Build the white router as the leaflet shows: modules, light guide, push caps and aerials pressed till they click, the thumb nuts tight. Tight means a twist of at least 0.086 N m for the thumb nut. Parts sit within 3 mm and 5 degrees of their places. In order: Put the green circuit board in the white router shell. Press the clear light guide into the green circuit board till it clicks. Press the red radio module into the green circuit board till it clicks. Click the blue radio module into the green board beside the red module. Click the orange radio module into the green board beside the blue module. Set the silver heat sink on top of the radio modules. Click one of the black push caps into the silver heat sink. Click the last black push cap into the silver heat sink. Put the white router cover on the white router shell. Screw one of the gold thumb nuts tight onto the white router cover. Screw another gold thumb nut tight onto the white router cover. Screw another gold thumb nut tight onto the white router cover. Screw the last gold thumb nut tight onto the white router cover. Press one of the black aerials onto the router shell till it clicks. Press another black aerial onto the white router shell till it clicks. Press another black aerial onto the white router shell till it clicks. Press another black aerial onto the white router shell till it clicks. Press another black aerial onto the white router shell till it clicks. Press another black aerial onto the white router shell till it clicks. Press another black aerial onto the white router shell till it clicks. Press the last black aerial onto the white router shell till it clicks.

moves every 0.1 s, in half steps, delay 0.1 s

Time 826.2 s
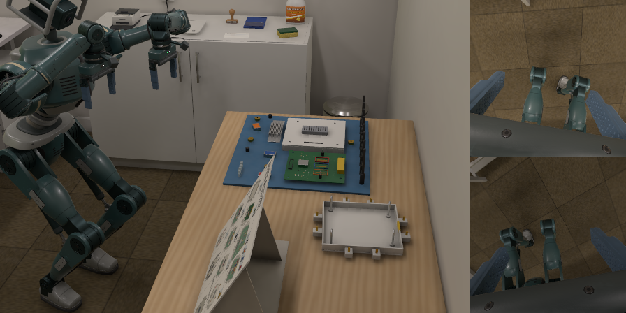C529 R387691699499600500455499410110e336670656 L429706770500600500455500411110e437673841

hold
R500496500 L500496500
R500486500e500486500 L500486500e500486500
R500474500e500472500 L500474500e500472500
R500464500e500462500 L500464500e500462500
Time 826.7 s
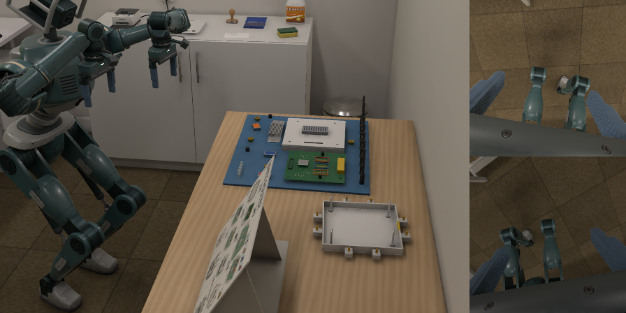C529 R387688699499600500455499410110e336666656 L429703770500600500455500411110e437670841

R500456500e501458502 L500454500e500458500
R500450500e503456501 L500450500e499456498
R500452500e503456501 L500454500e499458498
R500458500e500458500 L500458500e500458500
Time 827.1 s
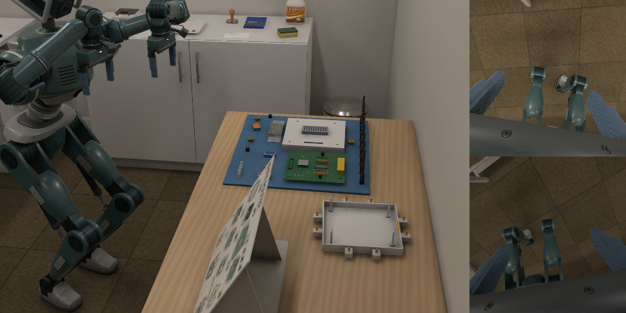C529 R387678699499600500455499410110e336657656 L429692770500600500455500411110e437661840

R500462500e500460500 L500460500e500460500
R500460500e500460500 L500460500e500460500
R500460500e500460500 L500460500e500460500
R500460500e500460500 L500460500e500460500
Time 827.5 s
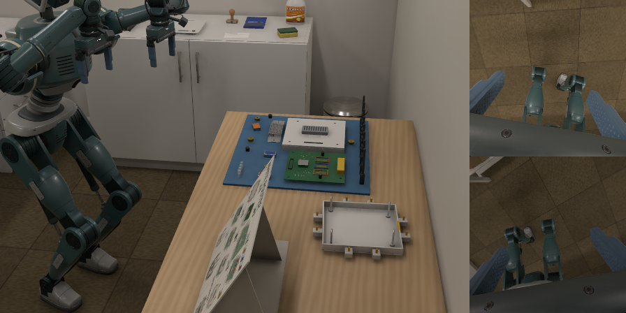C529 R387669699499600500455499410110e336648656 L429683770500600500455500411110e437652840

R500460500e500460500 L500460500e500460500
R500460500e500460500 L500460500e500460500
R500460500e500460500 L500462500e500460500
R500462500e500460500 L500462500e500460500
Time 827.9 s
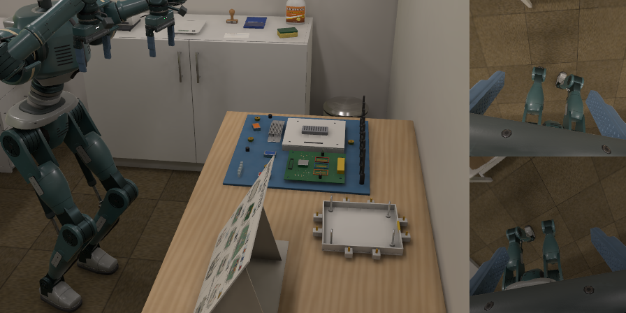C529 R387660699499600500455499410110e336639656 L429675770500600500455500411110e437643840

R500464500e500460500 L500462500e500460500
R500470500e499464498 L500470500e501464502
R500482500e498476496 L500484500e501476502
R500494500 L500494500
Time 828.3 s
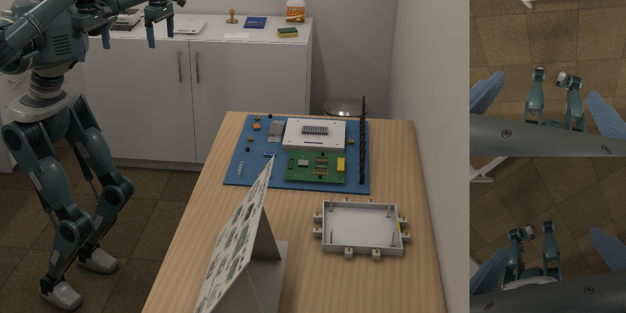C529 R387653699499600500456499410110e336631656 L429668770500600500455500411110e437635841

hold
hold
hold
hold
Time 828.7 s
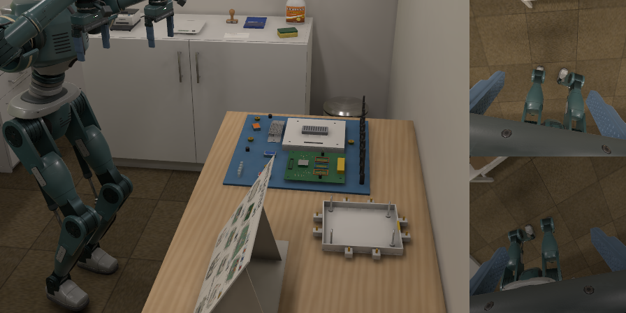C529 R387653699499600500455499410110e336631656 L429668770500600500455500411110e437635841

hold
B500499502
B500497505
B500494508
B500492510
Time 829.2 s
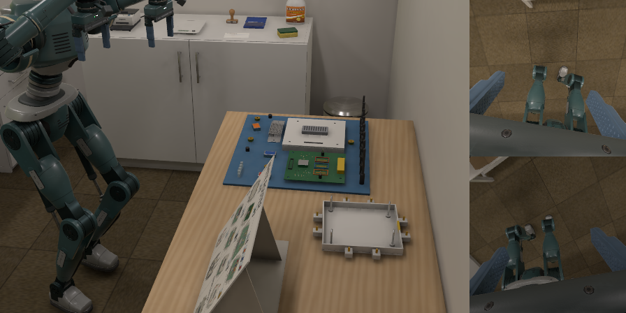C529 R387653698499600500457499410110e337631655 L429668770500600500457500410110e435635841

B500491513
B500489516
B500487519
B500485522
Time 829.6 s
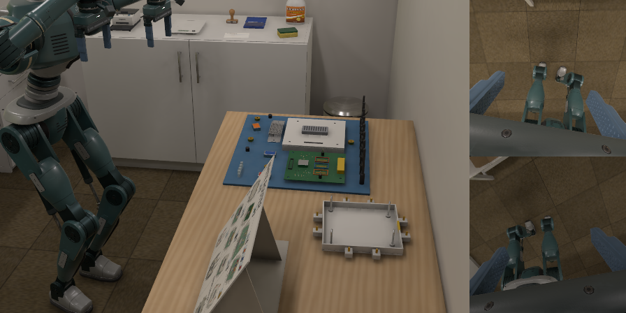C529 R389653697499600499461499408110e341631651 L427668771500600500461500408110e430635842

B500483524
B500481526
B500480528
B500478532
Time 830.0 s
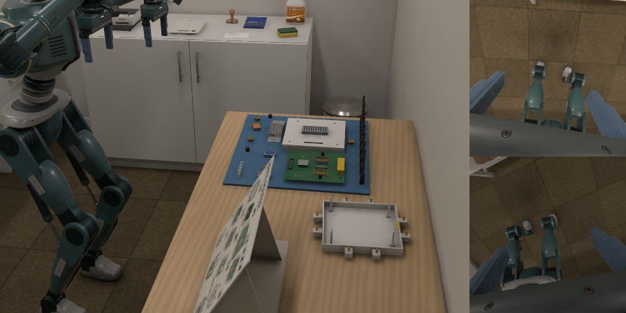C529 R392653695499600499469499405110e348631645 L424668771500600500468500405110e422635843

B500477534
B500475536
B501474538
B501472540
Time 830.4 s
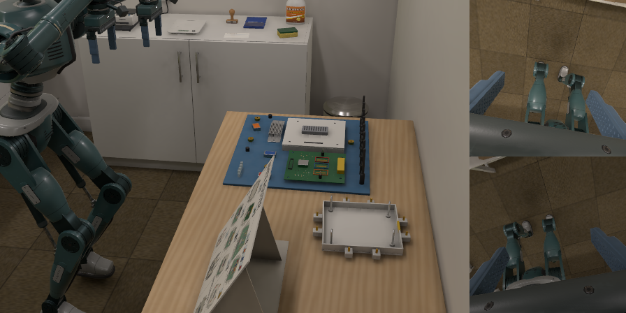C529 R397653693499600499479499402110e359631639 L420668773500600500479500402110e410635843

B500470542
B500469544
B501468546
B501467548
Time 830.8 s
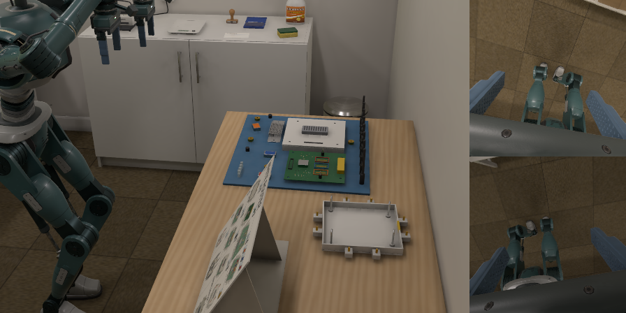C529 R403653691499600499493499400110e372631632 L415668773500600500492500400110e396635841

B501466550
B501465550
B501464551
B501463553
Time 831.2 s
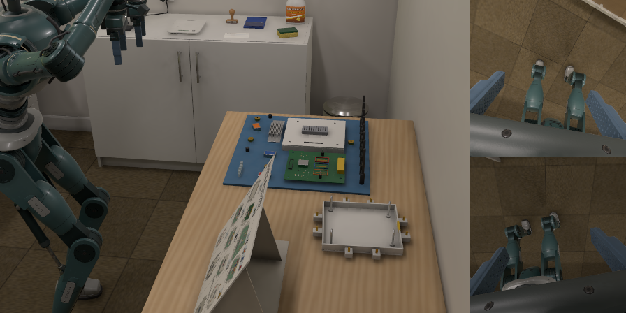C529 R410653690499600499508499400110e389631627 L410668773500600500508500400110e379635837

B501463553
B501462554
B501462555
B501461556
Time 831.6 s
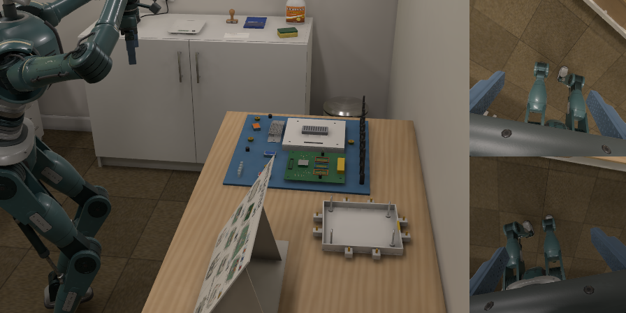C529 R418653690500600499525499403110e408631624 L404668771500600500525500403110e363635830

B501461557
B502460557
B502460557
B501460557
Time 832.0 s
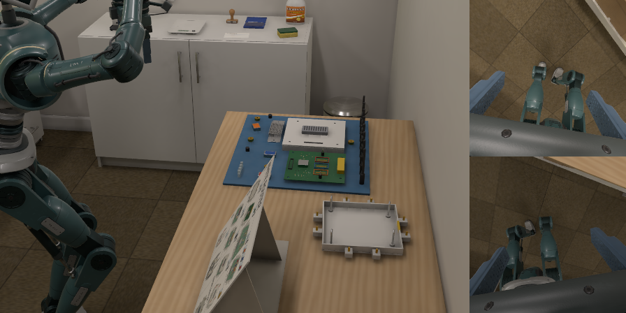C529 R426653691500600499542499409110e428631625 L398668769500600500542500409110e347635820

B501460557
B501460558
B501460558
B501461557
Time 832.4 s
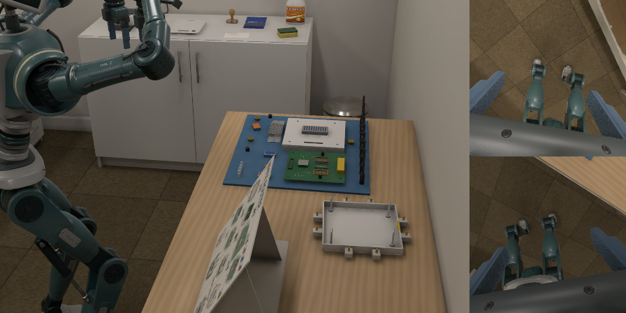C529 R434653694500600499557499418110e447631629 L392668766500600500557500418110e333635806

B501462555
B501462555
B502462554
B502463553
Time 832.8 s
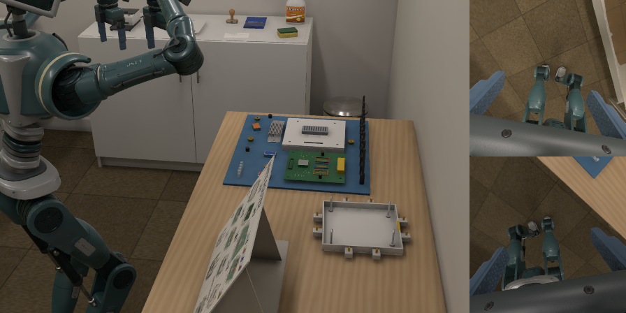C529 R441653698500600499570499429110e465631636 L387668762500600500570500429110e323635792

B501463552
B500465551
B500466549
B501466548
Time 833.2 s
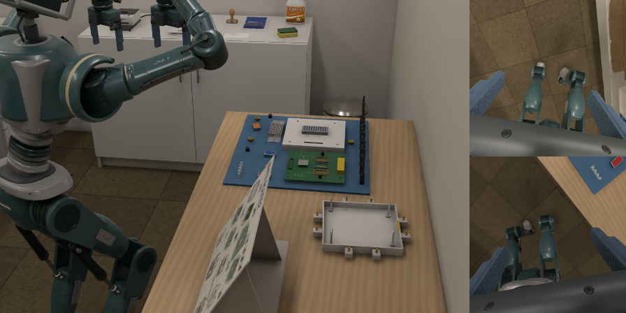C529 R446653703500600499581499441110e480631646 L384668757500600500580500441110e315635777

B501467547
B501469545
B501471543
B500472540
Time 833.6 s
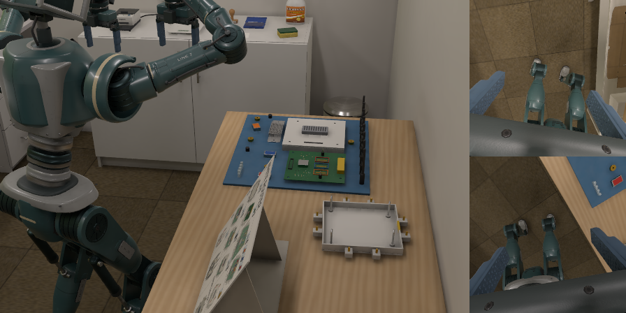C529 R451653708500600499588499453110e492631656 L381668753500600500588500453110e311635763

B500473539
B500475536
B501476535
B500477532
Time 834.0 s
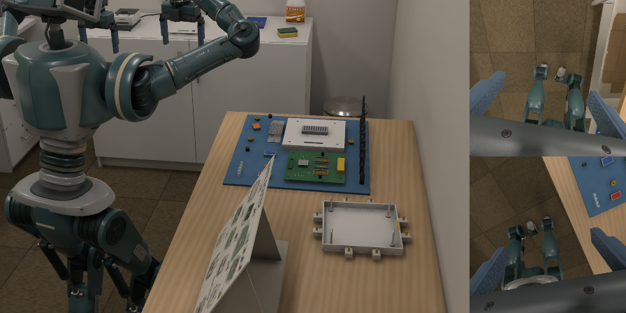C529 R454653712501600499593499463110e501631665 L380668749500600500593500463110e308635751

B500479530
B500481527
B500483525
B500485522
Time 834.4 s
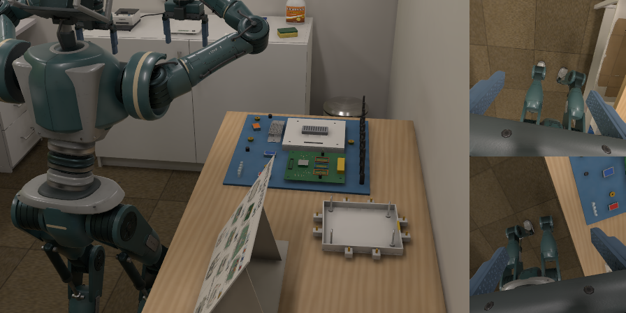C529 R456653716501600499596499471110e507631673 L379668746500600500596500471110e307635741

B500486520
B500488517
B500490514
B500492511
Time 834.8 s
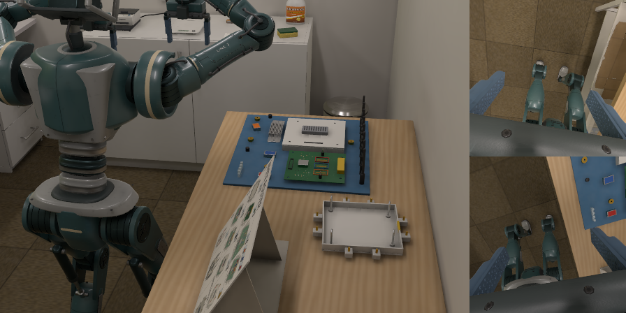C529 R457653718501600499597499476110e510631678 L378668744500600500597500476110e307635736

B500494509
B500496506
hold
hold
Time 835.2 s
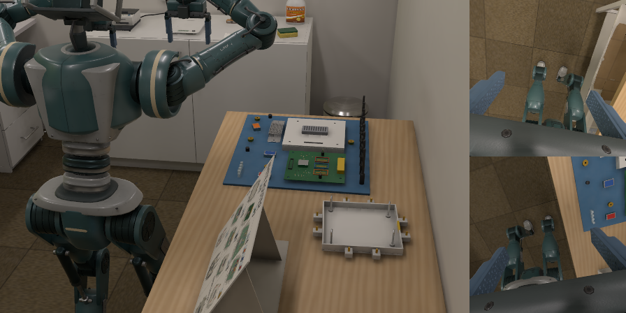C529 R457653719501600499598499478110e511631680 L378668743500600500598501478110e307635734

hold
E493501
E473504
E444509
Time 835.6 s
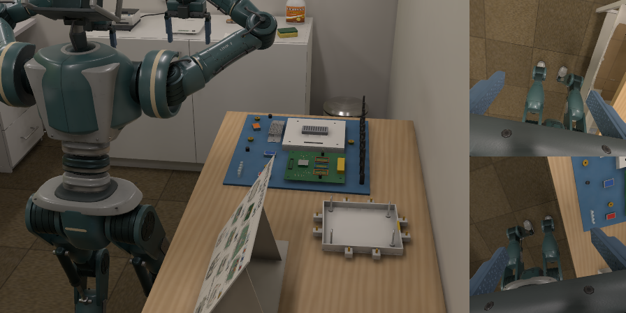C529 R457653719501600499598499478110e511631680 L378668743500600500598500478110e307635734

E411514
E383519
E362522
E351524
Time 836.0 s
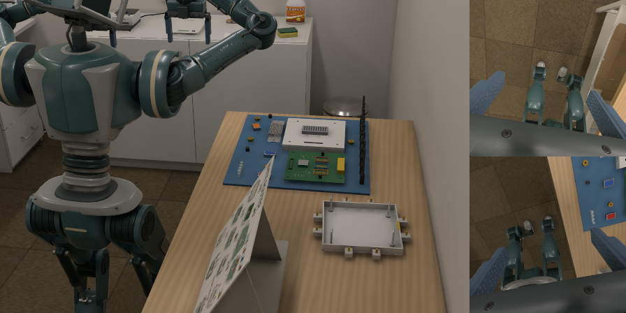C529 R457653719501600499598499478110e511631680 L378668743500600500598500478110e307635734

E351524
E362523
E383519
E413514
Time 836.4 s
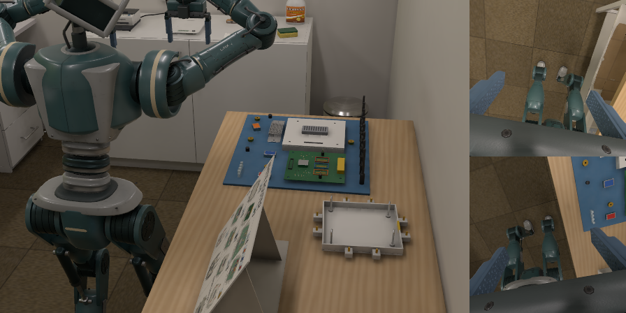C529 R457653719501600499598499478110e511631680 L378668743500600500598500478110e307635734

E447508
hold
hold
hold
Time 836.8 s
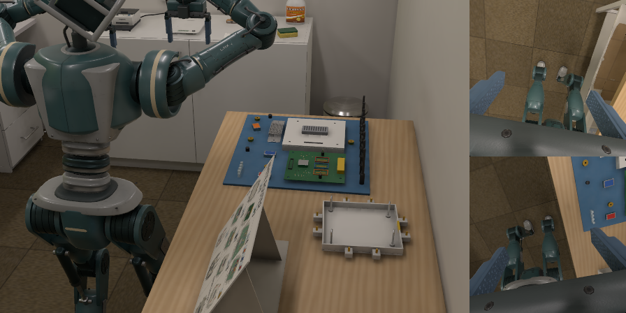C529 R457653719501600499598499478110e511631680 L378668743500600500598500478110e307635734

hold
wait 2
R504532498500502500500e512502483
R510564497500506500500e521504468
R523578494500510500500e528512458
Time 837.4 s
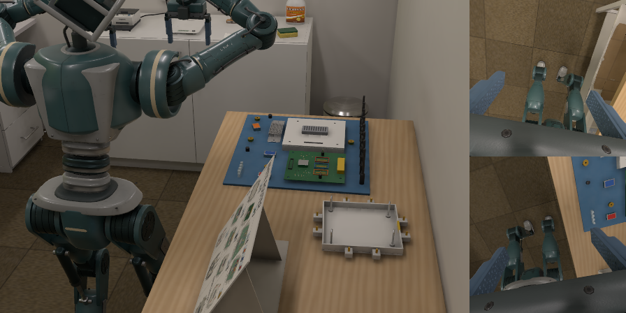C529 R458658719501600499597499477110e513632676 L378668743500600500598500478110e307635734

R533582489500516500500e532528457
R548580484500524500500e535540449
R558576479500530500500
R566566478500534500500
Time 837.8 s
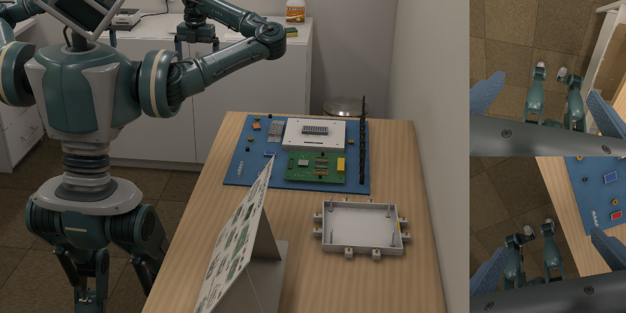C529 R467676716501600499593499463110e521640665 L378668743500600500598500478110e307635734

R570558476502536500500
R570552476502536500500
R571546474500536500500
R571540474500536500500
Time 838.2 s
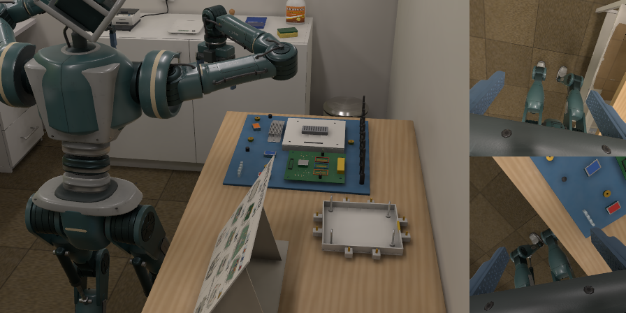C529 R482689710500600500579500439110e526647649 L378668743500600500598500478110e307635734

R570536476500534500500
R570534476500536500500
R570532476500536500500
R571532474500536500500
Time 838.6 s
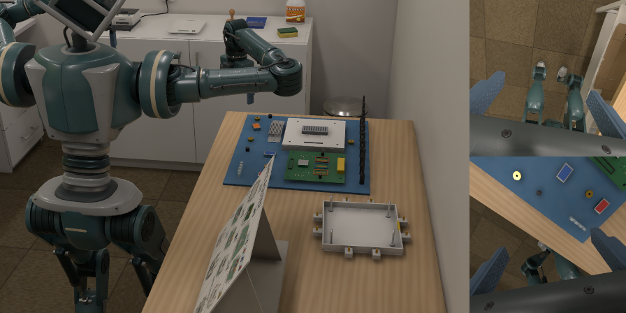C529 R497697705500600500559500419110e526652635 L378668743500600500598500478110e307635734

R571530474500536500500
R570528476500536500500
R570528476500536498500
R571528474500536498500
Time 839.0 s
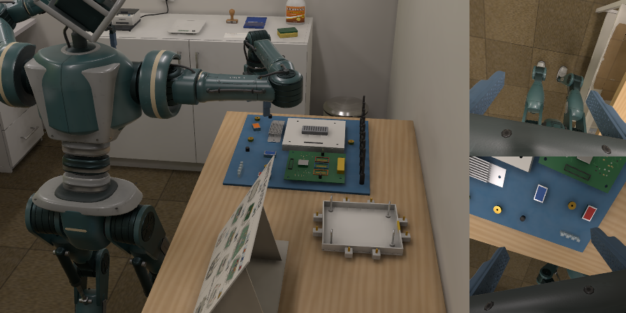C529 R513703699499600500535500406110e525654625 L378668743500600500598500478110e308635734

R571528474500536500500
R570530476500536500500
R571532474500536500500
R570534476500534500500
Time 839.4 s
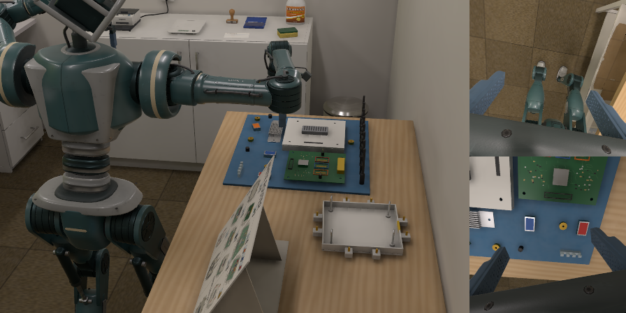C529 R528710694499600500508500400110e524654618 L378668743500600500598500478110e308635734

R568540476500534498500
R552544483500528498500
R533544487500518500500
R516528495
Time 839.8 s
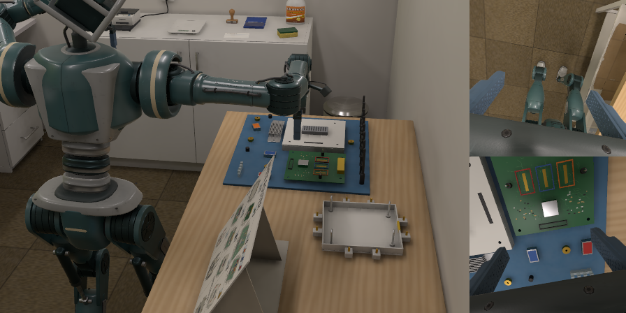C529 R541719689500600500485500401110e523654617 L378668743500600500598500478110e308635734

R506512499500502498500
hold
hold
hold
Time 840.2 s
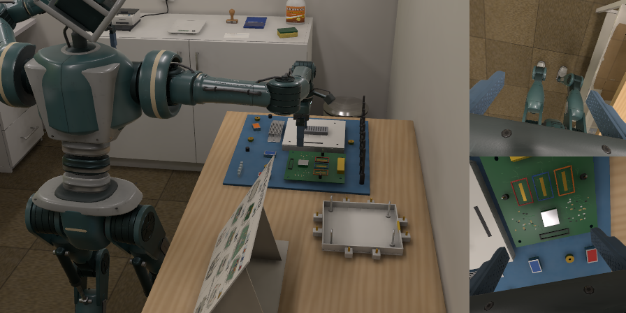C529 R543722689500600500482500402110e523654617 L378668743500600500598500478110e308635734

R505530494500500500460
R507560489500500500460
R507568489500498500460
R507558493502498500460
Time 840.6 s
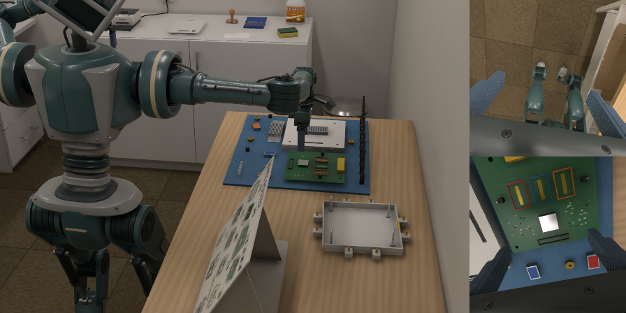C529 R544730687500600499483500402093e524654618 L378668743500600500598500478110e308635734

R504536496500500500460
R500514498500500500464
R500502500
hold
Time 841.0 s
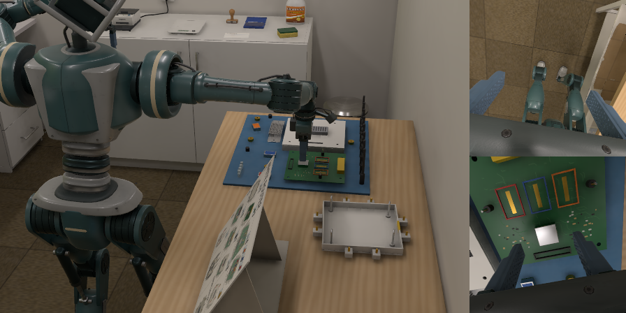C529 R544737686500600500483500401057e524655619 L378668743500600500598500478110e308635734

hold
hold
R500518502
R500534502
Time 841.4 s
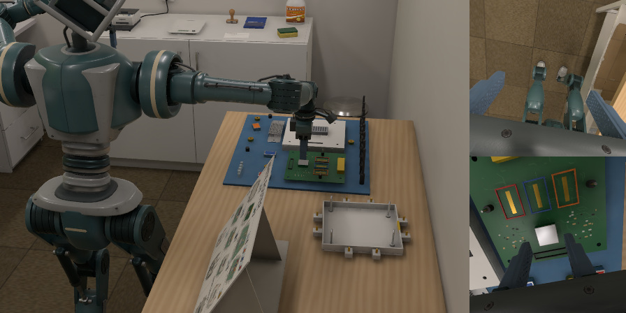C529 R545737686500600500483500401044e524655620 L378668743500600500598500478110e308635734

R500540502
R500536500
R500522500
R498510500
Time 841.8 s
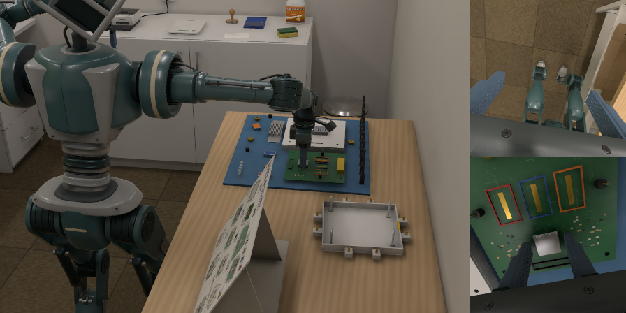C529 R544745687500600500483500401044e525656623 L378668743500600500598500478110e308635734

hold
hold
hold
R502500500500500500460
R500500500500500500460
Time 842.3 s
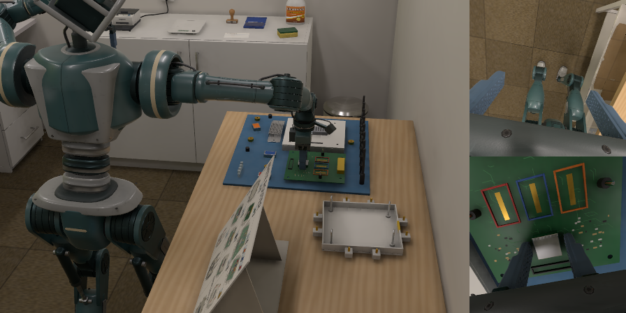C529 R544746687500600500483500401044e525656623 L378668743500600500598500478110e308635734

R500500500500500500460
hold
hold
hold
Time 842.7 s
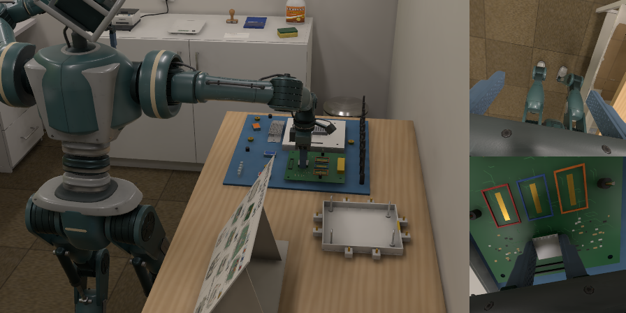C529 R544746687500600500483500401031e525656623 L378668743500600500598500478110e308635734

R500494500
R500482500
R500462498
R501438494
R503420484
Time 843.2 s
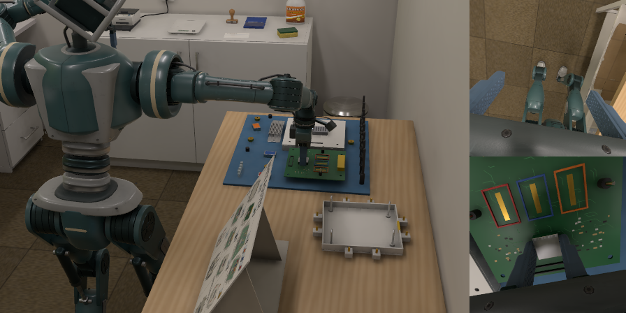C529 R544740686500600500483500401031e524654620 L378668743499600500598501478110e308635734

R506412472
R510414459
R513420447
R516430433e475500442
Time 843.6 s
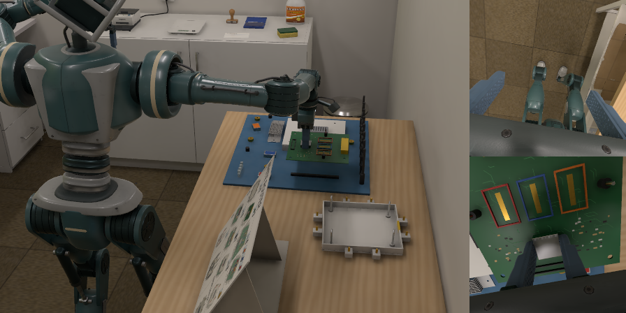C529 R546721679500600500483500401031e520652608 L378668743500600500598500478110e308635734

R519440421500498500500
R520454413
R522464406
R523476402498498500500e459500442
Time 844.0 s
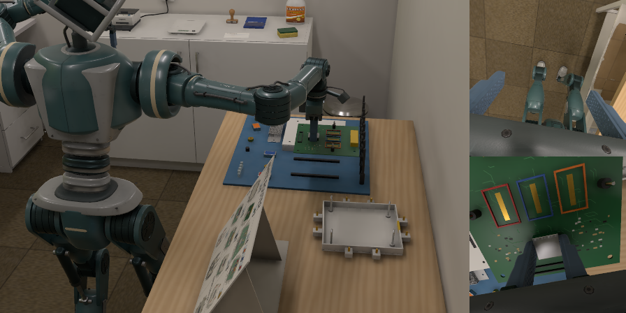C529 R550709661500600501484501401031e512651594 L378668743500600500598500478110e308635734

R525490400
R525504400
R525516402500498498500
R522530406e465510465
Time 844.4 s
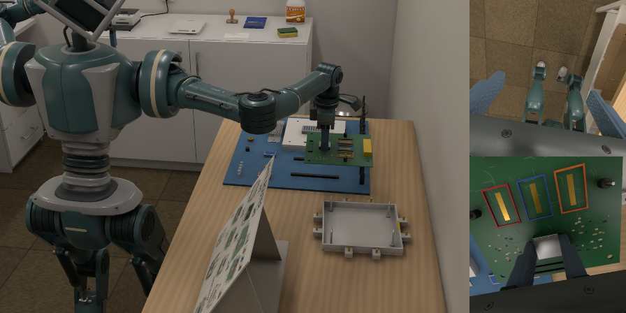C529 R556707639500600500485500401031e503651584 L378668743500600500598500478110e307635734

R520544411
R519556427
R515566443
R512568461e496520498
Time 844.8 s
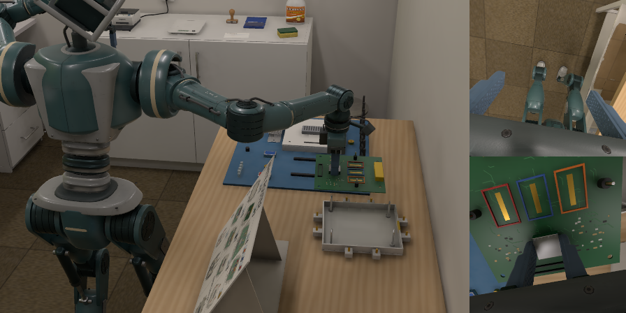C529 R560718621500600501486501401031e498654579 L378668743500600500598500478110e307635734

R506568478498498498500e502526502
R503552490
R500526496
hold
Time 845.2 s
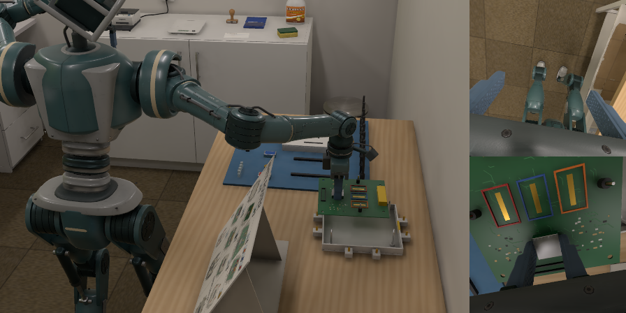C529 R561731617500600500487500401031e498658580 L378668743500600500598500478110e307635734

hold
hold
hold
Re504488502
Re510466505
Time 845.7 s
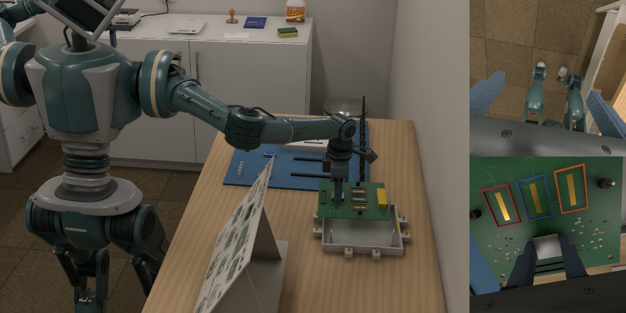C529 R561732617500600500487500401031e499657580 L378668743499600500598501478110e307635734

Re515448513
Re515446515
Re516444520
Re514448521
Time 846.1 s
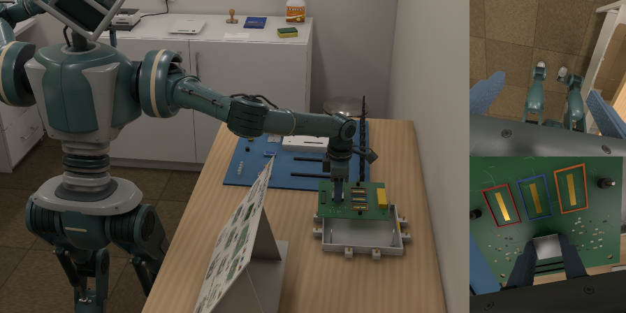C529 R561732617500600500487500401031e502646583 L378668743499600500598501478110e308635734

Re512454521
Re514460523
Re514462525
Re513460529
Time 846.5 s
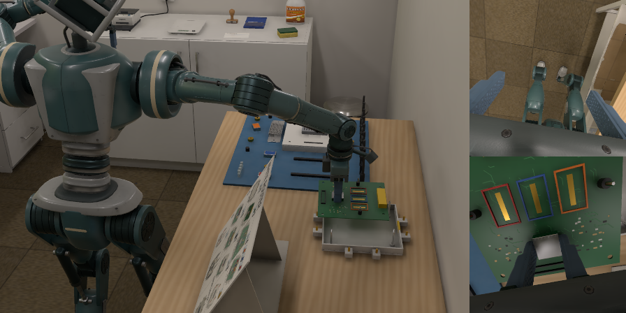C529 R561732617500600500487500401031e504636588 L378668743500600500598501478110e308635734

Re515464531
Re513466531
Re510474525
R502500500
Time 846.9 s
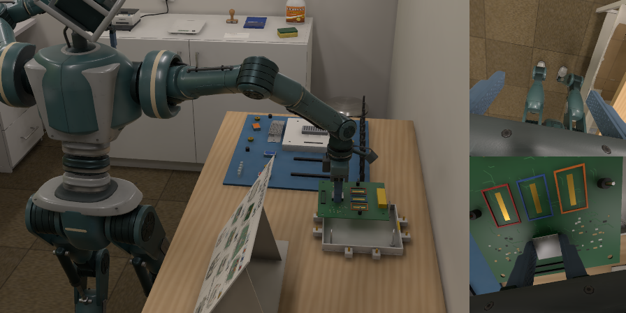C529 R561732617500600500487500401031e507629594 L378668743499600500598501478110e308635734

hold
hold
R500498496
R508500475
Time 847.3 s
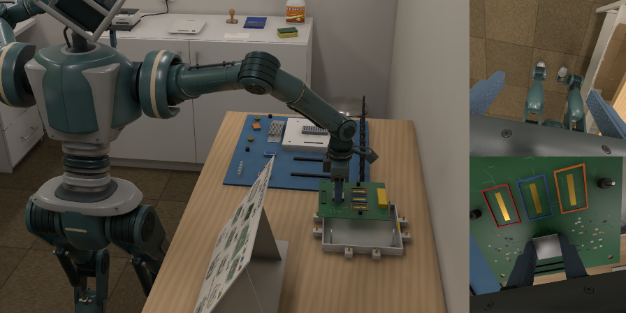C529 R561732617500600500487500401031e507629595 L378668743500600500598501478110e308635734

R516502453
R521502446
R519502449
R511506471498500500500
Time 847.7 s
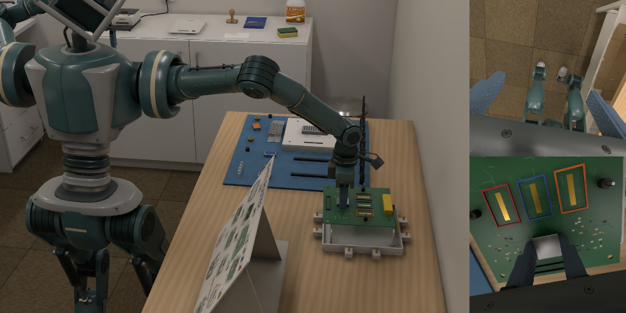C529 R565732607500600501487501401031e507632592 L378668743500600500598500478110e308635734

R503508490
R500512500
R500514500
R500516500
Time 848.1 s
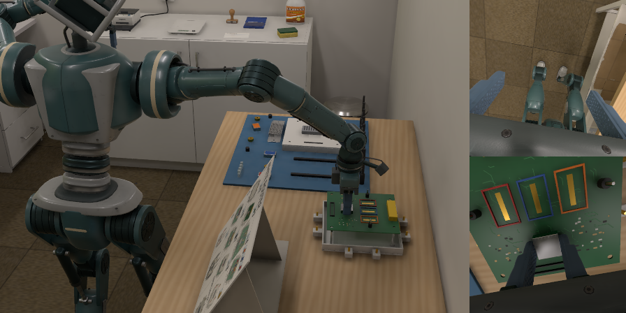C529 R565735605500600500487500401031e508634593 L378668743500600500598500478110e308635734

R502518500
hold
hold
R498500500
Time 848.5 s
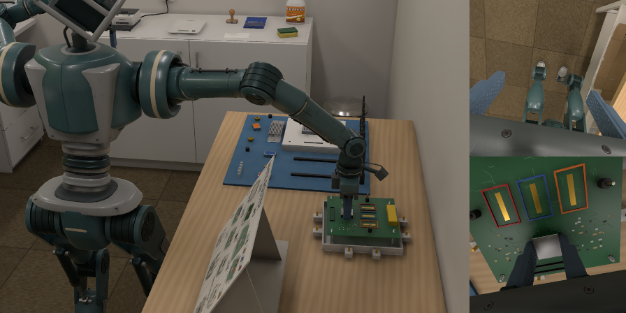C529 R566737605500600500487500401031e509635593 L378668743500600500598500478110e308635734

hold
R500502500
R500512500
R500526500
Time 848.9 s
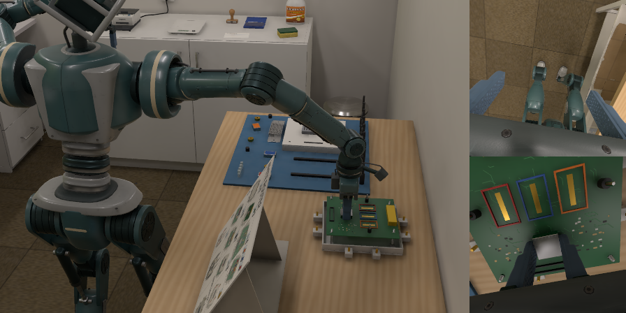C529 R565738605500600500487500401031e509636594 L378668743500600500598500478110e308635734

R502532498
R502532498
R500524500
R500514500
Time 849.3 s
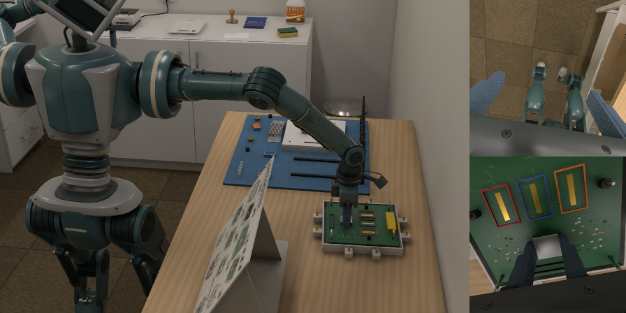C529 R566745605500600500487500401031e511640595 L378668743500600500598500478110e308635734

R500506500
hold
hold
hold
R500500498500500500514
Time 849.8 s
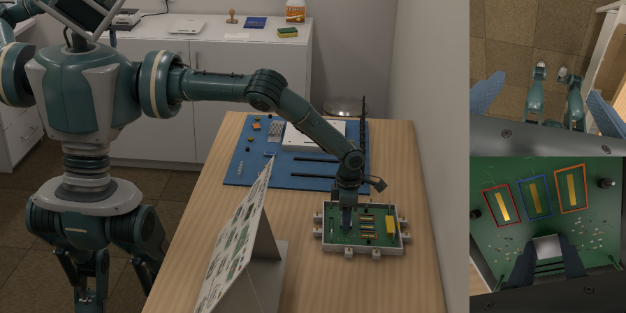C529 R565746605500600500487500401031e511641595 L378668743500600500598500478110e308635734

R500500500500500498508
hold
hold
R500494498
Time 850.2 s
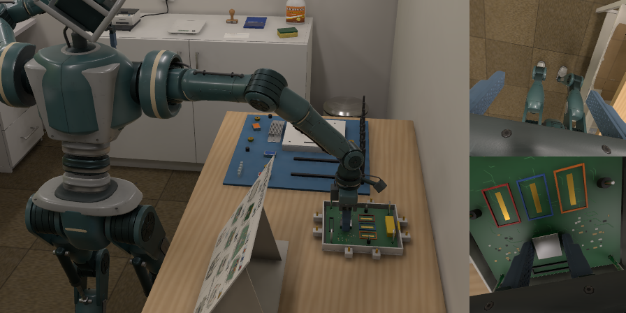C529 R565746605500600500487500401039e511640595 L378668743500600500598500478110e308635734

R500470498
R498446500
R491440507500500502500
R484442517500500504531
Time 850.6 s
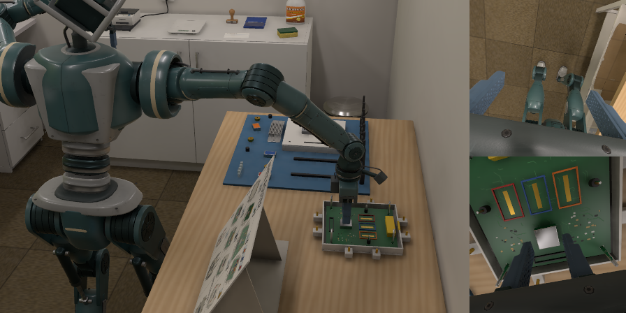C529 R565737605500600500487500401039e508634593 L378668743500600500598500478110e308635734

R471448532502502504500
R456454546501502506500
R441462559501500508500
R432470570501500510500e484468501
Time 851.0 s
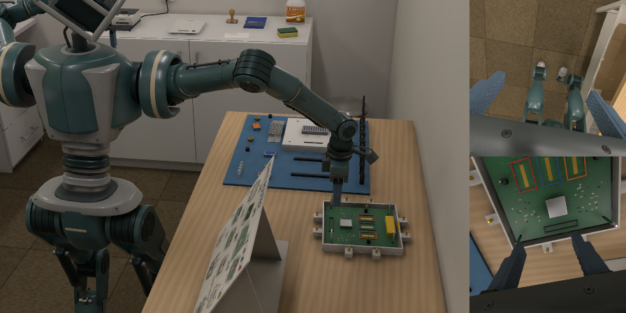C529 R555726615496600500486500401070e503624593 L378668743499600500598501478110e308635734

R429480576503500510500e488474503
R427486576503500510500
R427490576501502512500
R425496578501502512500
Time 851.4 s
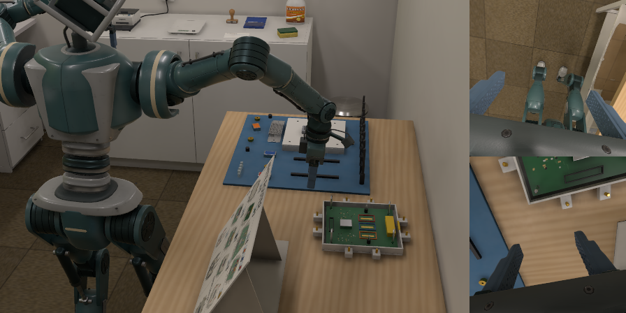C529 R539722631489599501486499401070e502619595 L378668743499600500598501478110e308635734

R425502578503500512500
R425502578503500510500
R425504578503500510500
R425508578503500510500
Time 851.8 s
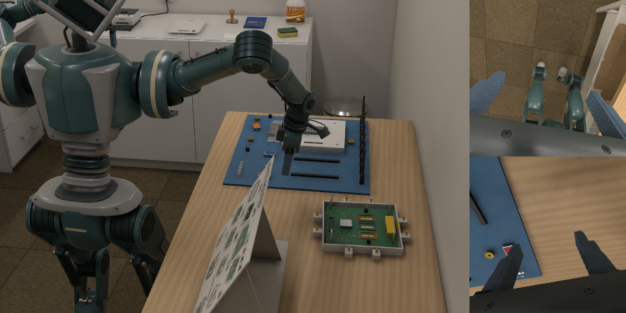C529 R523723649481598502486500401070e505618600 L378668743499600500598501478110e308635734

R427512576503502510500
R427516576503502512500
R427520576501500512500
R429524574501500510500
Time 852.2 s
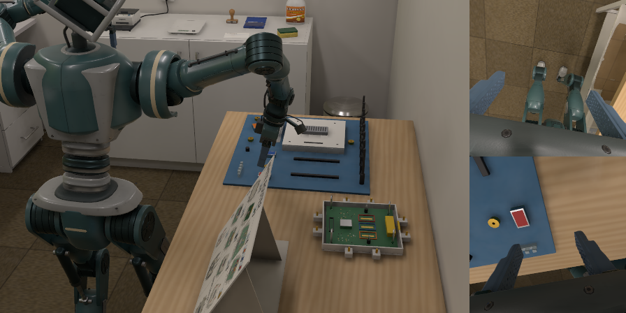C529 R507727665473596503485499401070e513624608 L378668743499600500598501478110e308635734

R429532572503500510500
R436538567503500508500
R454542548501500506500
R471540530
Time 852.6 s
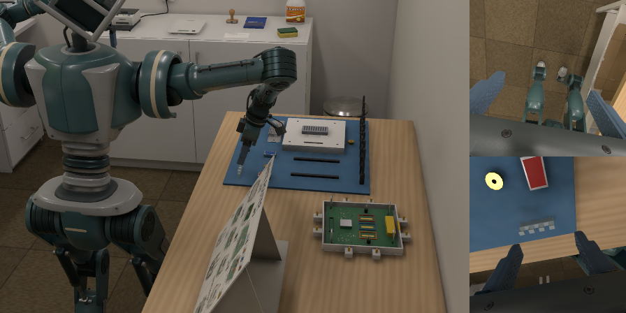C529 R493735679467594504485499401070e522638617 L378668743500600500598501478110e308635734

R487528515
R496512504
hold
hold
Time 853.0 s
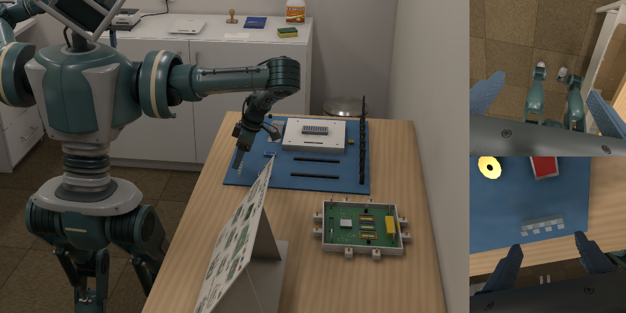C529 R491738681467594505485500401070e523642619 L378668743500600500598500478110e308635734

hold
R504514502500502502500
R508526505
R506532505500502500500
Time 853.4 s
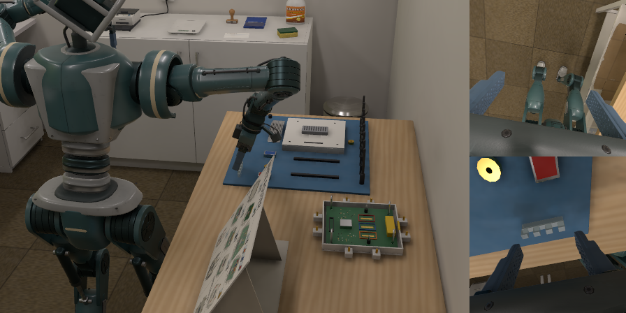C529 R492741681466594505484499401070e523644620 L378668743500600500598500478110e308635734

R502530502
R500520500
R502510500
hold
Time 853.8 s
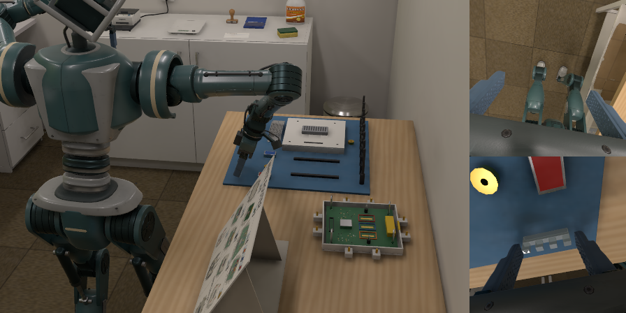C529 R492746681467594505483499401070e524647622 L378668743500600500598500478110e308635734

hold
hold
R500498500500500500460
R500500500500500500460
R500500500500500500460
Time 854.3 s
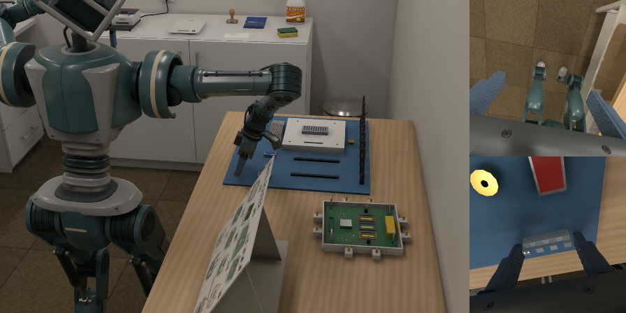C529 R493746681467594505483499401060e524647622 L378668743500600500598500478110e308635734

R500500500500500500490
R500500500500500500490
R500500500500500500490
R500494500
R498482500
R505468494
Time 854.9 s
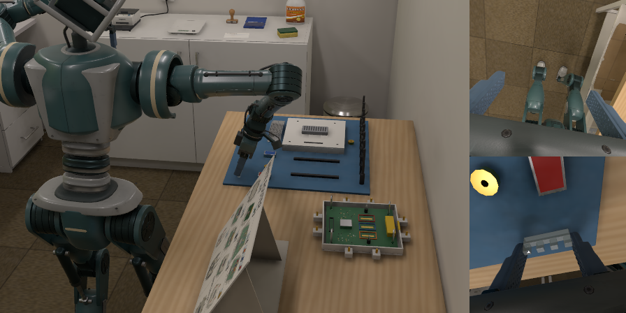C529 R493745681467594505483499401059e524646621 L378668743500600500598500478110e308635734

R514458483
R527454466
R545456446e471434459
R556462431500498500500e464438451
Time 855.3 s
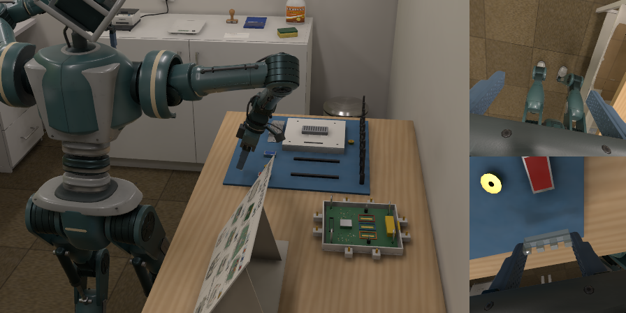C529 R497736676467594505483500401059e520633615 L378668743500600500598500478110e308635734

R563470423
R567478420
R567486420500498500500
R565490419
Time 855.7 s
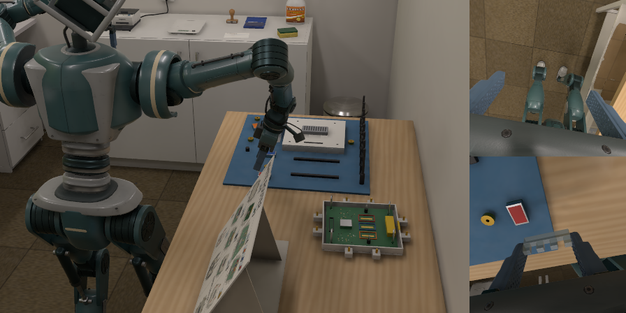C529 R511729659466594505484500401059e512624605 L378668743500600500598500478110e308635734

R568492418
R568496418498498500500
R568498416
R568502418
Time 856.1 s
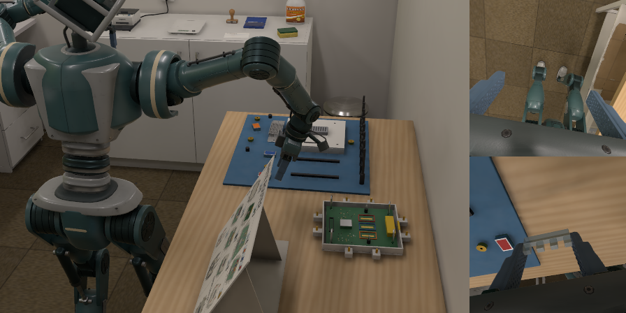C529 R526728641466594505485500401059e508623599 L378668743500600500598500478110e308635734

R568504418500498498500
R565508419
R566514417498498500500
R565522419
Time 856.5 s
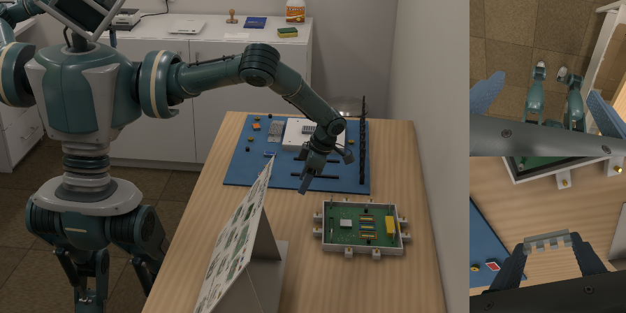C529 R541729623466594506486501401059e509628597 L378668743500600500598500478110e307635734

R563528425498498500500
R551534440
R534540459500498498500
R518534478
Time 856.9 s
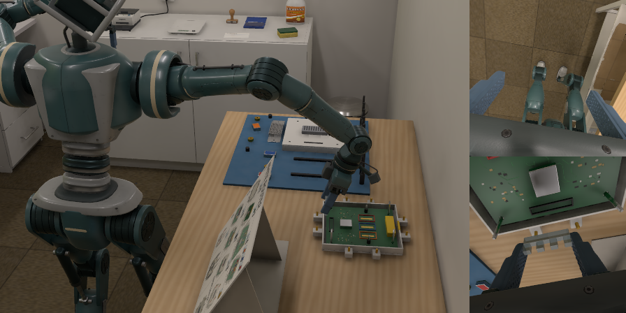C529 R553736608466594505487500401059e514638600 L378668743500600500598500478110e308635734

R507518493
R502506498
R500502500
hold
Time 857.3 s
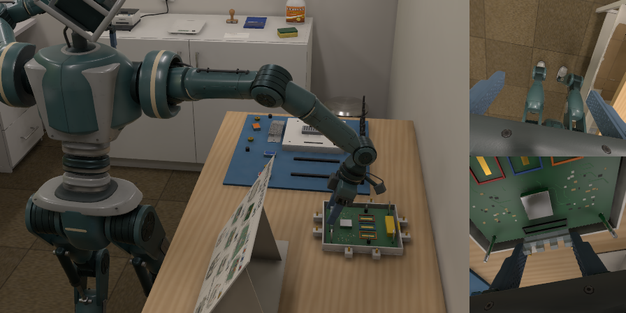C529 R554739606466594505487501401059e515640601 L378668743500600500598500478110e308635734

hold
hold
R500510502498500502500
R502520502
R502522502
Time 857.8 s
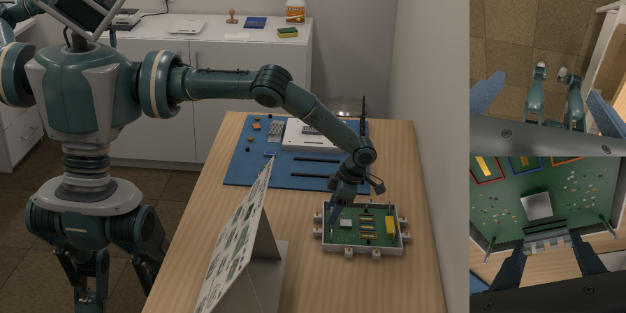C529 R554741606465594504487500401059e516642602 L378668743500600500598500478110e308635734

R500518500500502500500
R498518500
R498516502
R498516502
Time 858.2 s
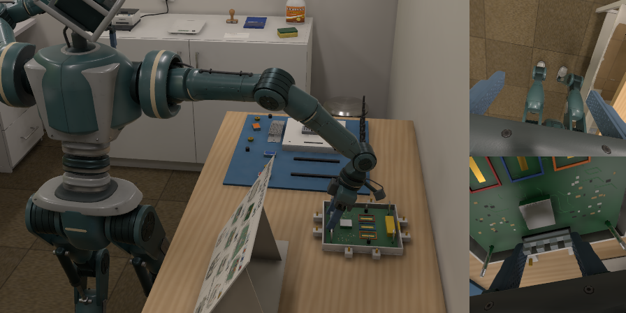C529 R554744606466594505486500401059e517644603 L378668743500600500598500478110e308635734

hold
hold
R498510502
R498506502
R500500502
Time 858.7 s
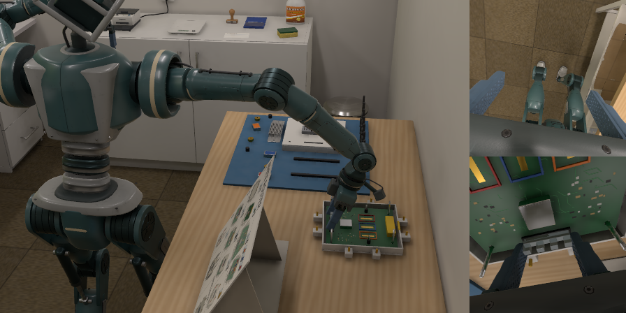C529 R554744606466594505486500401059e517643603 L378668743500600500598500478110e308635734

R500496502
hold
hold
hold
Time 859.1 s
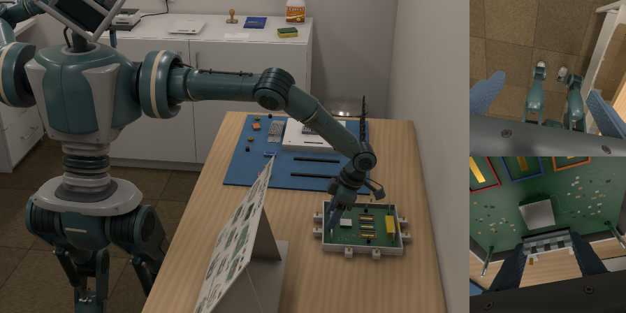C529 R554744607465594504486500401059e517643603 L378668743500600500598500478110e308635734

R500502500500500498500
R500504500500500498514
R500504500500500500507
hold
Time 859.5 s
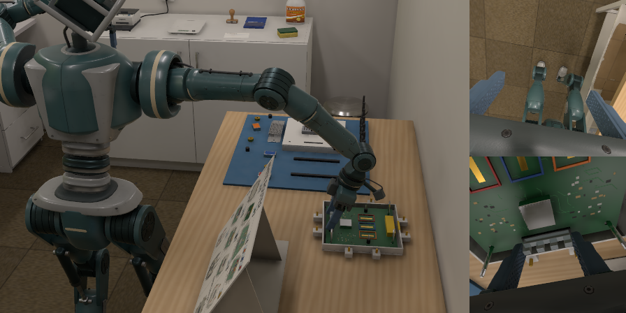C529 R554744607466594505486500401066e517643603 L378668743500600500598500478110e308635734

R500500498
hold
hold
hold
R500478500
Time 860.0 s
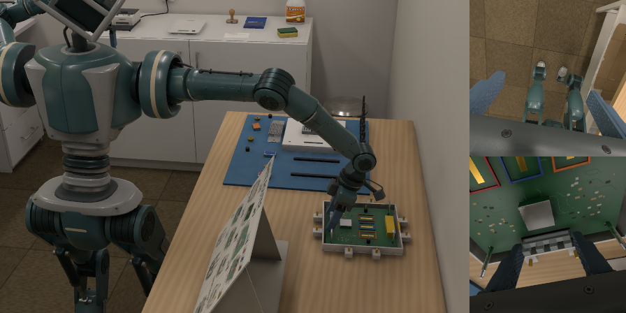C529 R554744606465594504486500401066e517643603 L378668743500600500598500478110e308635734

R500458500
R500466500
hold
R500500502500500500500
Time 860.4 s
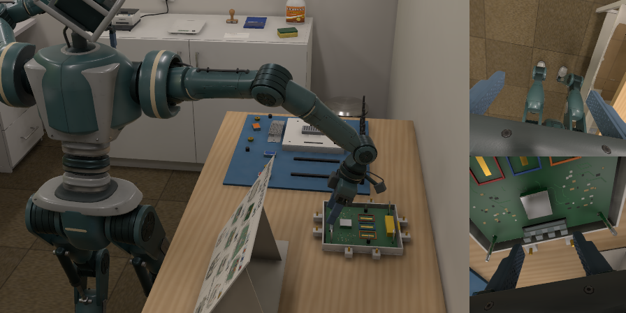C529 R554738606466594504487499401066e515640601 L378668743500600500598500478110e308635734

hold
R500500500
hold
Re493510485
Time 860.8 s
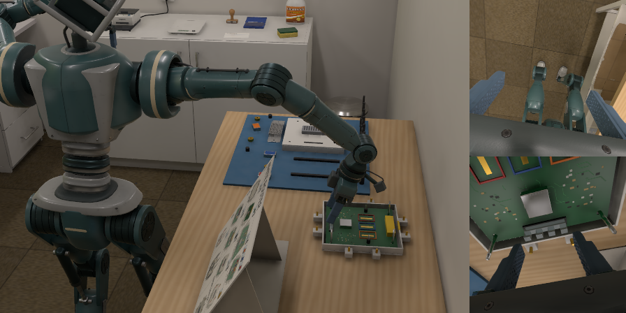C529 R554738606466594504487499401066e515639601 L378668743500600500598500478110e308635734

Re488518475
Re488524473
Re488524475
Re488528475
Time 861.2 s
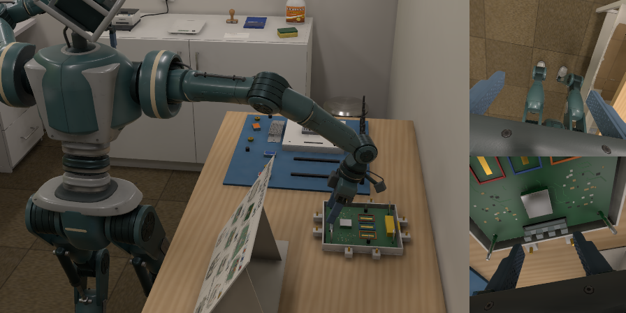C529 R554738607466594504487500401066e512644595 L378668743500600500598500478110e308635734

Re486530475
Re488528479
Re488528481
Re488534481
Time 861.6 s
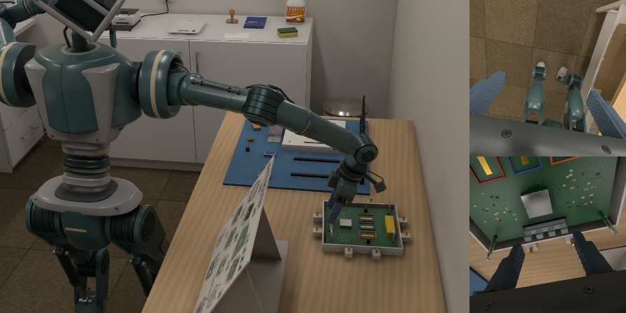C529 R554738606466594504487499401066e509650590 L378668743500600500598500478110e308635734

hold
hold
hold
hold
R498494502500502500500
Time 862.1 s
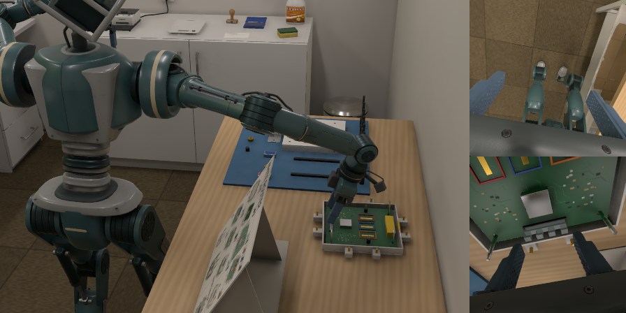C529 R554738606466594504487499401066e508653589 L378668743500600500598500478110e308635734

R495472510500506500500
R488450517500514498484e476478476
R479446532500524496500
R474454546499532494500
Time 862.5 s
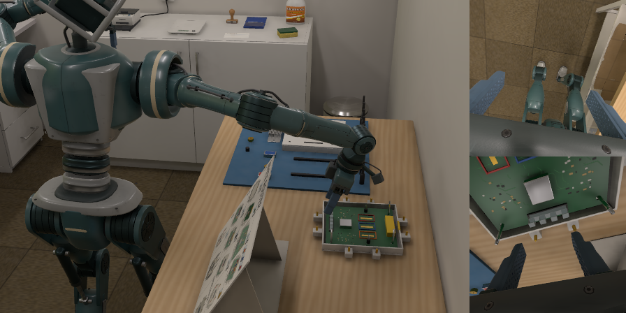C529 R552729611468595507476499403053e504649585 L378668743499600500598501478110e308635734

R471468552499536494500
R471478554499536494500
R471484554499538494500
R469488551496538496500
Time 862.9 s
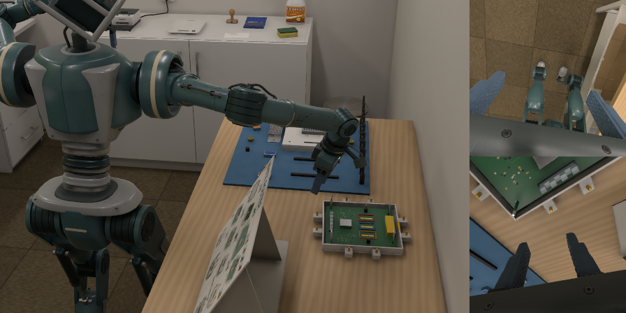C529 R545724622477596513450500413050e498643580 L378668743499600500598501478110e308635734

R469492551496538496500e485484491
R471496552497538494500e489488493
R471498552496538496500
R469500551496538496500
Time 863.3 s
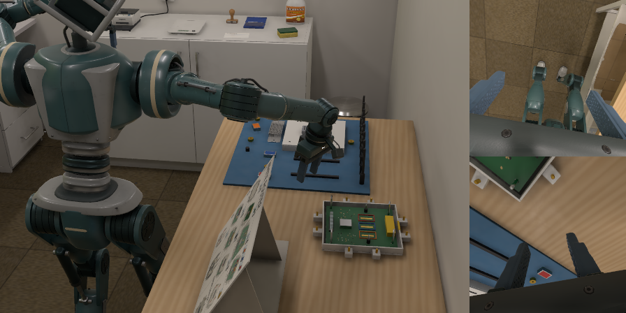C529 R539723634485598515427499431050e496639579 L378668743499600500598501478110e308635734

R469504551494538495500
R469504551494538497500
R469506551494538497500
R469508549494536497500e518492520
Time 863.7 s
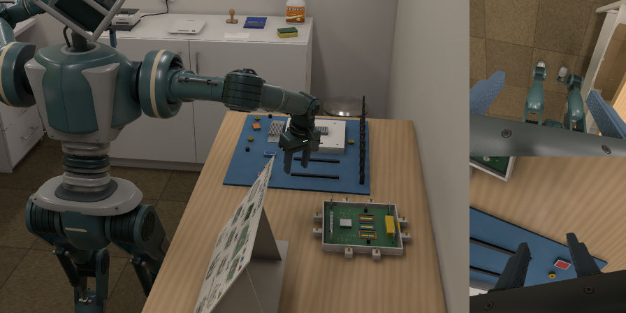C529 R532724645493599513411499455050e499634583 L378668743499600500598501478110e308635734

R468510549494538497500e524498524
R469512551494538497500e530500529
R469514549492538499500
R468516549492538501500
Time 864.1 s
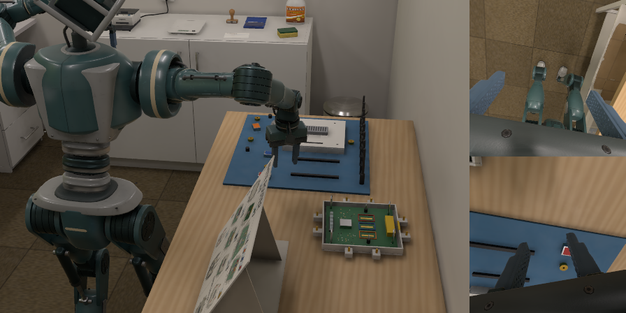C529 R525726656498600509402500482050e505634590 L378668743500600500598501478110e308635734

R468518549494538501500
R468522549494538499500
R468528549492538499500
R468534547492538501500
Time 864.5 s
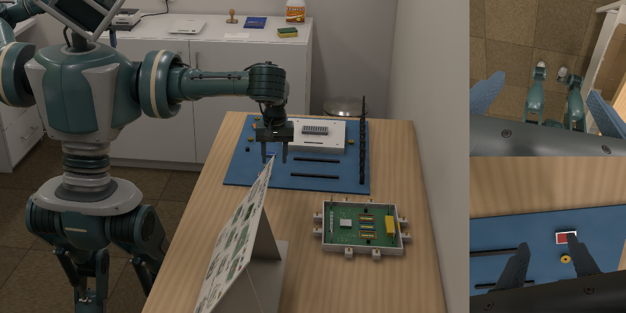C529 R518731667500600503401500510050e514639600 L378668743500600500598501478110e308635734

R475540538494530501500
R482542526496522502500
R491530515
R498512504
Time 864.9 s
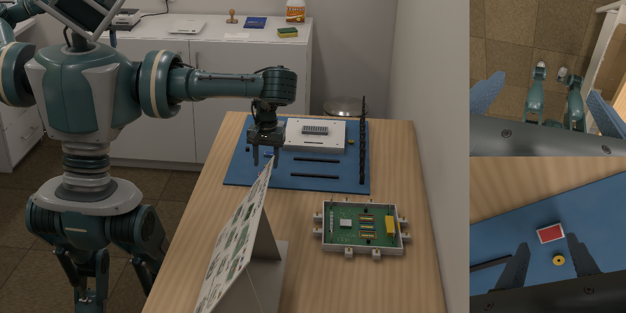C529 R514739673500600500404500527050e520645610 L378668743500600500598501478110e308635734

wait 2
R500500500
hold
R500502500
R498512500500492500500
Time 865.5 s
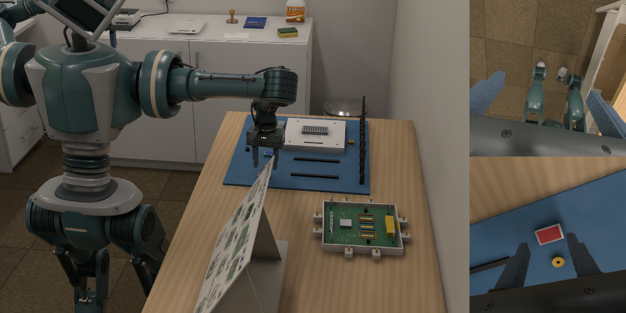C529 R514740673500600500404500527050e520645610 L378668743500600500598500478110e308635734

R496522500500484500500
R496530500500486500500
R496532500500492500500
R498524498500496500500
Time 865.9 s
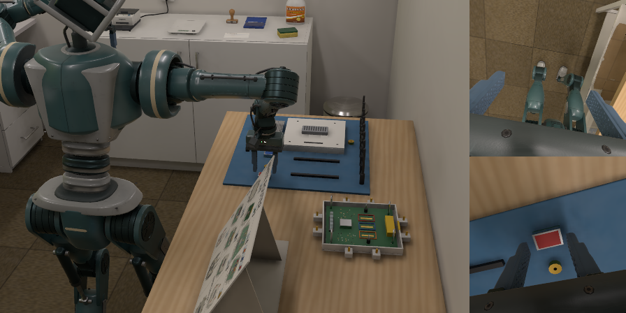C529 R513745673500600500402500518050e522647613 L378668743500600500598500478110e308635734

R500510500
R500502500
R500500500
hold
hold
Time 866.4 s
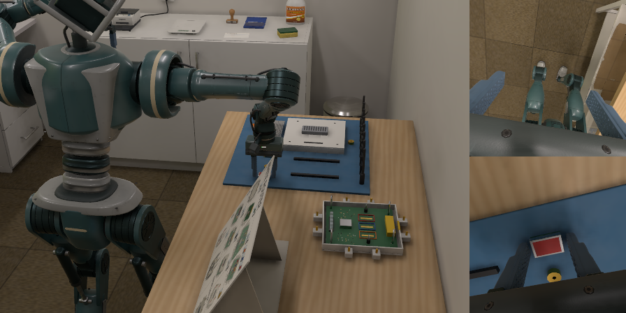C529 R513747673499600500401499517050e522647614 L378668743500600500598500478110e308635734

hold
R500500498500500498460
R500500498500500498460
R500502498500500500460
R500502500500500500460
R500500500
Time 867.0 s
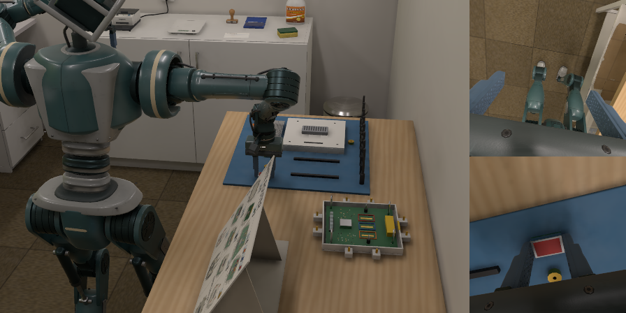C529 R513747673500600500401500517039e522647614 L378668743500600500598500478110e308635734

R500490500
R502476498
R511460491
R524450480e480478458
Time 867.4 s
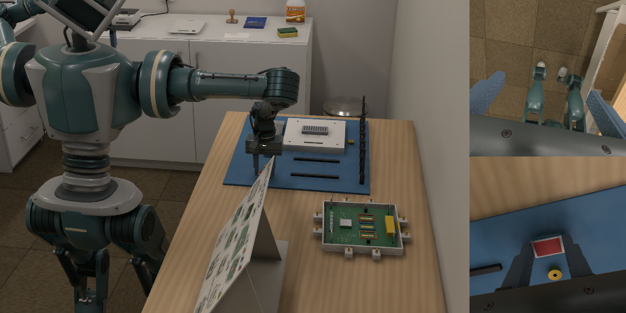C529 R513744672500600500401500517039e520645610 L378668743500600500598500478110e308635734

R541450464e471472445
R559452449500498500500
R570460438
R574466434
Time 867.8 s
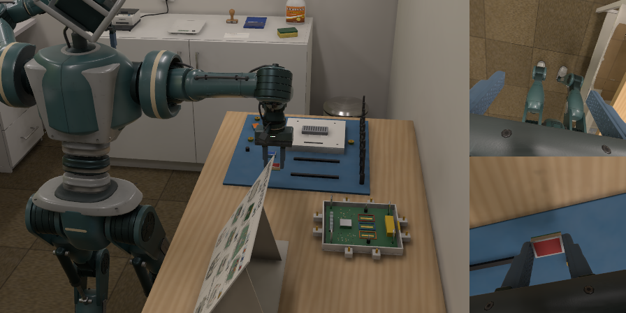C529 R524733663500600500401500516039e513638599 L378668743500600500598500478110e308635734

R574474434e471482465
R576480432498498500500e477492470
R578484431e482496478
R578488431500498500500e485500483
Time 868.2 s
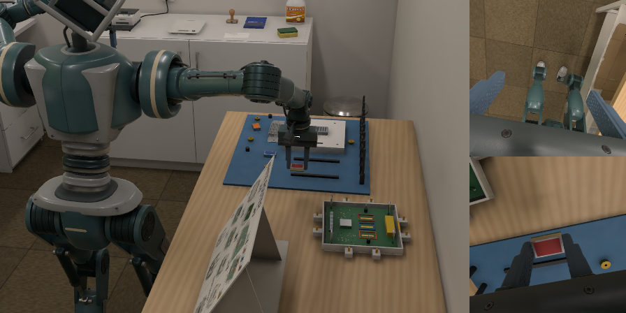C529 R541727648500600500401500516039e507635592 L378668743500600500598500478110e308635734

R576492433500498498500e491506487
R578496431e499510494
R580502431e506518501
R578508433498498500500
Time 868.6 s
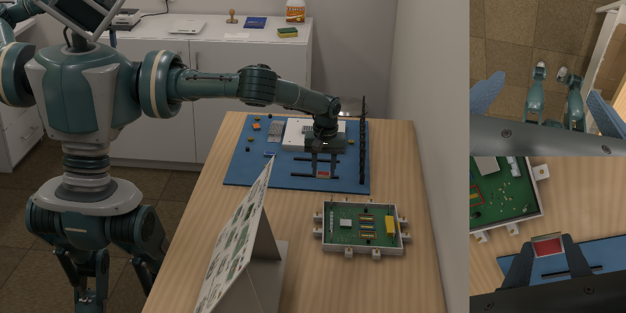C529 R558726633500600500401500515039e507637590 L378668743500600500598500478110e308635734

R576516432
R574524434500498498500
R565534444500498498500
R552542454
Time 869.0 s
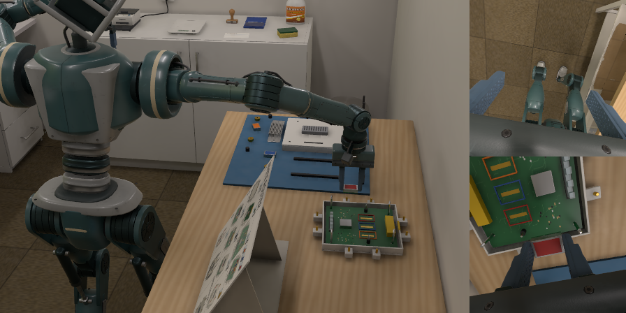C529 R574730619500600500401500514039e512644595 L378668743500600500598500478110e308635734

R535550469
R522550482
R511532493
R502512498
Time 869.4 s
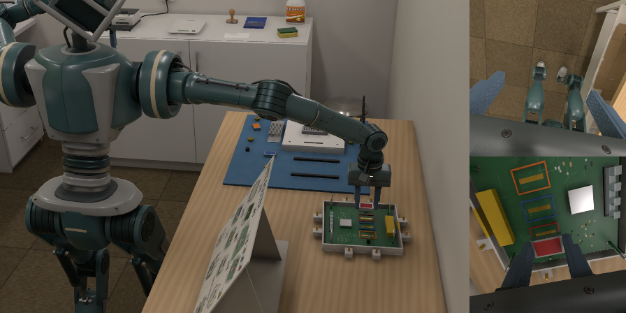C529 R581740613500600500401500513039e516650601 L378668743500600500598500478110e308635734

hold
hold
hold
R500512502498500500500
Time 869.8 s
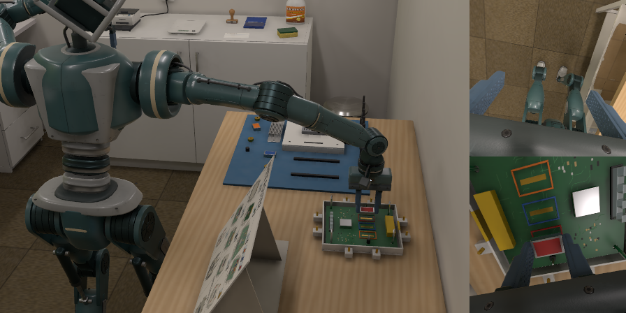C529 R581741613500600500401500513039e516650601 L378668743500600500598500478110e308635734

R500522502498498502500
R500522502
R500516500
R500514500
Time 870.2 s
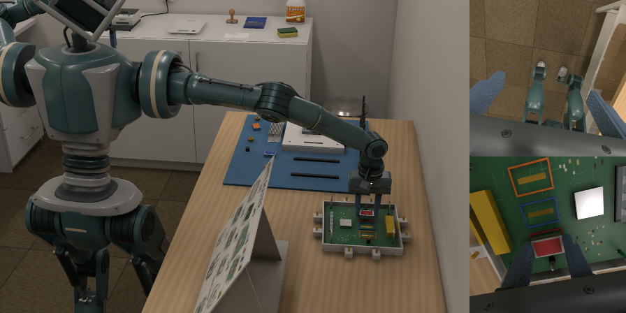C529 R581745613499600499401499512039e518652603 L378668743500600500598500478110e308635734

R500512500
R500510500
R500512500498500500500
hold
hold
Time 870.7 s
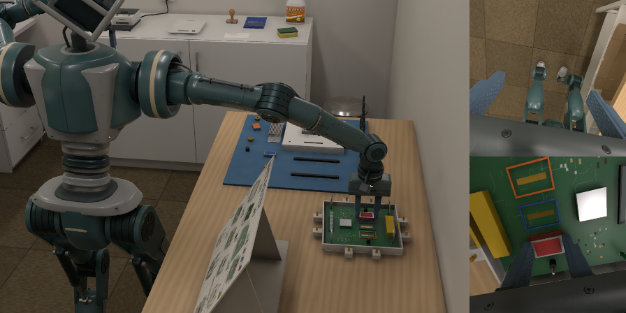C529 R581746613500600500401500513039e518653604 L378668743500600500598500478110e308635734

R500504500
R500498500
hold
hold
R500498500
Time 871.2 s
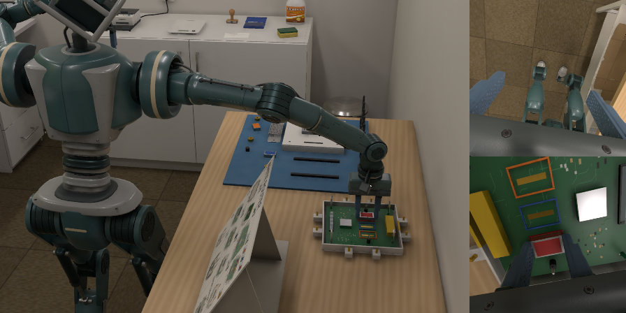C529 R581746613500600499401500512039e518652603 L378668743500600500598501478110e308635734

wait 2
R500502500
R500504500500500500514
R500504500500500498507
hold
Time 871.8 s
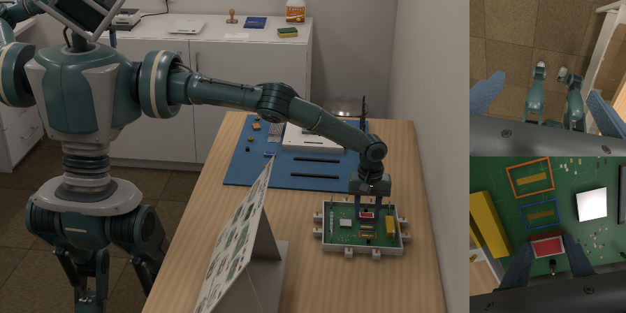C529 R581746613500600500401500512046e518652603 L378668743500600500598500478110e308635734

hold
R500500500
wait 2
R500486500e497498492
R498470502e490492481
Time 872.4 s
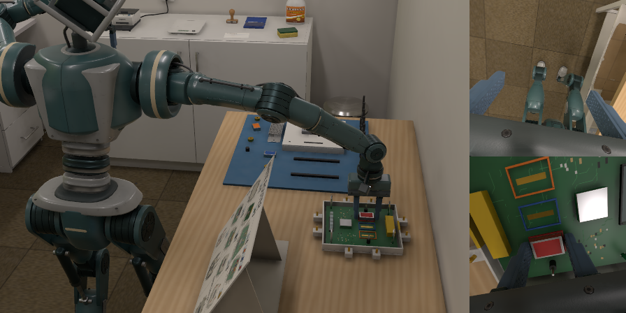C529 R581745613500600499401500512046e517652603 L378668743499600500598501478110e308635734

R493454505
R491444513500500502504
R482442526500502502500
R472444542
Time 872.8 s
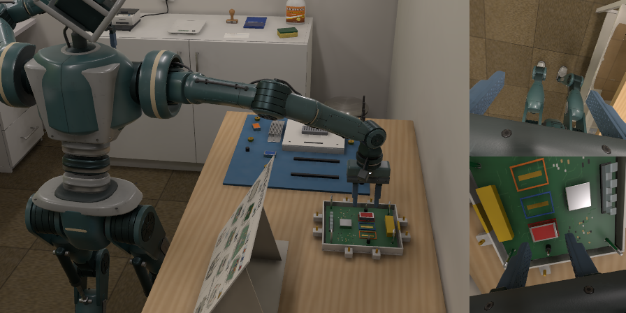C529 R579734616500600499401500513050e514646598 L378668743499600500598501478110e308635734

R461450559500502500500
R453460572500504500500
R449470580e493484493
R444478585502504502500
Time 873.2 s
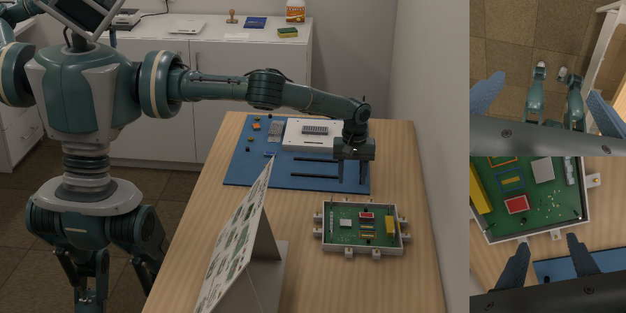C529 R569724631501600498401501515050e511640595 L378668743499600500598501478110e308635734

R444484587
R442490587500504502500
R440496589500504502500
R442500589502504500500
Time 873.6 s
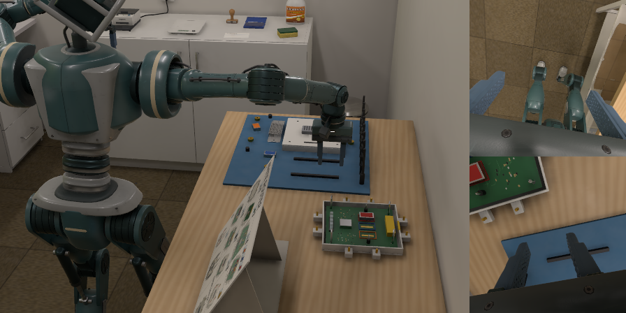C529 R556722651500600499402500518050e512638598 L378668743499600500598501478110e308635734

R442504589502504500500
R442506589500504500500e525522534
R442510589500504502500e527530539
R444512587502504502500
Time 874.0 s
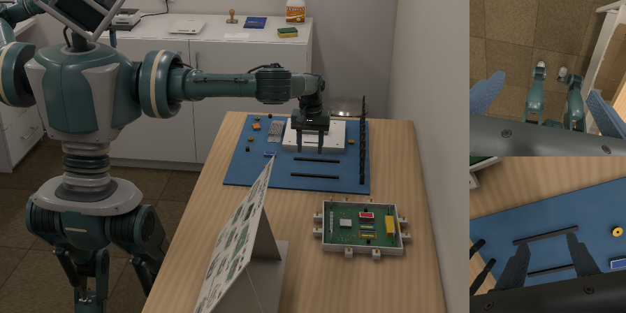C529 R543723670500600499402500521050e518642605 L378668743499600500598501478110e308635734

R442516585500504500500
R442520585500504500500
R444524587500504500500
R446528586500504500500
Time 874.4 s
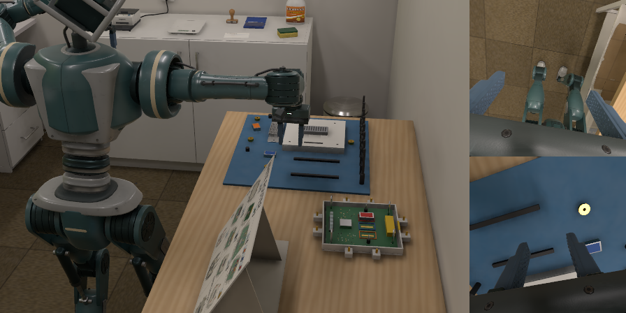C529 R531727689500600499403501524050e524650619 L378668743500600500598501478110e308635734

R447534582502504500500
R451540574
R463546557500502500500
R477544536500502500500
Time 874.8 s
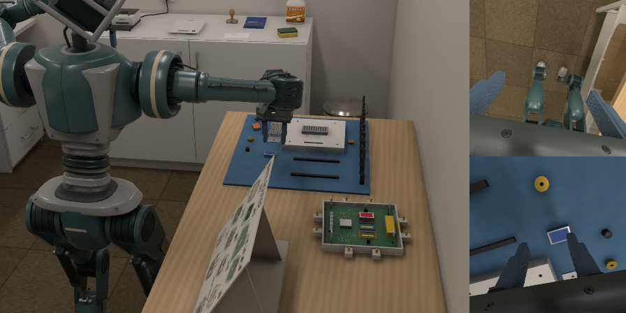C529 R521736705500600499404501526050e526660634 L378668743500600500598500478110e308635734

R488528517
R498512504
hold
hold
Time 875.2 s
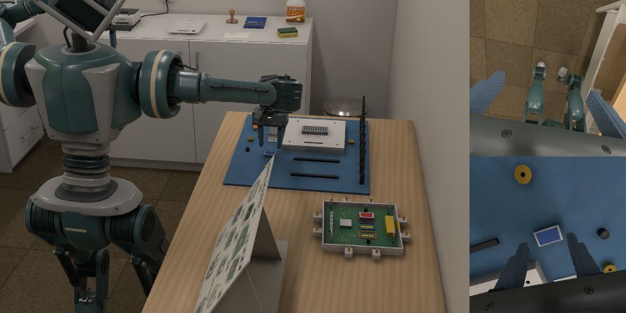C529 R519740707500600499404501527050e526662637 L378668743500600500598500478110e308635734

hold
R498510500500492500500
R498524500500484500500
R500534500500484500500
R502534500500490500500
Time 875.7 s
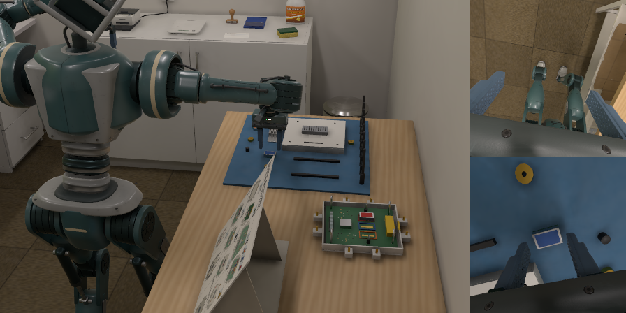C529 R519744707500600499402500519050e526664638 L378668743500600500598500478110e308635734

R500522500
R500510500
hold
hold
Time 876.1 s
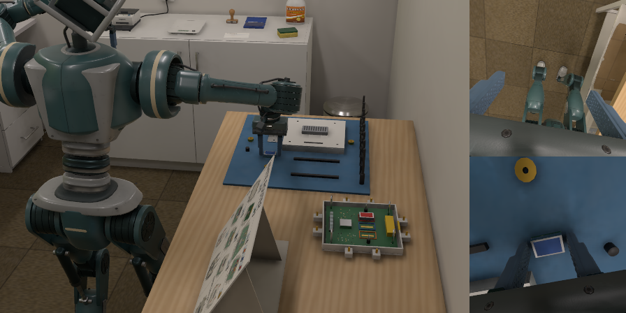C529 R519748707500600499401500517050e526665639 L378668743500600500598500478110e308635734

hold
hold
R498500500502500500460
R498500500502500500460
R500500500500500500460
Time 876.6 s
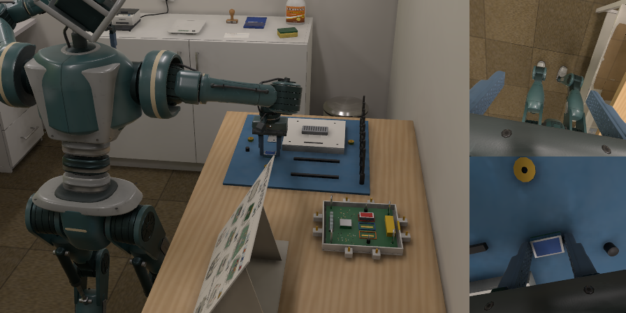C529 R519748707500600500401500517040e526664638 L378668743500600500598500478110e308635734

R500500500500500500490
R500498500500500500490
R500488500500500500490
R502476498
R507462489
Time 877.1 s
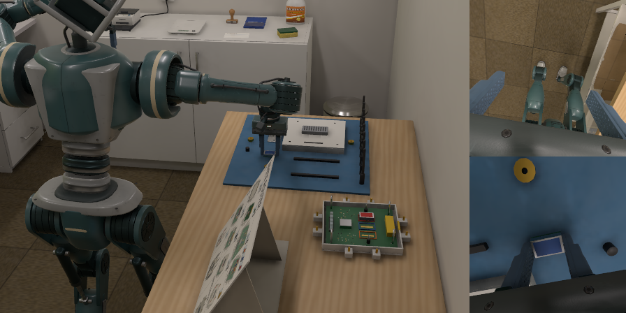C529 R519746707500600500401500517039e526664637 L378668743500600500598500478110e308635734

R512454477
R524452458
R536454439
R543460425
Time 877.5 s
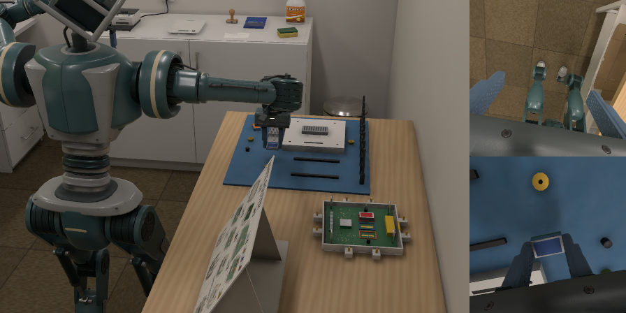C529 R523736700500600500401500517039e525656627 L378668743500600500598500478110e308635734

R547468418
R550474416500498500500e478456428
R550478414
R550480414
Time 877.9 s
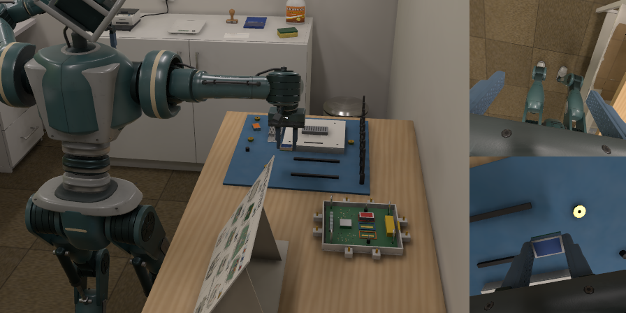C529 R533729682500600501401500516039e521646611 L378668743500600500598500478110e308635734

R552484412
R552488410498498500500
R552490412
R552494412
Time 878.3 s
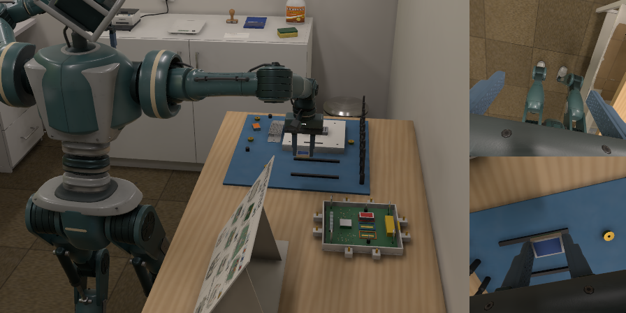C529 R545726663500600500401500515039e514638601 L378668743500600500598500478110e308635734

R552494412e475488466
R552496412e477496468
R552500412e480502472
R552504412498498498500e486500481
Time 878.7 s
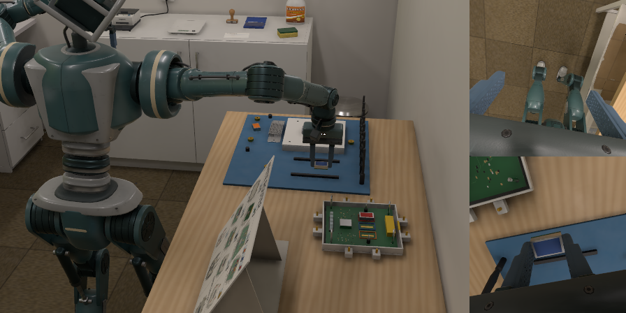C529 R556725644499600500401499515039e509637594 L378668743500600500598500478110e308635734

R550506410e489502485
R550510410e493512487
R550514414
R552522414500498500500
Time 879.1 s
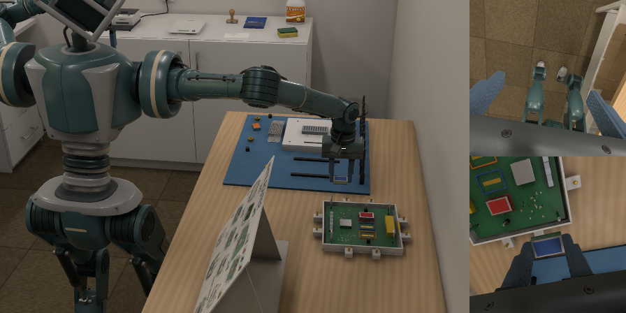C529 R567726624500600500401500514039e508639591 L378668743500600500598500478110e307635734

R549528418
R540536429
R533542441
R523546462
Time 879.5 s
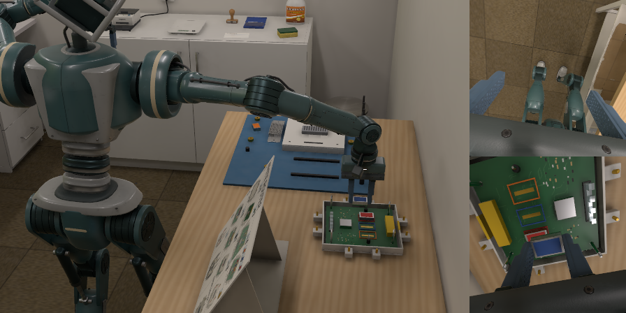C529 R577733607499600501401499513039e512647594 L378668743500600500598500478110e308635734

R516544477498500498500
R507528491
R502512498
hold
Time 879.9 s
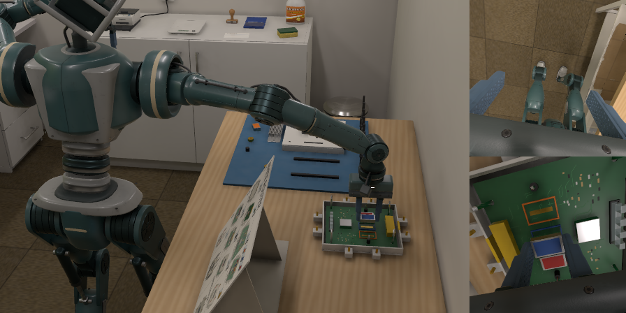C529 R580741603500600500401500513039e514651597 L378668743500600500598500478110e308635734

hold
R500512502500498502500
R500522502500498504500
R500520504
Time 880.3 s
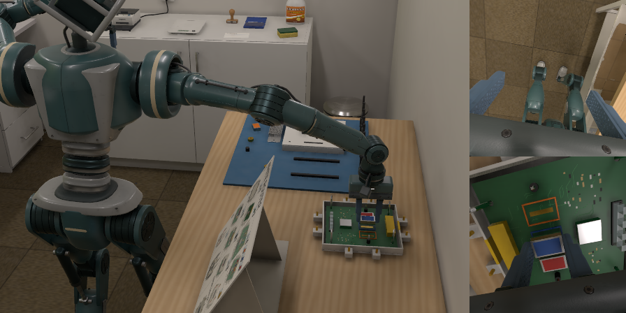C529 R580743603499600500401499512039e515653598 L378668743500600500598500478110e308635734

R500516500
R500514500
R500512500
R500510500498500500500
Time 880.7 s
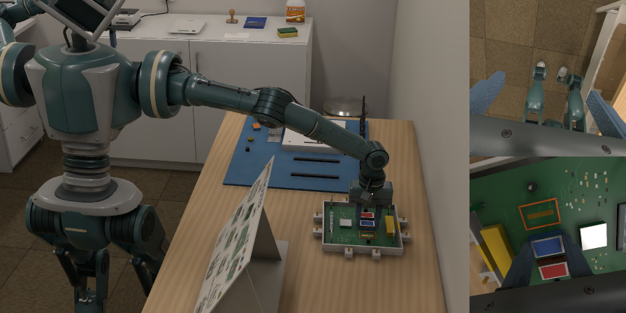C529 R580746603499600500401499512039e515654599 L378668743500600500598500478110e308635734

hold
hold
hold
R500504500
R500496500500500500500
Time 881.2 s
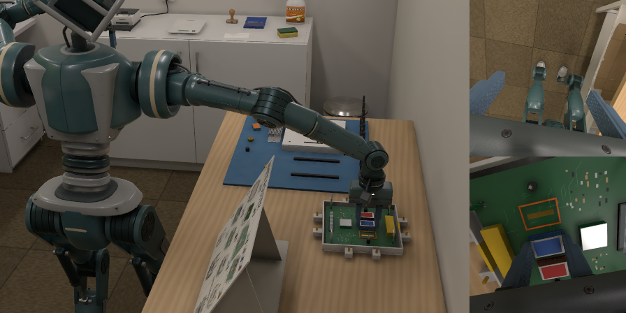C529 R580746603499600500401499512039e515654599 L378668743500600500598500478110e308635734

hold
hold
hold
R500498500
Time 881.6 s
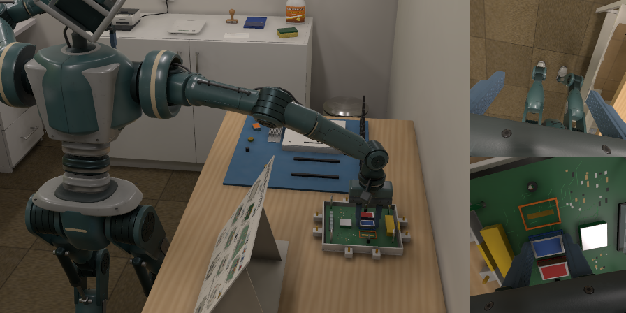C529 R580746603499600500401499512039e515653599 L378668743500600500598500478110e308635734

hold
R500502500
R500504500500500500514
R500504500500500500507
hold
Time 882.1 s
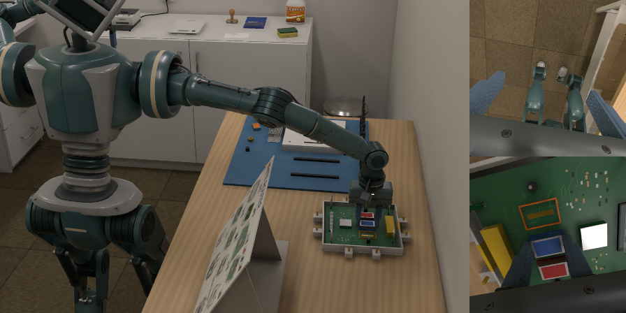C529 R580746603499600500401499512046e515654599 L378668743500600500598500478110e308635734

hold
hold
hold
R500486500
R498470502
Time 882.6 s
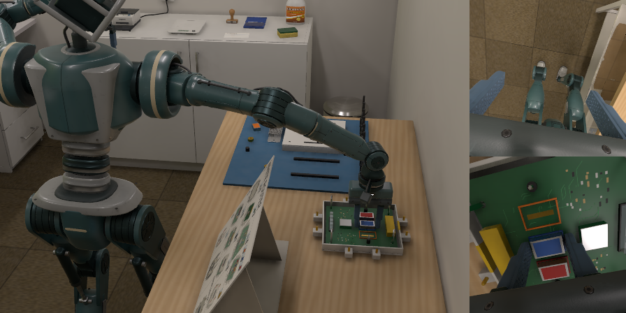C529 R580746603499600500401499512046e515653599 L378668743500600500598500478110e308635734

R493458511500502500500e488476481
R488454523500506500504e486474479
R480456544502510500500
R470458566502514502500
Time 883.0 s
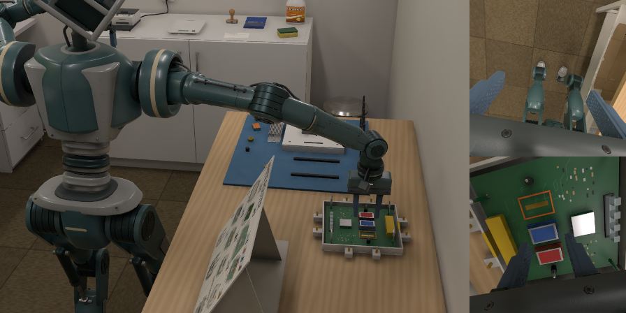C529 R578737607499600500401499516050e512647595 L378668743499600500598501478110e308635734

R462464583500520502500
R457472595500522500500
R455478596502524500500
R455482598502524502500e503490508
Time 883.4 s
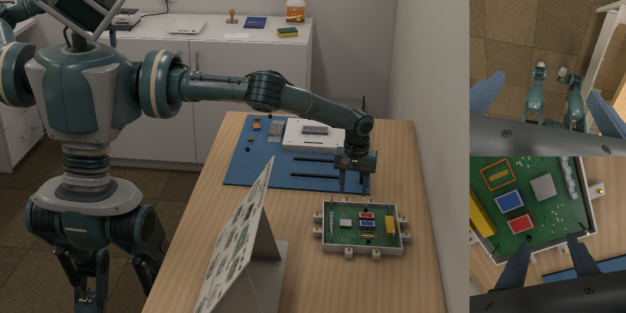C529 R569729626500600500404500530050e511639595 L378668743499600500598501478110e308635734

R455486600500524502500
R455490600500524500500
R455492598500524500500
R455492600502524502500
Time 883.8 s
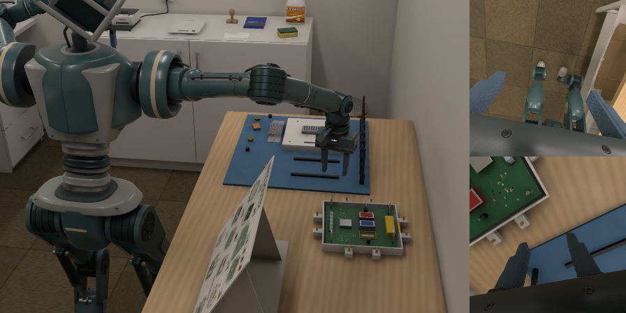C529 R560726647500600500411500547050e514638600 L378668743499600500598501478110e308635734

R455494598502524502500
R455498598500524500500
R455498598500524500500
R455500598502524500500
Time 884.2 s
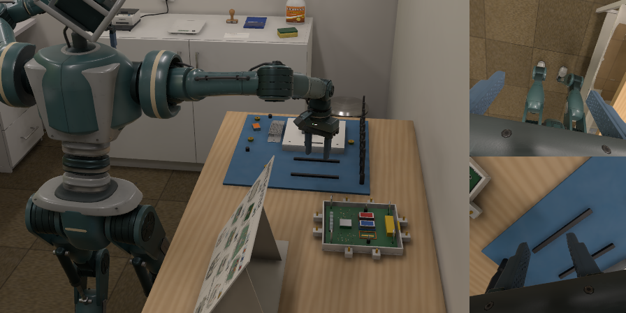C529 R550725669500600500421500562050e519642609 L378668743499600500598501478110e308635734

R453500600500524502500
R455502598500522502500
R455504598500524500500
R455504598500524500500
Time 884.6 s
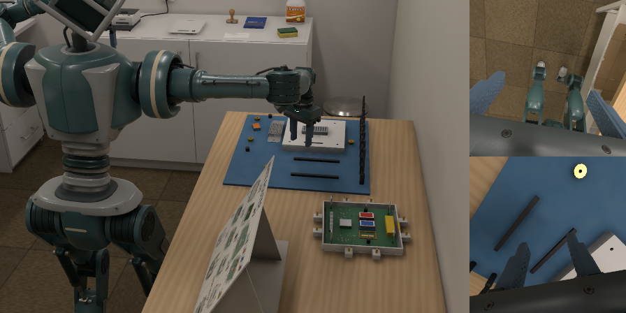C529 R540726691499600500433500575050e525652623 L378668743499600500598501478110e308635734

R455504600500524500500
R455506598500524500500
R455508598502522500500e498542586
R455510598502522500500e492536590
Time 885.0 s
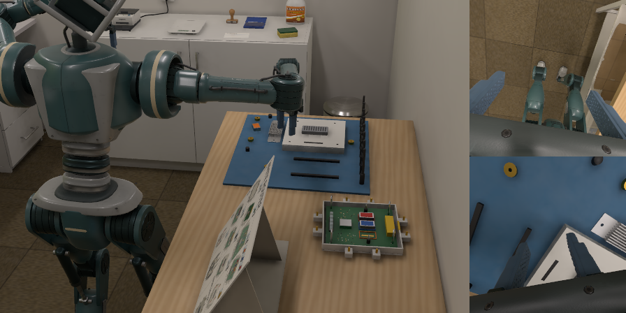C529 R530727713499600500448500586050e526663641 L378668743499600500598501478110e308635734

R455512598500524500500e486532595
R455514596500524500500
R455516596500522500500
R455520596500522498500
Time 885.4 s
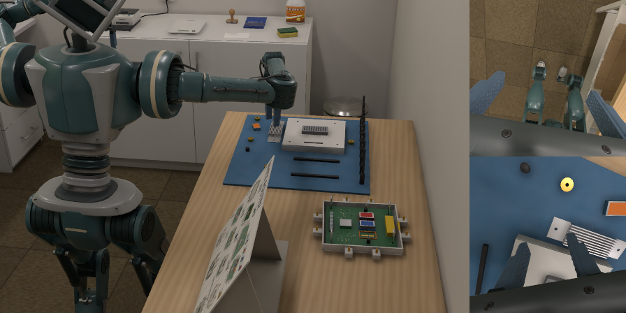C529 R520730735499600500465500594050e521670663 L378668743499600500598501478110e308635734

R457524595500522498500
R460530589502520500500
R470536568502516500500
R480536544500510500500
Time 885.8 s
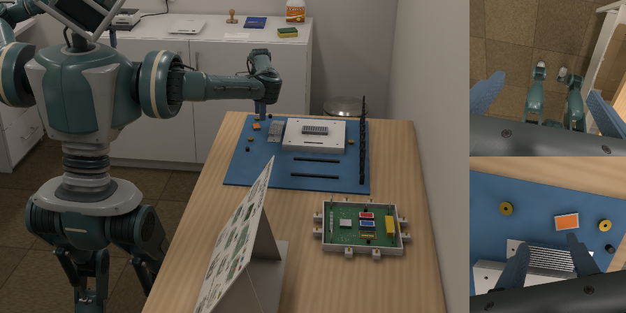C529 R510736755499600500480500598050e510675682 L378668743499600500598501478110e308635734

R492524521
R499512508502502498500
hold
hold
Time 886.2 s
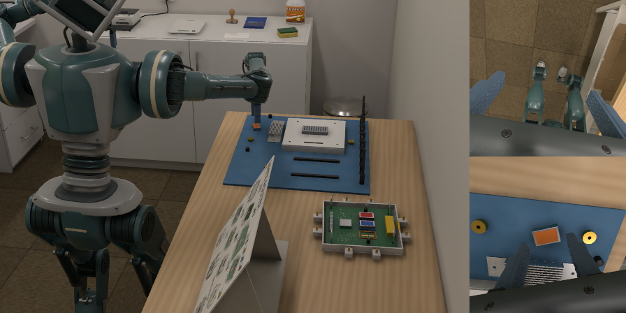C529 R509740759500600500484500599050e508676685 L378668743500600500598501478110e308635734

R500500498
hold
R500502500
R500516498
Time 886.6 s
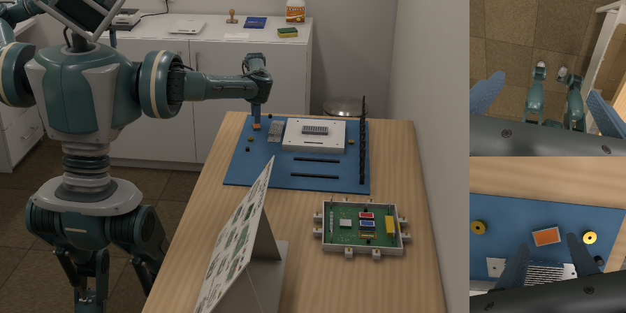C529 R509740759500600500484500599050e508676685 L378668743500600500598500478110e308635734

R500530498
R502534498
R500528498
R500518500
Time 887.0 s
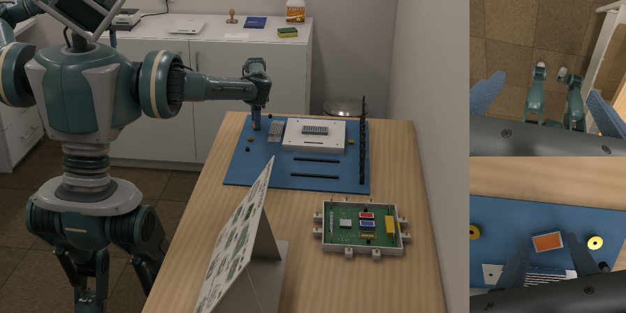C529 R509746759500600500484500599050e507679685 L378668743500600500598500478110e308635734

R500510500
hold
hold
hold
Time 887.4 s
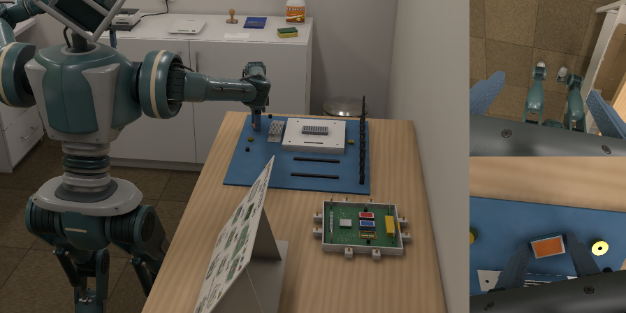C529 R509748759500600500484500599050e506679685 L378668743500600500598500478110e308635734

R500498500500502502500
R500498502500502502460
R500500502500502500460
R500500500500500500460
R500500500500500500460
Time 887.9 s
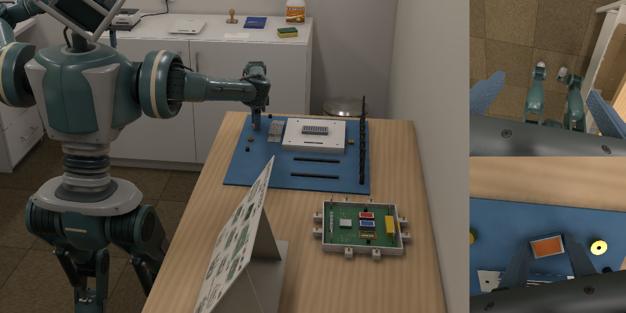C529 R509748759500600500485500599040e506679685 L378668743500600500598500478110e308635734

R500498500
R500488500
R502476496
R505464486500504500500
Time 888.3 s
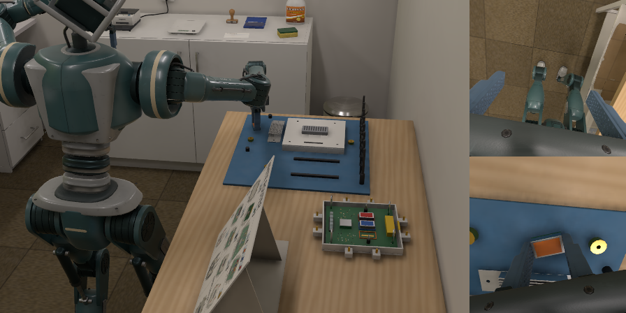C529 R509746759500600500485500599039e507678684 L378668743500600500598500478110e308635734

R513458471500510500500
R523456446500518502500
R531460424500524502500
R536466411498528502500
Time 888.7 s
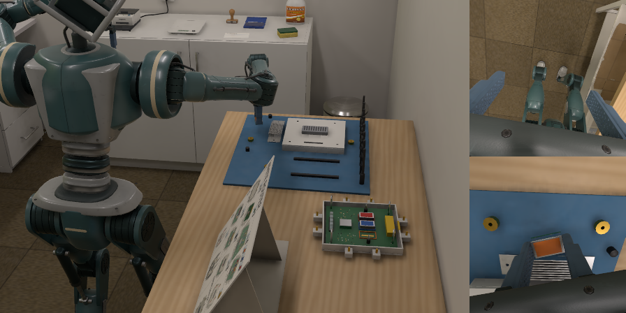C529 R513737750500600501495499600039e516674672 L378668743500600500598500478110e308635734

R541472405498530502500
R541476403500530502500
R541480399500532500500
R541484401498532500500
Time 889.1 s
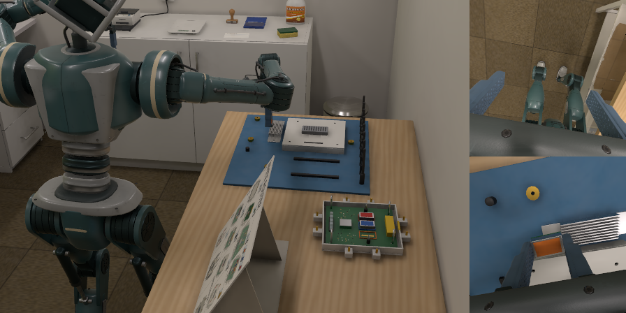C529 R521731729500600501518499598039e524668651 L378668743500600500598500478110e308635734

R541486401498532502500
R543488401500532502500
R543488401500532502500
R543490401500532502500
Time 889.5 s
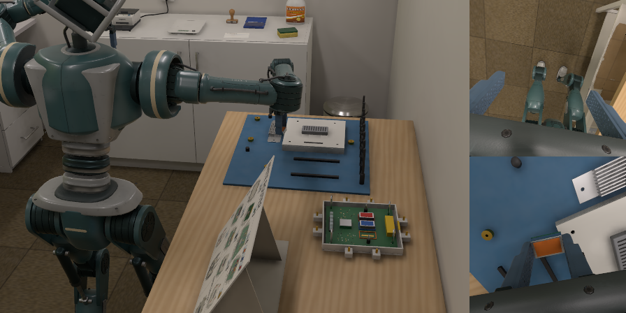C529 R531728707500600501541499591039e526658631 L378668743500600500598500478110e308635734

R541492401500532500500
R541492399498532500500
R543492401498532502500e476450432
R543496399500532502500e473454439
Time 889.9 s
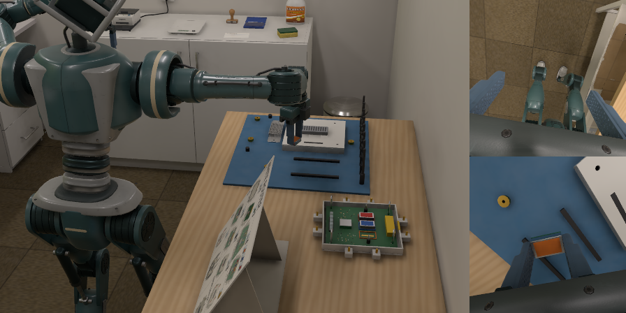C529 R540726685500600500562500578039e522645614 L378668743500600500598500478110e308635734

R543496399500532500500e469454441
R543498399498532500500e469462447
R543498401500530500500
R543500401500530500500
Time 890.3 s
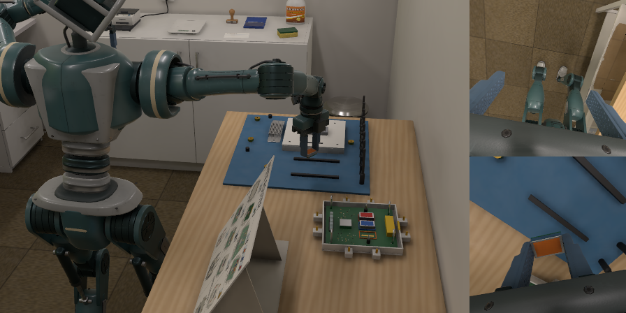C529 R549725663500600500580500560039e515637603 L378668743500600500598500478110e308635734

R541502399498532500500
R541504399498532500500
R543506401500532500500e480494474
R543506401500532500500e484506474
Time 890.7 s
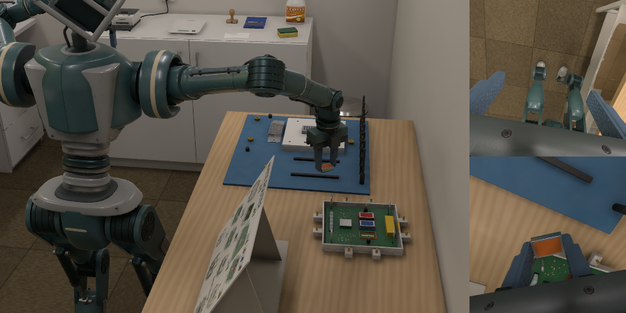C529 R558725641500600500592500539039e510633596 L378668743500600500598500478110e308635734

R541508401498532500500
R541512401498532498500
R541516403500530498500
R543520401500530500500
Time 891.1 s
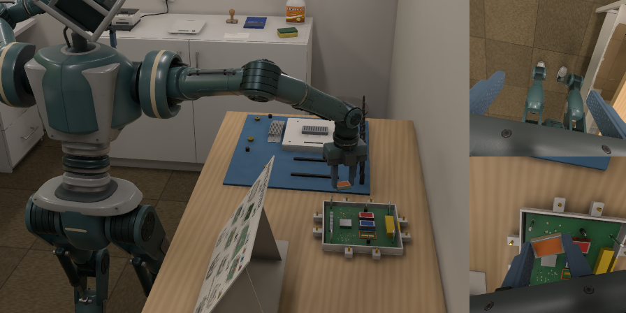C529 R568728619500600500599500515039e508635593 L378668743500600500598500478110e308635734

R541526403498530500500
R536532415498528500500e512544501
R531538426500524500500
R523544448500516500500
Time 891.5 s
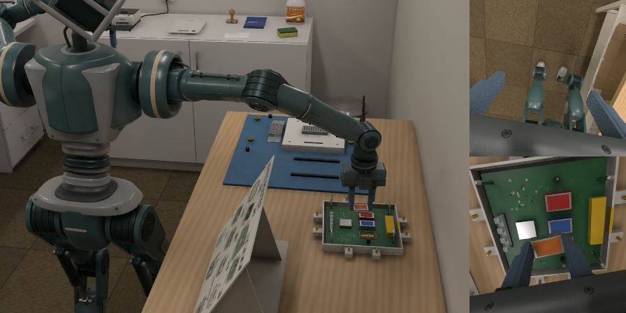C529 R576734599500600501600500493039e511644594 L378668743500600500598500478110e307635734

R515542471498510498500
R507528489
R502510496
hold
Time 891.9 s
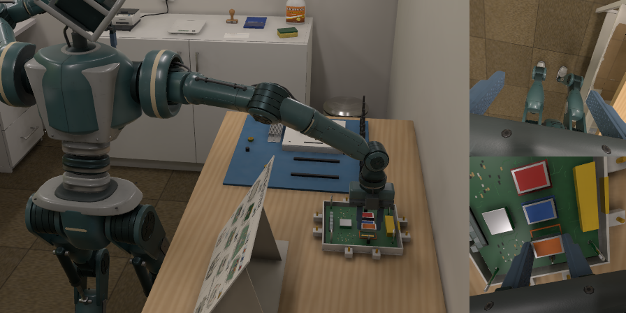C529 R579741593501600500599499487039e513650596 L378668743500600500598500478110e307635734

hold
R498510502500500504500
R498520502498498504500
R500520502498498502500
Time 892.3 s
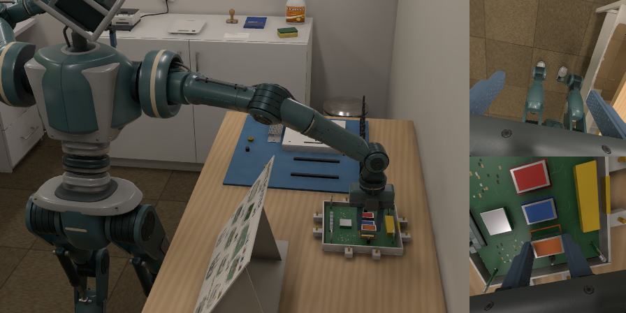C529 R578743593499600500599501487039e514651597 L378668743500600500598500478110e307635734

R500516502
R500514500
R500512500
R500510500
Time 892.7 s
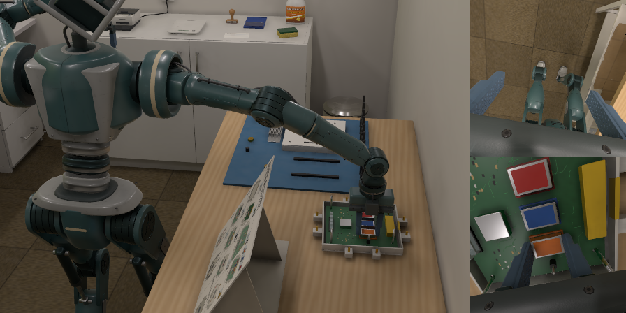C529 R578746593499600499599501487039e515653598 L378668743500600500598500478110e307635734

hold
hold
R498504500
R500498500500500500500
R500496500
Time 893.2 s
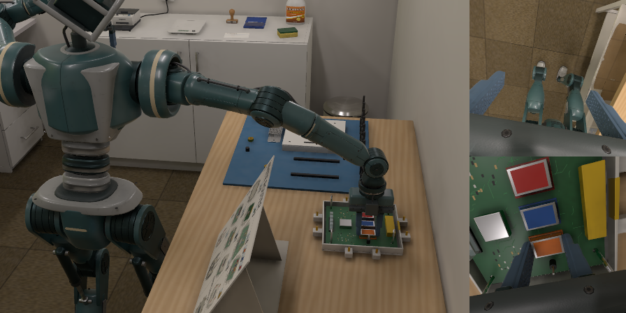C529 R578746593499600499599500487039e514652598 L378668743500600500598500478110e307635734

hold
hold
hold
R500502500
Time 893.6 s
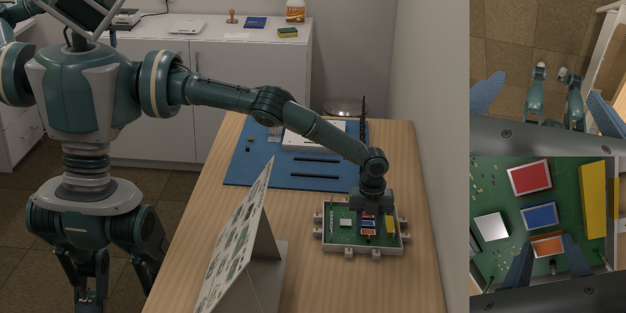C529 R578745593499600499599501487039e514652598 L378668743500600500598501478110e307635734

R500504500502500500514
R500504500502500500507
hold
hold
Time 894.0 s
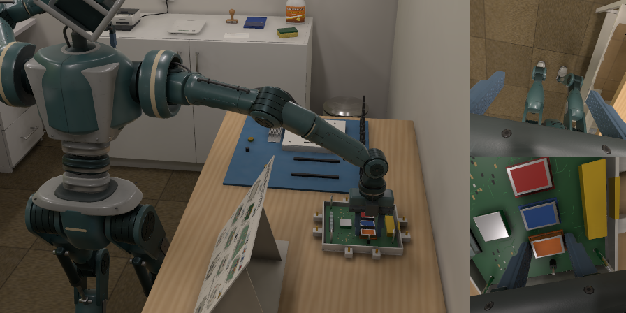C529 R579746593500600500599500487046e514653598 L378668743500600500598500478110e307635734

hold
hold
R498478500
R498456502
R495448510498498500500
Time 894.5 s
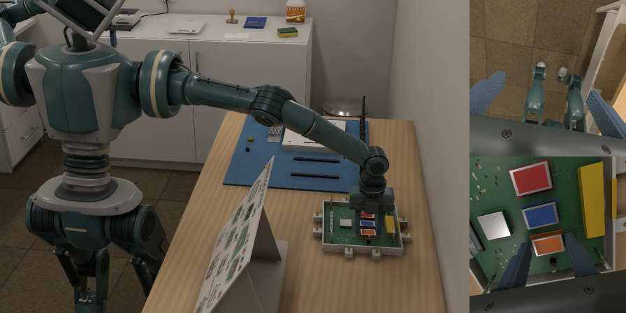C529 R578741593500600500599500487046e513649596 L378668743499600500598501478110e308635734

R489454529500492500540
R483462553500486500540e485464487
R477466574500480500540
R472470588502476500540
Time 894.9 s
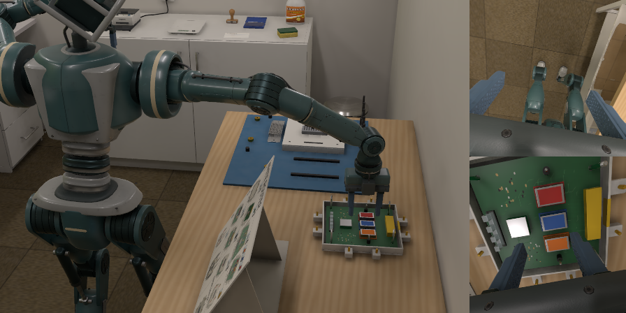C529 R575732604500600499600500498068e511640594 L378668743499600500598501478110e308635734

R467476595502474502540
R467484599500472502532
R467488599500472500500e505490510
R467490599502472500500
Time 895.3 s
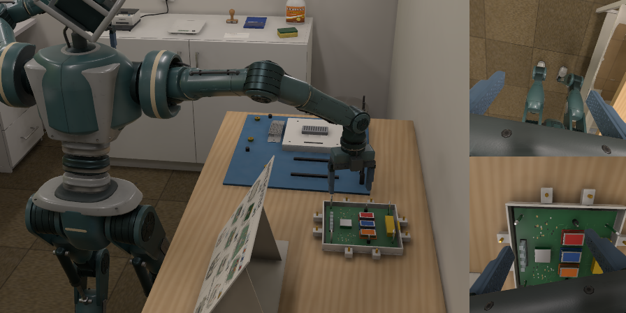C529 R568728626500600499598500519104e511635596 L378668743499600500598501478110e308635734

R469490600502474500500
R467494601500474500500
R467496599500472500500
R467496599500472502500e522522528
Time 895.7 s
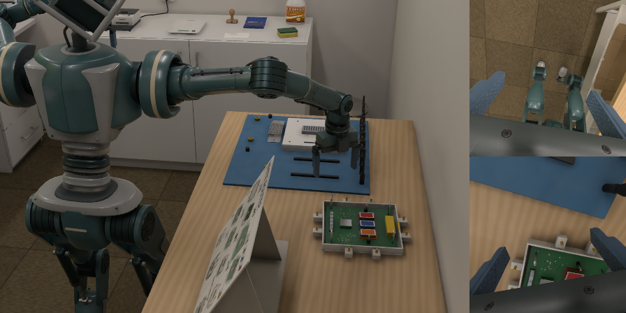C529 R561726648500600499592500539109e514635602 L378668743499600500598501478110e308635734

R467496601502472502500
R467498601502472500500
R467500599500474500500
R467502599500474500500
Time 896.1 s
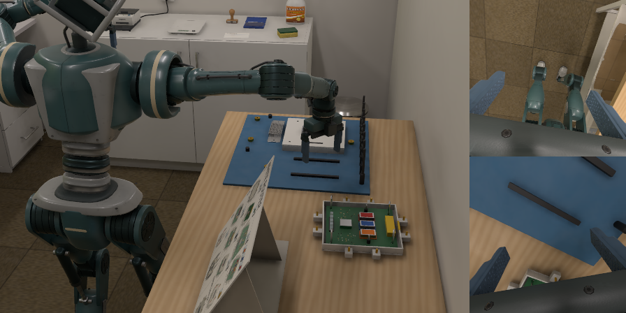C529 R553726670499600500582501557109e520642610 L378668743500600500598501478110e308635734

R467502599500472500500
R467504597500472500500
R467504599500472500500
R467506601500472500500
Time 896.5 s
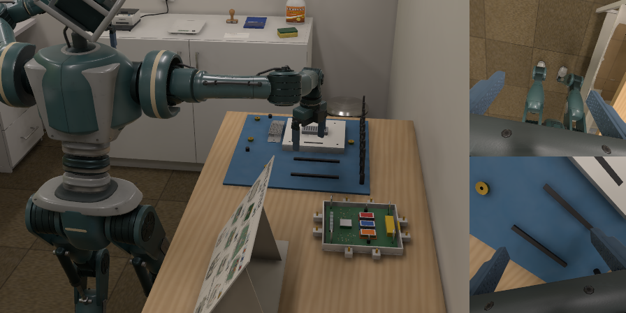C529 R546727692499600499568501573109e525652623 L378668743500600500598501478110e308635734

R469506600502474500500
R467508599502474500500
R467510597500472498500
R467510599500472498500e492536590
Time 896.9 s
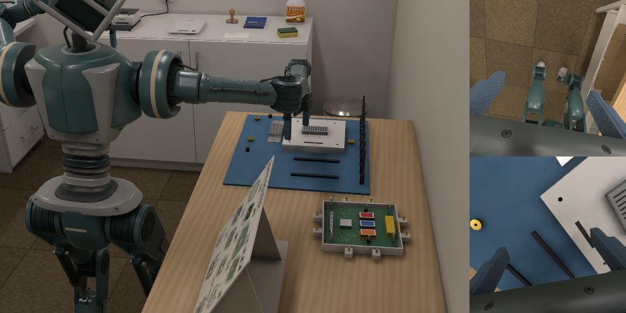C529 R539728714499600499551501586109e526664641 L378668743499600500598501478110e308635734

R467512599500472500500
R469514598500474500500
R467520597502474498500
R469524596502474498500
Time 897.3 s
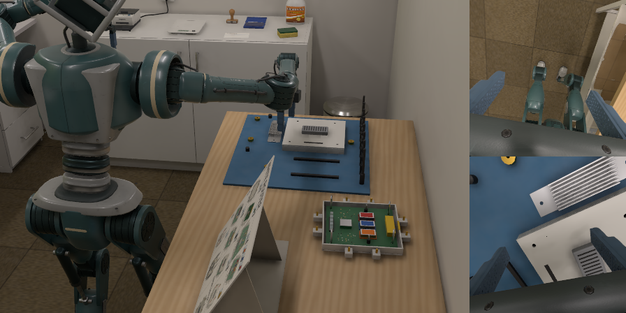C529 R532732736499600499532501595109e521671663 L378668743499600500598501478110e308635734

R472528588500476498500
R478534568500480500500
R486536545502488500500
R494524522502494498500
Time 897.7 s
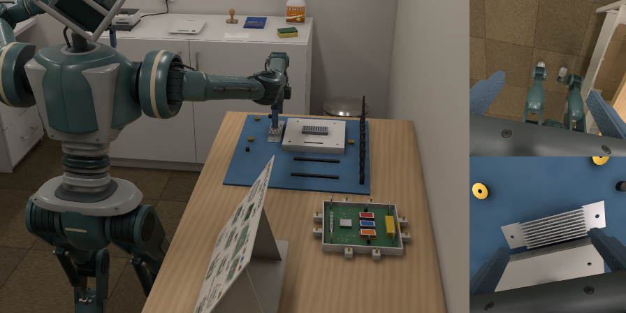C529 R527739751499600499518501598109e512675679 L378668743500600500598501478110e308635734

R499510506
R502504500
hold
hold
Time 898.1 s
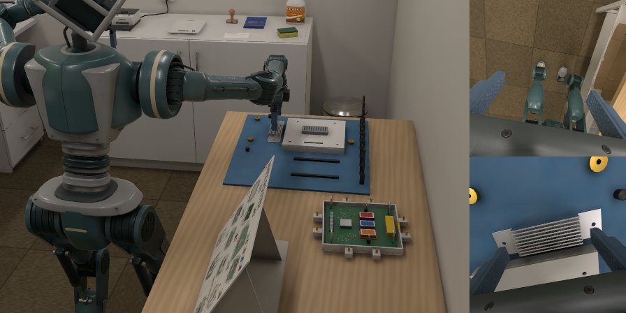C529 R527740752500600500517500599109e512675680 L378668743500600500598500478110e308635734

hold
R500514498
R498528498
R498534500
R500530500
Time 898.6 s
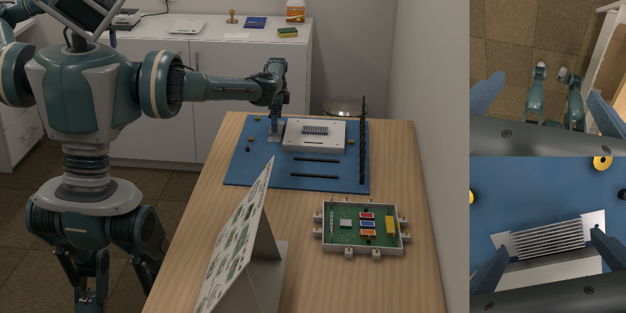C529 R527744752500600500517500599109e511677680 L378668743500600500598500478110e308635734

R500520500
R500508500
hold
hold
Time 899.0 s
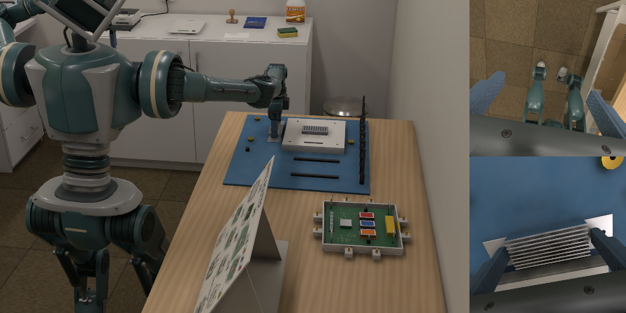C529 R527748752500600500517500599109e510678680 L378668743500600500598500478110e308635734

R500500500500500500460
R500500500500500500460
R500500500500500500460
R500500500500500500490
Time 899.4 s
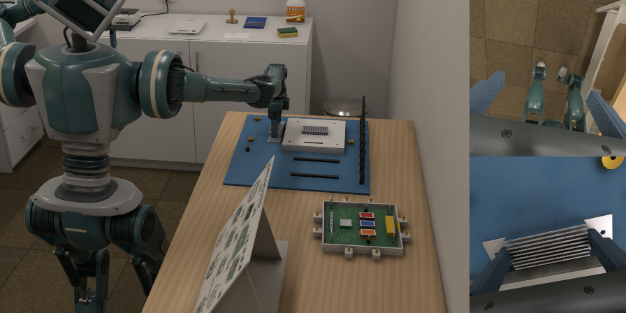C529 R527748752500600500517500599100e510678680 L378668743500600500598500478110e308635734

R500498500500500500490
R500488500500500500490
R502474498
R505460488
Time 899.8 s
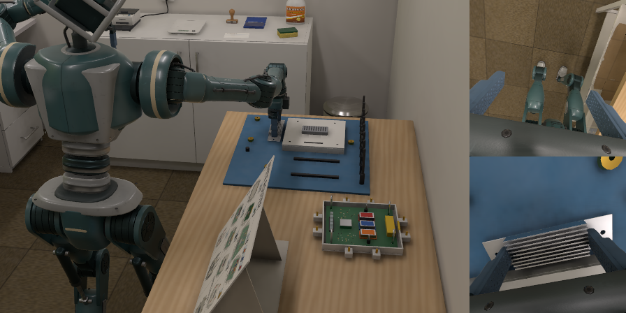C529 R527745752500600500517500599099e511677680 L378668743500600500598500478110e308635734

R506452476
R516450453
R524454434
R530460414500500502500
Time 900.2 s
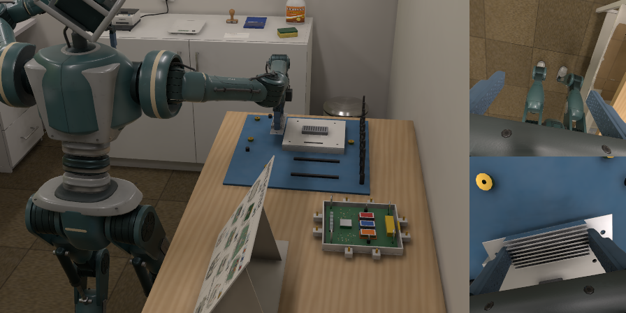C529 R530735742500600500517500599099e518673668 L378668743500600500598500478110e308635734

R532468407
R535474401
R535480399
R537484401
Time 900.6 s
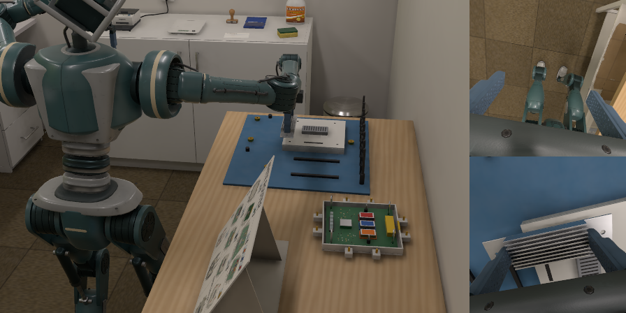C529 R538729721500600500517500599099e525666647 L378668743500600500598500478110e308635734

R537484399500498500500
R537486399
R537490399
R537492399
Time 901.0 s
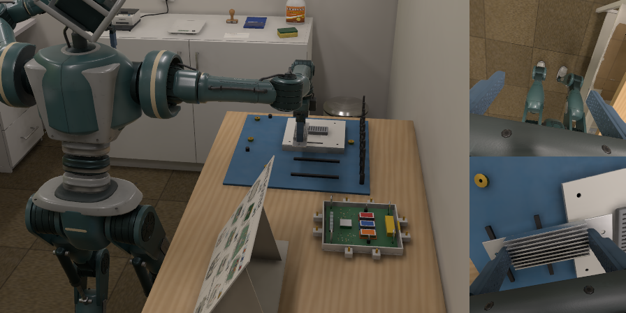C529 R546726698500600500516500599099e526656628 L378668743500600500598500478110e308635734

R537494397
R535496399
R535496399498498500500e477456442
R537498399e475462446
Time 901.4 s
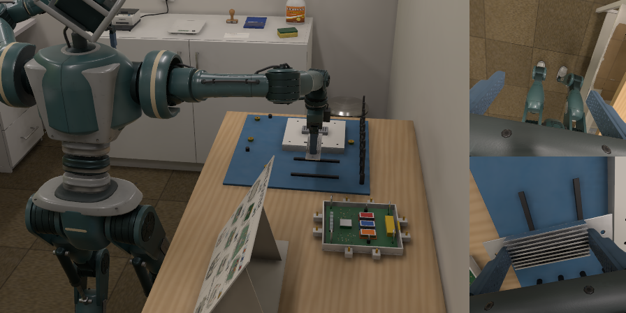C529 R554725676500600500515500599099e521644613 L378668743500600500598500478110e308635734

R537500397e476468454
R537500397e476472458
R537502399
R537504397
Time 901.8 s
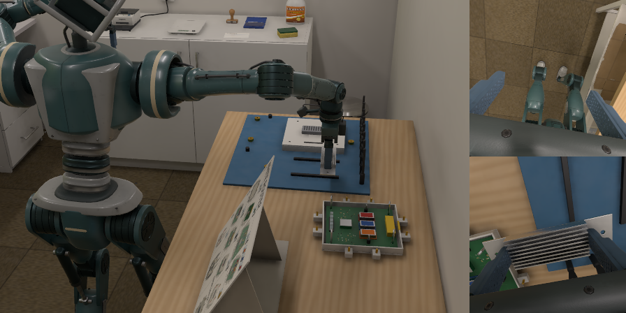C529 R562725653499600500515500599099e516638604 L378668743500600500598500478110e308635734

R537506399500498500500
R537508399
R535510399e486506477
R535512397498500498500e490512479
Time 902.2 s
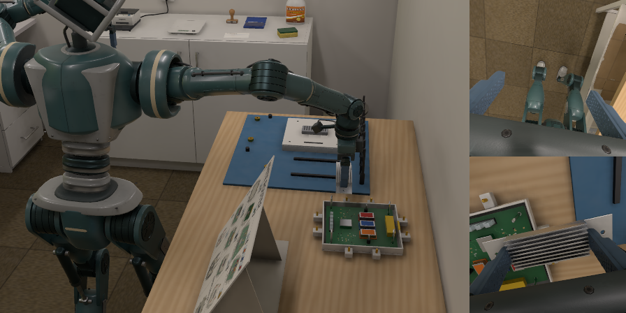C529 R570727631499600500514500599099e512637598 L378668743500600500598500478110e307635734

R535516399e493518483
R535520403
R532526410
R526532430498498500500
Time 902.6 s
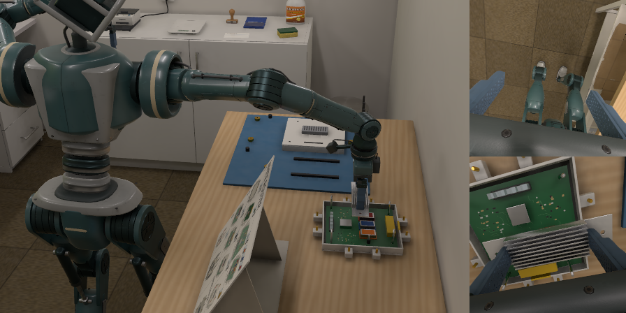C529 R577732609499600500514500599099e512642596 L378668743500600500598500478110e307635734

R518536453
R508524479
R503510494
hold
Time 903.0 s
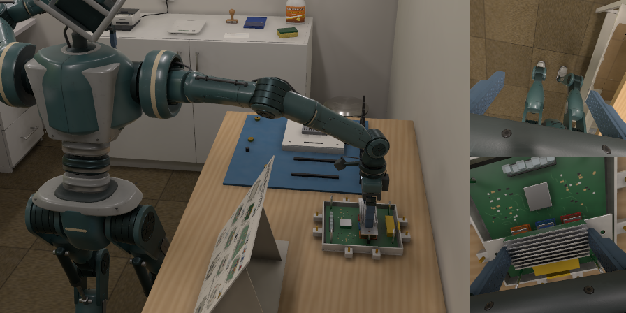C529 R580737603499600500513500599099e514647598 L378668743500600500598500478110e308635734

hold
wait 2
R500502502
R500508502500500498500
R500512502
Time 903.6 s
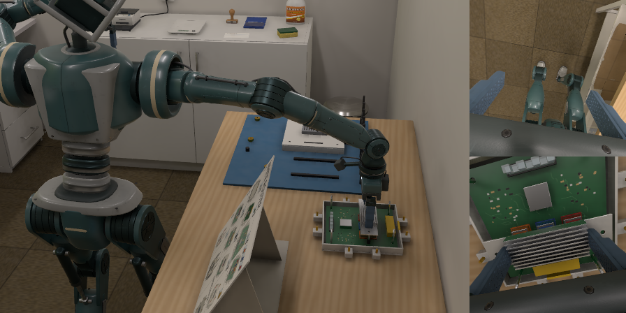C529 R580738603500600500513500599099e514647598 L378668743500600500598500478110e308635734

R500512500
R500512500
R500512500
R500512500
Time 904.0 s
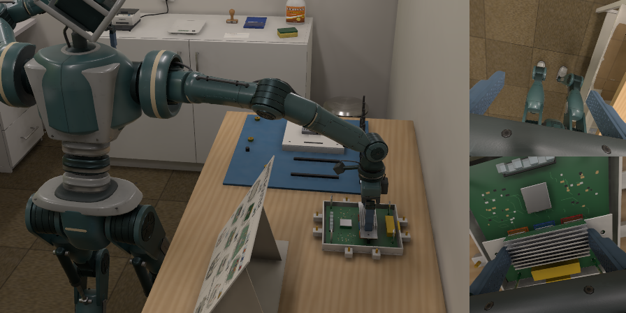C529 R580741603500600500513500599099e515648599 L378668743500600500598500478110e308635734

R500510500
R500506500
hold
hold
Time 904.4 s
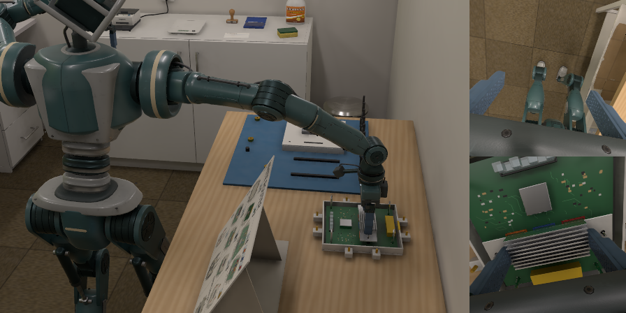C529 R580743603500600500513500599099e515649599 L378668743500600500598500478110e308635734

hold
R498500500502500500514
R498500500502500500507
hold
hold
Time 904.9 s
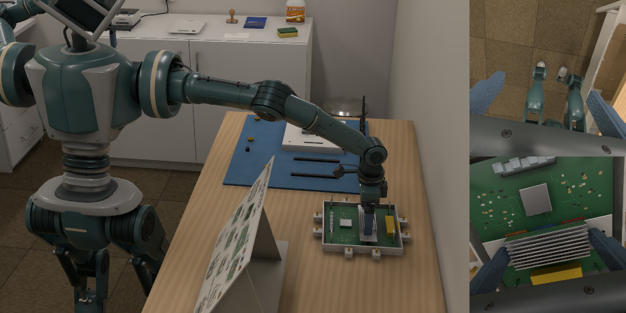C529 R579743603500600501513499599106e515649599 L378668743500600500598500478110e308635734

R500496500
R500474500
R500452502
R495450512500496498500
R489456529500492498460e487472485
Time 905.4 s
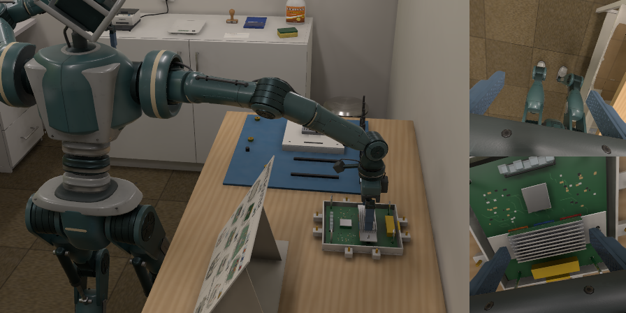C529 R579736604501600501513499599106e513644597 L378668743499600500598501478110e308635734

R483462557500486498460e487470489
R477468580500480496460e487468493
R472474594501478494460e494474499
R469480600501476494460
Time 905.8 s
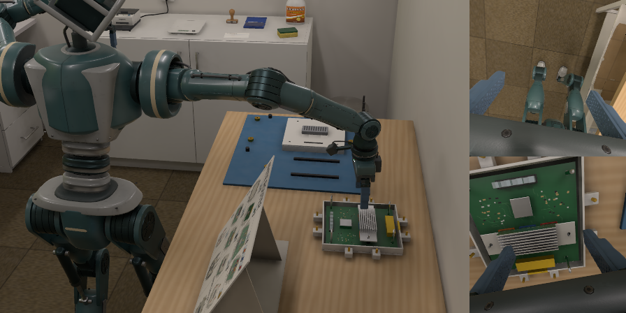C529 R575728618503600501501499600083e510637595 L378668743499600500598501478110e308635734

R469484602500474496460
R467488603500474496460
R467492605503474494464
R467494605503474494500e516508522
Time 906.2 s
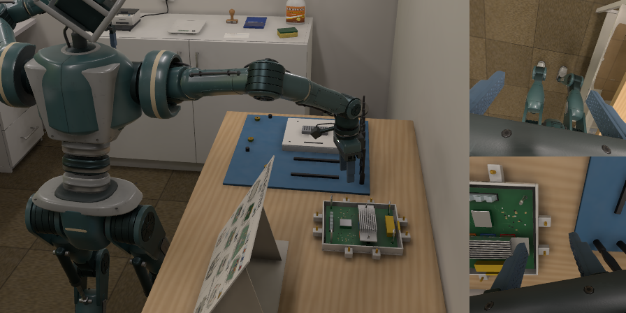C529 R568724640508600502481500598047e512634599 L378668743499600500598501478110e308635734

R469496604503474494500e520518524
R469496606503474494500
R467496605502476496500
R467498603502476496500
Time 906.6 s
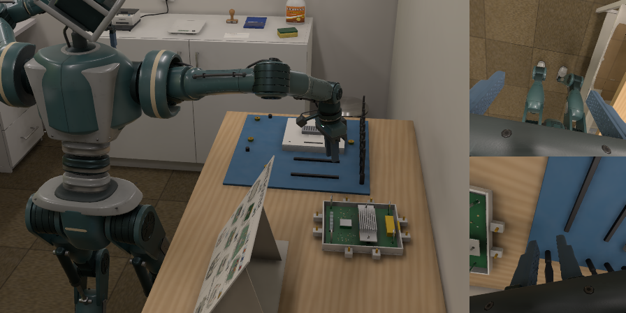C529 R561723664511599505462500592025e517639605 L378668743499600500598501478110e308635734

R467500603503474494500
R469502604505474494500
R469502604504474496500
R467502603504474496500
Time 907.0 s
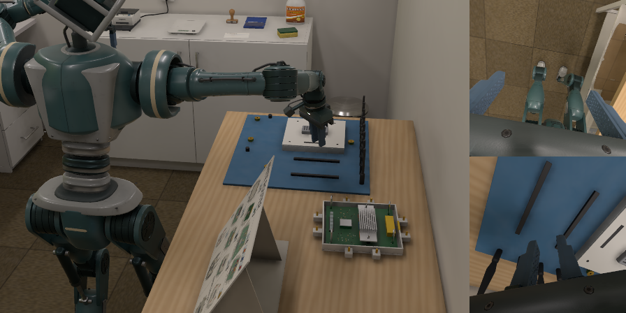C529 R554724687513599510444499583025e523646616 L378668743499600500598501478110e308635734

R467504605505474494500
R467504605505474494500
R467506605504476496500
R467506605504474496500
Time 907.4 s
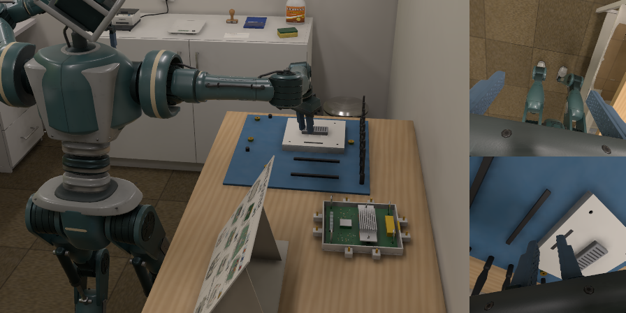C529 R546725710514598515429499570025e526658631 L378668743499600500598501478110e308635734

R467508603505474494500
R467508605505474494500e495536584
R465510603504474496500e489532583
R467508605506474497500e482530585
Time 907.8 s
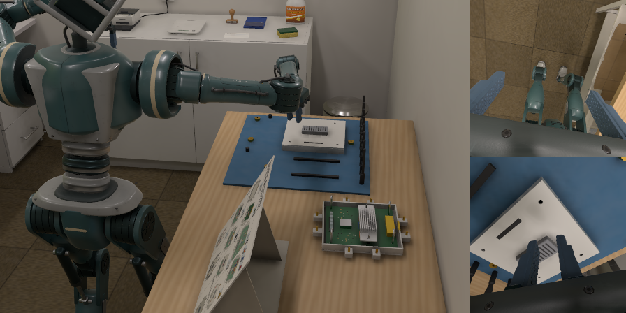C529 R539727733514597521416500555025e525667650 L378668743499600500598501478110e308635734

R465512603506476497500
R467514601506476497500
R467518603506474497500
R467520603506474497500
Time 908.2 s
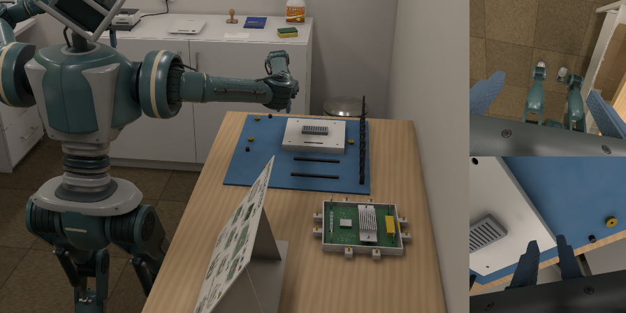C529 R531729756510596527407500538025e518673670 L378668743499600500598501478110e308635734

R467524599506476499500
R468530593506478499500
R476536572506482499500
R486536549504488498500
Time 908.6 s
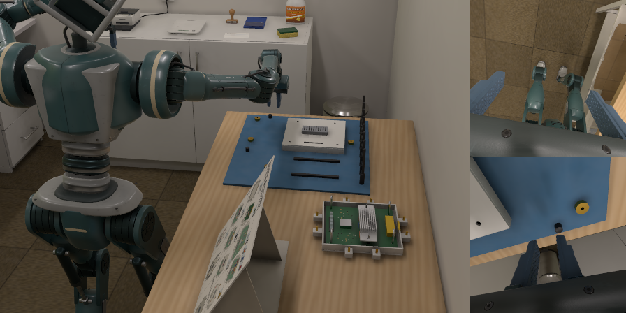C529 R524735777506595532402499520025e505676688 L378668743499600500598501478110e308635734

R496524524
R499512508
hold
R500502498
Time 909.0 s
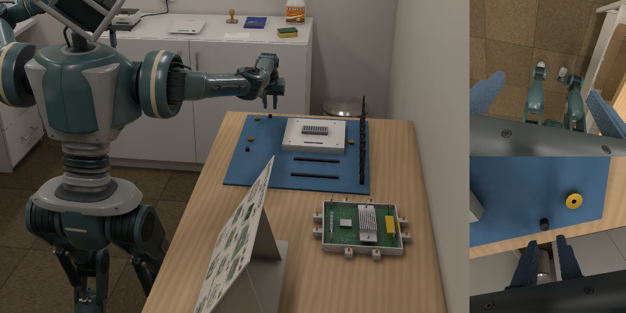C529 R523740782505594533401499517025e501677692 L378668743500600500598501478110e308635734

hold
hold
R500514498
R500530498
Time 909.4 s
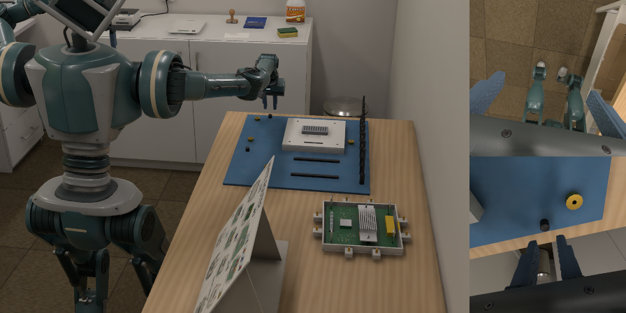C529 R523740782505594534401499517025e501677692 L378668743500600500598500478110e308635734

R500534500
R502528500
R500518500
R500508500
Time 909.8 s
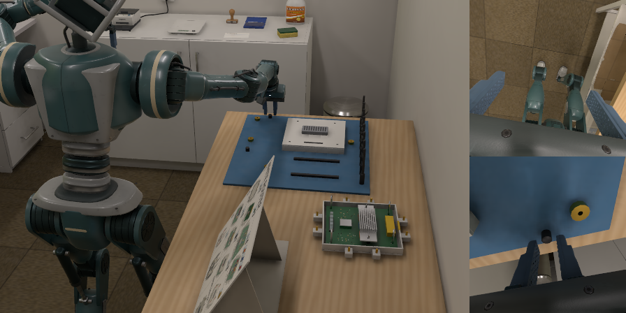C529 R523747782505594533401499517025e499679693 L378668743500600500598500478110e308635734

R500502500
hold
hold
hold
R502500500500500498500
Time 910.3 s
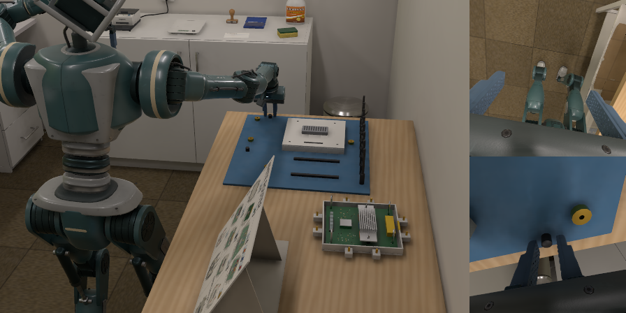C529 R523747782505594534401499517025e498679693 L378668743500600500598500478110e308635734

R502502502500500498476
hold
hold
hold
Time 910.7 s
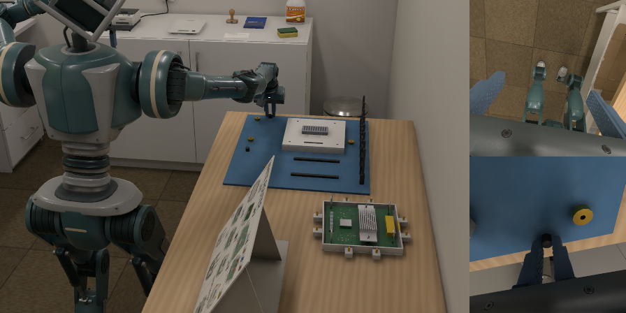C529 R523748782506594534401500517013e498679694 L378668743500600500598500478110e308635734

R500498500
R500488500
R500476498
R505464486
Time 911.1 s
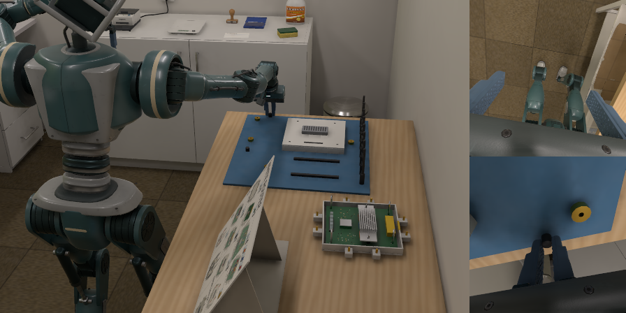C529 R523745782506594534401500517013e500678693 L378668743500600500598500478110e308635734

R511458471
R521460446500498500500
R527462424
R532468412
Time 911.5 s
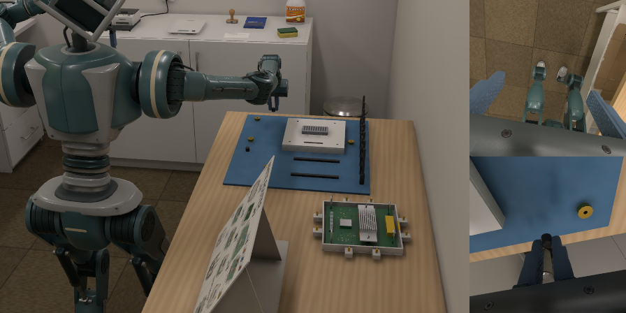C529 R527736771507594534401501516013e512676678 L378668743500600500598500478110e308635734

R534474407
R537478401
R537482399500498502500
R537486401
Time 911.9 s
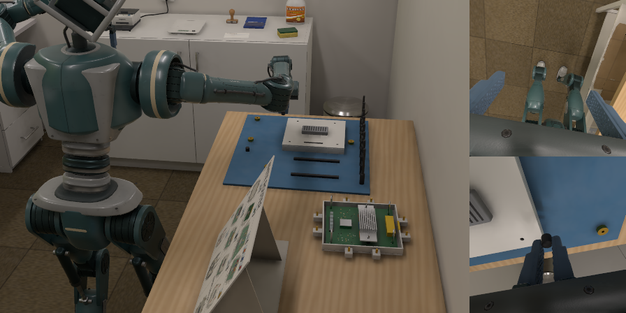C529 R535731749506594534401501516013e522671657 L378668743500600500598500478110e308635734

R537488401
R537488401
R539490401
R539492401
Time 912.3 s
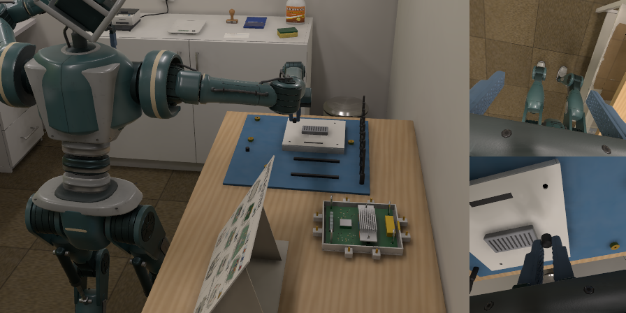C529 R543728727506594534401501515013e526662636 L378668743500600500598500478110e308635734

R537494401
R537494401
R537494399500498500500
R537496401
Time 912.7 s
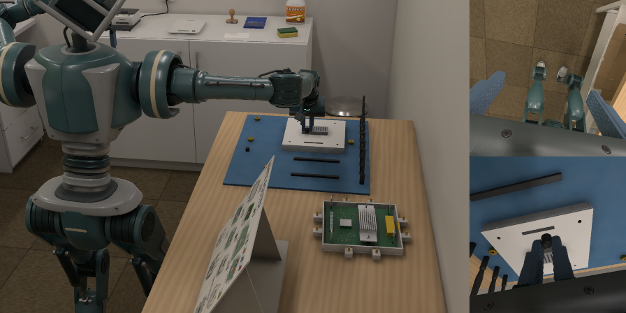C529 R551726705506594534401500515013e524649620 L378668743500600500598500478110e308635734

R539498399
R539500401e478464452
R539500401e478474454
R539500399e478478458
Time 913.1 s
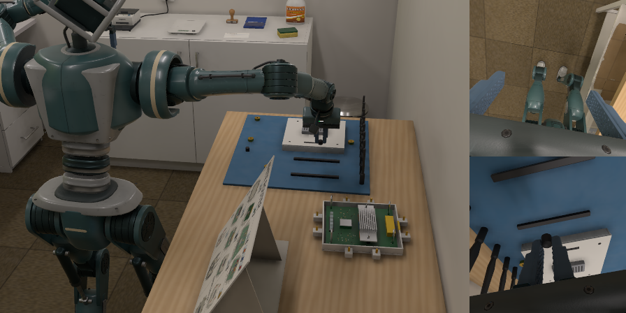C529 R560726683505594535401500514013e519640609 L378668743500600500598500478110e308635734

R537502399498498500500e479486462
R537504399
R537504401
R537506401
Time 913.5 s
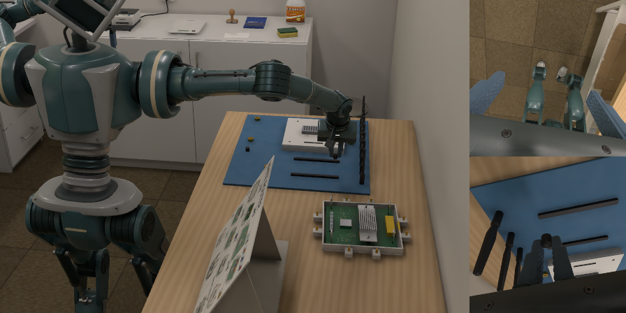C529 R568726661505594534401500514013e515638601 L378668743500600500598500478110e308635734

R537508399
R537512401
R537516399
R537520403498498498500
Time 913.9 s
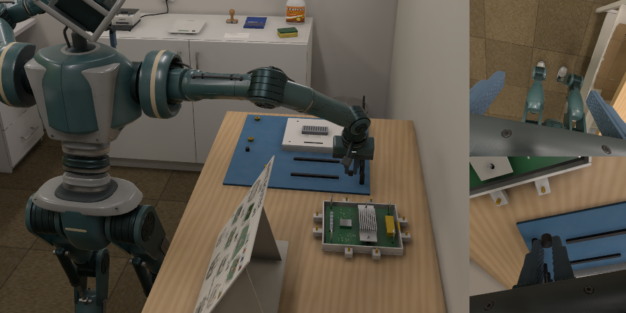C529 R576729639504594535401500514013e512641596 L378668743500600500598500478110e308635734

R534524411
R524530432
R516534455
R510524479
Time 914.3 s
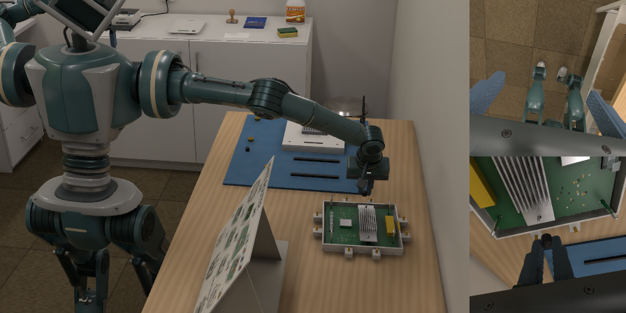C529 R582735623505594534401500513013e513648597 L378668743500600500598500478110e308635734

R503510494
hold
hold
hold
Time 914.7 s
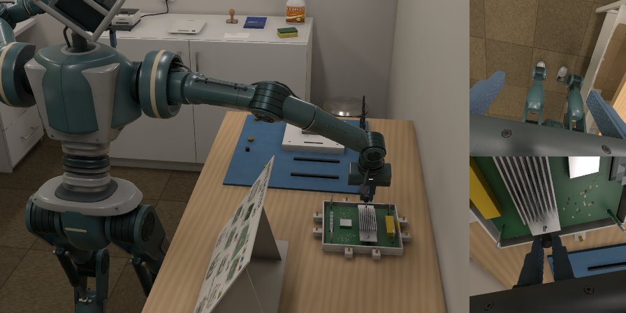C529 R582736623505594534401501513013e514649597 L378668743500600500598500478110e308635734

R502508500500500502500
R504514498498500504500
R502516500
R500514500
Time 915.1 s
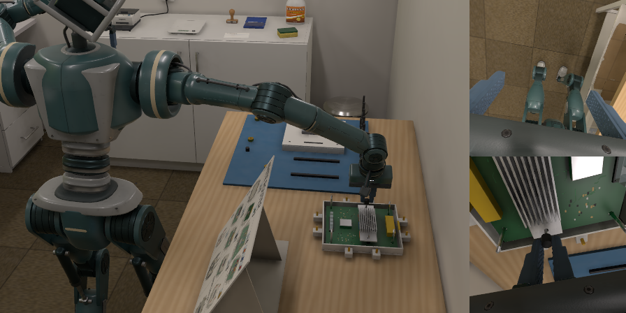C529 R582739622503594533401499513013e515651599 L378668743500600500598501478110e308635734

R500514500
R500514500
R502514502
R502516502
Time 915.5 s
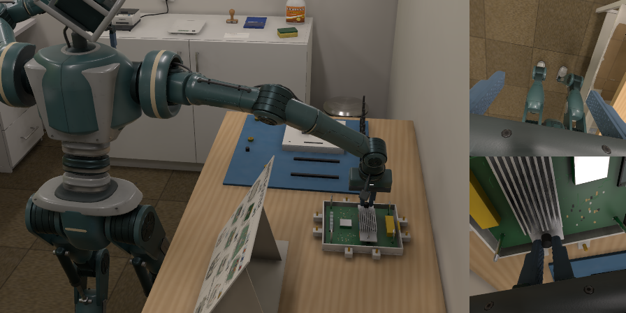C529 R582741623503594533401499513013e516652600 L378668743500600500598500478110e308635734

hold
hold
R500514502
hold
hold
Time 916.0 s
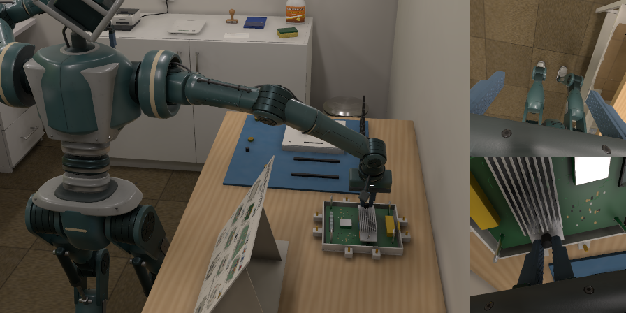C529 R582741623504594534401499513013e516653600 L378668743500600500598500478110e308635734

R502510502
R502506500
R502500500
R500496500500500500500
R500496500
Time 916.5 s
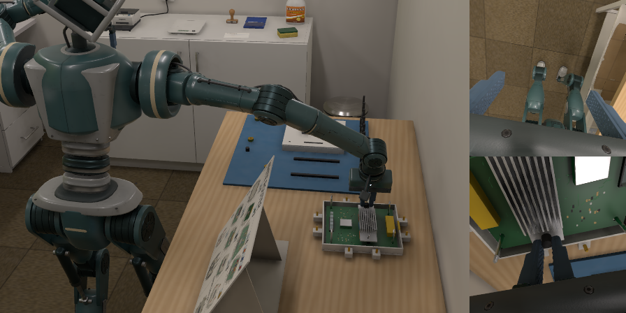C529 R583741623503594533401499513013e516652600 L378668743499600500598501478110e308635734

hold
hold
hold
R500502500
R500504500500500500515
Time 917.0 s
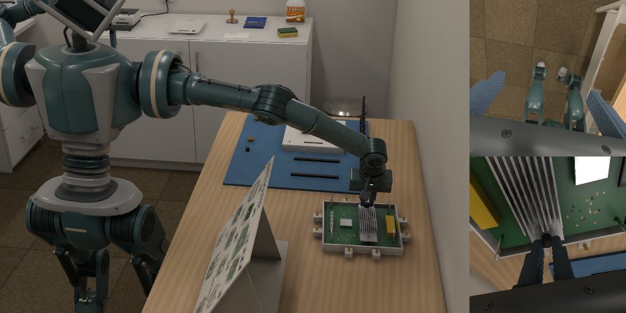C529 R583741622503594534401499513013e516652600 L378668743500600500598501478110e308635734

R500502500500500500507
hold
hold
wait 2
R500484500
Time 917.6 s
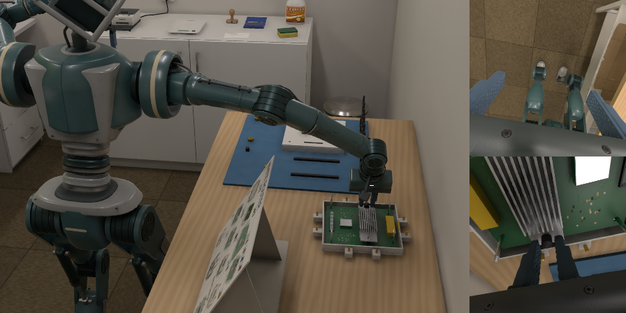C529 R583742623503594534401499513020e516652600 L378668743500600500598500478110e308635734

R498466500e489484483
R491456507
R482456520498498500504
R467460537496494502500
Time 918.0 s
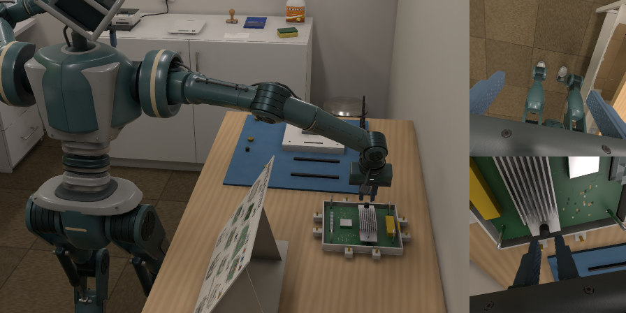C529 R581734624503594533401499513020e513647596 L378668743499600500598501478110e307635734

R453464554496492502500
R444470567494490501500
R437478573494488501500
R435486575494488501500
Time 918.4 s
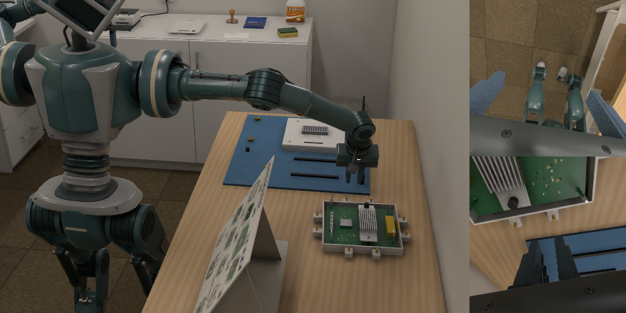C529 R571727636501596529400499506023e510636595 L378668743499600500598501478110e307635734

R433488576492490499500
R433492576492490499500e503478516
R433496576494488501500
R433498576494488501500
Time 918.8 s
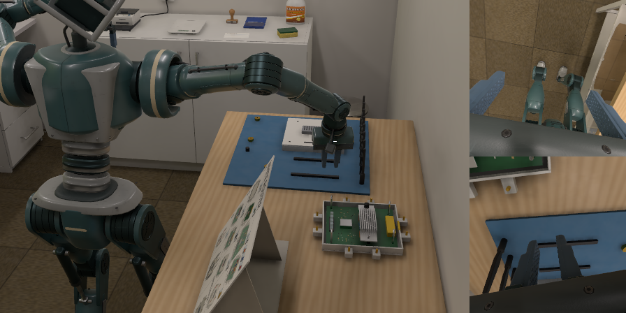C529 R556725653499597523400500498024e510630598 L378668743499600500598501478110e308635734

R433500576492488501500
R433502576492490499500
R433504576494490499500
R433506576494488499500
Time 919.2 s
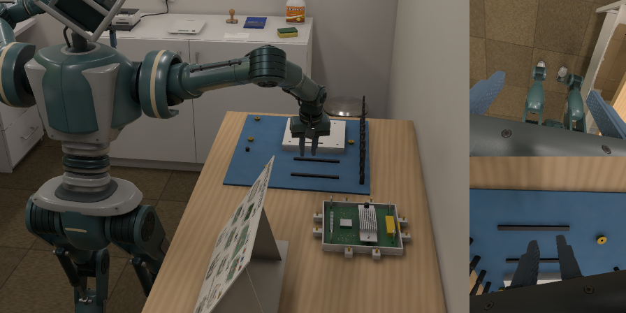C529 R541725670498599517401500489024e515629606 L378668743499600500598501478110e308635734

R435508577492488499500
R433510576492490499500
R433510576492490499500
R433512576492488499500
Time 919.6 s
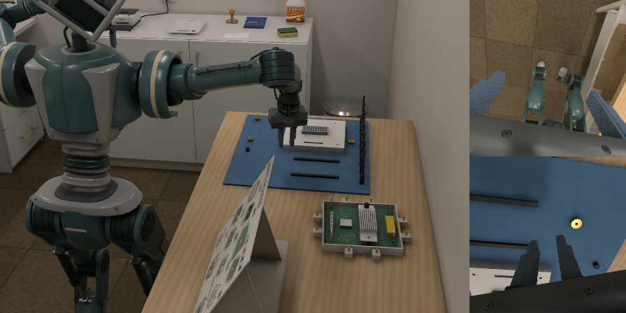C529 R526727687498599510402500480024e522639616 L378668743499600500598501478110e308635734

R435516575494488499500
R437520575494490499500
R437522575492490497500
R437528571492490497500e499598582
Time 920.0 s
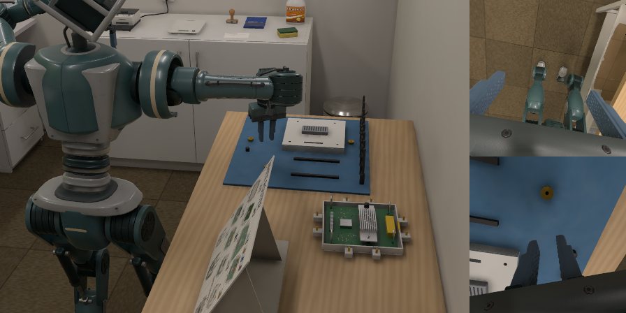C529 R512730703498600505404499472024e526661631 L378668743499600500598501478110e308635734

R442534565494490497500
R458538548496492498500
R471540532
R487526515500498500500
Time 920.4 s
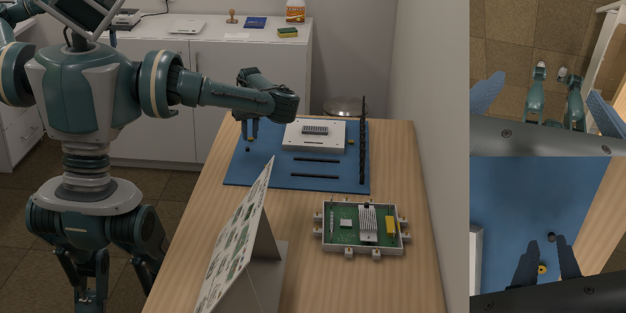C529 R501738716499600500406499466024e523676645 L378668743500600500598501478110e308635734

R496512504500498500500
hold
hold
hold
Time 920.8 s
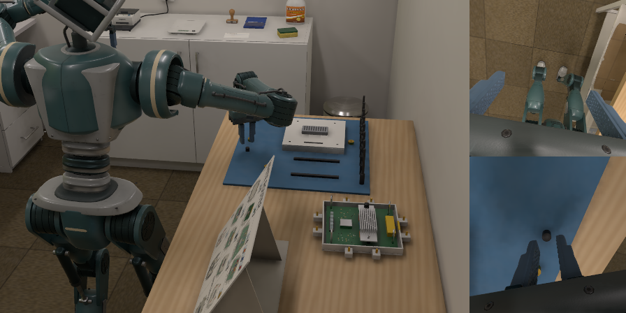C529 R500741717500600500406500465024e523677646 L378668743500600500598500478110e307635734

R502514500
R504530500
R504534500
R502528500
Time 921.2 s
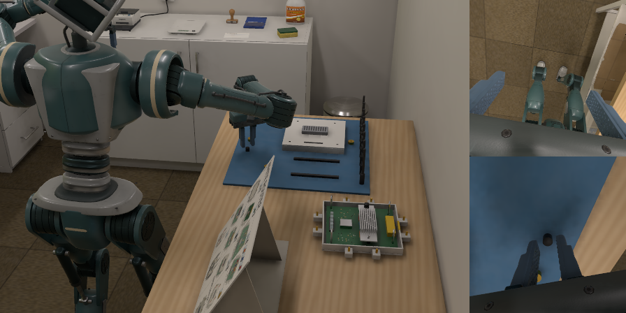C529 R501746717499600500406499465024e522678646 L378668743500600500598500478110e307635734

R500518500
R500508500
hold
hold
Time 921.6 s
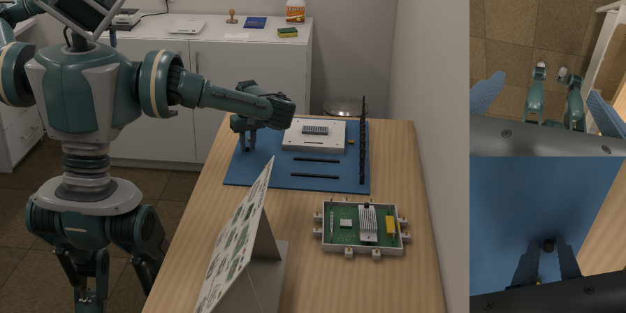C529 R501748717499600500406500465024e522679646 L378668743500600500598500478110e307635734

hold
hold
R498500500500500498476
hold
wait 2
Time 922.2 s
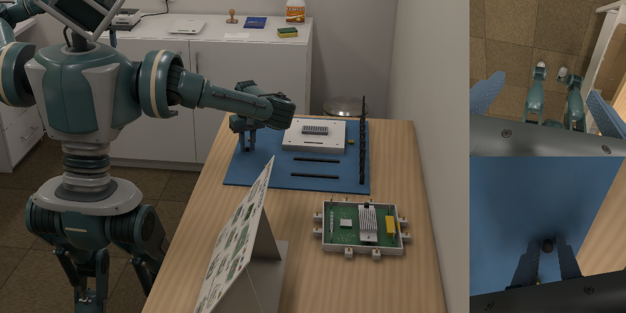C529 R501748717500600500406500465024e522679646 L378668743500600500598500478110e307635734

hold
hold
hold
hold
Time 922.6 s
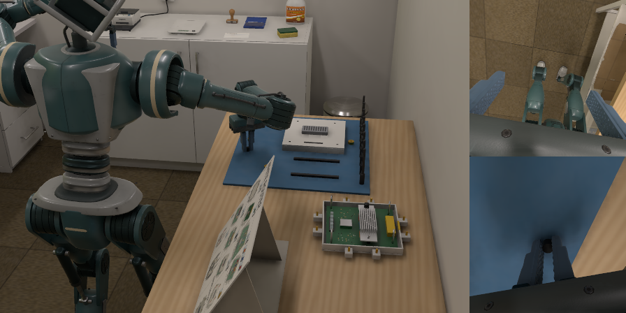C529 R501748717500600500406500465013e522679646 L378668743500600500598500478110e308635734

R500498500
R500488500
R502476498
R507464489500502500500
R514458475
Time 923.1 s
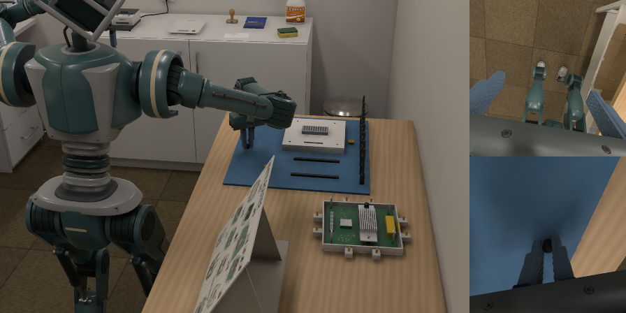C529 R501743716501600500406501466013e523677645 L378668743500600500598500478110e307635734

R526456454500504500500
R538460433498508500500
R545466422500510502500
R550474416500508502500
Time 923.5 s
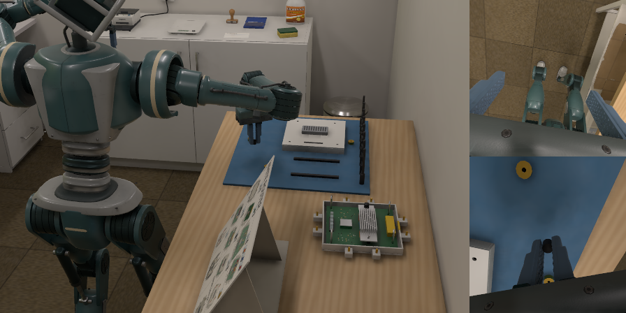C529 R509734703500600500404500471013e526662632 L378668743500600500598500478110e308635734

R552478414500508500500
R552480412498510500500
R552482410500510500500e473410443
R552486412500510500500e467418445
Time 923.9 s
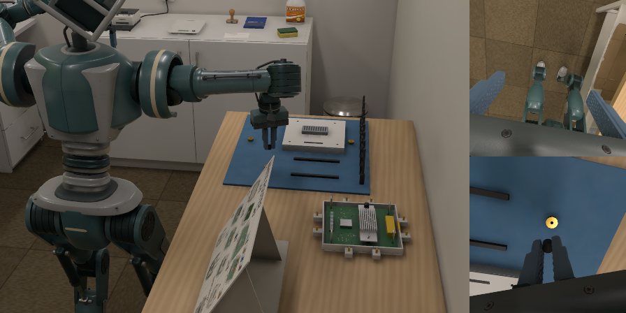C529 R520730683500600500403500477013e522640617 L378668743500600500598500478110e307635734

R552488412500510500500e464428455
R552490410498508500500e464438459
R554492412500508500500e465452463
R554494410500510500500e467464465
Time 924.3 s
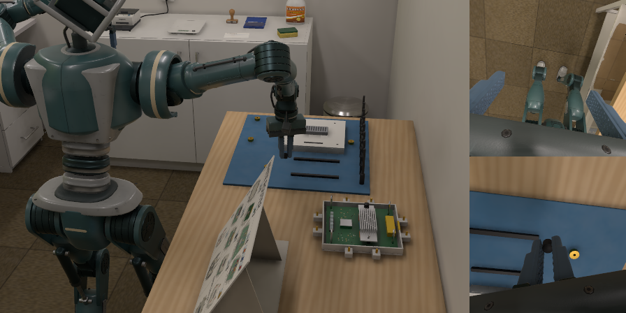C529 R532728664500600500401500484013e514626608 L378668743500600500598500478110e308635734

R552494410498510500500e471474467
R552496410498510500500
R552498410500510500500
R552498410500508500500
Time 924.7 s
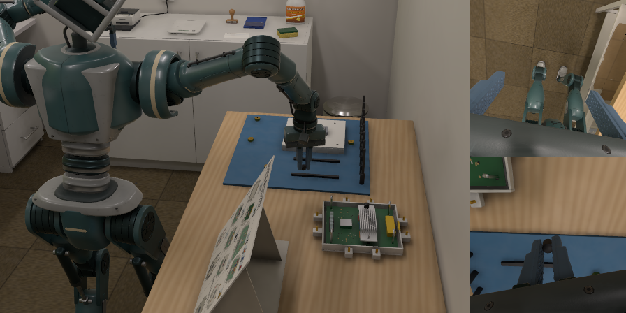C529 R543727644500600500400500492013e508622600 L378668743500600500598500478110e308635734

R552498408498508498500
R552502410498510498500
R552502410498510500500
R552504410500510500500
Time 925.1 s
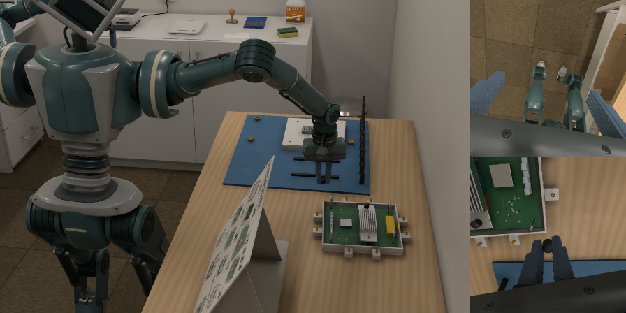C529 R555726624500600500400500499013e505623595 L378668743500600500598500478110e308635734

R552506410500510500500
R552508410498508500500e504538482
R552512412498508500500
R552514412498510498500
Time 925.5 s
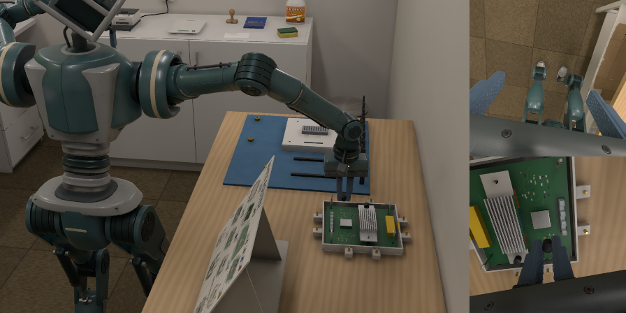C529 R566728604499600500400499506013e506632591 L378668743500600500598500478110e308635734

R550520414498510498500
R545526422500508500500
R536532439500506500500
R523532462498504498500
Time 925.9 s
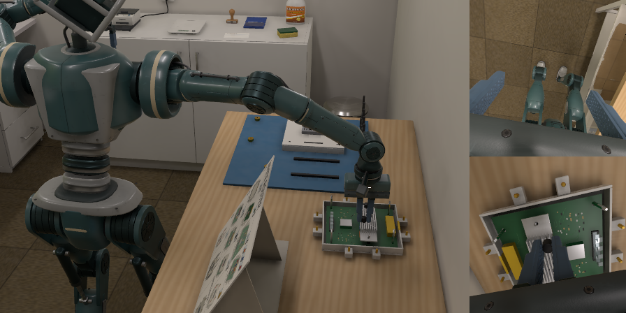C529 R576734587499600501401499513013e510644593 L378668743500600500598500478110e308635734

R512522483
R505508494
hold
R500502500
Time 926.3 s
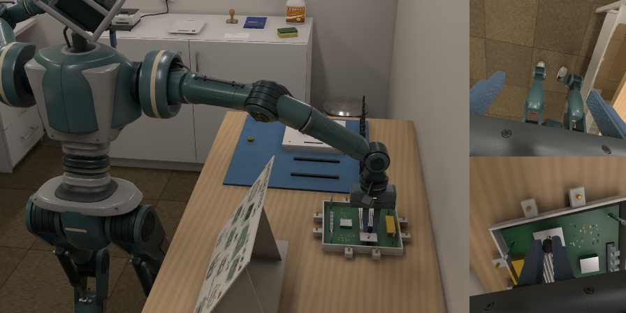C529 R577737585500600500401500513013e511647594 L378668743500600500598500478110e308635734

hold
hold
R500506502500500502500
R500514504500500504500
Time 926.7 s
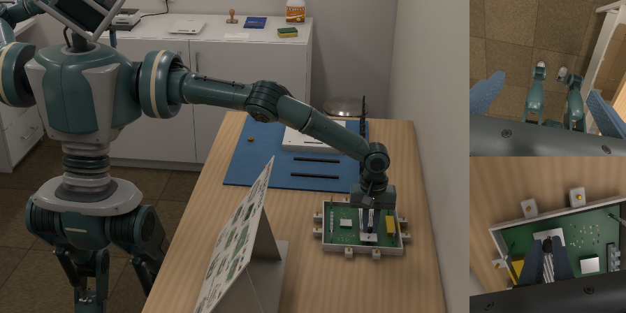C529 R577738585500600499401500513013e512648594 L378668743500600500598500478110e308635734

R502518504
R502516502
R500512500
R498512500
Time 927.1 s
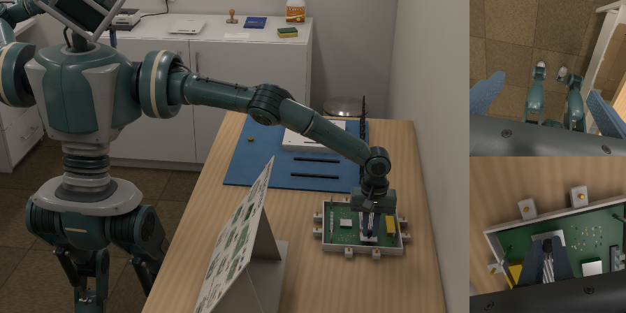C529 R578741585499600499401499513013e513650596 L378668743500600500598500478110e308635734

R500514500
R500516500
hold
R500512502
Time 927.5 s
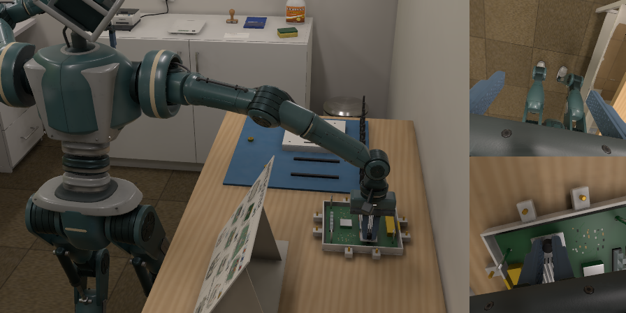C529 R578742585499600500401499513013e513652596 L378668743500600500598500478110e308635734

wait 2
R500504500
R500496500
hold
R498496500
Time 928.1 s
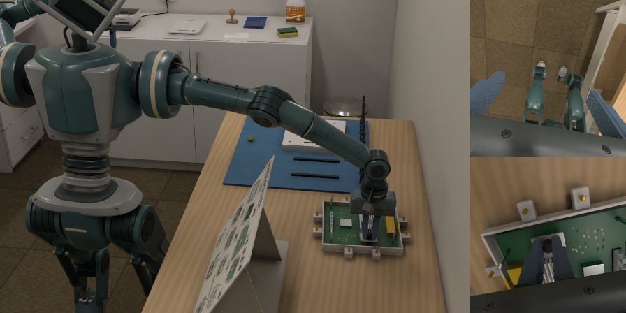C529 R578742585499600500401499513013e513651596 L378668743499600500598501478110e308635734

hold
R500498500
hold
R500502500
R500504500500500500514
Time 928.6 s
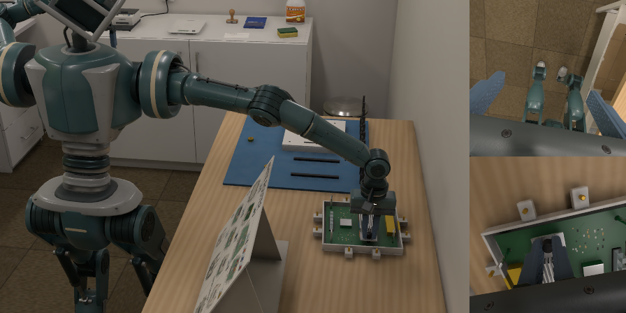C529 R577742585499600499401499513013e513651596 L378668743500600500598500478110e308635734

R500504500500500500507
hold
hold
hold
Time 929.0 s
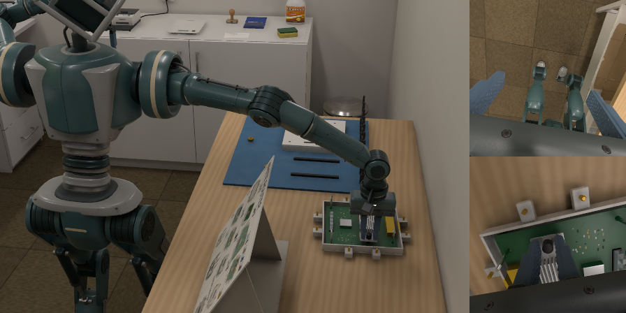C529 R577742585499600499401499513020e513651596 L378668743500600500598500478110e308635734

hold
R500482500
R500464502
R497454510500498500500
R496452524500494500538
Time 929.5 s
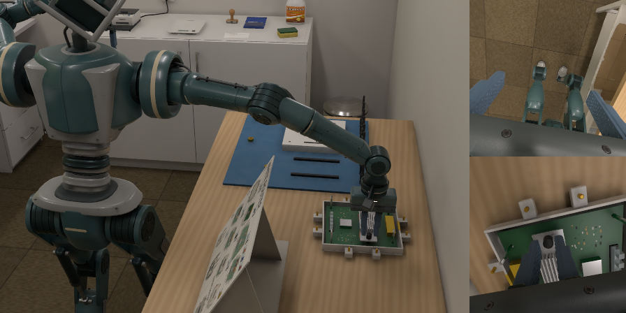C529 R577737586499600499401499513020e512646595 L378668743499600500598501478110e308635734

R494454546500488500500
R492458568502480500500
R491464583502476500500
R490470595500472500500e495472506
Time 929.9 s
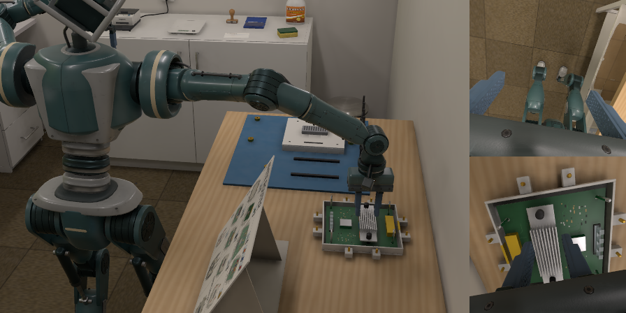C529 R576727597499600500400499501047e510637595 L378668743499600500598501478110e308635734

R489476603500470500500
R489480605502470500500
R487486603502470500500
R487490605500470500500
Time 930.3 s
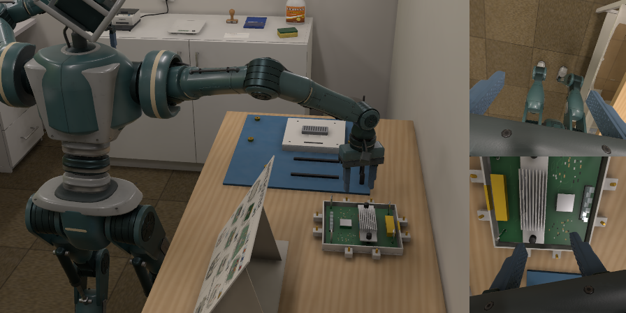C529 R574722620500600499402499479058e511633598 L378668743499600500598501478110e308635734

R487492605500470500500
R487494605502470500500
R489496605502470500500
R489498603500472500500
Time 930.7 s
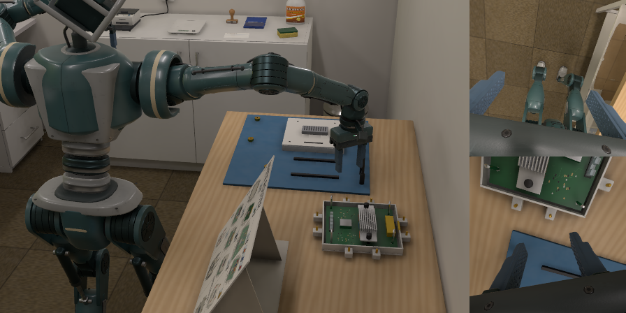C529 R571720643500600500410500457058e516635605 L378668743499600500598501478110e308635734

R487498603500472500500
R487500605500470500500e527544541
R489502605500470500500
R489502605502470500500
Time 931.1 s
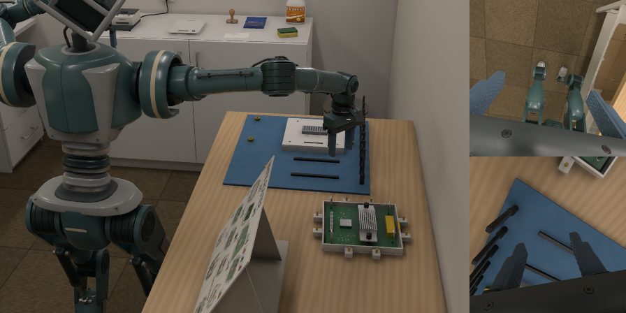C529 R568720666500600499422499437058e522644615 L378668743500600500598501478110e308635734

R487506601500470500500
R487506605500470500500
R487508605500470500500
R487510603502470500500
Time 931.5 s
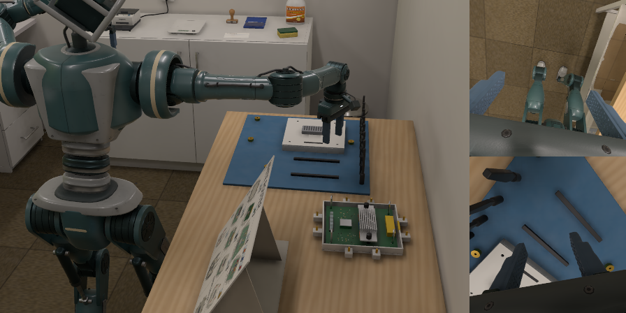C529 R565721689499600499439499421058e526657630 L378668743500600500598501478110e308635734

R489512603502470498500
R489514603500470498500
R487516603500470498500
R487520603500470498500
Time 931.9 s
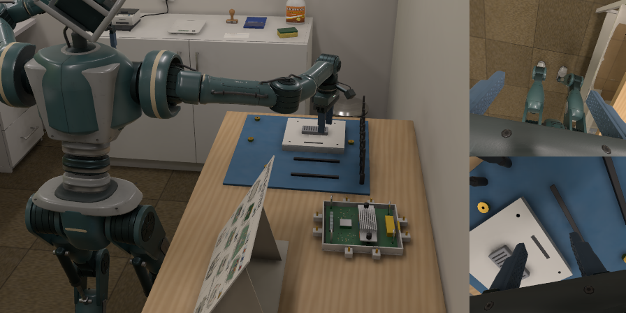C529 R563724712499600500458499409058e524668651 L378668743499600500598501478110e308635734

R489526599500472498500
R490530591500474500500
R494536570500480498500
R496536546500486498500
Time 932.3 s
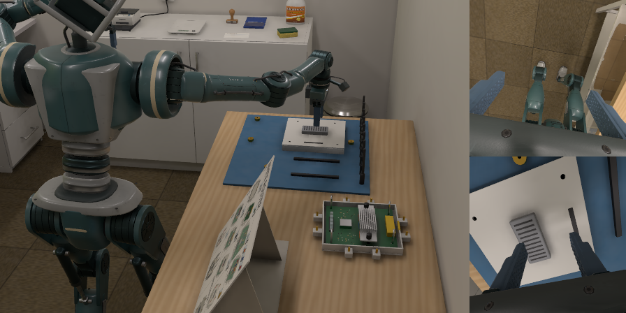C529 R560730733499600499478499402058e516671675 L378668743499600500598501478110e308635734

R500524520
R501512506502498498500
hold
hold
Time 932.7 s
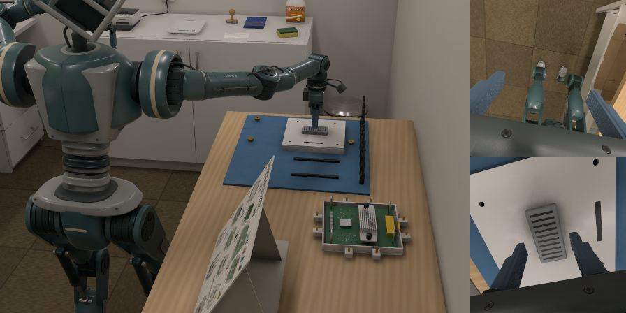C529 R560735737500600500483500401058e513671679 L378668743500600500598501478110e308635734

hold
R500514500
R500528500
R500532500
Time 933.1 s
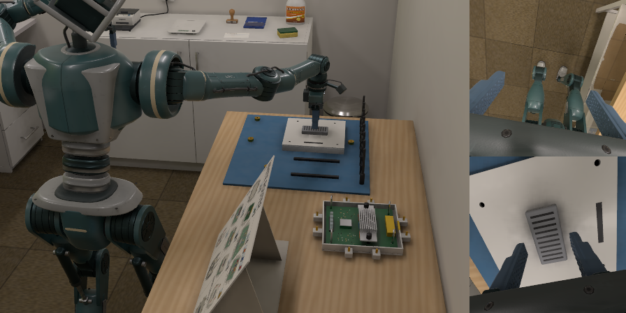C529 R560737737500600500483500401058e512672681 L378668743500600500598500478110e308635734

R500528500
R500518500
R500508500
hold
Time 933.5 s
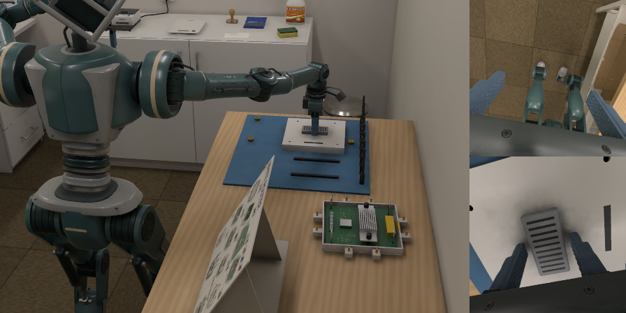C529 R560742737500600500483500402058e510673683 L378668743500600500598500478110e308635734

hold
R502500500
hold
hold
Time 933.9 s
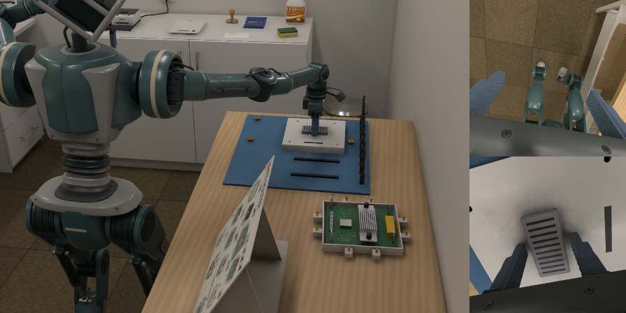C529 R560742737500600500483500402058e510673683 L378668743500600500598500478110e308635734

R498500500
R498502500500498500460
R498502500500498500460
R498500500500500500460
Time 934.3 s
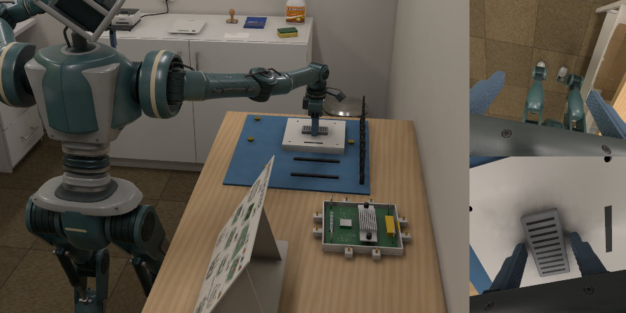C529 R560743737500600500484500401058e510674683 L378668743500600500598500478110e308635734

hold
hold
hold
R502500500500500500460
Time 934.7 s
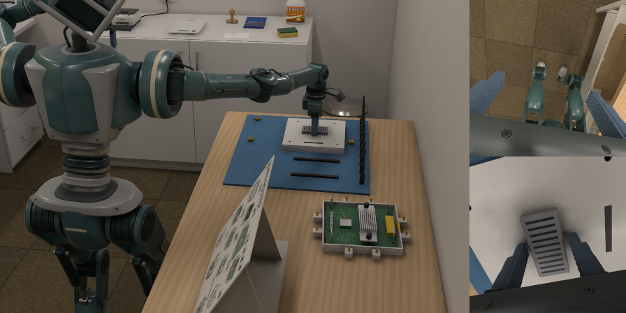C529 R559742737500600500483500401046e510674682 L378668743500600500598500478110e308635734

R502500500500500500460
R500498500500500500490
R500488500500500500490
R500474500500500500490
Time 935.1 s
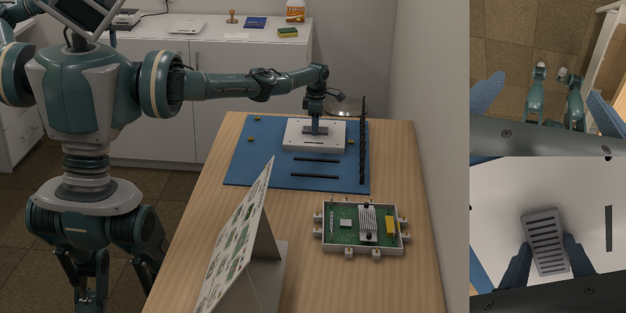C529 R559742737500600500483500401044e511673682 L378668743499600500598501478110e308635734

R497456492500504500500
R492442479500508500500
R486436459500514500500
R477434442500520500500
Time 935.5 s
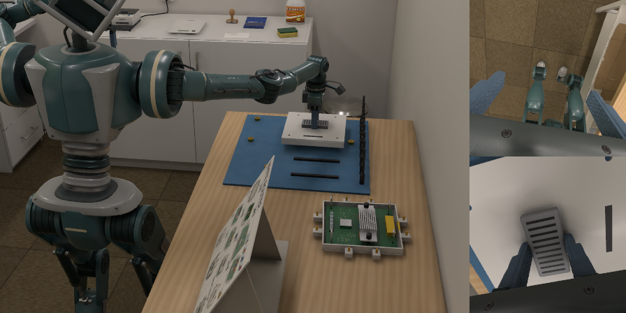C529 R558732734501600500479500402044e518671669 L378668743500600500598500478110e308635734

R474436427500526502500
R475440417500528502500
R478446412500530502500
R482452408500532502500
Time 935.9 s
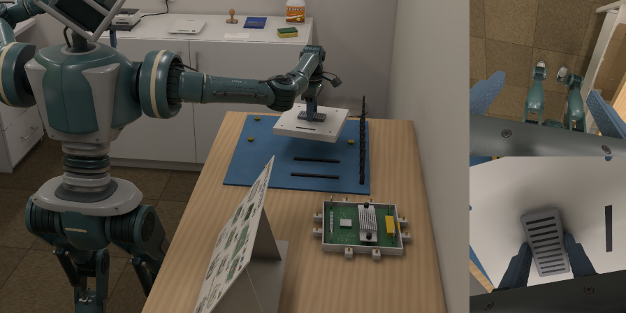C529 R553719718501600500460500408044e525665645 L378668743500600500598500478110e308635734

R486456406500532502500
R488460405500534502500
R491462401500534502500
R497466399500534502500
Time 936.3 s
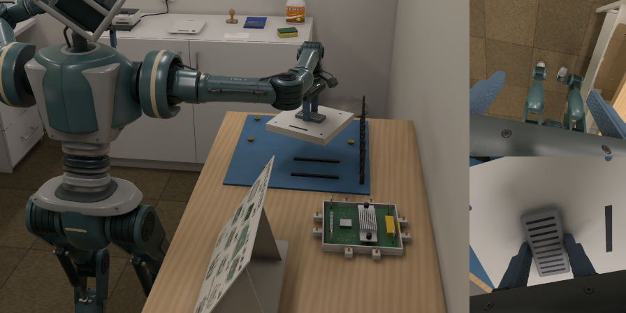C529 R550710697501600499439500421044e525651624 L378668743500600500598500478110e308635734

R503470400500534502500e471442415
R507474398500534502500e465446421
R511478397500534502500e459448424
R513482397498534502500
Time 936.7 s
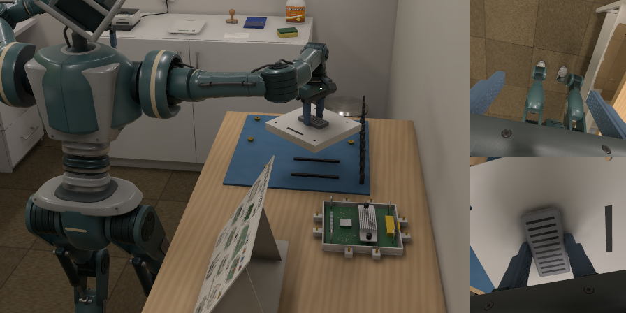C529 R551704675500600499421500439044e517638606 L378668743500600500598500478110e308635734

R517486399498534500500
R521490399500532500500
R527494398500532500500
R531498398500532500500
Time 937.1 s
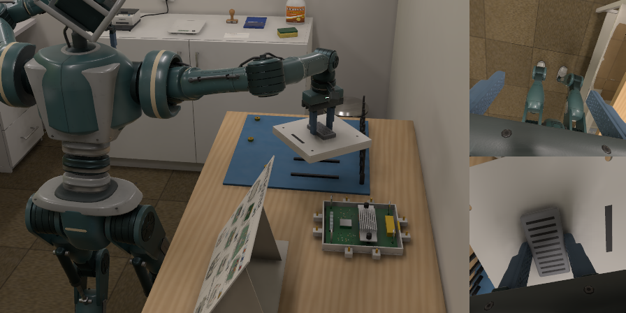C529 R555701652499600499408499461044e508631594 L378668743500600500598500478110e308635734

R533504401498530500500e473494469
R535510403498530500500e478502474
R536518407498530500500
R538526409498528500500
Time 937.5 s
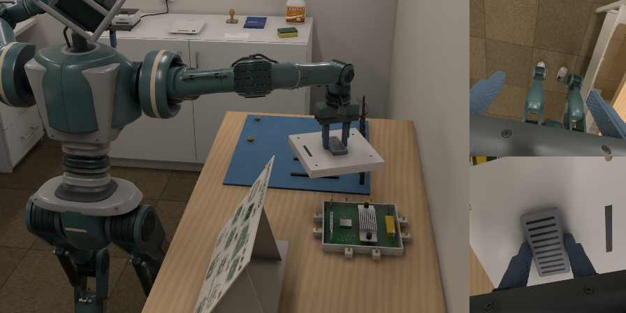C529 R562703631499600499401499484044e503631589 L378668743500600500598500478110e308635734

R538534417500524500500
R537540425500522500500
R532548439498520500500
R527554448498516500500
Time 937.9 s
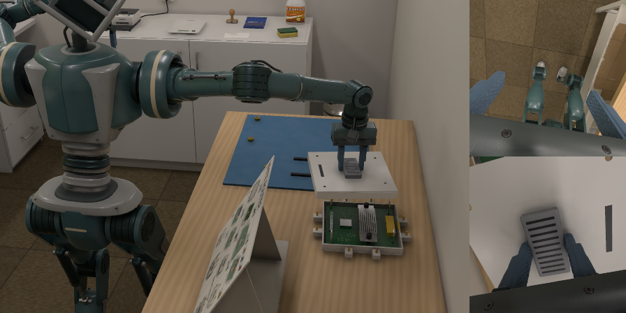C529 R570711613498600499400498503044e505635589 L378668743500600500598500478110e307635734

R522560460500512498500
R517564469500510498500
R512564481e517536510
R507558491498502500500e515536509
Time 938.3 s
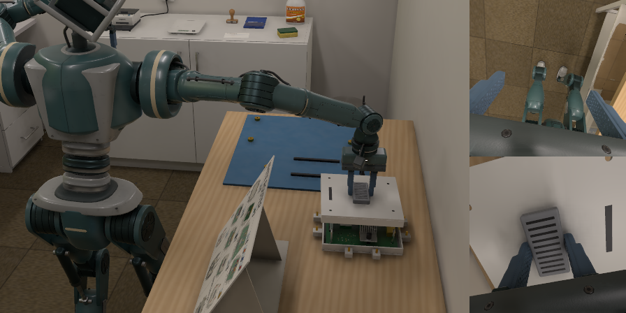C529 R575725604499600499401499512044e508642591 L378668743500600500598500478110e307635734

R502536496e509520507
R500512500
hold
hold
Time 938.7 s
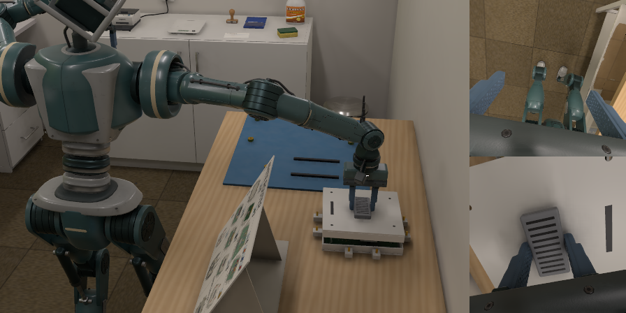C529 R575732604499600499401499512044e510645592 L378668743500600500598500478110e308635734

hold
R500502500
R500508500502502498500
R500512500
R500512500500500498500
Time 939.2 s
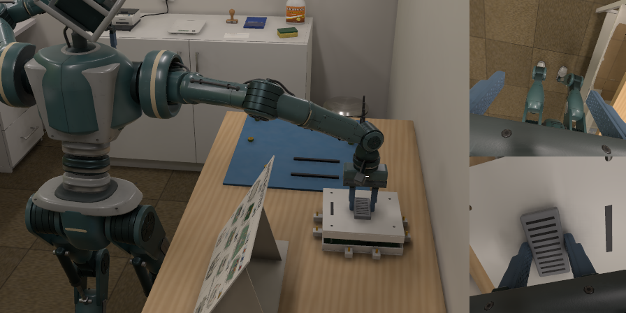C529 R575734604499600499401499513044e510646592 L378668743500600500598501478110e308635734

R500512500
R500512500
R500510500
R500510500
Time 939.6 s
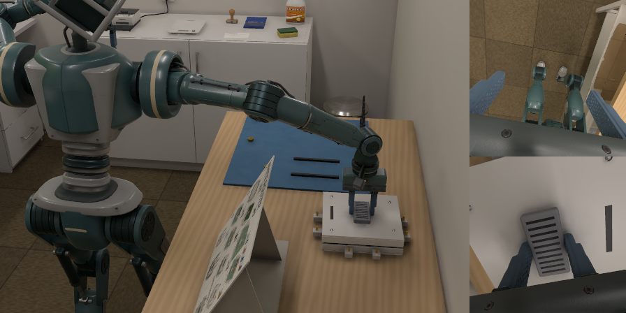C529 R575737604500600499401500513044e510647592 L378668743500600500598500478110e308635734

R500506500
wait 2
R500502500
R500500500500500500515
R500500500500500500511
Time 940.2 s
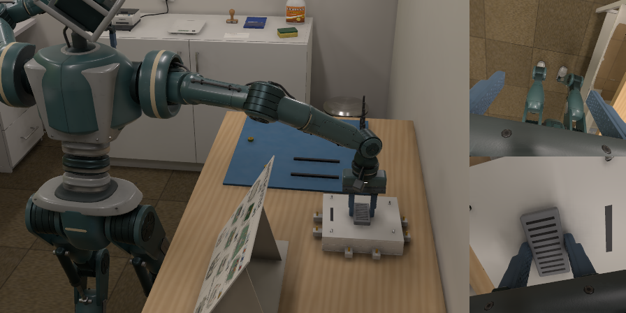C529 R575737604500600499401500513044e510647592 L378668743500600500598500478110e308635734

hold
hold
R500496500
R500474500
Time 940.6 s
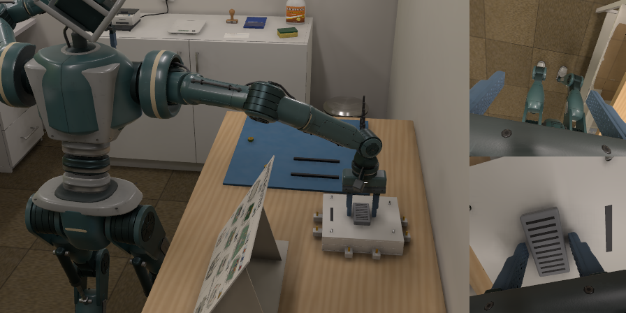C529 R575737604500600499401500513055e510647592 L378668743500600500598500478110e308635734

R500452500500502500500
R499446512500506500500
R500450528500512500476
R501456552502522502500
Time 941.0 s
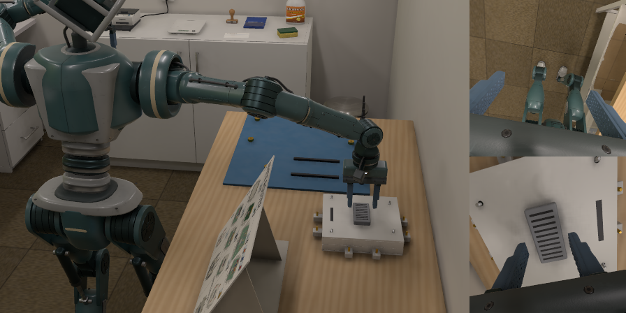C529 R575727606500600499401501516055e508641591 L378668743500600500598500478110e308635734

R502460568502530502500
R501466576500534500500e512488519
R503470577500534500500
R503474575502534500500
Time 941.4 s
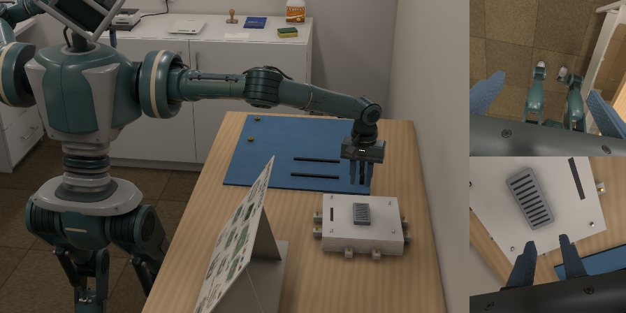C529 R576719621500600499408500538031e511638595 L378668743499600500598501478110e308635734

R501478574502534502500
R503478577500534500500
R503480577500534500500
R503482577502534500500
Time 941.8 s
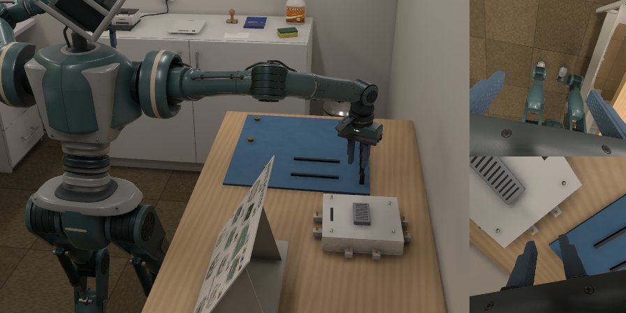C529 R577714637500600499421500561031e515637602 L378668743499600500598501478110e308635734

R503482575502534500500
R502484568500530500500e519522530
R501488556500526500500
R501494532
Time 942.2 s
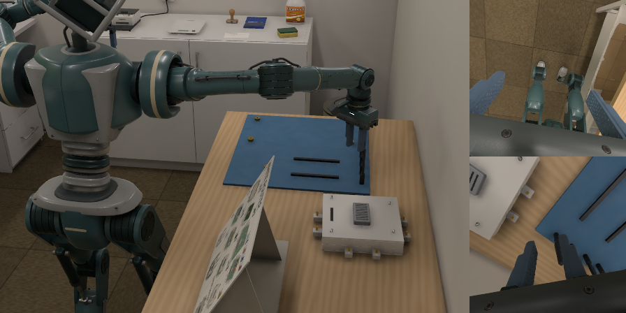C529 R577710653500600500437500578031e519641609 L378668743499600500598501478110e308635734

R501498510500504500500
hold
hold
B501499501
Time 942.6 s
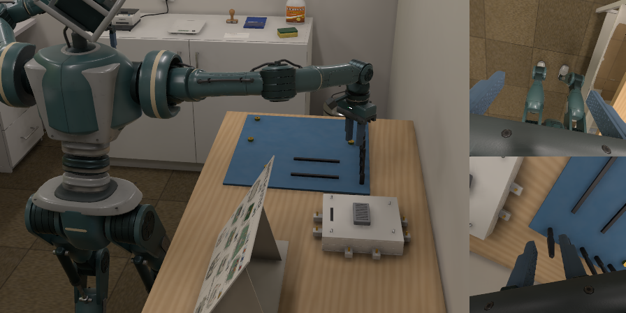C529 R577710656500600500441500581031e519642610 L378668743500600500598500478110e308635734

B509497504
B523493509
B536489514
R501504506 B541487516
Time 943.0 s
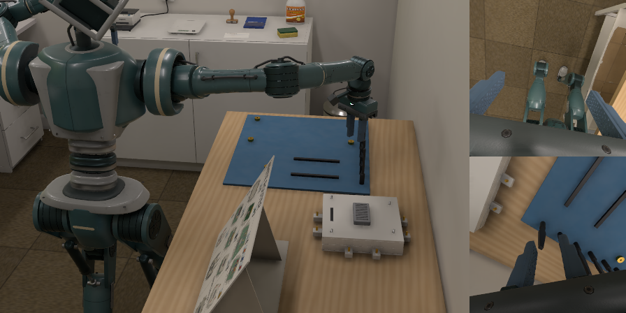C529 R581709668500600500439500579031e525642621 L380668751500600500598500481110e310635740

B537488514
B523492509
hold
hold
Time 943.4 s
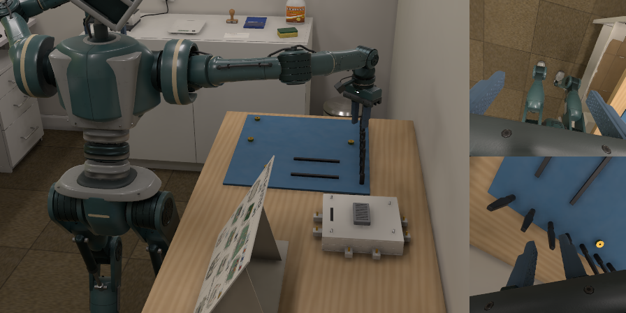C529 R587710685500600499436501577031e531642635 L383668762499600500599501483110e313635747

hold
hold
hold
hold
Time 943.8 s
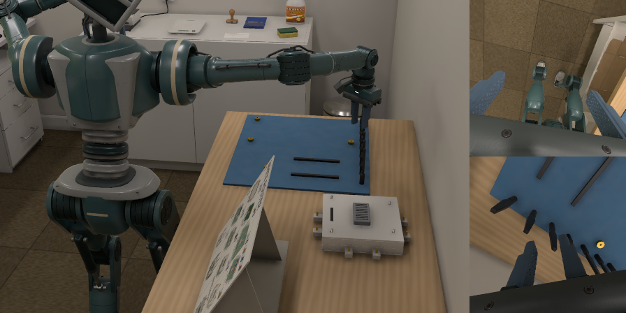C529 R586710683500600500436500577031e531642634 L383668760499600500599501483110e313635747

hold
R501494522500512500500
R504488545500526500500
R504490557500534502500
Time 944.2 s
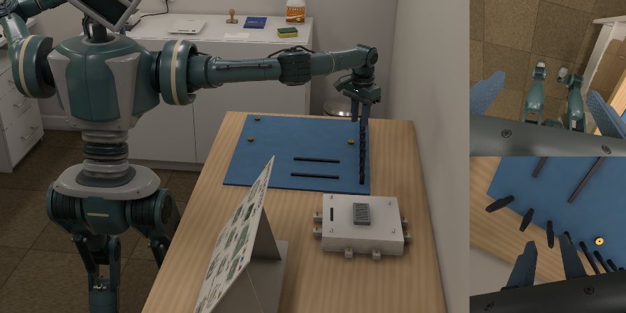C529 R587708688500600500444500583031e532643637 L383668760500600500599500483110e313635747

R504492559500536500500
R503496561500534500500
R503500561500534500500
R503508561500536500500
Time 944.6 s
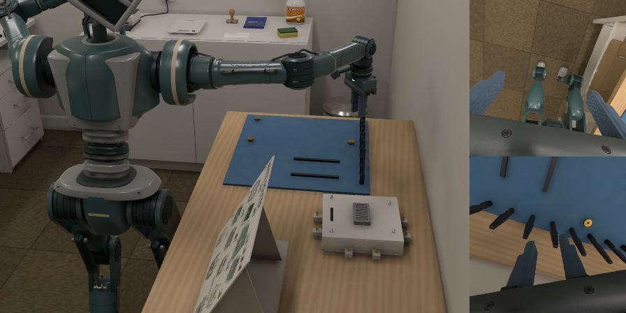C529 R587707702500600500468500595031e535651648 L383668760500600500599500483110e313635747

R503514561500536500500
R503524561500536500500
R505536561500536500500
R504552559500532500500
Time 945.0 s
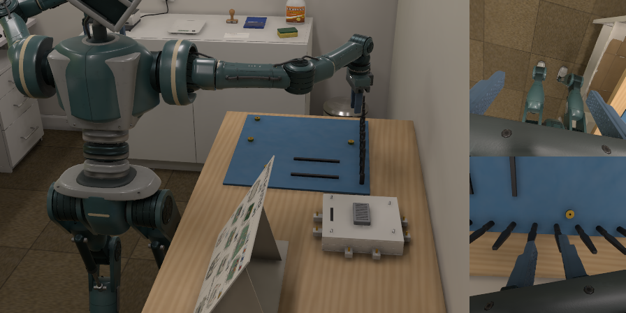C529 R588713715500600499496501600031e536660662 L383668760500600500599500483110e313635747

R504568555502530500500
R504584543500524498500
R502592529500516498500
R502586516500510498500
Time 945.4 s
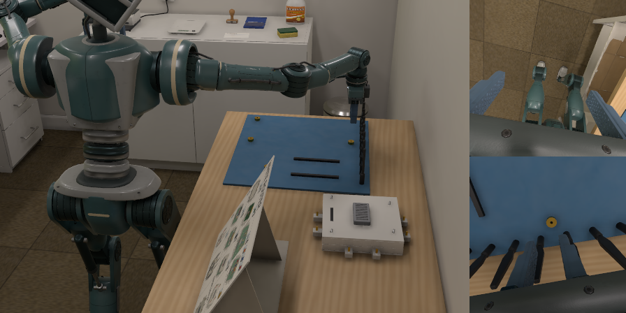C529 R589730725500600500514500599031e534668674 L383668760500600500599500483110e313635747

R501572506
R502542502
R502516500500500500500
hold
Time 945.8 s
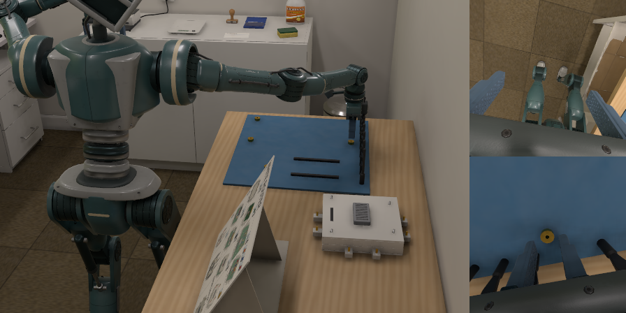C529 R589741725500600500516500599031e532672679 L383668760500600500599500483110e313635747

hold
hold
hold
R500514500
R498526498
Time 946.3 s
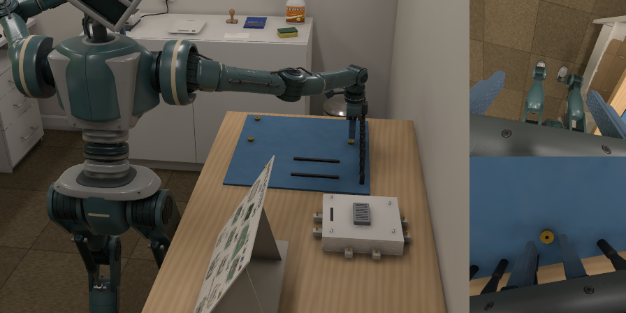C529 R589742725500600500516500599031e532673679 L383668760500600500599500483110e313635747

R498532500
R500528500
R500518500
R500508500
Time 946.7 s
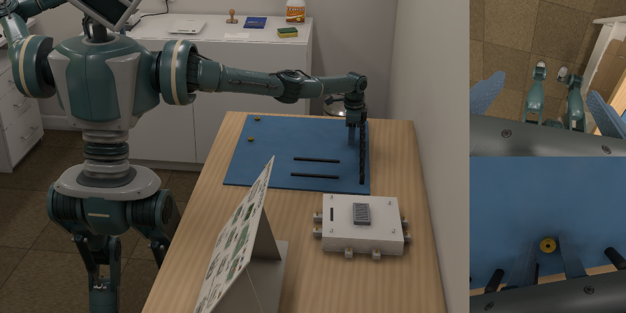C529 R589748725500600500516500599031e530675682 L383668760500600500599500483110e313635747

hold
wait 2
R500500500500500500484
hold
hold
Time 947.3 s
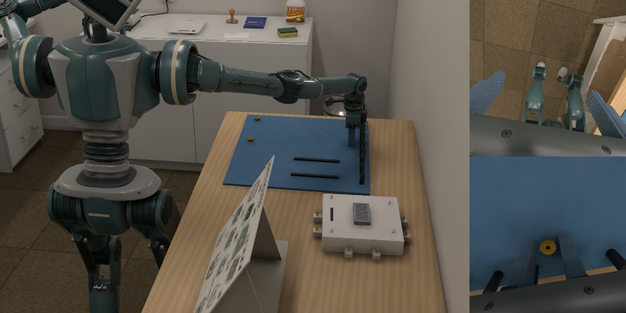C529 R589748725500600500516500599025e530675682 L383668760500600500599500483110e313635747

hold
hold
R500500500500500500492
R500488500
R500468500
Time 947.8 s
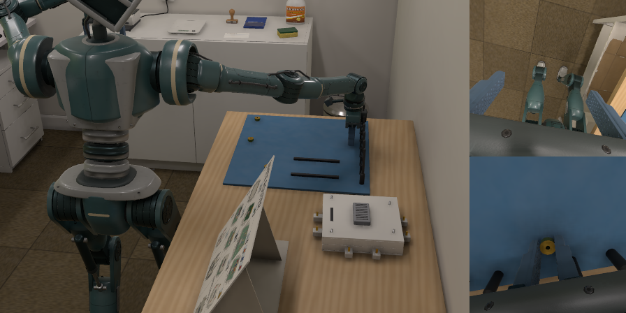C529 R589748725500600500516500599019e531675681 L383668760500600500599500483110e313635747

R500456500
R500452500500500500504
R497450495
R492444487500496500500
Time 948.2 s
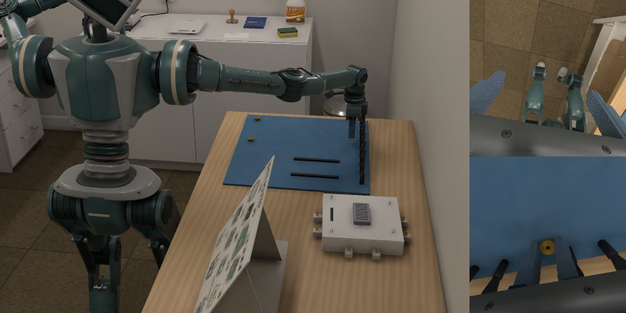C529 R589738725500600500516500599019e533671676 L383668760500600500599500483110e313635747

R486440470502490500500
R475442450502484502500
R469446433500478502500
R465450418500474500500
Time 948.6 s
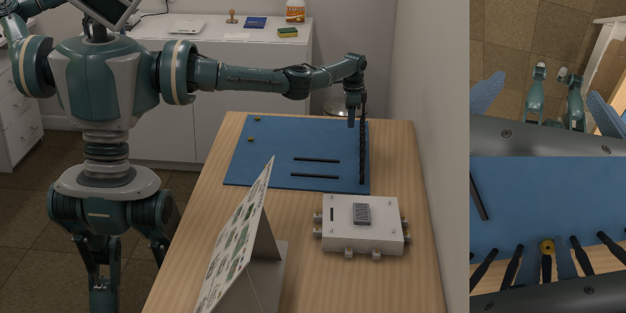C529 R585725717501600500507500600019e536660657 L383668760499600500599500483110e313635747

R465456408500472502500
R470464401500470502500e478410414
R478472398500470502500
R485476397500470500500
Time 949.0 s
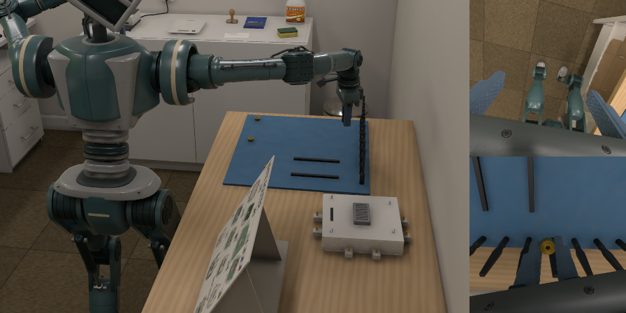C529 R578716697501600500485500599019e532640638 L383668760500600500599500483110e313635747

R493480394500468500500
R499484393500468500500
R507490394500470500500
R515492395500470500500
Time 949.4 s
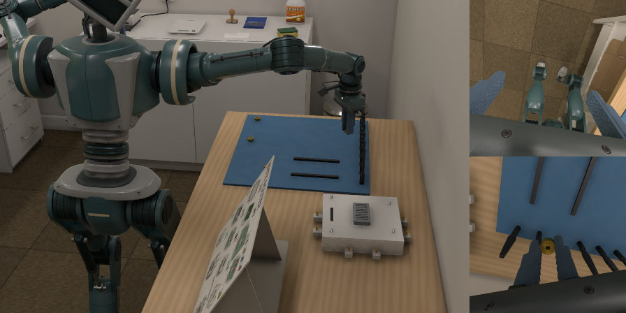C529 R576712673501600500462500593019e524629625 L383668760500600500599500483110e313635747

R521496394498470500500e474500458
R525500395498470500500
R531506397498472500500
R537510400498472500500
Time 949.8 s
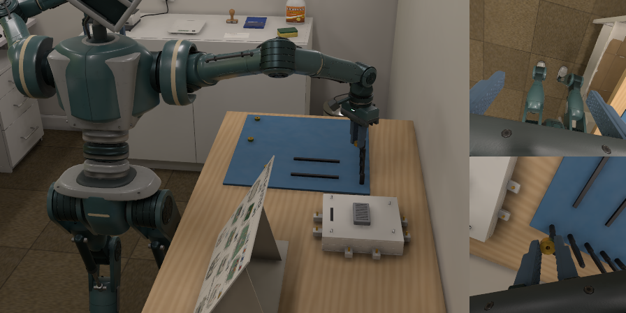C529 R581712650500600500442500582019e519630617 L383668760500600500599500483110e313635747

R542516403500472500500
R544522405500474498500
R543530413498476498500
R541536427498480500500
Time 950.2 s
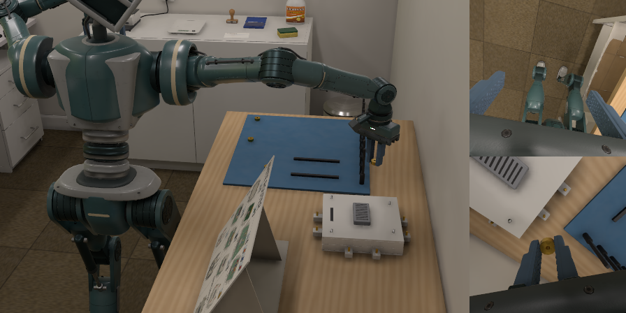C529 R590716629500600501427499569019e521639616 L383668760500600500599500483110e313635747

R532542446498484500500
R521548467498490498500
R513538482498494498500
R507520495
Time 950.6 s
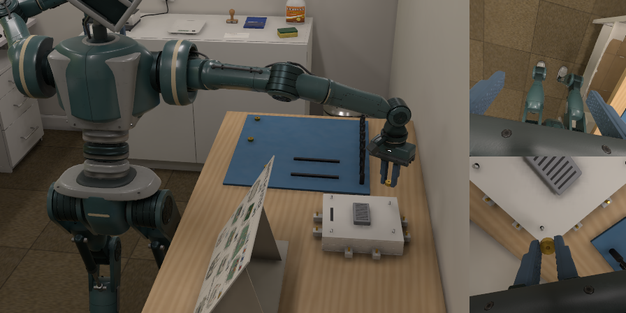C529 R596725618500600501421499561019e525648620 L383668760500600500599500483110e313635747

hold
R500500500
hold
hold
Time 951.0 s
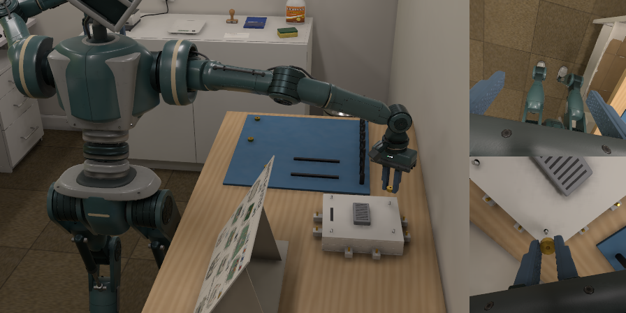C529 R597727618500600500420500560019e526649621 L383668760500600500599500483110e313635747

hold
R502528498498500502500
R503550496
R504542501
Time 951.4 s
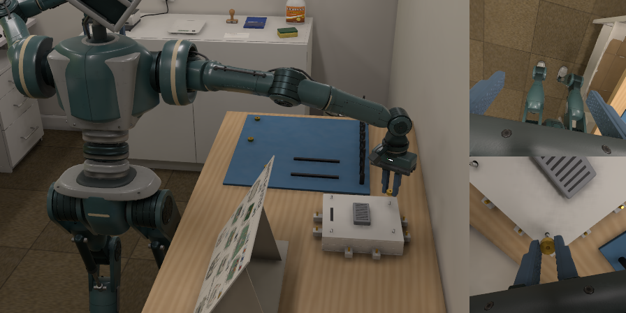C529 R597732617499600500420500560019e527653623 L383668760500600500599500483110e313635747

R500522500
R500512500
R500512500
hold
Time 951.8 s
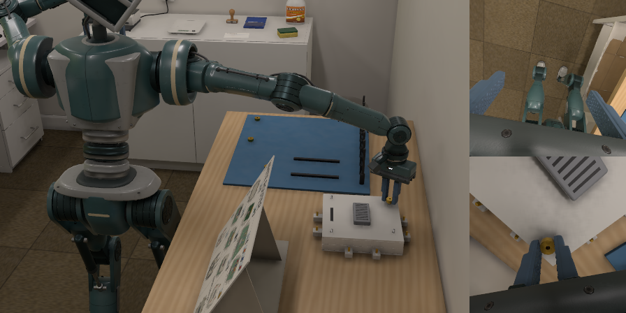C529 R597736617499600499420500560019e528655624 L383668760500600500599500483110e313635747

hold
R500502498500544502500
R500502498500590502500
R500502498498604500500e500500500
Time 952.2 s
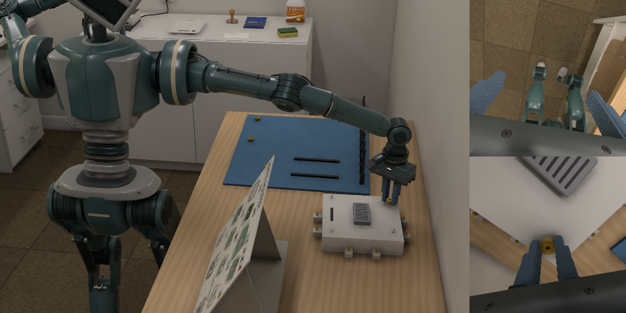C529 R597736617499600500445499583019e528655626 L383668760500600500599500483110e313635747

R500502498498604500500
R500502498500604500500
R500502498500606500500
R500502498498606500500
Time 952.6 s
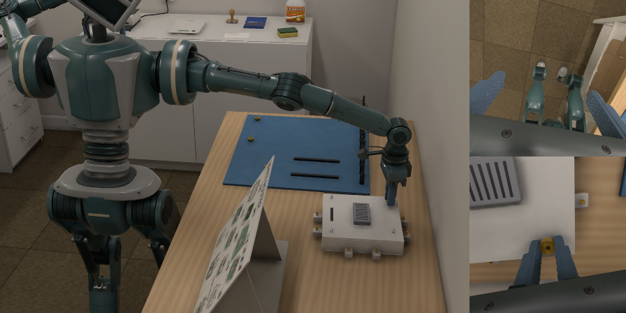C529 R597737617499600500520500598019e529654626 L383668760500600500599500483110e313635747

R500502498498606500500
R500502498500606500500
R500502498500606500500
R501502496498604500500
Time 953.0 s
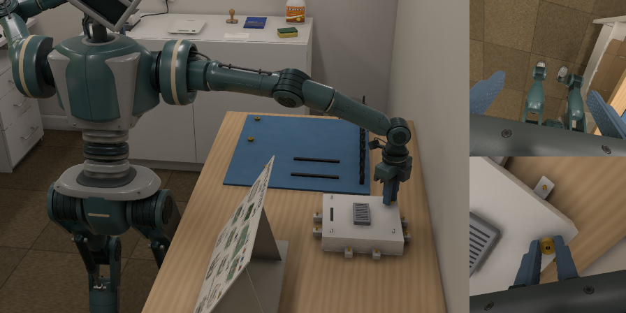C529 R597737618499600500585501553019e529653628 L383668760500600500599500483110e313635747

R501502496498604500500
R499502496500604500500
R499502496500604500500
R499502496500606502500e501500506
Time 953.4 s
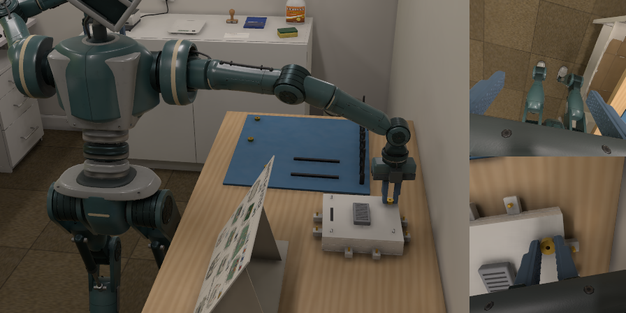C529 R597737618500600500597500476019e530651629 L383668760500600500599500483110e313635747

R499502496500606502500
R498502498498606502500
R498502498498604502500
R498502498500604500500
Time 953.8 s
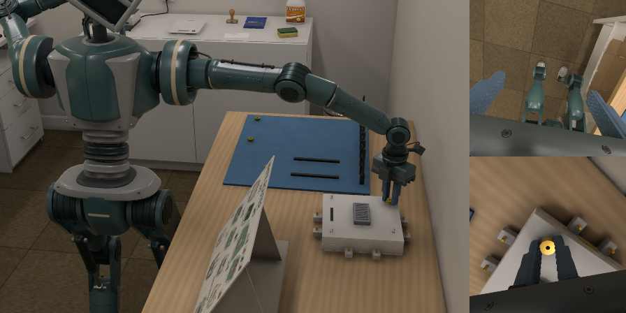C529 R598737617499600500550500413019e531651632 L383668760500600500599500483110e313635747

R498502498500598500500
R498502498500560502500
R498502498500522502500
hold
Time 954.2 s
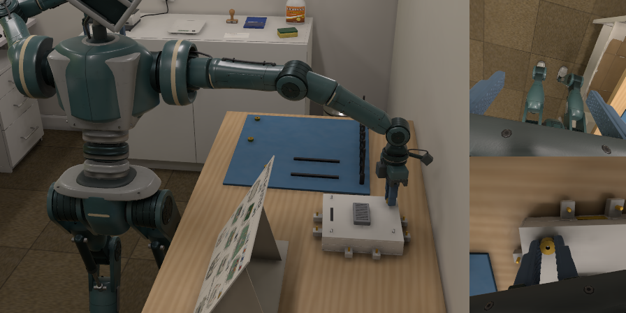C529 R598737617499600500504500400019e532650633 L383668760500600500599500483110e313635747

hold
R498502498500498500514
R498502498500498500508
hold
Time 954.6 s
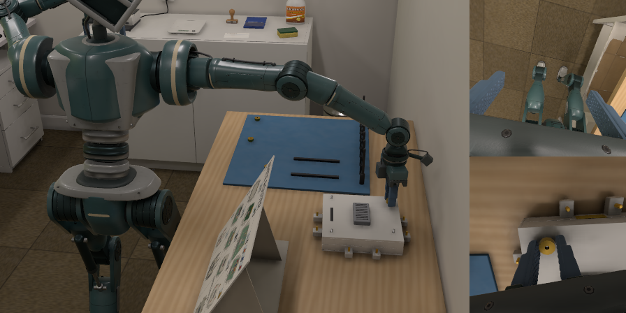C529 R597737617499600500504500400031e531650633 L383668760500600500599500483110e313635747

hold
R498500502500492500500
R500500502500454500500
R500500500498412500500e496504485
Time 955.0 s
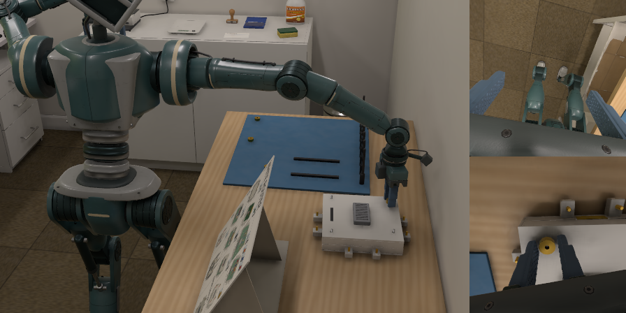C529 R597737617499600500520500402027e531650632 L383668760500600500599500483110e313635747

R500500500500396500500
R500500500500392500500
R500500498498392500500
R500500500500392500500
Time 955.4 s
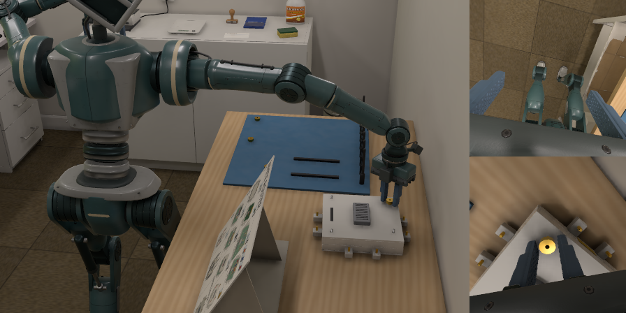C529 R597737617499600499585500447027e530651630 L383668760500600500599500483110e313635747

R500500500500392500500
R500500500500392500500
R500500500500392500500
R500498498500392500500
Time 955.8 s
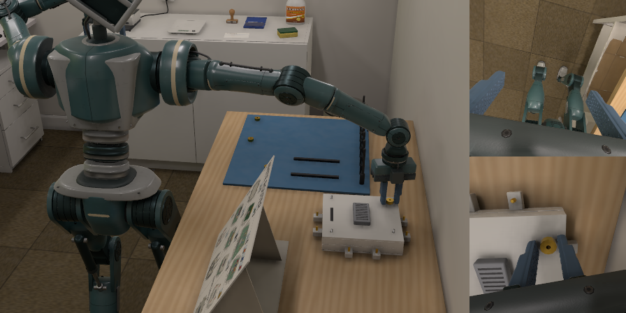C529 R597737617499600500597501526027e530652628 L383668760500600500599500483110e313635747

R500500500500392500500
R500500500498392500500
R500500500498392500500
R500500502500392500500e495512489 Le500498500
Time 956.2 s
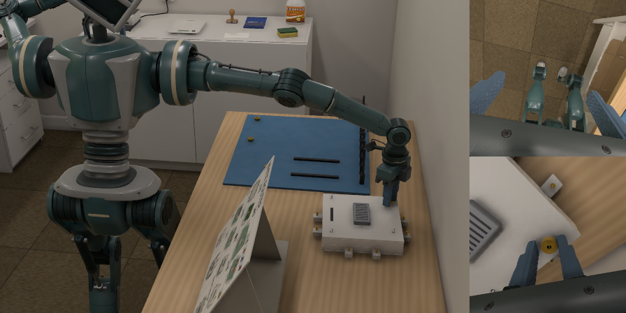C529 R597737617499600499546501589027e529653627 L383668760500600500599500483110e313635747

R500500500500392500500
R500500498500392500500
R500500500500392500500
R500500500500392500500
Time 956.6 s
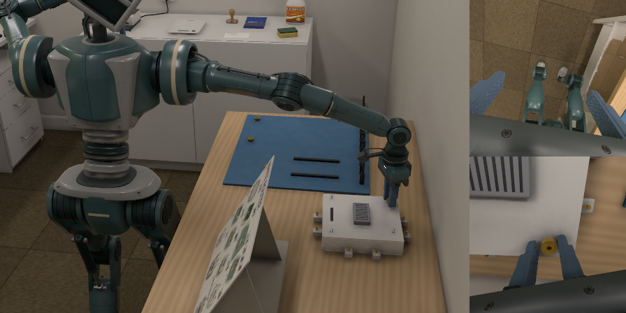C529 R597737617499600499466500594027e528655625 L383668760500600500599500483110e313635747

R500500500500392502500
R500500500500392500500
R500500502500392500500
R498500498500392500500
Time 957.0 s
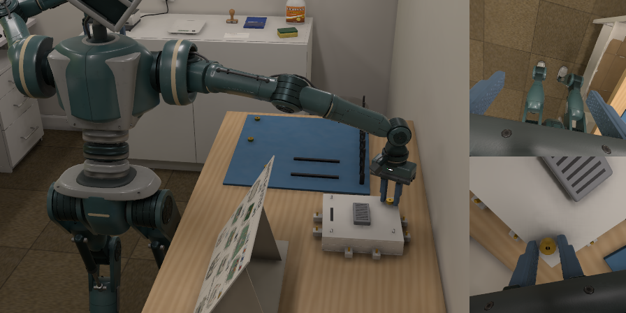C529 R597737617499600499408499539027e528656624 L383668760500600500599500483110e313635747

R500500500500392500500
R500500500500392500500
R500500500500392500500
R500500500500392500500
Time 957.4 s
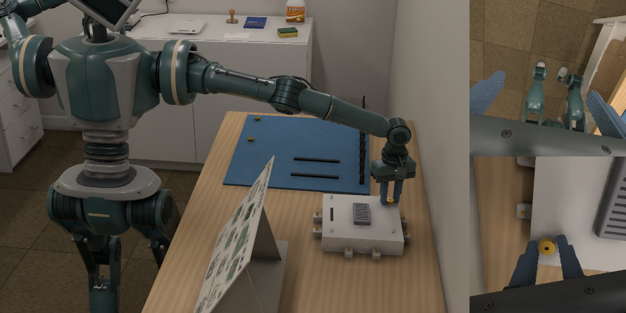C529 R597737617499600499409499459027e527657623 L383668760500600500599500483110e313635747

R500500500500392502500e496514497
R500500500500400502500
R500500500500438500500
R500500500500478500500
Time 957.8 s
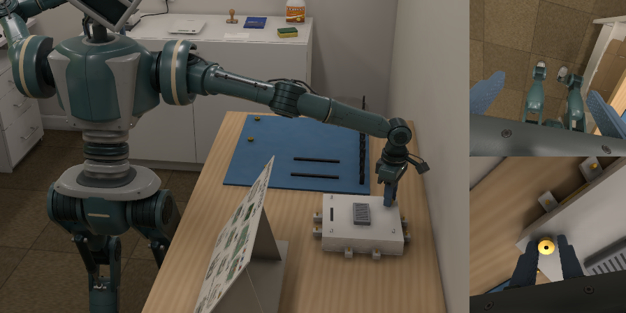C529 R597737617499600499455499411027e526659622 L383668760500600500599500483110e313635747

hold
R500500502500500500487
R500500500
hold
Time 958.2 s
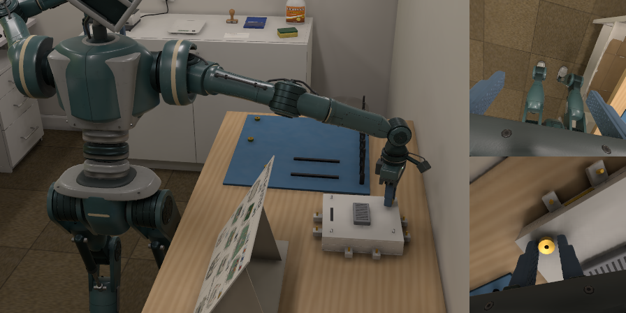C529 R597737618499600499457499410021e527659622 L383668760500600500599500483110e313635747

hold
R500500498500508500500
R500500498500546500492
R500500498500586500500
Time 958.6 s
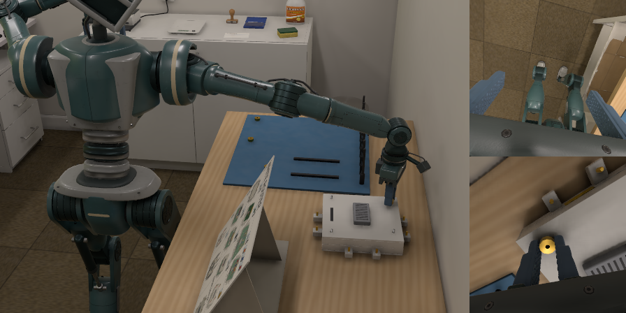C529 R597737618499600500444499417020e527659623 L383668760500600500599500483110e313635747

R501500496498602500500
R499500496498606500500
R499500496500608500500
R499500496500606500500
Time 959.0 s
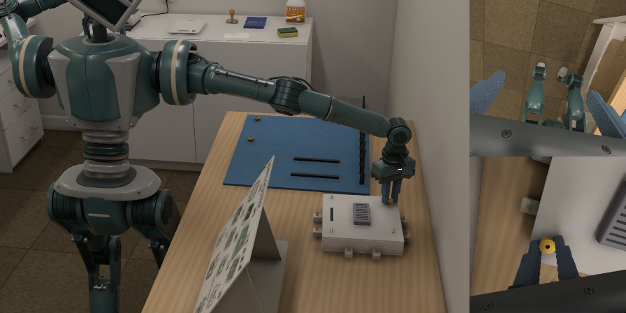C529 R597737618499600500402499482020e527657623 L383668760499600500599501483110e313635747

R499500496498606500500
R499500496498606502500
R499500496500608502500e499498504
R497500495500606500500
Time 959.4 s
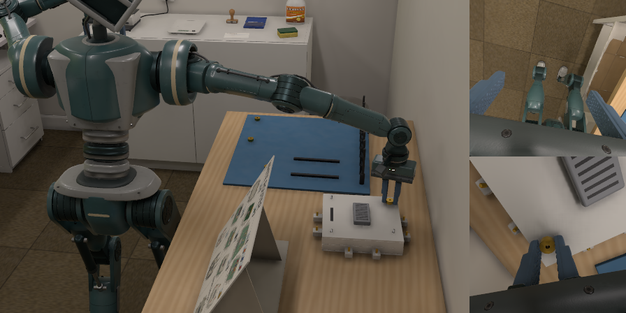C529 R598737618499600500419499558020e528656625 L383668760500600500599500483110e313636747

R497500495498606500500
R497500495498606502500
R496500497500606502500
R496500497500606502500
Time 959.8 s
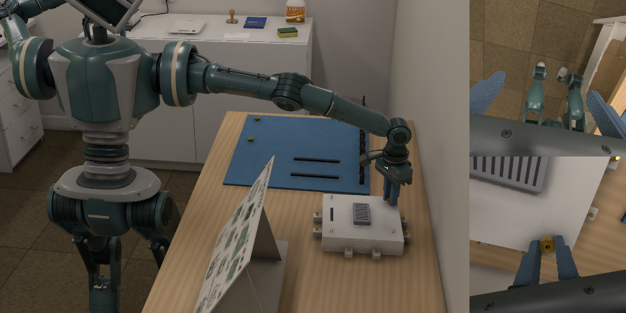C529 R598737617499600500485500599020e528654626 L383668760499600500599501483110e313636747

R496500497500606502500e502496502
R500500498498606500500
R500500498500606500504
R500500498500606500500
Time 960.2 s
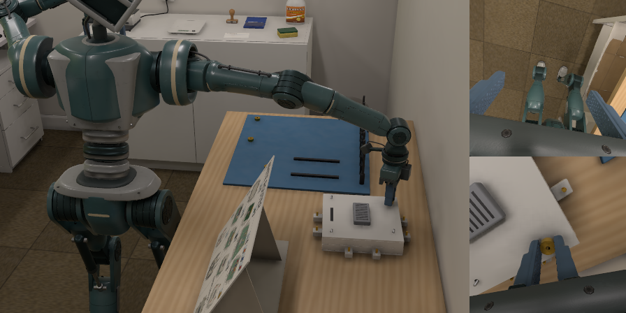C529 R597737618499600500560501580019e529653627 L383668760500600500599500483110e313635747

R500500498500608500500
R501500496500606500500
R499500496498604500500
R499500496498604502500e501498504
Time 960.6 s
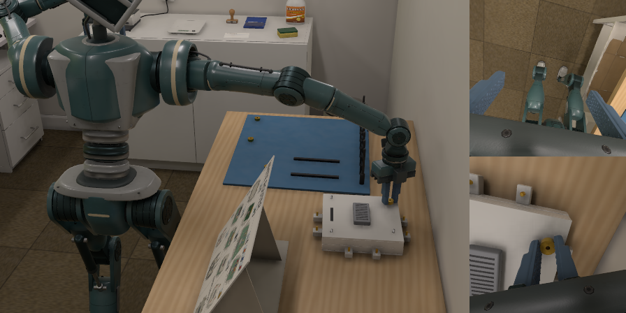C529 R597737618500600500599500511019e530652629 L383668760500600500599500483110e313635747

R499500496500606502500
R498500498500608500500
R499500496498606500500
R498500498500604502500
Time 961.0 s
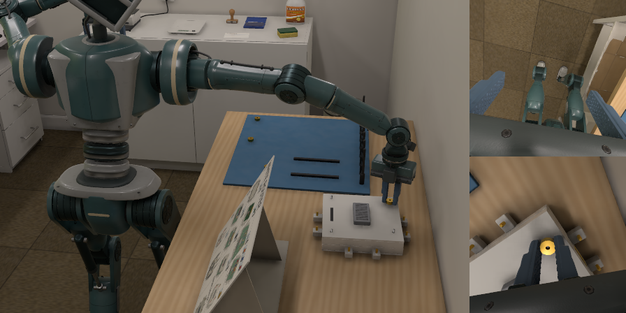C529 R598737618500600500577500436019e530651630 L383668760499600500599501483110e313635747

R498500498500604502500
R498500498500598500500
R498500498500562500500
hold
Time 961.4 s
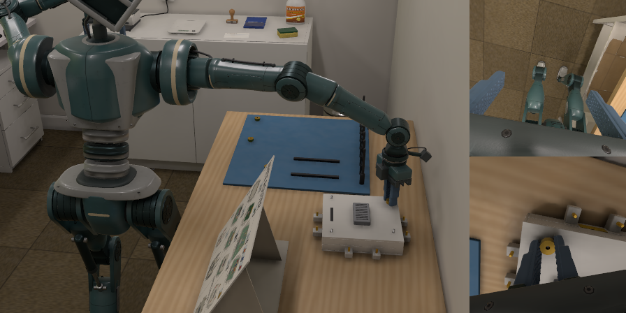C529 R598737617500600500521500402019e531650632 L383668760499600500599501483110e313635747

hold
hold
R498500498500500502515
R498500498500500502508
hold
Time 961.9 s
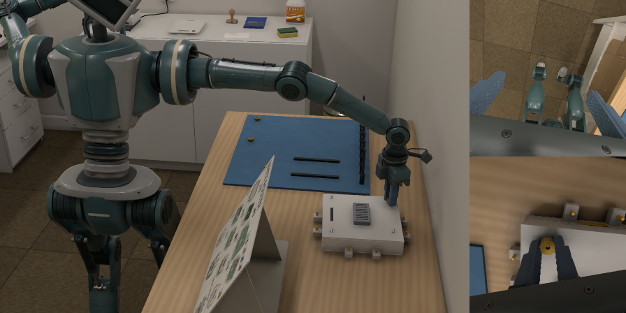C529 R597737617499600499520500402026e531651632 L383668760500600500599500483110e313635747

hold
R500500502500476500500
R500500500500432500500
R500500500500404500500e494504487
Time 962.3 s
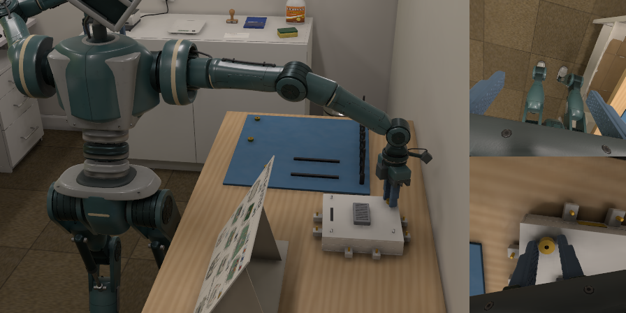C529 R597737617499600500534500406027e531651632 L383668760500600500599500483110e313635747

R500500500500398500500
R500500500500396500500
R500500500500394500500
R500500500500394500500
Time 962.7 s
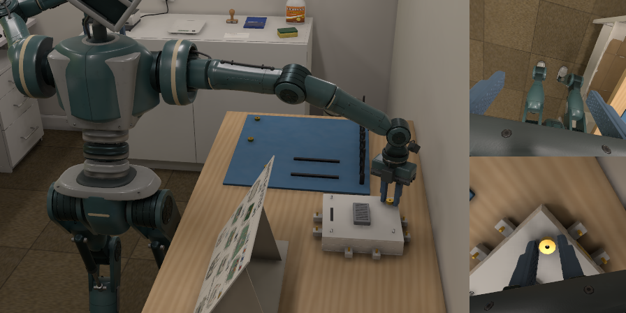C529 R597737617499600499591501458027e530652630 L383668760500600500599500483110e313635747

R500500500500394500500
R500500500500394500500
R500500500500394500500
R500500500500396500500e494508485
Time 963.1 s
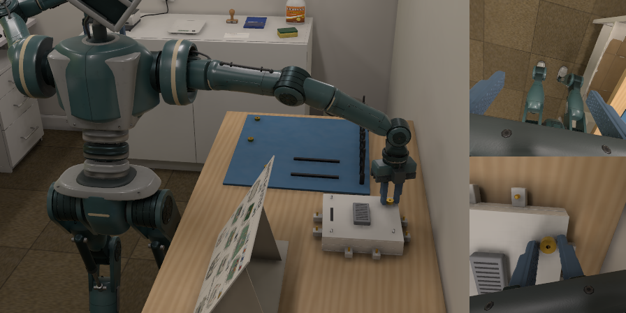C529 R597737617499600499593501537027e530653628 L383668760500600500599500483110e313635747

R500500500500396500500
R500500500500396500500
R500500500500394500500
R500500500500396500500
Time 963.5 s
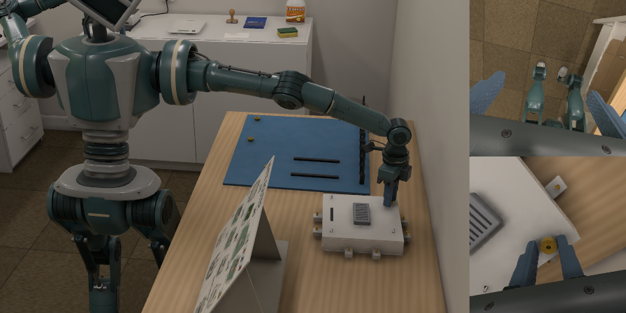C529 R597737617499600499538501592027e529654626 L383668760500600500599500483110e313635747

R500500500500396500500
R500500500500396500500
R500500500500396500500
R500500500500394500500
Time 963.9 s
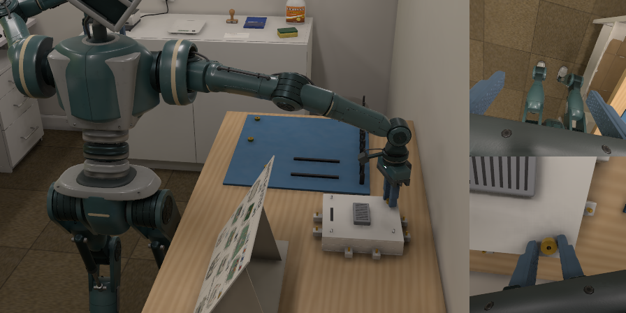C529 R597737617499600499461501592027e528655625 L383668760500600500599500483110e313635747

R500500500500394500500
R500500500500394500500
R500500500500396500500
R500500500500396502500
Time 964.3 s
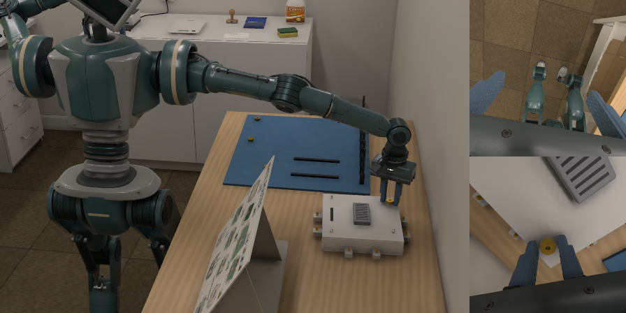C529 R597737617499600499406500535027e527656624 L383668760500600500599500483110e313635747

R500500500500394502500
R500500500500394500500e495510491
R498500500500396500500
R500500500500394500500
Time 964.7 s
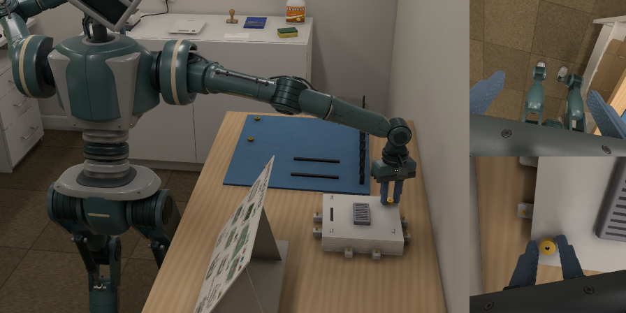C529 R597737617499600499409499458027e527658623 L383668760500600500599500483110e313635747

R500500500500394500500
R500500500500420500500
R500500500500462500500
R500500500500490500500
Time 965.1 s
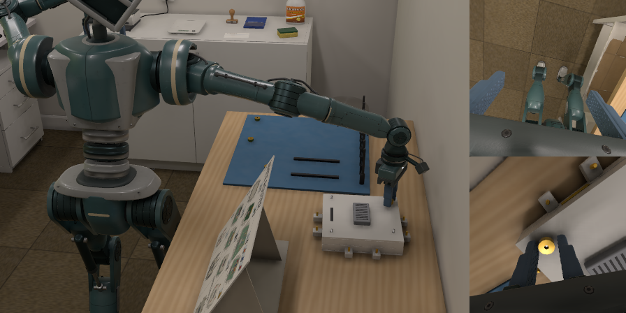C529 R597737617500600499455499411027e526658622 L383668760500600500599500483110e313635747

hold
R500500500500502500487
hold
R500500500500500502500
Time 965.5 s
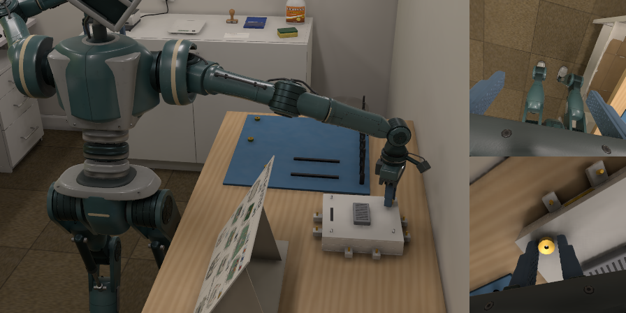C529 R597737617500600499456499410020e526658622 L383668760500600500599500483110e313635747

hold
R498500498500524500500
R498500498500566500493
R498500498500596500504
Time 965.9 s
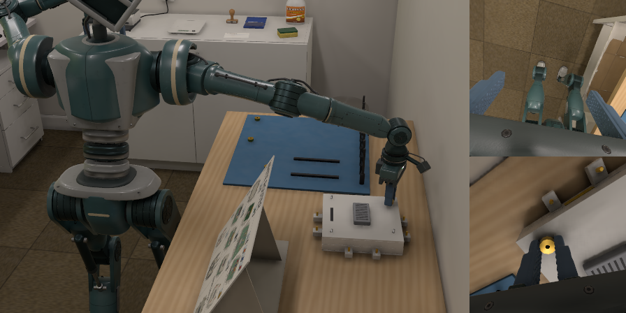C529 R597737618499600499444499417019e527658623 L383668760500600500599500483110e313635747

R498500498500606500500
R498500498500608500500
R499500496500606500500e502500500
R499500496500606500500
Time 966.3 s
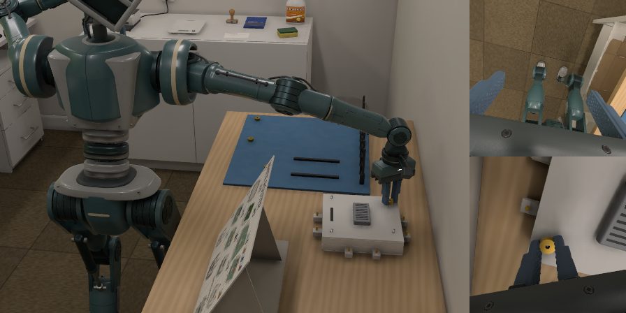C529 R597737618499600500402499481019e527657623 L383668760499600500599501483110e313635747

R499500496500606500500
R499500496498606502500
R498500498498608502500
R498500498500606502500
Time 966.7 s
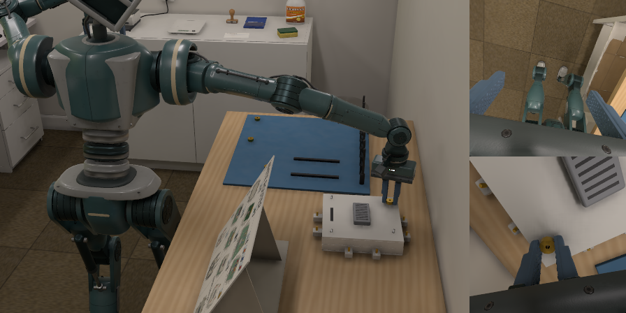C529 R598737618499600499419500558019e528656625 L383668760500600500599500483110e313635747

R496500497500606500500
R496500497500606500500
R496500497500606502500
R496500497500606502500e502502502
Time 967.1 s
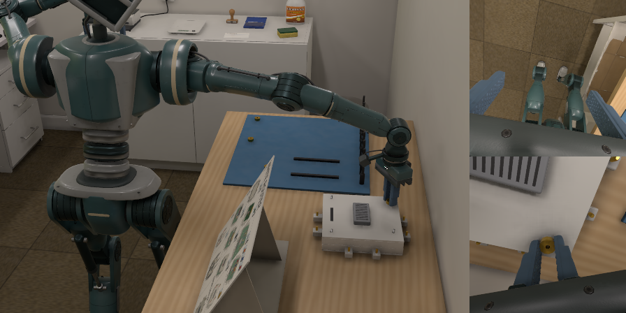C529 R598737617500600500485500599019e529654626 L383668760499600500599501483110e313635747

R496500497500606502500
R498500498500606502500
R498500498500606502500
R498500500500606500500
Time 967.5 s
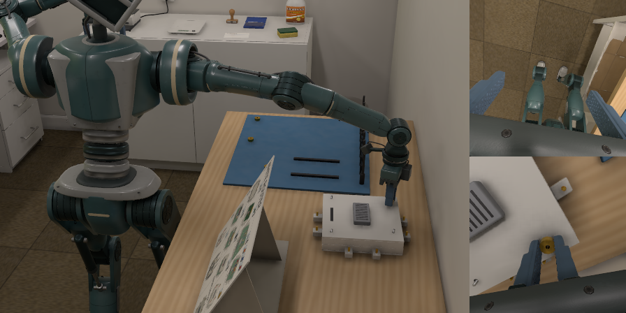C529 R598737617499600500561501579019e529654627 L383668760500600500599500483110e313635747

R498500500498604500500
R498500500500606502500
R498500500500606502500
R498500500500606500500
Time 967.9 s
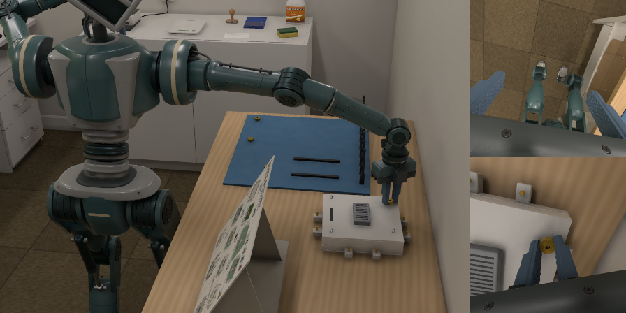C529 R597737617499600500599501511019e530652629 L383668760500600500599500483110e313635747

R498500500500606500500
R498500500500606500500
R500500500500606500500
R500500500500606502500e503502508
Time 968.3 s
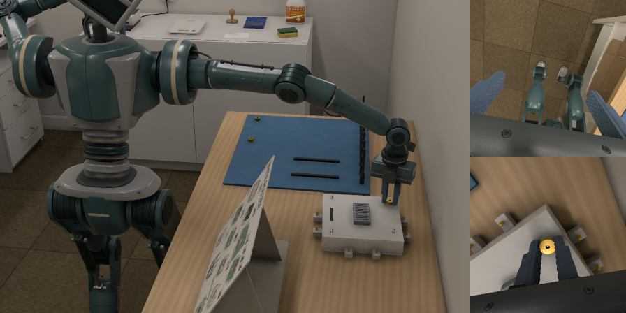C529 R597737617500600500577500436019e531651631 L383668760499600500599501483110e313635747

R500500500500604500500
R500500500500580500500
R500500498500538500500
R500500498500510500500
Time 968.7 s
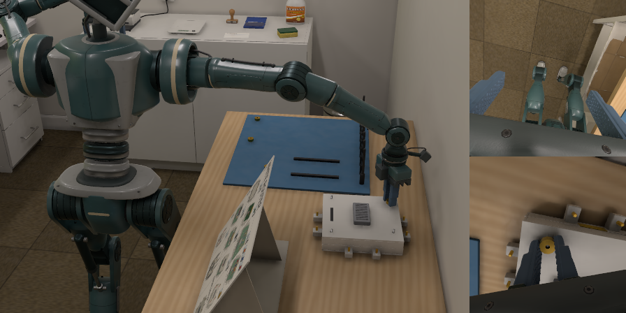C529 R597737617499600499522500402019e531650632 L383668760500600500599500483110e313635747

hold
hold
R500500498500498500515
R500500498500498500508
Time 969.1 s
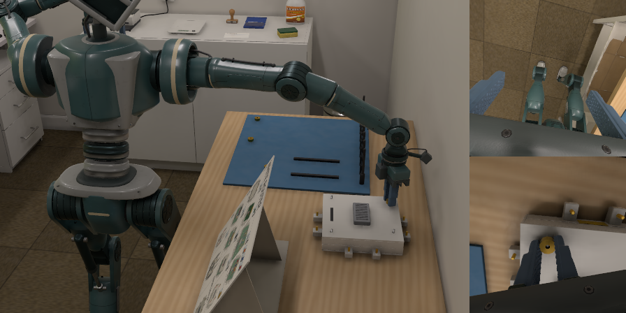C529 R597737617499600499520499402021e531650632 L383668760500600500599500483110e313635747

R500500500
hold
R500500502500476500500
R500500500500432500500
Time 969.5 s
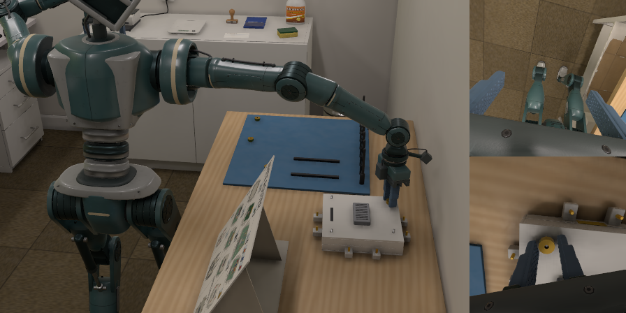C529 R597737617499600499527499404027e531650632 L383668760500600500599500483110e313635747

R500500500500402500500
R500500500500392500500
R500500500500392500500
R500500500500392500500
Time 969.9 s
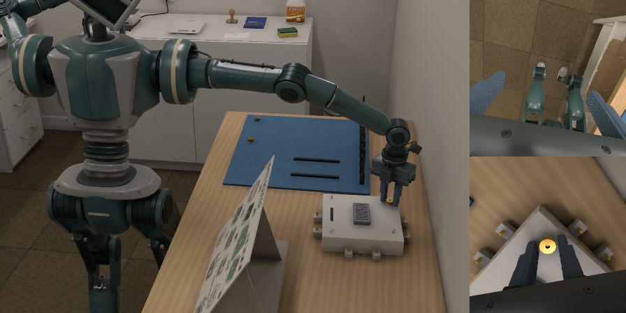C529 R597737617499600500587500451027e530651630 L383668760500600500599500483110e313635747

R500500500500392500500e494508487
R500500500500392500500
R500500500500392500500
R500500500498392500500
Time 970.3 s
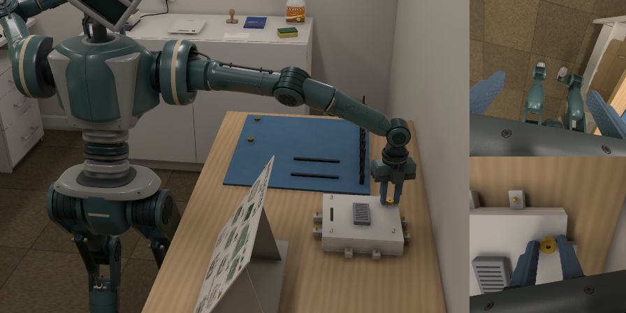C529 R597737617499600500595501531027e529653628 L383668760500600500599500483110e313635747

R500500500500394500500
R500500500500390500500
R500500500500392500500
R500500500500392500500
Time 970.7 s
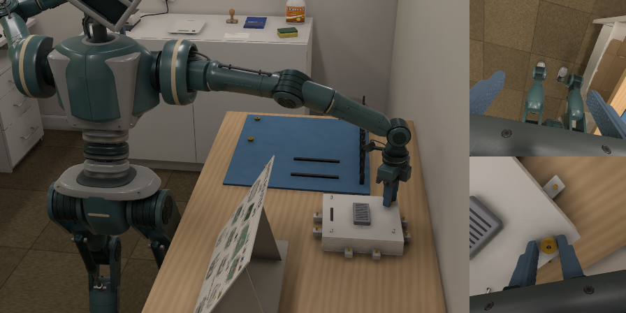C529 R597737617499600499541501591027e529654627 L383668760500600500599500483110e313635747

R500500500500392500500
R500500500500392500500e495512491
R500500500500392500500
R500500498500394500500
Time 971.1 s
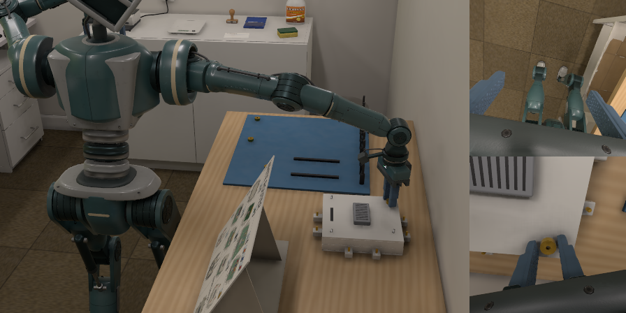C529 R597737617499600499461500592027e528656625 L383668760500600500599500483110e313635747

R500500500500392500500
R500500500500392500500
R500500500500392500500
R500500500500392500500
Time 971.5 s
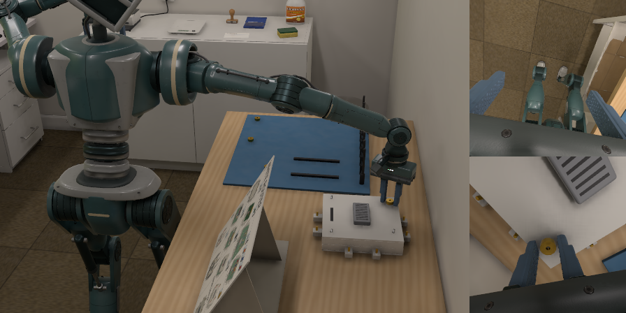C529 R597737617499600499406499535027e527656624 L383668760500600500599500483110e313635747

R500500500500392500500
R500502500500392500500
R500502500500392500500
R500500500500392502500
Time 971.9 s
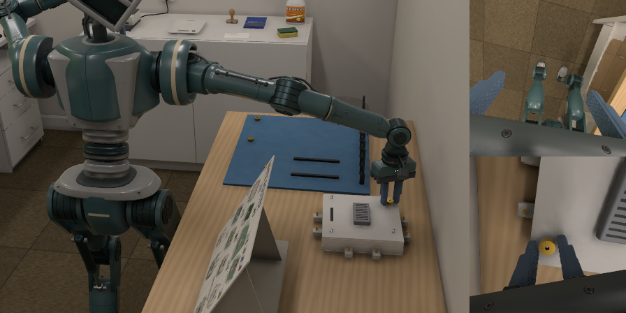C529 R597737617499600499411499454027e527657623 L383668760500600500599500483110e313635747

R500498502500392502500
R500500500500392500500e493508493
R498500500500416500500
R498500500500462500500
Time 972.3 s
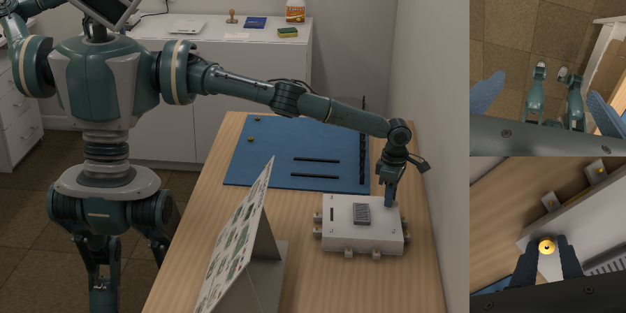C529 R597737617499600499466499406027e526659622 L383668760500600500599500483110e313635747

R500500500500490500500
hold
R502500500500500500487
hold
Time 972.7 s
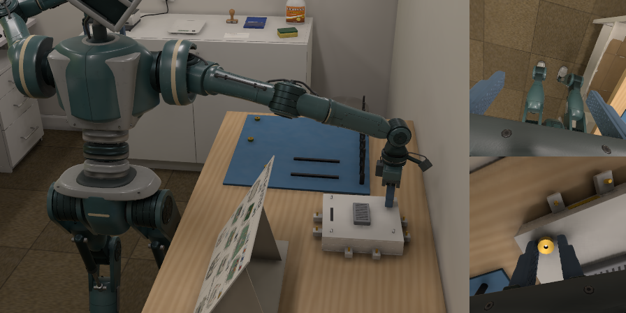C529 R597737617499600499471499404026e526659622 L383668760500600500599500483110e313635747

hold
R498500498
R498500498500526500500
R498500498500568500492
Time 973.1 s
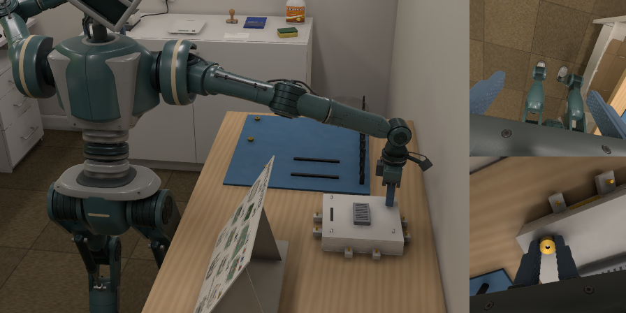C529 R597737617499600499464499407020e527659622 L383668760500600500599500483110e313635747

R498500498500596500500
R498500498500604500500
R498500498500606500500
R498500498500606500500
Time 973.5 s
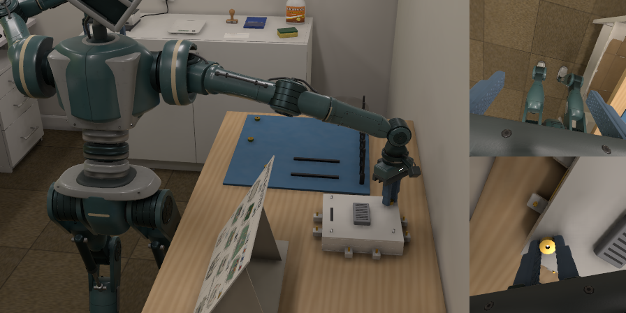C529 R597737617499600499410499457020e527657623 L383668760499600500599501483110e313635747

R498500498500606500500
R498500498500606500500e504500501
R498500498500606500500
R498500498500606500500
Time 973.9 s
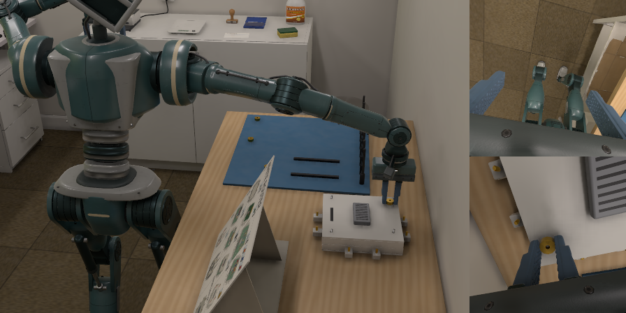C529 R598737618499600500406500535020e527657624 L383668760499600500599501483110e313635747

R498500498500606502500
R498500498500606502500
R498500498500606502500
R498500498500604500500
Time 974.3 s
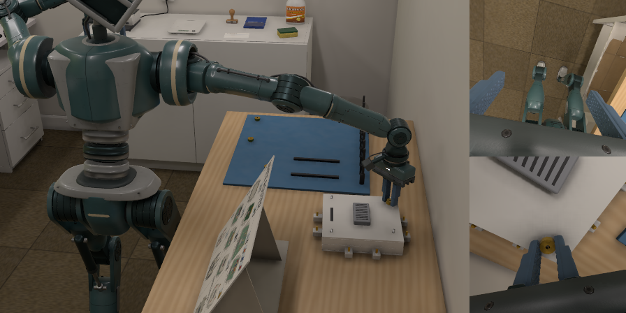C529 R598737617499600500460500592020e528656625 L383668760500600500599500483110e313635747

R498500498498604500500
R498500498498606502500e502496502
R498500498500604502500
R498500498500604500500
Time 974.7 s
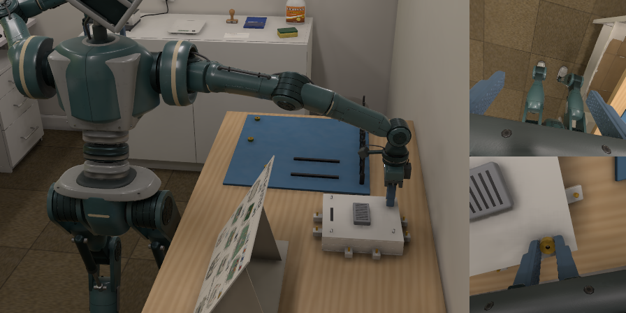C529 R597737617499600500537501593020e529655626 L383668760499600500599501483110e313635747

R498500498500606500500
R498500498500604500500
R498500498500604502500
R498500500500606502500
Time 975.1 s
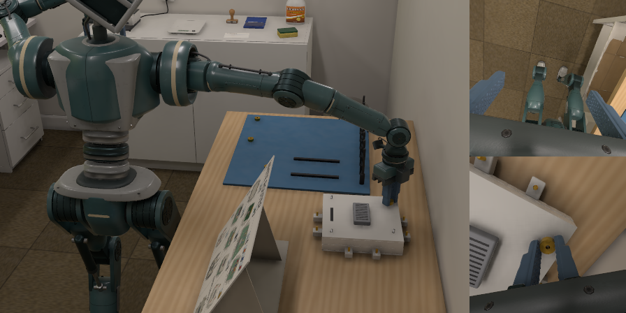C529 R597737617499600500593501537020e529653628 L383668760500600500599500483110e313635747

R498500500500604500500
R498500500500604500504
R498500500500580500500e502498500
R500500500500540502500
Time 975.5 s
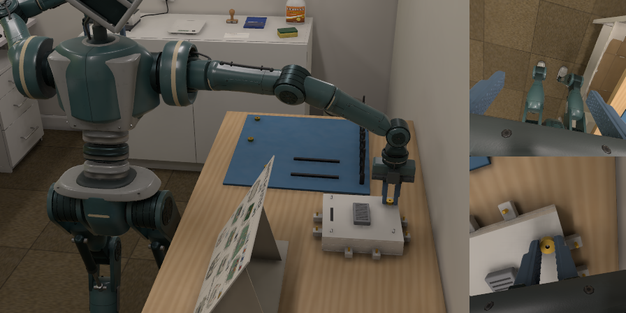C529 R597737617500600499594500467019e530652629 L383668760500600500599500483110e313635747

hold
R500500500
hold
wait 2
R500500500500530498500
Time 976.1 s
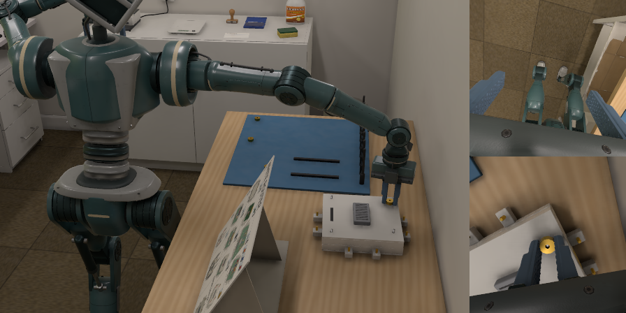C529 R597737617499600499593501463019e530653629 L383668760500600500599500483110e313635747

R500500500500554498500
R500500500500540500500
R500500502500516500500
hold
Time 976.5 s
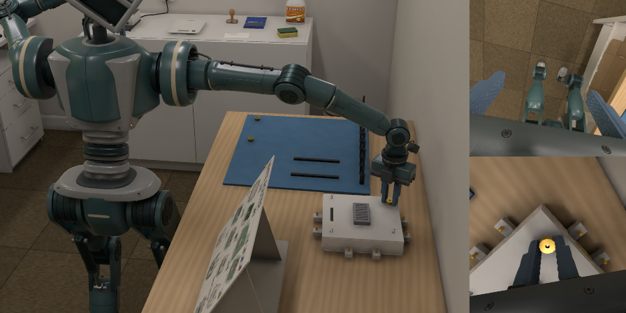C529 R597737617499600499580500440020e530651630 L383668760500600500599500483110e313635747

R500500500
hold
R500500500500500500514
R500500500500500500507
hold
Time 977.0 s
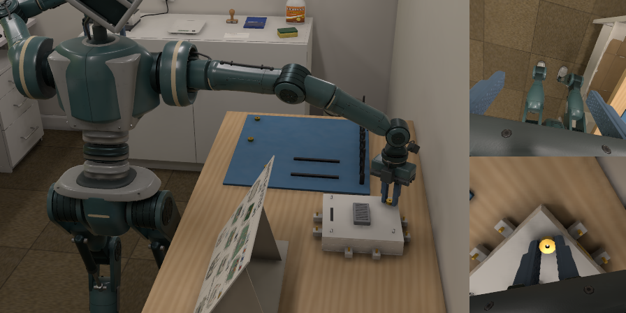C529 R597737617499600499580500440029e530651630 L383668760500600500599500483110e313635747

hold
R500498500
R500486500
R500470500500500500503
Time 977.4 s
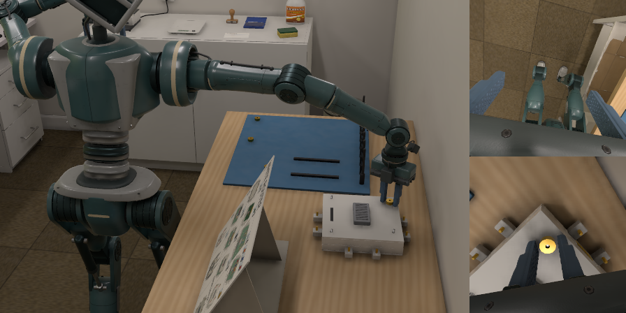C529 R597737617499600499580500440027e530650629 L383668760500600500599500483110e313635747

R497456506500498502500
R496446516500496502500
R495442536500490500500
R494440554502484500500
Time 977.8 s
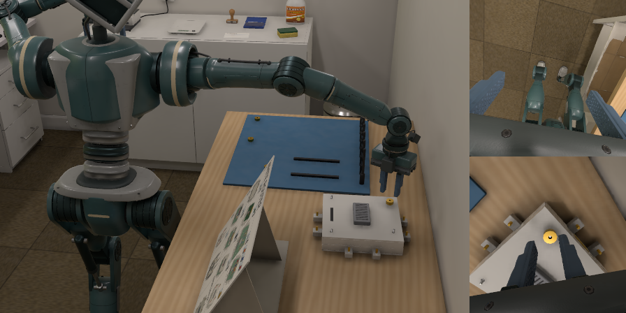C529 R597726620499600499581500442030e528641628 L383668760499600500599501483110e313635747

R494446572502478500500
R498450585500474500500e493466503
R500458595500472500500
R504466600502470500500
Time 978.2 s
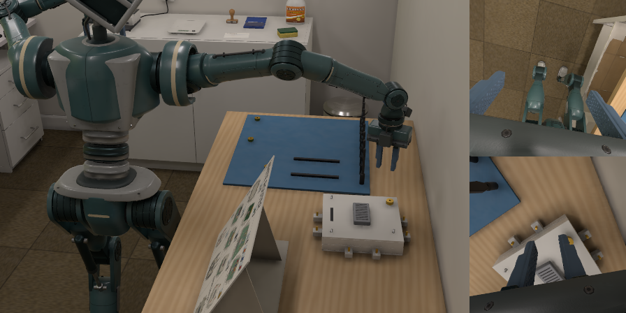C529 R596714636500600499590500457030e527633629 L383668760499600500599501483110e313635747

R506474602502468500500
R508478602502468500500
R507482604500468500500
R505486604500468500500
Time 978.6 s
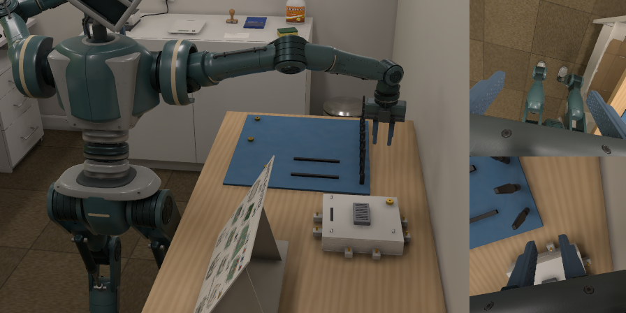C529 R597708659499600499598500480030e530634637 L383668760499600500599501483110e313635747

R501490605502468500500
R497492607502468498500
R489496605500470498500e517548535
R481500602500470500500
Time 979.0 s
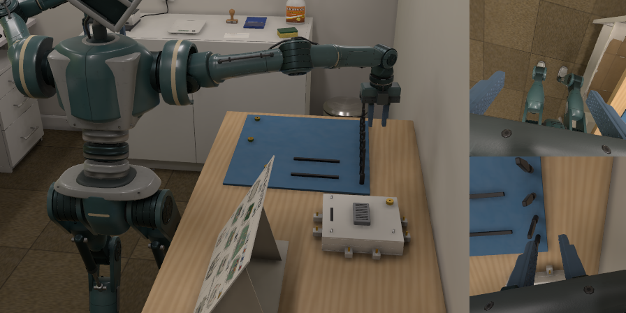C529 R597706682500600499600500505030e534642645 L383668760499600500599501483110e313635747

R476502600502470500500
R468504596502472500500
R460506595502474500500
R452508592500476500500
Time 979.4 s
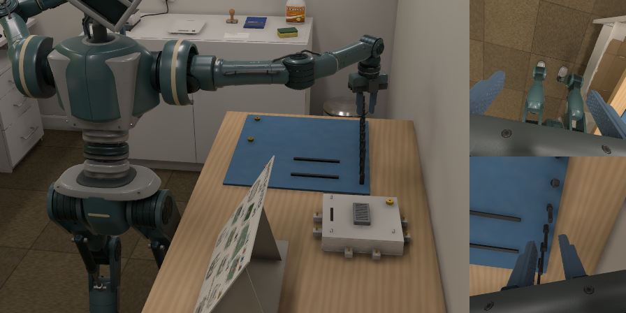C529 R591707704500600500596501527030e536657654 L383668760499600500599501483110e313635747

R445510589500476498500
R441512586500476498500
R436514582500478500500
R430514579502480500500
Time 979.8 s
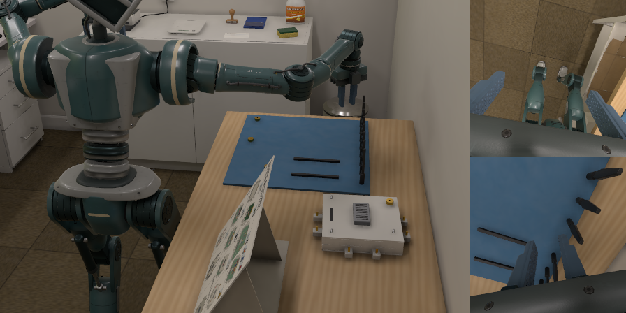C529 R578709723500600499590500544030e535667664 L383668760499600500599501483110e313635747

R426516576502480500500
R425518572500482502500
R423520570500484502500
R420520567500484500500
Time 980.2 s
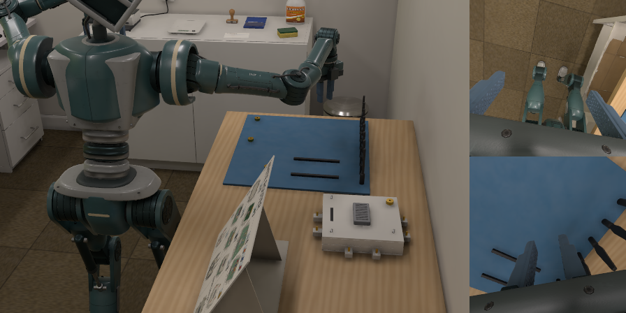C529 R562713740500600500583500556030e533673673 L383668760499600500599501483110e313635747

R418522563500484500500
R416522563500484500500
R417524559500486500500
R415526558502488500500
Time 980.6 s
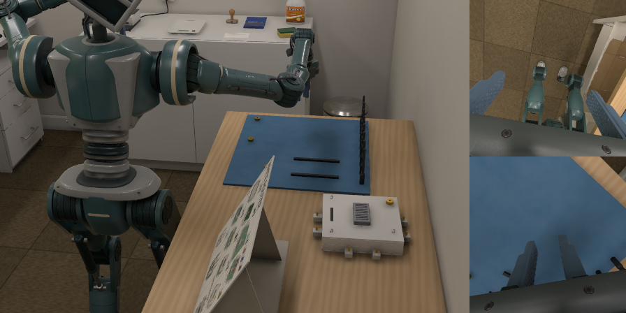C529 R544718754500600499575500566030e529679684 L383668760499600500599501483110e313635747

R415530554502488500500
R415534554500488500500
R420538551500488500500
R425540546500490500500
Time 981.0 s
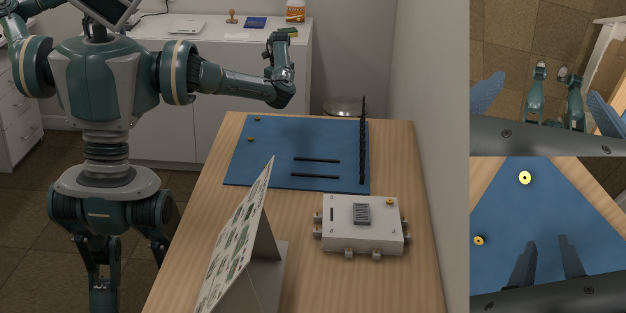C529 R525725766500600500569500572030e522685694 L383668760499600500599501483110e313635747

R436544537500492500500
R447548529502494500500
R465548519502496500500
R478546513500496502500
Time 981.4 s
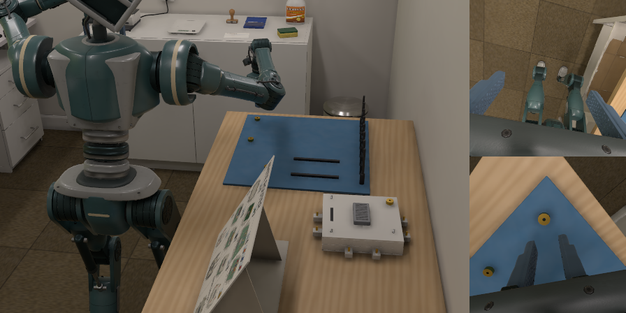C529 R512735774500600500565499576030e516689700 L383668760499600500599501483110e313635747

R491528507
R496512501500500500500
hold
hold
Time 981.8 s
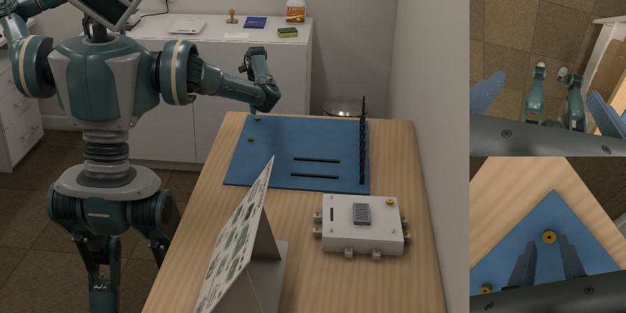C529 R510741775500600500564500577030e514691700 L383668760500600500599500483110e313635747

R502500500
hold
R502502500
R502514502
R504528503
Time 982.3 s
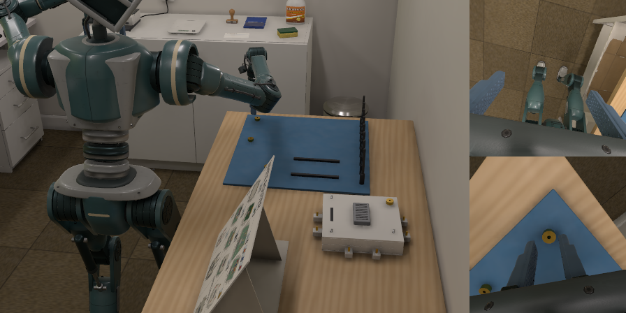C529 R511742775500600500564500577030e514691700 L383668760500600500599500483110e313635747

R502534502
R500530500
R500518500
R500508500
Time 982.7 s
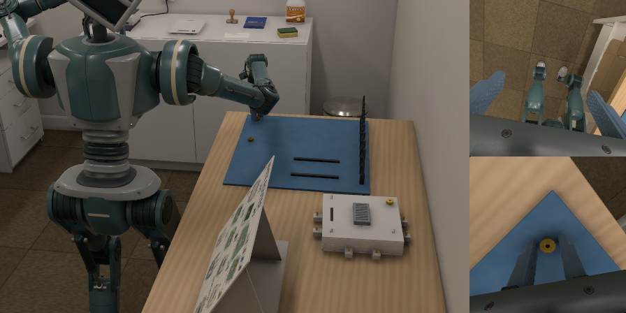C529 R511748775500600500564500577030e513693700 L383668760500600500599500483110e313635747

hold
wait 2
R502500500500500500484
hold
hold
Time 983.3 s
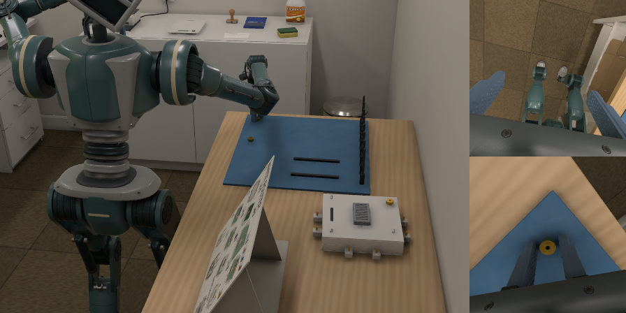C529 R511748775500600500564500577026e513693700 L383668760500600500599500483110e313635747

hold
hold
hold
R498494500500500500493
R498482500500500500504
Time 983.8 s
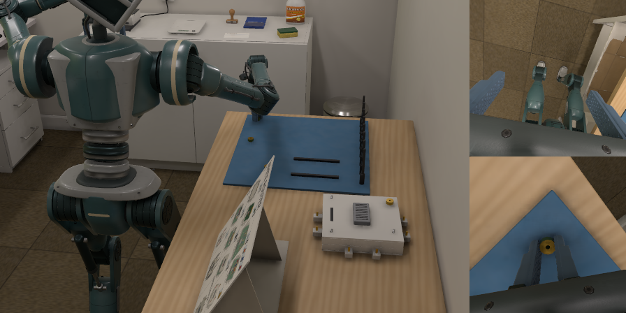C529 R511748775500600500564500577019e513693700 L383668760500600500599500483110e313635747

R505470495500498500500
R510462483500492500500
R519460464500484500500
R532464444500474500500
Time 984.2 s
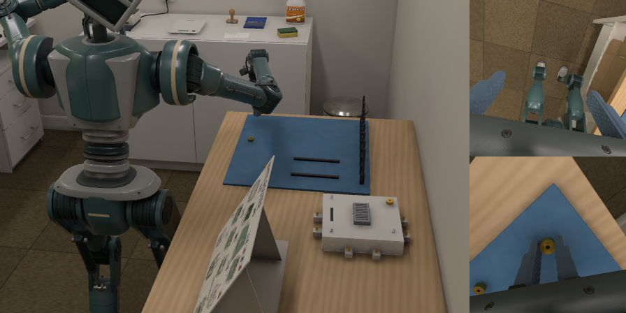C529 R513740771500600500559500581019e517690697 L383668760500600500599500483110e313635747

R540470431500468500500
R541476427500466500500
R541482427498466500500
R541486427498466502500
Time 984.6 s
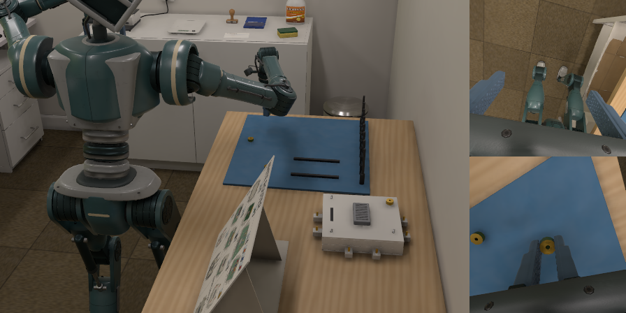C529 R522734756501600501537499593019e527685681 L383668760500600500599500483110e313635747

R541488427500466502500
R543490427500466500500
R543492427500466500500
R543492427500466500500
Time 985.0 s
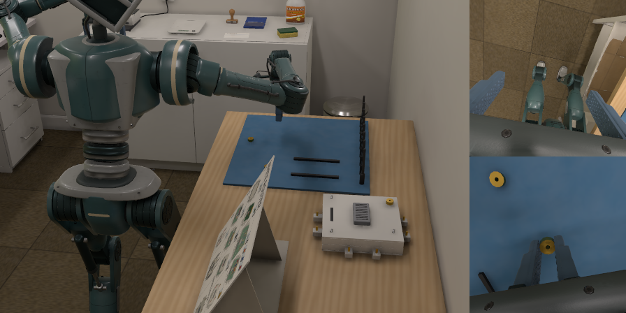C529 R531732739500600500511500599019e534674664 L383668760500600500599500483110e313635747

R540492433500468500500
R535494440500472500500
R526496457500480500500
R513498480
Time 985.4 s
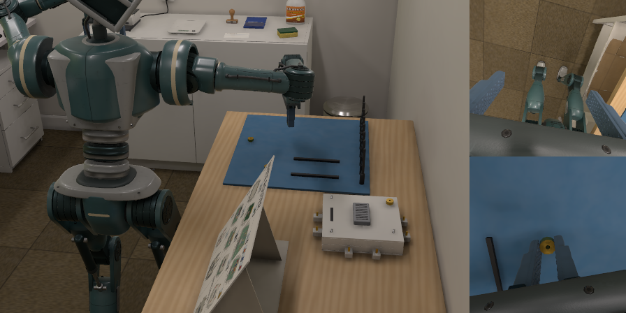C529 R539731727500600501490499599019e536659654 L383668760500600500599500483110e313635747

hold
hold
hold
B496500500
B486500500
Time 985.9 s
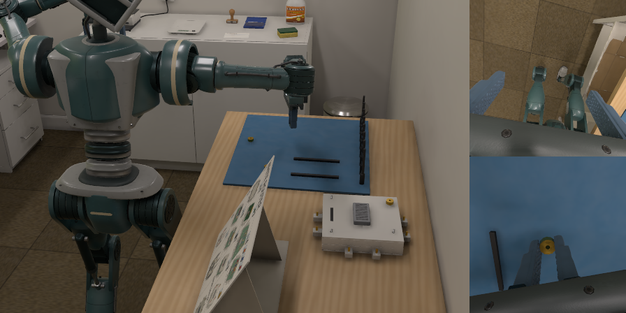C529 R539731726499600500489500599019e536658653 L383668760500600500599500483110e313635746

B473500500
B460500500
B450500500
B442501501
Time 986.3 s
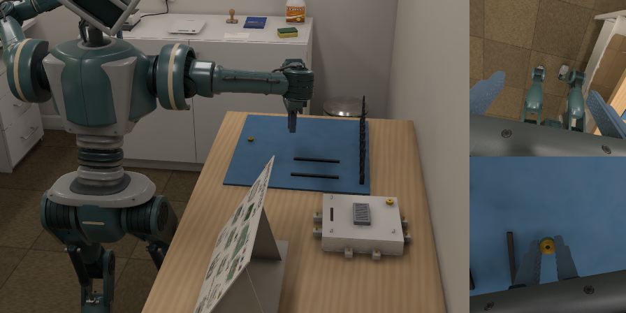C529 R537731713499600500489500599019e533658637 L380668747499600500599500483110e310635730

B440501501
B442500500
B447500500
B455500500
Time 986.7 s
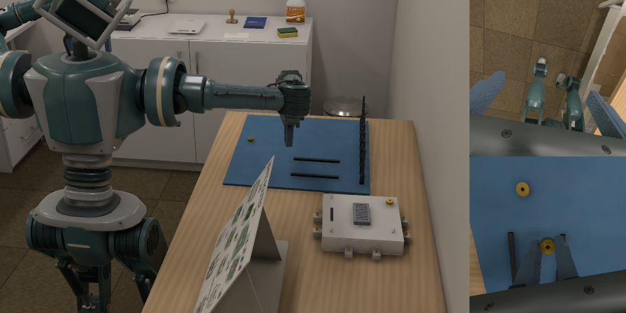C529 R532731687500600500489499599019e529658612 L376668721500600500599500483110e305635705

B467500501
B480500500
hold
hold
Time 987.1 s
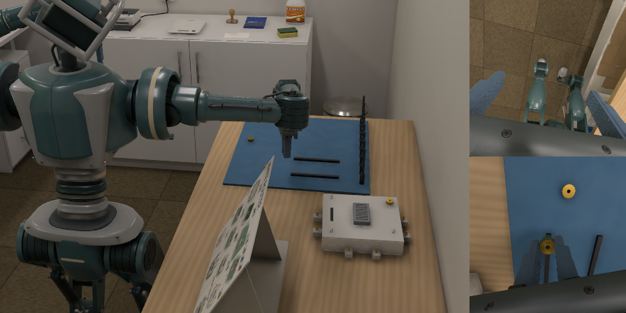C529 R530730674500600501489499599019e527658602 L374668708500600500599500484110e304635695

hold
hold
hold
hold
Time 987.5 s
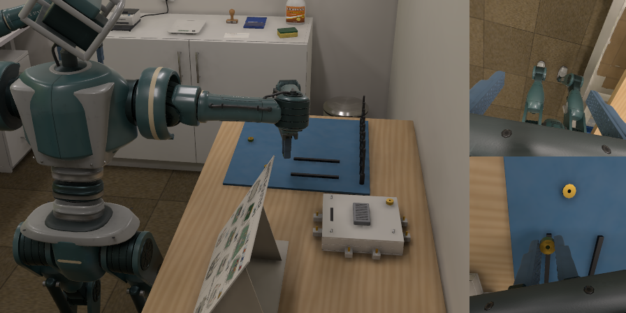C529 R530731675499600500489500599019e527658602 L374668709500600500599500484110e304635695

hold
R516492474500488500500
R532484446500476500500
R538478431500468498500
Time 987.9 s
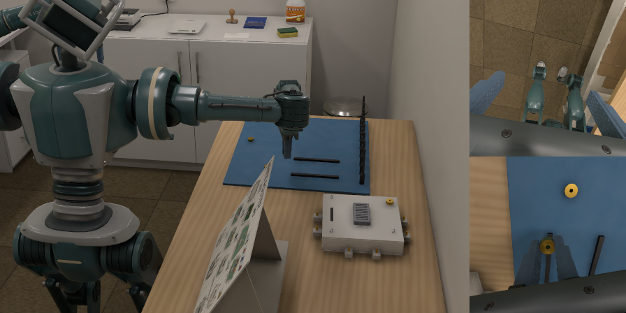C529 R532730671499600500483500599019e527649599 L374668709499600500599500484110e304635695

R541478427500466498500
R543480427500466500500
R545482426500466500500
R543484425498466500500
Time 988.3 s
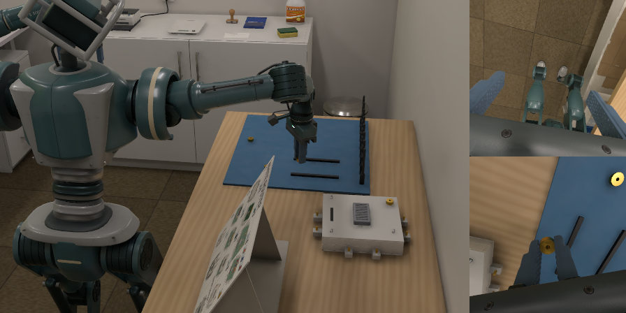C529 R541725656499600501458499591019e522631592 L374668709500600500599500484110e304635695

R543486425498464498500
R543490425498464498500
R543492425498466500500
R541498427498466500500
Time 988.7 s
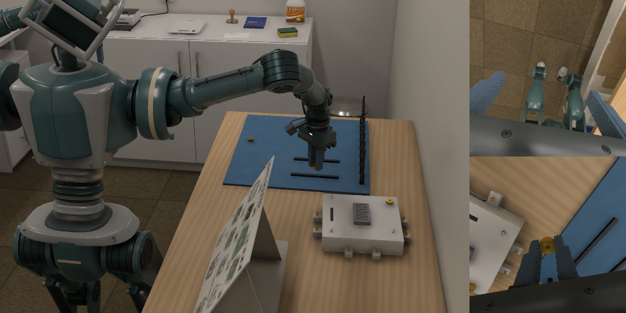C529 R551722639500600500436500577019e518625586 L374668709500600500599500483110e304635695

R538508433500468498500
R529520452500476498500
R518526470498486500500
R508520487498494500500
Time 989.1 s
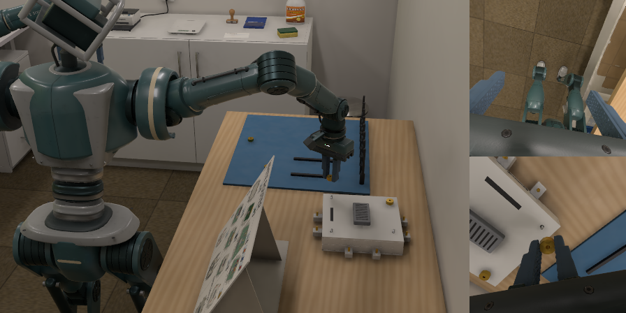C529 R558725626500600500422500562019e517626582 L374668709500600500599500484110e304635695

R503510496
hold
R498500500
hold
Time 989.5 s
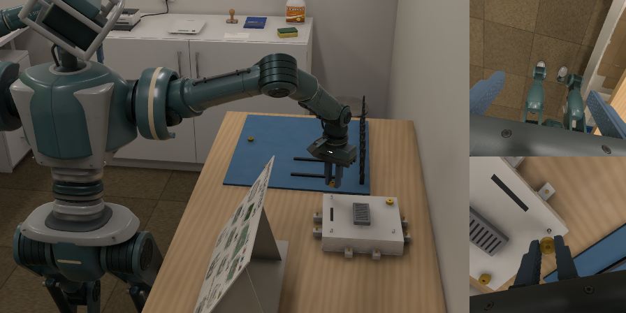C529 R559727625500600499421501561019e518626583 L374668709500600500599500484110e304635695

hold
R500526502
R498550502500500502500
R500544502
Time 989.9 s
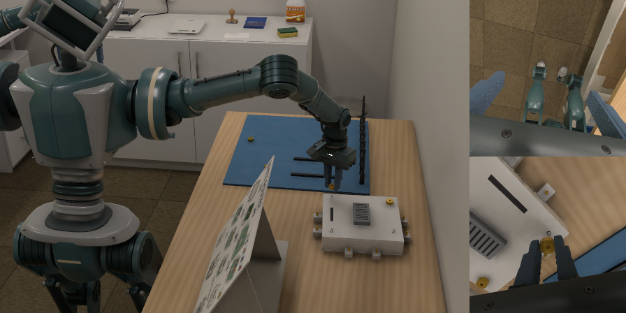C529 R558732626499600499421500561019e519629584 L374668709500600500599500484110e304635695

R500524500
R500514500
R498512500
R500508500
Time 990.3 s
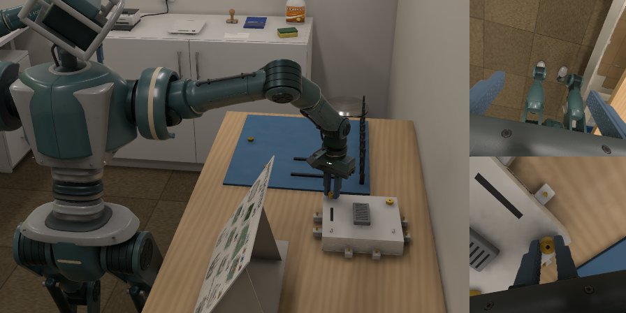C529 R558737626499600499421500561019e521631586 L374668709500600500599500484110e304635695

hold
hold
R500502500500542500500e500502498
R500502500500586500500
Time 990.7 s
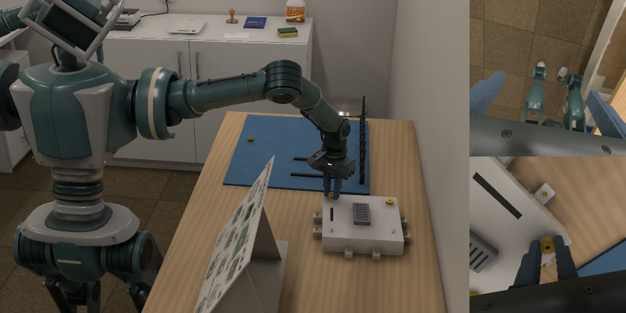C529 R558737626500600499429500571019e521631585 L374668709500600500599500484110e304635695

R500502500500602500500
R500502500500602500500
R500502500500604500500
R500502500500602500500
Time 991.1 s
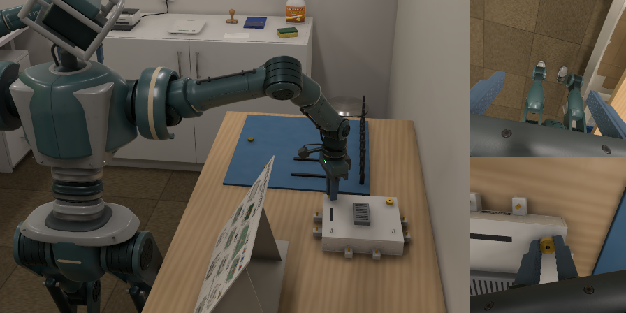C529 R558737626500600499500501600019e521629588 L374668709500600500599500484110e304635695

R500502500500602500500
R500502500500604500500e500494512
R500502500500602500500
R500502500500602500500
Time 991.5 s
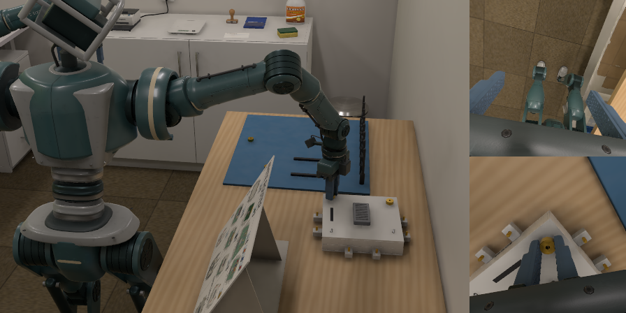C529 R558737626500600499571501571019e521627592 L374668709500600500599500484110e304635695

R500502500500602500500
R500502500500602500500
R500502500500602500500
R500502500500602500500
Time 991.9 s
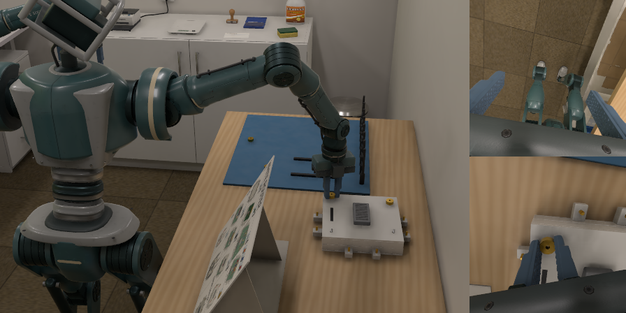C529 R558737626500600498600500501019e521624597 L374668709500600500599500484110e304635695

R502502500500604498500
R502502498500596498500
R502502498500558500500
hold
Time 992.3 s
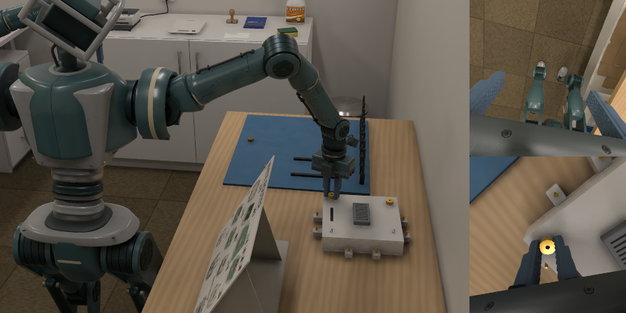C529 R558737626499600498580499440019e520622602 L374668709500600500599500484110e304635695

R502502500500502500500
hold
R502502498500500500514
R502502498500498500508
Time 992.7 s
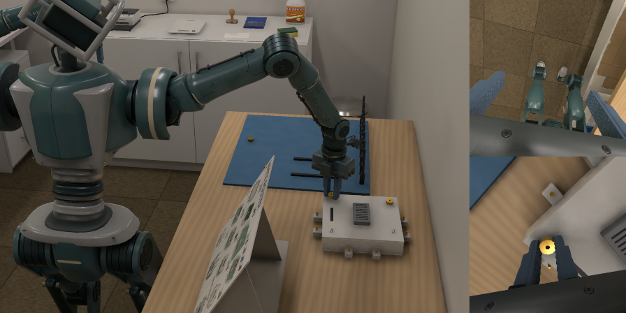C529 R558737626499600498579499439024e520622602 L374668709500600500599500483110e304635695

hold
hold
R500498502500492498500
R500500500500456500500
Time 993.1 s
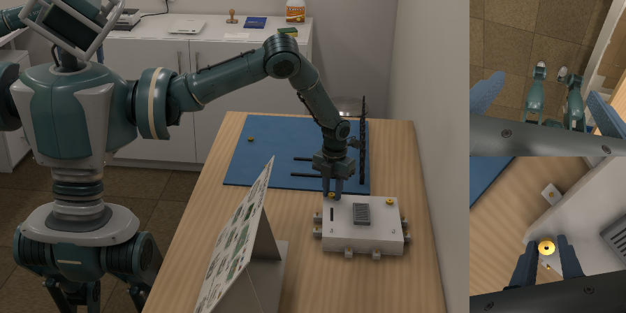C529 R558737626500600498581499441027e520622602 L374668709500600500599500484110e304635695

R500500500500416500500
R500500500500398500500
R500500500500396500500
R500500502500394500500
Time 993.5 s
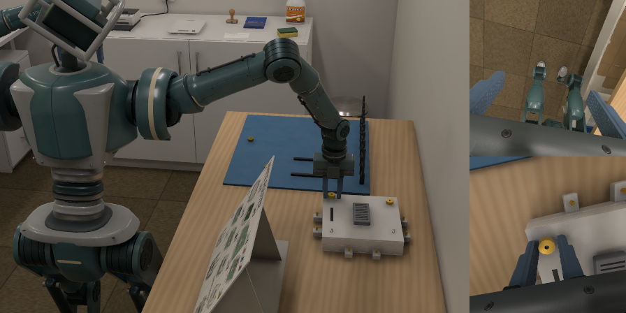C529 R558737626500600499600500508027e521624597 L374668709500600500599500484110e304635695

R500500500500396500500
R498500500498394500500
R500500500500394500500
R500500500500396500500
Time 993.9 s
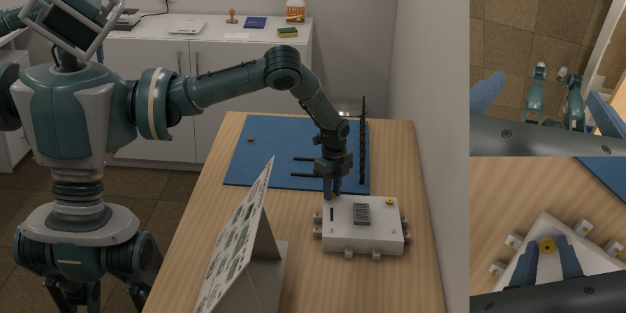C529 R558737626500600499563501578027e521627592 L374668709500600500599500484110e304635695

R500500500500394500500
R500500500500394500500
R500500500500396500500
R500500500500394500500
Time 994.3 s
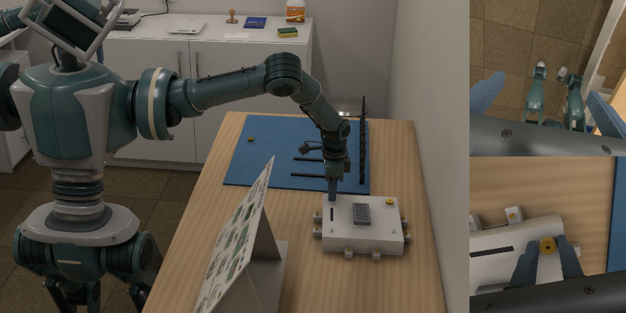C529 R558737626499600499488501599027e521629589 L374668709500600500599500484110e304635695

R500500500500394500500
R500500500500396500500
R500500500500396500500e500514484
R500500500500394500500
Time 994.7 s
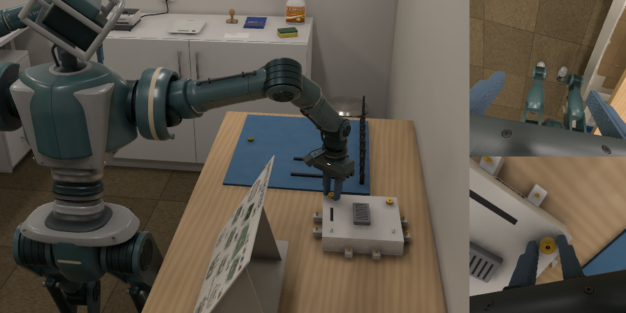C529 R558737626499600499420500560027e521632586 L374668709500600500599500483110e304635695

R500500500500394500500
R500500500500396500500
R500500500500394500500
R500500500500394500500
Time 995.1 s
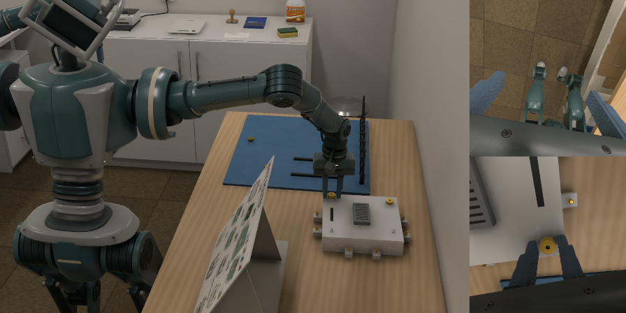C529 R558737626499600499401499484027e521633584 L374668709500600500599500484110e304635695

R498500500500394500500
R500500500500396500500
R500500500500396500500e499512490
R500500500500394500500
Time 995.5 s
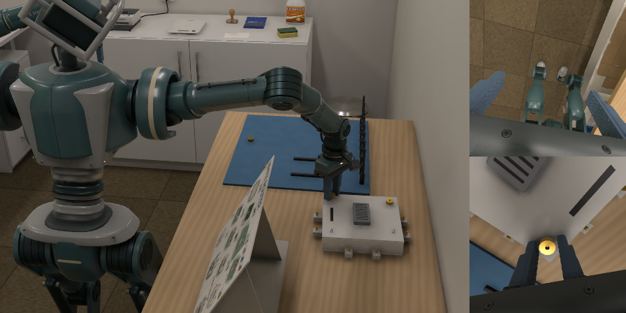C529 R558737626499600498443498418027e520635582 L374668709500600500599500484110e304635695

R500500500500394500500
R500500500500396500500
R500500500500396500500
R500500500500396500500
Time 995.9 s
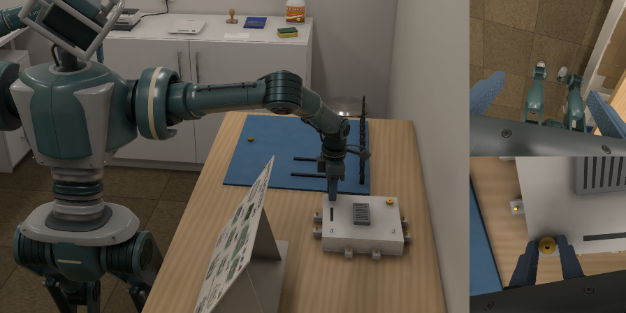C529 R558737626500600499520499402027e520636581 L374668709500600500599500484110e304635695

R500500500500402500500
R500500500500438500500e499508494
hold
hold
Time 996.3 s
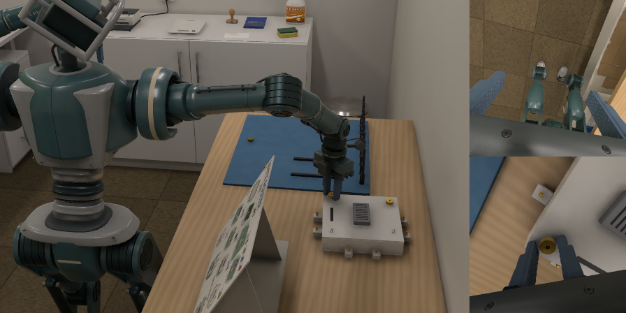C529 R558737626500600499563499422027e520638580 L374668709500600500599500484110e304635695

R500500500500500500487
hold
hold
hold
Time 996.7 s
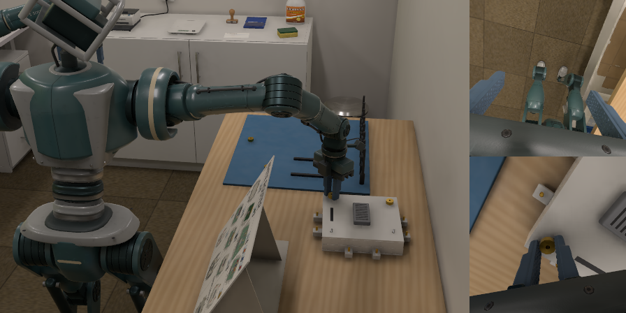C529 R558737626500600499563499422020e520638580 L374668709500600500599500484110e304635695

R500500500500508500500
R500500500500544500492
R500500500500584500500
R500500500500602500500
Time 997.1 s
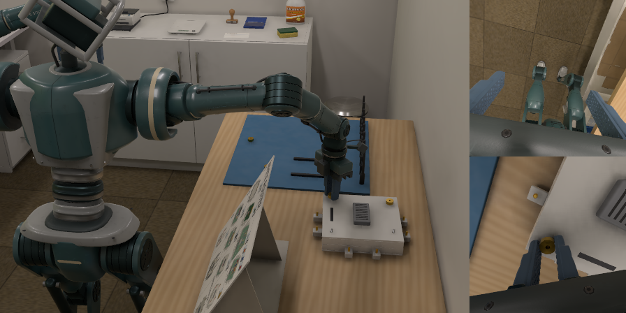C529 R558737626500600499534499406020e520637580 L374668709500600500599500484110e304635695

R500500500500604500500
R500500500500604500500e502500502
R500500500500604500500
R500500500500604500500
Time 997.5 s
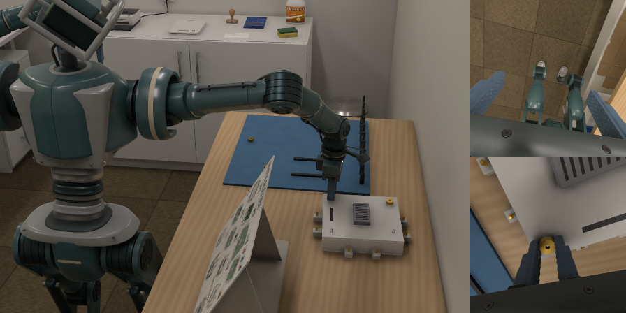C529 R558737626499600499456498410020e520636581 L374668709500600500599500483110e304635695

R500500500500604500500
R500500500500604500500
R500500498500602500500
R500500498500604500500
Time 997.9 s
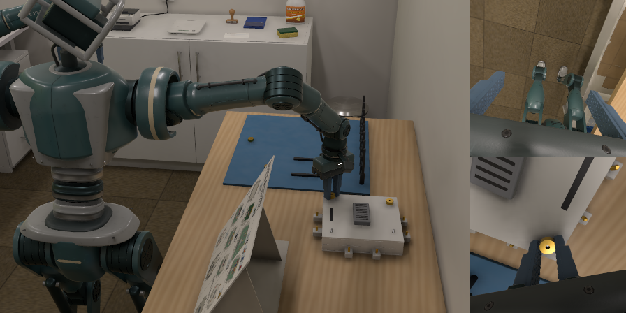C529 R558737626499600499405499468020e521634583 L374668709499600500599501484110e304635695

R500500498500604500500
R500500500500606500500e499494504
R500500500500604500500
R500500500500604500500
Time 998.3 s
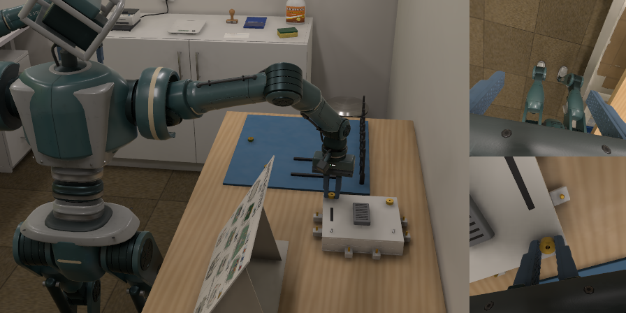C529 R558737626499600499411500545020e521632585 L374668709500600500599500484110e304635695

R500500498500604500500
R500500498500604500500
R500500500500604500500
R500500500500604500500
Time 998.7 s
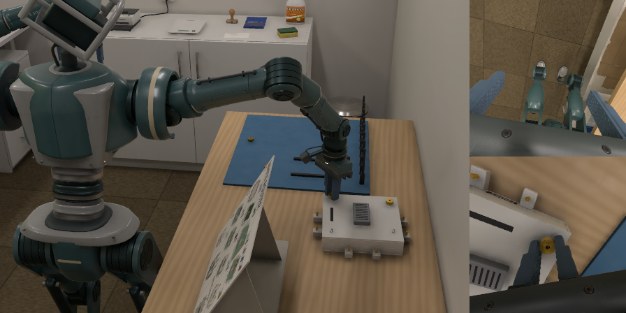C529 R558737626500600499470501595020e521630588 L374668709500600500599500484110e304635695

R500500500500604500500
R500500500500604500500e499490510
R500500500500604500500
R500500500500604500500
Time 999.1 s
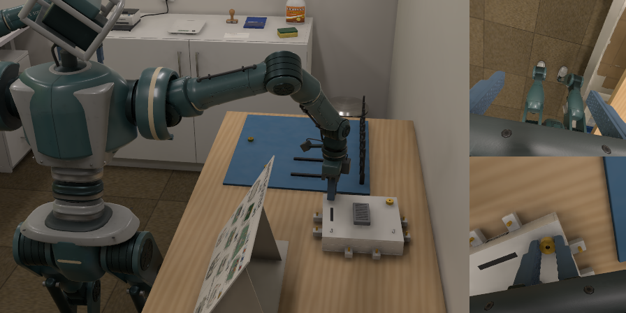C529 R558737626500600499547501588020e521628591 L374668709500600500599501484110e304635695

R500500500500604498500
R500500500500604498500
R500500500500598500500
R500500500500560500500
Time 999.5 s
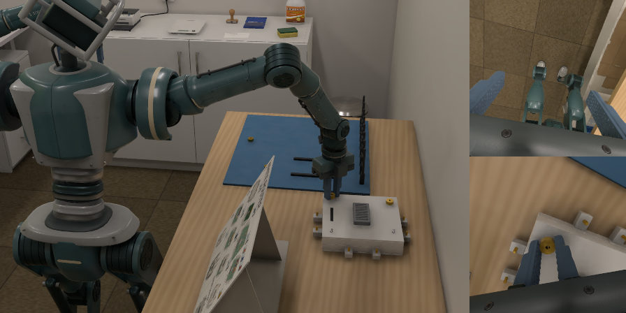C529 R558737626500600498596501529020e521625596 L374668709500600500599500484110e304635695

R500500500500520500500
hold
hold
R500500500500544500500e500498502
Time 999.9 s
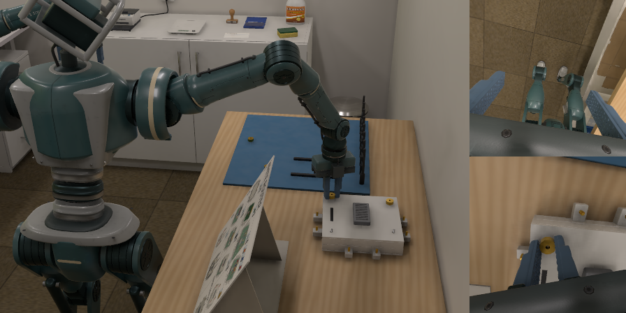C529 R558737626500600498598500520020e521624597 L374668709500600500599500483110e304635695

R502500500500588500500
R502500500500602500500
R502500500500596498500
R502500500500558498500
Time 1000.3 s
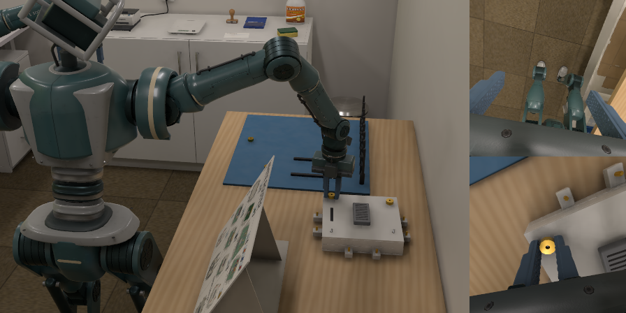C529 R558737626499600498588500452020e521622601 L374668709500600500599500484110e304635695

R502500500500522500500
hold
hold
R502500498500498498514
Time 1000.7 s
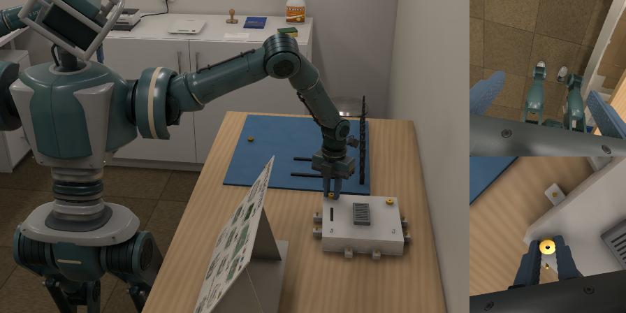C529 R558737626499600498583500444020e521622602 L374668709500600500599500484110e304635695

R502500498500498498507
hold
hold
R498500500500492500500
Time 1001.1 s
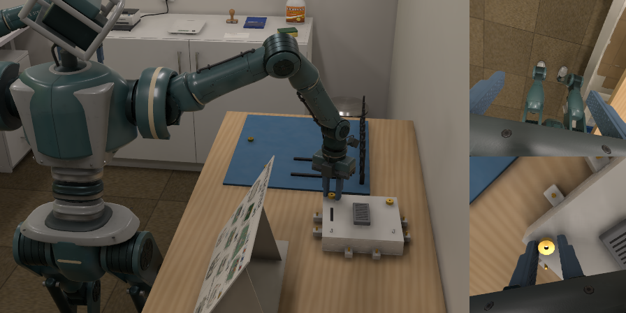C529 R558737626500600498583499444027e520622602 L374668709500600500599500484110e304635695

R500500500500456500500
R500500500500416502500
R500500500500400502500
R500500500500398500500
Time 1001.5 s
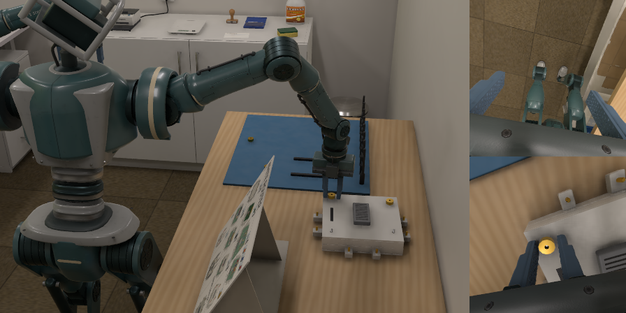C529 R558737625499600498600500494027e521624598 L374668709500600500599500484110e304635695

R500500502500396500500
R498500500500394500500
R500500500500396500500
R500500500500398500500
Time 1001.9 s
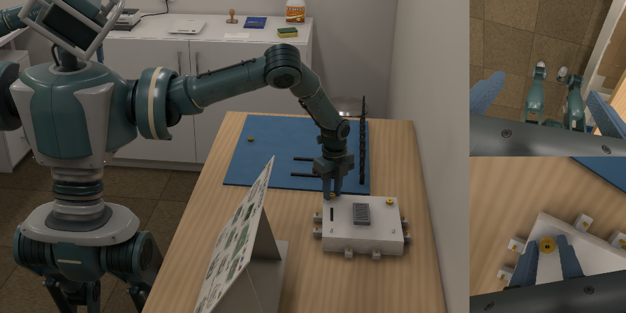C529 R558737626500600499574501567027e521626593 L374668709500600500599500484110e304635695

R500502500500396500500
R500500502500396500500
R500500500500396500500
R500500500500396500500
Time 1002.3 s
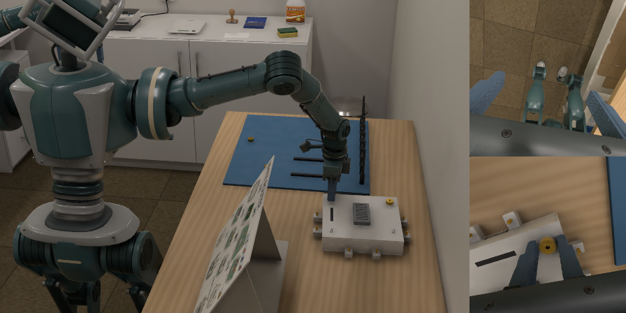C529 R558737626499600499504501600027e521628590 L374668709500600500599500484110e304635695

R500500500500396500500e499514480
R500500500500394500500
R500500500500396500500
R500500500500398500500
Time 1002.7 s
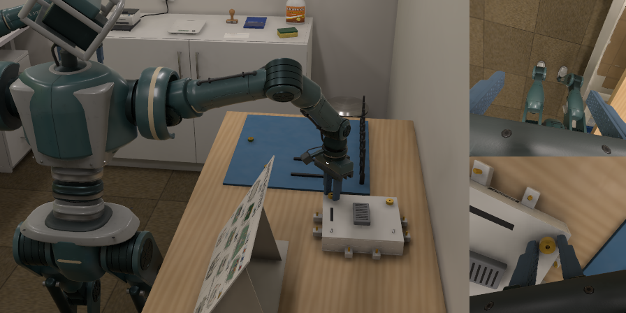C529 R558737626499600499431500572027e521631586 L374668709500600500599500484110e304635695

R500500500500396500500
R500500498500394500500
R500500500500396500500
R500500502500396500500
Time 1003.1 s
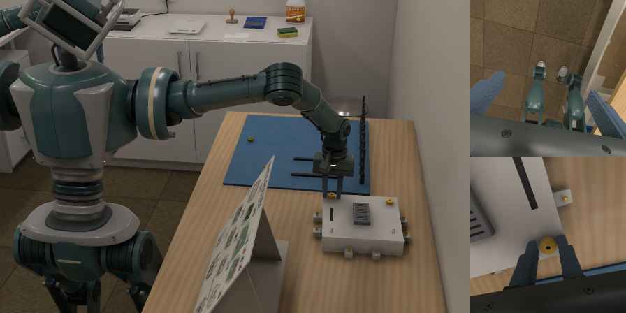C529 R558737626499600499400499502027e521633584 L374668709500600500599500484110e304635695

R498500500500396500500e498512486
R498500500500396500500
R500500500500396500500
R500500500500396500500
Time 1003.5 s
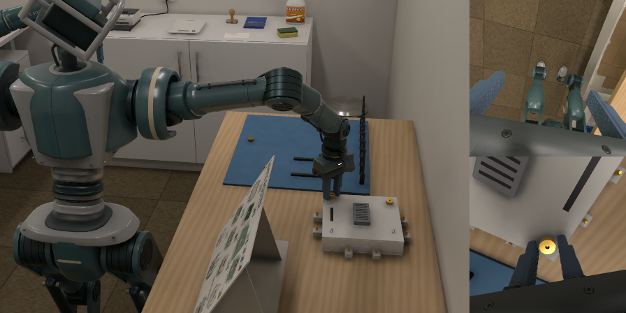C529 R558737626499600499429499430027e520635582 L374668709500600500599500484110e304635695

R500500500500394500500
R500500498500394500500
R500500500500396500500
R500500500500398500500
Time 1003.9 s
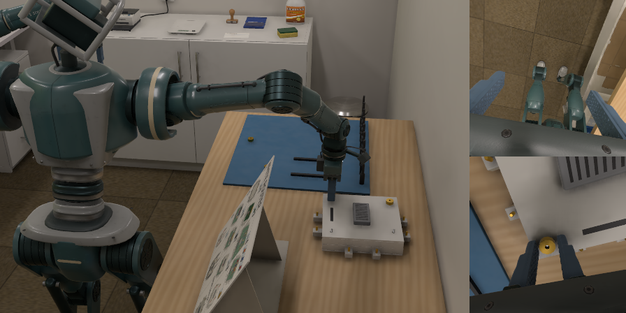C529 R558737626500600499501499400027e520636581 L374668709500600500599500484110e304635695

R500502500498396500500
R500500500498402500500e499512492
R500500500500440502500
R500500500500480500500
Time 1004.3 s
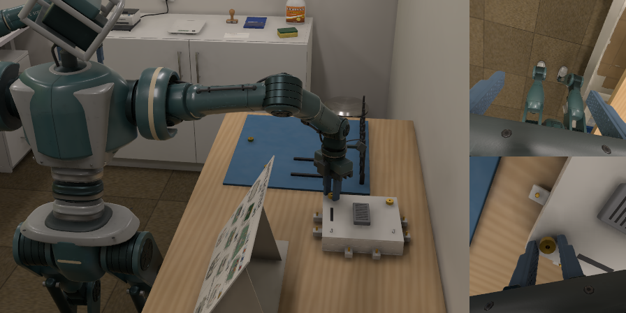C529 R558737626499600498562499421027e520638580 L374668709500600500599500484110e304635695

hold
R500500500500500500487
hold
hold
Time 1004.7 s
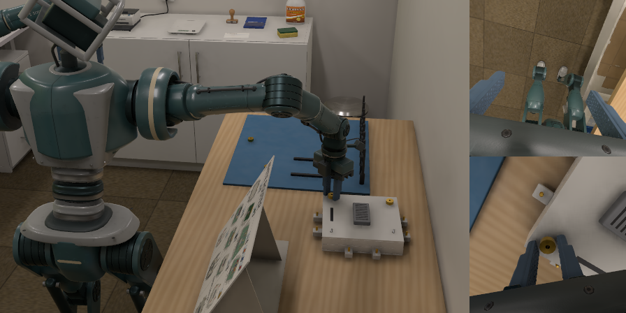C529 R558737626500600498563499422021e520638580 L374668709500600500599500484110e304635695

hold
R500500500500508500500
R500500500500544500492
R500500500500584500500
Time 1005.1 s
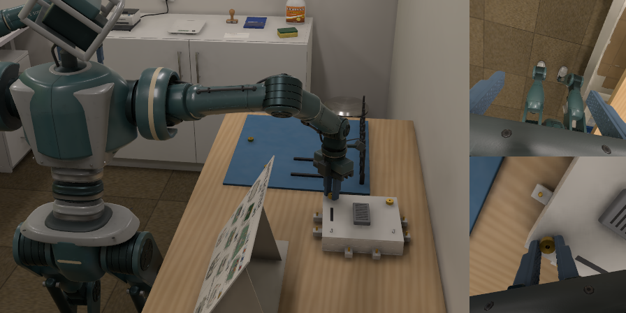C529 R558737626500600498551499414020e520637580 L374668709500600500599500483110e304635695

R500500500500602500500
R500500500500604500500
R500500500500604500500
R500500500500604500500
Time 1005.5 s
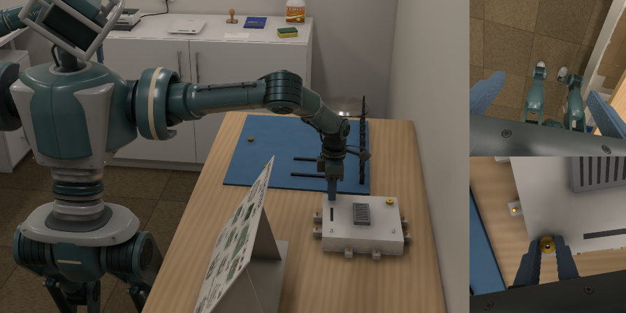C529 R558737626499600498475498403020e520636582 L374668709500600500599500484110e304635695

R500500500500604500500e500496502
R500500498500604500500
R500500498500606500500
R500500498500604500500
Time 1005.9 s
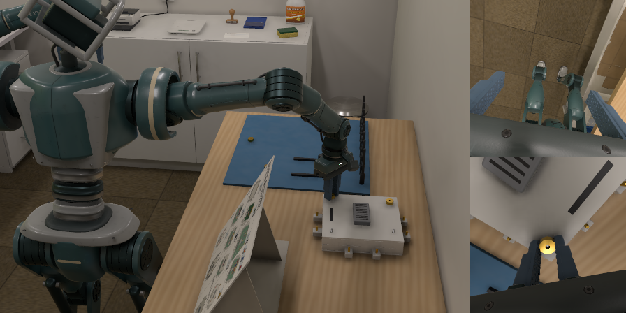C529 R558737626499600499413498450020e521634583 L374668709500600500599500484110e304635695

R500500498500604500500
R500500498500604500500
R500500498500604500500e499494504
R500500498500606500500
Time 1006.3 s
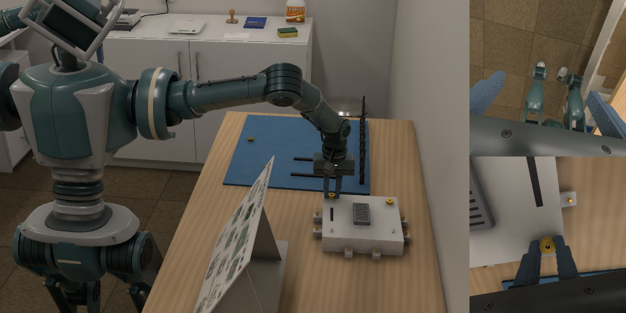C529 R558737626499600500404499527020e521632585 L374668709500600500599500484110e304635695

R500500498500604500500
R500500498498604500500
R500500498500606500500
R500500498500604500500
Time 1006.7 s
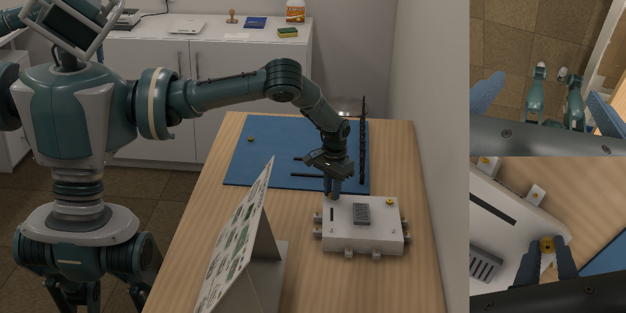C529 R558737626500600500452500588020e521630587 L374668709500600500599500484110e304635695

R500500500500604502500e501494508
R500500500500604502500
R500500500500606500500
R500500500500604500500
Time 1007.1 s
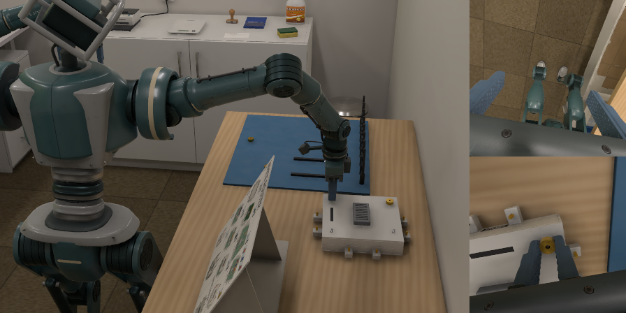C529 R558737626500600499530501595020e521628590 L374668709500600500599500483110e304635695

R500500500500604500500
R500500500500604500500
R500500500500604500500e500490516
R500500500500596500500
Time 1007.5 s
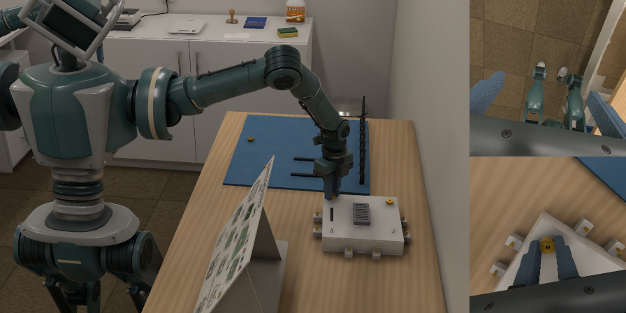C529 R558737626500600499589501546020e521625594 L374668709500600500599500484110e304635695

R500500500500560500500
hold
hold
R500500500500500500500
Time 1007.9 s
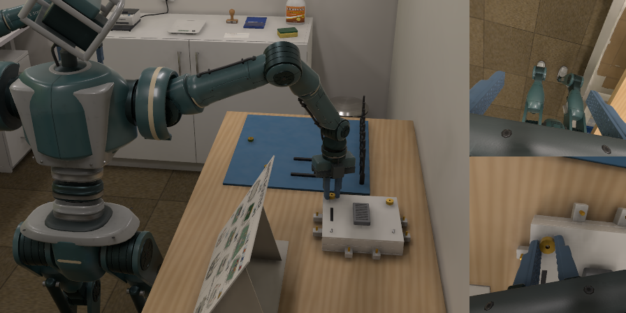C529 R558737626500600499598500521020e521625596 L374668709500600500599500484110e304635695

R500500500500508500500
R500500500500544500500
R502500500500582500500
R502500500500600500500
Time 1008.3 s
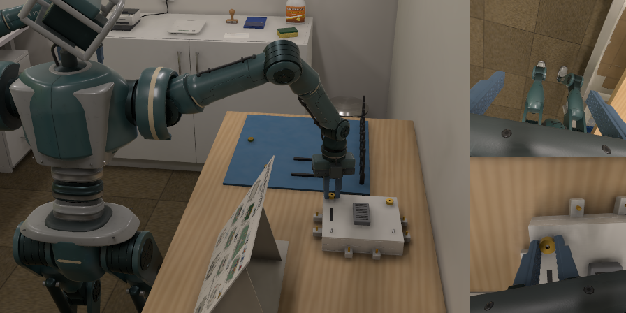C529 R558737626500600499599500488020e521623599 L374668709500600500599500484110e304635695

R502500500500596500500
R502500500500560500500
hold
hold
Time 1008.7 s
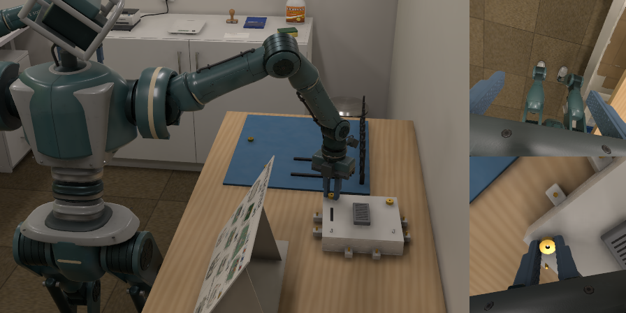C529 R558737626499600498583500444020e521622603 L374668709500600500599500484110e304635695

hold
R502500500500500498515
R502500500500500498507
R502500500500498500500
R500500500
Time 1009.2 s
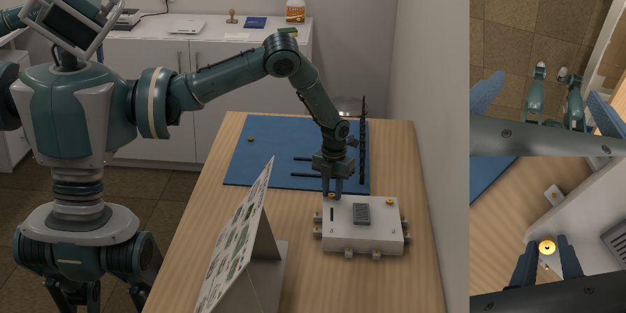C529 R558737626500600498583499444027e520622603 L374668709500600500599500484110e304635695

R498500498500474500500
R498500498500432500500
R500500500500406500500
R500500500498398500500
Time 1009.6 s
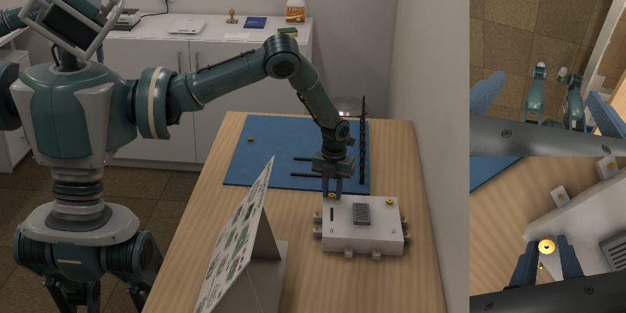C529 R558737626500600499597500475027e521623599 L374668709500600500599500484110e304635695

R500502502498394500500
R498502502500394502500
R500500500500396500500
R500500498500396500500
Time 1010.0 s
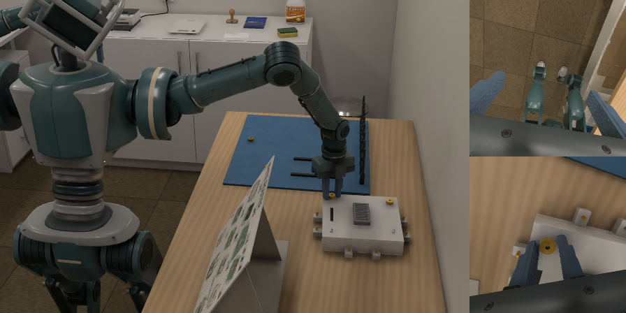C529 R558737626500600499585501552027e521625594 L374668709500600500599500484110e304635695

R500500500500394500500
R500500500500396500500e500516476
R500500500500396500500
R500500500500394500500
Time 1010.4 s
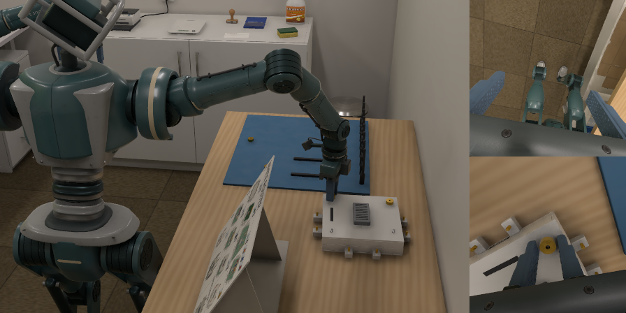C529 R558737626500600499521501598027e521629589 L374668709500600500599500484110e304635695

R500500500500394500500
R500500500500394500500
R500500502500394500500
R500500500500396500500
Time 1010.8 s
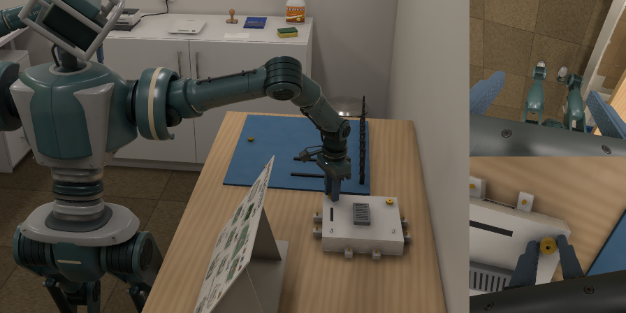C529 R558737626499600499444500583027e521631587 L374668709500600500599500484110e304635695

R500500500500396500500
R500500500500396500500
R500500500500394500500
R500500500500394500500e500512488
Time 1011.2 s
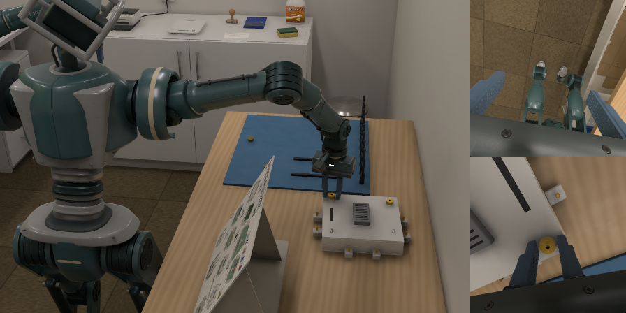C529 R558737626499600499402499517027e521633585 L374668709500600500599500484110e304635695

R500500500500396500500
R500500500500396500500
R500500500500394500500
R500500500500394500500
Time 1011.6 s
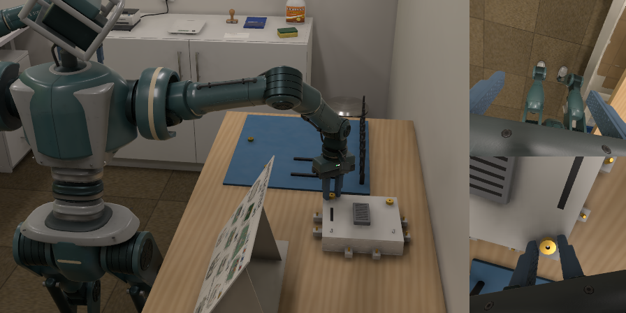C529 R558737626499600499419498441027e521635583 L374668709500600500599500483110e304635695

R500500500500394500500
R500500500500394500500
R500500500500396500500e499512490
R500500500500394500500
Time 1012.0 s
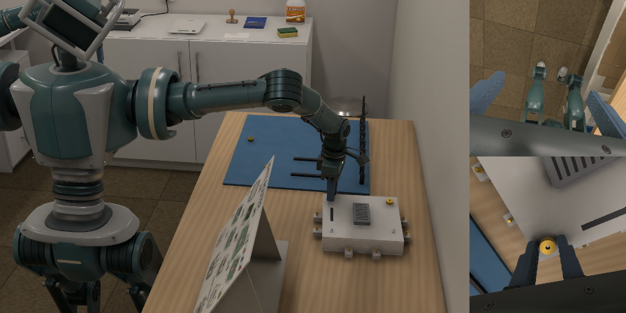C529 R558737626499600498486498401027e520636581 L374668709500600500599500484110e304635695

R500500500500394500500
R500500500498396500500
R500500500498420500500
R498502500500462500500
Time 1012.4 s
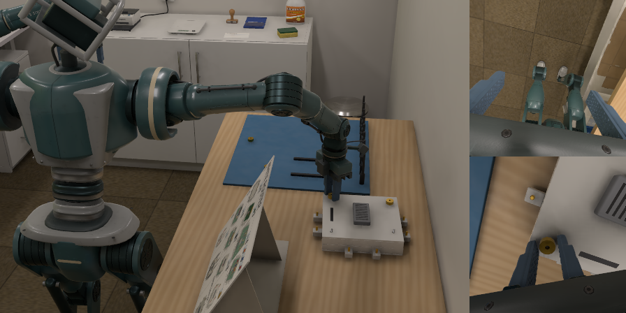C529 R558737626500600498560499420027e520637580 L374668709500600500599500484110e304635695

hold
hold
R502498500500500500487
hold
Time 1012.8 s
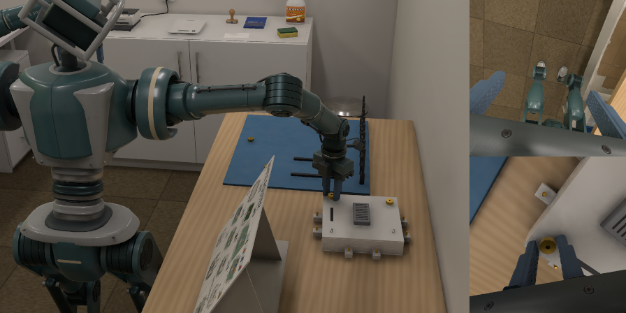C529 R558737626500600498568499426027e520637580 L374668709500600500599500484110e304635695

R500500500
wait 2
R500500500500500500493
R500500500500524500504
R500500500500568500500
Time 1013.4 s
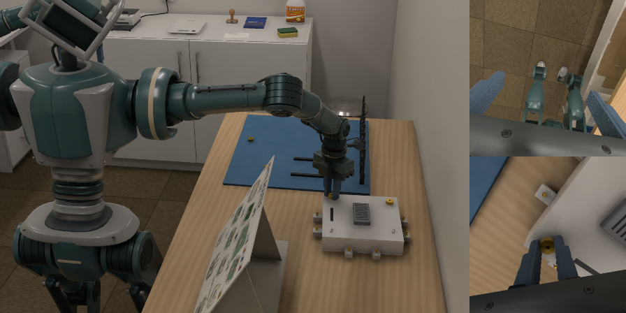C529 R558737626500600498566499425019e520637580 L374668709500600500599500484110e304635695

R500500500500600500500e502502502
R500500500500608500500
R500500500500608500500
R500500500500608500500
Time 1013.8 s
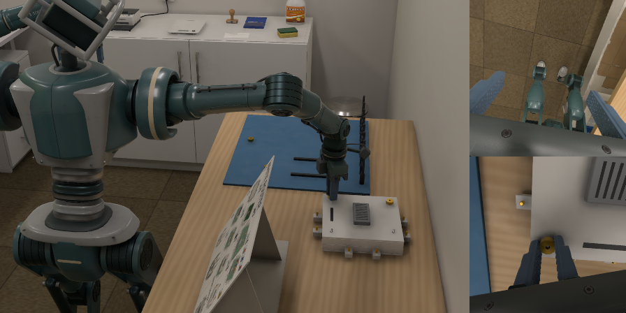C529 R558737626500600498499498400019e520636581 L374668709500600500599500484110e304635695

R500500500500608500500
R500500500500608500500
R500500500500608500500
R500500500500608500500
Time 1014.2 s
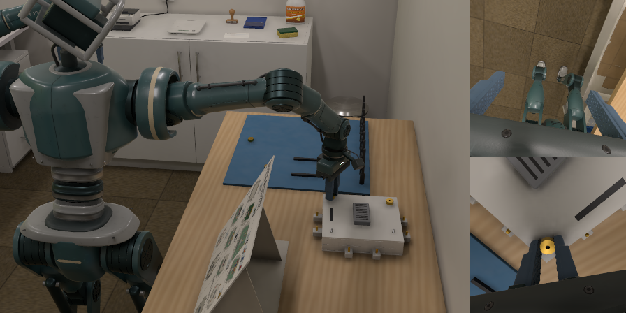C529 R558737626499600498426498433019e521634583 L374668709500600500599500484110e304635695

R500500500500610500500
R500500500500608500500e499494504
R500500500500608500500
R500500500500608500500
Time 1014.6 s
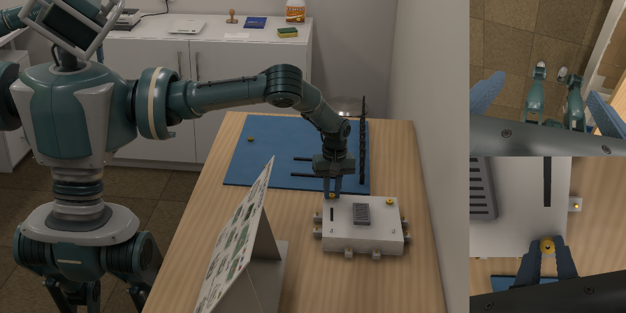C529 R558737626499600499401499510019e521633585 L374668709500600500599500484110e304635695

R500500500500608500500
R500500500500608498500
R500500500500608498500e499492506
R500500500500608500500
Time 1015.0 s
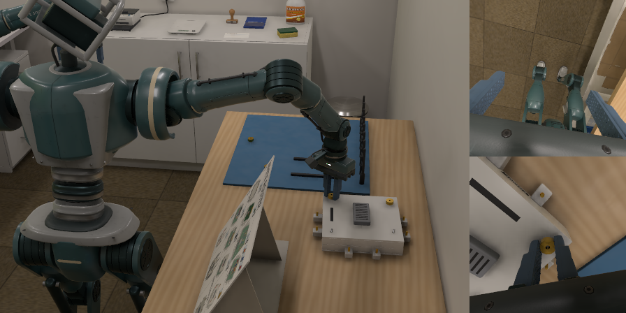C529 R558737626500600499440500580019e521631587 L374668709500600500599500484110e304635695

R500500500500610500500
R500500500500610500500
R500500500500610500500
R500500500500608500500
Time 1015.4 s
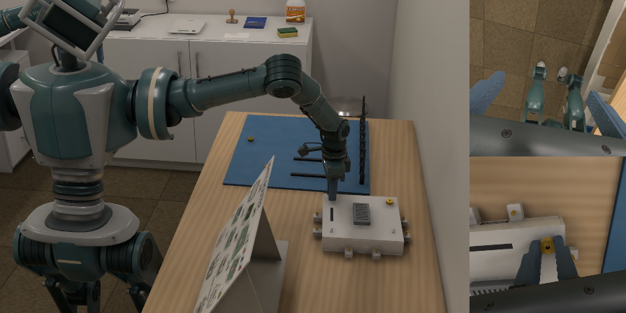C529 R558737626500600499519501598019e521628590 L374668709500600500599500484110e304635695

R500500500500608500500
R500500500500610500500
R500500498500586500500
R500500498500542500490
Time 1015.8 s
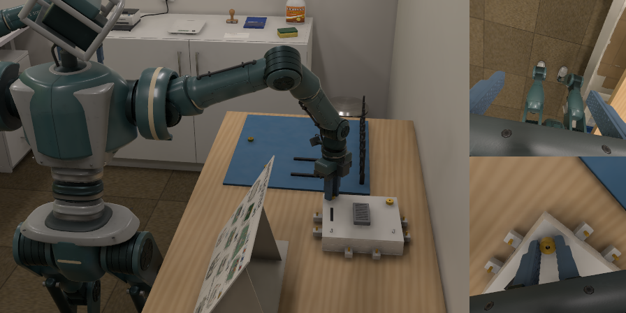C529 R558737626500600499583501555020e521625595 L374668709500600500599501484110e304635695

R500500500
hold
hold
R500500500500500500504
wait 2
R500500500500528500500e500502498
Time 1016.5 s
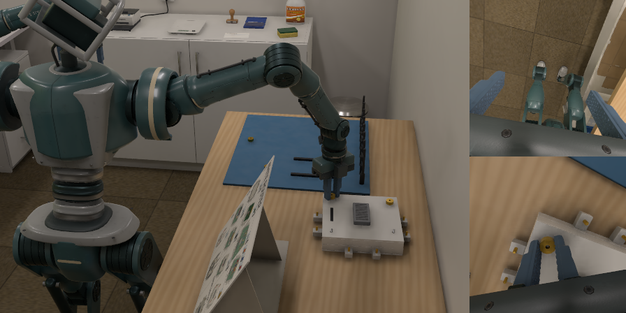C529 R558737626500600499589501546019e521625595 L374668709500600500599500484110e304635695

R500500500500552500500
R500500500500538500500
R500500500500516500500
hold
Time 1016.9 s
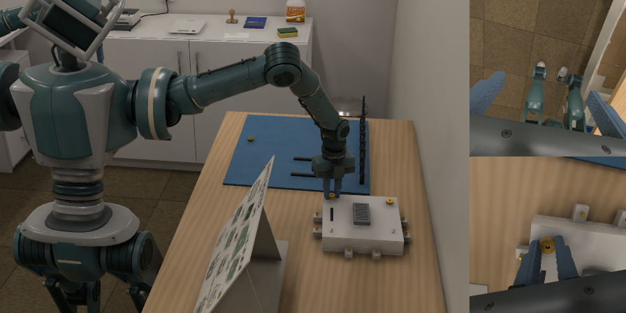C529 R558737626500600498597500522019e521625596 L374668709500600500599500484110e304635695

hold
R500500500500502500514
R500500500500502500508
hold
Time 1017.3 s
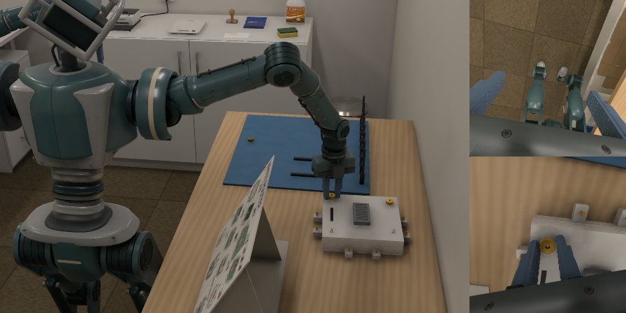C529 R558737626500600498598501522027e521625596 L374668709500600500599500484110e304635695

hold
R500492500
R500478500
R500476500
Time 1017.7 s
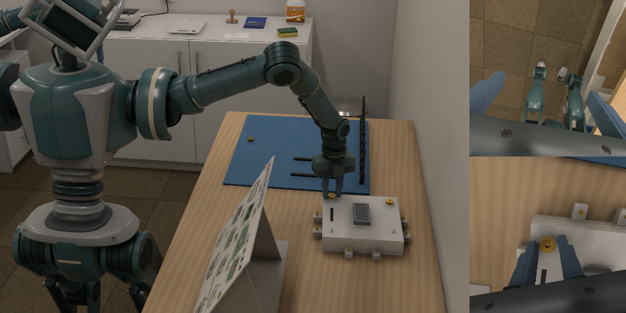C529 R558735626500600498598500521027e520623596 L374668709499600500599501484110e304635695

R500488500
hold
hold
Re501504492
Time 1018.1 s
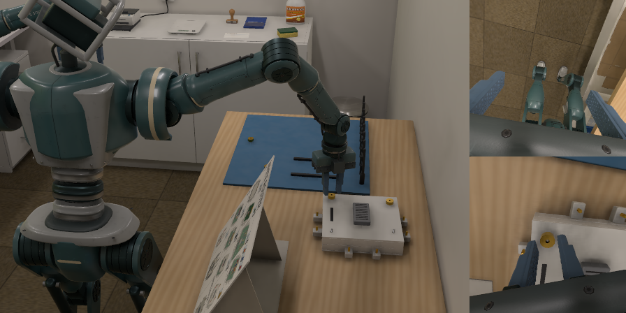C529 R558734626500600498598500521027e520622595 L374668709500600500599501484110e304635695

Re501512478
Re500518470
Re500520470
Re500520470
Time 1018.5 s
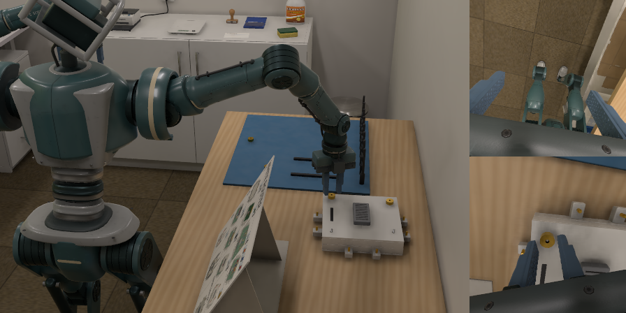C529 R558734626500600498598500521027e520626590 L374668709500600500599500484110e304635695

Re500522472
Re498522471
Re498524471
Re498524473
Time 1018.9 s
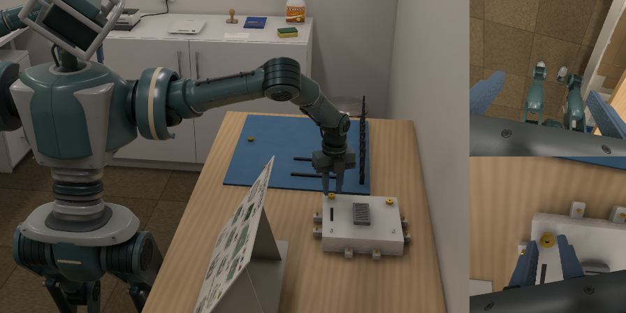C529 R558734626500600498598500521027e520631584 L374668709500600500599500484110e304635695

Re498524475
Re498526475
Re499524480
hold
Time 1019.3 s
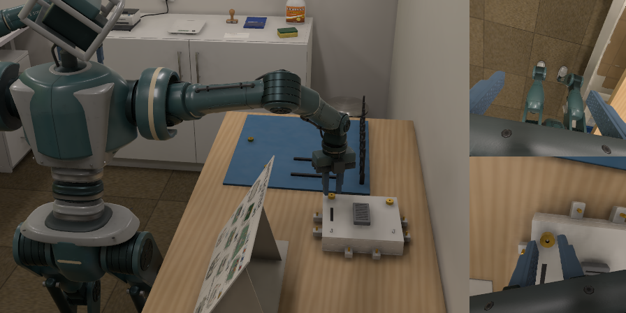C529 R558734626500600498598500521027e519636578 L374668709500600500599500483110e304635695

hold
hold
R500498502
R498494502502498500500
R493482509500490500500
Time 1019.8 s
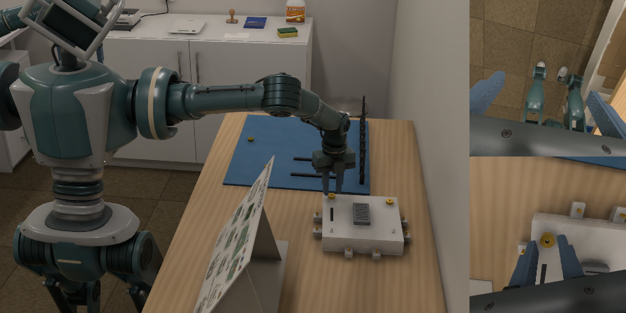C529 R558733626500600498598500521027e519636578 L374668709500600500599500484110e304635695

R487470518500480500503
R480470527500470500500
R477478533500464500500
R477486535500462500500
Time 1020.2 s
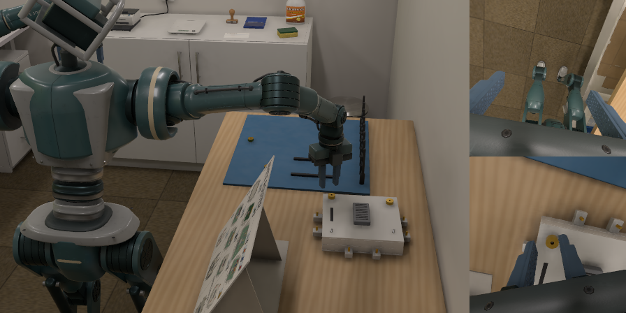C529 R555728630500600499592500538030e518635577 L374668709500600500599500484110e304635695

R474490537500462500500
R474492537500462500500
R474494537500462500500
R475496535500462500500
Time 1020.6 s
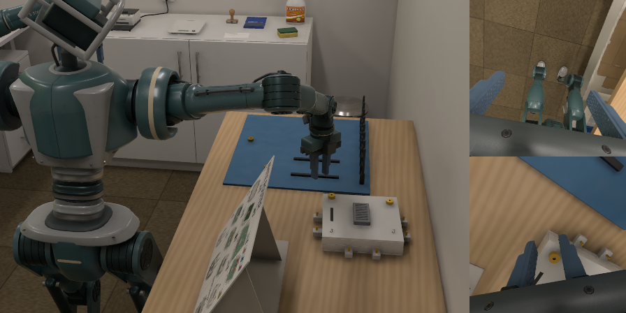C529 R550726638501600499577500564030e520636580 L374668709500600500599500484110e304635695

R475498535500462500500e507514509
R475498535500462500500e507518507
R474500537502462500500
R474502537500462500500
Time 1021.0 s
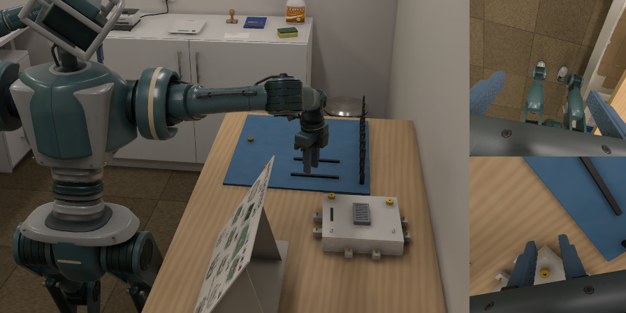C529 R544725646501600499555500583030e521640582 L374668709500600500599500484110e304635695

R474502537500462500500
R475502535500464500500
R475502535500462500500
R474504537502462500500
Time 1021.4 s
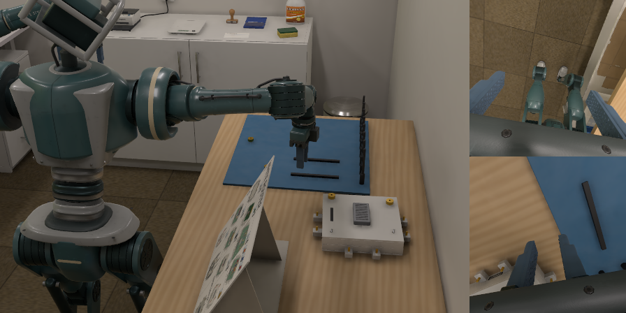C529 R538725654501600499529500596030e524643587 L374668709500600500599500483110e304635695

R474504537502462500500
R475504535500462500500
R475506535500462500500
R475508535500462500500
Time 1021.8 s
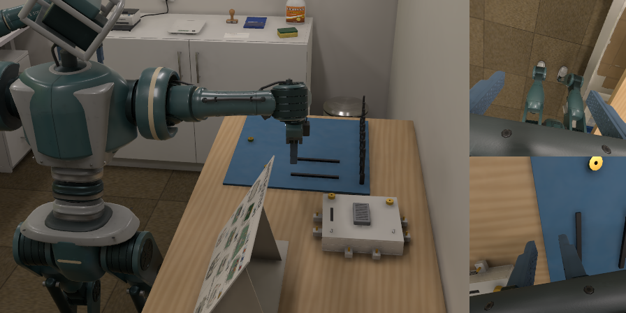C529 R533726662500600500500500600030e526648592 L374668709500600500599500483110e304635695

R474508537500462498500
R475508535500464500500
R475510535500462500500
R477512535500462500500
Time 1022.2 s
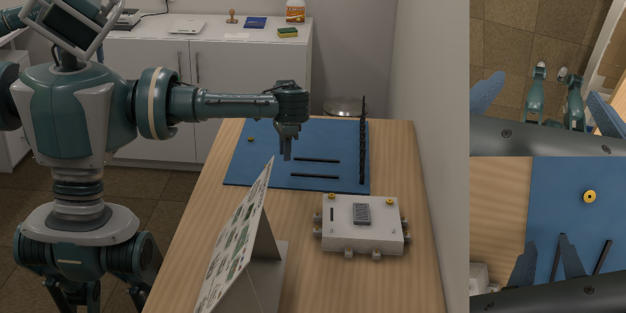C529 R527728670500600500471500596030e527653598 L374668709500600500599500484110e304635695

R474512537500462500500
R474514537502462500500
R475516535502464500500
R475522535500464500500
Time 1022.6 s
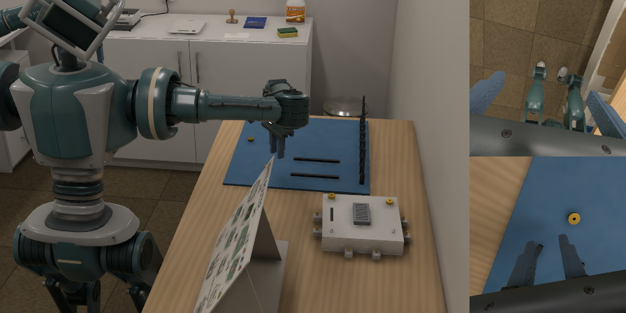C529 R522731678500600501444499583030e527659606 L374668709500600500599500484110e304635695

R475526535500462498500
R480534529500468500500
R485536520500478500500
R490526511500488500500
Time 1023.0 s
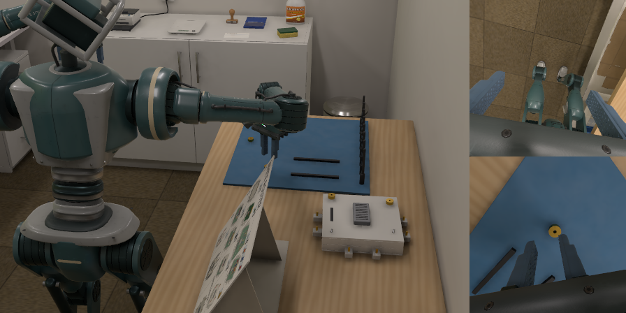C529 R517738684500600500425500566030e527665613 L374668709500600500599500484110e304635695

R497512504
hold
hold
hold
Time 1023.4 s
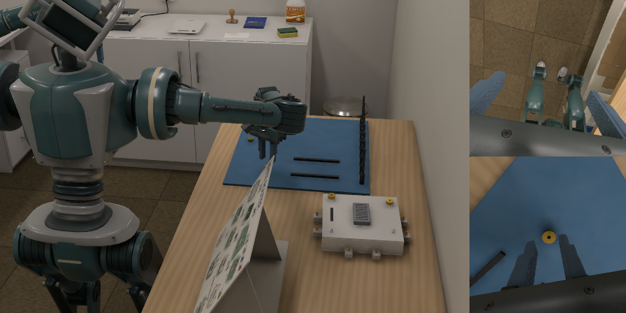C529 R516740685500600500423500564030e527666613 L374668709500600500599500484110e304635695

R500514502
R500528502
R500534502
R500530502
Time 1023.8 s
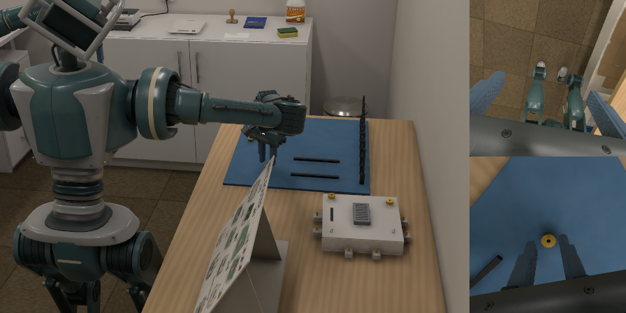C529 R516745686500600500423499564030e526668615 L374668709500600500599500484110e304635695

R500518500
R500508500
hold
hold
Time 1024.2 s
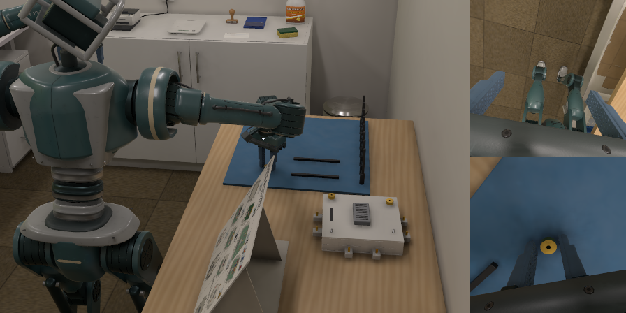C529 R516748686500600500423500564030e526669615 L374668709500600500599500484110e304635695

hold
R500500502
R500500502500500498484
hold
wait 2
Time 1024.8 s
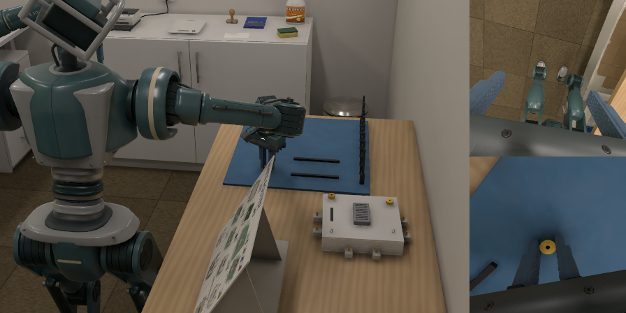C529 R516748686500600500423500564019e526669615 L374668709500600500599500484110e304635695

R500498500
R500488500500500500493
R500476498500500500504
R504462488500496500500
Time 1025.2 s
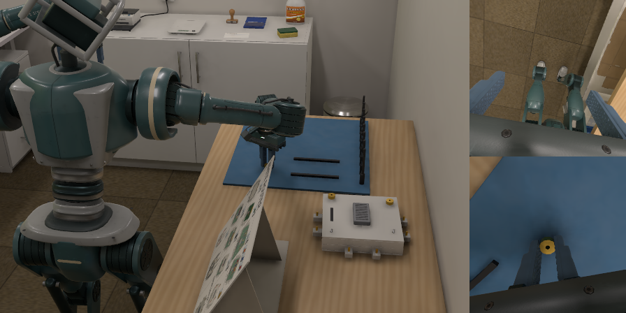C529 R516745686501600500423500564019e526668615 L374668709500600500599500484110e304635695

R510452475500488502500
R517448454500478502500
R523452437500470500500
R527458425500466500500
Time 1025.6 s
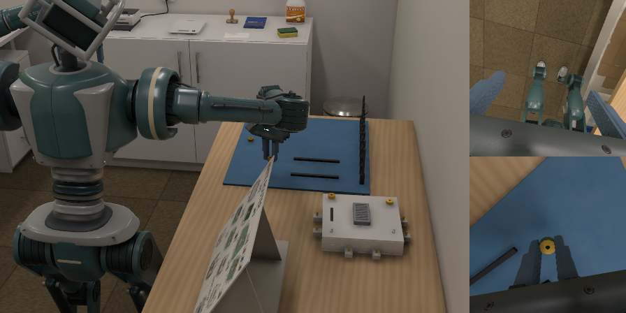C529 R520734676500600501414500551019e527659604 L374668709500600500599500484110e304635695

R527466423498466500500
R530470421498464500500e487442433
R530474421500464500500e481448435
R530478421500464500500e476448432
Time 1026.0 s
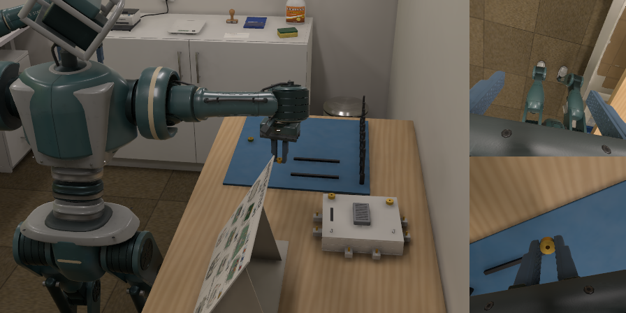C529 R526727659500600500403500526019e525645589 L374668709500600500599500483110e304635695

R530480421500464500500e472448443
R529482423500464500500e468448443
R529482423500464498500e465454446
R529486423498464498500e465464448
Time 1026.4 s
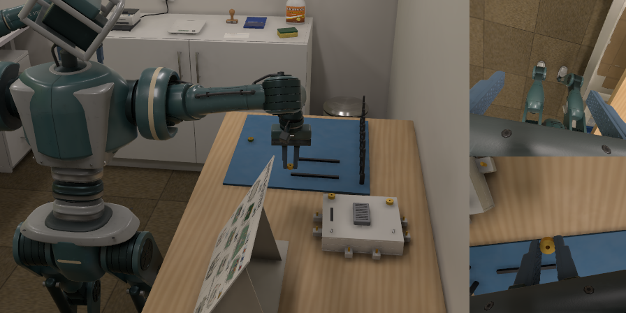C529 R532723642500600501400500499019e518634576 L374668709500600500599500484110e304635695

R530488421498464500500
R530488421500464500500
R530490421500464500500
R529492423498464500500
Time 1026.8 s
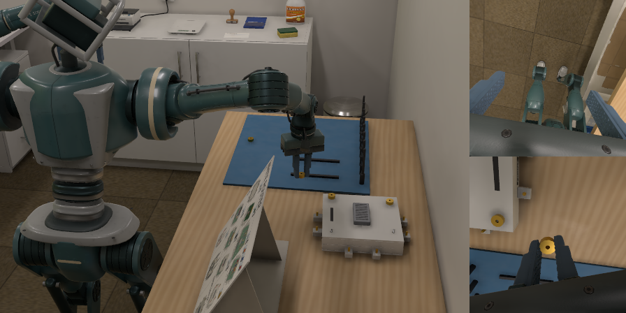C529 R538721625500600501404500472019e509628566 L374668709500600500599500484110e304635695

R529494423498462500500
R527496423500462500500e467500461
R530498421500464498500
R530502421498464498500
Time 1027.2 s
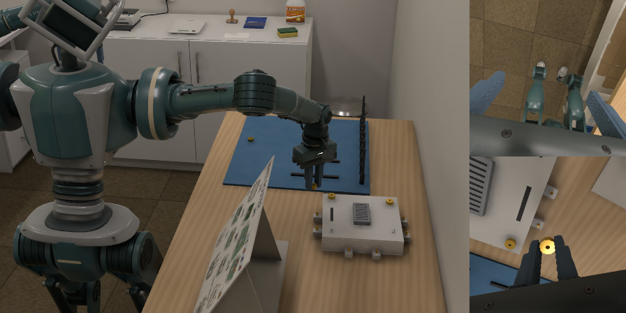C529 R545720608500600501416500446019e502628558 L374668709500600500599500483110e304635695

R530506421498464500500
R527512423498464500500
R527520429498466500500
R520528446500474500500
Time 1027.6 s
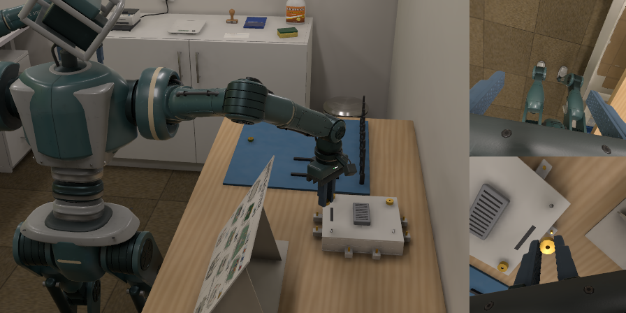C529 R551722591499600500433500426019e498630553 L374668709500600500599500484110e304635695

R513530466500482500500
R507522483e501516494
R503510496
R500502500
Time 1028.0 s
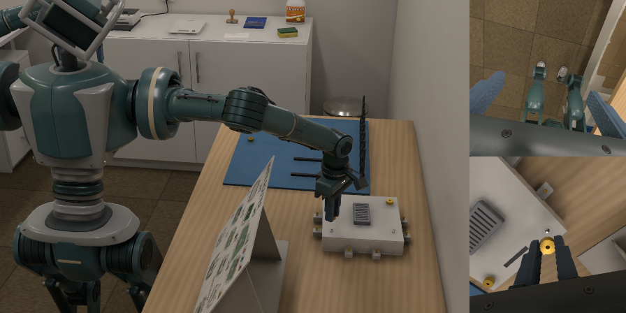C529 R553727586499600500439500421019e499634552 L374668709500600500599500483110e304635695

hold
hold
R502526500498500498500
R502548498
R502542500
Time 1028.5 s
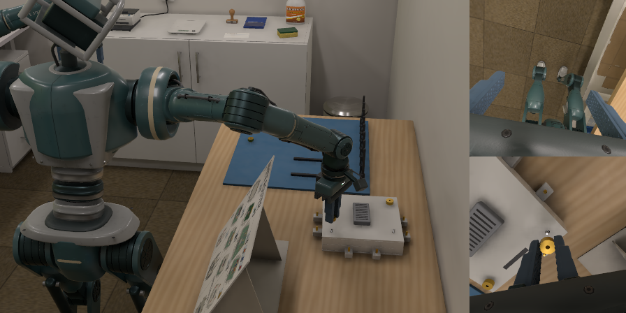C529 R553731586500600499439499421019e501635553 L374668709500600500599500484110e304635695

R500524500500500498500
R500514500
R500510500
R500508500
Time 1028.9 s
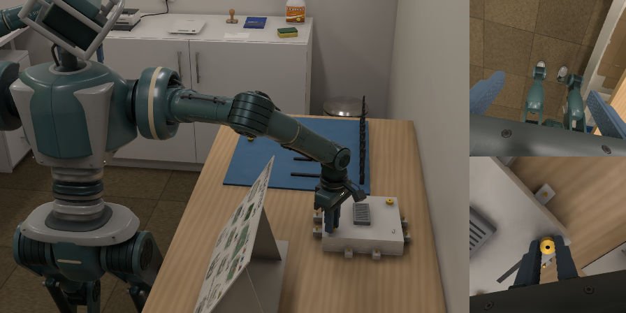C529 R553736586501600499439500421019e502637554 L374668709500600500599500484110e304635695

hold
hold
hold
R500504498500544500500e502500502
R500504498500588500500
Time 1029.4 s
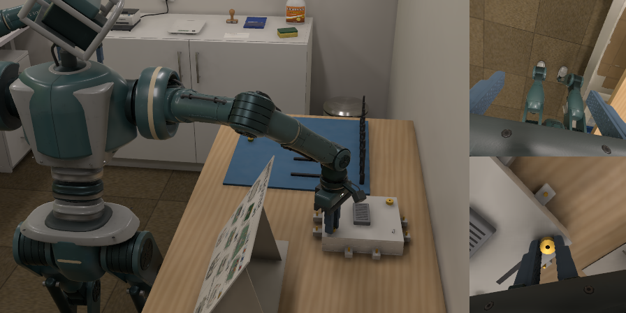C529 R553736586501600499436500424019e502637554 L374668709500600500599500484110e304635695

R500504498500602500500
R500504498502606500500
R500504498502606500500e506488511
R500504498500606500500
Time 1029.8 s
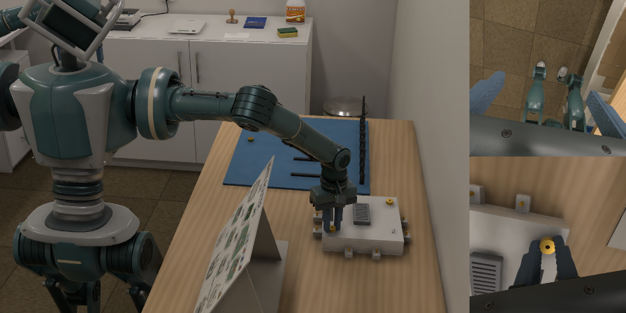C529 R553736586501600499400501490019e504633557 L374668709500600500599500484110e304635695

R500504498500606500500
R500504498500606500500e508486515
R500504498500606500500
R500504498500606500500
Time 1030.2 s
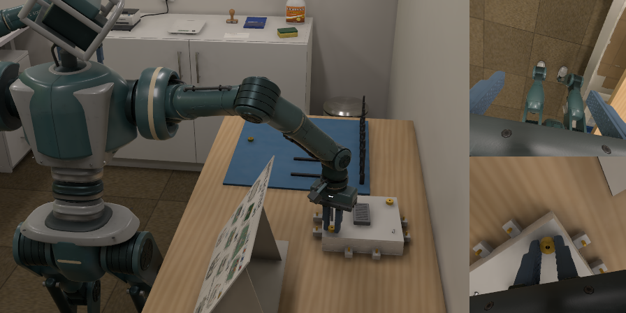C529 R553736586500600498423501564019e506630561 L374668709500600500599500484110e304635695

R498504498500606500500
R498504498500606500500e509486520
R498504498502606500500
R498504500502606500500
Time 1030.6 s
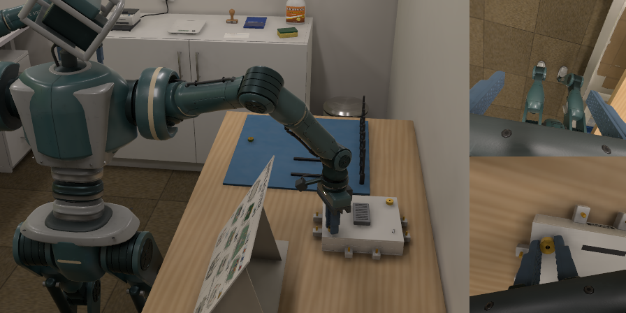C529 R553736586500600498493502600019e508626565 L374668709500600500599500484110e304635695

R500504500500606500500
R500504500500606500500
R500504500500606500500e512488528
R500504500502606500500
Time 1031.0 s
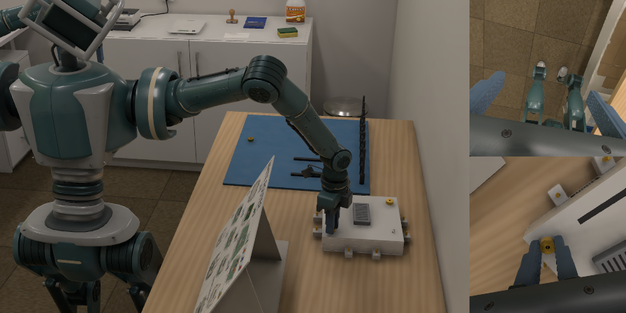C529 R553737586500600499567501575019e510622572 L374668709500600500599500484110e304635695

R500504500502606500500
R500504500502606500500
R500504500500604500500
R500504500500606500500e512492532
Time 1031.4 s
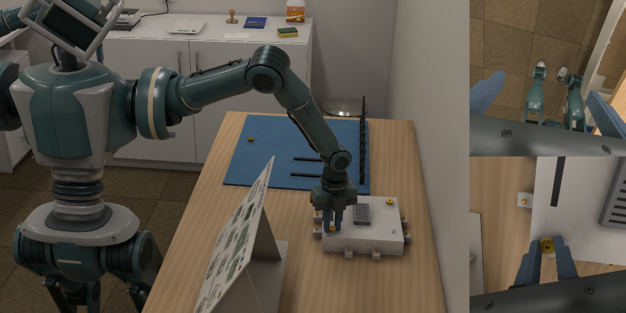C529 R553737586500600500600500504019e513619579 L374668709500600500599500483110e304635695

R500504500502606500500
R500504498502606500500
R500504498500606500500
R500504498500606500500
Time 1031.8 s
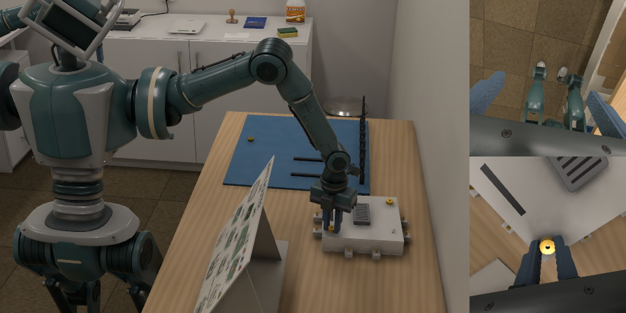C529 R553737586500600500573500431019e515617586 L374668709500600500599500484110e304635695

R500504498500604500500e513498550
R502504498500598500500e515500563
R502504498500562500500
hold
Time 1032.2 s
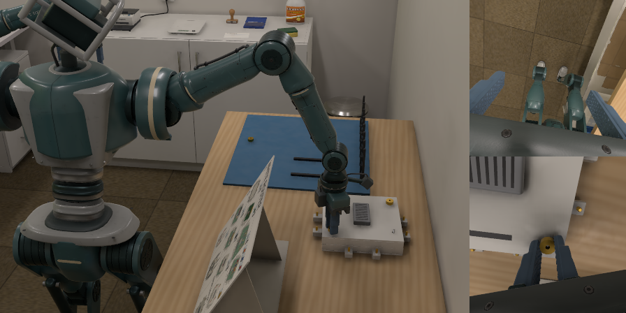C529 R553737586500600500509499400019e517617596 L374668709500600500599500484110e304635695

R502504498500504500500
hold
R503504496500502500514
R503504496500500500508
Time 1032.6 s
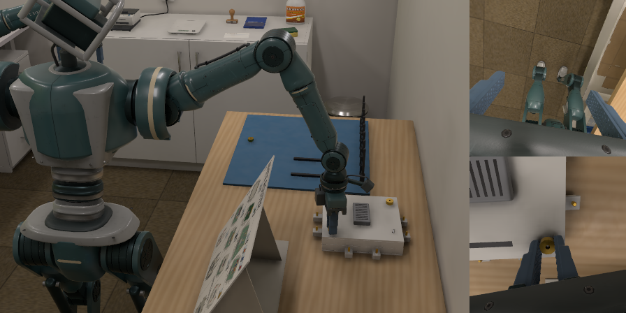C529 R553737586500600500505500400019e517617596 L374668709500600500599500484110e304635695

hold
hold
R498498502500494500500e501498508
R498500502500454500500e499498504
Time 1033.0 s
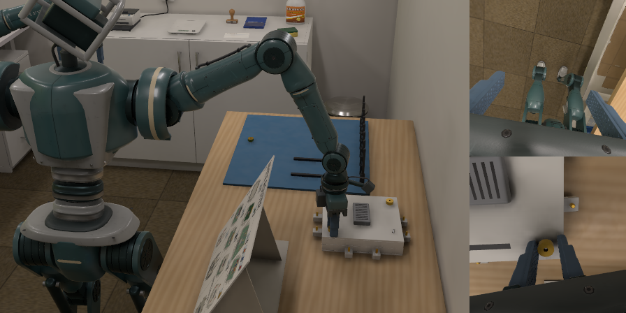C529 R553737586500600500505500400027e517617597 L374668709500600500599500483110e304635695

R500500500498414500500
R500500500498396500500
R500500502500392500500
R500500500500394502500
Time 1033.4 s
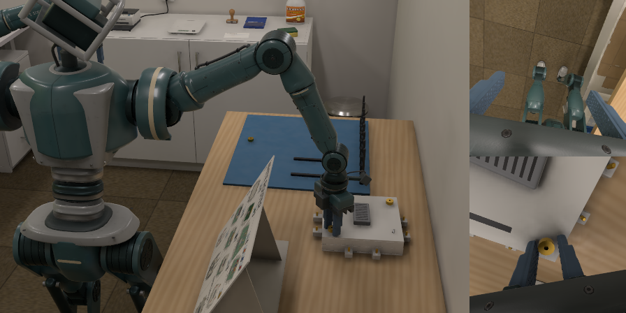C529 R553737586500600500565500424027e516617592 L374668709500600500599500484110e304635695

R500498500498394500500e491504464
R500500500498392500500
R500500500498394500500
R500498500498394500500
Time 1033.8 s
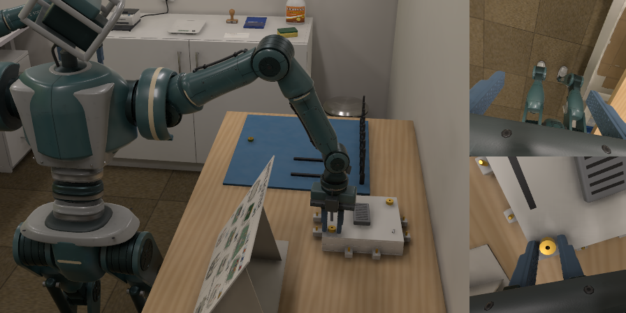C529 R553737586500600499600500495027e514618585 L374668709500600500599500484110e304635695

R500500500500392502500
R500500500500392502500e490512460
R500500500498392500500
R500500500498394500500
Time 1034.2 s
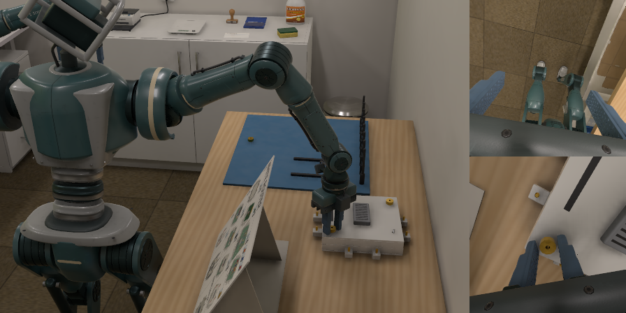C529 R553737586499600499571501570027e512620577 L374668709500600500599500483110e304635695

R500500500500394500500
R500500500500392500500
R500500500498394500500e487516466
R500500500498392500500
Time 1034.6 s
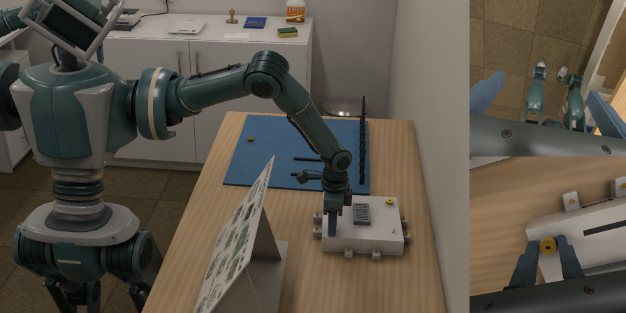C529 R553737586500600498497502600027e510623570 L374668709500600500599500484110e304635695

R500498500500392500500
R500498500500394500500
R500500500498394500500
R500500500498392502500
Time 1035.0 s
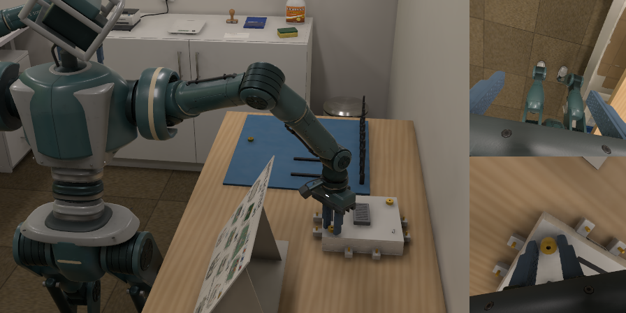C529 R553737586501600499425501566027e507627564 L374668709500600500599500484110e304635695

R500500500498392502500e488522472
R500500500500394500500
R500500500500392500500
R500500500498394500500
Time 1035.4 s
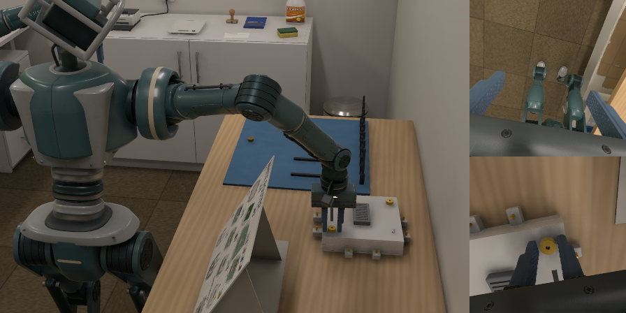C529 R553737586501600499401501489027e505631559 L374668709500600500599500483110e304635695

R500500502498392500500
R500500500500392500500e489522480
R500500500500400502500
R500500500500438500500
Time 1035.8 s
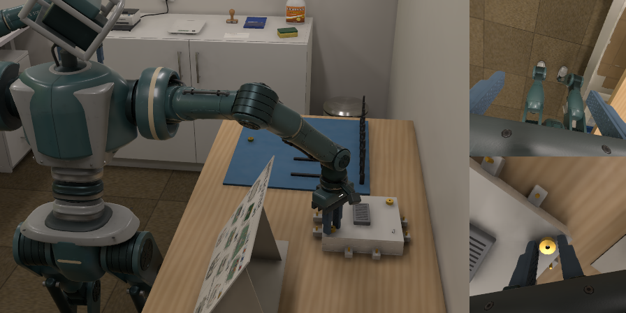C529 R553737586501600499440500420027e503635556 L374668709500600500599500484110e304635695

R500500502500478500500
hold
R500500500500500500487
hold
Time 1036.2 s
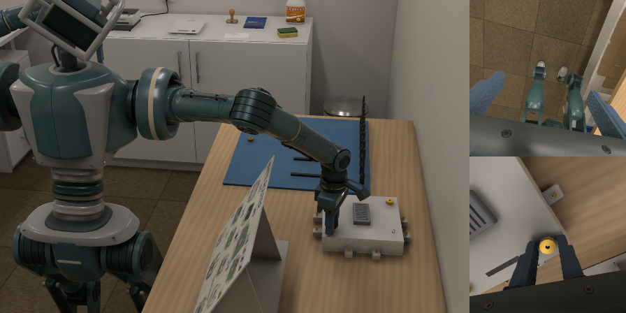C529 R553737586501600499456500410026e503635555 L374668709500600500599500484110e304635695

hold
hold
R500500500500508500500
R500500500500546500492
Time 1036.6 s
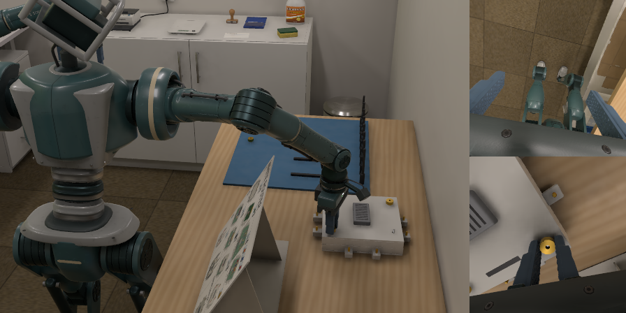C529 R553737586501600499455500411020e503635555 L374668709500600500599500484110e304635695

R500500500500586500500e505488509
R500500498500604500500
R500500498502608500500
R500500498502608500500
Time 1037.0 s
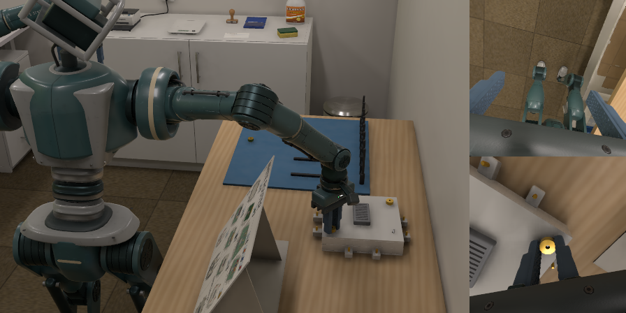C529 R553737586501600499410500455020e505632558 L374668709500600500599500483110e304635695

R500500498500606500500e508482517
R500500498500606500500
R500500498500608500500
R500500498500608500500e509482522
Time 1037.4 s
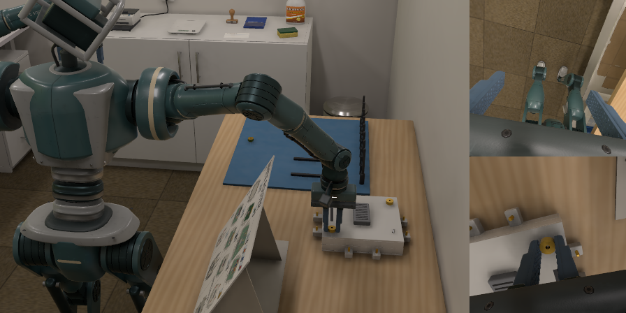C529 R553737586500600499406501535020e507628563 L374668709500600500599500484110e304635695

R500500498500606500500
R500500498500606500500
R500500498500608500500
R500500498500608500500e510484526
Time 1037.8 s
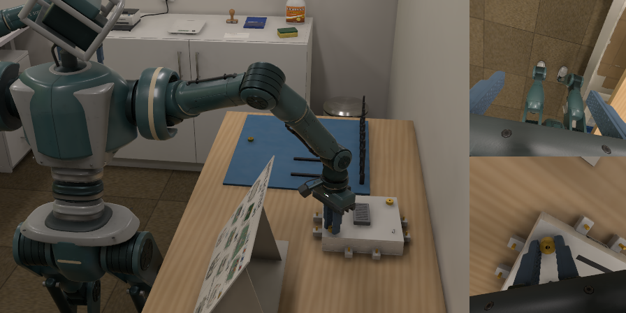C529 R553737586500600499462501592020e509624569 L374668709500600500599500484110e304635695

R500500498500606500500
R500500498500606500500
R500500498500606500500
R500500498500606500500
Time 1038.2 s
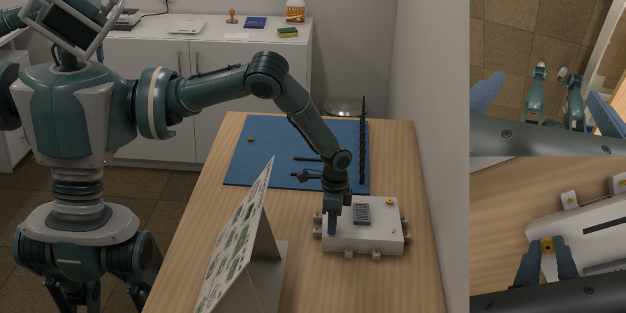C529 R553737586499600499541501591020e512621576 L374668709500600500599500484110e304635695

R500500498500608500500e508488529
R500500498500608498500
R500500498500606498500
R500500500502606500500
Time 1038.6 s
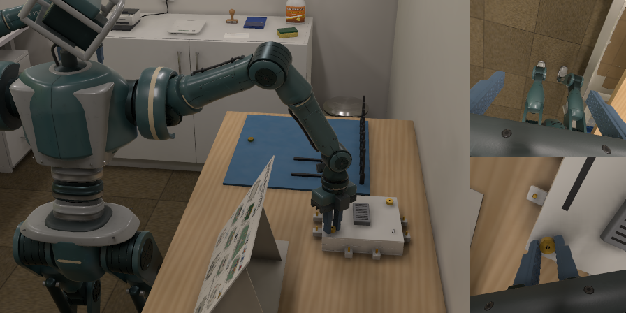C529 R553737586500600499595501532020e514618583 L374668709500600500599500484110e304635695

R500500498502608500500
R500500498500606500500
R500500498500600500500e506496529
R500500498500562500500
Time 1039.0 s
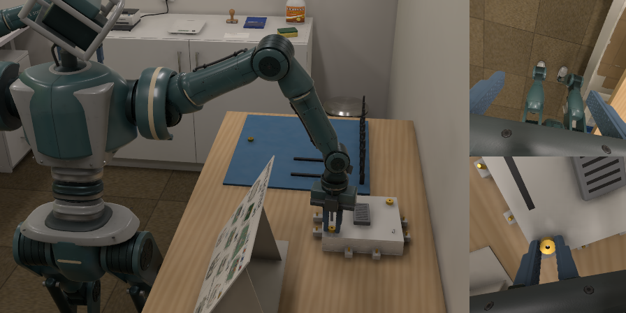C529 R553737586500600500589500453020e515617590 L374668709500600500599500484110e304635695

hold
hold
hold
R502500498500500500515
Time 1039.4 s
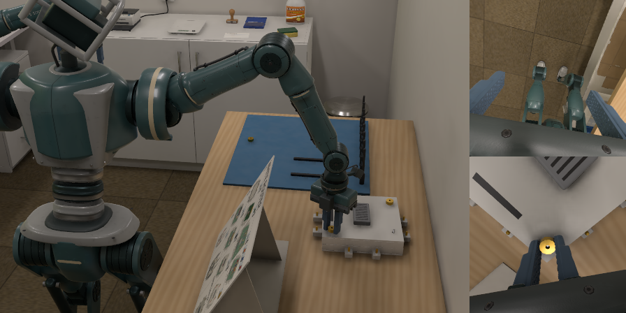C529 R553737586500600500578500438020e516617590 L374668709500600500599500484110e304635695

R502500498500500500507
R500500500500498500500
hold
R500500502500474500500
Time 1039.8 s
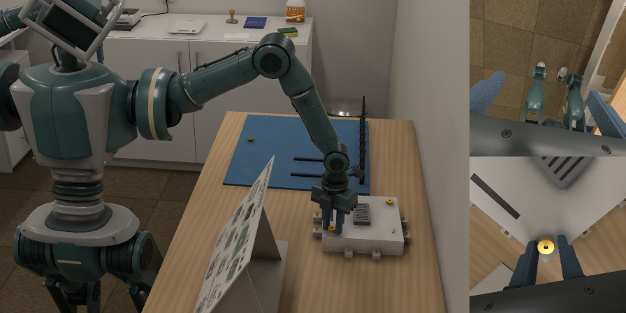C529 R553737586500600500578500438027e516617590 L374668709500600500599500483110e304635695

R500500502498432500500
R500500500498402500500
R498500500500394500500e491506462
R500498500500394500500
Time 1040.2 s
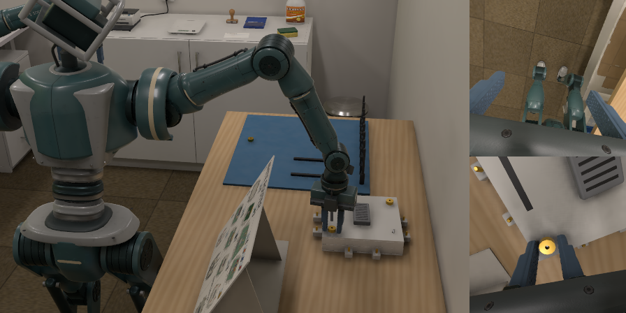C529 R553737586500600500599500488027e514618585 L374668709500600500599500483110e304635695

R500500500498394500500
R500500500498394500500e491512464
R500500500498394502500
R500500500498392500500
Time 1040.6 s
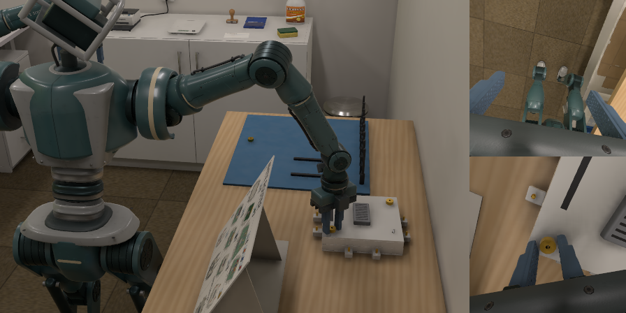C529 R553737586500600499577501564027e512620577 L374668709500600500599500483110e304635695

R500500500500394500500
R500500500500394500500
R500500500498394500500e487518466
R498500500498394500500
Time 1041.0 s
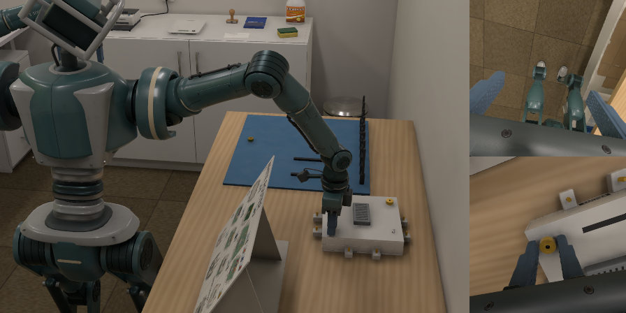C529 R553737586500600499506501600027e510623570 L374668709500600500599500484110e304635695

R500500500500392500500
R500500500500394500500
R500500500498394500500
R500500500498392500500
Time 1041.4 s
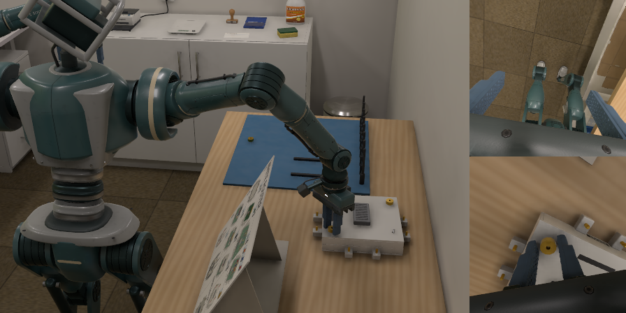C529 R553737586500600499431501572027e507627564 L374668709500600500599500484110e304635695

R500500500498394502500e490522474
R500500500498394502500
R500500500500392500500
R500500500500392500500
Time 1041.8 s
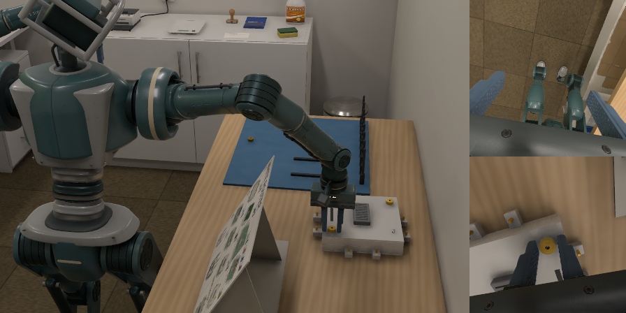C529 R553737586501600498400501499027e505631559 L374668709500600500599500483110e304635695

R500500500500392500500
R500500500498394500500e490518482
R500500500498394500500
R500500502500418500500
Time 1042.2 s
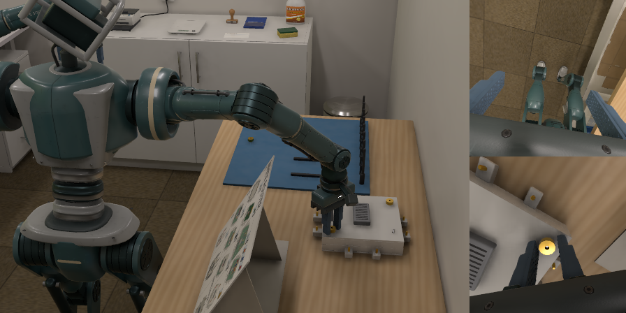C529 R553737586501600499433500426027e503635556 L374668709500600500599500484110e304635695

R500500500500460500500
hold
hold
R500500500500502500487
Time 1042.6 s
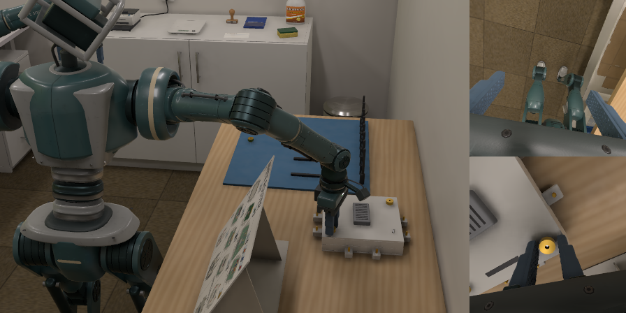C529 R553737586501600499456500410027e503635555 L374668709500600500599500484110e304635695

hold
hold
hold
R500500500500524502500
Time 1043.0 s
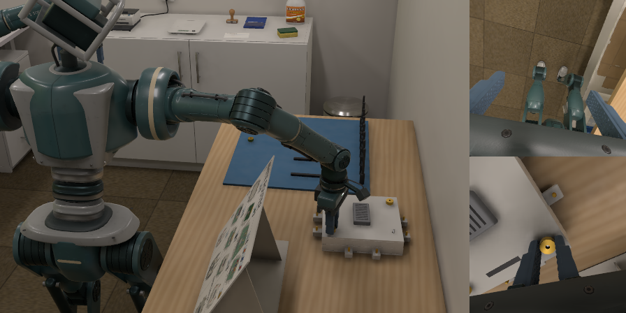C529 R553737586501600500455500411020e503635555 L374668709500600500599500484110e304635695

R500500500500568502492e505494507
R500500500500598500500
R500500498500606500500
R500500498500608500500e508484515
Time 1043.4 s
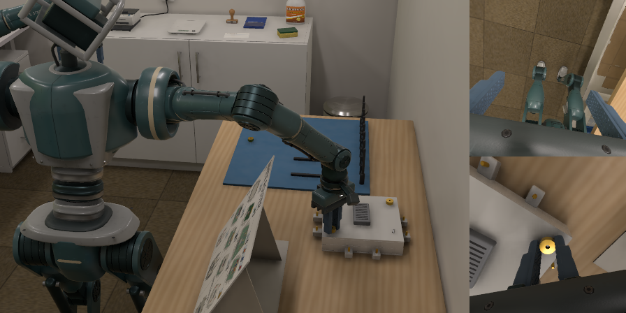C529 R553737586500600499410500456020e504632558 L374668709500600500599500484110e304635695

R500500498500606498500
R500500498500606498500
R500500498500608500500
R500500498500608500500e507482519
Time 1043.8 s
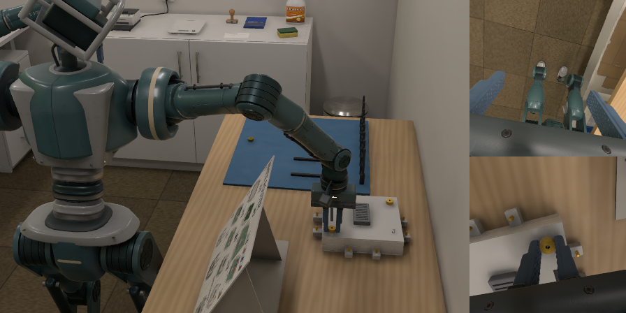C529 R553737586500600498406501535020e507629562 L374668709500600500599500484110e304635695

R500500498500608498500
R500500498500606498500
R500500498500606500500
R500500498500608500500e509484524
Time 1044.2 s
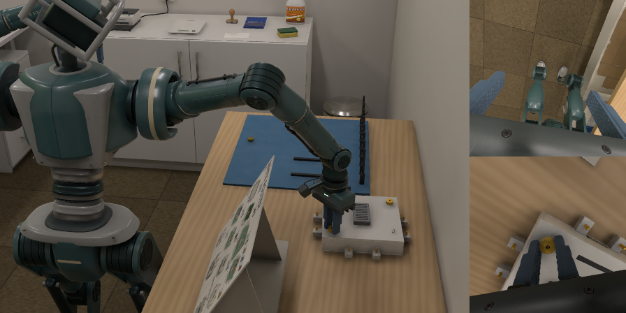C529 R553737586500600498462502592020e509625568 L374668709500600500599500484110e304635695

R500500498502608500500
R500500498502608500500
R500500498500606500500
R500500500500606500500
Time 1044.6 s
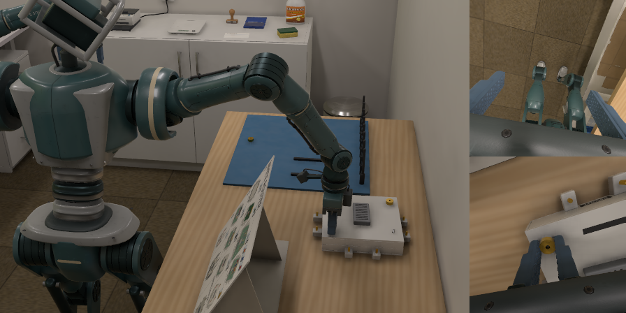C529 R553737586499600499542501591020e511621574 L374668709500600500599500484110e304635695

R500500500500606500500e510488530
R500500500500608500500
R500500498500608500500
R500500498500606498500
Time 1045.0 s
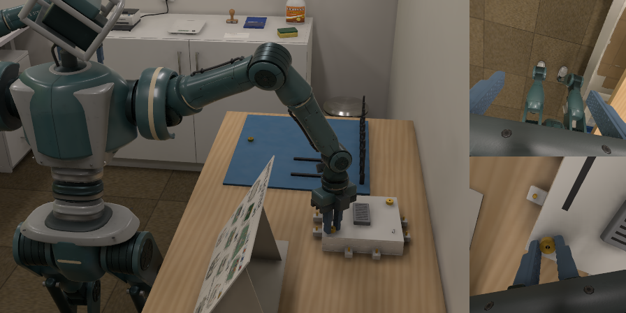C529 R553737586499600499595501531020e513619581 L374668709499600500599501483110e304635695

R500500498500606498500
R500500498500606500500
R500500498500606500500e508496527
R500500498500584500500
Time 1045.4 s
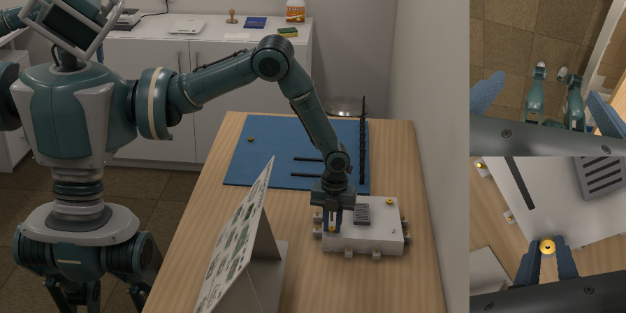C529 R553737586500600499588500452020e515617588 L374668709500600500599500484110e304635695

R500500498500538500500
hold
R500500498500500500500
hold
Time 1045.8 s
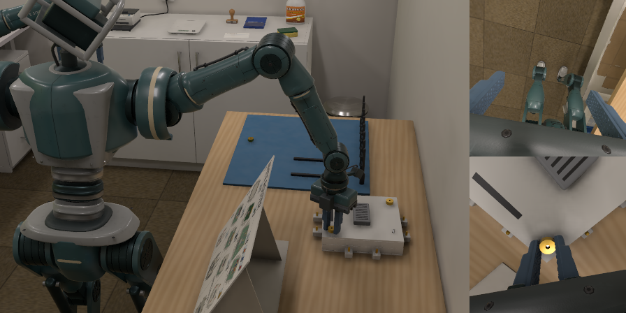C529 R553737586500600499578500438020e516617590 L374668709500600500599500484110e304635695

R500500498500498500515
R500500498500498500507
hold
hold
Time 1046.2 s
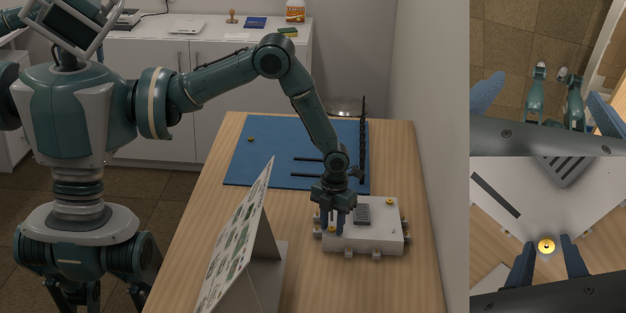C529 R553737586500600499578500438027e516617590 L374668709500600500599500483110e304635695

hold
hold
R500500500500476500500
R500500502500432500500
R500500502500402500500
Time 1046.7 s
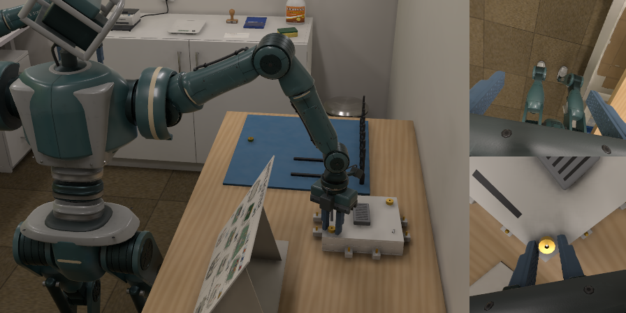C529 R553737586500600499587500450027e515617587 L374668709500600500599500484110e304635695

R500500500500394500500
R500500498498394500500
R500500500498392500500e489510464
R500500500498392500500
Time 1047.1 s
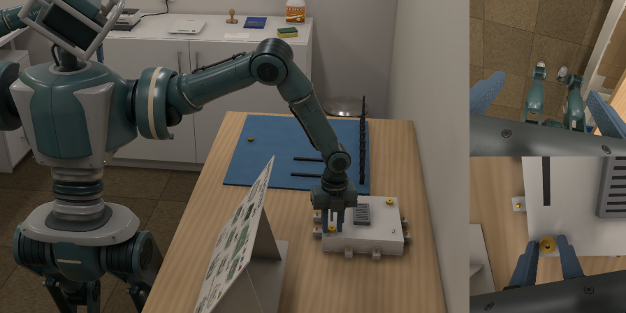C529 R553737586500600499596500528027e513619580 L374668709500600500599500484110e304635695

R500500500500394500500
R500500500498394502500
R500500500498394500500
R500500500500392500500e487516464
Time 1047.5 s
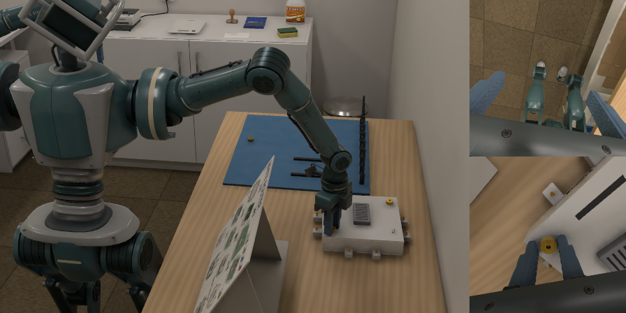C529 R553737586499600498544502590027e511621573 L374668709500600500599500484110e304635695

R500500500500394500500
R500500500498392500500
R500500500498392500500
R500500500500394500500e488522470
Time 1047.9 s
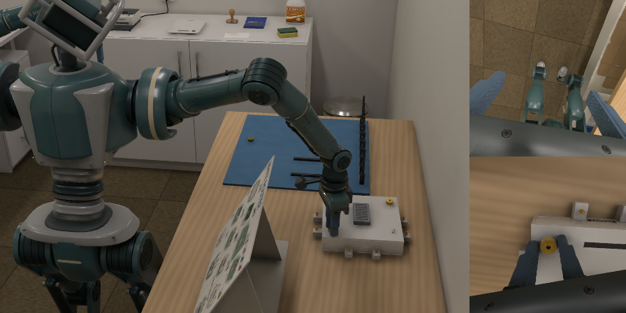C529 R553737586500600498465502593027e508625567 L374668709500600500599500483110e304635695

R500500500500394500500
R500500500498394500500
R500500500498392500500e489520476
R500500500498394502500
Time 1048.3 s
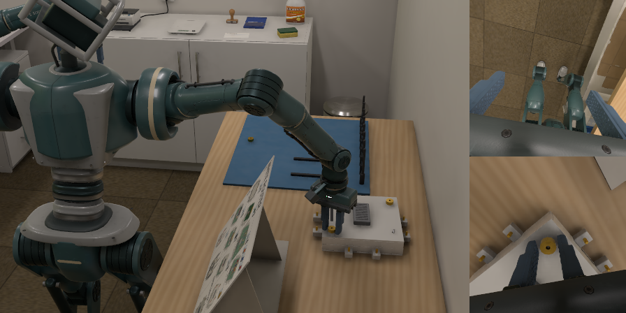C529 R553737586501600498407501538027e506629561 L374668709500600500599500484110e304635695

R500500500498394502500
R500500500500392500500
R500500502500392500500e489522478
R500500500498394500500
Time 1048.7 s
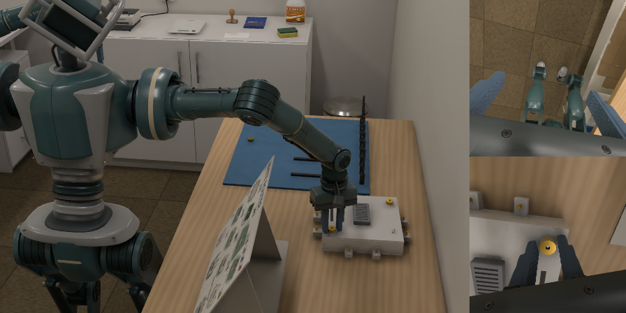C529 R553737586501600499409500458027e504634557 L374668709500600500599500484110e304635695

R500500500498392500500
R500500500500416502500
R500500500500460500500
R500500500500490500500
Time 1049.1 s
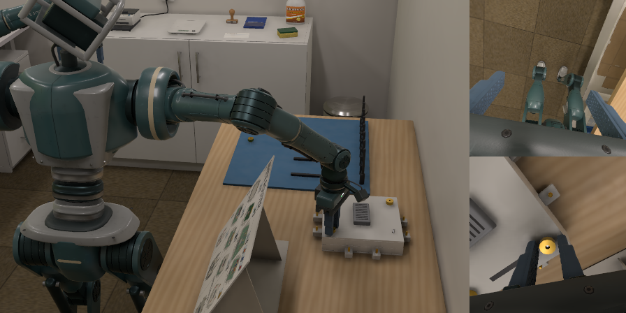C529 R553737586501600499455500411027e503636555 L374668709500600500599500483110e304635695

hold
R500500500500502500487
hold
hold
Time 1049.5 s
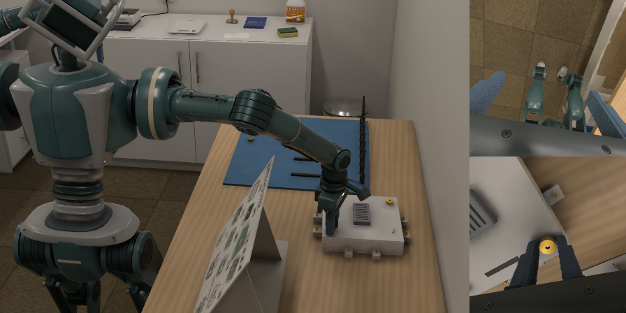C529 R553737586501600499456500410020e503636555 L374668709500600500599500484110e304635695

hold
R500500500500522500500
R500500500500564500493e503496505
R500500500502592500504
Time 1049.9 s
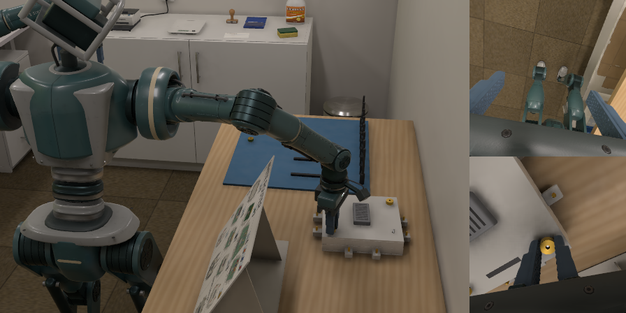C529 R553737586501600499444500417019e503635556 L374668709500600500599500484110e304635695

R500500500502600500500
R500500500500602500500
R500500500500602500500e506486513
R500500500500602500500
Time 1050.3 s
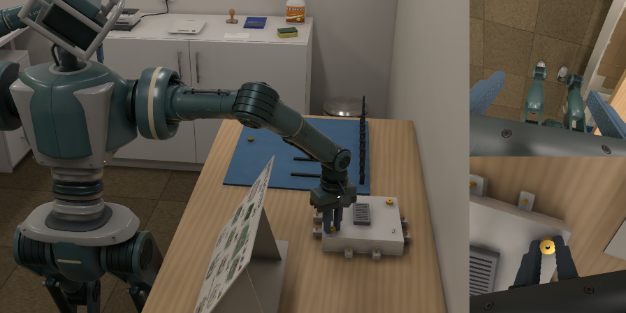C529 R553737586501600498402500478019e505632559 L374668709500600500599500484110e304635695

R500500500502600500500
R500500500502600498500
R500500500500602498500
R500500500500602500500e509486520
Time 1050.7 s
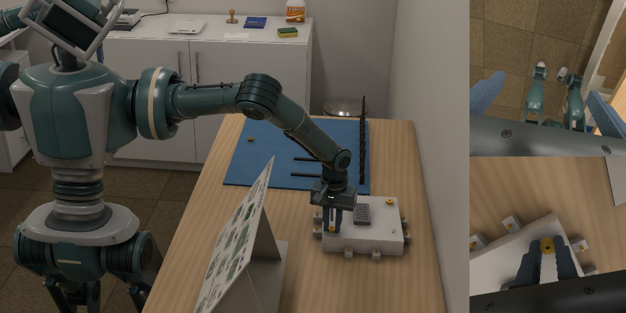C529 R553737586500600499415501553019e507627563 L374668709500600500599500484110e304635695

R500500500500602500500
R500500498500602500500
R500500500500600500500
R500500500500600500500
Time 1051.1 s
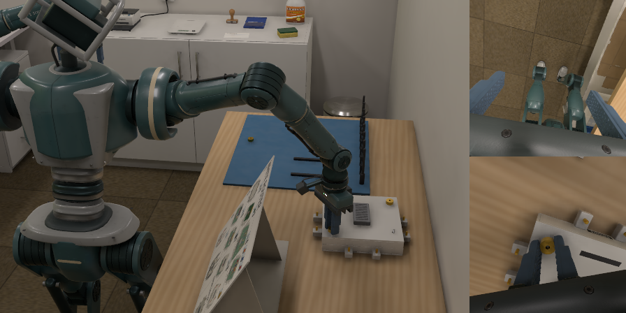C529 R553737586500600498477502597019e509624569 L374668709500600500599500484110e304635695

R500500500502602500500e509488524
R500500498502600500500
R500500498500600500500
R500500498500600500500e510488528
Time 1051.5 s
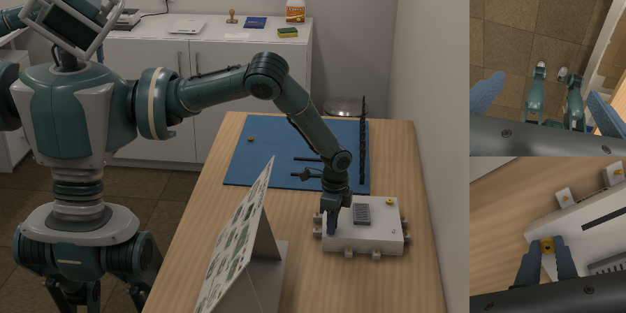C529 R553737586499600499551501586019e512621575 L374668709500600500599500484110e304635695

R500500498500600500500
R500500498500602500500
R500500498500602500500
R500500500500604500500
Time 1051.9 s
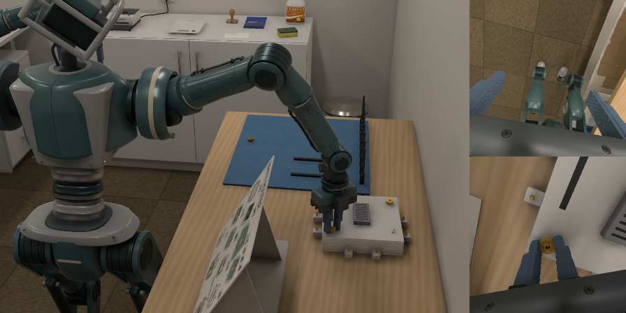C529 R553737586499600500597501526020e514619582 L374668709500600500599501484110e304635695

R500500502500602500500e506492529
R500500500500578500490
R500500500500536498500
hold
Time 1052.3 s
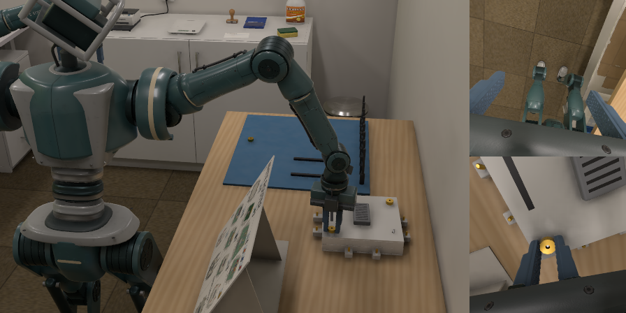C529 R553737586500600499593500463019e515617587 L374668709500600500599500484110e304635695

R502500500500500500500
R502500500500500500494
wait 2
R500500500500528500500
R502500500502552500500
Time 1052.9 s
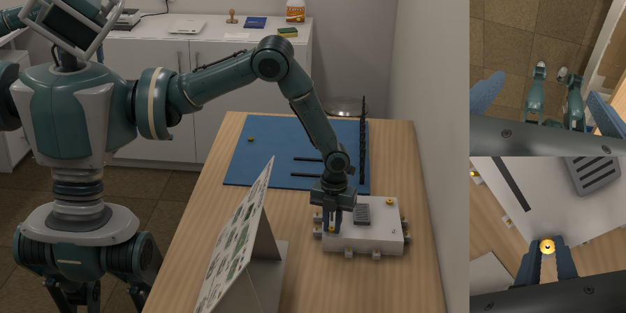C529 R553737586500600499591500459019e515617588 L374668709500600500599500483110e304635695

R502500500502540500500
hold
R500500498
hold
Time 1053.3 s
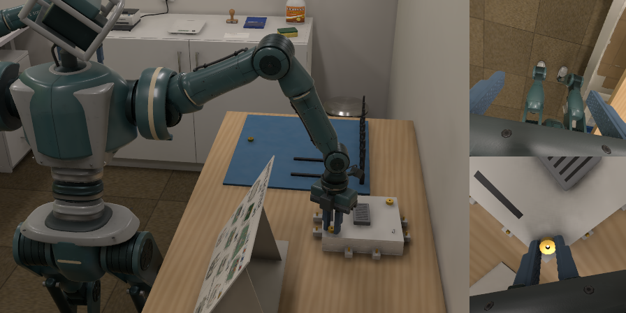C529 R553737586500600500580500440020e515617589 L374668709500600500599500484110e304635695

R500500498498502500515
R500500498498502500507
hold
hold
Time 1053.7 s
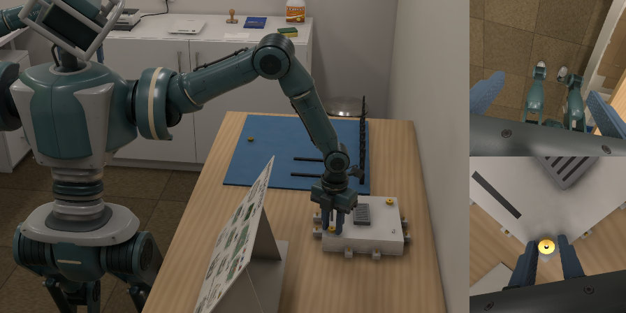C529 R553737586500600499579500439027e515617589 L374668709500600500599500483110e304635695

R500498500
R500486500
R500474500
R500480500
hold
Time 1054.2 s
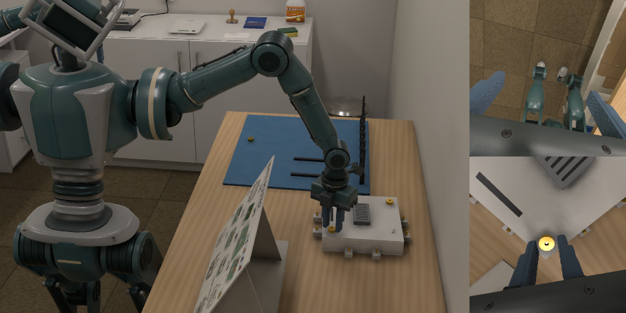C529 R553733586500600499579500439027e514614589 L374668709500600500599500484110e304635695

hold
hold
hold
Re496502485
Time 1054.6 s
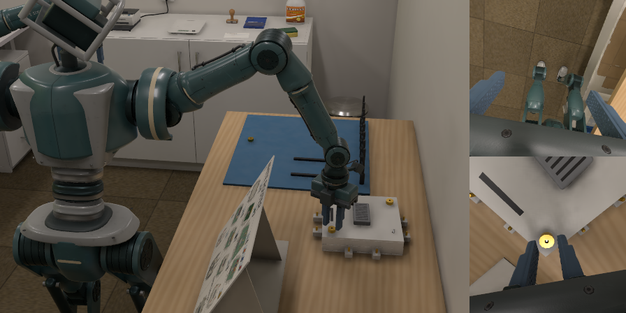C529 R553733586500600499579500439027e514614589 L374668709500600500599500484110e304635695

Re492504469
Re489506462
Re489508462
Re488510460
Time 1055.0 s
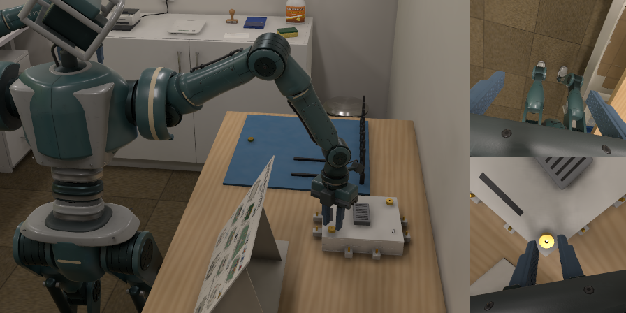C529 R553733586500600499579500439027e512616582 L374668709500600500599500484110e304635695

R500500502e488512458
R500500502502500500500e486514456
Re486518456
R500500500e484522455
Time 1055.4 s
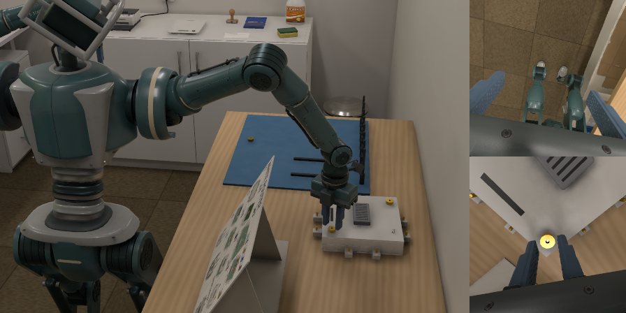C529 R553733586500600500579500439027e509619572 L374668709500600500599500483110e304635695

Re482526455
Re483532453
Re481534453
Re484536459
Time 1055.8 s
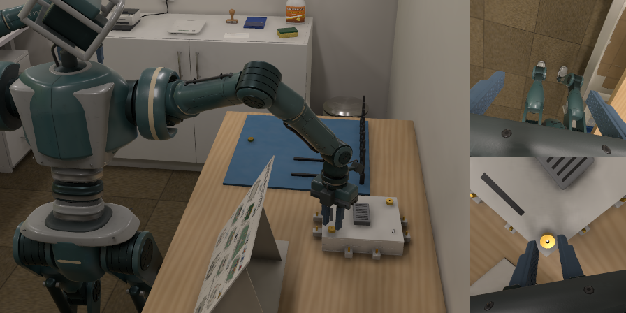C529 R553733586500600500579500439027e505626562 L374668709500600500599500484110e304635695

hold
hold
hold
hold
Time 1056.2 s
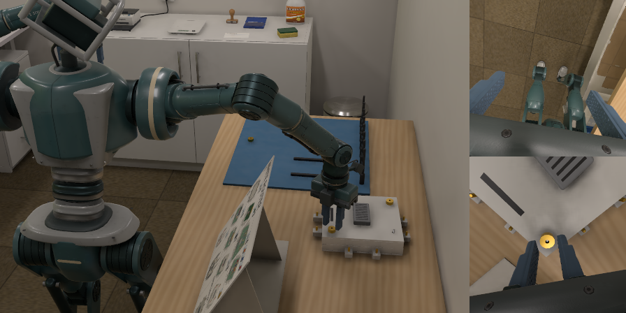C529 R553733586500600500579500439027e504629559 L374668709500600500599500484110e304635695

R500496502
R500478514500494500500e495498495
R502462529500488500503
R504460553500478500500
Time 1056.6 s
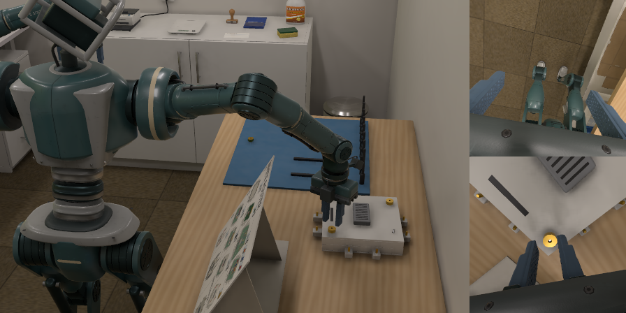C529 R553729589500600500582500443030e503627559 L374668709500600500599501484110e304635695

R506466572500468500500
R504478583500464500500
R499484589500464500500e527512526
R497488591500462500500e528518526
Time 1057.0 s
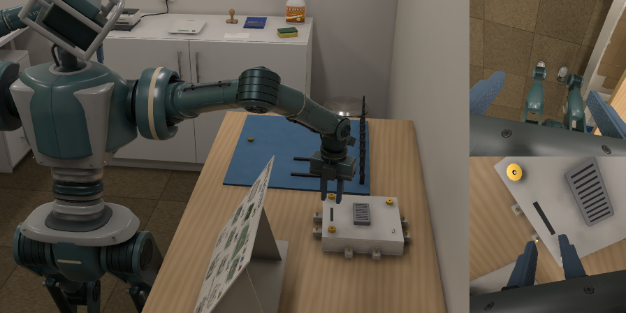C529 R554723607500600499594500466030e508627564 L374668709499600500599501484110e304635695

R495492590500462500500e530518531
R491496590500464500500e531520535
R488496593502462500500
R486498593502462500500
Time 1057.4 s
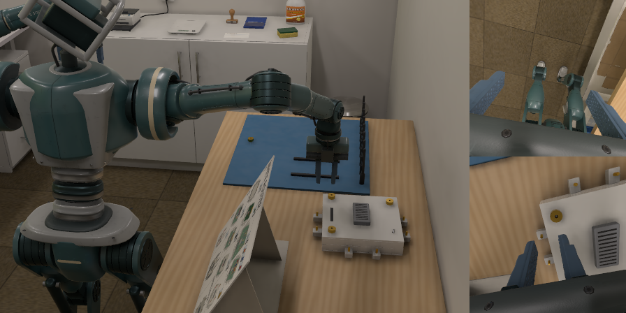C529 R552722627500600500600500494030e515632572 L374668709499600500599501484110e304635695

R482500592500462500500
R479502592500464500500
R477502592500464498500
R474504593500462498500
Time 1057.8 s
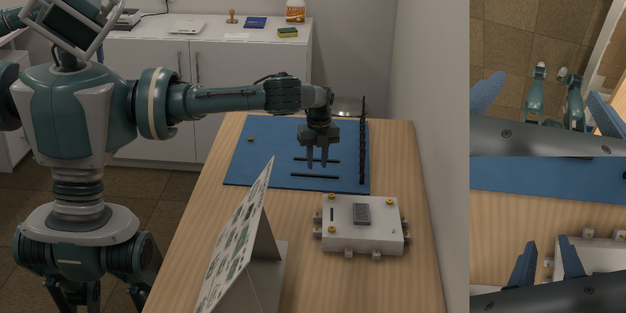C529 R548722647500600500597500523030e522639583 L374668709499600500599501484110e304635695

R472506595502462500500
R468506596502462500500
R464506594500462500500
R460508595500462500500
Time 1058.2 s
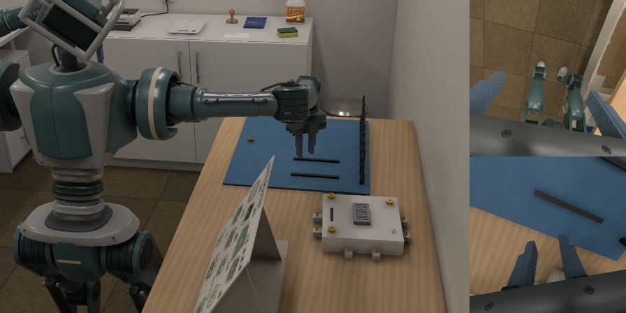C529 R541723668500600500586500551030e527651597 L374668709499600500599501484110e304635695

R460510595500464500500
R456512595500464500500
R454512596500464498500e493548588
R452512594502464498500
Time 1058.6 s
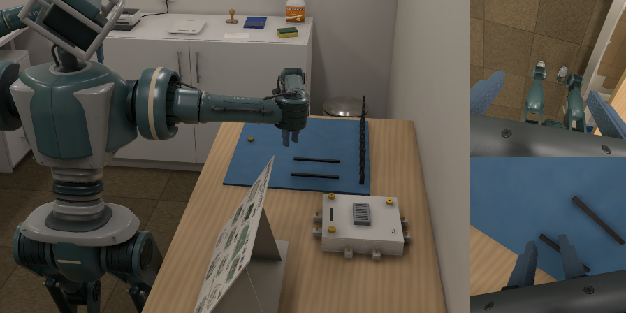C529 R531726689499600499569501573030e527664615 L374668709499600500599501484110e304635695

R450514594502464500500
R448518591500464500500
R447518589500466498500
R445520589500466498500
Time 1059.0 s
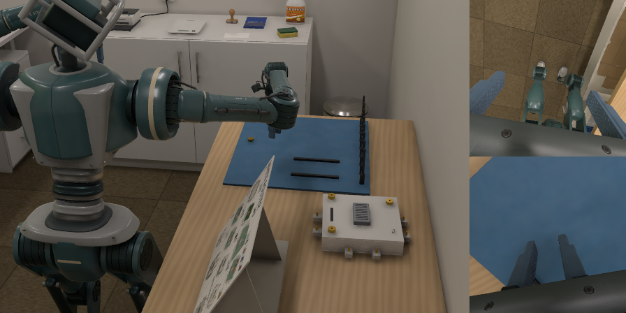C529 R520730710499600499546501589030e521672635 L374668709499600500599501484110e304635695

R445522589502468500500
R443526585502470500500
R446530577500470498500
R459534561500476498500
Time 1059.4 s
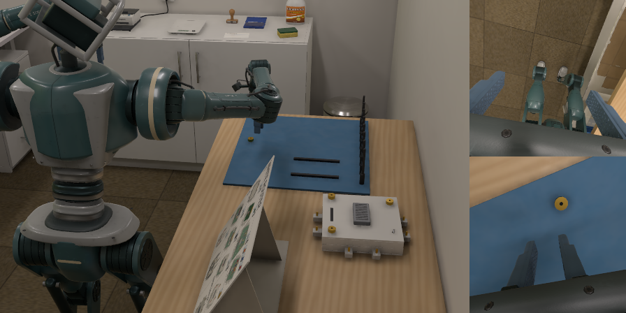C529 R508736729499600499524501597030e509676654 L374668709499600500599501484110e304635695

R472536540502486500500
R487524520502494500500
R497510506
hold
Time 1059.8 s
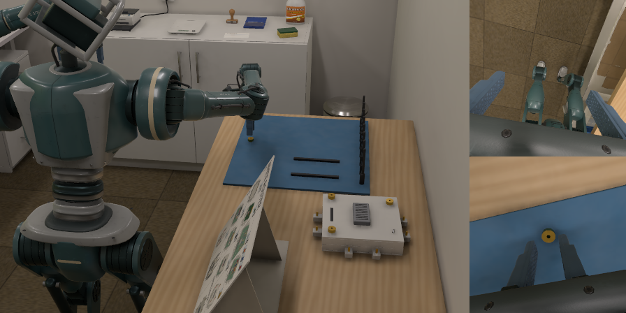C529 R504741734499600499517501599030e504678660 L374668709499600500599501483110e304635695

R500502498
hold
hold
R500514502
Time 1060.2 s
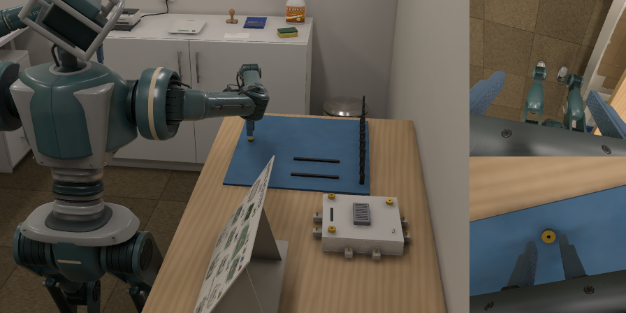C529 R504741734499600500517501599030e504678660 L374668709500600500599500484110e304635695

R500528502
R498534502
R498530500
R500520500
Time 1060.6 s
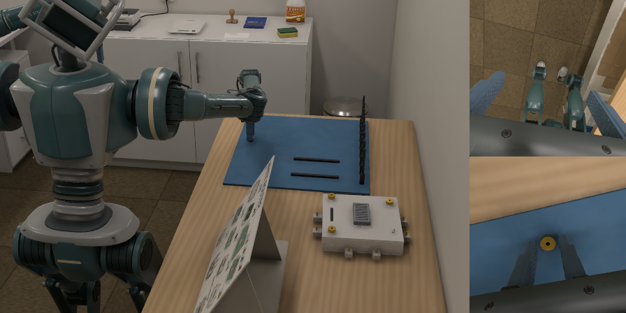C529 R503747734499600500517501599030e502680661 L374668709500600500599500484110e304635695

hold
R500502500
hold
hold
hold
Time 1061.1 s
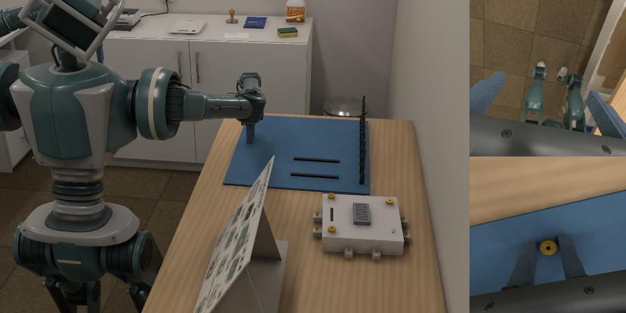C529 R503749734499600500517501599030e501681661 L374668709500600500599500484110e304635695

hold
R500498502500500498484
hold
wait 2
R500498500
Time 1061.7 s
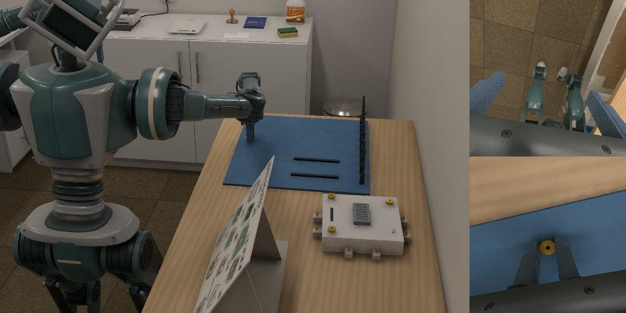C529 R503748734500600500517500599020e501681661 L374668709500600500599500484110e304635695

R500488500502500500492
R502476498502498500500
R508466487500494500500
R514458474498490500500
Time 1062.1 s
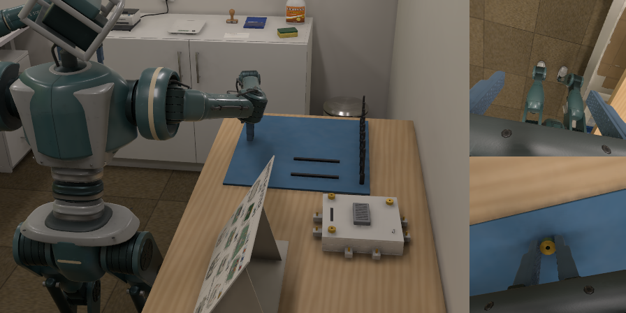C529 R504745734500600501516499599020e504679659 L374668709500600500599500484110e304635695

R527456453500482500500
R539458437500474500500
R547464424498470502500
R549468416498466502500
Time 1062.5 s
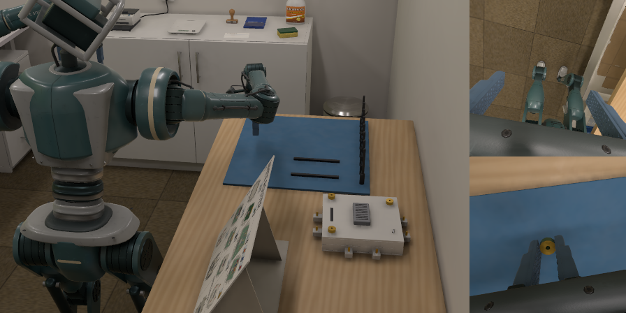C529 R511735723501600501500499600020e515675646 L374668709500600500599500483110e304635695

R551474414500464500500
R551478412500466500500
R553478413500466500500
R553480413498464500500
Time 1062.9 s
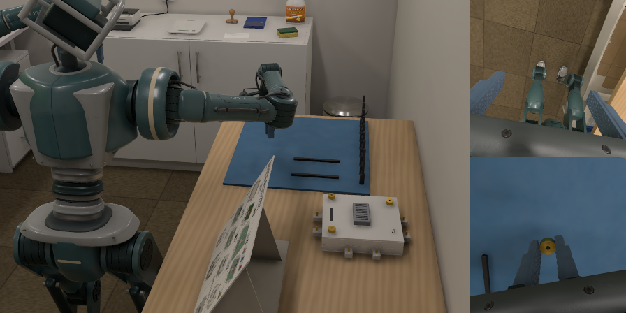C529 R522729704500600501474499596020e524669626 L374668709500600500599500484110e304635695

R551482412498464500500
R551484414500464500500
R553486413500464500500
R553486413500464500500
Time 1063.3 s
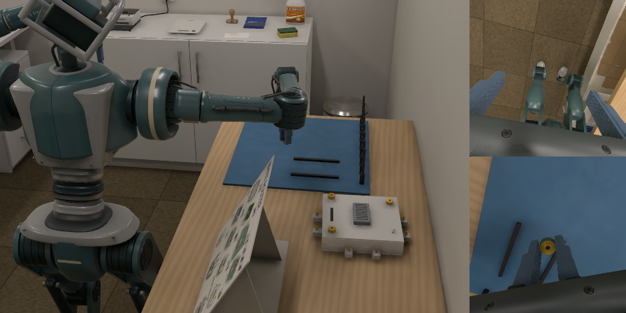C529 R533725685500600501448500585020e527660608 L374668709500600500599500484110e304635695

R553488413500464500500
R553490411498464500500
R553490411498464500500
R553490413500464500500
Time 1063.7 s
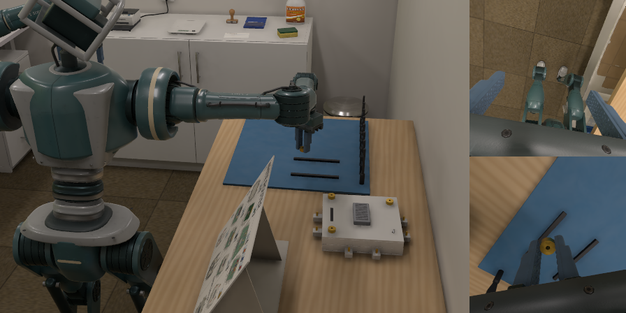C529 R545723665500600500427500568020e526649593 L374668709500600500599500484110e304635695

R553490413500464498500e482464445
R553492411500464498500e481474449
R553494413500464500500e482474459
R553494411498464500500e483476465
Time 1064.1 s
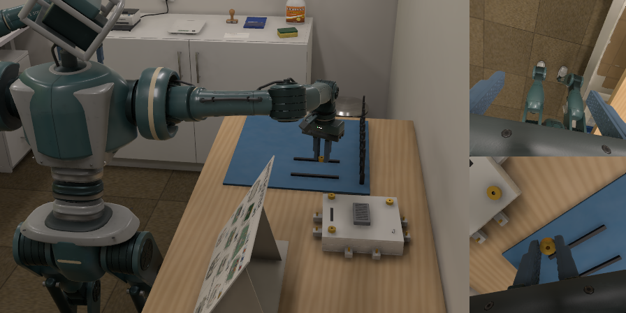C529 R557721645500600501411500546020e522641582 L374668709500600500599500484110e304635695

R553496411498464498500e483482467
R553496413500464498500e486490472
R553498411498462500500
R553498411498462500500
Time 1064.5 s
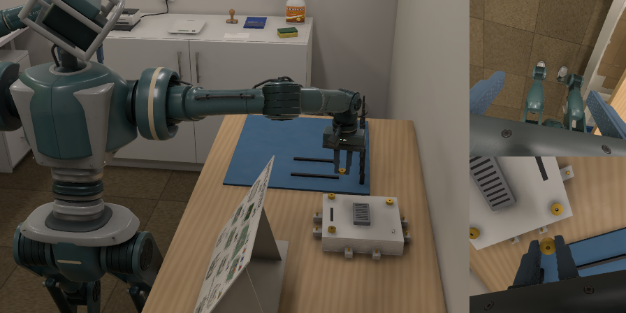C529 R568720626500600500402500520020e518639576 L374668709500600500599500484110e304635695

R553500411500464500500
R553502411500464498500
R553506411498462498500
R553508413498462498500
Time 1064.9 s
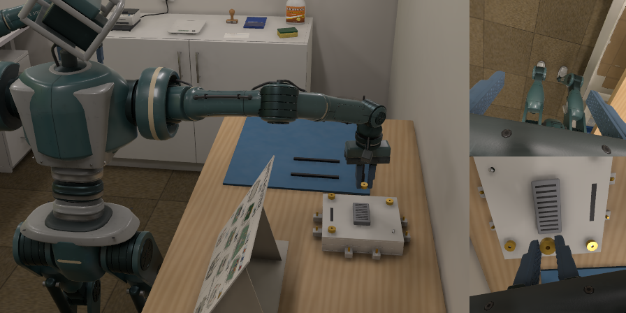C529 R580720606500600500400500492020e518640573 L374668709500600500599500484110e304635695

R551514416498464500500
R546518422498468500500
R535526438498474498500
R524528461500482498500
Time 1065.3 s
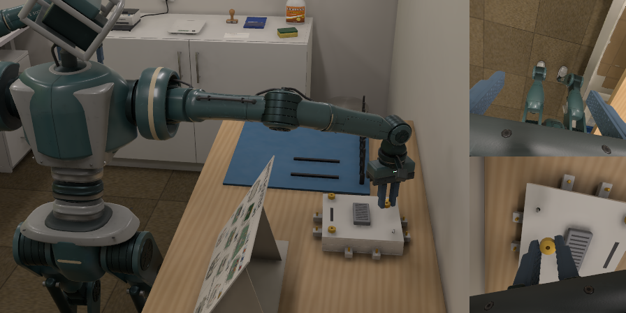C529 R591723588499600500406499467020e521647577 L374668709500600500599500484110e304635695

R513520482
R505510495498498500500
hold
hold
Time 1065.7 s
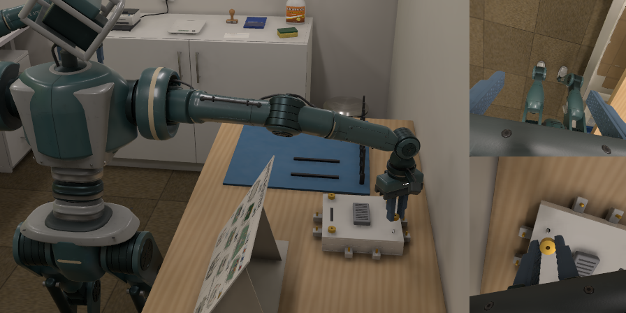C529 R593727585500600500408500462020e522650580 L374668709500600500599500484110e304635695

R500526498
R501548496498500502500
R502540500
R502520500
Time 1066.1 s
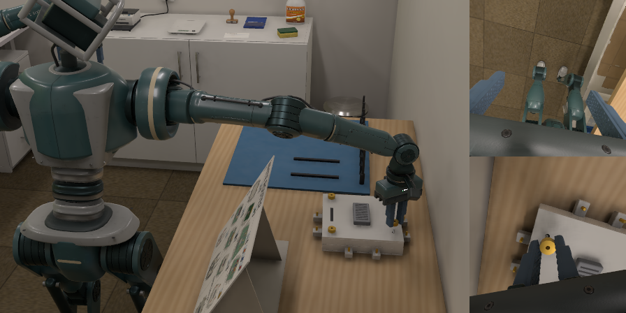C529 R593734584499600499408499462020e523653583 L374668709500600500599500484110e304635695

R500512500
R500512498
R500508498
R500502498
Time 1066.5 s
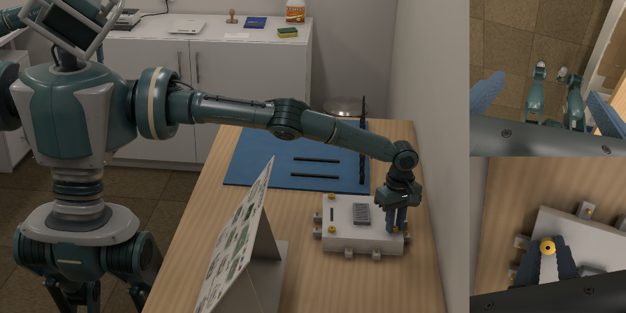C529 R593737584499600499408499462020e524655585 L374668709500600500599500484110e304635695

hold
hold
R500502498498544498500
R500504498498590498500e501498496
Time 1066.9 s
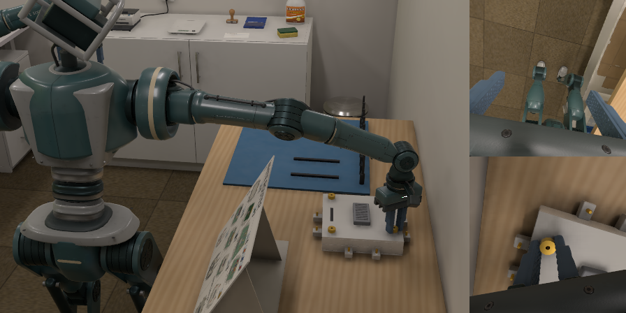C529 R593737584499600499403499474020e524654584 L374668709500600500599500484110e304635695

R500504498500606498500
R500502498500608498500
R500502498500608498500
R500504498500608498500
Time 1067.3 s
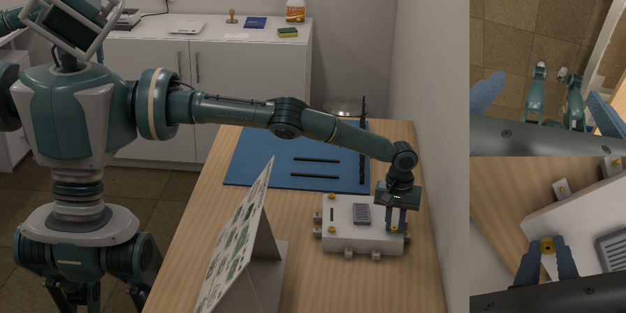C529 R593737584499600499415500552020e524653585 L374668709500600500599500484110e304635695

R502504498500606498500
R502502498500606500500
R502504498500608500500e502502502
R502504498500608498500
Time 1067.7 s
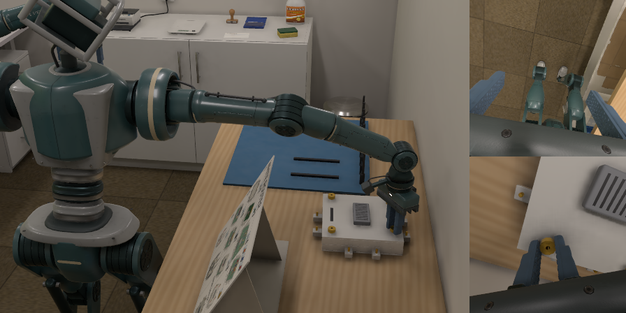C529 R593737584499600499479501598020e524653586 L374668709500600500599500483110e304635695

R502504498498606498500
R503502496498608500500
R503504496500608500500
R503504496500608498500
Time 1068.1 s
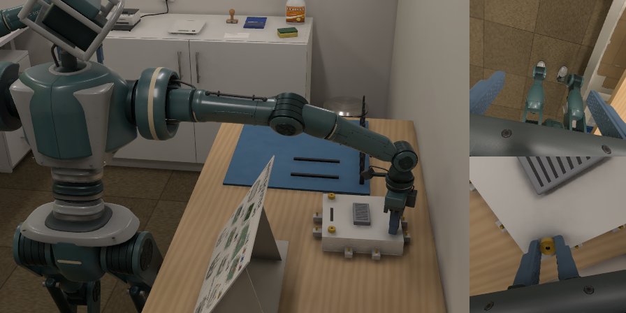C529 R593737585499600499556501583020e525653588 L374668709500600500599500484110e304635695

R503504496498608498500
R503502496498608500500
R501504496498608500500
R501504496498608498500
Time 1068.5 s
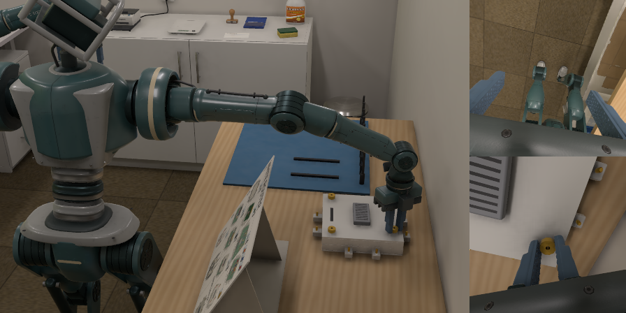C529 R593737585499600499599501515020e525652589 L374668709500600500599500484110e304635695

R501504496498606498500e501498496
R501502496500606500500
R501502496500606500500
R501502496500608500500
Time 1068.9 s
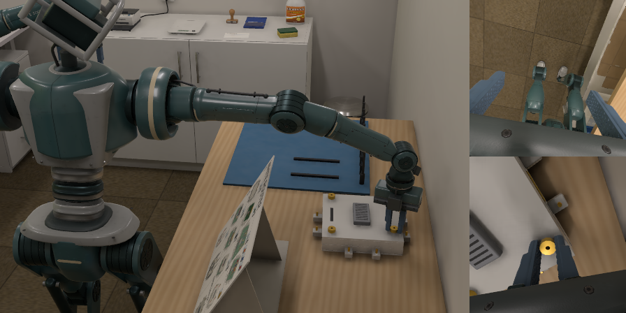C529 R593737585499600499579500439020e525652589 L374668709500600500599500484110e304635695

R501502496498608500500
R501502496498600500500
R499502496498564498500
hold
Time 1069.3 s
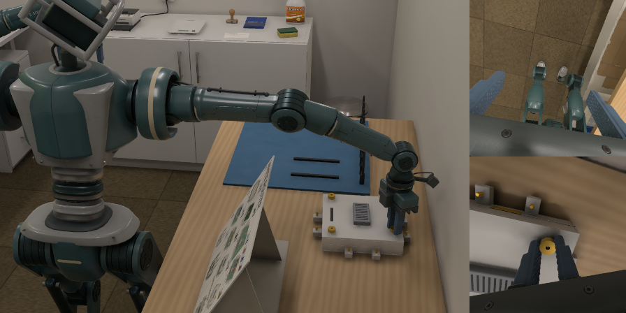C529 R593737584500600499524499403020e525651590 L374668709500600500599500484110e304635695

hold
R499502496500500502500
hold
hold
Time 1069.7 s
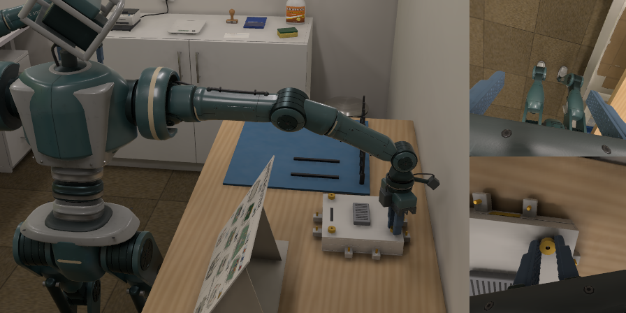C529 R593737584499600499522499402020e525651590 L374668709500600500599500484110e304635695

R498502498498500500514
R499502496498500500507
hold
R500502502
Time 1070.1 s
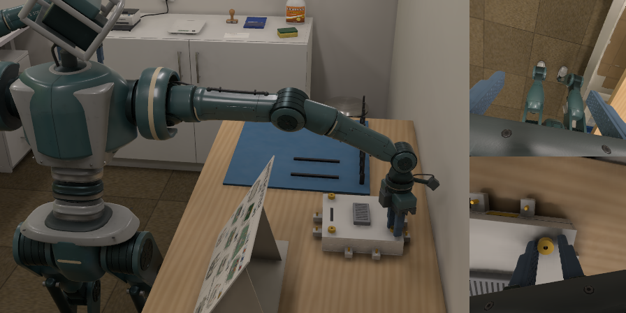C529 R593737584500600498522499402027e525651590 L374668709500600500599500483110e304635695

R500502502500492500500
R500500502500454502500
R500498500500416502500
R502500500500400500500
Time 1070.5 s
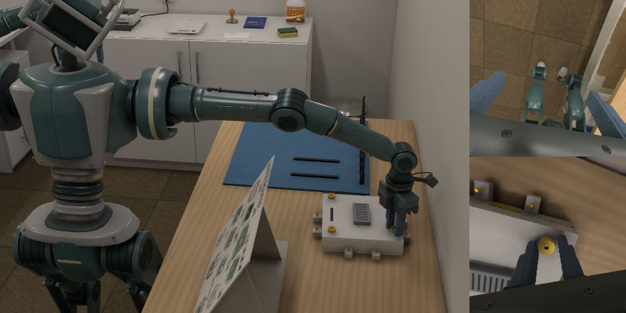C529 R593737584499600498553499415027e525651590 L374668709500600500599500484110e304635695

R500500498500398500500e499502492
R500500500500396502500
R500500500500396502500
R500500500500396500500
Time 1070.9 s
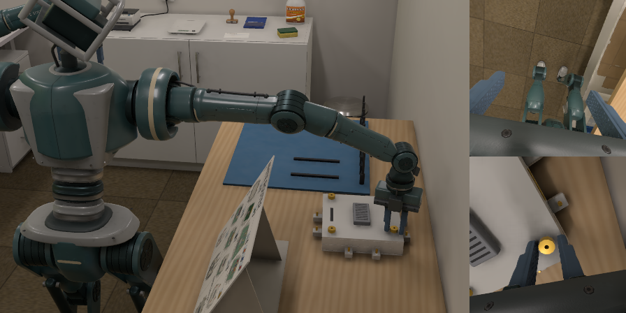C529 R593737584499600499597501477027e525652589 L374668709500600500599500484110e304635695

R500500500500396500500
R500498500500396500500e499502490
R500500500498396500500
R500500500498396500500
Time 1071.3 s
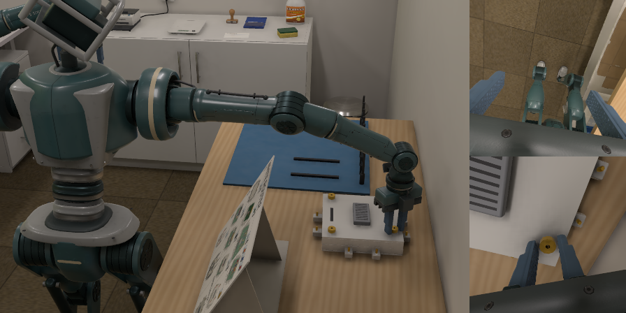C529 R593737584500600498584501554027e525652587 L374668709500600500599500483110e304635695

R500500500500396502500
R500500500500398502500
R502500500500396500500
R500500498500396500500e498504488
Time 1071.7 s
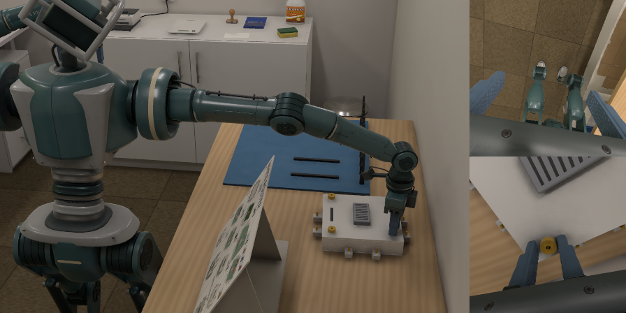C529 R593737584499600498520502598027e525652587 L374668709500600500599500483110e304635695

R500500500500396500500
R500500502500396502500
R500500500498396502500
R500500500500396500500
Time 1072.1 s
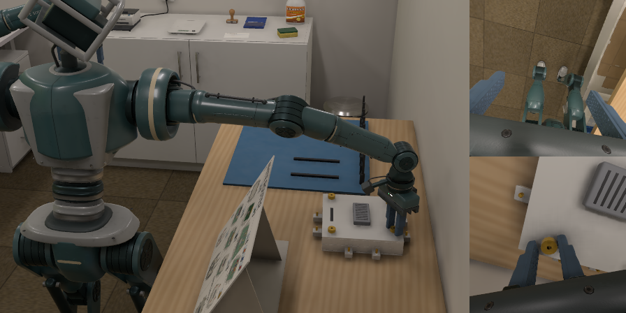C529 R593737584499600498444501583027e524653586 L374668709500600500599500484110e304635695

R500498500500398500500
R500500500500396502500
R500500500500396502500
R500500502500396500500e496506489 Le500498500
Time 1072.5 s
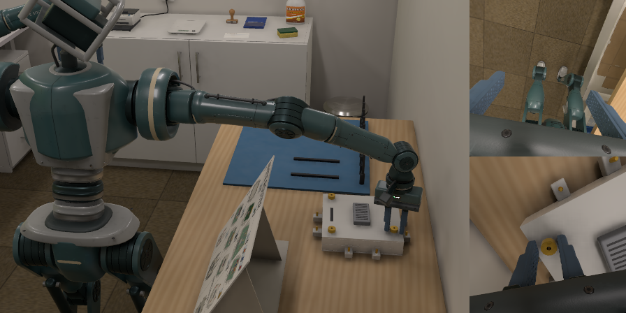C529 R593737584499600498402499519027e524654585 L374668709500600500599500484110e304635695

R500500500500396500500
R500500500500396502500
R500500500500396502500
R500500500500396500500
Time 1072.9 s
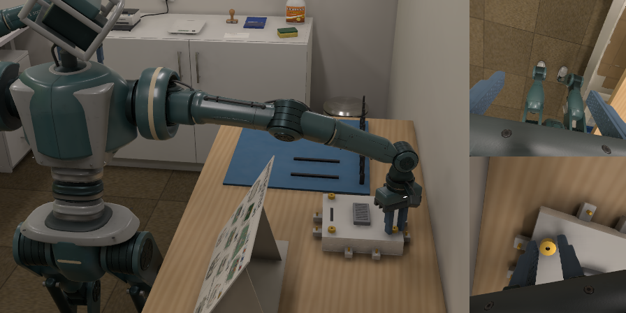C529 R593737584499600499418499443027e524655584 L374668709500600500599500483110e304635695

R500498498500404500500
R500498500500440500500
hold
R500502500500496500500
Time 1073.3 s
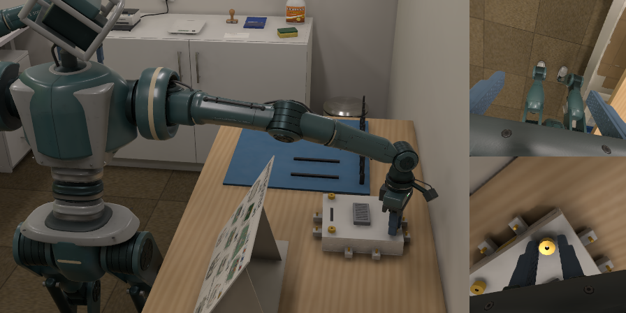C529 R593737584500600499452499412027e523655583 L374668709500600500599500484110e304635695

R500500500500500500487
R500500500
hold
hold
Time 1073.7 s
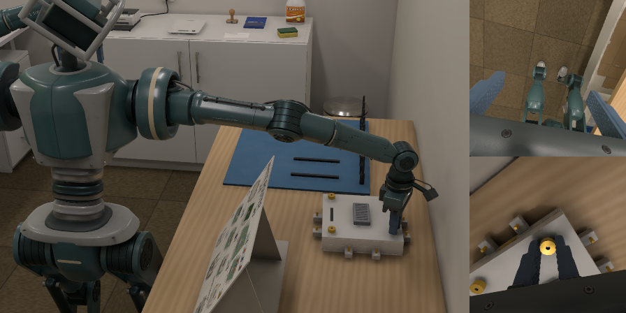C529 R593737584500600499452499412020e523655583 L374668709500600500599500484110e304635695

R498500498500508502500
R498500498500544500492
R498500498500584500500e496502497
R498500498500602500500
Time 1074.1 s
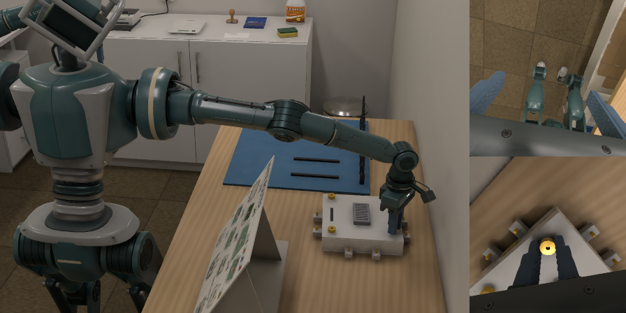C529 R593737584500600499427499432020e523655583 L374668709500600500599500484110e304635695

R498500500500604500500
R500500500500604500500
R500500500500606500500
R500500500500606498500
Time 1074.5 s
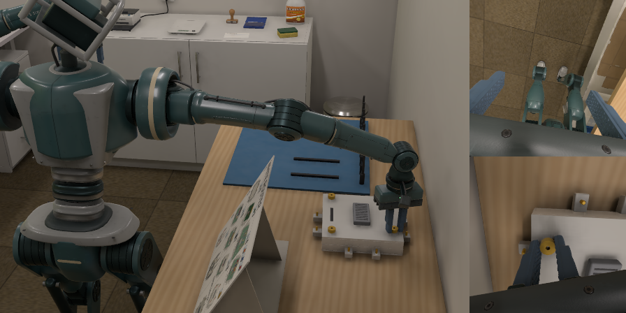C529 R593737584499600499400499505020e524654584 L374668709500600500599500483110e304635695

R500500500500606498500
R502500498500604498500
R502500498500602498500
R502500498500604498500
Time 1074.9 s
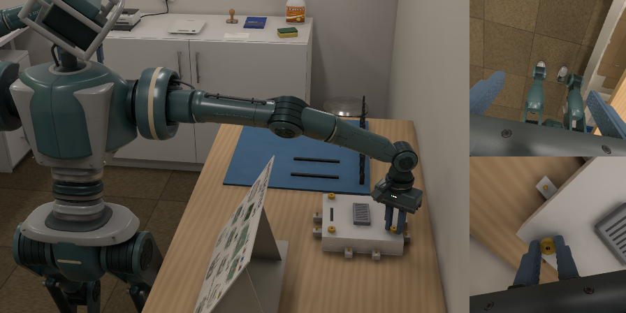C529 R593737584499600499434500575020e524653585 L374668709500600500599500484110e304635695

R502500498500606500500e502502502
R502500498500604500500
R502500498498604498500
R502500498498606498500
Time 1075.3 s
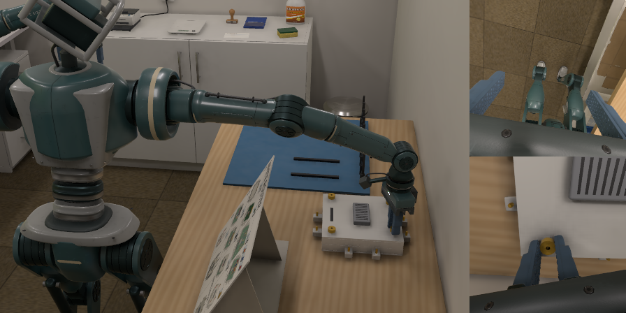C529 R593737584499600499508501600020e524653586 L374668709500600500599500484110e304635695

R503500496500604498500
R503500496500604498500
R503500496498604500500
R503500496498606500500
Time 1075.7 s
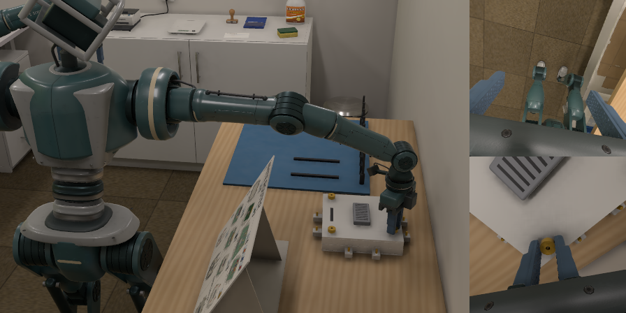C529 R593737585499600499577502564020e525652588 L374668709500600500599500484110e304635695

R503500496498604498500
R503500494498604498500
R501500494500606498500e502500500
R501500494500604498500
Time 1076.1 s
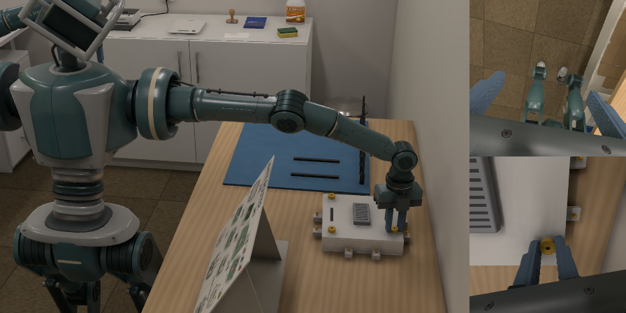C529 R593737585499600499599501489020e525652589 L374668709500600500599500484110e304635695

R501500496498604500500
R501502496498606500500
R499502496500598500500
R499502496500560500500
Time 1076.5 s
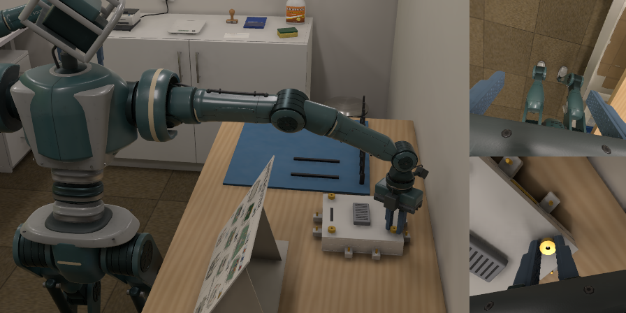C529 R593737585499600499563500423020e525651590 L374668709500600500599500484110e304636695

hold
hold
R499500496498500500500
hold
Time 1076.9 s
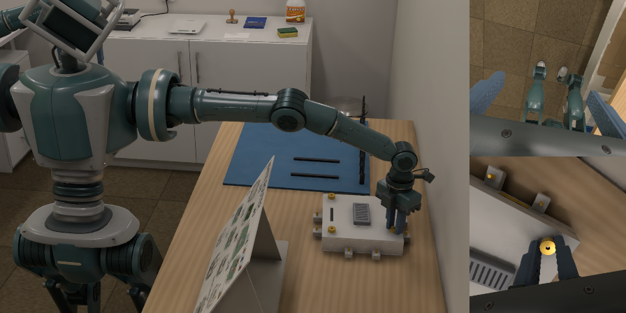C529 R593737585500600499556500417020e525651590 L374668709500600500599500483110e304636695

hold
R499500496498498502514
R499500496498498502507
hold
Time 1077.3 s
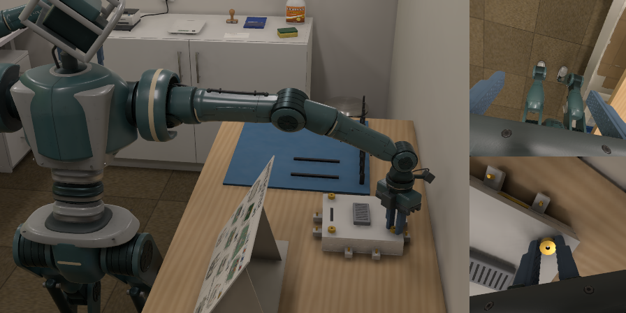C529 R593737584499600499556499417030e525651590 L374668709500600500599500483110e304636695

hold
hold
hold
hold
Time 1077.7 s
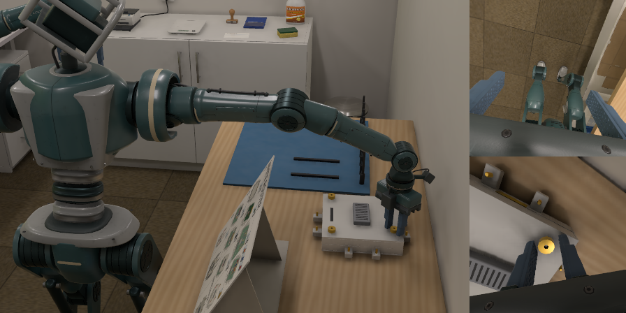C529 R593737584499600498556499417027e525651590 L374668709500600500599500484110e304636695

hold
R500502500500492500500
R500502500500456500500
R500500500500418500500
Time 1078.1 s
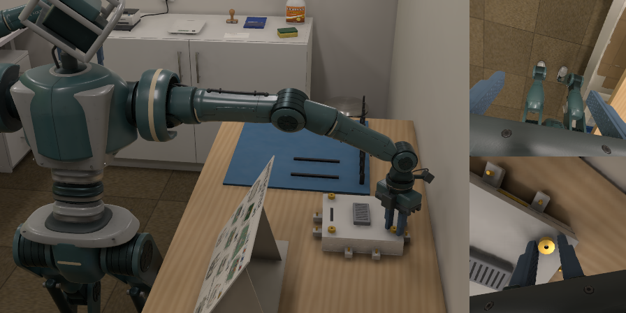C529 R593737584499600498567499426027e525651590 L374668709500600500599500484110e304636695

R500498500500398500500
R500500500500396502500
R500500500500396502500
R500500500500396500500
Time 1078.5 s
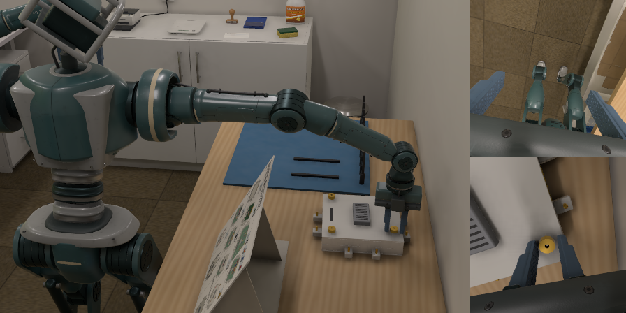C529 R593737584499600499600501495027e525652590 L374668709500600500599500484110e304636695

R500500498500396500500
R500500500500394500500
R500500502498394500500
R500500500498396502500e497504492
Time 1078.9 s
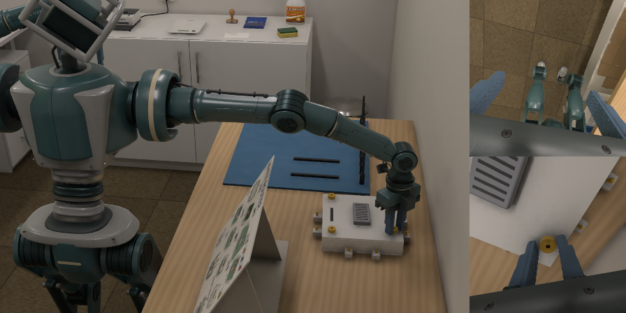C529 R593737584500600498573501568027e525651588 L374668709500600500599500484110e304636695

R500500498500396502500
R502500500500396500500
R502500500500396500500
R500500500500396502500
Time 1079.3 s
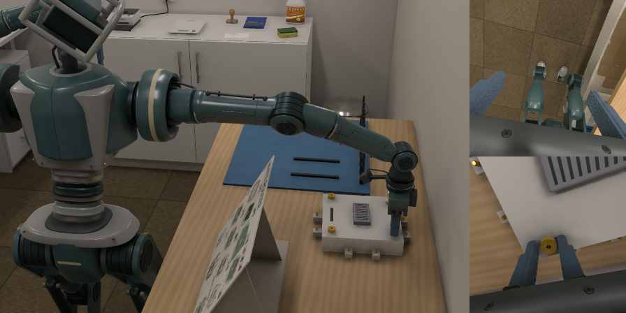C529 R593737584500600498502502600027e525652587 L374668709500600500599500484110e304636695

R500500500500396502500
R500500500500394500500
R500500500500396500500
R500500500500396500500e500506488
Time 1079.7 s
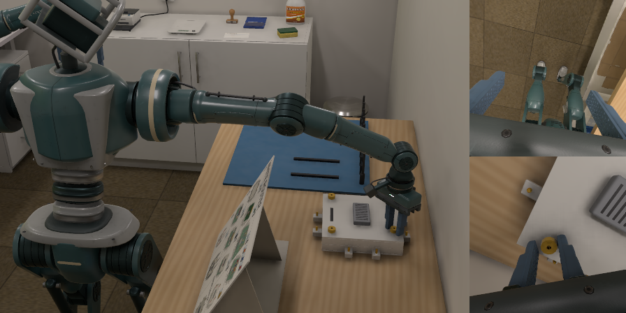C529 R593737584500600498430501571027e524653587 L374668709500600500599500484110e304636695

R500500500500396502500
R500500500500396502500
R500500500500396500500
R500500500500396500500
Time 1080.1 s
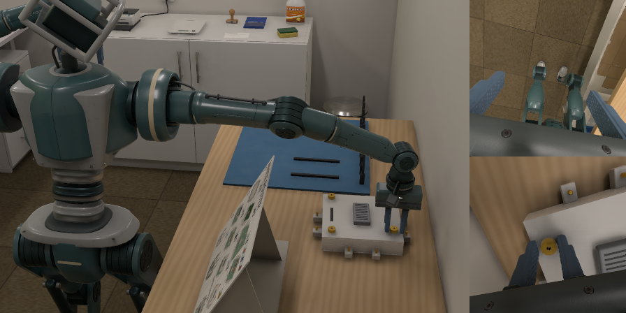C529 R593737584500600499400500499027e524654585 L374668709500600500599500483110e304636695

R500500500500396502500
R500500500500394502500
R500500502500396500500
R498500500500404500500
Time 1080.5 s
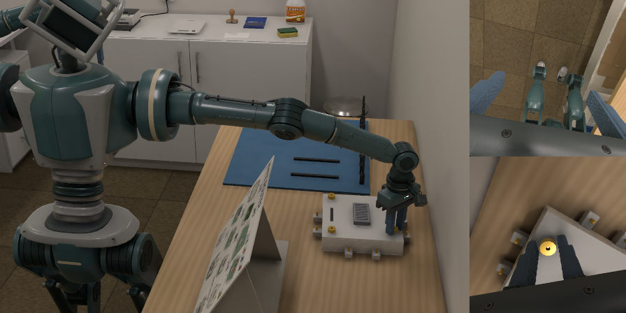C529 R593737584499600499431499428027e524654585 L374668709500600500599500484110e304636695

R500500498500440500500
R500500500
hold
R500500500498500500487
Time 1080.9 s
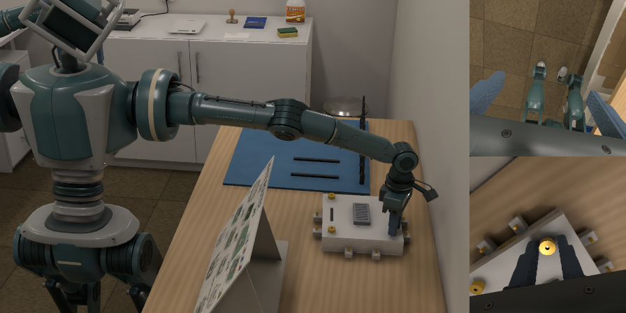C529 R593737584499600499452499412027e524654584 L374668709500600500599500484110e304636695

hold
R500500500
hold
R498500498500508500500
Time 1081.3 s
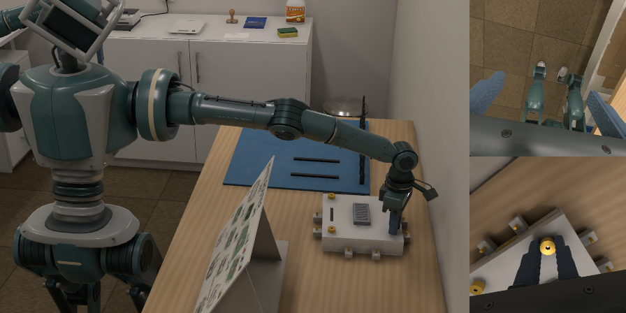C529 R593737584500600498452498412020e524654584 L374668709500600500599500484110e304636695

R498500498500544500492e499502494
R500500498500584500500
R500500498500602500504
R500500498500604498500
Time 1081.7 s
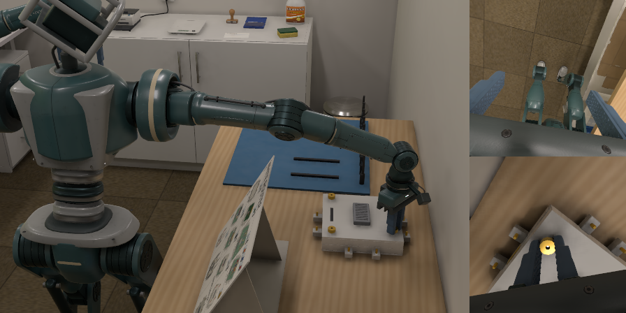C529 R593737584499600498415498448019e524655585 L374668709500600500599500484110e304636695

R500500498500606498500
R500500498500604498500
R500500498500604498500
R500500498500604498500
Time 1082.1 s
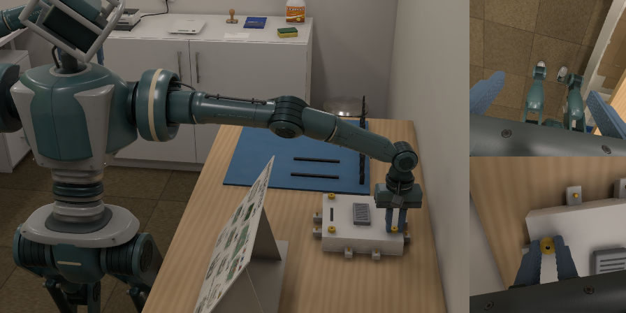C529 R593737584499600499403500525019e524653586 L374668709500600500599500484110e304636695

R500500498500604500500
R502500498500606500500
R502500498500606498500e500500498
R502500498498606498500
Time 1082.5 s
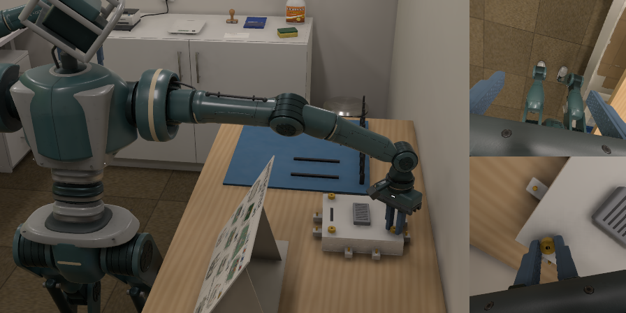C529 R593737584499600499451501587019e524653587 L374668709500600500599500484110e304636695

R502500498500604498500
R502500498500604498500
R502500498498604498500
R503500496498606500500
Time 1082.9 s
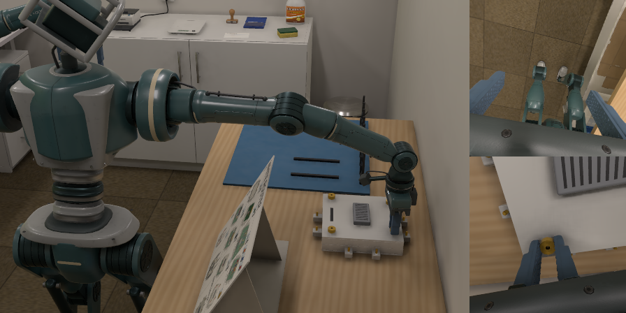C529 R593737584499600499528501596019e525652587 L374668709500600500599500483110e304636695

R503500496500604500500
R503500496500604498500
R503500496498604498500
R501500496498604498500
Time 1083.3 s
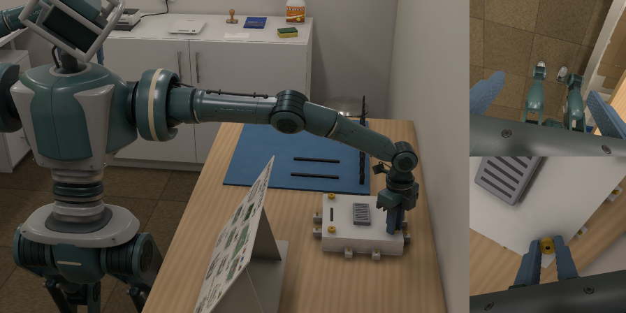C529 R593737585499600499588501547019e525652589 L374668709500600500599500484110e304636695

R501500496498604498500
R501500496500606500500
R501500496500606500500e500504500
R501500496500604500500
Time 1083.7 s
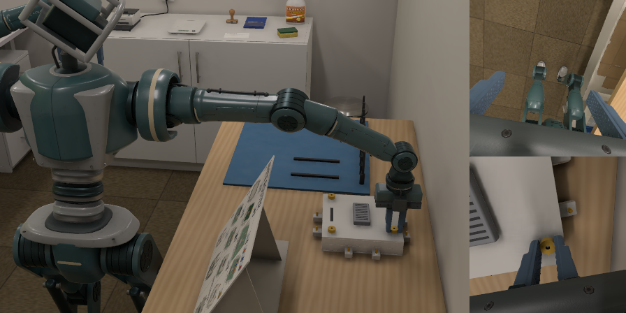C529 R593737585499600499595501469019e525652590 L374668709500600500599500484110e304635695

R501500496500604500500
R501500496498596500500
R501500496498560500500
hold
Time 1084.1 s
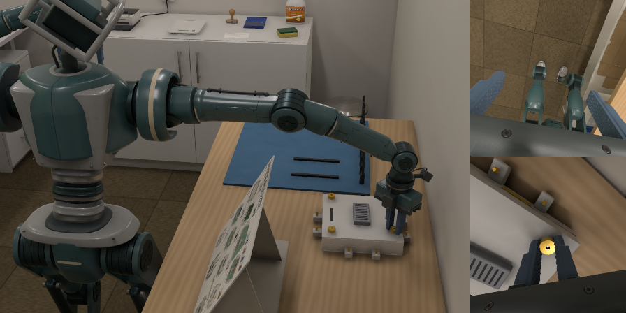C529 R593737584499600499557500418019e525652590 L374668709500600500599500484110e304635695

hold
hold
R501500496498500500514
R501500496498500500508
R500500498
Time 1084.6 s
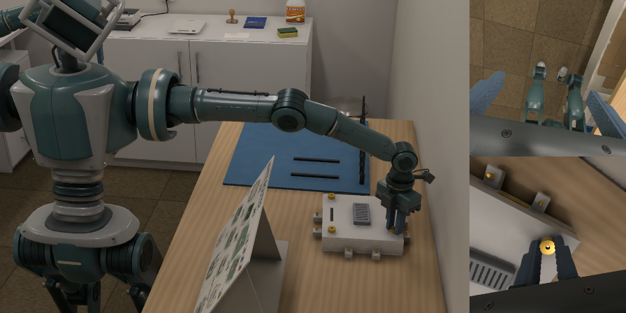C529 R593737584499600498556499417025e525652590 L374668709500600500599500483110e304635695

hold
R500500500500476500500
R500500500500434500500
R500500500500404500500
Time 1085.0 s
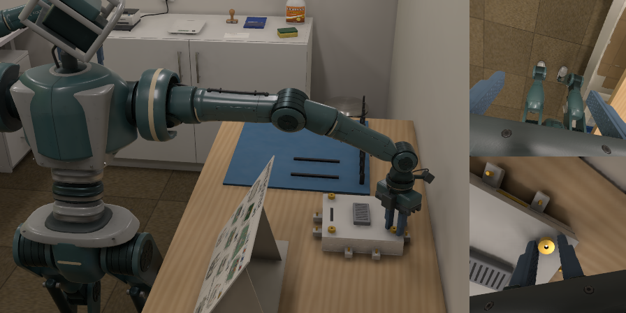C529 R593737584499600498567499426027e525651590 L374668709500600500599500484110e304635695

R500500500500396500500
R500502500500396502500
R500502502500396502500
R500500502500396500500e497500490
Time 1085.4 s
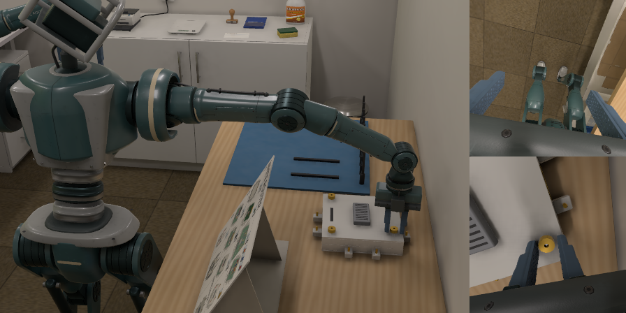C529 R593737584499600499600501495027e525652590 L374668709500600500599500484110e304635695

R500498500500398500500
R500500500500396502500
R500500500498396500500
R500500500500396500500
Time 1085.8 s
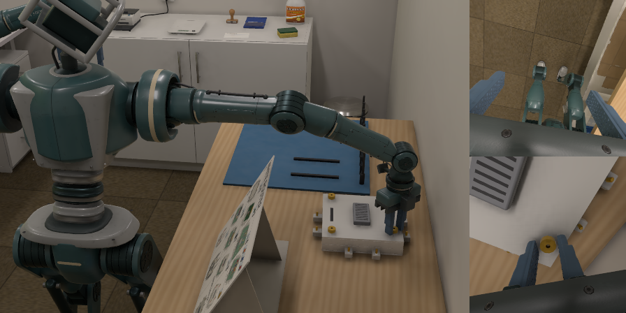C529 R593737584499600498574502568027e525652588 L374668709500600500599500484110e304636695

R500500500500396502500
R502500500500396502500
R500500500500396500500e499502490
R500500500500396500500
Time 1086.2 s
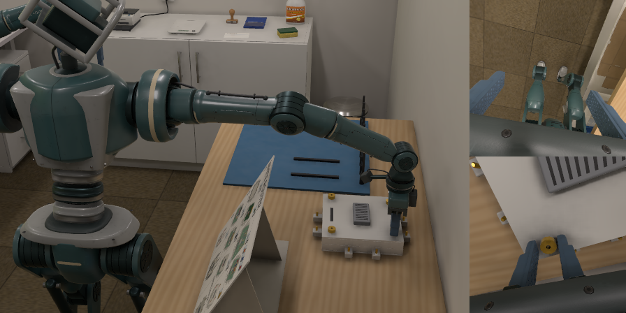C529 R593737584499600498503502600027e525653587 L374668709500600500599500484110e304636695

R500500498500396500500
R500500500500394500500
R500500500500398500500
R500500500500398502500
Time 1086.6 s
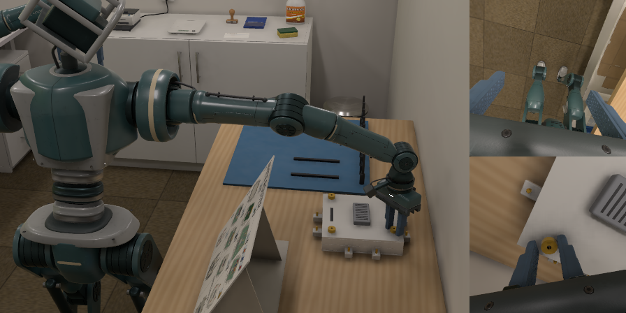C529 R593737584500600499431501572027e524653586 L374668709500600500599500483110e304636695

R500500500498396502500e499508492
R500500502500394500500
R500500500500394500500
R500500498500396502500
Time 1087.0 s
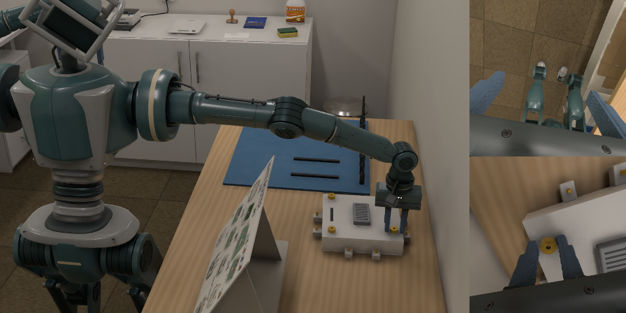C529 R593737584500600499400500501027e524654585 L374668709500600500599500484110e304636695

R500500500500396502500
R500500502500398500500
R500500500500398500500
R500500500500398502500
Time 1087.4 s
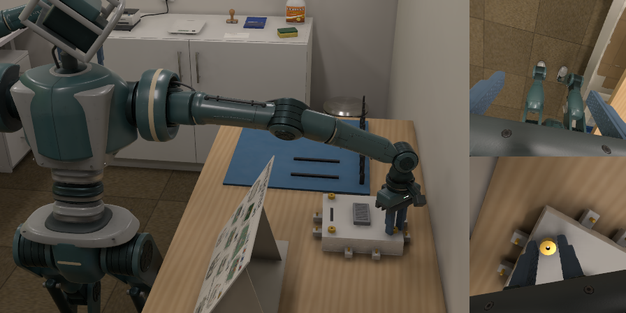C529 R593737584500600499429499430027e524655584 L374668709500600500599500484110e304636695

R500500500498396502500
R500500500500418500500
R500500500500462500500
hold
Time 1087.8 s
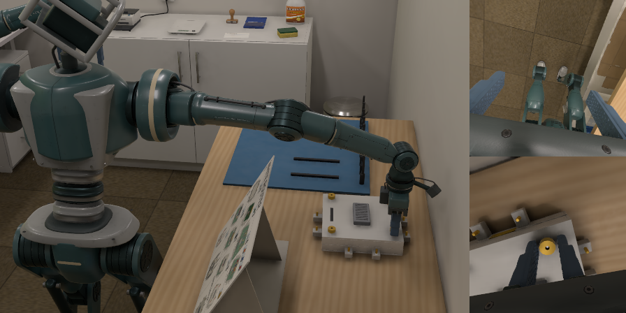C529 R593737584499600499486499401027e524655584 L374668709500600500599500484110e304636695

hold
R500500500500500500487
hold
hold
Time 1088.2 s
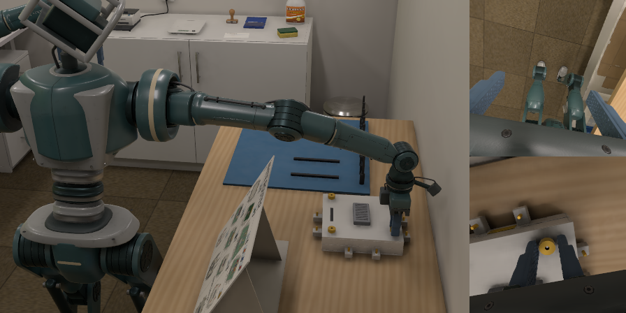C529 R593737584499600498488498401022e524655584 L374668709500600500599500484110e304636695

hold
hold
R498500498500502500493
R498500498500526500504
R498500498500566500500e500500498
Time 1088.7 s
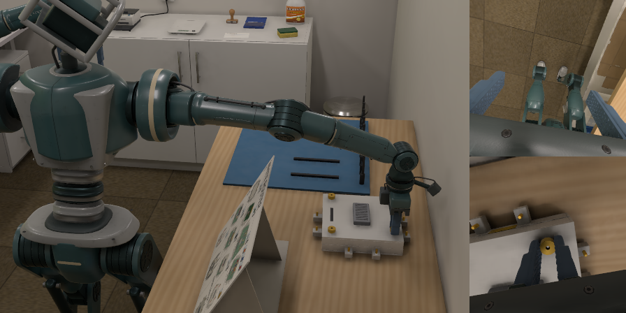C529 R593737584499600499485499401019e524655584 L374668709500600500599500484110e304636695

R500500498500594500500
R500500498500604500500
R500500498500606498500
R500500498500604498500
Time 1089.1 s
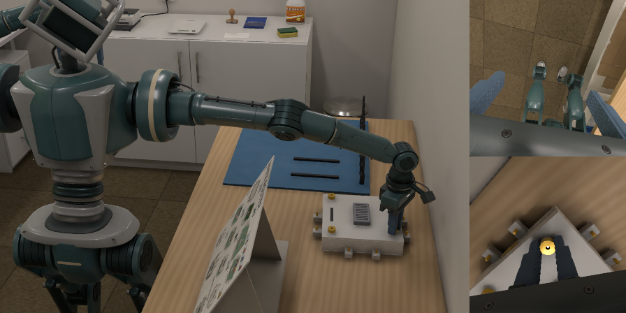C529 R593737584499600499424498434019e524654585 L374668709500600500599500484110e304636695

R500500498500604498500
R500500498500606498500
R500500498500604498500
R500500498500604498500e500498498
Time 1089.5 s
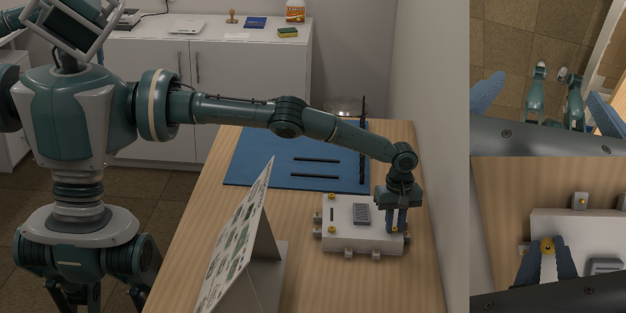C529 R593737584499600499400499509019e524653586 L374668709500600500599500484110e304636695

R502500498500604500500
R502500498500606500500
R502500498498604498500
R502500498498606498500
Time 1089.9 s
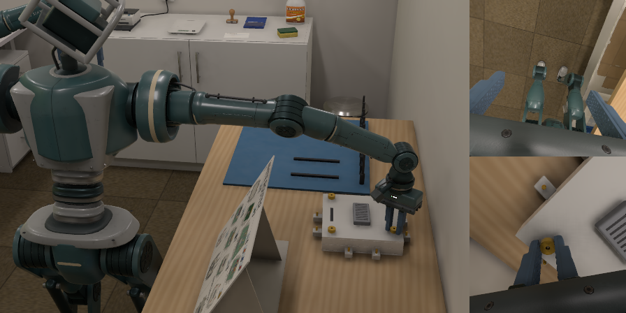C529 R593737584499600499436500577019e524653587 L374668709500600500599500484110e304636695

R502500498500606498500
R502500498500604498500
R502500498498604498500
R502500498498606498500
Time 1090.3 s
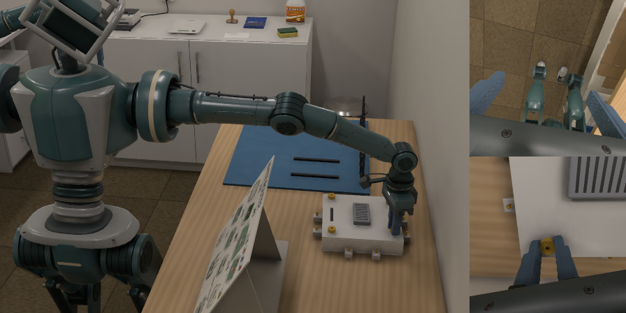C529 R593737584499600499511501599019e525652588 L374668709500600500599500484110e304636695

R503500496500604498500e502500500
R503500496500604498500
R503500496500606498500
R503500496498606500500
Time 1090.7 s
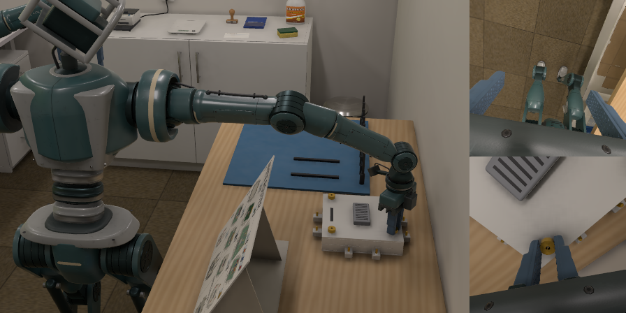C529 R593737585499600499579501562019e525652589 L374668709500600500599500484110e304636695

R503500496498606500500
R501500496500606498500
R501500496500582498500
R500500500500540500500
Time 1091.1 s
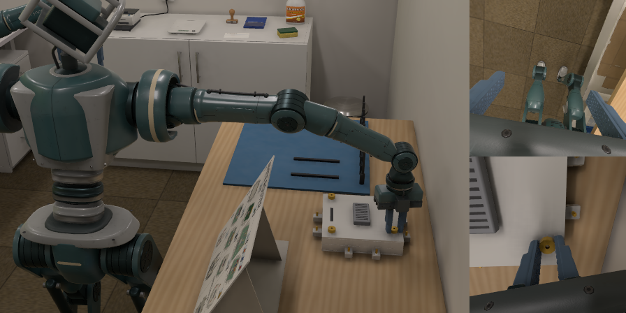C529 R593737584500600499599500489020e525651590 L374668709500600500599500483110e304636695

R502500502500510500490
R502500502500502500500
hold
hold
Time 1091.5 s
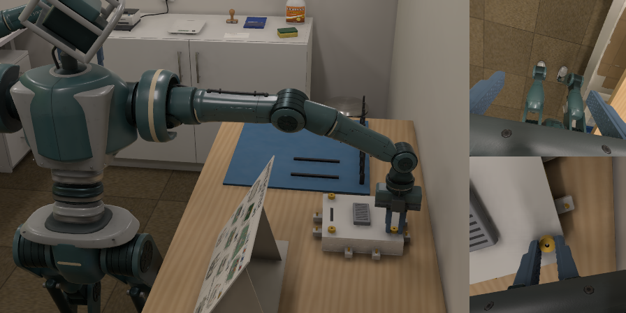C529 R593737584499600498598501479020e525652590 L374668709500600500599500484110e304636695

hold
R502500502500528498500
R502500502500552498500
R502500502500538500500
R502500500500514500500
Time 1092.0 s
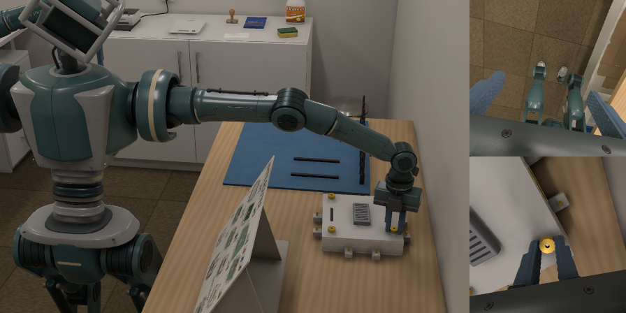C529 R593737584499600498589500455019e525651591 L374668709500600500599500484110e304636695

R502500500500502498504
hold
hold
hold
hold
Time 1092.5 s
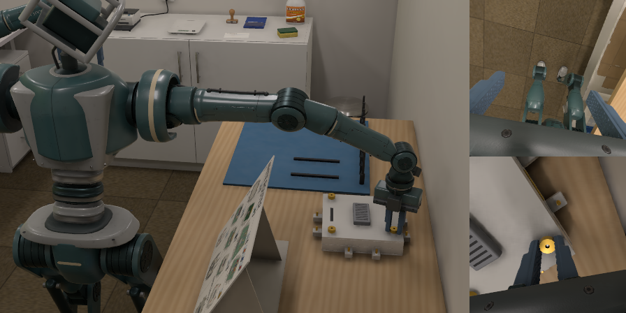C529 R593737584499600498589500454019e525651590 L374668709500600500599500484110e304636695

R502500500500498500515
R502500500500498500508
hold
hold
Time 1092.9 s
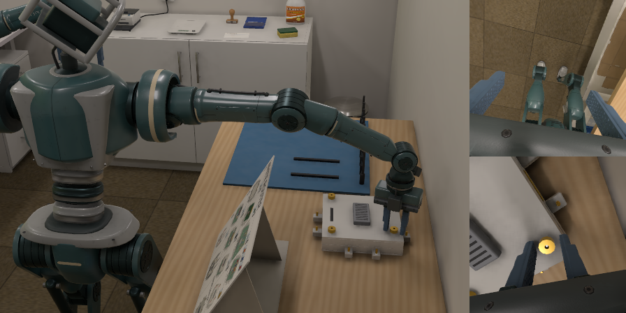C529 R593737584499600498589500454027e525652591 L374668709500600500599500484110e304636695

hold
hold
R500492500
R500478500
R497468506500496500500
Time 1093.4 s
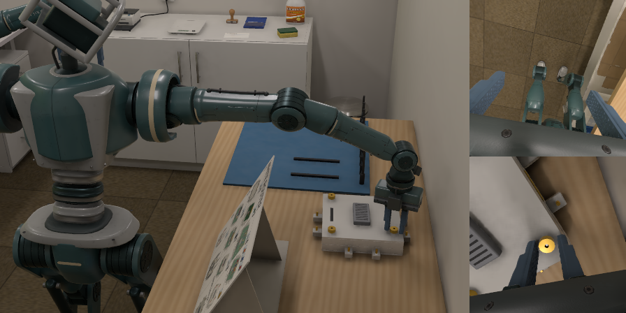C529 R593735584499600498589500454027e525650590 L374668709499600500599501484110e304636695

R494460515498490502500
R488462527495480503504
R484468540493470503500
R477474549492466503500
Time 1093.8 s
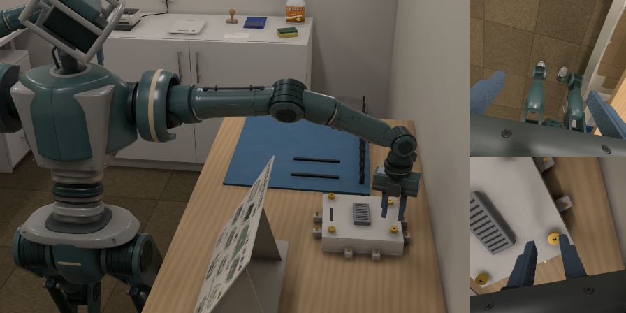C529 R591727590498600495595500468031e523642587 L374668709499600500599501484110e304636695

R472478553492466501500
R468484554492466501500
R466488554492466501500
R464490553492466501500
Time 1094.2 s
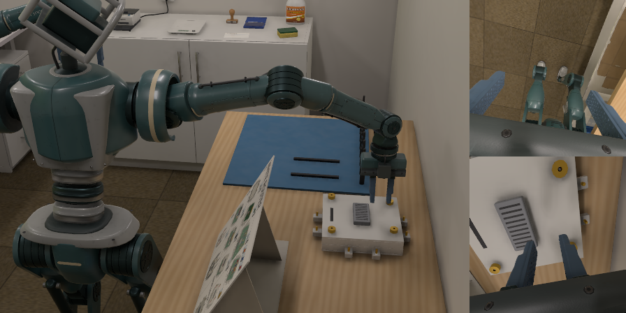C529 R584723602500599487600499494031e521634587 L374668709499600500599501484110e304636695

R462490553492464501500
R460492553492464501500
R460494555492466499500e494484501
R462494555492466499500
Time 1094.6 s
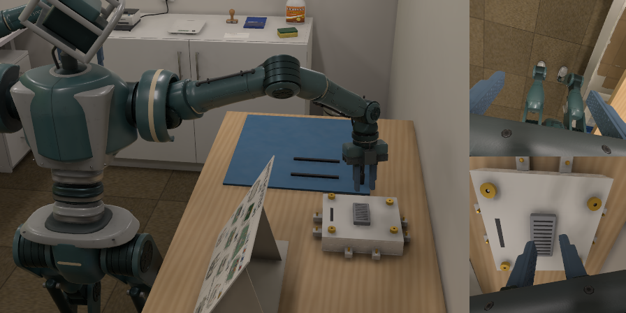C529 R576721613505598481598500521031e520628588 L374668709499600500599501484110e304636695

R462496553492466499500
R464498551492466497500
R468498554492466497500
R472498555492466497500
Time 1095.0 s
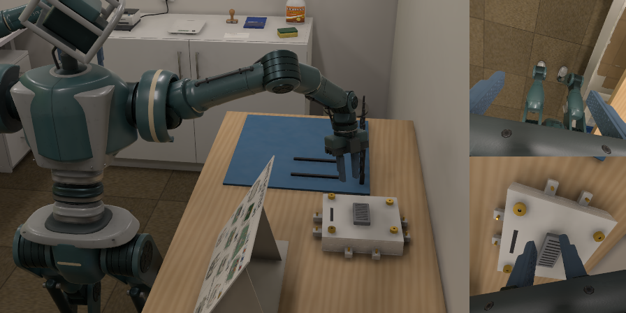C529 R568720625512597477589500546031e520626590 L374668709499600500599501484110e304636695

R476500553492466497500
R480502552493464495500
R485502550495464495500
R492502551495466493500
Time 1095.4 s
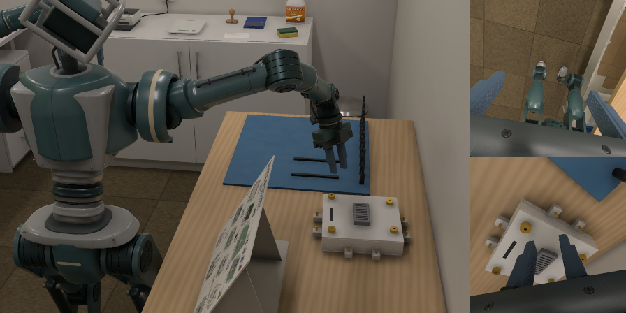C529 R563720637522595477573500569031e521628594 L374668709499600500599501484110e304636695

R501504551495466493500
R507508548495466493500
R515508549495466493500
R526508546495466491500
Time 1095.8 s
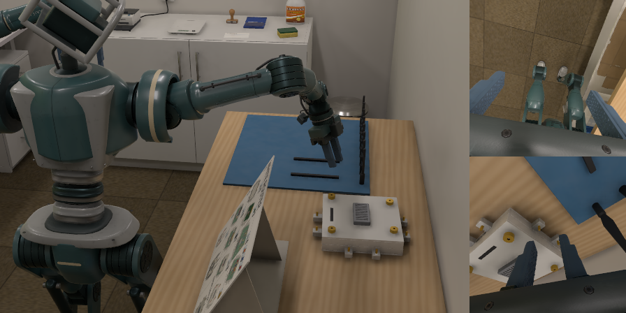C529 R565722648532592480552500585031e524635597 L374668709500600500599500484110e304636695

R536512546495464491500
R546516545497464492500
R558520543499466492500
R558526535499470492500
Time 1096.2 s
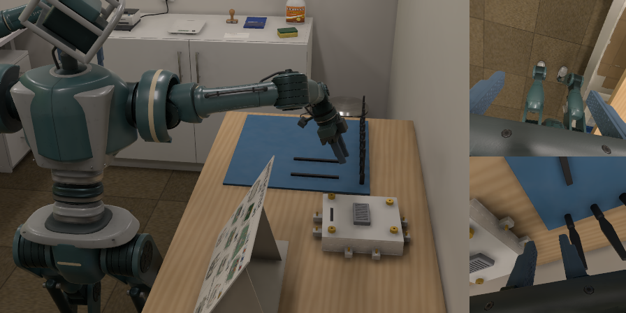C529 R575725658542590488528500596031e527647600 L374668709500600500599500484110e304636695

R545534525499478494500
R528530514499488496500
R513516506501494496500
R504506503
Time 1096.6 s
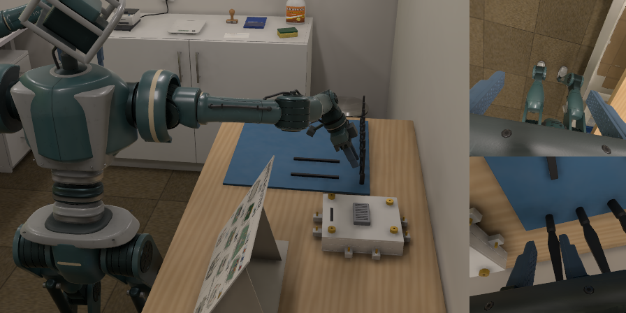C529 R582731661546588492517501599031e527658601 L374668709500600500599500484110e304636695

hold
hold
hold
hold
R510510501
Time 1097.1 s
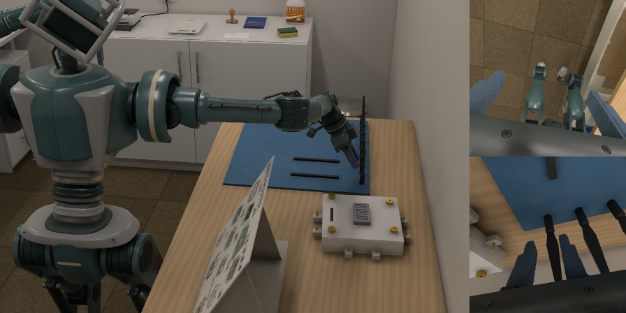C529 R582731661547588492516500599031e527658601 L374668709500600500599500484110e304636695

R522522501
R529528498
R527524496
R518514499500500500500
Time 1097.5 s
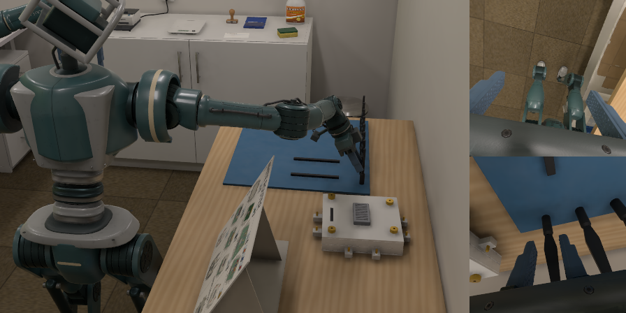C529 R587736661546588492516500599031e527667602 L374668709500600500599500483110e304636695

R508506499
hold
hold
hold
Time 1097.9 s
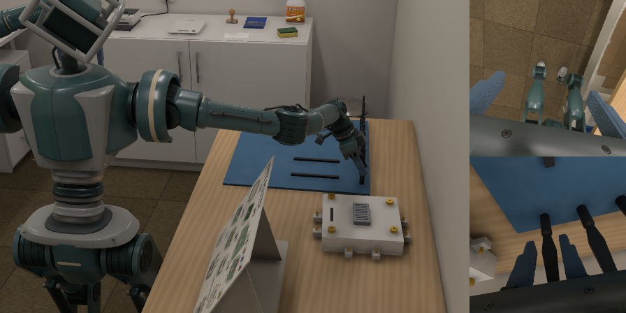C529 R588737661546588492516500599031e526668603 L374668709500600500599500484110e304636695

R502498500
R502498502500500500469
R502500502
hold
hold
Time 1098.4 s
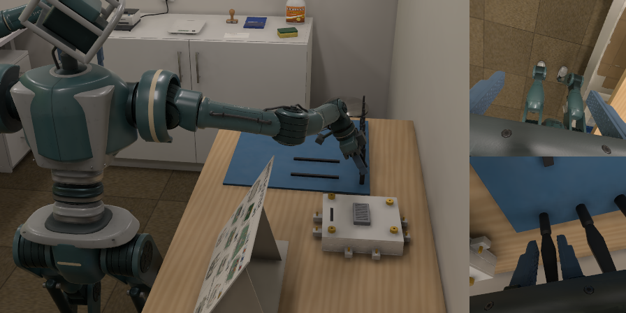C529 R589737661546588492516500599018e526669603 L374668709500600500599500484110e304636695

hold
hold
R500496500
R500480500
R501460496
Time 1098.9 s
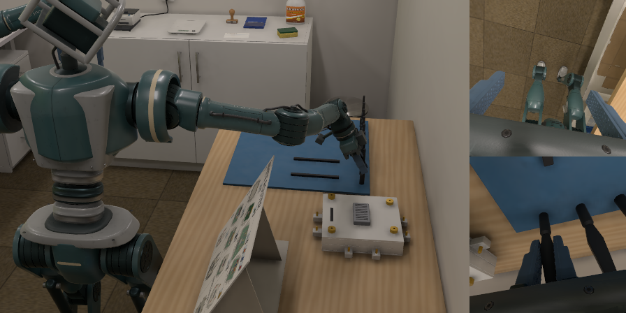C529 R589736661546588492516500599017e527667603 L374668709500600500599500484110e304636695

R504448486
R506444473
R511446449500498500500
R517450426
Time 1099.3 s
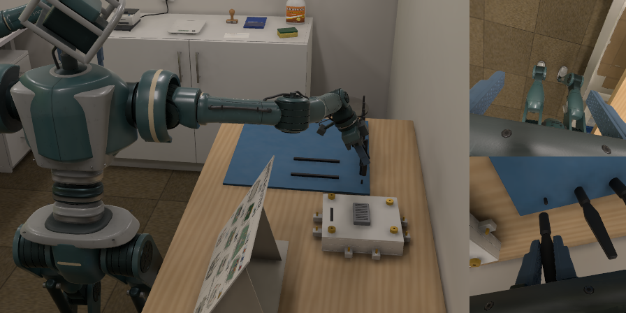C529 R590725657547588492516500599017e527647600 L374668709499600500599501484110e304636695

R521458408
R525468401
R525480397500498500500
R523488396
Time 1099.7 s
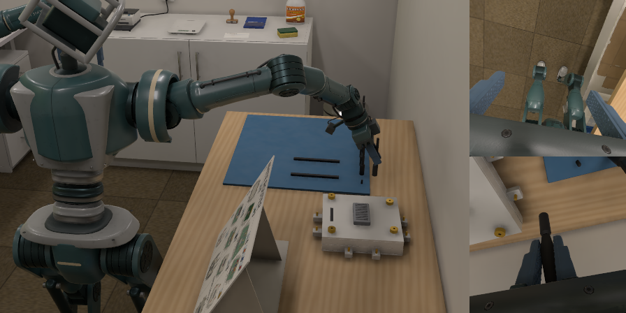C529 R595717636547588493515500599003e521628595 L374668709500600500599500484110e304636695

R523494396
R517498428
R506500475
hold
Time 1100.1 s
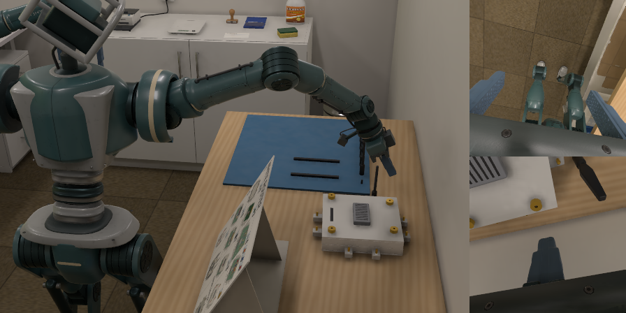C529 R598715618547588494515499599000e519625590 L374668709500600500599500484110e304636695

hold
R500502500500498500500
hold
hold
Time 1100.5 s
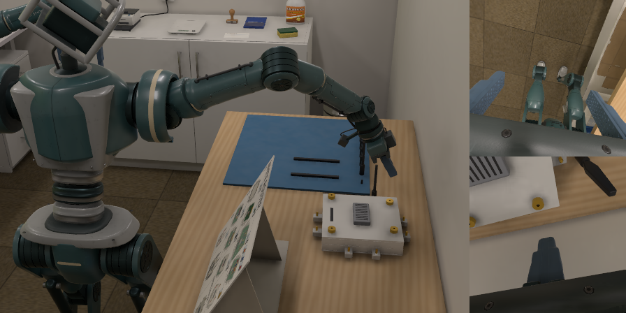C529 R599716619547588494514500599000e519625590 L374668709500600500599500484110e304636695

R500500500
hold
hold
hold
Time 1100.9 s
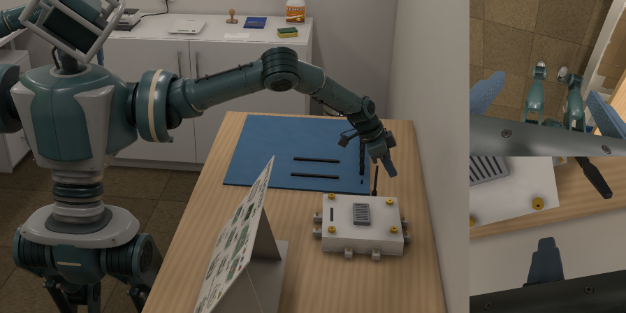C529 R599716619547588494514500599000e519625590 L374668709500600500599500484110e304636695

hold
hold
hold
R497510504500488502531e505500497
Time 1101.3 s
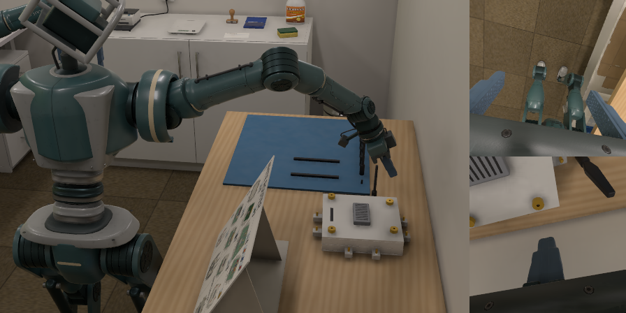C529 R599716619547588494514500599000e519625590 L374668709500600500599500484110e304636695

R495516509501478506500
R494510511501470510500
R492500511499466510500
R492492513499464510500
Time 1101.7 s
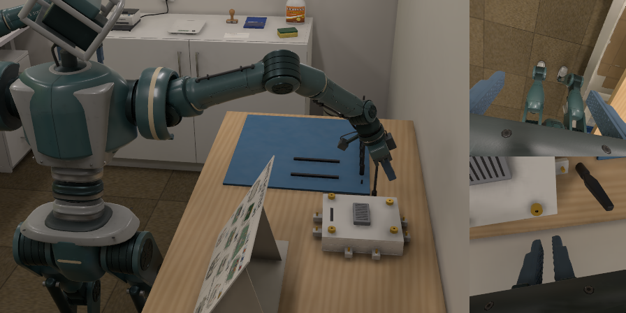C529 R597718620542591502496500600023e520628587 L374668709499600500599501483110e304635695

R492488511498464512500
R490488511498464512500
R492486511497464510500
R490484511495464509500
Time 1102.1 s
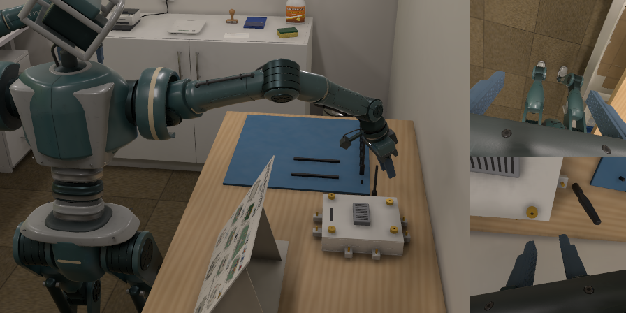C529 R595715623532594511469499595031e519631583 L374668709500600500599500484110e304635695

R490484511495462509500
R492484511495464509500
R491486509495464509500
R491486509493464509500
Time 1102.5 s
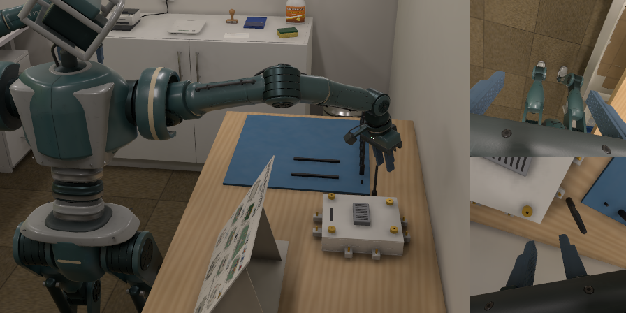C529 R594712625521597515444500583031e520634583 L374668709500600500599500484110e304635695

R491484509493464509500
R491484509491464509500
R493484507491464507500
R493486507491464507500
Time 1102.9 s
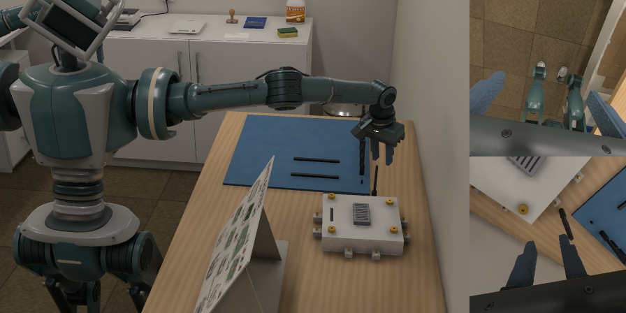C529 R592708627511599513423500564031e522637585 L374668709500600500599500484110e304635695

R491486507491464507500
R491486505489464504500
R493486507489464504500
R493488507489464504500
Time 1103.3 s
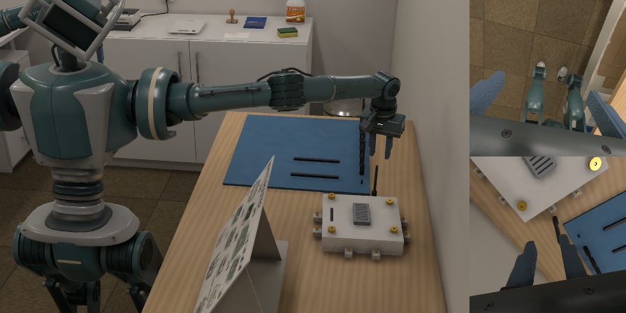C529 R590705629503600508408500540031e523639589 L374668709500600500599500484110e304635695

R493488507490464503500
R493488505490464501500
R493488505490466503500
R495490505488466502500
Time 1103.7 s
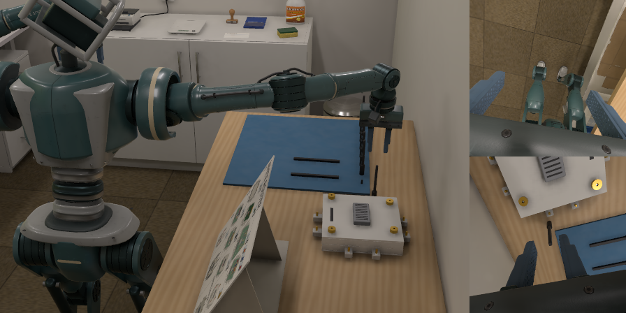C529 R588702630500600500401500513031e525641592 L374668709500600500599500483110e304635695

R495490505488464500500
R495492505488464498500
R495490505488464496500
R495492505488464498500
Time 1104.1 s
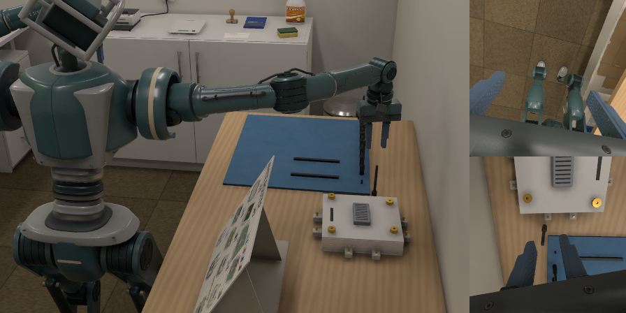C529 R587700631501600491401500486031e525641593 L374668709500600500599501484110e304635695

R497492506490464497500e504508501
R497496508490466497500e500504498
R497496508491466495500
R497498506489464494500
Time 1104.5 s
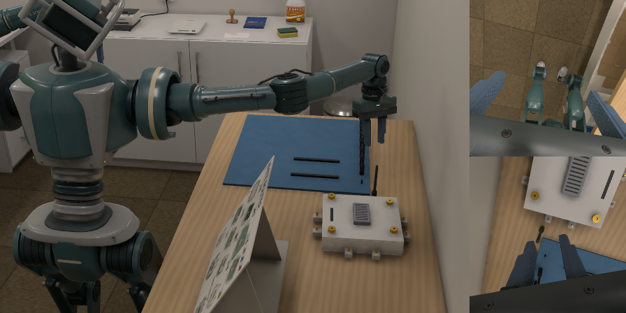C529 R587698633507598484409500459031e525641593 L374668709499600500599501483110e304635695

R499498508489464494500
R499502508491464493500
R499504508493464493500
R499504508493466493500
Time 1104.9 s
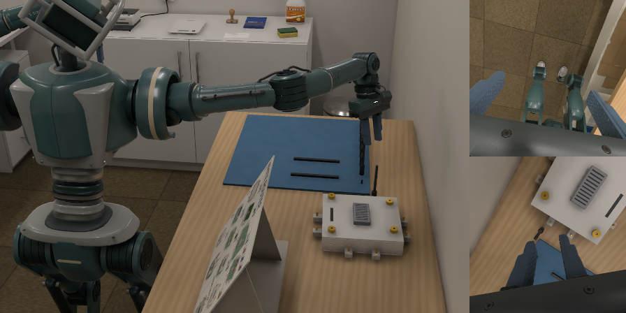C529 R586698634517597480424500435031e524639592 L374668709499600500599501484110e304635695

R499508508491464493500
R499514510491464491500
R499518510494464489500
R497524510495464491500
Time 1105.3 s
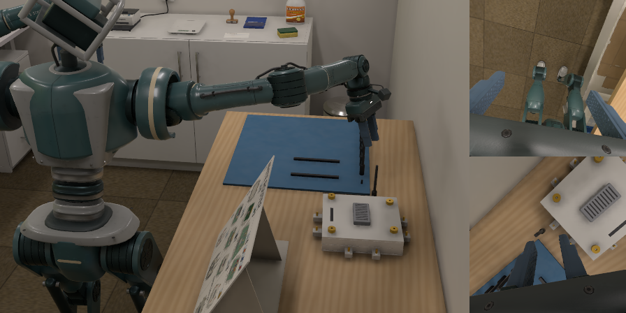C529 R586701636529594480444500417031e523635590 L374668709499600500599501484110e304635695

R499530510495466491500
R498546512496464489500
R498560512497464490500
R498580512497470490500
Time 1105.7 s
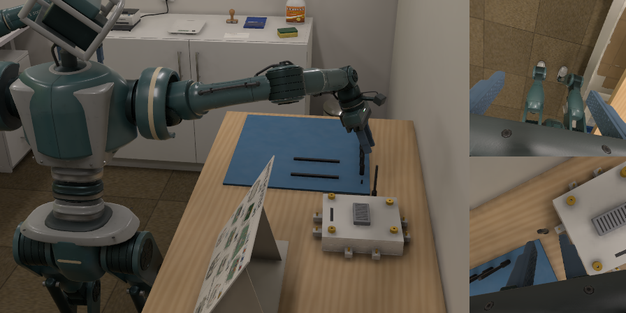C529 R585709639540591487469499405031e522634589 L374668709500600500599500484110e304635695

R499594510499476492500
R499594506499484496500
R500576502500494498500
R500546500
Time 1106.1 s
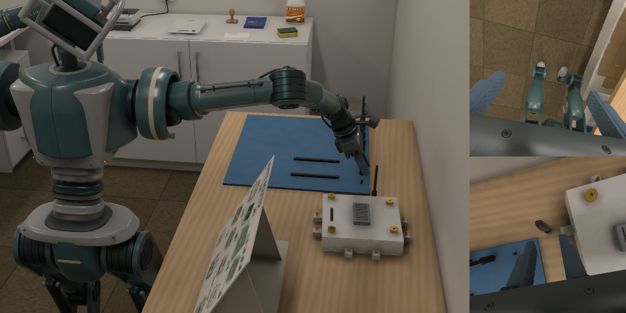C529 R585729640546589492485499401031e525641592 L374668709500600500599500484110e304635695

R500516500
R500502500500498500500
hold
R500500500500500500500
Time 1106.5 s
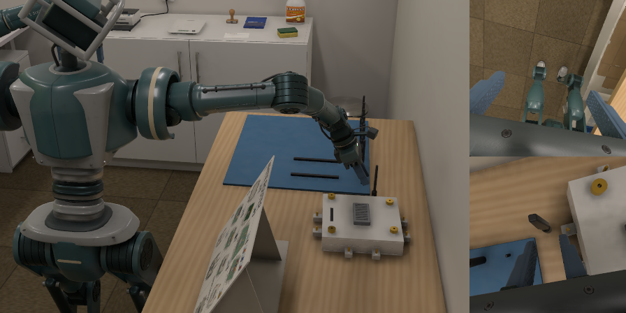C529 R585733640546588493485500401031e525642593 L374668709500600500599500484110e304635695

hold
R502502500
R516510500500502500500
R531522498500504500500
R535526495
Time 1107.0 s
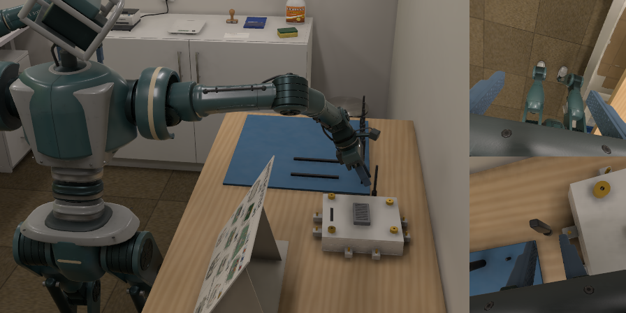C529 R589735640546588492484500401031e526645595 L374668709500600500599500484110e304635695

R531524494
R521516497
R510506499
hold
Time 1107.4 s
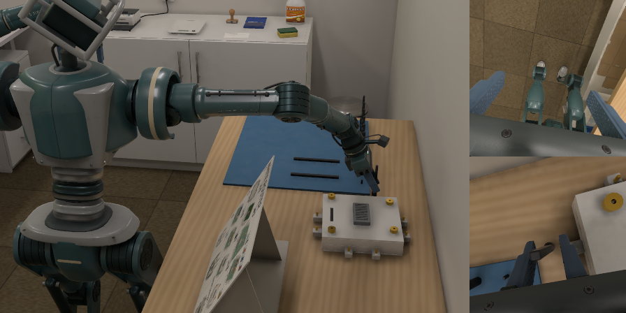C529 R594739639546588492484500401031e527649597 L374668709500600500599500484110e304635695

R500500500
hold
hold
R500500500500504500500
R498500500500506498469
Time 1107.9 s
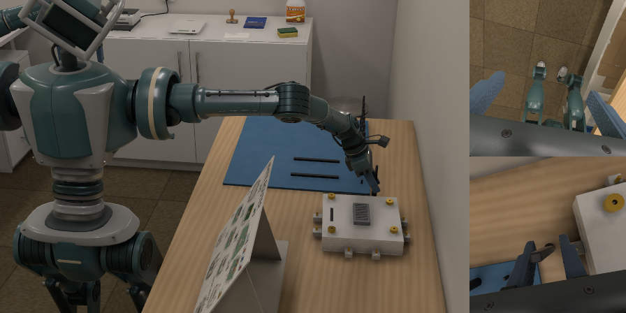C529 R594739639546588492482500402031e527650597 L374668709500600500599500484110e304635695

hold
hold
hold
hold
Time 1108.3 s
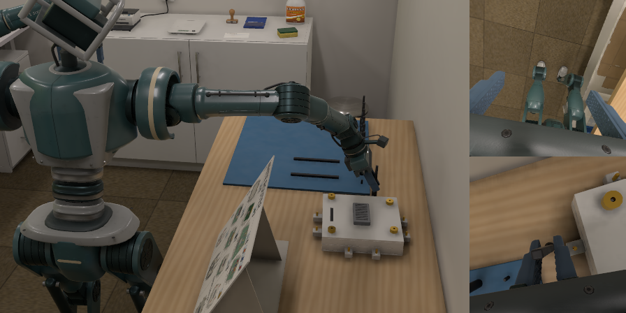C529 R593739639547588491481500402017e527650597 L374668709500600500599500484110e304635695

hold
R500496500
R500478500
R500458498
R501444492
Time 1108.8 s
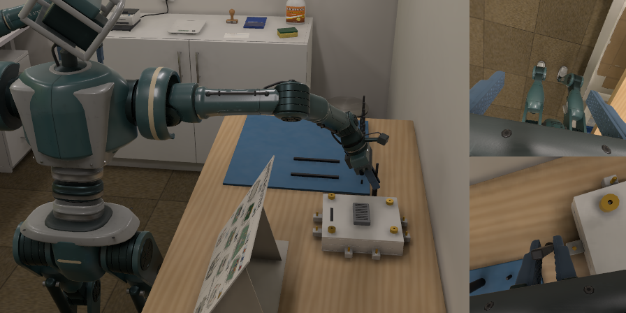C529 R593734639547588491481500402017e526647595 L374668709499600500599501484110e304635695

R504436484
R509434469500498502500e486458470
R511436449
R516446430500498500500
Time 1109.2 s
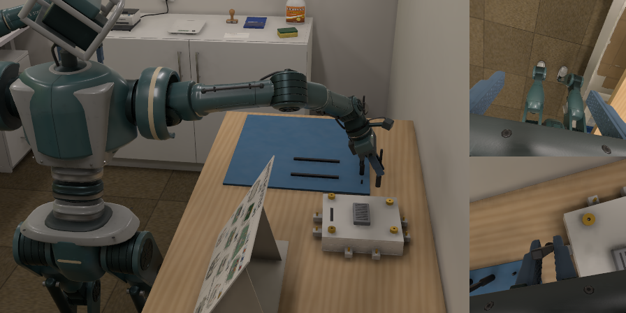C529 R595720632546588492482500402017e523637589 L374668709499600500599501484110e304635695

R521460414
R523476408500496500500
R524490404
R524504404500496500500
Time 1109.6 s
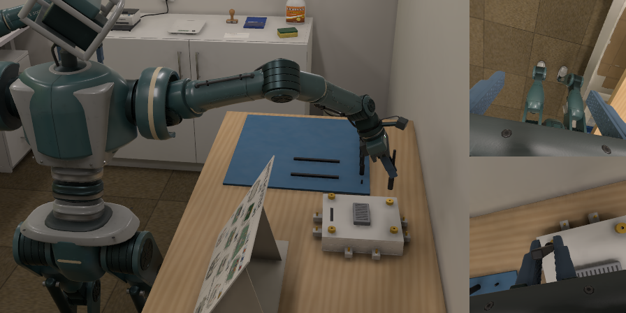C529 R600714613547588493484500401017e518629582 L374668709500600500599500484110e304635695

R521516408498496500500
R520530416
R516544432500498500500
R513552453
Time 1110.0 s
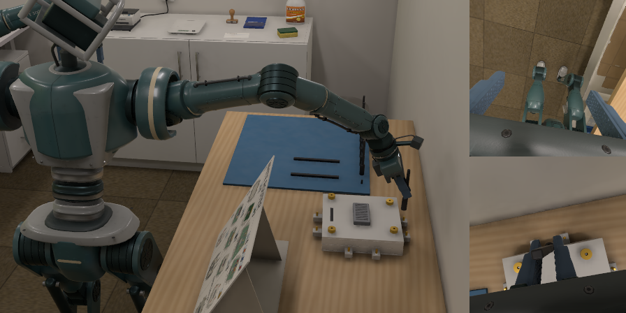C529 R604721594546588494487500401017e518633578 L374668709500600500599500484110e304635695

R508550475
R501534490
R500514498
hold
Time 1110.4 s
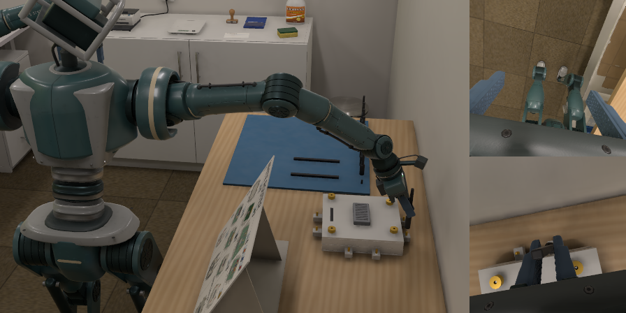C529 R605728591547588494487500401017e520637579 L374668709500600500599500484110e304635695

hold
R500508498500500502500
R500516498499500506500
R500520500
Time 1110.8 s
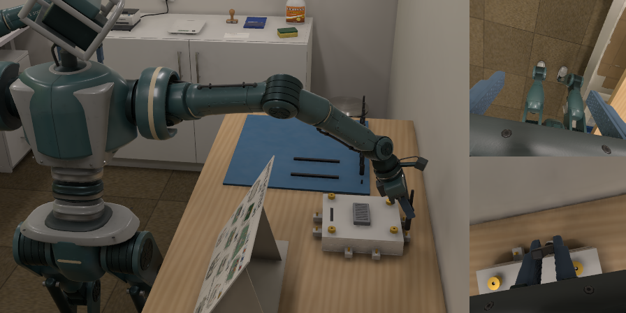C529 R605730590545589494487500401017e520639580 L374668709500600500599500484110e304635695

R500518502
R500510500
hold
hold
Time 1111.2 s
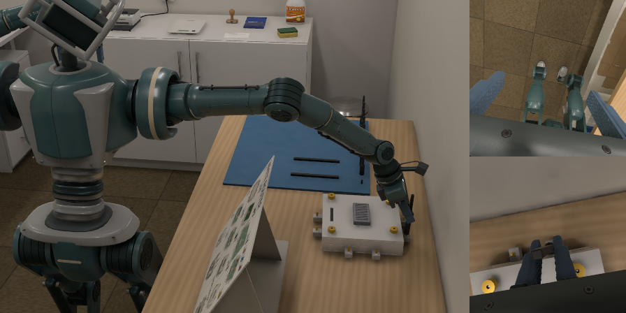C529 R605732591544589494487499401017e521640580 L374668709500600500599500484110e304635695

hold
R500506500
R500512500
R500514500
R500512500
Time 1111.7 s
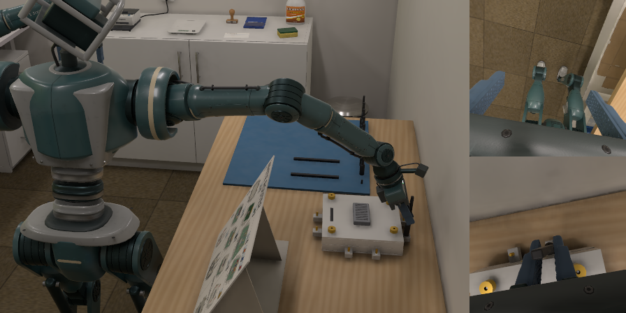C529 R605734591544589494487500401017e521641581 L374668709500600500599500484110e304635695

R500510500
hold
hold
R500504500
R500498500500498500500
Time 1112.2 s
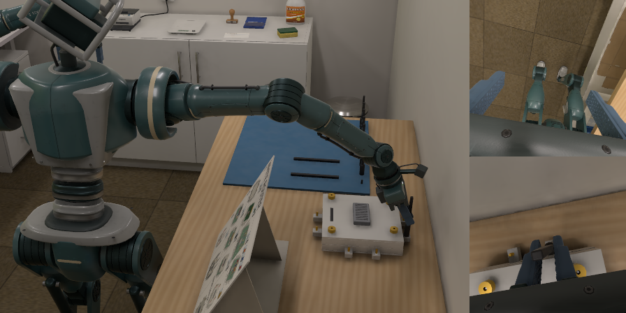C529 R605734591545589494487500401017e521641581 L373668709500600500599500484110e304635695

Re493498491
hold
hold
R500500500
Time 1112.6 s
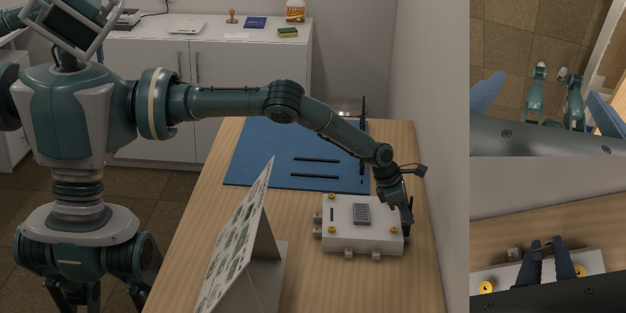C529 R605734591545589494487500401017e521641580 L374668709500600500599500484110e304635695

R500498500
R500490500
R500482500
R500478500500502502500
R500478500
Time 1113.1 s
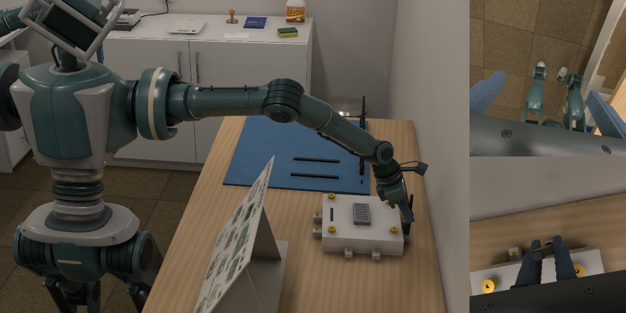C529 R605731591545589494487499401017e520639579 L374668709500600500599500484110e304635695

R500486498
R500494500
hold
hold
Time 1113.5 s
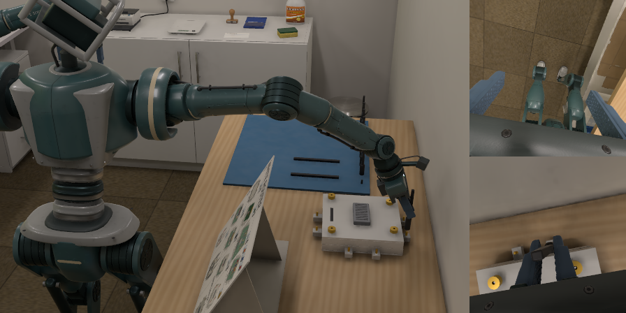C529 R605728591544589494487499401017e520638579 L374668709500600500599500483110e304635695

hold
R502508500498500502500
R502516500
R502520500
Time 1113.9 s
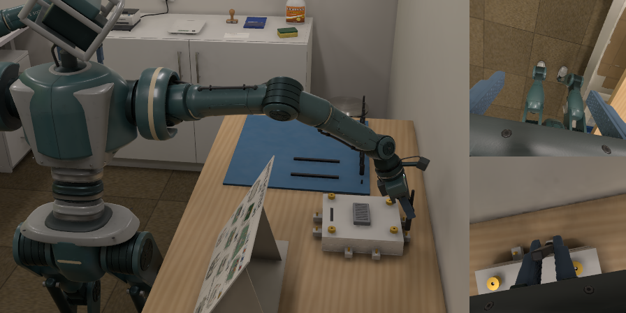C529 R605730591543590493487498401017e521640580 L374668709500600500599500484110e304635695

R500520500
hold
R500504500
hold
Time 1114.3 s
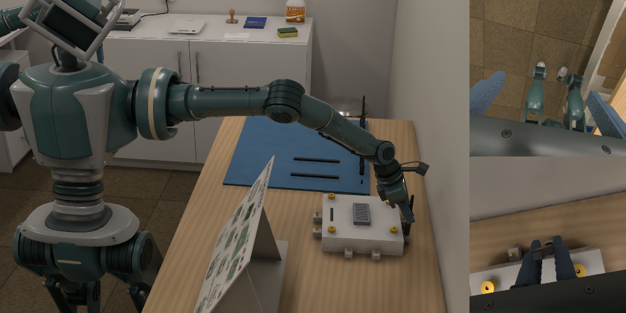C529 R605733591543590493487498401017e521641581 L374668709500600500599500484110e304635695

hold
R500506500
R500512500
R502512500
R502514498
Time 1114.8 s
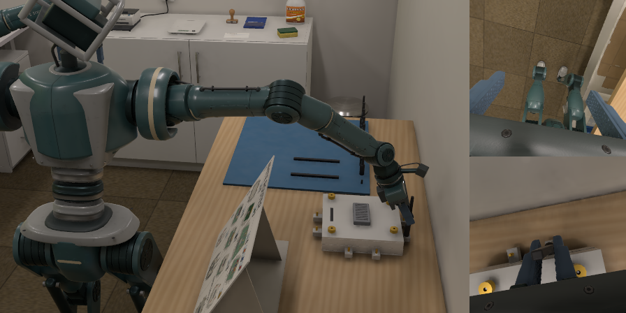C529 R605734591544590493487499401017e521642581 L373668709500600500599500484110e304635695

hold
hold
hold
R502506500
R500500500
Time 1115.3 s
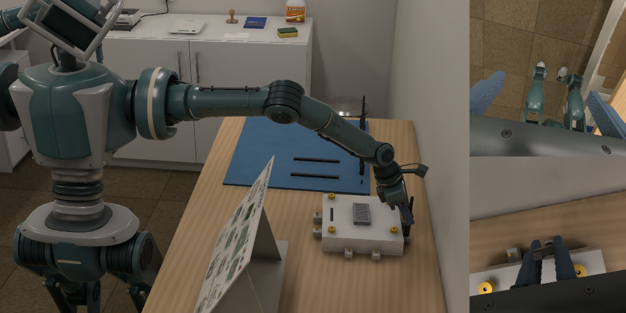C529 R605734591544590493487499401017e521642581 L373668709500600500599500484110e304635695

R500498500500500500500
hold
hold
R502502498
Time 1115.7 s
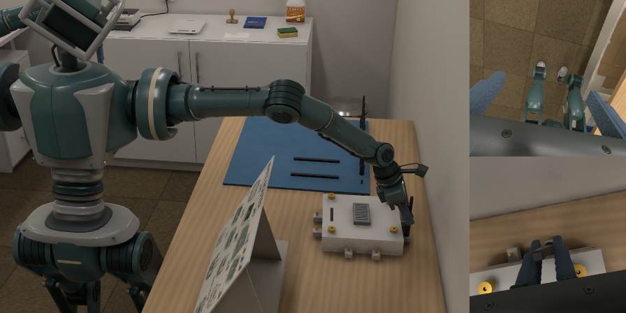C529 R605734591544590493487499401017e521641581 L374668709500600500599500484110e304635695

R502504498500500500515
R502504500500500500511
R502504500
hold
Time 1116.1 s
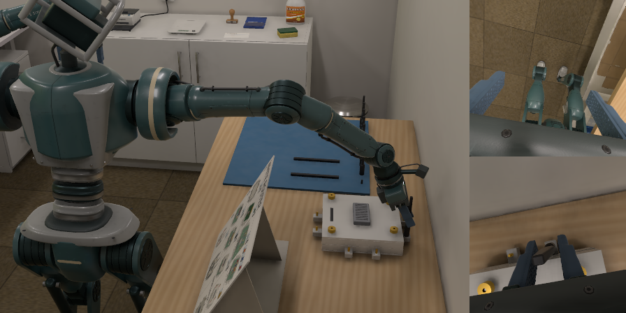C529 R606735591544590493487499401028e522642581 L374668709499600500599501483110e304635695

hold
hold
hold
R484488502
R469474504
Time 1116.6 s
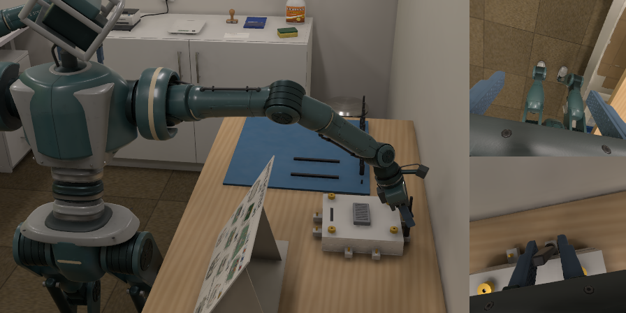C529 R605734591544590493487499401028e521640580 L374668709499600500599501484110e304635695

R465466505
R464468509
R463468515e480458485
R460466524500500500504e480460487
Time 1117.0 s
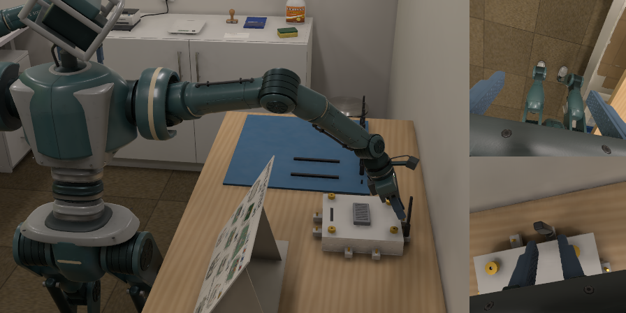C529 R597727592544589493487499401028e517630577 L374668709499600500599501484110e304635695

R446468539500500498500
R429472554
R420478563500500498500
R419484567500502498500e483462508
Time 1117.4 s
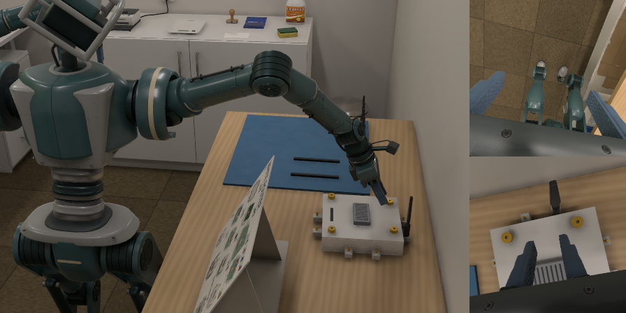C529 R584720602546589493487499401032e512618579 L374668709499600500599501484110e304635695

R421488571500502498500e490480503
R425490574500502498500
R430492577500502498500
R434494581500502498500
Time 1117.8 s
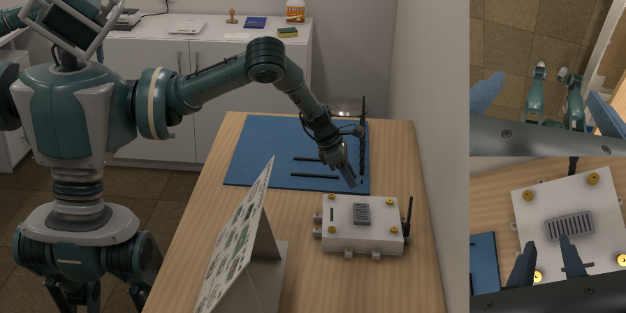C529 R567717618548587492486499401032e511616580 L374668709499600500599501484110e304635695

R443496585501502496500
R453498586501502496500
R467502586499502496500
R482504584499502496500
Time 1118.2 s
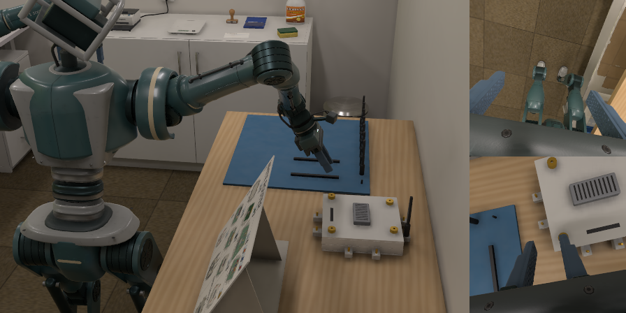C529 R555716637551586491484499401032e517623586 L374668709499600500599501483110e304635695

R500506583501502496500
R516508581501502496500
R533510576499500496500
R550514574499500494500
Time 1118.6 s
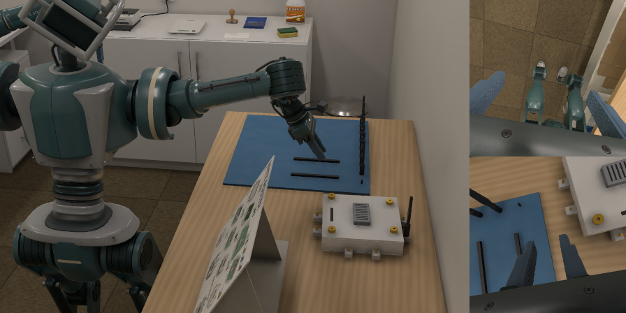C529 R556718655553584490483499402032e525640595 L374668709500600500599500483110e304635695

R565518570501500494500
R576522564501502494500
R585526557
R584532549501500496500
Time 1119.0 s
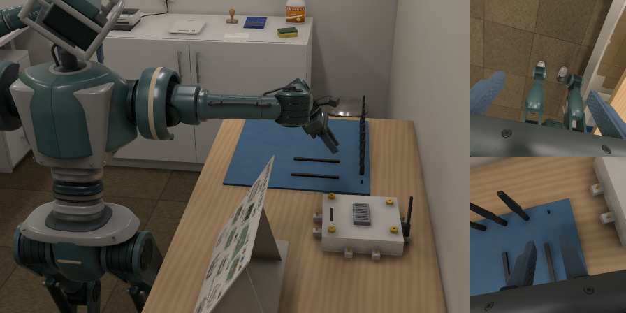C529 R571722670556582489481499402032e527664605 L374668709500600500599500484110e304635695

R566536534499498494500
R543536522
R523524511
R507508505
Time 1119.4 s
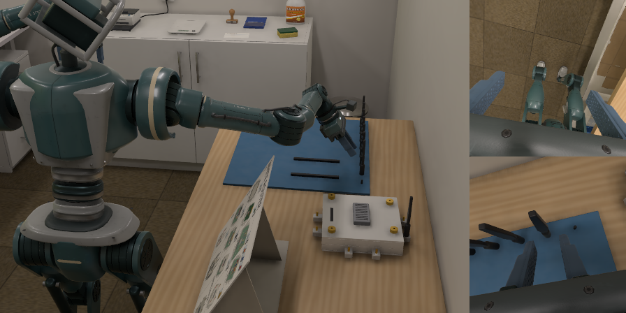C529 R584730676557581488481499402032e525675614 L374668709500600500599500484110e304635695

R502500502
hold
hold
R515512496
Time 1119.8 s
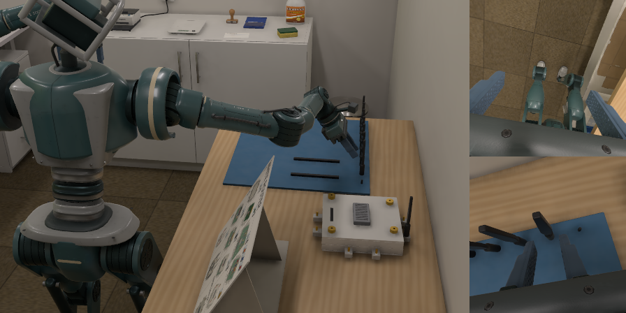C529 R584731676558581489482499402032e525675614 L374668709500600500599500484110e304635695

R527524494
R531528494
R529524494
R519514497
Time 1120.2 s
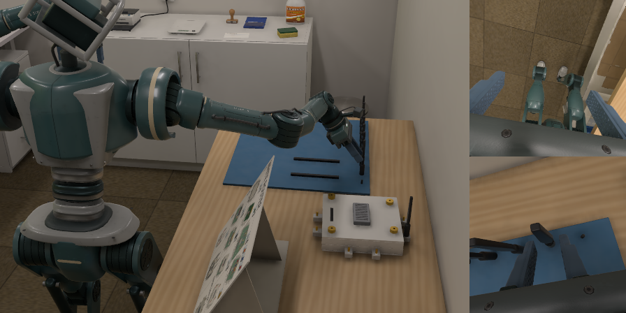C529 R590736675558581489482499402032e524677616 L374668709500600500599500483110e304635695

R508506499
hold
hold
hold
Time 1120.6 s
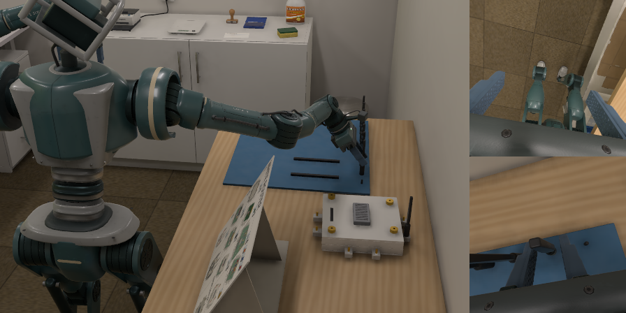C529 R591737675558581489482499402032e523678617 L374668709500600500599500484110e304635695

hold
R500498498502500500469
hold
R500500500
hold
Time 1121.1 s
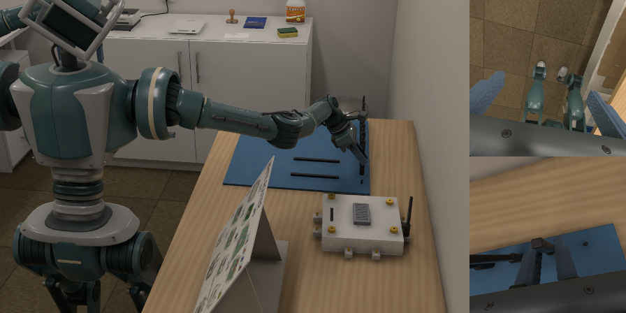C529 R591737675558581489482500402017e524678616 L374668709500600500599500484110e304635695

R500496502
R500480500
R498460498
R498450488
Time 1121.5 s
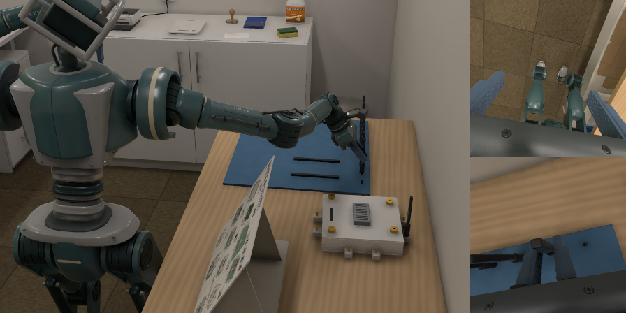C529 R591732675558581490482500402017e524675615 L374668709499600500599501484110e304635695

R498448471
R496450445500500500500
R495452422
R493458410500498500500
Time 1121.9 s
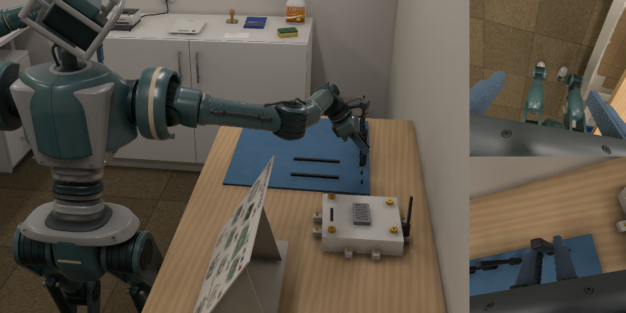C529 R590721664559580490482501402017e527660603 L374668709499600500599500483110e304635695

R490466404e486354443
R488472399e474372454
R489476395500500502500e466394457
R489482393e463412460
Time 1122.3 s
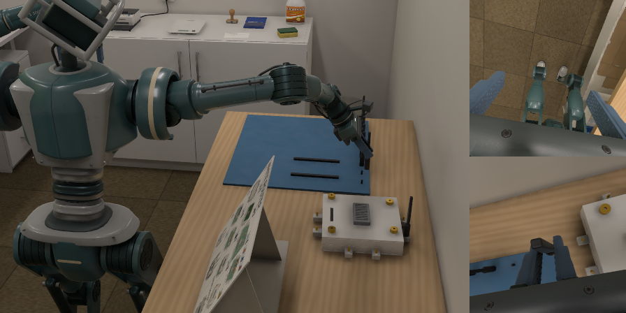C529 R588715642559580491484500401017e522631592 L374668709499600500599500484110e304635695

R491486394e461428462
R491490394500498500500e461440464
R491494396e462452466
R491496398e466460469
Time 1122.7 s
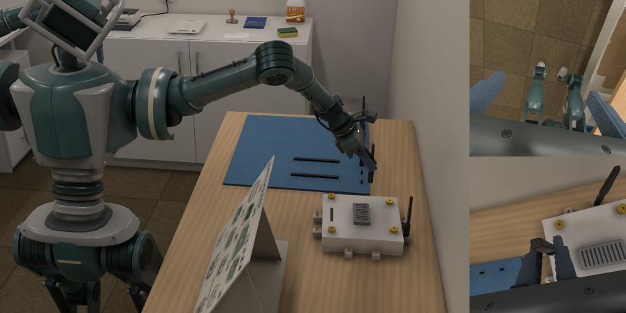C529 R586712618559580491485501401017e514618584 L374668709500600500599500484110e304635695

R489500397500498502500e468470469
R489506395
R491512396
R490518400498500500500
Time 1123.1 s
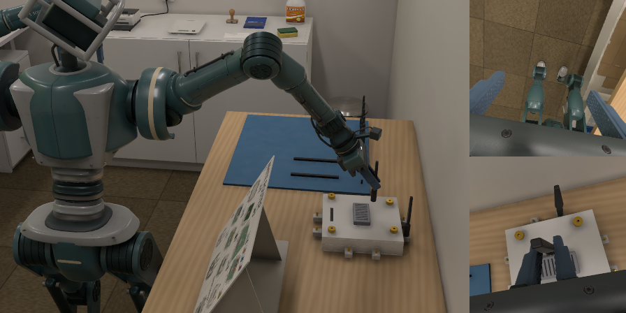C529 R583713595558581492486501401017e507612577 L374668709500600500599500484110e304635695

R490526402
R491536412500498500500
R494542428
R494548455
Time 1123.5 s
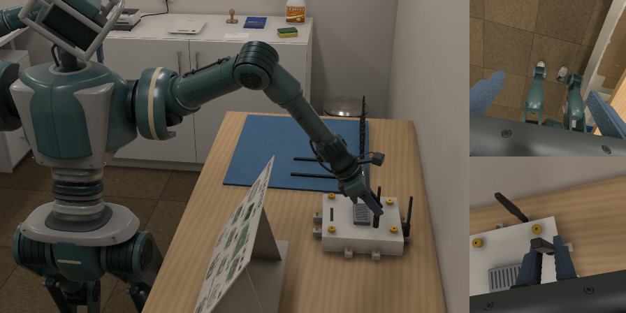C529 R582720576559581493487501401017e505617568 L374668709500600500599500484110e304635695

R498550475498500500500
R499534490
R499514496
hold
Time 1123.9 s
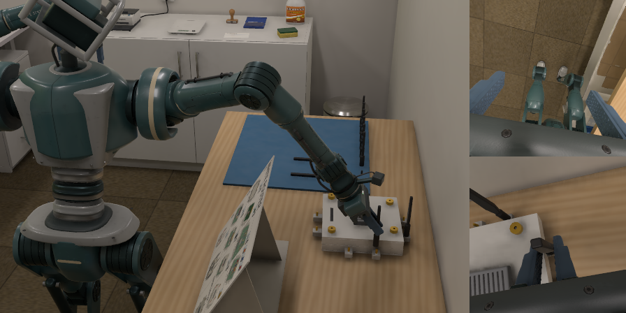C529 R581728573559581492487500401017e505624563 L374668709500600500599500484110e304635695

hold
hold
R504504501498500502500
R508508501
R506514501498500502500
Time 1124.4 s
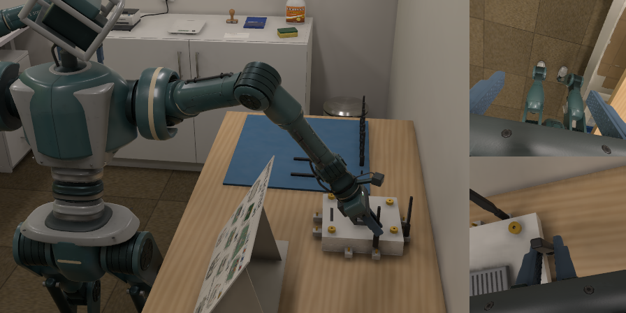C529 R582728573558581492487499401017e507625565 L374668709500600500599500484110e304635695

R502518500
R500512500
hold
hold
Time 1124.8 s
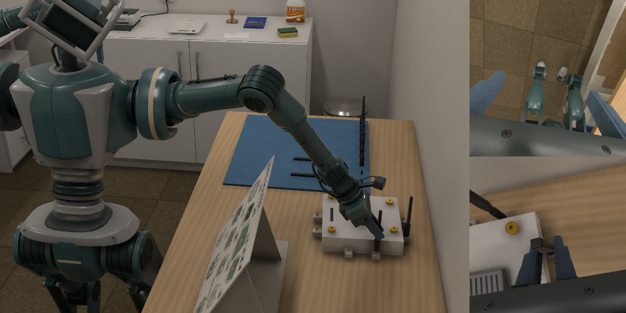C529 R582731573558581491487498401017e508627565 L374668709500600500599500483110e304635695

R500506502
R500512500
R500514500
R502512500
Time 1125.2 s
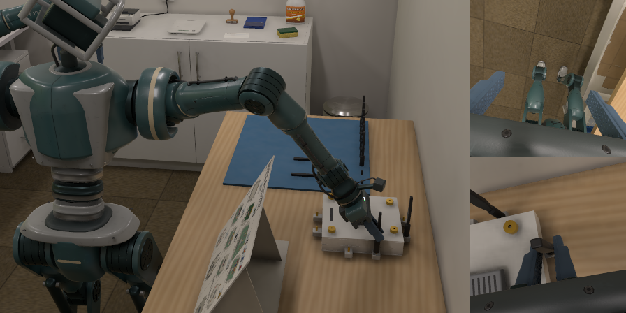C529 R582733573558581491487498401017e508628564 L374668709500600500599500483110e304635695

hold
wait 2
R500506500
R500508500
hold
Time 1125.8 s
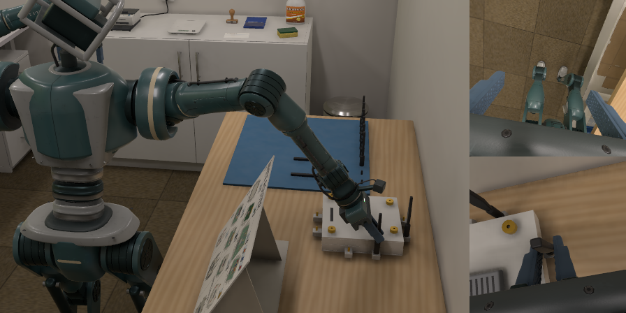C529 R582733573558581491487498401016e508629564 L373668709500600500599500484110e304635695

hold
R500504500
R502500500500500500500
R502498500
hold
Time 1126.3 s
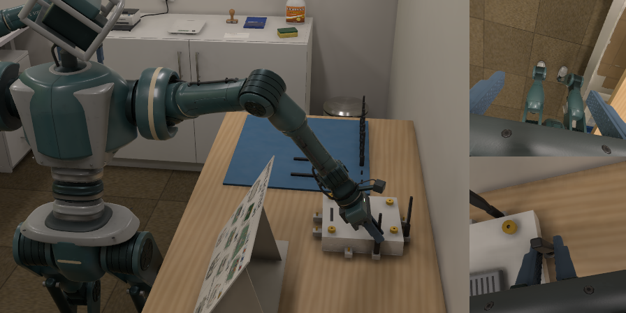C529 R582733573558581491487498401017e508629564 L374668709500600500599500484110e304635695

hold
R502500500
R502504500500500498514
R502504500500500498511
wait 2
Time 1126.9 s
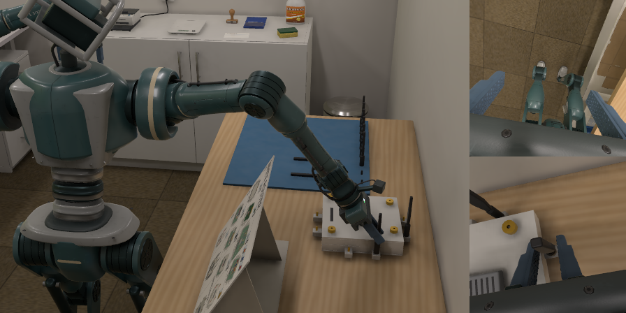C529 R583734573558581491487498401028e508630563 L374668709500600500599500484110e304635695

hold
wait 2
R486486502
R469474504
R463468505
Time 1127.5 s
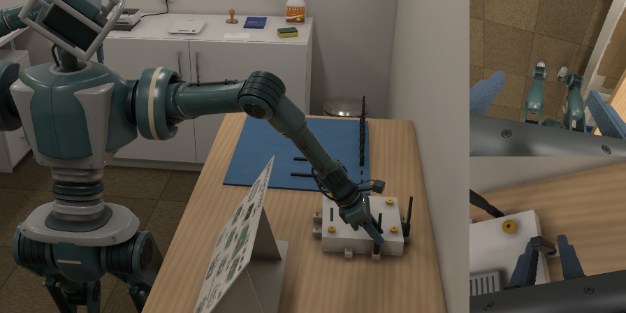C529 R580732573558581491487498401028e505627562 L374668709499600500599501484110e304635695

R465468505500500500504
R479456503
R494442501
R500430500
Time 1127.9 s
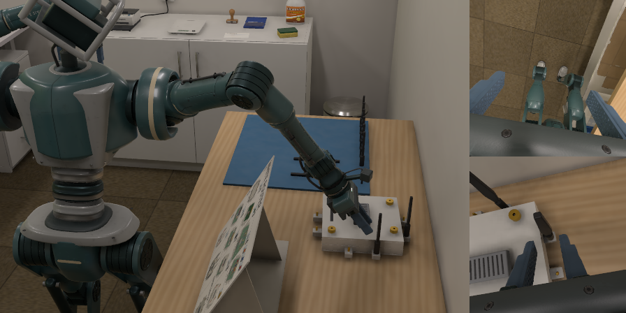C529 R574723574559580490486498401032e500617562 L374668709499600500599501484110e304635695

R500420498
R500416498
R502418500
R502430500
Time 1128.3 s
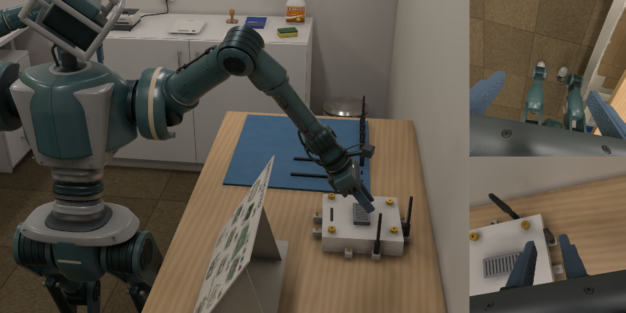C529 R574705573559581490486498401032e496600577 L374668709499600500599501484110e304635695

R502444502
R500468500
hold
hold
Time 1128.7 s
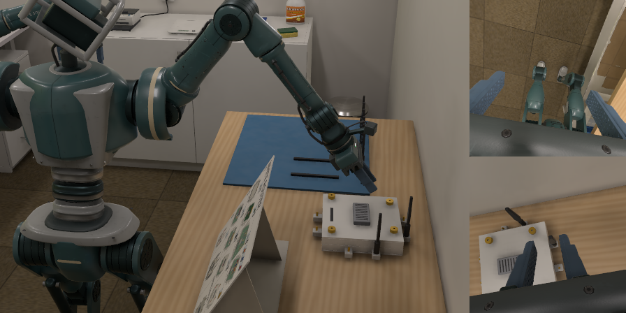C529 R574695574558581490486498401032e495594589 L374668709499600500599501484110e304635695

hold
B501500500
B508500500
B522500500
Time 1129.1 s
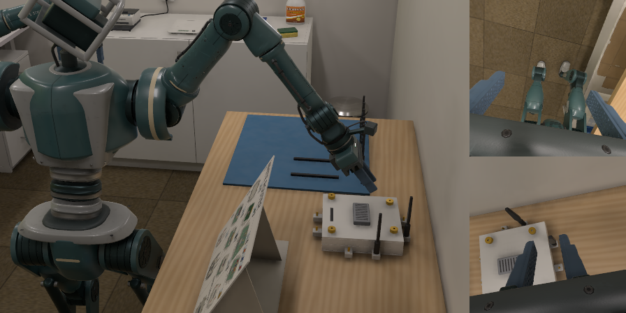C529 R575695574558581491486498401032e495594590 L374668709500600500599500483110e304635696

R501500504 B536500500
B548499500
B555499500
B557500500
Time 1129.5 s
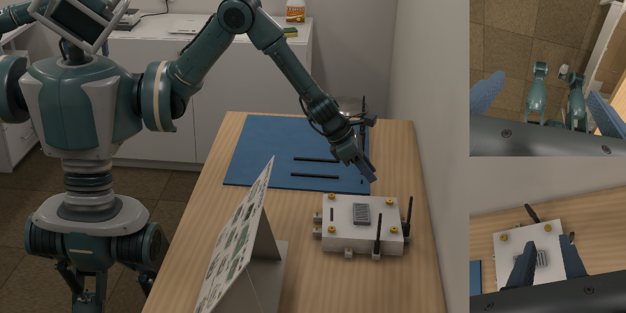C529 R578695591558581491486498401032e499594610 L377668726500600500599500484110e307635716

B554500500
B546499500
B535499500
B521500500
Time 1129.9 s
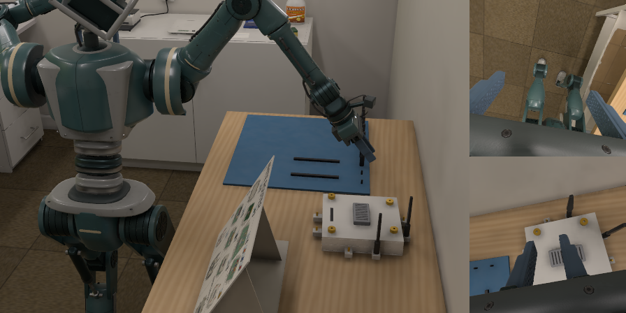C529 R582695614558581490486498401032e502594630 L381668749500600500599500484110e311635736

R499500496502500500500
hold
hold
hold
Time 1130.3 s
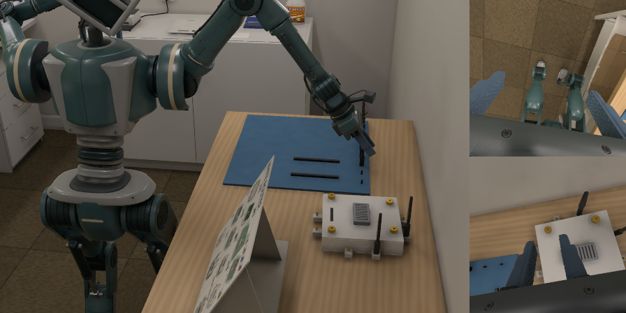C529 R582695616558581491486499401032e503594632 L381668752500600500599500483110e311635738

hold
hold
hold
hold
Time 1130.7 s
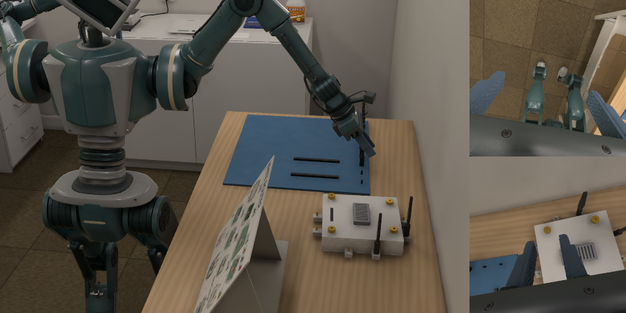C529 R582695616558581491486499401032e503594632 L381668752500600500599500484110e311635738

R499512532
R498522566500502500500
R500528585500504500500
R499530589502504500500
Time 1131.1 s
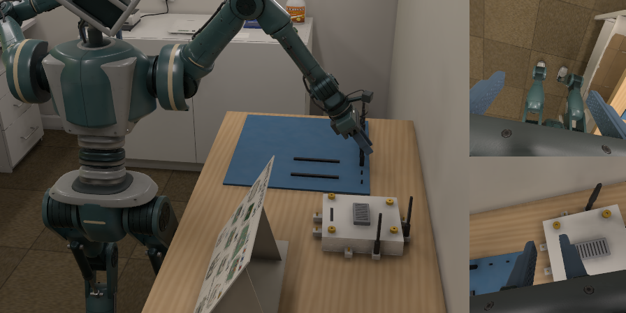C529 R582699629558581490485499401032e504596629 L381668752500600500599500484110e311635738

R499532591502504500500
R499532593
R499532593500502500500
R499530591502504500500
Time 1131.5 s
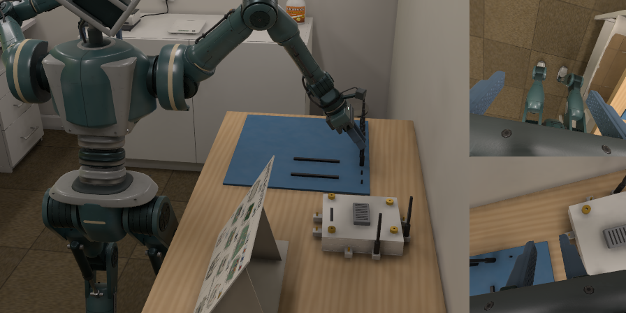C529 R582707649558581489483499402032e511603630 L381668752500600500599500484110e311635738

R500528583
R500524569500502500500
R500514540
hold
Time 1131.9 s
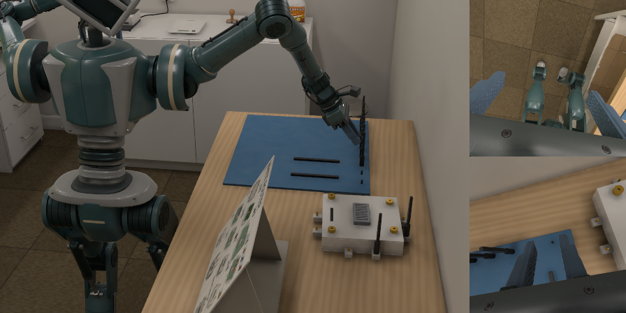C529 R582712663557581488480499402032e518609634 L381668752499600500599501484110e311635738

hold
hold
hold
B509500500
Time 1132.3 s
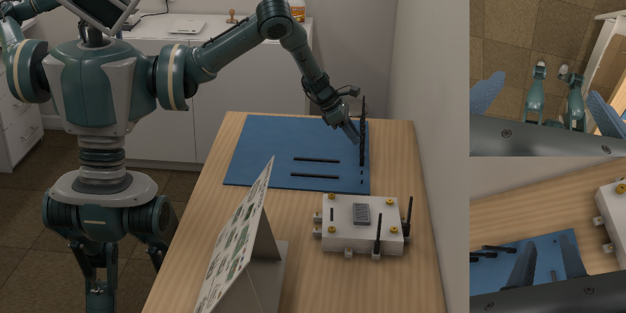C529 R582712663558581488481499402032e518609634 L381668752500600500599500484110e311635738

B524500500
R499502506500500500500 B539500500
B547499500
B548499500
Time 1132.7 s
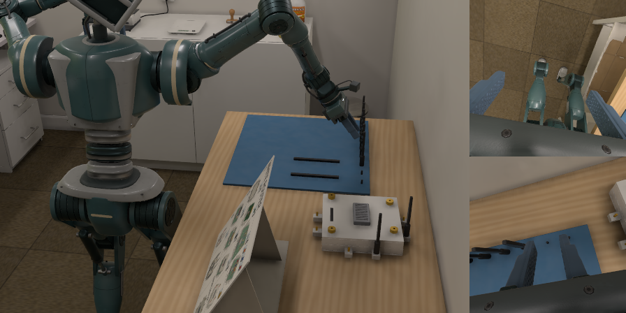C529 R584712678558581489481500402032e521609648 L384668767500600500599500484110e314635753

B540499500
B525500500
R501498496
hold
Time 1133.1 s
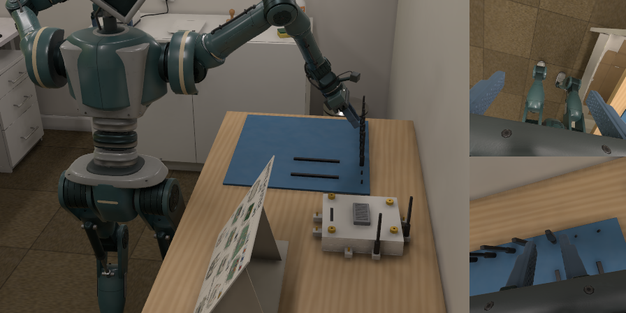C529 R586712691558581488481499402032e523609661 L386668779499600500599500484110e316635765

hold
hold
hold
hold
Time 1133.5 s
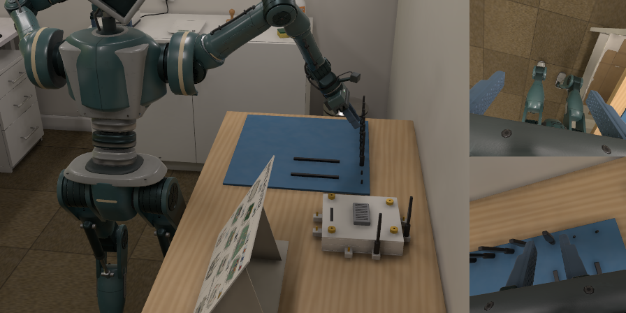C529 R586712689558581488481500402032e523609660 L386668778500600500599500484110e316635764

hold
R500538500
R500574500
R502586500
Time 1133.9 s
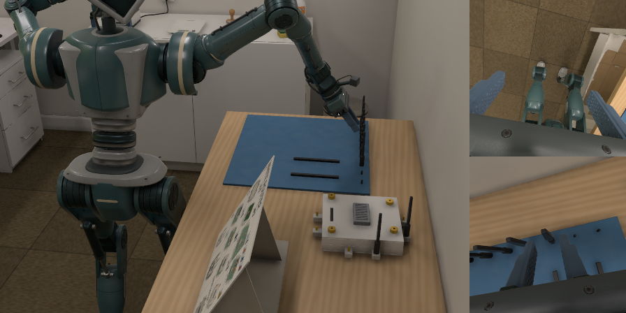C529 R586720689558581489481500402032e527615660 L386668778500600500599500484110e316635764

R502576498
R498546500
R498516500
R500502500
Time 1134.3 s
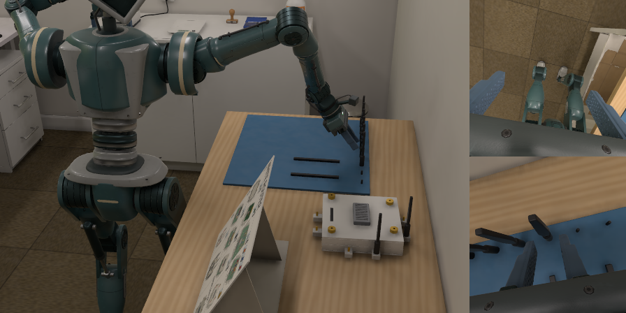C529 R586730689558581489481500402032e531623661 L386668778500600500599500484110e316635764

hold
hold
Re499504492
Re499512478
Re499518467
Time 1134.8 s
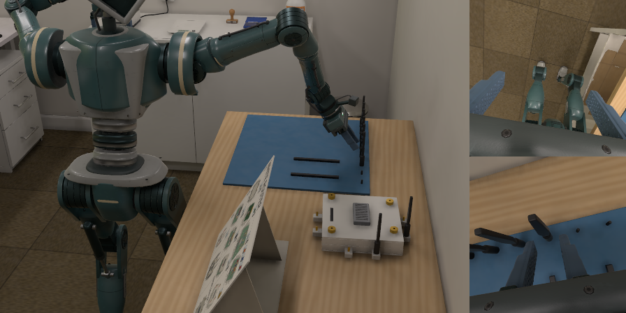C529 R586730689558581489481500402032e531625659 L386668778500600500599500484110e316635764

Re499520467
Re498522469
Re498522471
Re498522471
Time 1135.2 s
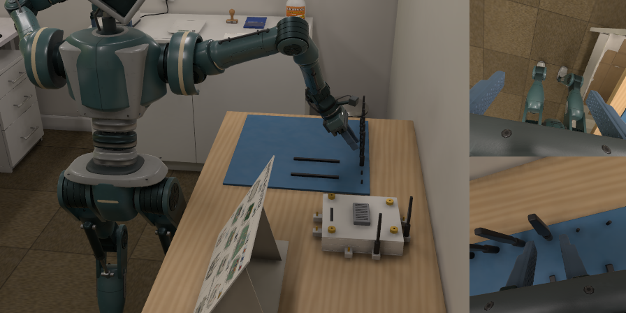C529 R586730689558581489481500402032e531629652 L386668778500600500599500484110e316635764

Re498524473
Re496524473
Re496528473
Re496526475
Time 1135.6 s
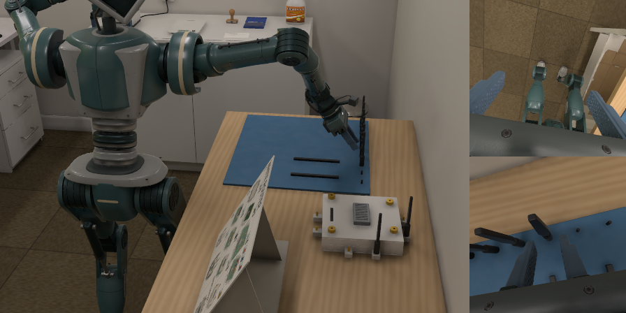C529 R586731689558581489481500402032e530635646 L386668778500600500599500484110e316635764

Re497520481
R500500500
hold
hold
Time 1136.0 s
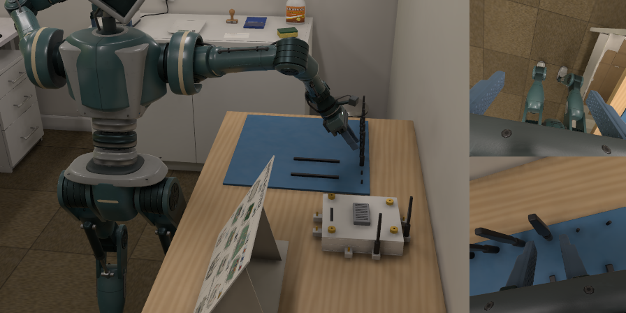C529 R586731689558581489481500402032e530638644 L386668778500600500599500484110e316635764

hold
R512512502
R526524502
R533528499
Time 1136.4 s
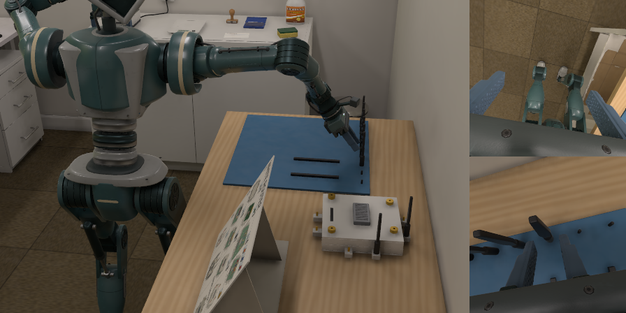C529 R589733689558581489481500402032e531639646 L386668778500600500599500484110e316635764

R529524496500498500500
R517514494
R508506497
hold
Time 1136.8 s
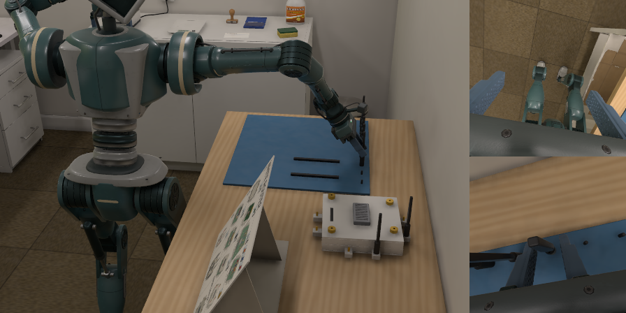C529 R594737688558581489481500402032e533641648 L386668778500600500599500484110e316635764

hold
hold
hold
R498500500500500500469
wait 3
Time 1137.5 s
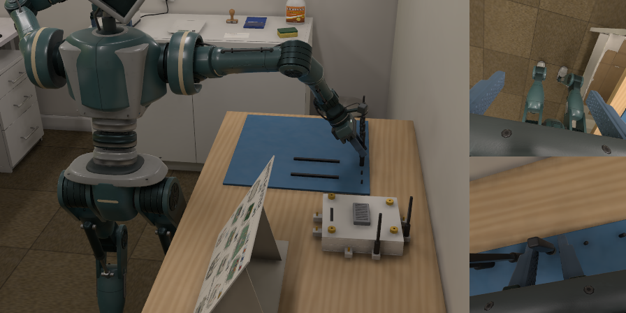C529 R593737689558581489481500402018e533641648 L386668778500600500599500484110e316635764

hold
hold
R500496500
R500478500
R500460498
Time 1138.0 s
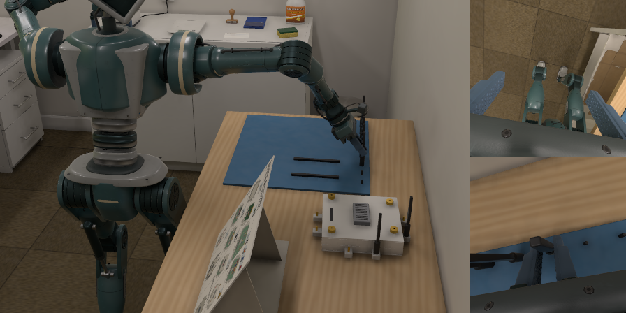C529 R593736689558581489482500402017e532640647 L386668778499600500599501484110e316635764

R502450486
R506446471e475474464
R510446447e466470455
R513446427
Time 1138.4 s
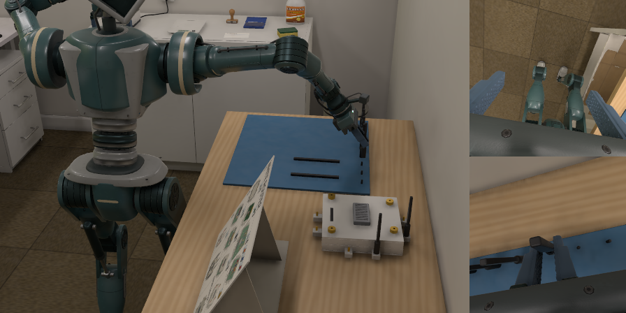C529 R594725684558581489482500402017e527634640 L386668778499600500599501484110e316635764

R514452415500498498500
R515460411
R516466407500498500500e459470466
R516470403e462478468
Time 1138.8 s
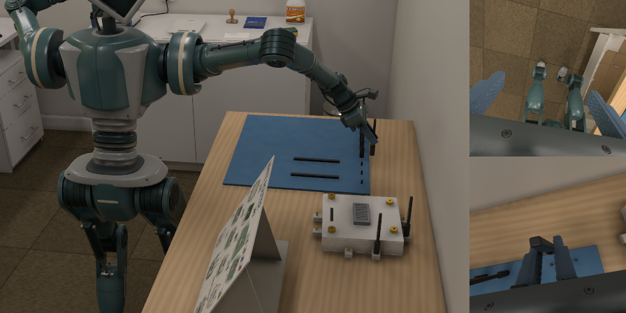C529 R597715665558581490483500402017e517626631 L386668778500600500599500484110e316635764

R516476403500498500500
R516482403
R518486402e475498478
R516492401500498500500e478514471
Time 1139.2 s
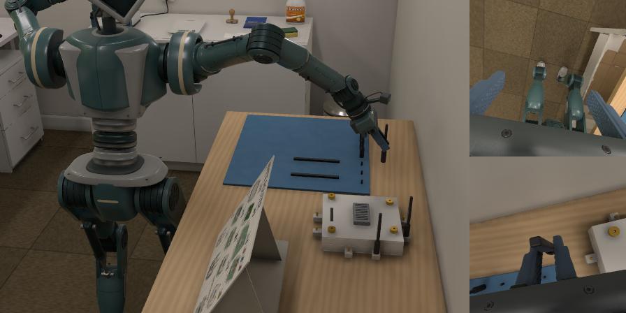C529 R601710644558581491484500401017e511623626 L386668778500600500599500484110e316635764

R516502401e479528467
R516510401498498498500e481544463
R515522411
R514532419498498500500
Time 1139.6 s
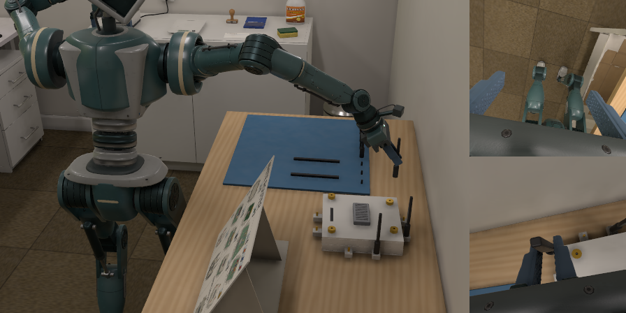C529 R604711622559581492485501401017e507632618 L386668778500600500599500484110e316635764

R511544437
R507552451
R505556468
R502556484
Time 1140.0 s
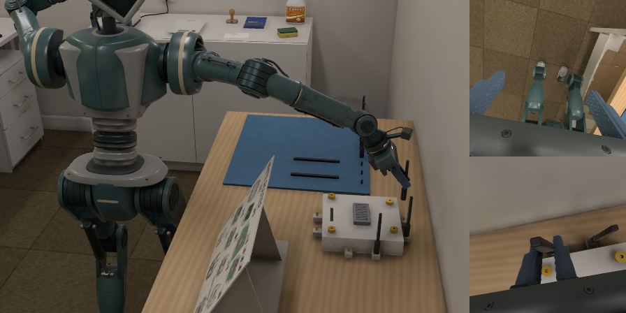C529 R607721609559581492486501401017e507645615 L386668778500600500599500484110e316635764

R503536494
R502512498
R498502500
hold
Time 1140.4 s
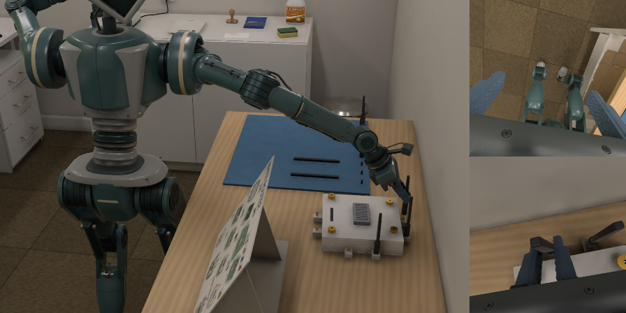C529 R607728608559581492486500401017e508649616 L386668778500600500599500484110e316635764

R500500500
hold
hold
hold
R504506503500498502500
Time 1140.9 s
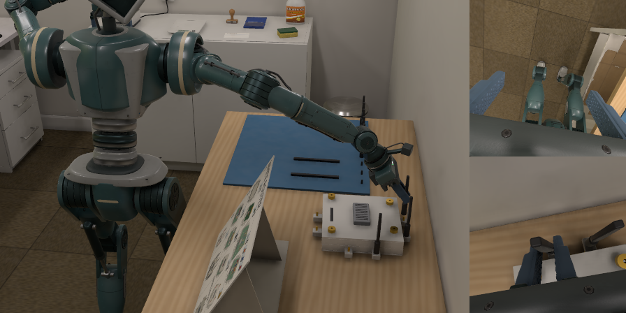C529 R607728608559581492486500401017e508649616 L386668778500600500599500484110e316635764

R507512505497498504500
R506518503
R502518500
R500512500
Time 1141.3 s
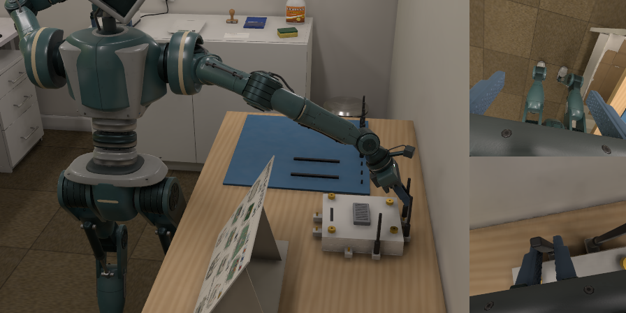C529 R608731608557582492487499401017e510651617 L386668778500600500599500484110e316635764

hold
hold
hold
R500506500
R500512500
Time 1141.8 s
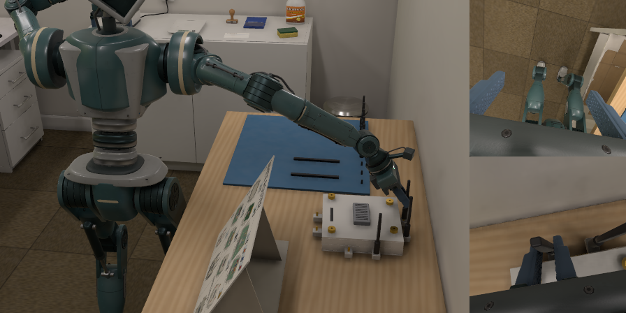C529 R608732608557582492487499401017e510652617 L386668778500600500599500484110e316635764

R502514500
R502510500
R502510500
hold
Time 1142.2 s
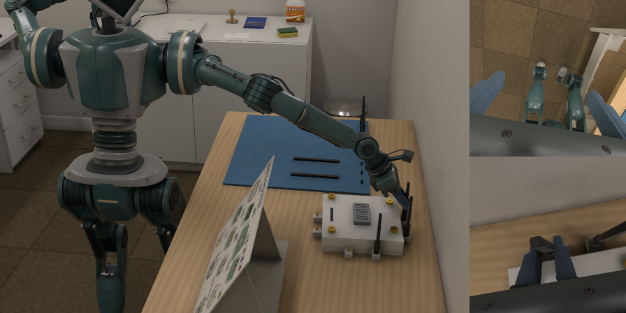C529 R608733608558581491487499401017e511653617 L385668778500600500599500484110e316635764

hold
R502504500
R500498502500498500500
hold
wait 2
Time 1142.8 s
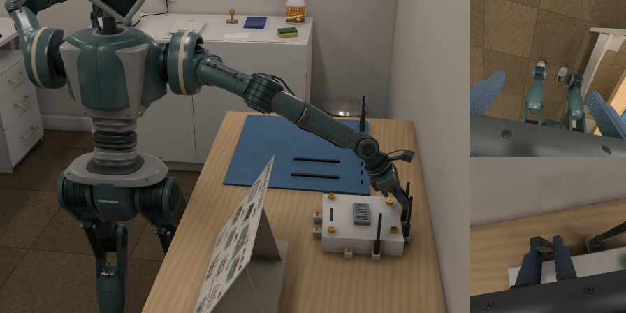C529 R608733608558581492488499401017e510652617 L386668778499600500599501484110e316635764

hold
R500490500
R500480500
R500478500
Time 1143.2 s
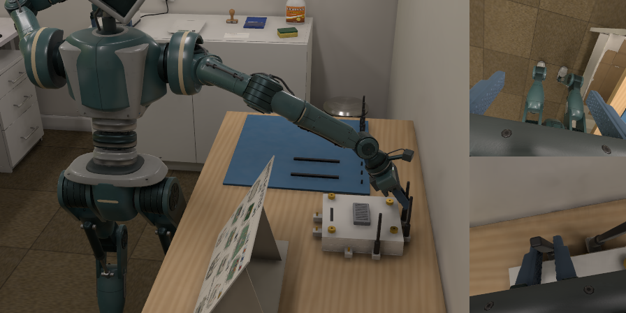C529 R608731608558581492488499401017e510651617 L386668778500600500599501484110e316635764

R500480500
R500486498
R500492498500502500500
hold
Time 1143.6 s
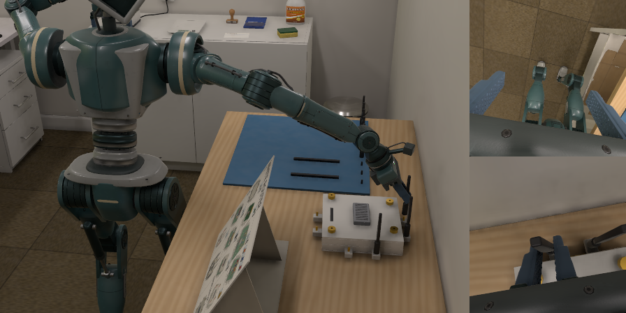C529 R608728608558581492487499401017e509649616 L386668778500600500599500484110e316635764

hold
hold
R500506500
R500514500500498500500
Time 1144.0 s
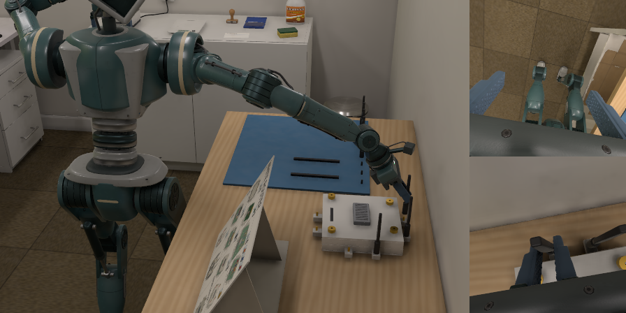C529 R608728608558581491487499401017e510649617 L386668778500600500599500484110e316635764

R500518500
R500518500
R500512500
hold
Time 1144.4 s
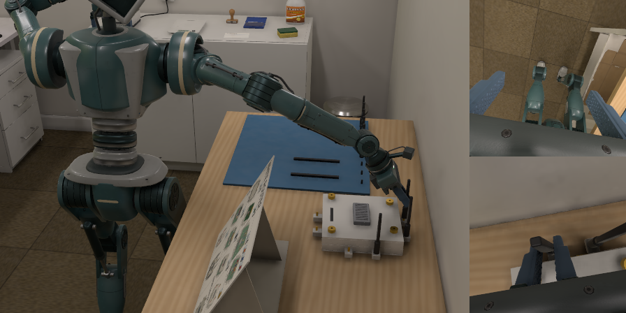C529 R608732608558581492488499401017e510652617 L386668778500600500599500484110e316635764

hold
hold
R500506500
R500512500
R502514500
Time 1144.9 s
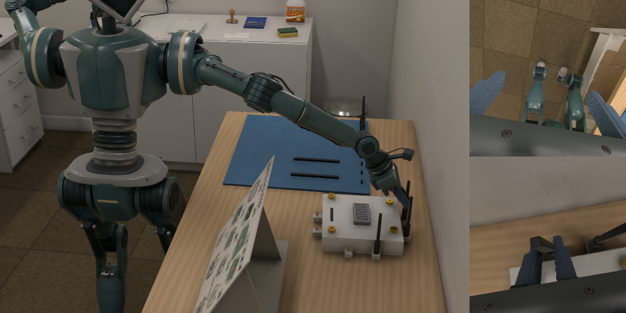C529 R608733608558581492488499401017e510652617 L386668778500600500599500484110e316635764

R502510500
R502510500
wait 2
R502504500500500500500
R502500500
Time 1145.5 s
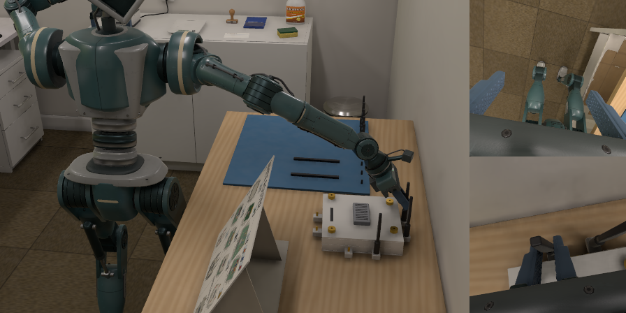C529 R608733608558581492487499401017e511653617 L386668778500600500599500484110e316635764

R500498500
hold
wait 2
R502502500
R502504498500500500515
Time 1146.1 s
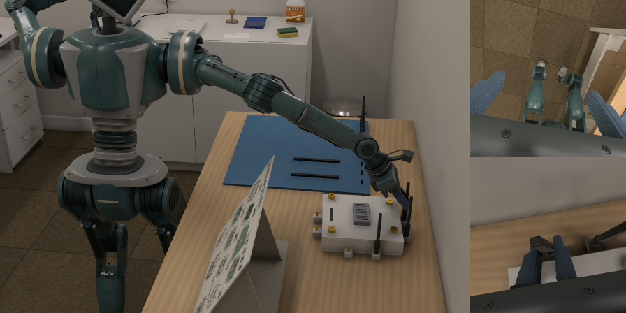C529 R608733608558581492487499401017e511652617 L386668778500600500599500484110e316635764

R502504498500498500511
R502504500
hold
hold
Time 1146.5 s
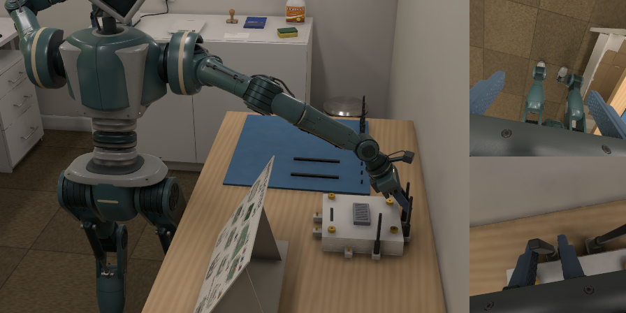C529 R608734608558581492488499401028e510654617 L386668778500600500599501484110e316635764

hold
hold
R484488502
R469474506
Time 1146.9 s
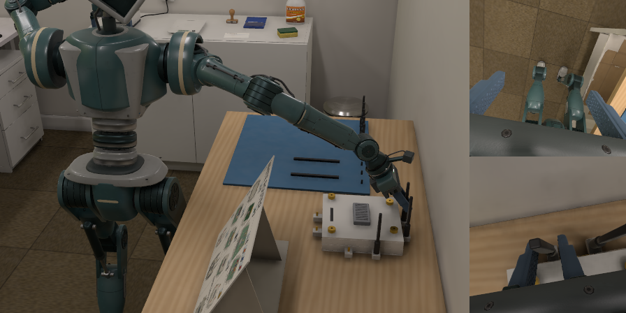C529 R607733608558581492488499401028e510651616 L386668778499600500599501484110e316635764

R463468505
R465468507500502500500e475454488
R470462514502506502500e484444500
R474454528503512505497e498428516
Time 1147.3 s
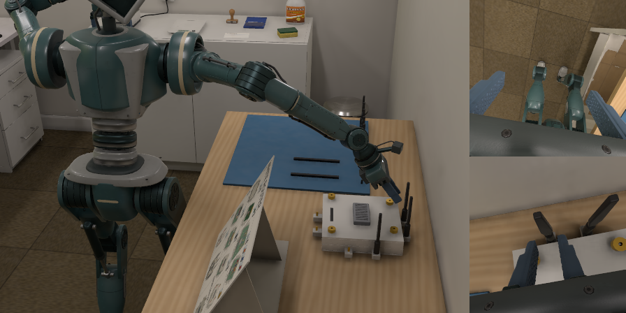C529 R599725610557581491486499401028e505639615 L386668778499600500599501484110e316635764

R468454550503522508500e511414536
R460460565502530512500
R457468573504534515500
R459474575506536515500
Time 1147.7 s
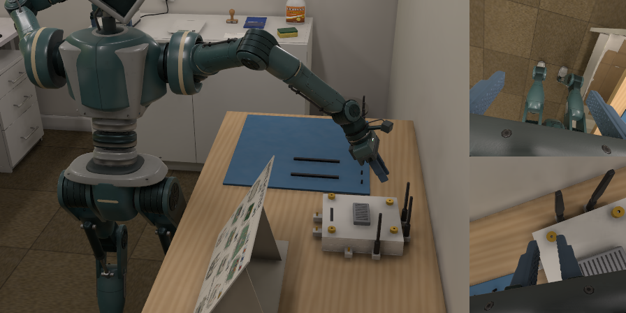C529 R591716623548586481466499406025e508621624 L386668778499600500599501484110e316635764

R463478575508536513500
R469482574508536513500
R473484573508536513500
R477486573510536512500e517496523
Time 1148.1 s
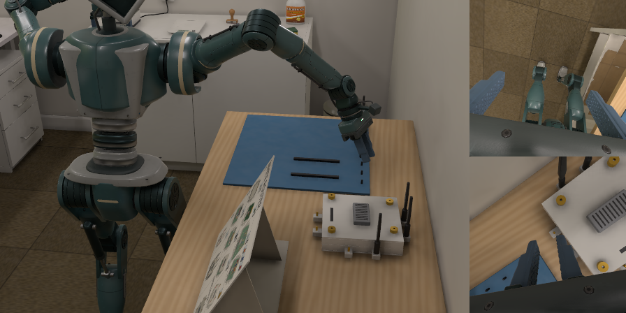C529 R584711640533591475441499419025e511614632 L386668778499600500599501484110e316635764

R481486574511534510500e517502519
R485488573511534510500
R490490571511534510500
R496492572513536510500
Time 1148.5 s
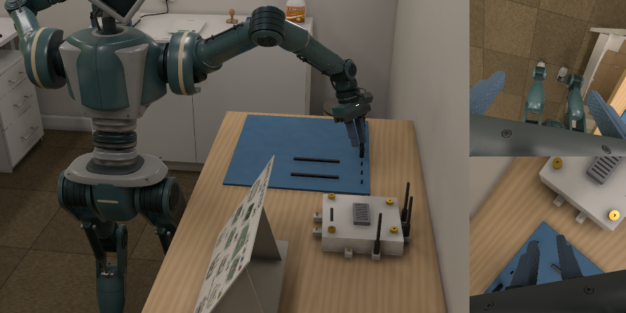C529 R580708656520595475422500437025e516615637 L386668778500600500599500484110e316635764

R499492573513536510500
R503494573513534508500
R510496570513534506500
R514496569514534504500
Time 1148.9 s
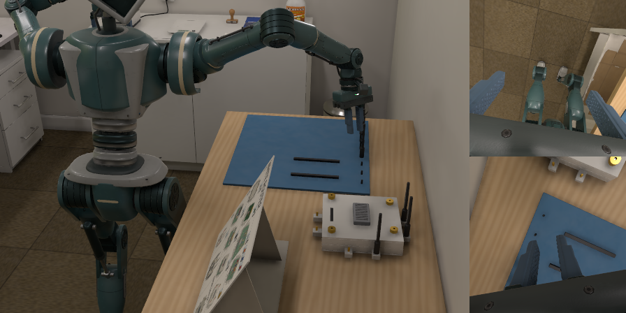C529 R581707672508598480408500461025e522619644 L386668778500600500599500484110e316635764

R518498569514534504500
R522500570514536504500
R526504569514536502500
R530508569514534502500
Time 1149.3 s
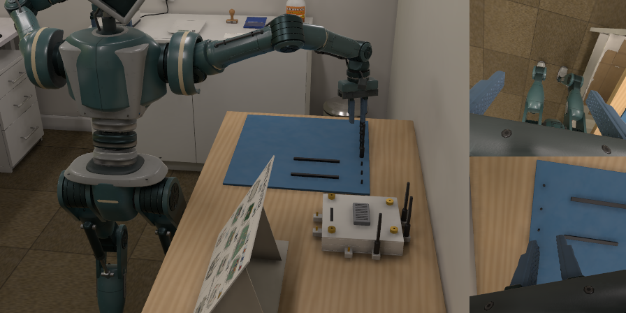C529 R586707687501599489401500488025e529626651 L386668778500600500599500484110e316635764

R537514568514534500500
R539520564514534498500
R533528549510526499500
R524534532506516499500
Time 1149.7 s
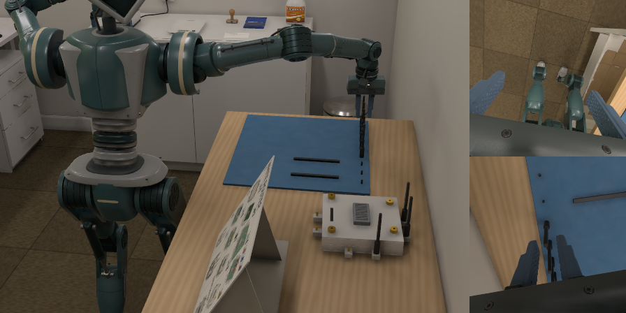C529 R593711701499600498401499511025e535636659 L386668778500600500599500484110e316635764

R514524516504508499500
R505510507
R500502502500500498500
hold
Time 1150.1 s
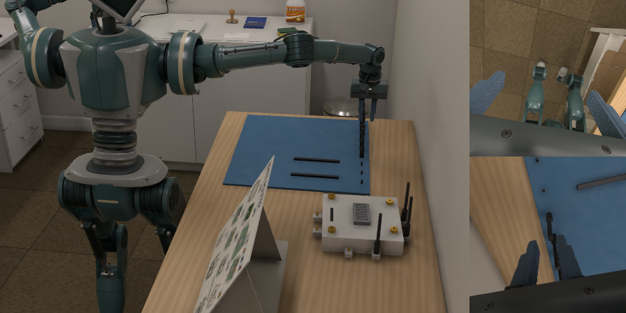C529 R595715703500600500401500515025e536639661 L386668778500600500599500484110e316635764

hold
R496520497
R494540497
R496548499
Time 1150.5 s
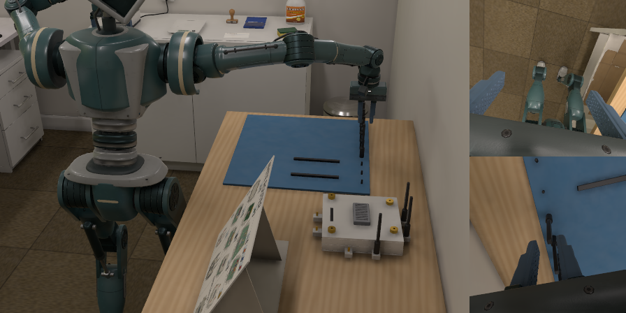C529 R594719702500600500401500515025e537640661 L386668778500600500599500484110e316635764

R498546500
R500546500
R500546500
R500546500
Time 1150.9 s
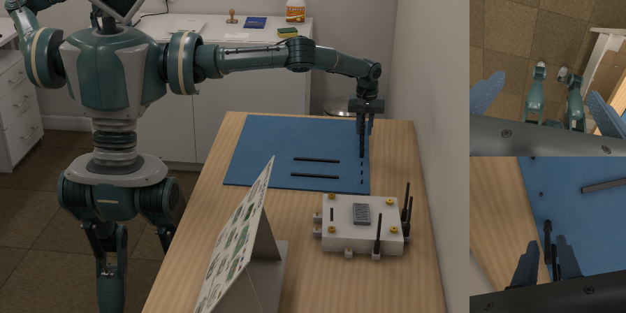C529 R594730702500600500401500515025e538645663 L386668778500600500599500484110e316635764

R500542500
R500526500
R500510500
hold
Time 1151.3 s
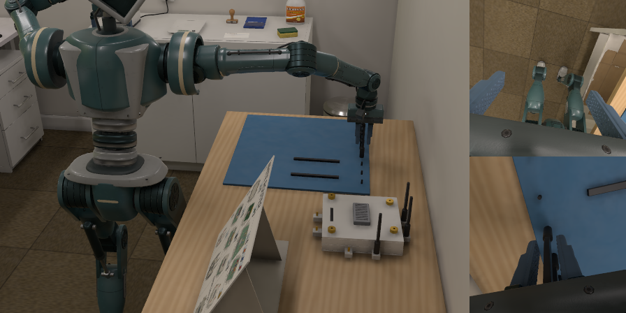C529 R594736703500600500401500515025e538648664 L386668778500600500599500484110e316635764

hold
R500500500500500500476
hold
hold
hold
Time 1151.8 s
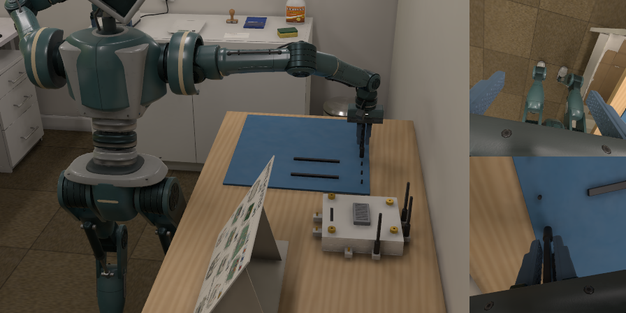C529 R594736702500600500401500515008e538648664 L386668778500600500599500484110e316635764

hold
hold
R500496500
R500480500
R500460498
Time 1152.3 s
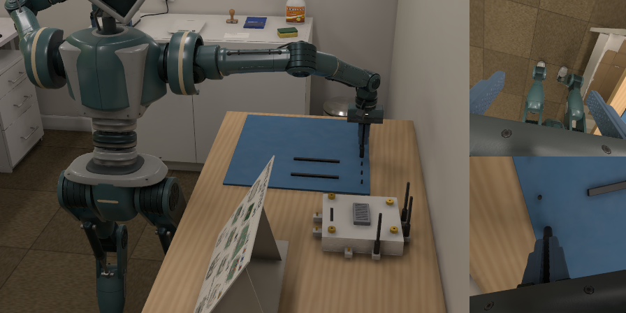C529 R594735702500600500401500515006e538647664 L386668778500600500599500484110e316635764

R498450486
R492448471
R486450445e479446461
R481454422e471442449
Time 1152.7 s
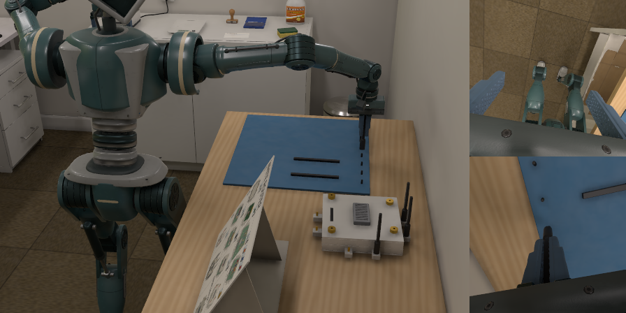C529 R593724698500600500401500515006e535637658 L386668778499600500599501484110e316635764

R477460408
R476468400
R477474398
R477478398498498500500
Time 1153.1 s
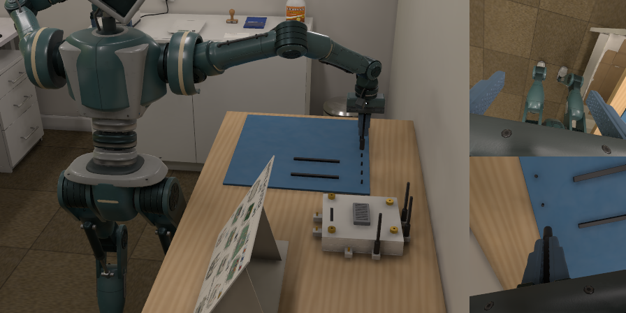C529 R588716677500600500401500515006e527625647 L386668778500600500599500484110e316635764

R475482395
R475484395
R475488395
R475490395
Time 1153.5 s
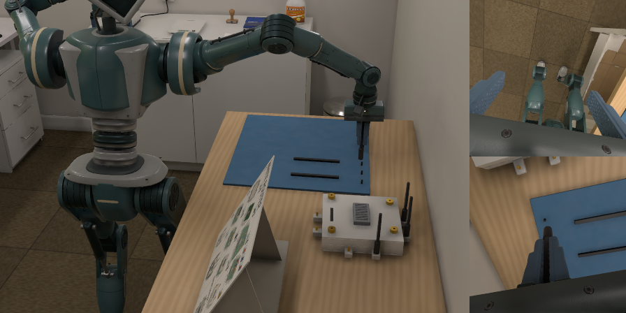C529 R582712654501600500401501514006e518620636 L386668778500600500599500484110e316635764

R475492395
R475494395500498500500
R475496393
R475500393
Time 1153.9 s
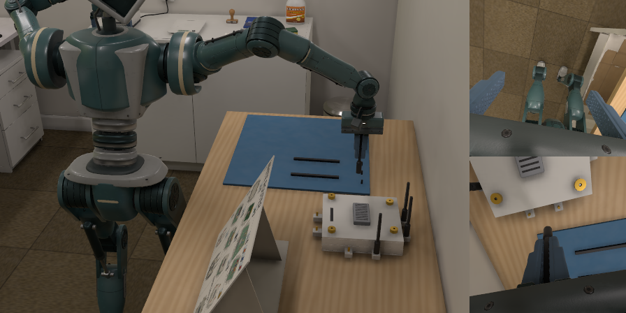C529 R577710631500600500401500513006e509620626 L386668778500600500599500484110e316635764

R475504395e469522461
R473506395e471526461
R475508395e477530466
R475512395498498500500e482534471
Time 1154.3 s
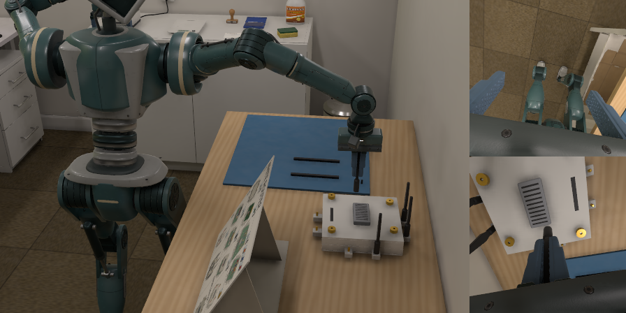C529 R571711607500600501401500513006e503626618 L386668778500600500599500483110e316635764

R475520397e486542474
R476526400
R479536410
R483542425
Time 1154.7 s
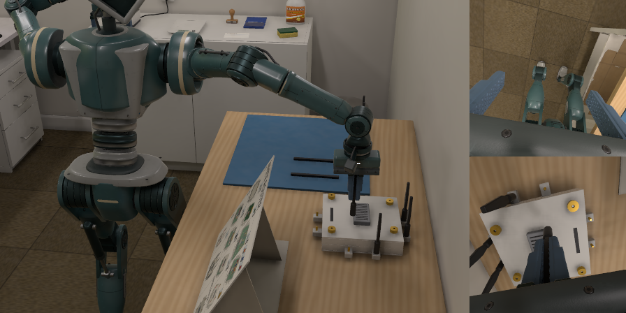C529 R565716585500600501401500513006e501637613 L386668778500600500599500484110e316635764

R489548450
R492548471
R498530486
R501512496498500500500
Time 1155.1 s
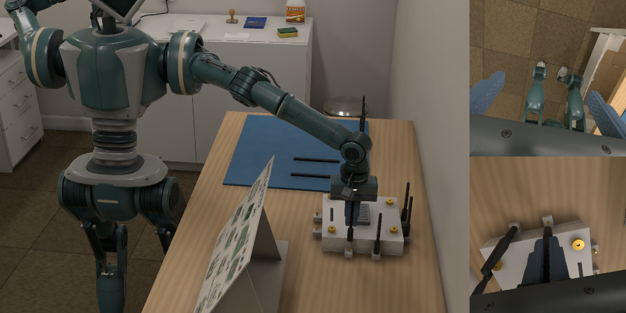C529 R563726575500600501401500513006e502647612 L386668778500600500599500484110e316635764

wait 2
R500500500
R500500500
hold
R500504502502500502500
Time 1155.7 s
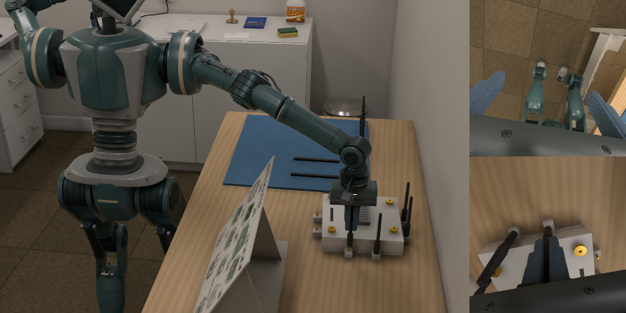C529 R563727575500600500401501512006e502647612 L386668778500600500599500484110e316635764

R499510504
R501516504
R500518500
R500512500
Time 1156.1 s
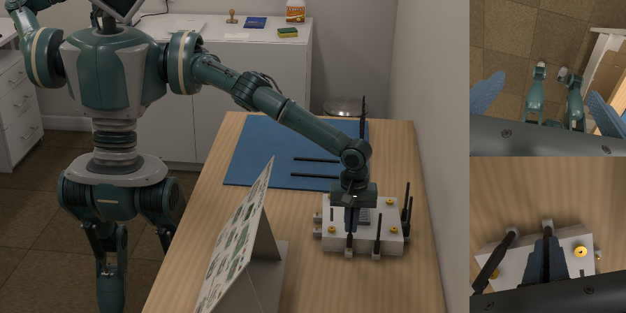C529 R563729575499600501401499512006e503650612 L386668778500600500599500484110e316635764

hold
hold
hold
R498506500
R498512500
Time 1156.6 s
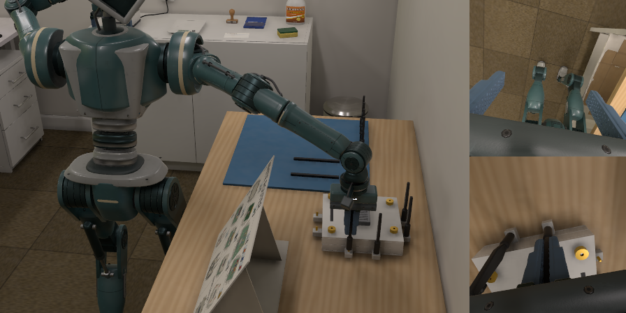C529 R563730575499600500401499512006e503650612 L386668778500600500599500484110e316635764

R500514500
R500512500
R500510500
hold
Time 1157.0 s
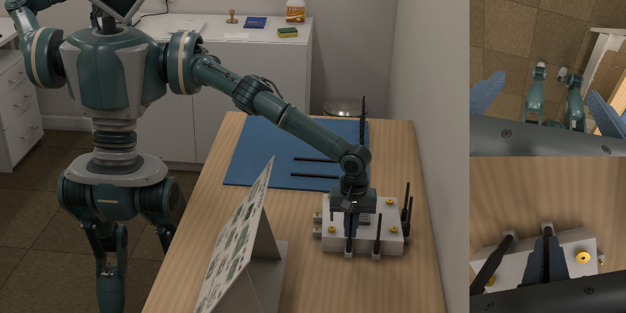C529 R563732575500600501401499513006e504652612 L386668778500600500599500484110e316635764

hold
R500504500
R500500500
R500498500
hold
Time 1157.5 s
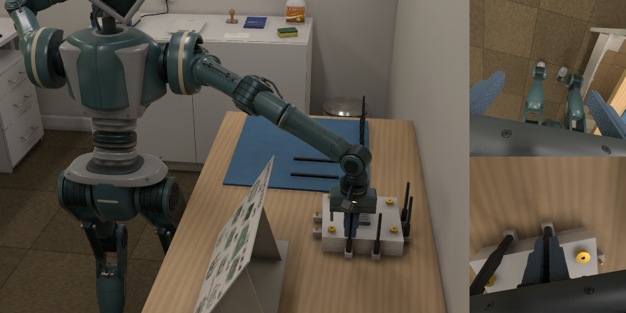C529 R563732575499600501401499512006e504651612 L386668778499600500599501484110e316635764

hold
R500502500
R500504500500500500515
R500506500500500500514
hold
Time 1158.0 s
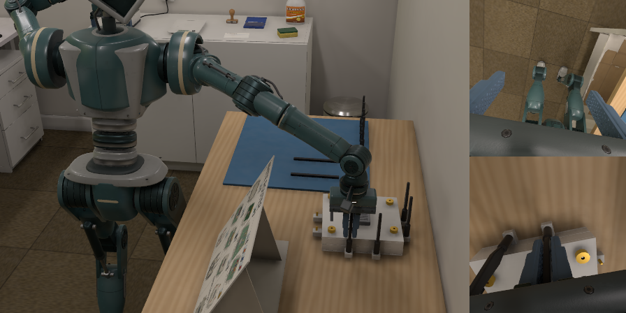C529 R563733575499600501401499512020e504652612 L386668778500600500599500484110e316635764

hold
hold
hold
R500474500
R500448500
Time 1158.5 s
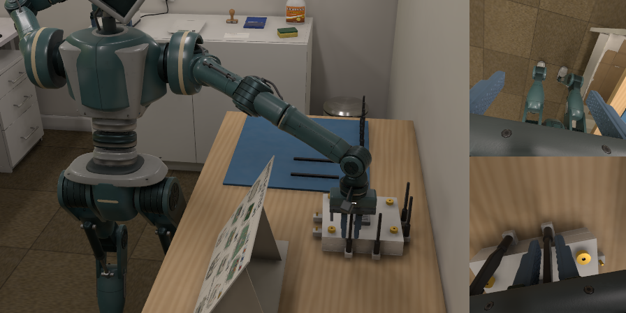C529 R563731575499600501401499513020e503650612 L386668778499600500599501484110e316635764

R498438500
R498440500
R500442500
R502442502
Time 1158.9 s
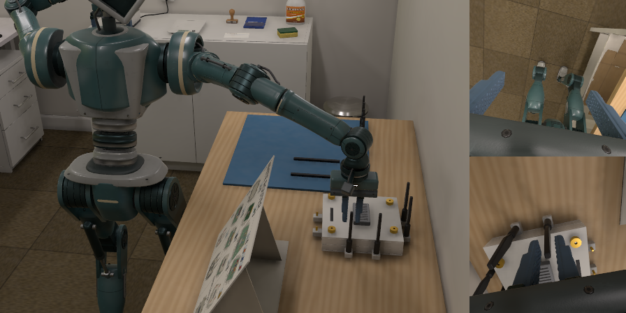C529 R563717575499600500401499513020e501641612 L386668778499600500599501484110e316635764

R504446513
R506452529502500500504
R512458554504500501500
R519464576506500499500
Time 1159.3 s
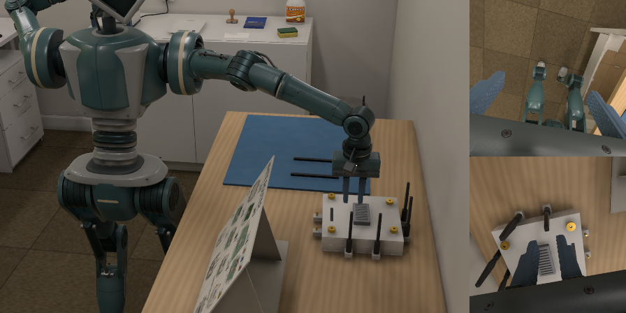C529 R564706582499600502401499512024e500632614 L386668778499600500599501484110e316635764

R523472592508500499500
R524478600508502499500
R525482605508500499500
R525486607508500499500
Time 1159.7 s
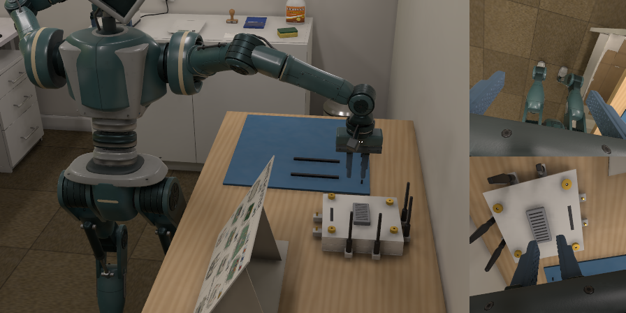C529 R570701603500600507401499513024e500624617 L386668778499600500599501484110e316635764

R525490605508500499500
R525492605508500497500
R525494605508502499500
R525496603508502499500
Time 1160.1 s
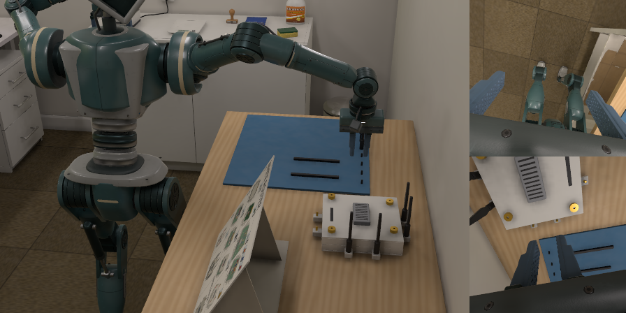C529 R575699627501599512401499513024e504619623 L386668778499600500599501484110e316635764

R525498607508500499500
R525500605508500499500
R525502605508500499500
R525502605508500497500
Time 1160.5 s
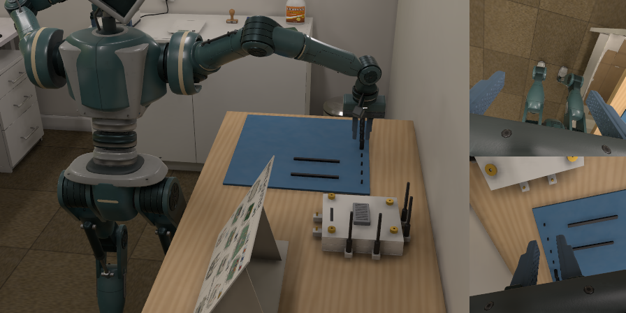C529 R581699650502598518401499514024e511618629 L386668778499600500599501484110e316635764

R525504605508500497500
R525506607508500499500
R525506605508500499500
R525508603508500497500
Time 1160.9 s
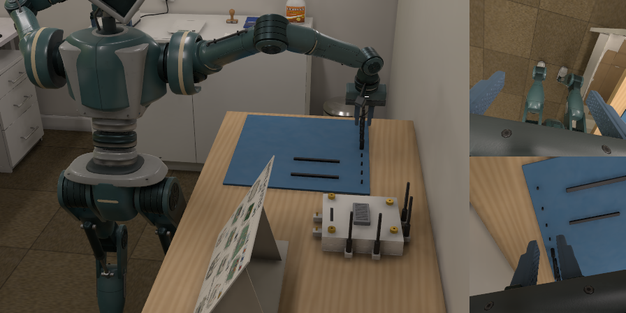C529 R586701673502597523401499514024e519620637 L386668778499600500599501484110e316635764

R525510603508502497500
R523512604508502499500
R523516602508500499500
R525520603506500499500
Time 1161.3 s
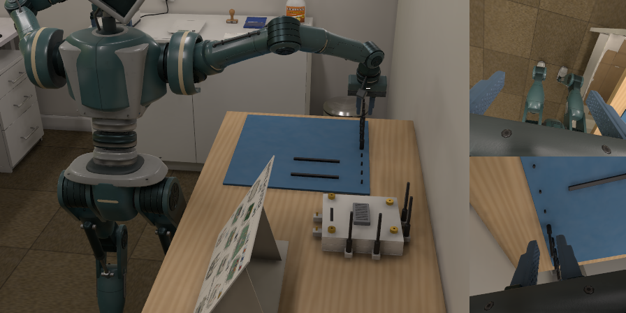C529 R591704696503596529401499514024e527625647 L386668778500600500599500484110e316635764

R524524599507500497500
R521530592507500497500
R516536571506500499500
R512538544
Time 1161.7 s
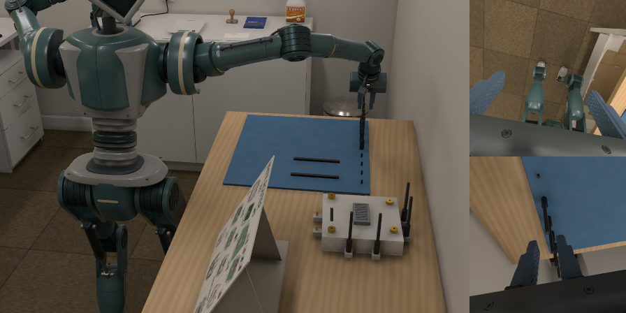C529 R596710716504594533401499514024e535635657 L386668778500600500599500484110e316635764

R507524521
R501510506
R500502502502502498500
R500500500
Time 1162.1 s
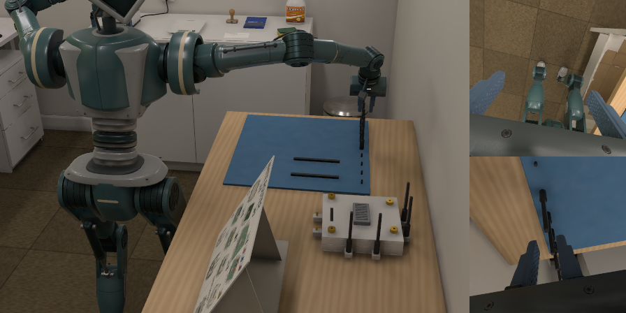C529 R597714719505594534401500515024e536638659 L386668778500600500599500484110e316635764

R500498498500500500500
hold
R500500500
R500504500
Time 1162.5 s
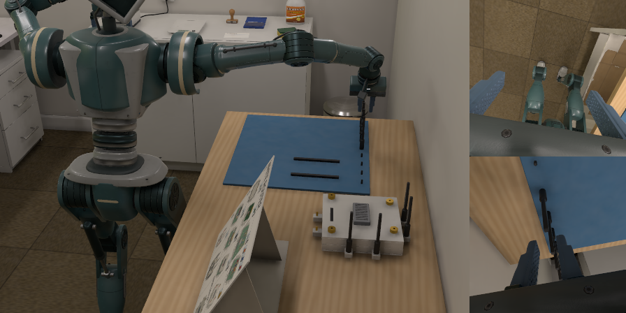C529 R597714718505594534401500515024e536638659 L386668778500600500599500484110e316635764

R498522498
R496540497
R498546500
R498546500
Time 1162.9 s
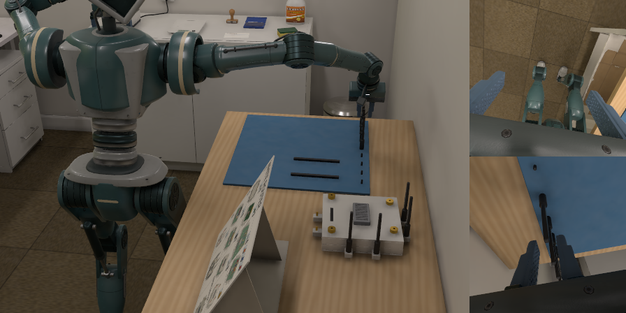C529 R596721718505594534401500515024e537641660 L386668778500600500599500484110e316635764

R500546500
R500546500
R500548500
R500542500
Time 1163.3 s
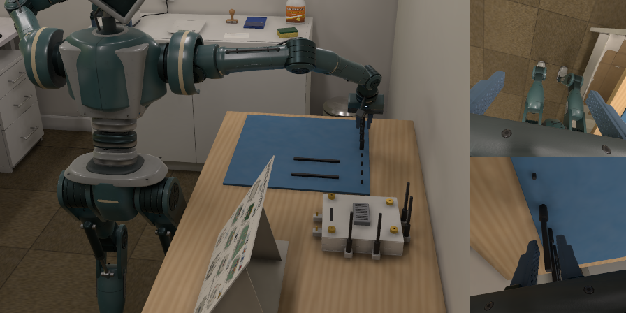C529 R596731718505594534401500515024e538646663 L386668778500600500599500484110e316635764

R500526498
R500510500
hold
hold
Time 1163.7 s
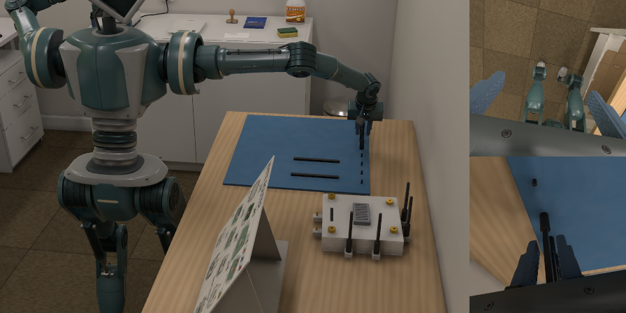C529 R596735718505594534401500515024e538648663 L386668778500600500599500484110e316635764

hold
R502500500500502500500
R502502500500502500476
hold
hold
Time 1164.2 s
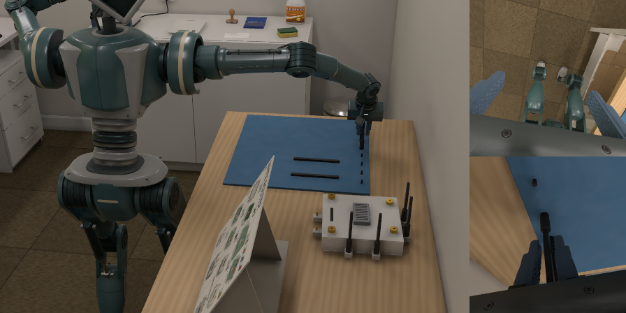C529 R597735718505594534401500516010e538648664 L386668778500600500599500484110e316635764

hold
hold
hold
R500496500
R500480500
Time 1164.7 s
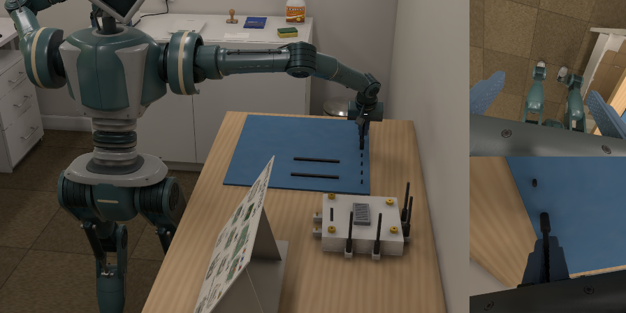C529 R597735718505594534401500516006e538648664 L386668778500600500599500484110e316635764

R500460498
R498450486
R496450469
R494454443
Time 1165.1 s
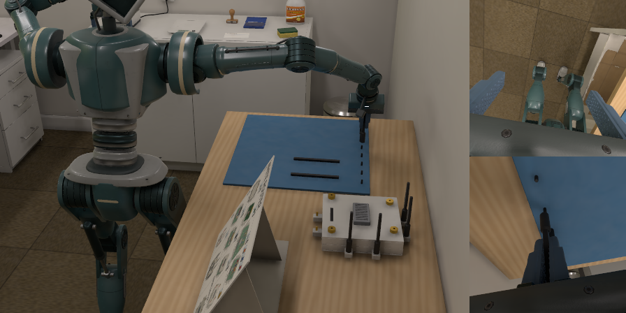C529 R596725715505594534401500516006e536640660 L386668778500600500599500484110e316635764

R492460418
R490468405500498500500
R488476399
R489482395e469478447
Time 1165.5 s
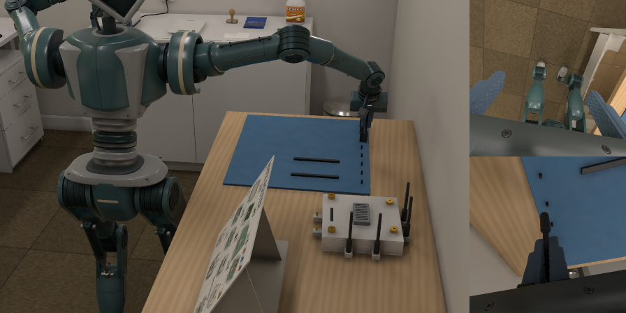C529 R594718695505594534401500515006e531630650 L386668778500600500599500484110e316635764

R491486396498498500500e471488449
R489492395
R489496395
R489498395
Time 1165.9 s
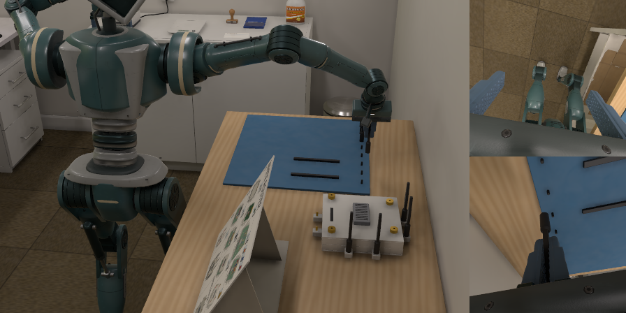C529 R592715672505594534401501514006e524629639 L386668778500600500599500484110e316635764

R491502396
R489508395500498500500
R489514397
R490522402498498500500
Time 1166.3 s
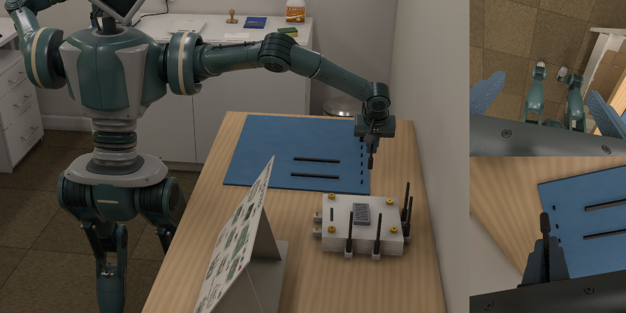C529 R589717649505594535401500513006e519632630 L386668778500600500599500484110e316635764

R493530410
R495538435
R496540461
R498526486
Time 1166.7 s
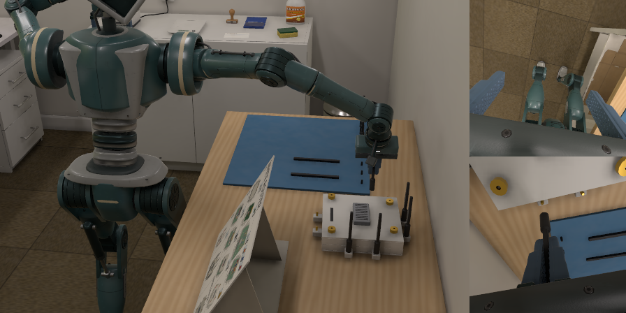C529 R588724634505594534401500513006e519640626 L386668778500600500599500484110e316635764

R501510496
hold
R500500500
hold
R500500500
hold
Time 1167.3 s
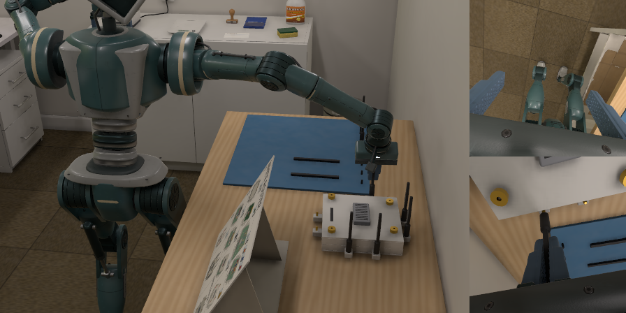C529 R588726633505594534401501513006e519641627 L386668778500600500599500484110e316635764

R500500500502500502500
R502500498501500504500
R502506500501500504500
R500512500
R500516500
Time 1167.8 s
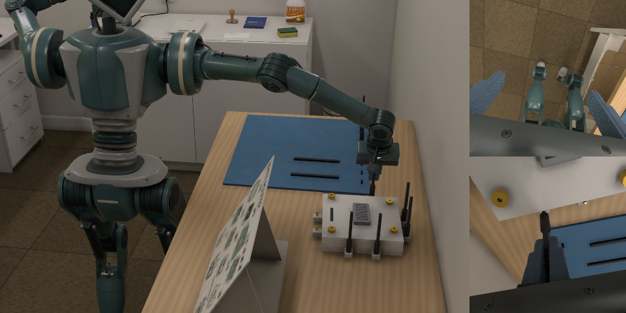C529 R588727633503594535401498513006e520643627 L386668778500600500599500484110e316635764

R500518500
R500518502
R500514500
hold
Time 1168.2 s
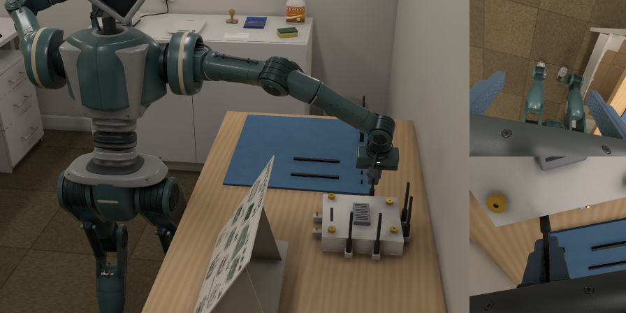C529 R588730633503594535401498513006e521646628 L386668778500600500599500484110e316635764

hold
hold
R500504500
R500510500
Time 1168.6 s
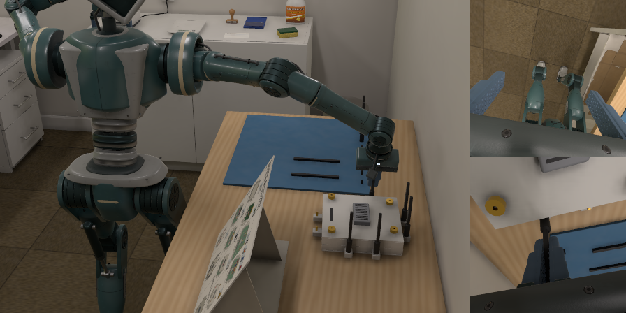C529 R588731633503594535401498513006e521646628 L386668778500600500599500484110e316635764

hold
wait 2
R500502500
R500500500
R500498500
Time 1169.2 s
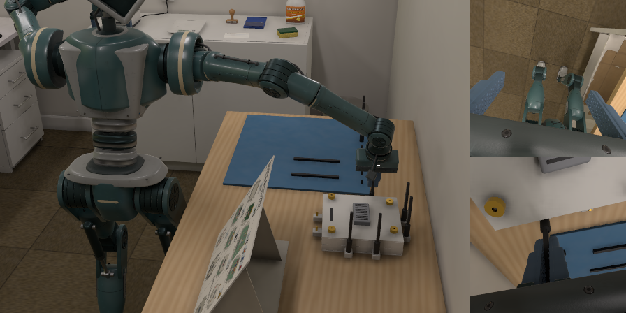C529 R588732633503594535401499513006e521646628 L386668778500600500599500484110e316635764

hold
hold
R500502500
R500504500500500500514
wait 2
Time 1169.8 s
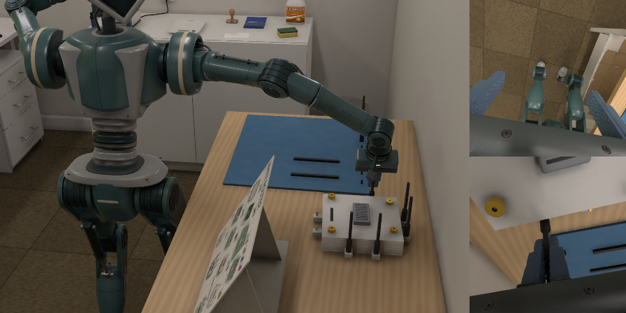C529 R588732633504594535401499513016e521647628 L386668778500600500599500484110e316635764

R500502502
hold
hold
hold
R500474500
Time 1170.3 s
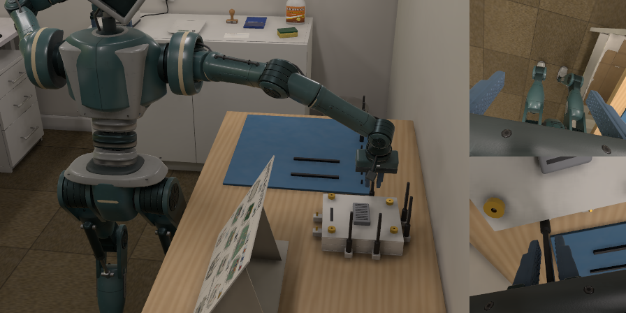C529 R588732633503594535401499513020e521647628 L386668778500600500599500484110e316635764

R500448500
R498438498
R498438498
R500440498
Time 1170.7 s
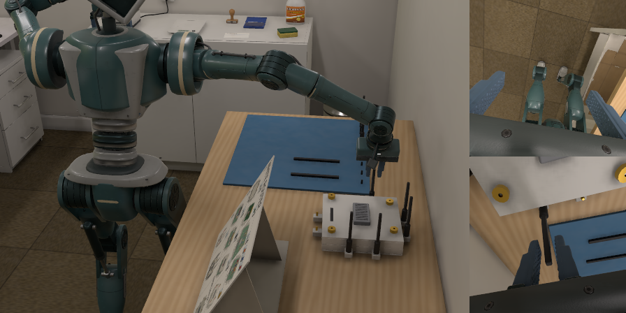C529 R588720633503594534401499513020e519638627 L386668778499600500599501484110e316635764

R500446500
R500468502
R500490500
hold
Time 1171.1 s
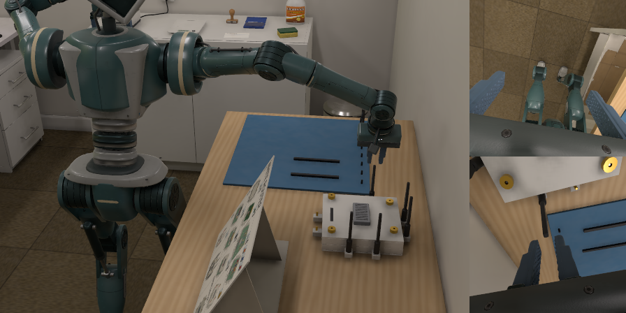C529 R588712633503594535401499513020e517634627 L386668778499600500599501484110e316635764

hold
hold
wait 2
Re490516484
Re486532474
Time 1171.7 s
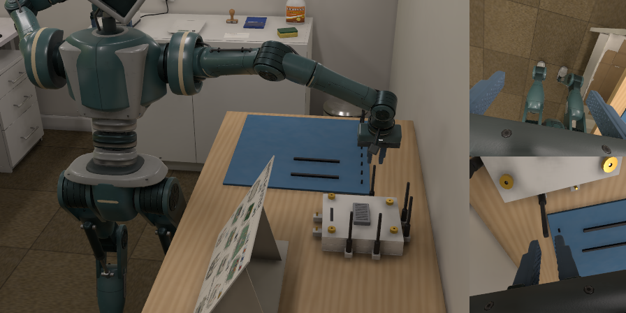C529 R588712633503594535401499513020e517636626 L386668778500600500599500484110e316635764

Re484536473
Re489536478
Re490536482
Re492538485
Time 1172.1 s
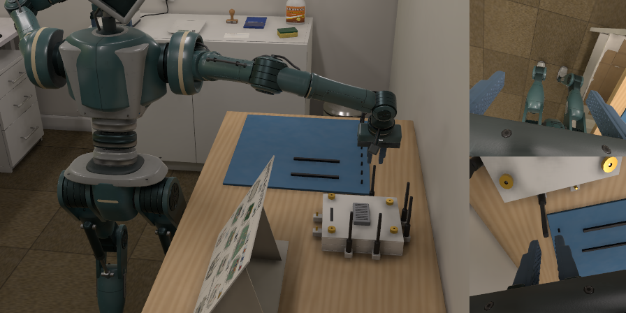C529 R588712633503594535401499513020e514644621 L386668778500600500599500484110e316635764

Re494530489
hold
hold
hold
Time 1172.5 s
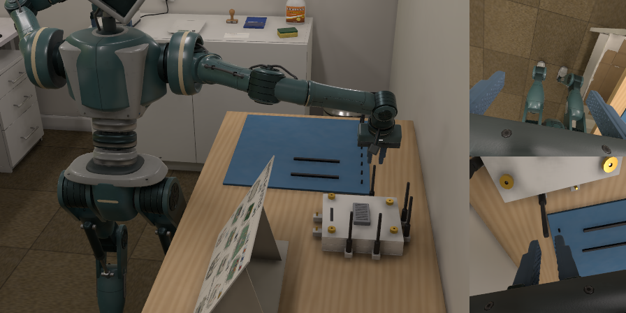C529 R588712633503594535401499513020e513648619 L386668778500600500599500484110e316635764

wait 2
R500496502
R498480512498494502500
R497466524494488501511
R493468546490480501500
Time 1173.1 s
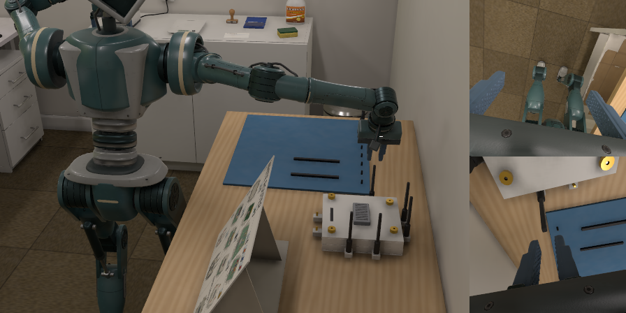C529 R588708636501595533400498508022e513644620 L386668778499600500599501484110e316635764

R487478561486474500500
R482488570484470500500
R477494573482468497500
R473498575482468497500
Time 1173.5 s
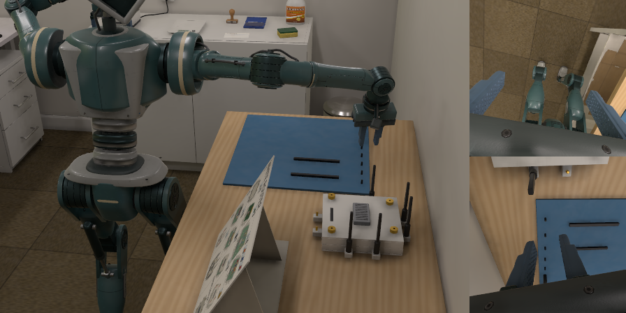C529 R584705651496598520401499486031e514637623 L386668778499600500599501484110e316635764

R469502572484470498500
R467504572484470496500
R467506574485468494500e510482518
R467508576485468494500e515490520
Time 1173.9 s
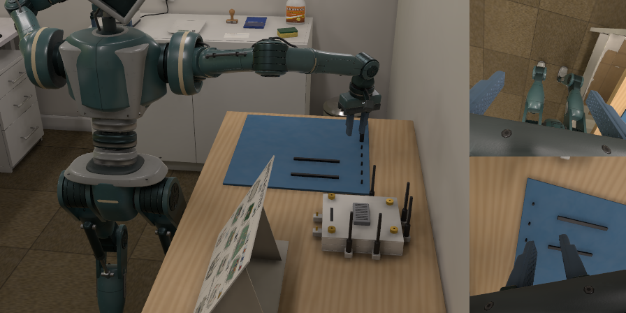C529 R577706667496600506407499463031e516631627 L386668778499600500599501484110e316635764

R469510576485468492500
R471512573485468492500
R473512573485470492500
R479514576487470490500
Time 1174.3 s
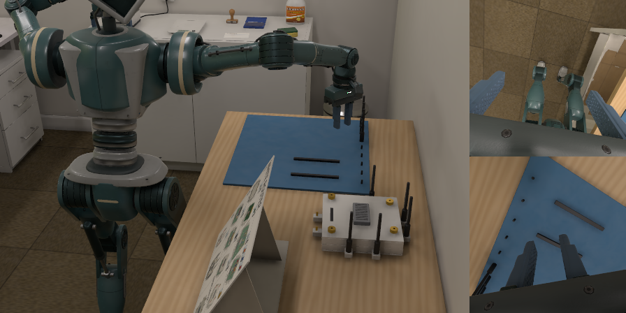C529 R570708683503600494419499442031e521629634 L386668778499600500599501484110e316635764

R483516574488468488500
R487516573488468488500
R496518572490468488500e534526543
R504520571490468486500
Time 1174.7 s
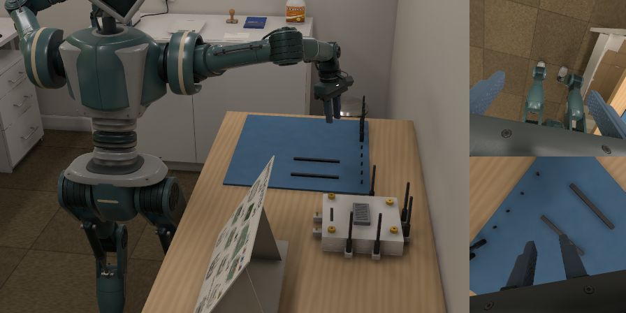C529 R568712699514598487435499424031e528633644 L386668778500600500599500484110e316635764

R512520570490468484500
R522522568490470484500
R533524567492470485500
R545528565494468485500
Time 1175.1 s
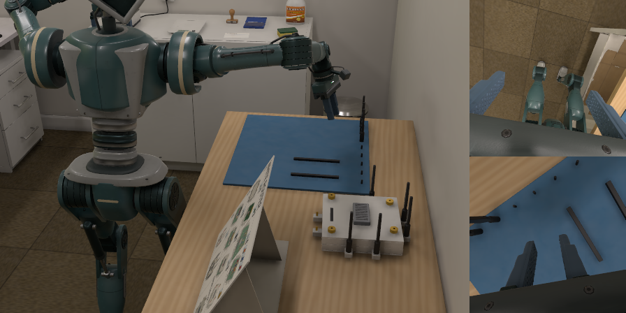C529 R573717715529595485455499411031e535641655 L386668778500600500599500484110e316635764

R558530563494468483500
R568534560494470483500
R571540555496472483500
R559542539498478488500
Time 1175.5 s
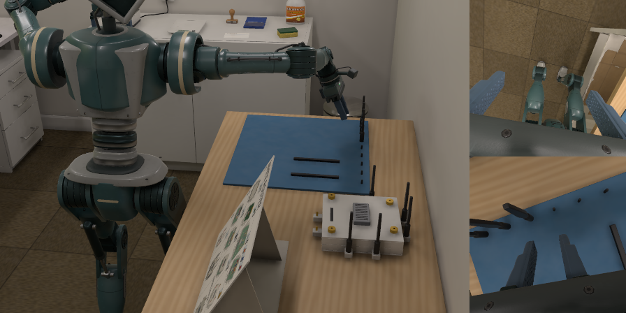C529 R587725728542590489477499403031e539652667 L386668778500600500599500484110e316635764

R541538524499486492500
R521524511
R508510501
R502502498
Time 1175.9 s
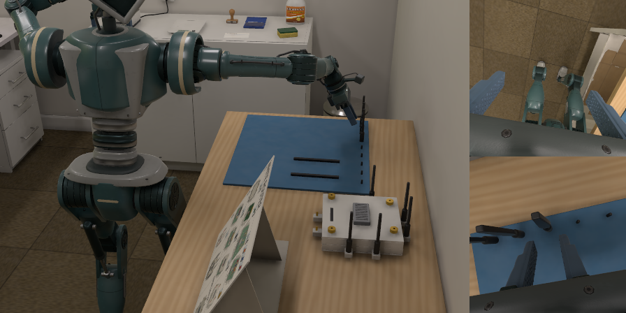C529 R592731731546588492483499401031e539657671 L386668778500600500599500484110e316635764

hold
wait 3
R500500498
hold
hold
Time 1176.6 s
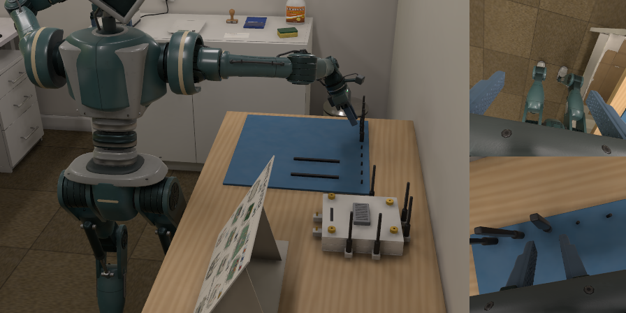C529 R592731731546588492483500402031e539657671 L386668778500600500599500484110e316635764

hold
R515512496
R531522494
R537528495
R533526495500500498500
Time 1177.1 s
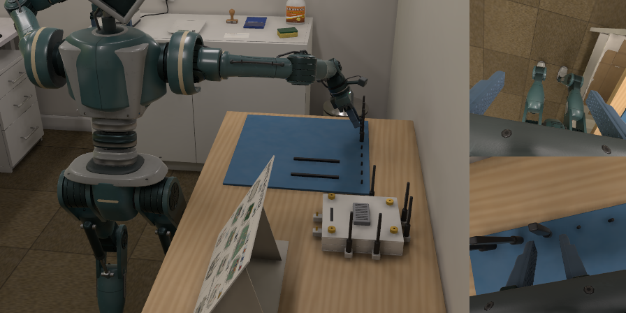C529 R597734730546588491483500402031e539659673 L386668778500600500599500484110e316635764

R519516497
R508504499
hold
hold
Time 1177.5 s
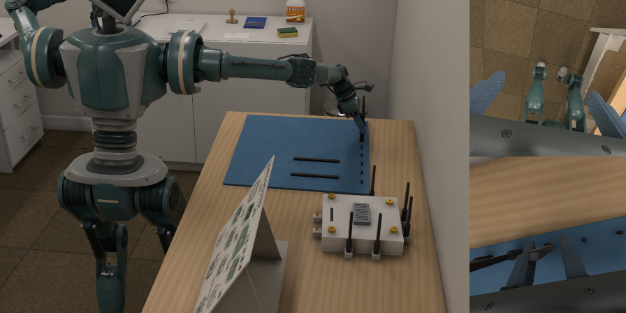C529 R601737730547588492483500402031e539661674 L386668778500600500599500484110e316635764

R500500500
hold
hold
R500500500500502500500
R500500502500502500469
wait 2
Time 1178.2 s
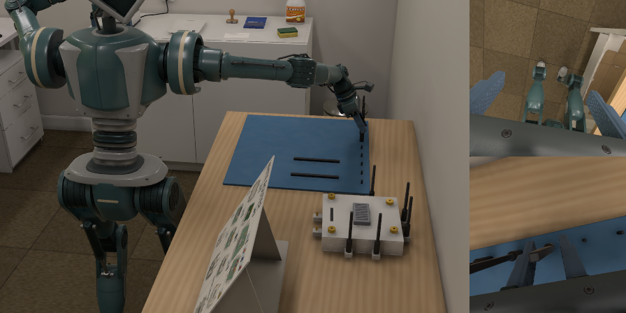C529 R601737730547588491482500402022e539661675 L386668778500600500599500484110e316635764

hold
R500496500
R500480500
R500460498500502500500
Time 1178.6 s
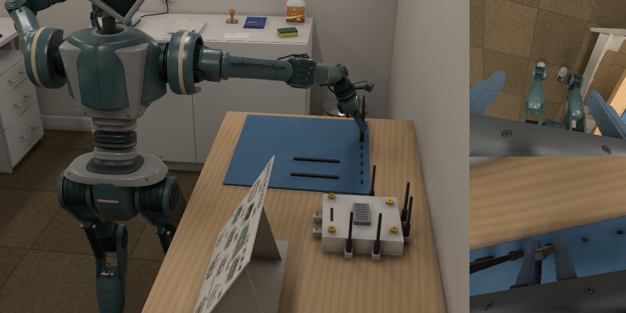C529 R601736730546588491482500402017e539660674 L386668778500600500599500484110e316635764

R496450489500508500500
R491450476500514502500
R486452460500524502500
R480460446500534500500
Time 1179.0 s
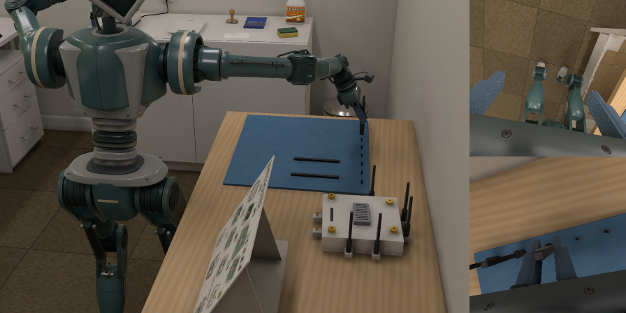C529 R599726726545588488474500403016e539655669 L386668778499600500599500484110e316635764

R476468440500538500500
R477476438500538502500
R477482438500538502500
R476486440500538502500e492478473
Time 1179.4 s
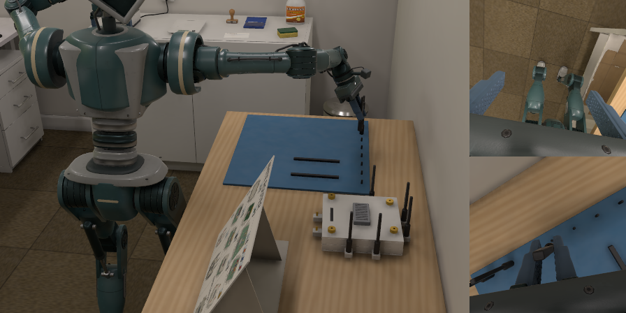C529 R594719713540588476448500415017e538647662 L386668778500600500599500484110e316635764

R476486440500540500500e492478475
R475488438500540500500e490476472
R474490440500538502500e490478474
R474490442500538502500
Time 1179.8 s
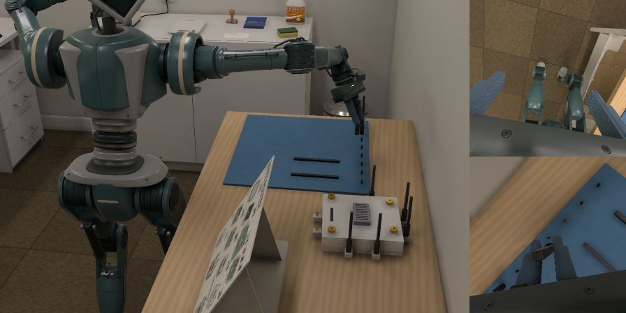C529 R589716699532588465425501434017e536642656 L386668778500600500599500484110e316635764

R474492442500538502500
R476494440500538500500
R476494440500538500500
R474494442500538502500
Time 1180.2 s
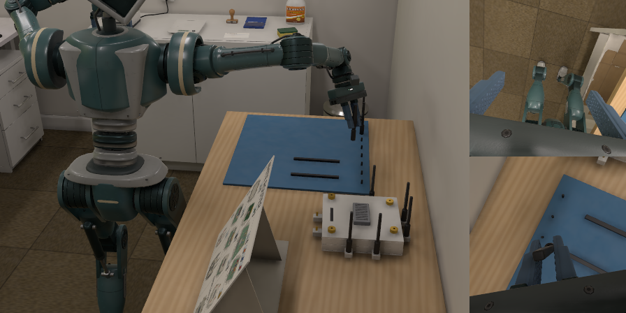C529 R583714686520588458409501459017e533637651 L386668778500600500599500484110e316635764

R474496444500538502500
R474496442500538500500
R474496442500538500500e484484473
R474498444500538502500e486492474
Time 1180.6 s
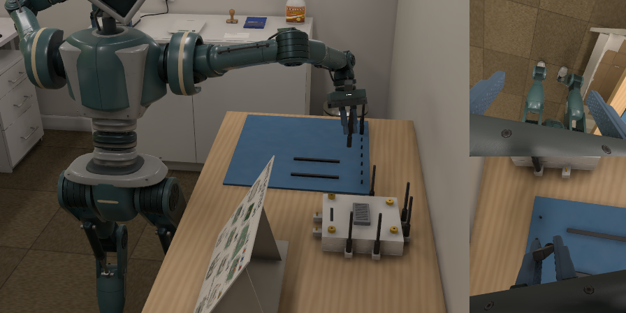C529 R577713673507588454401501487017e529632646 L386668778500600500599500484110e316635764

R474500444500538502500
R474500444500538500500
R474498444500538500500
R474498444500538500500
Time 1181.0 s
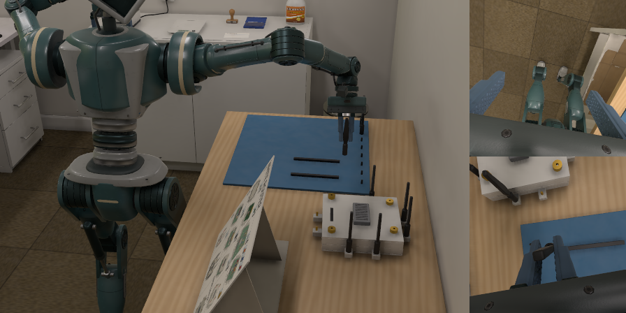C529 R571713661493588454401500516017e526629641 L386668778500600500599500484110e316635764

R476500444500538500500
R476502446500538502500
R476502444500538502500
R476502444500538500500
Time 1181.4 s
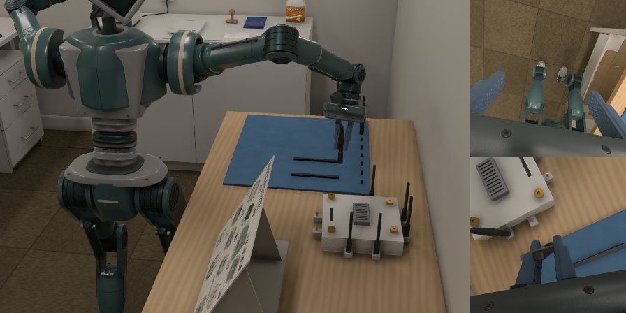C529 R565713649479588458410500544017e522627636 L386668778500600500599500484110e316635764

R474504446500538500500e479498475
R474504446500538500500e481502475
R476504446500538500500e483502477
R476504446500538500500e483502477
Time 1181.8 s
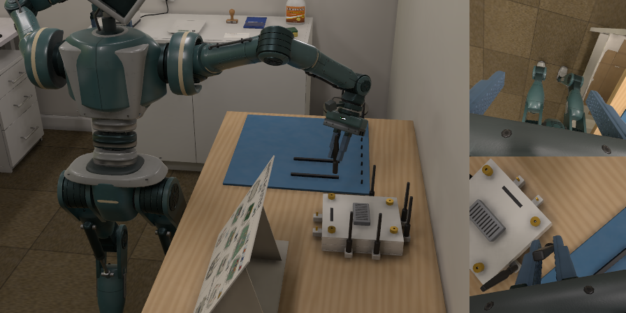C529 R560714636468588466427500568017e517626631 L386668778500600500599500484110e316635764

R475506448500538500500
R476508446500538502500
R478508446500538502500
R477510448498538500500
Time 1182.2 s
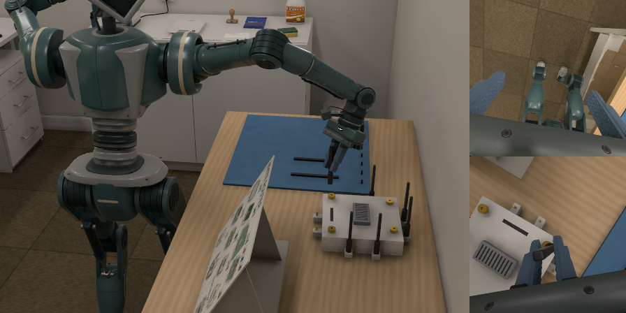C529 R554715624459588477450500587016e514627626 L386668778500600500599500484110e316635764

R477510448498536500500
R477512448500538500500
R478514446500538500500
R478516446500538500500e484528473
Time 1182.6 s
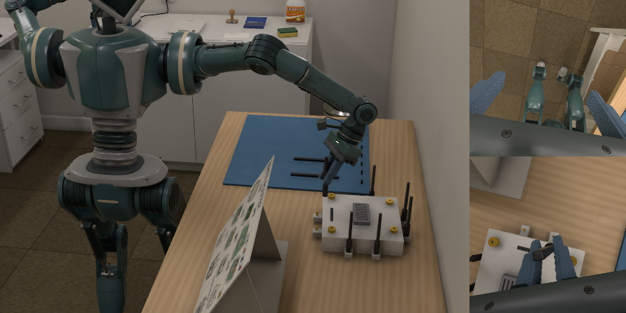C529 R549718613454588490478500598016e511630622 L386668778500600500599500484110e316635764

R477522448500538500500
R479528450500536500500
R484534459498528500500
R488538470498522500500
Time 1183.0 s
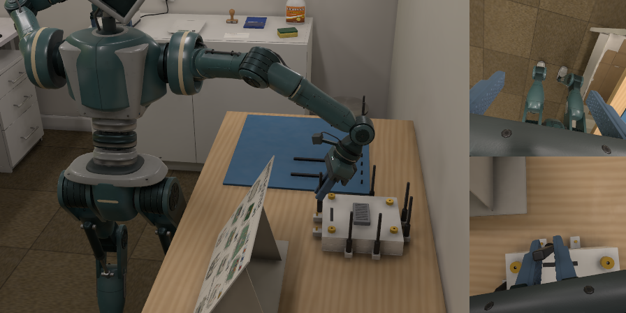C529 R544723602453588503506500600016e508638617 L386668778500600500599500484110e316635764

R494526483
R499510494500502500500
R500502500
hold
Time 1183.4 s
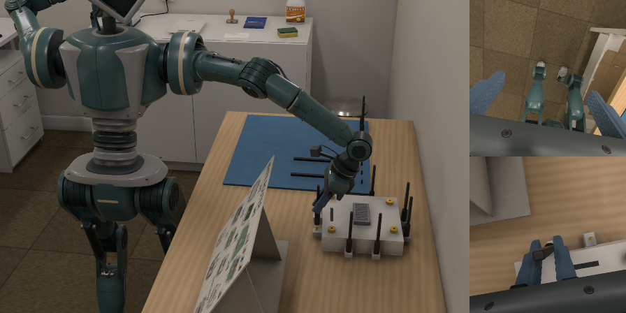C529 R543728599453588506513500599017e508641616 L386668778500600500599500484110e316635764

hold
hold
R500506502502502500500
R499512504504504499500
R499518504
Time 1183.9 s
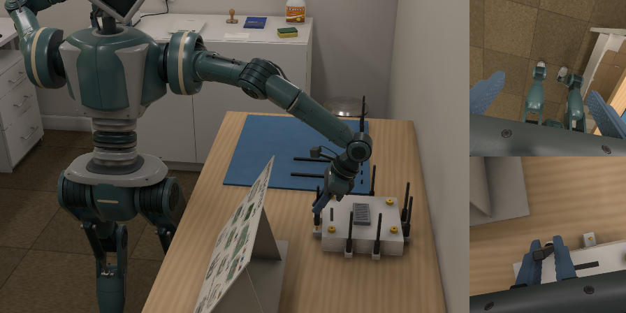C529 R543729599454588508514499599017e508643616 L386668778500600500599500484110e316635764

R500518500
R500512500
hold
hold
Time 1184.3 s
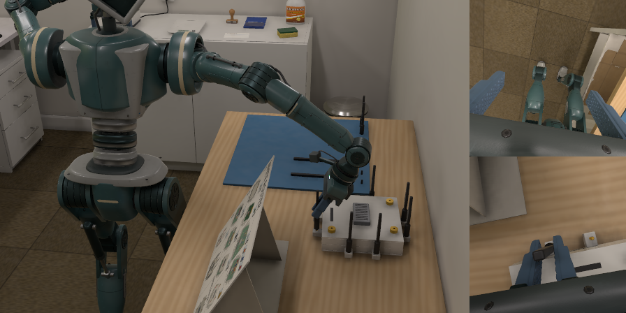C529 R543732599454588508514499599017e508644616 L386668778500600500599500484110e316635764

hold
R500506502
R500510502
R500514502
R498512502
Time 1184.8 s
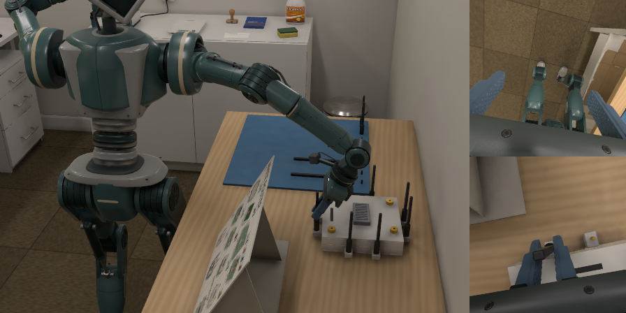C529 R543733599454588508514499599017e509645616 L386668778500600500599500484110e316635764

R498512502
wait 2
R500506502
R500500500
hold
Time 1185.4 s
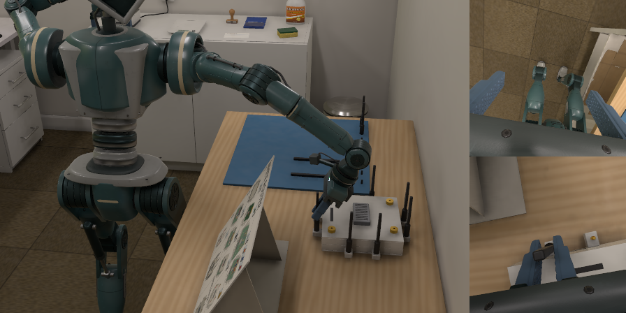C529 R543733599454588508514499599017e509646616 L386668778500600500599500484110e316635764

hold
hold
R498502500
R498504500500500498514
R498506500500500498511
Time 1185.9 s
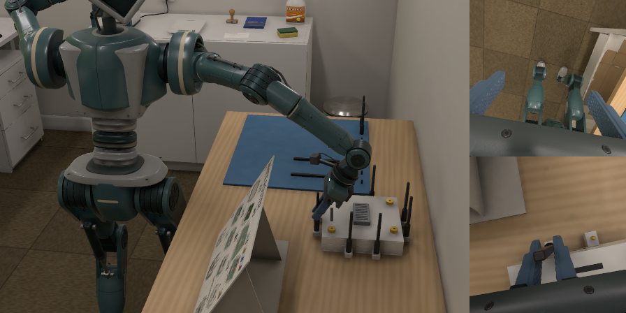C529 R543733599454589508514499599019e509645616 L386668778500600500599500484110e316635764

hold
R500500500
hold
hold
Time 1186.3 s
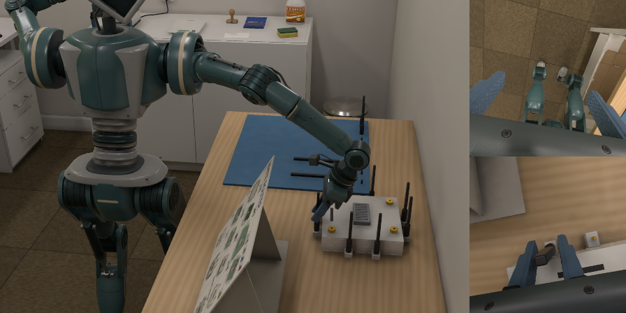C529 R543734599455589508514499599028e508645616 L386668778500600500599500484110e316635764

hold
R516486498
R531474496
R537470495
R535468497
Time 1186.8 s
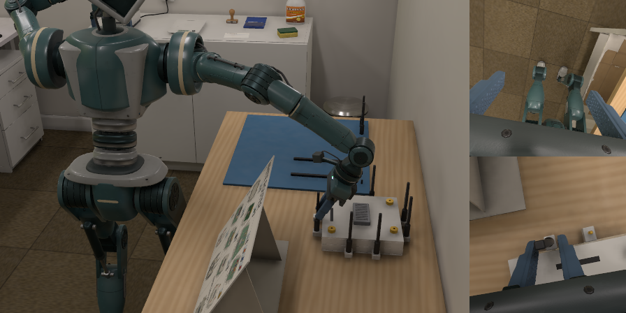C529 R547730599455589508515498599028e511646618 L386668778500600500599500484110e316635764

R530460504500498500500
R524454518500494498497
R531452537499488494500
R547452555499482490500
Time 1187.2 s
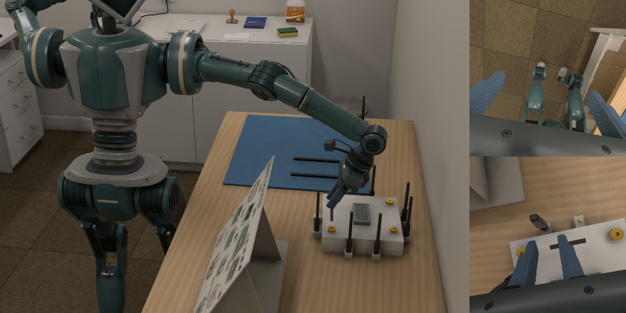C529 R554721601456589506511498599025e514641622 L386668778499600500599501484110e316635764

R557460569500476488500
R561466578500474486500
R563470584502472484500e517478525
R562474586502472484500
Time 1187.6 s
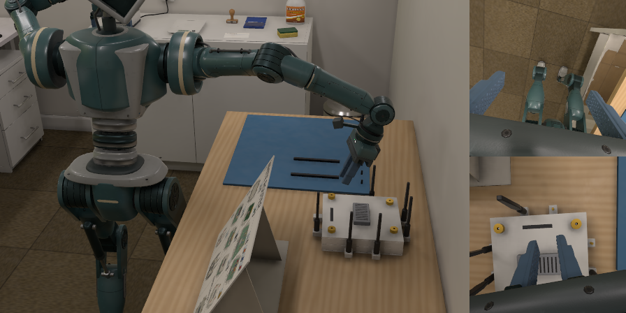C529 R567712617464593498492499600025e518633628 L386668778499600500599501484110e316635764

R560478588502472484500
R557482591504470484500
R555484595506470485500
R553484595506470485500
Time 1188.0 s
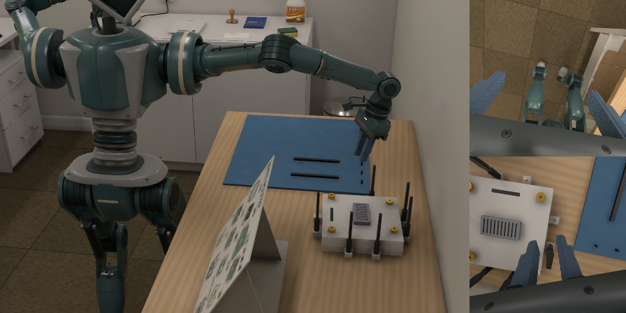C529 R580707637476597494469499595025e523631635 L386668778499600500599501484110e316635764

R549486596506470485500
R546490600508470485500e520512527
R544492601508470485500e520516527
R542492603510470485500e522516531
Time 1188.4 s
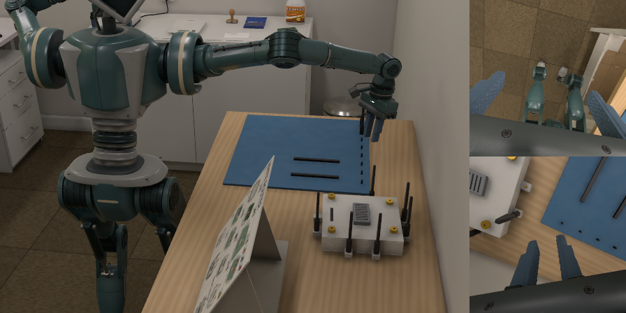C529 R591705658489599495448499585025e528633642 L386668778499600500599501484110e316635764

R535492604510468485500e522516531
R533494608512468486500e520522531
R529496609512468486500
R525498609512470488500
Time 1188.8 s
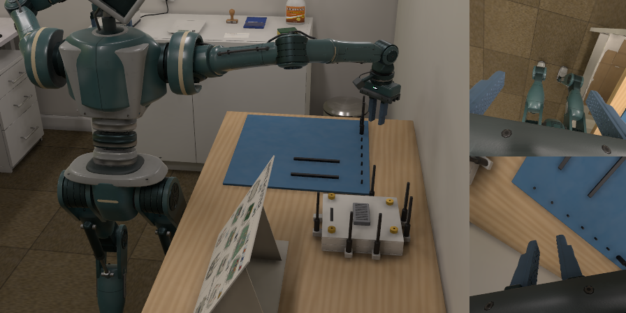C529 R599703682500600502429499570025e533637650 L386668778500600500599501484110e316635764

R520500610514470488500
R516502613516468490500
R512504611516468490500
R508506612516468490500
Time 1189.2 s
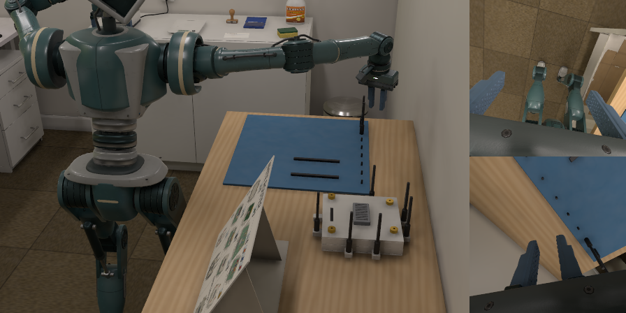C529 R603703707506599513414499551025e537645660 L386668778500600500599501484110e316635764

R502508611515468492500
R498514611515470494500
R497520607515472494500
R494526598515474494500
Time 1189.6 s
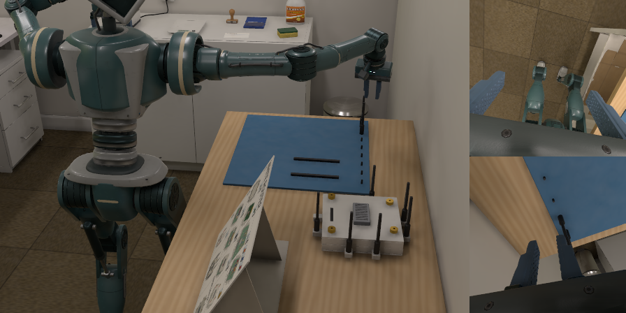C529 R603706731506596526404499528025e540657674 L386668778500600500599500484110e316635764

R493532574511480496500
R495536548507488497500
R499526522504494499500
R501512506
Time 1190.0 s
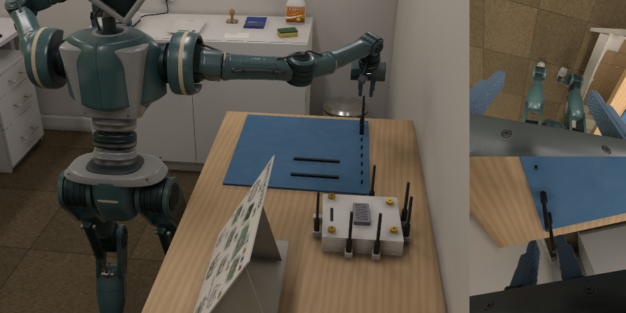C529 R602713745505594533401499515025e539662682 L386668778500600500599500484110e316635764

hold
hold
R498520498
R498540498
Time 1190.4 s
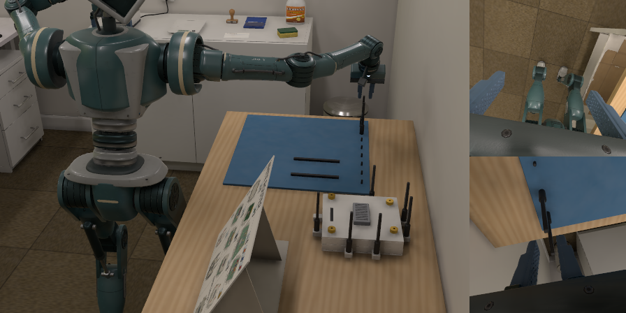C529 R602714746505594534401499515025e539663682 L386668778500600500599500484110e316635764

R498548500
R500548500
R500546500
R500546500
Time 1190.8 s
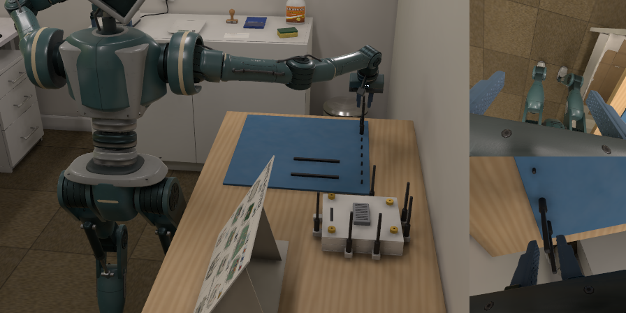C529 R602725745505594534401499515025e539666683 L386668778500600500599500484110e316635764

R500544500
R500542500
R500528500
R500510500
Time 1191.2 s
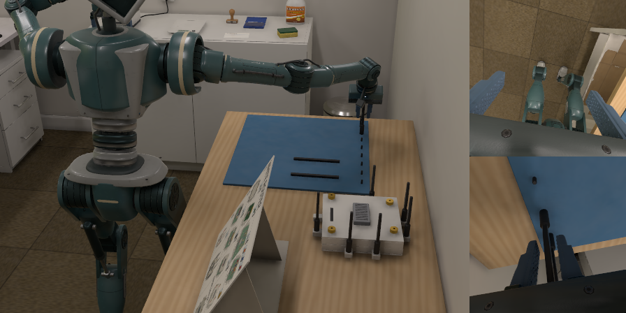C529 R601734746504594534401499515025e538670685 L386668778500600500599500484110e316635764

hold
hold
hold
R502500500498502500500
R502500502498502498476
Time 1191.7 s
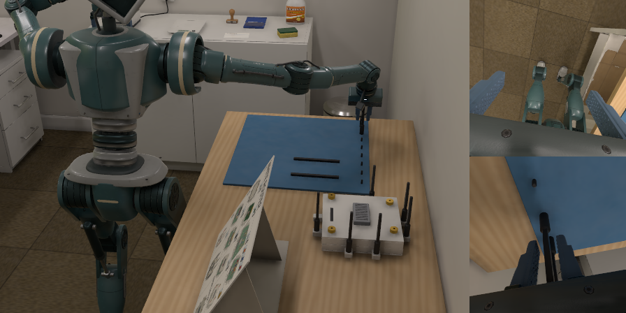C529 R602735746505594534401499516025e538670686 L386668778500600500599500484110e316635764

R500502502
hold
hold
hold
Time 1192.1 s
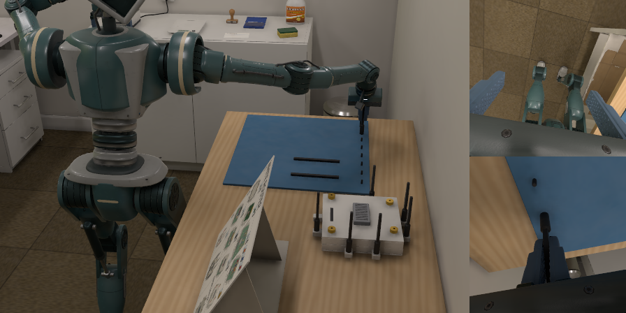C529 R602735746506594533401500516006e538670685 L386668778500600500599500484110e316635764

hold
R500496500
R500480500
R500460498
R498450488
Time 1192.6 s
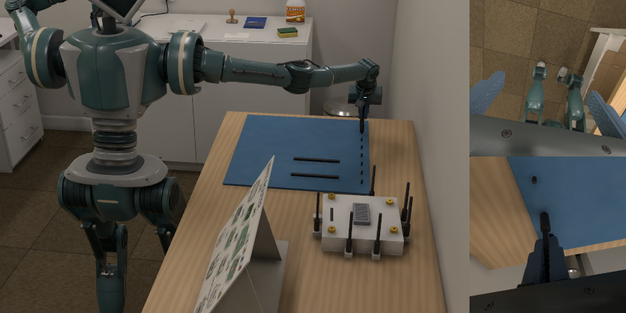C529 R602731746506594533401501516006e538668684 L386668778499600500599501484110e316635764

R494450475
R487454452
R482458433
R476464418e493406422
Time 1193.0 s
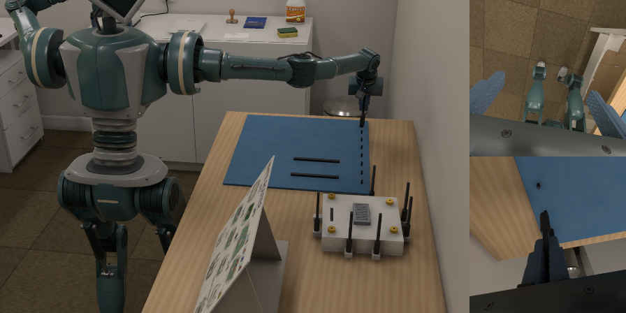C529 R599721736506594533401501516006e539655670 L386668778499600500599500484110e316635764

R473470409
R474480403
R474484401500498502500
R472488403
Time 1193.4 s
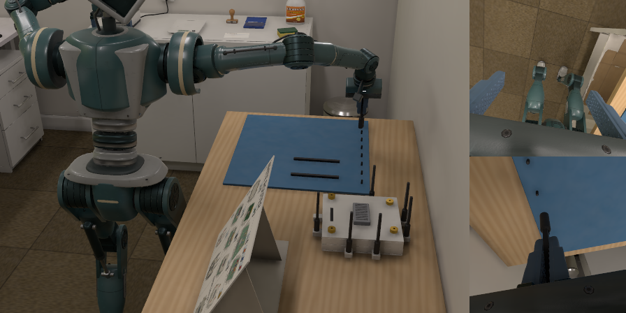C529 R593715715506594533401500516006e534636655 L386668778500600500599500484110e316635764

R472490403
R474492401
R474496401500498500500
R472498403
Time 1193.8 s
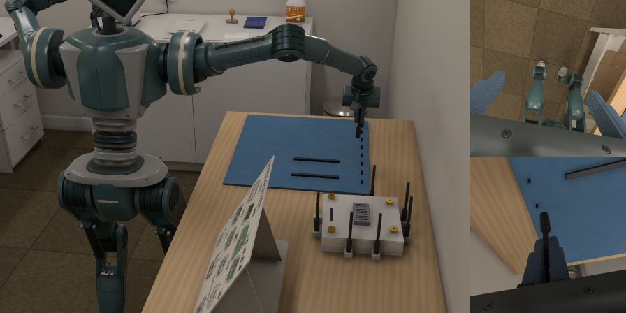C529 R587714694505594534401500515006e526628642 L386668778500600500599500484110e316635764

R472500403
R474502401
R474506401
R472508403
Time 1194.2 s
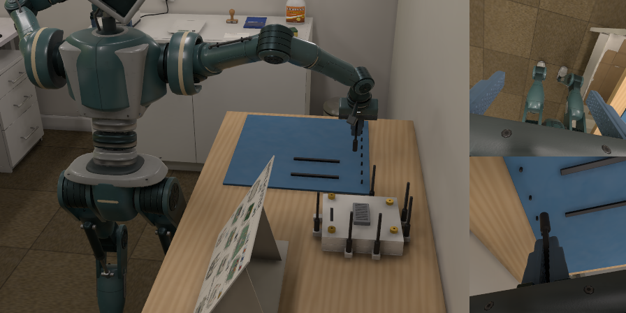C529 R581714672505594534401500515006e517625631 L386668778500600500599500484110e316635764

R472510403498498500500
R473514405
R474518403
R475524409
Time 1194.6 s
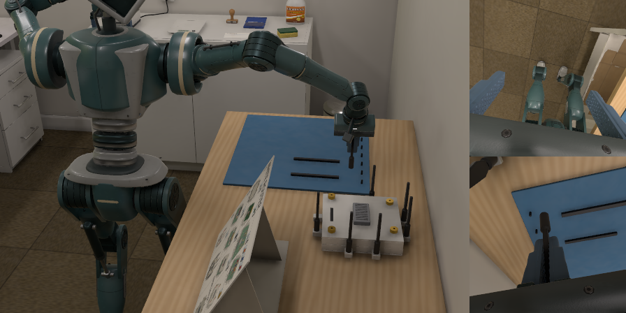C529 R575717651505594534401500514006e508627621 L386668778500600500599500484110e316635764

R476532416
R483536439
R490538460
R495526481
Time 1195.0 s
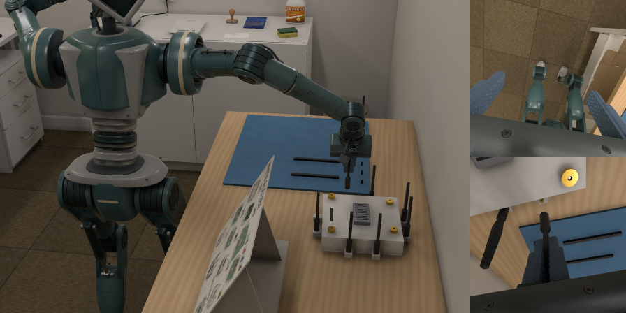C529 R571724637505594534401500514006e504633616 L386668778500600500599500484110e316635764

R499510496
R500502500
hold
hold
R500506498500496502500
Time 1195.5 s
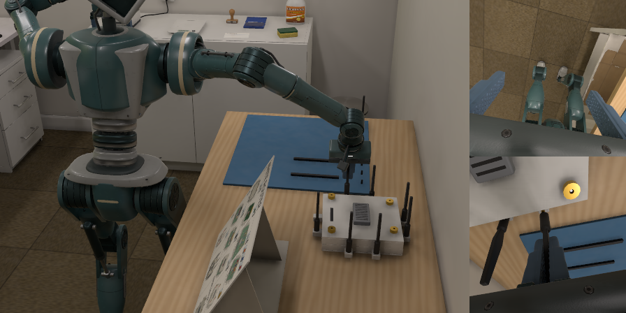C529 R570726636505594534401500514006e504634616 L386668778500600500599500484110e316635764

R500512498502494502500
R502516498502496500500
R500516498500498500500
R500516500
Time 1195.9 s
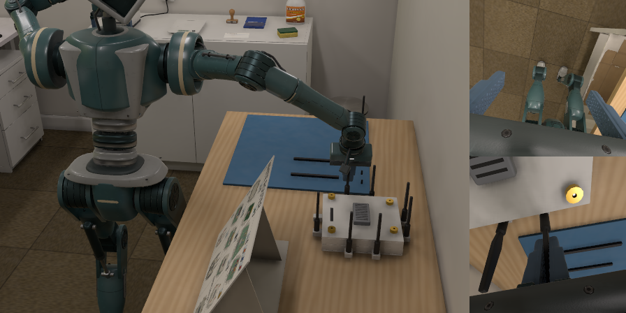C529 R571728635503594535401499511006e506637616 L386668778500600500599500484110e316635764

R500518500
R500516500
R500514500
hold
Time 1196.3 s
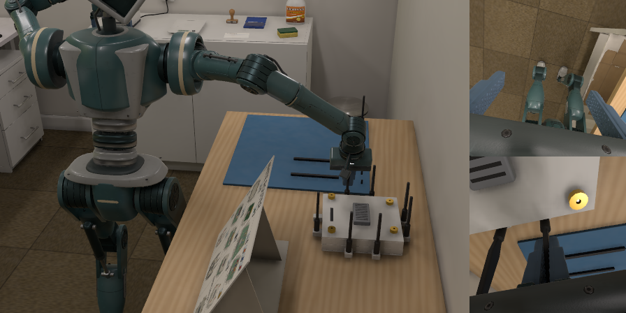C529 R571731636503594534401499510006e507639616 L386668778500600500599500484110e316635764

hold
hold
R500504500
R500500500
R500498500
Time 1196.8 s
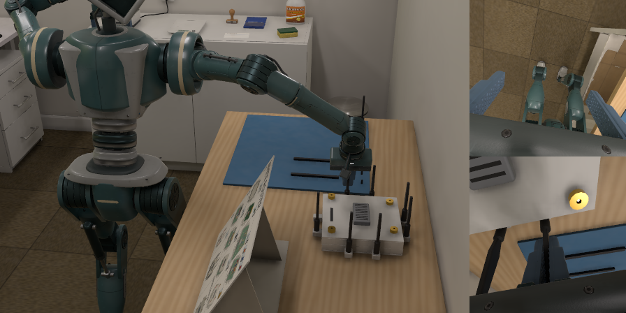C529 R571731636503594535401499510006e507639616 L386668778500600500599500484110e316635764

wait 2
R500502500
R502504500500500500514
hold
R500504502
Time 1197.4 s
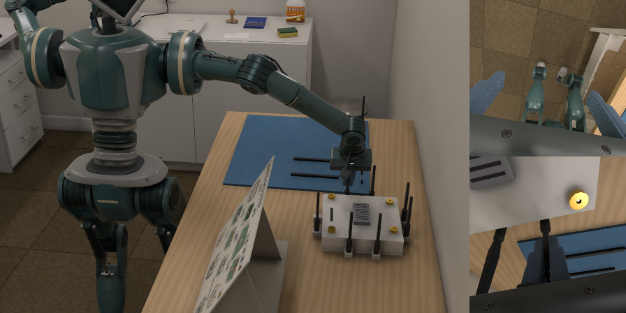C529 R571732636503594534401499510015e507639616 L386668778500600500599500484110e316635764

hold
hold
hold
hold
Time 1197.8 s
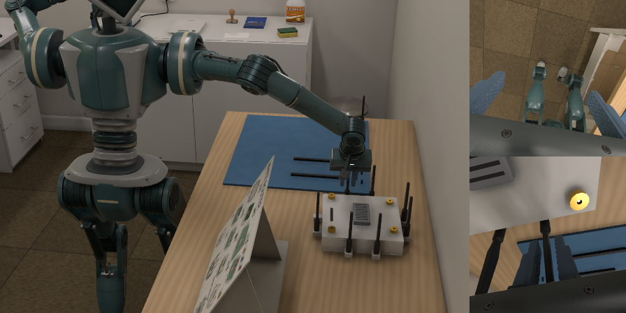C529 R571732636503594534401499510020e507639616 L386668778500600500599500484110e316635764

R500474500
R500448500
R500438498
R500438500
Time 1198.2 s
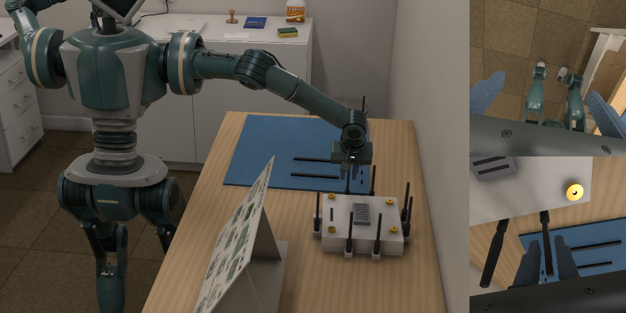C529 R571723636503594534401499511020e505633616 L386668778500600500599500484110e316635764

R500440500
R500446498
R500468500
hold
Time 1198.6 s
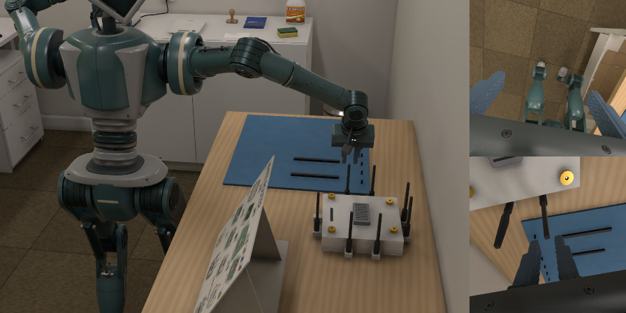C529 R571712636503594534401499511020e502627617 L386668778500600500599500484110e316635764

hold
hold
R507492533502500500504
R516482569504500499500
R524482588504500499500
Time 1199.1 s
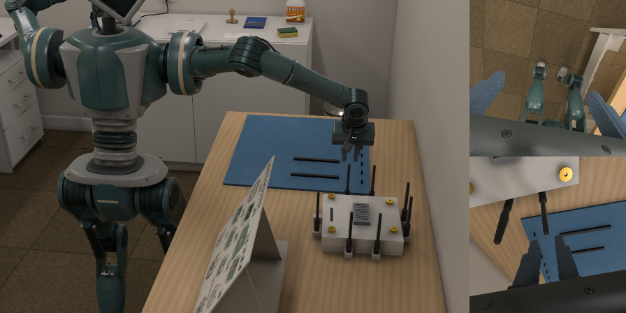C529 R572711641503593535401499510024e504626619 L386668778500600500599500484110e316635764

R526486597506502499500
R528488601508502499500
R528488601506502499500
R526490601506502499500
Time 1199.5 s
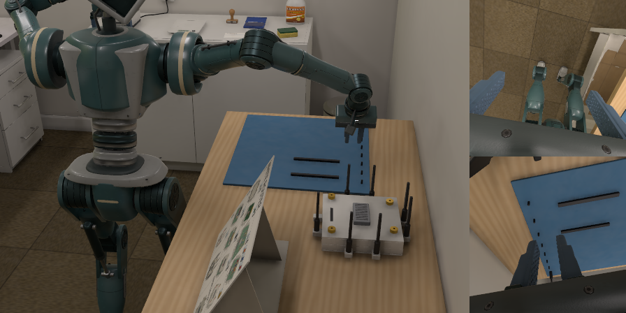C529 R578708662504592539401499511024e511624625 L386668778499600500599501484110e316635764

R525490603506500499500
R526492601506500499500
R526492599506502499500
R526492601508502499500
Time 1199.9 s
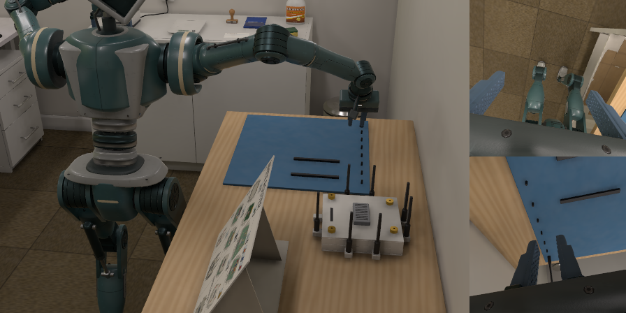C529 R583706685505590543401499512024e520625634 L386668778499600500599501484110e316635764

R528494601508502499500
R528496601506502499500
R526496601507502497500
R526498601507502497500
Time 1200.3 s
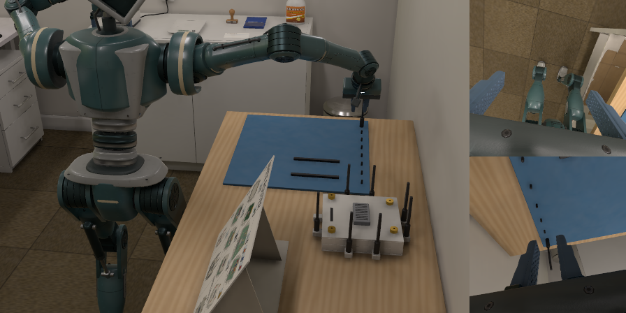C529 R590705707506588547401499513024e528629645 L386668778500600500599501484110e316635764

R526498599506502499500
R526500601506502499500
R528502601506500499500
R526506601507500497500
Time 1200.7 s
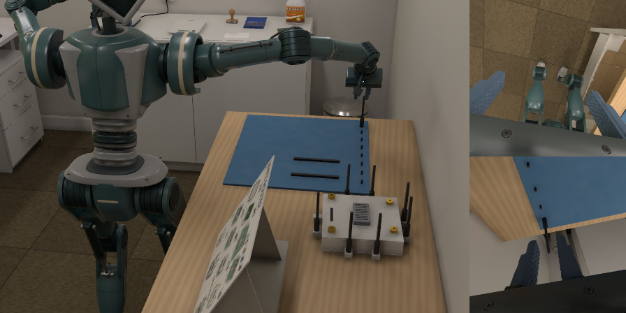C529 R595705730507586551401500514024e536639658 L386668778500600500599501484110e316635764

R526510601507502497500
R526516597506502499500
R525524589506502499500e508598584
R518530567e497566574
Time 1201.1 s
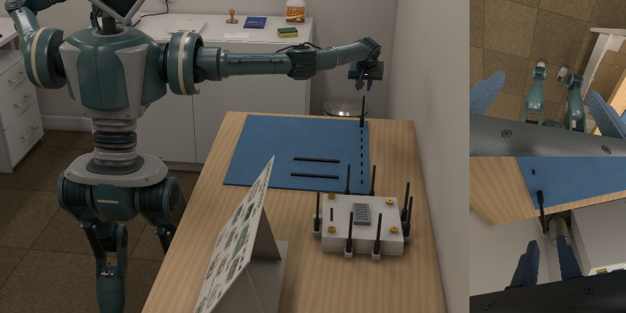C529 R601708751508583555401499515024e540660675 L386668778500600500599500484110e316635764

R509528546503500496500
R505522521502500498500
R503508507
hold
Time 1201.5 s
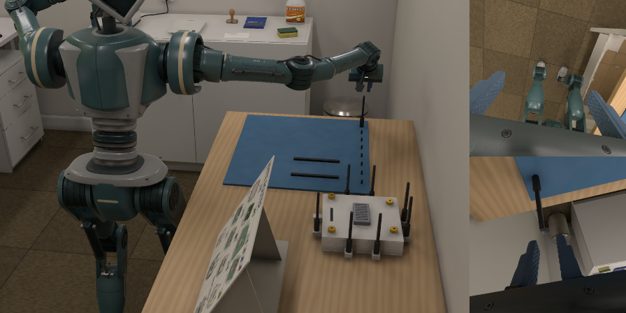C529 R603714759508582556401500516024e539665683 L386668778500600500599500484110e316635764

hold
hold
R504520503500502500500
R506542503
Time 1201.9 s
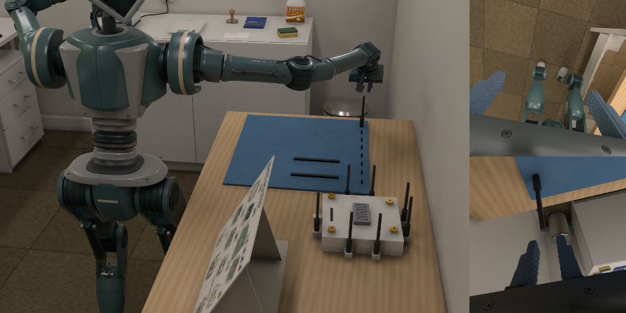C529 R604715759509582556401500516024e539666683 L386668778500600500599500484110e316635764

R504550503500502500500
R502546500
R500546500
R500546500
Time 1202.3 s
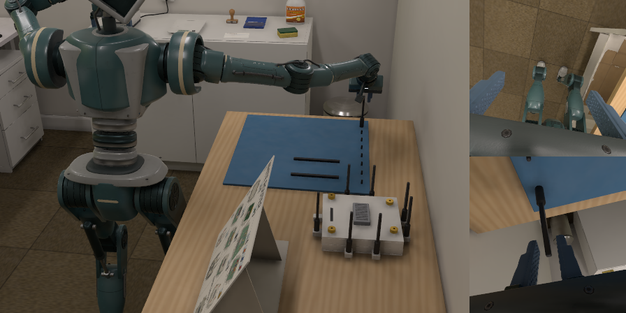C529 R604726760509582557401500517024e538670686 L386668778500600500599500484110e316635764

R500546500
R500542500
R500526500
R500510502
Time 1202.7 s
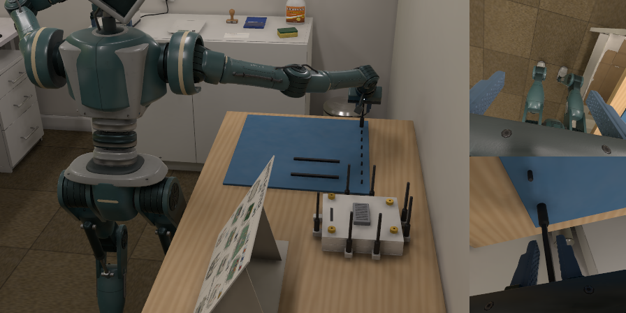C529 R604734760509582557401499517024e536674690 L386668778500600500599500484110e316635764

hold
hold
R500500498
R500500498498500498476
hold
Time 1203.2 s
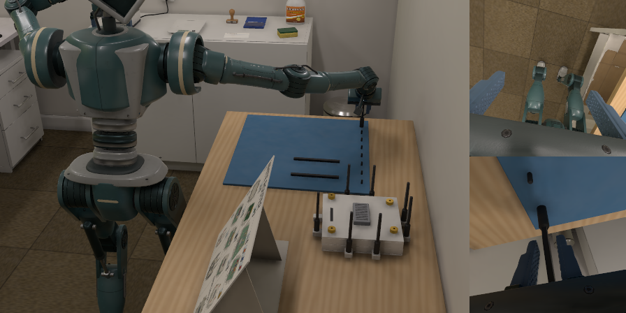C529 R604735759510582556401500517024e536674689 L386668778500600500599500484110e316635764

hold
hold
hold
hold
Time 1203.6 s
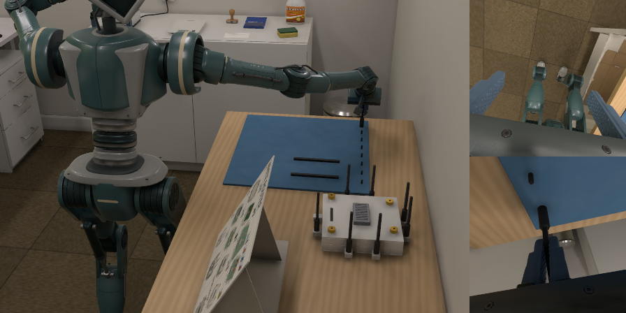C529 R604735759510582556401501517006e536674689 L386668778500600500599500484110e316635764

R500496500
R500480500
R500458498
R500436498500502500500
R499422496502504500500
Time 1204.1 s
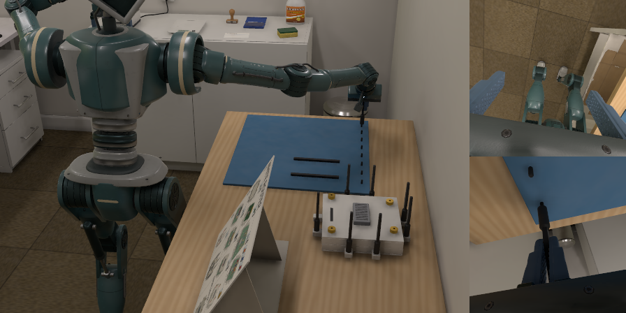C529 R604728759511582556402501517006e538670685 L386668778499600500599501484110e316635764

R497410492502506502500
R494402485500510502500
R493400479500516500500
R490406470500520500500
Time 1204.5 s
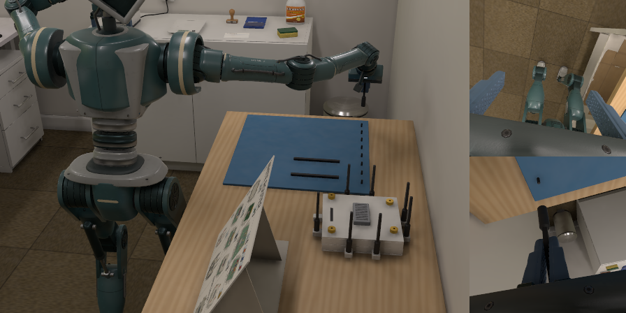C529 R603708757514582555403501524006e540659675 L386668778499600500599501484110e316635764

R489412462502524500500
R486420458502530502500
R485430453500534502500
R483440449500536502500
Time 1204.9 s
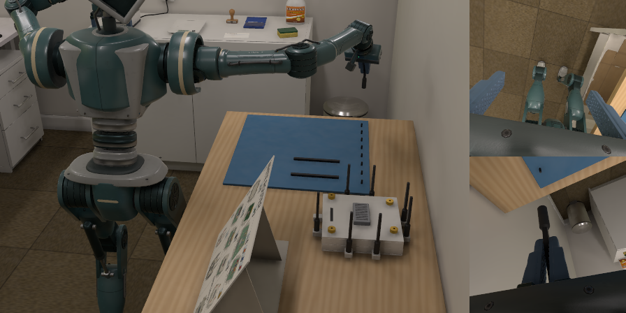C529 R600689748526582551410500544006e537643661 L386668778499600500599501484110e316635764

R483450447500536502500e475438452
R483458449500536500500e472448456
R481466447500536500500
R481472447502536502500
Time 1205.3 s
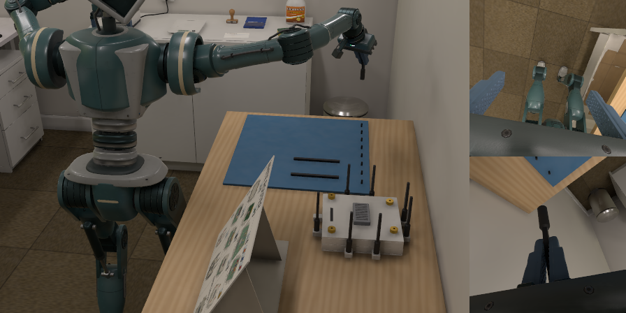C529 R597678737539582542426501567006e531630651 L386668778499600500599501484110e316635764

R483476447502538502500
R481480447500538502500
R481484447498536502500
R481486447500536502500
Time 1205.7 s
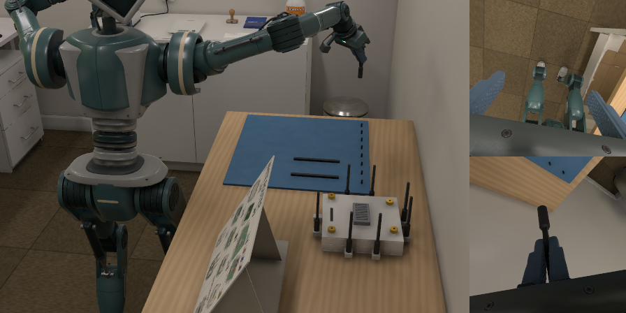C529 R592673725549582530448500585006e524620645 L386668778499600500599501484110e316635764

R481488447500538500500
R480492445500538500500
R480494445500536502500
R480496446500536502500
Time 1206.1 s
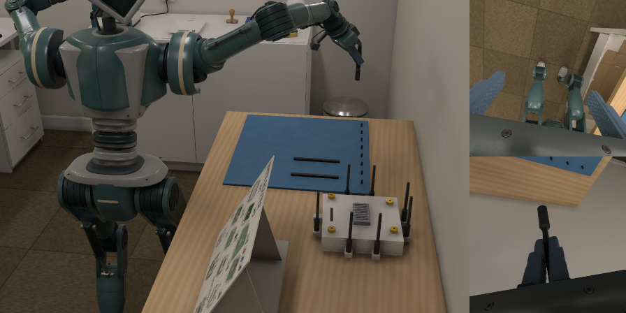C529 R588671713556582515474500597006e516611642 L386668778499600500599501484110e316635764

R480498446500538502500e479484489
R480500445500538502500e489504478
R478500444500538500500e496520471
R478502446500536500500e493516477
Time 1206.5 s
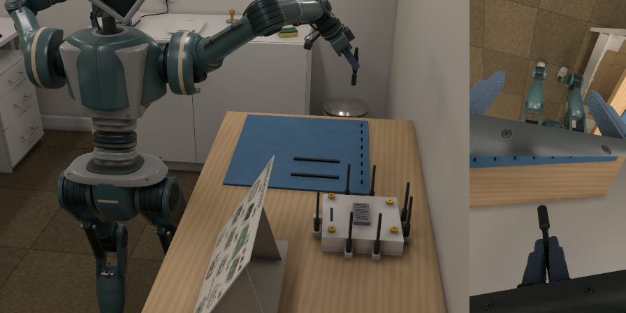C529 R584670700557582499503500600006e513611638 L386668778500600500599500484110e316635764

R478504446498538502500e495516479
R478504444498538502500e497514481
R478508446500536502500e497518479
R476508446500536502500e495514481
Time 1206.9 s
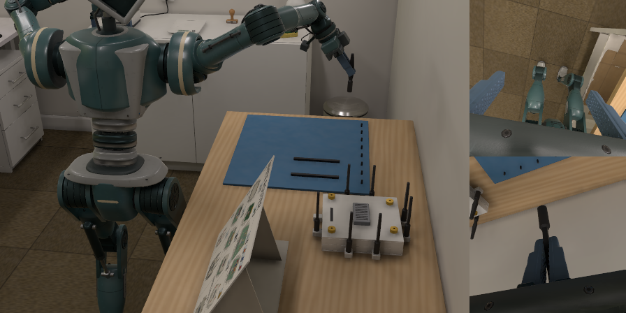C529 R579671688554582482531500595006e512615633 L386668778500600500599500484110e316635764

R476508446500538500500e492510485
R476510446500538500500e494516483
R475512448500536502500e494514485
R476510446500538502500e489500490
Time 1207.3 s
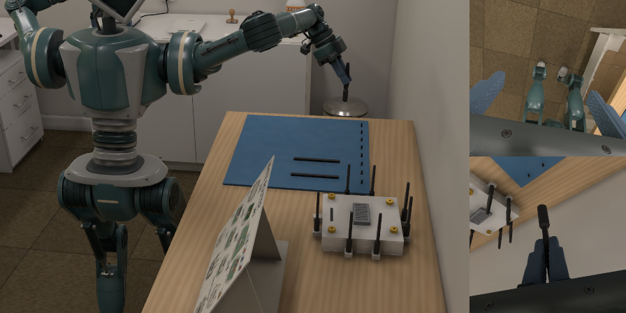C529 R573673676547582468556500583006e510618629 L386668778500600500599500484110e316635764

R476510446498538502500e487494492
R473512448498536500500
R473514448500538500500
R475514448500538502500
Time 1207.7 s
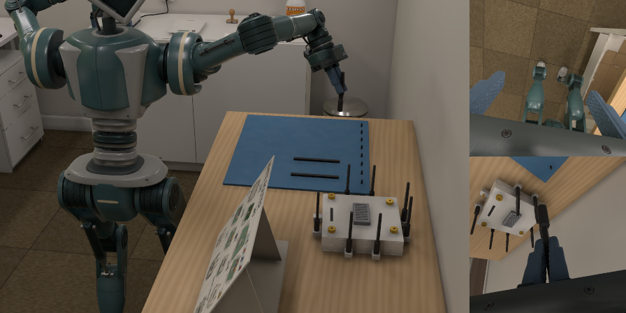C529 R567675664536582455578500563006e507616627 L386668778500600500599500484110e316635764

R475516448500536502500
R473516450500536500500
R473516450500538500500
R473516448500538500500
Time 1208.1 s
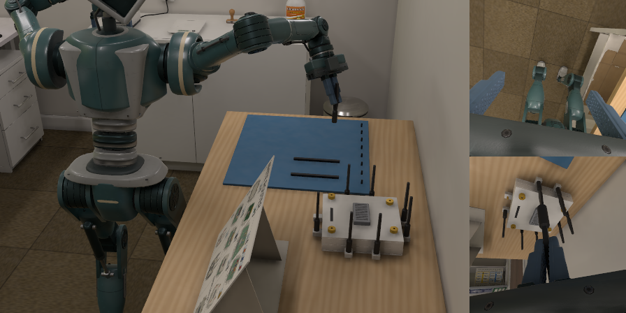C529 R561679653522582447592500538006e503615625 L386668778500600500599500484110e316635764

R473518450500536502500
R473518450500536502500e488506486
R473520450500538500500e488514482
R473520452500536500500e490532472
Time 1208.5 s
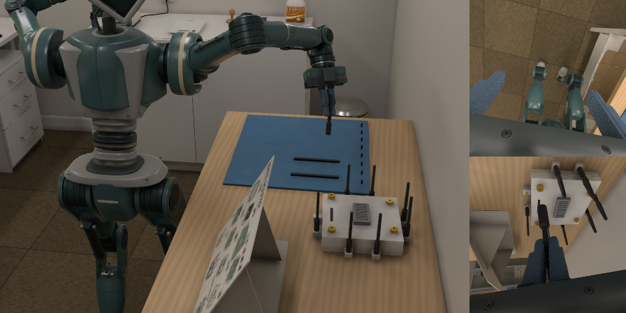C529 R556683641506582443599500511006e500617622 L386668778500600500599500484110e316635764

R476518458500532500500e493552465
R481516465500526500500e497560467
R491510480500516502500e499540480
R497502493e501514494
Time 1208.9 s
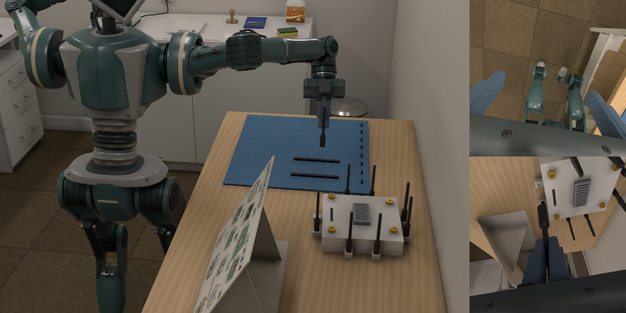C529 R551686633493582444599500488006e499627615 L386668778500600500599500484110e316635764

Re502502500
hold
B498500500
B490500500
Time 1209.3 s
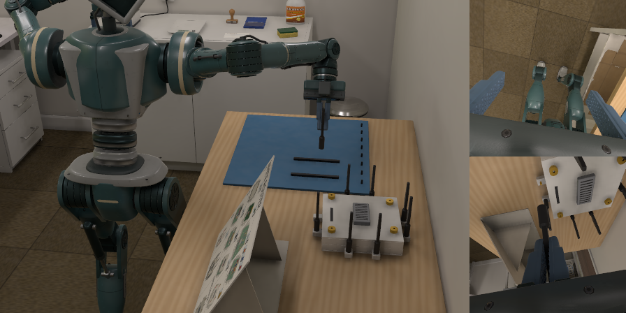C529 R551686632492582444599501487006e499628615 L386668778500600500599500484110e316635764

B475500500
B463501500
B460501500
B468500500
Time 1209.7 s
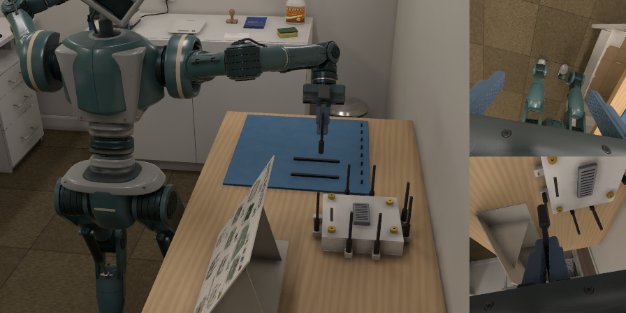C529 R548686621492582444599501487006e497628601 L384668766499600500599501484110e313635750

B483500500
hold
R501500506498500500500
hold
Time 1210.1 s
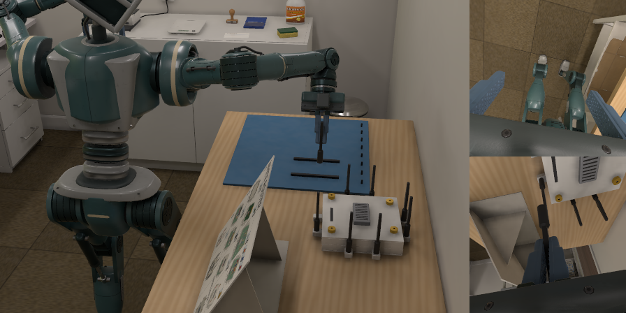C529 R547686614492582444599501487006e496628597 L383668760500600500599500484110e313635746

hold
hold
hold
R500532502e507488509
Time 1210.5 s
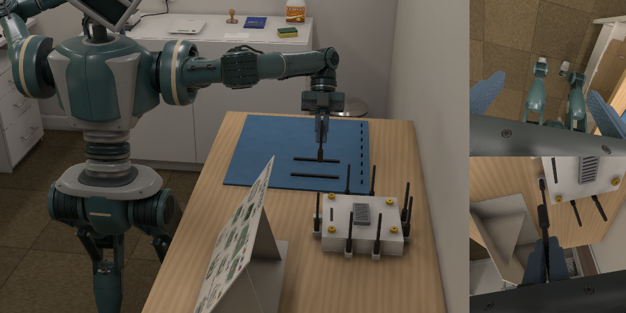C529 R547686615492582443599501487006e496627597 L383668760500600500599500484110e313635746

R500566500e514492512
R500586500
R500594500
R500598502
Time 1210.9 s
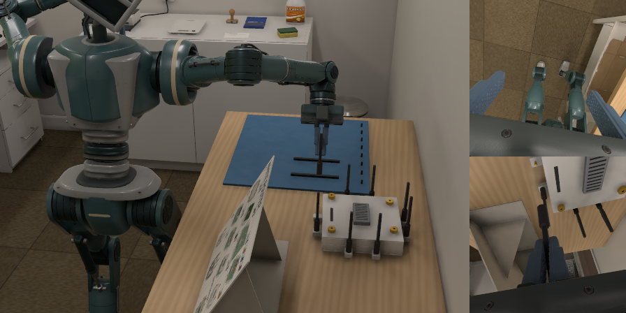C529 R547701615492582443599501487006e501629600 L383668760500600500599500483110e313635746

R500596502500500498500e531538509
R500584500e527536508
R500570500e523528509
R500542500e513516506
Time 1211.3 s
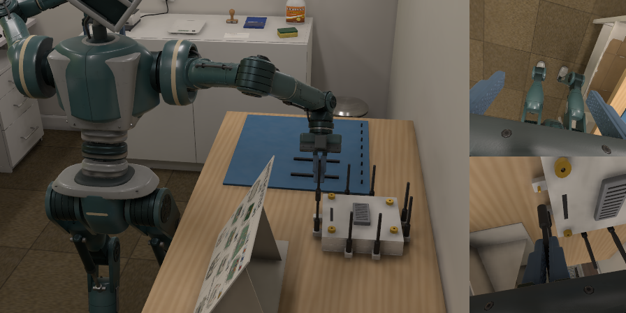C529 R547721614492582443599500487006e507636602 L383668760500600500599500484110e313635746

R500514502e506508503
R498502502
hold
hold
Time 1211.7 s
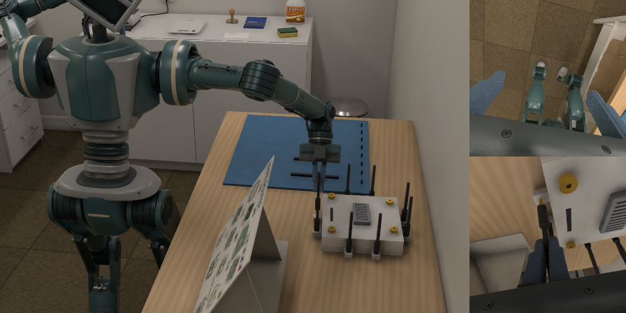C529 R547725615493582443599500487006e508637602 L383668760500600500599500484110e313635746

hold
hold
hold
R502500502
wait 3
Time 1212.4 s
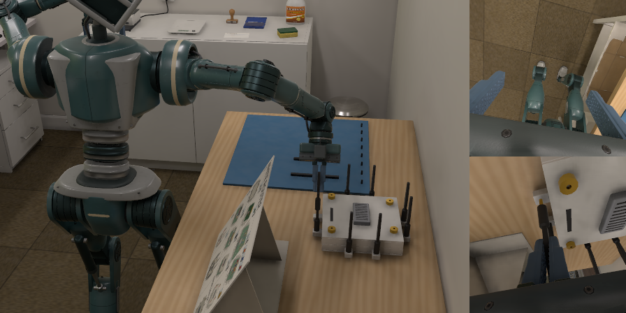C529 R547725615493582443599500487006e508637602 L383668760500600500599500484110e313635746

R500504500496500501500
R498510498
R498514498
R500516498
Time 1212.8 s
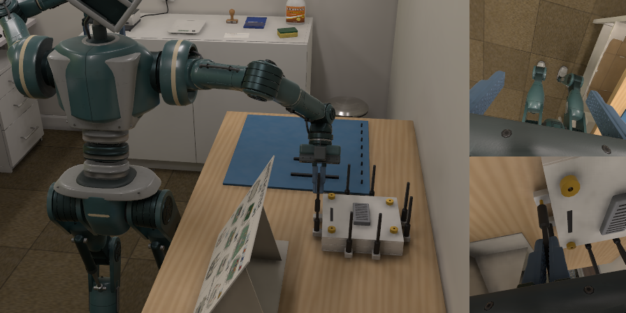C529 R547727615492581442599501487006e510638603 L383668760500600500599500484110e313635746

R500516500
R500518500
R500516500
R500512498
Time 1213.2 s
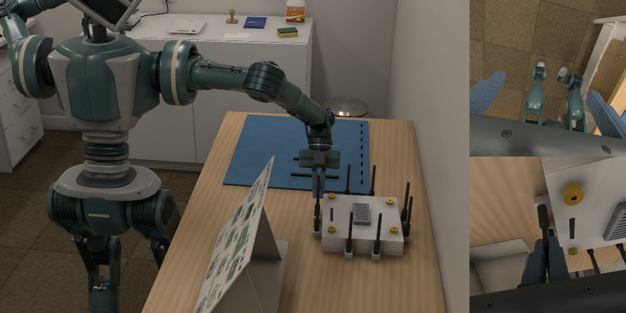C529 R547730615492581441599500487006e511639604 L382668760500600500599500484110e313635746

R500512498500500500500
hold
hold
R500506500
R500500500
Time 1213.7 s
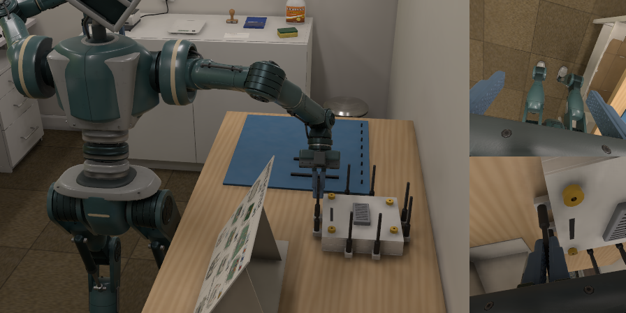C529 R547730615492580441599500487006e511639605 L382668760500600500599500484110e313635746

R500498500
hold
hold
R500500500
R500504500498500500515
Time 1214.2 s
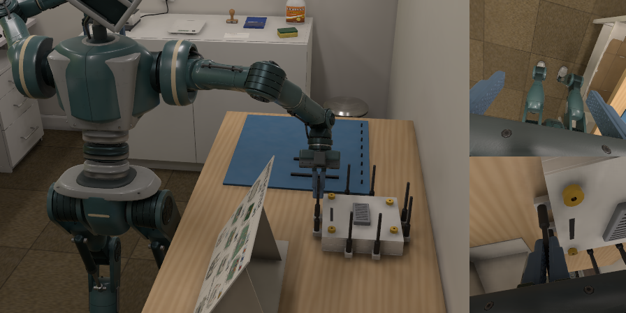C529 R547730615492581441599500487006e511639605 L383668760500600500599500484110e313635746

R500504500498498500514
hold
hold
hold
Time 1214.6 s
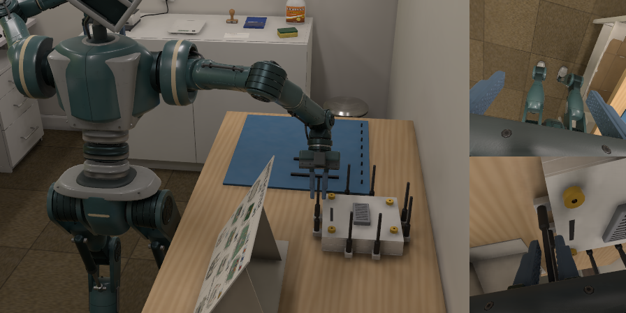C529 R547731615493580441599500488020e512639605 L383668760500600500599500484110e313635746

hold
R500472500e486494488
R500446500
R500434500
R500432500
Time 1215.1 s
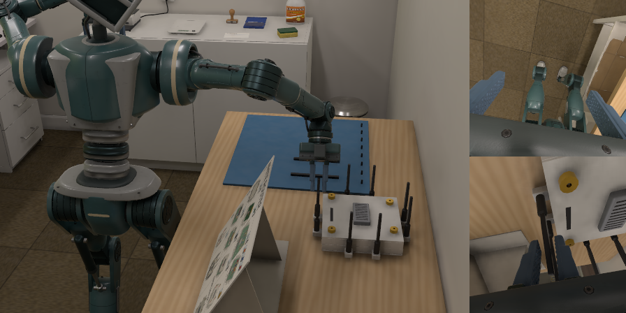C529 R547721615493580441599500488020e508635602 L382668760500600500599500484110e313635746

R500430500
R500424498e471476488
R505412497e469476487
R509406493e473470492
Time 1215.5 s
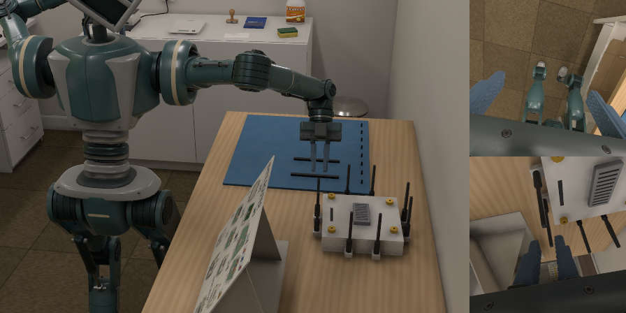C529 R548703615493580441599500488020e501629600 L383668760499600500599501484110e313635746

R522406485500502500500e480470499
R538414477e491476505
R544430474
R542446474
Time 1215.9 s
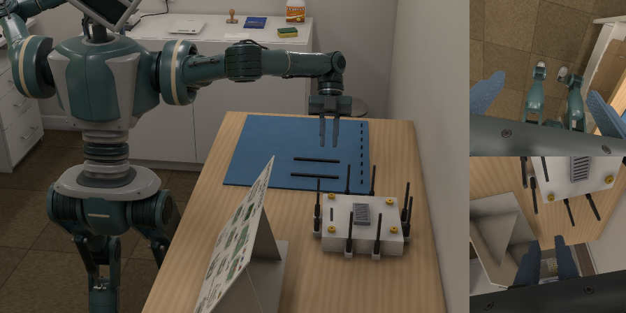C529 R555684610493580441599500487020e499624601 L383668760500600500599500484110e313635746

R527472484
hold
R502500500
hold
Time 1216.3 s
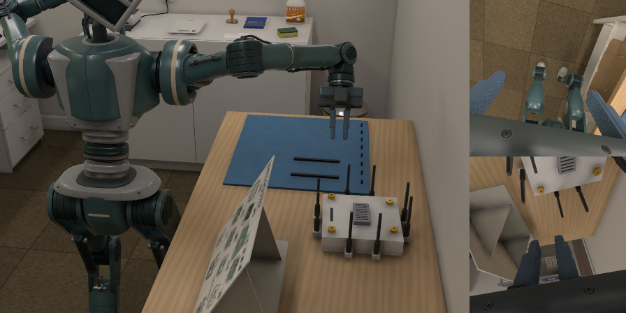C529 R558681608492580441599500487020e500623602 L383668760500600500599500484110e313635746

hold
hold
hold
hold
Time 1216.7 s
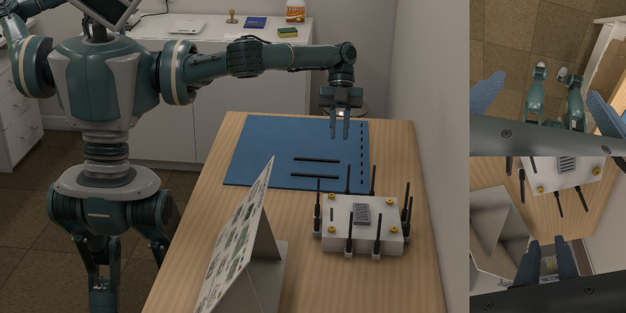C529 R558681608493580441599500487020e500623602 L383668760500600500599500484110e313635746

hold
hold
hold
hold
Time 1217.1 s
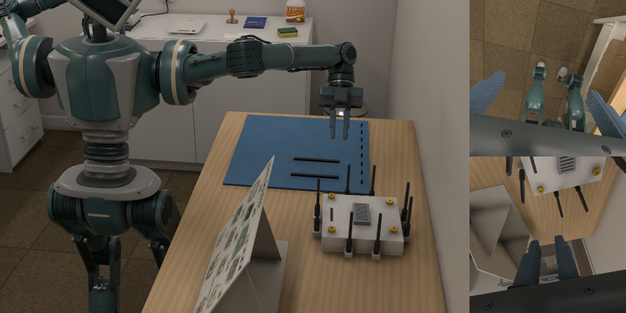C529 R558681608493580441599500487020e500623602 L383668760500600500599500484110e313635746

done
